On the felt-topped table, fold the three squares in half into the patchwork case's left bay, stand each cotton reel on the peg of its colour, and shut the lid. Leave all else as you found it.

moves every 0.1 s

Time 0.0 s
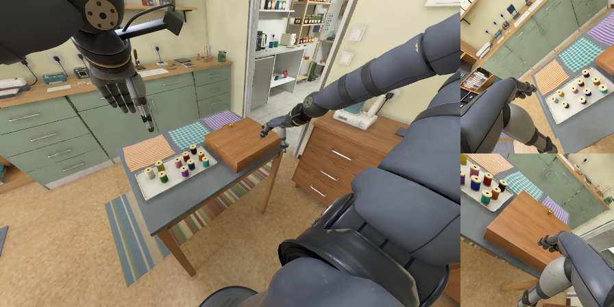C542 R543600379500600500440500580096t515488623i521606624m504606625r487607622l472604602e587500308 L448547337500600500560500420096t515512623i521394624m504394625r487393622l472396602e407517261 E463542

hold
E508500
E530500
E561500
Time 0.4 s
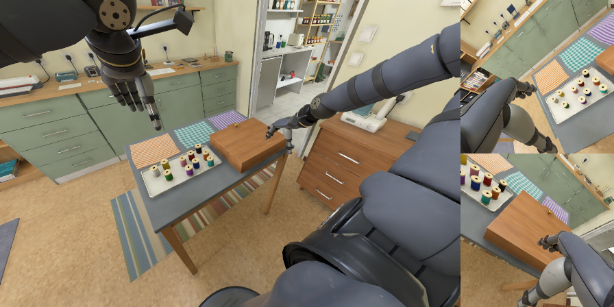C542 R552600376500600500445500584096t515488623i521606624m504606625r487607622l472604602e591500302 L455547340500600500554500416096t515512623i521394624m504394625r487393622l472396602e409517267 E467542

E594500
E621500
E640500
E647500
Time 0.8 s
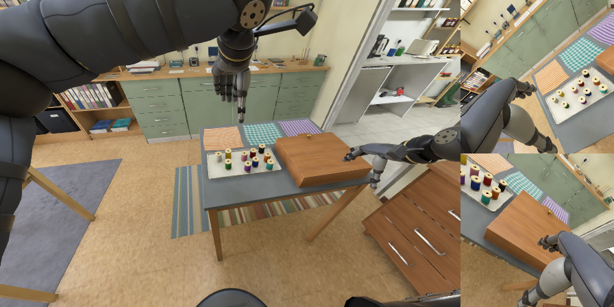C542 R615600331500600500494500600096t515488623i521606624m504606625r487607622l472604602e613500248 L513547348500600500506500400096t515512623i521394624m504394625r487393622l472396602e437517307 E496542

E643500
E627500
E601500
E566500
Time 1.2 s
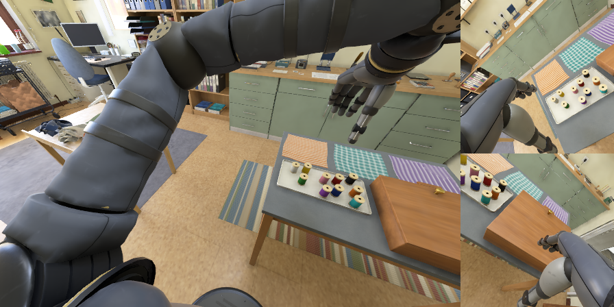C542 R648600259500600500545500589096t515488623i521606624m504606625r487607622l472604602e604500188 L569547326500600500455500411096t515512623i521394624m504394625r487393622l472396602e482517329 E527542

hold
hold
hold
hold
hold
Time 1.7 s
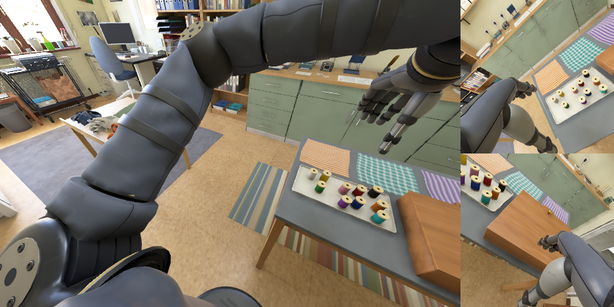C542 R650600248500600500552500585096t515488623i521606624m504606625r487607622l472604602e600500180 L576547320500600500448500415096t515512623i521394624m504394625r487393622l472396602e490517330 E531542

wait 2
E490502
E465507
E433514
E407520
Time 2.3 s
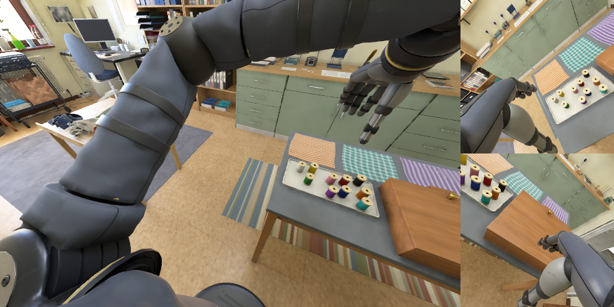C543 R648599259500600500545500589096t515488623i521606624m504606625r487607622l472604602e604499188 L569547326500600500454500411096t515512623i521394624m504394625r487393622l472396602e482517329 E527543

E398523
E411520
E441513
hold
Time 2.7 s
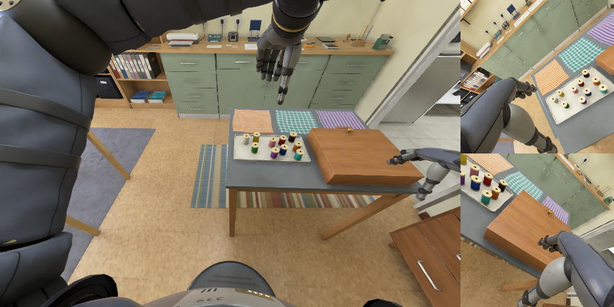C548 R624598320500600500504500600096t515488623i521606624m504606625r487607622l472604602e614498237 L524546347500600500496500400096t515512623i521394624m504394625r487393622l472396602e444515314 E502548

hold
hold
hold
hold
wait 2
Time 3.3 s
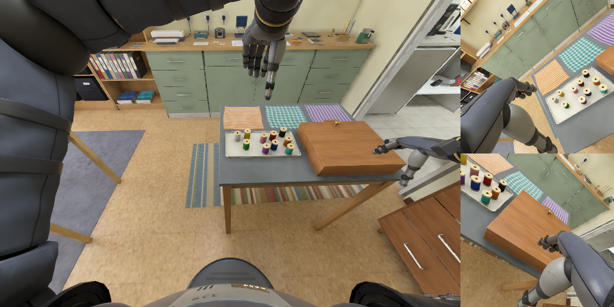C549 R621598325500600500500500600096t515488623i521606624m504606625r487607622l472604602e614498242 L520546348500600500500500400096t515512623i521394624m504394625r487393622l472396602e441515312 E500549

B500500503
B500500509
B500500517
B500500525
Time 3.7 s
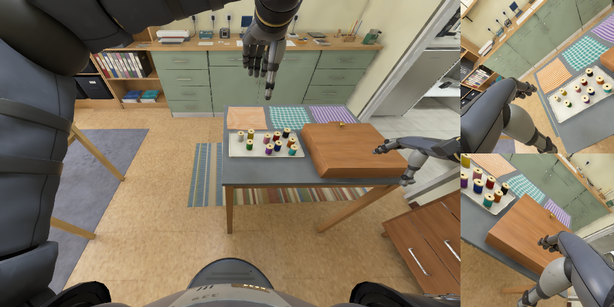C549 R621598325500600500500500600096t515488623i521606624m504606625r487607622l472604602e614498241 L520546348500600500500500400096t515512623i521394624m504394625r487393622l472396602e442515312 E500549

L498500500 B500500532
R499500501 B500500539
B500500545
R499499501 B500500551
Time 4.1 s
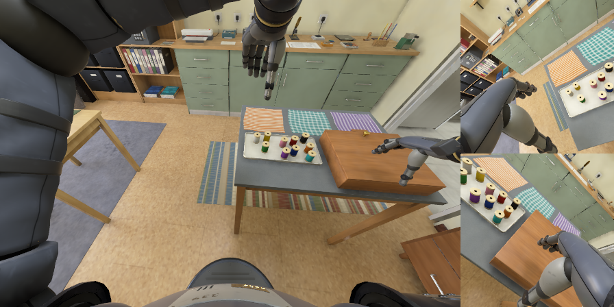C549 R621598325500600500500500600096t515488623i521606624m504606625r487607622l472604602e614498240 L520546348500600500500500400096t515512623i521394624m504394625r487393622l472396602e443515313 E500549

L499500500 B500500556
B500500562
R499500500 B500500567
L499500500 B500500571
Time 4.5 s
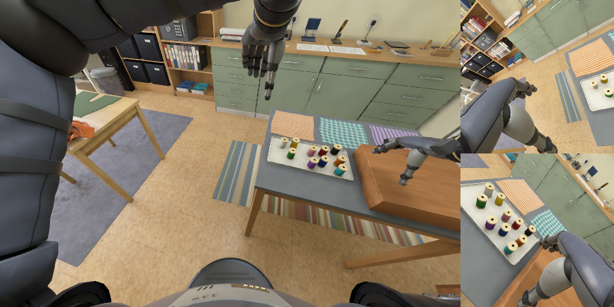C549 R621598326500600500500500600096t515488623i521606624m504606625r487607622l472604602e614498239 L520546348500600500500500400096t515512623i521394624m504394625r487393622l472396602e443515313 E500549

B500500574
B500500578
L499499500 B500500581
R499499500 B500500582
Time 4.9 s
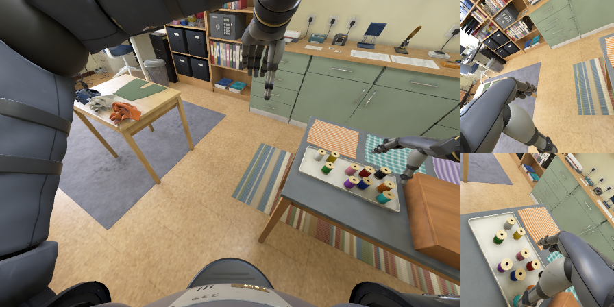C549 R620598325500600500500500600096t515488623i521606624m504606625r487607622l472604602e613498242 L519546348500600500500500400096t515512623i521394624m504394625r487393622l472396602e441515312 E500549

B500500583
B500500585
B500500585
B500500584
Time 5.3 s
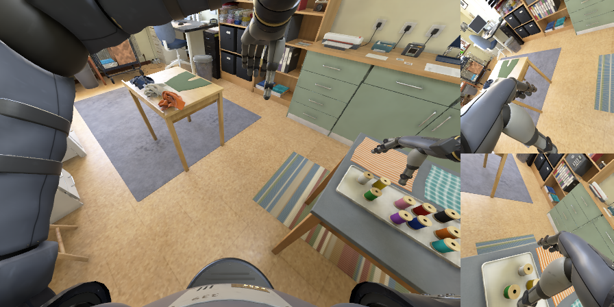C549 R620598326500600500500500600096t515488623i521606624m504606625r487607622l472604602e614497239 L519545348500600500500500400096t515512623i521394624m504394625r487393622l472396602e444515313 E500549

B500500583
B500500581
B500500578
B500500575
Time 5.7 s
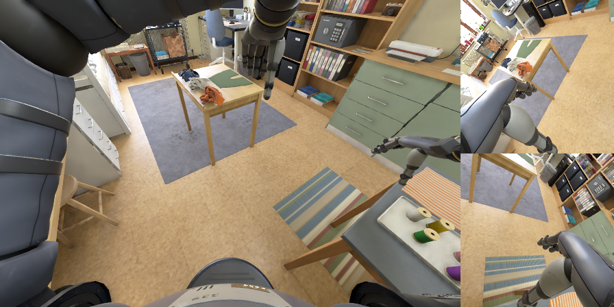C549 R620598326500600500500500600096t515488623i521606624m504606625r487607622l472604602e614497239 L519545348500600500500500400096t515512623i521394624m504394625r487393622l472396602e443515313 E500549

R500500499 B500500571
B500500567
B500500562
B500500556
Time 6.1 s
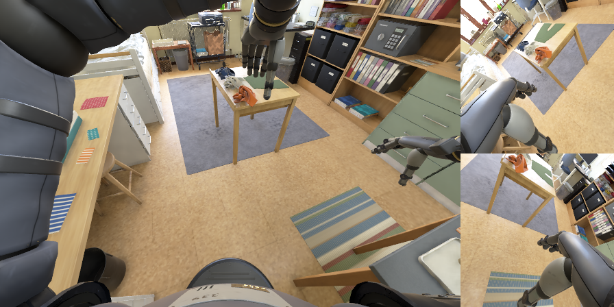C549 R620598325500600500500500600096t515488623i521606624m504606625r487607622l472604602e614497240 L519545348500600500500500400096t515512623i521394624m504394625r487393622l472396602e443515313 E500549

B500500550
L501500499 B500500545
R501500499 B500500538
B500500531
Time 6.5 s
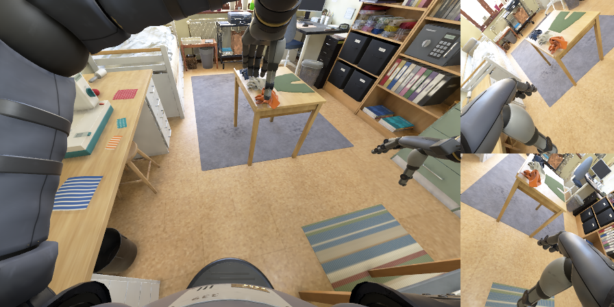C549 R621598325500600500500500600096t515488623i521606624m504606625r487607622l472604602e614498241 L520546348500600500500500400096t515512623i521394624m504394625r487393622l472396602e442515312 E500549

B500500524
B500500517
R501500499 L501500500 B500500510
B501500503
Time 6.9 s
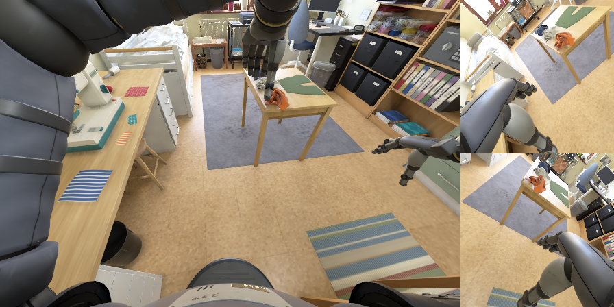C549 R621598325500600500500500600096t515488623i521606624m504606625r487607622l472604602e614498242 L520546348500600500500500400096t515512623i521394624m504394625r487393622l472396602e441515312 E500549

B504500497
B509500491
B514500485
B520500480
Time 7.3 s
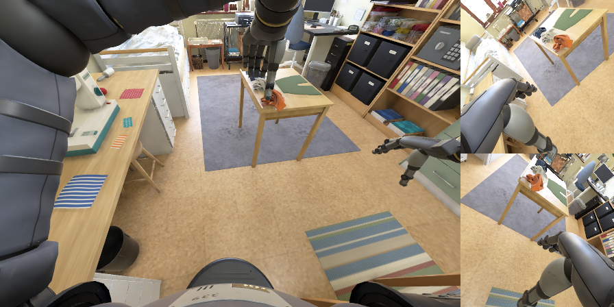C549 R621598325500600500500500600096t515488623i521606624m504606625r487607622l472604602e614498242 L520545348500600500500500400096t515512623i521394624m504394625r487393622l472396602e441515310 E500549

B525499476
R500500500 L501500501 B530499472
B535499468
R501500500 L501500500 B540499464
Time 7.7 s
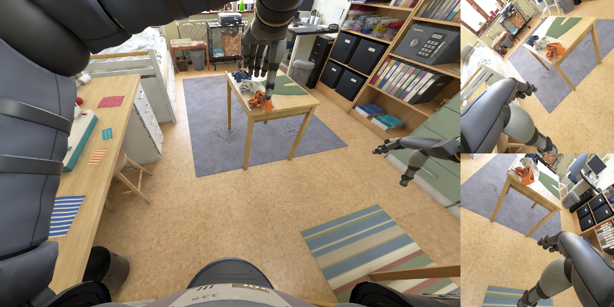C549 R621598325500600500500500600096t515488623i521606624m504606625r487607622l472604602e613498241 L520545348500600500500500400096t515512623i521394624m504394625r487393622l472396602e440515309 E500549

B544498459
B549498455
B553498452
B556497449
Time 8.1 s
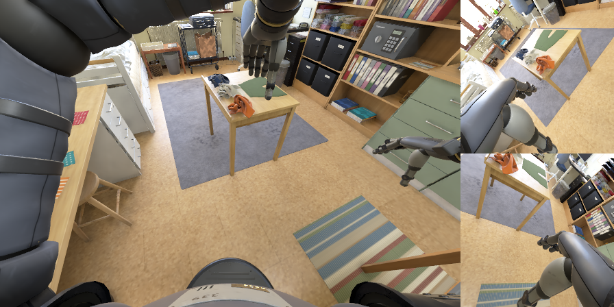C549 R621598325500600500500500600096t515488623i521606624m504606625r487607622l472604602e614498241 L520545348500600500500500400096t515512623i521394624m504394625r487393622l472396602e440515308 E500549

R500501500 B559497444
L501500500 B563497443
B566496440
B568496437
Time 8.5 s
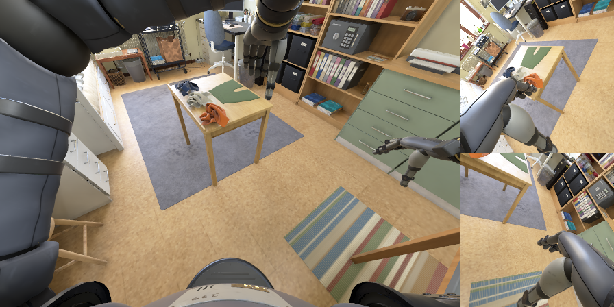C549 R621598325500600500500500600096t515488623i521606624m504606625r487607622l472604602e614498241 L520545348500600500500500400096t515512623i521394624m504394625r487393622l472396602e440515306 E500549

B570496436
B572496435
L501500500 B573495433
R501500500 B574495432
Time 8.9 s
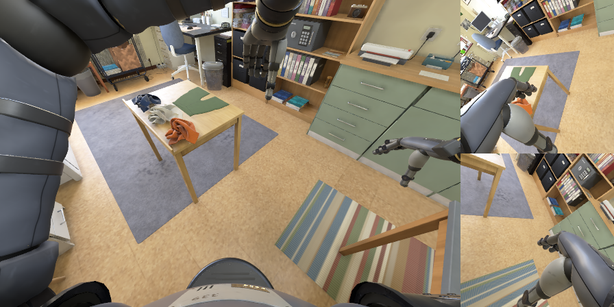C549 R621598325500600500500500600096t515488623i521606624m504606625r487607622l472604602e614498240 L520545348500600500500500400096t515512623i521394624m504394625r487393622l472396602e440515306 E500549

B575495432
B575495433
B574495433
B573495433
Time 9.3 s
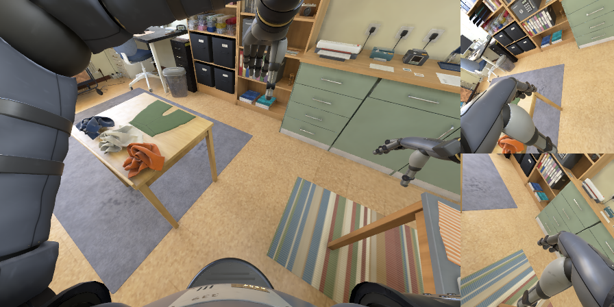C549 R621598325500600500500500600096t515488623i521606624m504606625r487607622l472604602e614498241 L520546348500600500500500400096t515512623i521394624m504394625r487393622l472396602e442515311 E500549

B573495434
B572495435
B569495437
B567496440
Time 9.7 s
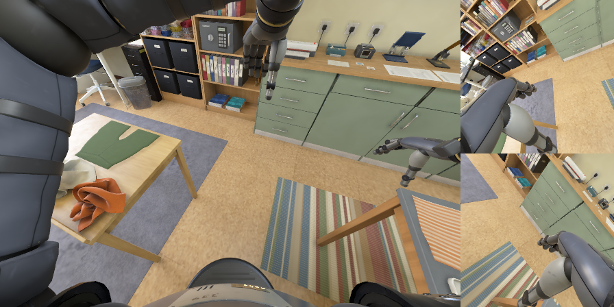C549 R621598324500600500500500600096t515488623i521606624m504606625r487607622l472604602e614498240 L520546348500600500500500400096t515512623i521394624m504394625r487393622l472396602e440515306 E500549

B565496443
B562496444
B558496446
B555497451
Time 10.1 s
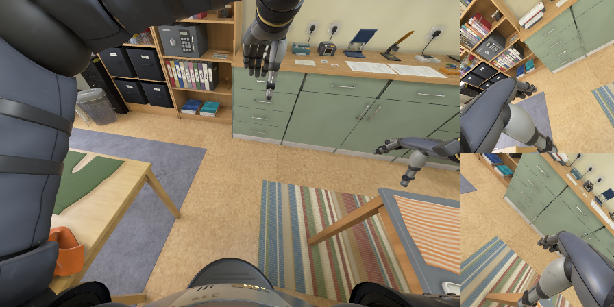C549 R621598325500600500500500600096t515488623i521606624m504606625r487607622l472604602e614498240 L520546348500600500500500400096t515512623i521394624m504394625r487393622l472396602e440515307 E500549

B551497455
B547497459
B543498463
B538498468
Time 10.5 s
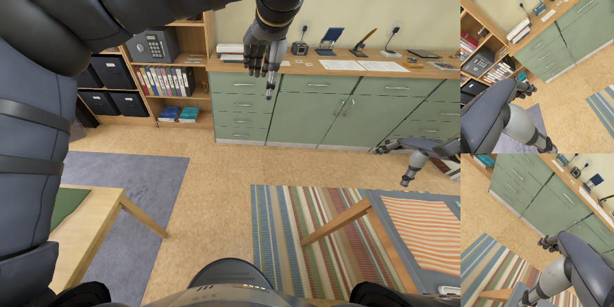C549 R621598325500600500500500600096t515488623i521606624m504606625r487607622l472604602e614498240 L520546348500600500500500400096t515512623i521394624m504394625r487393622l472396602e441515308 E500549

R499499500 L499500499 B533498472
B528499477
L499499498 B523499484
R499499500 L498499499 B518499487
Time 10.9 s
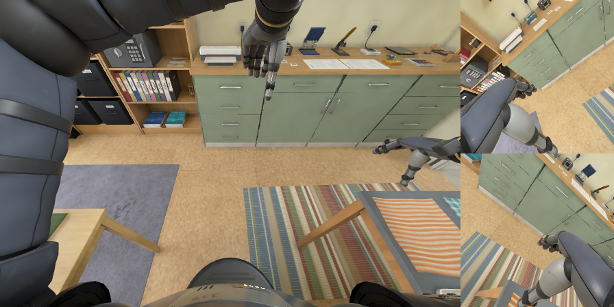C549 R621598325500600500500500600096t515488623i521606624m504606625r487607622l472604602e614498241 L520546348500600500500500400096t515512623i521394624m504394625r487393622l472396602e441515311 E500549

B513499491
B508499495
B504499498
B507499499
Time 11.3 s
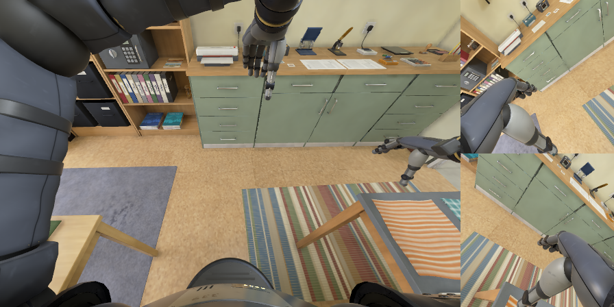C549 R621598325500600500500500600096t515488623i521606624m504606625r487607622l472604602e614498242 L520546348500600500500500400096t515512623i521394624m504394625r487393622l472396602e441515311 E500549

B515499498
R500501501 B526499500
B536500505
B545500509
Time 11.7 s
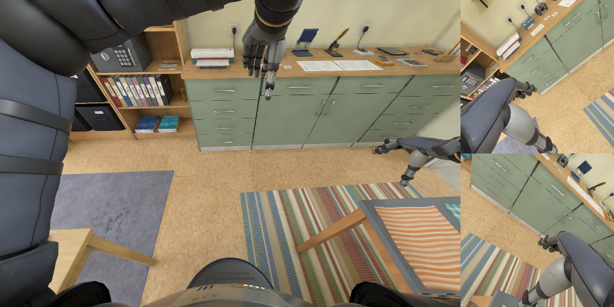C549 R621598325500600500500500600096t515488623i521606624m504606625r487607622l472604602e613498240 L520545348500600500500500400096t515512623i521394624m504394625r487393622l472396602e441515310 E500549

B554501511
B560501509
B564501507
B566501503
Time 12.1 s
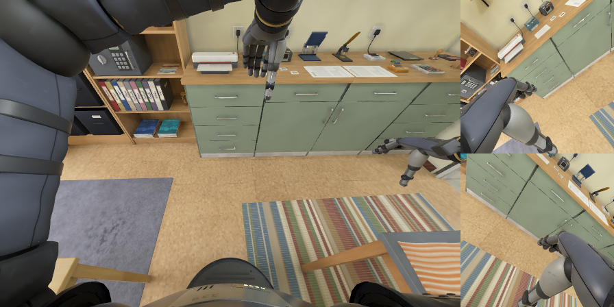C549 R621597325500600500500500600096t515488623i521606624m504606625r487607622l472604602e615498238 L520545348500600500500500400096t515512623i521394624m504394625r487393622l472396602e443515308 E500549

B567501501
B568501500
B566501500
B562501499
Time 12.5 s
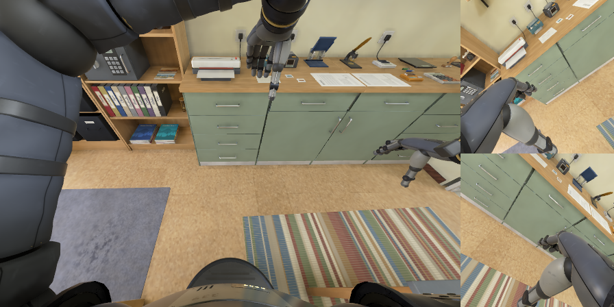C549 R624598325500600500500500600096t515488623i521606624m504606625r487607622l472604602e620500237 L523546348500600500500500400096t515512623i521394624m504394625r487393622l472396602e448515308 E500549

B557501499
B552501499
B544501499
B535501498
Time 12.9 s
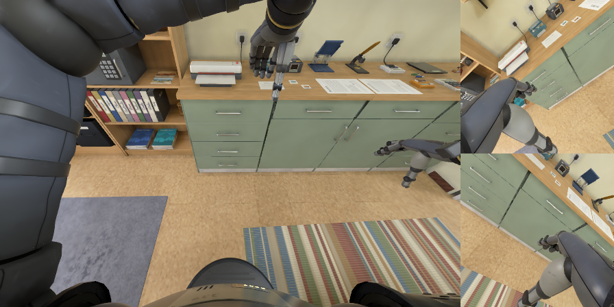C549 R626598325500600500500500600096t515488623i521606624m504606625r487607622l472604602e623501240 L525546348500600500500500400096t515512623i521394624m504394625r487393622l472396602e452515311 E500549

B525501498
B515501498
B506501498
B505501493
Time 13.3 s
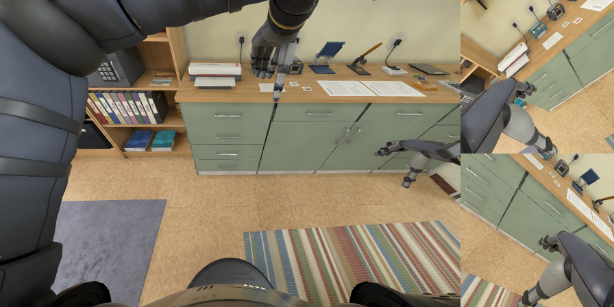C549 R626598325500600500500500600096t515488623i521606624m504606625r487607622l472604602e623502240 L525546348500600500500500400096t515512623i521394624m504394625r487393622l472396602e452515311 E500549

B511500486
B519500477
B527500470
R500503506 B534499462
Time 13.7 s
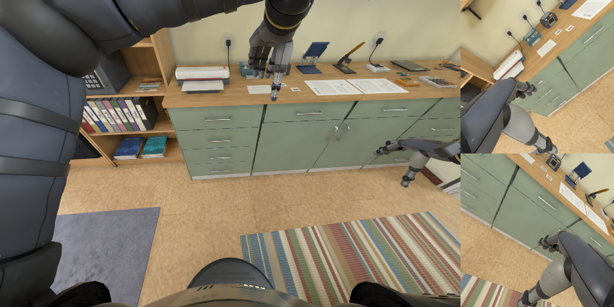C548 R624598327499600501500499600096t515488623i521606624m504606625r487607622l472604602e618501245 L523545349499600501500501400096t515512623i521394624m504394625r487393622l472396602e446516312 E500549

L496503508 B540499453
B546498447
R494500506 B552498441
L497504506 B557497435
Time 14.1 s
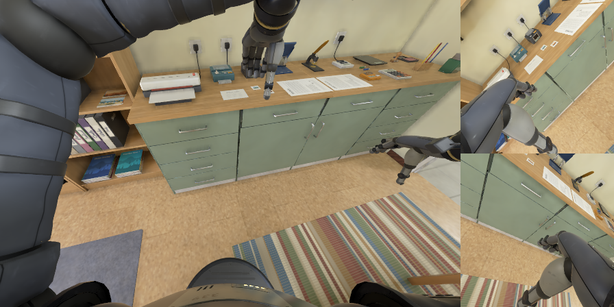C548 R621598328500600500500500600096t515488623i521606624m504606625r487607622l472604602e615499248 L520546352500600500500500400096t515512623i521394624m504394625r487393622l472396602e441517312 E500549

R502503503 B562496429
B565496425
B568495423
L514499495 B570495419
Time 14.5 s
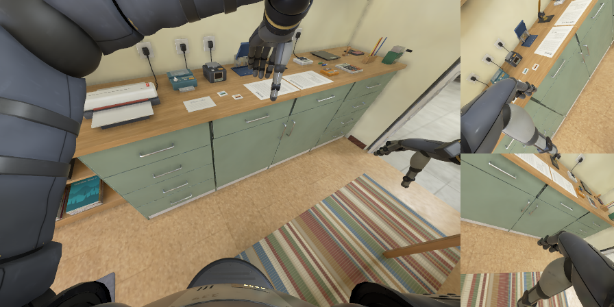C549 R627597325501600500500500600096t515488623i521606624m504606625r487607622l472604602e624501240 L525546348501600499500499400096t515512623i521394624m504394625r487393622l472396602e451516305 E500549

R513505496 B572494418
B572494418
B572494419
B571495422
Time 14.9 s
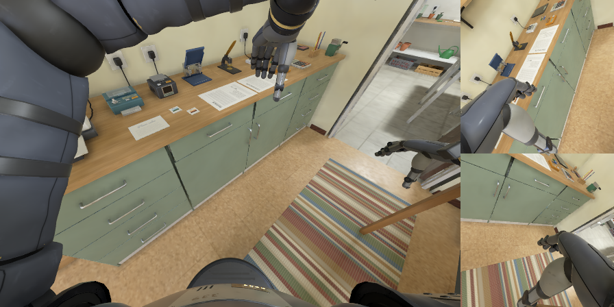C548 R626599325499600500500500600096t515488623i521606624m504606625r487607622l472604602e621502241 L525546348499600500500500400096t515512623i521394624m504394625r487393622l472396602e451515312 E500549

B570495424
B567495425
B564495428
B560496435
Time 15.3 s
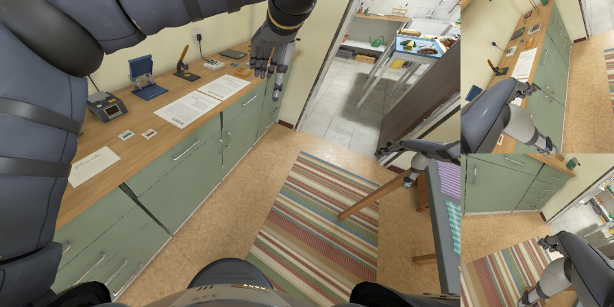C549 R627598324501600500500500600096t515488623i521606624m504606625r487607622l472604602e625501239 L526546348501600499500499400096t515512623i521394624m504394625r487393622l472396602e452515306 E500549

B555496440
B549497445
B543497452
B537498460
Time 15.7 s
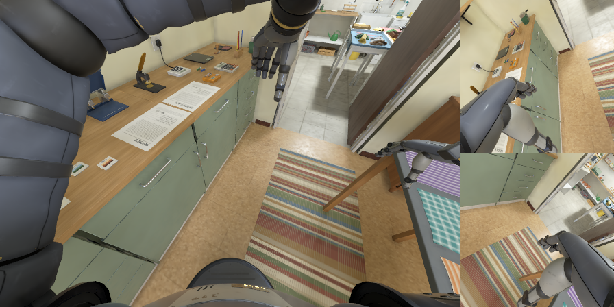C549 R627598324500600500500500600096t515488623i521606624m504606625r487607622l472604602e623502240 L526546348500600500500500400096t515512623i521394624m504394625r487393622l472396602e452515308 E500549

R500499500 B531498467
R502500500 B523499475
L503500499 B516499483
R502499499 B508499491
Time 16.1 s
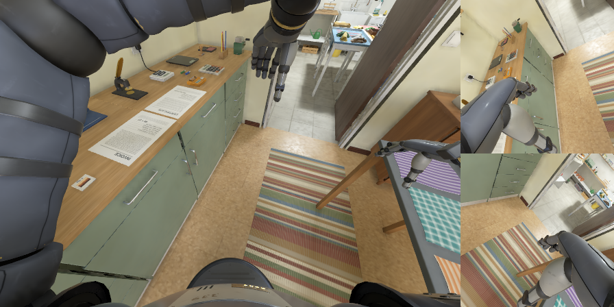C549 R626599325500600500500500600096t515488623i521606624m504606625r487607622l472604602e623502240 L526546348500600500500500400096t515512623i521394624m504394625r487393622l472396602e453515310 E500549

L499499499
R500499499
hold
hold
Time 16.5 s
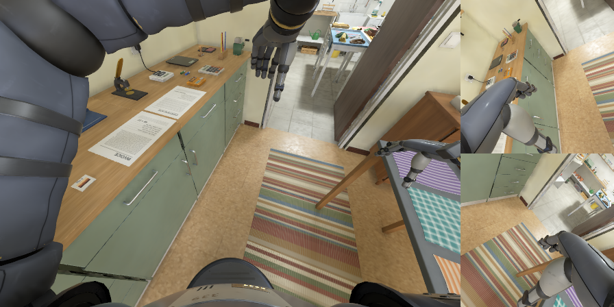C549 R627598325500600500500500600096t515488623i521606624m504606625r487607622l472604602e624502241 L526546348500600500500500400096t515512623i521394624m504394625r487393622l472396602e453515312 E500549

hold
hold
hold
R502500500
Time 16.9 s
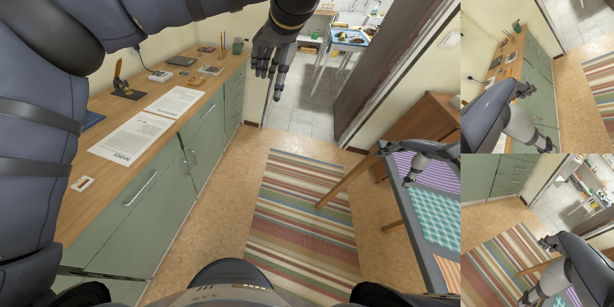C549 R626598325500600500500500600096t515488623i521606624m504606625r487607622l472604602e624502241 L526546348500600500500500400096t515512623i521394624m504394625r487393622l472396602e453515311 E500549

hold
hold
R502502499 L502501500 B502500496
R501502499 B508500485
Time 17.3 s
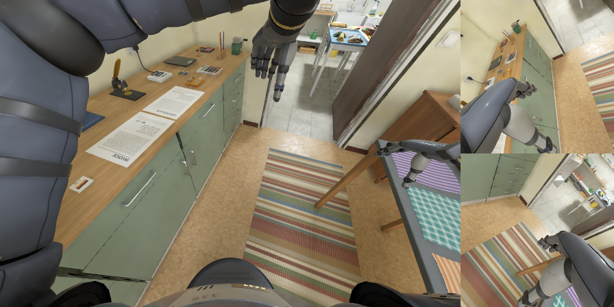C549 R626598325500600500500500600096t515488623i521606624m504606625r487607622l472604602e624502241 L526546347500600500500500400096t515512623i521394624m504394625r487393622l472396602e453515311 E500549

B516500469
R504502502 L505502503 B524499456
R505503502 B531499446
R505502501 B535499440
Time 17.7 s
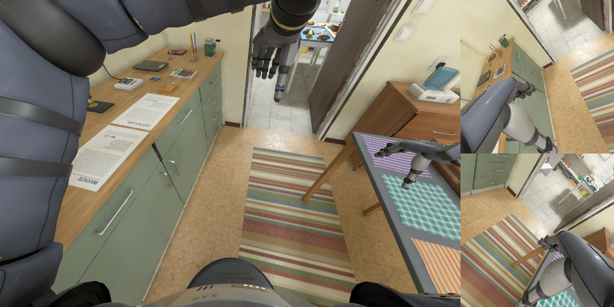C549 R626599324500600500500500600096t515488623i521606624m504606625r487607622l472604602e623502241 L526546347500600500500500400096t515512623i521394624m504394625r487393622l472396602e451515308 E500549

B536498436
L502500500 B534498435
B531499441
B525499452
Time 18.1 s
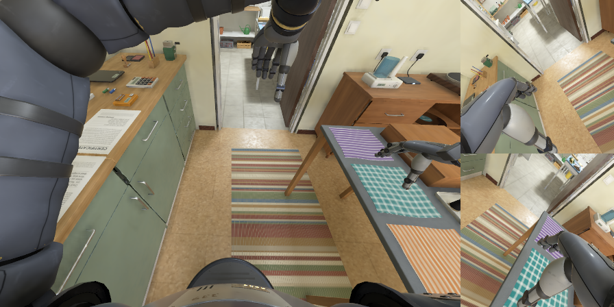C549 R627599324500600500500500600096t515488623i521606624m504606625r487607622l472604602e623502241 L526546347500600500500500400096t515512623i521394624m504394625r487393622l472396602e452515309 E500549

L501500500 B518500464
B510500480
R500499499 L499499499 B505500492
R500499500 B508500497
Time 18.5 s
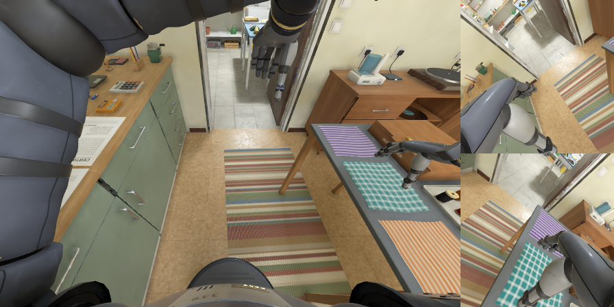C549 R626599325500600500500500600096t515488623i521606624m504606625r487607622l472604602e624502241 L526546348500600500500500400096t515512623i521394624m504394625r487393622l472396602e453515311 E500549

B517500498
B527500499
B536500501
B545500503
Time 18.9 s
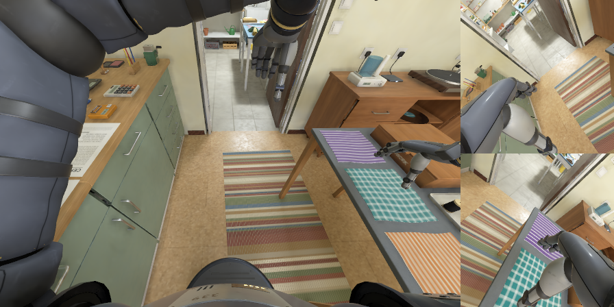C549 R626599325500600500500500600096t515488623i521606624m504606625r487607622l472604602e624502241 L526546348500600500500500400096t515512623i521394624m504394625r487393622l472396602e453515312 E500549

B552500503
B557500502
B562500501
B566500501
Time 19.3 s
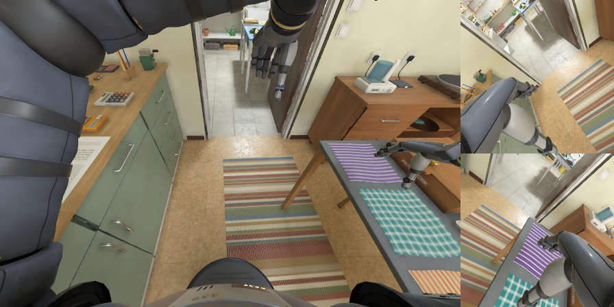C549 R626599325500600500500500600096t515488623i521606624m504606625r487607622l472604602e624502238 L526546348500600500500500400096t515512623i521394624m504394625r487393622l472396602e453515308 E500549

B569500501
B570500500
B569500500
B567501501
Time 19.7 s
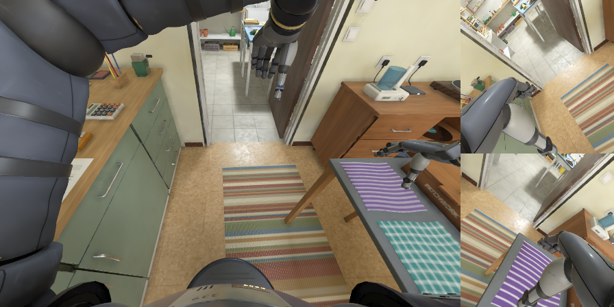C549 R626599325500600500500500600096t515488623i521606624m504606625r487607622l472604602e624502237 L526546347500600500500500400096t515512623i521394624m504394625r487393622l472396602e453515308 E500549

B564501501
B559500499
B553500498
B547500500
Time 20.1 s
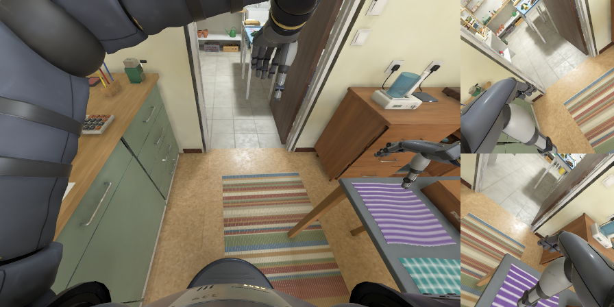C549 R626599324500600500500500600096t515488623i521606624m504606625r487607622l472604602e624502238 L526546347500600500500500400096t515512623i521394624m504394625r487393622l472396602e453515308 E500549

B539500500
B530500499
B521500500
B512500500
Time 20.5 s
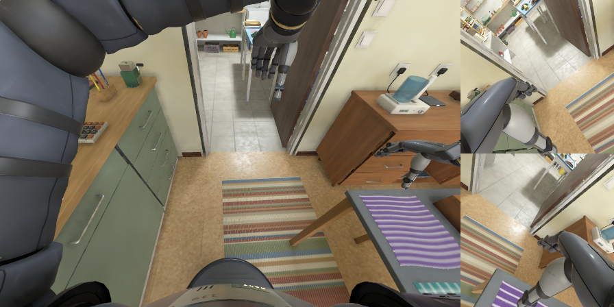C549 R626599324500600500500500600096t515488623i521606624m504606625r487607622l472604602e624502240 L526546347500600499500499400096t515512623i521394624m504394625r487393622l472396602e453515311 E500549

B504500498
B502500493
B503500486
B505500479
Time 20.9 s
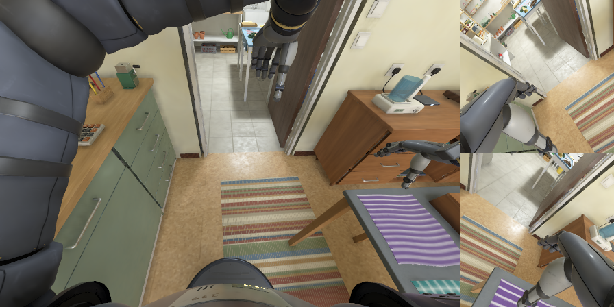C549 R626598325500600500500500600096t515488623i521606624m504606625r487607622l472604602e624502242 L526546348500600500500500400096t515512623i521394624m504394625r487393622l472396602e453515311 E500549

B507500473
R503501500 B509500467
B510500461
L503500500 B511500455
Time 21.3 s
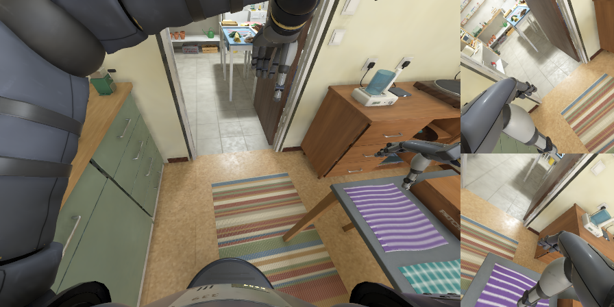C549 R626599324500600500500500600096t515488623i521606624m504606625r487607622l472604602e624502242 L526546348500600500500500400096t515512623i521394624m504394625r487393622l472396602e452515310 E500549

B513500449
R503501500 B515500443
B516499438
R503501500 L503501501 B518499433
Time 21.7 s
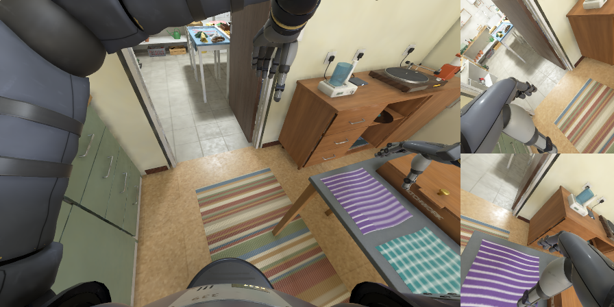C549 R627599324500600500500500600096t515488623i521606624m504606625r487607622l472604602e624502240 L526546347500600500500500400096t515512623i521394624m504394625r487393622l472396602e454515311 E500549

B519499430
R500502502 B520499423
B520499422
B521499421
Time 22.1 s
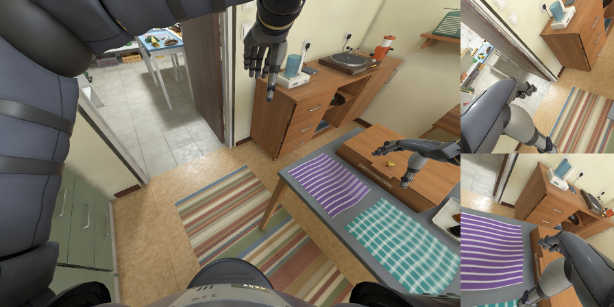C549 R621600324500600500500500600096t515488623i521606624m504606625r487607622l472604602e613499243 L520547348500600499500499400096t515512623i521394624m504394625r487393622l472396602e439516308 E500549

B521498419
B522498416
R507506501 B522498415
B523498416
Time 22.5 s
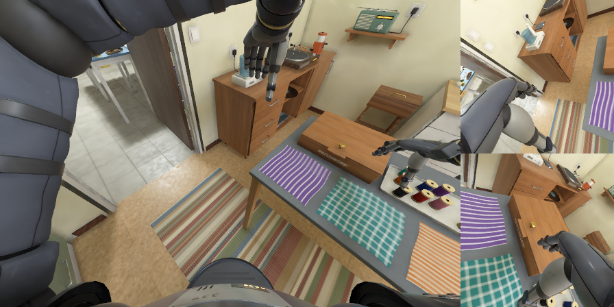C549 R621599324500600500500500600096t515488623i521606624m504606625r487607622l472604602e613499244 L520546348500600500500500400096t515512623i521394624m504394625r487393622l472396602e439517309 E500549

B523498416
L497500498 B522498417
B521498418
B521498419
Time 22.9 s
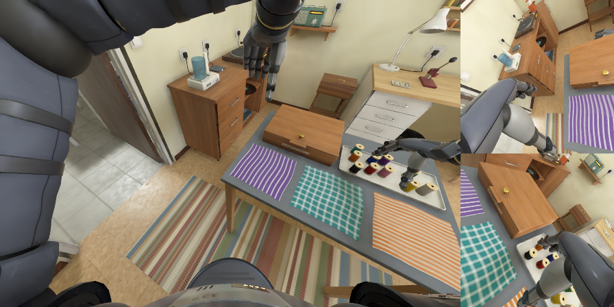C549 R621599324500600500500500600096t515488623i521606624m504606625r487607622l472604602e614499245 L520546348500600500500500400096t515512623i521394624m504394625r487393622l472396602e439517309 E500549

B522498420
B521498427
B520498431
B518498434
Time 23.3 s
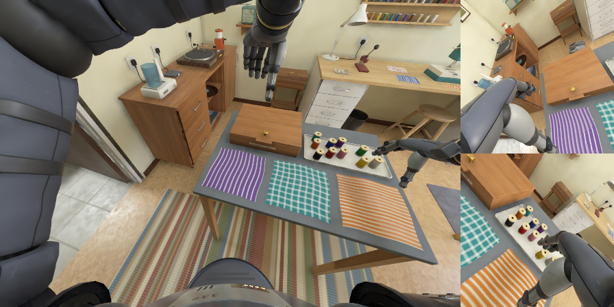C549 R621599325500600500500500600096t515488623i521606624m504606625r487607622l472604602e614499244 L520546348500600500500500400096t515512623i521394624m504394625r487393622l472396602e439517310 E500549

B517498438
B515498443
R500502502 L500502502 B514498448
B513499453
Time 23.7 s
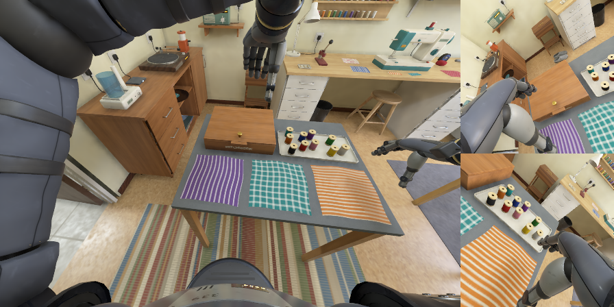C549 R621599325500600500500500600096t515488623i521606624m504606625r487607622l472604602e614499244 L520546348500600500500500400096t515512623i521394624m504394625r487393622l472396602e440517311 E500549

R499501501 B511499458
B509499464
L499500499 B507499470
B506499476
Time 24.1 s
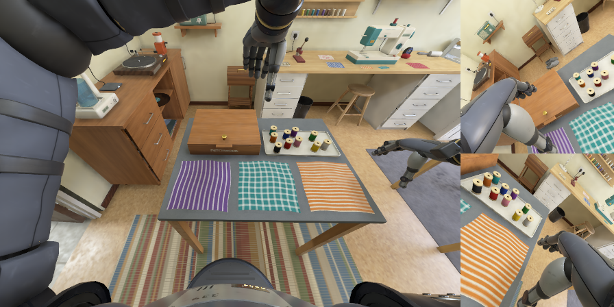C549 R621599324500600500500500600096t515488623i521606624m504606625r487607622l472604602e614499242 L520546348500600500500500400096t515512623i521394624m504394625r487393622l472396602e440517311 E500549

R499501501 B504499482
L498501500 B502499490
R498500501 B503499496
B512499498
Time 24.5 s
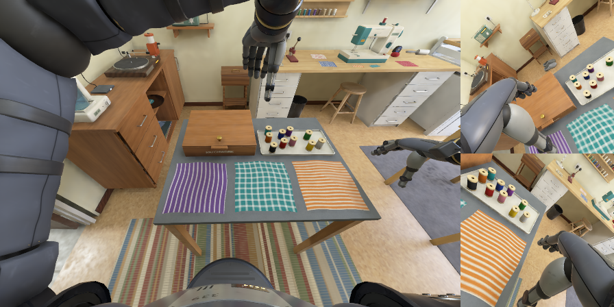C549 R621599325500600500500500600096t515488623i521606624m504606625r487607622l472604602e614499243 L520546348500600500500500400096t515512623i521394624m504394625r487393622l472396602e441517312 E500549

B524499500
B530499505
B524499508
hold
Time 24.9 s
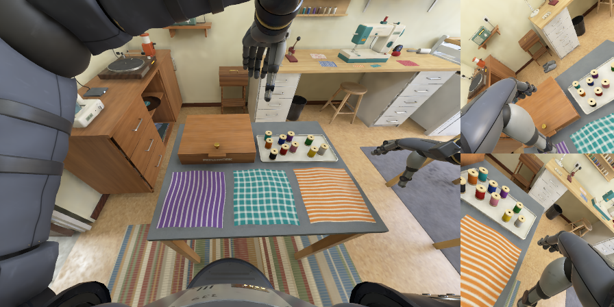C549 R620600324500600499500501600096t515488623i521606624m504606625r487607622l472604602e614499239 L520547347500600499500499400096t515512623i521394624m504394625r487393622l472396602e441516309 E500549

hold
hold
L500498494
hold
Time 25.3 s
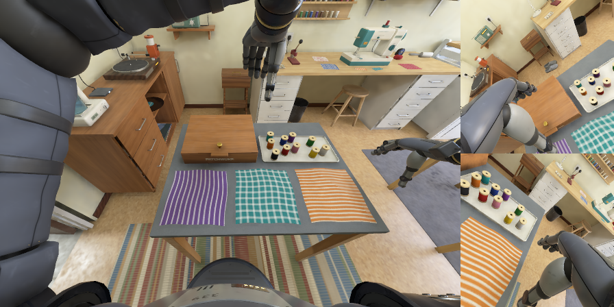C548 R621599325500600501500499600096t515488623i521606624m504606625r487607622l472604602e614499244 L520546348500600500500500400096t515512623i521394624m504394625r487393622l472396602e441517313 E500549

hold
hold
hold
hold
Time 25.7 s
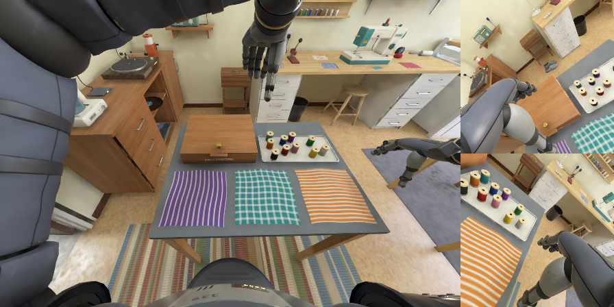C549 R621599325500600500500500600096t515488623i521606624m504606625r487607622l472604602e614499243 L520546348500600500500500400096t515512623i521394624m504394625r487393622l472396602e441517312 E500549

hold
B503500500
B513500500
B525500502
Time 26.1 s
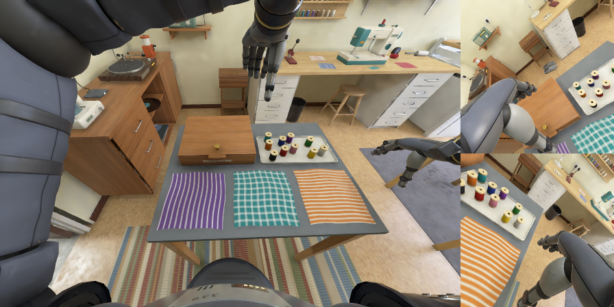C548 R621599325500600500500500600096t515488623i521606624m504606625r487607622l472604602e614499243 L520546348500600500500500400096t515512623i521394624m504394625r487393622l472396602e441517313 E500549

B530500507
B524501510
hold
hold
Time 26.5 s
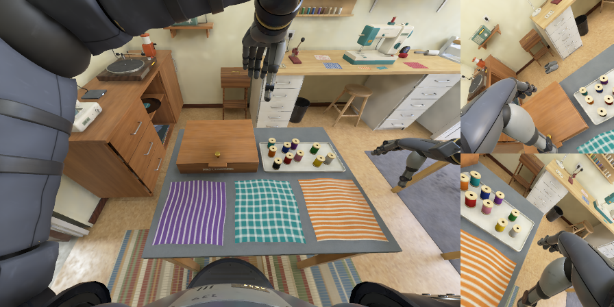C549 R620600324500600499500501600096t515488623i521606624m504606625r487607622l472604602e614499239 L520547347500600499500499400096t515512623i521394624m504394625r487393622l472396602e441517310 E500549

hold
hold
hold
hold
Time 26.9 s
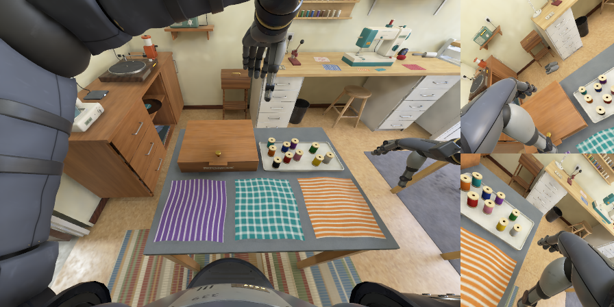C549 R620599325500600500500500600096t515488623i521606624m504606625r487607622l472604602e614499242 L520546348500600500500500400096t515512623i521394624m504394625r487393622l472396602e441517311 E500549

hold
hold
hold
hold
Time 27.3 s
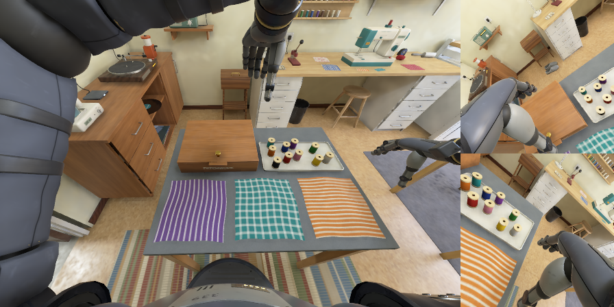C549 R621599325500600500500500600096t515488623i521606624m504606625r487607622l472604602e614499243 L520546348500600500500500400096t515512623i521394624m504394625r487393622l472396602e441517312 E500549

L497507501501500500500t500494501i500506501m500507500r500507500l500505503 B500500500
L494512499503501500500t500489501i500512501m500512500r500512500l500509505
L490517496505501499500t500488501i500513501m500512500r500512500l500509504
L487521494506501499500t500487500i500512500m500512500r500512500l501510504
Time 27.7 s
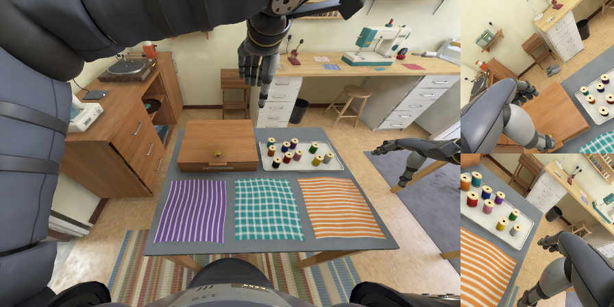C549 R621599325500600500500500600096t515488623i521606624m504606625r487607622l472604602e614499242 L517551347501600505499505400079t515500624i521408626m504406625r488406622l472405607e437518313 E500549

L484528494507502500500t500488500i500511500m500512500r500512500l501508503
L482533495509503500500t500488500i500511500m500512500r500512500l500514502
L481534494510503499500t500488500i500511500m500512500r500512500l500514501
L481535493509502499500t500489500i500512500m500512500r500512500e477511500
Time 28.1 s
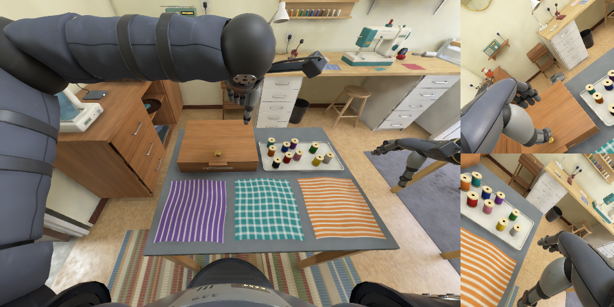C549 R621599325500600500500500600096t515488623i521606624m504606625r487607622l472604602e614499242 L509565345502598519495519402049t515485624i521422626m504422625r488421622l473422610e427524314 E500549

L480535493509502499500t500490500i500505500m500507500r500507500l500507499e479510499
L481535493509502500500t500498500i500506500m500505500r500505500l500503500
L481535494510502500500t500498500m500503500r500503500l500503500
L481535494510503499500t500498500m500501500
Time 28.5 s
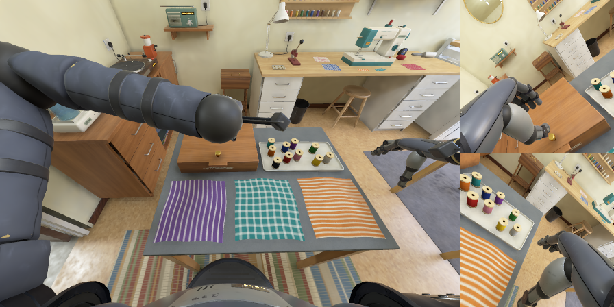C549 R621599325500600500500500600096t515488623i521606624m504606625r487607622l472604602e614499242 L502578343503595531492531405037t515480625i521429626m504428625r488428622l472426609e419530314 E500549

L481535493509503499500t501487498i500507499m500504499
L480535493509502500500t500497500i500502500m500501500e486518500
L481536494510502500500t500501500i500499500e487518501
L482536494510502499500e490522501
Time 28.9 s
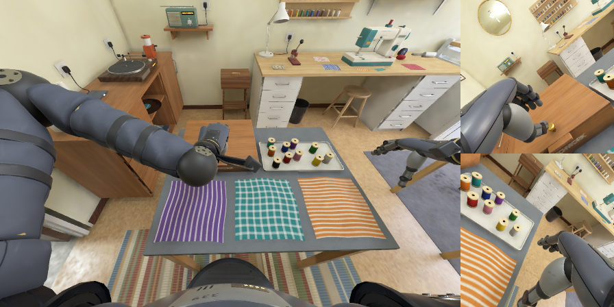C549 R621599325500600500500500600096t515488623i521606624m504606625r487607622l472604602e614499242 L494592340506589544489545411028t515474624i521432625m504430625r488429622l472427609e412540315 E500549

L484537493511501499500e496527503
L484538493513500499500i500499500e500529505
L486538494514500498500e505532505
Re499498499 L488537494514499498500e504540503
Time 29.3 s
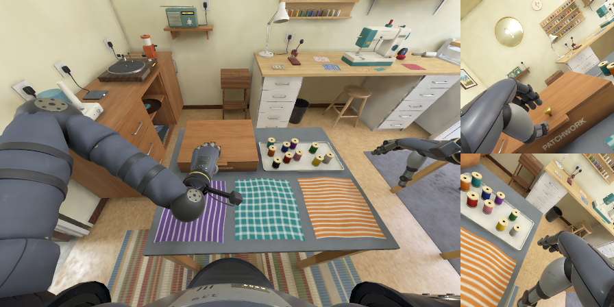C549 R621599325500600500500500600096t515488623i521606624m504606625r487607622l472604602e614499242 L486610338508578562490562423032t515477624i521430626m504430625r488429622l472427609e412553316 E500549

L489533494513499499500e499543500
L491528495511499499500e496540496
L493521497508499499500e495531494
L495515498505500499500e495520494
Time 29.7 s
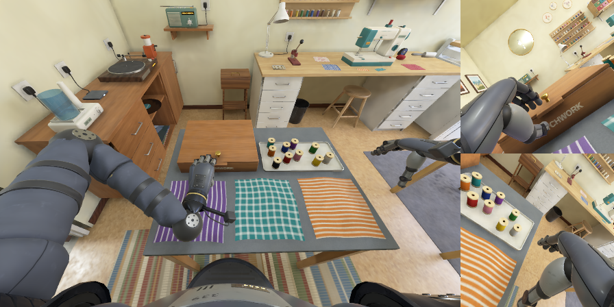C549 R621599325500600500500500600096t515488623i521606624m504606625r487607622l472604602e614499242 L483620336508568573492573432032t515477624i521430626m504430625r488429622l472427609e411571315 E500549

L497509498503500499500
L499504499
hold
hold
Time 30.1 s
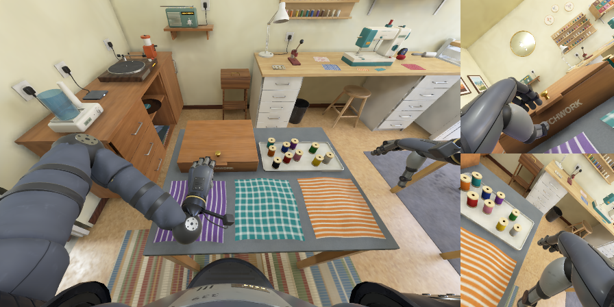C549 R620599325500600500500500600096t515488623i521606624m504606625r487607622l472604602e614499242 L482621336509567574492574434032t515477624i521430626m504430625r488429622l472427609e411573314 E500549

L500500502500499500500
L500500504500498500500e496505497
L500501505500497500500e494507497
L499501507500497500500e496507496
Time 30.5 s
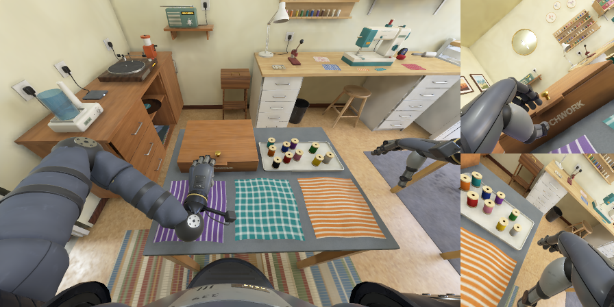C549 R621599325500600500500500600096t515488623i521606624m504606625r487607622l472604602e614499242 L482621338506567574495574433032t515477624i521430626m504430625r488429622l472427609e410575314 E500549

L498501509500496500500e497505497
L498501510500494500500e499508497
L499501511500494500500e500508498
L499501512500495500500e500506498
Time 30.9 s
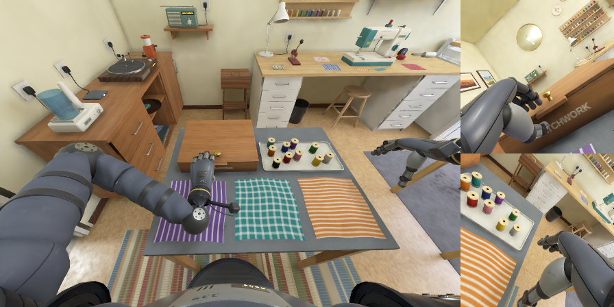C549 R621599325500600500500500600096t515488623i521606624m504606625r487607622l472604602e614499242 L481621343500567574500574433032t515477624i521430626m504430625r488429622l472427609e409579312 E500549

L499501511500496500500e498506497
L499501510e496505496
L500501508e495504496
L500500505e495503497
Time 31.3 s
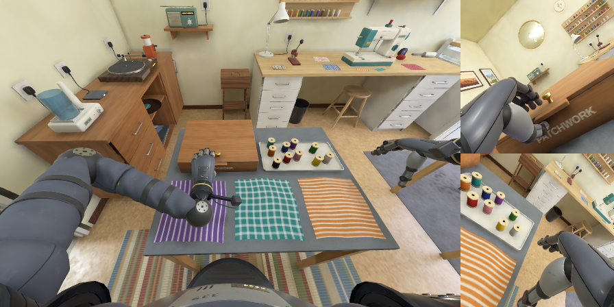C549 R621599325500600500500500600096t515488623i521606624m504606625r487607622l472604602e614499242 L481621347498567574502574433032t515477624i521430626m504430625r488429622l472427609e408582311 E500549

L500501502
hold
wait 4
L500502500
hold
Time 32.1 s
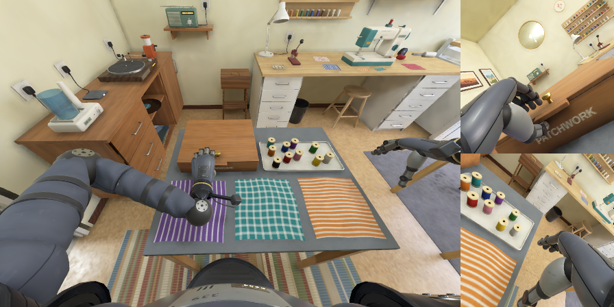C549 R621599325500600500500500600096t515488623i521606624m504606625r487607622l472604602e614499242 L481621347499567574502574433032t515477624i521430626m504430625r488429622l472427609e407582310 E500549

hold
hold
L499496500
L500490500
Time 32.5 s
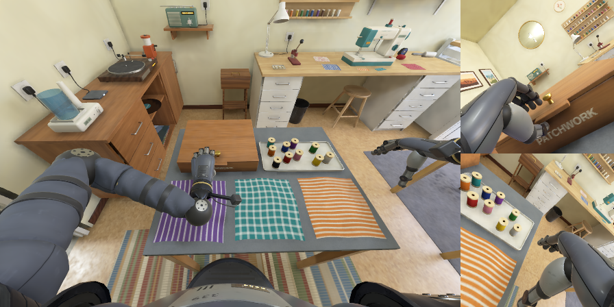C549 R621599325500600500500500600096t515488623i521606624m504606625r487607622l472604602e614499242 L481620347499567574501574433032t515477624i521430626m504430625r488429622l472427609e407582310 E500549

L500486501
L500483501501501500500
L500479502t500496500
L500475503t500495500e497482503
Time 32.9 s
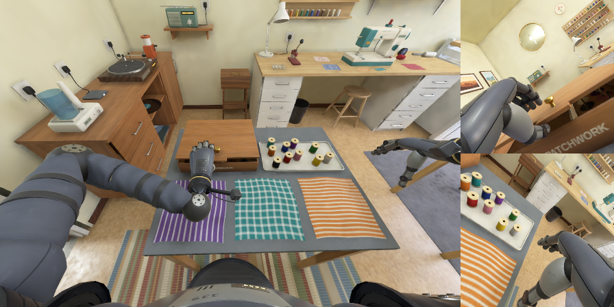C549 R621599325500600500500500600096t515488623i521606624m504606625r487607622l472604602e614499242 L481612348499567575501575433036t515481625i521430626m504430625r488429622l472427609e406579310 E500549

L500471506501501500500t500494499e497478503
L500469508t500493499e495477502
L500469510501501500500t500492499e495478501
L500469511501501500500t500493499e494479500
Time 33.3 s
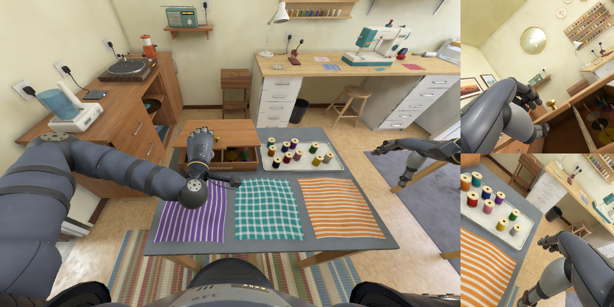C549 R621599325500600500500500600096t515488623i521606624m504606625r487607622l472604602e614499242 L481598351500566576500576434034t515478625i521430626m504430625r488429622l472427609e404570312 E500549

L500469513501501500500t500493499e494479499
L501470514501501500500e495480499
L500471516e494478499
L500472518499501500500t501494499
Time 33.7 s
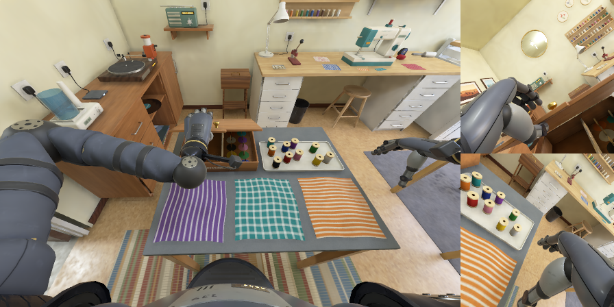C549 R620598325500600500500500600096t515488623i521606624m504606625r487607622l472604602e614499242 L482584358501565576499576435033t514477624i521430626m504430625r488429622l472427609e401561311 E500549

L500473520498501500500
L501474522497501500500
L501476523497501500500
L501477524497501500500t502494499e497481498
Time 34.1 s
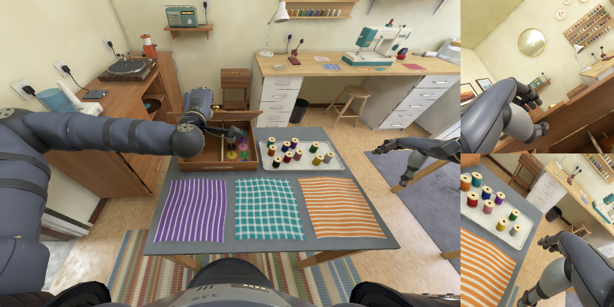C549 R621598325500600500500500600096t515488623i521606624m504606625r487607622l472604602e614499242 L482573367502569573498573431032t514476624i521430626m504430625r488429622l472427609e399554310 E500549

L500479525497502500500e500482498
L500480527497502500500e499484498
L500482528497501500500t501496500e502488500
L501483528497501500500e504488501
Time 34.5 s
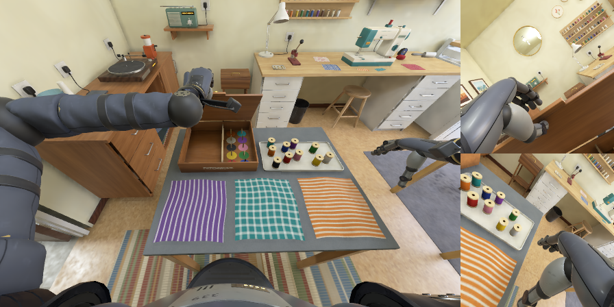C549 R621599325500600500500500600096t515488623i521606624m504606625r487607622l472604602e614499242 L482565378503572569496569428031t515475624i521430626m504430625r488429622l472427609e400549310 E500549

L501485529497501500500e506488502
L501486530497501500500
L501488531497501500500t501497499
L500491531497501500500
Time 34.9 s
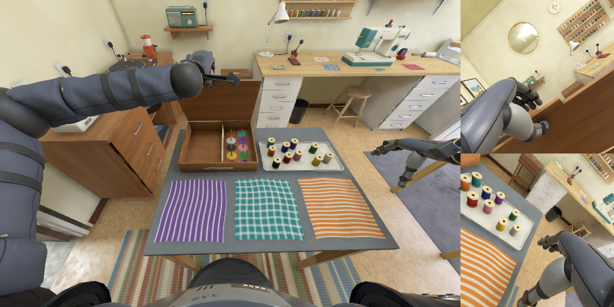C549 R621599325500600500500500600096t515488623i521606624m504606625r487607622l472604602e614499242 L482559391504576565495565424030t515475624i521430626m504430625r488429622l472427609e403545311 E500549

L499493528497501500500t501498499
L499495525498501500500e509492503
L500497521498501500500t500499500
L500498517
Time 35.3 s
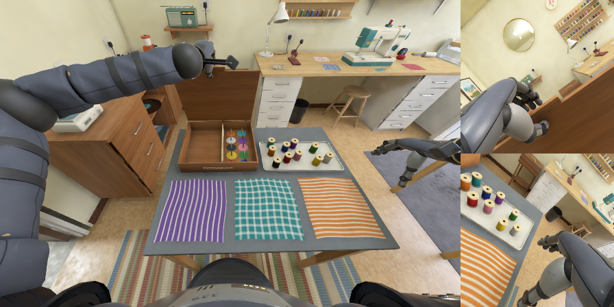C549 R620599325500600500500500600096t515488623i521606624m504606625r487607622l472604602e614499242 L482557401505578562494562422031t516476624i521430626m504430625r488429622l472427609e407543313 E500549

L499499513499500500500t500499500
L499501510
hold
L500502502t499499500
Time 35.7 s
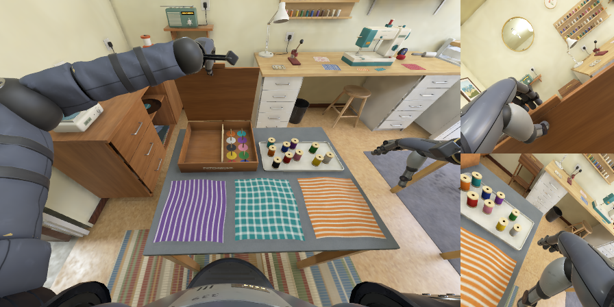C549 R621599325500600500500500600096t515488623i521606624m504606625r487607622l472604602e614499242 L482556404505579561494562421032t516476624i521430626m504430625r488429622l472427609e409542314 E500549

hold
hold
L500501504499501500500t499499500
L499500508
L499499512499501500500
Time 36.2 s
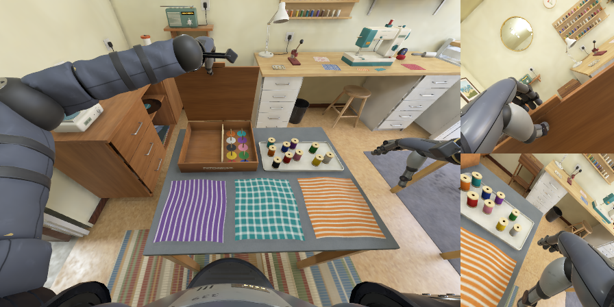C549 R621599325500600500500500600096t515488623i521606624m504606625r487607622l472604602e614499242 L482556406505579560493561421033t515477625i521430626m504430625r488429622l472427609e409542314 E500549

L500500515499500500500
L500500518498500500500
L499500520498501500500
L499501519498501500500
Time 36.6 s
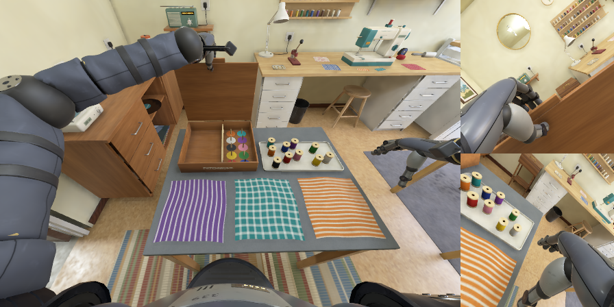C549 R620599325500600500500500600096t515488623i521606624m504606625r487607622l472604602e614499242 L482555413506581558492558419033t515477625i521430626m504430625r488429622l472427609e414542316 E500549

L499502516t500498500
L500501512499500500500e509495502
L500501509
hold
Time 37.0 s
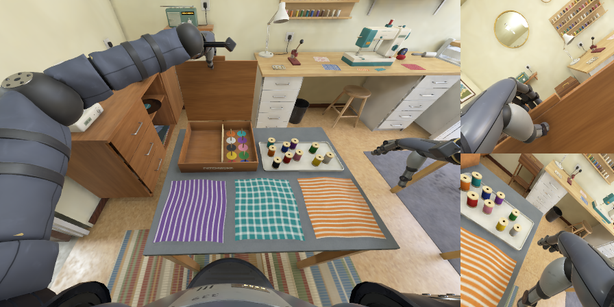C549 R621599325500600500500500600096t515488623i521606624m504606625r487607622l472604602e614499242 L482555418506582556492557418033t515477625i521430626m504430625r488429622l472427609e418541317 E500549

hold
Lt500497499
hold
L500502501
L500502504500501500500
L500502507499501500500
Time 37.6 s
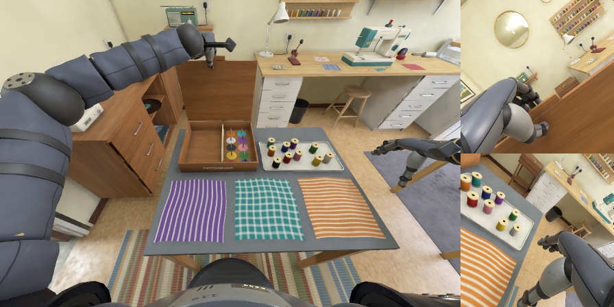C549 R621599325500600500500500600096t515488623i521606624m504606625r487607622l472604602e614499242 L482556419506582557492557418032t515477624i521430626m504430625r488429622l472427609e418542317 E500549

L500502511t501498500
L500503514499500500500
L500503512
L499503508499500500500
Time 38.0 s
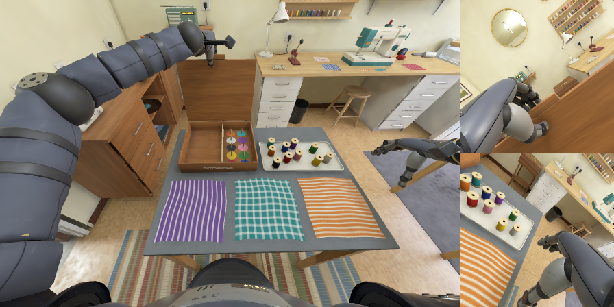C549 R620599325500600500500500600096t515488623i521606624m504606625r487607622l472604602e614499242 L482556424506583555491555417032t515476624i521430626m504430625r488429622l472427609e422542319 E500549

L500502504
L500501502
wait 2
Lt500498500
hold
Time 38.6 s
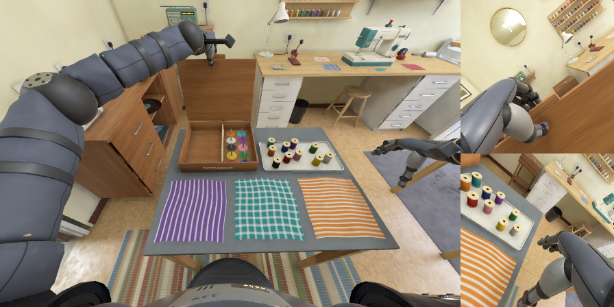C549 R621599325500600500500500600096t515488623i521606624m504606625r487607622l472604602e614499242 L482556425506584554491555417032t515477624i521430626m504430625r488429622l472427609e423542319 E500549

R499501502502500501500
R497501505504501503500
R496502507506501505500
R495502509508502506500
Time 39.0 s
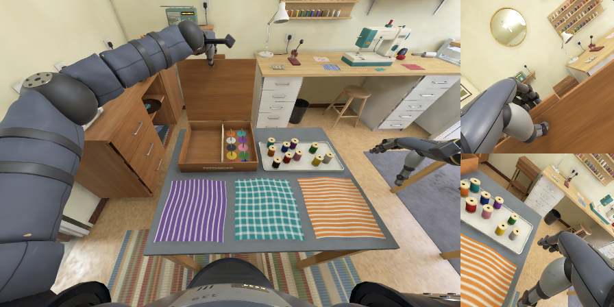C549 R619599327496600505501495600096t515488623i521606624m504606625r487607622l472604602e617502240 L482556425506584554491555417032t515477625i521430626m504430625r488429622l472427609e423542319 E500549

R494502511510502506500
R493502513512503507500
R491502515513504509500
R488502517513504509500
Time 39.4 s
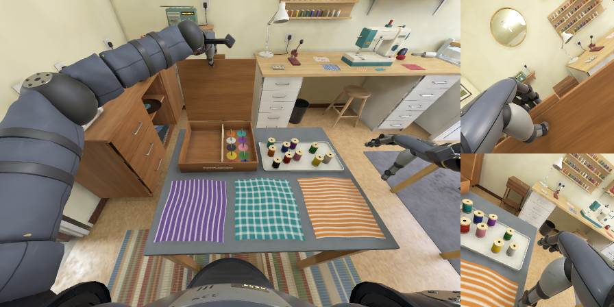C549 R616599333486596523507478597096t515488623i521606624m504606625r487607622l472604602e625512235 L482556425506584554491555417032t515477625i521430626m504430625r488429622l472427609e423542319 E500549

R486502520513504509500e520536491
R482503521512505510500e521544492
R477504523511505511500
R473504524510504511500e516549505 Lt500497499
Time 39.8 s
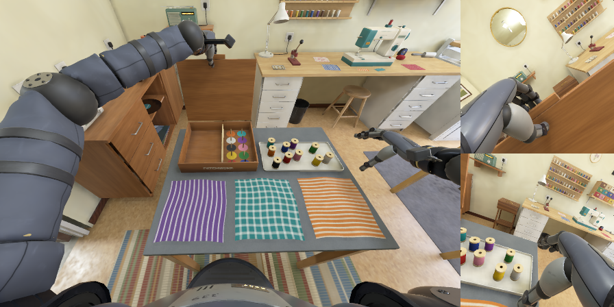C549 R609599341475589539517464592096t515488623i521606624m504606625r487607622l472604602e633531233 L482556425506584554491555417032t515477625i521430626m504430625r488429622l472427609e423542319 E500549

R467504525508503510500e514550510
R458503525505501510500e511551517
R450503524502498509500e507549526
R441501521500495507500
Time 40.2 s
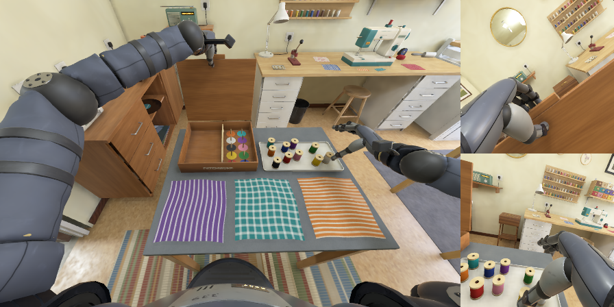C549 R593600352464580548525459588096t515488623i521606624m504606625r487607622l472604602e638553240 L482556425506584554491555417032t515477624i521430626m504430625r488429622l472427609e423542319 E500549

R433499518499492505500e498542540
R426496512497488504500e492535546
R420491506496484501500e488528550
R417489497496481498500e483522553
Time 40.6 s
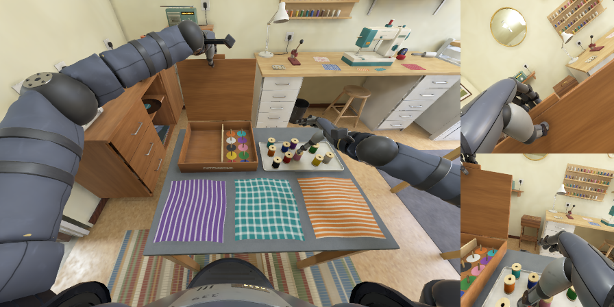C549 R558598358450579537512464593096t515488623i521606624m504606625r487607622l472604602e635569260 L482556425506584554491555417032t515477624i521430626m504430625r488429622l472427609e423542319 E500549

R417488488496478495500e479515554 Lt500497500
R419486479497475492500e476506554
R424486471498473489500e473498553
R432487464500472487500e471491549
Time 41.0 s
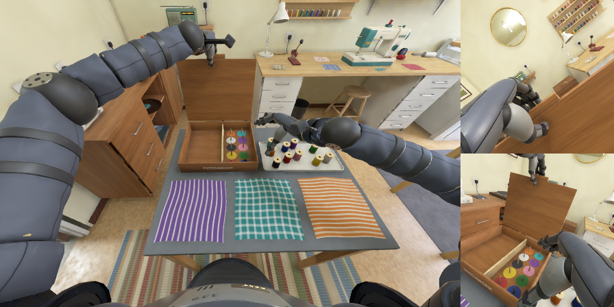C549 R527592351449585517480469593096t515488623i521606624m504606625r487607622l472604602e624573283 L482556425506584554491555417032t515477624i521430626m504430625r488429622l472427609e423542319 E500549

R440489459501472486500e469486545
R449492457501473485500e468482541
R459495457502474485500e469480535
R468497458503475485500e469479530
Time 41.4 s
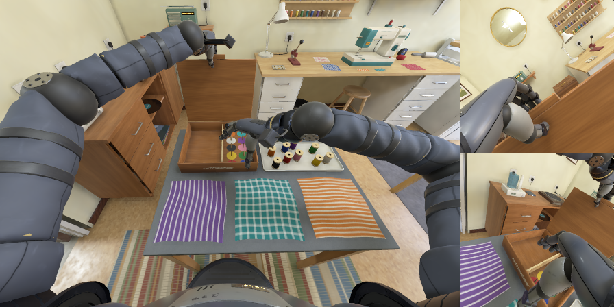C549 R501588330469595500434479572096t515488623i521606624m504606625r487607622l472604602e611567301 L482556425506584554491555417033t515477624i521430626m504430625r488429622l472427609e423542319 E500549

R476499461503477485500e473477525
R483500466503479486500
R488501471503482488500
R492503476503485490500
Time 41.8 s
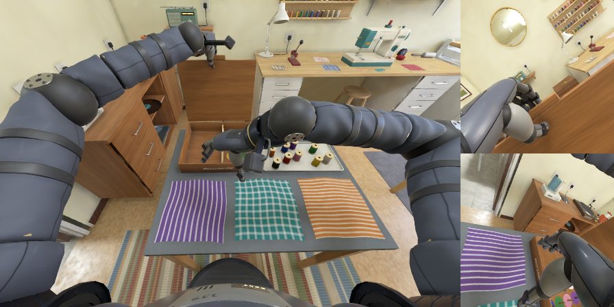C549 R494588314490599498412492546096t515488623i521606624m504606625r487607622l472604602e600559310 L482557425506584554491555417032t515477624i521430626m504430625r488429622l472427609e423543319 E500549

R496502482502489492500e485484508
R498502487501492494500
R499501493501495496500
R499501498
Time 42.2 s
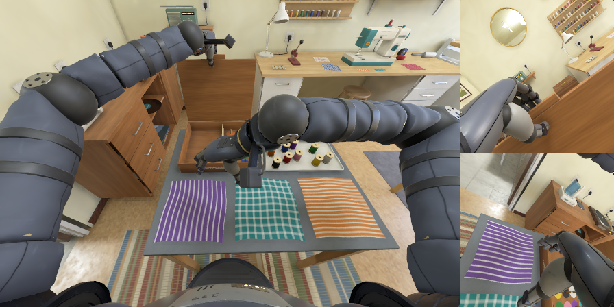C549 R493588308500600500406500534096t515488623i521606624m504606625r487607622l472604602e595554313 L482556425506584554491555417032t515477624i521430626m504430625r488429622l472427609e423542319 E500549

Lt499497500
hold
hold
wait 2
R500503501 Lt500497499
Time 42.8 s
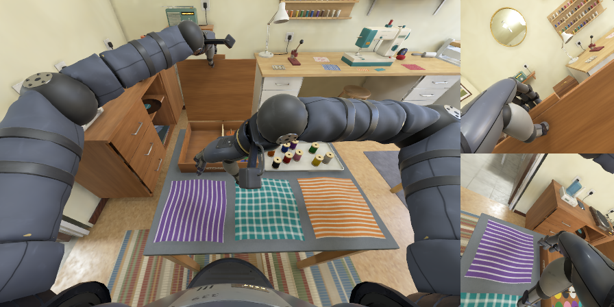C549 R493588308500600500406500534096t515488623i521606624m504606625r487607622l472604602e594554313 L482556425506584554491555417032t515477625i521430626m504430625r488429622l472427609e423542319 E500549

hold
hold
hold
R499503500t500503501i500497501m500497500r500497500l500498501 L499497500t500501500i500497500m500497500r500497500l500497500
R497504499500499500500t500511501i500489501m500488500r500488500l500491504 L500492500t500504500i500494500m500494500r500494500l500494500
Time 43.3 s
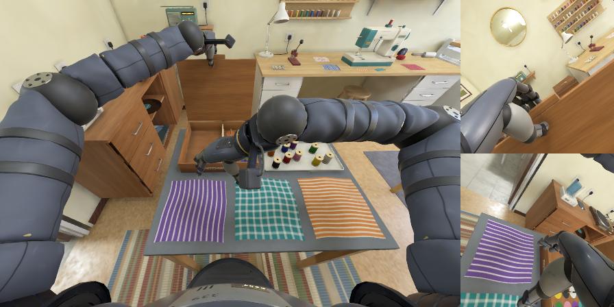C549 R493589308500600500406500534096t515488623i521606624m504606625r487607622l472604602e594554313 L482556425506584554491555417032t515477624i521430626m504430625r488429622l472427609e423542319 E500549

R495506497500498500500t500512501i500489501m500488500r500488500 L500486498t500505500
R494508496500498500500t500512500i500488500m500488500r500489500 L500485493t500505500
R493510495500498500500t500511500i500489500m500488500r500488500l501493503 L499488482t500503500
R492510495500497500500t500512500i500489500m500488500r500488500l501486503 L498493472e479490491
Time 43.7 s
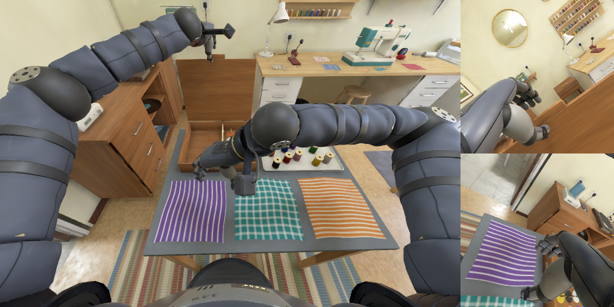C549 R490592307500600500405500531071t515504624i521589626m504590625r488590622l472594607e592556314 L482550421506584555491555417044t515482624i521424626m504424625r488423622l472421609e421539317 E500549

R491511495500497500500t500513500i500489500m500488500r500488500 L496499463500501501500e472491488
R491512494500497500500t500503500i500499500m500499500r500495500l500493501 L495504459499502501500e469495487
R491512494500497500500t501512499i500494500m500497500r500495500l500496500 L493513459496507502500e467500486
R491511495500496501500t500503500m500496500l500497500 L492521462494513504500e466504484
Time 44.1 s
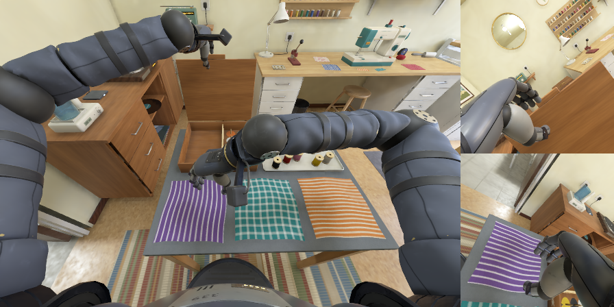C549 R487596305500600500404500527052t515515624i521581626m504582625r488580622l473582609e588559316 L480551405507584553486554417044t515483624i521424626m504424625r488423622l472421609e408538312 E500549

R491511495500496501500l500497500 L490526464494516505500e466506482
R492512495500497500500t500508499i500495499m500496499 L490528465494516505500
R492512494500497500500t500499500i500500499m500499500 L490529465493516505500
R491511494500497500500i500501500 L490529464493516505500
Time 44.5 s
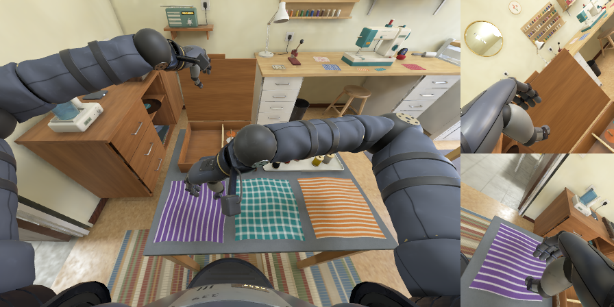C549 R483601302500600500402500522038t515522624i521574625m504576625r488577622l473579609e585562317 L476562389512589544464545418044t515483624i521424626m504424625r488423622l472421609e394541304 E500549

R492511495500497500500 L491528464494516505500
R492512495500497500500 L491528465494516505500
R491512495500497500500 L491528465493516505500e480504481
R491511494500497500500 L491528465493516504500e481505481
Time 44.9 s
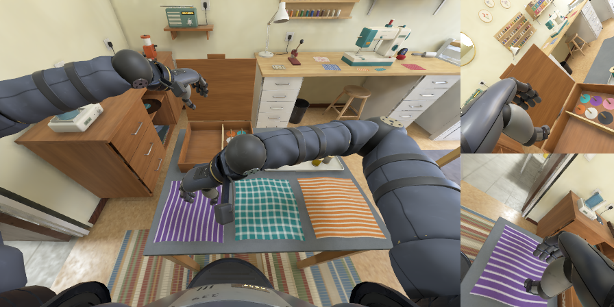C549 R479605300500600500402500517044t515517624i521576625m504576625r488577622l473579609e580565318 L472574373514593533442534426044t515483624i521424626m504424625r488423622l472421609e384545296 E500549

R492511494500497500500 L491528465494516504500e483507482
R492511495500497500500 L491528465494516505500e485507483
R491512495500496500500 L491528466494516505500e487507484
R491512495500496500500 L493528466494516505500
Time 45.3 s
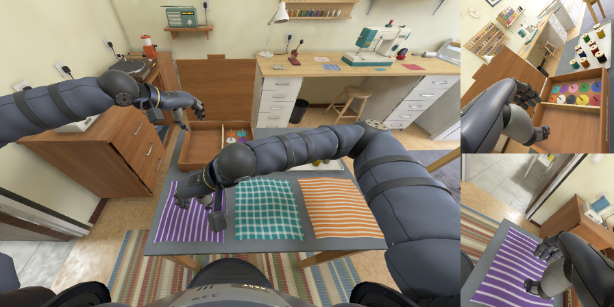C549 R475610298500600500401500512044t515517624i521576625m504576625r488577622l473579609e576568319 L468585358514597522424524439044t515483624i521424626m504424625r488423622l472421609e377548288 E500549

R492511494500497501500 L496528467496516506500
R492511495500497501500 L499528468498516507500
R493512495500497500500 L501529468498516507500
R493513495500497500500 L502529468498516507500
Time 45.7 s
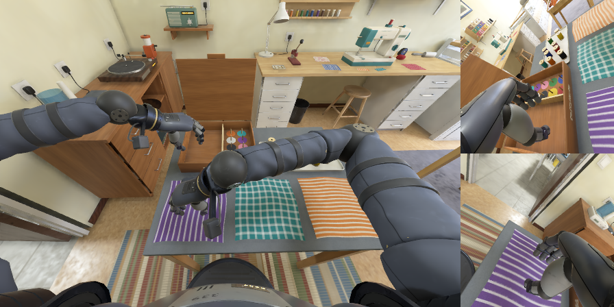C549 R472614296500600500400500507044t515517624i521576625m504576625r488577622l473579609e572571320 L467597344509598515410514459044t515483624i521424626m504424625r488423622l472421609e374552285 E500549

R493513496500497500500 L501529468499516507500
R494513497500497500500 L501529469499516507500e500502499
R495514497500497500500e495504500 L502529470499516507500
R496514498500498500500e496503500 L502530473499514507500
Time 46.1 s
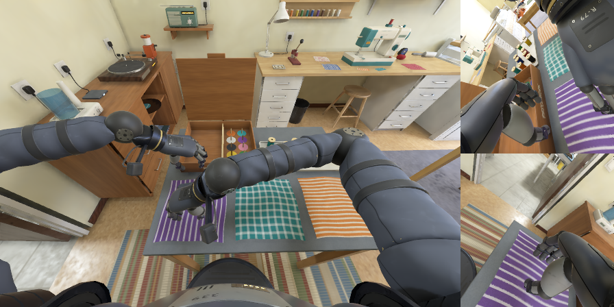C549 R469618294500600499400500503044t515517624i521576625m504576625r488577622l473579609e570574320 L467607332502599513403505478044t515483624i521424626m504424625r488423622l472421609e373554284 E500549

R497514498500498500500e496505499 L501532480499509504500
R497515498500498500500e498507499 L500532489
R497513499500498500500e497505499 L500529494
R498511499500498500500e498502500 L500525496
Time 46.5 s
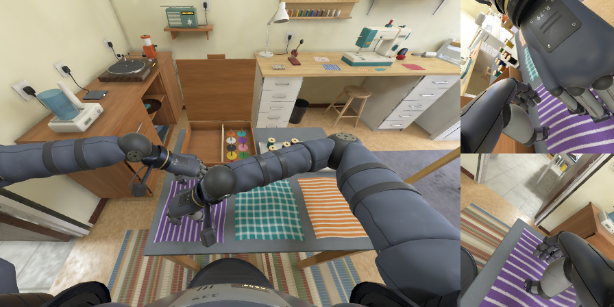C549 R468625293500600499400500500044t515517624i521576625m504576625r488577622l473579609e568577319 L467622324499599512401500489044t515483624i521424626m504424625r488423622l472421609e374559285 E500549

R499508499 L500519497
R499506499501499501500 L500513498
L501507499
hold
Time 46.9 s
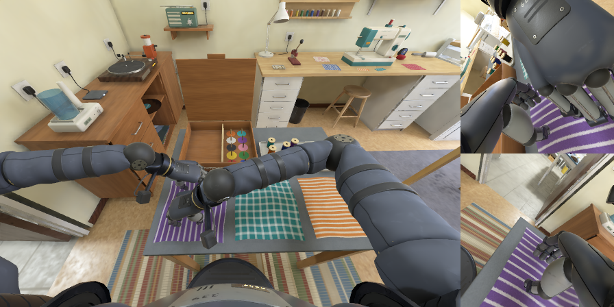C549 R467628293500600500400500498044t515517624i521576625m504576625r488577622l473579609e568578319 L467628323499599512401500489044t515483624i521424626m504424625r488423622l472421609e374561285 E500549

hold
L500501500
R500502500
hold
R500502500 L500502500
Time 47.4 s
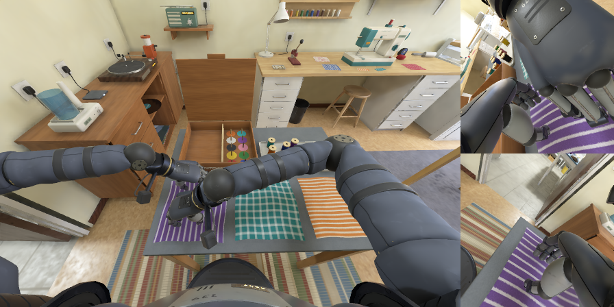C549 R467628293500600500400500498044t515517624i521576625m504576625r488577622l473579609e568578319 L467628323499599512401500489044t515483624i521424626m504424625r488423622l472421609e374561285 E500549

R500503500 L500504500
R500506500 L500506500
R500508500 L500507500
R500509500 L500509500
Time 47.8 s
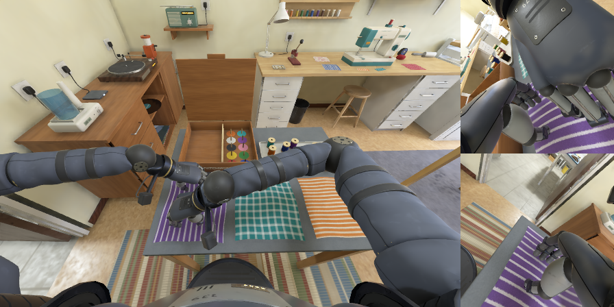C549 R467630293500600500400500498044t515517624i521576625m504576625r488577622l473579609e568580319 L467630323499599512401500489044t515483624i521424626m504424625r488423622l472421609e374562285 E500549

R500511500 L500511500
R501512500 L500512500
R501511500 L500510500
R500508500 L501508500
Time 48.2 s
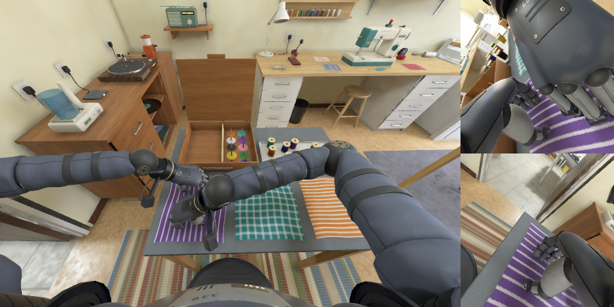C549 R467634293500600500400500498044t515517624i521576625m504576625r488577622l473579609e568582318 L467634323499599512401500489044t515483624i521424626m504424625r488423622l472421609e374564286 E500549

R500506500 L501506500
R500504499 L500504500
L499503500500500501500
R500502500
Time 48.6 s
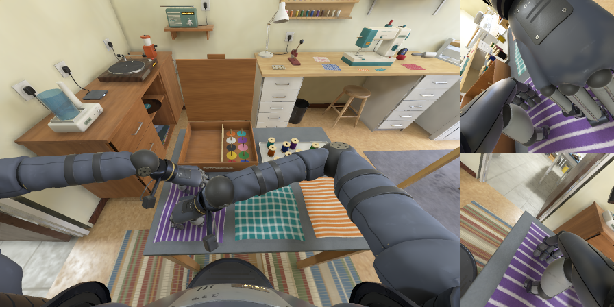C549 R467635293500600500400500498044t515517624i521576625m504576625r488577622l473579609e568583318 L467635323499599512401500489044t515483624i521424625m504424625r488423622l472421609e375564286 E500549

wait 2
R500503500 L500504500
R500504500 L500505500i500499500
hold
L499505500
hold
Li501498501
Rt500504500i500496500m500496500r500496500l500496500 Lt500496500i501503501m500504500r500504500l500503500
Rt500505500i500495500m500495500r500495500 Lt500495500i500504500m500505500r500505500l500504500
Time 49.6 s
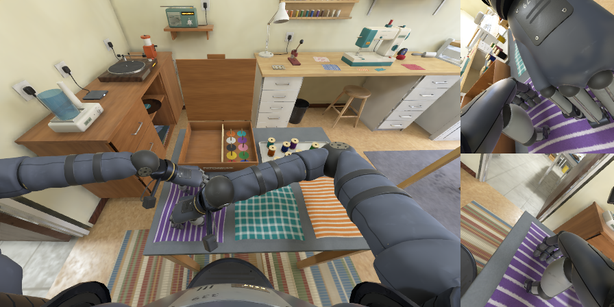C549 R467635293500600500400500498044t515517624i521576625m504576625r488576622l473578609e568583318 L467635323499599512401501489042t515482624i521425625m504425625r488424622l472422609e375564286 E500549

Ri500495500r500495500l500495500 Li500505500m500505500r500505500l500504500
Rt500505500i500495500m500495500r500495500l500495500 Lt500496500i500506500m500505500r500505500l500504500
Rt500505500i500495500m500495500r500495500l500495500 Lt500496500i500505500m500505500r500505500l500504500
Rt501506500i500494500m500495500r500495500l500495500 Lt500496500i500506500m500505500r500505500l500505500
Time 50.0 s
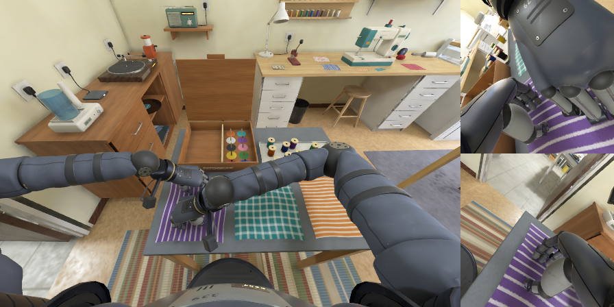C549 R467635293500600500400500498038t514518625i521570626m504571626r488569622l472571609e568583318 L468635323499599512401501489033t515477624i521427626m504432625r488431622l472427609e375564286 E500549

Rt501501500i500494500m500494500r500495500l500495500 Lt500496500i500507500m500505500r500505500l500505500
Ri500494500m500494500r500495500l500495500 Lt500496500m500505500r500505500l500505500
Ri500492500m500494500r500495500l500495500 Lt500496500i500508499m500505500r500505500l500505500
Ri500497499m500494500r500495500l500495500 Lt500496500i500510499m500505500r500505500l500506500
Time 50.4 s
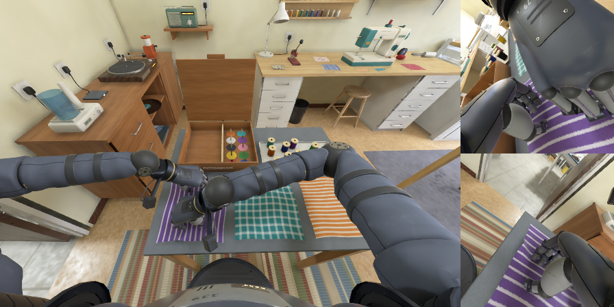C549 R467635293499600500400499498033t515518625i521567627m504564626r488563622l472565609e568583318 L468635323500599512401501489024t515472624i521428626m504438625r488437622l472434609e375564286 E500549

R501505501499500499500m500494500r500495500l500495500 Lt500496500i500505499m500505500r500505500l500506500
Rm500494500r500495500l500494500 Lt500496500m500505500r500505500l500506500
Rm500494500r500494500l500494500 Lt500496500m500505500r500505500l500506500
Rt500510499i500496499m500497499r500498500l500498500 Lt500496500m500505500r500505500l501506500
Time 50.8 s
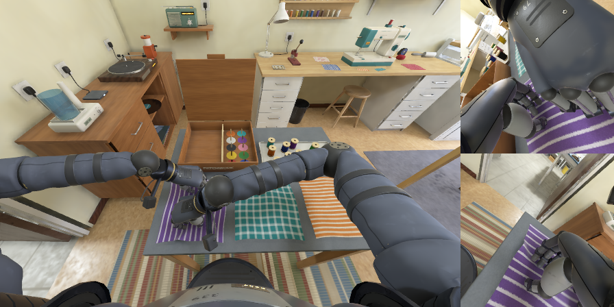C549 R467635293499600500400499498029t515519625i521565625m504559626r488557622l472558609e568583318 L468635323500599512401501489016t515467624i520427626m504444626r488443622l472441610e375564286 E500549

Rt501522495i500490497m500494497r500499500 Lt500496500i501504499m500505500r500505500l501506500
Rt503532490i499484495m501491495r500499500l501500500 Lt500495500m500506500r500506500l500506500
Rt503528490i499485495m501490496l500499500 Lt500495500i500503499m500506500r500506500l500506500
Rm501492497r500497500l500497500 Lt500495500i500502500r500505500
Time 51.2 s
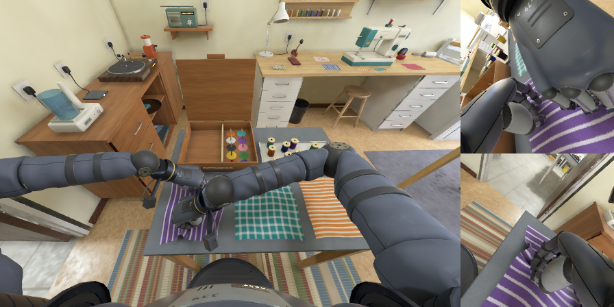C549 R467636293500600500400500498000t516540620i520553622m504553623r488555622l472557609e568583318 L468635323500599512401501489009t515462624i521427626m504450626r488449622l472448610e375564286 E500549

Rt502516494i500491497m500493498r500497500l500497500 Lt500495500i500501500
R499503500i500490497m500492498r500496500l500496500 Lt500494500
Rt502517493i500489497m500492498 Lt500494500
Rt502518492i499488496m501491497r500496500l500496500 Lt499494499
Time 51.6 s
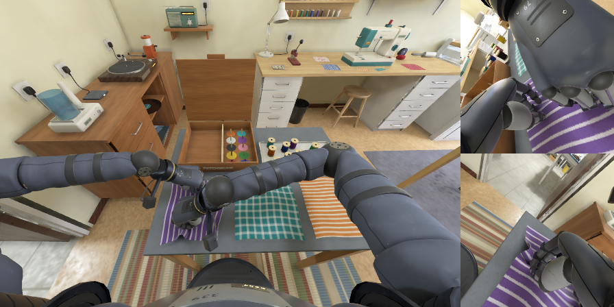C549 R467635293500600500400500498000t517541621i521553623m504551624r488551622l472553609e568583318 L468635323499599512401501489004t515458625i521426626m504452626r488453622l472451610e375564286 E500549

Rt502519492i499487496m501491497 Lt501488495i500508499m500505498r500494500l500494500
Ri499487495m500492497r500497500l501497500 Lt502475489i500516496m501508495r500495500l500495500
Rt502516493 Lt503470485i500521495m501511494
Rt502517493i499485494m500492497 Lt502479489m501507496
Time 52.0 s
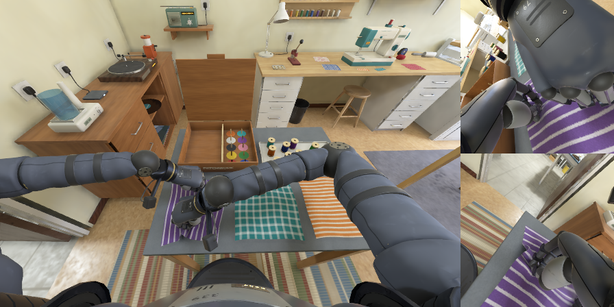C549 R467635293500600500400500498000t516546620i521552625m503546624r488547622l473549610e568583318 L468635323499599512401501489000t518440619i521433624m505457623r488448622l472446610e375564286 E500549

Rm502492497 Lt501486492i499514496
Rt502517492i497485493
Rt503515492i494487494 L498505499
Ri493488495
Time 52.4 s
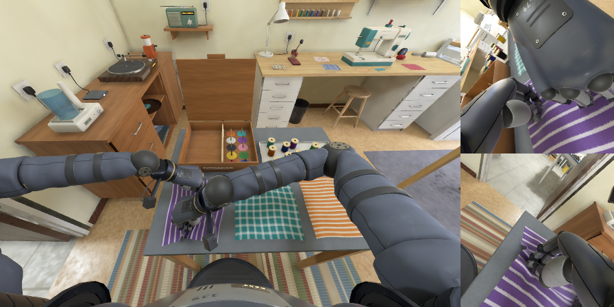C549 R467636293500600500400500498000t518549619i527548624m507544624r488547622l473549610e568583318 L468635323499599512401501489000t519439619i521432625m506457623r488448622l472446610e375564286 E500549

hold
Ri495487494
Ri499482492
hold
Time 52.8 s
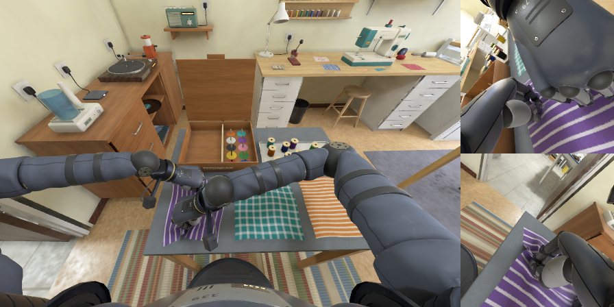C549 R467635293499600500400499498000t517548620i523552626m506542623r488547622l473549609e568583318 L467635323499599512401501489000t519439619i521432625m506457623r488448622l472446610e375564286 E500549

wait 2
Ri495485493
L498504500
R501502499 L498503500
R501499499 L498500500
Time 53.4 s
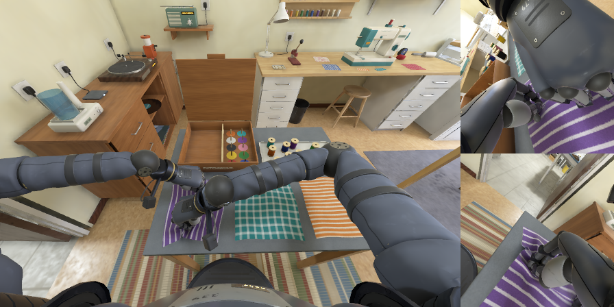C549 R467635293500600499400500498000t517548620i524551625m506542623r488547622l473549609e568583318 L467635323499599512401500489000t519439619i521432625m506457623r488448622l472446610e375564286 E500549

R500496499 L498497500
R500492500 L499493500t499487492
R500489500 L500489499t498494497i500510498m498502499
R500488500 L501487499t498497498i500508498m498501499
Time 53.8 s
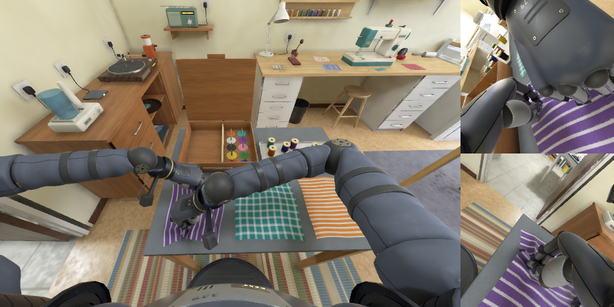C549 R467631293500600499400500498000t517548620i524551625m506542623r488547622l473549609e568581318 L467631323498599512401500489000t518440619i521432625m505458623r488448622l472446610e374563285 E500549

R500488499 L501488500t499494497i499510498m499502499
R500488500 L500488500t500490495i499512497m500502499
R500488500t501516493m499501499r500504500l500504500 L500488500t501487493i499513496m501502499
R500487500t500507496i496490496m498503500 L500488500t502488491i499514496m500499499
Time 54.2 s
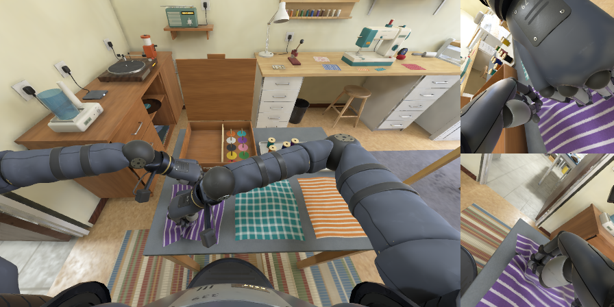C549 R467626293500600500400500498000t517548620i524551625m506542623r488548622l473550609e568578319 L467626323498599512401500489000t517439619i521433625m505459622r488448622l472446610e374561285 E500549

R500487500t499499500i497495498m498505502 L500488500i499515496m500498499r500501500l500501500
R500488500t498489503i498499500m498506503 L500488500t500498496i500510497m499497500
R500491500t498489503i499499500 L500490500t499506501i500505499m499494502
R500493500m499506503 L500492500t498514505i500499501m499492504
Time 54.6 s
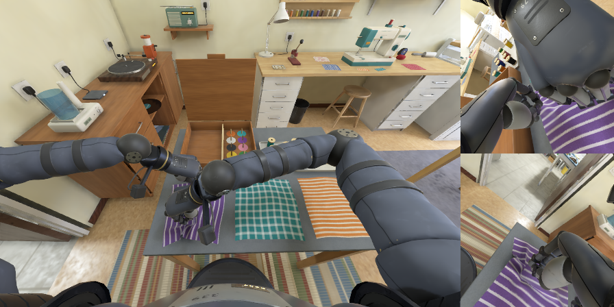C549 R467620293500600499400500498000t515543621i523552626m504547624r488551622l473553610e568575320 L467620323498599512401500489000t516443618i521434625m504455622r488449622l472447610e373559284 E500549

R500495500 L501494500t498513504i500498501
R500496500t499498500i499498499 L501497500m500497502
Rt501512495i499492496m500497498 L500499500t498510503i500505500m500497501
Rt503523490i498487494m501494496
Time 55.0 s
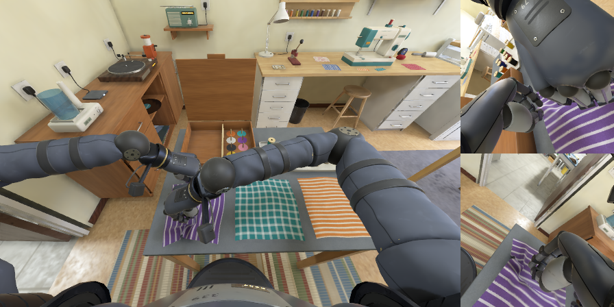C549 R467618293500600499400500498000t514542621i522548624m503548625r488551622l473553610e568573320 L467618323498599512401500489000t516453622i521435626m504451624r488449622l472447610e373558284 E500549

Rt504523489i498488494m501494496 Li500506500
Rt502512495i498493497m501497498 Li500506500
Rt501504498i497497499m500498499r500501500l499501500 L501502500t499512501i500501500m500490501r500490500l500492500
R501502500t500491502i498507502m500507501r499508501l499508501 Lt499520501i500491500m500480501r500478501l500481500
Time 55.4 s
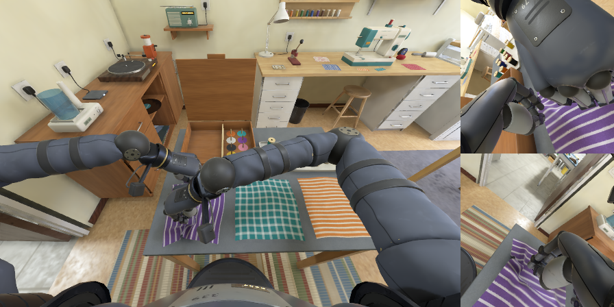C549 R467618293500600499400500498000t514547619i523548625m503549625r487552622l472554610e568573320 L467619323498599512401500489006t515463624i521440626m504444625r487444622l472443610e373558284 E500549

R501503500t500473504i501523503m500524502r500520501l498521502 L501503500t499525501i500485500m500477501r500476500l500479500
R501504500t500467504i501534502m500532502r500529500l499525501 L501504500499500499500t500522500i500480500m500480500r500479499l500478500
R502504500t500471502i500530501m501520500r501522499l501521499 L501505500i500486499m500486499r500488499l500485499
R502505500t500484501i498516499m501512499 L501505500499500500500r500493499
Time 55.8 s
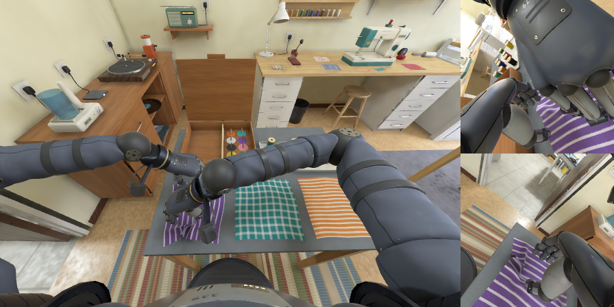C549 R468620293500600499400500498051t514514623i524581627m503578626r488580622l471581611e568574320 L468620323499599511401500489053t514488624i521419625m504420625r487419622l472417609e373559284 E500549

R502506499500501500500r500504499l502506498 L502505500499501500500
R502506499t501498501i499500499l501503499 L503506500498501499500r500499500
R503506500e503498500 L502506500
R502506500500500501500i499499500e504497500 L502506500499500499500
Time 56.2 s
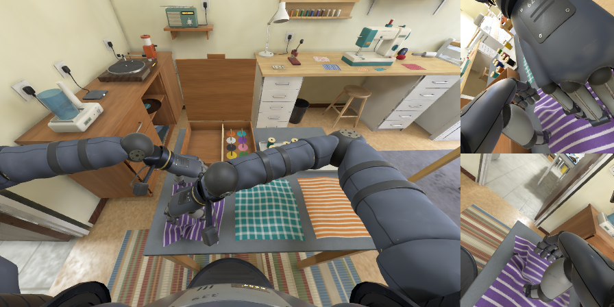C549 R469621293500600499400500499058t514510624i522583626m504582626r487582622l473585609e569575320 L468622323500600509400501490057t514489624i521418625m504418625r487417621l472416609e374560285 E500549

R502505500t501501501i499499500e503500499 L502506501499500500500
R502505500 L502506501498500500500
R502506500t500501500i500500499 L502505500
R502506500500501500500 L502505500499501499500
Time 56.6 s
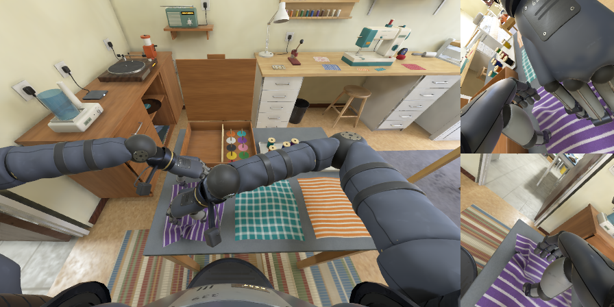C549 R469624293499600499400499499056t515511625i521582625m504582626r487582622l473585609e570576319 L469624323500600507400501490057t514489624i521418625m504418625r487417622l472416609e375561286 E500549

R502504500 L502504500499501499500
R501503500 L501503500
L501503500
R500502500
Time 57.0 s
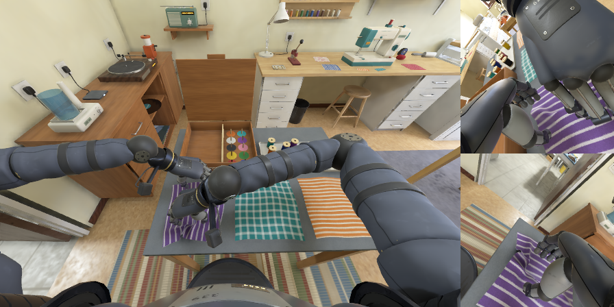C549 R470625293499600499400499500056t515511624i521582625m504582626r487582622l473585609e571577319 L470625323501600506400502491057t514489624i521418625m504418625r487417622l472416609e375562287 E500549

hold
hold
R500503500 L500502500
R500505501 L500504500
R500507501 L500507500
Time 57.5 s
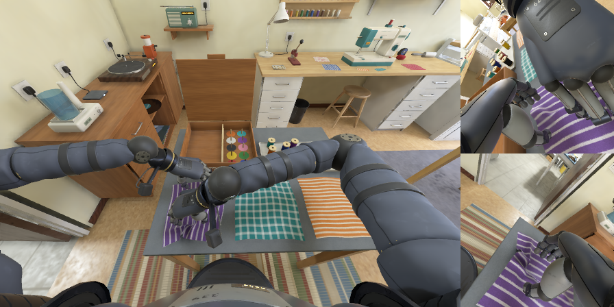C549 R470626293499600499400499500056t515511624i521582625m504582626r487582622l473585609e571578319 L470626323501600506400502491057t514489624i521418625m504418625r487417622l472416609e375562287 E500549

R500509501 L500509500
R500511501 L500511500
R500513502 L500513499
R499514502 L500514499e502502502
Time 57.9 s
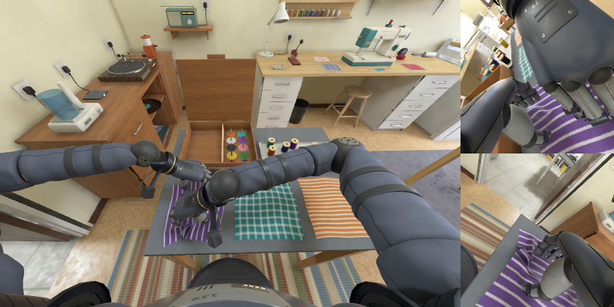C549 R470630294499600499400499500056t515511624i521582625m504582626r487582622l473585609e571580318 L470630323501600506400502491057t514489624i521418625m504418625r487417622l472416609e376564287 E500549

R499514502 L500514500e503501503
R500512502 L500511500500500500500
R500510502 L500510500
R500508501 L500508500
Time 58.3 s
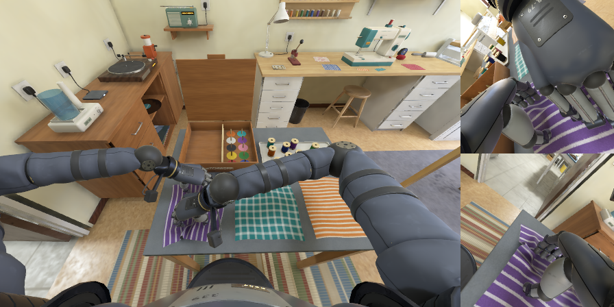C549 R469634295499600499400499500057t515511624i522584625m504582626r487582622l473585609e571583317 L470635323501600506400502491057t514489624i521418625m504418625r487417622l472416609e376565288 E500549

R500507501 L500506500
R500504501
hold
hold
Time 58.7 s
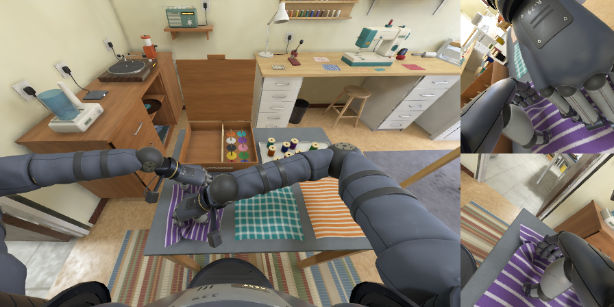C549 R469636295499600500400499500057t515511624i522583625m504582625r487582622l473585609e571583317 L470636323501600506400501491057t514489624i521418625m504418625r487417622l472416609e377565289 E500549

Rt500505500i499495500m500496500r500496500l500496500 Lt501495500i500504500m500504500r500504500l501505500
Rt500512500i499487500m500488500r500488500l500488500 Lt501487500i500512500m500512500r500512500l501513500
Ri500488500r500488500 Li500512500r500512500l500513500
Rt500512500i500488500m500487500r500488500l500489500 Lt500501500i500512500m500512500r500512500l500512500
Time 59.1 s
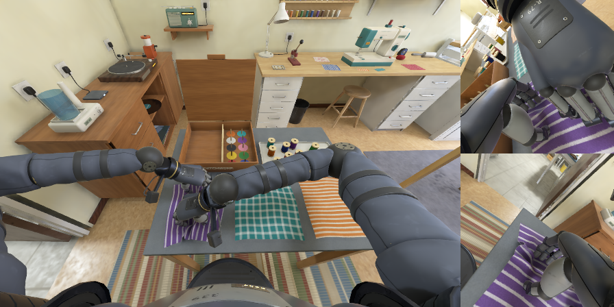C549 R469635295499600500400499500044t515515625i521572625m504575626r487573622l473575609e571583317 L470635323501600506400502491041t515481624i521424625m504428625r487427622l473427609e377565289 E500549

Rt500500499m500491500r500495500l500493500 Lt500501500i500501500m500502500r500504500l500502500
Rt500513498i500495499m500497499r500496500 Lt501488498i500505499m500502499r500503500l500501500
Rt502526494i500490497m500493497r500496500l500496500 Lt502473494i499511497m500503498
R500503500500500500500t503533491i500486496m500491497 Lt503467491i499516496m501506498
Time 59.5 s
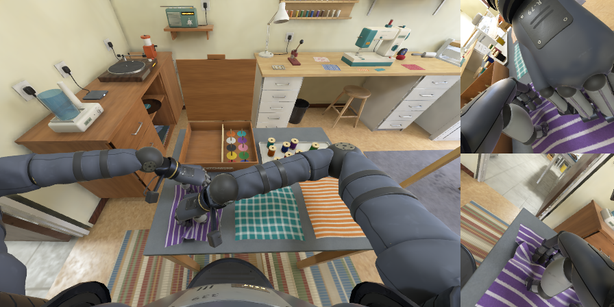C549 R469636295499600500400499500026t515524623i521563624m504567625r487566622l472567609e572583317 L470636323501600506400502491025t516471623i521430625m504433624r487433622l472431609e377565289 E500549

Rt503528491i499488496r500496500l500496500 Lt502476492i499516496m501507498r500503500l500503500
Rt501515494i499491497m500493498r500495500l500495500 Li500511498m500507499r500505500l500505500
Rt501512496i499490497m500494499r500494500l500494500 Lt500492497i500509498m500507499r500506500l500506500
Ri500489497m500494499r500495500l500495500 Lt501491497i500510497m500506499r500505500l500506500
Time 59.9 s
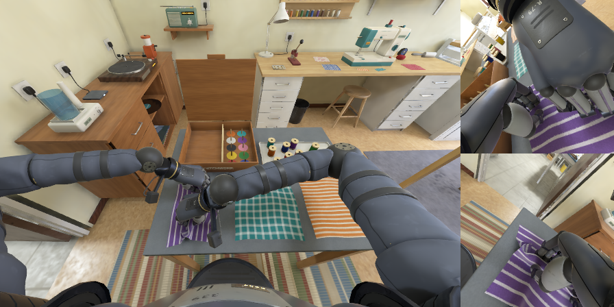C549 R469636295499600500400499500000t517543619i520557623m504559623r487560622l472561609e571584317 L470636323501600506400502491000t517454618i520440623m504440623r487437622l472435609e377565288 E500549

Rt501511496i500489497r500496500l500496500 Lt501490496i500511497m500506499r500505500l500505500
Rt500507498i500490498m500496500r500496500l500496500 Lt500491497i500510497r500504500
Rt500503500i500493499 Lt500494498i500509497m500505499r500503500l500503500
Rt499500501i500495499m500498500r500497500l500497500 Lt499498500i500507498m500503499r500503500
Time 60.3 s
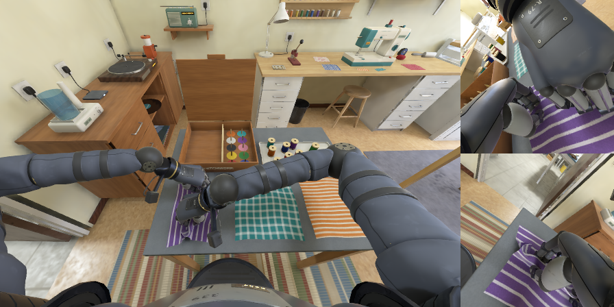C549 R469636295499600500400499500000t517542621i520556624m504557624r487555622l472557609e571584317 L470636323501600506400502491000t517454619i521440624m504442624r487442622l472440609e377565288 E500549

Rt499499501m500498500r500497500l500497500 Lt499502502i500505499m500502500l500502500
Rt499497501i500497499r500497500 Lt498505503i500503500
Rt499497501i500498500 Lt498506503i500502500r500501500l501502500
Rt499497501l501499500 Lt499505502m500501500r500502500
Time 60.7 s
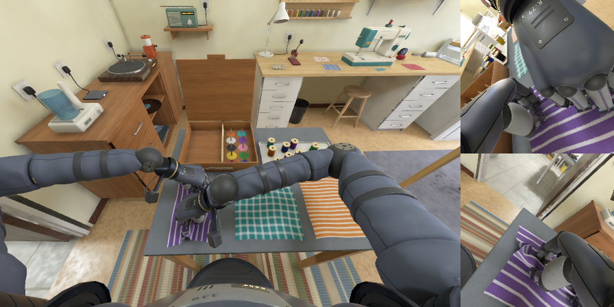C549 R469636295499600500400499500002t516538622i521554624m504555624r487551622l472553609e571584317 L470636323501600506400502491002t516459622i521441624m504443624r487445622l472443609e377565288 E500549

Rt500497502i500500501m500500501 Lt499505502m500500501l500502500
Rt500497501r500499500 Li500500501
Rl500499500 Lt500504501
Ri500499500m500499500r500498500l500498500 Lr500501500l500501500
Lm500501500r500502500
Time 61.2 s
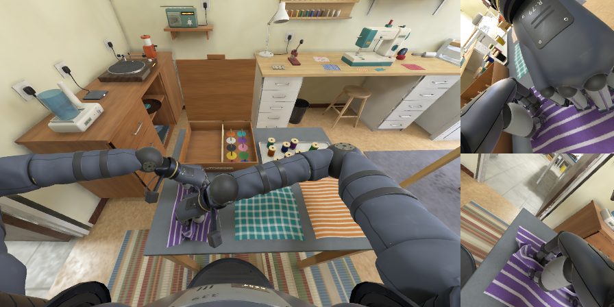C549 R469636295499600500400499500004t515536623i521553625m504555625r487550622l473551610e571584317 L470635323501600506400502491007t516464624i521442625m504443625r487447622l472445609e377565288 E500549

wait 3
Rt500501500i500499500 Lt500498500i500501500
Rt500506499i500497499m501498500 Lt500494499i500503499m500502500
Rt500507498i500496498m501498499 Lt500493498i500504498m500502499l500501500
Rm500498499r500499500 Lm500502499
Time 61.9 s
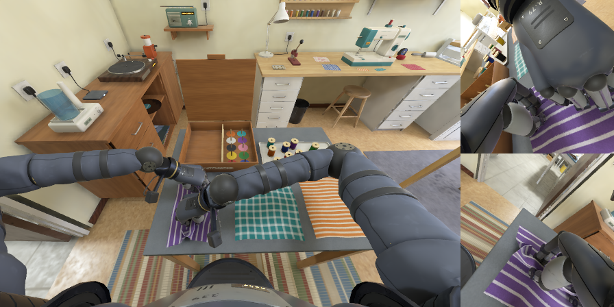C549 R469636295499600500400499500000t515538623i521553625m504554625r487549622l473551610e571584317 L470635323501600506400502491003t516461623i521442625m504445625r487448622l472445609e377565288 E500549

Rt500505499i500495499l500499500 Lt500496499i500504499r500501500l500501500
R501502500i500495499
hold
Rt500506498m500498499r500499499l500499500 Lm500502500
Ri500495498 Ll500501500
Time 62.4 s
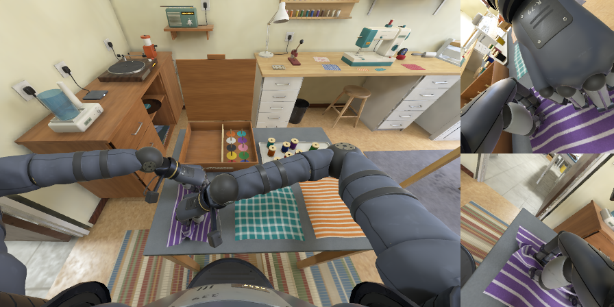C549 R469635295499600500400499500000t515538624i521553626m504553625r487548622l472549610e571583317 L470636323501600506400502491000t516459623i521444625m504446625r487449622l472447609e377565288 E500549

R501501500 L499501500
R501499500 L499499500i500504499r500501500
R500496500 L500496500
R499493500 L501493500t500496499
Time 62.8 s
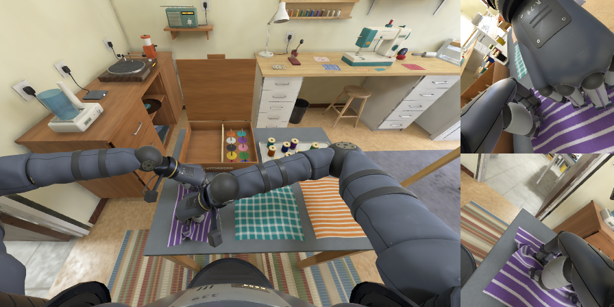C549 R469634295499600500400499500000t515538623i521553625m504553625r487547621l472549610e572583317 L470635323501600505400502491000t516460623i521445625m504446625r487449622l472447609e376565288 E500549

R500492499 L501492500m500502499
R500491499 L500491500
R500488500 L500489500l501501500
R500486500 L500486500
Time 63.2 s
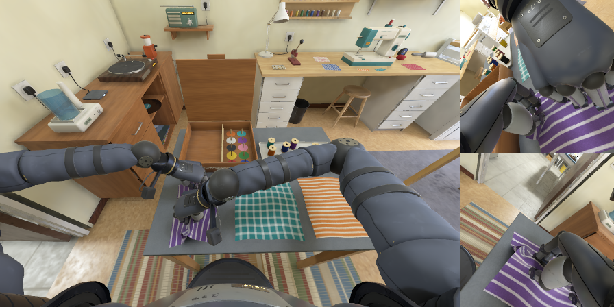C549 R469629295499600500400499500000t515538623i521553625m504553625r487547621l472549610e571580318 L470629323501600506400502491000t516460623i521445625m504446625r487450622l472448609e376563288 E500549

R500485500 L500484500
R500484500 L500484500
R500483500 L500484500
R500483500 L500483500
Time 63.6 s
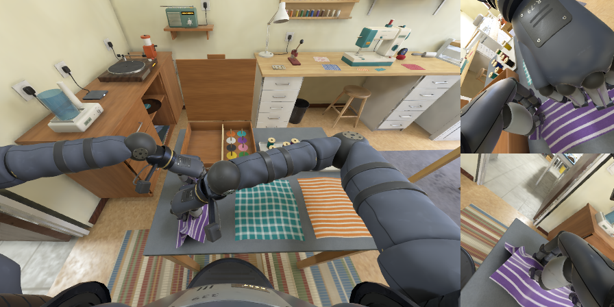C549 R469622295499600500400499500000t515538623i521553625m504553625r487547621l472549610e571576319 L470622323501600506400502491000t516460623i521445625m504446625r487450622l473448609e375561287 E500549

R500483500e500483504 L501483499
R500483499 L501483500e499489500
R500483500e498489502 L500483500e499489499
R500484500e499488502 L500484500e500491498
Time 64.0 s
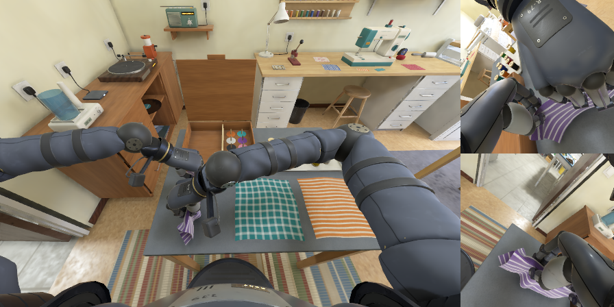C549 R469614295499600500400499500000t515538623i521553625m504553625r487547621l472549610e571571320 L470614323501600506400502491000t516460623i521445625m504446625r487450622l473448609e375557286 E500549

R500486500 L500485500e500493499
R500486500 L500487500
R500488500 L500489500
R500491500 L500490500
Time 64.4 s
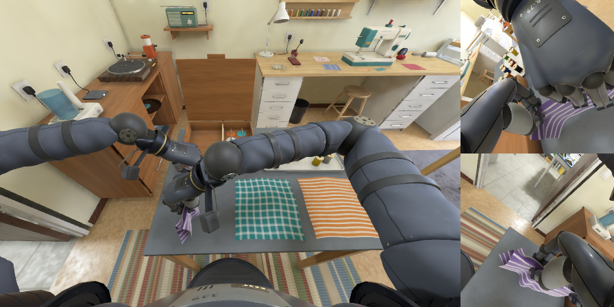C549 R469607295499600500400499500000t515538623i521553625m504553625r487547621l472549610e570566321 L470608323501600506400502491000t516460623i521445625m504446625r487450622l473448609e374555286 E500549

R500493500 L500492500
R500494500 L500494500
R500496500 L500496500
R500497500 L501497500
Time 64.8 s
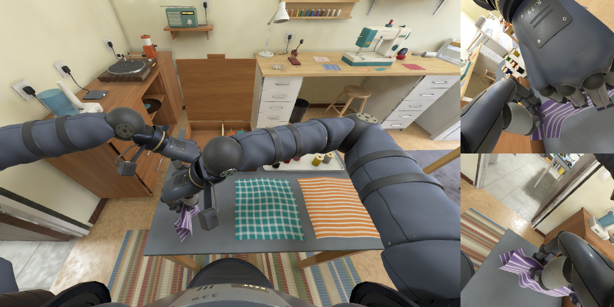C549 R469605295499600500400499500000t515538623i521553625m504553625r487547621l472549610e570564321 L470605323501600506400502491000t516460623i521445625m504446625r487450622l473448609e374554285 E500549

hold
hold
hold
hold
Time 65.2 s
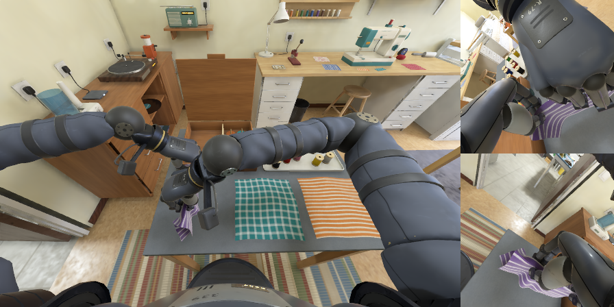C549 R469604295499600500400499500000t515538623i521553625m504553625r487547621l472549610e570564321 L470604323501600506400502491000t516460623i521445625m504446625r487450622l473448609e374553286 E500549

hold
hold
hold
hold
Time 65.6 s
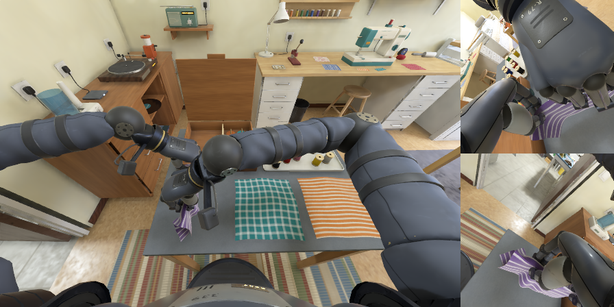C549 R469604295499600500400499500000t515538623i521553625m504553625r487547621l472549610e570564321 L470604323501600506400502491000t516460623i521445625m504446625r487450622l473448609e374553286 E500549

hold
hold
hold
R501498501 L500498501
R501494502 L501494502
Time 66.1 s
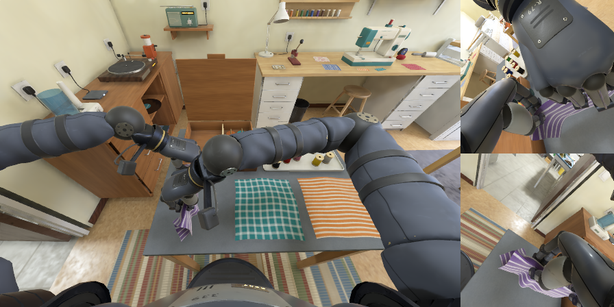C549 R469604295499600500400499500000t515538623i521553625m504553625r487547621l472549610e570564321 L470604323501600505400502491000t516460623i521445625m504446625r487450622l473448609e374553286 E500549

R501489504 L501489503
R502485505 L502485505
R503482507 L503482507
R504482510 L504482510
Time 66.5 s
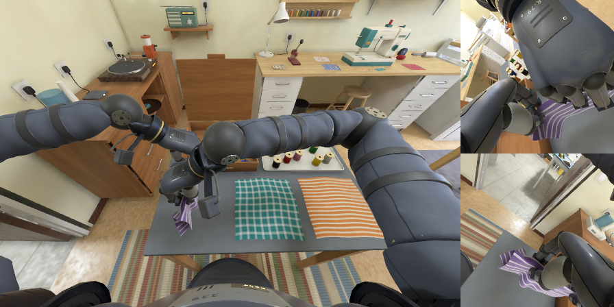C549 R470597297499600500400499500000t515538623i521553625m504553625r487547621l472549610e572560321 L471598326501600506400502491000t516460623i521445625m504446625r487450622l473448609e376551287 E500549

R506484516 L506485516e508489510
R508489522500501500500 L508488522500499500500
R511495528 L510494528500498501500
R513499531 L512499531
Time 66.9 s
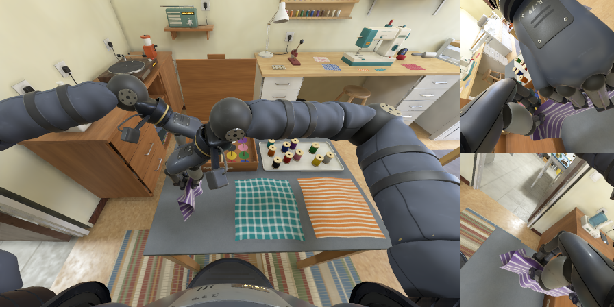C549 R474592307499600500400499501000t515538623i521553625m504553625r487547621l472549610e576558320 L474592335501600505401501489000t516460623i521445625m504446625r487450622l473448609e381548293 E500549

R513501532500501500500 L513501532501498500500
R513501532 L513502532
R513501532e511499496 L512502531501498500500e520496518
R513501532500501499500 L512501532
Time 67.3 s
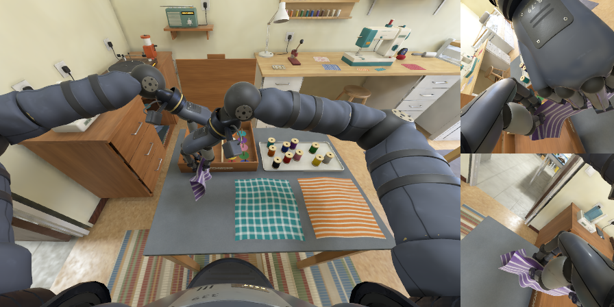C549 R479592320499600500400499501000t515538623i521553625m504553625r487547621l472549610e582560318 L479593348500600506401501487000t515460623i521445625m504446625r487450622l473448609e389548302 E500549

R513501532 L513500532501498501500
R513501532 L513502532
R513502532501501500500 L512501532502498500500
R513502532 L512501532
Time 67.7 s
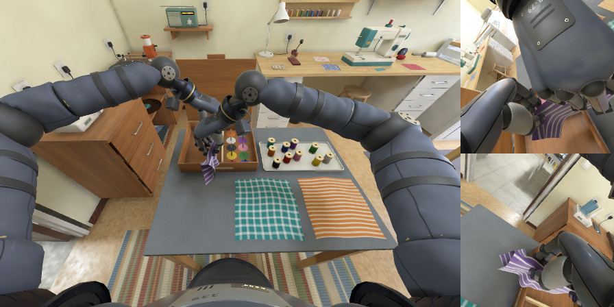C549 R485592334499600500400499503000t515538623i521553625m504553625r487547621l472549610e584561317 L485592363499600507401500485000t515460623i521445625m504446625r487450622l473448609e399549309 E500549

R513501532500501500500 L512501532501498500500e526499515
R513501532 L513501532e528497514
R513501532500501500500 L513501532501498501500
R513501532 L512502531
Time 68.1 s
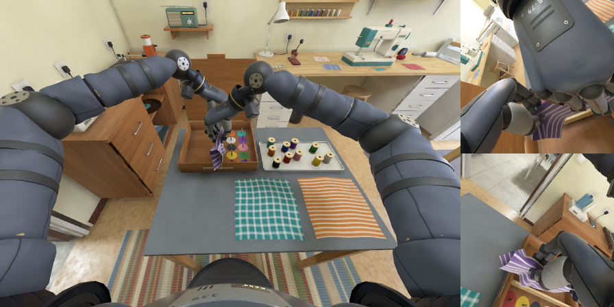C549 R490592348499600499400499504000t515538623i521553625m504553625r487547621l472549610e585562317 L490592377499600507402500482000t516460623i521445625m504446625r487450622l473448609e411549316 E500549

R512503531501501499500e497496501 L512504530501499500500
R512506529e495497502 L512506529502498500500
R511510524e495501502 L511510525
R510514519e497504501 L510513520
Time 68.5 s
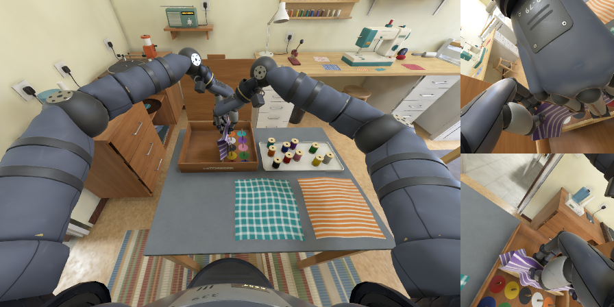C549 R496595361500600500400500505000t515538623i521553625m504553625r487547621l472549610e583563318 L495595389498600508402500480000t516460623i521445625m504446625r487450622l473448609e425551320 E500549

R508514515 L508514515
R506513512 L506513511
R505510508 L505510508
R503507506 L504508506500500500500
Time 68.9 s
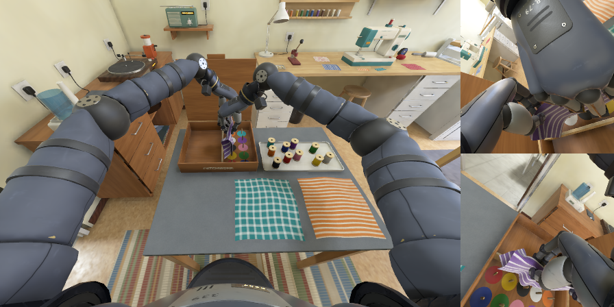C549 R498599366500600500400500505000t515538623i521553625m504553625r487547621l472549610e582565318 L498600394498600508402500480000t515460623i521445625m504446625r487450622l473448609e433555322 E500549

R502504503
hold
hold
hold
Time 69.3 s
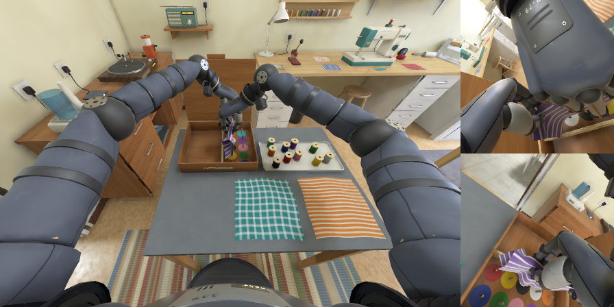C549 R499601367500600500400500505000t515538623i521553625m504553625r487547621l472549610e582566318 L498601395498600508402500480000t515460623i521445625m504446625r487450622l473448609e435555322 E500549

hold
L500501500
R500501499
hold
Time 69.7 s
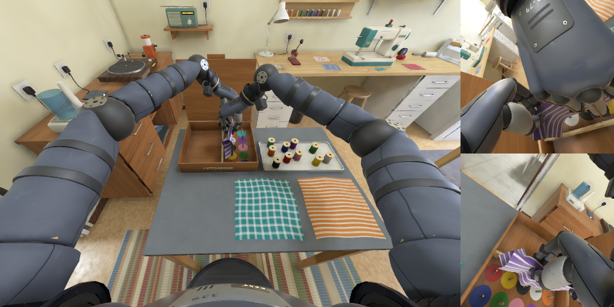C549 R499601367500600500400500505000t515538623i521553625m504553625r487547621l472549610e582566318 L498601395498600508402500480000t516460623i521445625m504446625r487450622l473448609e435555322 E500549

hold
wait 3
R502502500 L502502500
R504504500 L504504500
R506506500 L506506501
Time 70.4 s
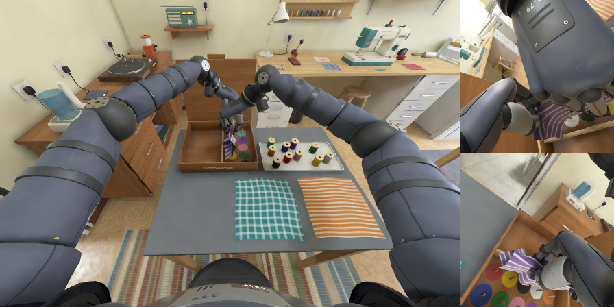C549 R500601367500600500400500505000t515538623i521553625m504553625r487547621l472549610e583566318 L500602395498600508402500480000t516460623i521445625m504446625r487450622l473448609e435556322 E500549

R507507500 L507508501
R504508500 L504509501
R499508500 L499509501
R492508500 L492508500
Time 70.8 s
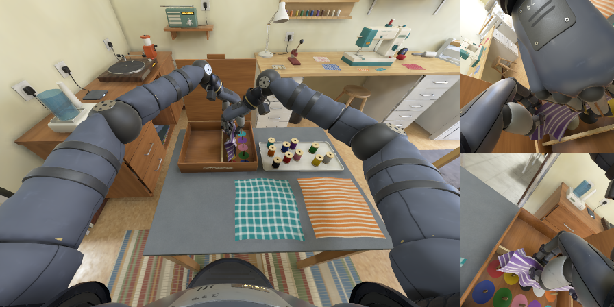C549 R501604367500600500400500505000t515538623i521553625m504553625r487548621l472549610e584568317 L500605396498600508402500480000t516460623i521445625m504446625r487450622l473448609e437557322 E500549

R487508500 L487507500
R485508500 L484507500
R484507499 L484507499
R485507499 L485508499
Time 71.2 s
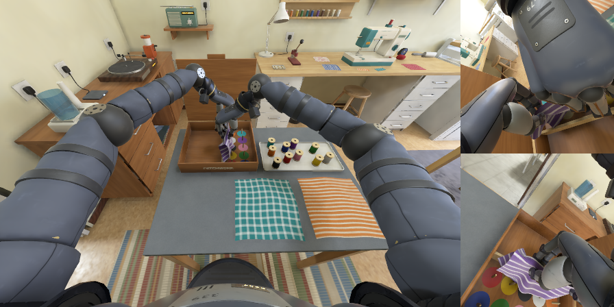C549 R495607367500600500400500505000t515538623i521553625m504553625r487548621l472549610e579569318 L494608396498600509402500480000t516460623i521445625m504446625r487450622l473448609e432559322 E500549

R485508499 L486508499
R486509500 L485509500e490499499
R486509500 L486509500
R486509499e491499502 L486509500
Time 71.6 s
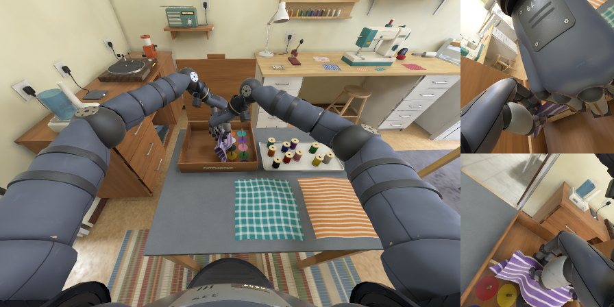C549 R488611367500600500400500505000t515538623i521553625m504553625r487548621l472549610e574571319 L488611396498600508402500480000t516460623i521445625m504446625r487450622l473448609e427560321 E500549

R486510499e490500502 L487510499
R487510499e490501502 L486510499
R487510499 L486510500
R487510500 L487511500
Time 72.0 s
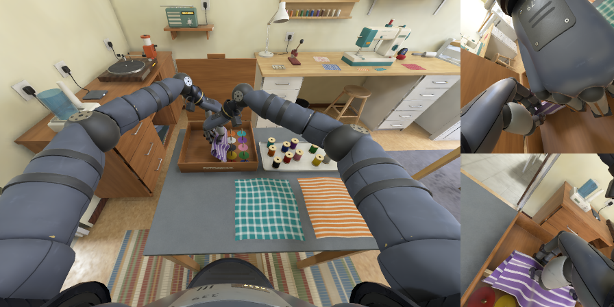C549 R483614367500600500400500505000t515538623i521553625m504553625r487548621l472549610e570571320 L482615395498600508402500480000t516460623i521445625m504446625r487450622l473448609e423562320 E500549

R487511500 L486511500
R486511499 L486510499
R486510499 L487510499
R486510499 L487510499
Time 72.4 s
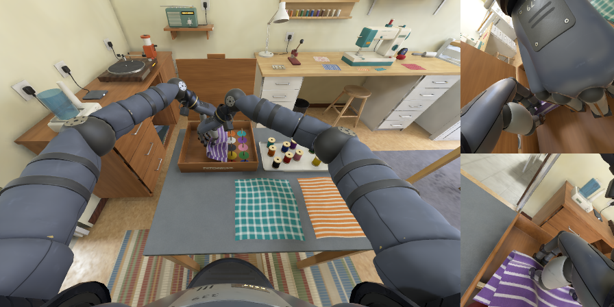C549 R477619367500600500400500505000t515538623i521553625m504553625r487548621l472549610e564573321 L476619395498600508402500480000t516460623i521445625m504446625r487450622l473448609e420565319 E500549

R487510500 L487510500
R487510500 L486510500
R487510500 L486510500
R486510499 L486510499
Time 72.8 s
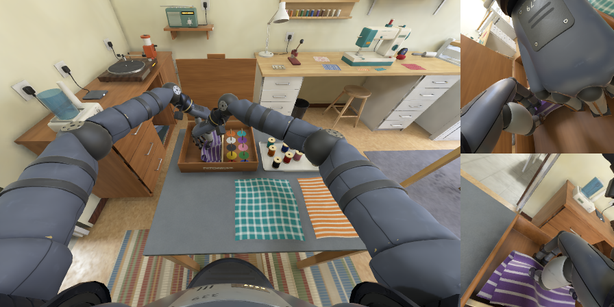C549 R471623367500600500400500505000t515538623i521553625m504553625r487548621l472549610e559575321 L470623395498600508402500480000t516460623i521445625m504446625r487450622l473448609e417567318 E500549

R486509499 L486509499
R486509499 L486509500
R485508499 L486508500
R488508500 L488508500
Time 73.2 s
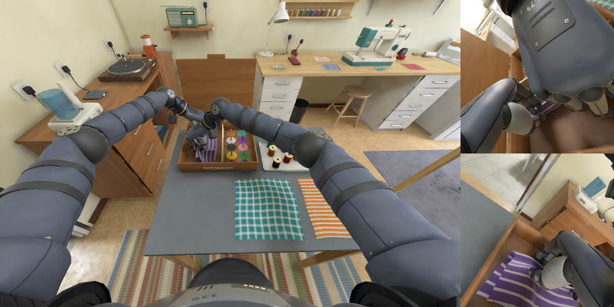C549 R465626366500600500400500505000t515538623i521553625m504553625r487548621l472549610e552577320 L464626395498600508402500480000t516460623i521445625m504446625r487450622l473448609e414569316 E500549

R490506500 L490507500
R493505500 L492505500e497498499
R495504500 L495503500e498496500
R497502499 L497502500
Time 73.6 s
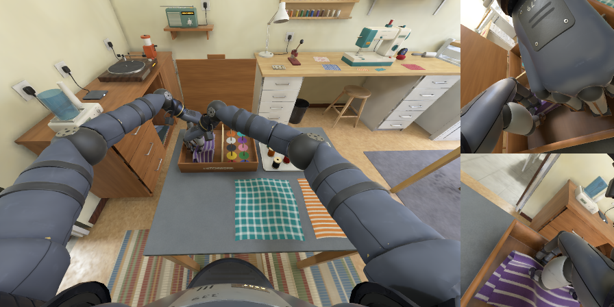C549 R462628366500600500400500505000t515538623i521553625m504553625r487548621l472549610e548578320 L461628395498600508402500480000t516460623i521445625m504446625r487450622l473448609e413570316 E500549

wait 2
R500501500
hold
R500503500e500494502 L500502500
R499504500e501493501 L500504500
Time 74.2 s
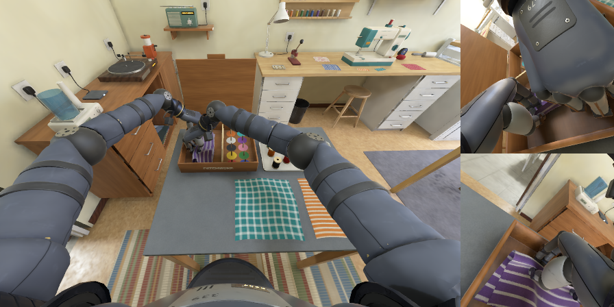C549 R462628366500600500400500505000t515538623i521553625m504553625r487548621l472549610e548577320 L461628395498600508402500480000t516460623i521445625m504446625r487450622l473448609e413570316 E500549

R499506500e500495501 L499507500
R499507500e498497501 L499508500
R499507500e499499500 L499507500
R499505500 L499505500
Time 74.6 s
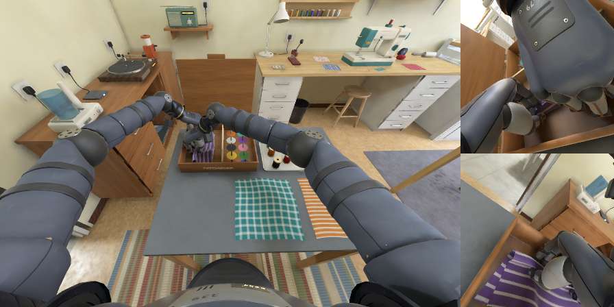C549 R461630366500600500400500505000t515538623i521553625m504553625r487548621l472549610e547576320 L460631395498600508402500480000t516460623i521445625m504446625r487450622l473448609e413571316 E500549

hold
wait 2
Rt500505499i499497499m501499500r500501501l500501500 Lt500497499i500502499m501501499r500499500l499498500
Rt500499500i499503500m500504501r500508501l498508501 Lt500503500i500498500m500496500r500493500l499494501
Rt500492501i500510501m500510501r500512501l498518501 Lt500510501i500492500m500491500r500490500l498488500
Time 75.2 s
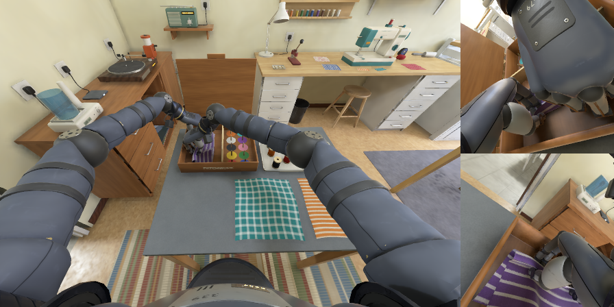C549 R461631366500600500400500505000t515538624i521553625m504554625r487550622l472551610e547576320 L460631395498600508402500480001t516460623i521444625m504445625r487448622l472446609e413571316 E500549

Rt500490501i500513501m500511501r500515500l499515500 Lt499512501i500491500m500490500r500486500l500490500
Ri500509500m500508500l502510499 Li500493501
Rr500506499l502504499 Ll501494500
Rm500504500
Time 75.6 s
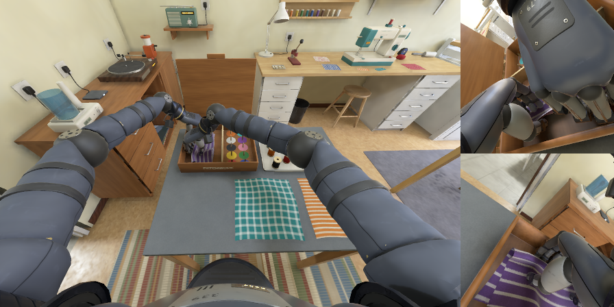C549 R461631367500600500400500505020t515529625i521565626m504563625r487565622l472567610e547576320 L460631395498600508402500480022t515471624i521435625m504435625r487434622l472435609e413571316 E500549

Rm500504500
Rm500504500
Rm500505501
hold
R497500499
Rm500505501
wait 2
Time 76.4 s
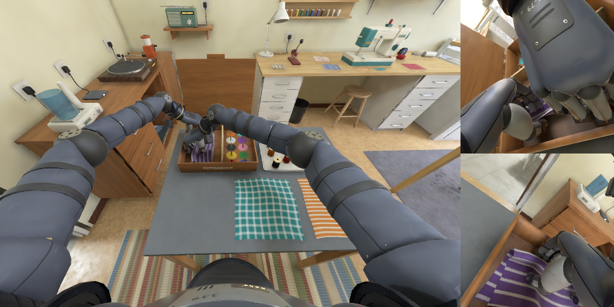C549 R461631367500600500400500505022t515528625i521565626m504565625r487565621l472568609e547577320 L460631395498600508402500480022t515472624i521435626m504435625r487434622l472432609e413571316 E500549

R497498499m499505500 L499499500
R497495499 L499496500
R496491499 L499493500
R495488499 L499491499
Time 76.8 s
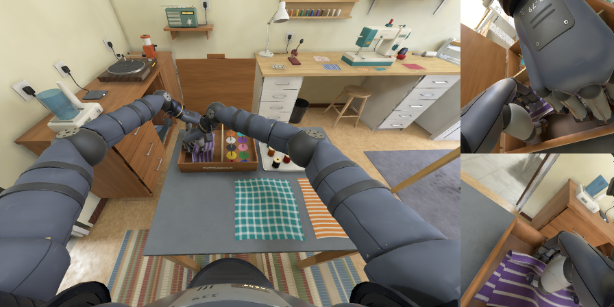C549 R461630366500600500400500505022t515528625i521565626m504565625r487565621l472568609e548576320 L460630395498600508402500480022t515472624i521435626m504435625r487434622l472432609e412571316 E500549

R492486499m500505501 L496489499
R491487499m500502501 L492487500
R492487499 L492487500
R493486500 L494487500
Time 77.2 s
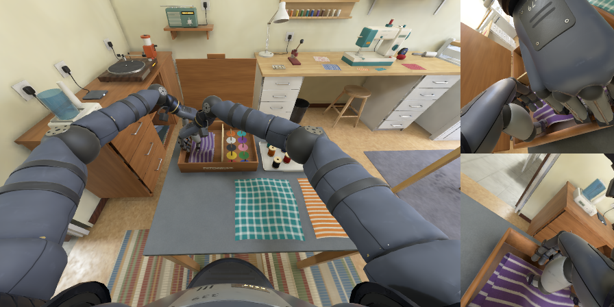C549 R459624366500600500400500505023t515528625i521565626m504566625r487565621l472568609e546573320 L457624395498600508402500480022t515472624i521435626m504435625r487434622l472432609e410568315 E500549

R496485500m500502501 L498486500
R501485500m500499500 L501484499
R504485500m501497500 L503484499
R503484500 L503485500e499487500
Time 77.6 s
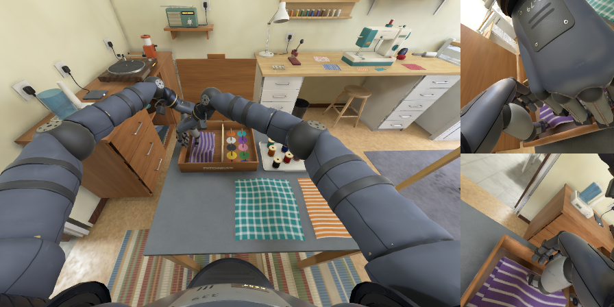C549 R458616366500600500400500505023t515528625i521565626m504567626r487565621l472568609e546570321 L458616395498600508402500480022t515472624i521435626m504435625r487434622l472432609e409565315 E500549

R502486500 L502487500
R502489500 L502489500
R502493500 L502493500
R502495500 L502495500
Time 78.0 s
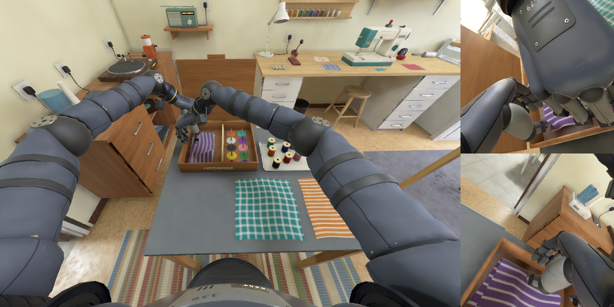C549 R459612366500600500400500505022t515528625i521565626m504566626r487565621l472568609e547567322 L458612395498600508402500480022t515472624i521435626m504435625r487434622l472432609e409562315 E500549

R501498500 L501498500
hold
hold
R503498495t500497500i500504500m500503500r500504500l500504500e508494501 L503498495t500504500i500496499m500495500r500496500l500496500
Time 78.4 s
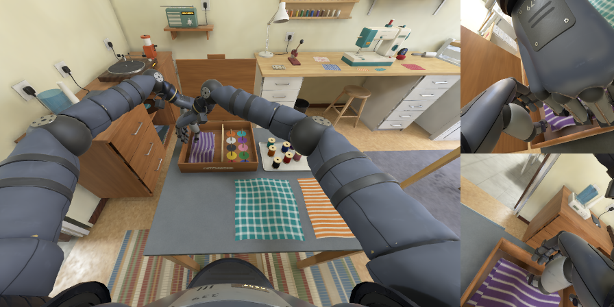C549 R459611366500600500400500505023t515528625i521565626m504566626r487565621l472568609e547567322 L459611395498600508402500480022t515472624i521435626m504435625r487434622l472432609e409562315 E500549

R507495489t500488500i500512500m500512500r500511500l500512500e516493502 L506495490t500512500i500487499m500487500r500487500l500487500
R512493483t500482500i500519500m500513500r500517500l500518500e524493502 L510492484t500518500i500481500m500485500r501487500l500485500
R516493478m500514500r500515500 L516492478m500486500r500489500l501489500
R523496474499500500500 L523496474500501500500r500492500l501495500
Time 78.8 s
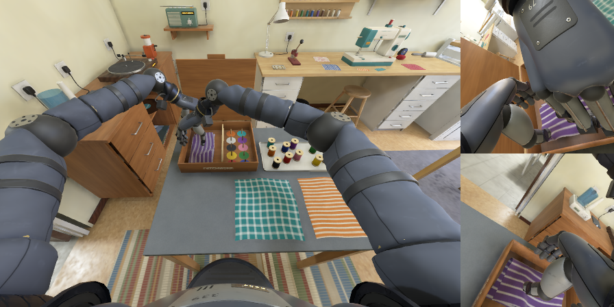C549 R465608358500600501400500505056t515511625i521583626m504581626r487583621l472586610e557564322 L464608387498600509402500480057t515489624i521416625m504418625r488419622l473416610e404559313 E500549

R528500470499499501500i500502500 L529501471l500496500
R532503468499498501500m500502499 L533503469499502499500e494495497
R533504467 L533503469499502499500e497494499
R532504467498499500500 L533503469e499495500
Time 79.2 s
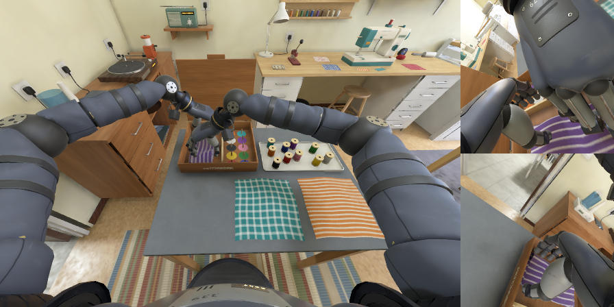C549 R478608344499600500400499503060t515509625i521584626m504584625r487585621l472587609e575565320 L478609374499600508401500483060t515491624i521416625m504416625r487415622l472413610e401558311 E500549

R532504467 L533503469499502500500e502495501
R532503468499498499500 L533503469499502499500e504492502
R532504468499498499500 L533503470499502499500
R532504468499498500500e535498483 L533503470
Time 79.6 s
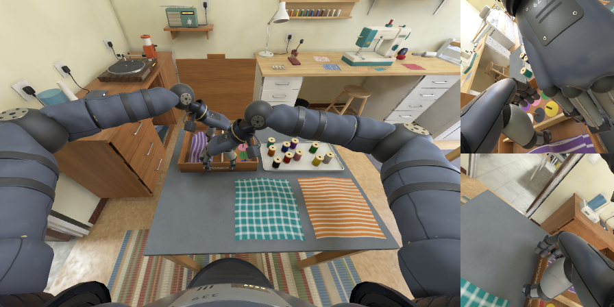C549 R492609330499600499400499501060t515509625i521584626m504584625r487585621l472587609e591566314 L492609361499600507401500485060t515491624i521416625m504416625r487415622l472413610e403555312 E500549

R532503468e536498480 L533503469500501500500
R532503467498499500500e533497479 L533504469500502499500
R532503467498499500500 L532503469499502499500
R532504468499498500500 L532503469
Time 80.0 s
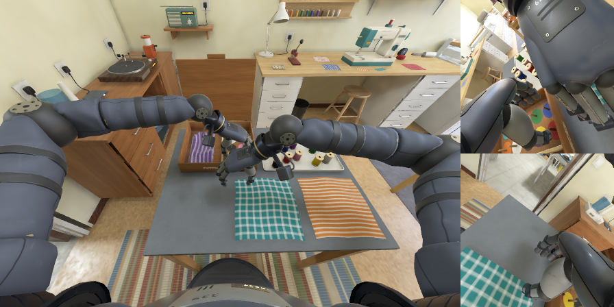C549 R505610318499600498400499500060t515509625i521584626m504584625r487585621l472587609e607565304 L505611349500600506401501487060t515491624i521416625m504416625r487415622l472413610e408553315 E500549

R532504468 L533503470500502500500
R532503468499499500500 L533504470
R531504469499498500500 L532505470499502499500
R528510471 L529509472
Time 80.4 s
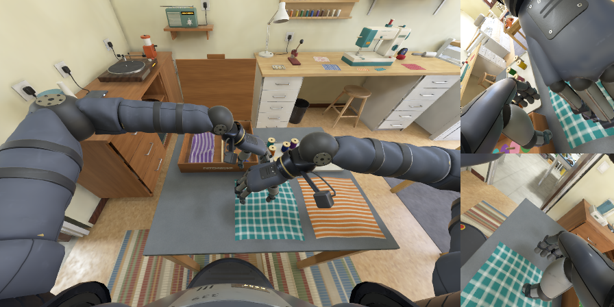C549 R520612303498600498400498497060t515509625i521584626m504584625r487585621l472587609e620566291 L520612334501600506401501490060t515491624i521415625m504416625r487415622l472413610e417552318 E500549

R525516475499499499500 L525516476e524501507
R520525481 L520525482500501500500e522506506
R516533486 L516532487e519513505
R512534491499500500500 L511534491e513517504
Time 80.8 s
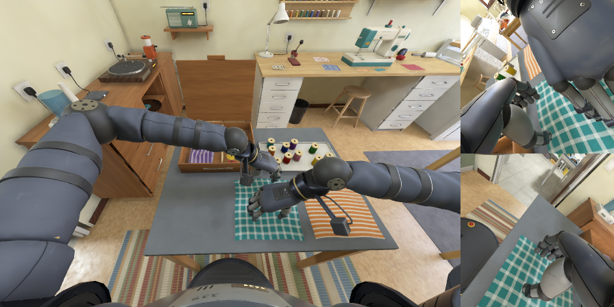C549 R528622295499600497400499497060t515509625i521584626m504584625r487585621l472587609e628569278 L528622327500600505400501491060t515491624i521415625m504416625r487415622l472413610e426556321 E500549

R508530494e504506491 L508530494e510515502
R505524495e503506493 L505524495e507512501
R504517497e502504494 L503517497
R502511498 L502511498
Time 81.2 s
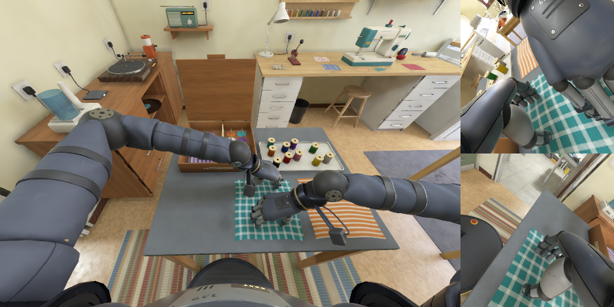C549 R531632293499600496400499497060t515509625i521584626m504584625r487585621l472587609e629571275 L531632325501600505400501491060t515491624i521415625m504416625r487415622l472413610e430561322 E500549

R500507500 L501508499
R500507500 L500506501
R500508500 L499508500
R500507500 L500507500
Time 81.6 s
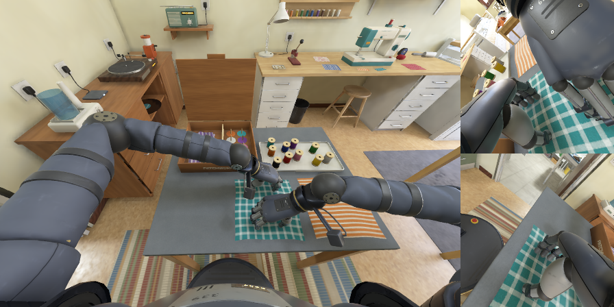C549 R531635293499600496400499497060t515509625i521584626m504584625r487585621l472587609e629572274 L531635325501600505400501491060t515491624i521415625m504416625r487415622l472413610e430563321 E500549

R499505500 L500505500
R500504500 L500503500
hold
hold
Rt500504500i500497500m500496500r500496500l500497500 Lt501494500i500504500m500504500r500504500l500503500
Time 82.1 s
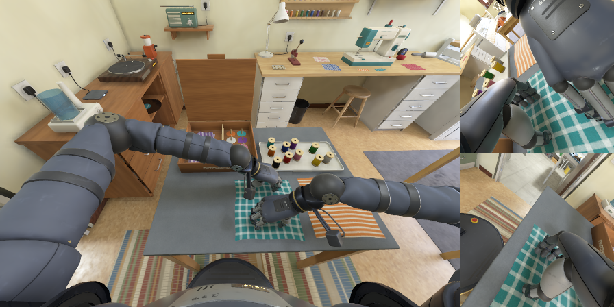C549 R531635293499600496400499497060t515509624i521584626m504585625r487585621l472586609e629572275 L531635325501600506400501491060t514491624i521415625m504416625r487416622l472413610e431564322 E500549

R500502500t500512500i500489500m500488500r500488500l500489500 Lt501486500i500512500m500512500r500512500l500511500
Ri500489500r500488500l500489500
Rt500511500i500488500m500488500r500488500l500490500 Lt500488500i500512500m500512500r500512499l500510499
Rt500498499i500488499m500488500r500489500l500489500 Lt500490500i500513500m500511500r500508500l500510500
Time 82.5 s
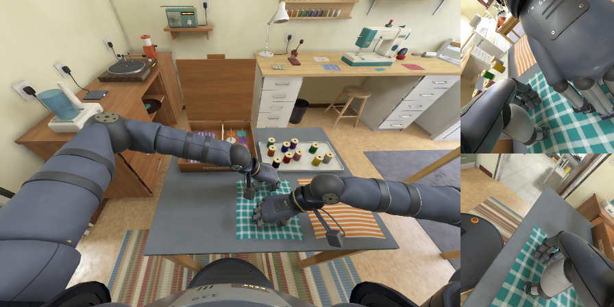C549 R531635293499600496400499497044t515513625i521572626m504573625r487572621l472575610e629572275 L531635325501600506400501491040t515482624i521425626m504428625r487428622l472425609e431564322 E500549

Rt500507499i500496499m500499500r500496500l500495500 Lt500490500i500511500m500504500l500506500
Rt501521497i500492498m500497499r500497500l500496499 Lt500491500i500508499m500505500r500505500l500505500
Rt502533492i500488496m500495497r500498500l500498500 L498504500t501490497i500510497m500504499r500508500l500507500
Rt503534491i500486496m500493498l500497500 Lt502479493i499516495m500509498r500508500l500508500
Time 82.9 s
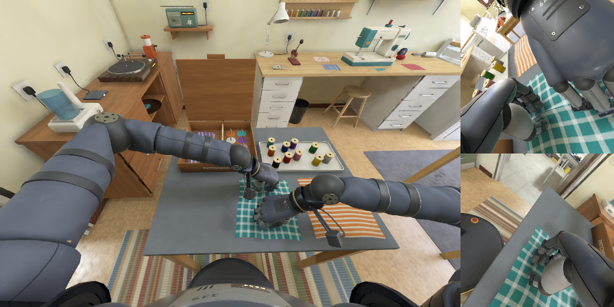C549 R531635293499600496400499497009t516538620i521558622m504565623r487565622l472567609e629573275 L531635325501600506400501491018t515471624i521438624m504437625r487438622l472435609e431564322 E500549

Rt502521492i499488496m500492498r500494500l500494500 Lt503472489i499516495m500509497
Rt501510497i499492498m500493499r500494500l500494500 Lt502479492l500503500
Rt498485506i500508503m500504502r500498500l500498500 Lt501490496i500506498m500504499r500503500l500503500
Rt500497503i500501501m500503502r500498500l500498500 Lt501495499i500505499m500503500
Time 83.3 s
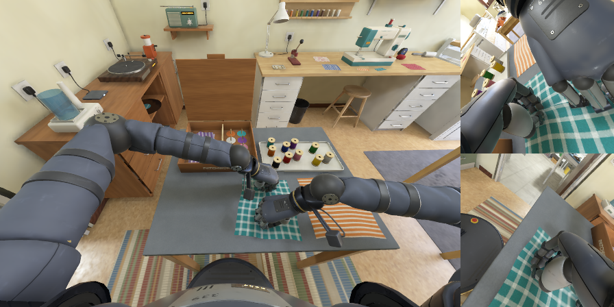C549 R531635293499600496400499497005t516540621i520558623m504561623r487560622l472562609e629573275 L531636325501600506400501491000t516457620i521443623m504442623r487443622l472441609e430564322 E500549

Rt499486506i501508503m500504503r500504500l500504500 Lt500499501i500504500r500503500l501503500
L500501500t500503502i500502501m500502501r500503500l501503500
Rt499492502 Lt499504502r500504500l500504500
Rm499502501
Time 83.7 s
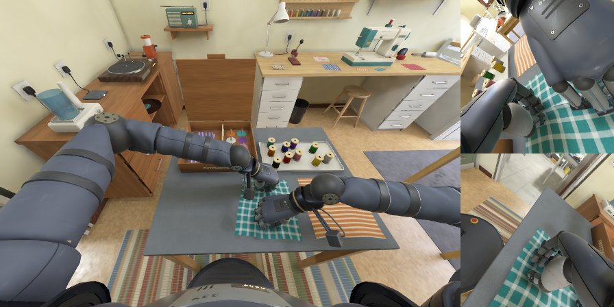C549 R531635293499600496400499497015t515533624i521563626m504562625r487564622l472565609e629573275 L531635325501600506400502491002t516461622i521444625m504444625r487447622l472445609e431564322 E500549

Rt500496501 Lt499503501m500501500r500503499l500503500
Lt500503501
Rt500497501 Lt500503501
Rt500496501m500502501 Lt500503501i500500501
R500501501t500489500i500507500m500510500r500507500l501507500 Lt500503501m500500501
R498499502502500499500t500478500i500515500m501520500r501510500l500515500
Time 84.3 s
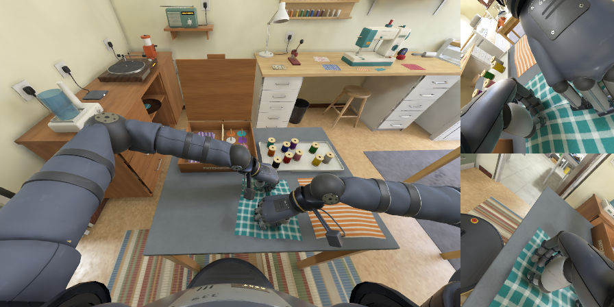C549 R531635293499600496400499497017t515531624i521563626m504563625r487564622l472566609e629572275 L531635325501600506400502491005t515464623i521445625m504445625r487449621l472447609e431564322 E500549

R497497502t500470498i500520500m501521499r501516500l499519500 Lr500501500l500501500
Rt500484499l500514499 Lm500501500r500502500
R500500500t500496500m500505500r500511500
Rt500504501m500500501l501502500 Ll500501500
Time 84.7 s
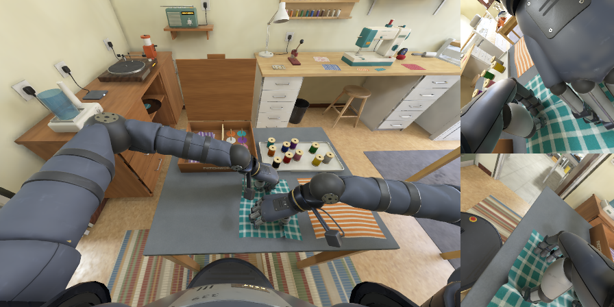C549 R530634294500600498400500497064t515505624i521584626m505585625r488580622l472586609e629572276 L531635325501600505400502491006t515465624i521445625m504445625r487450621l472448609e431564321 E500549

hold
Rt500502500
hold
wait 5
R499503500
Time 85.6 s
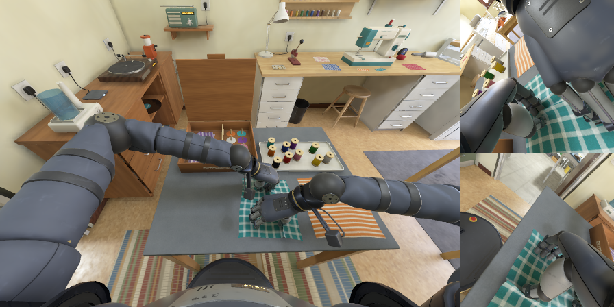C549 R530634294500600498400500497060t515509624i521585626m504584626r488585622l472587609e629572275 L531635325501600505400502491006t515466624i521445625m504446625r487451621l472449609e431564322 E500549

R499505501
R499506501
R499505501
R500504500
R500504500m499501500
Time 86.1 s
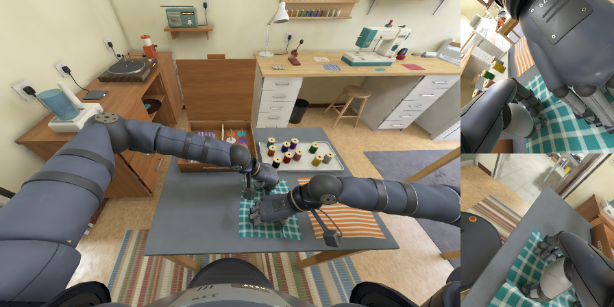C549 R530635294499600498400499496060t515509624i521585626m505583625r488585622l472587609e628573276 L531635325501600506400502491006t515466624i521445625m504446625r487451621l472449609e431564322 E500549

Lt500504500i500491500m500491500r500488500l499486500
Li500489500l500485500
Rm499502500 Li500489500r501491500l500488500
Lt500503501i501491500r500494500l501496500
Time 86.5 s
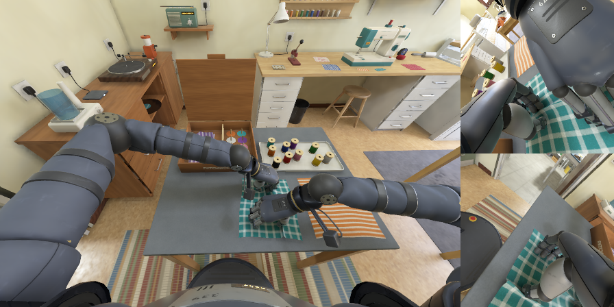C549 R530635294500600498400499496060t515509624i521584626m504583625r488585622l472587609e628573276 L531635325501600506400501491015t515468624i521439625m504438625r487440621l472436610e431564322 E500549

Rt500507500i500494500m500494501r500493500l500494500 Lt500503501
Rt500512500i500489500m500488501r500488500l500489500 Li501496501
Ri500489500m500489500l500490500 Lt500503501i500500501
Ri500497499m500496499r500496500l500497500 Lt500504501i500503501
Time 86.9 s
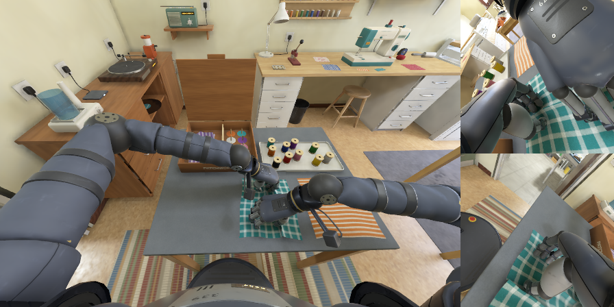C549 R529635294499600498400499496045t515518624i521575626m504580626r488575622l472577610e629573276 L531635325501600506400501491019t515468624i522432625m504437625r487436621l472434610e431564322 E500549

R502505501500500499500t502519496i500491498m500491498r500497500l500497500
Rt503530491i500486496m501489497r500497500l500497500 Li499504500
Rt502530491i500486497m500490498r500496500l500496500 Li499504500
Rt499488503i500505502m500498501r500501500l500501500 Li499504500
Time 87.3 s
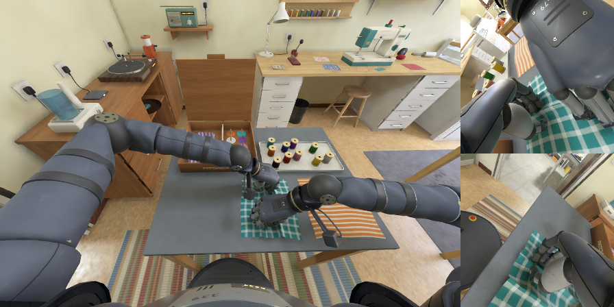C549 R529636294500600499400500496008t517544618i521562622m504571623r488571622l472573610e628573276 L532635325501600505400502491021t515471625i521434626m504437625r487436621l472434610e431564322 E500549

Rr500502500
Rm500502503 Lt500499500i500505499
Ri500508501m500502502 Li500505498
R500504500t499492501i500507501m500502502 Lt500498499i500505498
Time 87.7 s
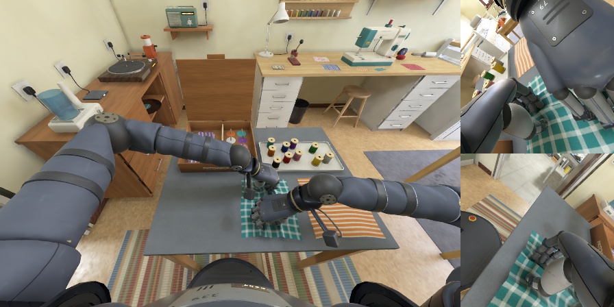C549 R529635294499600499400499496030t516526624i521570625m504571625r488573622l472575610e628573276 L532635325501600505400502491020t515471625i521436626m504437625r487436621l472434610e430564322 E500549

R500501500500500500500t499493501i500505500m500503501 L500501500500500500500
Rt499492501 Li500499500
Rm500504501 Li500498501
Rt500497500i500498500 Li500498501
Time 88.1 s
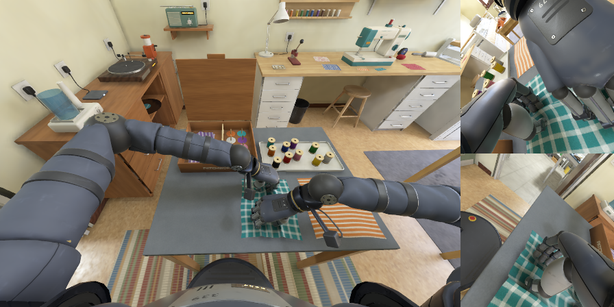C549 R529635294499600499400499496038t515521624i521575625m504572626r488573622l472575610e628573276 L532635325501600505400502491017t515470624i521439625m504437625r487436621l472434610e431564321 E500549

Rt500498500
Li500499500
hold
R500498500t500500501 L500497500
R499494500t500501500m500503500 L500493500
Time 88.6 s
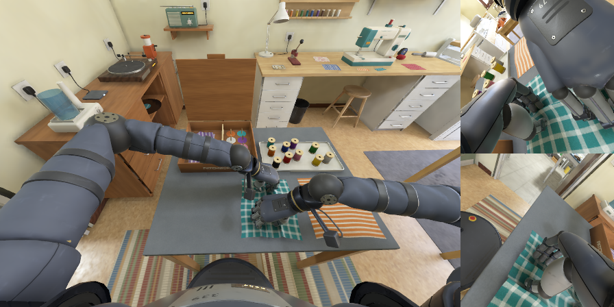C549 R530635294499600499400499496040t515519625i521573625m504574626r488573622l472575610e628573276 L532634325501600505400502491018t515470624i521437625m504437625r487436621l472434610e431564321 E500549

R499491500t500502500m500500499 L500491500
R500491500m500498499 L500491500
R500495500t500501500 L500494500
R500499500t500501500
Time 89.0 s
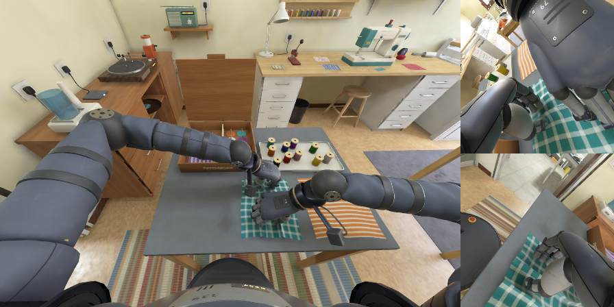C549 R529631294499600499400499496038t515520625i521573625m504573625r488573622l472575610e629572276 L532631325502600506400502491018t515470624i521437625m504437625r487436621l472434610e430562322 E500549

hold
hold
R500501500t500492500i500508500m500508500r500508500l500508500 L500501500t500509500i500491500m500491500r500491500l500491500
R501500500t500486500i500514500m500514500r500512500l500513500 L500500500500501500500t500516500i500484500m500484500r500486500l500484500
R502499500i500512500r500512500 L501499500499501500500r500486500l500487500
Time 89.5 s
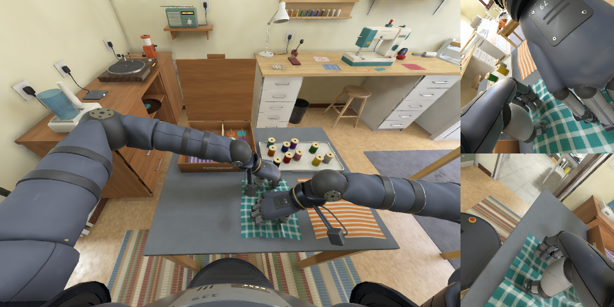C549 R530631294499600499400499496051t515514625i521580625m504580625r488580622l472583610e629571276 L532630325501600505400502492034t515477624i521428626m504429625r487428621l472426610e430561322 E500549

R503498500501501500500 L502498501499501500500l500492499
R503498500l501501499 L502498500499502500500
R503499499 L502499500
R503499499500501500500 L502499500500501500500
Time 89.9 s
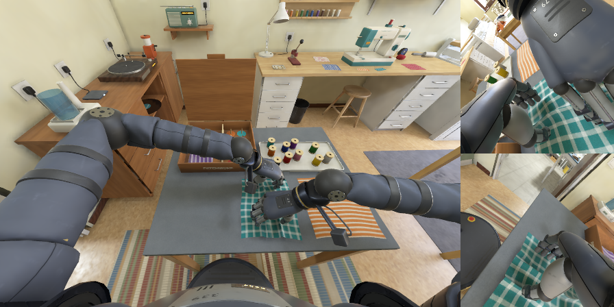C549 R531630294499600500400499497064t515507625i521586625m504586625r488586622l473588609e630570274 L532629325501600504400502494050t515485624i521421625m504421625r487420621l472418609e431561322 E500549

hold
hold
R500501500 L500501500499500500500
hold
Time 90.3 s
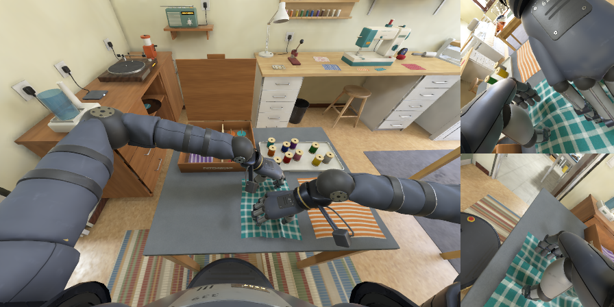C549 R532629294499600500400499498064t515507625i521586625m504586625r488587622l473589609e630570273 L533629325501600504400502494050t515486624i521421625m504421625r487420621l472418609e431561322 E500549

hold
R500502500500500501500t500504500i500496500m500496500r500496500l500494500 L500502500t500495501i500504500m500504500r500504500l500505500
R500503500t500511500i500488500m500488500r500488500l500487500 L501503500500501501500t500494501i500511500m500510500r500510500l500511500
R501504499t500511500i500488500m500488500l500488500 L502504500t500495500i500507500m500505500r500507500l500506500
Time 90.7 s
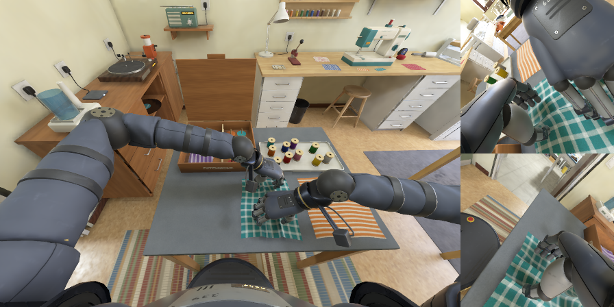C549 R532629294498600500400498498056t515511625i521581625m504582625r488582622l473582609e631570272 L533629325501600503400501495042t515482625i521425626m504425625r487424621l472423609e432561322 E500549

R501505499t500511500i500494500m500493500r500495500l500494500 L503504500499501501500t500495500i500505500m500505500r500505500l500505500
R501506500500500501500t500503500i500496500m500495500r500496500l500497500 L503505500498501502500t500496500i500502500m500503500r500503500
R501507500t500503500i500497500m500497500 L504506500t500496500
R501508500500500501500t500502499m500498500l500499500 L503507500499500501500t500494498i500505499m500502499
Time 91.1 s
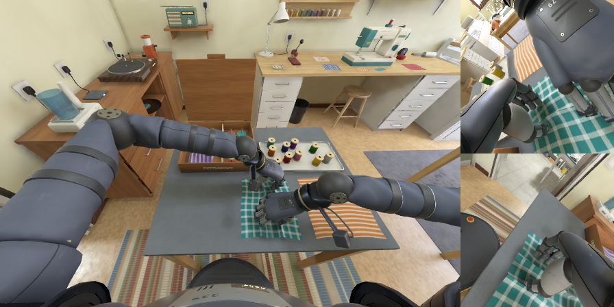C549 R532632294498600499400498498038t515520625i521573625m504572625r488574622l473574609e631571271 L534631325499600501400499496032t515477625i521431625m504431625r487430621l472428609e434562322 E500549

R500508500t501512498i500493499m500497499 L502507500t500499500i500501500m500501500
R500507500t500501500i500499500m499500500 L501507500
R500507500i500501500m500501500 L500508500
R500507500 L500507500
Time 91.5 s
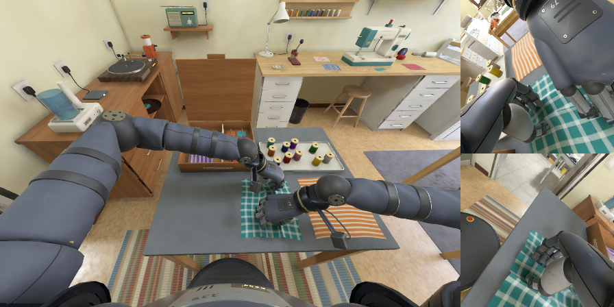C549 R532634294497600499400497498032t515524624i521570625m504571625r488573622l473574609e631572271 L535634325498600501400498496029t515476625i521432625m504432625r487431621l472428609e435564322 E500549

R500506500 L500506500t500499500
R500504500 L500505500
R500505500 L500504500
L500503500500500501500
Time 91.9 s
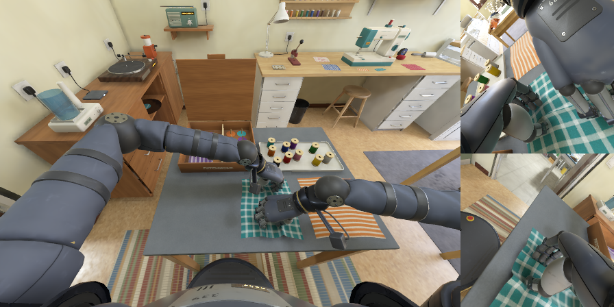C549 R532635294497600500400497498035t515522624i521571625m504572625r488573622l473574609e631572272 L535635325499600501400499496029t515475625i521432625m504432625r487431621l472428609e435565322 E500549

Rt500499500
Li501499500m500499500
hold
Rt500503500i500496500m500496500r500495500l500496500 Lt500495500i501504500m500504500r500504500l500505500
R499504500t500507500i500493500m500492500r500494500l500495500 L498503500t500494500i500504500m500505500
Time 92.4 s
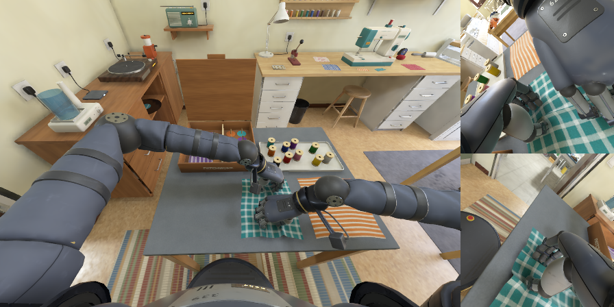C549 R532635294498600500400498498034t515522624i521571625m504572625r488572622l473573609e631572272 L535635325498600501400498496027t515474625i521432625m504432625r487432621l472429609e436565322 E500549

R498504500t501511498i500495499m500498499l500495500 Li500504500m500505500r500504500l501505500
R497504500t502524494i500490497m500495498r500496500l500495500 L497503500t500499500i500501500m500501500r500506500l501506500
R495505500t503533488i500486495m500494497r500496500l500496500 L496504500t501488497i500508498m500503499r500506500l500506500
R494504500t503527490 L495504500t502478492i500514496m500506498
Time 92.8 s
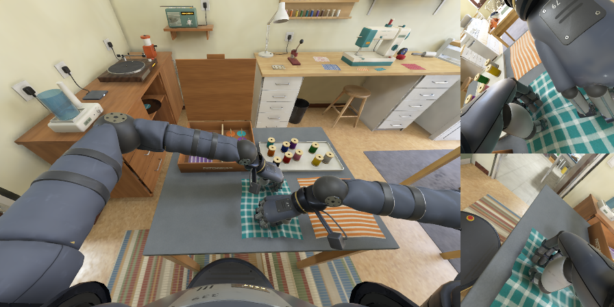C549 R531636294497600500400497498003t516543619i521559622m504564623r488565622l473567609e630573273 L535635325498600501400498496019t515468624i521432626m504437625r487439621l473437609e435564322 E500549

R496502500t501513495i499492498m500495499r500496500l500497500 L495504500t503475490i499517495m500507497e497495500
R497501500i499492498m500496500r500496500l500496500 L496503500t502485494r500502500l500502500
Rt501511495i499490497m500496500r500496500l500496500 Lt500497499i500505499m500502500
R498502500t502511495i500490497m500497500r500496500l500496500 Lt500502501i500504499m500500501r500502500l500502500
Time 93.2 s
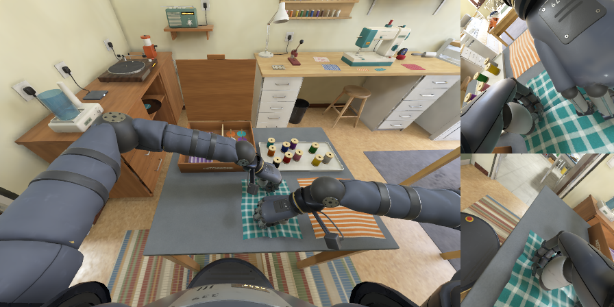C549 R530636294497600500400497498000t516546619i520558623m504558622r488560622l472562609e629573274 L533636325498600501400498496000t516451619i521442623m504443623r487442621l472440609e434564322 E500549

Rt501508497i500491498l500497500 Lt500505502i500502500m500499501r500502500l500502500
Rt501505499i500494499m500499501r500497500l500497500 Lt500506503i500501500m500499501r500502500
Rt500501501i500496500m500501502 Lt500507503i500500501m500498501
Rt500498502i500498500r500498500l500498500 Lt499506503i500499501r500501500l500501500
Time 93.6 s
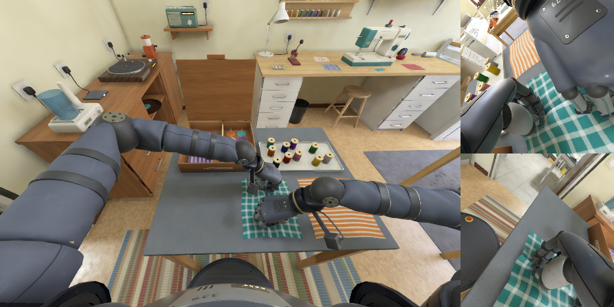C549 R530636294497600500400497498000t516545620i521557624m504557624r488557622l472559609e629574274 L533636325498600501400498496000t516457622i521442624m504442624r487444621l472442609e434564322 E500549

Rt499496502r500498500l500498500 Lt499505502m500499501r500501500
Rt500496502i500499500r500498500l500498500 Lt499505502r500501500l500501500
Rt500496502i500500501 Lr500501500l501501500
Rt500496502i500501501 L499503500r500501500
Rm500501501r500499500l500499500 Lr500501500l500501500
Lt500503501
R501502500t500496501 L499502500
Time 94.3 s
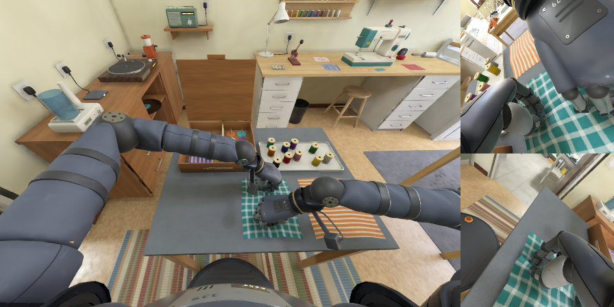C549 R530636294497600500400497498000t515541623i521556625m504558625r488554622l472556609e629574274 L533636325498600501400498496005t516461623i521442625m504441625r487446621l472444609e434564322 E500549

R501499500t500493502i500504501m500502501r500503500l500503500 L499498500t499505501i500497501m500499500r500496500l500497500
R500496500t500491502i500506501m500505501r500507500l500508500 L499495500t499508501i500496501m500496500r500492500l500493500
R500494500t500491501i500507500m500505500r500510500l500509500 L500493500t500508500i500496500m500495500r500491500l500491500
R500494500m500504500l500507500 L500494500t500505500i500497500l500493500
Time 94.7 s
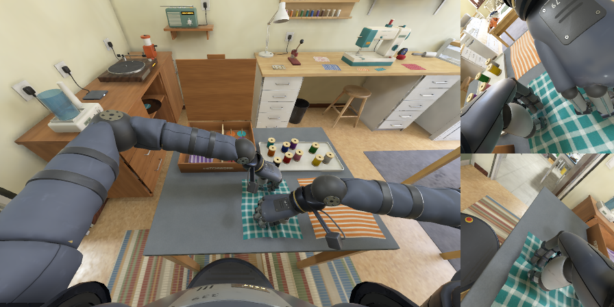C549 R530634294497600500400497498014t515533625i521561625m504562625r488560622l472562609e629573274 L533634325497600501400498496015t515468624i521438625m504438625r487439621l472438609e434563322 E500549

L500497500r500497500
R500500500
hold
hold
Rt500494500i500506500m500507500r500507500l501507500 Lt500507500i500493500m500493500r500493500l500493500
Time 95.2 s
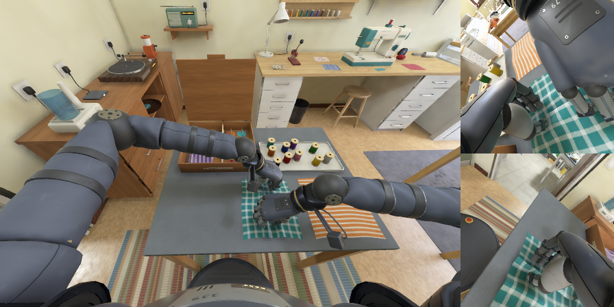C549 R530633294497600499400497498019t515530624i521564625m504564625r488564622l472566609e630572274 L533633325498600501400498496019t515470624i521436625m504436625r487436621l472434609e434562322 E500549

R500501500t500485500i500515500m500513500r500513500l500513500 Lt500515500i500485500m500486500r500486500l500486500
R501501500t500478500i500522500m500519500r500519500l500522500 Lt500522500i500478500m500484500r500479500l500478500
Rt500480499i500520500m500516500r500515500l500517500 L500501500500500499500t500520500i500480500m500481500r500484501
R501501500t500487500m500514500r500513499l501509499 Lm500486500r500487500l501492499
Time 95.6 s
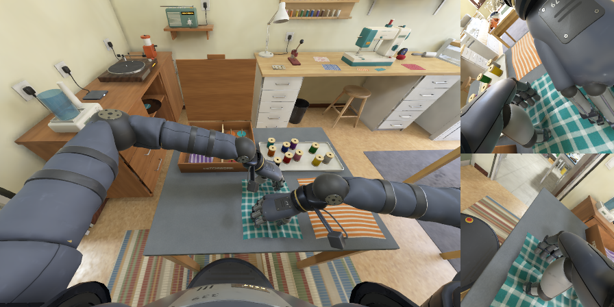C549 R530633294497600500400497498060t515509625i521585625m504582626r488583622l472588609e630572273 L533633325498600501400498496060t515491624i521415626m504418625r487416622l472412609e433562322 E500549

R502501500500500499500r500508499l501503499 Ll501496499
R502501500l500503499
R502501500r500502500 L501501500500500499500
R502501500
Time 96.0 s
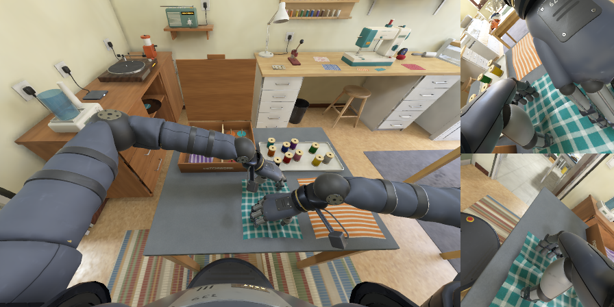C549 R531633294498600500400498498072t515503625i521590625m504590626r488591621l472592608e630572273 L533632325499600501400499496072t515497624i521410626m504410625r487409622l473409609e433563322 E500549

R502501500
R502501500
R502501500 L500501500501500499500
R502501500500500499500
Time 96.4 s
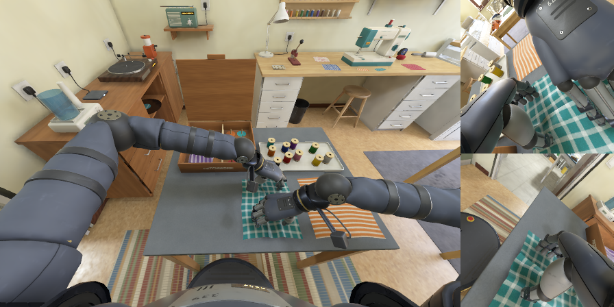C549 R532633294498600500400498498072t515503625i521590625m504590626r488591621l472592608e631571272 L533632325500600502400500496072t515497624i521410626m504410625r487409622l473409609e433563322 E500549

R502501500 L500501499
hold
R501501500
R501501500499500500500 L500501500500500499500
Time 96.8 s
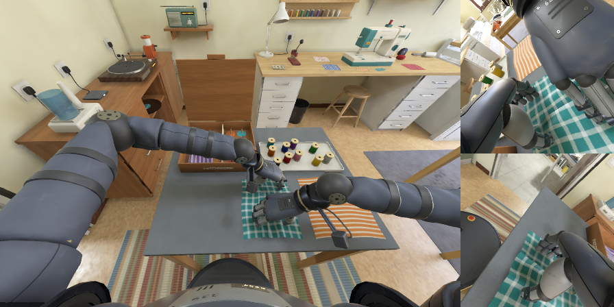C549 R533633294499600500400499498072t515503625i521590625m504590626r488591621l472592608e631571271 L534632325500600502400500496072t515497624i521410626m504410625r487409622l473409609e433563322 E500549

R501502500 L500502500
R500505500 L500505500
R500508499 L500507500
R500508499 L500508500
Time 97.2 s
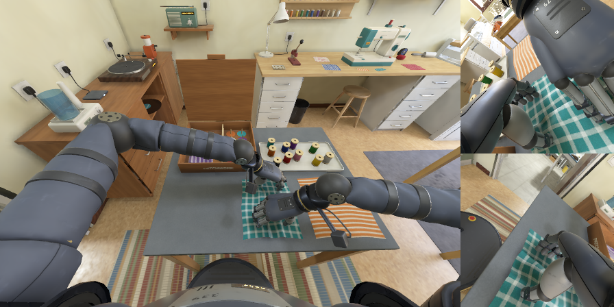C549 R533634294499600499400499498072t515503625i521590625m504590626r488591621l472592608e631572271 L534634325501600502400501496072t515497624i521410626m504410625r487409622l473409609e433564322 E500549

R500508500 L500508500
R500506500 L500506500
R500505500 L500504500
R500505500500500500500
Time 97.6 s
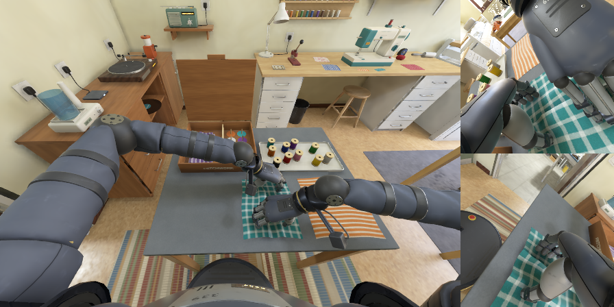C549 R533636294499600499400499498073t515502625i521590625m504590625r488591621l472592608e631572272 L534636325501600502400501496072t515497624i521410626m504410625r487409622l473409609e433565322 E500549

hold
hold
Rt500508500i500490500m500492500r500491500l500490501 Lt500491500i500508500m500508500r500508500l500508501
Rt500511500i500487500m500488500r500488500l500488501 Lt500487500i500511500m500512500r500512500l500511501
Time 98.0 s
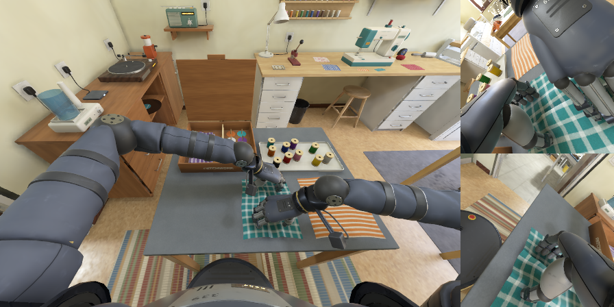C549 R533636294499600499400499498069t515503624i521585625m504589625r488586622l472586609e631572272 L534636325501600502400501496067t515494624i521413626m504413625r487414622l473415610e433565322 E500549

Rt500512500r500489500l500494500 Li500511500m500512500r500511500
Rt500499500m500501500r500495500l500497500 Lt501493500i500503500m500501500r500503500l499501498
Rt500513500i500495500m500497500r500497500l500498500 Lt502480498i500509499m500503499r500502500l499500499
Rt501526498i500490499m500494499l500497500 Lt503469494i500515498m500506499r500503500l500501500
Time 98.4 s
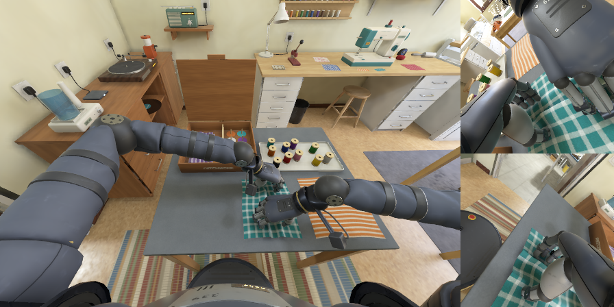C549 R533636294499600499400499498060t515506624i521575625m504585625r488578622l472580609e631572272 L534636325501600502400501496045t515481624i521422625m504420625r487421622l472420609e433565322 E500549

Rt502536495i500485498m500490499 Lt503468492i500517497m500509498r500504500l500503500
Rt502535494i500487497m500489498r500497500l500497500 Lt502481495i500514498m500510499r500508500l500508500
Rt502533492i500489497m500489498r500493500l500493500 Lt500499501i500507500r500509500l500509500
Rt501514496i500492499m500491499r500488500l500489500 Lt499507504i500502501m500505501r500509500l500509500
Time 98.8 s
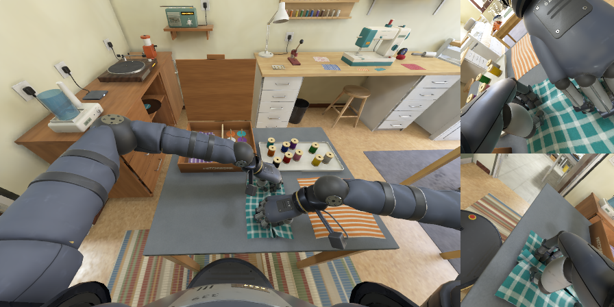C549 R533636294499600499400499498010t517541619i521559622m504573623r488572622l472574609e630573272 L534636325501600502400501496009t517458619i521436624m504431624r487430622l472429609e433565322 E500549

Rt499497502i500497501m500493501r500489500l500490500 Lt498509504r500507500l500507500
Rt499491504i500500502r500492500l500492500 Lt499507503m500502501r500506500l500505500
Rt499491503m500496501r500495500l500494500 Lt499505502i500500501l500504500
Rt500493502r500496500l500495500 Lt499504501r500503500l500503500
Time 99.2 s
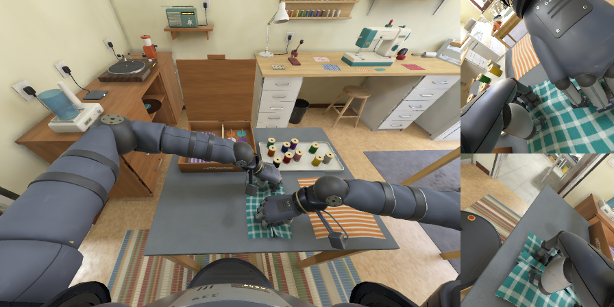C549 R532636294498600499400498498017t516533622i521558624m504570625r488562622l472564609e630573272 L534636325501600502400501496017t516466623i521436625m504434625r487437622l472435609e433565322 E500549

Rt499484502i500520501m500506501r500513500l500514500 Lr500502500
Rt499481502m500509501l500517500 Lm500501500r500502500l500502500
Rt499480502i500516501m500510501 Lt500502500
Rt500481502i500509501m501509501r500506500 Li500499500
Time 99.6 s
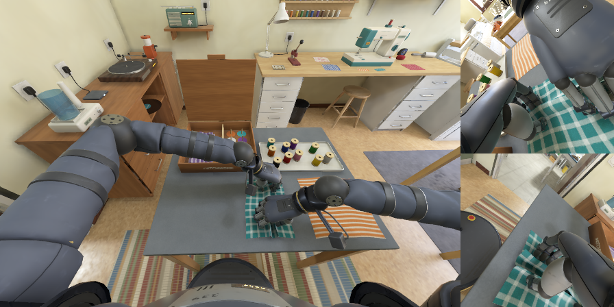C549 R533636294498600499400498498039t515523623i521577625m504577625r488575622l472579609e631572272 L534636325501600502400502496019t515469623i521436625m504434625r487439622l472438609e433565322 E500549

Rt500482501m501507501 Lt500502501
Rt500482501i500501500
Rt500483500i500498499
Rt500485500i500498500m500502500
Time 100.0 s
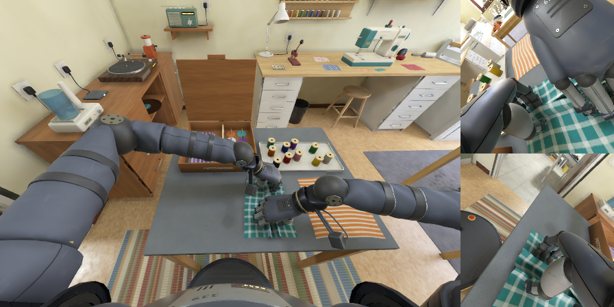C549 R533636294499600499400499498048t515517624i521579625m505581625r487577622l472580609e631573272 L534636325501600502400502496019t515469624i521436625m504435625r487439622l472438609e433565322 E500549

Rt500486500m499501500
Rm499500500
Rt500490500m499499500 Lt501500500
Lt501496499i500502500m500502500
Rt500491501m500498501 Lt501491497i500505499m500503499
Rt501492501 Lt501489497i500506499m500503499
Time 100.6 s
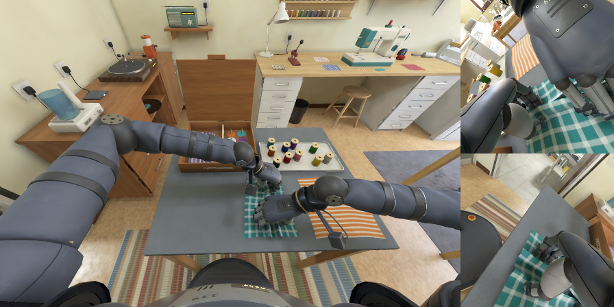C549 R532635294499600499400499498051t515513624i521577626m504580626r487577622l472580609e631573272 L534636325501600502400501496011t516463622i521438624m504437624r487440622l472438609e433565322 E500549

Rt501493501m500497501 Lr500501500l500501500
Rm500497500 Lm500502500
Rt501494500 Li500503499r500502500l500502500
Rt500495500m500497499 Lt500497499m500502500
hold
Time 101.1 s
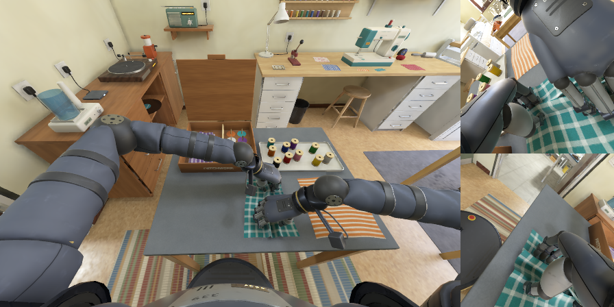C549 R533635294499600499400499498049t515514625i521578626m504578626r487577622l472580609e631573272 L534636325501600502400501496005t516459621i521441624m504439624r487441622l472440609e433566322 E500549

Rt500496500m500497499 Li500502500r500501500
Rm500499500 Lm500502500
Rt501496500m500501500
Lt500496499i500503499r500501500l500501500
Rt501496500
Rt501497500 Lm500502499
Lr500501500l500501500
hold
Rt501498500i500499499
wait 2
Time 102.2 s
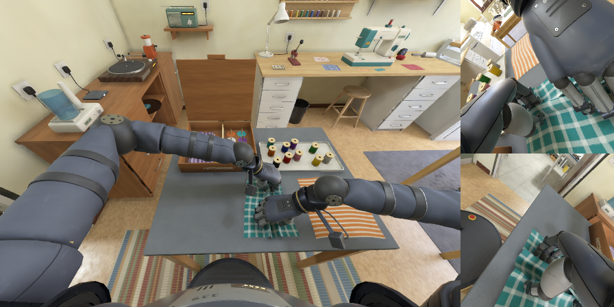C549 R533636294499600499400499498047t515515624i521577625m504577625r487577622l472580609e630572272 L534636325501600502400501496003t516459622i521442624m504440624r487444622l472442609e433565322 E500549

Rt500499501
Ri500500501m500501501
Lt500495499
hold
Rt501499500
Li500503500m501502500
Lr500501500l501501500
Rt501500500 Li500504499
Lt501494498m500503499r500502500l500502500
L500503500i500504499
hold
Rt501501501
hold
Rm500501500
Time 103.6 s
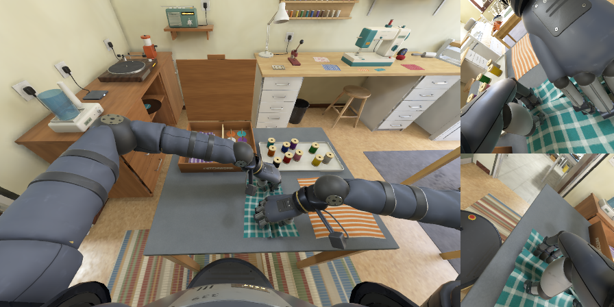C549 R533635294499600499400499498047t515516625i521577626m504577626r487577622l472580609e631572272 L534636325501600502400501496002t516459622i521443624m504442624r487446622l472444609e433565322 E500549

hold
hold
Rt500501500
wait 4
Rt501501499
hold
hold
hold
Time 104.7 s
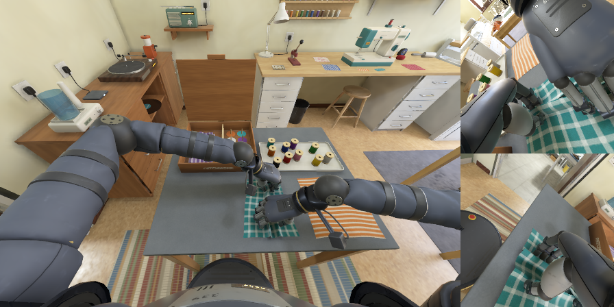C549 R533636294499600499400499498047t515515624i521577626m504578625r487578622l472580609e630572272 L534636325501600502400501496002t516459622i521443624m504442624r487446622l472444609e433565322 E500549

Ri500500499
hold
Rt500502500
hold
Ri500500501
Rt501503501
Rm500499500
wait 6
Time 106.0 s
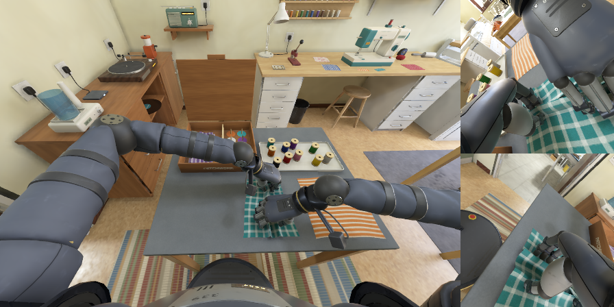C549 R533636294500600499400500498046t515516625i521577625m504578625r487578622l472580609e630572272 L534636325501600502400501496002t516459622i521443624m504442624r487446622l472444609e433565322 E500549

Ri500500499
L500502500
R501504500
hold
R500504500 Li499504499
Rt500502499
hold
Lt501493498
Ri500500501
Li500504499m500502500
Lr500501500l500501500
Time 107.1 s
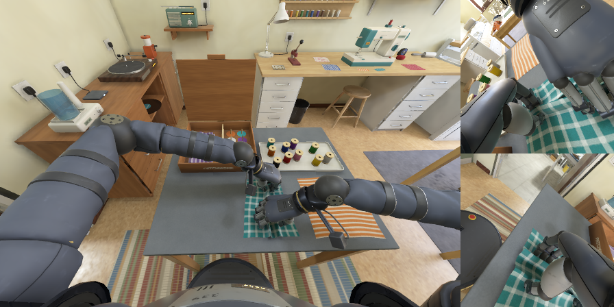C549 R533636294499600499400499498046t515516624i521577625m504577625r487578622l472580609e630572272 L534636325501600502400501496002t515459623i520443625m504442624r487446622l472444609e433565322 E500549

Li500505498m500503499
Lt501492497m500503499
Rt500502501m500500501
R500504500
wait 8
Rt500502499m500500499
hold
hold
hold
hold
hold
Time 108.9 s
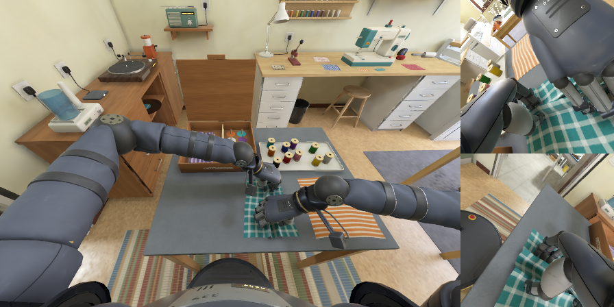C549 R533636294499600499400499498046t515516624i521577625m504577625r487578622l472580609e630572272 L534636325501600502400501496002t516459623i521443625m504442625r487447622l472445609e433565322 E500549

hold
hold
Ri500500499
hold
hold
R500504500t500503501m500500501
Ri500500501
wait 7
Rt500502499
hold
hold
hold
Rm500501500
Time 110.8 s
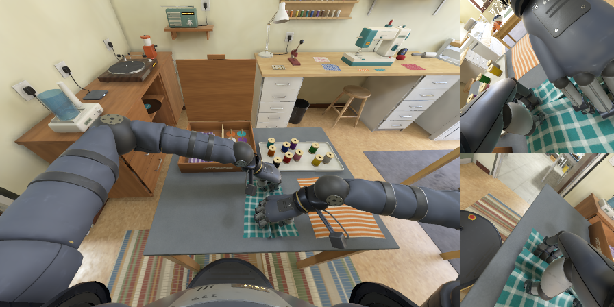C549 R533636294499600499400499498046t515516624i521577625m504577625r487578622l472580609e631572272 L534636325501600502400501496002t516459623i521443625m504442625r487447622l472445609e433565322 E500549

hold
hold
hold
Ri500500499
hold
hold
hold
Rt501502501i500500501
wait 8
Ri500500499
Rt500501499m500499500
hold
hold
Ri500500501
hold
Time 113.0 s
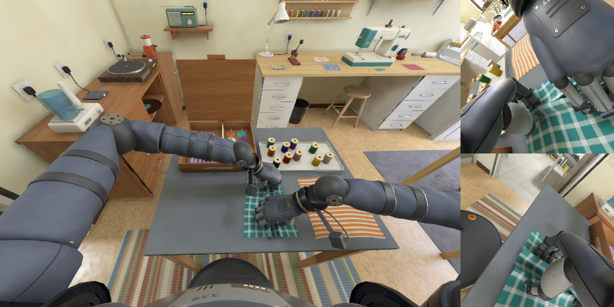C549 R533636294499600499400499498046t515516624i521577625m504577625r487578622l472580609e630572272 L534636325501600502400501496002t516459623i521443625m504442625r487447622l472445609e433565322 E500549

hold
hold
Rm500500501
Rt500502501
hold
hold
Rm500501500
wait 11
Rt501502499
hold
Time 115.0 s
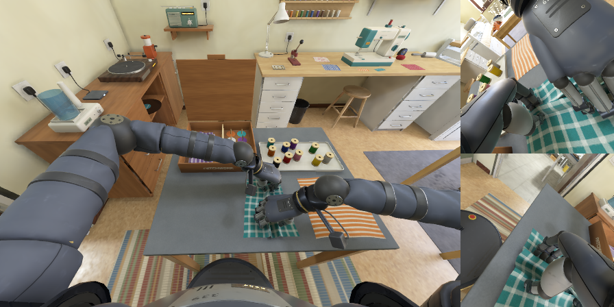C549 R533636294499600499400499498046t515516624i521577626m504577625r487578622l472580609e630572272 L534636325501600502400501496002t516459623i521443625m504442625r487447622l472445609e433565322 E500549

hold
hold
hold
Rm500501500
Ri500501499
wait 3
Rt500502501
Ri500499501
hold
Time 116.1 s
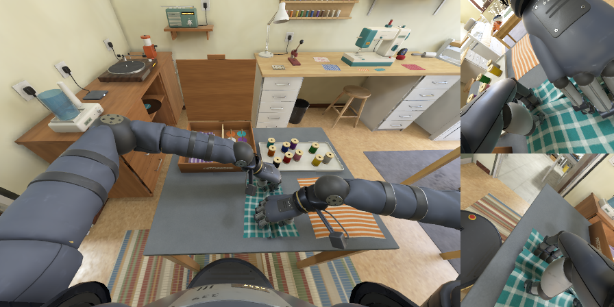C549 R533636294499600499400499498046t515517624i521578625m504578625r487578622l472580609e631572272 L534636325501600502400501496002t516459623i521443625m504442625r487447622l472445609e433565322 E500549

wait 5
Ri500500499
hold
hold
hold
Rm500499500
Ri500500501
hold
hold
hold
Rt501501499
hold
hold
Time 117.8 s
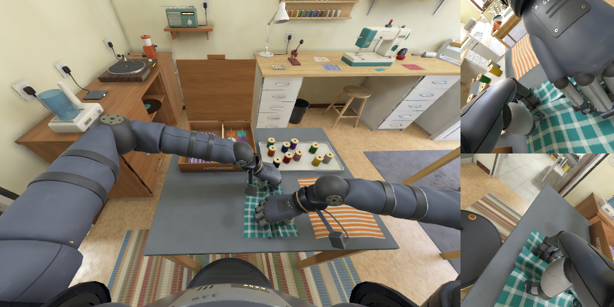C549 R533636294499600499400499498046t515516624i521577626m504577625r487578622l472580609e630572272 L534636325501600502400501496002t516459623i521443625m504442625r487447622l472445609e433565322 E500549

hold
Ri500500499
hold
Rt501502501m500500501
hold
Ri500500501
hold
R500503500m500501500
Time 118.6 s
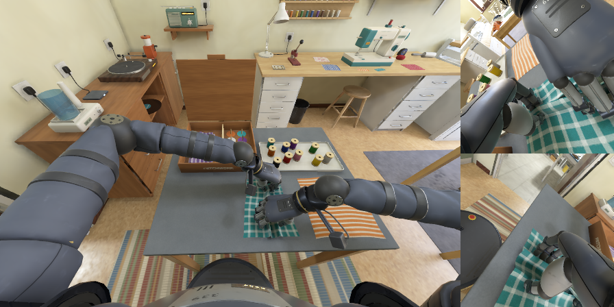C549 R533635294499600499400499498046t515516625i521577626m504577626r487578622l472580609e631572272 L534636325501600502400501496002t516459623i521443625m504442625r487447622l472445609e433565322 E500549

hold
hold
Rt500502500
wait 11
Rt500502499
hold
hold
R500502500m500501500
hold
hold
hold
Rt500497501i500504500m500504500r500503500l501503500
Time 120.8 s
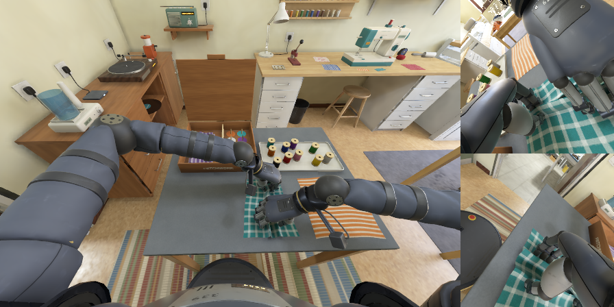C549 R533636294499600499400499498045t515517624i521577626m504577625r487578622l472580609e631572272 L534636325501600502400501496001t516459623i521443625m504442625r487447622l472445609e433565322 E500549

hold
Rt501496501i500505500m500504500
Rt501496500i500501499m500501500l500501500
Rt501495500i500499500m500499500
hold
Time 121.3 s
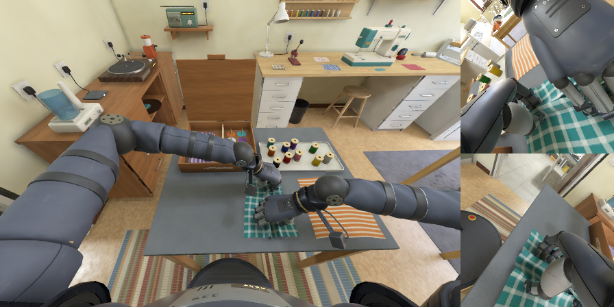C549 R533635294499600499400499498051t515515624i521581625m504581625r487580622l473583609e631572272 L534636325501600502400501496001t516459623i521443625m504442625r487447622l472445609e433565322 E500549

Rt500495500
Rt500495500
Rt500495500
Rt500495500
R501503500t500507500i500491499m500492500r500491500l500492500
Rt500512500i500488500m500488500r500488500l500489500
R501504500i500488500m500488500r500488500l500489500
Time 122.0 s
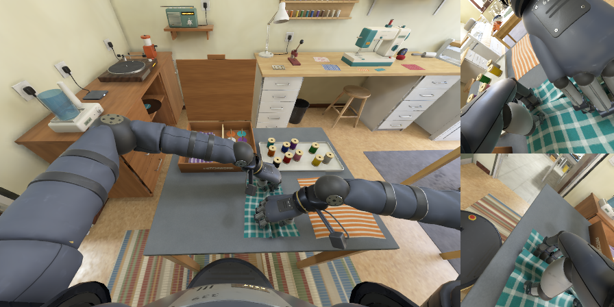C549 R533636294499600499400499498044t515516624i521573625m504576626r487573622l472576609e631572272 L534636325501600502400501496001t516459623i521443625m504442625r487447622l472445609e433565322 E500549

Rt500501500i500499500m500495500r500496500l500495500
Rt501514498i500495499m500497499r500497500l500495500
Rt502527494i500489497m500494498r500497500l500496500
Rt503535490i499484495m500492497
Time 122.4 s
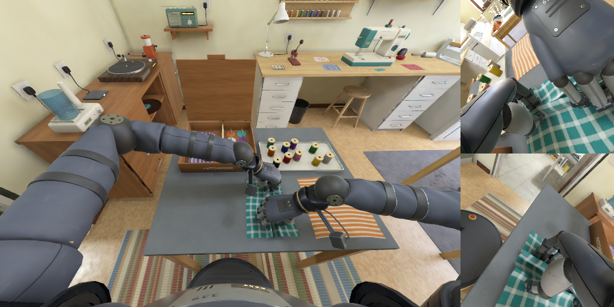C549 R533636294500600499400500498030t515522624i521564624m504569625r487566622l472568609e631572272 L534636325501600502400501496001t516459623i521443625m504443625r487447622l472445609e433565322 E500549

Rt503531490i499487496m500492498r500497500l500497500
Rt502515494i500491497m500492498r500495500l500495500
Ri500491498m500494499r500495500l500495500
Rt501510497r500495500l500496500
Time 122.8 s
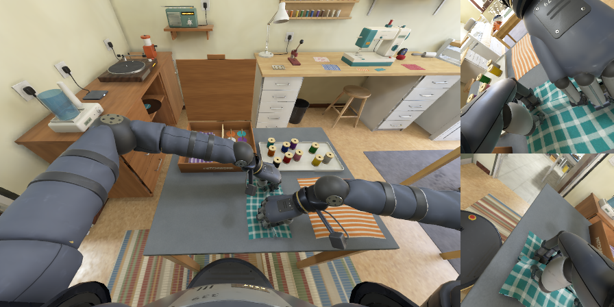C549 R533636294499600499400499498002t516542619i521558623m504562623r487561622l472563609e631572272 L534636325501600502400501496001t516459623i521443624m504443625r487447622l472445609e433565322 E500549

Rt501508498i500492499m500496500l500496500
Rt500504499i500495499r500497500
Rt500500501i500496500m500498501r500497500l500497500
R500503500t499498502i500498500r500497500l500497500
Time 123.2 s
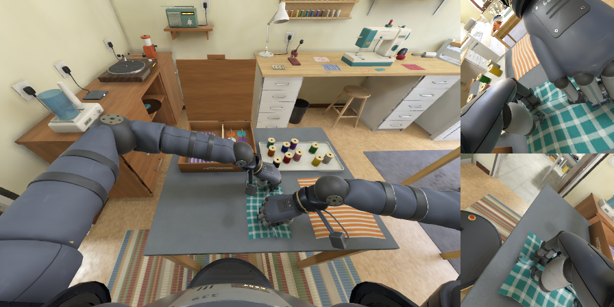C549 R533636294499600499400499498003t516540621i521556624m504560624r487557622l472559609e631572272 L534636325501600502400501496001t516459623i521443624m504443625r487447622l472445609e433565322 E500549

Rt499497501
Rt499497501i500499500r500497499l501498500
Rt500497501
Rt500497502i500501501m500500501l500499500
Rt500497501r500499500
Rl500499500
Ri500501501r500498500l500498500
Rt500495502i500504502m500502501r500502501l499502501 Lt500496499i500502500m500499500r500497501l500497501
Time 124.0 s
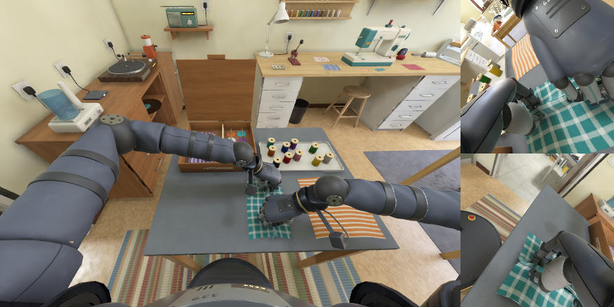C549 R533636294499600499400499498006t515536623i521555625m504559625r487554622l472555609e631572272 L534636325501600502400501496001t516459623i521443624m504443625r487447622l472445609e433565322 E500549

R501504500t499481504i501520504m500517503r500513503l497517502 L500503500t499515504i500485504m500484503r499484503l496483502
Rt500467503i500536503m500531503r500535503l498532500 L500504500t500535504i500464503m500469503r499461502l498464499
R501505500t500460501i500544500m500535501r500545499l501539494 Lt500544502i500457501m500459500r500459500l501464495
Rt501460497i500540495m501529498l502524495 Lt501541497i500458496m500465497r501472498l502477494
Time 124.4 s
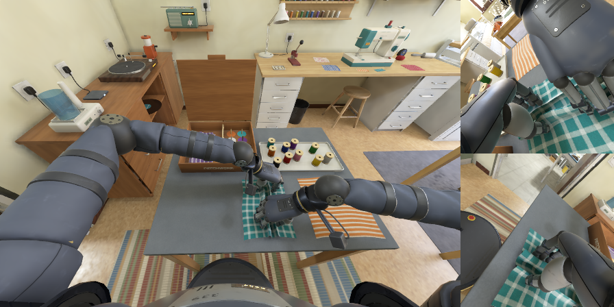C549 R533635294498600499400498498050t515521627i521587629m504585628r487586625l470586610e631572272 L534635325502600502400502496056t515486627i521419629m504413628r486412625l470412610e433565322 E500549

Rt501459493m501522496l502513495 Lt501534493i500468492m500481497r501487497l503487495
Rt502460490i500504499m500509498r500505498l501506497 Lt501526492i500490497m500496499r501494498l502495498
Rt501470490m500502500l501504498 Lt501518493i501499500l501497499
Rt500487494i500499500 Lt500502499i500506502m500502501l500498499
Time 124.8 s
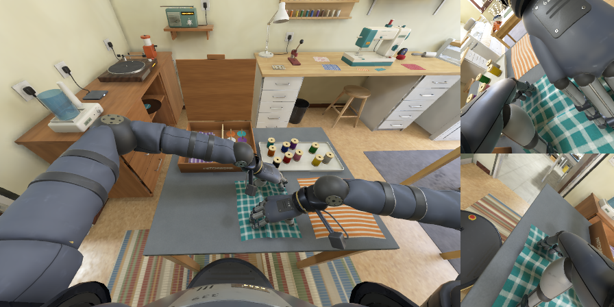C549 R533636294499600499400499498096t516478619i521604625m504605624r487602621l472598605e630573272 L534636325501600502400501496096t516521620i521393624m504396625r488398622l472400605e433566322 E500549

Rt499508503 Lt499490504
Rt499514505m499497501 Lt499487505i500502501
Rt499515506
Rm499497501 Lm500502500
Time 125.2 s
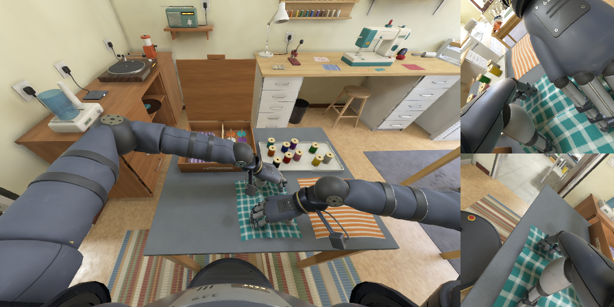C549 R533636294498600499400498498096t515486622i521602625m504604625r487603621l472601604e631573271 L534636325502600502400502496096t515511623i521397625m504396625r488398622l472399604e433566322 E500549

Rt500506502m500496501 Lt500493502i500505501m500505500r500505500l500504502
Rt500506502 Lt500486503i500508501m500507500r500507500l500505503
Rt500504501i500499500m500497501r500498500l500499500
Rt500509503i500495502r500494500l500496502 Lt500492502i500503500r500503500l500502501
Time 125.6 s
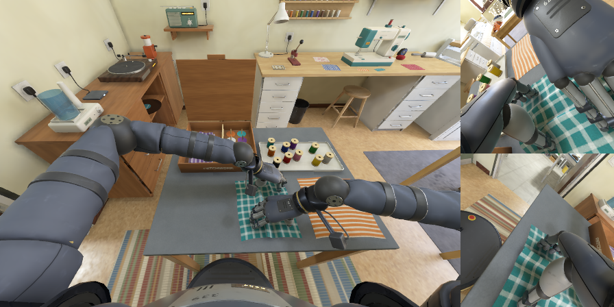C549 R533636294498600499400498498096t515488623i521602625m504604625r487603621l472601604e631572272 L534636325501600502400502496087t515505625i521404627m504402625r488403622l472403606e433566322 E500549

Rt500516504i500491502m500495501 Lt500498501i500500499r500502500l500501501
Rt500517504i500490502m500493501r500495500l500496502 Lt501500500i500498498m500499500
Rt500512502i500494500 Lt500502499
Rt500507501i500498499m500496500 Li501498498
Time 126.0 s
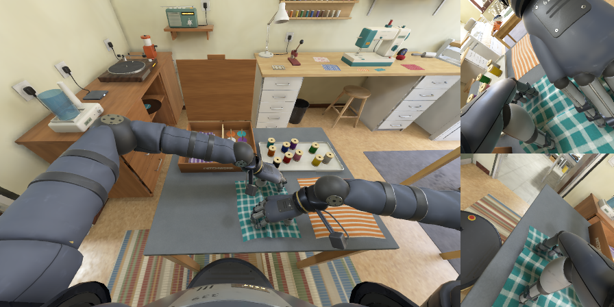C549 R533636294498600499400498498086t515496625i521594627m504600626r487596621l472596606e631572272 L534636325501600502400501496085t515503625i520404626m504402625r488406622l472405607e433565322 E500549

Rt500503501i500500499m500499500 Li500499499r500502500l500501501
Rt500501501i500502499 Li500501500m500501500r500503500l500502501
Rt500499500i500502498r500499500
Ri500503499
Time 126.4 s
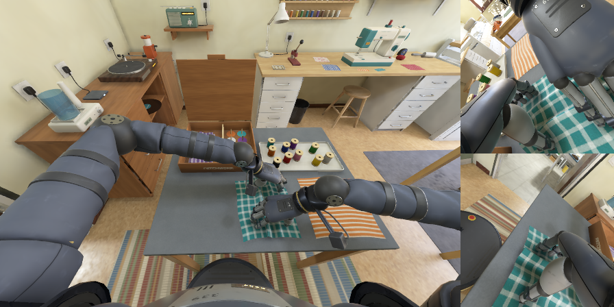C549 R533636294499600499400499498086t515496625i521595627m504600626r487595621l472596607e631572272 L534636325501600502400501496086t515504625i521404625m504402625r488408622l472407608e433565322 E500549

Rt500498500m500501500
Rt500497499i500501499 Lm500501500
Ri500501499
Rt500496499 Ll500501500
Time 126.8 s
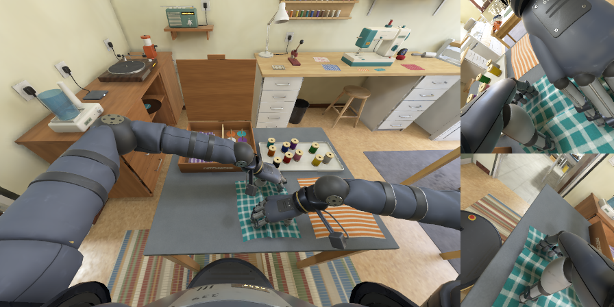C549 R533636294499600499400499498087t515496625i521596626m504600625r487595621l472596607e631572272 L534636325501600502400501496086t515504625i521404625m504403625r488408622l472407608e433565322 E500549

Rr500499500l500499500 Lr500501500
Rm500499500l500499501
hold
hold
R501499500 L500497501
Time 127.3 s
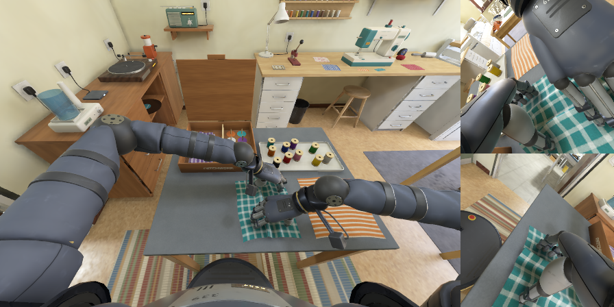C549 R533636294499600499400499498088t515496625i521597626m504600625r487594621l472595607e631573272 L534636325501600502400501496086t515504625i521404625m504403625r488409622l472408608e433565322 E500549

R501493500 L500491501
R500488500 L500487500
R500487500t500498500i500505500m500503500r500509500l500507497 L499488499t500504499i500496500m500494500r500488500l500492497e500486501
R500493500e502493500 L500493499e500489500
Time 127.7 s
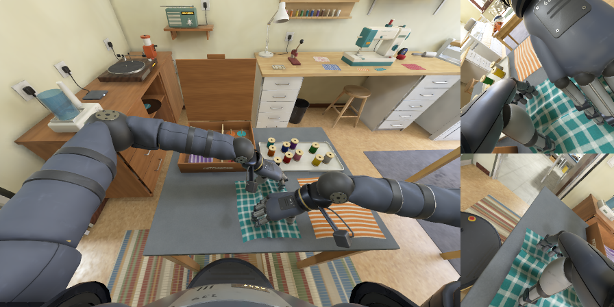C549 R533631294499600499400499498092t515492624i521599626m504600625r487596621l472596607e631571271 L533630325501600502400501496088t514505624i521403626m504402625r488406622l472406607e432561322 E500549

L500498500l500493497e499496500
Rl500502499 Li500497500l500497498
L500502500l500498499
Rt500504500i500498500m500496500r500495500l500498501 Lt501494501i500504500m500505501r500504500l500503502
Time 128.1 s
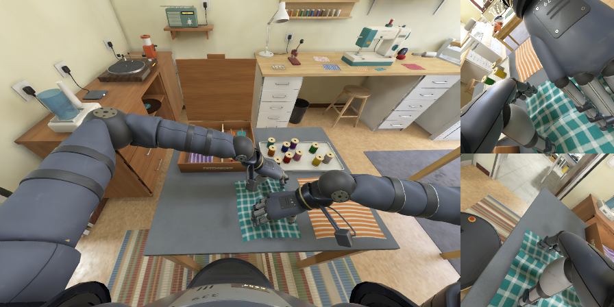C549 R533630294499600499400499498096t515492624i521602625m504602625r487603621l472602604e631570271 L533630325501600502400501496095t514508624i521398625m504398625r488397622l472400605e432561322 E500549

Rt500512500i500490500m500488500r500487500l501491504 L500501500t501486501i500511500m500513500r500511500l500510504
Rt500512500i500489500m500488500r500487500 Lt500486500i500510499r500511500l500509504
Rt500511500i500490500m500488500r500487500l500493503 Lt500489500i500509500m500511500r500511500l500507503
Rt500512500i500490500m500488500r500487500l500490502 Lt500491500i500511500m500511500r500511500l500508501
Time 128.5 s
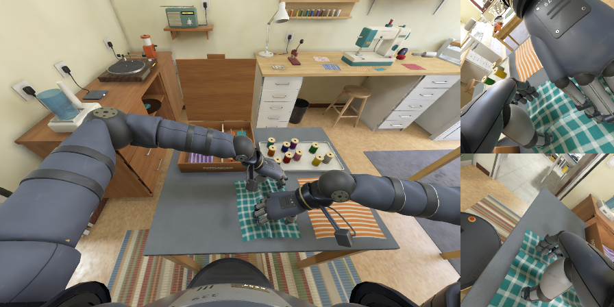C549 R533630294499600499400499498070t515505624i521590626m504589625r487588621l473593608e631570271 L534630325501600502400501496068t515493624i521410625m504411625r488410622l472409609e432561322 E500549

Rt500512500i500489500m500488500r500489500 Lt500492500i500505500m500504500r500508500l500506500
Rt500504500i500490500m500495500r500495500l500493500 Lt500498500i500501500m500502500r500502500l500501500
Rt500503500i500496500m500496500r500498500l500495500 Lt500499500i500502500m500501500r500502500l500501500
Rt500498500m500499500l500495500 Lt501488498i500509499m500505499
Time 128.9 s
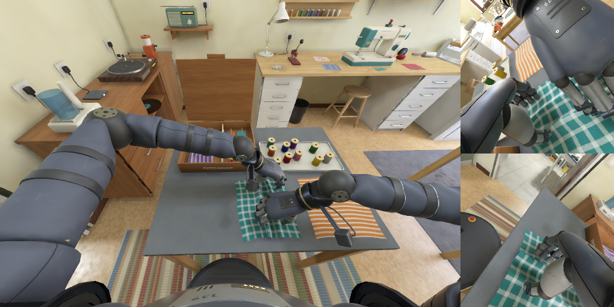C549 R533630294499600499400499498050t515514625i521579626m504579625r487578621l473582609e631570271 L534630325501600502400501496057t515488625i521416626m504416625r488417622l472414609e432561322 E500549

Rt501507499i500496499m500497499l500497500 Lt500499500i500502500m500503500
Rt500502500i500498500m500499500 Lt500493499i500503500m500503500
Rt500508499i500495499m500497499 Lt499506500i500497500m500499500
Rt500499500i500501500m500500501 Lt500505500m500499500
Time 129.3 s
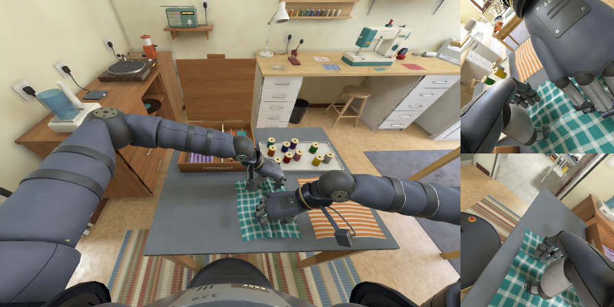C549 R533630294499600499400499498043t515518624i521576625m504576625r487578621l473579609e631570271 L534630325501600502400501496046t515482624i521421625m504420625r488418622l472417609e432561322 E500549

R499500500t500499500 L499501500
L498501500
hold
R499501500 L498500500
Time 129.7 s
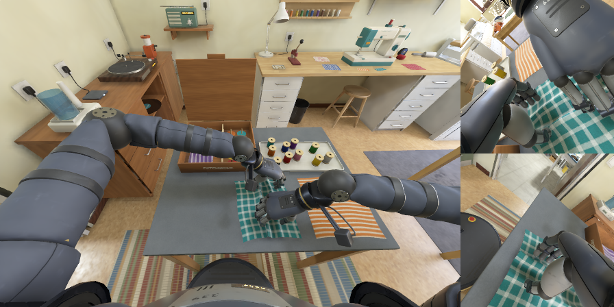C549 R533630294499600499400499498045t515517624i521577625m504577626r487578621l473579609e631570272 L533630325501600502400501496053t515487624i521419625m504419625r488418622l472417609e432561322 E500549

R499501501 L498500500
R499501501 L497501500
L497501500
R499501500
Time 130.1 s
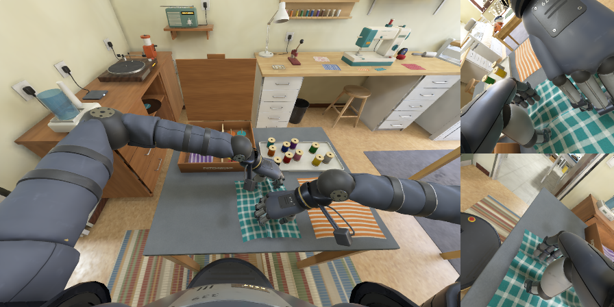C549 R532630294499600499400499498045t515517624i521577625m504577626r487578621l472579609e631570272 L532630325501600502400501496054t515487624i521419625m504419625r488418622l472417609e431561322 E500549

R498501500 L498500500
L498500500
L498501500
R499500500 L498501499
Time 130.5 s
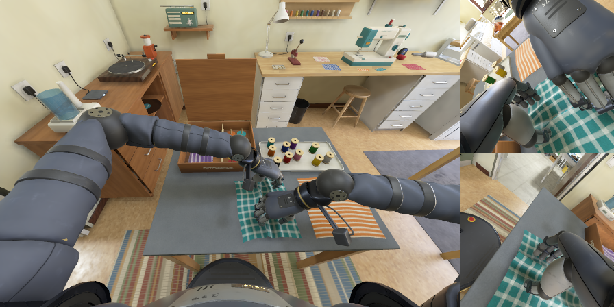C549 R532630294499600499400499498045t515517624i521577625m504577626r487578621l472579609e631570272 L531629325501600502400501496054t515487624i521419625m504419625r488418622l472417609e430561321 E500549

hold
R499502500 L499502500
R500506500 L499506500
R500509500 L500510500
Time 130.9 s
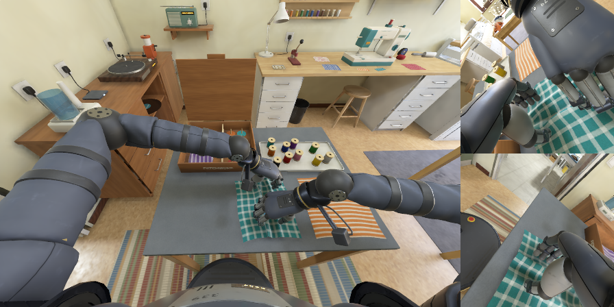C549 R532631294499600499400499498045t515517624i521577625m504577626r487578621l472579609e630570273 L531630325501600502400501496054t515487624i521419625m504419625r488418622l472417609e429561321 E500549

R500511500 L500511500
R500512500 L500511500
R500510500 L500510500
R500508500 L500508500
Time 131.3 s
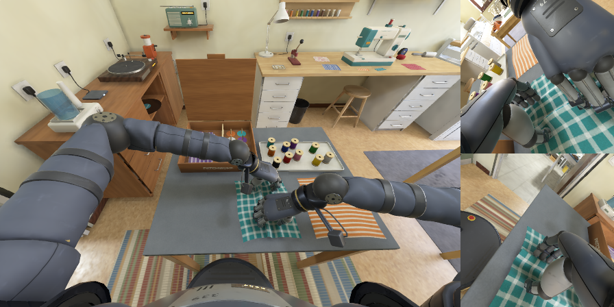C549 R532634294499600499400499498045t515517624i521577625m504577626r487578621l472579609e630572273 L531634325501600502400501496054t515487624i521419625m504419625r488418622l472417609e430564321 E500549

R500506499 L500506500
R500505499
L500503500
R501505500
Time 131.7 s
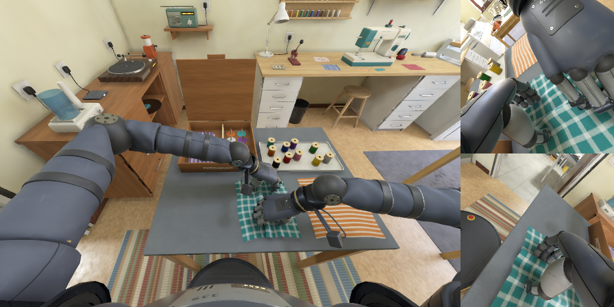C549 R532635295499600499400499498045t515516624i521577625m504576625r487578621l472579609e630572274 L531635325501600502400501496054t515488624i521419625m504419625r488418622l472417609e430565322 E500549

hold
Rm500501500 Li501500501
Rt500504500i500496500m500496500r500496500l500495500 Lt500495500i501504500m500504500r500504500l500503500
Rt500512500i500488500m500488500r500488500l500487500 Lt500487500i500512500m500512500r500512500l500511500
Rr500488500 Li500512500r499512500
Rt501506499i500499499m500497499r500495500l500497500 Lt500488500i500512500m500512500r500513500l500510500
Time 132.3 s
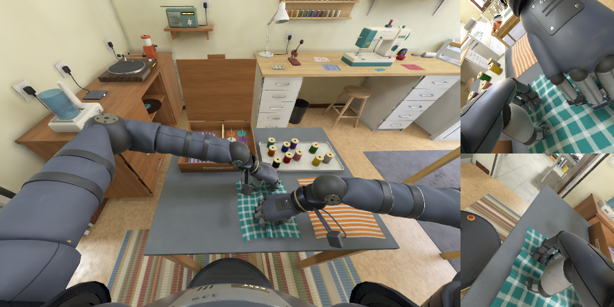C549 R532635295499600499400499498033t514521625i521567625m504571626r487567621l472568609e630572274 L531635325501600502400501496036t515479624i521428626m504430625r487430622l472427610e430565322 E500549

Rt502518496i500493498m500493498r500496500l500497500 Lt501489500i500506500m500505500r500506500l500504500
Rt503529491i500487496m500491497r500497500 Lt500495500i500507499m500505500r500505500l500505500
Rt503532490i500485496m500490497 Lt500496500i500507500l500504500
Ri500489497m501492498r500497500l500497500 Lt500498500i500502500m500501500r500504500l500505500
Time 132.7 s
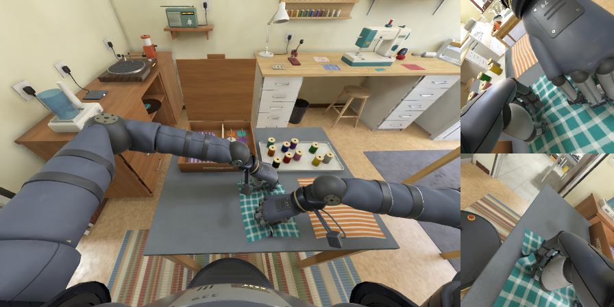C549 R532636294499600499400499498000t517545618i521558623m504563623r487564621l472566609e630573273 L531635325501600502400502496024t515474625i521435626m504435625r487435622l472433610e430565322 E500549

Rt501511496i500492498m501494499r500496500l500496500 L499504500500500501500t501487497i500506499m500503499r500506499l500506500
Ri499491497m500494499r500496500l500496500 Lt502475492i500512496m500507498l500505500
R501503500t501509497i499491498r500496500l500496500 Lt503473490i499513495m500508497r500505499
Rt500504499i499493499m500495500r500497500 Lt501486495i499507497m500505498r500504500l500503500
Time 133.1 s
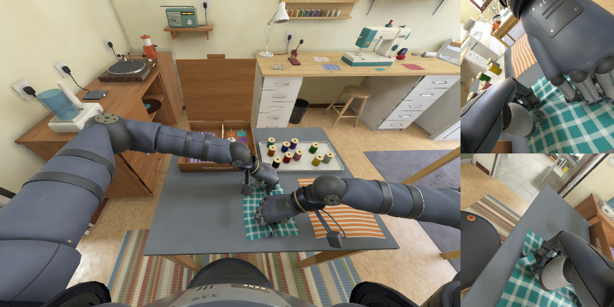C549 R532636294498600499400498498000t516545619i520558623m504562624r487560622l472561609e630573273 L531635325501600502400501496000t516457620i521443623m504441624r488440621l472438610e430565322 E500549

Rt500500501i500496499m500497500r500497500l500498500 Lt500498500i500503499m500501500
Rt500498502i500497500r500497500l501497500 L500503501t500502501i500501500
Rt500496502i500499500m500498500 Lt500504502i500501501m500500501r500502500l501502500
Rt500495502r500498500 Lt499505502i500500501
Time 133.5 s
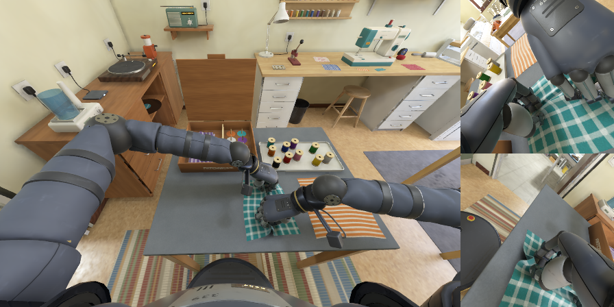C549 R532636294498600499400498498003t516541622i520557624m504560624r487556622l473558609e630573273 L531635325501600502400501496003t516459621i521442624m504442624r487443621l472441610e431565322 E500549

Rt499495502i500500501r500498500l500499500 Lt499505502
Rt499496502i500501501m500499501 Lr500502500l500502500
Rt499496501l500499500 Lt500503501i500499501m500499501
Rr500499500l500498500 Lt500503501i500498501
Rm500499500
Rt500497501r500499500 Lr500502500
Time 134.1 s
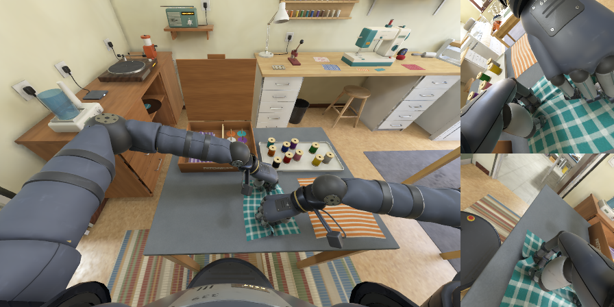C549 R531635294498600499400498498006t515537623i520556625m504560625r487554622l473555609e630573273 L531635325501600502400501496008t515465623i521443625m504442624r487445622l473444610e431565322 E500549

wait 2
Rt500497501
Rt500501500i501500500m500498500 Lt500498500i501500500m500500501
R502503501t500505499i500497500m500497500 L499502501t501494498i500502499m500501500
Rt500506498i500497499 Lt501492498i500503499m500502500l500501500
Ri500497499m501496499r500499500
Rt500504499i500497499l500499500
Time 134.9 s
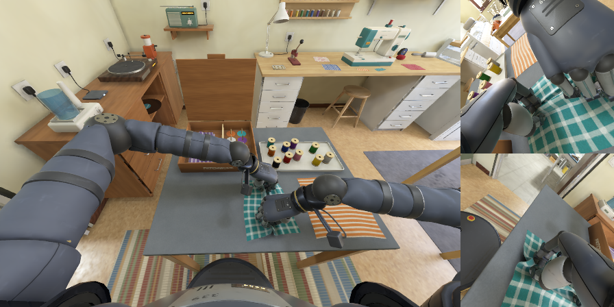C549 R532635294498600499400498498002t516541622i521555624m504559625r487553622l473555609e630572273 L531635325501600502400501496002t516460623i521444624m504444625r487446622l472444610e430565322 E500549

Rm500496499 Li500503500r500501500
Lt500496499r500502500l500501500
Rt500504499m500496499 Lm500502500
Rr500498500 Lt500495499i500504499l500501500
Lr500502500l500501500
R502502500m500496499 L500501500t500494498m500502499l500501500
R502500500 L500499500i499504498m500503499l500502500
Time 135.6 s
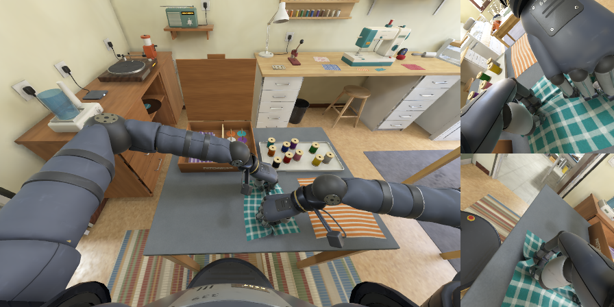C549 R532635294498600499400498498001t516541623i521555625m504558625r487552622l472554609e630572273 L531635325501600502400501496000t516460623i521445625m504444625r487448622l472446610e430564321 E500549

R501497501i500496499l500499500 L501496501r500502499
R500494501t500505499 L501494501
R499491501 L500491501
R500489501m500497499 L499489501
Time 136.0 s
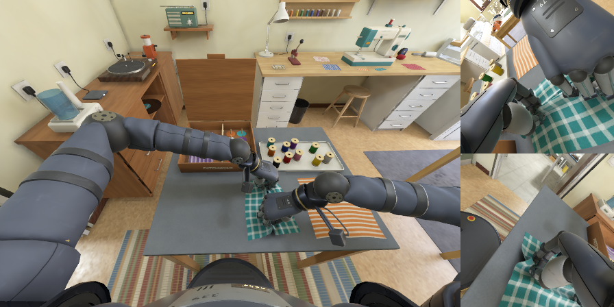C549 R532633295499600499400499498000t516540623i521555625m504557625r487552622l472553609e630571273 L531633325500600502400501496000t515459623i520444625m504445625r487449621l472448610e430563321 E500549

R500487501t500506498i499495498r500498499l500499500 L500487502i500505499e499486501
R500486501e500492501 L500485502
R499483502 L500483501
R499481503 L499481502
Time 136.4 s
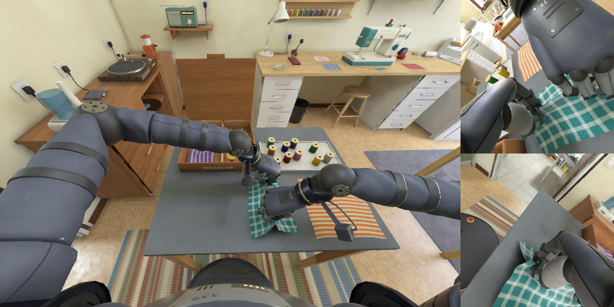C549 R532626295499600499400499498000t516541623i521555625m504556625r487551622l472552609e630568273 L531625326500600502400501496000t515460623i521445625m504445625r487449621l472448610e429557321 E500549

R498481503 L498482503
R498481503 L498480504
R497481504 L498481504
R497481504 L498481505
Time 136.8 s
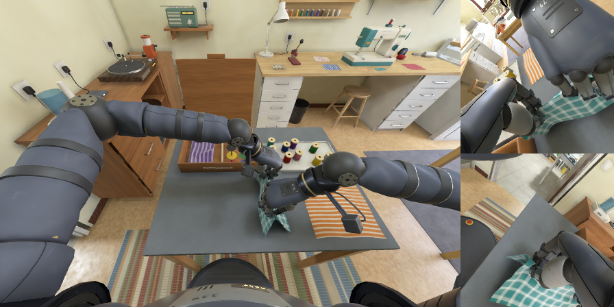C549 R531617297499600499400499498000t516541623i520555625m504556625r487551622l472552609e630566274 L530616328501600502400501496000t515460623i521445625m504445625r487449621l472448610e428553321 E500549

R497482504 L497482505
R498484504 L497484504
R498487503 L498487503
R498489503 L499488503
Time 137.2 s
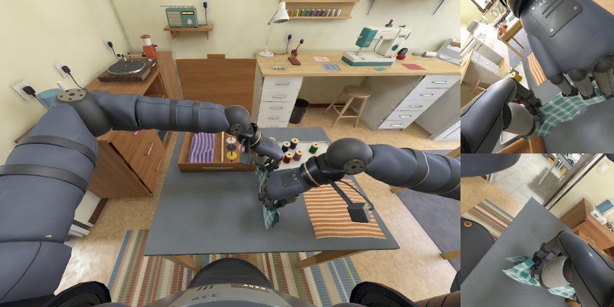C549 R530609299499600499400499498000t516541623i520555625m504556625r487551622l472552609e630563276 L529609329501600502400501496000t515460623i521445625m504445625r487449621l472448610e426550321 E500549

R498490502 L498490502
R498492502 L498492502
R499494502 L499494502
R500496501 L499496501
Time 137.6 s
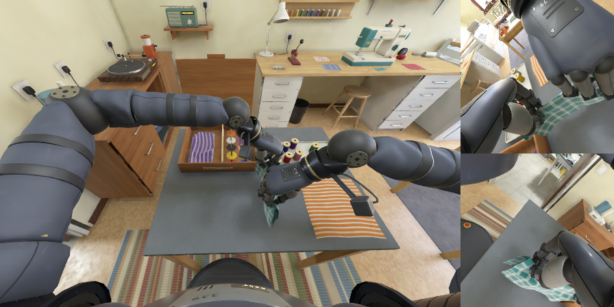C549 R529605300499600499400499498000t516541623i520555625m504556625r487551622l472552609e629562278 L528605330501600502400501496000t515460623i521445625m504445625r487449621l472448610e426549320 E500549

hold
L500500500
R499501500
hold
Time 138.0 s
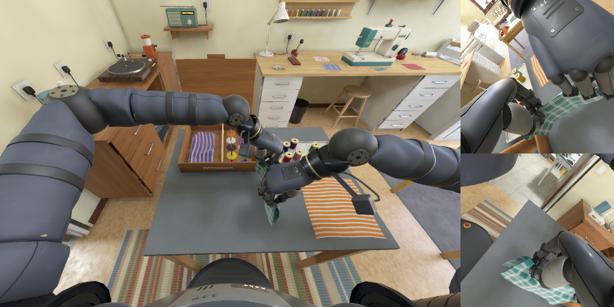C549 R529605300499600499400499498000t516541623i520555625m504556625r487551622l472552609e629562278 L528604330500600502400501496000t515460623i521445625m504445625r487449621l472448610e425548320 E500549

hold
hold
hold
hold
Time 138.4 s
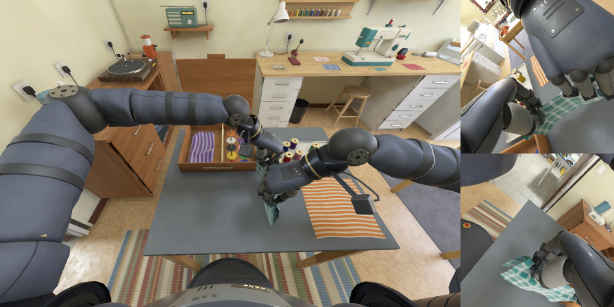C549 R529605300499600499400499498000t516541623i520555625m504556625r487551622l472552609e629562278 L528604331500600502400501496000t515460623i521445625m504445625r487449621l472448610e425548320 E500549

hold
hold
hold
hold
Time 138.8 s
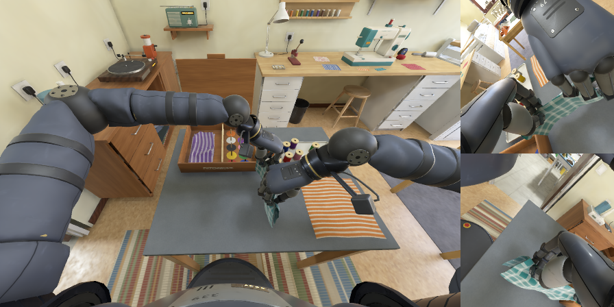C549 R529605300499600499400499498000t516541623i520555625m504556625r487551622l472552609e629562278 L528604330500600502400501496000t515460623i521445625m504445625r487449621l472448610e425548320 E500549

hold
hold
hold
hold
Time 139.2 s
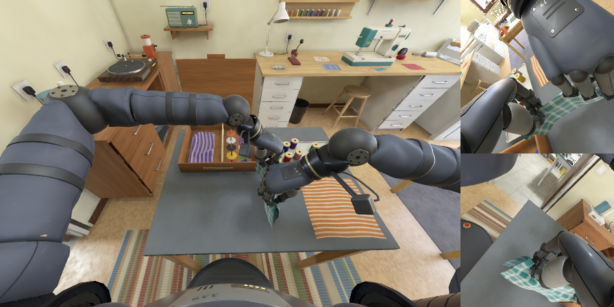C549 R529605300499600499400499498000t516541623i520555625m504556625r487551622l472552609e629562278 L528604330500600502400501496000t515460623i521445625m504445625r487449621l472448610e425548320 E500549

hold
hold
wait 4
R500498501 L499498501
R499494502 L499494502
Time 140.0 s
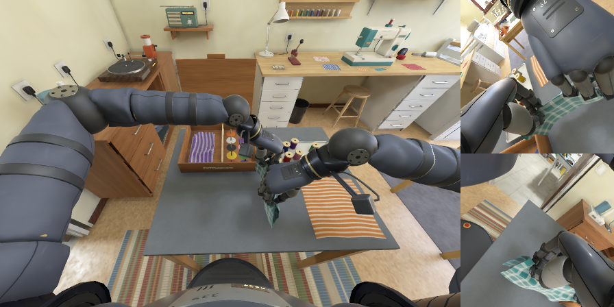C549 R529604300499600499400499498000t516541623i520555625m504556625r487551622l472552609e629562278 L528604330500600502400501496000t515460623i521445625m504445625r487449621l472448610e425548320 E500549

R498490503 L499490503
R498487504 L498487504
R497483505e497489507 L497483505e498489498
R496480507 L496481507e499488498
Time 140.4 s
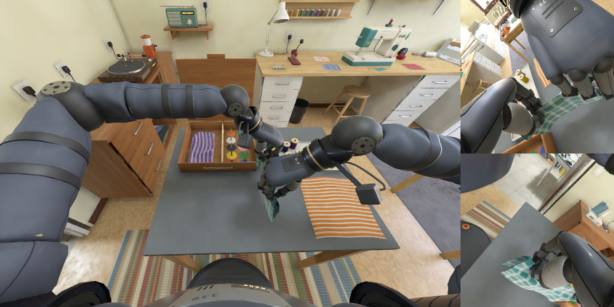C549 R528598302499600499400499498000t516541623i520555625m504556625r487551622l472552609e628559280 L527598332500600502400501496000t515460623i521445625m504445625r487449621l472448610e425546320 E500549

R495481511 L495480512e497491498
R493484516 L493483516e496494498
R492489522500501500500 L492489522500498500500
R491495526 L491495526501497500500
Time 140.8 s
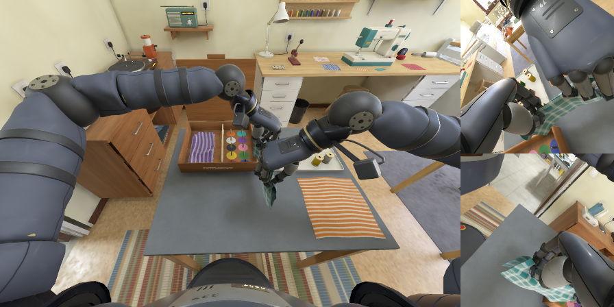C549 R526591308499600499400499498000t516541623i520555625m504556625r487551622l472552609e624556286 L525590339501600502400501495000t515460623i521445625m504445625r487449621l472448610e423544319 E500549

R490499529500501500500 L490499529
R489501530 L489501530501498500500
R489501530501502499500 L489501530502497500500
R489501530 L490501530502497501500e502499500
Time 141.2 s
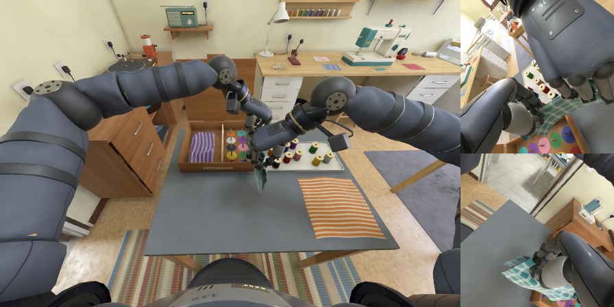C549 R521590321499600499400499500000t516541623i520555625m504556625r487551622l472552609e617557295 L520590352500600504400501491000t515460623i521445625m504445625r487449621l472448610e423546319 E500549

R489501530 L490501530502497501500e504500501
R489501530500501500500 L490501530e504502501
R489501530501502500500 L490501530501498500500e505501501
R489501530 L490501530501497500500
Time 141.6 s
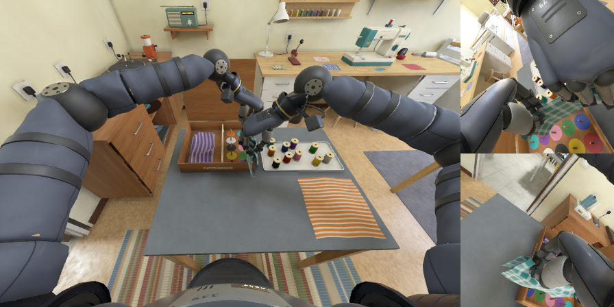C549 R516590334500600499400500502000t516541623i520555625m504556625r487551622l472552609e610557302 L516590365500600506401500488000t515460623i521445625m504445625r487449621l472448610e425547320 E500549

R490500530501501500500e482496514 L489501530502497500500e504500500
R490500530e481495514 L489501530502497500500e508502502
R489501530501501500500e480495514 L490501530502497501500
R489502529500502500500 L490502530501497501500
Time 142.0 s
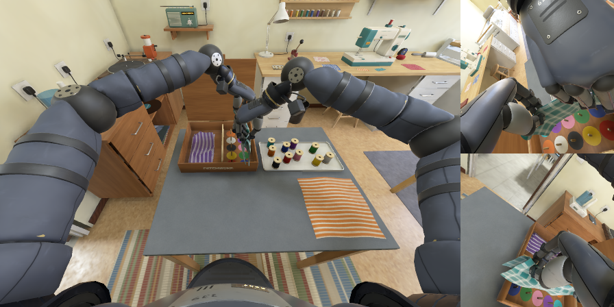C549 R513590346500600499400500503000t516541623i520555625m504556625r487551622l472552609e602556309 L512590377499600507401501484000t515460623i521445625m504445625r487449621l472448610e429549321 E500549

R489504529 L489504529501498500500
R489507527501501500500 L489507527501498500500
R490511522 L490511523
R491513518 L492513518
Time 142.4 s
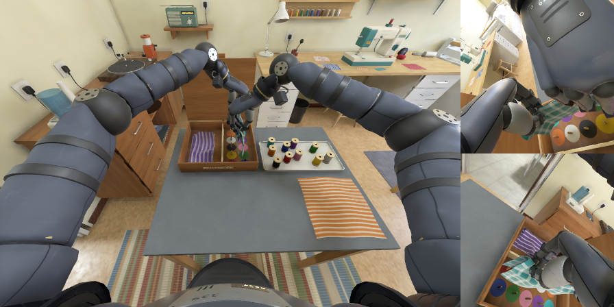C549 R508592358500600499400500505000t516541623i520555625m504556625r487551622l472552609e593557314 L507591389499600508402500481000t515460623i521445625m504445625r487449621l472448610e436551322 E500549

R493513514 L493513514
R494512511 L494511511
R495510508 L496509508
R497507505 L496507506
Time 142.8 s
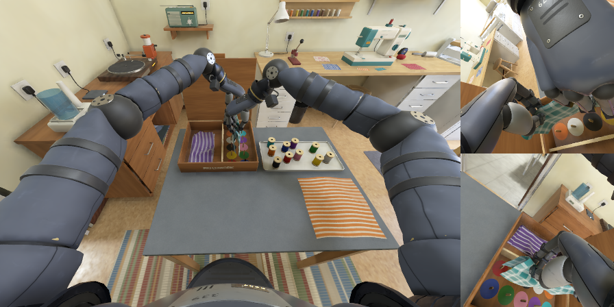C549 R504597365500600500400500505000t516541623i520555625m504556625r487551622l472552609e588559316 L504597395499600508402500481000t515460623i521445625m504445625r487449621l472448610e440554322 E500549

R499504502 L498504503
R500502501
hold
hold
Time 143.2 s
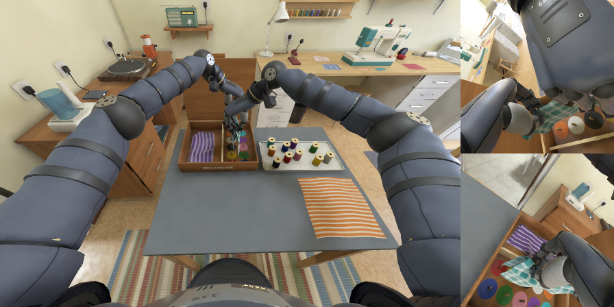C549 R504598365500600500400500505000t516541623i520555625m504556625r487551622l472552609e587560316 L503597396499600508402500481000t515460623i521445625m504445625r487449621l472448610e441555323 E500549

hold
hold
hold
hold
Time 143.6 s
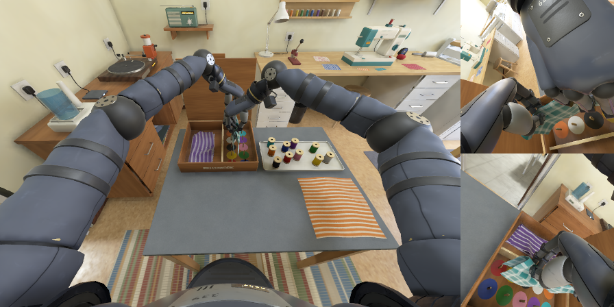C549 R504598365500600500400500505000t516541623i520555625m504556625r487551622l472552609e587560316 L503597396498600508402500481000t515460623i521445625m504445625r487449621l472448610e441555323 E500549

hold
hold
hold
hold
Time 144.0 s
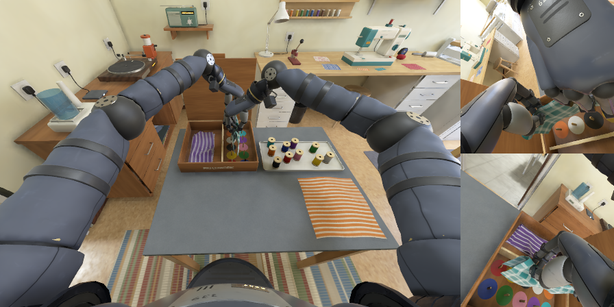C549 R504598365500600500400500505000t516541623i520555625m504556625r487551622l472552609e588560316 L503597396498600509402500481000t515460623i521445625m504445625r487449621l472448610e441555323 E500549

hold
R498502499 L498503500
R496504499 L497505500
R494508500 L495507500
R493510500 L493509500
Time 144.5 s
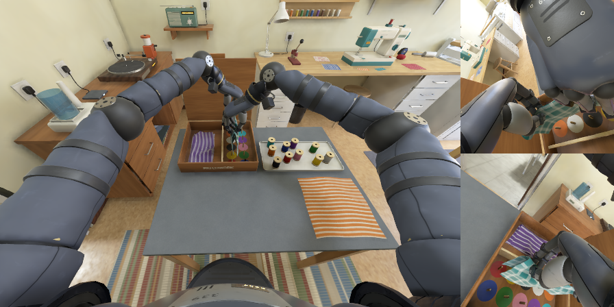C549 R503599365500600500400500505000t516541623i520555625m504556625r487551622l472552609e587561317 L502599396498600509402500481000t515460623i521445625m504445625r487449621l472448610e439556323 E500549

R491511499 L491511499
R489512499 L489513499e488502500
R487512499 L487512500e488501499
R486511500 L486511500
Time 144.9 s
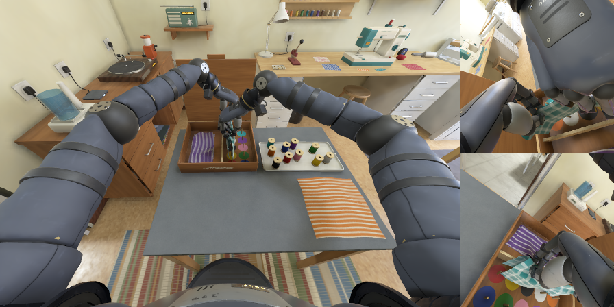C549 R498604365500600500400500505000t516541623i520555625m504556625r487551622l472552609e583563318 L498604396499600509402500480000t515460623i521445625m504445625r487449621l472448610e435558322 E500549

R486510500 L485510499
R486509500 L485508500
R485509499e490497503 L485509500
R485509499e488498504 L485510499
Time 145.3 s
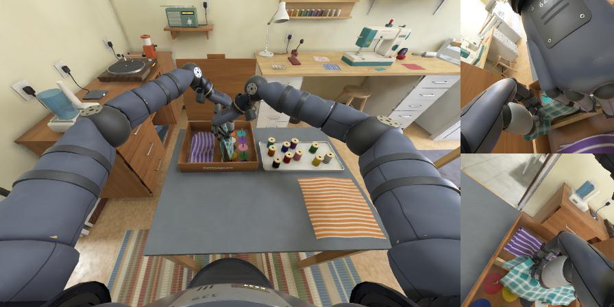C549 R492608365500600500400500505000t516541623i520555625m504556625r487551622l472552609e579564319 L491608396499600508402500480000t515460623i521445625m504445625r487449621l472448610e430560321 E500549

R485509499 L485510499
R486510499 L486510500
R486510500 L487510500
R486510500 L486511500
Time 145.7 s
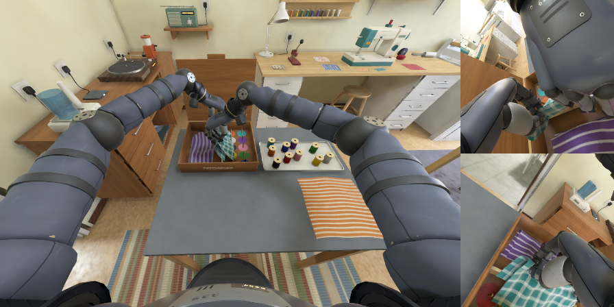C549 R486612365500600500400500505000t516541623i520555625m504556625r487551622l472552609e574566320 L485612396499600509402500481000t515460623i521445625m504445625r487449621l472448610e425563320 E500549

R486511499 L485510499
R486511499 L485510499
R486511499 L486510500
R486510499 L487511500
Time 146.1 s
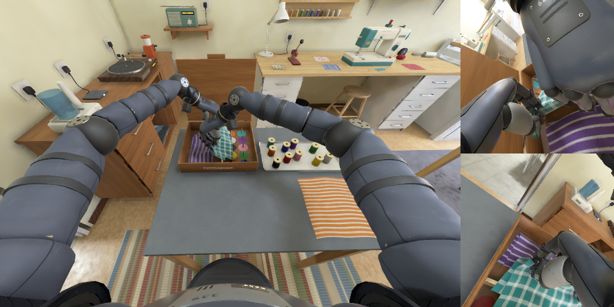C549 R480616365500600500400500505000t516541623i520555625m504556625r487551622l472552609e568568321 L480615395499600509402500480000t515460623i521445625m504445625r487449621l472448610e421565319 E500549

R486510500 L486511500
R486511500 L486511499
R486511499 L486511499
R486510499 L486510500e494500499
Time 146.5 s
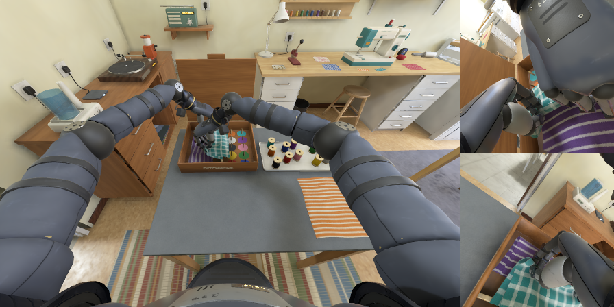C549 R473621365500600500400500505000t516541623i520555625m504556625r487550622l472552609e562571321 L473620395499600509402500481000t515460623i521445625m504445625r487449621l472448610e418568318 E500549

R487510500 L486510500
R486511499 L487510499
R486511499 L486511499
R486510499e487499500 L486511500
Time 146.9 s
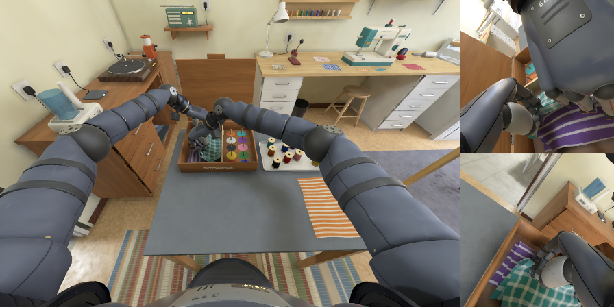C549 R468624364500600500400500505000t516541623i520555625m504556625r487550622l472552609e556573321 L468624395499600509402500481000t515460623i521445625m504445625r487449621l472448610e415569317 E500549

R489509500 L488510500
R490507500 L491508500
R493506499 L493506500
R495504500 L495504499
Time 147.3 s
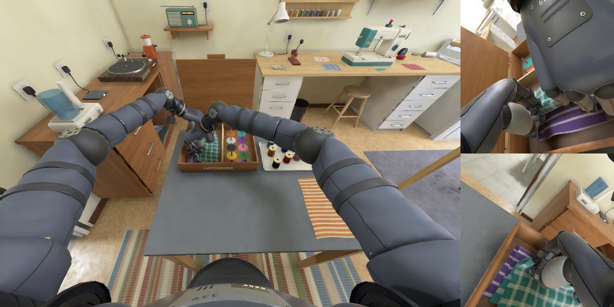C549 R463628364500600500400500505000t516541623i520555625m504556625r487550622l472552609e552574321 L463627395499600509402500481000t515460623i521445625m504445625r487449621l472448610e414571316 E500549

R498503500 L497503499
hold
hold
hold
hold
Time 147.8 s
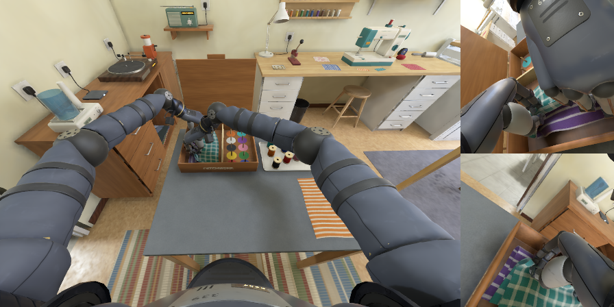C549 R462628364500600500400500505000t516541623i520555625m504556625r487550622l472552609e551574321 L462628395499600509402500481000t515460623i521445625m504445625r487449621l472448610e413571316 E500549

hold
Rt500502499i500498499m501499499r500503500l500503500
Rt500494501i500504500m500504500r501508500l500507500
Rt499489501i501508500m500507500r500513500l500510500
Rt499489501i501509500m500508500l500507500
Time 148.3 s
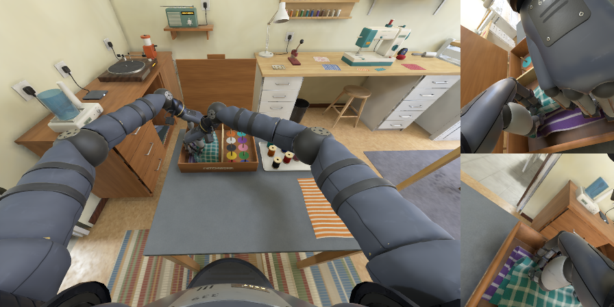C549 R462628364500600500400500505013t515533624i521560625m504561625r487560621l472560609e551574321 L462628395498600509402500481000t515460623i521445625m504445625r487449621l472448610e413571316 E500549

Rm500505500r500507500l500508500
Rm500502500
hold
hold
hold
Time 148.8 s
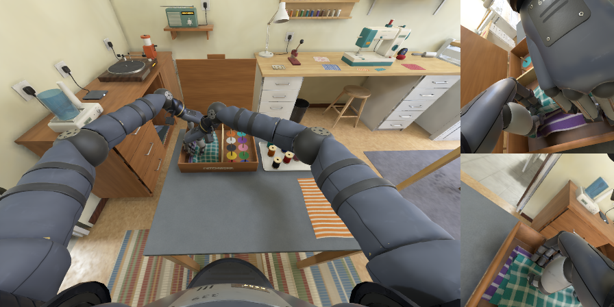C549 R462628364500600500400500505021t515529624i521565625m504565625r487565621l472567609e551574321 L462628395498600509402500481000t515460623i521445625m504445625r487449621l472448610e413571316 E500549

R499498500
R499495500
R499492500t500501500
R498491500
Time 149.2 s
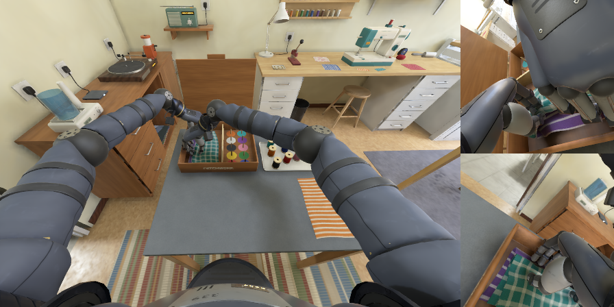C549 R462626364500600500400500505021t515529624i521565625m504565625r487565621l472567609e551573321 L462628395499600509402500481000t515460623i521445625m504445625r487449621l472448610e413571316 E500549

R497490500
R497490499
R497492499
R498494500
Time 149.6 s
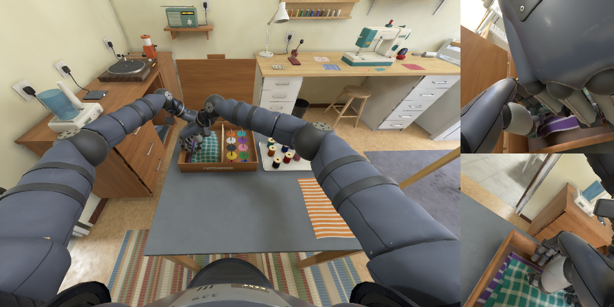C549 R461621364500600500400500505020t515530624i521565625m504565625r487565621l472567609e550571321 L462628395499600509402500481000t515460623i521445625m504445625r487449621l472448610e413571316 E500549

hold
R500500500
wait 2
R503501500t500504500i500497500m500496500r500495500l500495500
R506502500
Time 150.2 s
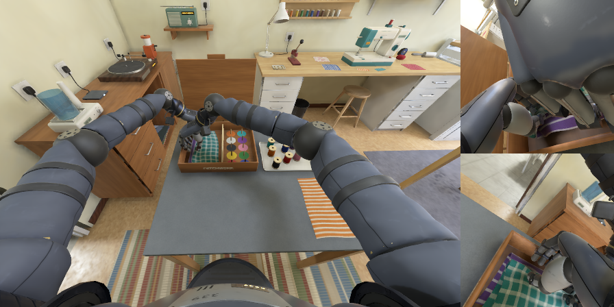C549 R461621364500600500400500505019t515530624i521564625m504564625r487564621l472566609e550570321 L462628395499600509402500481000t515460623i521445625m504445625r487449621l472448610e413571316 E500549

R509502500t500504500m500496500r500495500l500495500
R511502500t500504500i500497500m500496500r500496500l500496500
R515503500m500496500
R516504500i500497500
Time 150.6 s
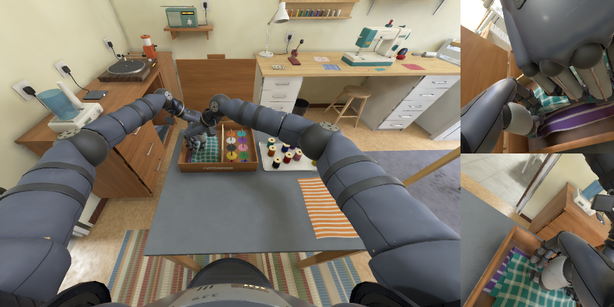C549 R466622364500600500400500505009t515536624i521560625m504558625r487558622l472559609e555571321 L462628395499600509402500481000t515460623i521445625m504445625r487449621l472448610e413571316 E500549

R516507501t500501500i500497500e514500500
R514511500t501506499i499498500e512500500
R511514500t500501500
R508516500t500505499i500499500m500499500
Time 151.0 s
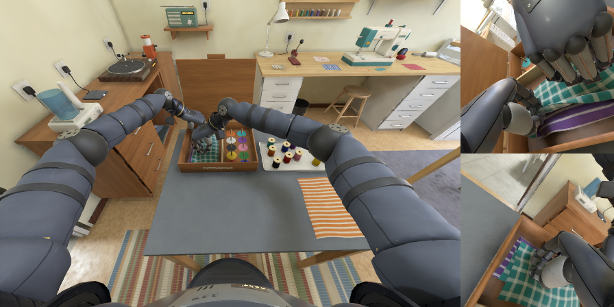C549 R471625364500600500400500505004t515539624i521558625m504557625r487557621l472559609e561572321 L462628395499600509402500481000t515460623i521445625m504445625r487449621l472448610e413571316 E500549

R505516500t500498500m500500501
R502514500
R500510500t500497501
R500508500
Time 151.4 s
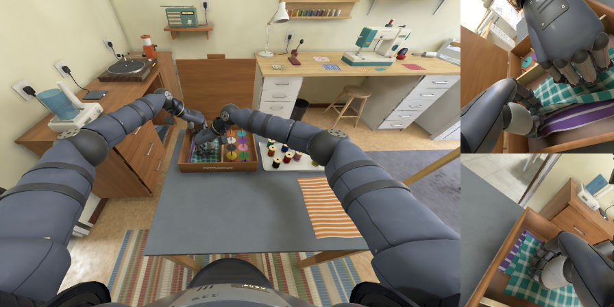C549 R473631364500600500400500505005t515538624i521557625m504557626r487557621l472559609e561575320 L462628395498600509402500481000t515460623i521445625m504445625r487449621l472448610e413571316 E500549

R500505500m500500499
hold
hold
R500501500
R499502500
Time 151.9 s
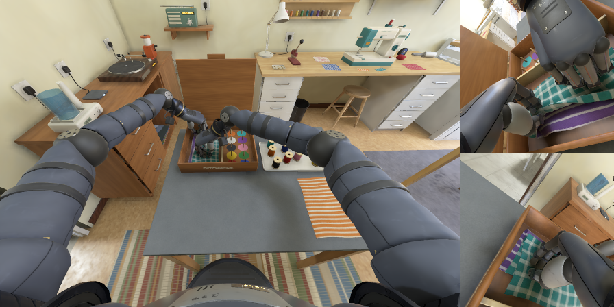C549 R473632365500600500400500505005t515537625i521557625m504557625r487557621l472559609e561576320 L462628395498600509402500481000t515460623i521445625m504445625r487449621l472448610e413571316 E500549

R497502499
R495501498
R494501498
R493501498
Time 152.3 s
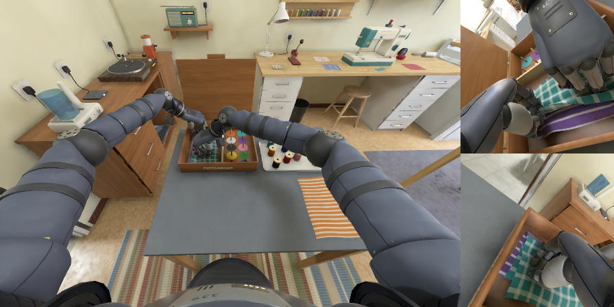C549 R471632364500600500400500505005t515537625i521557625m504557625r487557621l472559609e559576320 L462628395498600509402500481000t515460623i521445625m504445625r487449621l472448610e413571316 E500549

hold
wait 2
R500501500
hold
R500502500
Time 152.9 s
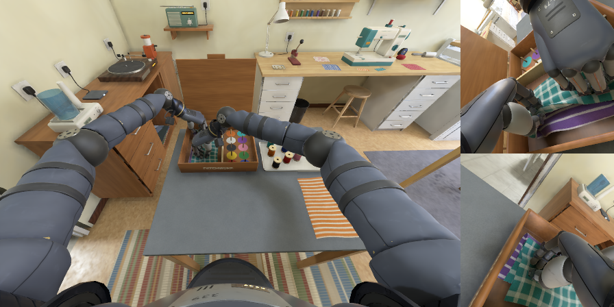C549 R470632364500600500400500505005t515537625i521557625m504557625r487557621l472559609e559576320 L462628395499600509402500481000t515460623i521445625m504445625r487449621l472448610e413571316 E500549

R499503500
R497502499
R495501498
R494501498
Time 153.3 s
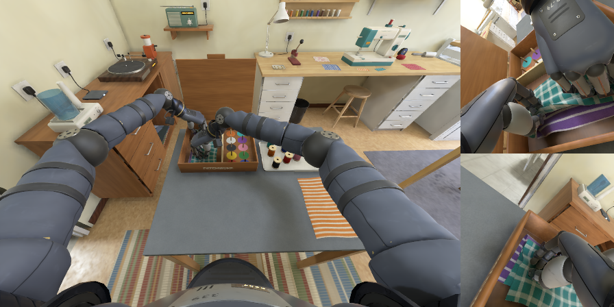C549 R469632363500600500400500505005t515537625i521557625m504557625r487557621l472559609e558577320 L462628395498600509402500481000t515460623i521445625m504445625r487449621l472448610e413571316 E500549

R494501499
R495501499
R496501499
hold
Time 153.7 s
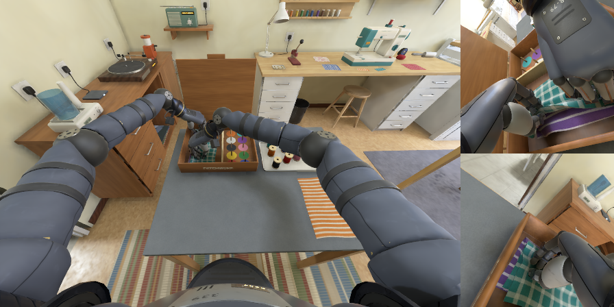C549 R467632363500600500400500505005t515537625i521557625m504557625r487557621l472559609e556577320 L462628395498600509402500481000t515460623i521445625m504445625r487449621l472448610e413571316 E500549

hold
Rt500500499
hold
R499501499
R497501499i500501500r500498500l500498500
R496501498t500505499i500498500m500499500r500495500l500496500
R496501498t501511497i499495499m500498499
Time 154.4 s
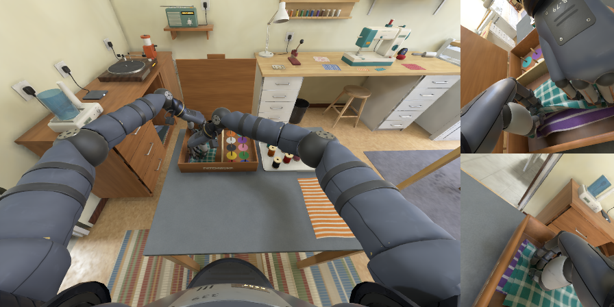C549 R466633363500600500400500505005t515537624i521557625m504557625r487556622l472558609e555577320 L462628395498600509402500481000t515460623i521445625m504445625r487449621l472448610e413571316 E500549

R497501498t502516494i499493497m500496498
Rt501511496m500497499l500498500
R500501500t501504499i500497499m500499500
Rt500491503i500502501m500503502r500505500l500505500
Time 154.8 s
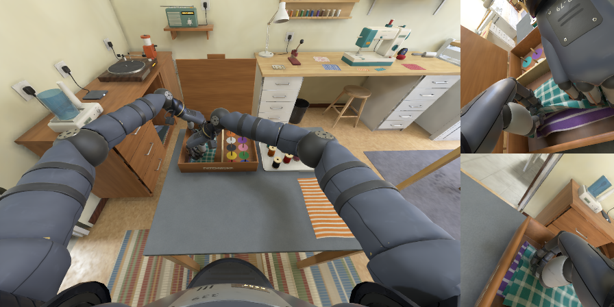C549 R465633362500600500400500505000t515546621i521555624m504554624r487552621l472554609e555577320 L462628395498600509402500481000t515460623i521445625m504445625r487449621l472448610e413571316 E500549

Rl500505500
hold
hold
L499502500t500497499i500502499m500499500r500497500l500497500
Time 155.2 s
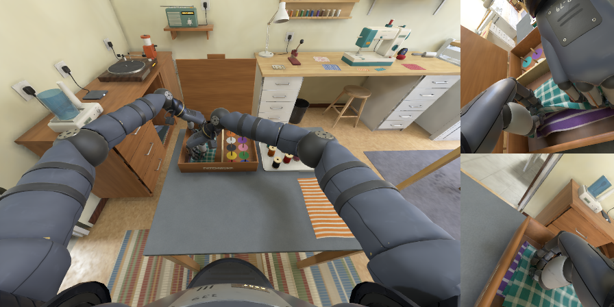C549 R465633362500600500400500505004t515537624i521556625m504556625r487557621l472559609e555577320 L462628395499600509402500481000t515460623i521445625m504445625r487449621l472448610e413571316 E500549

L498504500t500504500i500496500m500494500r500492500l499492500
Rl501500500 Lt500511501i500491500m500490500r501491500l500486500
Lt500512502i500490501r500488500l500491500
L500501500l501493500
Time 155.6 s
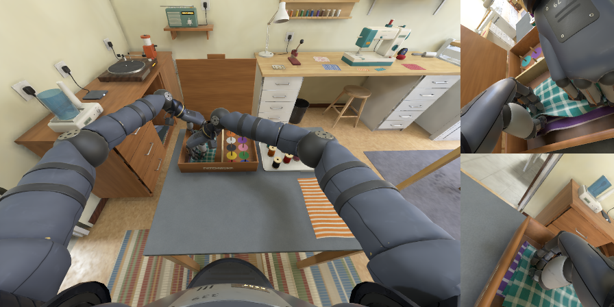C549 R465633362500600500400500505004t515537624i521556625m504556625r487557622l473559609e555577320 L461629395499600508402500480017t515468624i521437625m504437625r488440621l472436610e413572316 E500549

Ll501496500
hold
hold
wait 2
R500499500 L500499500
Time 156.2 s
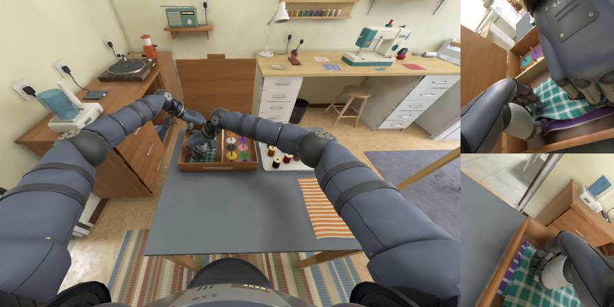C549 R465633362500600500400500505004t515537624i521556625m504556625r487557622l473559609e555577320 L461629395498600509402500481022t515472625i521435626m504435625r487434621l473432610e413572316 E500549

R500496500 L499496500
R500492500 L497493500
R500489500 L496492500
R500487500e501487503 L493491500
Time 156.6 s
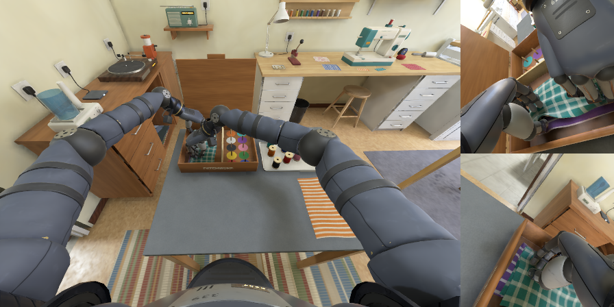C549 R465629362500600500400500505005t515537624i521557625m504557625r487557622l473559609e555575321 L460626395498600509402500481023t515472625i521435626m504435625r487434621l473432610e412570315 E500549

R499485500 L491489500
R498484500 L493488500
R498484499 L497487499
R498483499 L501486499
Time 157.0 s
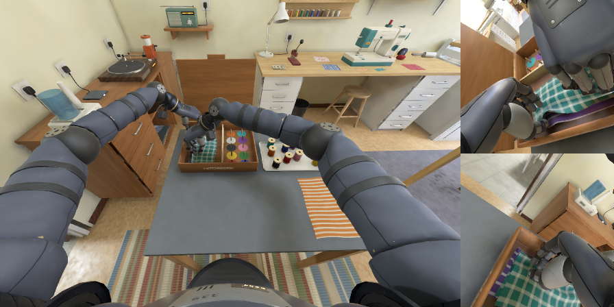C549 R464622362500600500400500505005t515537624i521557625m504557625r487557622l473559609e555571322 L457621395499600509402500480023t515472625i521435626m504435625r487434621l473432610e410568315 E500549

R499483500 L503485499
R498484500 L503485499
R498484500 L503485498e497488500
R498486500 L503487498e497488499
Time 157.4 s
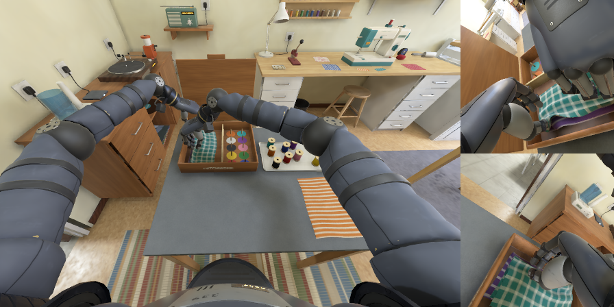C549 R464615362500600500400500505005t515537624i521557625m504557625r487557622l473559609e555567322 L459614394498600509402500481023t515472625i521435626m504435625r487434621l473432610e409564315 E500549

R499489500 L503489499
R499492500 L502493499
R500495500 L502495500
R500498500
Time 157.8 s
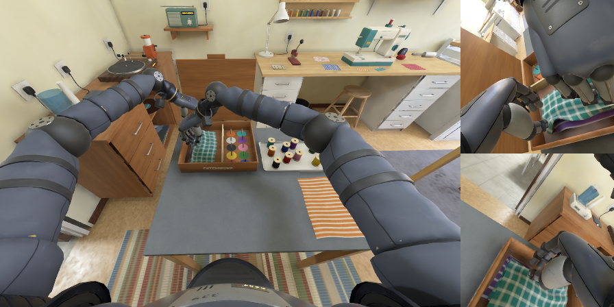C549 R463610362500600500400500505005t515537624i521557625m504557625r487557622l473559609e554565322 L459610394498600509402500481023t515472625i521435626m504435625r487434621l473432610e409562315 E500549

hold
hold
R505498496t500495500i500505500m500505500r500505500l500505500 L505498496t500503500i500497500m500496501r500497500l500497500
R511495491t500487500i500513500m500512499r500512500l500513500 L510495491t500511500i500489500m500488501r500489500l500489500
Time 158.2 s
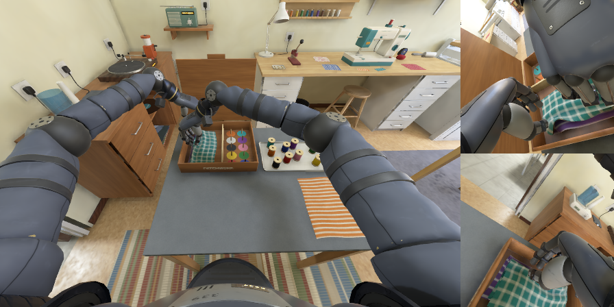C549 R464610361500600500400500505007t515536624i521558625m504558625r487558621l473560609e556564322 L460609393499600508402500481024t515473625i521434626m504434625r487434621l473431610e409562315 E500549

R518492486t500479500i500516500m500516499r500515500l499515501e525489500 L517492487t500519500i500481500m500482501r501486501l500481500
R524491483t500475500i500524500m500525500r500525500l499524500e532490498 L523492483t500521500i500479500m500479500r501481501l500480498
R534494482500497500500t500478500i500522500m500519501r500520500l499521499e540494495 L532494481500499500500m500486499r500486500
R543499482499495500500m500516500r500516500l501514498 L539498481499498500500r500490499
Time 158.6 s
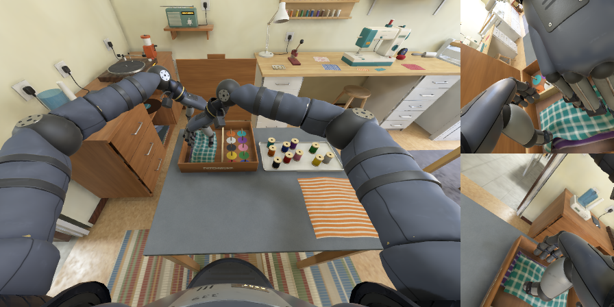C549 R474606355500600501400500503059t515510624i521584625m504583625r487584622l471587610e569561321 L470606387498600509402500480068t515494625i521412626m504412626r488414622l473411609e406560314 E500549

R547502483499494500500m500507500l501506498 L544502482499498500500e509492505
R548503483499493500500 L545503483499497499500
R548503483499493500500 L545503482499497499500
R548503483499494500500 L544503481499497499500
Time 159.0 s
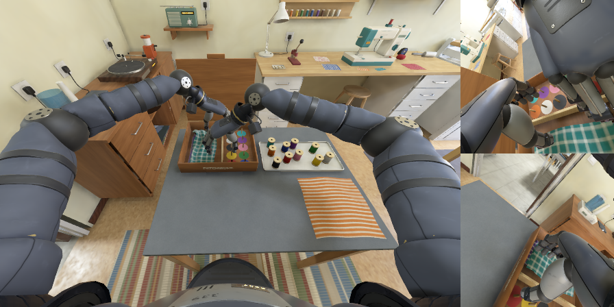C549 R494606347499600500400499494072t515503624i521590625m504590625r487591622l473591608e589564315 L489606379498600507403500476072t515497625i521410626m504410625r488409621l473411609e411558316 E500549

R548504484499494500500 L545503482499497499500
R548504484499493500500e537502477 L545503482499497499500e523491507
R548504484499493500500e535499476 L545503482499497500500
R547504483500494500500e535499473 L544503482
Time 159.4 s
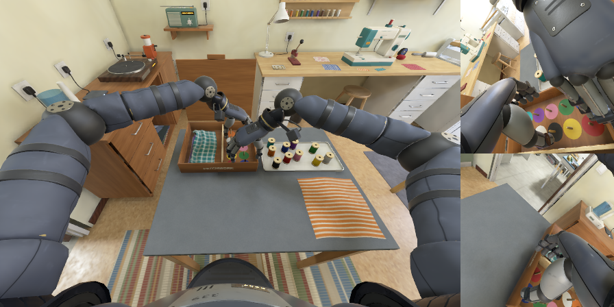C549 R515608340499600499401499485072t515503624i521590625m504590625r487591622l473591608e605566305 L509608371499600505404500471072t515497625i521410626m504410625r488409621l473411609e420555319 E500549

R547503483500494500500e532500472 L544504482500498499500
R548503484499494499500e530498471 L544503482499497499500
R547504484499494499500 L545503482499497499500
R547504484499494500500 L545503482499497499500
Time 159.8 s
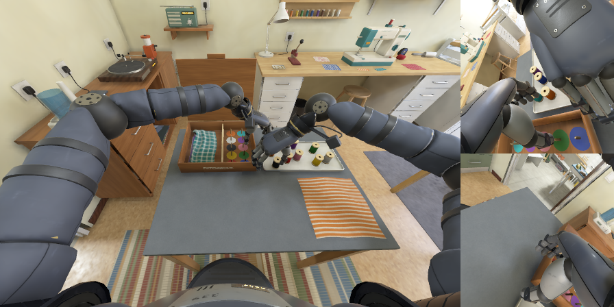C549 R536609333499600500403499476072t515503624i521590625m504590625r487591622l473591608e619565292 L528608363499600504405500468072t515497625i521410626m504410625r488409621l473411609e433553322 E500549

R547503483499493500500 L544503482499497499500
R547503484499494500500 L543503483500497500500e535494500
R541503486499495500500 L538503485500498500500e534494499
R533503488500495500500 L531502487500498499500e527501499
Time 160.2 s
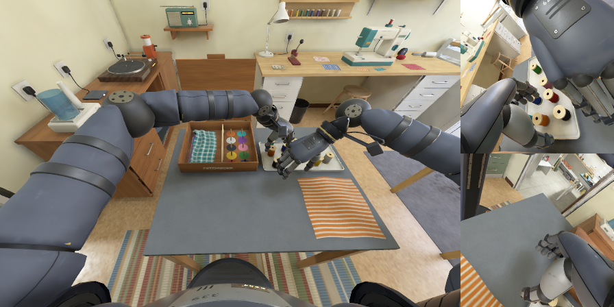C549 R555610326498600499405498468072t515503624i521590625m504590625r487591622l473591608e628565279 L546609356499600502407500464072t515497625i521410626m504410625r488409621l473411609e448552322 E500549

R524503491500496499500 L522503491e518508499
R516502494 L515502494499499500500e514511499
R508501498 L508501497e508506499
R503501499499499500500 L503501498e503502500
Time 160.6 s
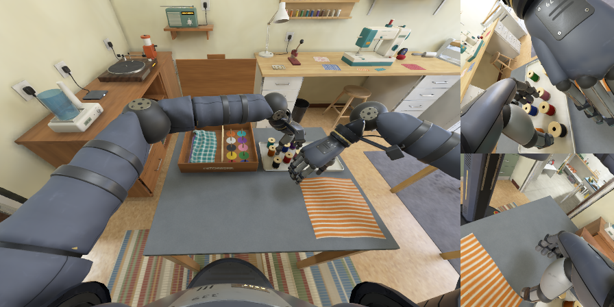C549 R563610324499600499407499464072t515503624i521590625m504590625r487591622l473591608e631564273 L554610353499600501407500463072t515497625i521410626m504410625r488409621l473411609e455556322 E500549

Le500498500
R499501500500500500500 L499501500
hold
hold
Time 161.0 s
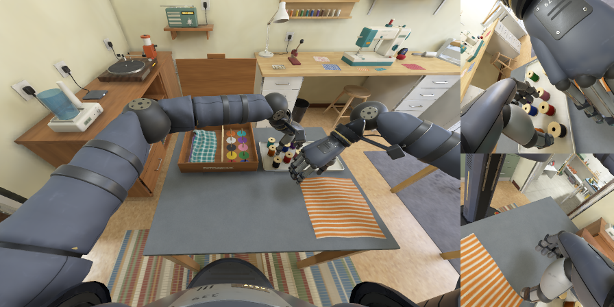C549 R563610323499600499407498464072t515503624i521590625m504590625r487591622l473591608e631564273 L554610353499600501407500463072t515497625i521410626m504410625r488409621l473411609e455556322 E500549

hold
B500500496
B500500483
B500500466
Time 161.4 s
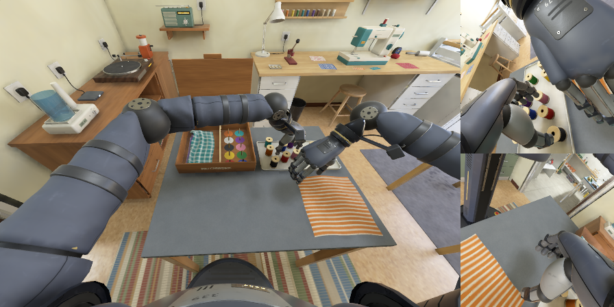C549 R564610323499600498407499464072t515503624i521590625m504590625r487591622l473591608e631564275 L554610353500600501407500463072t515497625i521410626m504410625r488409621l473411609e454556321 E500549

R502501499 L502501499 B500500450
R503501499 L503501498 B500500439
R502501499 B500500433
L501501499 B500500434
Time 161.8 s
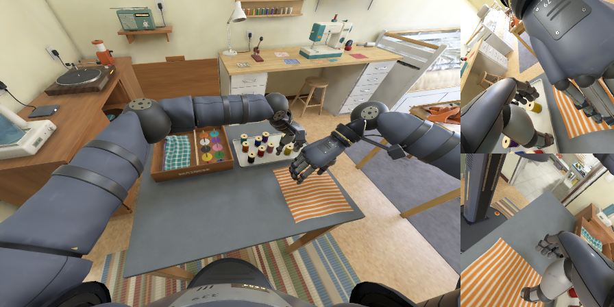C549 R564610323499600499407498464072t515503624i521590625m504590625r487591622l473591608e629564276 L554610353499600501407500463072t515497625i521410626m504410625r488409621l473411609e452556321 E500549

B500500440
B500500452
B500500467
L498501501 B500500484
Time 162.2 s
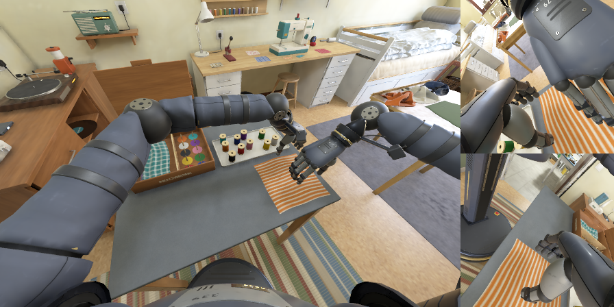C549 R564610323499600499407498464072t515503624i521590625m504590625r487591622l473591608e630564274 L554610353499600502407500463072t515497625i521410626m504410625r488409621l473411609e454556322 E500549

R497501501 L496500501
hold
L499501500
hold
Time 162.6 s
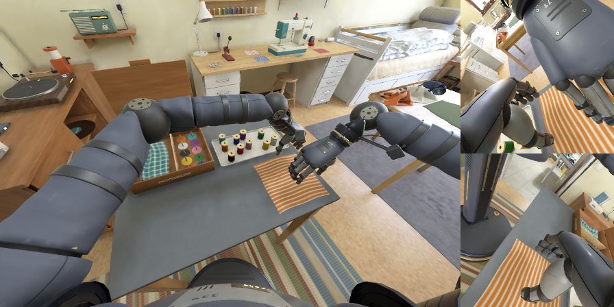C549 R563610323499600499407498464072t515503624i521590625m504590625r487591622l473591608e631564273 L554610353500600501407500463072t515497625i521410626m504410625r488409621l473411609e455556322 E500549

hold
hold
hold
L493500500500498500500t500496499i500505499m500507500r500507500l499505500e492503501
L486499501500496500500t500490499i500510499m500512500r500512500l499510500e484506502
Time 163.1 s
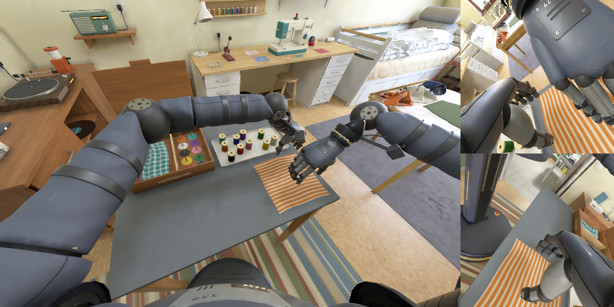C549 R563610324499600499407498464072t515503624i521590625m504590625r487591622l473591608e631564273 L553610353499600502408500462070t515496625i521411626m504411625r488411621l473412609e454557322 E500549

L477498503500494500500t500490500i500511500m500512500r500512500l499510500
L470498504500493500500t500488500i500513500m500512500r500512500l500510499
L462496504500490500500t500489500i500512500m500512500r500512500l500511500
L456495504499488500500t500490500i500512500m500512500r500512500l500512500
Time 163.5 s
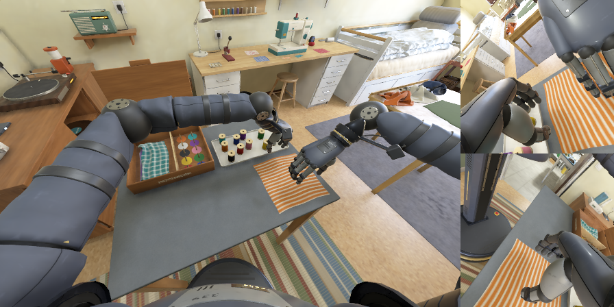C549 R563610324499600499407498464072t515503624i521590625m504590625r487591622l473591608e631564273 L543608354500600502411500453044t515484624i521425625m504426625r488425622l473425609e441556323 E500549

L453495505499488500500t500490500i500511500m500512500r500512500l500512500
L452495505499488500500t500490500i500511500m500511500r500511500e459490494
L452495505500488500500t500490500i500505500m500505500r500505500l500505500e461490492
L453495505500487500500t500490500i500505500m500504500r500504500l500503500e462492490
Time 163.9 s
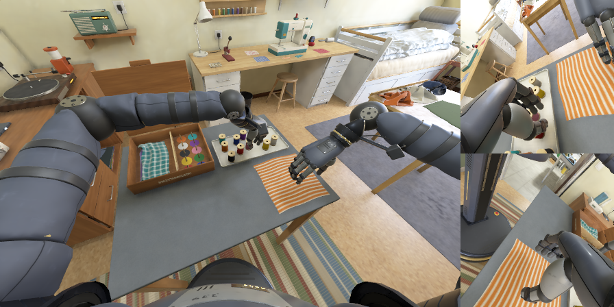C549 R563610324499600499407498464072t515503624i521590625m504590625r487591622l473591608e631564273 L522606356500600501422500438017t516471624i521439625m504440626r488440622l472438609e423554320 E500549

L454495505499487500500t499496500i500503500e463493488
L453495506499488500500t499500500i500501500m500501500e464492486
L453496505499488500500t500494498i500504499m500503499e464494484
L453495505500488500500t500498500i500501500m500501500e467493483
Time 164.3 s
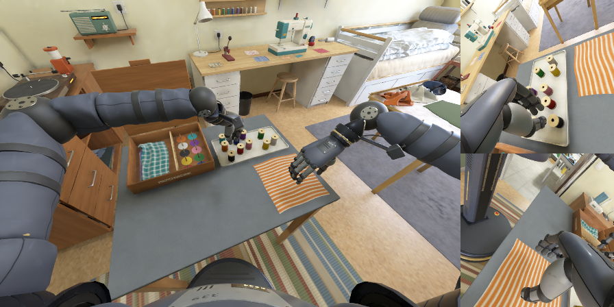C549 R563610324499600499407498464072t515503624i521590625m504590625r487591622l473591608e631564273 L500603359501600500437501423007t515465624i521442625m504443625r488442622l472440609e407551314 E500549

L453496506500488501500t501495498i500503499m500502499
L454499507499487501500t501492497i500504498m500502499
L455503509499485500500t500501500i500499500m500499500
L455505510500484500500t499504502
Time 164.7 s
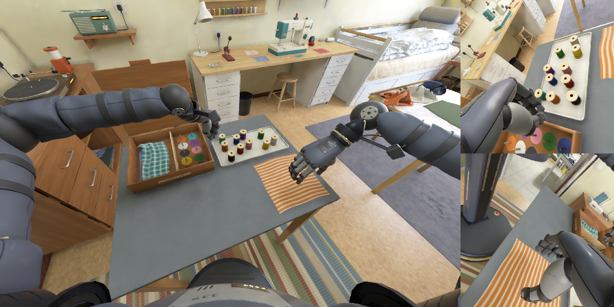C549 R563610324499600499407498464072t515503624i521590625m504590625r487591622l473591608e631564273 L479602362500600500454500411000t516458622i521446624m504445624r488442622l472440609e394551306 E500549

L454508512500483500500
L454509512500483500500e483500485
L455510513500483501500
L456509513500482501500
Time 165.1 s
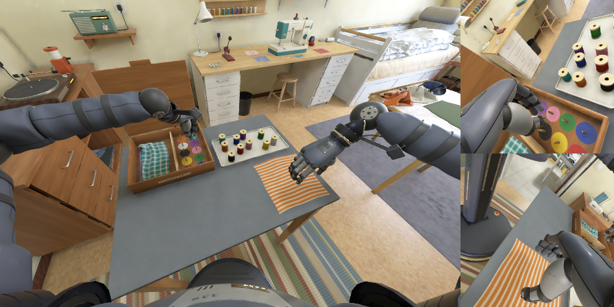C549 R563610324499600499407498464072t515503624i521590625m504590625r487591622l473591608e631564273 L460605367500600500477500403005t515463624i521443625m504443625r488442622l472440609e386552299 E500549

L456511513500482500500
L455510513500483500500
L454509513500483500500e490502489
L455509512500482501500e492500491
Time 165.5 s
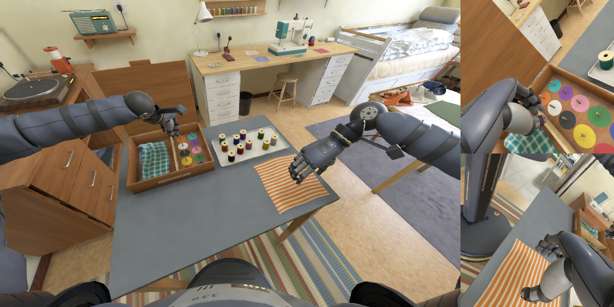C549 R563610324499600499407498464072t515503624i521590625m504590625r487591622l473591608e631564273 L443609372500600500500500400005t515463624i521443625m504443625r488442622l472440609e381555294 E500549

L456510512500482501500e494501493
L457512512500483500500e496502495
L463518512500487500500
L471524510501490500500
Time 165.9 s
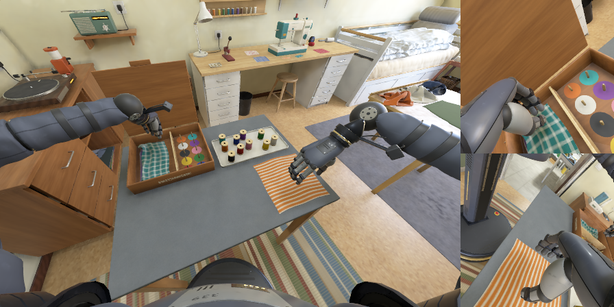C549 R563610324499600499407498464072t515503624i521590625m504590625r487591622l473591608e631564273 L422614378500600500528500404005t515463624i521443625m504443625r488442622l472440609e378556291 E500549

L481530506
L490530504500498501500
L495525503
L497518502
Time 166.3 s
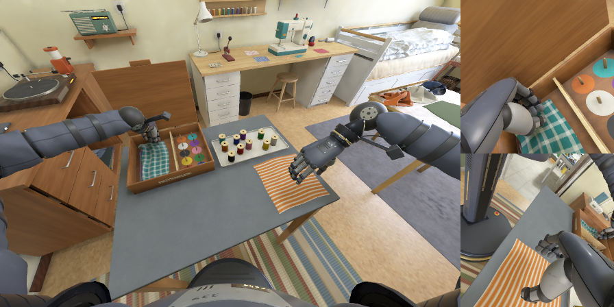C549 R563610324499600499407498464072t515503624i521590625m504590625r487591622l473591608e631564273 L417625380500600500533500405005t515463624i521443625m504443625r488442622l472440609e379561292 E500549

L499510501
hold
hold
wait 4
L501500500
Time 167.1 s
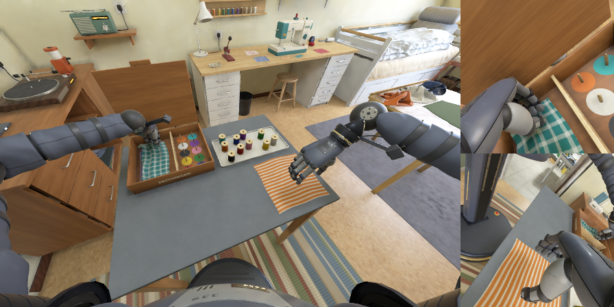C549 R563610324499600499407498464072t515503624i521590625m504590625r487591622l473591608e631564273 L416628381500600500533500405005t515463624i521443625m504443625r488442622l472440609e379562292 E500549

hold
hold
hold
L500505500
L500508500
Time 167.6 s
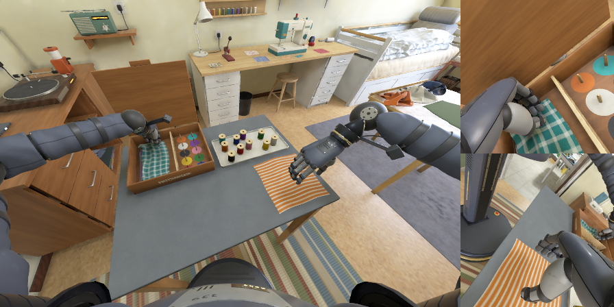C549 R563610324499600499407498464072t515503624i521590625m504590625r487591622l473591608e631564273 L416629381500600500533500405005t515463624i521443625m504443625r488442622l472440609e379563292 E500549

L500510499
L500509499
L500507500
L500505500
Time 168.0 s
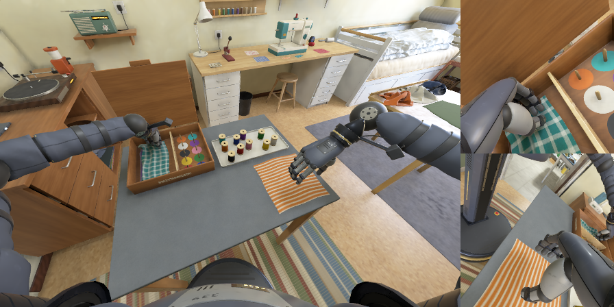C549 R563610324499600499407498464072t515503624i521590625m504590625r487591622l473591608e631564273 L416632381500600500533500405005t515463624i521443625m504443625r488442622l472440609e380564293 E500549

hold
hold
L499501500
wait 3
L498501499
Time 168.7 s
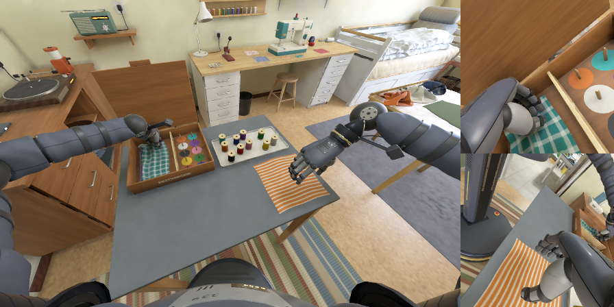C549 R563610324499600499407498464072t515503624i521590625m504590625r487591622l473591608e631564273 L416633381500600500533500405005t515463624i521443625m504443625r488442622l472440609e380564293 E500549

L497501498
L496501498e497494497
L496501498
L496501498
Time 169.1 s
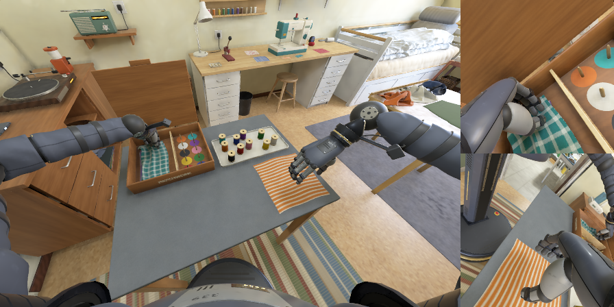C549 R563610324499600499407498464072t515503624i521590625m504590625r487591622l473591608e631564273 L415632380500600500533500405005t515463624i521443625m504443625r488442622l472440609e379563292 E500549

L496502498
hold
hold
L499501500
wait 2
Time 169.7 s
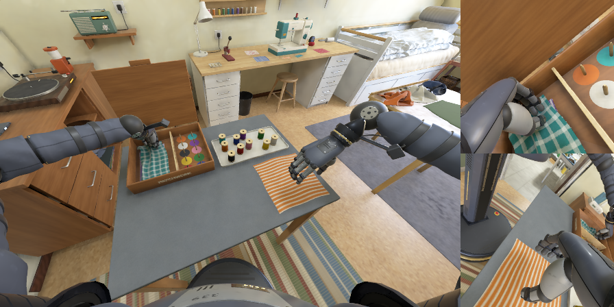C549 R563610324499600499407498464072t515503624i521590625m504590625r487591622l473591608e631564273 L413632380500600500533500405005t515463624i521443625m504443625r488442622l472440609e378563291 E500549

hold
L498501499
L497501498
L496501497
L496501498
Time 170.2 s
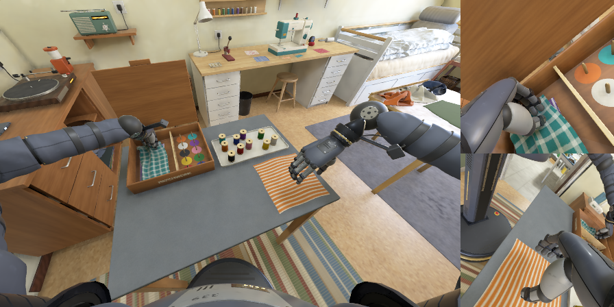C549 R563610324499600499407498464072t515503624i521590625m504590625r487591622l473591608e631564273 L412632379500600500533500405005t515463624i521443625m504443625r488442622l472440609e377563290 E500549

L495501498
L495501498
hold
hold
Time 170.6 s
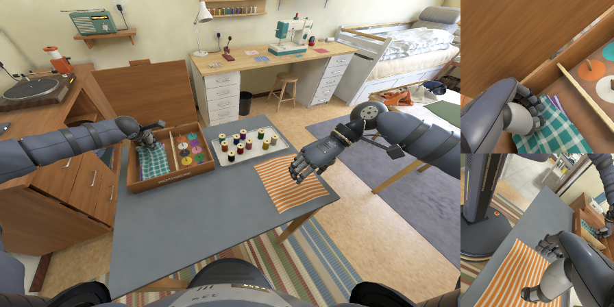C549 R563610324499600499407498464072t515503624i521590625m504590625r487591622l473591608e631564273 L410632378500600500533500405005t515463624i521443625m504443625r488442622l472440609e377563289 E500549

hold
hold
L500496500
L500491500
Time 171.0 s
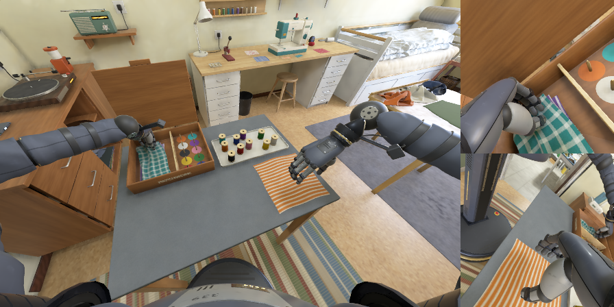C549 R563610324499600499407498464072t515503624i521590625m504590625r487591622l473591608e631564273 L410631378500600500533500405005t515463624i521443625m504443625r488442622l472440609e376562289 E500549

L502489501499500503500
L505490501498500507500
L507493502497500509500
L507495502497500509500
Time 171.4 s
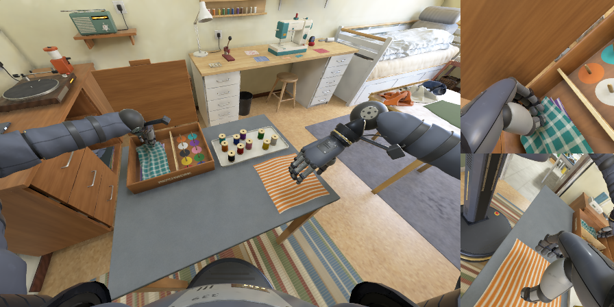C549 R563610324499600499407498464072t515503624i521590625m504590625r487591622l473591608e631564273 L412627379492600497533500405005t515463624i521443625m504443625r488442622l472440609e379560292 E500549

L505496502497500507500
L504498501498500505500
L502500501499500503500
hold
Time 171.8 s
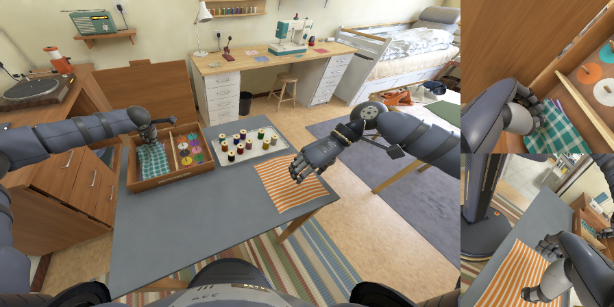C549 R563610324499600499407498464072t515503624i521590625m504590625r487591622l473591608e631564273 L413625379483598494533500405005t515463624i521443625m504443625r488442622l472440609e382560295 E500549

L499501500
hold
hold
hold
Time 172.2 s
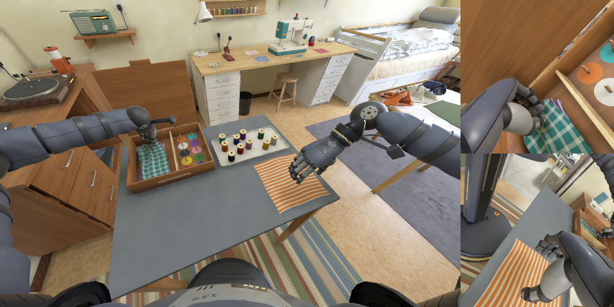C549 R563610324499600499407498464072t515503624i521590625m504590625r487591622l473591608e631564273 L413625379483598494533500405005t515463624i521443625m504443625r488442622l472440609e382560295 E500549

L502507500497500499500
L504512501493500498500
L504514501
L502512501498500499500
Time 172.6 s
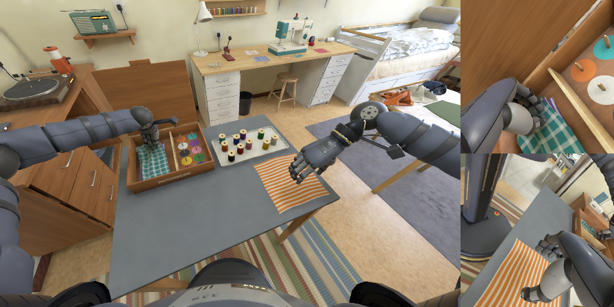C549 R563610323499600499407498464072t515503624i521590625m504590625r487591622l473591608e631564273 L414630379485598488532493406005t515463624i521443625m504443625r488442622l472440609e383561297 E500549

L500509500
L500505499
L499503498
L497502498
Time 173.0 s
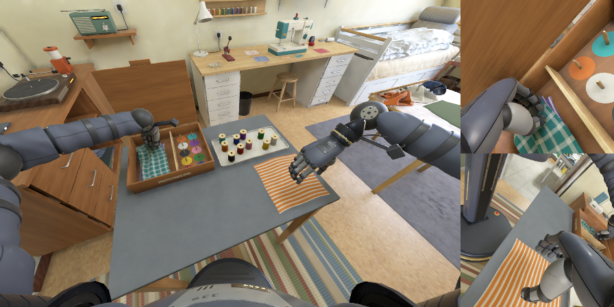C549 R563610324499600499407498464072t515503624i521590625m504590625r487591622l473591608e631564273 L414632379486598488532493406005t515463624i521443625m504443625r488442622l472440609e384562297 E500549

L495502498
L494501498
L494501498
L495501498e497495497
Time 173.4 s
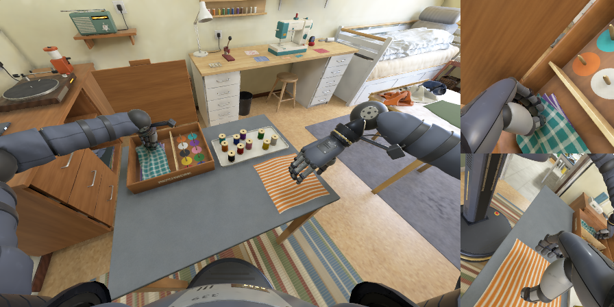C549 R563610324499600499407498464072t515503624i521590625m504590625r487591622l473591608e631564273 L412632378486598488533493406005t515463624i521443625m504443625r488442622l472440609e382562296 E500549

L495501498
L496501498
L497501499
hold
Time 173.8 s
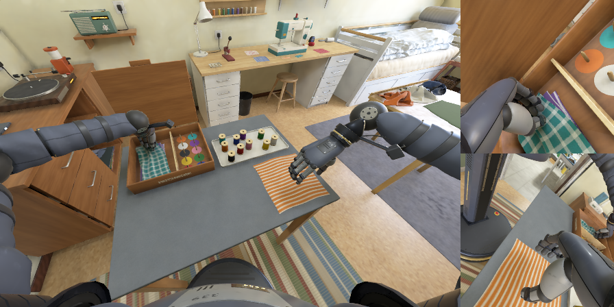C549 R563610324499600499407498464072t515503624i521590625m504590625r487591622l473591608e631564273 L410632377486598488532493406005t515463624i521443625m504443625r488442622l472440609e381561295 E500549

hold
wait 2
L501495498t500509500i500491500m500491500r500492500l500492500
L501489497t500517500i500484501m500488500r500485500l500485500
L501485496500502500500t500518500i500483500m500484500r500487500l500486500
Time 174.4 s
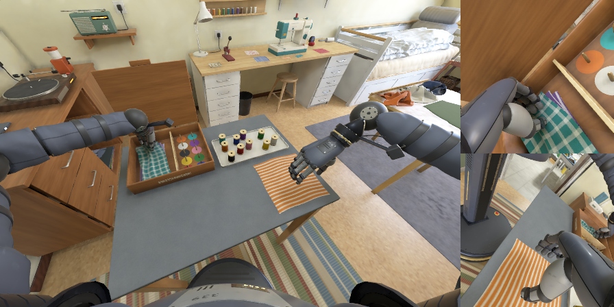C549 R563610323499600499407498464072t515503624i521590625m504590625r487591622l473591608e631564273 L410629377486598488533493406021t515471625i521435625m504436625r488435622l472433609e381560294 E500549

L502485495501505499500i500489500m500488500r500490500l500488500
L501490494501510499500r500493500
L500495494501514498500
L500497494501516498500r500498500
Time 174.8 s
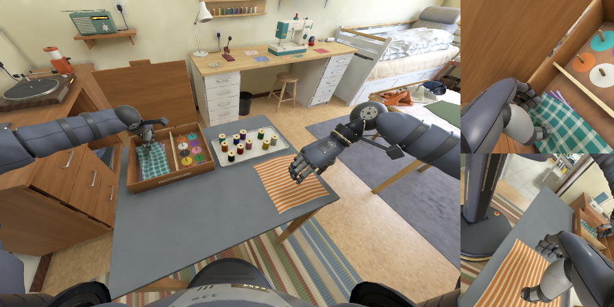C549 R563610324499600499407498464072t515503624i521590625m504590625r487591622l473591608e631564273 L411625375486599491519494402044t515483624i521424625m504424625r488424622l472421609e377559290 E500549

L500497493501516498500
L501497493501516498500
L501497494502516498500
L500498494501516498500
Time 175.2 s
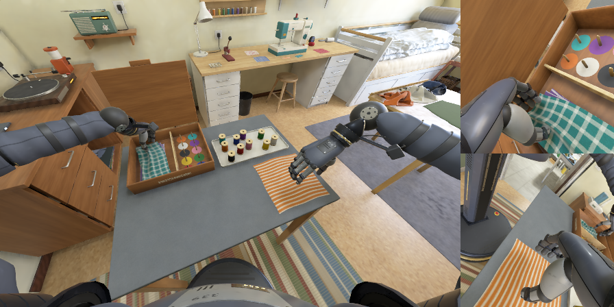C549 R563610324499600499407498464072t515503624i521590625m504590625r487591622l473591608e631564273 L411623372487599497495496400044t515483624i521424625m504424625r488423622l472421609e373559283 E500549

L500498493501516498500e492496487
L500497493501516497500e492496487
L500497493501516497500e492498487
L500498494501516498500e494499489
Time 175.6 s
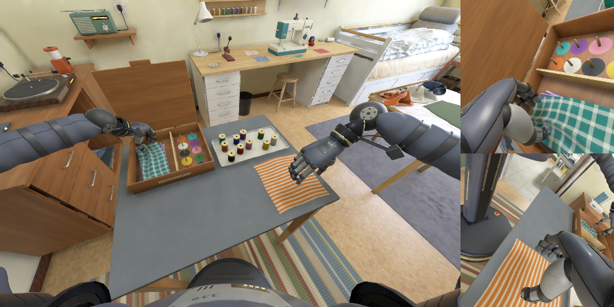C549 R563610324499600499407498464072t515503624i521590625m504590625r487591622l473591608e631564273 L411621369490599501471498404044t515483624i521424625m504424625r488423622l472421609e369558278 E500549

L500498495501517498500e495499491
L499500497501517498500e496499495
L497502500500516499500
L497503502499516499500
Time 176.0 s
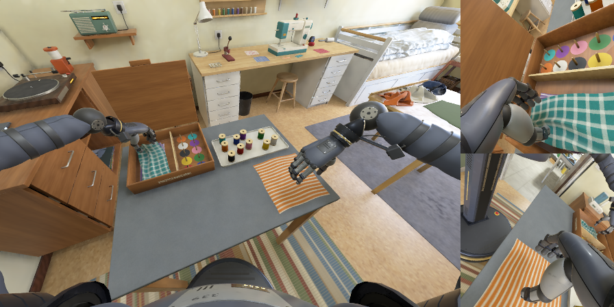C549 R563610324499600499407498464072t515503624i521590625m504590625r487591622l473591608e631564273 L411621368493600504448500414044t515483624i521424625m504424625r488423622l472421609e368558275 E500549

L498504503499517499500
L497504503500517500500
L497503504500516500500
L497504504499516500500
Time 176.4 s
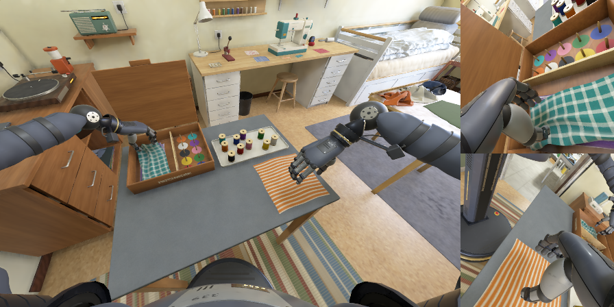C549 R563610324499600499407498464072t515503624i521590625m504590625r487591622l473591608e631564273 L410622370495600505429500430044t515483624i521424625m504424625r488423622l472421609e370560278 E500549

L497504504499517499500
L497504504499517499500
L497504503500516500500
L498503503500514500500
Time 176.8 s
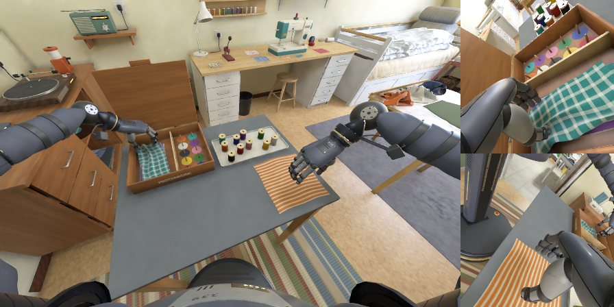C549 R563610323499600499407498464072t515503624i521590625m504590625r487591622l473591608e631564273 L409623371497600505414500449044t515483624i521424625m504424625r488423622l472421609e373563283 E500549

L498503502499512499500
L499503502499509499500
L499502502500506500500
hold
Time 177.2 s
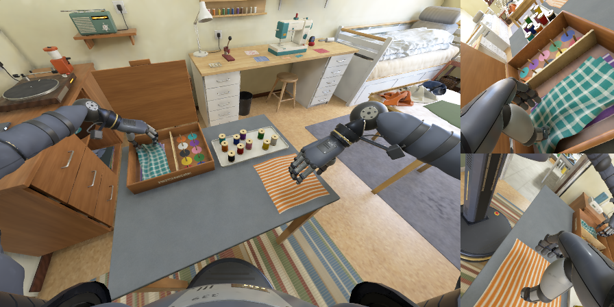C549 R563610323499600499407498464072t515503624i521590625m504590625r487591622l473591608e631564273 L408624372499600505407501462044t515483624i521424625m504424625r488423622l472421609e375565287 E500549

hold
L500501499500500500500
hold
hold
L499504500500499500500
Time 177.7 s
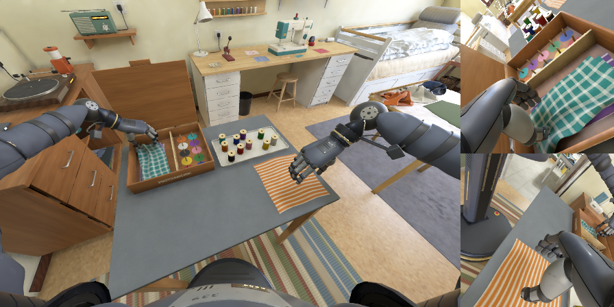C549 R563610324499600499407498464072t515503624i521590625m504590625r487591622l473591608e631564273 L408624372499600505407501463044t515483624i521424625m504424625r488423622l472421609e376565287 E500549

L499507500
L499511500500498500500
L500513500500497500500e499499498
L500514500500497500500
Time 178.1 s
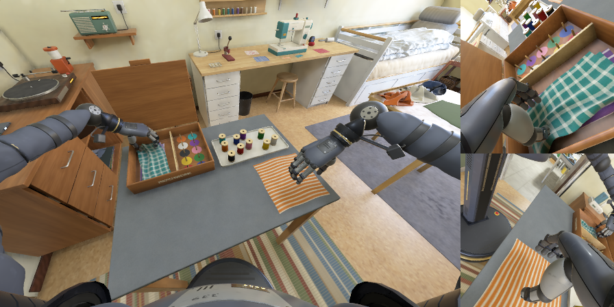C549 R563610324499600499407498464072t515503624i521590625m504590625r487591622l473591608e631564273 L408628372498600505409500459044t515483624i521424625m504424625r488423622l472421609e376565287 E500549

L499513500501498499500
L500512500
L500508500500499500500
L500505500
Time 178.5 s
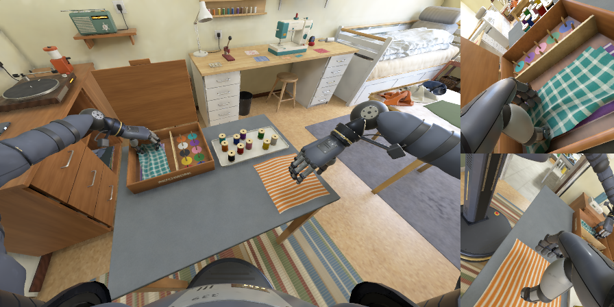C549 R563610324499600499407498464072t515503624i521590625m504590625r487591622l473591608e631564273 L408632372499600505409501458044t515483624i521424625m504424625r488423622l472421609e376567287 E500549

hold
hold
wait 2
Lt500491500i500508500m500508500r500509500l500508500
Lt500487500i500512500m500512500r500512500l500511500
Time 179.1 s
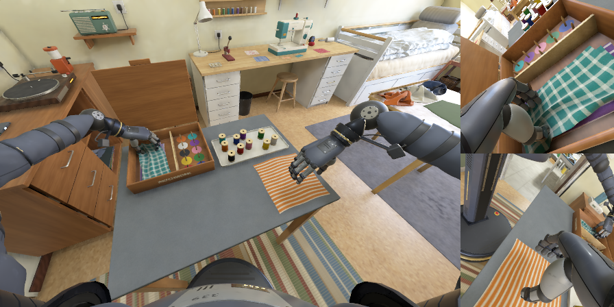C549 R563610324499600499407498464072t515503624i521590625m504590625r487591622l473591608e631564273 L408632372499600505409501458036t515479625i521428625m504428625r488428622l472425609e376567287 E500549

Lt500488500i500512500m500512500r500512500l500511500
Lt501493498i500503499m500501499r500505500
Lt502482494i500509497m500504498r500505500l501506500
Lt503473489i500514495m501507497r500504500l501505500
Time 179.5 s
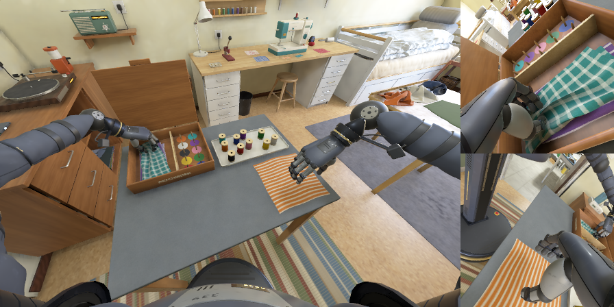C549 R563610324499600499407498464072t515503624i521590625m504590625r487591622l473591608e631564273 L408632372499600505409501458016t516466623i521437624m504435624r488437622l472434609e376567287 E500549

Lt503475490i499514496
Lt502486494m500505499
Lt502489496r500502500l500502500
Lt502493498i500509498r500503500l500503500
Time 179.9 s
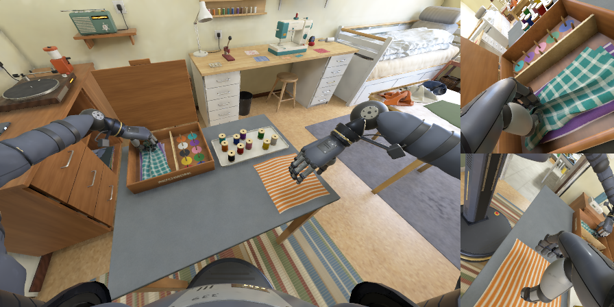C549 R563610324499600499407498464072t515503624i521590625m504590625r487591622l473591608e631564273 L408632372499600505409501458000t515453619i520440624m504442623r488441622l473439609e376567287 E500549

Lt501498500i500507499m500501501r500503500l500503500
Lt501502501i500505499m500500501r500503500l500503500
Lt500503502i500504499m500500501r500503500
Lt500505502i500503499l500502500
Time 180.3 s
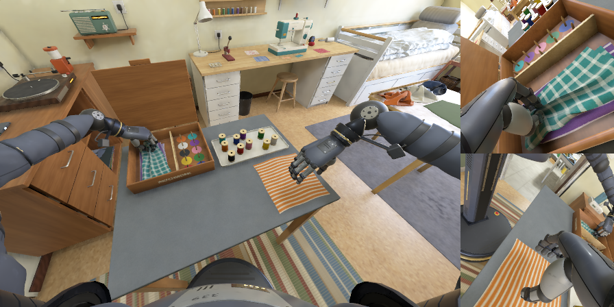C549 R563610324499600499407498464072t515503624i521590625m504590625r487591622l473591608e631564273 L408632372499600505409501458000t515457621i521442624m504442624r488445622l473442610e376567287 E500549

Lt500505502i500501500m500499501
Lt500505502
Li500499501
Lt500503501r500501500l500501500
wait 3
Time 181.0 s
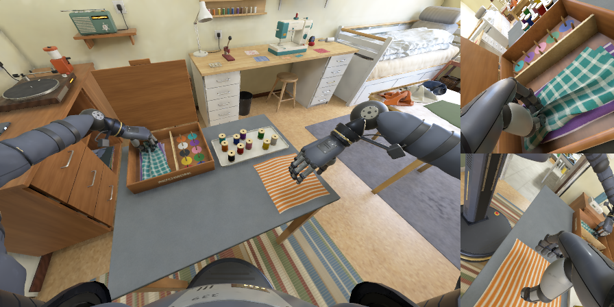C549 R563610324499600499407498464072t515503624i521590625m504590625r487591622l473591608e631564273 L408632372499600505409501458007t515463624i521442625m504441625r488446622l473444609e376567287 E500549

L500500500t500501501
Lt500497499i500501499m500501500
L500500500t501493498i500503499m500502500
Li500503499r500501500l500501500
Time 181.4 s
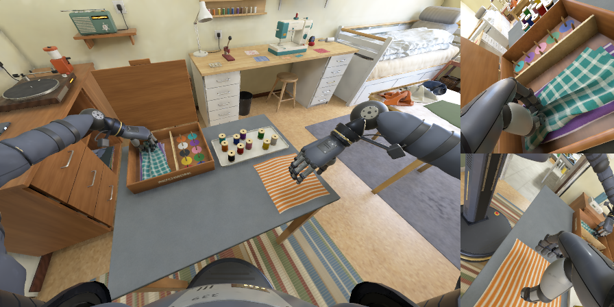C549 R563610324499600499407498464072t515503624i521590625m504590625r487591622l473591608e631564273 L408632372499600505409501458001t516459623i521444624m504442625r488446622l473444609e376567287 E500549

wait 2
Lt500497499
L500500500
L500499500i500502499
L499497499
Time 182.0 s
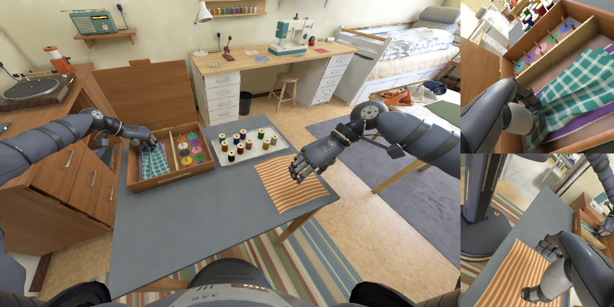C549 R563610324499600499407498464072t515503624i521590625m504590625r487591622l473591608e631564273 L408631372499600505409501458000t516459622i521444624m504443625r488447622l472445609e376567287 E500549

L499495499m500501500
L499493499
L499492499
L499491499
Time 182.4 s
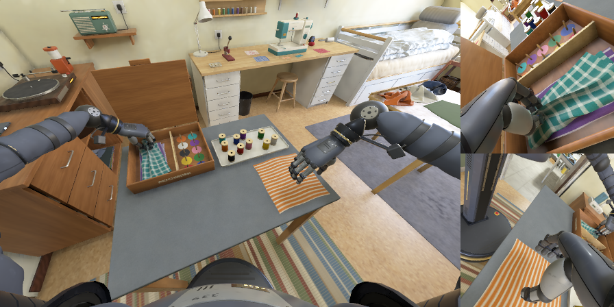C549 R563610324499600499407498464072t515503624i521590625m504590625r487591622l473591608e631564273 L407627372499600505409501458000t516458622i521444624m504444625r488447622l472445609e375565286 E500549

L499490499
L499490499
L499491499
L498492499
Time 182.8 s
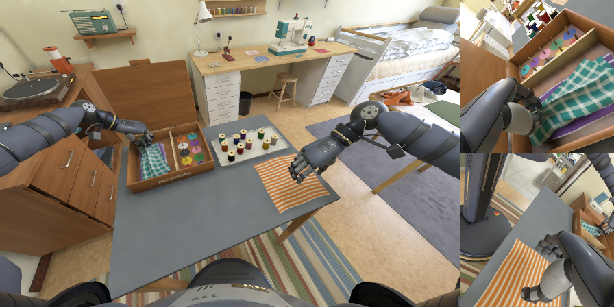C549 R563610324499600499407498464072t515503624i521590625m504590625r487591622l473591608e631564273 L407623371499600505409501458000t516458622i521444624m504444625r488447622l472445609e374564285 E500549

L498492499
L499494500
L500496500
L500498500
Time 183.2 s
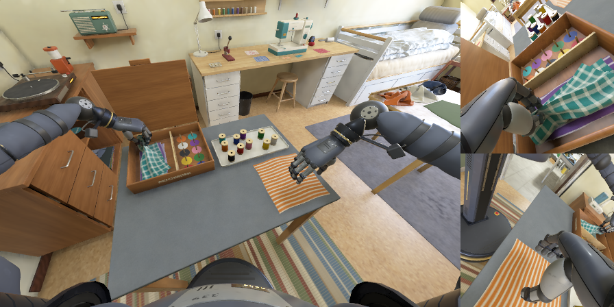C549 R563610324499600499407498464072t515503624i521590625m504590625r487591622l473591608e631564273 L406620371499600505409501458000t516458622i521444624m504444625r488447622l472445609e374563284 E500549

hold
hold
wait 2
L501502500
L503502501
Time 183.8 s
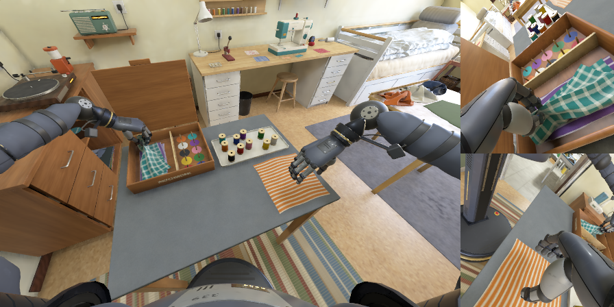C549 R563610324499600499407498464072t515503624i521590625m504590625r487591622l473591608e631564273 L407620371499600505409501458000t516458622i521444624m504444625r488447622l472445609e374563284 E500549

L505502501
L506502502
L507503502
L509503503
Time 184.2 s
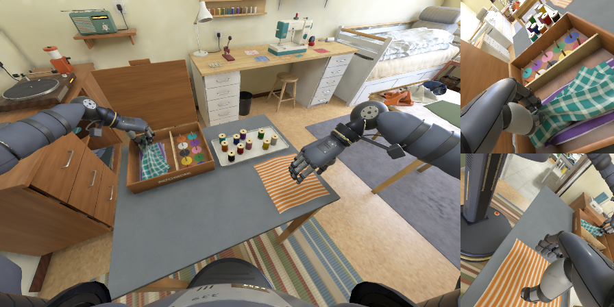C549 R563610324499600499407498464072t515503624i521590625m504590625r487591622l473591608e631564273 L409621372499600505409501458000t516458622i521444624m504444625r488447622l472445609e374563285 E500549

L510503503e503497505
L510503503e503495505
L508503502
L506503502
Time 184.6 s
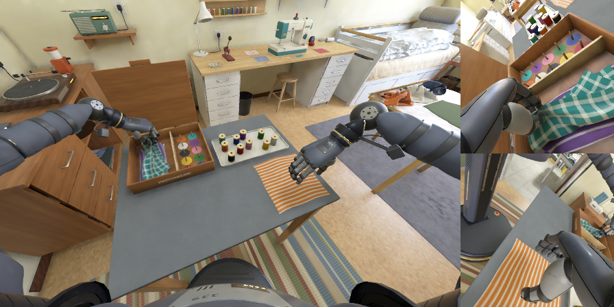C549 R563610324499600499407498464072t515503624i521590625m504590625r487591622l473591608e631564273 L413622373499600505409501458000t516458622i521444624m504444625r488447622l472445609e376563287 E500549

L505502502
L503502501
L502501500
hold
hold
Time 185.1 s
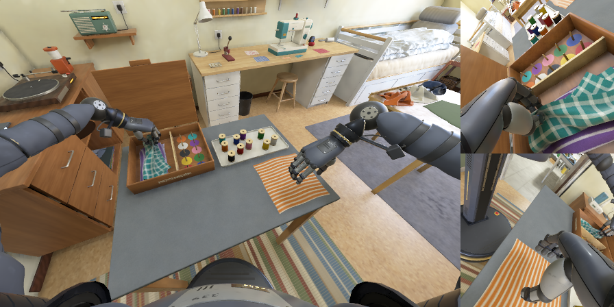C549 R563610324499600499407498464072t515503624i521590625m504590625r487591622l473591608e631564273 L415622374499600505409501458000t516458622i521444624m504444625r488447622l472445609e376563288 E500549

hold
L499502500
L499504500
L499505500
L498506499
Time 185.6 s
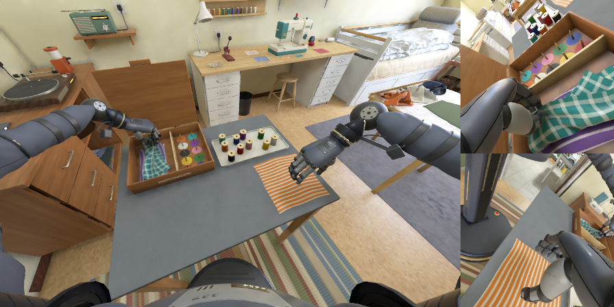C549 R563610324499600499407498464072t515503624i521590625m504590625r487591622l473591608e631564273 L414623374499600505409501458000t516458622i521444624m504444625r488447622l472445609e376563288 E500549

L497507499
L496507499
L495506498
L494505498
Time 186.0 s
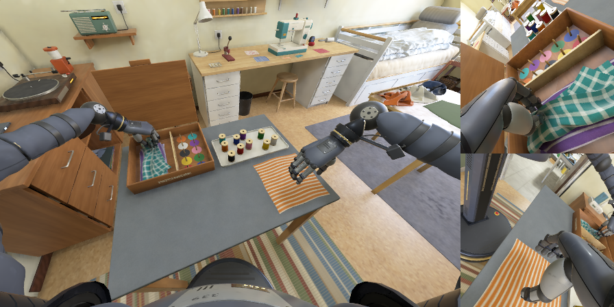C549 R563610324499600499407498464072t515503624i521590625m504590625r487591622l473591608e631564273 L412626373499600505409501458000t516458622i521444624m504444625r488447622l472445609e376564287 E500549

L495505498
L495505498
L496504499
L497502499
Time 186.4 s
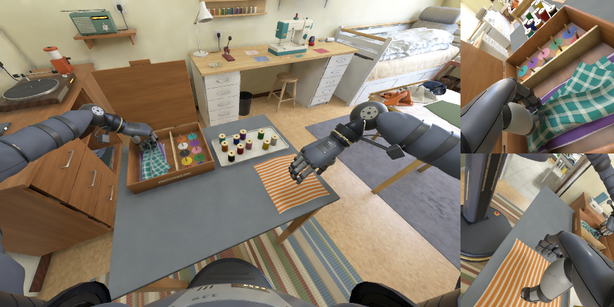C549 R563610324499600499407498464072t515503624i521590625m504590625r487591622l473591608e631564273 L410627372499600505409501458000t516458622i521444624m504444625r488447622l472445609e375565287 E500549

hold
hold
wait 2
L498502500
L496503499
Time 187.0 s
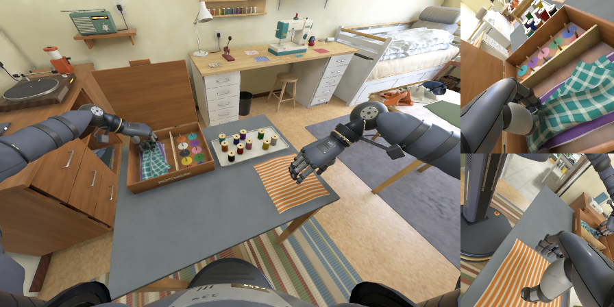C549 R563610324499600499407498464072t515503624i521590625m504590625r487591622l473591608e631564273 L410628372499600505409501458000t516458622i521444624m504444625r488447622l472445609e375565287 E500549

L494504498
L493504498
L493505499
L494506499
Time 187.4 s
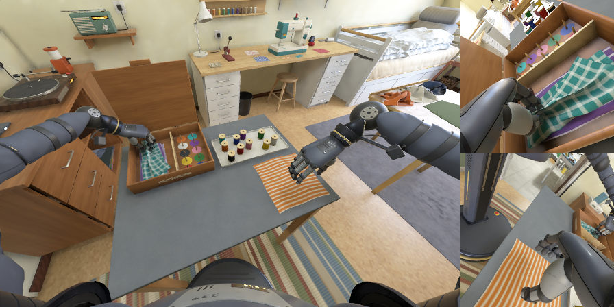C549 R563610324499600499407498464072t515503624i521590625m504590625r487591622l473591608e631564273 L407629372499600505409501458000t516458622i521444624m504444625r488447622l472445609e375566286 E500549

L496506499
L498506500
hold
hold
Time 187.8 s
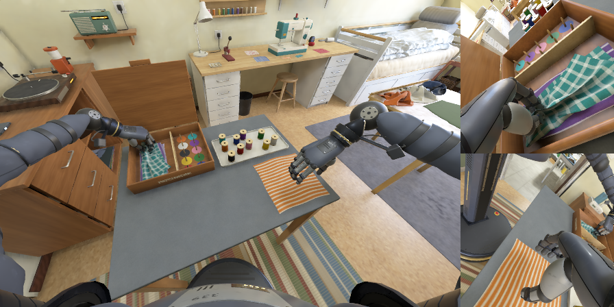C549 R563610324499600499407498464072t515503624i521590625m504590625r487591622l473591608e631564273 L406631372499600505409501458000t515458622i521444624m504444625r488447622l472445609e375567286 E500549

hold
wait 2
R494500501500501500500t500503500i500497500m500498500r500499500l500498501
R486498503500502500500t500511500i500489500m500490500r500491500l500490501
R478497504500503500500t500513500i500487500m500488500r500489500l500488501 L500500500
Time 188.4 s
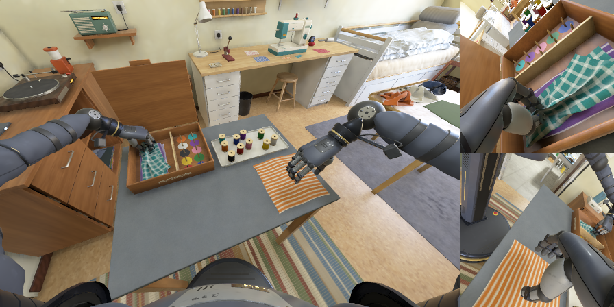C549 R561610324499600499406498465065t515507624i521586625m504587625r487588622l473587610e630564275 L406631372499600505409501458000t515458622i521444624m504444625r488447622l472445609e375567286 E500549

R472496506500503500500t500512500i500487500m500488500r500488500l500490500
R464494508501504500500t500510500i500488500m500488500r500488500l500491499 L500500500
R458493509501505500500t500509500i500488500m500488500r500488500l500491499 L500499500
R455492509500506499500t500509500i500489500m500488500r500487500l500489500e482496529
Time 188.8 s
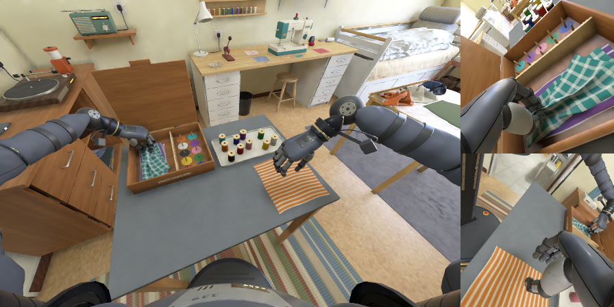C549 R546607327499600499404499471034t515521624i521569625m504570625r487572622l473573609e625566284 L406630372499600505409501458000t515458622i521444624m504444625r488447622l472445609e375566286 E500549

R455492509500506500500t500510500i500489500m500488500r500487500l500488500 L500499499
R455492509501506500500t500510500i500495500m500494500r500494500l500495500
R455493509501506500500t500504500i500499500m500499500r500495499l500495500 L501499500
R456493509501506500500t500507498i500495499m500497499
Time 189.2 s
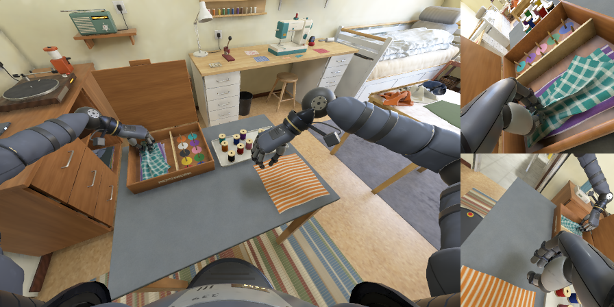C549 R526603331500600499402500480014t515531624i521560625m504561626r487561622l473563609e615564297 L406629371499600505409501458000t515458622i521444624m504444625r488447622l472445609e375566285 E500549

R456493509501506500500t500502500i500498500m500498500r500498500e471492527 L501500500
R455494509500506500500t500507498i500497499m500498499e471490525 L500500499
R455497509500505500500t501516494i500493497m501496498e467492525 L500499499
R455501509501505501500t500501500i500499500m500499500e467496522
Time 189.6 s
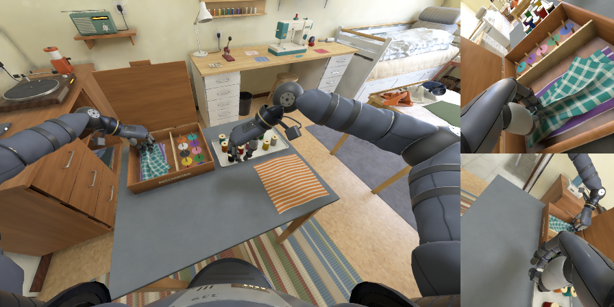C549 R507601335501600499401501488001t516540622i521555624m504558624r487559622l473561609e601562309 L406629371499600505409501458000t515458622i521444624m504444625r488447622l472445609e375566285 E500549

R455504509501505501500t501505498i500497499m500498499e466497520 L501499500
R455505509501504500500t501504499i500496499m500498500e463496519
R455506508500504500500t500497502i500502501m500501501e462496517 L501499500
R455506508500504501500t500502500i500499500m500499500
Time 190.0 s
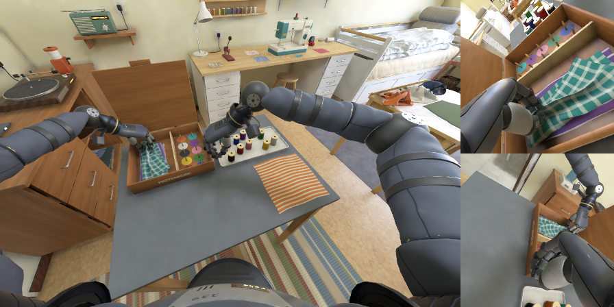C549 R487602339501600499400501495000t516542622i521554624m504556624r487559622l473561609e585561317 L407628371499600505409501458000t515458622i521444624m504444625r488447622l472445609e374566285 E500549

R455506508501504501500t499493503i500504501m500503501 L500499499
R455507508501505500500
R455506509501505500500 L501499500
R455506509501504500500 L501499500
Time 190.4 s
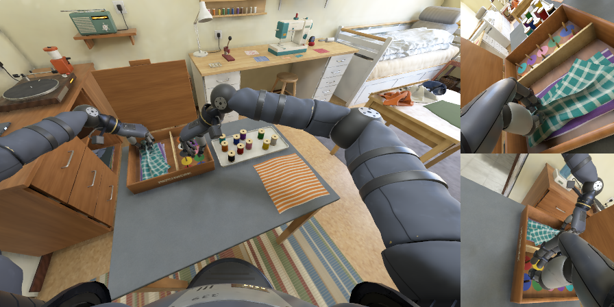C549 R467604343501600500400501501007t515536625i521558625m504558625r487559622l473561609e567561322 L407627371499600505409501458000t515458622i521444624m504444625r488447622l472445609e374565285 E500549

R455506509500504501500e457496503
R455507509500505501500 L500499500
R456507509501505500500 L500499499
R457509507501504500500 L500499499
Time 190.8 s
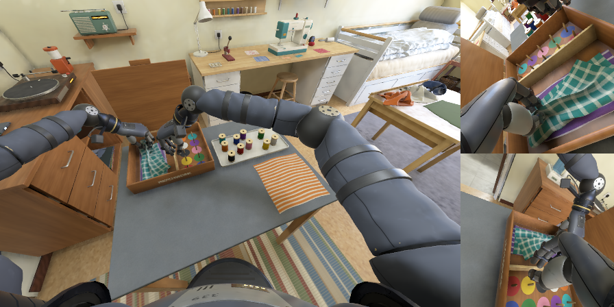C549 R448607347501600499400501508008t515536625i521558625m504558625r487559622l473561609e547561322 L407626371499600505409501458000t515458622i521444624m504444625r488447622l472445609e374565285 E500549

R460512507501504501500 L500499500
R467521506501503501500 L501499500
R476529505 L501499500
R484532503
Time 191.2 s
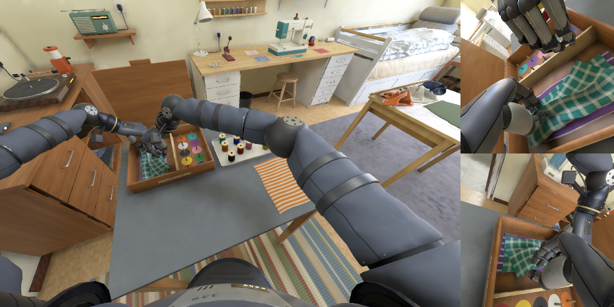C549 R433615349500600500401500512008t515536625i521558625m504558625r487559622l473561609e530565318 L407626371499600505409501458000t515458622i521444624m504444625r488447622l472445609e374565285 E500549

R490531502e487512493 L501500500
R494525501 L501500500
R496517500
R498510500
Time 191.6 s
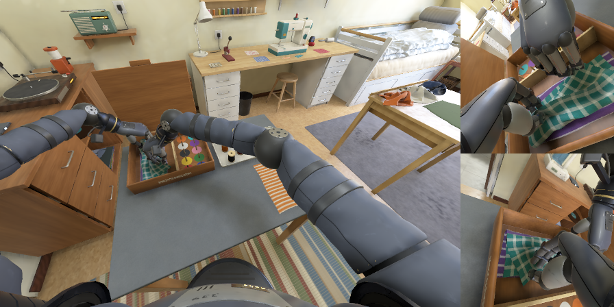C549 R430625350500600500401500512008t515535625i521558625m504558625r487559622l473561609e525571316 L407626371499600505409501458000t515458622i521444624m504444625r488447622l472445609e374565285 E500549

hold
hold
R501501500
hold
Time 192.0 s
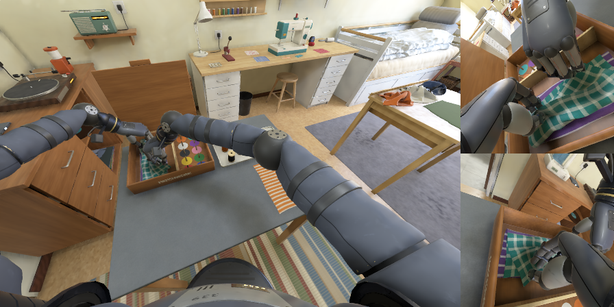C549 R429626350500600500401500512008t515535625i521558625m504558625r487559622l473561609e525571315 L407626371499600505409501458000t515458622i521444624m504444625r488447622l472445609e374565285 E500549

hold
R500503500
R500505500
R500508500
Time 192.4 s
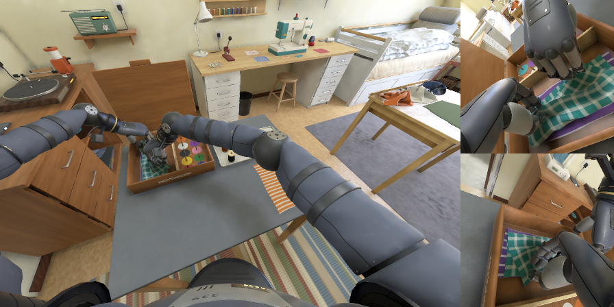C549 R429627350500600500401500512008t515535625i521558625m504558625r487559622l473561609e525572315 L407626371499600505409501458000t515458622i521444624m504444625r488447622l472445609e374565285 E500549

R500510500
R500510499
R500510500
R500508500
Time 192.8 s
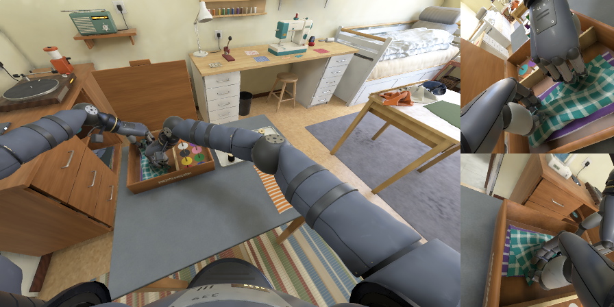C549 R429631350500600500401500512008t515535625i521558625m504558625r487559622l473561609e524574314 L407626371499600505409501458000t515458622i521444624m504444625r488447622l472445609e374565285 E500549

R500506500500501500500
R500504499500502500500
R500502498500503500500
R501501497500505500500
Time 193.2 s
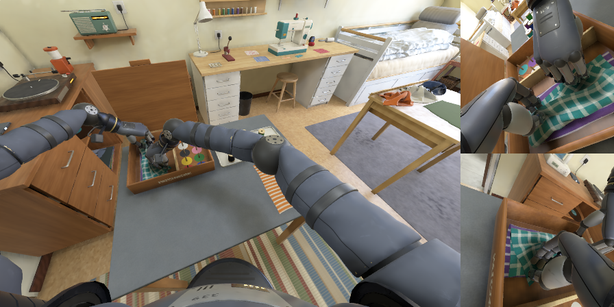C549 R429632349500600500401500515008t515535625i521558625m504558625r487559622l473561609e524575314 L407626371499600505409501458000t515458622i521444624m504444625r488447622l472445609e374565285 E500549

R501501496500506500500
R500501496500508500500e507500502
R499501495500509500500
R500501494500510500500
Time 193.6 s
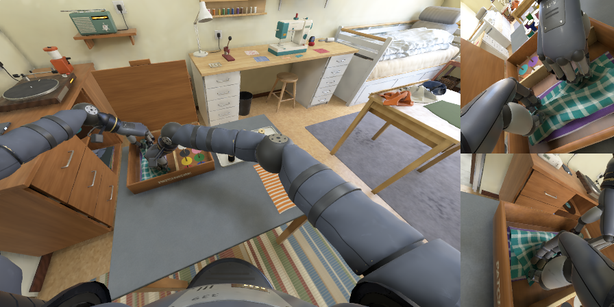C549 R429632347500600500404500527008t515535625i521558625m504559625r487559622l473561609e527575315 L407626371499600505409501458000t515458622i521444624m504444625r488447622l472445609e374565285 E500549

R500501494500510500500e505499502
R500501494500510500500e505505500
R499501494500510500500
R499501495500509500500
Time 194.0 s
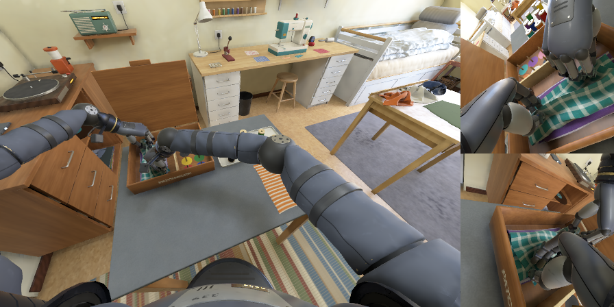C549 R429632345500600500409500542008t515535625i521558625m504559625r487559622l473561609e528576316 L407626371499600505409501458000t515458622i521444624m504444625r488447622l472445609e374565285 E500549

R500501496500507500500e501502500
R500501497500506500500e501505499
R500501498500504500500t501500499
hold
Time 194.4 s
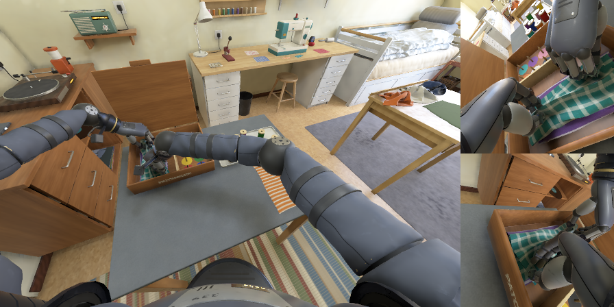C549 R429632344500600500412500548008t515536624i521558625m504559625r487559622l473561609e529577316 L407626371499600505409501458000t515458622i521444624m504444625r488447622l472445609e374565285 E500549

hold
R500501500500500500500
Rt500499500r500497500l500498500
Rt500504499i500498499m500499499r500494500l500495500
R500499500t501509498i500495499m500497499
R500496500t501512496i500494498m500497499
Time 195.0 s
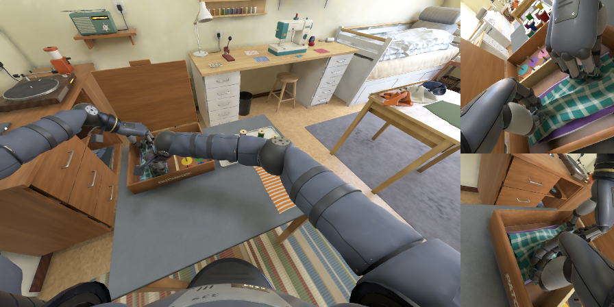C549 R429632344500600500413500548003t516539623i521556624m504558625r487554622l472557609e529577316 L407626371499600505409501458000t515458622i521444624m504444625r488447622l472445609e374565285 E500549

R501494500m500497499
R501495500500499501500t499493502i500504501m500502501r500505500l500505500
R502497501501497503500
R502499502502496504500r500505500
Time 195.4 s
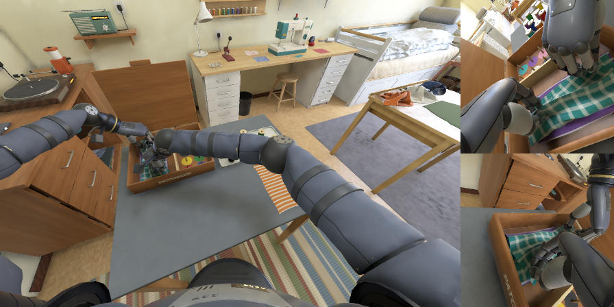C549 R429630344499600500412499547001t515541622i521556624m504557625r487556622l473558609e530576316 L407626371499600505409501458000t515458622i521444624m504444625r488447622l472445609e374565285 E500549

R502500502502495504500
R502501502501495504500
R503501502501495505500
R502500502502495505500
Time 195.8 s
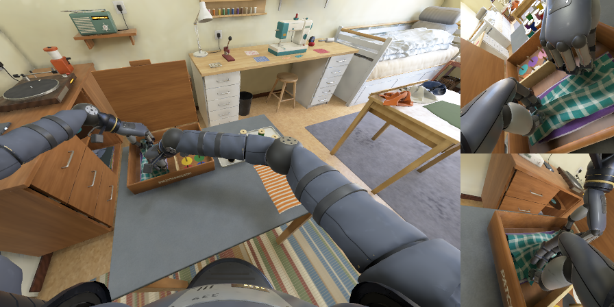C549 R430629345491600503409491540007t515536624i521558625m504558625r487559622l472561609e534579317 L407626371499600505409501458000t515458622i521444624m504444625r488447622l472445609e374565285 E500549

R503500502502495504500
R502501502501495504500
R502501502501495505500
R503501503502495505500
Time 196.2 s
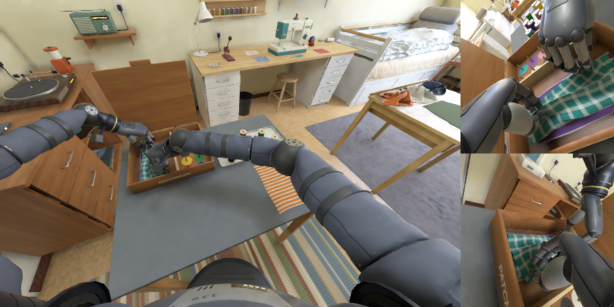C549 R431629346485599504407484533007t515536624i521558625m504558625r487559622l472561609e538581317 L407626371499600505409501458000t515458622i521444624m504444625r488447622l472445609e374565285 E500549

R502500502502495504500
R502501502502496504500
R502501502501495504500
R502502502501495504500
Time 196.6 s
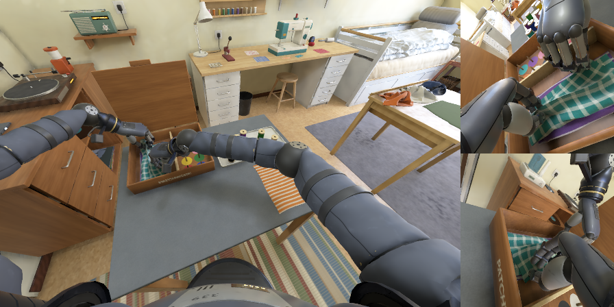C549 R431629347478597506406478525007t515536624i521558625m504558625r487559622l472561609e541583317 L407626371499600505409501458000t515458622i521444624m504444625r488447622l472445609e374565285 E500549

R502504502501497503500
R501507501501498502500
R501508500500499501500
R500507500
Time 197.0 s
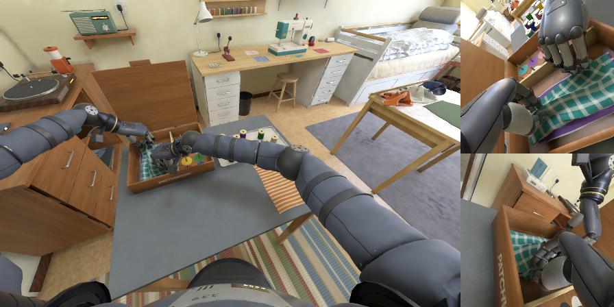C549 R431631347475597506406474521007t515536624i521558625m504558625r487559622l472561609e542585316 L407626371499600505409501458000t515458622i521444624m504444625r488447622l472445609e374565285 E500549

R500504499
R500502498
R501501497
R502501496
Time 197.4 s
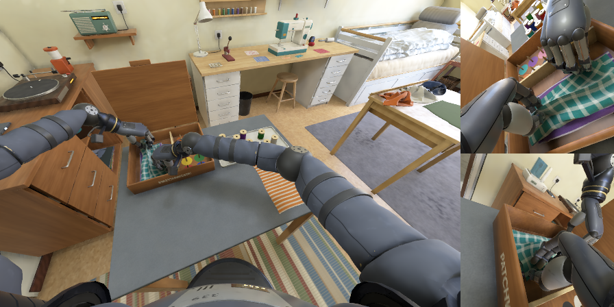C549 R432632347475597506406474522007t515536624i521558625m504558625r487559622l472561609e542586316 L407626371499600505409501458000t515458622i521444624m504444625r488447622l472445609e374565285 E500549

R502501495
R502501494
R501501494
R501501494
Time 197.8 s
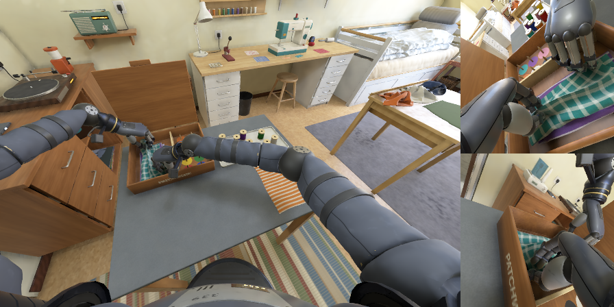C549 R432632344475597506406474522007t515536624i521558625m504558625r487559622l472561609e544586316 L407626371499600505409501458000t515458622i521444624m504444625r488447622l472445609e374565285 E500549

R502501494
R502501495
R501501497
R501501498
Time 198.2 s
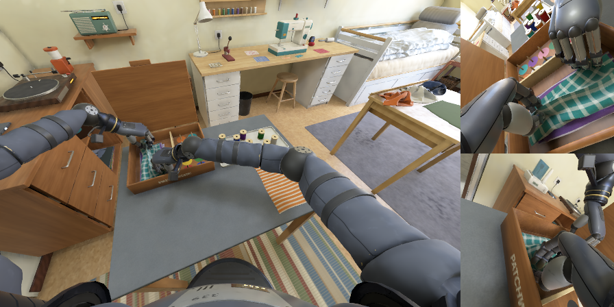C549 R433632342475597506406474522007t515536624i521558625m504558625r487559622l472561609e545587317 L407626371499600505409501458000t515458622i521444624m504444625r488447622l472445609e374565285 E500549

hold
hold
hold
R499496500
R499491500
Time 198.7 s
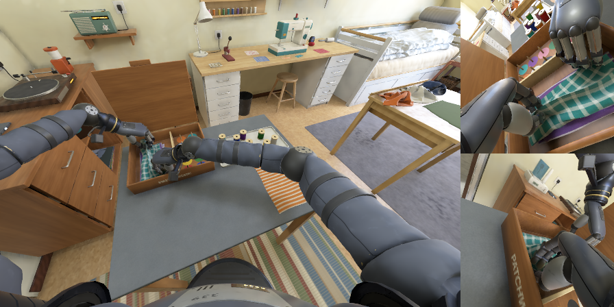C549 R433631342475597506406474522007t515536624i521558625m504558625r487559622l472561609e545586317 L407626371499600505409501458000t515458622i521444624m504444625r488447622l472445609e374565285 E500549

R499484500
R499479501
R500475502
R503473502
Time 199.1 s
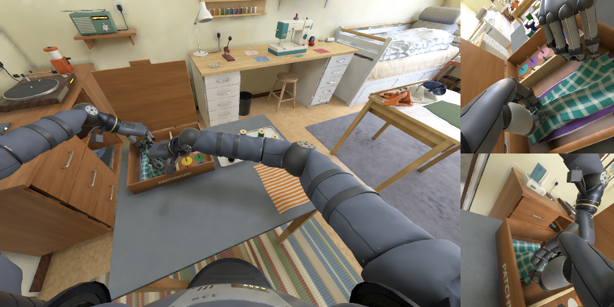C549 R433622343475597506406474522007t515536624i521558625m504558625r487559622l472561609e545582318 L407626371499600505409501458000t515458622i521444624m504444625r488447622l472445609e374565285 E500549

R511477504500500499500e509481507
R520483506500500498500
R527489508499500498500
R530491508499500498500
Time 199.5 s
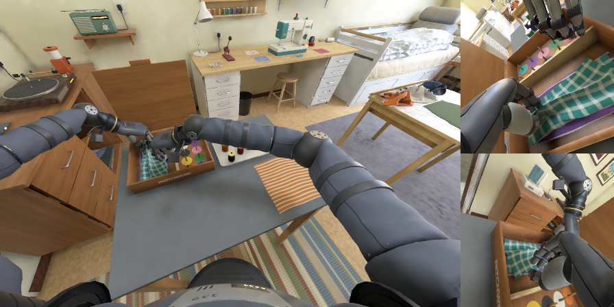C549 R440614345477597505405476522007t515536624i521558625m504558625r487559622l472561609e552576320 L407626371499600505409501458000t515458622i521444624m504444625r488447622l472445609e374565285 E500549

R532493508499500498500
R532492508499500498500
R531492508499500497500
R530493508
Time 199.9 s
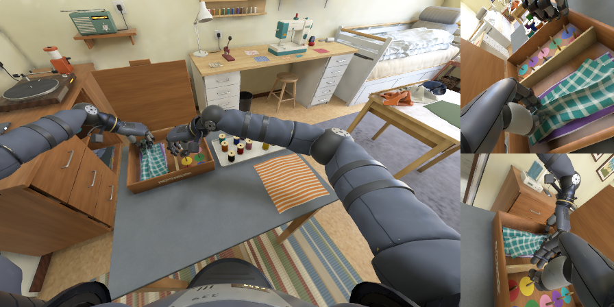C549 R452611348479598505405479522007t515536624i521558625m504558625r487559622l472561609e563574321 L407626371499600505409501458000t515458622i521444624m504444625r488447622l472445609e374565285 E500549

R527494507500500498500
R523495506499500498500
R517497505e511491500
R511498503500500499500e508492500
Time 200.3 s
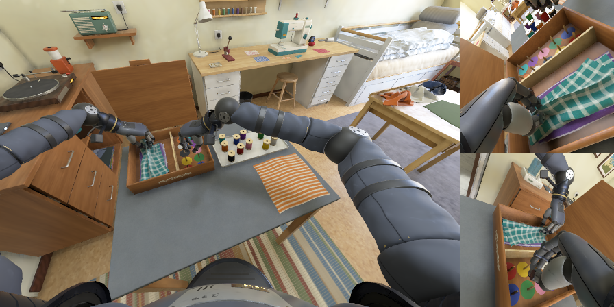C549 R463608351482598504404482522007t515536624i521558625m504558625r487559622l472561609e571572320 L407626371499600505409501458000t515458622i521444624m504444625r488447622l472445609e374565285 E500549

R506499501
hold
hold
hold
L500500499500501499500
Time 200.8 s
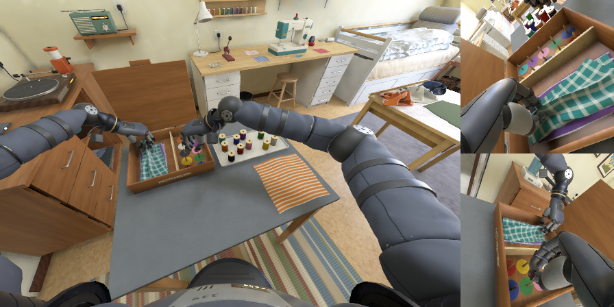C549 R465607351483598504404482522007t515536624i521558625m504558625r487559622l472561609e572571320 L407626371499600505409501458000t515458622i521444624m504444625r488447622l472445609e374565285 E500549

L501498499501502499500
R500501500 L501497499501502498500
L502496498501502497500
L502496498502503496500
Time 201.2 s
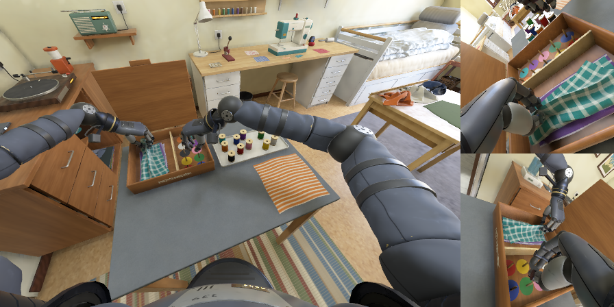C549 R465607352483598504404482522007t515536624i521558625m504558625r487559622l472561609e572572320 L408624370502600506408504461000t515458622i521444624m504444625r488447622l472445609e374565284 E500549

L502496498502504495500
R500501500 L502497499501505495500
L503499500501505495500
L504500501502505495500
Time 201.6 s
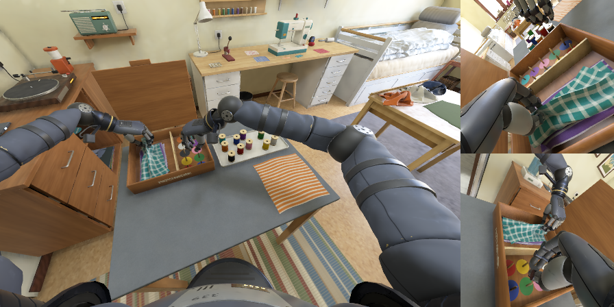C549 R465607352483598504404482522007t515536624i521558625m504558625r487559622l472561609e572572320 L409622370510599508406512467000t515458622i521444624m504444625r488447622l472445609e374566284 E500549

L502501500502505495500
L502501500501505495500
L503501501501504495500
L504501501501504495500
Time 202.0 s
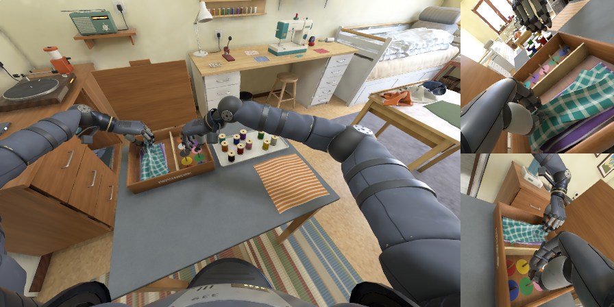C549 R465607352483598504404482522007t515536624i521558625m504558625r487559622l472561609e572572320 L411622370518598510406520474000t515458622i521444624m504444625r488447622l472445609e375569286 E500549

L503501501501505496500
L502501500501505496500
L503501500501505495500e504499504
L502501501501504495500
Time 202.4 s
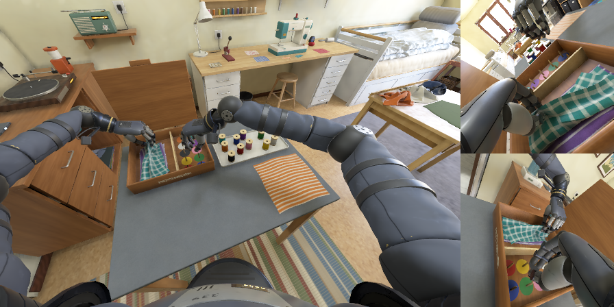C549 R465607352483598504404482522007t515536624i521558625m504558625r487559622l472561609e572572320 L412622371525596510406527481000t515458622i521444624m504444625r488447622l472445609e377570288 E500549

L502501501501503497500
L502501500501502498500
L501500500500502498500
L500501500500501499500
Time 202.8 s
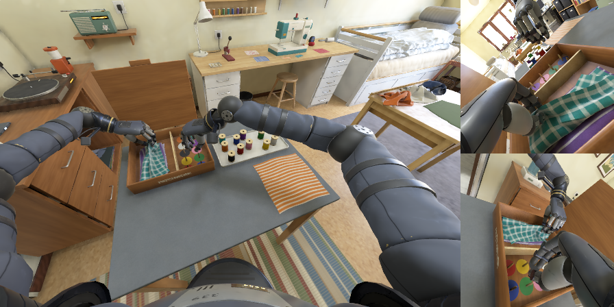C549 R465607352483598504404482522007t515536624i521558625m504558625r487559622l472561609e572572320 L413622371530595510406531485000t515458622i521444624m504444625r488447622l472445609e378571290 E500549

hold
hold
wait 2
L500502500
L501503500
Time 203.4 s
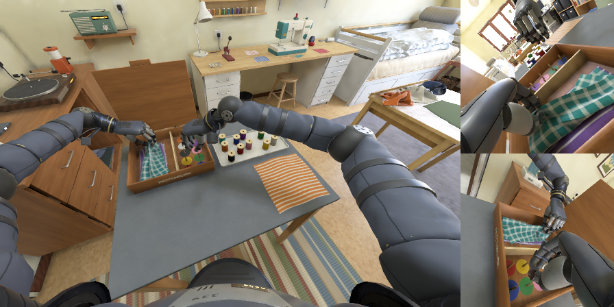C549 R465607352483598504404482522007t515536624i521558625m504558625r487559622l472561609e572572320 L413622371530595510406531485000t515458622i521444624m504444625r488447622l472445609e379571290 E500549

L501505500
L501507500
L500507500
L500507500500499501500
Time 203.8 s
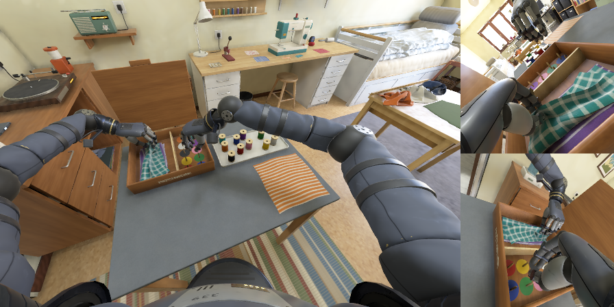C549 R465607352483598504404482522007t515536624i521558625m504558625r487559622l472561609e572572320 L413625371530595510406531485000t515458622i521444624m504444625r488447622l472445609e379572290 E500549

L499506500500498502500
L498504500500497503500
L497504499499497503500
L497504499499497503500
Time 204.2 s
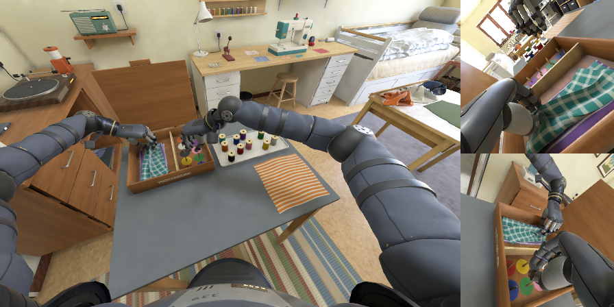C549 R465607352483598504404482522007t515536624i521558625m504558625r487559622l472561609e572572320 L412627371525596510406527481000t515458622i521444624m504444625r488447622l472445609e378572289 E500549

L498503499500498502500
L498502500500498501500
L498503500500499501500
L499503500500499501500
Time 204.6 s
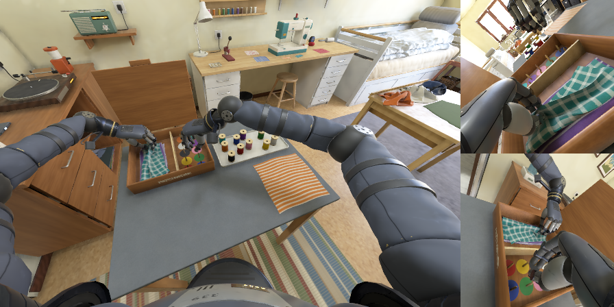C549 R465607352483598504404482522007t515536624i521558625m504558625r487559622l472561609e572572320 L411628371523597511406525479000t515458622i521444624m504444625r488447622l472445609e377571288 E500549

hold
hold
hold
L500501500500500501500
hold
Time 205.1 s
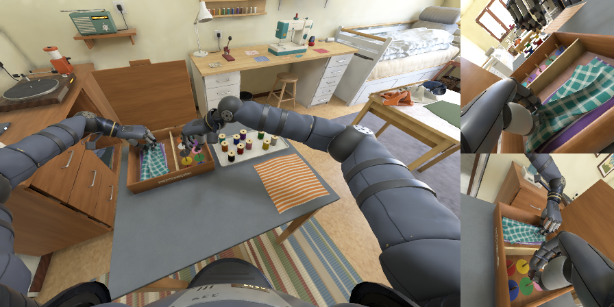C549 R465607352483598504404482522007t515536624i521558625m504558625r487559622l472561609e572572320 L411628371522597511405524478000t515458622i521444624m504444625r488447622l472445609e377571288 E500549

L500501500499499502500
L499502500499498503500
L499503500499497503500
L500504499499497503500
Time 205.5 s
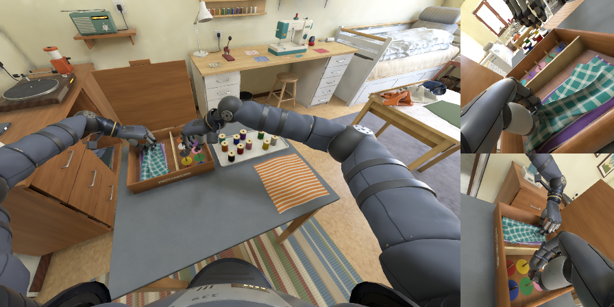C549 R465607352483598504404482522007t515536624i521558625m504558625r487559622l472561609e572572320 L411628371518598510405520475000t515458622i521444624m504444625r488447622l472445609e377571287 E500549

L500503500499498504500
L499503500499498504500
L500503500499497504500
L500504500499497504500
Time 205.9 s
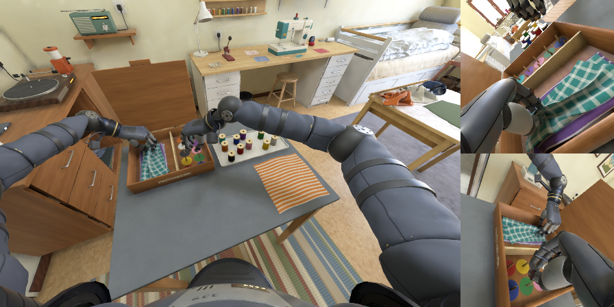C549 R465607352483598504404482522007t515536624i521558625m504558625r487559622l472561609e572572320 L410630371512599509405514471000t515458622i521444624m504444625r488447622l472445609e376570286 E500549

L500503500499498504500
L499503500499498504500
L499503500499497503500
L500504500499497503500
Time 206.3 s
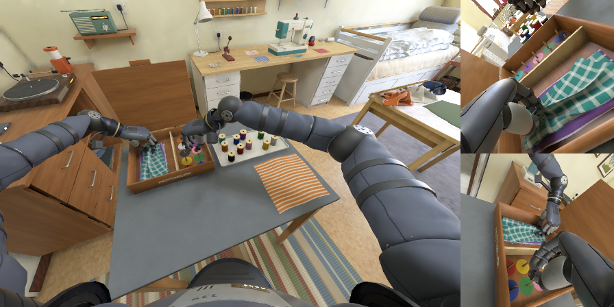C549 R465607352483598504404482522007t515536624i521558625m504558625r487559622l472561609e572572320 L410630371507599508406509468000t515458622i521444624m504444625r488447622l472445609e376569286 E500549

L500504500499498503500
L500503500499498503500
L500502500
L499501500500499502500
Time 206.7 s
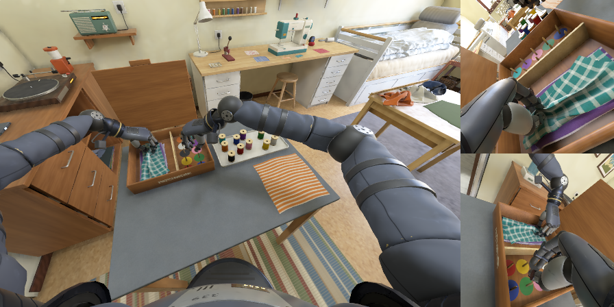C549 R465607352483598504404482522007t515536624i521558625m504558625r487559622l472561609e572572320 L409631371503600506407505465000t515458622i521444624m504444625r488447622l472445609e375568286 E500549

hold
L500501500
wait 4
Li500502500
L499501499t500503500i500498500m500497500r500496500l499496500
L498501499499499501500t500512502i500491501m500490501r500489500l498489500
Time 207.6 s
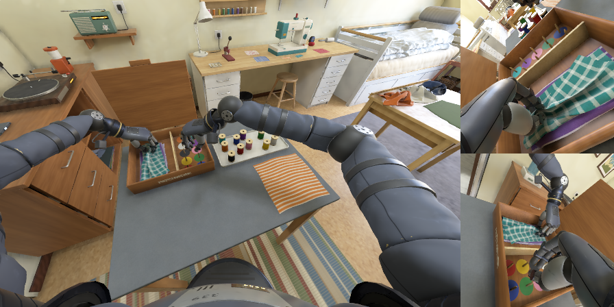C549 R465607352483598504404482522007t515536624i521558625m504558625r487559622l472561609e572572320 L409631370502600506407504464000t515459622i521444624m504443625r488446622l472444609e375568286 E500549

L497501499499499502500t500517502i500486501m500487501r500484500l500486500
L497501499t500515502m500489501r500490500
L497501499500499501500m500494500r500492500l501492500
L498501499499499501500
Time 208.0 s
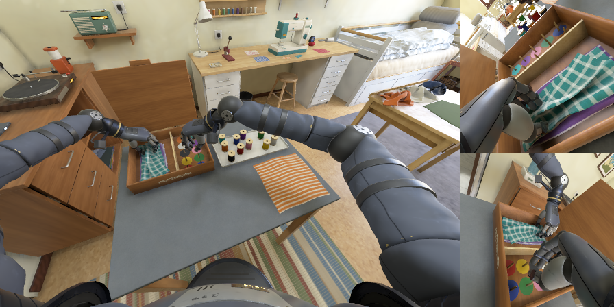C549 R465607352483598504404482522007t515536624i521558625m504558625r487559622l472561609e572571320 L408632370499600506407502463031t515476625i521430625m504430626r488432622l472430610e375567286 E500549

L498501499t500501500
L499501500500500501500
hold
hold
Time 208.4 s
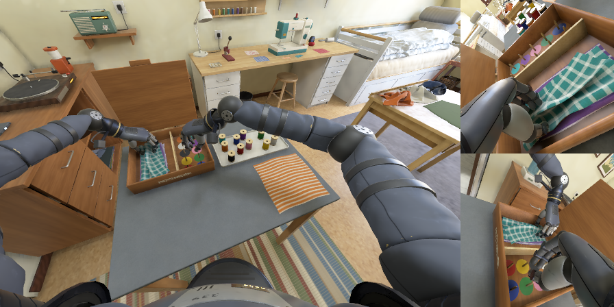C549 R465607352483598504404482522007t515536624i521558625m504558625r487559622l472561609e572572320 L407632370498600505407500463032t515476625i521430625m504429625r488429622l472427610e375567286 E500549

hold
L500496500
L501490499e498492499
L501483498e497489498
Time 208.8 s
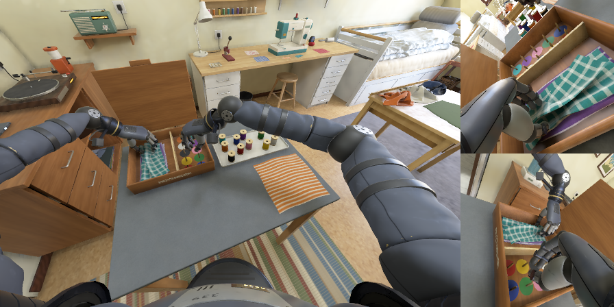C549 R465607352483598504404482522007t515536624i521558625m504558625r487559622l472561609e572572320 L407629370498600505407500463032t515476625i521430625m504429625r488429622l472427610e375566285 E500549

L502479497e496488496
L505480492
L507483487
L507487488
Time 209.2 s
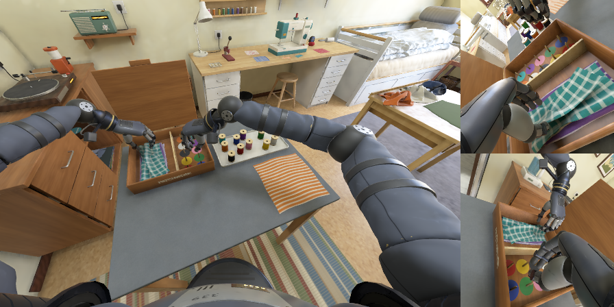C549 R465607352483598504404482522007t515536624i521558625m504558625r487559622l472561609e572572320 L409620366498600505407500463032t515476625i521430625m504429625r488429622l472427610e372562282 E500549

L505491491
L503496495
hold
hold
L502503501t500495500i500504500m500505500r500505500l500504500
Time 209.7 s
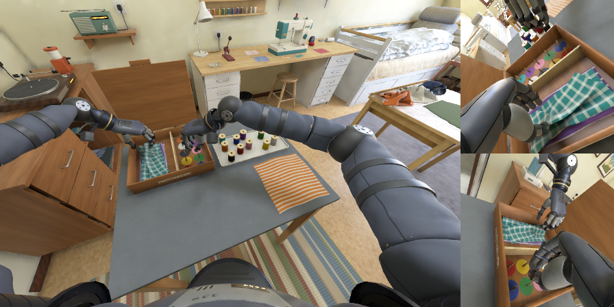C549 R465607352483598504404482522007t515536624i521558625m504558625r487559622l472561609e572572320 L410618364498600505407500463032t515476625i521430625m504429625r488429622l472427610e371561280 E500549

L504504501499500500500t500488500i500512500m500512500r500512500l500512500
L505506502t500491498i500504499m500502499r500506500l501506500
L506509502499500501500t500498500i500503500m500503500r500503500l501503499
L508511503498500502500t500498499i500502499m500502499r500503500l501503499
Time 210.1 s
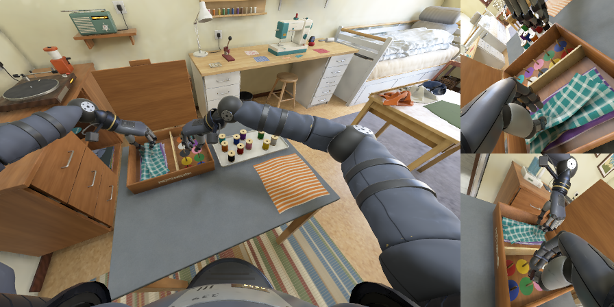C549 R465607352483598504404482522007t515536624i521558625m504558625r487559622l472561609e572572320 L412620365498600504407500463015t515467624i521437625m504436625r488437622l472436610e372562281 E500549

L509512504t501487496i500509498m500507499l500504500
L510513504498500501500t500499500i500503500m500503500l500502500
L510513504498500501500t500498500i500501500l500501500
L507514503499500501500t501490497i499505499m500503499
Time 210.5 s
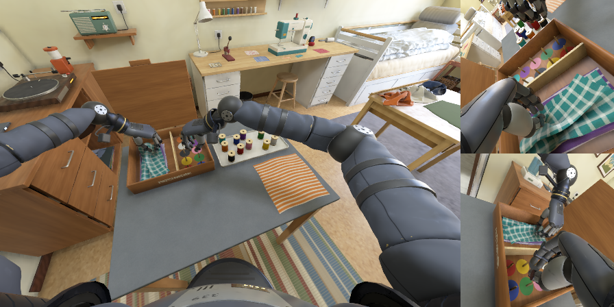C549 R465607352483598504404482522007t515536624i521558625m504558625r487559622l472561609e572572320 L416625366496600500407496463007t515463623i521442625m504440625r488441622l473439609e375563286 E500549

L504514502499500501500t500501500i500500501m500501500
L502513500t501493498i500505499m500504499
L501511500t499508503i500497501m500498501
L500510500t500498500i500502499m500501500
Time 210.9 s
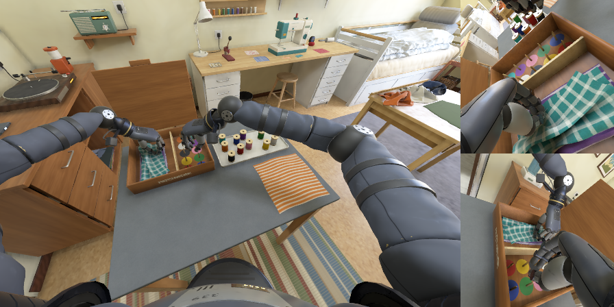C549 R465607352483598504404482522007t515536624i521558625m504558625r487559622l472561609e572572320 L418631367495600499407495463000t516458622i521445624m504443624r488441622l473439609e376565287 E500549

L500507500t499506502i500497501m500499501
hold
hold
Lt500502501
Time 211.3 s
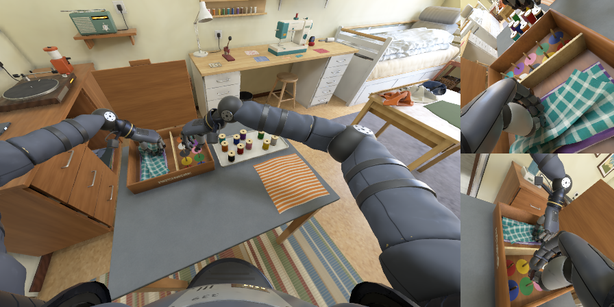C549 R465607352483598504404482522007t515536624i521558625m504558625r487559622l472561609e572572320 L417632367495600500407495463008t515464625i521442625m504442625r488441622l473439609e376566287 E500549

L500501500
hold
L501501500
L502501500
L504501501
L505501502
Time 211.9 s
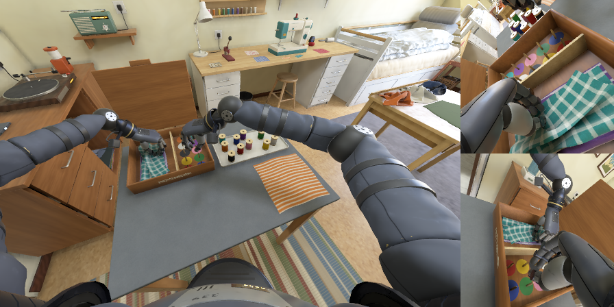C549 R465607352483598504404482522007t515536624i521558625m504558625r487559622l472561609e572572320 L419632367495600500407495463008t515464625i521442625m504442625r488441622l473439609e376566288 E500549

L505501502
L506501502501500499500e501496502
L506501502
L506501502
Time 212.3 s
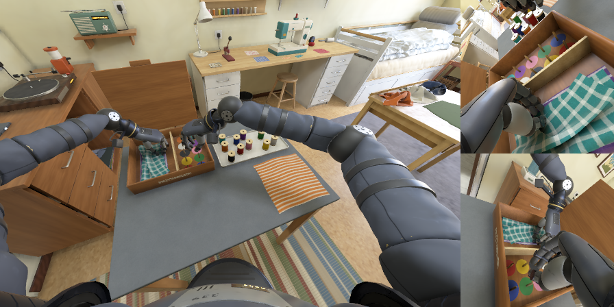C549 R465607352483598504404482522007t515536624i521558625m504558625r487559622l472561609e572572320 L421632368496600500407496463008t515464625i521442625m504442625r488441622l473439609e377565289 E500549

L506502502
L505501502
L503501501500500499500
L502501501
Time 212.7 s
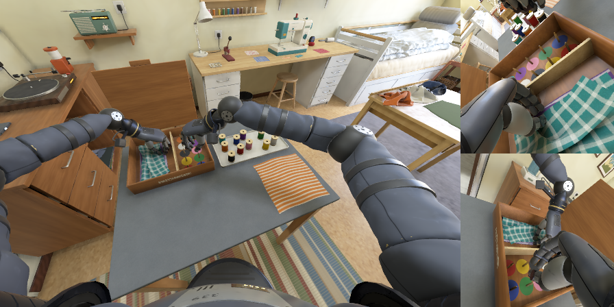C549 R465607352483598504404482522007t515536624i521558625m504558625r487559622l472561609e572572320 L423633369496600500407497463008t515464625i521442625m504442625r488441622l473439609e378566290 E500549

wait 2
L501501500
hold
L500500500
L499496500
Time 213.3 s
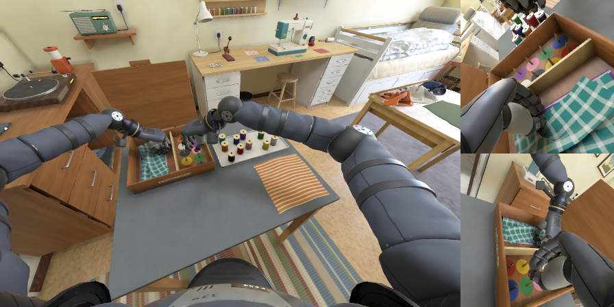C549 R465607352483598504404482522007t515536624i521558625m504558625r487559622l472561609e572572320 L423632369497600500407497463008t515465625i521442625m504442625r488441622l473439609e378566290 E500549

L499492499
L499487498
L500485496
L501487487502500496500
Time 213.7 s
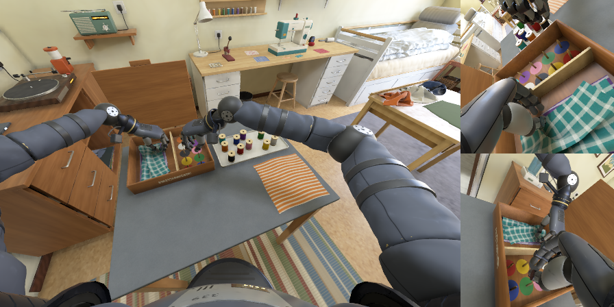C549 R465607352483598504404482522007t515536624i521558625m504558625r487559622l472561609e572572320 L423626368497600501407498463008t515465625i521442625m504442625r488441622l473439609e377564289 E500549

L502491478504499492500
L503495471505500490500
L505497469505500489500
L506499469505500489500
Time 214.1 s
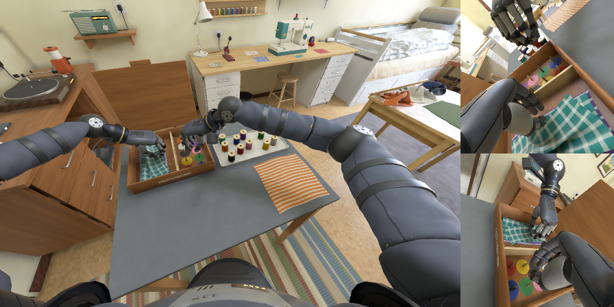C549 R465607352483598504404482522007t515536624i521558625m504558625r487559622l472561609e572572320 L425624356512599509408514463008t515465625i521442625m504442625r488441622l473439609e369565276 E500549

L506499470505500490500
L504499473505500491500
L503500477504500492500
L503500483503500494500
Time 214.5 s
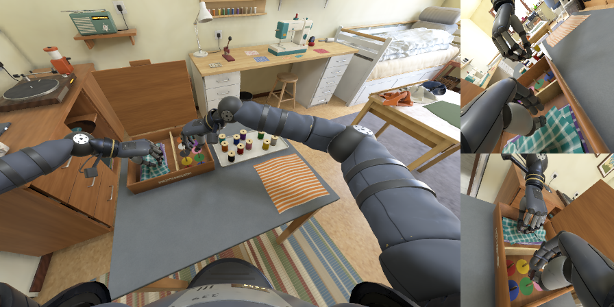C549 R465607352483598504404482522007t515536624i521558625m504558625r487559622l472561609e572572320 L427623345524596516411528464008t515465625i521442625m504442625r488441622l473439609e364565263 E500549

L503501489501500496500
L501501494500500497500
L500501498
L500501500500500500500
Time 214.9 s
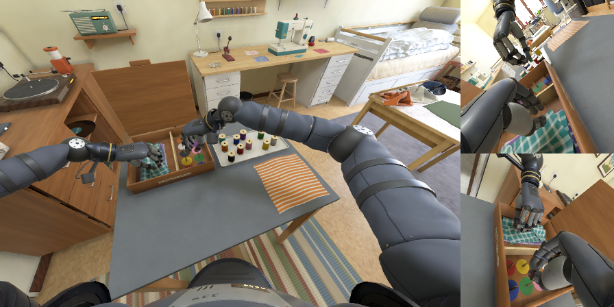C549 R465607352483598504404482522007t515536624i521558625m504558625r487559622l472561609e572572320 L428623343527595516412531464008t515465625i521442625m504442625r488441622l473439609e363564259 E500549

hold
hold
Li500499500
Lt514494499i501490502m500494502r500499500
Lt538479491i503457499m499469506r499485503l498495501
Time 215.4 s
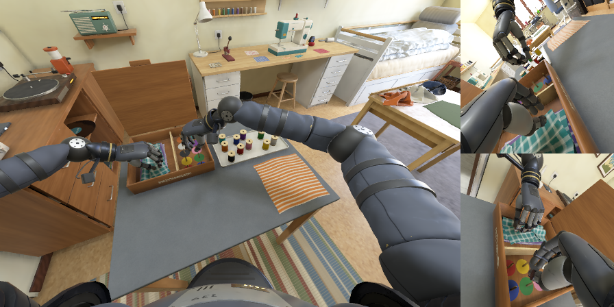C549 R465607352483598504404482522007t515536624i521558625m504558625r487559622l472561609e572572320 L428623343527595516412531464009t518463625i521439626m504441626r488441622l473439609e363564259 E500549

Lt547463476i504435487m499439500r497456501l493479500
Lt534451462i504434473m501421479r496435489l488457491
Lt501449457r497438477l490453482
Lt492467471i501482485m501472482r498463480l492463478
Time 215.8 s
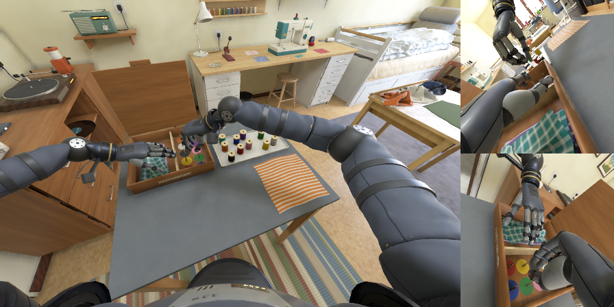C549 R465607352483598504404482522007t515536624i521558625m504558625r487559622l472561609e572572320 L428623343527595516412531464037t569420595i525370609m504367619r484385619l463406606e363564259 E500549

Lt493487488i501493493m500490491l498486490
Lt499501501i497507507m500502502r500495495l500495496
Lt498515510i491538525m499539518r501521512l501508506
Lt489528513i491570528m500587505r504571512l506538514
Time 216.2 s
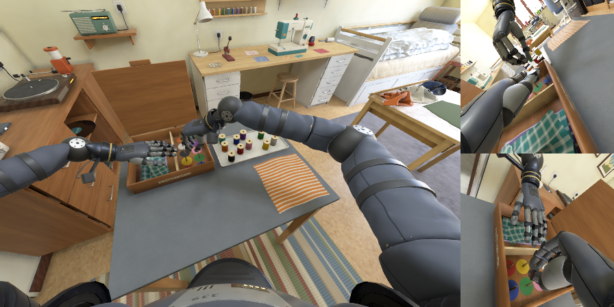C549 R465607352483598504404482522007t515536624i521558625m504558625r487559622l472561609e572572320 L428623343527595516412531464021t558402580i522371611m504363616r483365606l459384592e363564259 E500549

Lt478540507i496580514m502593468r506595478l515571496
Lt468543497i499552501m503559450r506571453l517566466
Lt475530492r503528454l505538458
Lt487516495i500506498l505509475
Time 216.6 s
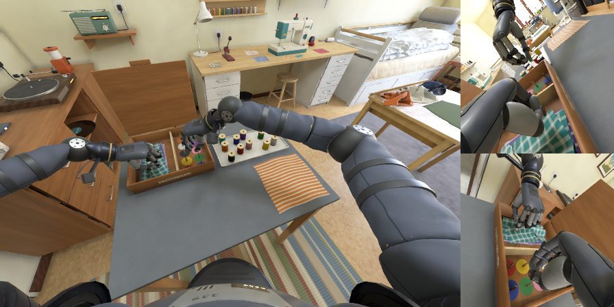C549 R465607352483598504404482522007t515536624i521558625m504558625r487559622l472561609e572572320 L428623343527595516412531464000t527450584i517447626m506456578r490460574l475462569e363564259 E500549

Lt495505497i500505499m500501496r500500492l503500494
Lt498503499l501499496
L501502499499501500500t498502499i500504499m500500499
L501503499i500501500
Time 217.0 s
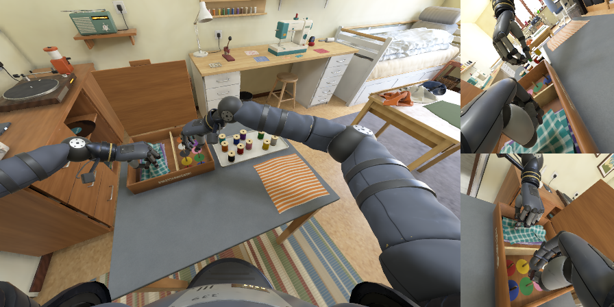C549 R465607352483598504404482522007t515536624i521558625m504558625r487559622l472561609e572572320 L428623343527595516412531465000t522455581i517452625m506457574r490460566l477461560e363565260 E500549

L501504499498502499500
L501504498496503499500
L501505497495503499500
L501506497495504499500e502497509
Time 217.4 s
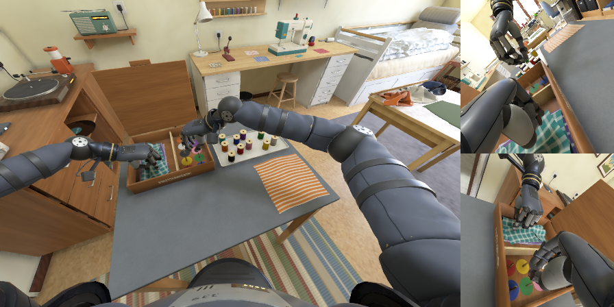C549 R465607352483598504404482522007t515536624i521558625m504558625r487559622l472561609e572572320 L429624342529595510411530466000t521456580i517452624m506456574r490460566l478461560e364565262 E500549

L502506497495504500500e502498508
L502505498495504500500
L502507497494504499500
L501507498495504499500
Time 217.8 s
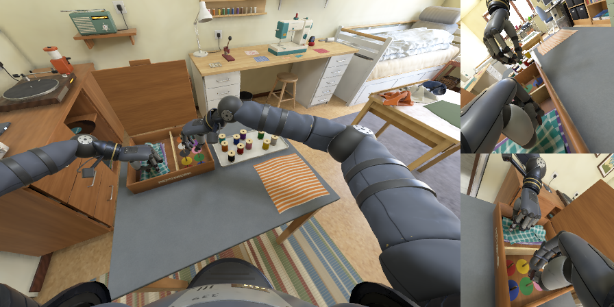C549 R465607352483598504404482522007t515536624i521558625m504558625r487559622l472561609e572571320 L429626340530595501409529470000t521456580i517452624m506456574r490460566l478461560e365566266 E500549

L501509498496504499500
L502511497497503500500
L501512498498501500500
L500512499
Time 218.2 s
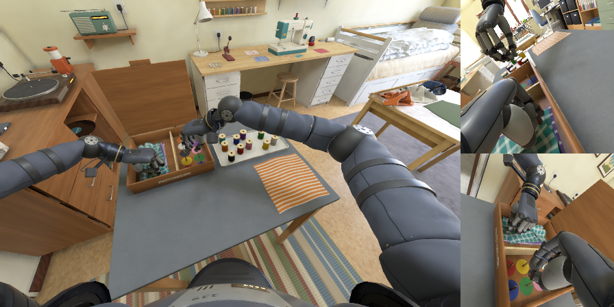C549 R465607352483598504404482522007t515536624i521558625m504558625r487559622l472561609e572571320 L430630339530595495408528472000t521456580i517452624m506456574r490460566l478461560e366567268 E500549

L500510499
L501507499
L501504500
L502502501
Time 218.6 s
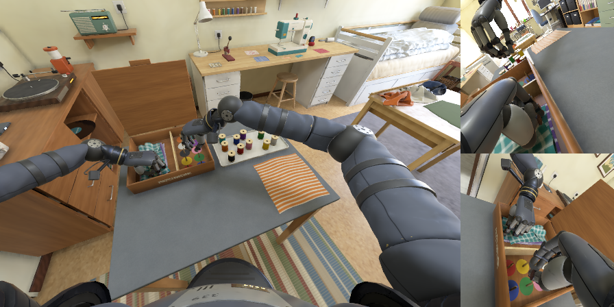C549 R465607352483598504404482522007t515536624i521558625m504558625r487559622l472561609e572571320 L430633339531595495408528472000t521456580i517453624m506456574r490460566l478461560e366568269 E500549

L503502502
L504501502
L505501503
L507501503
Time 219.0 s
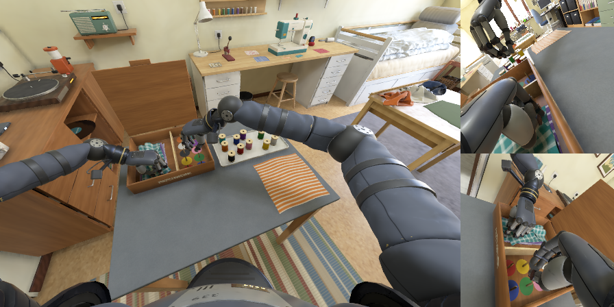C549 R465607352483598504404482522007t515536624i521558625m504558625r487559622l472561609e572571320 L432633340531595495408528472000t521456580i517453624m506456574r490460566l478461560e367569270 E500549

L506501503i500498501
L505501502
L504502502
L503502501
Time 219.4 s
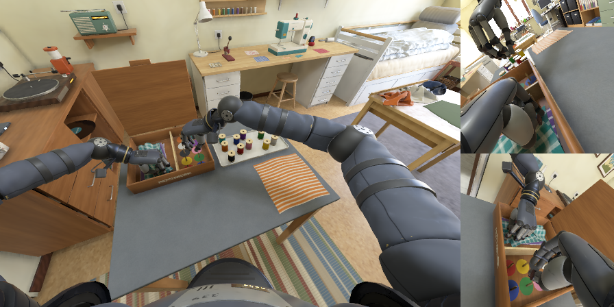C549 R465607352483598504404482522007t515536624i521558625m504558625r487559622l472561609e572571320 L434633341531595495408528472000t521456580i518452624m506456574r490460566l478461560e368569271 E500549

hold
Li499498501
L500501500
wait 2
L500499501
L500496501
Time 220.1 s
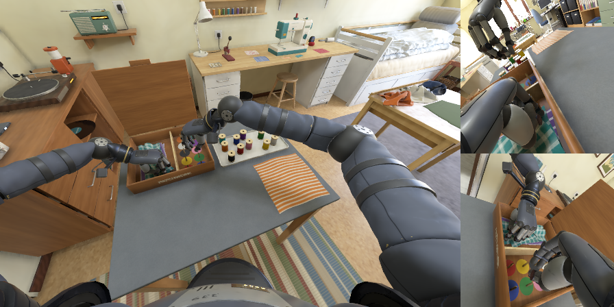C549 R465607352483598504404482522007t515536624i521558625m504558625r487559622l472561609e572571320 L434633341531595495408528472000t521456580i517452624m506456574r490460566l478461560e368569272 E500549

L500494502
L500493503500499499500i500499500
L500495507501498498500
L500499511502496496500i500499500
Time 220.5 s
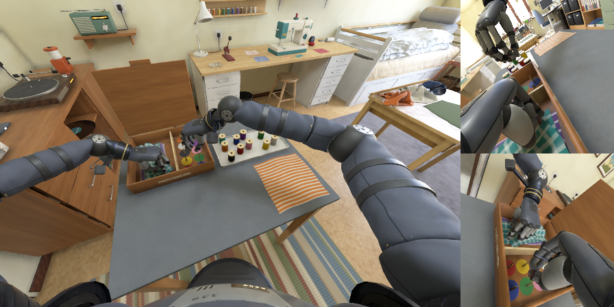C549 R465607352483598504404482522007t515536624i521558625m504558625r487559622l472561609e572571320 L434630343532595496409529471000t521456580i518454624m506456574r490460566l478461560e368569272 E500549

L501501513502495495500
L501502513502496495500i500498501
L501503512502496495500i500498501
L502504511501496495500
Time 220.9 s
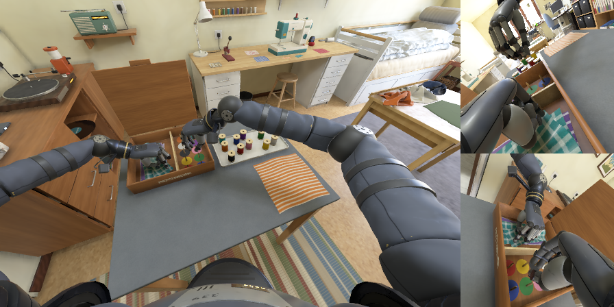C549 R465607352483598504404482522007t515536624i521558625m504558625r487559622l472561609e572571320 L435630348539592501414537466000t521456580i518453624m506456574r490460566l478461560e369571273 E500549

L501507507
L501510503501499499500
L501510501
L500507500
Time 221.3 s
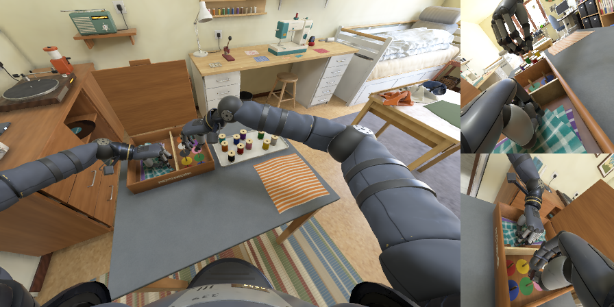C549 R465607352483598504404482522007t515536624i521558625m504558625r487559622l472561609e572571320 L435633350542591502415540464000t521456580i518452625m506456574r490460566l478461560e370574274 E500549

L500504498
L501503497
L502502495i499500500
L502502493
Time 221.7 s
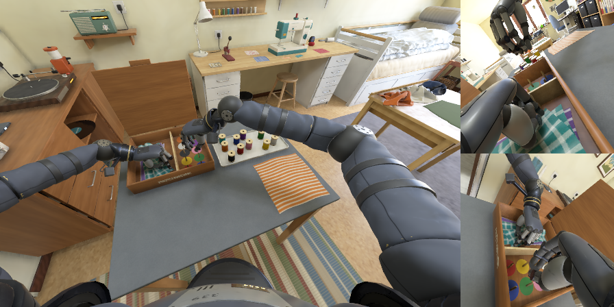C549 R465607352483598504404482522007t515536624i521558625m504558625r487559622l472561609e572571320 L435634350542591503416540464000t521456580i517452625m506456574r490460566l478461560e369574273 E500549

L503502491
L503502491
L503502490
L503502490i500501500
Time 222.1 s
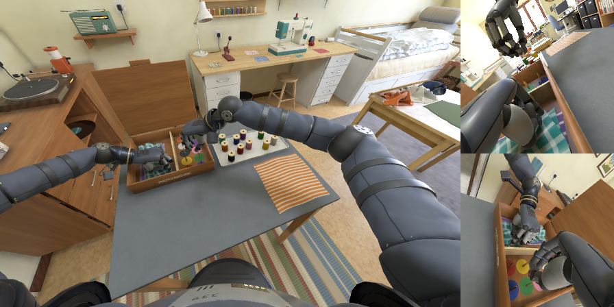C549 R465607352483598504404482522007t515536624i521558625m504558625r487559622l472561609e572571320 L437634346541591503415540464000t521456580i517451625m506456574r490460566l478461560e368573271 E500549

L504502491i500502499
L503502493
L502502495
L501502496i500502499
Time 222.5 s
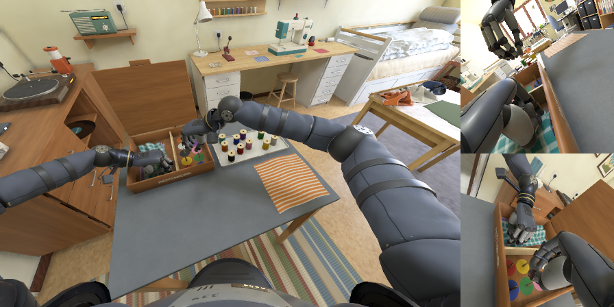C549 R465607352483598504404482522007t515536624i521558625m504558625r487559622l472561609e572571320 L438634343541591503416540464000t521456580i517451625m506456574r490460566l478461560e367573269 E500549

L501502497
hold
hold
Li500503499
L500501500
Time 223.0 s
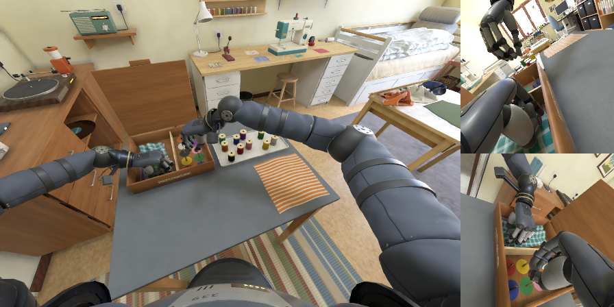C549 R465607352483598504404482522007t515536624i521558625m504558625r487559622l472561609e572571320 L438634342542591503416540464000t521456580i517452624m506456574r490460566l478461560e367573268 E500549

L500497500
L499492501
L498486502i500501500
L496482503500500501500i500498501
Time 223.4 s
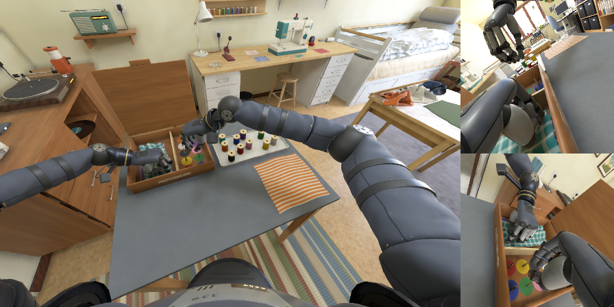C549 R465607352483598504404482522007t515536624i521558625m504558625r487559622l472561609e572571320 L438630343541591502415539464000t521456580i518454624m506456574r490460566l478461560e367571268 E500549

L490482507500500504500
L485484512499500507500
L480487516499500510500
L477491517499500511500
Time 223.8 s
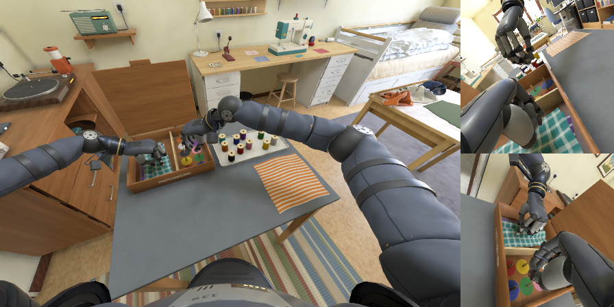C549 R465607352483598504404482522007t515536624i521558625m504558625r487559622l472561609e572571320 L431623347532595502412531464000t521456580i518454624m506456574r490460566l478461560e367568269 E500549

L475492517499499512500
L475493518500499512500
L476493518500500512500
L476493517499500512500e505490513
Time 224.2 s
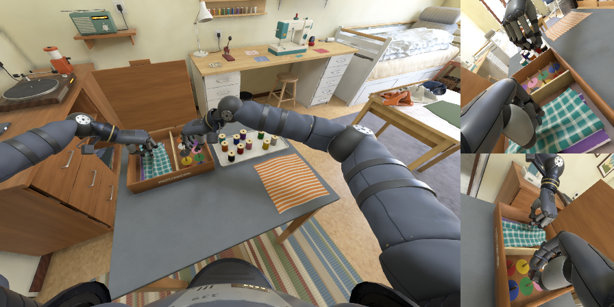C549 R465607352483598504404482522007t515536624i521558625m504558625r487559622l472561609e572571320 L421620354518598501409517463000t521456580i518454624m506456574r490460566l478461560e368566274 E500549

L479493515499500511500e505488513
L483494513500500509500e504491509
L487497509500500506500e503496506
L491498506500500504500
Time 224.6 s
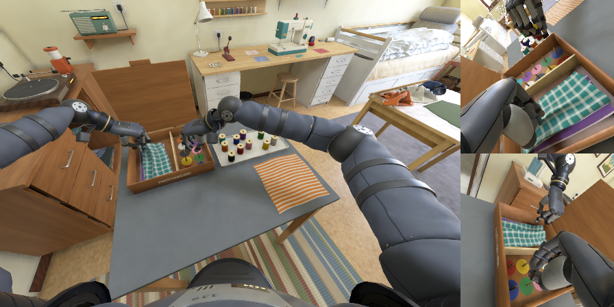C549 R465607352483598504404482522007t515536624i521558625m504558625r487559622l472561609e572572320 L411617360503600500407503463000t521456580i518454624m506456574r490460566l478461560e370562278 E500549

L495499504500500503500
hold
hold
hold
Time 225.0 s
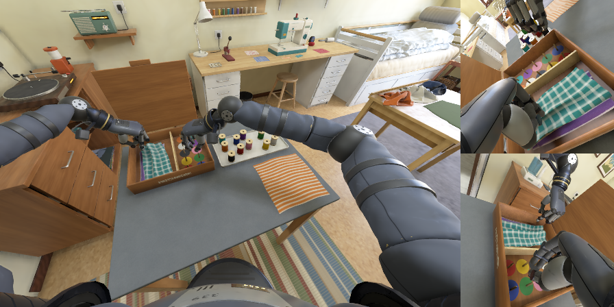C549 R465607352483598504404482522007t515536624i521558625m504558625r487559622l472561609e572572320 L410617361500600500407500463000t521456580i518454624m506456574r490460566l478461560e370562279 E500549

Lt500500502i499495501
Lt499501516i498481504m499499511r500501505l500501501
Lt497518537i499462504m498489532r499498526l501503515
Lt495546541i502454502m498461547r498471551l499490539
Lt496550526i503458497m499441537r498443549l495456546
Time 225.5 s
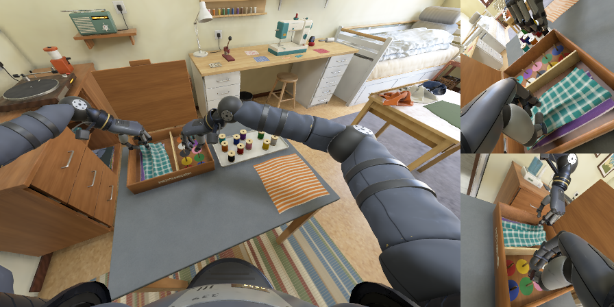C549 R465607352483598504404482522007t515536624i521558625m504558625r487559622l472561609e572572320 L410617361500600500407500463025t518473618i517422629m504445609r489457596l478464579e370562279 E500549

Lt497537505i504476496m500450516r499444527l494435525
Lt499517497i503486496m500475502r500465505l496451504
Lm500491499r500483498l499475493
Lr500490498l500491496
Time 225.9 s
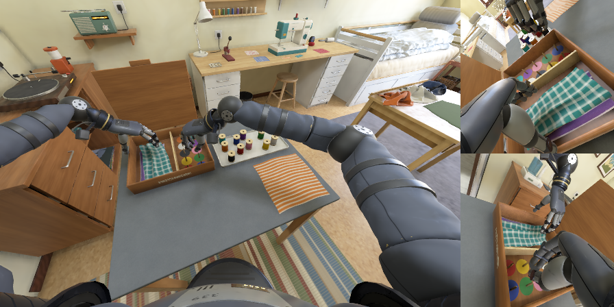C549 R465607352483598504404482522007t515536624i521558625m504558625r487559622l472561609e572572320 L410617361500600500407500463096t515511623i521396624m504396625r488399623l472401605e370562279 E500549

hold
Rt500496500i500503500m500503500r500503500l500503500 Lt500495501i500504501m500503500r500501499l500506503
R504501498500499500500t500488500i500511500m500512500r500511500l500508500 L504497499t500490501i500515501m500512500r500511500l500508504
R508500497500498499500t500480500i500517500m500515500r500517500l499517500 L509493498m500513500r500512500
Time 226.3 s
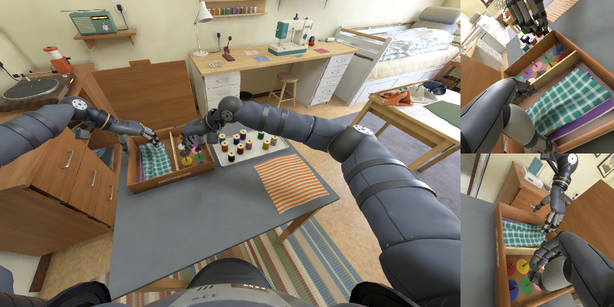C549 R466607351483598504404483522016t515532624i521562625m504562625r487563622l472564609e573572320 L411617361500600500407500463092t516506624i521401625m504398625r488398622l472402605e371562279 E500549

R514499495500498499500t500475500i500521500m500524500r500521500l499524500 L515486497t499493500i500506500m500511500r500511500l500505503
R519498493500497499500t500478500i500522500m500519500r501516501l499522499 L520481497t499494500i500502500r500505500
R525498490499495499500m500515500r500514500l501513498 L528479495t500493501i500504501m500501500r500503500
R529498488499495498500t500494500r500509499 L535479494t500497500i500502500m500501500
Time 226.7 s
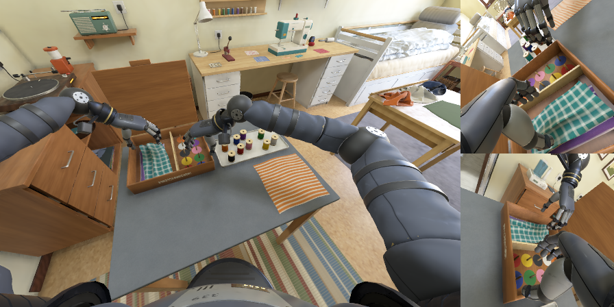C549 R474606348484599503403484517068t515505624i521588625m504587625r488586623l471591609e579572318 L419609360500600500407500463073t515497624i521410625m504409625r488409622l472407608e371560279 E500549

R531498488500495498500 L541484493
R531498488500494498500l500501500 L545492493e505494510
R531497488499494498500 L546497492e506494512
R531497488499494498500 L546498492e509494513
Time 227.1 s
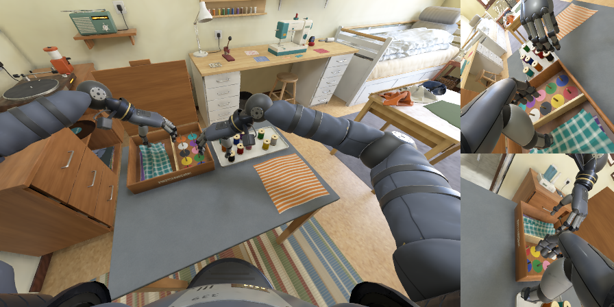C549 R487605343487599502401487509072t515503624i521590625m504590625r487591621l472593608e591571313 L438604357500600500407500463072t515496624i521410625m504409625r488409622l472407608e373558283 E500549

R532498488499495498500 L546499492
R531498488499495498500 L547499492501500500500
R531498488500494498500e524494486 L548500492
R531499488500494498500 L547500492
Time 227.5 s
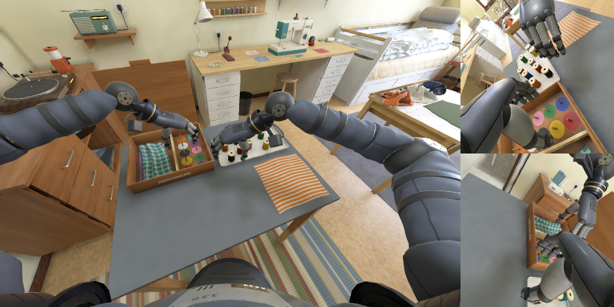C549 R499603338489599501401489502072t515503624i521590625m504590625r487591621l472592608e601570308 L455603354500600501407500463072t515497624i521410625m504409625r488409622l472407608e378556291 E500549

R532501489499494498500 L547499492
R531503490499494498500 L547499492e522492523
R531504491499495498500 L547499492e524490523
R532505491500495498500 L547499492501500500500e525491522
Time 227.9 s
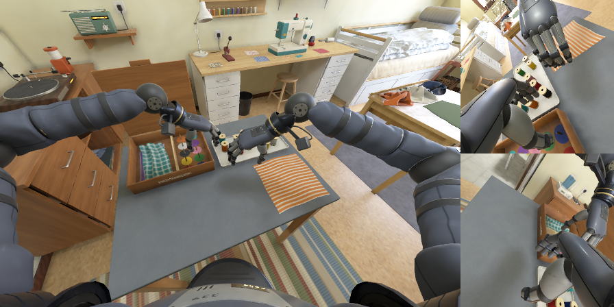C549 R515604333492600499401492493072t515503624i521590625m504590625r487591621l472592608e610570300 L478603350500600501407500463072t515497624i521410625m504409625r488409622l472407608e388554301 E500549

R532507492500494499500 L547501493e529493523
R532508493500494499500 L547502495
R532509493500494498500 L546504498
R532509493500494498500 L546507500
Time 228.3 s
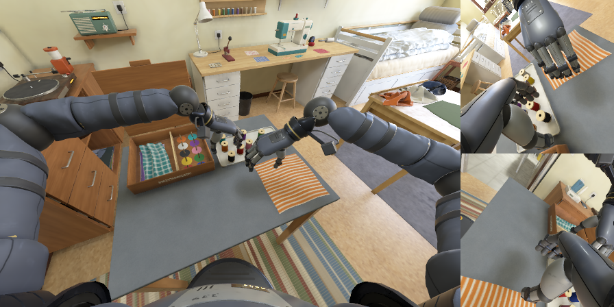C549 R529607330494600500402494484072t515503624i521590625m504590625r487591621l472592608e618571292 L499603348499600501407500463072t515497624i521410625m504409625r488409622l472407608e402552311 E500549

R531509493499494498500 L546508502
R531509493499494499500 L547509503e540499517
R532509493500494499500 L547509504e543497515
R532509493500494498500 L546509504
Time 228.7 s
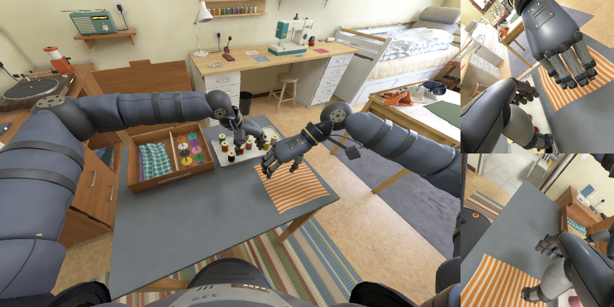C549 R543610327495600499403495475072t515503624i521590625m504590625r487591621l472592608e625571283 L519606349499600501407500463072t515497624i521410625m504409625r488409622l472407608e420552319 E500549

R532510493500494498500 L546510504
R531510494500495498500 L546510505501500499500
R528512495500495498500 L544511505
R524516495500495499500e506496489 L542515504e541506502
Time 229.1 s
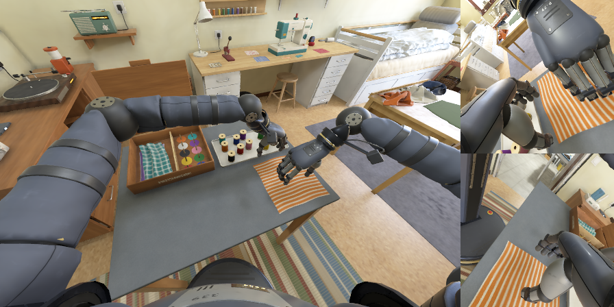C549 R556614324498600499406498467072t515503624i521590625m504590625r487591621l472592608e629570276 L539610351500600501407500463072t515497624i521410625m504409625r488409622l472407608e439556323 E500549

R519522496500497499500 L535522503
R514526499 L527530503
R509527500 L518533502e520531497
R505525500 L511532502e511538495
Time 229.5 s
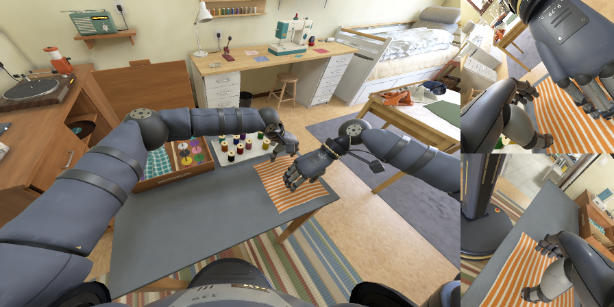C549 R562624323499600499407498464072t515503624i521590625m504590625r487591621l472592608e630571273 L551622352500600501407500463072t515497624i521410625m504409625r488409622l472407608e452564322 E500549

R503520500 L506527501e506530495
R502514500 L504520500e505514497
R502508500 L502511500
L501505500
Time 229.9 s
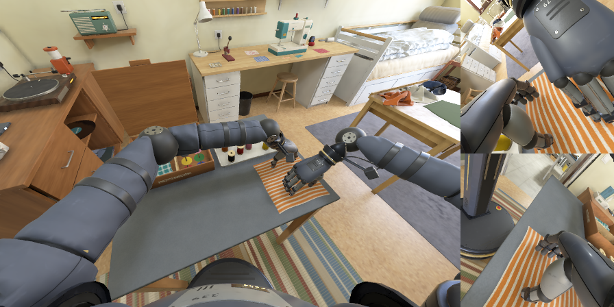C549 R564630323499600499406499465072t515503624i521590625m504590625r487591621l472592608e630573272 L554630353500600502407500463072t515497624i521410625m504409625r488409622l472407608e455573320 E500549

hold
hold
R499504499 L501504500
R499507499 L502507501
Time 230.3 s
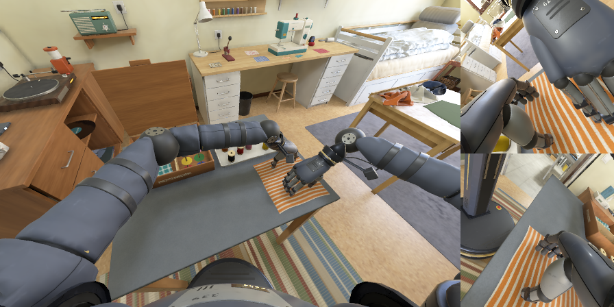C549 R564631323499600499407499465072t515503624i521590625m504590625r487591621l472592608e630573272 L554631353500600502407501463072t515497624i521410625m504409625r488409622l472407608e455573320 E500549

R499510500 L501510501
R500510501 L500510500
R500509500 L500509500
R500507499 L500507500
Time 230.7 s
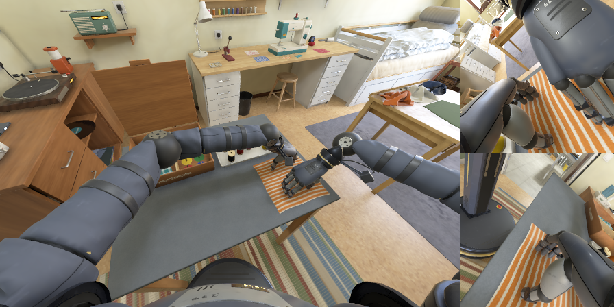C549 R564635323499600499406499465072t515503624i521590625m504590625r487591621l472592608e630574273 L554634353500600502407501463072t515497624i521410625m504409625r488409622l472407608e456576319 E500549

R500505500 L500505500
R500504500 L500504500
hold
R500504500m500501500
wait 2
Rt500510500i500491500m500492500r500491500l500492501 Lt500490500i500509500m500508500r500508500l500512501
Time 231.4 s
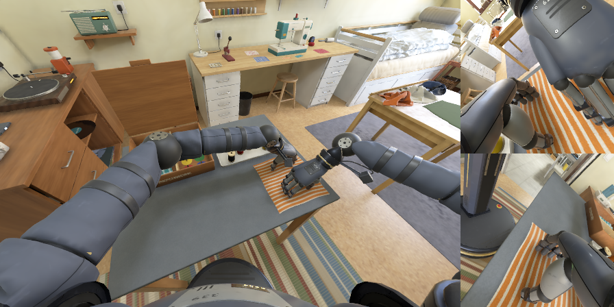C549 R564635324499600499406499465072t515503624i521590625m504590625r487591621l472592608e630575273 L555635353500600502407501463072t515497624i521410625m504410625r488409622l472407608e457576320 E500549

Rt500513500i500487500m500488500r500487500l500489501 Lt500487500i500513500m500512500r500512500l500515501
Ri500487500r500488500l500487500 Lt500487500i500513500m500512500r500512500l500513500
Rt500499500i500488500m500501500r500488500l500489500 Lt501488500i500512500m500512500r500512500l500512500
Ri500488500r500488500l500488500 Lt501489500i500512500m500512500r500512500l500512500
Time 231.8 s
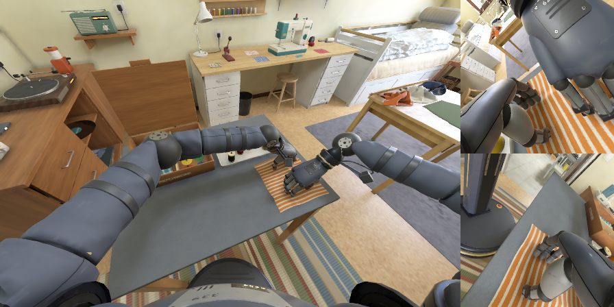C549 R564635324499600499406499465057t515507624i521575625m504583625r487576621l472577609e630575273 L555635353500600502407501463049t514486624i521422625m504422625r488423622l472425609e457576320 E500549

Ri500488500r500488500l500489500 Lt501490500i500512500m500512500r500512500l500506500
Rt501513500i500496499m500495500r500501500l500502500 Lt500490500i500511500m500511500r500505500l501505500
Rt501526497i500492497m500490499 Lt500491500i500506500m500505500r500505500
Rt502536493i499486495m500487498r500505500l500505500 Lt500496500i500502499m500504500
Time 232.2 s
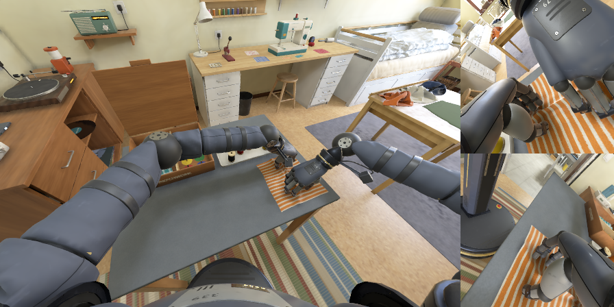C549 R564635324499600499406499465049t515510624i521568625m504581625r487571621l472573609e630575273 L555635353501600502407501463026t515474624i521431626m504435625r488434622l473434609e457576320 E500549

Rt503535492i499487496m500489498r500499500l500498500 Lt500496500m500502500
Rt503526493i500488498m500489499r500493500l500493500 Lt501490497i500509498m500503499r500505500l500505500
Ri500490499m500489500r500491500l500491500 Lt502480494i499514497m500506498
Rt500508498i500490498m500490499r500491500l500492500 Lt503474490i499517496m500508497r500504500
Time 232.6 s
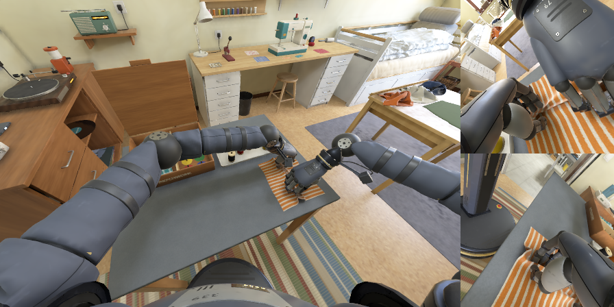C549 R564636323499600499406499465005t517542618i521556622m504568623r487566622l472568609e630575273 L555635353500600502407501463010t516464622i521440624m504438625r488439622l473438609e457576319 E500549

Rt501510497i500489497m500492499r500493500l501493500 Lt502483493i499510497r500503500l500502500
Rt501512496i500488496m500493499r500493500l501493500 Lt500493497i500506498m500504499r500503500l500502500
Rt501511496i499488496r500494500l500494500 Lt499499500i500504499m500502500r500503500l500503500
Rt500506499i499490498m500498501r500495500l500495500 Lt499502501i500503500m500501501
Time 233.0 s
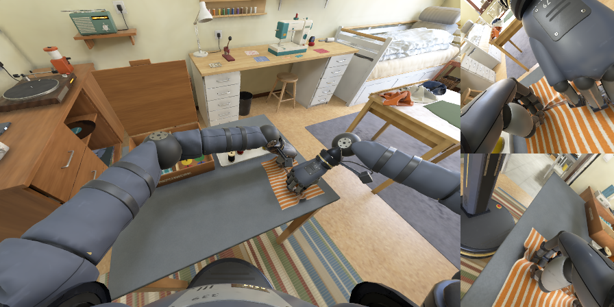C549 R564636323499600499406499465000t517542620i521555624m504559622r487557622l473559609e630575273 L555635353500600502407501463001t517458621i521442624m504442624r488443622l473441609e457576319 E500549

Rt499502500i499492498r500496500l500496500 Lt499504502i500502501r500502500l500502500
Rt499499501i500493499r500497500l500497500 Lt499504502i500501501
Rt499498501i500494499m500500501r500497500l500497500 Lt499504501r500502500l500502500
Rt499496502i500495499 Lt499503501l500502500
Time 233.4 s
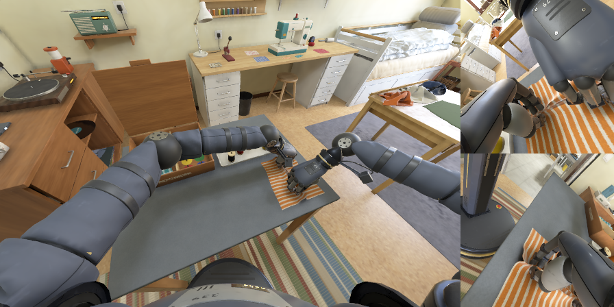C549 R564635323499600499406498465001t516540621i521553625m504558623r487553622l472555609e630575273 L555635353500600502407501463005t516462623i521443625m504442624r488445622l473443609e457576320 E500549

Ri500496499m500500501r500498500l500498500 Lr500502500
Rt500497502r500498500l500498500 L499503501t500502501m500500501
Ri500497500 Li500499500
Rt500498501r500498500
Rm500499501l500498500 Ll500501500
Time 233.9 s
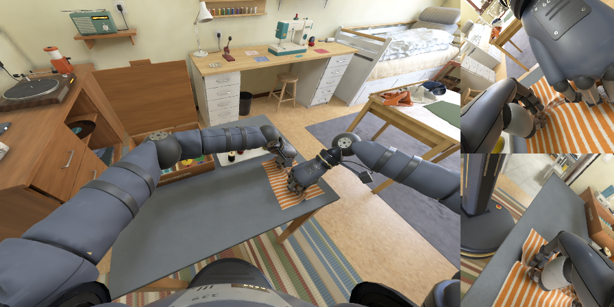C549 R563635323499600499406498465004t516536624i521552626m504558625r487550622l472552610e630575273 L555635353500600502407501463008t515465624i521442625m504442625r488447622l472445609e457576320 E500549

Rr500498500
hold
Rm500499500l500499500
Rr500499500 Lt500501501
Rt500503499i500496498m500498499
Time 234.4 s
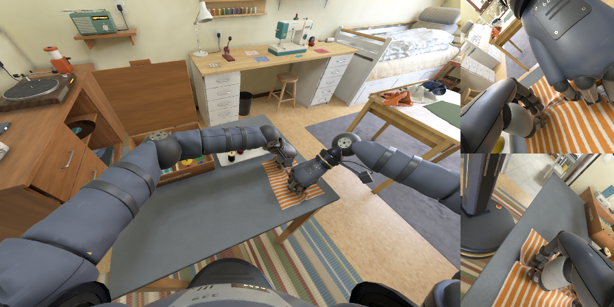C549 R563635323499600499406498465004t515536624i521551626m504558625r487548622l472550610e630575273 L555635353500600502407501463008t515465624i521442625m504442625r488447622l472446609e457576320 E500549

R502503500t500507498i499493498m500497499
Rt501508498 Lt500501500i500501500m500501500r500501500
hold
Rt501508498i500492497m500498500r500499500l500499500 Ll500501500
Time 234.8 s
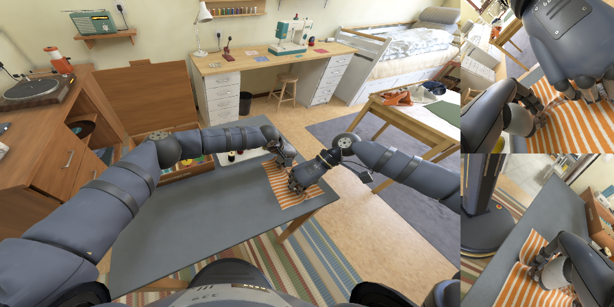C549 R563635323499600499406498465000t515537624i521550626m504555624r487548622l472550610e630575273 L554635353500600502407501463008t515465624i521443625m504443625r488448622l472446609e457576320 E500549

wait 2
Rm500499500
Rt500508498
Lt500506501i500495501m500495501r499494501l499494502
Lt499518502i500482502m500487501r499484502l497482503
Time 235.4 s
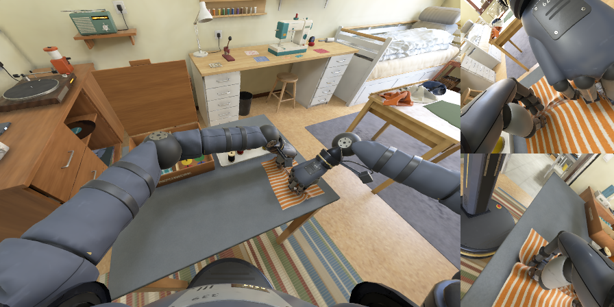C549 R564635323499600499406499465000t516538624i522550626m504553624r487547622l472549610e630575273 L555635353500600502407501463008t515465624i521442625m504442625r488447622l472445610e457576320 E500549

Ri498491497m500499500 Lt500527501i500472501m500476501r499467500l500468500
Rt501509497 Lt500527500i500474500m500473500r501474499l500475499
Lt500524498i500477498m500478498l502482497
Rt501509497 Lt500517498i500484498m500483498r500492499l502492498
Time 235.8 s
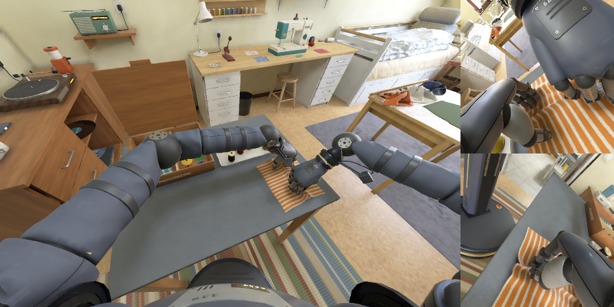C549 R564635323499600499406499465000t515537624i521550625m504552625r487547622l472549610e630575273 L554635353500600502407501463062t515491625i521414626m504415625r488416622l471414610e457576320 E500549

Lt500513498i500493499m500489498
Li500502500m501500500
Lt500496501i500506501m500503501r500502500l500502500
Lt500479501i500512501m500507501
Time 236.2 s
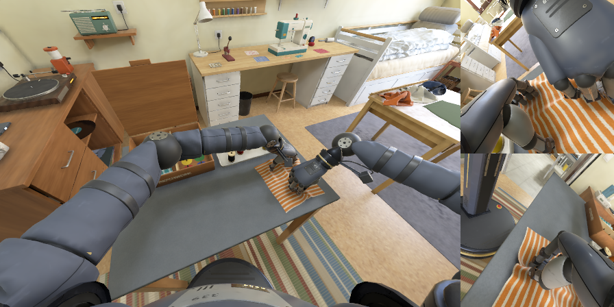C549 R564635323499600499406499465000t515537624i521550625m504552625r487547622l472549610e630575273 L554635353500600502407501463081t515502623i521408625m504406624r487411622l473410609e457576320 E500549

Lt501467499i500516501m500510501
Lt502465497i500516500m500510500
Lt502475496i500512499m500509499r500506500l499503499
Lt499512501i500499499m500504500r500505500l500504499
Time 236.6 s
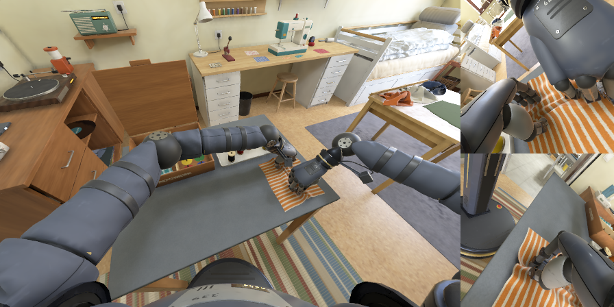C549 R563635323499600499406499465000t515537624i521550625m504552625r487547622l472549610e630575273 L554635353500600502407501463032t517467622i521422626m504418625r487415622l473416611e457576320 E500549

L499503500500500500500t498528503i500488500m500494501r500496500l500494498
Li500485500m500492501l500493499
Lt500519500i500489500
Lt500515499i500499499
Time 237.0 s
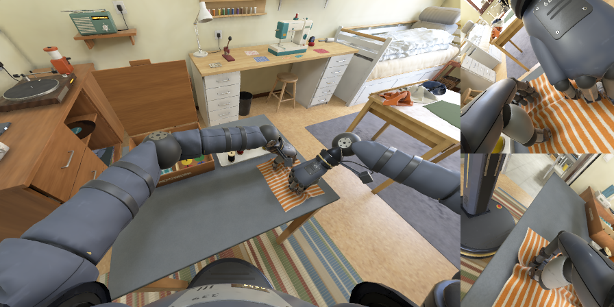C549 R563635323499600499406499465000t515537624i521550625m504552625r487547622l472549610e630575273 L554635353501600502407501463063t515488625i521409625m504412626r487412622l473412609e456576320 E500549

Lt501513499i500502500
Lt500510499i500503500
L500502500t500503500
R501501501 L500499500t500496500
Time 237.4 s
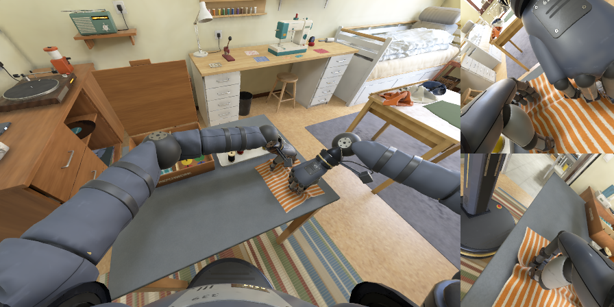C549 R564635323499600499406499465000t515537624i521550625m504552625r487547622l472549610e630575273 L554635353501600502407501463075t515501624i521412625m504412625r487412622l473412609e456576320 E500549

R501499501 L500496500t500494501
R501497500 L501494501
R500495499 L501494500t500497500
R500495500 L500496499
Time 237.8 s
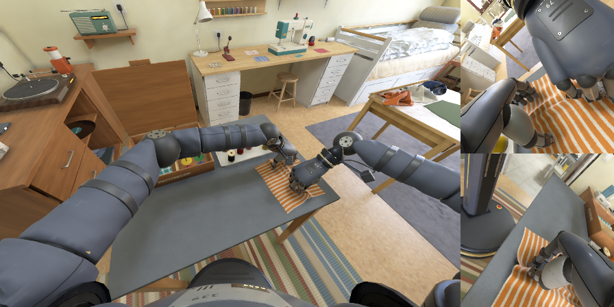C549 R564634323499600499406499465000t515537624i521550625m504552625r487547622l472549610e630574273 L554633353500600502407501463069t515495625i521412625m504412626r487412622l473412609e456575320 E500549

R500495500 L500498499
R500496500
R500498500 L500501500
hold
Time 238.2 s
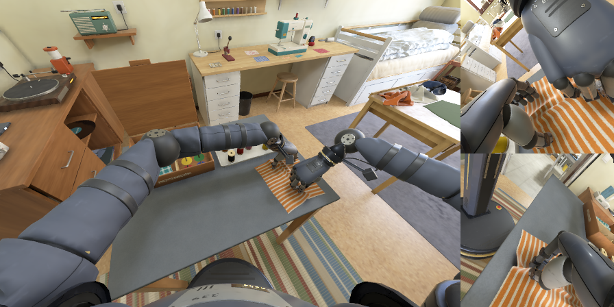C549 R564632323499600499406499465000t515537624i521550625m504552625r487547622l472549610e630573272 L554632353500600502407501463068t515494624i521412625m504412626r487412622l473412609e456575320 E500549

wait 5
L499502500
hold
hold
R499500500 Lt500498500i500501500m500501500l500498500
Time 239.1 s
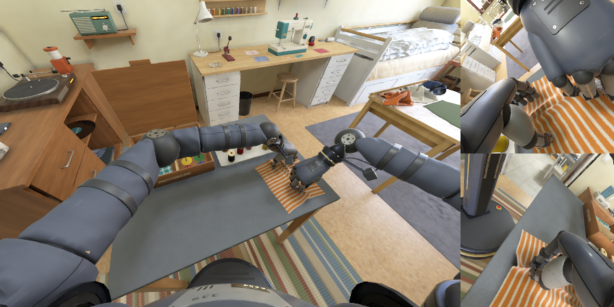C549 R564632323499600499406499465000t515537624i521550625m504552625r487547622l472549610e630573272 L554632353500600502407501463068t515494624i521412625m504412626r487412622l473412609e456575320 E500549

R499499500 Lt500494500i500506500m500505500r500504500l500505500
R500498500 Lt500494500
R500497500 L500500500t500494500i500505500m500505500r500504500
R500495501 Li500502500m500501499r500505500
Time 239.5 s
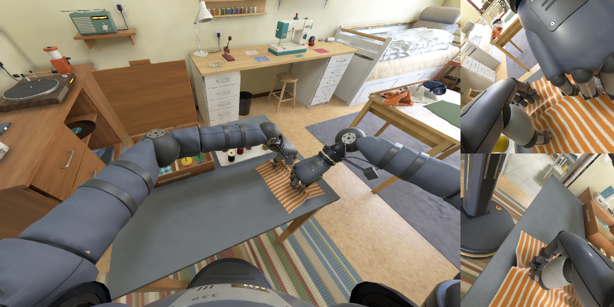C549 R564630323499600499406499465000t515537624i521550625m504552625r487547622l472549610e630573272 L554632353500600502407501463057t515489624i521418625m504417626r487415622l473417609e456575320 E500549

R500494501 L501500499t500487499i500506500m500503499
R500493501 Lt500496500i500502500m500502500
R500492501 Lt500489499i500507500m500505500
R500492501 L500500500t500506500i500498500m500501500
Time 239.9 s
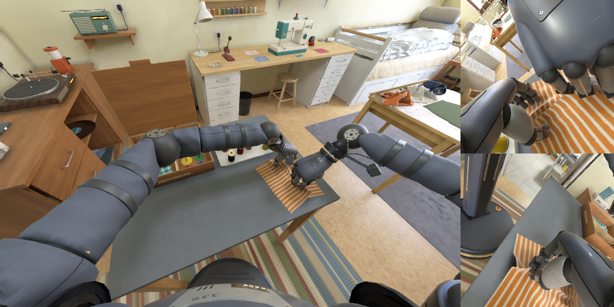C549 R564627324499600499406499465000t515537624i521549625m504552625r487547622l472549610e630572273 L554632353500600502407501463044t515480624i521422625m504420625r487419622l473417609e456575320 E500549

R500492501
R500492501 L501500500t500508501
R500493501
R500495501
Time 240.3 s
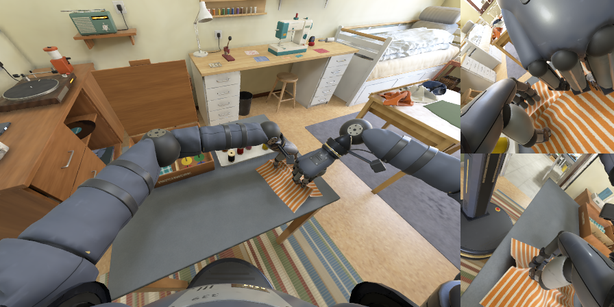C549 R564624324499600499406499465000t515537624i521549625m504552625r487547622l472549610e630571273 L555632353500600502407501463051t515486624i521420625m504420625r487419622l473417609e456575320 E500549

R500496500
R500498500
R500499500
hold
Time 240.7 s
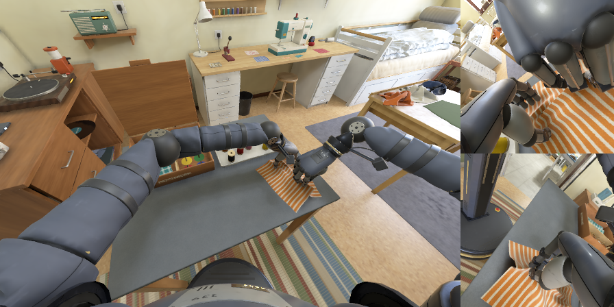C549 R564622324499600499406499465000t515537624i521549625m504552625r487547622l472549610e630571273 L555632353500600502407501463052t515487625i521420625m504420625r487419622l473417609e456575320 E500549

R499501500
hold
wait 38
L501501499t500494500i500508500m500507500r500508500l500508500
L502501498i500510500m500510500r500510500l500511500
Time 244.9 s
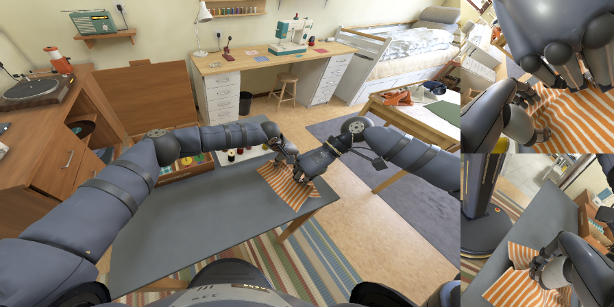C549 R564622324499600499406499465000t514537624i521549625m504552624r487547622l472549610e630571273 L555632352500600502407501463049t515486625i521421625m504421625r487421622l473419609e456575320 E500549

Li500505500m500504500r500506500l500505500
Lt500496500i500504500m500504500r500504499l500504500
L500501500t500496500
Lt500496500
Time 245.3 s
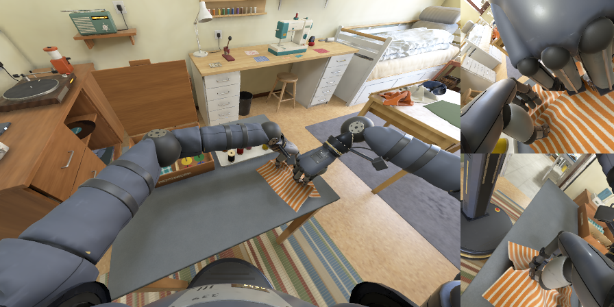C549 R564622324499600499406499465000t514537624i521549625m504552624r487547622l472549610e630571273 L555632352500600502407501463035t515479625i521429625m504429625r487429621l473427609e457575320 E500549

Lt500493499i500504500r500505500l500505500
Lt500498500i500501500r500500501l499500500
Lr500499500l500499500
Li500498500r500498500
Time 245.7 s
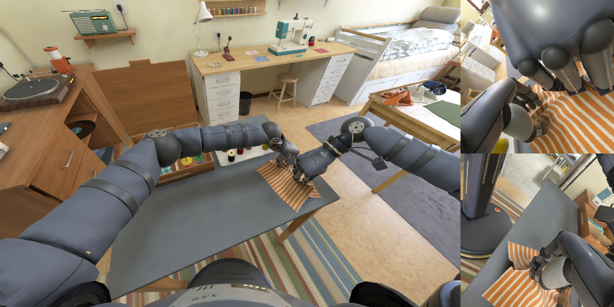C549 R564622324499600499406499465000t514537624i521549625m504552624r487547622l472549610e630571273 L555632352500600502407501463030t515475624i521431625m504430625r487430622l472429609e457575320 E500549

hold
hold
R500502500 L500504500
R500504500 L500507500
R500506499 L500508499
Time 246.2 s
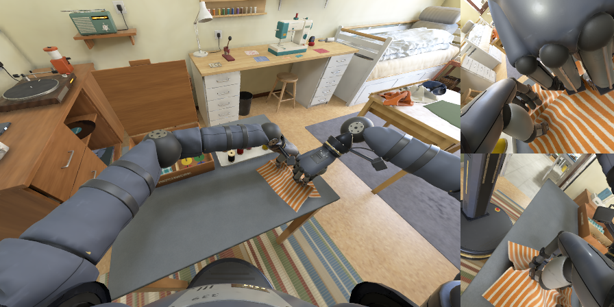C549 R564622325499600499406499465000t514537624i521549625m504552624r487547622l472549610e630571273 L555633352500600502407501463031t515476625i521430625m504430625r487430622l472428609e457575320 E500549

R500507499 L500507500
R500507499 L500506500
R500506499 L500505500
R500505500 L500504500
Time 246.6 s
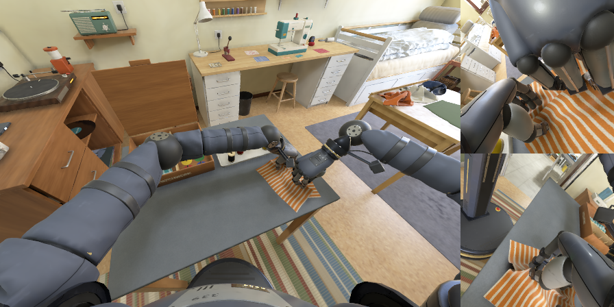C549 R564625324499600499406499465000t514537624i521549625m504552624r487547622l472549610e630572273 L555635352500600502407501463031t515476625i521430625m504430625r487430622l472428609e457577319 E500549

R500505500
L499504500
hold
hold
Lt500501500
Li501501500
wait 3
Lt500496500i500505500m500507500r500505500l500505500
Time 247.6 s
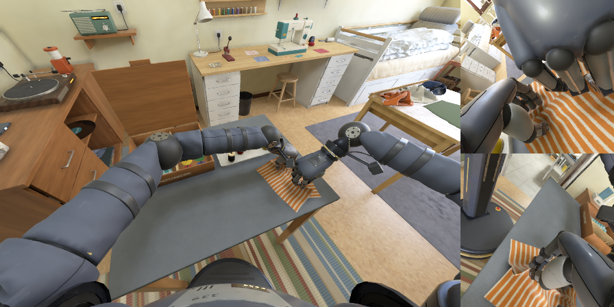C549 R564626324499600499406499465000t514537624i521549625m504552624r487547622l472549610e630572273 L555635352500600502407501463031t515476624i521430625m504430625r487430622l472428609e457577319 E500549

Lm500510500
Lt500495500i500506500m500504500r500505500l500505500
Lt500495500i500507500m500504500r500505500l500505500
Lt500495500i500507499
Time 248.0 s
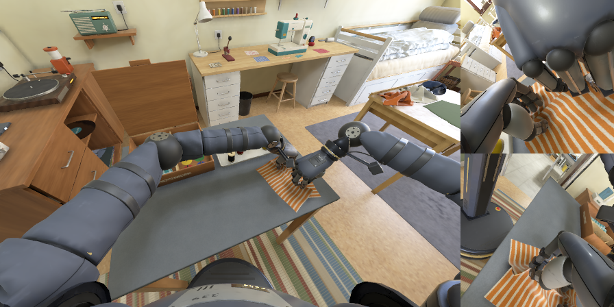C549 R564626324499600499406499465000t514537624i521549625m504552624r487547622l472549610e630572273 L556635352501600502407502463023t515472625i521433626m504437625r487436622l472434609e457577319 E500549

R500501500 Lt500495500i500502499r500503500l500503500
Lt500495498i500508498r500506500l500506500
Lt501484495i499512497m500504499
Lt503475490i499516495m500507497
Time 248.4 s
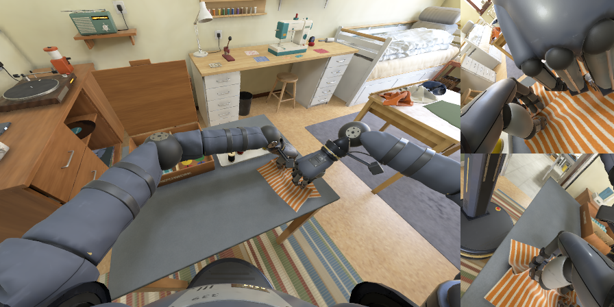C549 R564626324499600499406499465000t514537624i521549625m504552624r487547622l472549610e630572273 L556635352501600502407501463009t515464623i521441624m504439625r487442622l472441609e457577319 E500549

hold
Lt502488495i500508497r500502500l500501500
Lt501491497i500506498m500502500l500502500
Lt501495499i499506499r500502500
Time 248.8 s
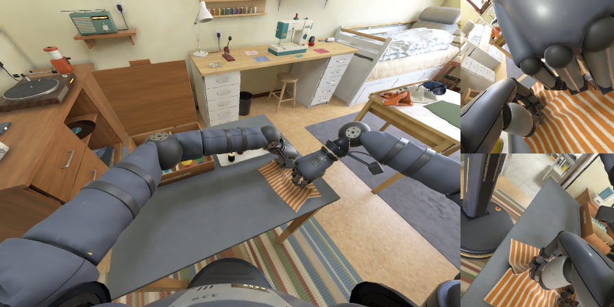C549 R564626324499600499406499465000t514537624i521549625m504552624r487547622l472549610e630572273 L555635352501600502407501463000t516457621i521444624m504444623r487445622l472443609e457577319 E500549

Lt500498500i499504499m500500501l500502500
Lt500501501i500503500r500502500
Lt500502501i500502500r500502500l500502500
Lt500503501i500501500m500499501
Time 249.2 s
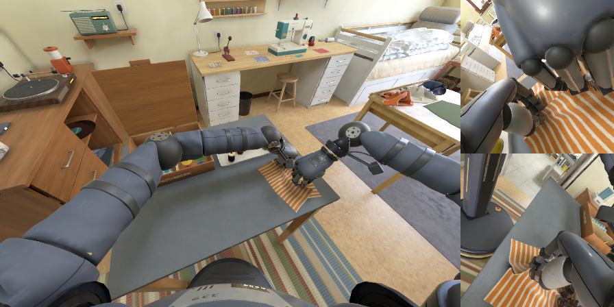C549 R564626324499600499406499465000t514537624i521549625m504552625r487547622l472549610e630572273 L555635352501600502407501463001t515460623i521445625m504444625r487447622l472446609e457577319 E500549

Lt500503501
Lt500503501r500501500
Lt500503501
Li500499501
Lt500502501
hold
Lr500501500l501501500
hold
hold
Ll500501500
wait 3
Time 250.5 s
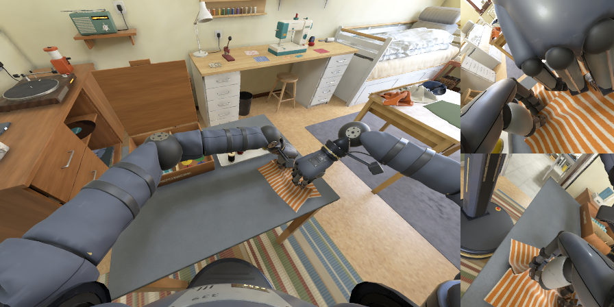C549 R564626324499600499406499465000t514537624i521549625m504552625r487547622l472549610e630572273 L555635352501600502407501463005t515463624i521445625m504443625r487449622l472447609e457577319 E500549

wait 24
L500503500t500499500i500501500m500501500
L500502500t501495498i500503499m500502499
Lt501491497i500504498m500503499r500501500
Li500504498
Li500504499
hold
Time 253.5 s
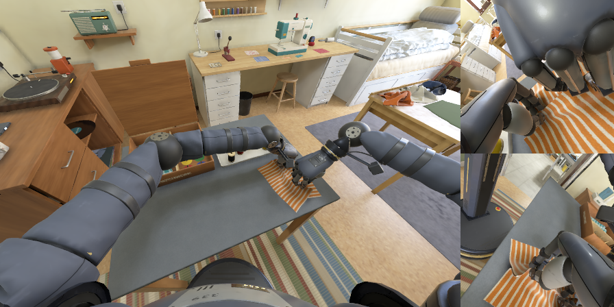C549 R564626324499600499406499465000t514537624i521549625m504552625r487547622l472549610e630572273 L555635352500600502407501463000t515459623i521445625m504446624r487449622l472447609e457577319 E500549

hold
R500500500 L499501500
L499499500
R500499500 L499497500
R500498500 L500495500
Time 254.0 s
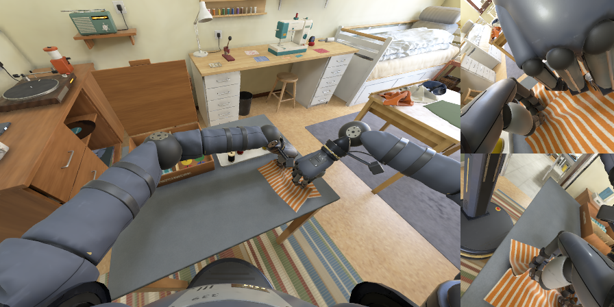C549 R564626324499600499406499465000t514537624i521549625m504552625r487547622l472549610e630572273 L555635352500600502407501463000t515459623i521446625m504446624r487449622l472447609e457576319 E500549

R500497499 L500493500
R500497499e501494500 L500491500
R500497500 L499489500
R500496500 L499488500
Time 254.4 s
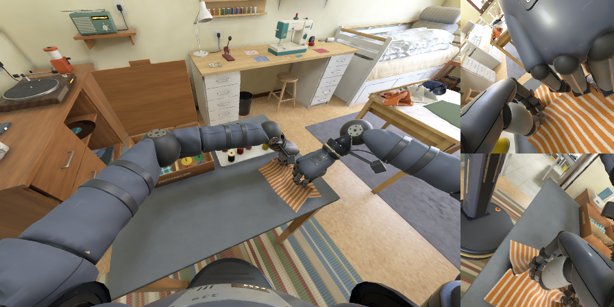C549 R564624324499600499406499465000t514537624i521549625m504552625r487547622l472549610e630571273 L555630352500600502407501463000t515459623i521446625m504446624r487449622l472447609e456574320 E500549

R500495499 L499487500
R500494499 L499486500
R499494500 L499486500
R499495500 L499488500
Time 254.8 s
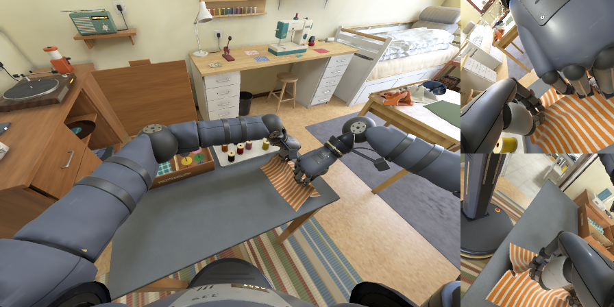C549 R564621324499600499406499465000t514537624i521549625m504552625r487547622l472549610e631570272 L555625352500600502407501463000t515459623i521446625m504446624r487449622l472447609e455571321 E500549

R500496500 L499490500
R500497499 L500491500
R500498499 L500492500
R500498500 L500494500
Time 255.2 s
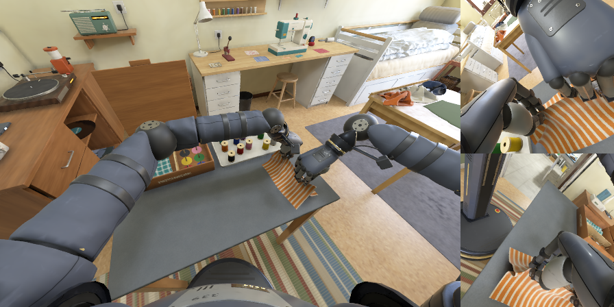C549 R564619323499600499406499465000t514537624i521549625m504552625r487547622l472549610e631570272 L554620352500600502407501463000t515459623i521446625m504446624r487449622l472447609e455569321 E500549

R500499500 L499496500
R500500500 L499498500
hold
L500500500
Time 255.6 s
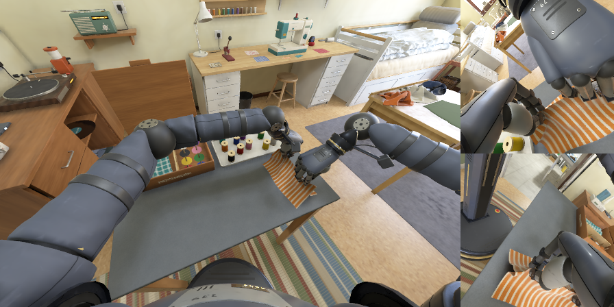C549 R564618324499600499406499465000t514537624i521549625m504552624r487547622l472549610e631569272 L554618352500600502407501463000t515459623i521446625m504446624r487449622l472447609e455569321 E500549

hold
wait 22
R500498500 L500498500
R499495500 L499496500
R499492500 L499492499
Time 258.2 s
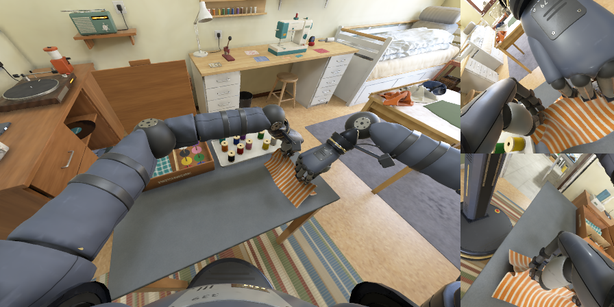C549 R564617324499600499406499465000t514537624i521549625m504552625r487547622l472549610e631569272 L554617352500600502407501463000t515459623i521446625m504446624r487449622l472447609e454568321 E500549

R499490499 L499489499
R499486499 L499486500
R499483499 L499485500
R498481499 L498481499
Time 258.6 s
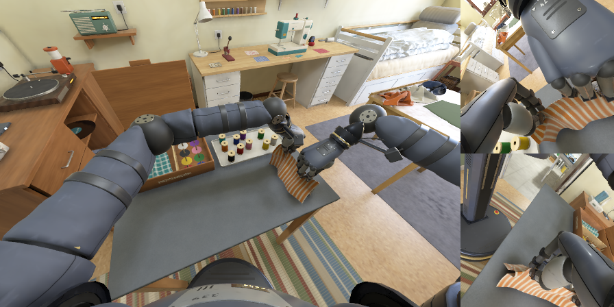C549 R564611323499600499406499465000t514537624i521549625m504552625r487547622l472549610e631568272 L554611352500600502407501463000t515459623i521446625m504446624r487449622l472447609e454565322 E500549

R496479499 L496479498
R493479498 L494479498
R492479497 L492479498
R490480497 L490479497
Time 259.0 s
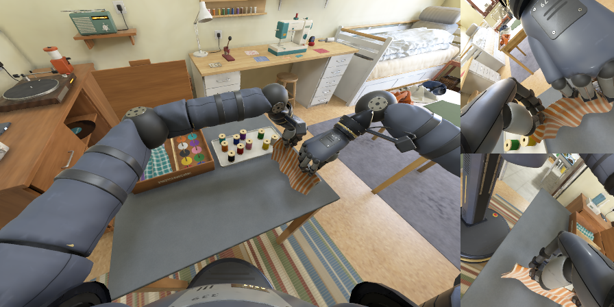C549 R561602323499600499406499465000t514537624i521549625m504552625r487547622l472549610e630566274 L552602351500600502407501463000t515459623i521446625m504446624r487449622l472447609e451560322 E500549

R489481497 L489481497
R489483497e497492508 L489483496e490485502
R490485497 L490485497
R492488497 L492487497
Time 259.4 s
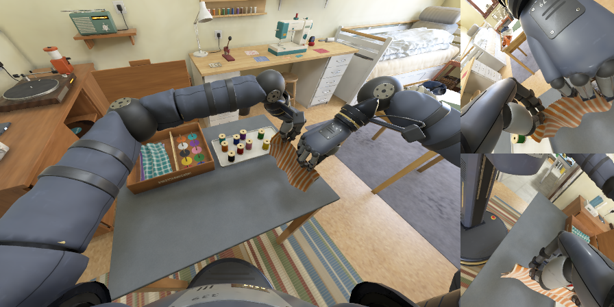C549 R557594321499600499406499465000t514537624i521549625m504552625r487547622l472549610e629563277 L547594350500600502407501463000t515459623i521446625m504446624r487449622l472447609e447556323 E500549

R494491498 L494491498
R495493499 L495493499
R496495499 L497495499
L498498499
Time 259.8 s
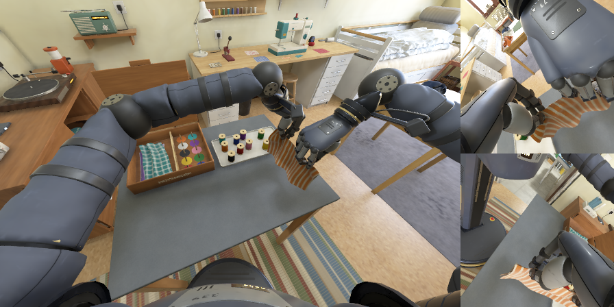C549 R555590321499600499406499465000t514537624i521549625m504552625r487547622l472549610e629563278 L545590349500600502407501463000t515459623i521446625m504446624r487449622l472447609e445554323 E500549

hold
L500501500
hold
hold
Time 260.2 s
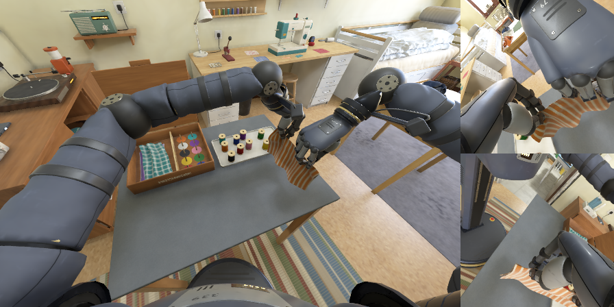C549 R555590321499600499407499465000t514537624i521549625m504552624r487547622l472549610e629563278 L545590349500600502407501463000t515459623i521446625m504446624r487449622l472447609e445554323 E500549

hold
hold
hold
hold
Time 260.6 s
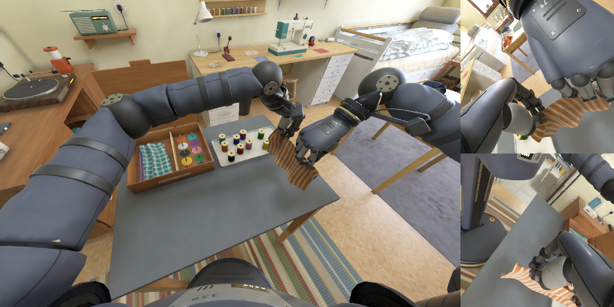C549 R555590321499600499406499465000t514537624i521549625m504552625r487547622l472549610e629563278 L545590349500600502407501463000t515459623i521446625m504446624r487449622l472447609e445554323 E500549

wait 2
B500500502
B500500512
B500500528
R498501501 L498501501 B500500545
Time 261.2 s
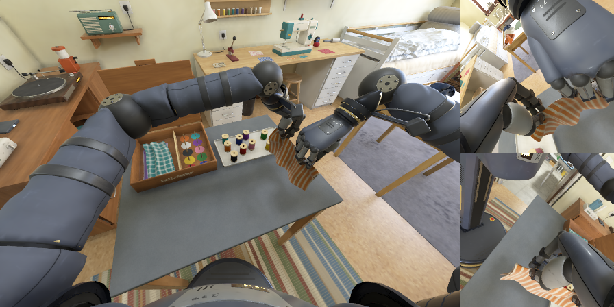C549 R554590321499600499406499465000t514537624i521549625m504552624r487547622l472549610e627563280 L545590349500600502407501463000t515459623i521446625m504446624r487449622l472447609e443554322 E500549

B500500558
R497501501500499499500 L497501501 B500500565
B500500566
B500500562
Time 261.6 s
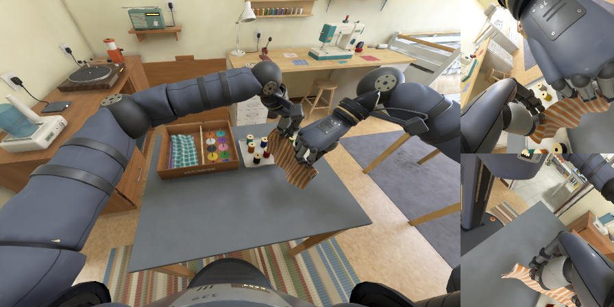C549 R554590321500600499407499464000t513537624i521549625m504552624r487547622l472549610e628563279 L544590350500600502407501463000t515459623i521446625m504446624r487449622l472447609e445554322 E500549

B500500554
B500500541
R501501499 B500500525
L501501499
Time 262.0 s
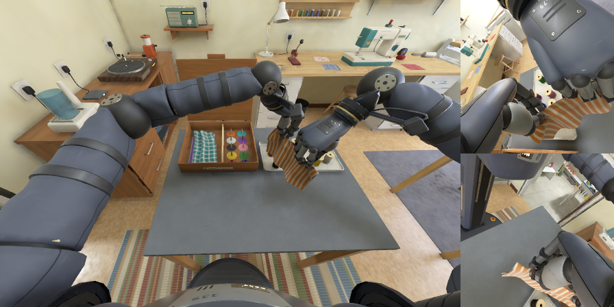C549 R554590321500600499407499464000t513537624i521548625m504552624r487547622l472549610e629563279 L545590350501600502407501463000t515459623i521446625m504446624r487449622l472447609e445554322 E500549

R502501498500501501500 L503501498
L502501499
hold
hold
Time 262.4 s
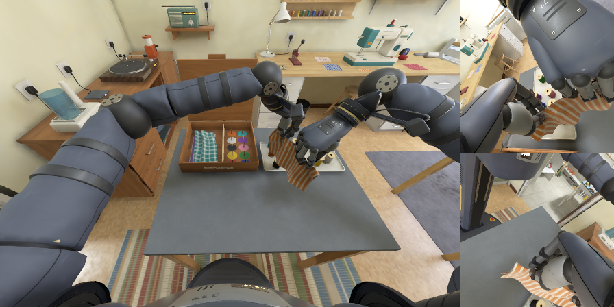C549 R554590321499600499407499465000t513537624i521548625m504552624r487547622l472549610e628563278 L545590349500600502407501463000t515459623i521446625m504446624r487449622l472447609e444554323 E500549

L499501500
hold
hold
hold
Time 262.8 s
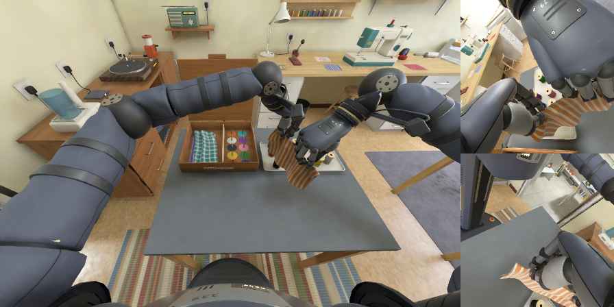C549 R554590321499600499406499465000t513537624i521548625m504552625r487547622l472549610e628563278 L545590349500600502407501463000t515459623i521446625m504446624r487449622l472447609e444554323 E500549

hold
hold
hold
hold
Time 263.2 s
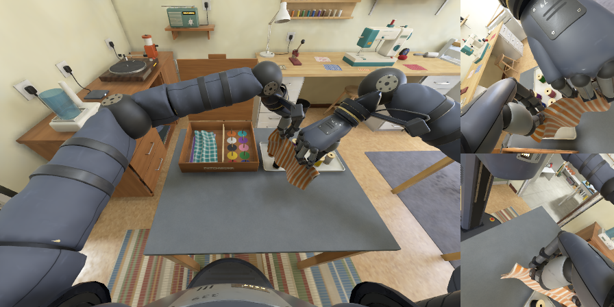C549 R554590321499600499406499465000t513537624i521548625m504552624r487547622l472549610e629563278 L545590349500600502407501463000t515459623i521446625m504446624r487449622l472447609e445554323 E500549

hold
hold
hold
hold
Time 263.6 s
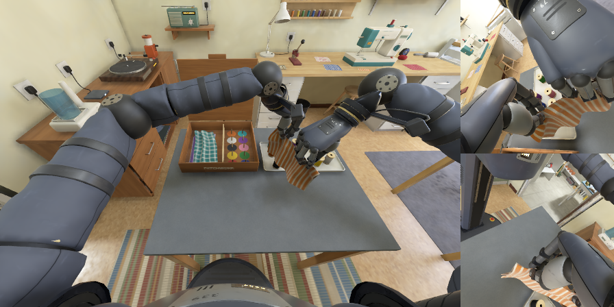C549 R554590321499600499406499465000t513537624i521548625m504552624r487547622l472549610e629563278 L545590349500600502407501463000t515459623i521446625m504446624r487449622l472447609e445554323 E500549

hold
hold
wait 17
R497501502 L498501502
R494501504500501500500 L495501505500501500500
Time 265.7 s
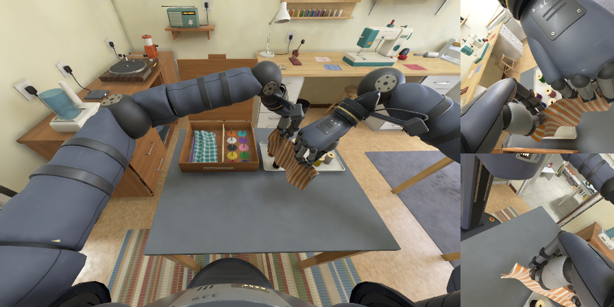C549 R554590321499600499406499465000t513537624i521548625m504552624r487547622l472549610e628563279 L544590350500600502407501463000t515459623i521446625m504446624r487449622l472447609e444554323 E500549

R491501507500502500500 L492501508500502500500
R488501510500503500500 L490501511500502500500
R485500513500504500500 L488501514500502500500
R482500515500504500500 L485501516501503500500
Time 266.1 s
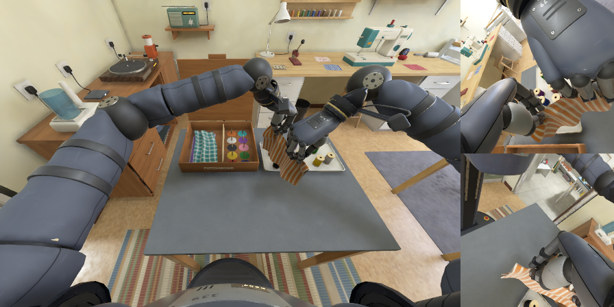C549 R548590326499600499405499469000t513537624i521548625m504552624r487547622l472549610e625563284 L540590355500600502406501466000t515459623i521446625m504446624r487449622l472447609e442555323 E500549

R478501518501505500500 L483500519501503500500
R476501520501506500500 L481500521500503501500
R475500520500506500500 L480501522500504501500
R475500521500506500500 L480501522501504500500
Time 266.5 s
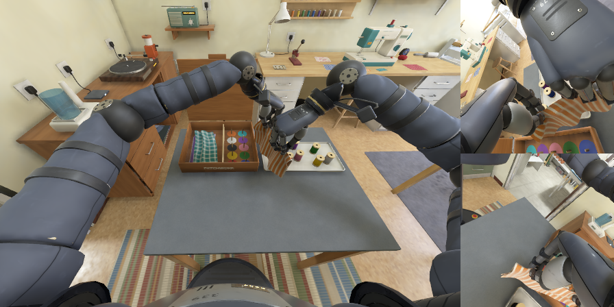C549 R538590334499600499403499477000t513537624i521548625m504552625r487547622l472549610e619564293 L532590364500600503404501471000t515459623i521446625m504446624r487449622l472447609e439557323 E500549

R475501521501506500500 L480500522501504500500
R475501520501505499500e481494520 L480500522501503500500
R475500520501505500500e482493518 L480501522501503501500
R475500520501506500500 L480501522500504501500
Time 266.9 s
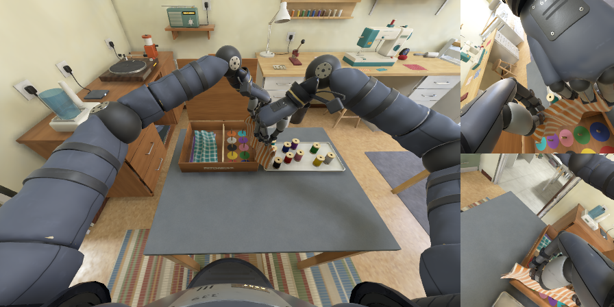C549 R528589342500600499401500484000t513537624i521548625m504552624r487547622l472549610e611562302 L524589373500600504403501476000t515459623i521446625m504446624r487449622l472447609e437558322 E500549

R476501521500506500500 L480500522500504500500
R476500521500506500500 L481500522501504500500
R475501520501506500500 L480502522501504501500e505494501
R475502520501506500500 L481503521501503501500e506494501
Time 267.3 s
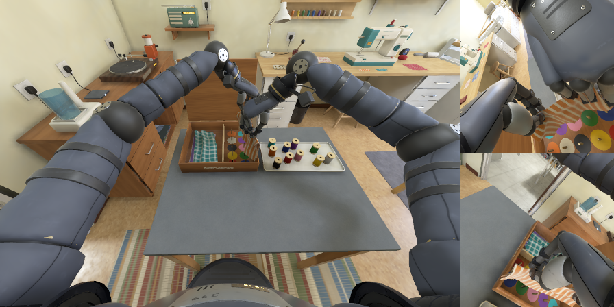C549 R516590353500600499400500494000t513537624i521548625m504552624r487547622l472549610e601562309 L514590384499600505402500482000t515459623i521446625m504446624r487449622l472447609e439558322 E500549

R477505520501505500500 L482506520501502500500e506497501
R480509519501505500500 L483511519501502500500
R484513518501504500500 L486513518502501501500
R487515515500503500500 L489514515
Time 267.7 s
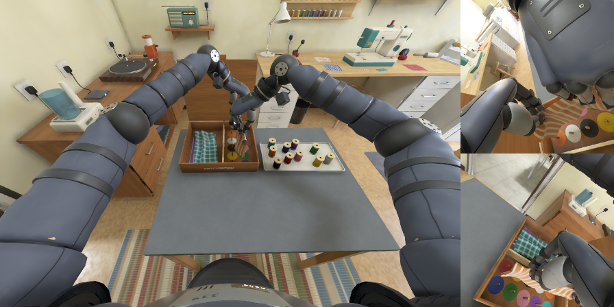C549 R508594361500600500400500501000t513537624i521549625m504552624r487547622l472549610e592562314 L508594392499600507401500485000t515459623i521446625m504446624r487449622l472447609e442559322 E500549

R490514512500502500500 L492512511502500501500
R492512509501502500500 L493511509502500500500
R495509507501502500500 L495508507
R496507505 L496506504
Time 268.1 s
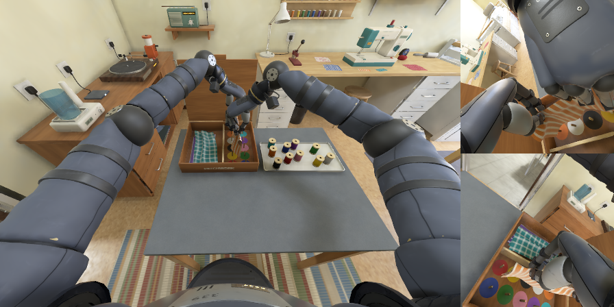C549 R505598365500600500400500504000t513537624i521549625m504552624r487547622l472549610e588564316 L505598396499600508401500485000t515459623i521446625m504446624r487449622l472447609e444560323 E500549

L498504502
L499502501
hold
hold
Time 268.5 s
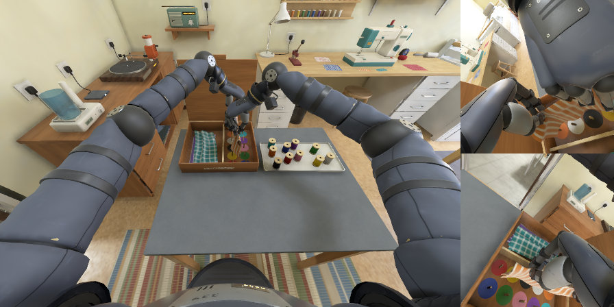C549 R505599365500600500400500504000t513537624i521548625m504552624r487547622l472549610e587565316 L504599396499600508401500484000t515459623i521446625m504446624r487449622l472447609e444560323 E500549

R500501500
hold
hold
hold
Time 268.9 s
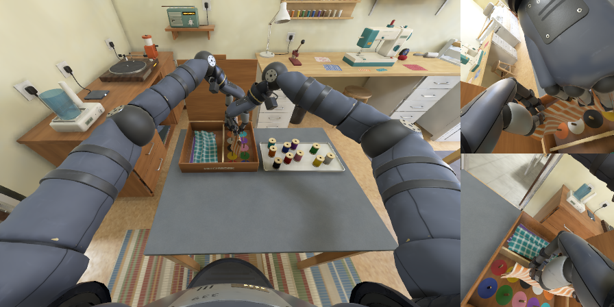C549 R505599365500600500400500504000t513537624i521548625m504552624r487547622l472549610e587565316 L504599396499600508401500484000t515459623i521446625m504446624r487449622l472447609e444560323 E500549

hold
hold
hold
hold
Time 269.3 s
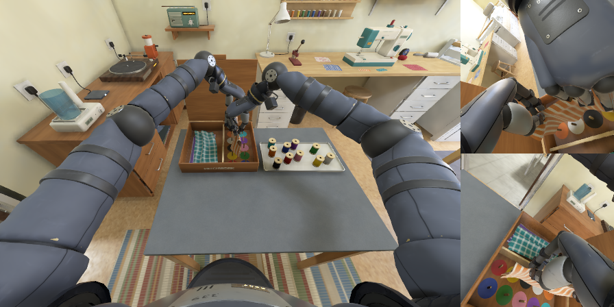C549 R505599365500600500400500504000t513537624i521548625m504552624r487547622l472549610e587565316 L504599396499600508401500484000t515459623i521446625m504446624r487449622l472447609e444560323 E500549

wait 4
R498501500 L498502499
R495502500 L495503499
R492504500 L492504500
R490506500 L490505500
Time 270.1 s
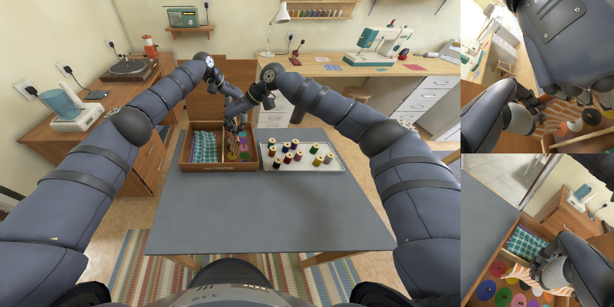C549 R503599365500600500400500504000t513537624i521548625m504552624r487547622l472549610e586565317 L503600396499600508401500484000t515459623i521446625m504446624r487449622l472447609e442561323 E500549

R488507499 L488507500
R486508499 L486508500
R485509500 L485509499
R485510500 L485510499
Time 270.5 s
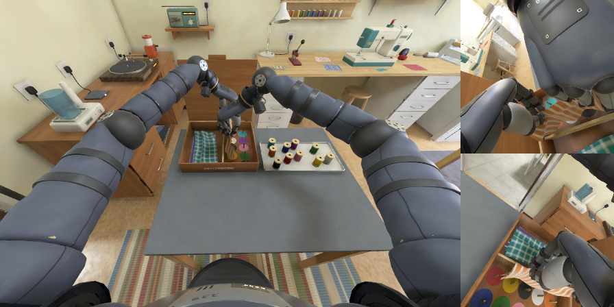C549 R497602365500600500400500504000t513537624i521548625m504552624r487547622l472549610e582566318 L497602396499600509401500484000t515459623i521446625m504446624r487449622l472447609e437564322 E500549

R486511499 L486510500
R487511499 L487510500
R487510500 L487511499
R486510500 L486511499
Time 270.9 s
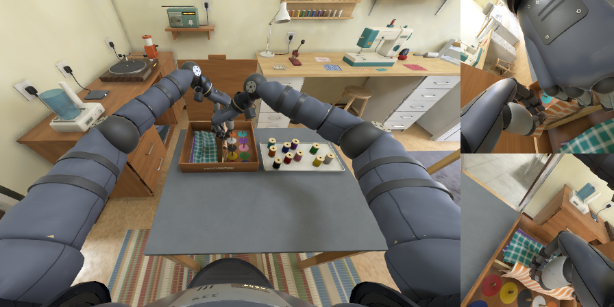C549 R491607365500600500400500503000t513537624i521548625m504552624r487547622l472549610e577568319 L491607396499600509401500484000t515459623i521446625m504446624r487449622l472447609e432567321 E500549

R486511500e490499503 L486511500
R486511499 L486511500e489501498
R488511499 L487511500
R487511499 L488511500
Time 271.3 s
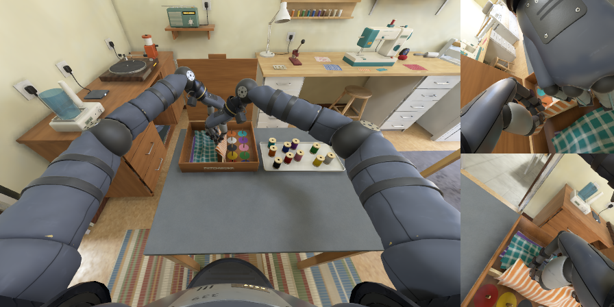C549 R486610365500600500400500504000t513537624i521548625m504552624r487547622l472549610e573569320 L486610396499600509401500484000t515459623i521446625m504446624r487449622l472447609e427568320 E500549

R487512500 L488512499
R487512500 L487511499
R487511500 L486511500
R486510499 L486511500
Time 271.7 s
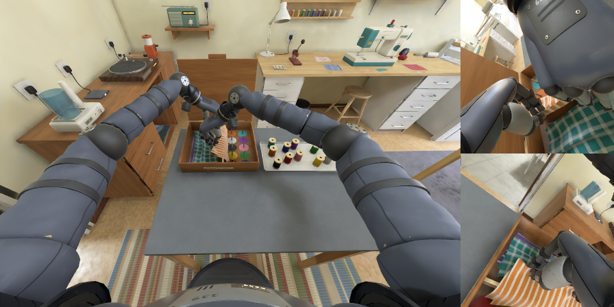C549 R480615365500600500400500504000t513537624i521548625m504552624r487547622l472549610e568571321 L479615395499600509401500484000t515459623i521446625m504446624r487449622l472447609e424571319 E500549

R487511499 L487511500
R487511499 L486511499
R487511500 L486511499
R486510500 L486511500
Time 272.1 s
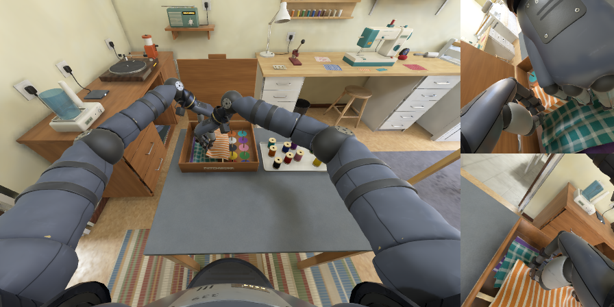C549 R474620365500600500400500503000t513537624i521548625m504552624r487547622l472549610e562573321 L473620395499600509401500484000t515459623i521446625m504446624r487449622l472447609e421573318 E500549

R486510500 L486510500
R486510499 L486510500
R486511499 L486510499
R486510500 L487510499
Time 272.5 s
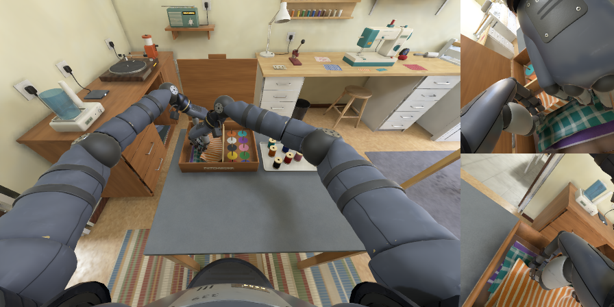C549 R468624365500600500400500504000t513537624i521548625m504552624r487547622l472549610e556575321 L467624395499600509401500484000t515459623i521446625m504446624r487449622l472447609e418575317 E500549

R488509500 L488508500
R490507500 L490507500
R493505499 L493506500
R495504500 L495504500
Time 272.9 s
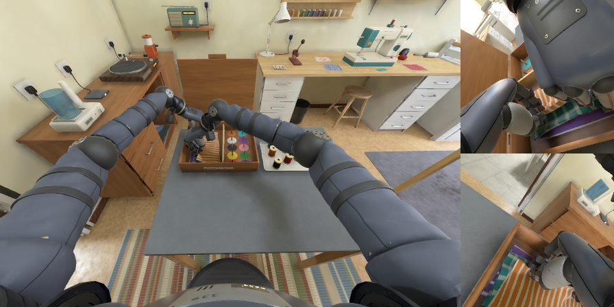C549 R463626365500600500400500504000t513537624i521548625m504552624r487547622l472549610e551577320 L463626395499600508401500484000t515459623i521446625m504446624r487449622l472447609e417577316 E500549

R497503500
hold
hold
hold
R501503500 L500504500
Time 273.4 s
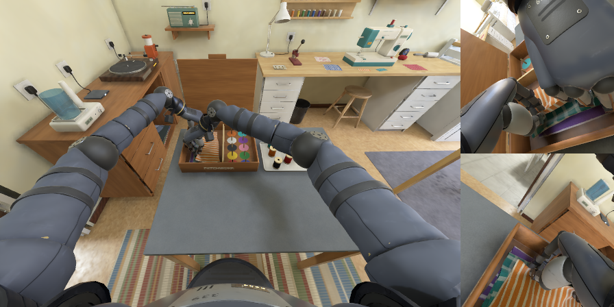C549 R463627365500600500400500504000t513537624i521548625m504552624r487547622l472549610e550577320 L462627395499600508401500484000t515459623i521446625m504446624r487449622l472447609e416577316 E500549

R501505500 L501506500
R501507500 L501507500
R501506500 L501505500
R500504500 L500504500
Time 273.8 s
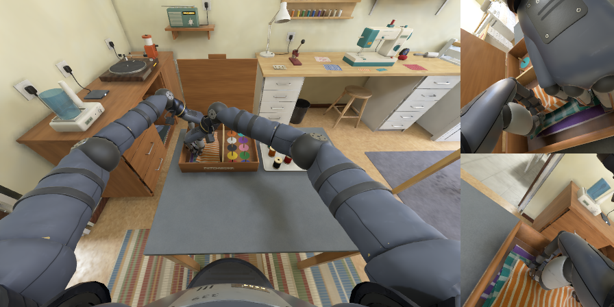C549 R463629365500600500400500504000t513537624i521548625m504552624r487547622l472549610e550578320 L462629395499600508401500484000t515459623i521446625m504446624r487449622l472447609e417578316 E500549

hold
hold
hold
Rt502508498i500495498m500501500r500502500l500502500 Lt501496499i499503499r500499500l500499500
Rt502502499i500503500m500505500r500507500l499506500 Lt500502501i500498500m500496501r500494500l499494500
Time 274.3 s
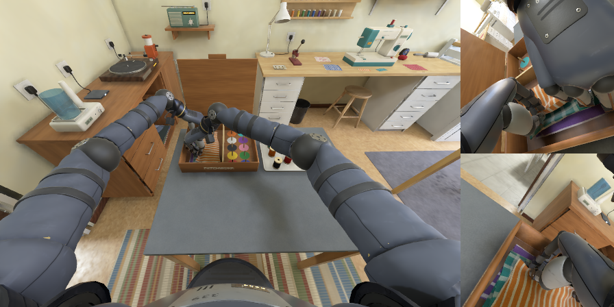C549 R463629365500600500400500504000t513537624i521548625m504553624r487548622l472550610e550578320 L462629395499600508401500484000t515459623i521445625m504446624r487449622l472447609e417578316 E500549

Rt502495500i500512501m500510501r499514500l500514500 Lt500509501i500493500m500491501r500490500l500490500
Rt502493500i500511500m500510501r500511500l500515500 Lt500511501i500491500m500491501r501493499l501492500
Rt501493501i500514500r501507499l502507499 Lr500492500l501493500
Ri500508500m500503500r501506500l501505500 Lr500494500l500495500
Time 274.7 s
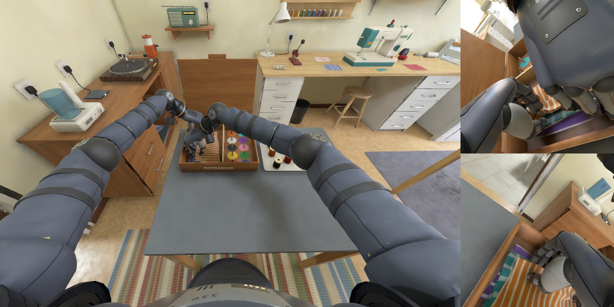C549 R463629365500600500400500504015t515531624i521560625m504563625r487560622l472564609e550578320 L462629395499600508401500484017t515469624i521437625m504437625r488440621l473437609e417578316 E500549

Lm500499500
hold
hold
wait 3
R500498500e502494501 L500498499
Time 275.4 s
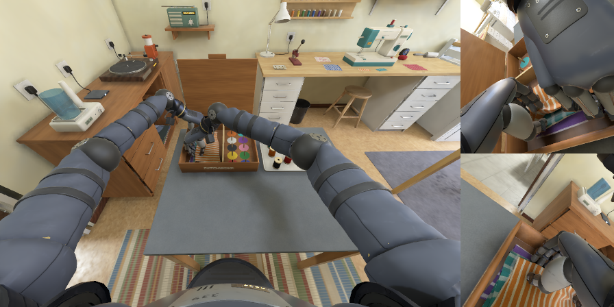C549 R463629365500600500400500504020t515529625i521564626m504564625r488564622l473566610e550578320 L462629395499600508401500484019t515470624i521436625m504436625r487435622l472434609e417578316 E500549

R500495500e502492502 L500495500
R499492500 L499492500
R498490499 L499490500e496490501
R496486499 L497487500
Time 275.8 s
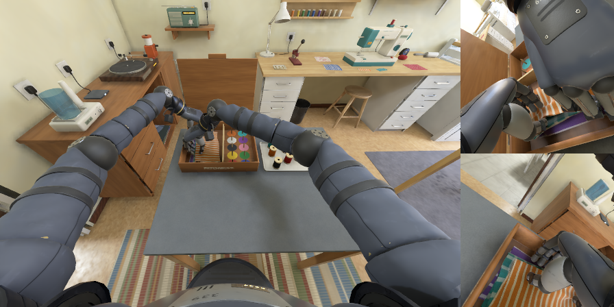C549 R463626365500600500400500504020t515529625i521564626m504564625r488564622l473566610e551575320 L462626395499600508401500484019t515470624i521436625m504436625r487435622l472434609e416576316 E500549

R496484500 L495484500
R497484500 L496483499
R498483500 L498483500
R500483500 L500483500
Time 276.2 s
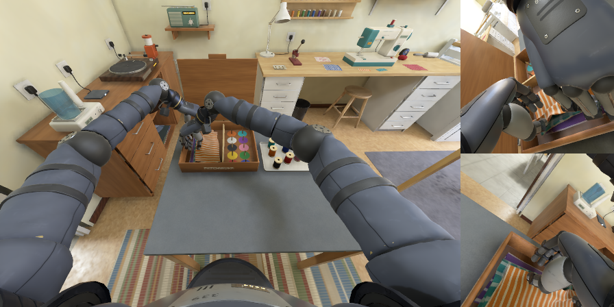C549 R461618365500600500400500504020t515529625i521564626m504564625r488564622l473566610e550572321 L461618395499600509401500484019t515470624i521436625m504436625r487435622l472434609e414572316 E500549

R501484500 L501483500
R501485500 L501485500
R500487499 L501487500
R501491499 L500491500
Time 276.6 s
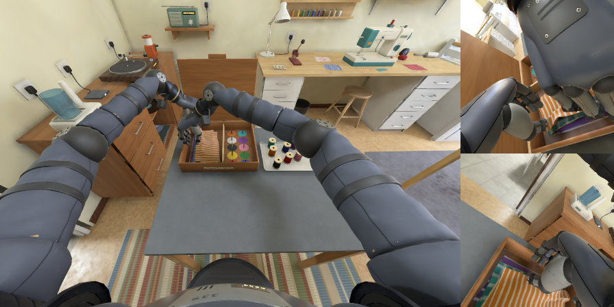C549 R461611364500600500400500504020t515529625i521564626m504564625r488564622l473566610e550568322 L461611395499600509401500484019t515470624i521436625m504436625r487435622l472434609e414569316 E500549

R501495500 L500495500
R500498501 L500498500
hold
hold
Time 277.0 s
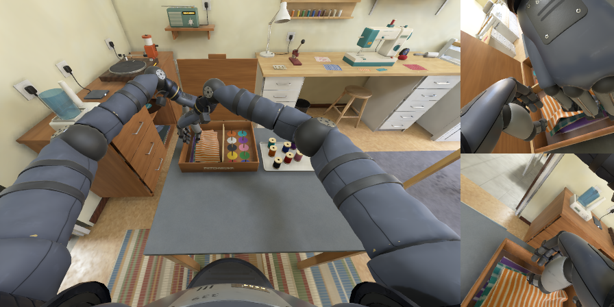C549 R461610365500600500400500504020t515529625i521564626m504564625r488564622l473566610e550568322 L461610395499600508401500484019t515470624i521436625m504436625r487435622l472434609e414569316 E500549

hold
Lt504498501i500495501m500499500
Lt527486497i501478502m500487504r500495501l500499500
Lt546468485i503449493m499454503r498472503l496488500
Lt545452469i505438480m500428488r496443494l493476497
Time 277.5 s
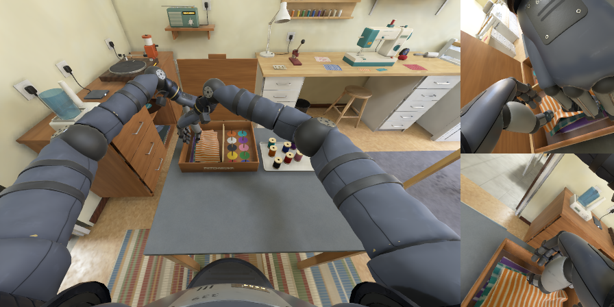C549 R461610365500600500400500504020t515529625i521564626m504564625r488564622l473566610e550568322 L461610395499600508401500484028t543457621i522411627m504418630r487426624l471431610e414569316 E500549

Lt520445458i504452477m501434478r496434479l488454483
Lt496455463i502474482m501462479l490457478
Lt487474479i501490491r499480485l495472481
Lt490492495i499500500m500498498l500491492
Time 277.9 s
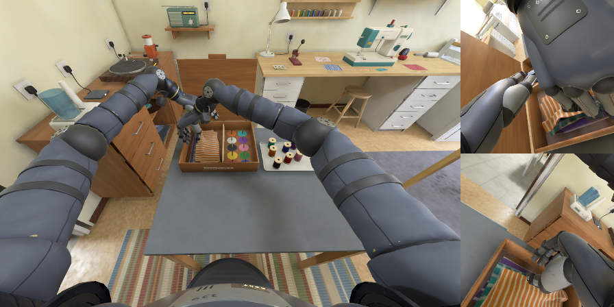C549 R461610365500600500400500504020t515529625i521564626m504564625r488564622l473566610e550568322 L461610395499600508401500484027t561399575i526362603m504353608r483361604l459380589e414569316 E500549

Lt497506506i494519515m499522513r500508506l501500500
Lt495521512i490551526m499569515r502545519l502521513
Lt486535512i493579519m501595482r505586500l510561510
Lt472543502i497565507m503575454r506584461l516577480
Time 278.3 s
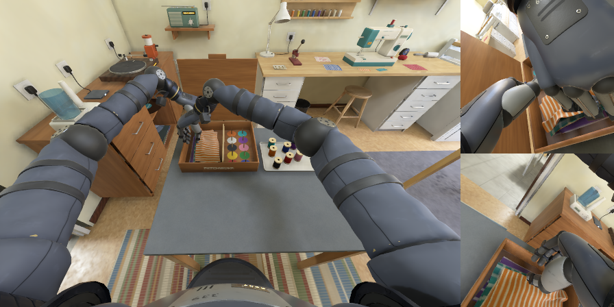C549 R461610365500600500400500504020t515529625i521564626m504564625r488564622l473566610e550568322 L461610395499600509401500484000t554411585i517395624m503402626r484390619l462393599e414569316 E500549

Lt472537494i501535498m502533455r505550450l513555459
Li501510498l508518464
Lt490512497i500503499m500501493l503502484
Lt496505499i500505499r500500494l501500494
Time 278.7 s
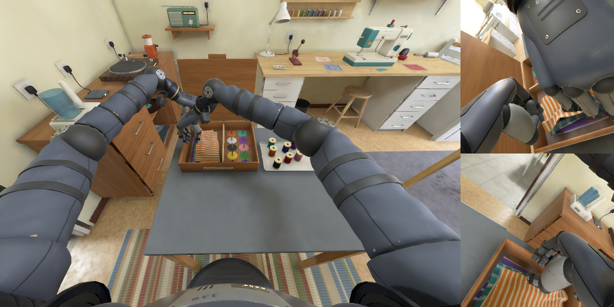C549 R461610365500600500400500504020t515529625i521564626m504564625r488564622l473566610e550568322 L461610395499600508401500484000t524452582i517446626m506456576r490460571l477461564e414569316 E500549

R504500500 Lt497503499
R509498500 Li500504499
R517497500501501500500e520493501 Lt499500499
R524495500503501500500
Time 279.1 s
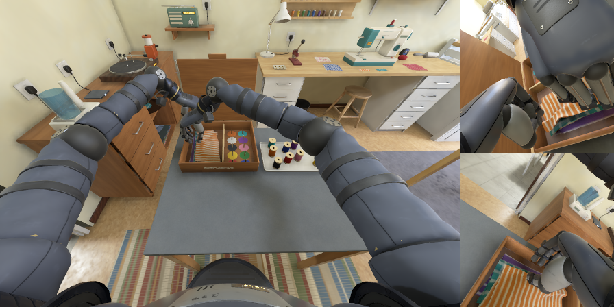C549 R464609365500600500400500504020t515529625i521564626m504564625r488564622l473566610e555567322 L461610395499600508401500484000t521456581i517451625m506457575r490460567l478462560e414569316 E500549

R532493501503500500500
R539492501503500500500
R543492501504501500500 L501501500501500500500
R544492501504501500500 L503503500
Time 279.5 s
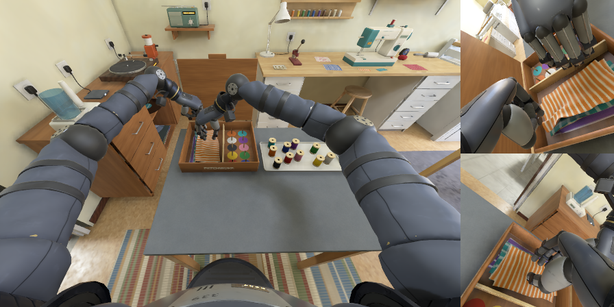C549 R481605365500600507400500505020t515529625i521564626m504564625r488564622l473566610e571566321 L461610395499600509401500484000t521456580i517452625m506457575r490460567l478462560e414569316 E500549

R544494501505501499500e539494491 L504505500502500499500
R544496501507501499500e540495488 L506507500504499498500
R544499501510502499500e541496485 L508508500505498498500
R544502501511502499500e542498481 L510509501506498497500
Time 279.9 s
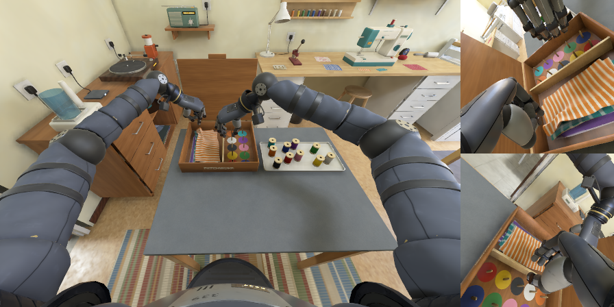C549 R500603366501598518400500507020t515529625i521564626m504564625r488564622l473566610e589565315 L464612396501599514401503483000t521456580i517452625m506457575r490460567l478462560e412571315 E500549

R544503502512502499500 L512510501507499497500
R544505502512502499500 L511512501507499497500
R544505502513502498500 L510512502506499497500
R544505502513503498500 L508513503506498497500
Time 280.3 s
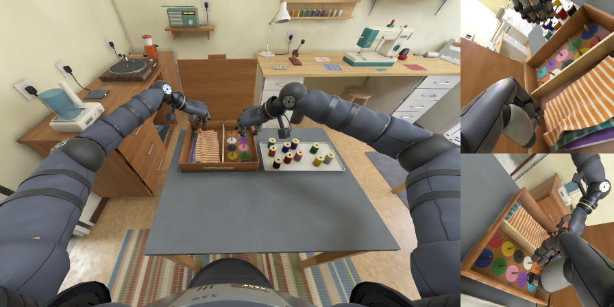C549 R519604368504593536401500510020t515529625i521564626m504564625r488564622l473566610e606566305 L469616397505597523402509482000t521456580i517452625m506457575r490460567l478462560e409576313 E500549

R544507502510503499500 L507515504507499497500
R543510502506502499500e528499473 L505517505507499497500
R539512502504501499500 L503517505506499498500
R533512502 L502515505505499498500
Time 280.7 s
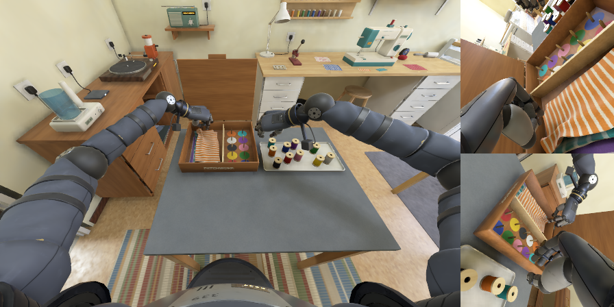C549 R538607369507588547401500514020t515529625i521564626m504564625r488564622l473566610e618567294 L471623399508594532403514481000t521456580i517452625m506457575r490460567l478462560e409582311 E500549

R526511501500501500500 L501512504504500498500e499504498
R519508502 L501509503503500498500
R512505501 L500506502
R505502500
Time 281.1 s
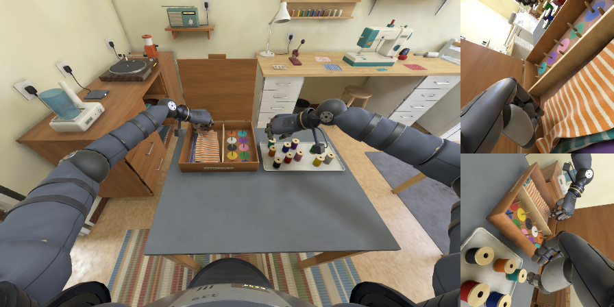C549 R547610370507588547401500514020t515529625i521564626m504564625r488564622l473566610e621568289 L472626401510593536403518481000t521456580i517452625m506457575r490460567l478462560e409584311 E500549

hold
hold
hold
L500503500
L500506500
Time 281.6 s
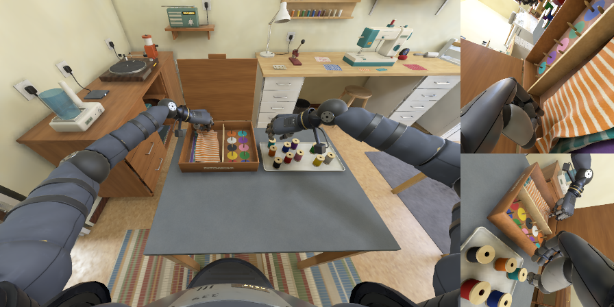C549 R547610370507588547401500514020t515529625i521564626m504564625r488564622l473566610e622568289 L472627401510593536403518481000t521456580i517452625m506457575r490460567l478462560e409584311 E500549

L500509500
L500510500
L501509499
L501507499
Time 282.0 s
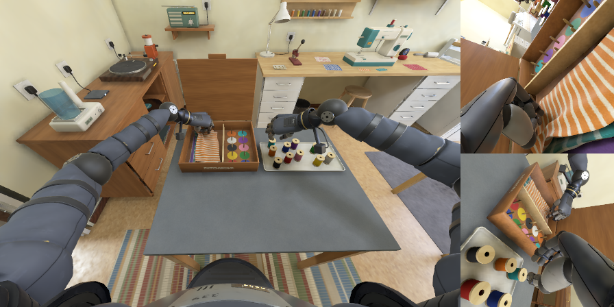C549 R547610370507588547401500514020t515529625i521564626m504564625r488564622l473566610e622568289 L472630400510593536403518481000t521456580i517452625m506457575r490460567l478462560e410586310 E500549

L501504500
L502502500
L503502499
L504502499
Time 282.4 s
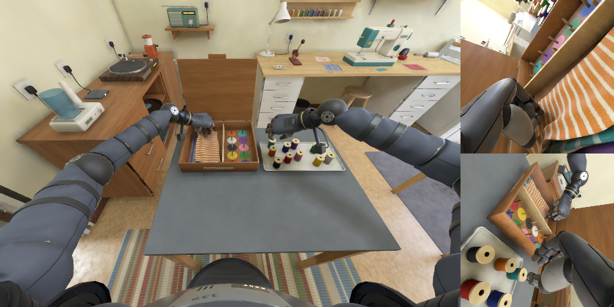C549 R547610370507588547401500514020t515529625i521564626m504564625r488564622l473566610e622568289 L473631400510593536403518481000t521456580i517452625m506457575r490460567l478462560e410586310 E500549

L506502499
L507502499
L507502499
L506502499
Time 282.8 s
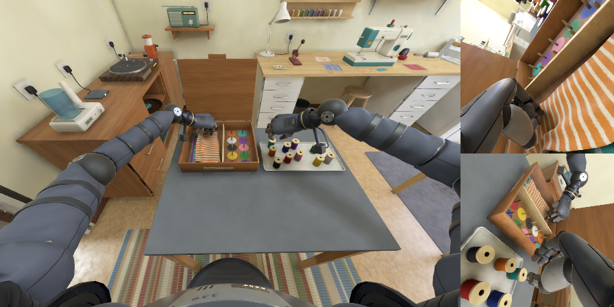C549 R547610370507588547401500514020t515529625i521564626m504564625r488564622l473566610e622568289 L476632400510593536403518481000t521456580i517452625m506457575r490460567l478462560e411587311 E500549

L504502499
L503501499
hold
hold
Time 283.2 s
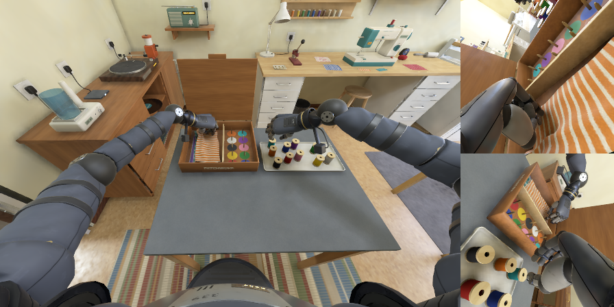C549 R547610370507588547401500514020t515529625i521564626m504564625r488564622l473566610e622568289 L477632400510593536403518481000t521456580i517452625m506457575r490460567l478462560e412587311 E500549

L500501500
hold
hold
L499503500
L499504501
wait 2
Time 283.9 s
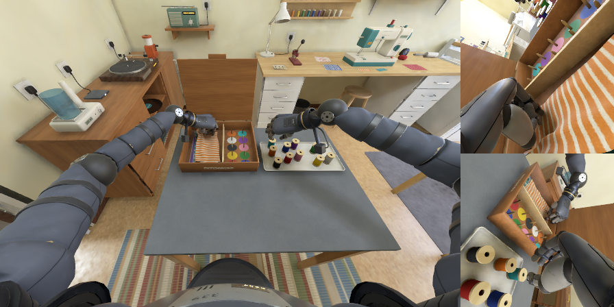C549 R547610370507588547401500514020t515529625i521564626m504564625r488564622l473566610e622568289 L477632400510593536403518481000t521456580i517452625m506457575r490460567l478462560e412587311 E500549

L501502500
L502502500
L504502499
L505502499
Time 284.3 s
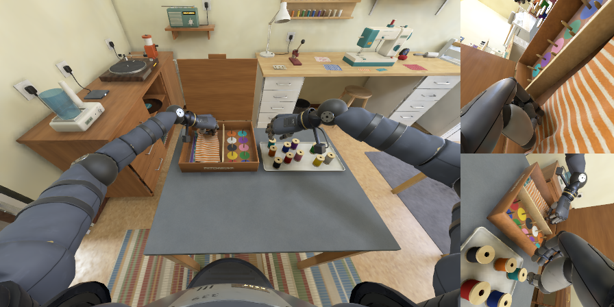C549 R547610370507588547401500514020t515529625i521564626m504564625r488564622l473566610e622568289 L478633400510593536403518481000t521456580i517452624m506457575r490460567l478462560e413587311 E500549

L506502499
L506502499
L505502499
L503502499
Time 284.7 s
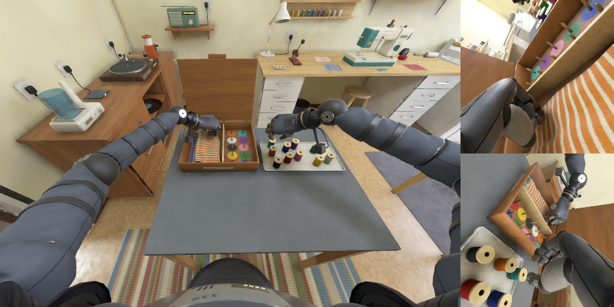C549 R547610370507588547401500514020t515529625i521564626m504564625r488564622l473566610e622568289 L480633399510593536403518481000t521456580i517452624m506457575r490460567l478462560e413587311 E500549

hold
hold
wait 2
L500496500i500499500
L499491499
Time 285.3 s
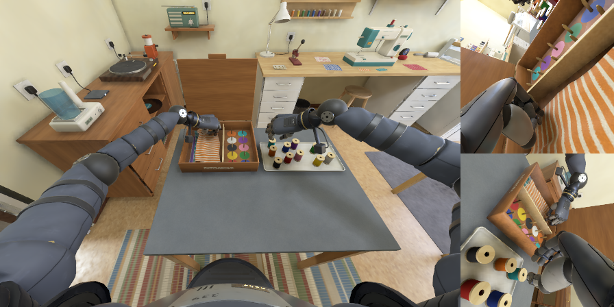C549 R547610370507588547401500514020t515529625i521564626m504564625r488564622l473566610e622568289 L480632399510593536403518481000t521456580i517453624m506457575r490460567l478462560e413587311 E500549

L498485498
L496480496
L492477493498500502500i500498501e487483500
L487478490496500503500e484480499
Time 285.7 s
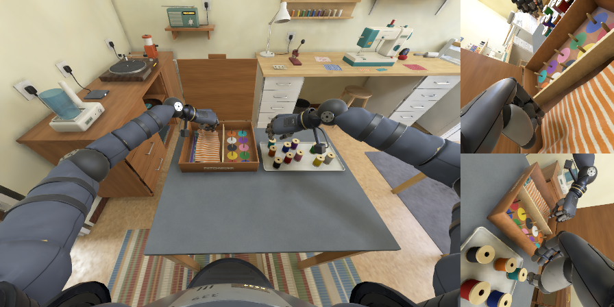C549 R547610370507588547401500514020t515529625i521564626m504564625r488564622l473566610e622568289 L477623397508593535403516481000t521456580i518453624m506457575r490460567l478462560e409583311 E500549

L483480486494500504500
L479483483492501505500
L477485483491501505500
L477486483491500505500
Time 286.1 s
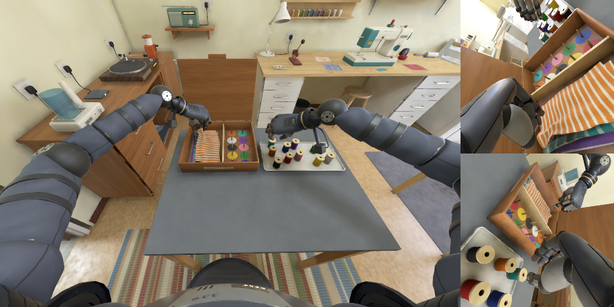C549 R547610370507588547401500514020t515529625i521564626m504564625r488564622l473566610e622568289 L469616390503597526402508481000t521456580i518452625m506457575r490460567l478462560e402576309 E500549

L477485483492500506500
L477485483492501506500
L480487485492501505500
L484490487493500504500
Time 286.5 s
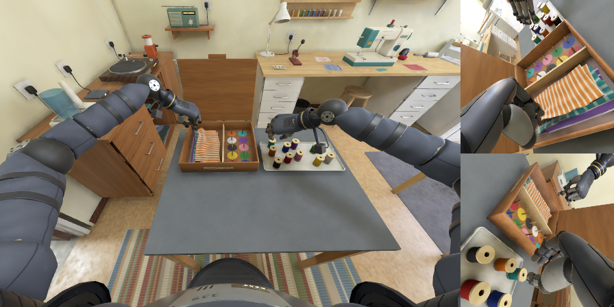C549 R547610370507588547401500514020t515529625i521564626m504564625r488564622l473566610e622568289 L460610383495599515402498481000t521456580i518452625m506457575r490460567l478462560e397571308 E500549

L487493491495500503500
L491495494497500502500
L496497497498500501500
hold
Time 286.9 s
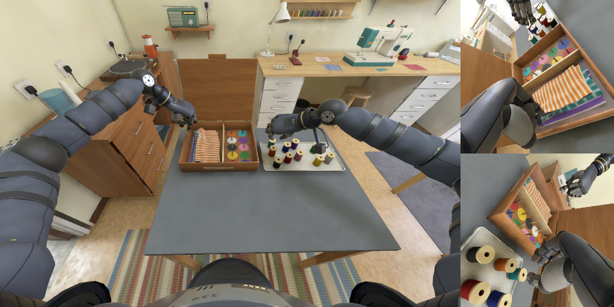C549 R547610370507588547401500514020t515529625i521564626m504564625r488564622l473566610e622568289 L455607379492599509402493481000t521456580i518452625m506457575r490460567l478462560e396569307 E500549

hold
L500502500
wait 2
Rt500499500i500502500
Rt499491501i499512502m500492494r500495497l500499499
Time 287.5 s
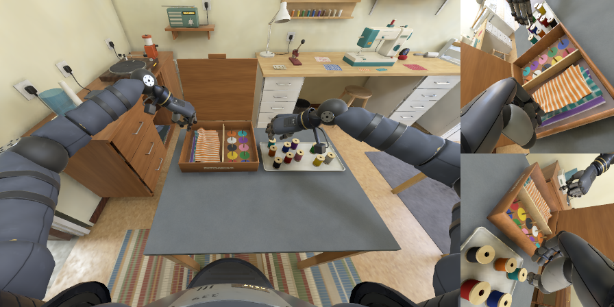C549 R547610370507588547401500514021t515529625i521565626m504563625r488564622l473566610e622568289 L455607379492599509402493481000t521456580i518452625m506457575r490460567l478462560e396569307 E500549

Rt499476502i497527502m501482477r501482484l503488494
Rt500467500i495535499m502482462r502474463l507474477
Rt501469497i496528496m501491461r502482453l506476463
Rt501480496m501497477l503488460
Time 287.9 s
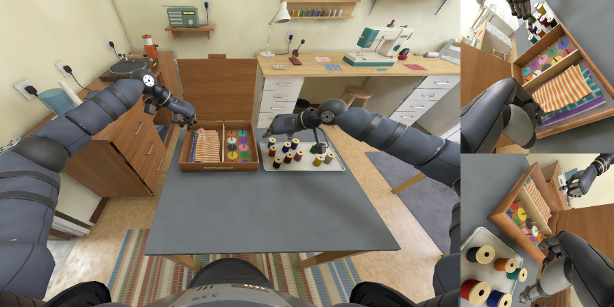C549 R547610370507588547401500514065t515494625i516603625m506544582r490538577l479539578e622568289 L455607379492599509402493481000t521456580i518452625m506457575r490460567l478462560e396569307 E500549

Rm501500489l500499477
Rm500500495l500500491
Rt500499500r500500498l500500498
R500502500t500512501i499493501r500502497l500500497
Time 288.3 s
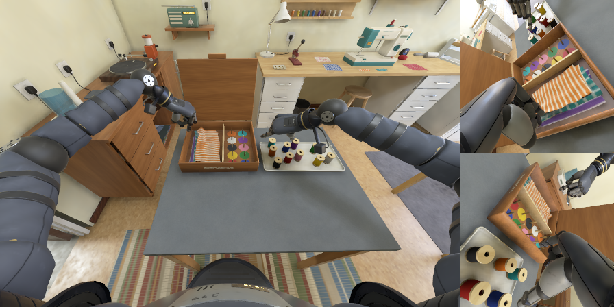C549 R547610370507588547401500514072t515488623i516605624m506544575r490539569l479539562e622568289 L455607379492599509402493481000t521456580i518452625m506457575r490460567l478462560e396569307 E500549

R500504500i499489501r500502497
R499507500t500514501i499487501
R499509499i500487500
R500511499t500506499i500487500
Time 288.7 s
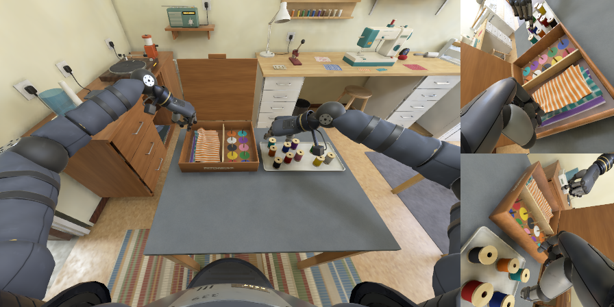C549 R547613370507588547401500514048t515503625i515588625m506544575r490540566l478539560e621569289 L455607379492599509402493481000t521456580i518452625m506457575r490460567l478462560e396569307 E500549

R500514499t500510500i500488500
R499515500t500512500i500494500
R499515500t500501500i500499500
R500515500t500506499i501491499m501499499r500500499l500500499
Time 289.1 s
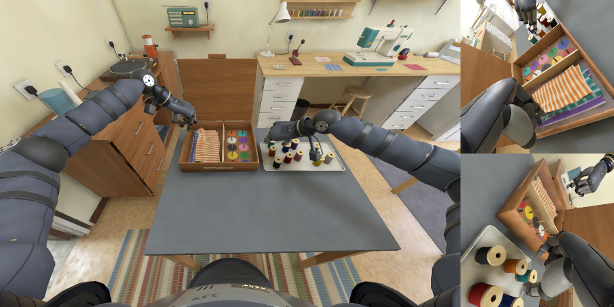C549 R547619370507588547401500515035t515512625i515580625m506544575r490540566l478539560e621571288 L455607379492599509402493481000t521456580i518452625m506457575r490460567l478462560e396569307 E500549

R500515500t500501500i500498500r500500499
R500514499t500503500i500499500r501500500
R500512499t500506500i500495500r500500499
R500509500t500502500i500501500m500500501r500500501
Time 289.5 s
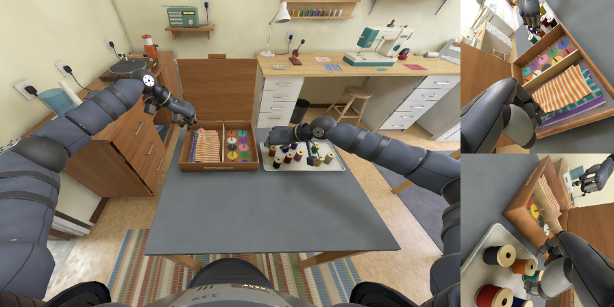C549 R547624370507588547401500515026t515517624i515573625m507543574r490540565l478539559e621573288 L455607379492599509402493481000t521456580i518452625m506457575r490460567l478462560e396569307 E500549

R500507500
R500505500r500500501
hold
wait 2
R500502500t500506500i500496500
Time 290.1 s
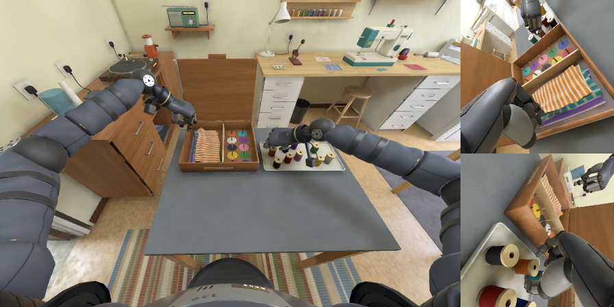C549 R547626370507588547401500514029t515517624i515577625m507543575r490540566l478539559e620574288 L455607379492599509402493481000t521456580i518452625m506457575r490460567l478462560e396569307 E500549

hold
Ri500496500
Rt500505500i500496500
Rt500504500i500496500
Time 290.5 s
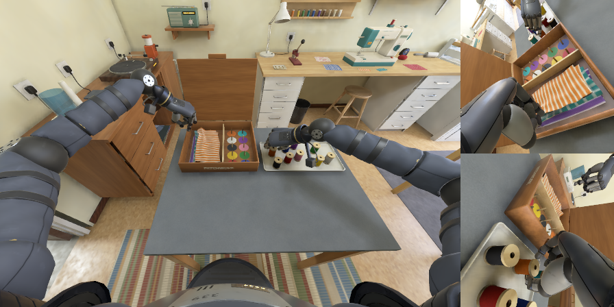C549 R547626370507588547401500514020t515523625i515572625m507543575r490540566l478539559e620574288 L455607379492599509402493481000t521456580i518452625m506457575r490460567l478462560e396569307 E500549

Rt500504500i500496500
Rt500505500i500496500
Rt500501500i500501500
Rt500505499i500495499m500500499r500500499
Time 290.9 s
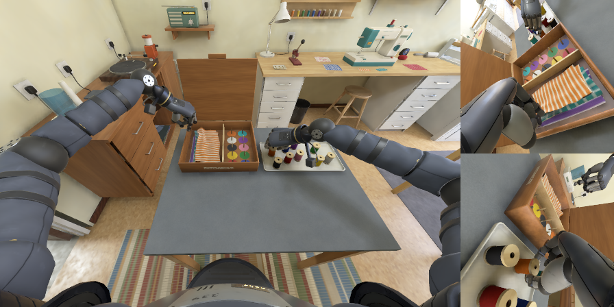C549 R547626370507588547401500514016t515526625i515570625m507543575r490540566l478539559e620574288 L455607379492599509402493481000t521456580i518452625m506457575r490460567l478462560e396569307 E500549

Rt500510497i501489498m500500497r500500497l501501498
Rt501514496i502485496
Ri502487497m500500497r500500497l501501497
Rt501514496i502486496m500500497r500500497
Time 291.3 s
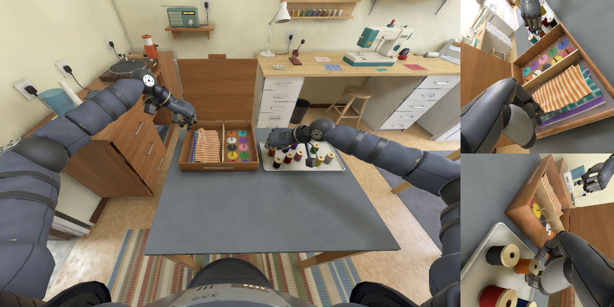C549 R547626370507588547401500514013t515528624i515568625m507543571r490540563l479540556e620574288 L455607379492599509402493481000t521456580i518452625m506457575r490460567l478462560e396569307 E500549

Rm500500497r500500497l500500498
Rm500500497r500500497l500500498
Rm500500497r500500497l500500498
hold
R500497500m500500497r500501497l500501498
R500493500
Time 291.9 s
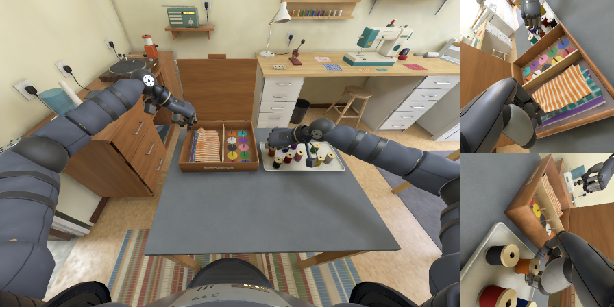C549 R547625370507588547401500514013t515528624i515568625m507543566r490540558l479541553e620574288 L455607379492599509402493481000t521456580i518452625m506457575r490460567l478462560e396569307 E500549

R500487500
R500483499m500501498r499501499l500501498
R499478500e502487501
R498476501
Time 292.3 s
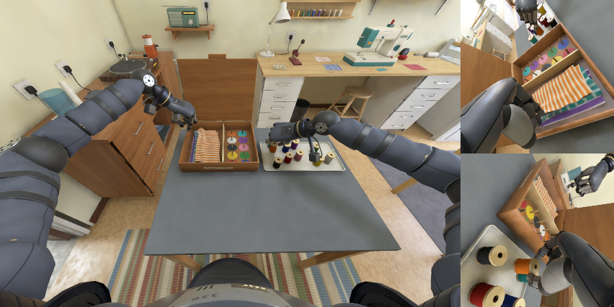C549 R546618370507588547401500514013t515528624i515568625m507544563r490542556l478542551e621571288 L455607379492599509402493481000t521456580i518452625m506457575r490460567l478462560e396569307 E500549

R494476504t501513497m500501499r500502499
R489478507
R483484513499499500500
R477491517
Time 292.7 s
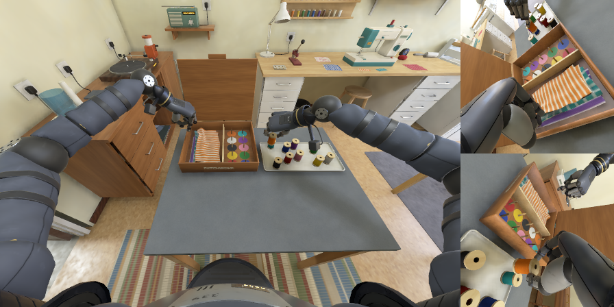C549 R542608373507588546401500514014t515527624i515568625m507545562r490543556l478542550e618568293 L455607379492599509402493481000t521456580i518452625m506457575r490460567l478462560e396569307 E500549

R472497520500498500500
R470499522
R469500522501498500500
R469500522e471498523
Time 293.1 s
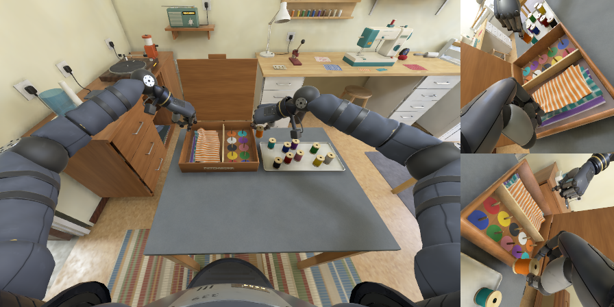C549 R529607382505589546401500511014t515527624i515568625m507545562r490543556l478542550e607569304 L455607379492599509402493481000t521456580i518452625m506457575r490460567l478462560e396569307 E500549

R470500522500499500500e470496522
R470500522500498500500e469497520
R469501521e467498519
R469500522501498500500e466497517
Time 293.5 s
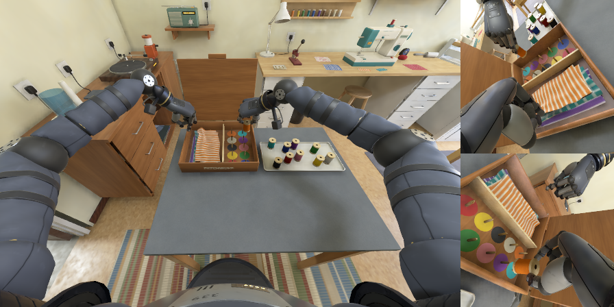C549 R516607392504589546400500509014t515527624i515568625m507545562r490543556l478542550e593568313 L455607379492599509402493481000t521456580i518452625m506457575r490460567l478462560e396569307 E500549

R470501522
R471501521501499500500
R476504518501499500500
R482507514
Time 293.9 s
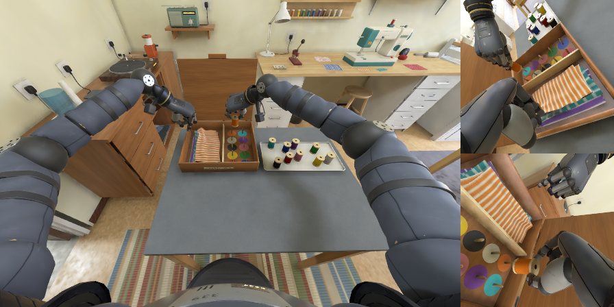C549 R504607401504588547400501507014t515527624i515568625m507545562r490543556l478542550e577568319 L455607379492599509402493481000t521456580i518452625m506457575r490460567l478462560e396569307 E500549

R490512510
R497515507
R500515504500499500500
R500511503
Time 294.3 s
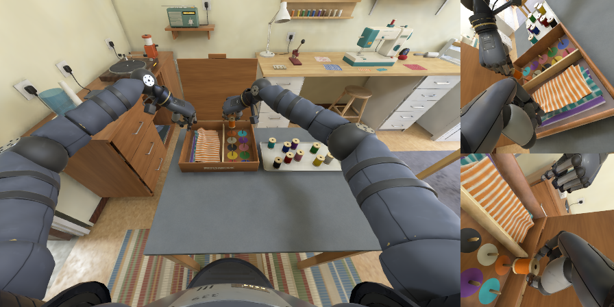C549 R501612404503588547400500507014t515527624i515568625m507545562r490543556l478542550e571571320 L455607379492599509402493481000t521456580i518452625m506457575r490460567l478462560e396569307 E500549

R500506501
hold
hold
R500503500
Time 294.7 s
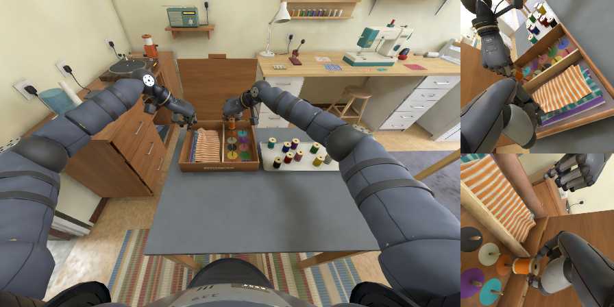C549 R501614404503588547400500506014t515527624i515568625m507545562r490543556l478542550e571571320 L455607379492599509402493481000t521456580i518452625m506457575r490460567l478462560e396569307 E500549

R500504500
R500506500
R500507501
R500508501
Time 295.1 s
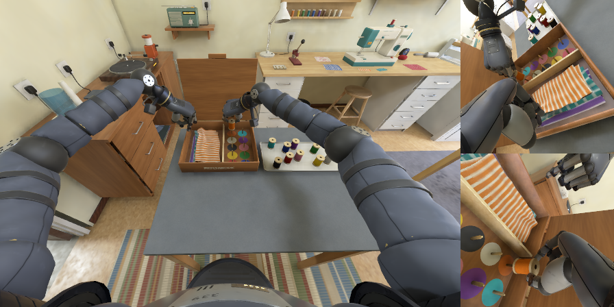C549 R501616405503588547400500506014t515527624i515568625m507545562r490543556l478542550e570572320 L455607379492599509402493481000t521456580i518452625m506457575r490460567l478462560e396569307 E500549

R500509500
R500511500
R500511500
R500511499
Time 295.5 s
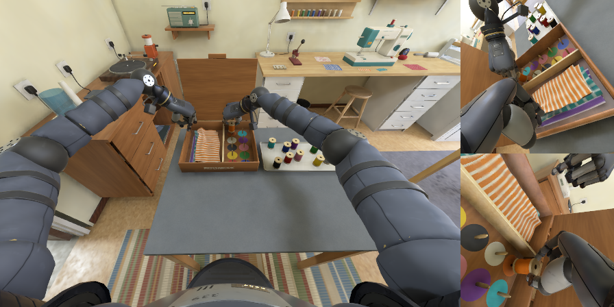C549 R501620405503588547400500506014t515527624i515568625m507545562r490543556l478542550e570575320 L455607379492599509402493481000t521456580i518452625m506457575r490460567l478462560e396569307 E500549

R500510499
R500509500
R500507500
R500506500
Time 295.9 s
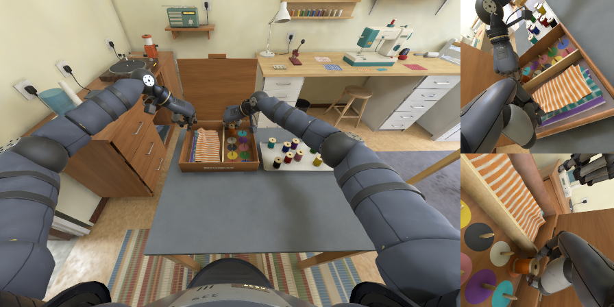C549 R501624405503588547400500506014t515527624i515568625m507545562r490543556l478542550e569577319 L455607379492599509402493481000t521456580i518452625m506457575r490460567l478462560e396569307 E500549

R500505500
hold
hold
hold
Rt500507499i501493499
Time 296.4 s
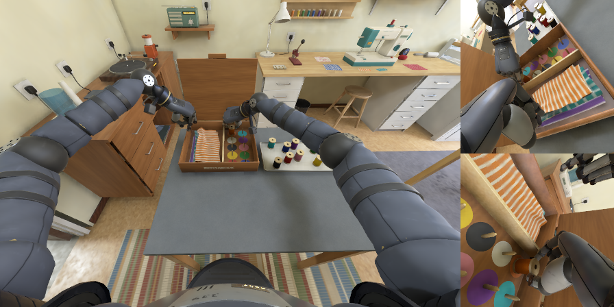C549 R501625405503588547400500506014t515527624i515568625m507545562r490543556l478542550e569577319 L455607379492599509402493481000t521456580i518452625m506457575r490460567l478462560e396569307 E500549

Rt499500500i500499500
Rt500499500i500502500
Rt500497500i500503500
Rt500497500i500504500
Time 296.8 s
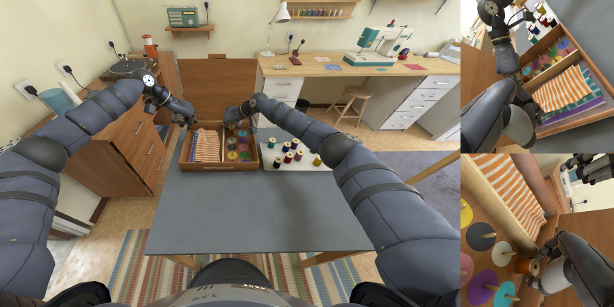C549 R501625405503588547400500506018t515525625i515570625m507545562r490543556l478542550e569577319 L455607379492599509402493481000t521456580i518452625m506457575r490460567l478462560e396569307 E500549

Rt500494500i500504500m500499503r500499502l500499501
Ri500502500m500499506r500496504l501498505
Rr500499505l500498504
Rm499500506r500499503l501498506
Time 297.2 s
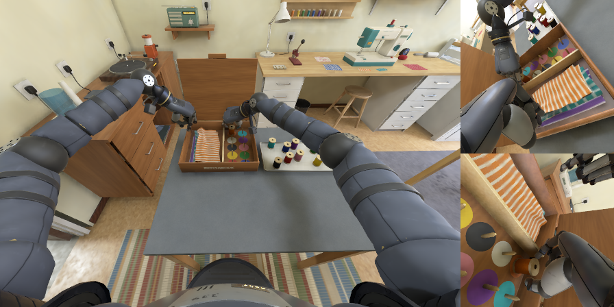C549 R501625405503588547400500506024t515520625i515574625m507544568r490540560l478540554e569577319 L455607379492599509402493481000t521456580i518452625m506457575r490460567l478462560e396569307 E500549

Rm499500506r500501504
Rl501500504
Ri500501500m500500502r500501503l500500502
Rm500500501r500500502
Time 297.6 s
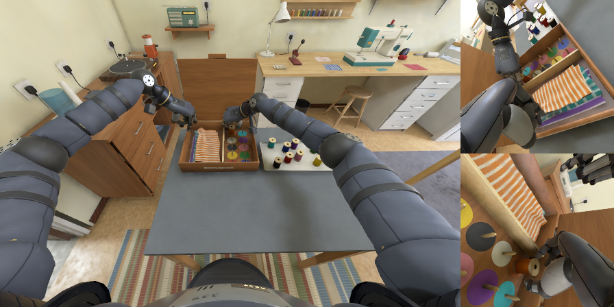C549 R501625405503588547400500506025t515519625i515574625m506544573r490542564l479539559e569577319 L455607379492599509402493481000t521456580i518452625m506457575r490460567l478462560e396569307 E500549

Rm500500501
Rr500499501
R500499500r500499501
R500495500
R500489500e503488502
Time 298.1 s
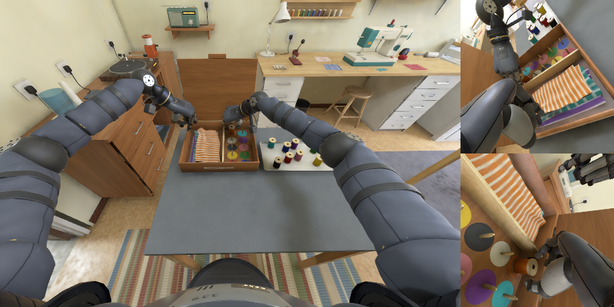C549 R501624405503588547400500506025t515519625i515575625m506544574r490540566l478539559e569577319 L455607379492599509402493481000t521456580i518452625m506457575r490460567l478462560e396569307 E500549

R500484500
R503481499
R506481497
R513484494
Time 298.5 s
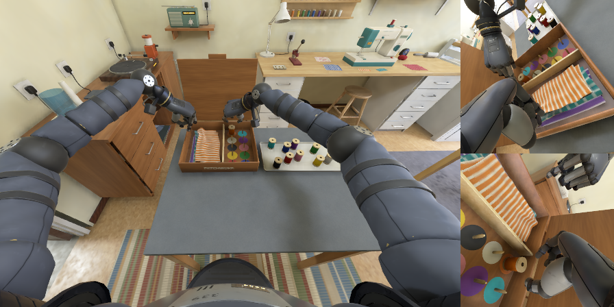C549 R503615404503588547400500506025t515519625i515575625m506544574r490540566l478539559e572572320 L455607379492599509402493481000t521456580i518452625m506457575r490460567l478462560e396569307 E500549

R523490489500501500500
R531496485
R535499483
R536501482
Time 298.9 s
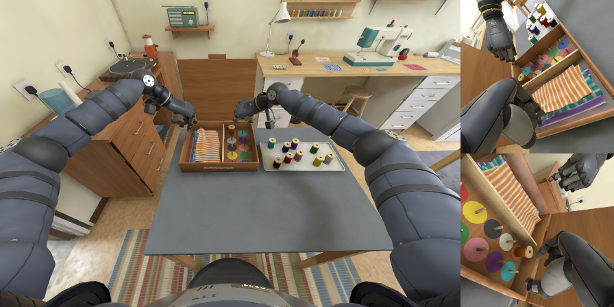C549 R516613397504588547400500507025t515519625i515575625m506544574r490540566l478539559e586572315 L455607379492599509402493481000t521456580i518452625m506457575r490460567l478462560e396569307 E500549

R536501482500501500500e537497483
R535501483
R535501483499501500500
R536501482
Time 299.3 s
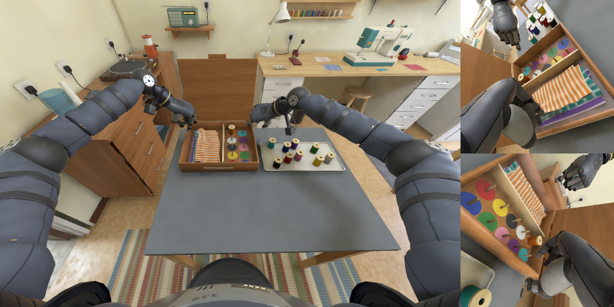C549 R532613390504588547400500508025t515519625i515575625m506544574r490540566l478539559e601571307 L455607379492599509402493481000t521456580i518452625m506457575r490460567l478462560e396569307 E500549

R536501482
R534502484500501500500
R530506486
R523513489
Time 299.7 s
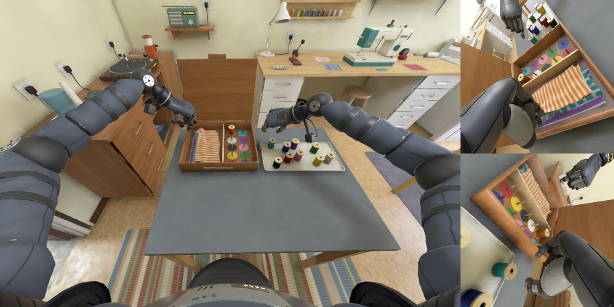C549 R546614383505588547400500509025t515519625i515575625m506544574r490540566l478539559e613572298 L455607379492599509402493481000t521456580i518452625m506457575r490460567l478462560e396569307 E500549

R513519493e509502490
R506523497
R502523499
R500520500
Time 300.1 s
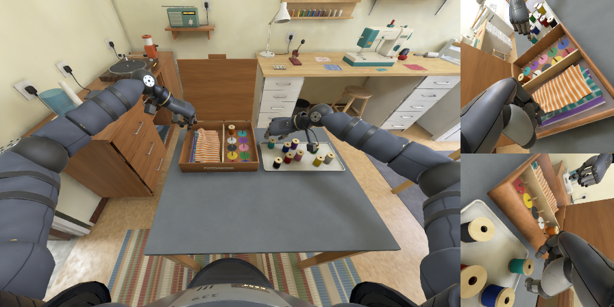C549 R548623382505588547400500509025t515519625i515575625m506544574r490540566l478539559e615575295 L455607379492599509402493481000t521456580i518452625m506457575r490460567l478462560e396569307 E500549

R500514500
R500509500
hold
hold
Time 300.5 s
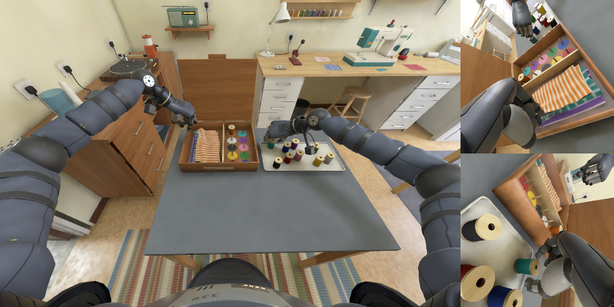C549 R548626382505588547400500509025t515519625i515575625m506544574r490540566l478539559e614577295 L455607379492599509402493481000t521456580i518452625m506457575r490460567l478462560e396569307 E500549

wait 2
Rt500505500i500496500
hold
Rt500505500i500496500
Rt500505500i500496500
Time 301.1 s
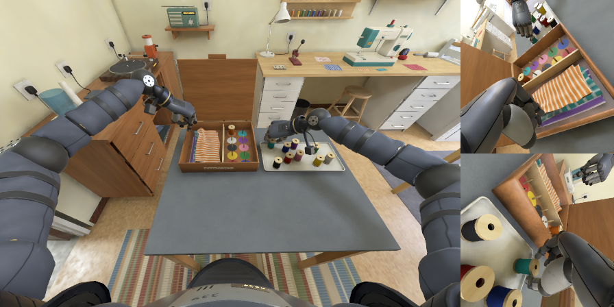C549 R548626382505588547400500509019t515524625i515572625m506544574r490540566l478539559e614577295 L455607379492599509402493481000t521456580i518452625m506457575r490460567l478462560e396569307 E500549

Rt500505500i500496500
Rt500505500i500496500
Rt500503499
Rt501508498i501492498m500500498r500500498l501500499
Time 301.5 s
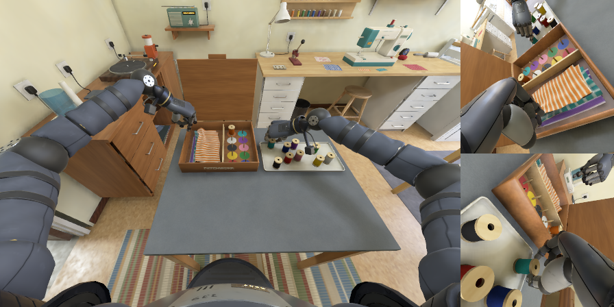C549 R548626382505588547400500509015t515527625i515570626m506544574r490540566l478539559e614577295 L455607379492599509402493481000t521456580i518452625m506457575r490460567l478462560e396569307 E500549

Rt501513496i501486496m500500497r500500497l501500497
Rt501513496m500500497
Rt501515496i501486497m500500497r500500497l501500497
Rm500500497r500500497
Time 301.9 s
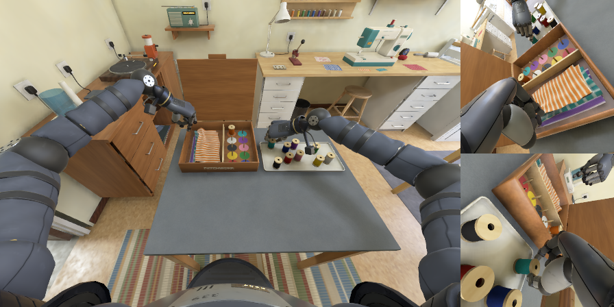C549 R548626382505588547400500509013t515528624i515568625m506544570r490540562l479539556e614577295 L455607379492599509402493481000t521456580i518452625m506457575r490460567l478462560e396569307 E500549

Rm500500497l501501498
Ri502486496m500500497r500500497l500500498
hold
Rm500500497r500501497l500500498
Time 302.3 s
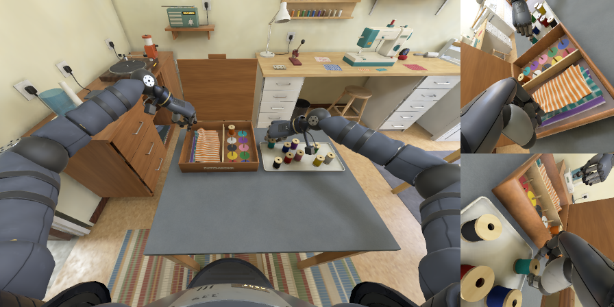C549 R548626382505588547400500509013t515528624i515568625m506544566r490540559l479539553e614577295 L455607379492599509402493481000t521456580i518452625m506457575r490460567l478462560e396569307 E500549

R500497500
R500492500m500500497l500501499
R500487500
R500483499m500501498r499501499l500501499
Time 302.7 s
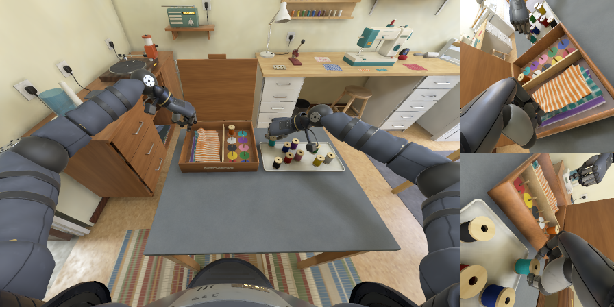C549 R548622382505588547400500509013t515528624i515568625m506544563r490541557l479540552e615575295 L455607379492599509402493481000t521456580i518452625m506457575r490460567l478462560e396569307 E500549

R500478500
R499474501
R495473503r500502499l500501499e498485506
R490476507
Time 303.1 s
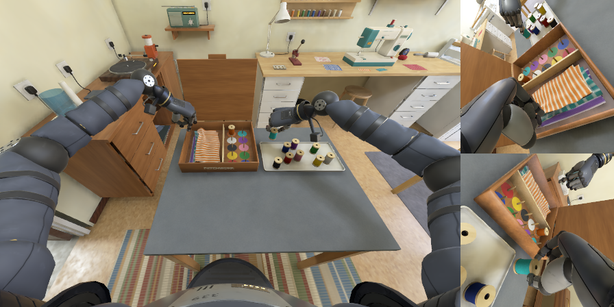C549 R547610383505588547400500509014t515528624i515568625m506545562r490543556l478541551e615571296 L455607379492599509402493481000t521456580i518452625m506457575r490460567l478462560e396569307 E500549

R482484512
R474493517500499500500
R470497521
R469499522500499500500
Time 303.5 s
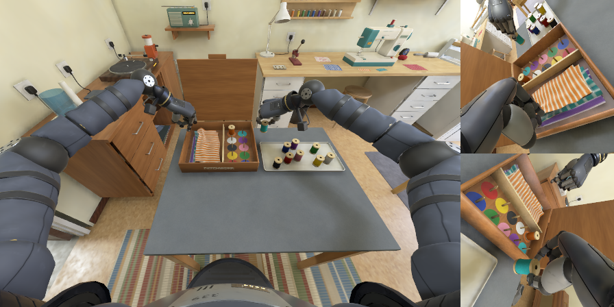C549 R536607390504588546400500508014t515528624i515568625m506545562r490543556l478542550e606569304 L455607379492599509402493481000t521456580i518452625m506457575r490460567l478462560e396569307 E500549

R468500522
R468500522
R468500522501499500500e466493520
R469500521e465494518
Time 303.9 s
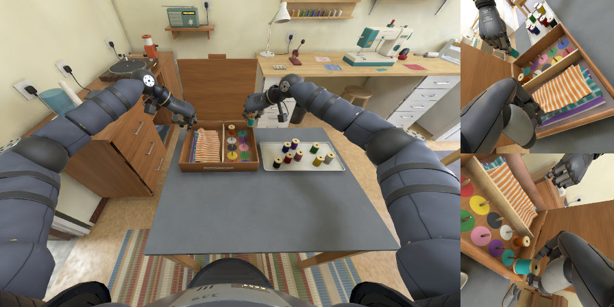C549 R522606400504588547400500507014t515528624i515568625m506545562r490543556l478542550e591568314 L455607379492599509402493481000t521456580i518452625m506457575r490460567l478462560e396569307 E500549

R475504517500499500500e469499513
R482509512e477503507
R491514507e487503504
R497516503
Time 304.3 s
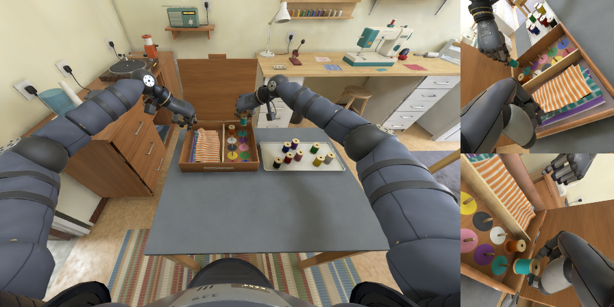C549 R515611405503589546400500506014t515528624i515568625m506545562r490543556l478542550e581569318 L455607379492599509402493481000t521456580i518452625m506457575r490460567l478462560e396569307 E500549

R500515500
R500511499
R500506500
hold
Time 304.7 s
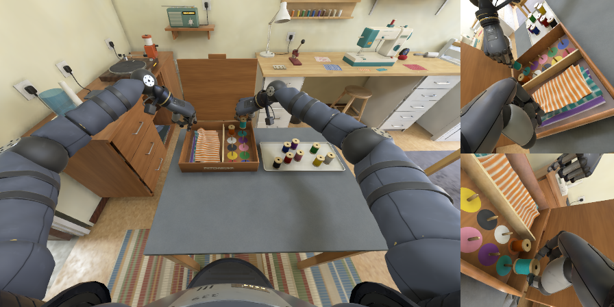C549 R515614405503588546400500506014t515528624i515568625m506545562r490543556l478542550e580572318 L455607379492599509402493481000t521456580i518452625m506457575r490460567l478462560e396569307 E500549

R500501500
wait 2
R501502500
R500504499
R500507499
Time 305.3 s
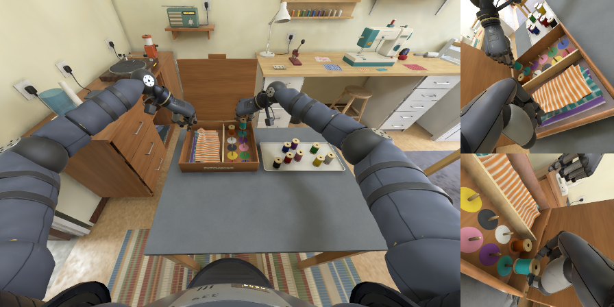C549 R515615405503588546400500506014t515528624i515568625m506545562r490543556l478542550e580572317 L455607379492599509402493481000t521456580i518452625m506457575r490460567l478462560e396569307 E500549

R500509500
R500510500
R500511500
R500511500
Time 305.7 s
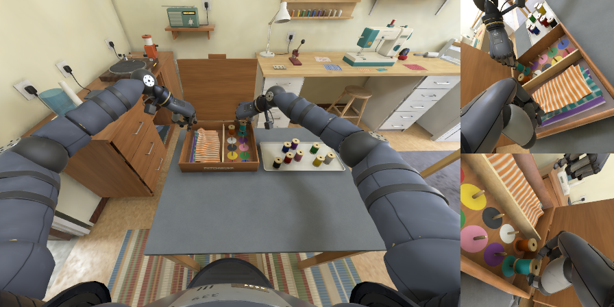C549 R515619405503589546400500506014t515528624i515568625m506545562r490543556l478542550e580574317 L455607379492599509402493481000t521456580i518452625m506457575r490460567l478462560e396569307 E500549

R500510500
R500507499
R500505499
hold
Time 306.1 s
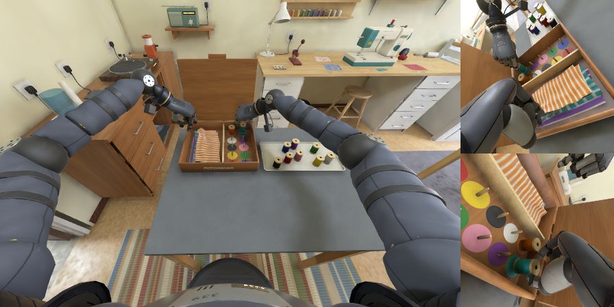C549 R515622405503588546400500506014t515528624i515568625m506545562r490543556l478542550e580576317 L455607379492599509402493481000t521456580i518452625m506457575r490460567l478462560e396569307 E500549

R500502500
hold
hold
Rt500511497i502490497
Rt500504499i501496499
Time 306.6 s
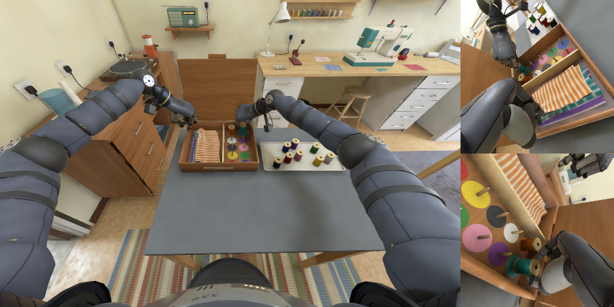C549 R515622405503588546400500506014t514528624i515568625m506545562r490543556l478542550e579576317 L455607379492599509402493481000t521456580i518452625m506457575r490460567l478462560e396569307 E500549

Rt500499500i500501500
Rt501498500i500502500
Rt501497500i500503500
Rt500496500i499504500
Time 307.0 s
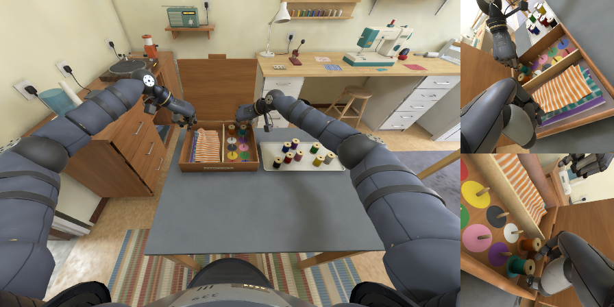C549 R515622405503588546400500506019t515525624i515571625m506545562r490543556l478542550e580576317 L455607379492599509402493481000t521456580i518452625m506457575r490460567l478462560e396569307 E500549

Rt500494500i500504500m500499505r500498504l501498502
Ri500502500m500499506r500499503l501498505
Rm500501507r500498507l500499504
Rm500500506r500499504l500499506
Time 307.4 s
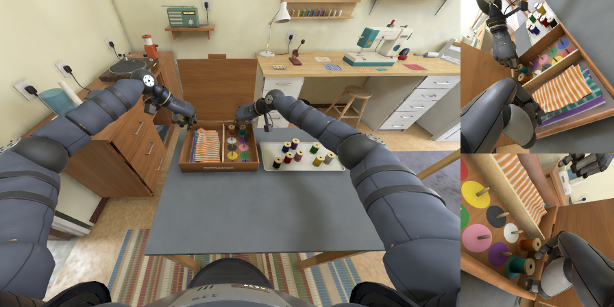C549 R515622405503588546400500506025t515520624i515574625m506545569r490541561l478540555e579576317 L455607379492599509402493481000t521456580i518452625m506457575r490460567l478462560e396569307 E500549

Rm500500505r500500504
Rm500499504r500500502l501500504
Rm500500502r500500502
hold
Rr500499501
R500500500r500499501
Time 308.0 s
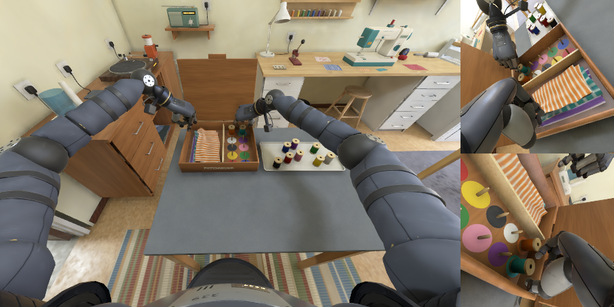C549 R515622405503588546400500506025t515519624i515574625m506544574r490541565l479539560e579576317 L455607379492599509402493481000t521456580i518452625m506457575r490460567l478462560e396569307 E500549

R500496500
R500492500r500500501
R500487500
R501482499
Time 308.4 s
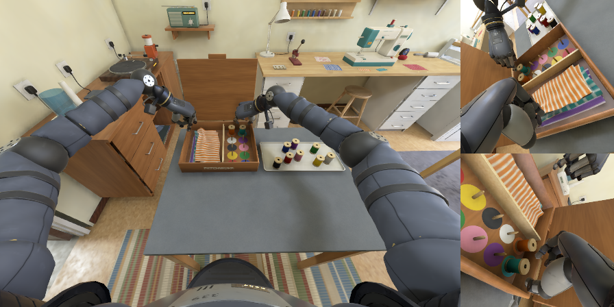C549 R515617405503588546400500506025t515519624i515574625m506544574r490540566l479539560e580574317 L455607379492599509402493481000t521456580i518452625m506457575r490460567l478462560e396569307 E500549

R505481497
R512484494500501500500
R522490489500503500500e527491491
R531496485500505500500e535493486
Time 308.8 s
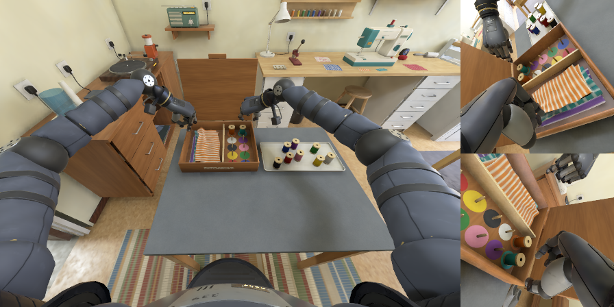C549 R522611401505588547400501509025t515519624i515574625m506544574r490540566l479539560e587571315 L455607379492599509402493481000t521456580i518452625m506457575r490460567l478462560e396569307 E500549

R535500482500506500500e537498482
R536502481500506500500e536498480
R537502481500505500500e535498478
R537502482500505500500e533497477
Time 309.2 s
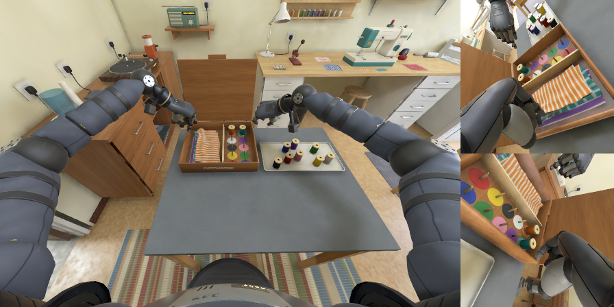C549 R536611394508588547401500517025t515519624i515574625m506544574r490540566l479539560e603570307 L455607379492599509402493481000t521456580i518452625m506457575r490460567l478462560e396569307 E500549

R536502482499506500500e529496478
R536502481499506500500e528496476
R536501481500505500500e527497474
R537502481500505500500e525496474
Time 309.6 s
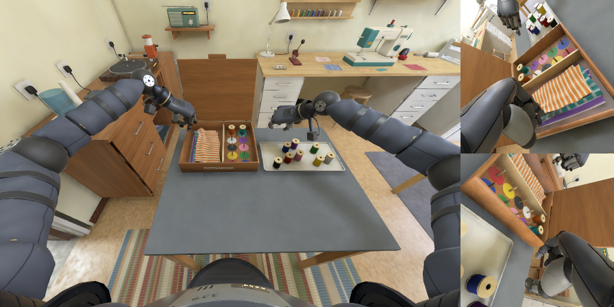C549 R552612386512588546403500525025t515519624i515574625m506544574r490540566l479539560e615569296 L455607379492599509402493481000t521456580i518452625m506457575r490460567l478462560e396569307 E500549

R537502482500506500500
R536502482499506500500
R536501482499505500500
R537502481500505500500
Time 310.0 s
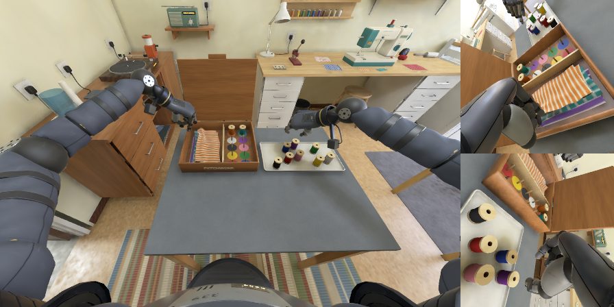C549 R570612377516588544406500534025t515519624i515574625m506544574r490540566l479539560e625568284 L455607379492599509402493481000t521456580i518452625m506457575r490460567l478462560e396569307 E500549

R537502481500506500500
R536501481500506500500
R536502482499505500500
R536502482499505500500
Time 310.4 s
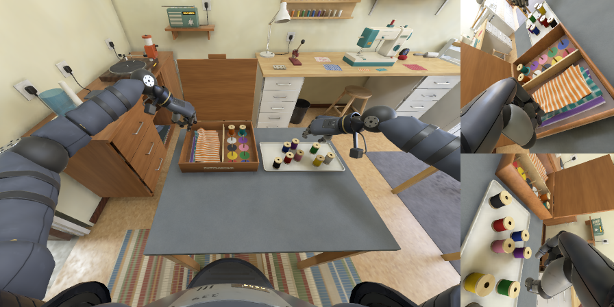C549 R586612369520588543409500542025t515519624i515574625m506544574r490540566l479539560e632566271 L455607379492599509402493481000t521456580i518452625m506457575r490460567l478462560e396569307 E500549

R536502481500506500500
R536502482500506500500
R534504483500505500500
R530509485500505500500
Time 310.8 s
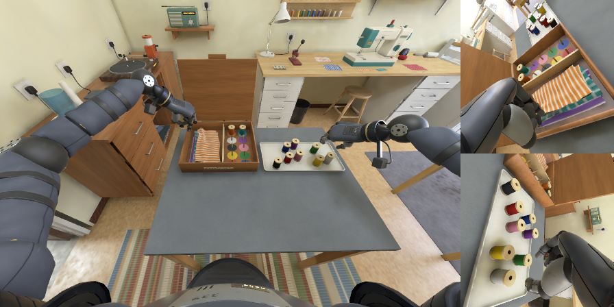C549 R599613362523588541412500548025t515519624i515574625m506544574r490540566l479539560e636563258 L455607379492599509402493481000t521456580i518452625m506457575r490460567l478462560e396569307 E500549

R520516490
R510522495
R504523498
R501522500
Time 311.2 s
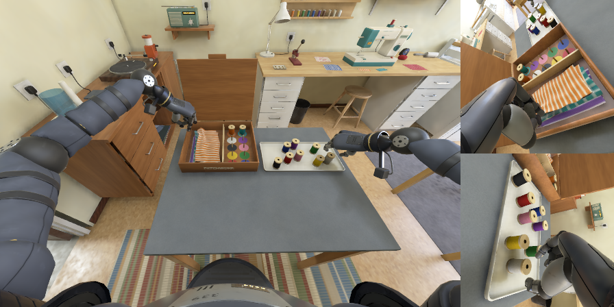C549 R605622359524588541414500551025t515519624i515574625m506544574r490540566l479539560e637563255 L455607379492599509402493481000t521456580i518452625m506457575r490460567l478462560e396569307 E500549

R500518500
R500513500
R500507499
hold
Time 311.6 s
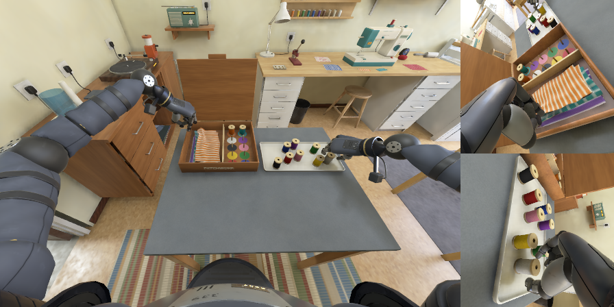C549 R605626359524588540414500551025t515519624i515574625m506544574r490540566l479539560e636564256 L455607379492599509402493481000t521456580i518452625m506457575r490460567l478462560e396569307 E500549

hold
hold
R500501501
R500501502
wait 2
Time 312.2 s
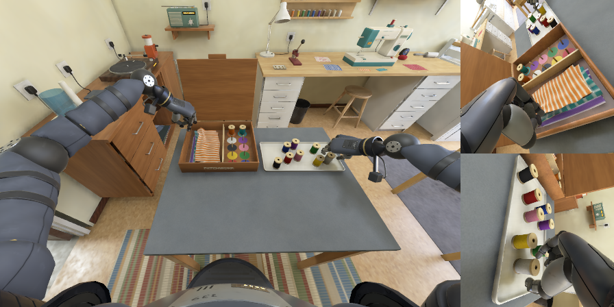C549 R605626359524588540414500551025t515519624i515574625m506544574r490540566l479539560e636564256 L455607379492599509402493481000t521456580i518452625m506457575r490460567l478462560e396569307 E500549

hold
Rt500505500i500496500
hold
Rt500505500i500496500
Rt500504500i500496500
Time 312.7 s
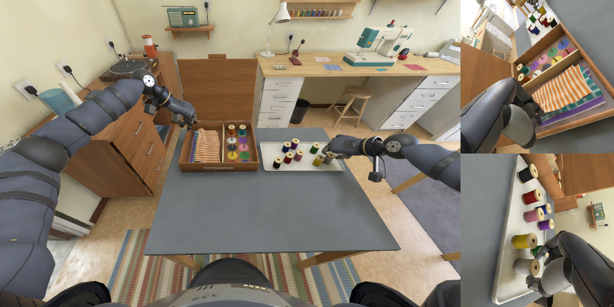C549 R605626359524588541414500551018t515525624i515570625m506544574r490540566l479539560e636564256 L455607379492599509402493481000t521456580i518452625m506457575r490460567l478462560e396569307 E500549

Rt500504500i500496500
Rt500504500i500496500
Rt500501500i500498500
Rt501507498i501493498m500500499r500500498l500500498
Rt502512497i502488497m500500497r500500497
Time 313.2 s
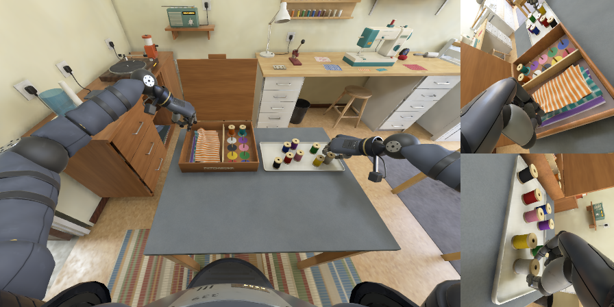C549 R605626359524588541414500551014t515527624i515568625m506544573r490540565l479539559e636564256 L455607379492599509402493481000t521456580i518452625m506457575r490460567l478462560e396569307 E500549

Rt502513496i502487496l501500497
Rt501514497i501487497m500500497r500500497
Ri501487497m500500497r500500497l501500497
Rm500500497r500500497
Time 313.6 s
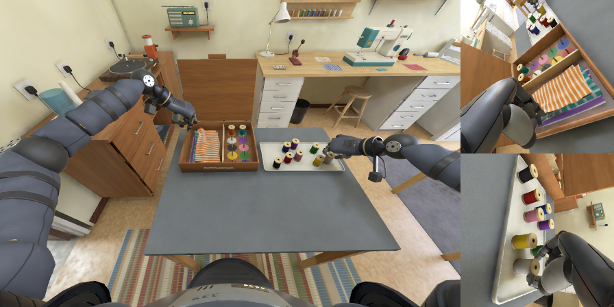C549 R605626359524588541414500551013t515528624i515568625m506544569r490540561l479539555e636565256 L455607379492599509402493481000t521456580i518452625m506457575r490460567l478462560e396569307 E500549

Rt501513496m500500497r500500497l500500498
Rm500500497r500500497l500500498
R500499500
R500495500m500500497r500501498l500501498
R500490500
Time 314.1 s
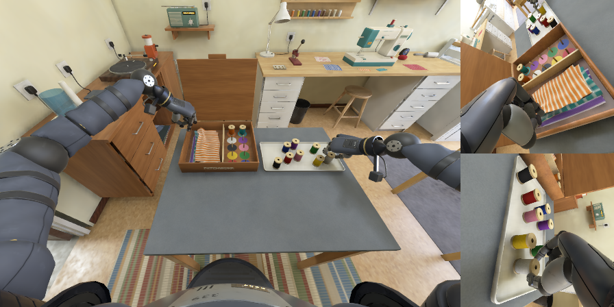C549 R605625359524588541414500551013t515528624i515568625m506544565r491540558l479540553e636564256 L455607379492599509402493481000t521456580i518452625m506457575r490460567l478462560e396569307 E500549

R500485500
R500481499m500501498r499501499l500501499
R500477499
R497474501
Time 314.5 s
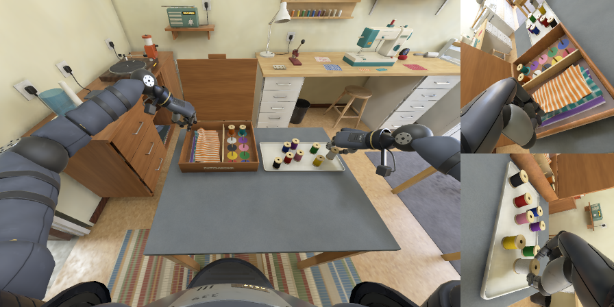C549 R605618359524588541414500551013t515528624i515568625m506545563r490541557l479541552e637563254 L455607379492599509402493481000t521456580i518452625m506457575r490460567l478462560e396569307 E500549

R493474502r500501499
R485479505500501500500
R477488508e498499513
R471494510500502500500e496500518
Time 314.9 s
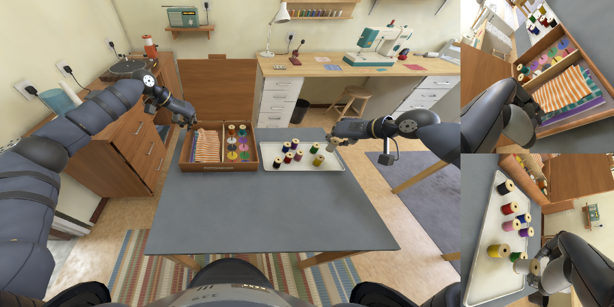C549 R599608361524588540414500551014t515528624i515568625m506545562r490542556l478541551e636562257 L455607379492599509402493481000t521456580i518452625m506457575r490460567l478462560e396569307 E500549

R466498511500502500500e495501521
R465501510500502500500
R464501511
R464501511500501500500
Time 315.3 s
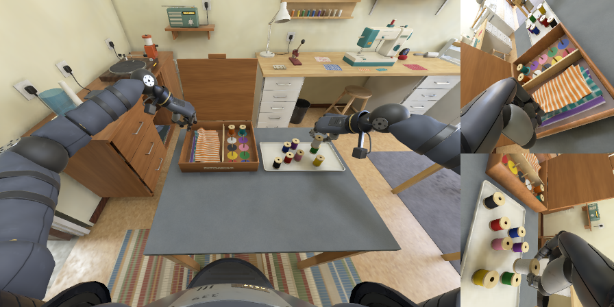C549 R585607366525588540416500554014t515528624i515568625m506545562r490542556l478541551e633563267 L455607379492599509402493481000t521456580i518452625m506457575r490460567l478462560e396569307 E500549

R464500511500502500500
R465500511
R464501511501502500500
R464501511
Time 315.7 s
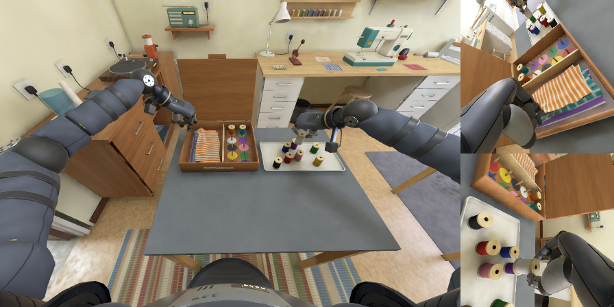C549 R569607371526588539417500556014t515528624i515568625m506545562r490542556l478541551e628566279 L455607379492599509402493481000t521456580i518452625m506457575r490460567l478462560e396569307 E500549

R464501510500502500500
R465500511
R465500511500501500500
R465500511500502500500e478500527
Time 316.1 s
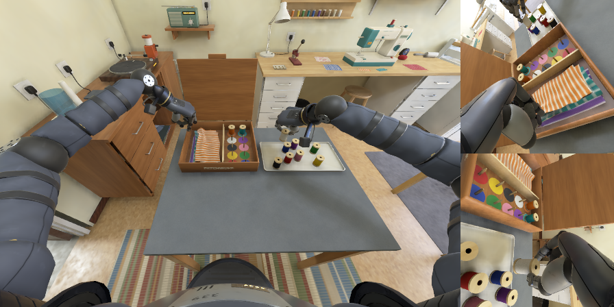C549 R554607375527588538418500558014t515528624i515568625m506545562r490542556l478541551e620568291 L455607379492599509402493481000t521456580i518452625m506457575r490460567l478462560e396569307 E500549

R465501511t500513497i503486496r500501500e477499526
R464501511501501500500
R464501510501502500500
R464500511
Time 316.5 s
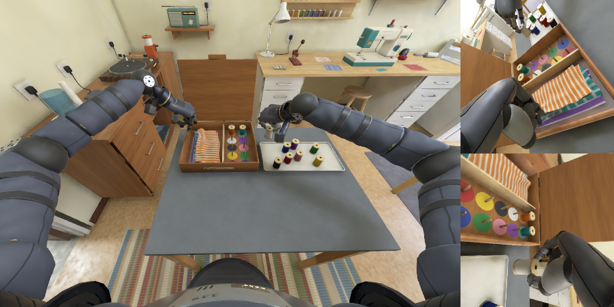C549 R538607380528588538420500560014t514527624i516567625m506545562r490543556l478541551e609569302 L455607379492599509402493481000t521456580i518452625m506457575r490460567l478462560e396569307 E500549

R465501511500501500500
R465501511500502500500
R465500511
R464500511501502500500e468495519
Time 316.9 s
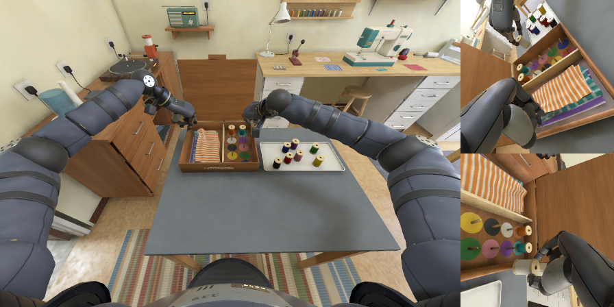C549 R523607385529588537421500562014t514527624i516567625m506545562r490543556l478541551e596570311 L455607379492599509402493481000t521456580i518452625m506457575r490460567l478462560e396569307 E500549

R464500510t503514497i501487497
R465500510500501500500
R465500511500501500500
R469503510500502500500
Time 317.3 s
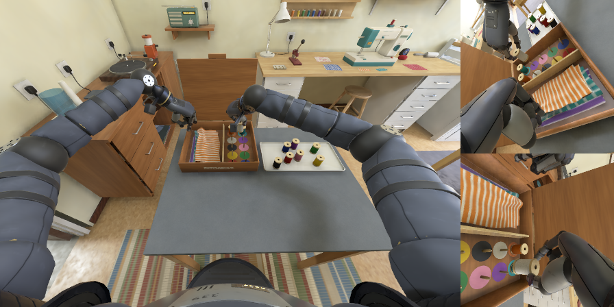C549 R508606390530588536423500564014t515528624i516567625m506545562r490543556l478541551e581569318 L455607379492599509402493481000t521456580i518452625m506457575r490460567l478462560e396569307 E500549

R476508507
R485512504
R494515502
R499515500
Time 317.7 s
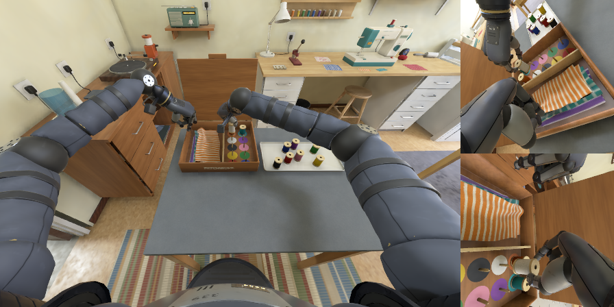C549 R501610392531588535424501565014t515528624i516567625m506545562r490543556l478541551e574571319 L455607379492599509402493481000t521456580i518452625m506457575r490460567l478462560e396569307 E500549

R500514500
R500510500
hold
hold
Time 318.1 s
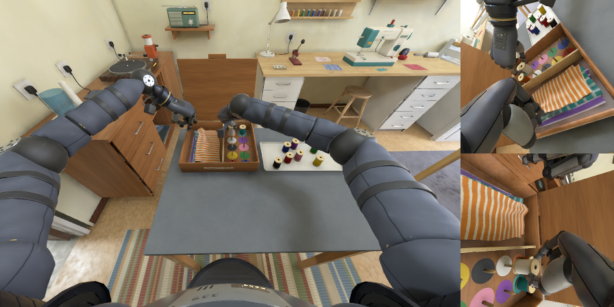C549 R501614392531588535424500565014t515528624i516567625m506545562r490543556l478541551e573573319 L455607379492599509402493481000t521456580i518452625m506457575r490460567l478462560e396569307 E500549

hold
R500502500
R500504500
R500507500
R500509500t503513496i501487496
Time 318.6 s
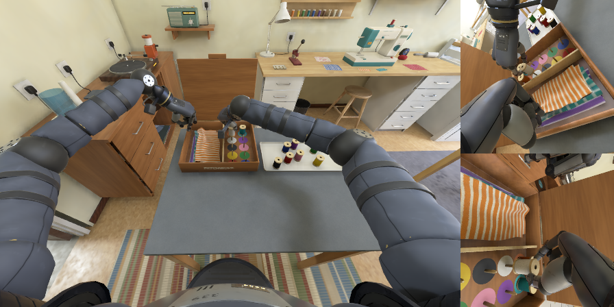C549 R501616392531588536424500565014t515528624i516567625m506545562r490543556l478541551e573574319 L455607379492599509402493481000t521456580i518452625m506457575r490460567l478462560e396569307 E500549

R500511499
R500512499
R501513500
R500513500
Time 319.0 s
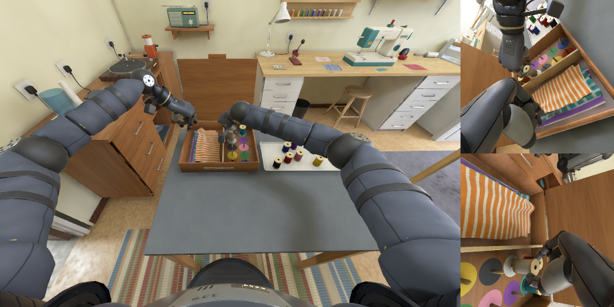C549 R501621392531588535424500565014t516527624i515567625m506545562r490543556l478541551e573576318 L455607379492599509402493481000t521456580i518452625m506457575r490460567l478462560e396569307 E500549

R500512500e499501500
R500509500e500499500
R500507500
R500506499
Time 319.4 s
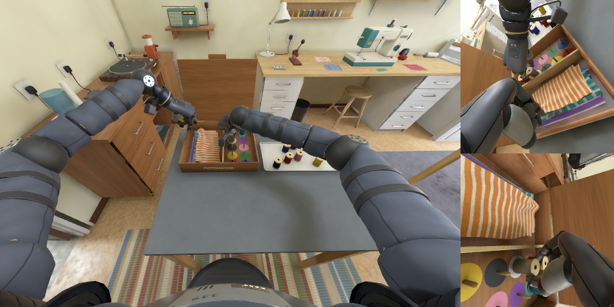C549 R501624392531588535424500565014t516527624i515567625m506545562r490543556l478541551e573578318 L455607379492599509402493481000t521456580i518452625m506457575r490460567l478462560e396569307 E500549

hold
hold
hold
Rt500507499i501494499
Rt499500500i500499500
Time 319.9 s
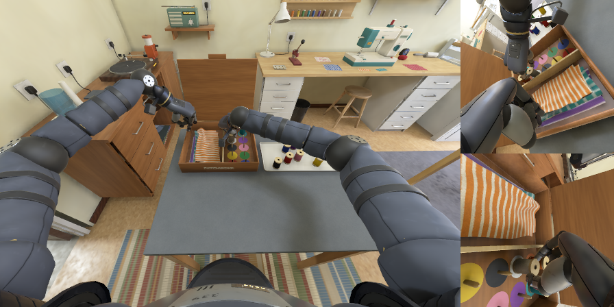C549 R501625392531588536424500565015t516527624i515568625m506545562r490543556l478541551e573578318 L455607379492599509402493481000t521456580i518452625m506457575r490460567l478462560e396569307 E500549

Rt500498500i500501500
Rt500498500i500503500
Rt501497500i500504500
Rt500495500i500505500m500499503r500499502l500499501
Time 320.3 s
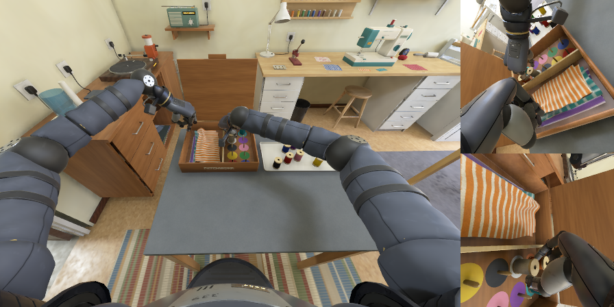C549 R501625392531588536424500565019t516524624i515571625m506545562r490543556l478541551e573578318 L455607379492599509402493481000t521456580i518452625m506457575r490460567l478462560e396569307 E500549

Ri500503500m500498507r500498504l500499504
Rt499497500i500502500m500498507r500499503l500499503
Rm500500506r500499506l501499505
Rt499499500m500501505l501499504
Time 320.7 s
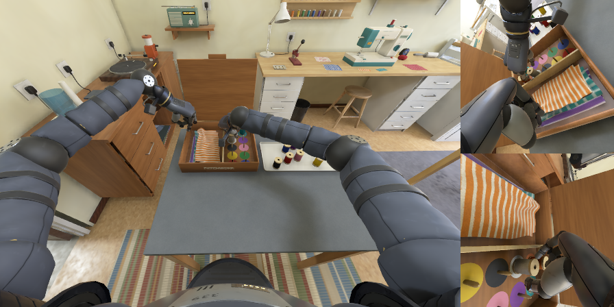C549 R501625392531588536424500565024t516520624i515574625m506543571r490541562l479540556e573578318 L455607379492599509402493481000t521456580i518452625m506457575r490460567l478462560e396569307 E500549

Rm500501504r500499505l501499504
Rl500500502
hold
hold
R500497500
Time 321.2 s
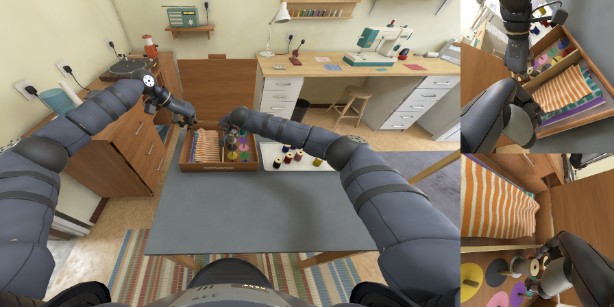C549 R501625392531588535424500565025t515519624i515574625m506544574r490540566l479539559e573578318 L455607379492599509402493481000t521456580i518452625m506457575r490460567l478462560e396569307 E500549

R500492500
R500486500
R501482500
R505481499
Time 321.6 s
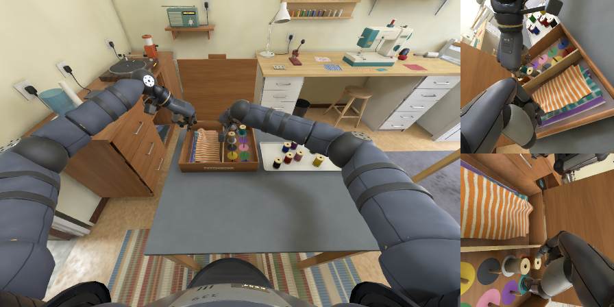C549 R501618392531588536424500565025t515519624i515574625m506544574r490540566l479539559e573575319 L455607379492599509402493481000t521456580i518452625m506457575r490460567l478462560e396569307 E500549

R511482498
R522488496
R533494494500499500500
R540498493e537494488
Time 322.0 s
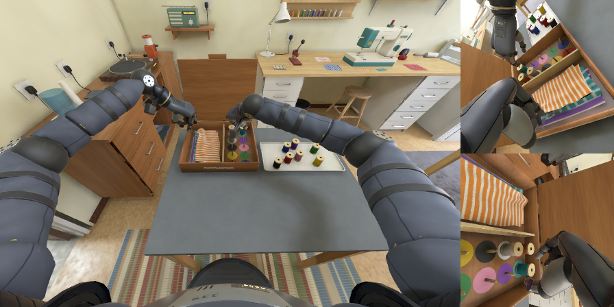C549 R512613390530588536423500564025t515519624i515574625m506544574r490540566l479539559e582573317 L455607379492599509402493481000t521456580i518452625m506457575r490460567l478462560e396569307 E500549

R542500493500498500500
R541501494
R541501494499499500500
R541501493499499500500
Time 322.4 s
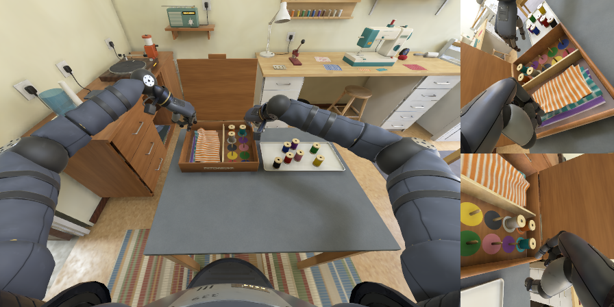C549 R530613388530588537422500562025t515519624i515574625m506544574r490540566l479539559e598572310 L455607379492599509402493481000t521456580i518452625m506457575r490460567l478462560e396569307 E500549

R541501493500498500500
R541501493
R542501493500499500500
R541501493e527491477
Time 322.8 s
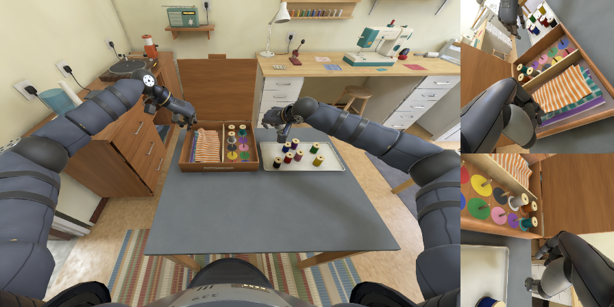C549 R548613385529588538421500561025t515519624i515574625m506544574r490540566l479539559e611571300 L455607379492599509402493481000t521456580i518452625m506457575r490460567l478462560e396569307 E500549

R541501494499499500500
R541501494499498500500
R541501493500498500500
R538504493
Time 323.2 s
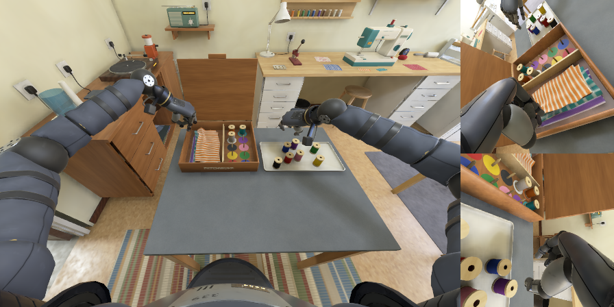C549 R563613382528588538419500559025t515519624i515574625m506544574r490540566l479539559e621569290 L455607379492599509402493481000t521456580i518452625m506457575r490460567l478462560e396569307 E500549

R534508494500499500500
R523515497
R512521499
R504524499
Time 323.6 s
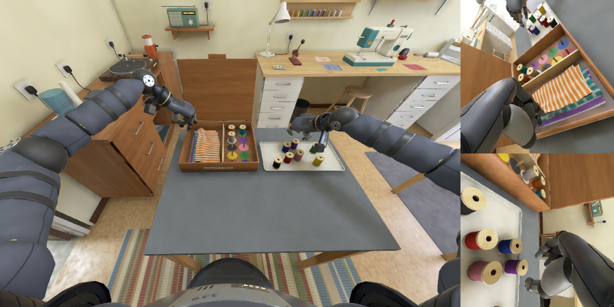C549 R573618381527588538419500558025t515519624i515574625m506544574r490540566l479539559e624570284 L455607379492599509402493481000t521456580i518452625m506457575r490460567l478462560e395569307 E500549

R502522500
R500517500
R499512500
R500508499
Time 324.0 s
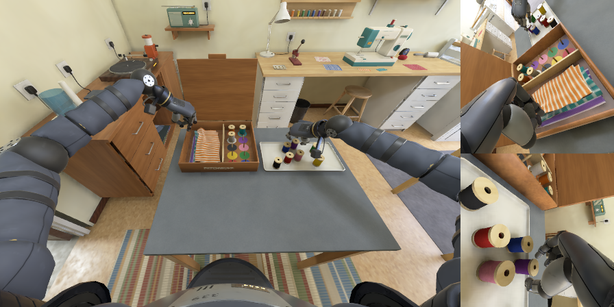C549 R574626380527588538419500558025t515519624i515574625m506544574r490540566l479539559e624573284 L455607379492599509402493481000t521456580i518452625m506457575r490460567l478462560e396569307 E500549

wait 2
R499500500
Rt500505500i500496500
hold
R500501500t500505500i500496500
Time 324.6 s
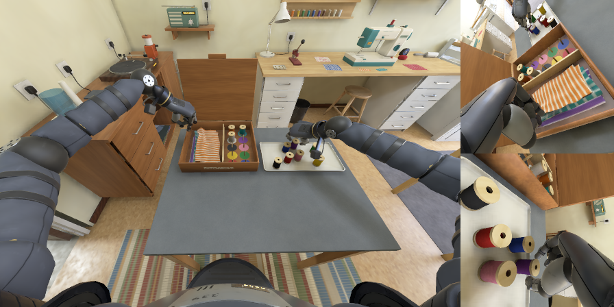C549 R574626380528588538419500558020t515523624i515571625m506544574r490540566l479539559e624573284 L455607379492599509402493481000t521456580i518452625m506457575r490460567l478462560e396569307 E500549

Rt500504500i500496500
Rt500504500i500496500
Rt500504500i500496500
Rt500502499i500497499
Rt501508498i501492498m500500499r500500499l500500499
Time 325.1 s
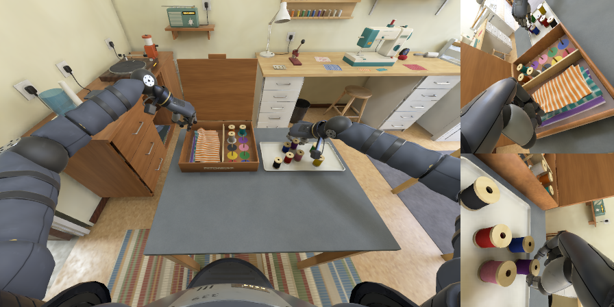C549 R574626380528588538419500558015t515526624i515568625m507544574r490540566l479539559e624573284 L455607379492599509402493481000t521456580i518452625m506457575r490460567l478462560e396569307 E500549

Rt501513496i502487496m500500497r500500497l501500497
Rt501514496
Ri502487497m500500497r500500497l501501497
Ri501487497m500500497r500500497l500500498
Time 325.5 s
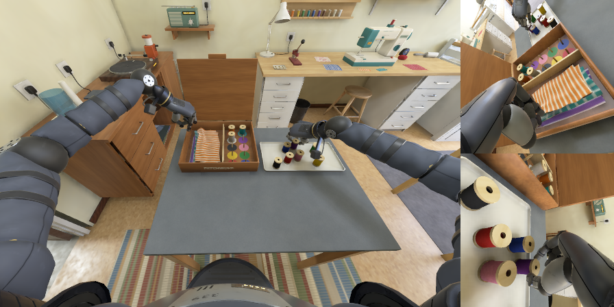C549 R574626380528588538419500558013t515528624i516568625m507544570r490540562l479540556e624573284 L455607379492599509402493481000t521456580i518452625m506457575r490460567l478462560e396569307 E500549

Rm500500497l500500498
Rm500500497r500500497l500500498
hold
R500500500i502486496m500500497r500501497l500501498
R500497500
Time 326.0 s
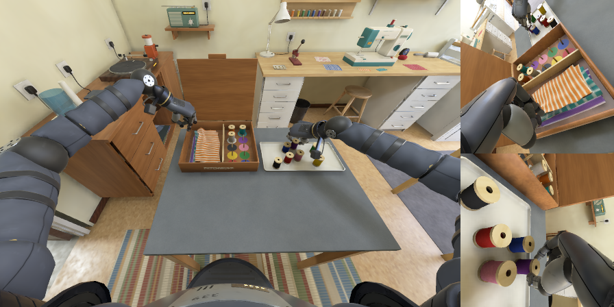C549 R574626380528588538419500558013t515528624i515568625m507544566r491540558l479540553e624573284 L455607379492599509402493481000t521456580i518452625m506457575r490460567l478462560e396569307 E500549

R500493500m500500497l500501498
R500488500m500501498r499501499
R500483500
R500478500
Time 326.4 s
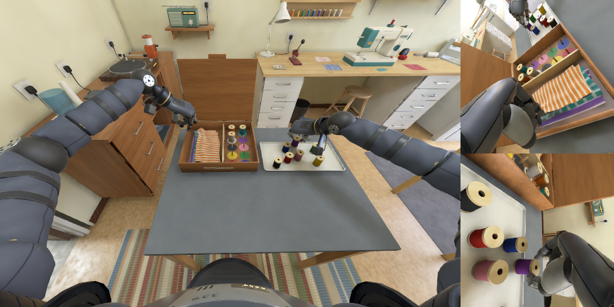C549 R574621381528588538419500558014t515527624i515567625m507545563r490541557l478541551e624571283 L455607379492599509402493481000t521456580i518452625m506457575r490460567l478462560e396569307 E500549

R499475500m500500499r500502499l500501500e502488500
R496474500e500487503
R490476501e497490507
R481483504500501500500e493494512
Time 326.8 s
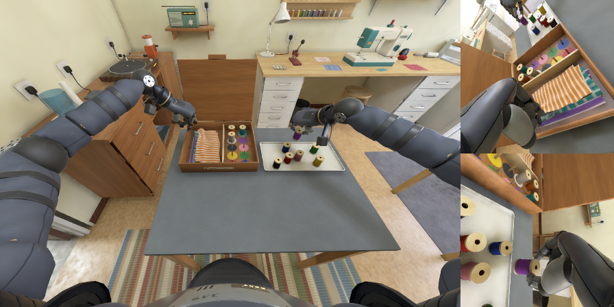C549 R572610381527588538419500558014t515527624i515567625m507545562r490543556l478542551e624567285 L455607379492599509402493481000t521456580i518452625m506457575r490460567l478462560e396569307 E500549

R473491506500502500500
R467496507500502500500
R465499507500502500500
R464500507500502500500
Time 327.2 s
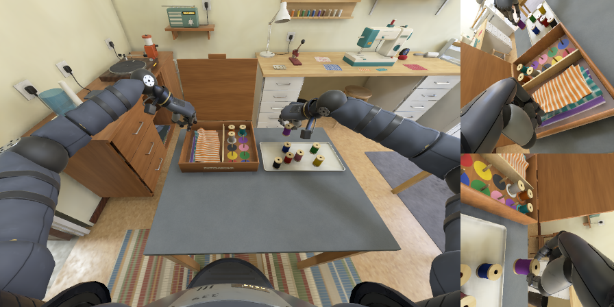C549 R559607383529588537420500561014t515527624i515567625m507545562r490543556l478542551e618567293 L455607379492599509402493481000t521456580i518452625m506457575r490460567l478462560e396569307 E500549

R464500507500502500500
R464500507500502500500
R464501507500502500500
R463501507501502500500e475498521
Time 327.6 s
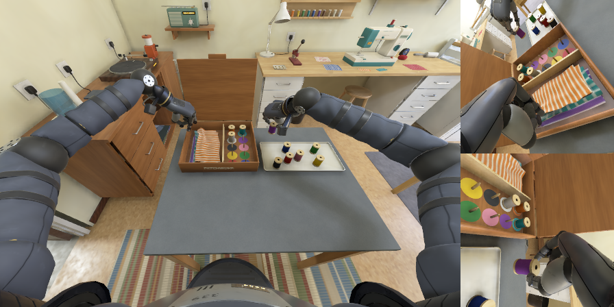C549 R543607387530589536422500563014t515527624i515567625m507545562r490543556l478542551e608568303 L455607379492599509402493481000t521456580i518452625m506457575r490460567l478462560e396569307 E500549

R464501507501502500500
R464500508500502500500
R464500507500502500500
R463500507500502500500
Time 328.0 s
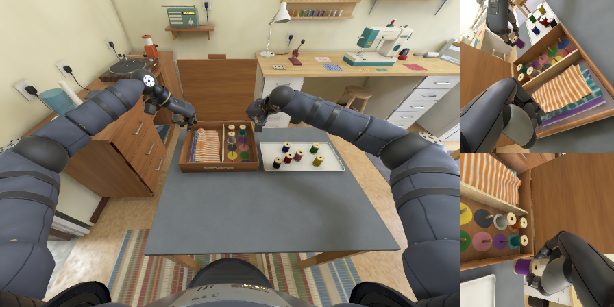C549 R528607390531588535424500565014t515527624i515567625m507545562r490543556l478542551e596569311 L455607379492599509402493481000t521456580i518452625m506457575r490460567l478462560e396569307 E500549

R465501507500502500500
R472505505501502500500
R481510503
R490514502
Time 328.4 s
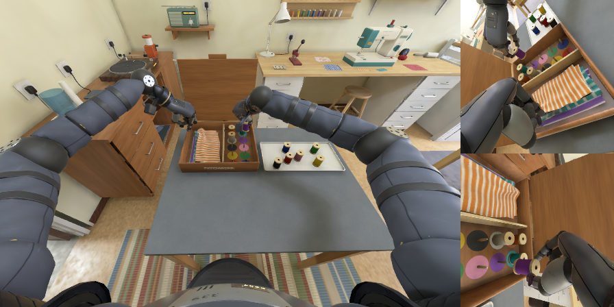C549 R516608392532588535426500568014t515527624i515567625m507545562r490543556l478542551e586570316 L455607379492599509402493481000t521456580i518452625m506457575r490460567l478462560e396569307 E500549

R496516501e497501501
R500515500e500501500
R501511500
hold
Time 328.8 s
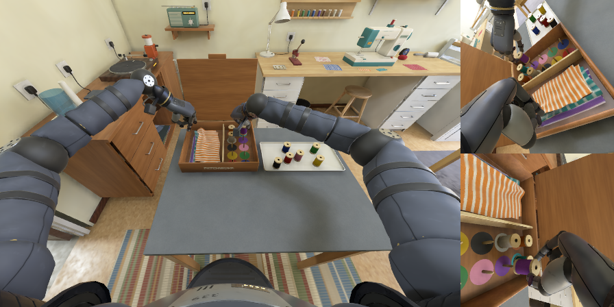C549 R515614393532588535426500567014t515527624i515567625m507545562r490543556l478542551e584571316 L455607379492599509402493481000t521456580i518452625m506457575r490460567l478462560e396569307 E500549

R500503499
Rt500513497
R500501500
hold
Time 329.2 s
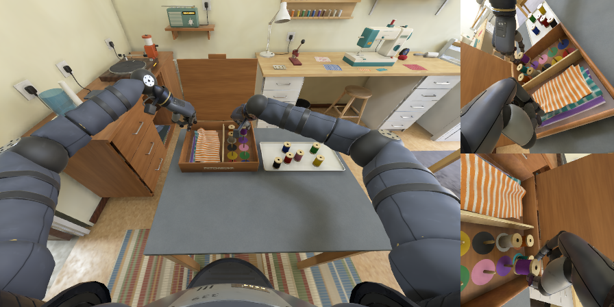C549 R515614393532588535426500567014t515527624i515567625m507545562r490543556l478542551e584572316 L455607379492599509402493481000t521456580i518452625m506457575r490460567l478462560e396569307 E500549

R500502500
R500504500
R500507500
R500509500
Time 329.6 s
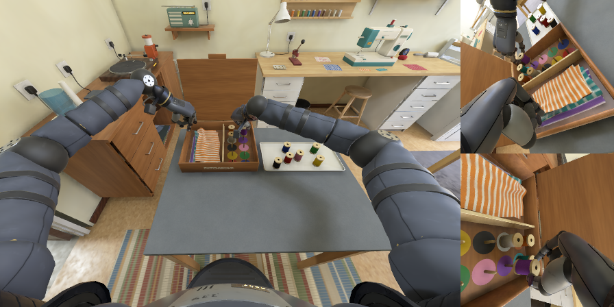C549 R515616393532588535426500567014t515527624i515567625m507545562r490543556l478542551e584572316 L455607379492599509402493481000t521456580i518452625m506457575r490460567l478462560e396569307 E500549

R500511499
R500512499
R500513500
R500513500
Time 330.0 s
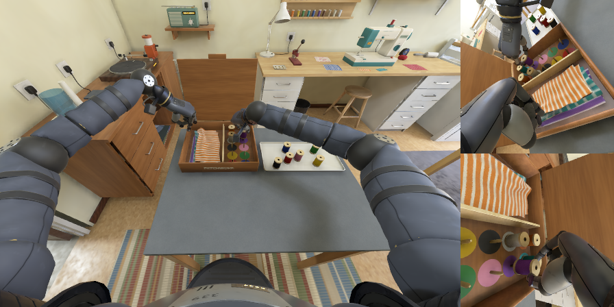C549 R515620393532588535426500567014t515527624i515567625m507545562r490543556l478542551e584575316 L455607379492599509402493481000t521456580i518452625m506457575r490460567l478462560e396569307 E500549

R500511500
R500509500
R500507500
R500506500
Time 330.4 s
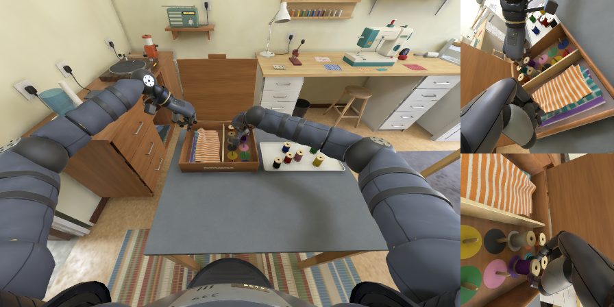C549 R515624393532588535426500567014t515527624i515567625m507545562r490543556l478542551e584577315 L455607379492599509402493481000t521456580i518452625m506457575r490460567l478462560e396569307 E500549

hold
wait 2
Rt501507499i501493499
Rt499500500i500499500
Rt500499500i500501500
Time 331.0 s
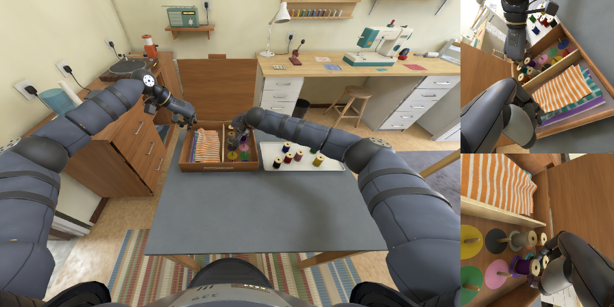C549 R515625393532588535426500567014t515527624i515568625m507545562r490543556l478542551e584577315 L455607379492599509402493481000t521456580i518452625m506457575r490460567l478462560e396569307 E500549

Rt500497500i500503500
Rt500497500i500504500
Rt500495500i500505500m500499503r500499502l500499501
Ri500503500m500499507r500500504l501498505
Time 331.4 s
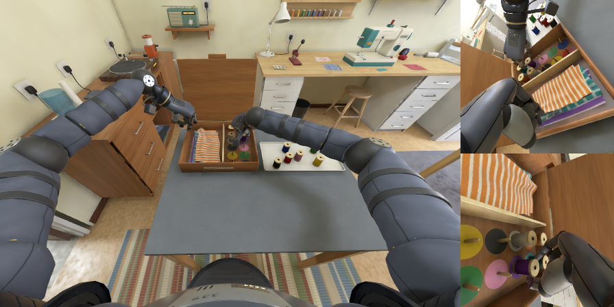C549 R515625393532588535426500567021t514523624i515572625m507544563r490543556l478542551e584577315 L455607379492599509402493481000t521456580i518452625m506457575r490460567l478462560e396569307 E500549

Rt501497500m500498507r500499504l500499503
Rm500500506r500497504l501499505
Rm500500505r500498504l500499504
Rt500499500i500501500r500499505
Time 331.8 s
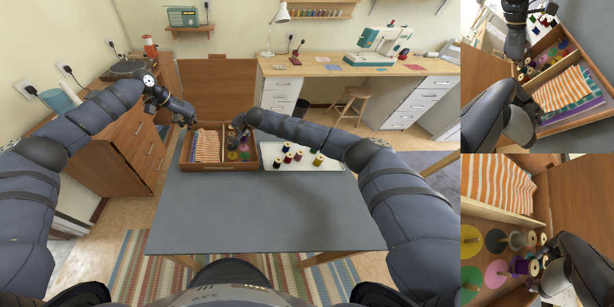C549 R515625393532588535426500567023t515520624i515574625m507543572r490540562l479540557e584577315 L455607379492599509402493481000t521456580i518452625m506457575r490460567l478462560e396569307 E500549

hold
Rm499500501l501500501
Rr500500501
hold
R500499500
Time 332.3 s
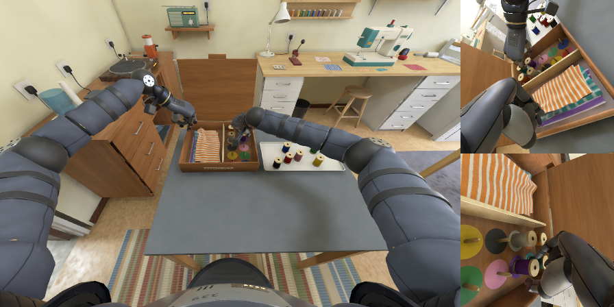C549 R515625393532588535426500567025t515519624i515575625m506543574r490540566l479539559e584577315 L455607379492599509402493481000t521456580i518452625m506457575r490460567l478462560e396569307 E500549

R500495500
R500489500
R500484499
R502482498
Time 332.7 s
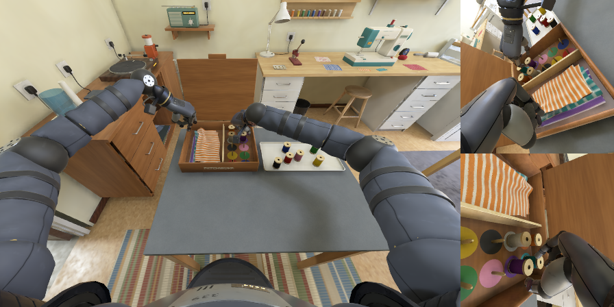C549 R515620393532588535426500567025t515519624i515575625m506543574r490540566l479539559e584575315 L455607379492599509402493481000t521456580i518452625m506457575r490460567l478462560e396569307 E500549

R504481495
R510484489499498500500
R517490481499496500500
R523496474500495500500e533494485
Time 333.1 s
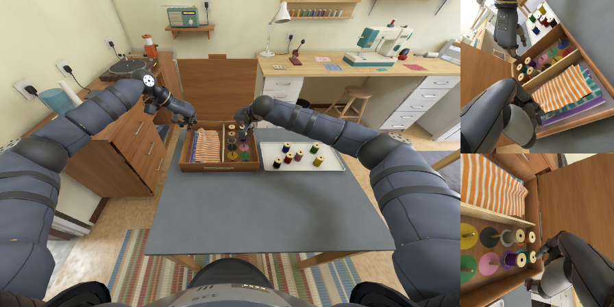C549 R518614389531588535425500566025t515519624i515575625m506543574r490540566l479539559e591572313 L455607379492599509402493481000t521456580i518452625m506457575r490460567l478462560e396569307 E500549

R526500470500495500500e536494481
R526501469500495500500
R526501469499495500500
R526501470499495500500
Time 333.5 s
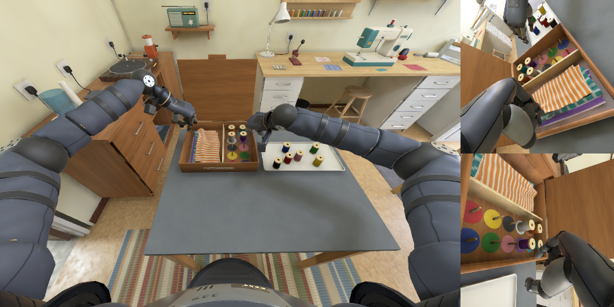C549 R530613375528588538419500559025t515519624i515575625m506543574r490540566l479539559e606571304 L455607379492599509402493481000t521456580i518452625m506457575r490460567l478462560e396569307 E500549

R526501470499495500500
R526501470500495500500
R526501469500494500500
R524504471499494500500
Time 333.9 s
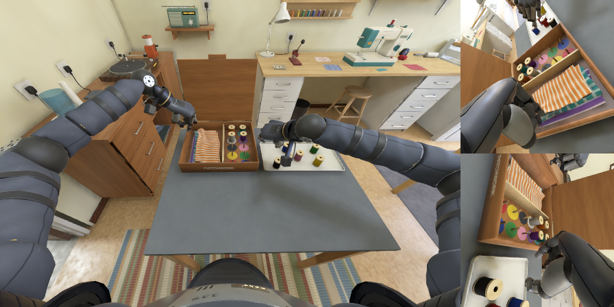C549 R541613362525588541415500552025t515519624i515575625m506543574r490540566l479539559e619570291 L455607379492599509402493481000t521456580i518452625m506457575r490460567l478462560e396569307 E500549

R522507474499495500500
R517512481
R510519488499498500500
R504523495
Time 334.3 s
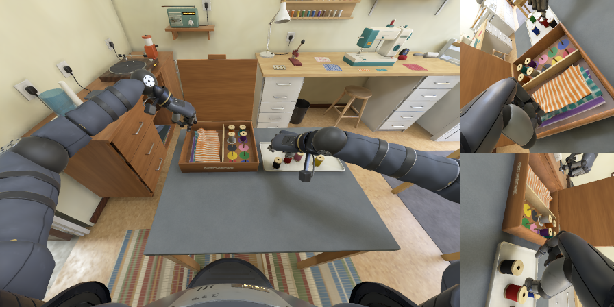C549 R548617353522588541412500548025t515519624i515575625m506543574r490540566l479539559e626570281 L455607379492599509402493481000t521456580i518452625m506457575r490460567l478462560e396569307 E500549

R501523499500500500500
R500519500
R500515500
R500510500
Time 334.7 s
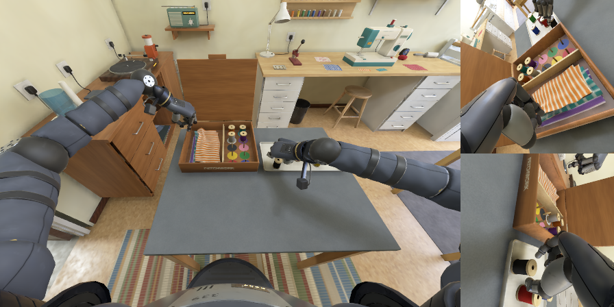C549 R548625353522588541412500548025t515519624i515575625m506543574r490540566l479539559e626573280 L455607379492599509402493481000t521456580i518452625m506457575r490460567l478462560e396569307 E500549

hold
hold
hold
Rt500505500i500495500
hold
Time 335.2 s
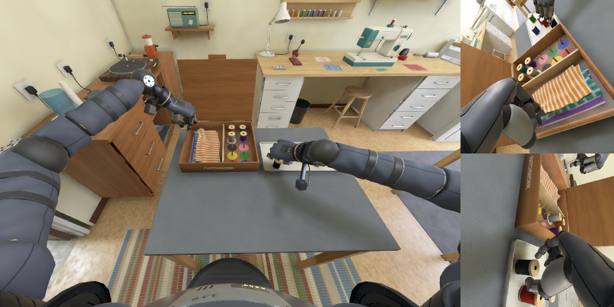C549 R548626353522588541412500548021t515522624i515572625m506543574r490540566l479539559e626574280 L455607379492599509402493481000t521456580i518452625m506457575r490460567l478462560e396569307 E500549

Ri500495500
Rt500504500i500495500
Rt500504500i500495500
Rt500504500i500495500
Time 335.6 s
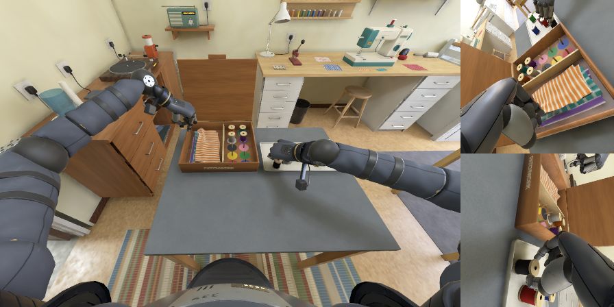C549 R548626353522588541412500548016t515525625i515568626m506543574r490540566l479539559e626574280 L455607379492599509402493481000t521456580i518452625m506457575r490460567l478462560e396569307 E500549

Rt500503499i500496499
Rt501508498i501491497m500501498r500500498l500500498
Rt501513496i502486496m501500497r500500497
Rt501514496m501500497l501500497
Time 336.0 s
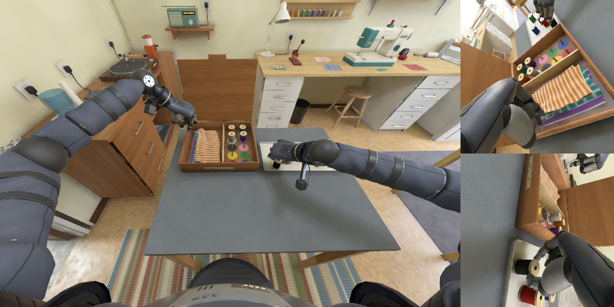C549 R548626353522588541412500548014t515526624i516567625m506543571r490540564l479539557e626574280 L455607379492599509402493481000t521456580i518452625m506457575r490460567l478462560e396569307 E500549

Rt501514497m500500497r500500497
Rm500500497r500500497l501501498
Rm500500497r500500497l500500498
hold
Ri501486496m500500497r500500497l500500498
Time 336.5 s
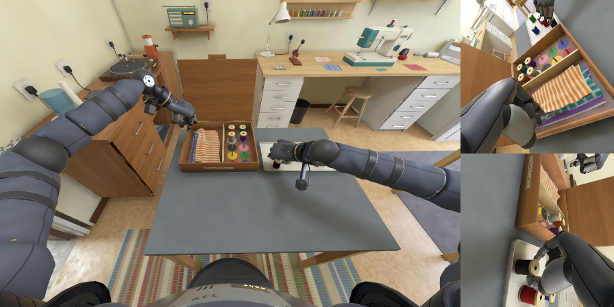C549 R548626353522588541412500548014t515526624i516567625m507543567r490540560l479540554e626574280 L455607379492599509402493481000t521456580i518452625m506457575r490460567l478462560e396569307 E500549

R500499500
R500495500m500500497r500501498l500501498
R500490500e502490501
R500485500
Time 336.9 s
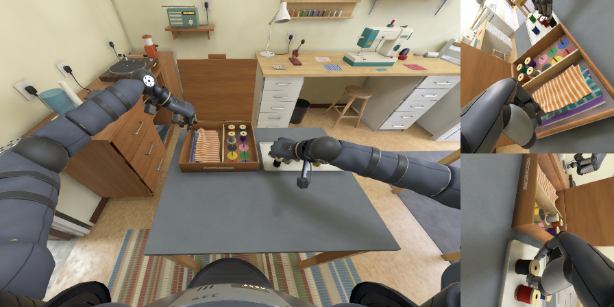C549 R548623353522588541412500548014t515526624i515567625m507543564r491541558l479541552e626572280 L455607379492599509402493481000t521456580i518452625m506457575r490460567l478462560e396569307 E500549

R500481499m500501499r499501499l500501499
R500476499
R497474501
R493474504m500501499r500501499
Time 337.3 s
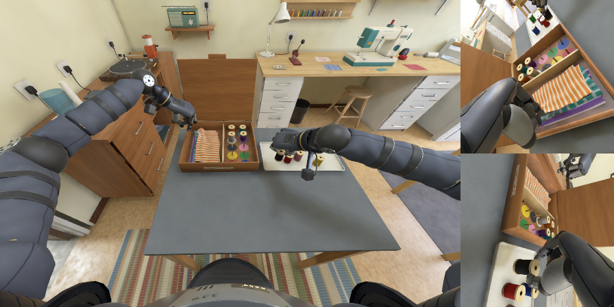C549 R547612353522588541412500548014t515526624i515567625m507544563r490542557l478541551e627568281 L455607379492599509402493481000t521456580i518452625m506457575r490460567l478462560e396569307 E500549

R486480508500502500500
R478488513500503500500
R472495516500504500500
R469498518500504499500
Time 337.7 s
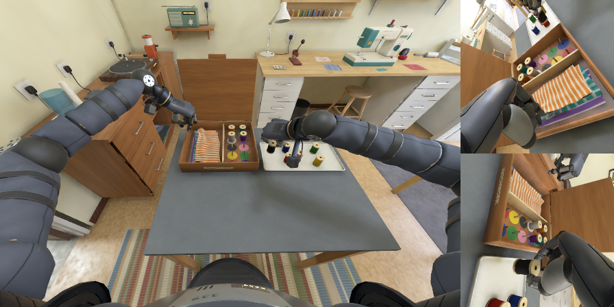C549 R538607359524588540414500552015t515526624i515567625m507545562r490542556l478541551e620567291 L455607379492599509402493481000t521456580i518452625m506457575r490460567l478462560e396569307 E500549

R467500518500504500500
R466500519500504500500
R467500519501504500500e467497529
R467500518501504500500
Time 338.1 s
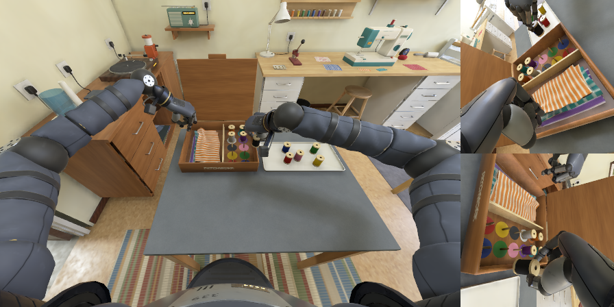C549 R525607366526588538417500556015t515526624i515567625m507545562r490542556l478541551e607568304 L455607379492599509402493481000t521456580i518452625m506457575r490460567l478462560e396569307 E500549

R467501518500504500500
R467501518500504500500
R467500519501504500500
R467500518501504500500
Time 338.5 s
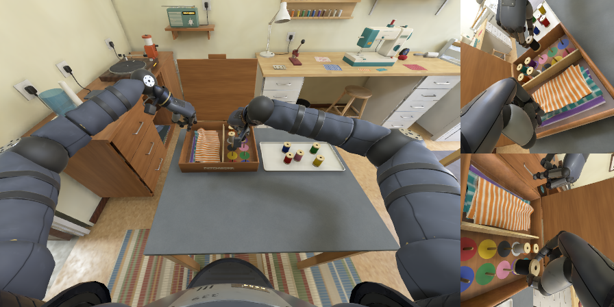C549 R509607375529588536421501562015t515526624i515567625m507545562r490542556l478541551e591569314 L455607379492599509402493481000t521456580i518452625m506457575r490460567l478462560e396569307 E500549

R471502516501504500500
R478506512501503500500
R487512507
R494516503
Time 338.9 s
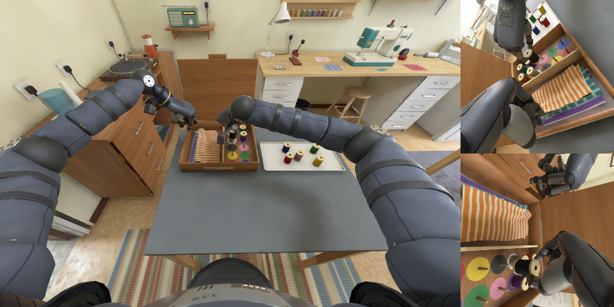C549 R501610380531588536424501565015t515526624i515567625m507545562r490542556l478541551e580570318 L455607379492599509402493481000t521456580i518452625m506457575r490460567l478462560e396569307 E500549

R499516501500500501500
R500513500
R500509500
hold
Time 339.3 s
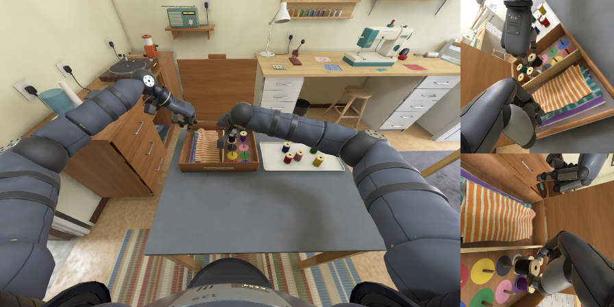C549 R501614380530588536424500565015t515526624i515567625m507545562r490542556l478541551e579573317 L455607379492599509402493481000t521456580i518452625m506457575r490460567l478462560e396569307 E500549

hold
hold
R501503500
R501505500
R500507500
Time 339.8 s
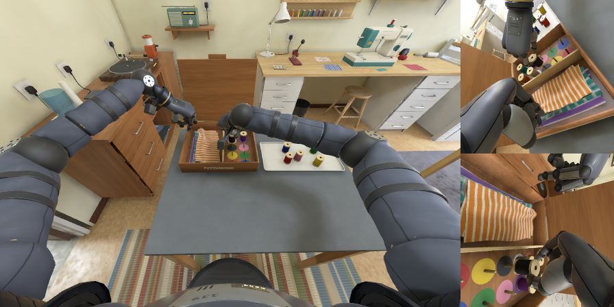C549 R501615380530588536424500565015t515526624i515567625m507545562r490542556l478541551e579574317 L455607379492599509402493481000t521456580i518452625m506457575r490460567l478462560e396569307 E500549

R500508499e500500500
R500511499
R501512500
R500513500
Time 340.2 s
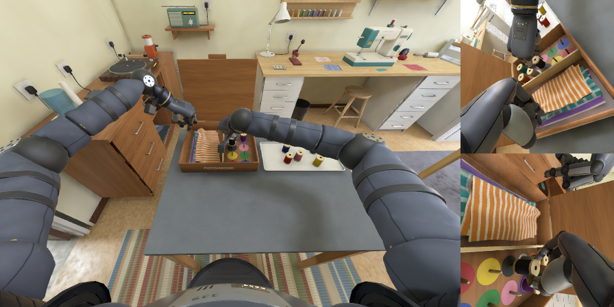C549 R501619380530588536424500565015t515526624i515567625m507545562r490542556l478541551e579576317 L455607379492599509402493481000t521456580i518452625m506457575r490460567l478462560e396569307 E500549

R500512500
R500511500
R500510499
R500508499
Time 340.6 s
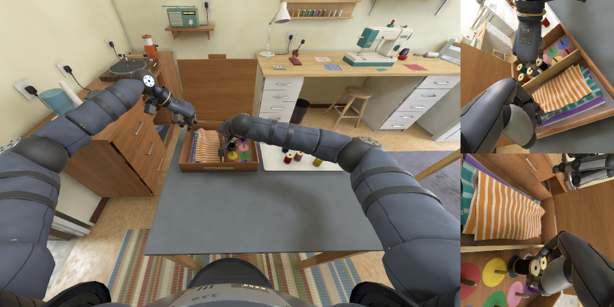C549 R501624380530588536424500565015t515526624i515567625m507545562r490542556l478541551e579578316 L455607379492599509402493481000t521456580i518452625m506457575r490460567l478462560e396569307 E500549

R500505500
Rt500514496i502487497r500501499
hold
hold
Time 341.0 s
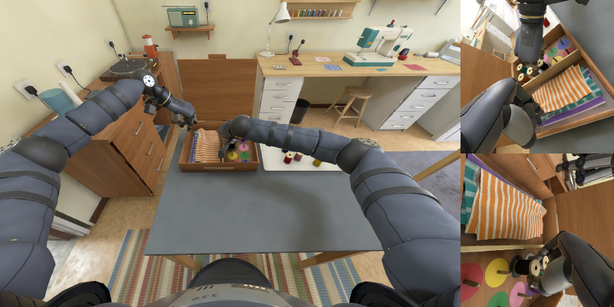C549 R501625380530588536424500565014t514527624i515567625m507545562r490543556l478541551e579579316 L455607379492599509402493481000t521456580i518452625m506457575r490460567l478462560e396569307 E500549

Rt501507498i501493498
Rt501499500i500499500r500499500
Rt501498500i500501500
Rt501497500i500503500
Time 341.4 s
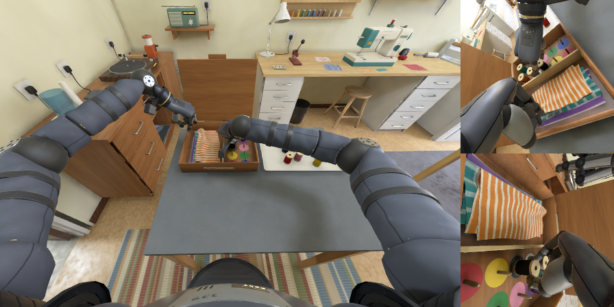C549 R501625380530588536424500565017t514525624i515568626m507545562r490542556l478541551e579579316 L455607379492599509402493481000t521456580i518452625m506457575r490460567l478462560e396569307 E500549

Rt500497500i500504500
R500502500t500495500i500505500m500499503r500499502l500499501
Rm500499506r500499504l501497503
Rl500498505
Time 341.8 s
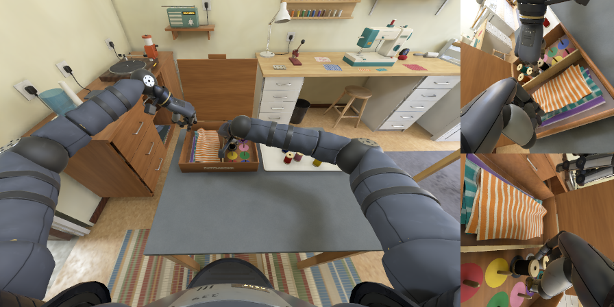C549 R501625380530588536424500565024t514520624i515573625m507544565r490541558l478540552e579579316 L455607379492599509402493481000t521456580i518452625m506457575r490460567l478462560e396569307 E500549

Rm500500506r500499506l500499503
Rm500500506l500500502
Rr500500504l501500502
Rr500500502
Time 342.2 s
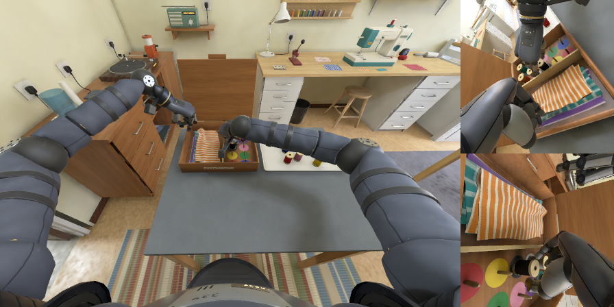C549 R501625380530588536424500565025t514519624i515574625m507544573r490540564l479539557e579579316 L455607379492599509402493481000t521456580i518452625m506457575r490460567l478462560e396569307 E500549

Rr500500502l500500502
Rm500500501l500500502
hold
R500498500
R500494500l500500501
R500488500
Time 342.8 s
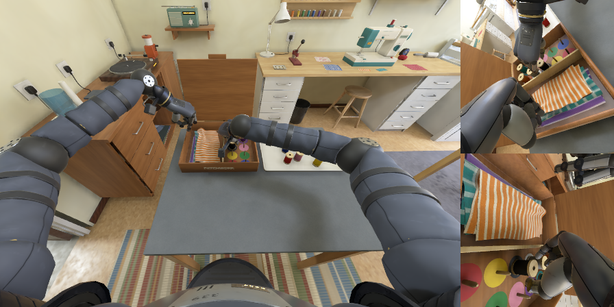C549 R501624380530588536424500565025t514519624i515574625m507544574r490540566l479539559e579578316 L455607379492599509402493481000t521456580i518452625m506457575r490460567l478462560e396569307 E500549

R500484499e501487503
R503481499e503484503
R507481498
R517484496
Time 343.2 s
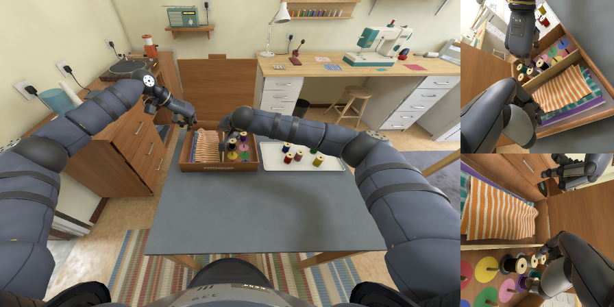C549 R502617380530588536424500565025t514519624i515574625m507544574r490540566l478539560e581573317 L455607379492599509402493481000t521456580i518452625m506457575r490460567l478462560e396569307 E500549

R529491493500499500500
R537497492
R541500491500499500500
R541501490500498500500
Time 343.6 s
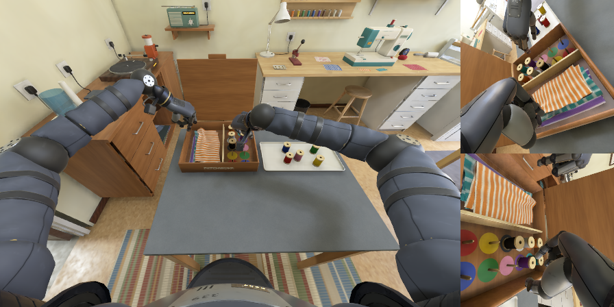C549 R514613377530588536423500564025t514519624i515574625m507544574r490540566l478539560e595572311 L455607379492599509402493481000t521456580i518452625m506457575r490460567l478462560e396569307 E500549

R541501490
R541501491499499500500e534493477
R541501491499499500500e532491476
R541501490500499500500e530493474
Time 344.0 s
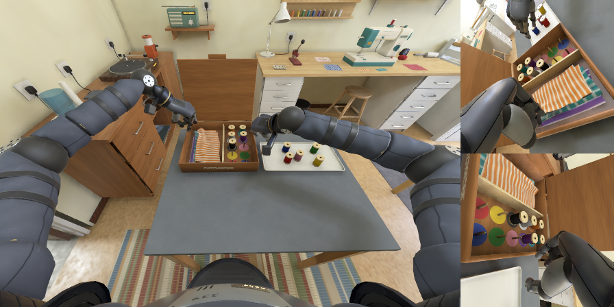C549 R534613372529588537421500562025t514519624i515574625m507544574r490540566l478539560e610570301 L455607379492599509402493481000t521456580i518452625m506457575r490460567l478462560e396569307 E500549

R541501490500499500500e529493472
R541501491500498500500
R541501491
R541501490499499499500
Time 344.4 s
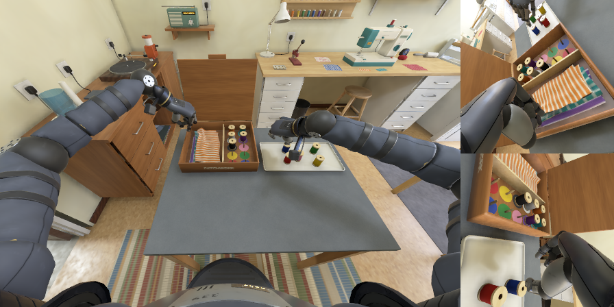C549 R552613368528588538420499560025t514519624i515574625m507544574r490540566l478539560e622568288 L455607379492599509402493481000t521456580i518452625m506457575r490460567l478462560e396569307 E500549

R541500490499499500500
R539502491500498500500
R536506492
R528512493
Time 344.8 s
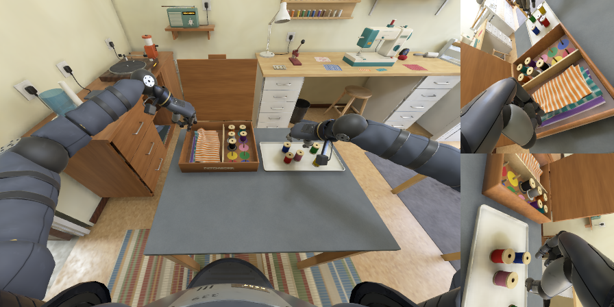C549 R569614364527588538419500558025t514519624i515574625m507544574r490540566l478539560e630566275 L455607379492599509402493481000t521456580i518452625m506457575r490460567l478462560e396569307 E500549

R518519496
R508523498
R502523500
R500520500
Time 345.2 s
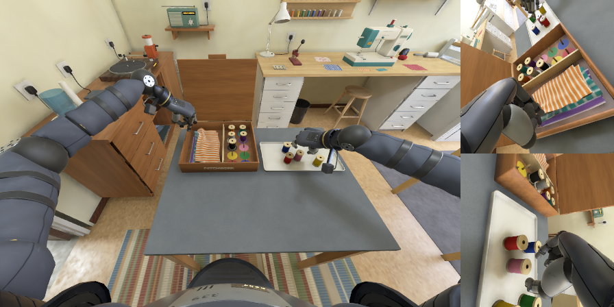C549 R574622363527588538419500558025t514519624i515574625m507544574r490540566l478539560e631568271 L455607379492599509402493481000t521456580i518452625m506457575r490460567l478462560e396569307 E500549

R500515500
R500510500
hold
hold
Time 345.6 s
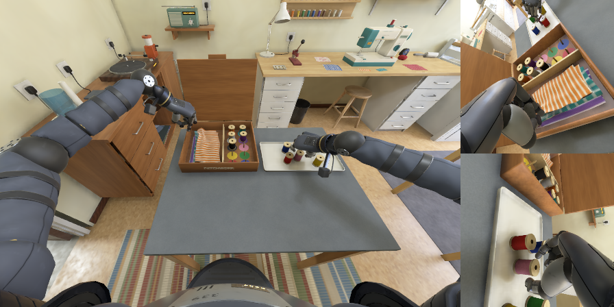C549 R574626363527588538419500558025t514519624i515574625m507544574r490540566l478539560e631569272 L455607379492599509402493481000t521456580i518452625m506457575r490460567l478462560e396569307 E500549

hold
Rt500505500i500494500
hold
Ri500494500
Rt500504500i500494500
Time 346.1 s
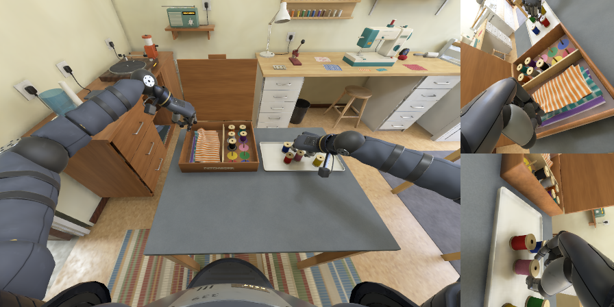C549 R574626363527588538419500558018t515523624i515569626m507544574r490540566l478539560e631569272 L455607379492599509402493481000t521456580i518452625m506457575r490460567l478462560e396569307 E500549

Ri500494500
Rt501501500i501497499
Rt501507499i501492498m500500498r500500499l501500499
Rt501513497i502488496m500500497r500500497l501500497
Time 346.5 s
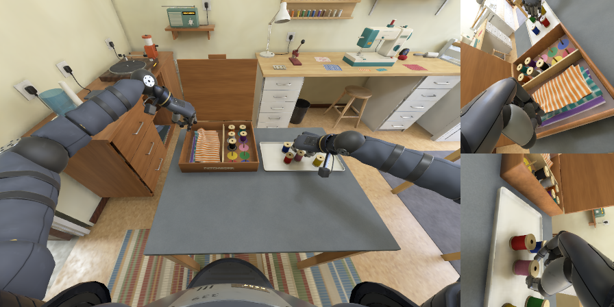C549 R574626363527588538419500558017t515524624i515566625m507544574r490540566l479539559e631569272 L455607379492599509402493481000t521456580i518452625m506457575r490460567l478462560e396569307 E500549

Rt501515496i502487496
Rt501515496i502485496m500500497r500500497l501500497
Rm500500497r500500497l501500497
Rm500500497
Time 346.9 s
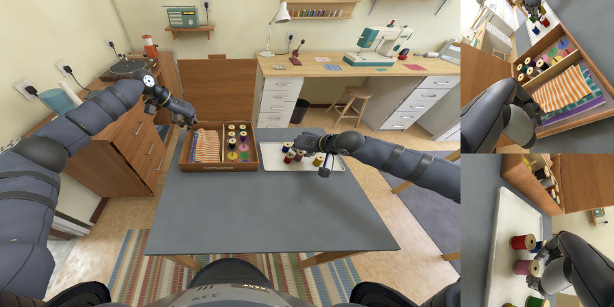C549 R574626363528588538419500558015t515525624i515566625m507544570r491540562l480539556e631569272 L455607379492599509402493481000t521456580i518452625m506457575r490460567l478462560e396569307 E500549

Rm500500497r500500497l500500498
R500499499
R500495499m500500497r500501497l500501498
R500490500
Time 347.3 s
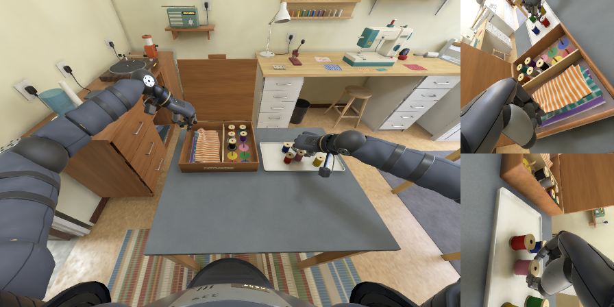C549 R574625363528588538419500558015t515525624i515566626m507544566r491540559l479539553e631569271 L455607379492599509402493481000t521456580i518452625m506457575r490460567l478462560e396569307 E500549

R500486501m500500497r499501498
R500481500r499501499l500501499
R500476500
R497474500t500514497m499501499r500501499l500501499e501488501
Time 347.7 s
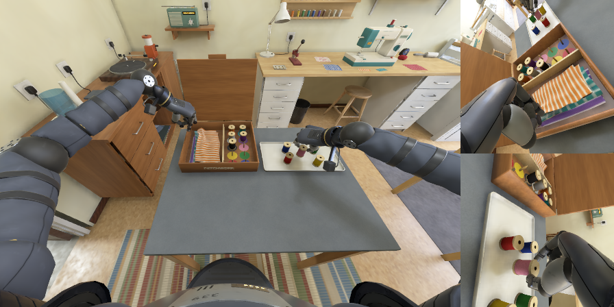C549 R574617363528588538419500558015t515525624i515566626m507544564r490541557l479541552e632566271 L455607379492599509402493481000t521456580i518452625m506457575r490460567l478462560e396569307 E500549

R492475501
R485479504
R477487507500501500500r500502499
R470494509500502500500
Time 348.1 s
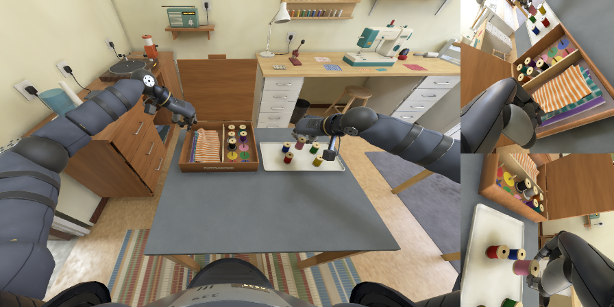C549 R568608365528588538419500559015t515525624i515566626m506545563r490542556l478541551e630564276 L455607379492599509402493481000t521456580i518452625m506457575r490460567l478462560e396569307 E500549

R466499510500502500500
R464500511500502500500
R464501511500502500500
R464500510500502500500
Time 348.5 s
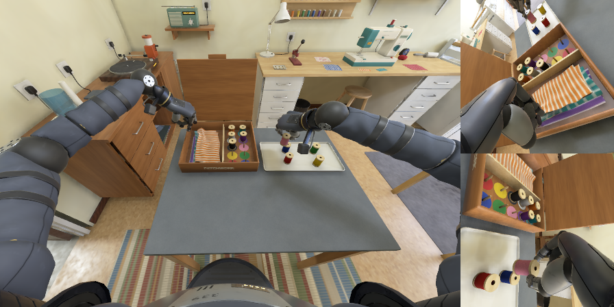C549 R553607369529588537421500561015t515525624i515566626m506545563r490543556l478541551e622566289 L455607379492599509402493481000t521456580i518452625m506457575r490460567l478462560e396569307 E500549

R464500510500502500500e476499529
R464500510501503500500
R464501510
R465501510500502500500
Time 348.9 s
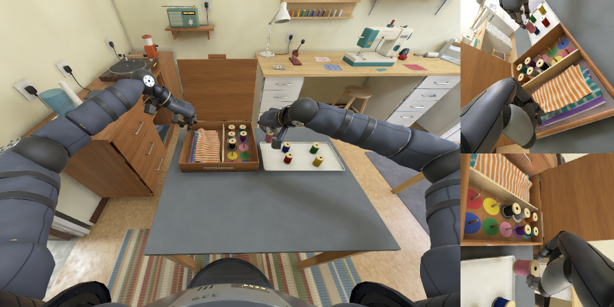C549 R539607373530588536423500564015t515525624i515566626m506545563r490543556l478541551e611567301 L455607379492599509402493481000t521456580i518452625m506457575r490460567l478462560e396569307 E500549

R465500510500502500500
R464500510500502500500
R464500510500502500500
R468502509501502500500e472497517
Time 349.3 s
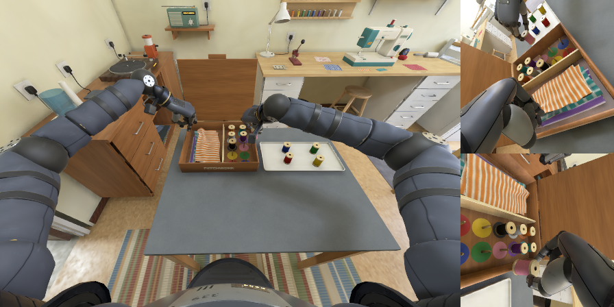C549 R522607378531589534425501566015t515525624i515566626m506545563r490543556l478541551e597568311 L455607379492599509402493481000t521456580i518452625m506457575r490460567l478462560e396569307 E500549

R476507507
R485512504
R494516501
R499516500
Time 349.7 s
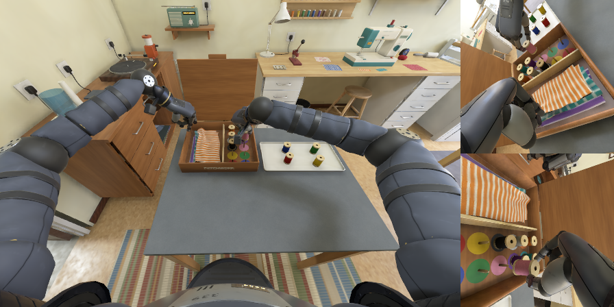C549 R515611380532588535426500567015t515525624i515566626m506545563r490543556l478541551e591570314 L455607379492599509402493481000t521456580i518452625m506457575r490460567l478462560e396569307 E500549

R500513500
R500509500
hold
hold
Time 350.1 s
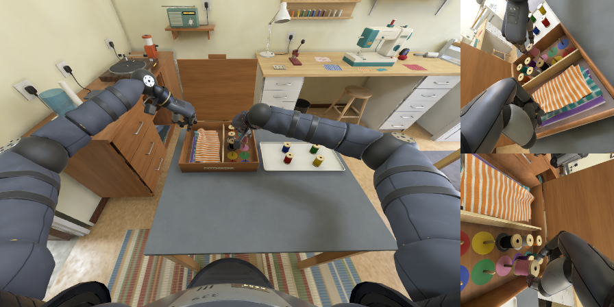C549 R515614380532588535426500567015t515525624i515566626m506545563r490543556l478541551e590572314 L455607379492599509402493481000t521456580i518452625m506457575r490460567l478462560e396569307 E500549

R500501499
hold
R500502500
R500503500
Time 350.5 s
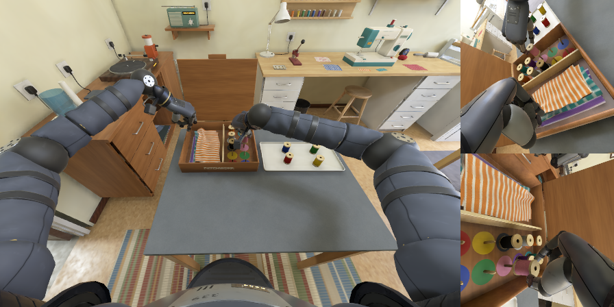C549 R515615380532588535426500567015t515525624i515566626m506545563r490543556l478541551e590572313 L455607379492599509402493481000t521456580i518452625m506457575r490460567l478462560e396569307 E500549

R499505500
R499507500
R500510500
R500512499
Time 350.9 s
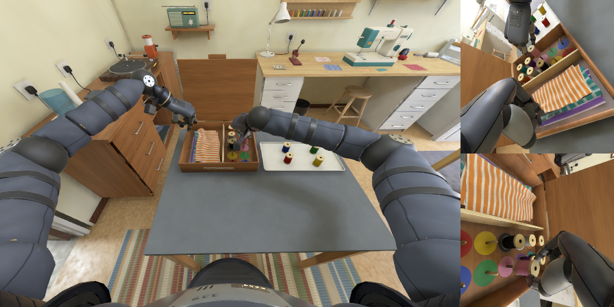C549 R515617380532588535426500567015t515525624i515566626m506545563r490543556l478541551e590573313 L455607379492599509402493481000t521456580i518452625m506457575r490460567l478462560e396569307 E500549

R500513499
R500513500
R500512500
R500511500
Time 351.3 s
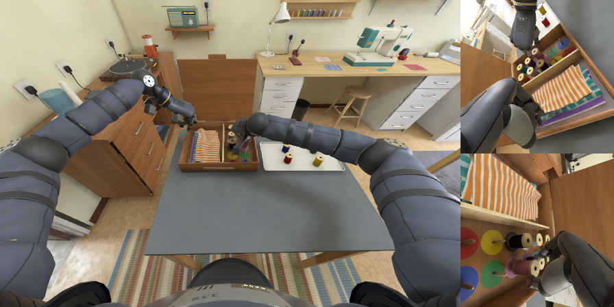C549 R514622380532588535426500567015t515525624i515566626m506545563r490543556l478541551e590576313 L455607379492599509402493481000t521456580i518452625m506457575r490460567l478462560e396569307 E500549

R500509500
R500506500
R500504500
hold
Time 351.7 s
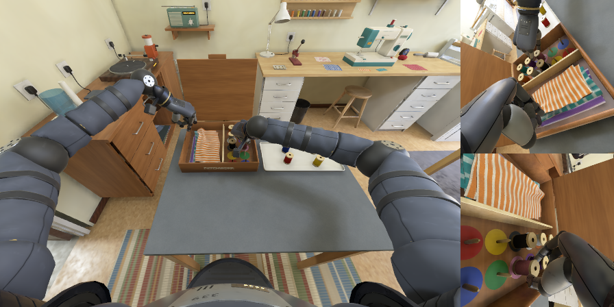C549 R514625380532588535426500567015t515525624i515566626m506545563r490543556l478541551e590577313 L455607379492599509402493481000t521456580i518452625m506457575r490460567l478462560e396569307 E500549

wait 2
Rt500507498i501492498
Rt501500500i500499500
Rt500499500i500502500
Rt500498500i500503500
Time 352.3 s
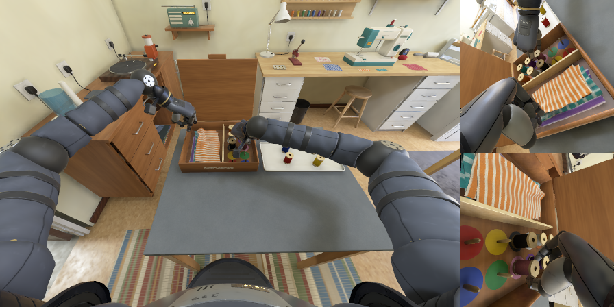C549 R514625380532588535426500567018t515523624i515568626m506545563r490543556l478541551e590577313 L455607379492599509402493481000t521456580i518452625m506457575r490460567l478462560e396569307 E500549

Rt500497500i500504500
Rt500494500i500507500m500500502r500499502l500499502
Rt500497500m500499507r500496504l501497503
Ri500503500m500498507r500499505l500498505
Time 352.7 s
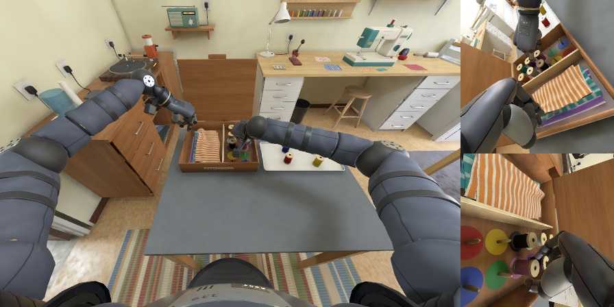C549 R514625380532588535426500567025t515519624i515575626m506544567r490541559l479539553e590577313 L455607379492599509402493481000t521456580i518452625m506457575r490460567l478462560e396569307 E500549

Rm500499507r500499503
Rm500500505r499501504l500500503
Rm500500502
Rm500500502r500501503l501500502
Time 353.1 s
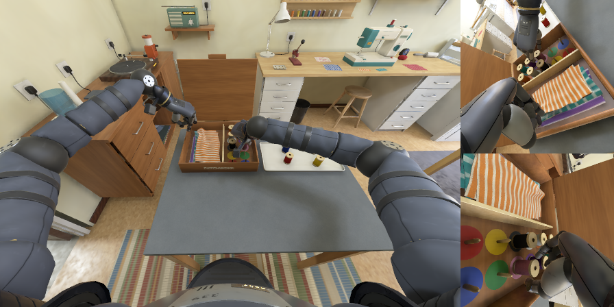C549 R514625380532588535426500567025t515519624i515575626m506543573r490542563l478539558e590577313 L455607379492599509402493481000t521456580i518452625m506457575r490460567l478462560e396569307 E500549

Rr500500502
Rl500500502
Rr500499501
R500499500r500499501
R500494500
R500489500r500499501
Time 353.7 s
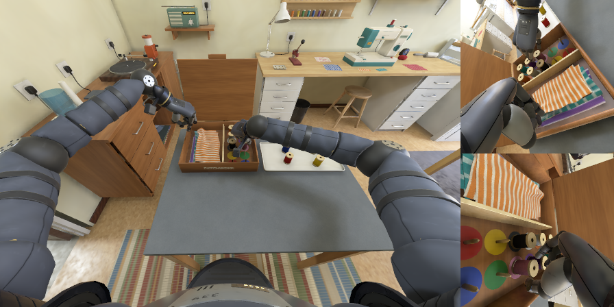C549 R514624380532588535426500567025t515519624i515575626m506543574r490541565l478539559e590577313 L455607379492599509402493481000t521456580i518452625m506457575r490460567l478462560e396569307 E500549

R500484500e501486503
R503481499
R507481497
R515485495
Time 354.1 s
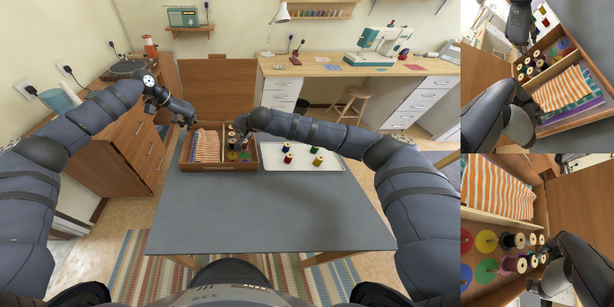C549 R516616380532588535426500567025t515519624i515575626m506543574r490540566l478539560e592572313 L455607379492599509402493481000t521456580i518452625m506457575r490460567l478462560e396569307 E500549

R527491491499499500500
R536496489
R539499488500498500500
R539501488
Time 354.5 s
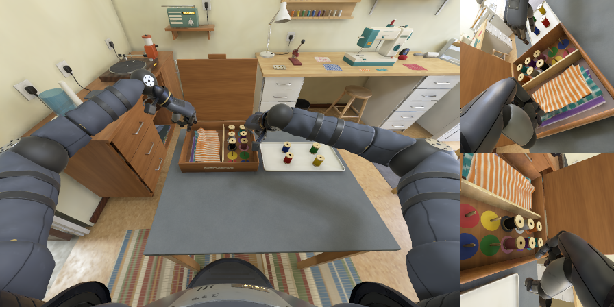C549 R529613376531588535425500566025t515519624i515575626m506543574r490540566l478539560e604570306 L455607379492599509402493481000t521456580i518452625m506457575r490460567l478462560e396569307 E500549

R539501487500498500500
R539501487e530492473
R539501488499498500500e530489471
R539501488
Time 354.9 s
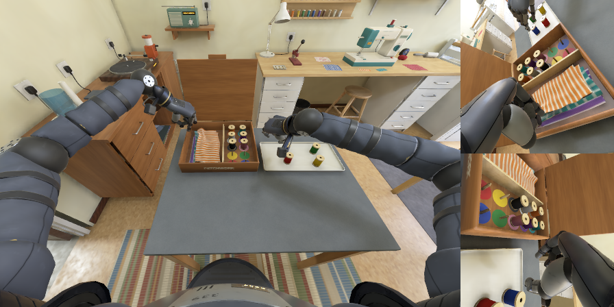C549 R546613370530588536423500564025t515519624i515575626m506543574r490540566l478539560e618568294 L455607379492599509402493481000t521456580i518452625m506457575r490460567l478462560e396569307 E500549

R540501488500499500500
R540501488500498500500
R539501487
R539501487500498500500
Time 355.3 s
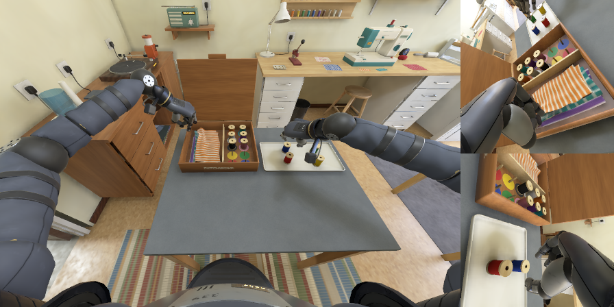C549 R564613365529588537421500562025t515519624i515575626m506543574r490540566l478539560e628566279 L455607379492599509402493481000t521456580i518452625m506457575r490460567l478462560e396569307 E500549

R539501488
R539501488499498500500
R539501488
R538503488500499500500
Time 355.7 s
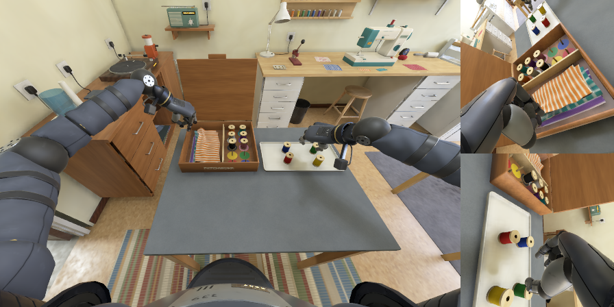C549 R580613360528588537420500560025t515519624i515575626m506543574r490540566l478539560e634563265 L455607379492599509402493481000t521456580i518452625m506457575r490460567l478462560e396569307 E500549

R535506489500498500500
R527512491
R516519495
R507523498
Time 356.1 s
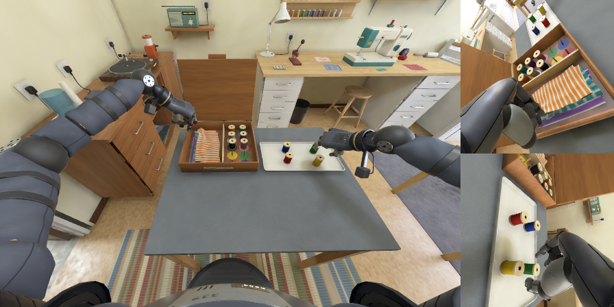C549 R592616356527588538419500558025t515519624i515575626m506543574r490540566l478539560e636562256 L455607379492599509402493481000t521456580i518452625m506457575r490460567l478462560e395569307 E500549

R502523499
R500519500
R500515500
R500510500
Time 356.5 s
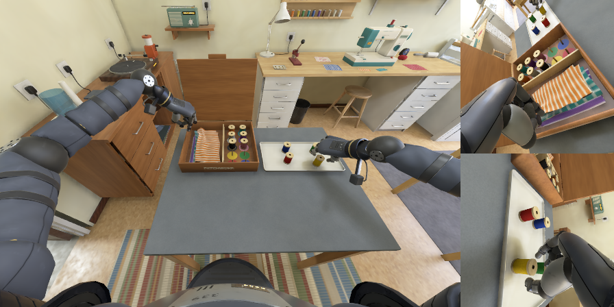C549 R593625356527588538419500558025t515519624i515575626m506543574r490540566l478539560e636563257 L455607379492599509402493481000t521456580i518452625m506457575r490460567l478462560e396569307 E500549

hold
hold
hold
Rt500505500i500493499
hold
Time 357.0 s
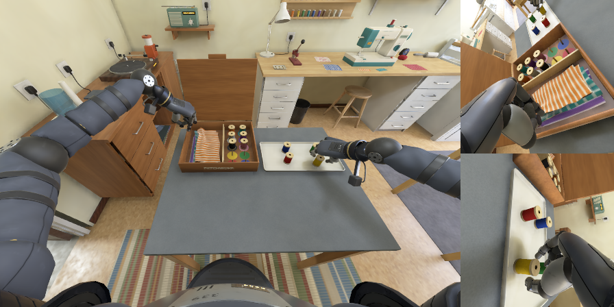C549 R593626356527588538419500558021t515522624i515571625m506543574r490540566l478539560e636564257 L455607379492599509402493481000t521456580i518452625m506457575r490460567l478462560e396569307 E500549

Ri500494500
Rt500504500i500496500
Ri500496500
Rt500499500i500498500
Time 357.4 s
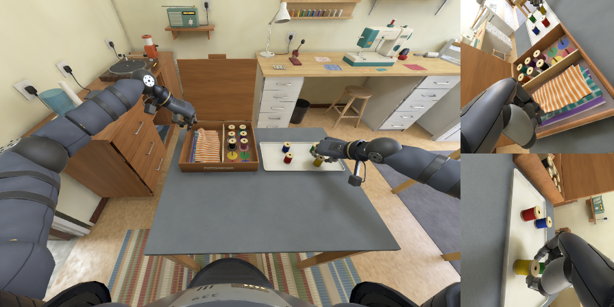C549 R593626356527588538419500558016t515524624i515568626m506543574r490540566l478539560e636564257 L455607379492599509402493481000t521456580i518452625m506457575r490460567l478462560e396569307 E500549

Rt500505499i501494499m500500499r500500499l501500499
Rt501511498i502488497m500500497r500500497l501501497
Rt501515497i502486496
Rm500500497r500500497l501500497
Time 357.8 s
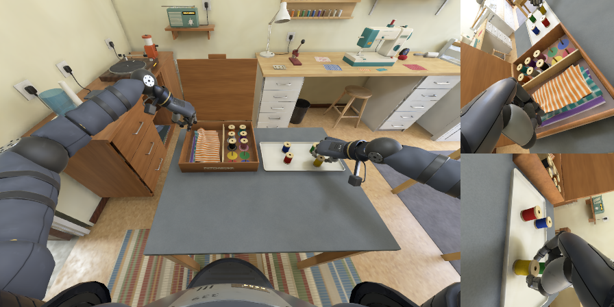C549 R593626356527588538419500558014t515525624i516566625m506543571r490540563l479540557e636564257 L455607379492599509402493481000t521456580i518452625m506457575r490460567l478462560e396569307 E500549

Rt501515496i501486496m500500497r500500497l501500498
Rt502515496m500500497l500500498
Ri502486496m500500497r500500497l500500498
Rm500500497l500500498
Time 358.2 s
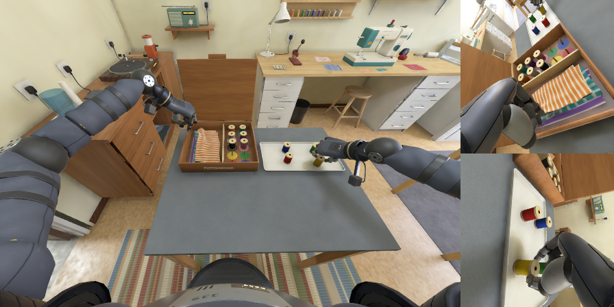C549 R593626356527588538419500558014t515526624i515566625m506543567r490540560l479539554e636564257 L455607379492599509402493481000t521456580i518452625m506457575r490460567l478462560e396569307 E500549

Rm500500497r500501497l500501498
R500499500
R500496500m500501498r500501498l500501498
R500490500
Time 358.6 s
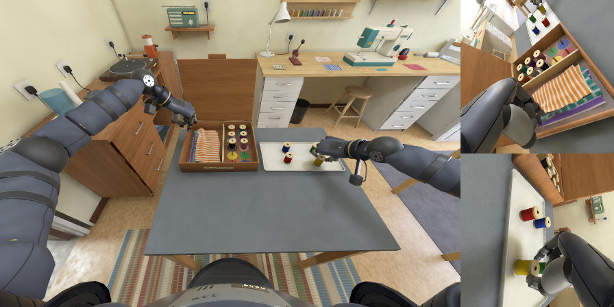C549 R593625356527588538419500558014t515526624i515566625m506544564r490541557l478541552e636563257 L455607379492599509402493481000t521456580i518452625m506457575r490460567l478462560e396569307 E500549

R499486499
R499481499m500501499r500501499l500501499
R500477500
R498474500
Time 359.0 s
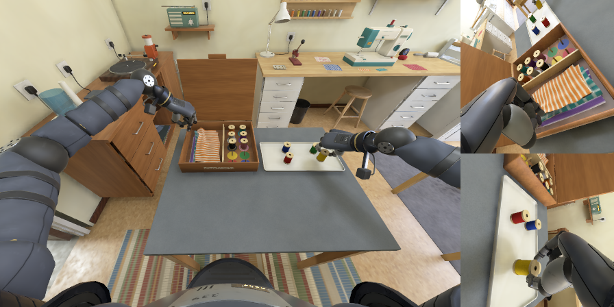C549 R593615356527588538419500558015t515526624i515566625m506545563r490542556l478542551e637562256 L455607379492599509402493481000t521456580i518452625m506457575r490460567l478462560e396569307 E500549

R494474501r499502499
R486479502
R477488503500501500500e498496514
R470495504e496498518
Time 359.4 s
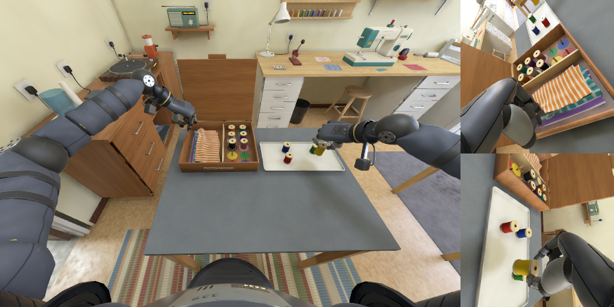C549 R585607357528588538419500559015t515526624i515566625m506545563r490543556l478542551e636561259 L455607379492599509402493481000t521456580i518452625m506457575r490460567l478462560e396569307 E500549

R465498505500501500500
R463500505
R463501505500501500500
R463501504
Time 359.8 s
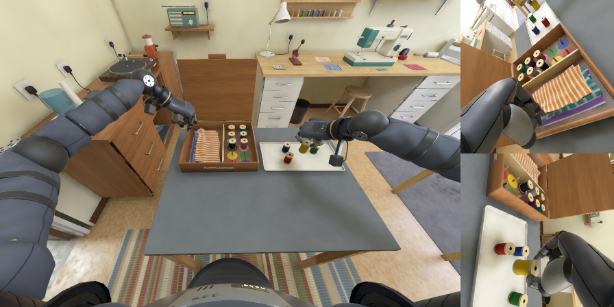C549 R569607359528588537420500560015t515526624i515566625m506545563r490543556l478542551e633562269 L455607379492599509402493481000t521456580i518452625m506457575r490460567l478462560e396569307 E500549

R464501504500501500500
R464500505
R463500505501501500500
R463501505
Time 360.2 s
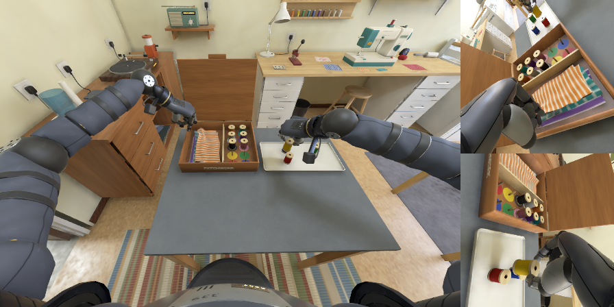C549 R554607361529588537421500561015t515526624i515566625m506545563r490543556l478542551e626565282 L455607379492599509402493481000t521456580i518452625m506457575r490460567l478462560e396569307 E500549

R463501504500501500500e480500530
R464501504
R464500505500501500500
R464501505
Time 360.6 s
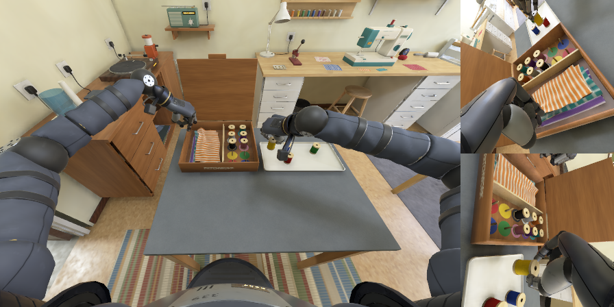C549 R538607363529588536422500562015t515526624i515566625m506545563r490543556l478542551e617566295 L455607379492599509402493481000t521456580i518452625m506457575r490460567l478462560e396569307 E500549

R463501504500501500500
R464501504
R464500505501501500500
R463500505
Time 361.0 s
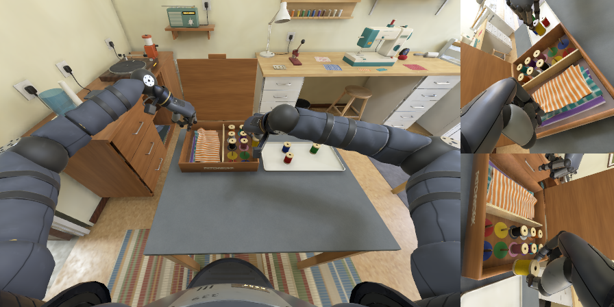C549 R522606365530588536423500563015t515526624i515566625m506545563r490543556l478542551e605568306 L455607379492599509402493481000t521456580i518452625m506457575r490460567l478462560e396569307 E500549

R463501504500501500500e469498521
R464501504500501500500e469496519
R464500505e466496518
R468503504500501500500
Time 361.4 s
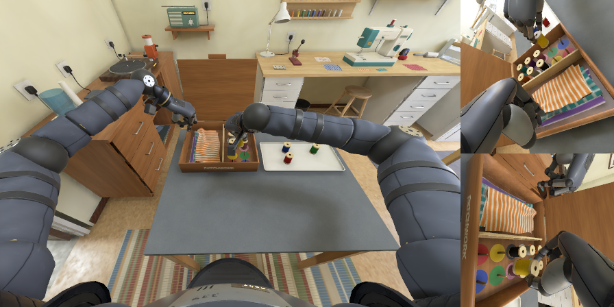C549 R507607367530588536423500564015t515526624i515566625m506545563r490543556l478542551e591567314 L455607379492599509402493481000t521456580i518452625m506457575r490460567l478462560e396569307 E500549

R476507503
R485512502
R494516501
R499516500
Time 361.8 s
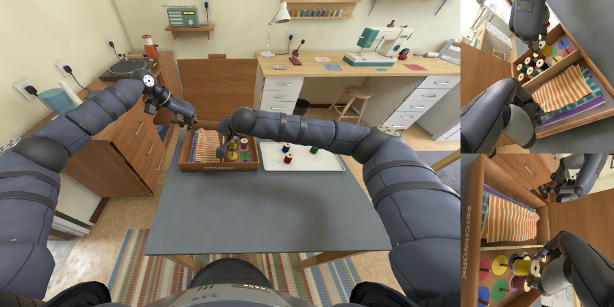C549 R501612368531588535424501565015t515526624i515566625m506545563r490543556l478542551e583570317 L455607379492599509402493481000t521456580i518452625m506457575r490460567l478462560e396569307 E500549

R500513499
R500508499
hold
R500502500
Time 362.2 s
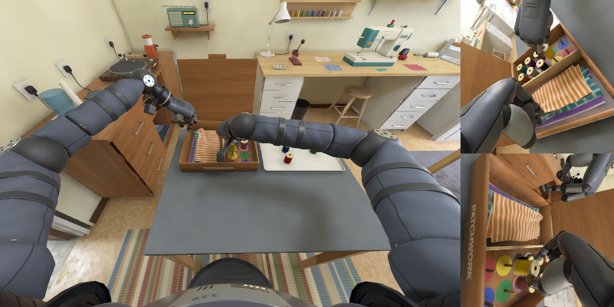C549 R501614368531588536424500565015t515526624i515566625m506545563r490543556l478542551e584572316 L455607379492599509402493481000t521456580i518452625m506457575r490460567l478462560e396569307 E500549

hold
hold
R500502500
R500504500
R499507500
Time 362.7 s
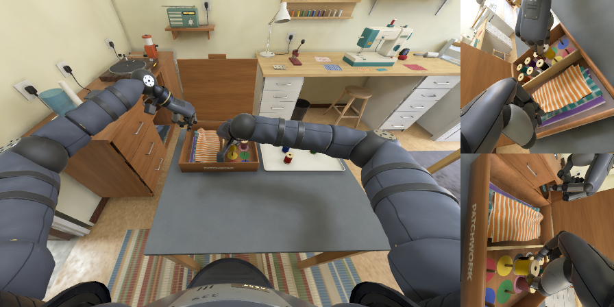C549 R501615368531588535424500565015t515526624i515566625m506545563r490543556l478542551e583572316 L455607379492599509402493481000t521456580i518452625m506457575r490460567l478462560e396569307 E500549

R499509500
R500511500
R500512500
R500513500
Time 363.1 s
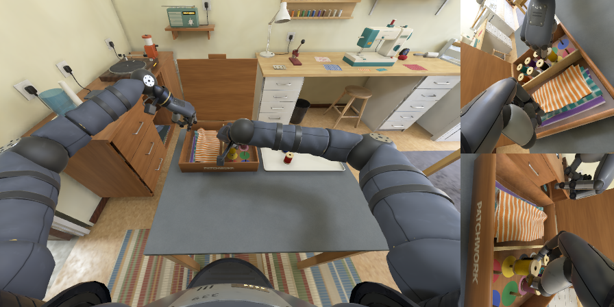C549 R501620368531588535424500565015t515526624i515566625m506545563r490543556l478542551e583575316 L455607379492599509402493481000t521456580i518452625m506457575r490460567l478462560e396569307 E500549

R500513500
R501511500
R500509500
R500507500
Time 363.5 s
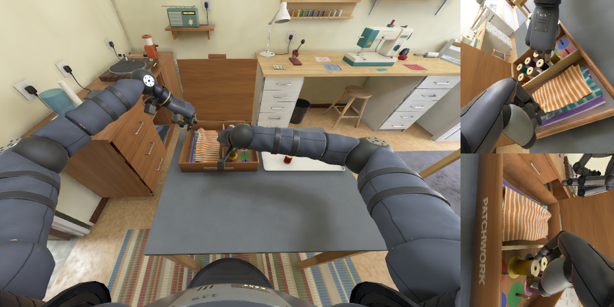C549 R501624368531588535424500565015t515526624i515566625m506545563r490543556l478542551e583577315 L455607379492599509402493481000t521456580i518452625m506457575r490460567l478462560e396569307 E500549

R500505500
R500503500t503515496
hold
hold
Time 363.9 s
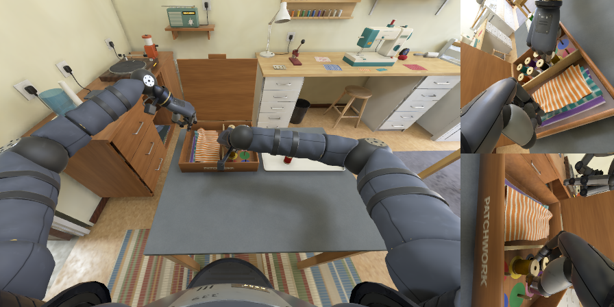C549 R501625368531588536424500565015t516526624i515566625m506545563r490543556l478542551e583578315 L455607379492599509402493481000t521456580i518452625m506457575r490460567l478462560e396569307 E500549

Rt501511497i501490497
Rt500504499i500497499
Rt500499500i500501500
Rt500498500i501502500
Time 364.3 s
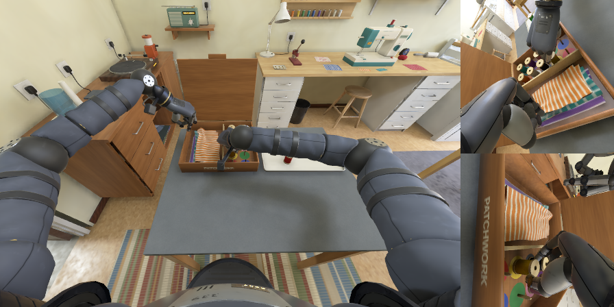C549 R501625368531588536424500565017t516524624i515568625m506545563r490543556l478542551e583578315 L455607379492599509402493481000t521456580i518452625m506457575r490460567l478462560e396569307 E500549

Rt500497500i501503500
Rt500496500i500504500
Rt499496500i499505500m500499505r500498504l500499504
Rm500500506r500499504l500499503
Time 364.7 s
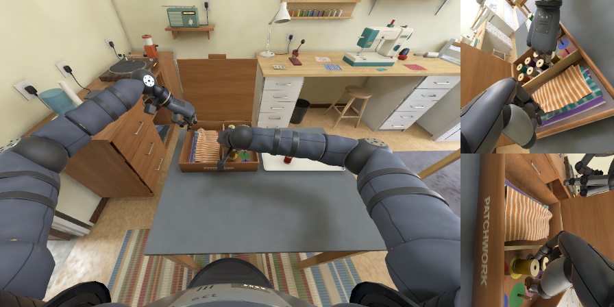C549 R501625368531588536424500565023t516520624i515573625m506544566r490542558l478541553e583578315 L455607379492599509402493481000t521456580i518452625m506457575r490460567l478462560e396569307 E500549

Ri500502500m500500506r500498507l501498505
Rm500500505r500499504l501499502
Rm500499505r500500503l501498503
Rr500500502l501499503
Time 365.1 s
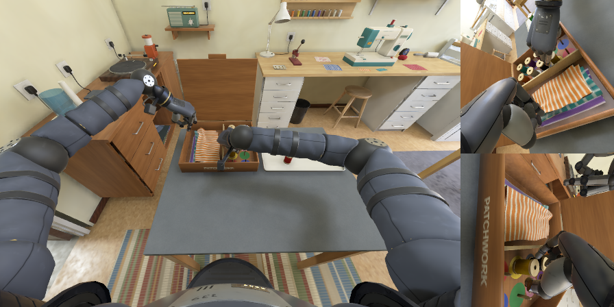C549 R501625368531588536424500565025t515519624i515574625m506544573r490541563l479539557e583578315 L455607379492599509402493481000t521456580i518452625m506457575r490460567l478462560e396569307 E500549

Rr500499503
Rm500500501r500500502
Rr500500502l500500501
hold
R500497500
R500492500
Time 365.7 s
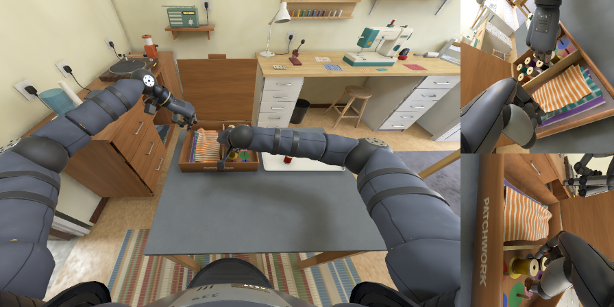C549 R501624368531588535424500565025t515519624i515574625m506544574r490540566l479538559e583578315 L455607379492599509402493481000t521456580i518452625m506457575r490460567l478462560e396569307 E500549

R500486500e501487503
R501481500
R506480500
R512482500
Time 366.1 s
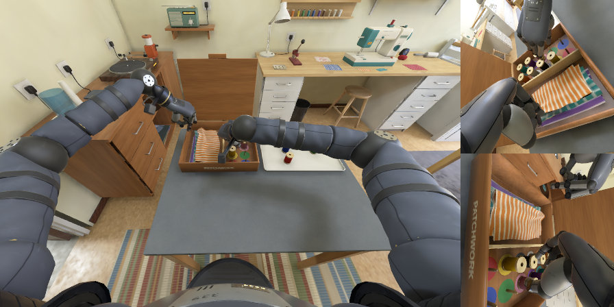C549 R503615368531588536424500565025t515519624i515574625m506544574r490540566l479538559e584573316 L455607379492599509402493481000t521456580i518452625m506457575r490460567l478462560e396569307 E500549

R524488501
R535495502
R541499502
R542501502e535494481
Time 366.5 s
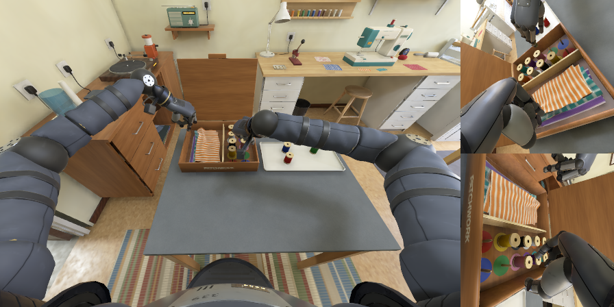C549 R515613369531588536424500565025t515519624i515574625m506544574r490540566l479538559e596571311 L455607379492599509402493481000t521456580i518452625m506457575r490460567l478462560e396569307 E500549

R542501502e535492479
R542501503500499500500
R543501503
R543501503
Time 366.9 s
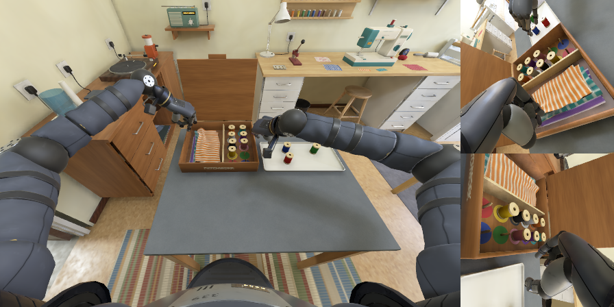C549 R536613370530588536423500564025t515519624i515574625m506544574r490540566l479538559e610569301 L455607379492599509402493481000t521456580i518452625m506457575r490460567l478462560e396569307 E500549

R542501502
R542501502
R543501502
R543501503500499500500e521490475
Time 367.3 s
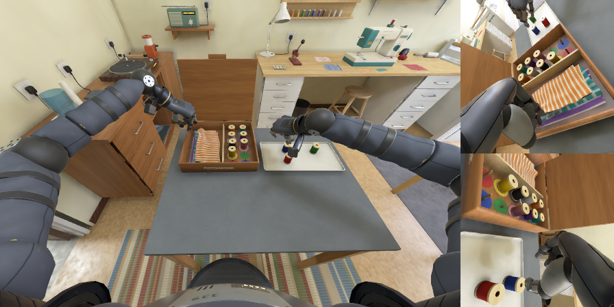C549 R552613371530588536423500564025t515519624i515574625m506544574r490540566l479538559e620568290 L455607379492599509402493481000t521456580i518452625m506457575r490460567l478462560e396569307 E500549

R542500503
R542500503
R543501502
R543501502
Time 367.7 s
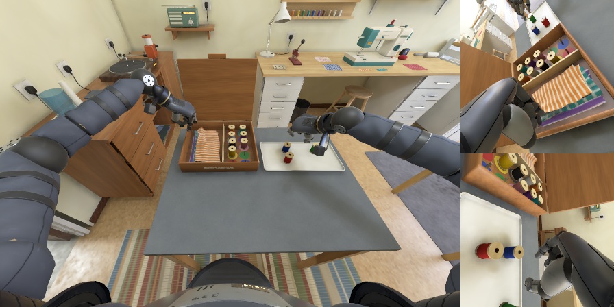C549 R573613372530588536422500563025t515519624i515574625m506544574r490540566l479538559e627564280 L455607379492599509402493481000t521456580i518452625m506457575r490460567l478462560e396569307 E500549

R543501502
R542502503500499500500
R539504503
R535507502
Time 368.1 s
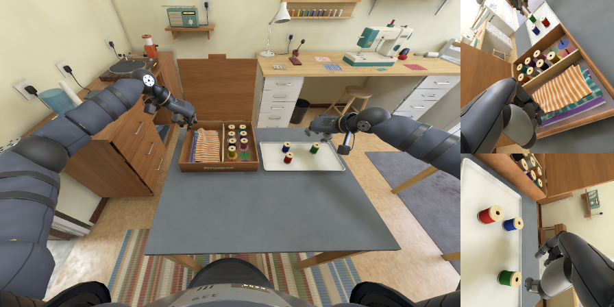C549 R590613373529588537422500562025t515519624i515574625m506544574r490540566l479538559e631564272 L455607379492599509402493481000t521456580i518452625m506457575r490460567l478462560e396569307 E500549

R524514501
R513521501
R505524500
R501522500e499501502
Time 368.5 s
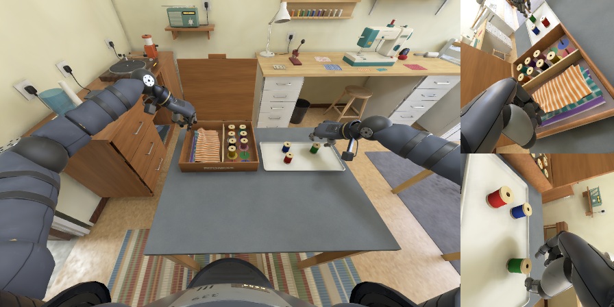C549 R596621374529588537422500562025t515519624i515574625m506544574r490540566l479538559e632565270 L455607379492599509402493481000t521456580i518452625m506457575r490460567l478462560e396569307 E500549

R500518500
R500512500
R499507499
hold
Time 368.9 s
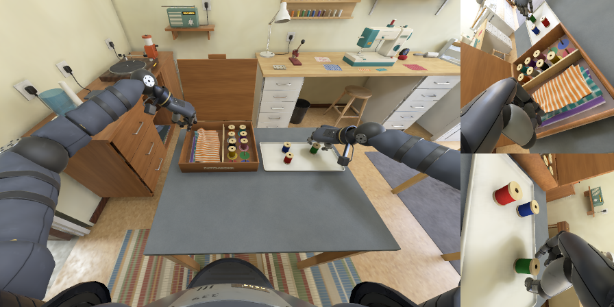C549 R596626374529588537422500562025t515519624i515574625m506544574r490540566l479538559e632566271 L455607379492599509402493481000t521456580i518452625m506457575r490460567l478462560e396569307 E500549

R500501500
hold
Rt500504500i500496500
Rt500505500
Ri500496500
Rt500504500i500496500
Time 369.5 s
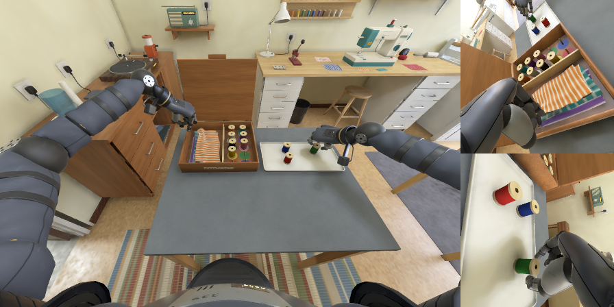C549 R596626374529588537422500562019t515524624i515571625m506544574r490540566l479538559e632566271 L455607379492599509402493481000t521456580i518452625m506457575r490460567l478462560e396569307 E500549

Rt500504500i500496500
Ri500495500
Rt500501500i500498500
Rt500506498i501493498m500500499r500500498l500501499
Rt501512497i502488497m500500497r500500497l501501498
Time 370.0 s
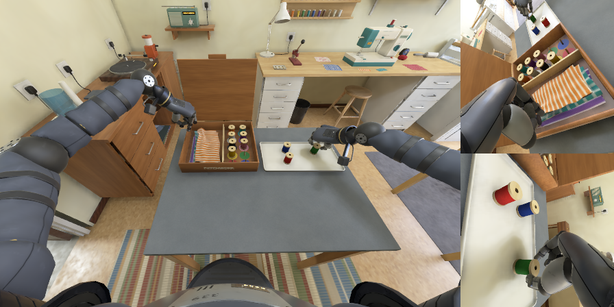C549 R596626374529588537422500562015t515526624i515568625m506544574r490540566l479539559e632566271 L455607379492599509402493481000t521456580i518452625m506457575r490460567l478462560e396569307 E500549

Rt501514496i502487496l501501497
Rt501514496i501487496m500500497r500500497
Rt501514497m500500497r500500497l501500498
Rm500500497r500500497l500500498
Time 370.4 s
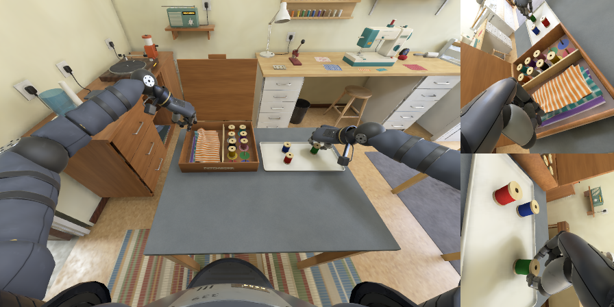C549 R596626374529588537422500562014t515527624i515567625m507544570r490541562l479540556e632566271 L455607379492599509402493481000t521456580i518452625m506457575r490460567l478462560e396569307 E500549

Rm500500497r500500497l500500498
hold
Ri502487497m500500497r500501497l500501498
R500497500
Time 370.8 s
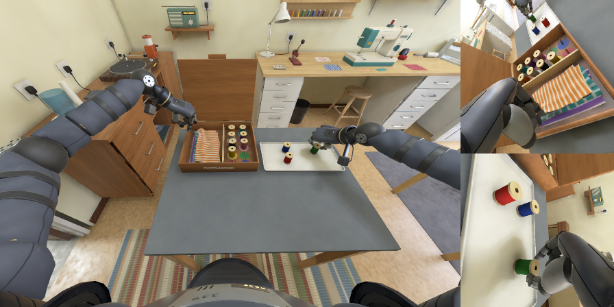C549 R596626374529588537422500562014t515527624i515567625m507544566r490541558l479540553e632566271 L455607379492599509402493481000t521456580i518452625m506457575r490460567l478462560e396569307 E500549

R500492500m500500497r500501498l500501498
R500487500
R499483500m500501498r500501498l500501499
R499478499
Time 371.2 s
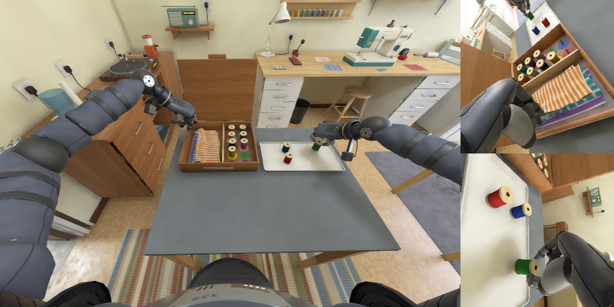C549 R596621374529588537422500562014t515527624i515567625m507544564r490542557l478541551e632565271 L455607379492599509402493481000t521456580i518452625m506457575r490460567l478462560e396569307 E500549

R499474499
R495474500
R488477499
R478484499
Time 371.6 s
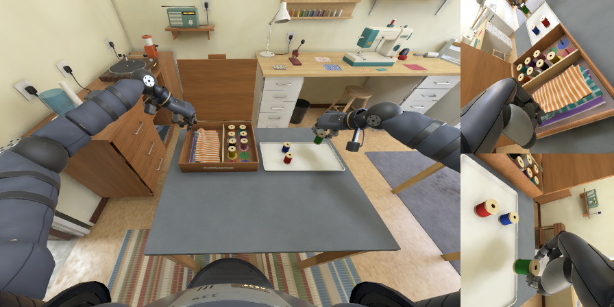C549 R592609373529588537422500562014t515527624i515567625m507545563r490542556l478542551e632562271 L455607379492599509402493481000t521456580i518452625m506457575r490460567l478462560e396569307 E500549

R471492498500501500500
R465497498
R462499497500501500500e492499517
R461500497e492498517
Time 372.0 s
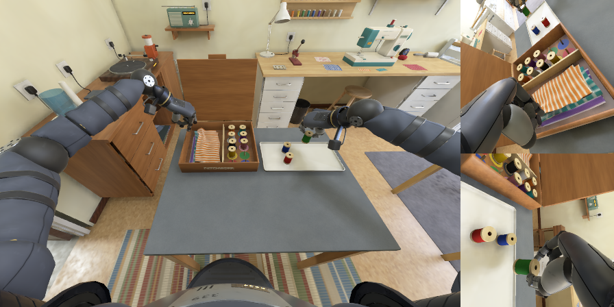C549 R577607372530588536423500563014t515527624i515567625m507545563r490542556l478542551e630563276 L455607379492599509402493481000t521456580i518452625m506457575r490460567l478462560e396569307 E500549

R462501497500501500500e490499519
R462501497
R462501498500501500500
R461501497500501500500
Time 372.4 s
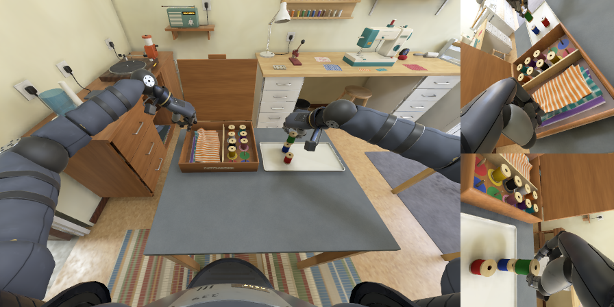C549 R560607371530588536424500565014t515527624i515567625m507545563r490542556l478542551e625563285 L455607379492599509402493481000t521456580i518452625m506457575r490460567l478462560e396569307 E500549

R461500497500501500500
R462500497500501500500
R462501497e480498524
R462501497500501500500
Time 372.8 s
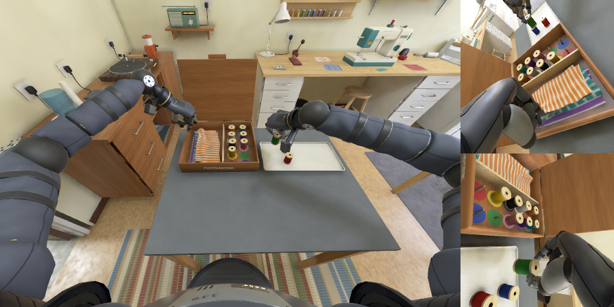C549 R544607370531588535425500566014t515527624i515567625m507545563r490542556l478542551e617564295 L455607379492599509402493481000t521456580i518452625m506457575r490460567l478462560e396569307 E500549

R462500497
R462501497500501500500
R462501498
R462501497500501500500
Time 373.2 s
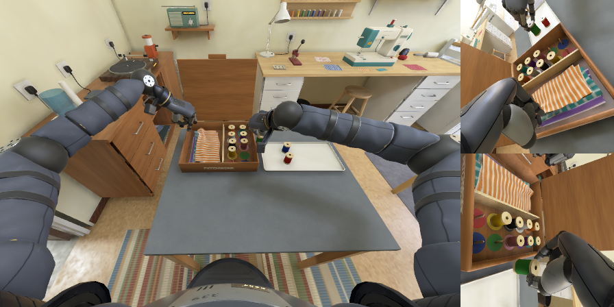C549 R527607369531588535426500567014t515527624i515567625m507545563r490542556l478542551e606565305 L455607379492599509402493481000t521456580i518452625m506457575r490460567l478462560e396569307 E500549

R463501497
R470504498
R479509498e483501510
R489514499e491502505
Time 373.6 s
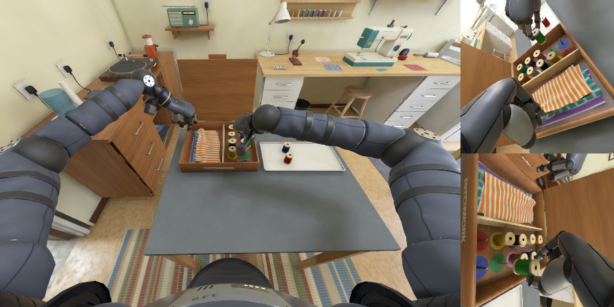C549 R516609368532588534426501567014t515527624i515567625m507545563r490542556l478542551e596567311 L455607379492599509402493481000t521456580i518452625m506457575r490460567l478462560e396569307 E500549

R496516500
R499515499
R500512499
R500507500
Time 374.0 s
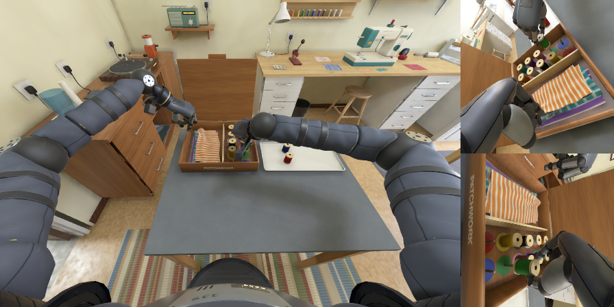C549 R515614368532588534426500567014t515527624i515567625m507545563r490542556l478542551e595569311 L455607379492599509402493481000t521456580i518452625m506457575r490460567l478462560e396569307 E500549

hold
hold
R500501499500501500500
hold
R500501500
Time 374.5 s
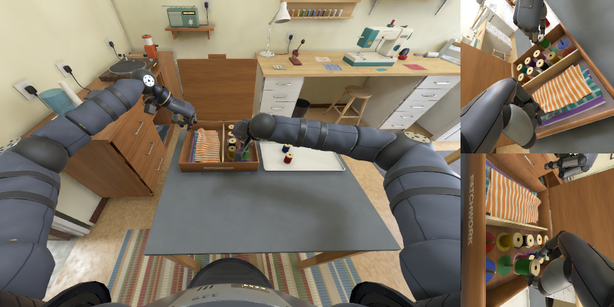C549 R515614368532588534426500568014t515527624i515567625m507545563r490542556l478542551e595570312 L455607379492599509402493481000t521456580i518452625m506457575r490460567l478462560e396569307 E500549

hold
R500502500
R500504500
R499507500
R499509500
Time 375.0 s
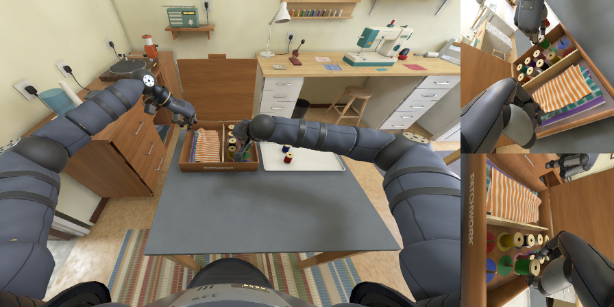C549 R515616368532588534426500568014t515527624i515567625m507545563r490542556l478542551e595571312 L455607379492599509402493481000t521456580i518452625m506457575r490460567l478462560e396569307 E500549

R500511500
R500512500
R500513500
R500513499
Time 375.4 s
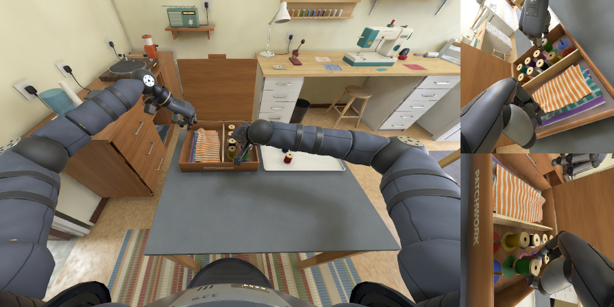C549 R515620368532588534426500568014t515527624i515567625m507545563r490542556l478542551e594573311 L455607379492599509402493481000t521456580i518452625m506457575r490460567l478462560e396569307 E500549

R500512499
R500509500
R500507500
R500506500
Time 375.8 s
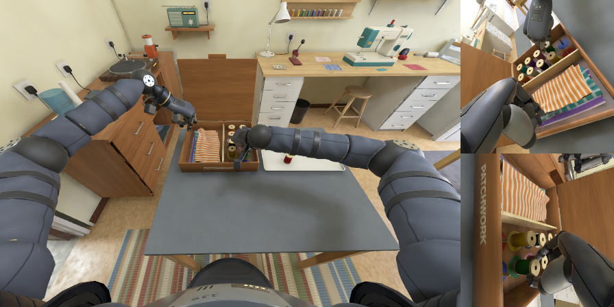C549 R515624368532588534426500568014t515527624i515567625m507545563r490542556l478542551e594575311 L455607379492599509402493481000t521456580i518452625m506457575r490460567l478462560e396569307 E500549

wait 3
Rt500507498i501493498
Rt500501500i500499500
Rt500498500i500502500
Rt500497500i500503500
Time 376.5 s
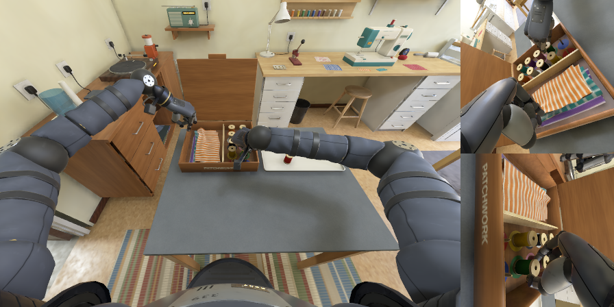C549 R515625368532588534426500568016t515525624i515568625m507545563r490542556l478542551e594576311 L455607379492599509402493481000t521456580i518452625m506457575r490460567l478462560e396569307 E500549

Rt500496500i500504500
Rt500495500i500505500m500499503r500499502l500499501
Rm500499506r500497503l500499503
Rm500500506r500499506
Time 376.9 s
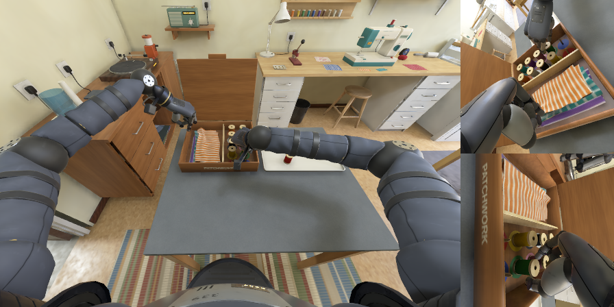C549 R515625368532588534426500568023t515520624i515573625m507544566r490541558l478541552e594576311 L455607379492599509402493481000t521456580i518452625m506457575r490460567l478462560e396569307 E500549

Rm500500506r500499504l501499505
Rm500500505r500500503
Rm500499504r500500502l500500503
Rr500500502l500500502
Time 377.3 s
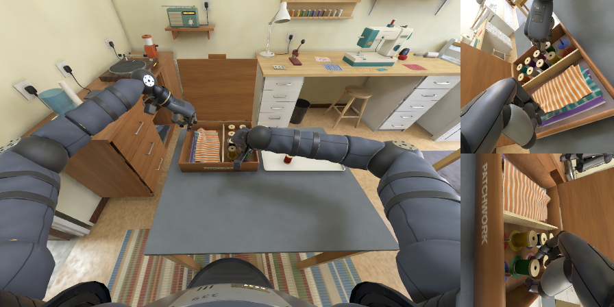C549 R515625368532588534426500568024t515520624i515574625m507543573r490540563l478540557e594576311 L455607379492599509402493481000t521456580i518452625m506457575r490460567l478462560e396569307 E500549

Rr500500502
Rr500500502
Rr500500502l500500501
R500499500
R500494500
R500488500l501499501
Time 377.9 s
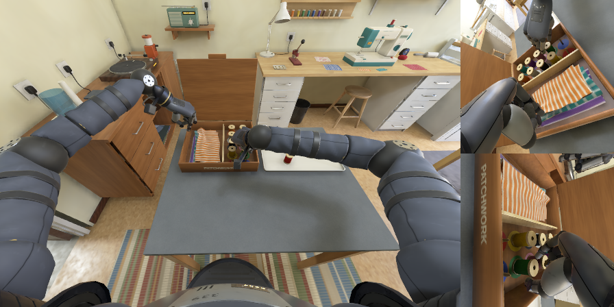C549 R515624368532588534426500568024t515520624i515574625m507543574r490540566l478540559e594575311 L455607379492599509402493481000t521456580i518452625m506457575r490460567l478462560e396569307 E500549

R500484500e502487502
R503482499500499500500e506485500
R508481498500498500500e510486497
R517484496500496500500e518489491
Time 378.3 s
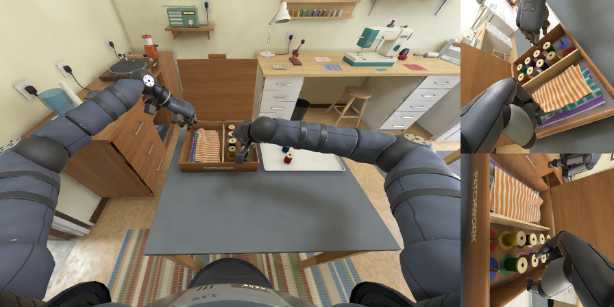C549 R517616368531588535425500567024t515520624i515574625m507543574r490540566l479539560e597570311 L455607379492599509402493481000t521456580i518452625m506457575r490460567l478462560e396569307 E500549

R529491494500492500500e532490481
R538497493500489500500e539491473
R542500492500488500500e540491468
R543500492500488500500
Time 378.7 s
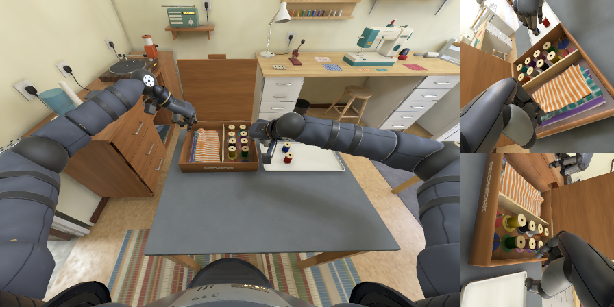C549 R531613365526588539417500555024t515520624i515574625m507543574r490540566l479539560e611567300 L455607379492599509402493481000t521456580i518452625m506457575r490460567l478462560e395569307 E500549

R542500492500488500500
R542501493499488500500
R543501493499488500500
R541502493500488500500
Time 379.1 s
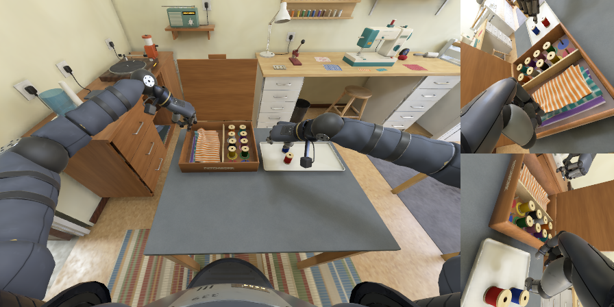C549 R549613362519588543408500539024t515520624i515574625m507543574r490540566l479539560e625564284 L455607379492599509402493481000t521456580i518452625m506457575r490460567l478462560e396569307 E500549

R538505493500488500500
R530512494500491500500
R518519497500495500500
R508523499
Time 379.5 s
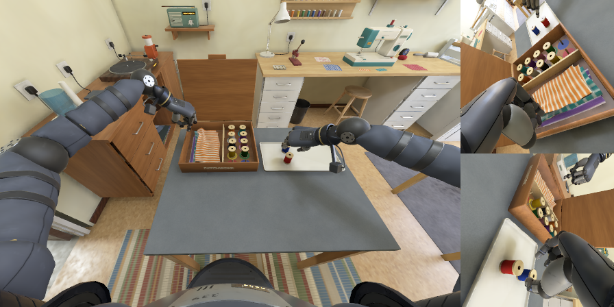C549 R561616360513588546404500527024t515520624i515574625m507543574r490540566l479539560e630564274 L455607379492599509402493481000t521456580i518452625m506457575r490460567l478462560e395569307 E500549

R502523500
R500520500
R500516499
R500510499
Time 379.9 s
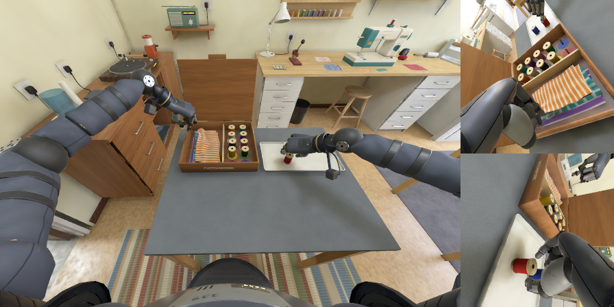C549 R562625360513588546404500527024t515520624i515574625m507543574r490540566l479539560e630566274 L455607379492599509402493481000t521456580i518452625m506457575r490460567l478462560e396569307 E500549

hold
hold
hold
Rt500505500i500495500
R500501500
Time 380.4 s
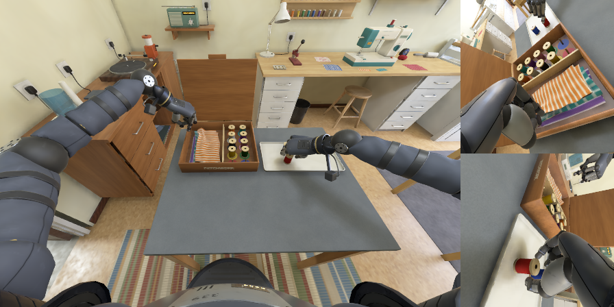C549 R562626359513588546404500527021t515522624i515572625m507543574r490540566l479539560e630567274 L455607379492599509402493481000t521456580i518452625m506457575r490460567l478462560e396569307 E500549

Rt500505500i500495500
Rt500504500i500495500
Rt500504500i500495500
Rt500502499i500497499
Rt500507498i501492498m500500499r500501498l500500498
Rt501513496i502487496m500500497r500500497
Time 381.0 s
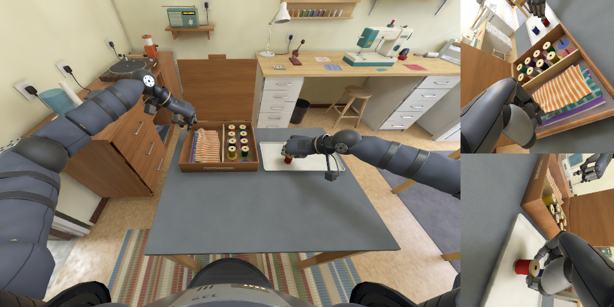C549 R562626359513588546404500527016t515525624i515568625m507543574r490540565l479539559e630567274 L455607379492599509402493481000t521456580i518452625m506457575r490460567l478462560e396569307 E500549

Rt501514497i502487497l501500497
Rt501514497i502486497m500500497r500500497
Rm500500497r500500497l501501497
Ri502486496m500500497r500500497
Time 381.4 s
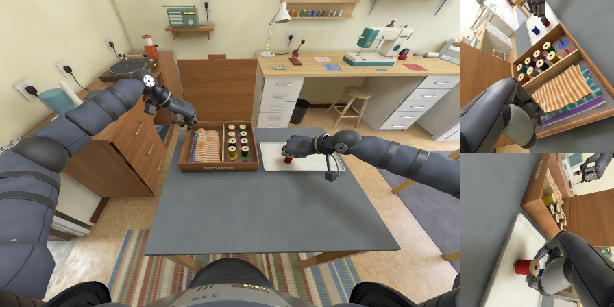C549 R562626359513588546404500527014t515526624i515567626m507543569r491540561l479540555e630567274 L455607379492599509402493481000t521456580i518452625m506457575r490460567l478462560e396569307 E500549

Rm500500497r500500497l500500498
R500499500t501509498i501491497m500500497r500500497l500500498
R500495500t500506499i500495499m500500497l500500498
R500490500m500501498r499501499e501491500
R500486500t501506499l500501499e500491501
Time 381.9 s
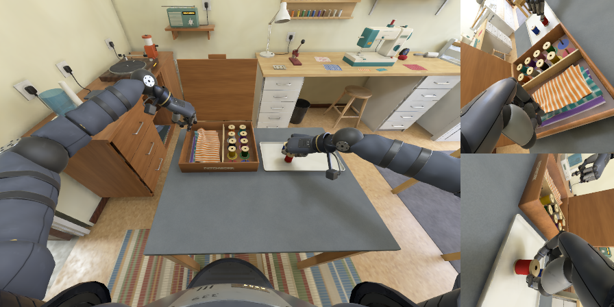C549 R562624359513588545404500527015t515526624i515568625m507544565r490540558l479540553e630565274 L455607379492599509402493481000t521456580i518452625m506457575r490460567l478462560e396569307 E500549

R499481500r499502500
R499477500
R498474500
R494474499
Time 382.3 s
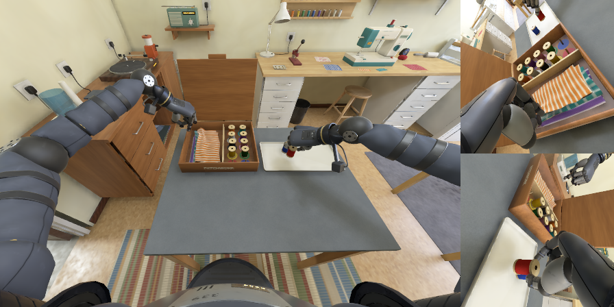C549 R562614360513588546404500527016t515526624i515568625m507544565r490542558l479541552e631562274 L455607379492599509402493481000t521456580i518452625m506457575r490460567l478462560e396569307 E500549

R486479499499499500500
R477487499499498500500
R470494498500497500500
R466498498500496500500
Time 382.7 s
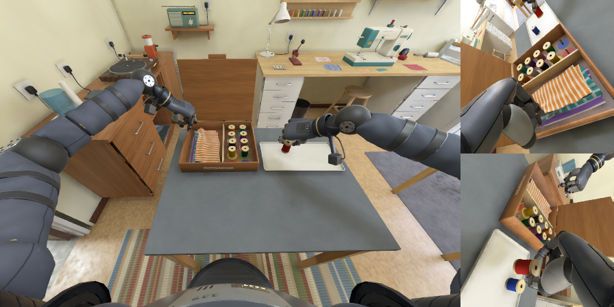C549 R553607359511588545403500524016t516526624i515568625m507544565r490542558l479541552e628561279 L455607379492599509402493481000t521456580i518452625m506457575r490460567l478462560e396569307 E500549

R463500497500496500500
R463501497500496500500e487497522
R464501497500496500500
R464500497500496500500
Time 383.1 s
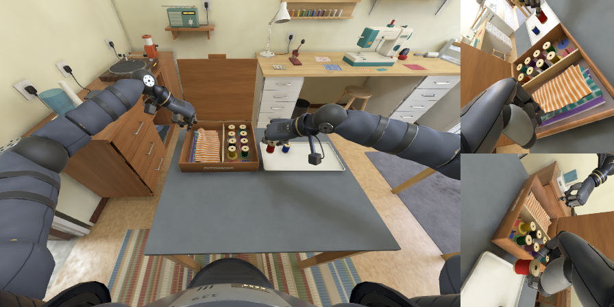C549 R537607358509588546402500518016t516526624i515568625m507544565r490542558l479541552e622561289 L455607379492599509402493481000t521456580i518452625m506457575r490460567l478462560e396569307 E500549

R463500497500497500500
R463500497501497501500
R464501497501496501500
R464501497500496500500
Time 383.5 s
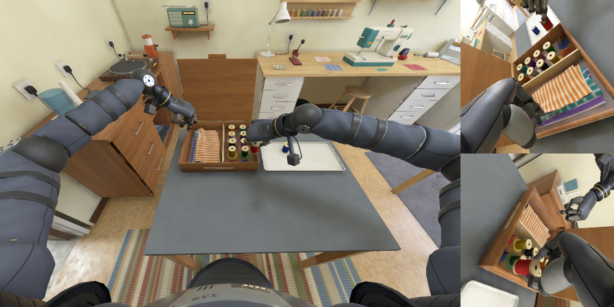C549 R521607357506588547401500513016t516526624i515568625m507544565r490542558l479541552e614562298 L455607379492599509402493481000t521456580i518452625m506457575r490460567l478462560e396569307 E500549

R464500497500496500500t499506499e475497522
R463500497500496500500e475496521
R468503498500497500500e477497518
R476508498500498500500e481502513
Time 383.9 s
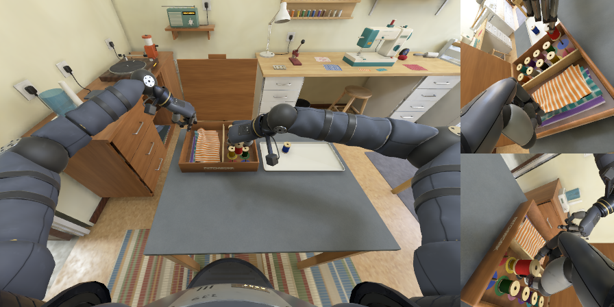C549 R506607356504588546400500508016t514526624i515568625m507544565r490542558l479541552e603562307 L455607379492599509402493481000t521456580i518452625m506457575r490460567l478462560e396569307 E500549

R486511499
R494516499500499501500
R499516499
R500513499
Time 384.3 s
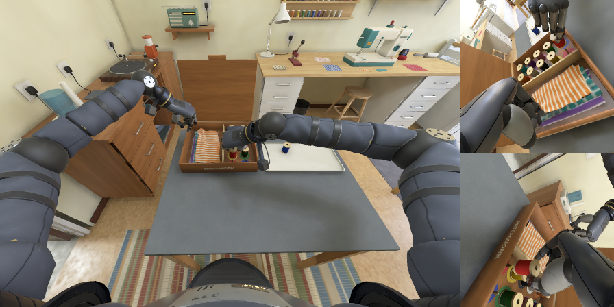C549 R502613355503589546400500506016t514526624i515568625m507544565r490542558l479541552e600566309 L455608379492599509402493481000t521456580i518452625m506457575r490460567l478462560e396569307 E500549

R500509500
hold
hold
hold
R500502499
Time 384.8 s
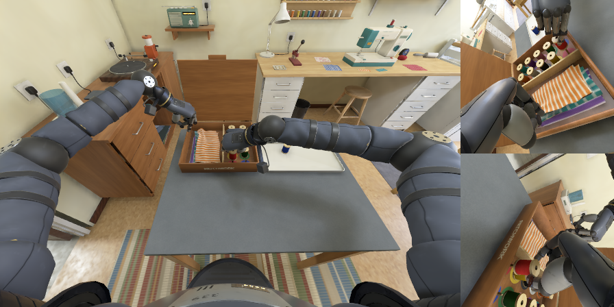C549 R502615355503588547400500506016t514526624i515568625m507544565r490542558l479541552e600567309 L455608379492599509402493481000t521456580i518452625m506457575r490460567l478462560e396569307 E500549

R499504499
R499507499
R500509499
R500511499
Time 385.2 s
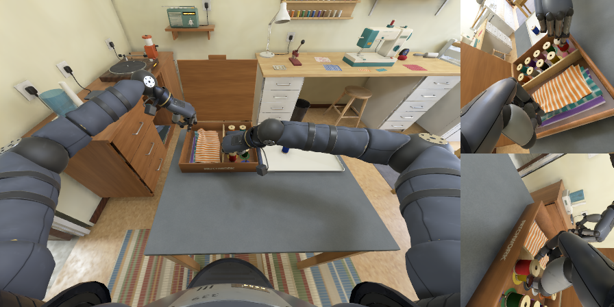C549 R502618355503588547400500506016t514526624i515568625m507544565r490542558l479541552e600568309 L455608379492599509402493481000t521456580i518452625m506457575r490460567l478462560e396569307 E500549

R500512499
R500513499
R500513500
R500512500
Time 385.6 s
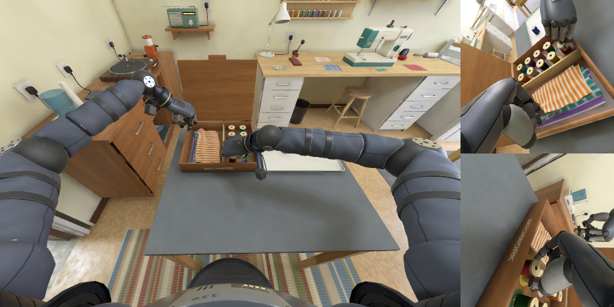C549 R502623355503589546400500506016t514526624i515568625m507544565r490542558l479541552e600571308 L455608379492599509402493481000t521456580i518452625m506457575r490460567l478462560e396569307 E500549

R500509500t501506499
R500507500
R500506500
hold
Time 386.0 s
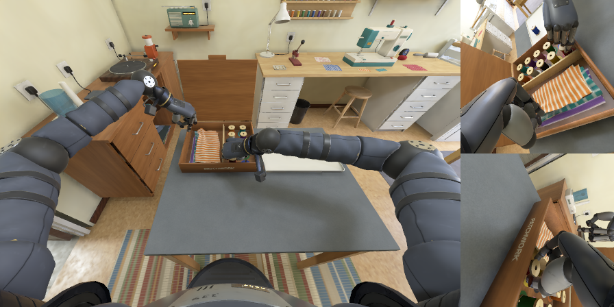C549 R502626355503589546400500506016t515526624i515568625m507544565r490542558l479541552e600573308 L455608379492599509402493481000t521456580i518452625m506457575r490460567l478462560e396569307 E500549

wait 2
Rt500503499i500497499
Rt499500500i500499500
Rt500498500i500502500
Rt500497500i500503500
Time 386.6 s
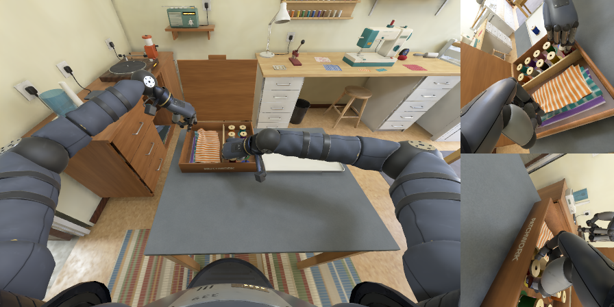C549 R502626355503588547400500506018t514524624i515569626m507544565r490542558l479541552e600573308 L455608379492599509402493481000t521456580i518452625m506457575r490460567l478462560e396569307 E500549

Rt500496500i500504500
Rt500495500i500505500m500500502r500500502l500500502
Rm500499506r500498503l501498503
Rm499500506r501497504l500499505
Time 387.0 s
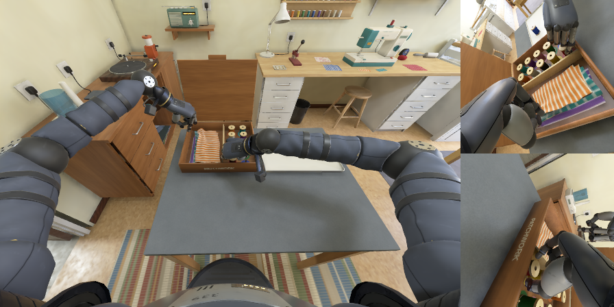C549 R502626355503588547400500506025t514519624i515575625m507543569r490541560l479539555e600573308 L455608379492599509402493481000t521456580i518452625m506457575r490460567l478462560e396569307 E500549

Rm499500506r500498503
Rt501500500m500500504r500500502l500500503
Ri500499500m500500502r500500502
Rm500500502r500500502l501500502
Rm500500501r500500502
hold
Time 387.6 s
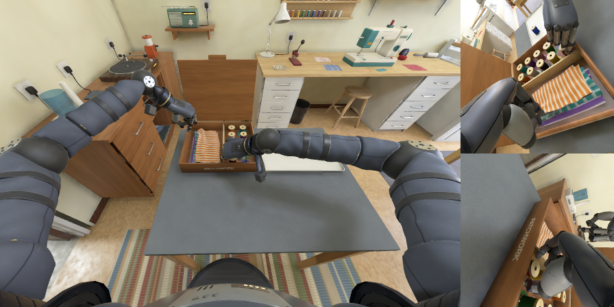C549 R502626355503588547400500506025t515519624i515574626m506543574r490539565l479539559e600573308 L455608379492599509402493481000t521456580i518452625m506457575r490460567l478462560e396569307 E500549

Rr500501501
R500499499r500501501
R500494499
R500489500
R500484500
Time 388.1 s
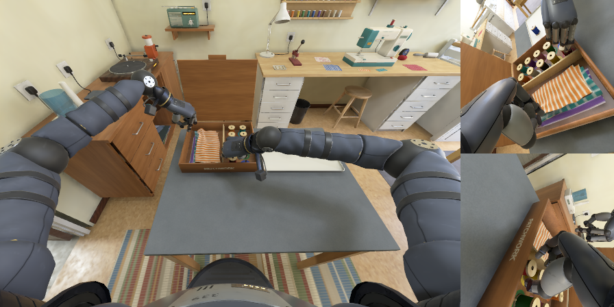C549 R502624355503588547400500506025t515519624i515574626m506543574r490540566l479539560e600572308 L455608379492599509402493481000t521456580i518452625m506457575r490460567l478462560e396569307 E500549

R502481501
R507480502
R516485505500501500500
R527491509500502500500e518488489
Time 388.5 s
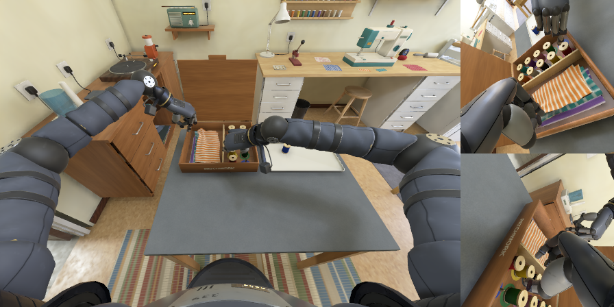C549 R504615355503588547400500506025t515519624i515574626m506543574r490540566l479539560e603567307 L455608379492599509402493481000t521456580i518452625m506457575r490460567l478462560e396569307 E500549

R535497512500502500500e522489485
R539499513500502500500
R540500513500502500500
R539500513500502500500
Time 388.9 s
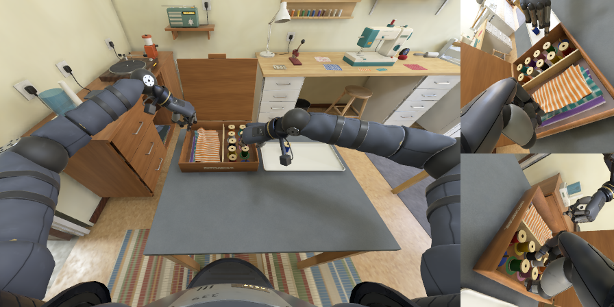C549 R521613361504588547400500510025t515519624i515574626m506543574r490540566l479539560e612564300 L455607379492599509402493481000t521456580i518452625m506457575r490460567l478462560e396569307 E500549

R539501513500503499500
R540501513
R540501513500502500500
R540501513500503500500
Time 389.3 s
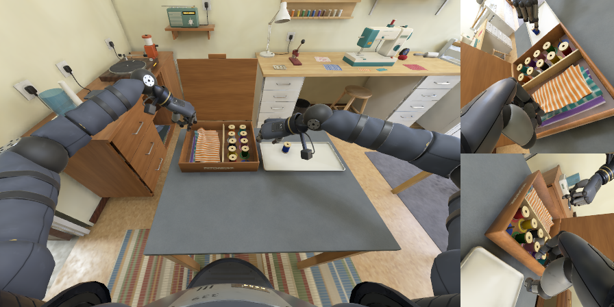C549 R539613367506588547401500513025t515519624i515574626m506543574r490540566l479539560e619564292 L455607379492599509402493481000t521456580i518452625m506457575r490460567l478462560e396569307 E500549

R539501513e512496485
R539501513500502500500e510496487
R538502512500503500500
R535506511
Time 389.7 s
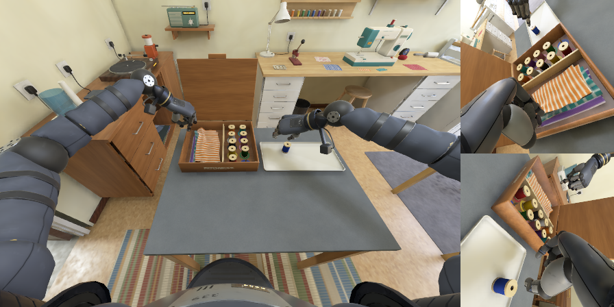C549 R555612372508588546401500517025t515519624i515574626m506543574r490540566l479539560e624563286 L455607379492599509402493481000t521456580i518452625m506457575r490460567l478462560e396569307 E500549

R528512509500502500500
R517518506
R507522503
R502523501
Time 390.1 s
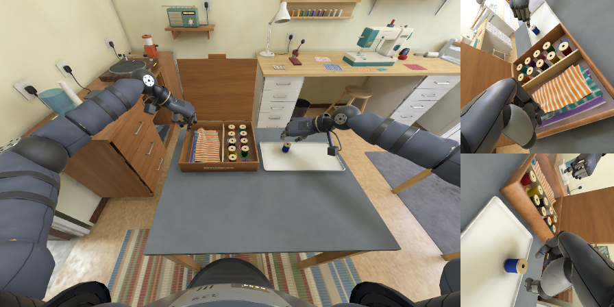C549 R564619375508588546402500519025t515519624i515574626m506543574r490540566l479539560e625566284 L455607379492599509402493481000t521456580i518452625m506457575r490460567l478462560e396569307 E500549

R500520500
R500515499
R500510499
hold
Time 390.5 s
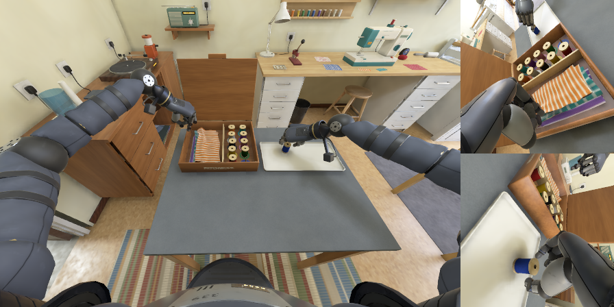C549 R564625375508588546402500519025t515519624i515574626m506543574r490540566l479539560e624569285 L455607379492599509402493481000t521456580i518452625m506457575r490460567l478462560e396569307 E500549

hold
hold
Rt500505500i500494500
hold
Ri500494500
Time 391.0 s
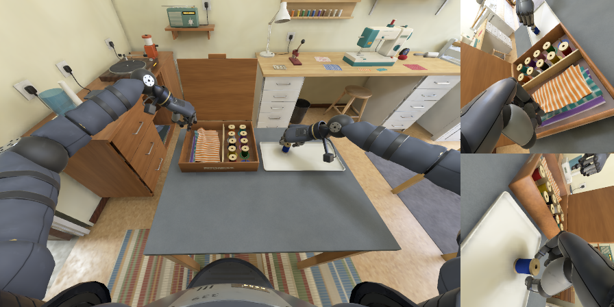C549 R564626375508588546402500519020t515522624i515570626m506543574r490540566l479539560e624569285 L455607379492599509402493481000t521456580i518452625m506457575r490460567l478462560e396569307 E500549

Rt499504500i500494500
Rt499504500i500494500
Rt500501500i500498500
Rt501506499i501493498m500500499r500500499l500500499
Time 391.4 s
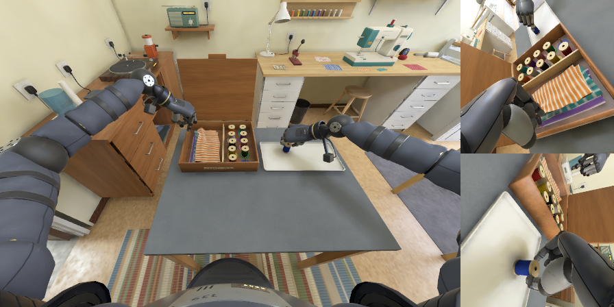C549 R564626375508588546402500519017t515524625i515567626m506543574r490540566l479539560e624569285 L455607379492599509402493481000t521456580i518452625m506457575r490460567l478462560e396569307 E500549

Rt502511497i502488496m500500497r500500497l500500497
Rt501515496i502485495
Ri502487496m500500497r500500497l501500497
Rt501516496i502486496m500500497r500500497l501501498
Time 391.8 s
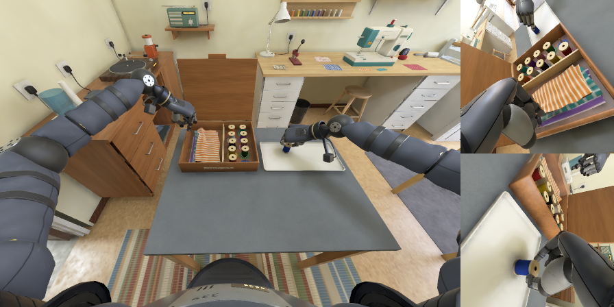C549 R564626375508588546402500519015t516525624i515565625m507543570r490540562l479539556e624569285 L455607379492599509402493481000t521456580i518452625m506457575r490460567l478462560e396569307 E500549

Rm500500497r500500497l501501498
Rm500500497r500500497l500500498
hold
Rm500500497r500501497l500500498
R500499500
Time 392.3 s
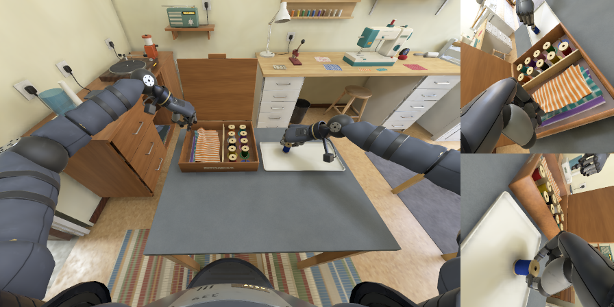C549 R564626375508588546402500519014t516525624i515566625m507544566r490541558l479540553e624569285 L455607379492599509402493481000t521456580i518452625m506457575r490460567l478462560e396569307 E500549

R500495500t500515496m500500497l500501498
R500490500m500501498r499501498
R500486500e502490499
R500481500
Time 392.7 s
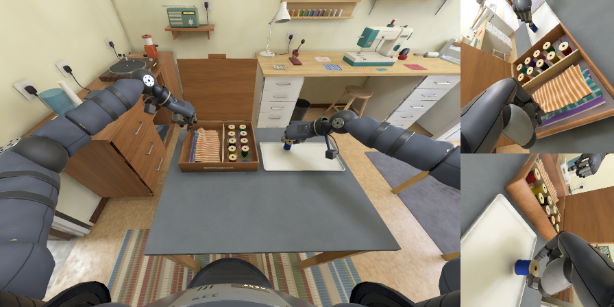C549 R564622375508588546402500518015t515525624i515566625m507544564r490541556l478541552e625567284 L455607379492599509402493481000t521456580i518452625m506457575r490460567l478462560e396569307 E500549

R500477500m500501499r500502499l500501499
R498475499
R494474498
R487478495500499500500
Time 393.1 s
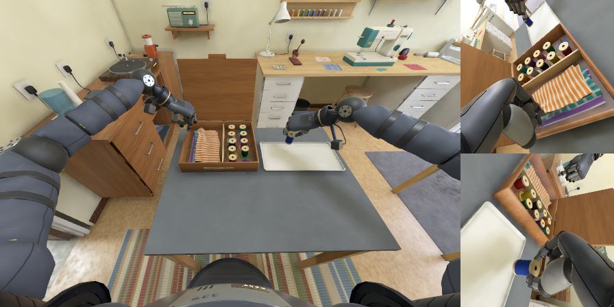C549 R563611375508588546402500519015t515525624i515566625m507545563r490543556l478542551e625563284 L455607379492599509402493481000t521456580i518452625m506457575r490460567l478462560e396569307 E500549

R479486491500498500500
R472494489500498499500
R468498487500497500500e495494508
R467500486500497500500
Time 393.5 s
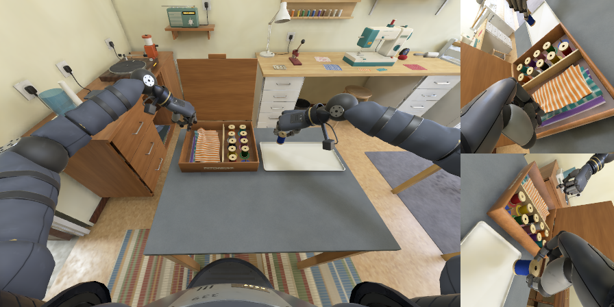C549 R550607369507588547401500515015t515525624i515566625m507545563r490543556l478542551e624561287 L455607379492599509402493481000t521456580i518452625m506457575r490460567l478462560e396569307 E500549

R467501486499498500500
R466501486500498500500
R466501486500497500500
R467500486500497501500
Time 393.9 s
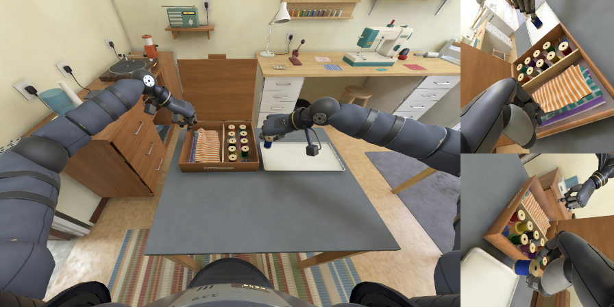C549 R537607364506588547401500512015t515525624i515566625m507545563r490543556l478542551e620561292 L455607379492599509402493481000t521456580i518452625m506457575r490460567l478462560e396569307 E500549

R467500486500497501500
R466501486500497500500e487496515
R466501486e484495517
R471502488500498500500e486499514
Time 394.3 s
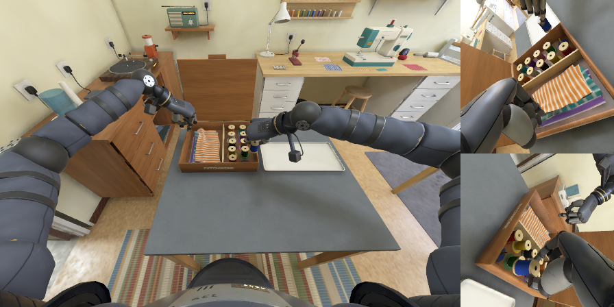C549 R521606358504588547400500508015t515525624i515566625m507545563r490543556l478542551e614560298 L455607379492599509402493481000t521456580i518452625m506457575r490460567l478462560e396569307 E500549

R478507490e488502511
R487512494e492503507
R494516497 Le499495500
R499516499
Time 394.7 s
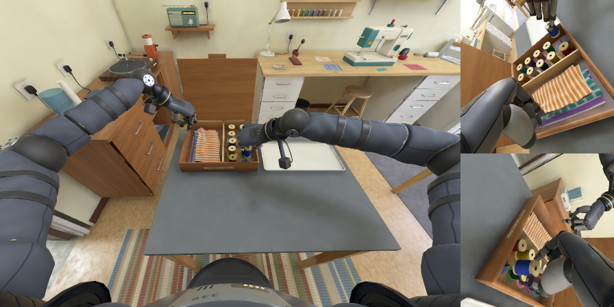C549 R516610355503588547400500507015t515525624i515566625m507545563r490543556l478542551e611562301 L455607379492599509402493481000t521456580i518452625m506457575r490460567l478462560e396568307 E500549

R500513499
R500509499
hold
hold
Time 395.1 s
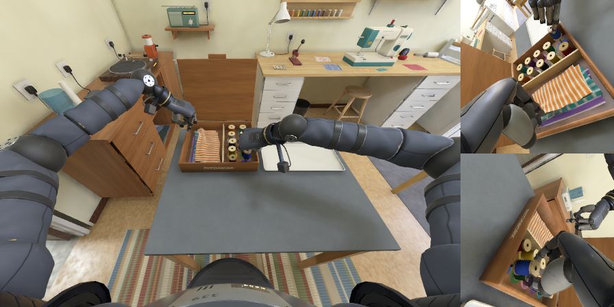C549 R516614355503588547400500507015t515525624i515566625m507545563r490543556l478542551e611564301 L455607379492599509402493481000t521456580i518452625m506457575r490460567l478462560e395568307 E500549

hold
R500502500
R499504500
R499507500
R499509500
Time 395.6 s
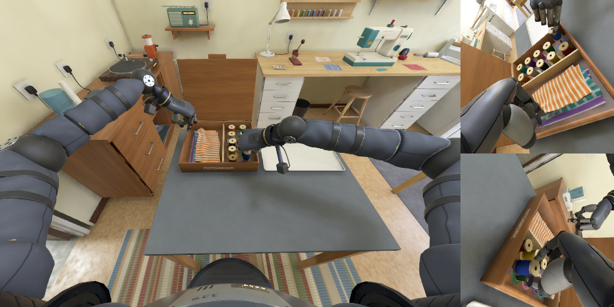C549 R516616355503588547400500507015t515525624i515566625m507545563r490543556l478542551e610565301 L455607379492599509402493481000t521456580i518452625m506457575r490460567l478462560e395568307 E500549

R499511500
R500512500
R500511500
R500509500
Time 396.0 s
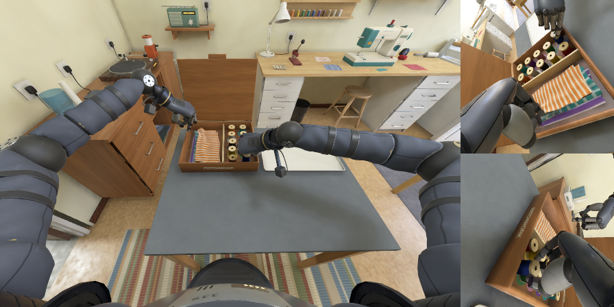C549 R515620355503588547400500507015t515525624i515566625m507545563r490543556l478542551e610567301 L455607379492599509402493481000t521456580i518452625m506457575r490460567l478462560e395568307 E500549

R500507499
R500506499
hold
hold
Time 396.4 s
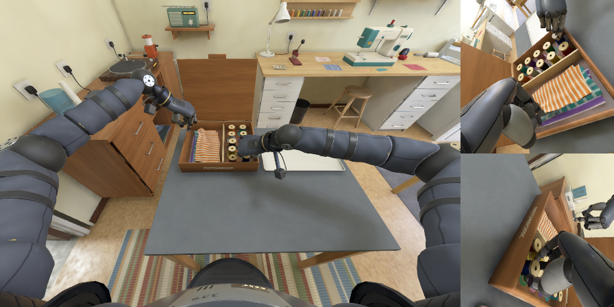C549 R515622355503588547400500507015t515525624i515566625m507545563r490543556l478542551e610568301 L455607379492599509402493481000t521456580i518452625m506457575r490460567l478462560e395568307 E500549

hold
Rt500507498i501493498
Rt501500500i500499500
Rt500499500i500501500
Rt500498500i500503500
Rt499497500i500504500
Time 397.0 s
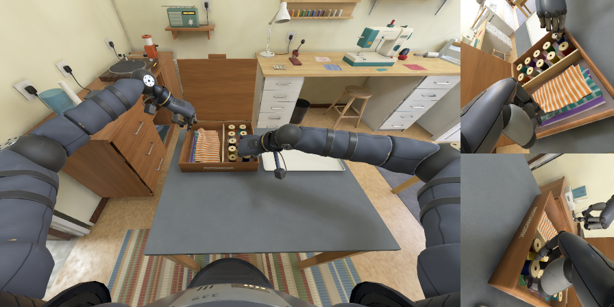C549 R515622355503588547400500507019t515523624i515568625m507545563r490543556l478542551e610568301 L455607379492599509402493481000t521456580i518452625m506457575r490460567l478462560e395568307 E500549

Rt499495500i500507500m500499503r500499502l500499501
Rt500497500i500505500m500499506r500496503l501497503
Rr500499505l500499504
Rm500500506r500499504l500499503
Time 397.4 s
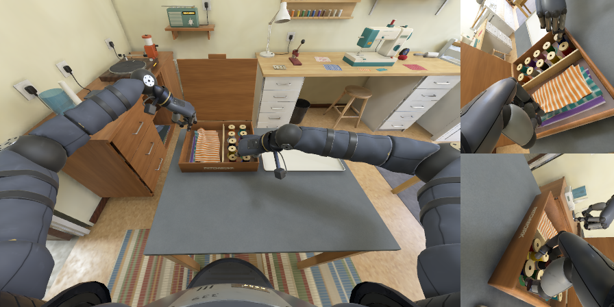C549 R515622355503588547400500507025t515520624i515574625m507544568r490541560l478540554e610568301 L455607379492599509402493481000t521456580i518452625m506457575r490460567l478462560e395568307 E500549

Rm499500505r500500506l501499506
Rm499499505r500499505
Rr500500504
Rr500500502
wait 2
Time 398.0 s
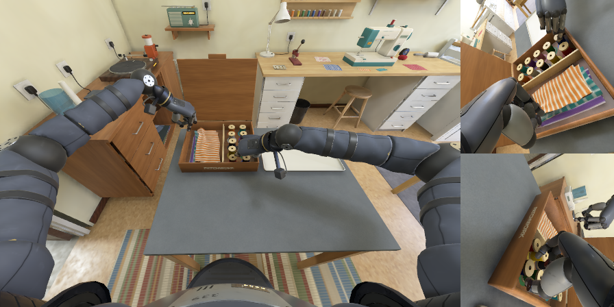C549 R515622355503588547400500507024t515520624i515575625m506543574r490540566l479539559e610568301 L455607379492599509402493481000t521456580i518452625m506457575r490460567l478462560e395568307 E500549

R500497500
R500492500
R500486500
R500482500
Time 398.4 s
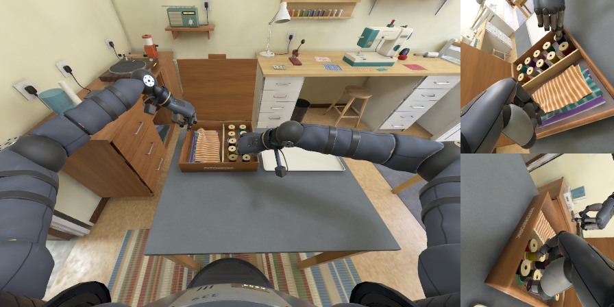C549 R515618355503588547400500507024t515520624i515575625m506543574r490540566l479539559e610566301 L455607379492599509402493481000t521456580i518452625m506457575r490460567l478462560e395568307 E500549

R501477500
R503475498
R512478495499501500500
R522484491499503500500
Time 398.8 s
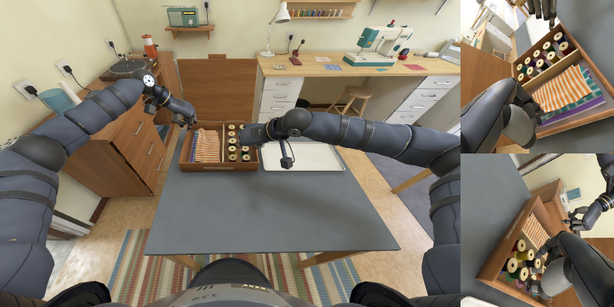C549 R518608354503589546400500507024t515520624i515575625m506543574r490540566l479539559e613562300 L455607379492599509402493481000t521456580i518452625m506457575r490460567l478462560e396568307 E500549

R530490488498505500500
R535495486498505501500e525491472
R537497485497505501500
R537497485497506500500
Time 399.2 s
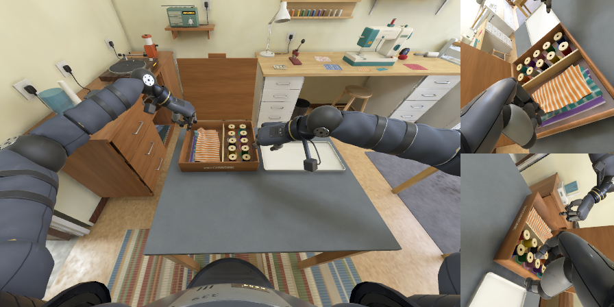C549 R530604350505589544401499513024t515520624i515575625m506543574r490540566l479539559e623558288 L455607379492599509402493481000t521456580i518452625m506457575r490460567l478462560e395568307 E500549

R537496485498506500500 L500500500
R537497485498506500500
R537497485497505500500
R536497486497505500500
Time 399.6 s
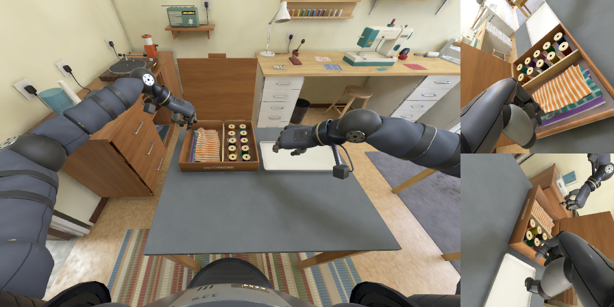C549 R546602343509591541402500522024t515520624i515575625m506543574r490540566l479539559e632558272 L455606379492599509402493481000t521456580i518452625m506457575r490460567l478462560e395567307 E500549

R533497487498505500500
R529498489498505500500
R524499491498504500500
R519500492498503500500
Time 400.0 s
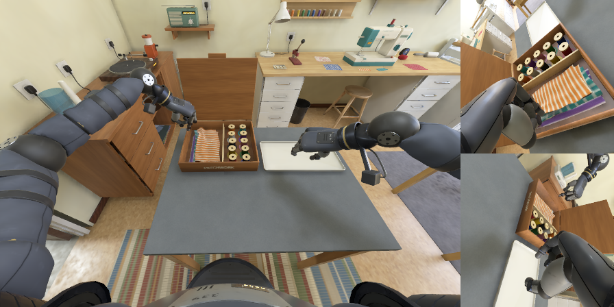C549 R561601337511592537404500530024t515520624i515575625m506543574r490540566l479539559e636557259 L455606379492599509402493481000t521456580i518452625m506457575r490460567l478462560e395567307 E500549

R514500494499502500500
R510500496
R505500498500501500500
hold
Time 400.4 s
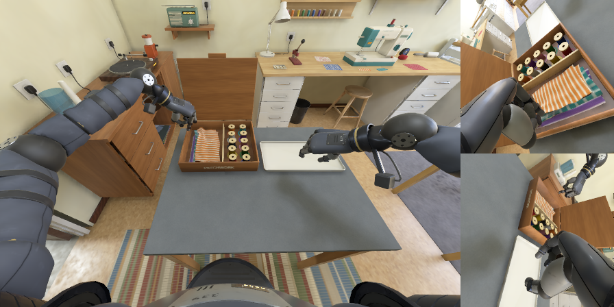C549 R566600335512593536405500532024t515520624i515575625m506543574r490540566l479539559e637557254 L455606379492599509402493481000t521456580i518452625m506457575r490460567l478462560e395567307 E500549

R500501500
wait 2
Lt500500508i499491502m500500504
Lt498507527i499478504m499497520r500502513l501501505
Lt496530542i499458503m498476542r499492537l500499527
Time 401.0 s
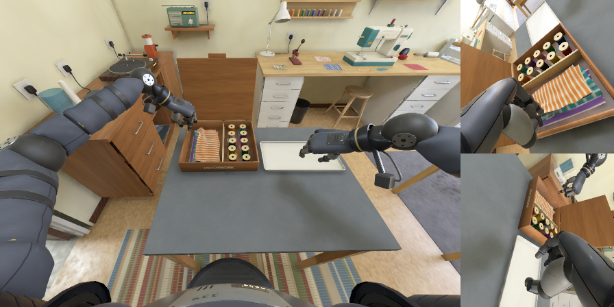C549 R566600335512593536405500532024t515520624i515575625m506543574r490540566l479539559e637557254 L455606379492599509402493481000t521456585i517449626m506457577r490460567l478462560e395567307 E500549

Lt495549534i502455500m498445544r498456553l497475546
Lt496548515i503463496m499448528r498439540l493439537
R500501500 Lt499528501i503481496m500466508r499449516l494438514
Lt500512498i503490497m500483500r500477501l498464497
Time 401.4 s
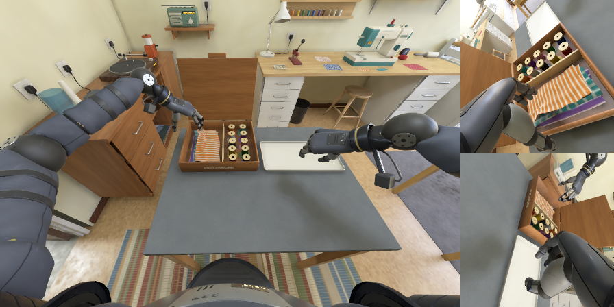C549 R566600335512593536405500532024t515520624i515575625m506543574r490540566l479539559e637557254 L455606379492599509402493481087t515505625i519400626m504405626r488412624l473421610e395567307 E500549

Lm500491499r500487498l501488495
Lt500502499l500494497
Li500499500l500496498
Rt500495500i500505500 L500500500t500496501i500509501m500505500r500504500l500502501
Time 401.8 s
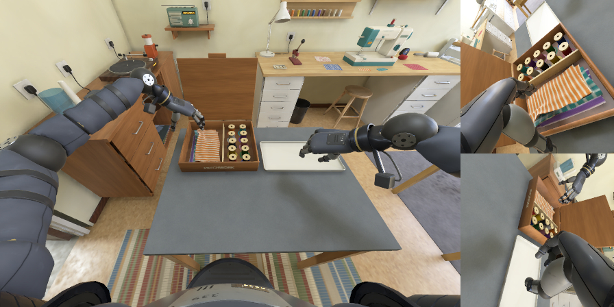C549 R566600335512593536405500532024t515520624i515575625m506543574r490540566l479539559e637557254 L455606379492599509402493481096t516512623i521394624m504394625r487393622l472396602e395567307 E500549

Rt500486500i500513500 L501498500500499499500t499488501i500516501m500512500r500512500l500508504
Rt500479500i500521500 L501495501501497498500t499483501i500514500m500512500l500508504
Rt500479501i500520500 L502492501501495498500i500512500m500512500r500511500l500506503
Rt500484500i500515499 L503488501501494497500t500488500i500513500m500512500r500511500l501507503
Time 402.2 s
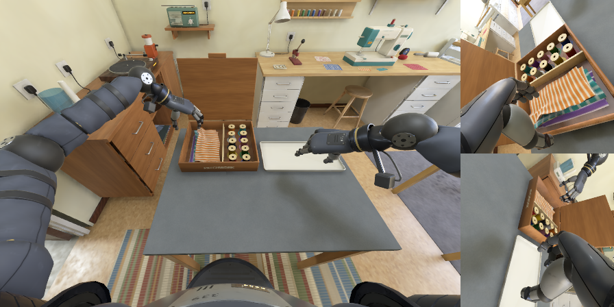C549 R566600335512593536405500532056t515499625i515596626m506543574r490540566l479539559e637557254 L456604380493599509403496477072t515496624i521411625m504407625r488406622l472404607e395567306 E500549

Rt500489498i500510498 L504485502502493495500t500486500i500513500m500512500r500511500l501508503
L505482503503491494500t500486500i500512500m500512500r500511500l500511502
L506479503503489493500t500490500i500505500m500512500r500512500l500512501
L506476503503488492500t500498500i500503500m500505500r500510500l500510499
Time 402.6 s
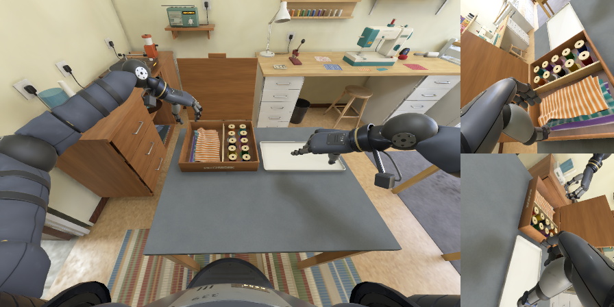C549 R566600335512593536405500532071t515489623i515606624m506543574r490540566l479539559e637557254 L458596381500599513407505464041t515481624i521426625m504423625r488421622l473418610e392566305 E500549

L506476503503488492500t500498500m500505500r500505500l500507499
L507476504503488492500i500502500m500501500r500503500e494489496
L506476504503487493500t501488498i500508499m500504499e495488497
L506475503503487492500t501496500i500502500m500502500
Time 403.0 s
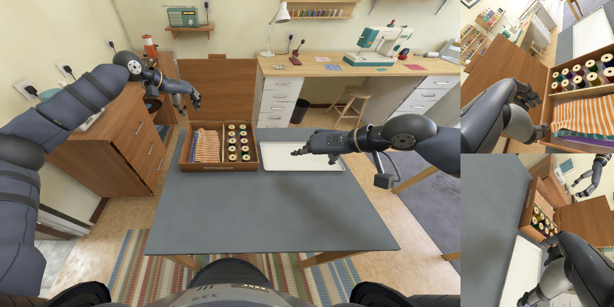C549 R566601335512593536405500532072t515488623i515606624m506543574r490540566l479539559e637557254 L461585383509598518416517448034t515477624i521429625m504427625r488427622l472425609e390563303 E500549

L507476503503488492500t500502500i500498500m500501500
L507475504503488492500
L507476504503488492500m500499500
L507477504503487493500
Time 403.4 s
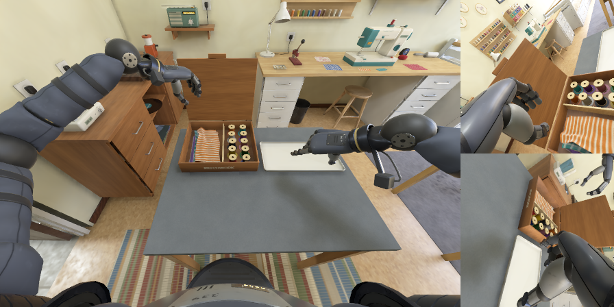C549 R566601335512593536405500532072t515488623i515606624m506543574r490540566l479539559e637557254 L464575385516596523428527436035t515478624i521428625m504428625r488428622l472425609e389560302 E500549

L508478506503487494500
L510479509504487494500
L511480513505487496500
L512481515505486497500
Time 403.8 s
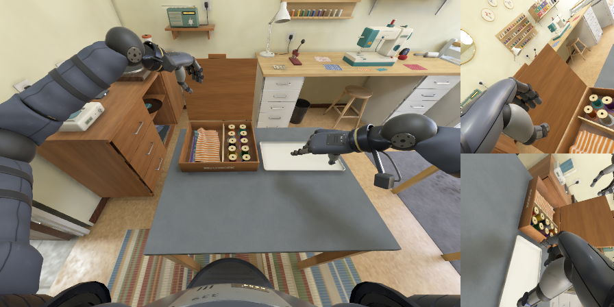C549 R566601335512593536405500532072t515488623i515606624m506543574r490540566l479539559e637557254 L469564389519592533447538424037t515479624i521428625m504427625r488428622l472425609e391557304 E500549

L513482516505486497500
L513481516505486497500e516487511
L513482516505486497500
L513482516505486497500
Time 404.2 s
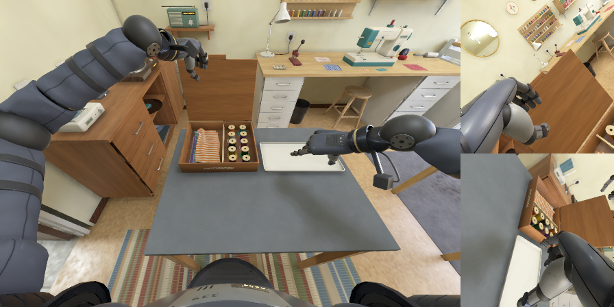C549 R566601335512593536405500532072t515488623i515606624m506543574r490540566l479539559e637558254 L474556397515589543465546418037t515479624i521428625m504427625r488428622l472425609e398553309 E500549

L513483516505486497500
L513482517506486497500
L513484518505487498500
L511487521504489498500
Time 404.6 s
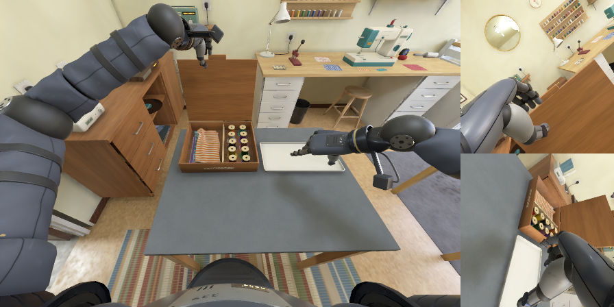C549 R566601335512593536405500532072t515488623i515606624m506543574r490540566l479539559e637558254 L479548404509585552484552416037t515479624i521428625m504427625r488428622l472425609e409550315 E500549

L507493527503493499500
L504499533
L503504535
L502507532e524496506
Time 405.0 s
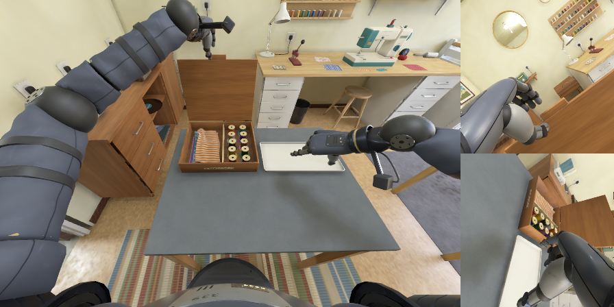C549 R566601335512593536405500532072t515488623i515606624m506543574r490540566l479539559e637558254 L482547418506584554490554417037t515479624i521428625m504427625r488428622l472425609e421548319 E500549

L501513522e514500503
L501518511
L500521503
L499521499
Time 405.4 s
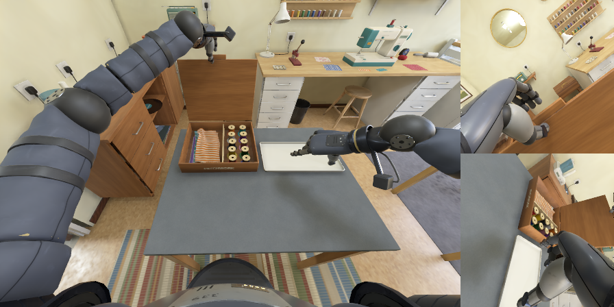C549 R566601335512593536405500532072t515488623i515606624m506543574r490540566l479539559e637558254 L482553424506584554490555417037t515479624i521428625m504427625r488428622l472425609e424550320 E500549

L499516498
L500511498
L500506499
hold
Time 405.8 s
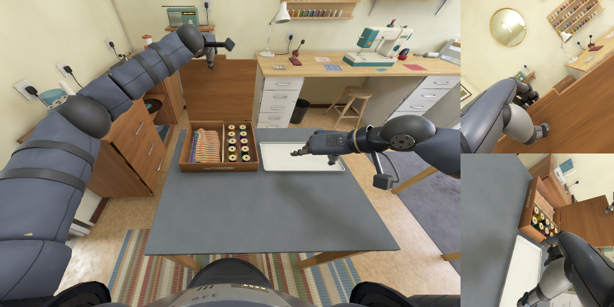C549 R566601335512593536405500532072t515488623i515606624m506543574r490540566l479539559e637558254 L482558424506584554490555417037t515479624i521428625m504427625r488428622l472425609e423553320 E500549

hold
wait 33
L500499499t500496500i500504500m500505500r500504500l500505500
L500498498
L500498494501499500500t500496500i500504500
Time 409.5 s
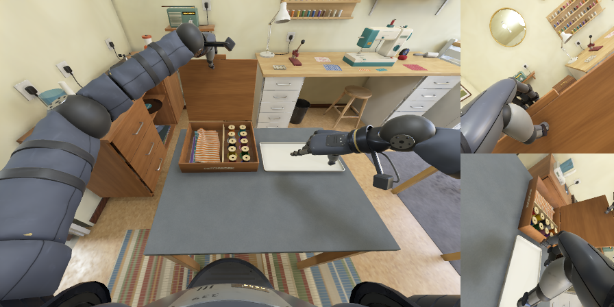C549 R566601335512593536405500532072t515488623i515606624m506543574r490540566l479539559e637558254 L482557423506584554490555417031t515476624i521430625m504431625r488430622l472429609e423553320 E500549

L500499490t501493499i500503500
L500500487501500499500t500499500i500501500
L500500484501500499500t500495499i500503499m500502499r500505500l500505500
L500499481502499500500t500502501i500501500m500499500r500500499l500500501e486498495
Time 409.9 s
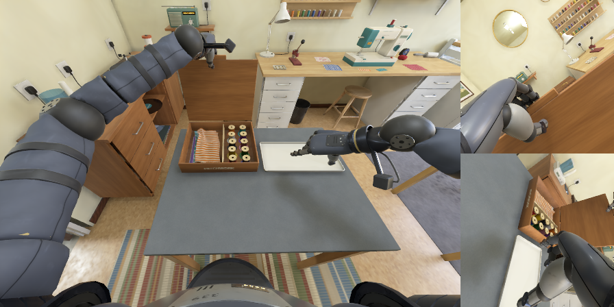C549 R566601335512593536405500532072t515488623i515606624m506543574r490540566l479539559e637558254 L482557418506583556491556418026t515472624i521431625m504433625r488433622l472431609e419554319 E500549

L501499478502499500500t500502501i500502500m500499500r500499500l500499500
L500500476502500500500
L500501475502500500500
L500502473503499500500
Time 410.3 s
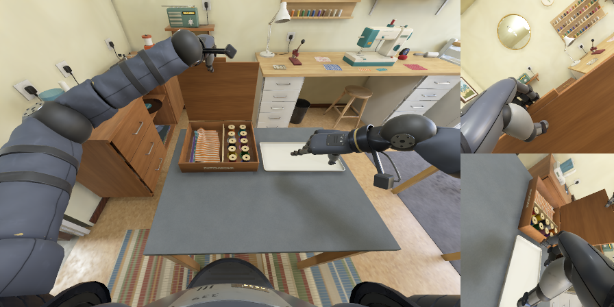C549 R566601335512593536405500532072t515488623i515606624m506543574r490540566l479539559e637557254 L483556408506581559492559420028t515474625i521431626m504432625r488432622l472430609e412555317 E500549

L500504472503499500500i499503500
L500506472502499500500
L500507472502499500500e489502495
L500508472503499500500i500503499e487501494
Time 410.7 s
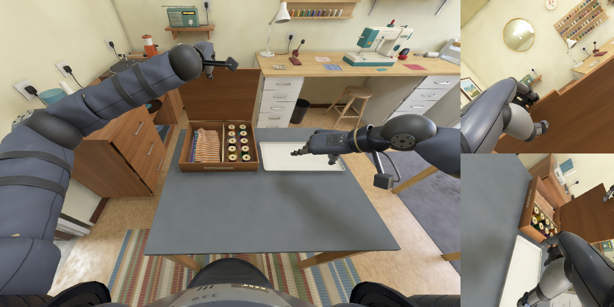C549 R566601335512593536405500532072t515488623i515606624m506543574r490540566l479539559e637557254 L483557397505578563493563422028t515474625i520432626m504432625r488432622l472430609e407557314 E500549

L500509472503499500500
L500511473502499499500
L500512473502499500500
L500513474502499500500
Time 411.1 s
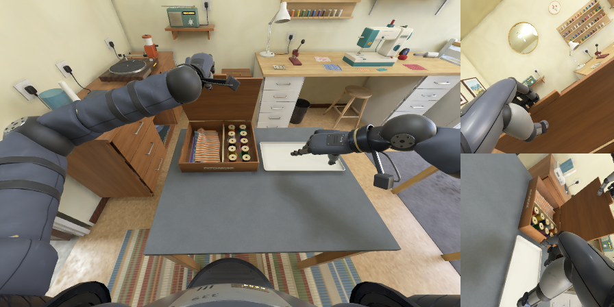C549 R566601335512593536405500532072t515488623i515606624m506543574r490540566l479539559e637557254 L483561386505575566495566425027t515474625i521433625m504432625r488432622l472430609e403560312 E500549

L500514474502499500500
L499515475503499500500e494506496
L499517476503499500500i501502500e494507496
L500518477503499500500e496508497
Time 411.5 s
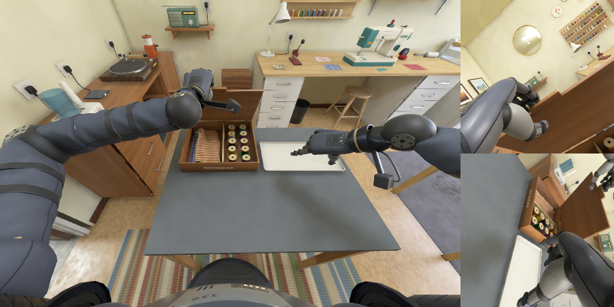C549 R566601335512593536405500532072t515488623i515606624m506543574r490540566l479539559e637557254 L482567374504572569496570428027t515474625i521433625m504432625r488432622l472430609e400565310 E500549

L500519478502499500500
L500520479502499500500i500501499
L500521479502499500500
L499521480503499500500
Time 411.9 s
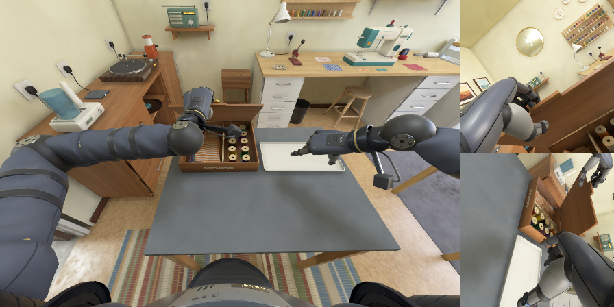C549 R566601335512593536405500532072t515488623i515606624m506543574r490540566l479539559e637558254 L482575365503569572497572431027t515474625i522433625m504432625r488432622l472430609e399570309 E500549

L499522481503499500500i499500500
L499524482503499500500e501510498
L500524483503499500500e501511498
L500525485502499500500e502515497
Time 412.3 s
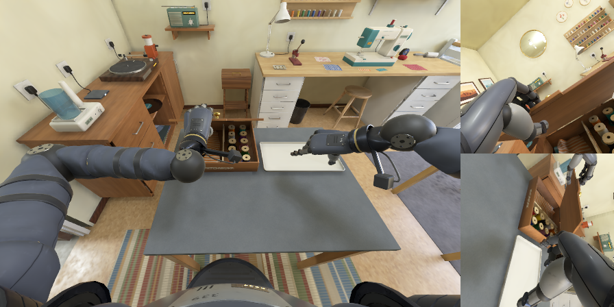C549 R566601335512593536405500532072t515488623i515606624m506543574r490540566l479539559e637558254 L482584357502565576498576435027t515474625i521433625m504432625r488432622l472430609e399576307 E500549

L500526486501499500500e502515497
L500526487e502513497
L500525488
L500526489499499500500i500500501
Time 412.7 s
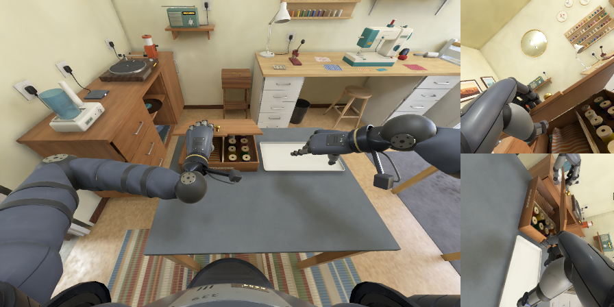C549 R566601335512593536405500532072t515488623i515606624m506543574r490540566l479539559e637557254 L482595351502565576499576435027t515474625i521433625m504432625r488432622l472430609e400583306 E500549

L500527490
L500527491499499500500e503512497
L500527493e503510497
L500526495499499501500i500500499e503510497
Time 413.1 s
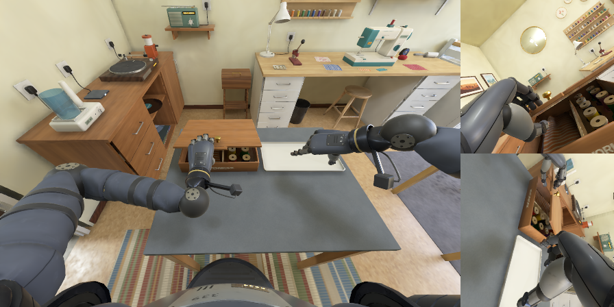C549 R566601335512593536405500532072t515488623i515606624m506543574r490540566l479539559e637557254 L482606347501565576500576435027t515474625i521432626m504432625r488432622l472430609e401589304 E500549

L500524496e502510496
L499522497499499500500e502509496
L499520498e501507497
L500518499e501505498
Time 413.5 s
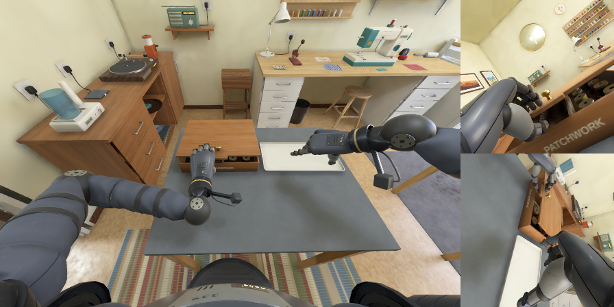C549 R566601335512593536405500532072t515488623i515606624m506543574r490540566l479539559e637557254 L482615346499566575501575434028t515474625i521432625m504432625r488432622l472430609e402594302 E500549

L500515500
L500513500
L500511500499499500500
L500508500
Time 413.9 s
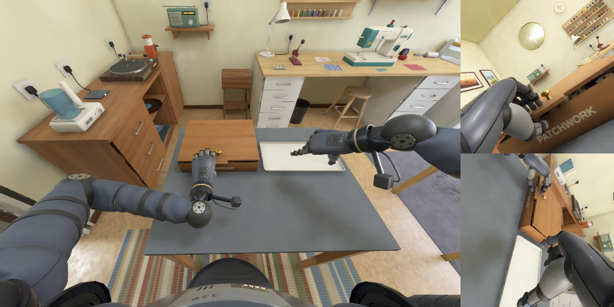C549 R566601335512593536405500532072t515488623i515606624m506543574r490540566l479539559e637557254 L482620346499566575501575434028t515474625i521432625m504432625r488432622l472430609e403596301 E500549

L500506500
L500504500
hold
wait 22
L500502500
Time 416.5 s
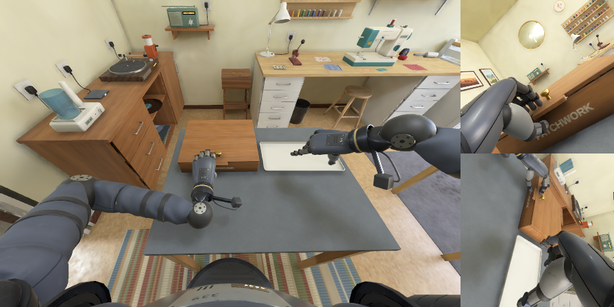C549 R566601335512593536405500532072t515488623i515606624m506543574r490540566l479539559e637557254 L482622346499567574501574433027t515474625i521432625m504432625r488432622l472430609e403597300 E500549

L500503500
hold
L500502500
L500502500
hold
L500502500m500501501
hold
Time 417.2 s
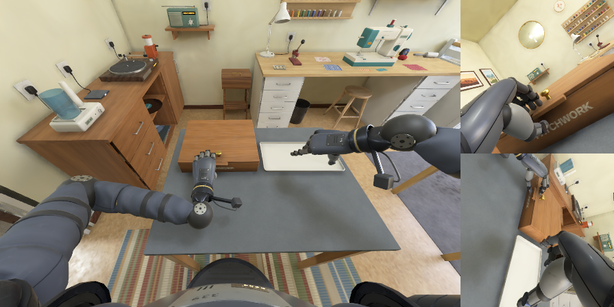C549 R566601335512593536405500532072t515488623i515606624m506543574r490540566l479539559e637558254 L482623346499567574501574433028t515474625i521432625m504431626r488432622l472430609e403597300 E500549

hold
Lm500502500
hold
Lm500502499
hold
hold
Lm500503499
hold
hold
hold
Li501501501
Lm500504499
hold
hold
Li500501499
hold
Lm501504499
Li499501500
hold
hold
Lm500504499
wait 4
Li500500499
hold
Lm499504499
hold
Li500500501
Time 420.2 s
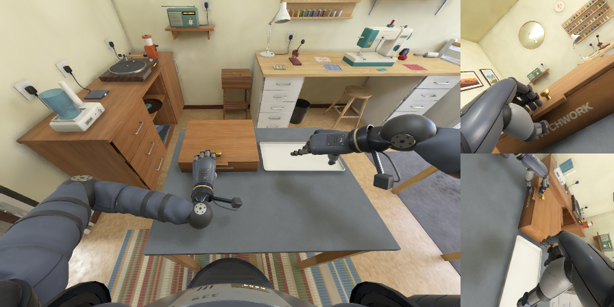C549 R566601335512593536405500532072t515488623i515606624m506543574r490540566l479539559e637558254 L482623346499567575501575433027t515474625i521432625m503432625r488432622l472430609e403597300 E500549

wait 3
Lm501504499
L499502499t500508500i500492500m501496499r500492500l500492500
L499500498t500516500i500482499m501486499r500489500l500485500
L500498495t500523500i500475499m501474499r500482500l500482500
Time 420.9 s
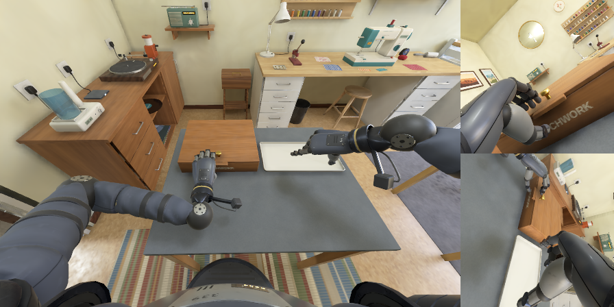C549 R566601335512593536405500532072t515488623i515606624m506543574r490540566l479539559e637557254 L482622345499567574501574433049t515485625i521420625m504423625r488423622l472418609e403597300 E500549

L501497492t500526500i500475500m500478502r500476500l501481496
L501497488t500523498i500479499m500478500r500476500l501484494e502499502
L502497485m499485500r500483499l500487494e502504499
L503494487499501500500r500491499e501508495
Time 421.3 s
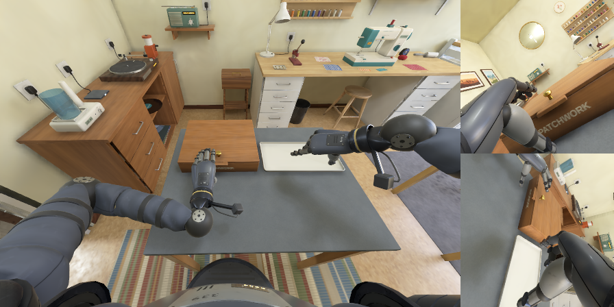C549 R566601335512593536405500532072t515488623i515606624m506543574r490540566l479539559e637557254 L482621340499567574501574433096t515511623i521394624m504396625r487396622l473400604e403598300 E500549

L506489491495502500500e501505497
L507483496493503500500t500501500e502495504
L509479499492503501500
L509478501492503501500
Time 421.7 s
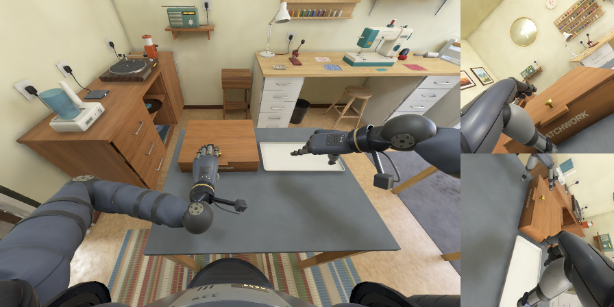C549 R566601335512593536405500532072t515488623i515606624m506543574r490540566l479539559e637557254 L486613338501575567497567425096t515512623i521394624m504394625r487393622l472397603e404598301 E500549

L509478501491503500500
L509477501491504500500
L509477502492504501500e509484513
L509479501492503501500e509484514
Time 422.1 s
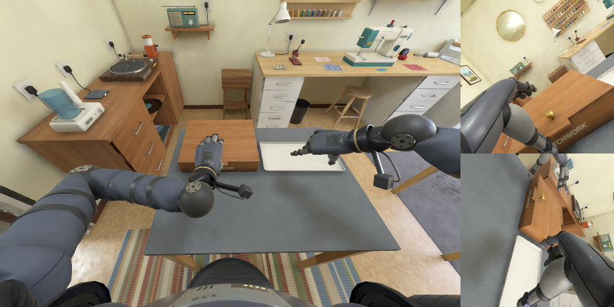C549 R566601335512593536405500532072t515488623i515606624m506543574r490540566l479539559e637558254 L490603338504582556493557418096t515512623i521394624m504394625r487393622l472397603e407593306 E500549

L508482501493503500500e509486511
L507485501494503500500e507488509
L505487501495502500500e506486509
L504490501496501500500e505485509
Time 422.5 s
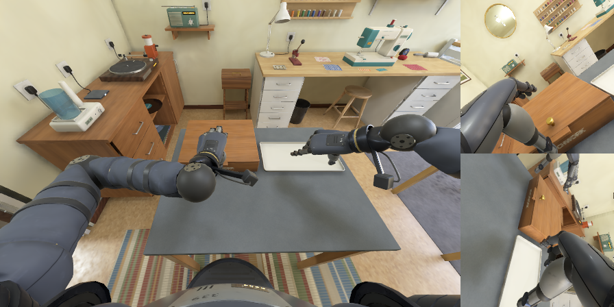C549 R566601335512593536405500532072t515488623i515606624m506543574r490540566l479539559e637558254 L493597338506587549490550414096t515512623i521394624m504394625r487393622l472396603e410588310 E500549

L503493500497501500500
L502496500
hold
hold
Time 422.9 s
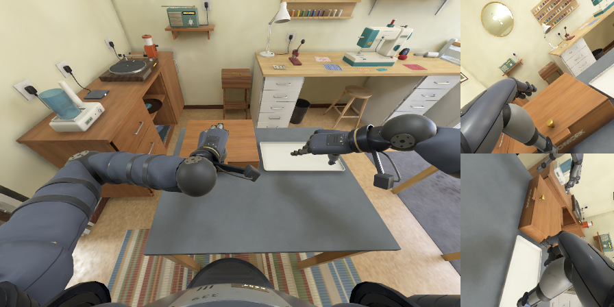C549 R566601335512593536405500532072t515488623i515606624m506543574r490540566l479539559e637557254 L494594338506588547489547413096t515512623i521394624m504394625r487393622l472396603e411585311 E500549

hold
hold
hold
hold
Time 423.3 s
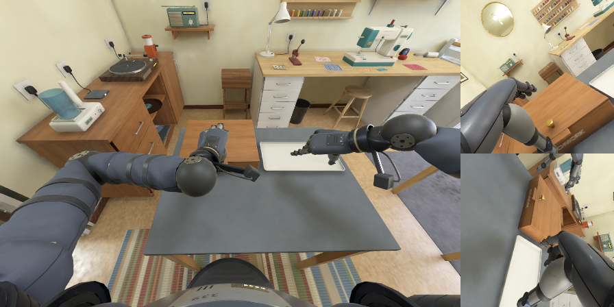C549 R566601335512593536405500532072t515488623i515606624m506543574r490540566l479539559e637557254 L494595338506588547489547413096t515512623i521394624m504394625r487393622l472396603e411585311 E500549

hold
hold
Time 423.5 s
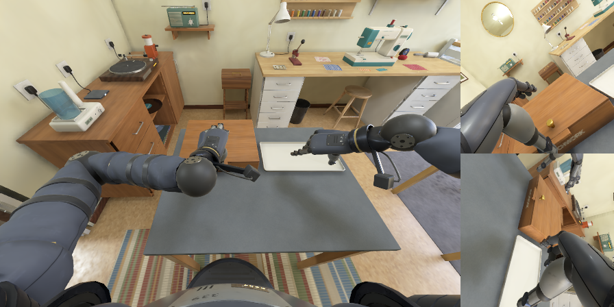C549 R566601335512593536405500532072t515488623i515606624m506543574r490540566l479539559e637557254 L494595338506588547489547413096t515512623i521394624m504394625r487393622l472396603e411585311 E500549

hold
hold
hold
hold
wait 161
done
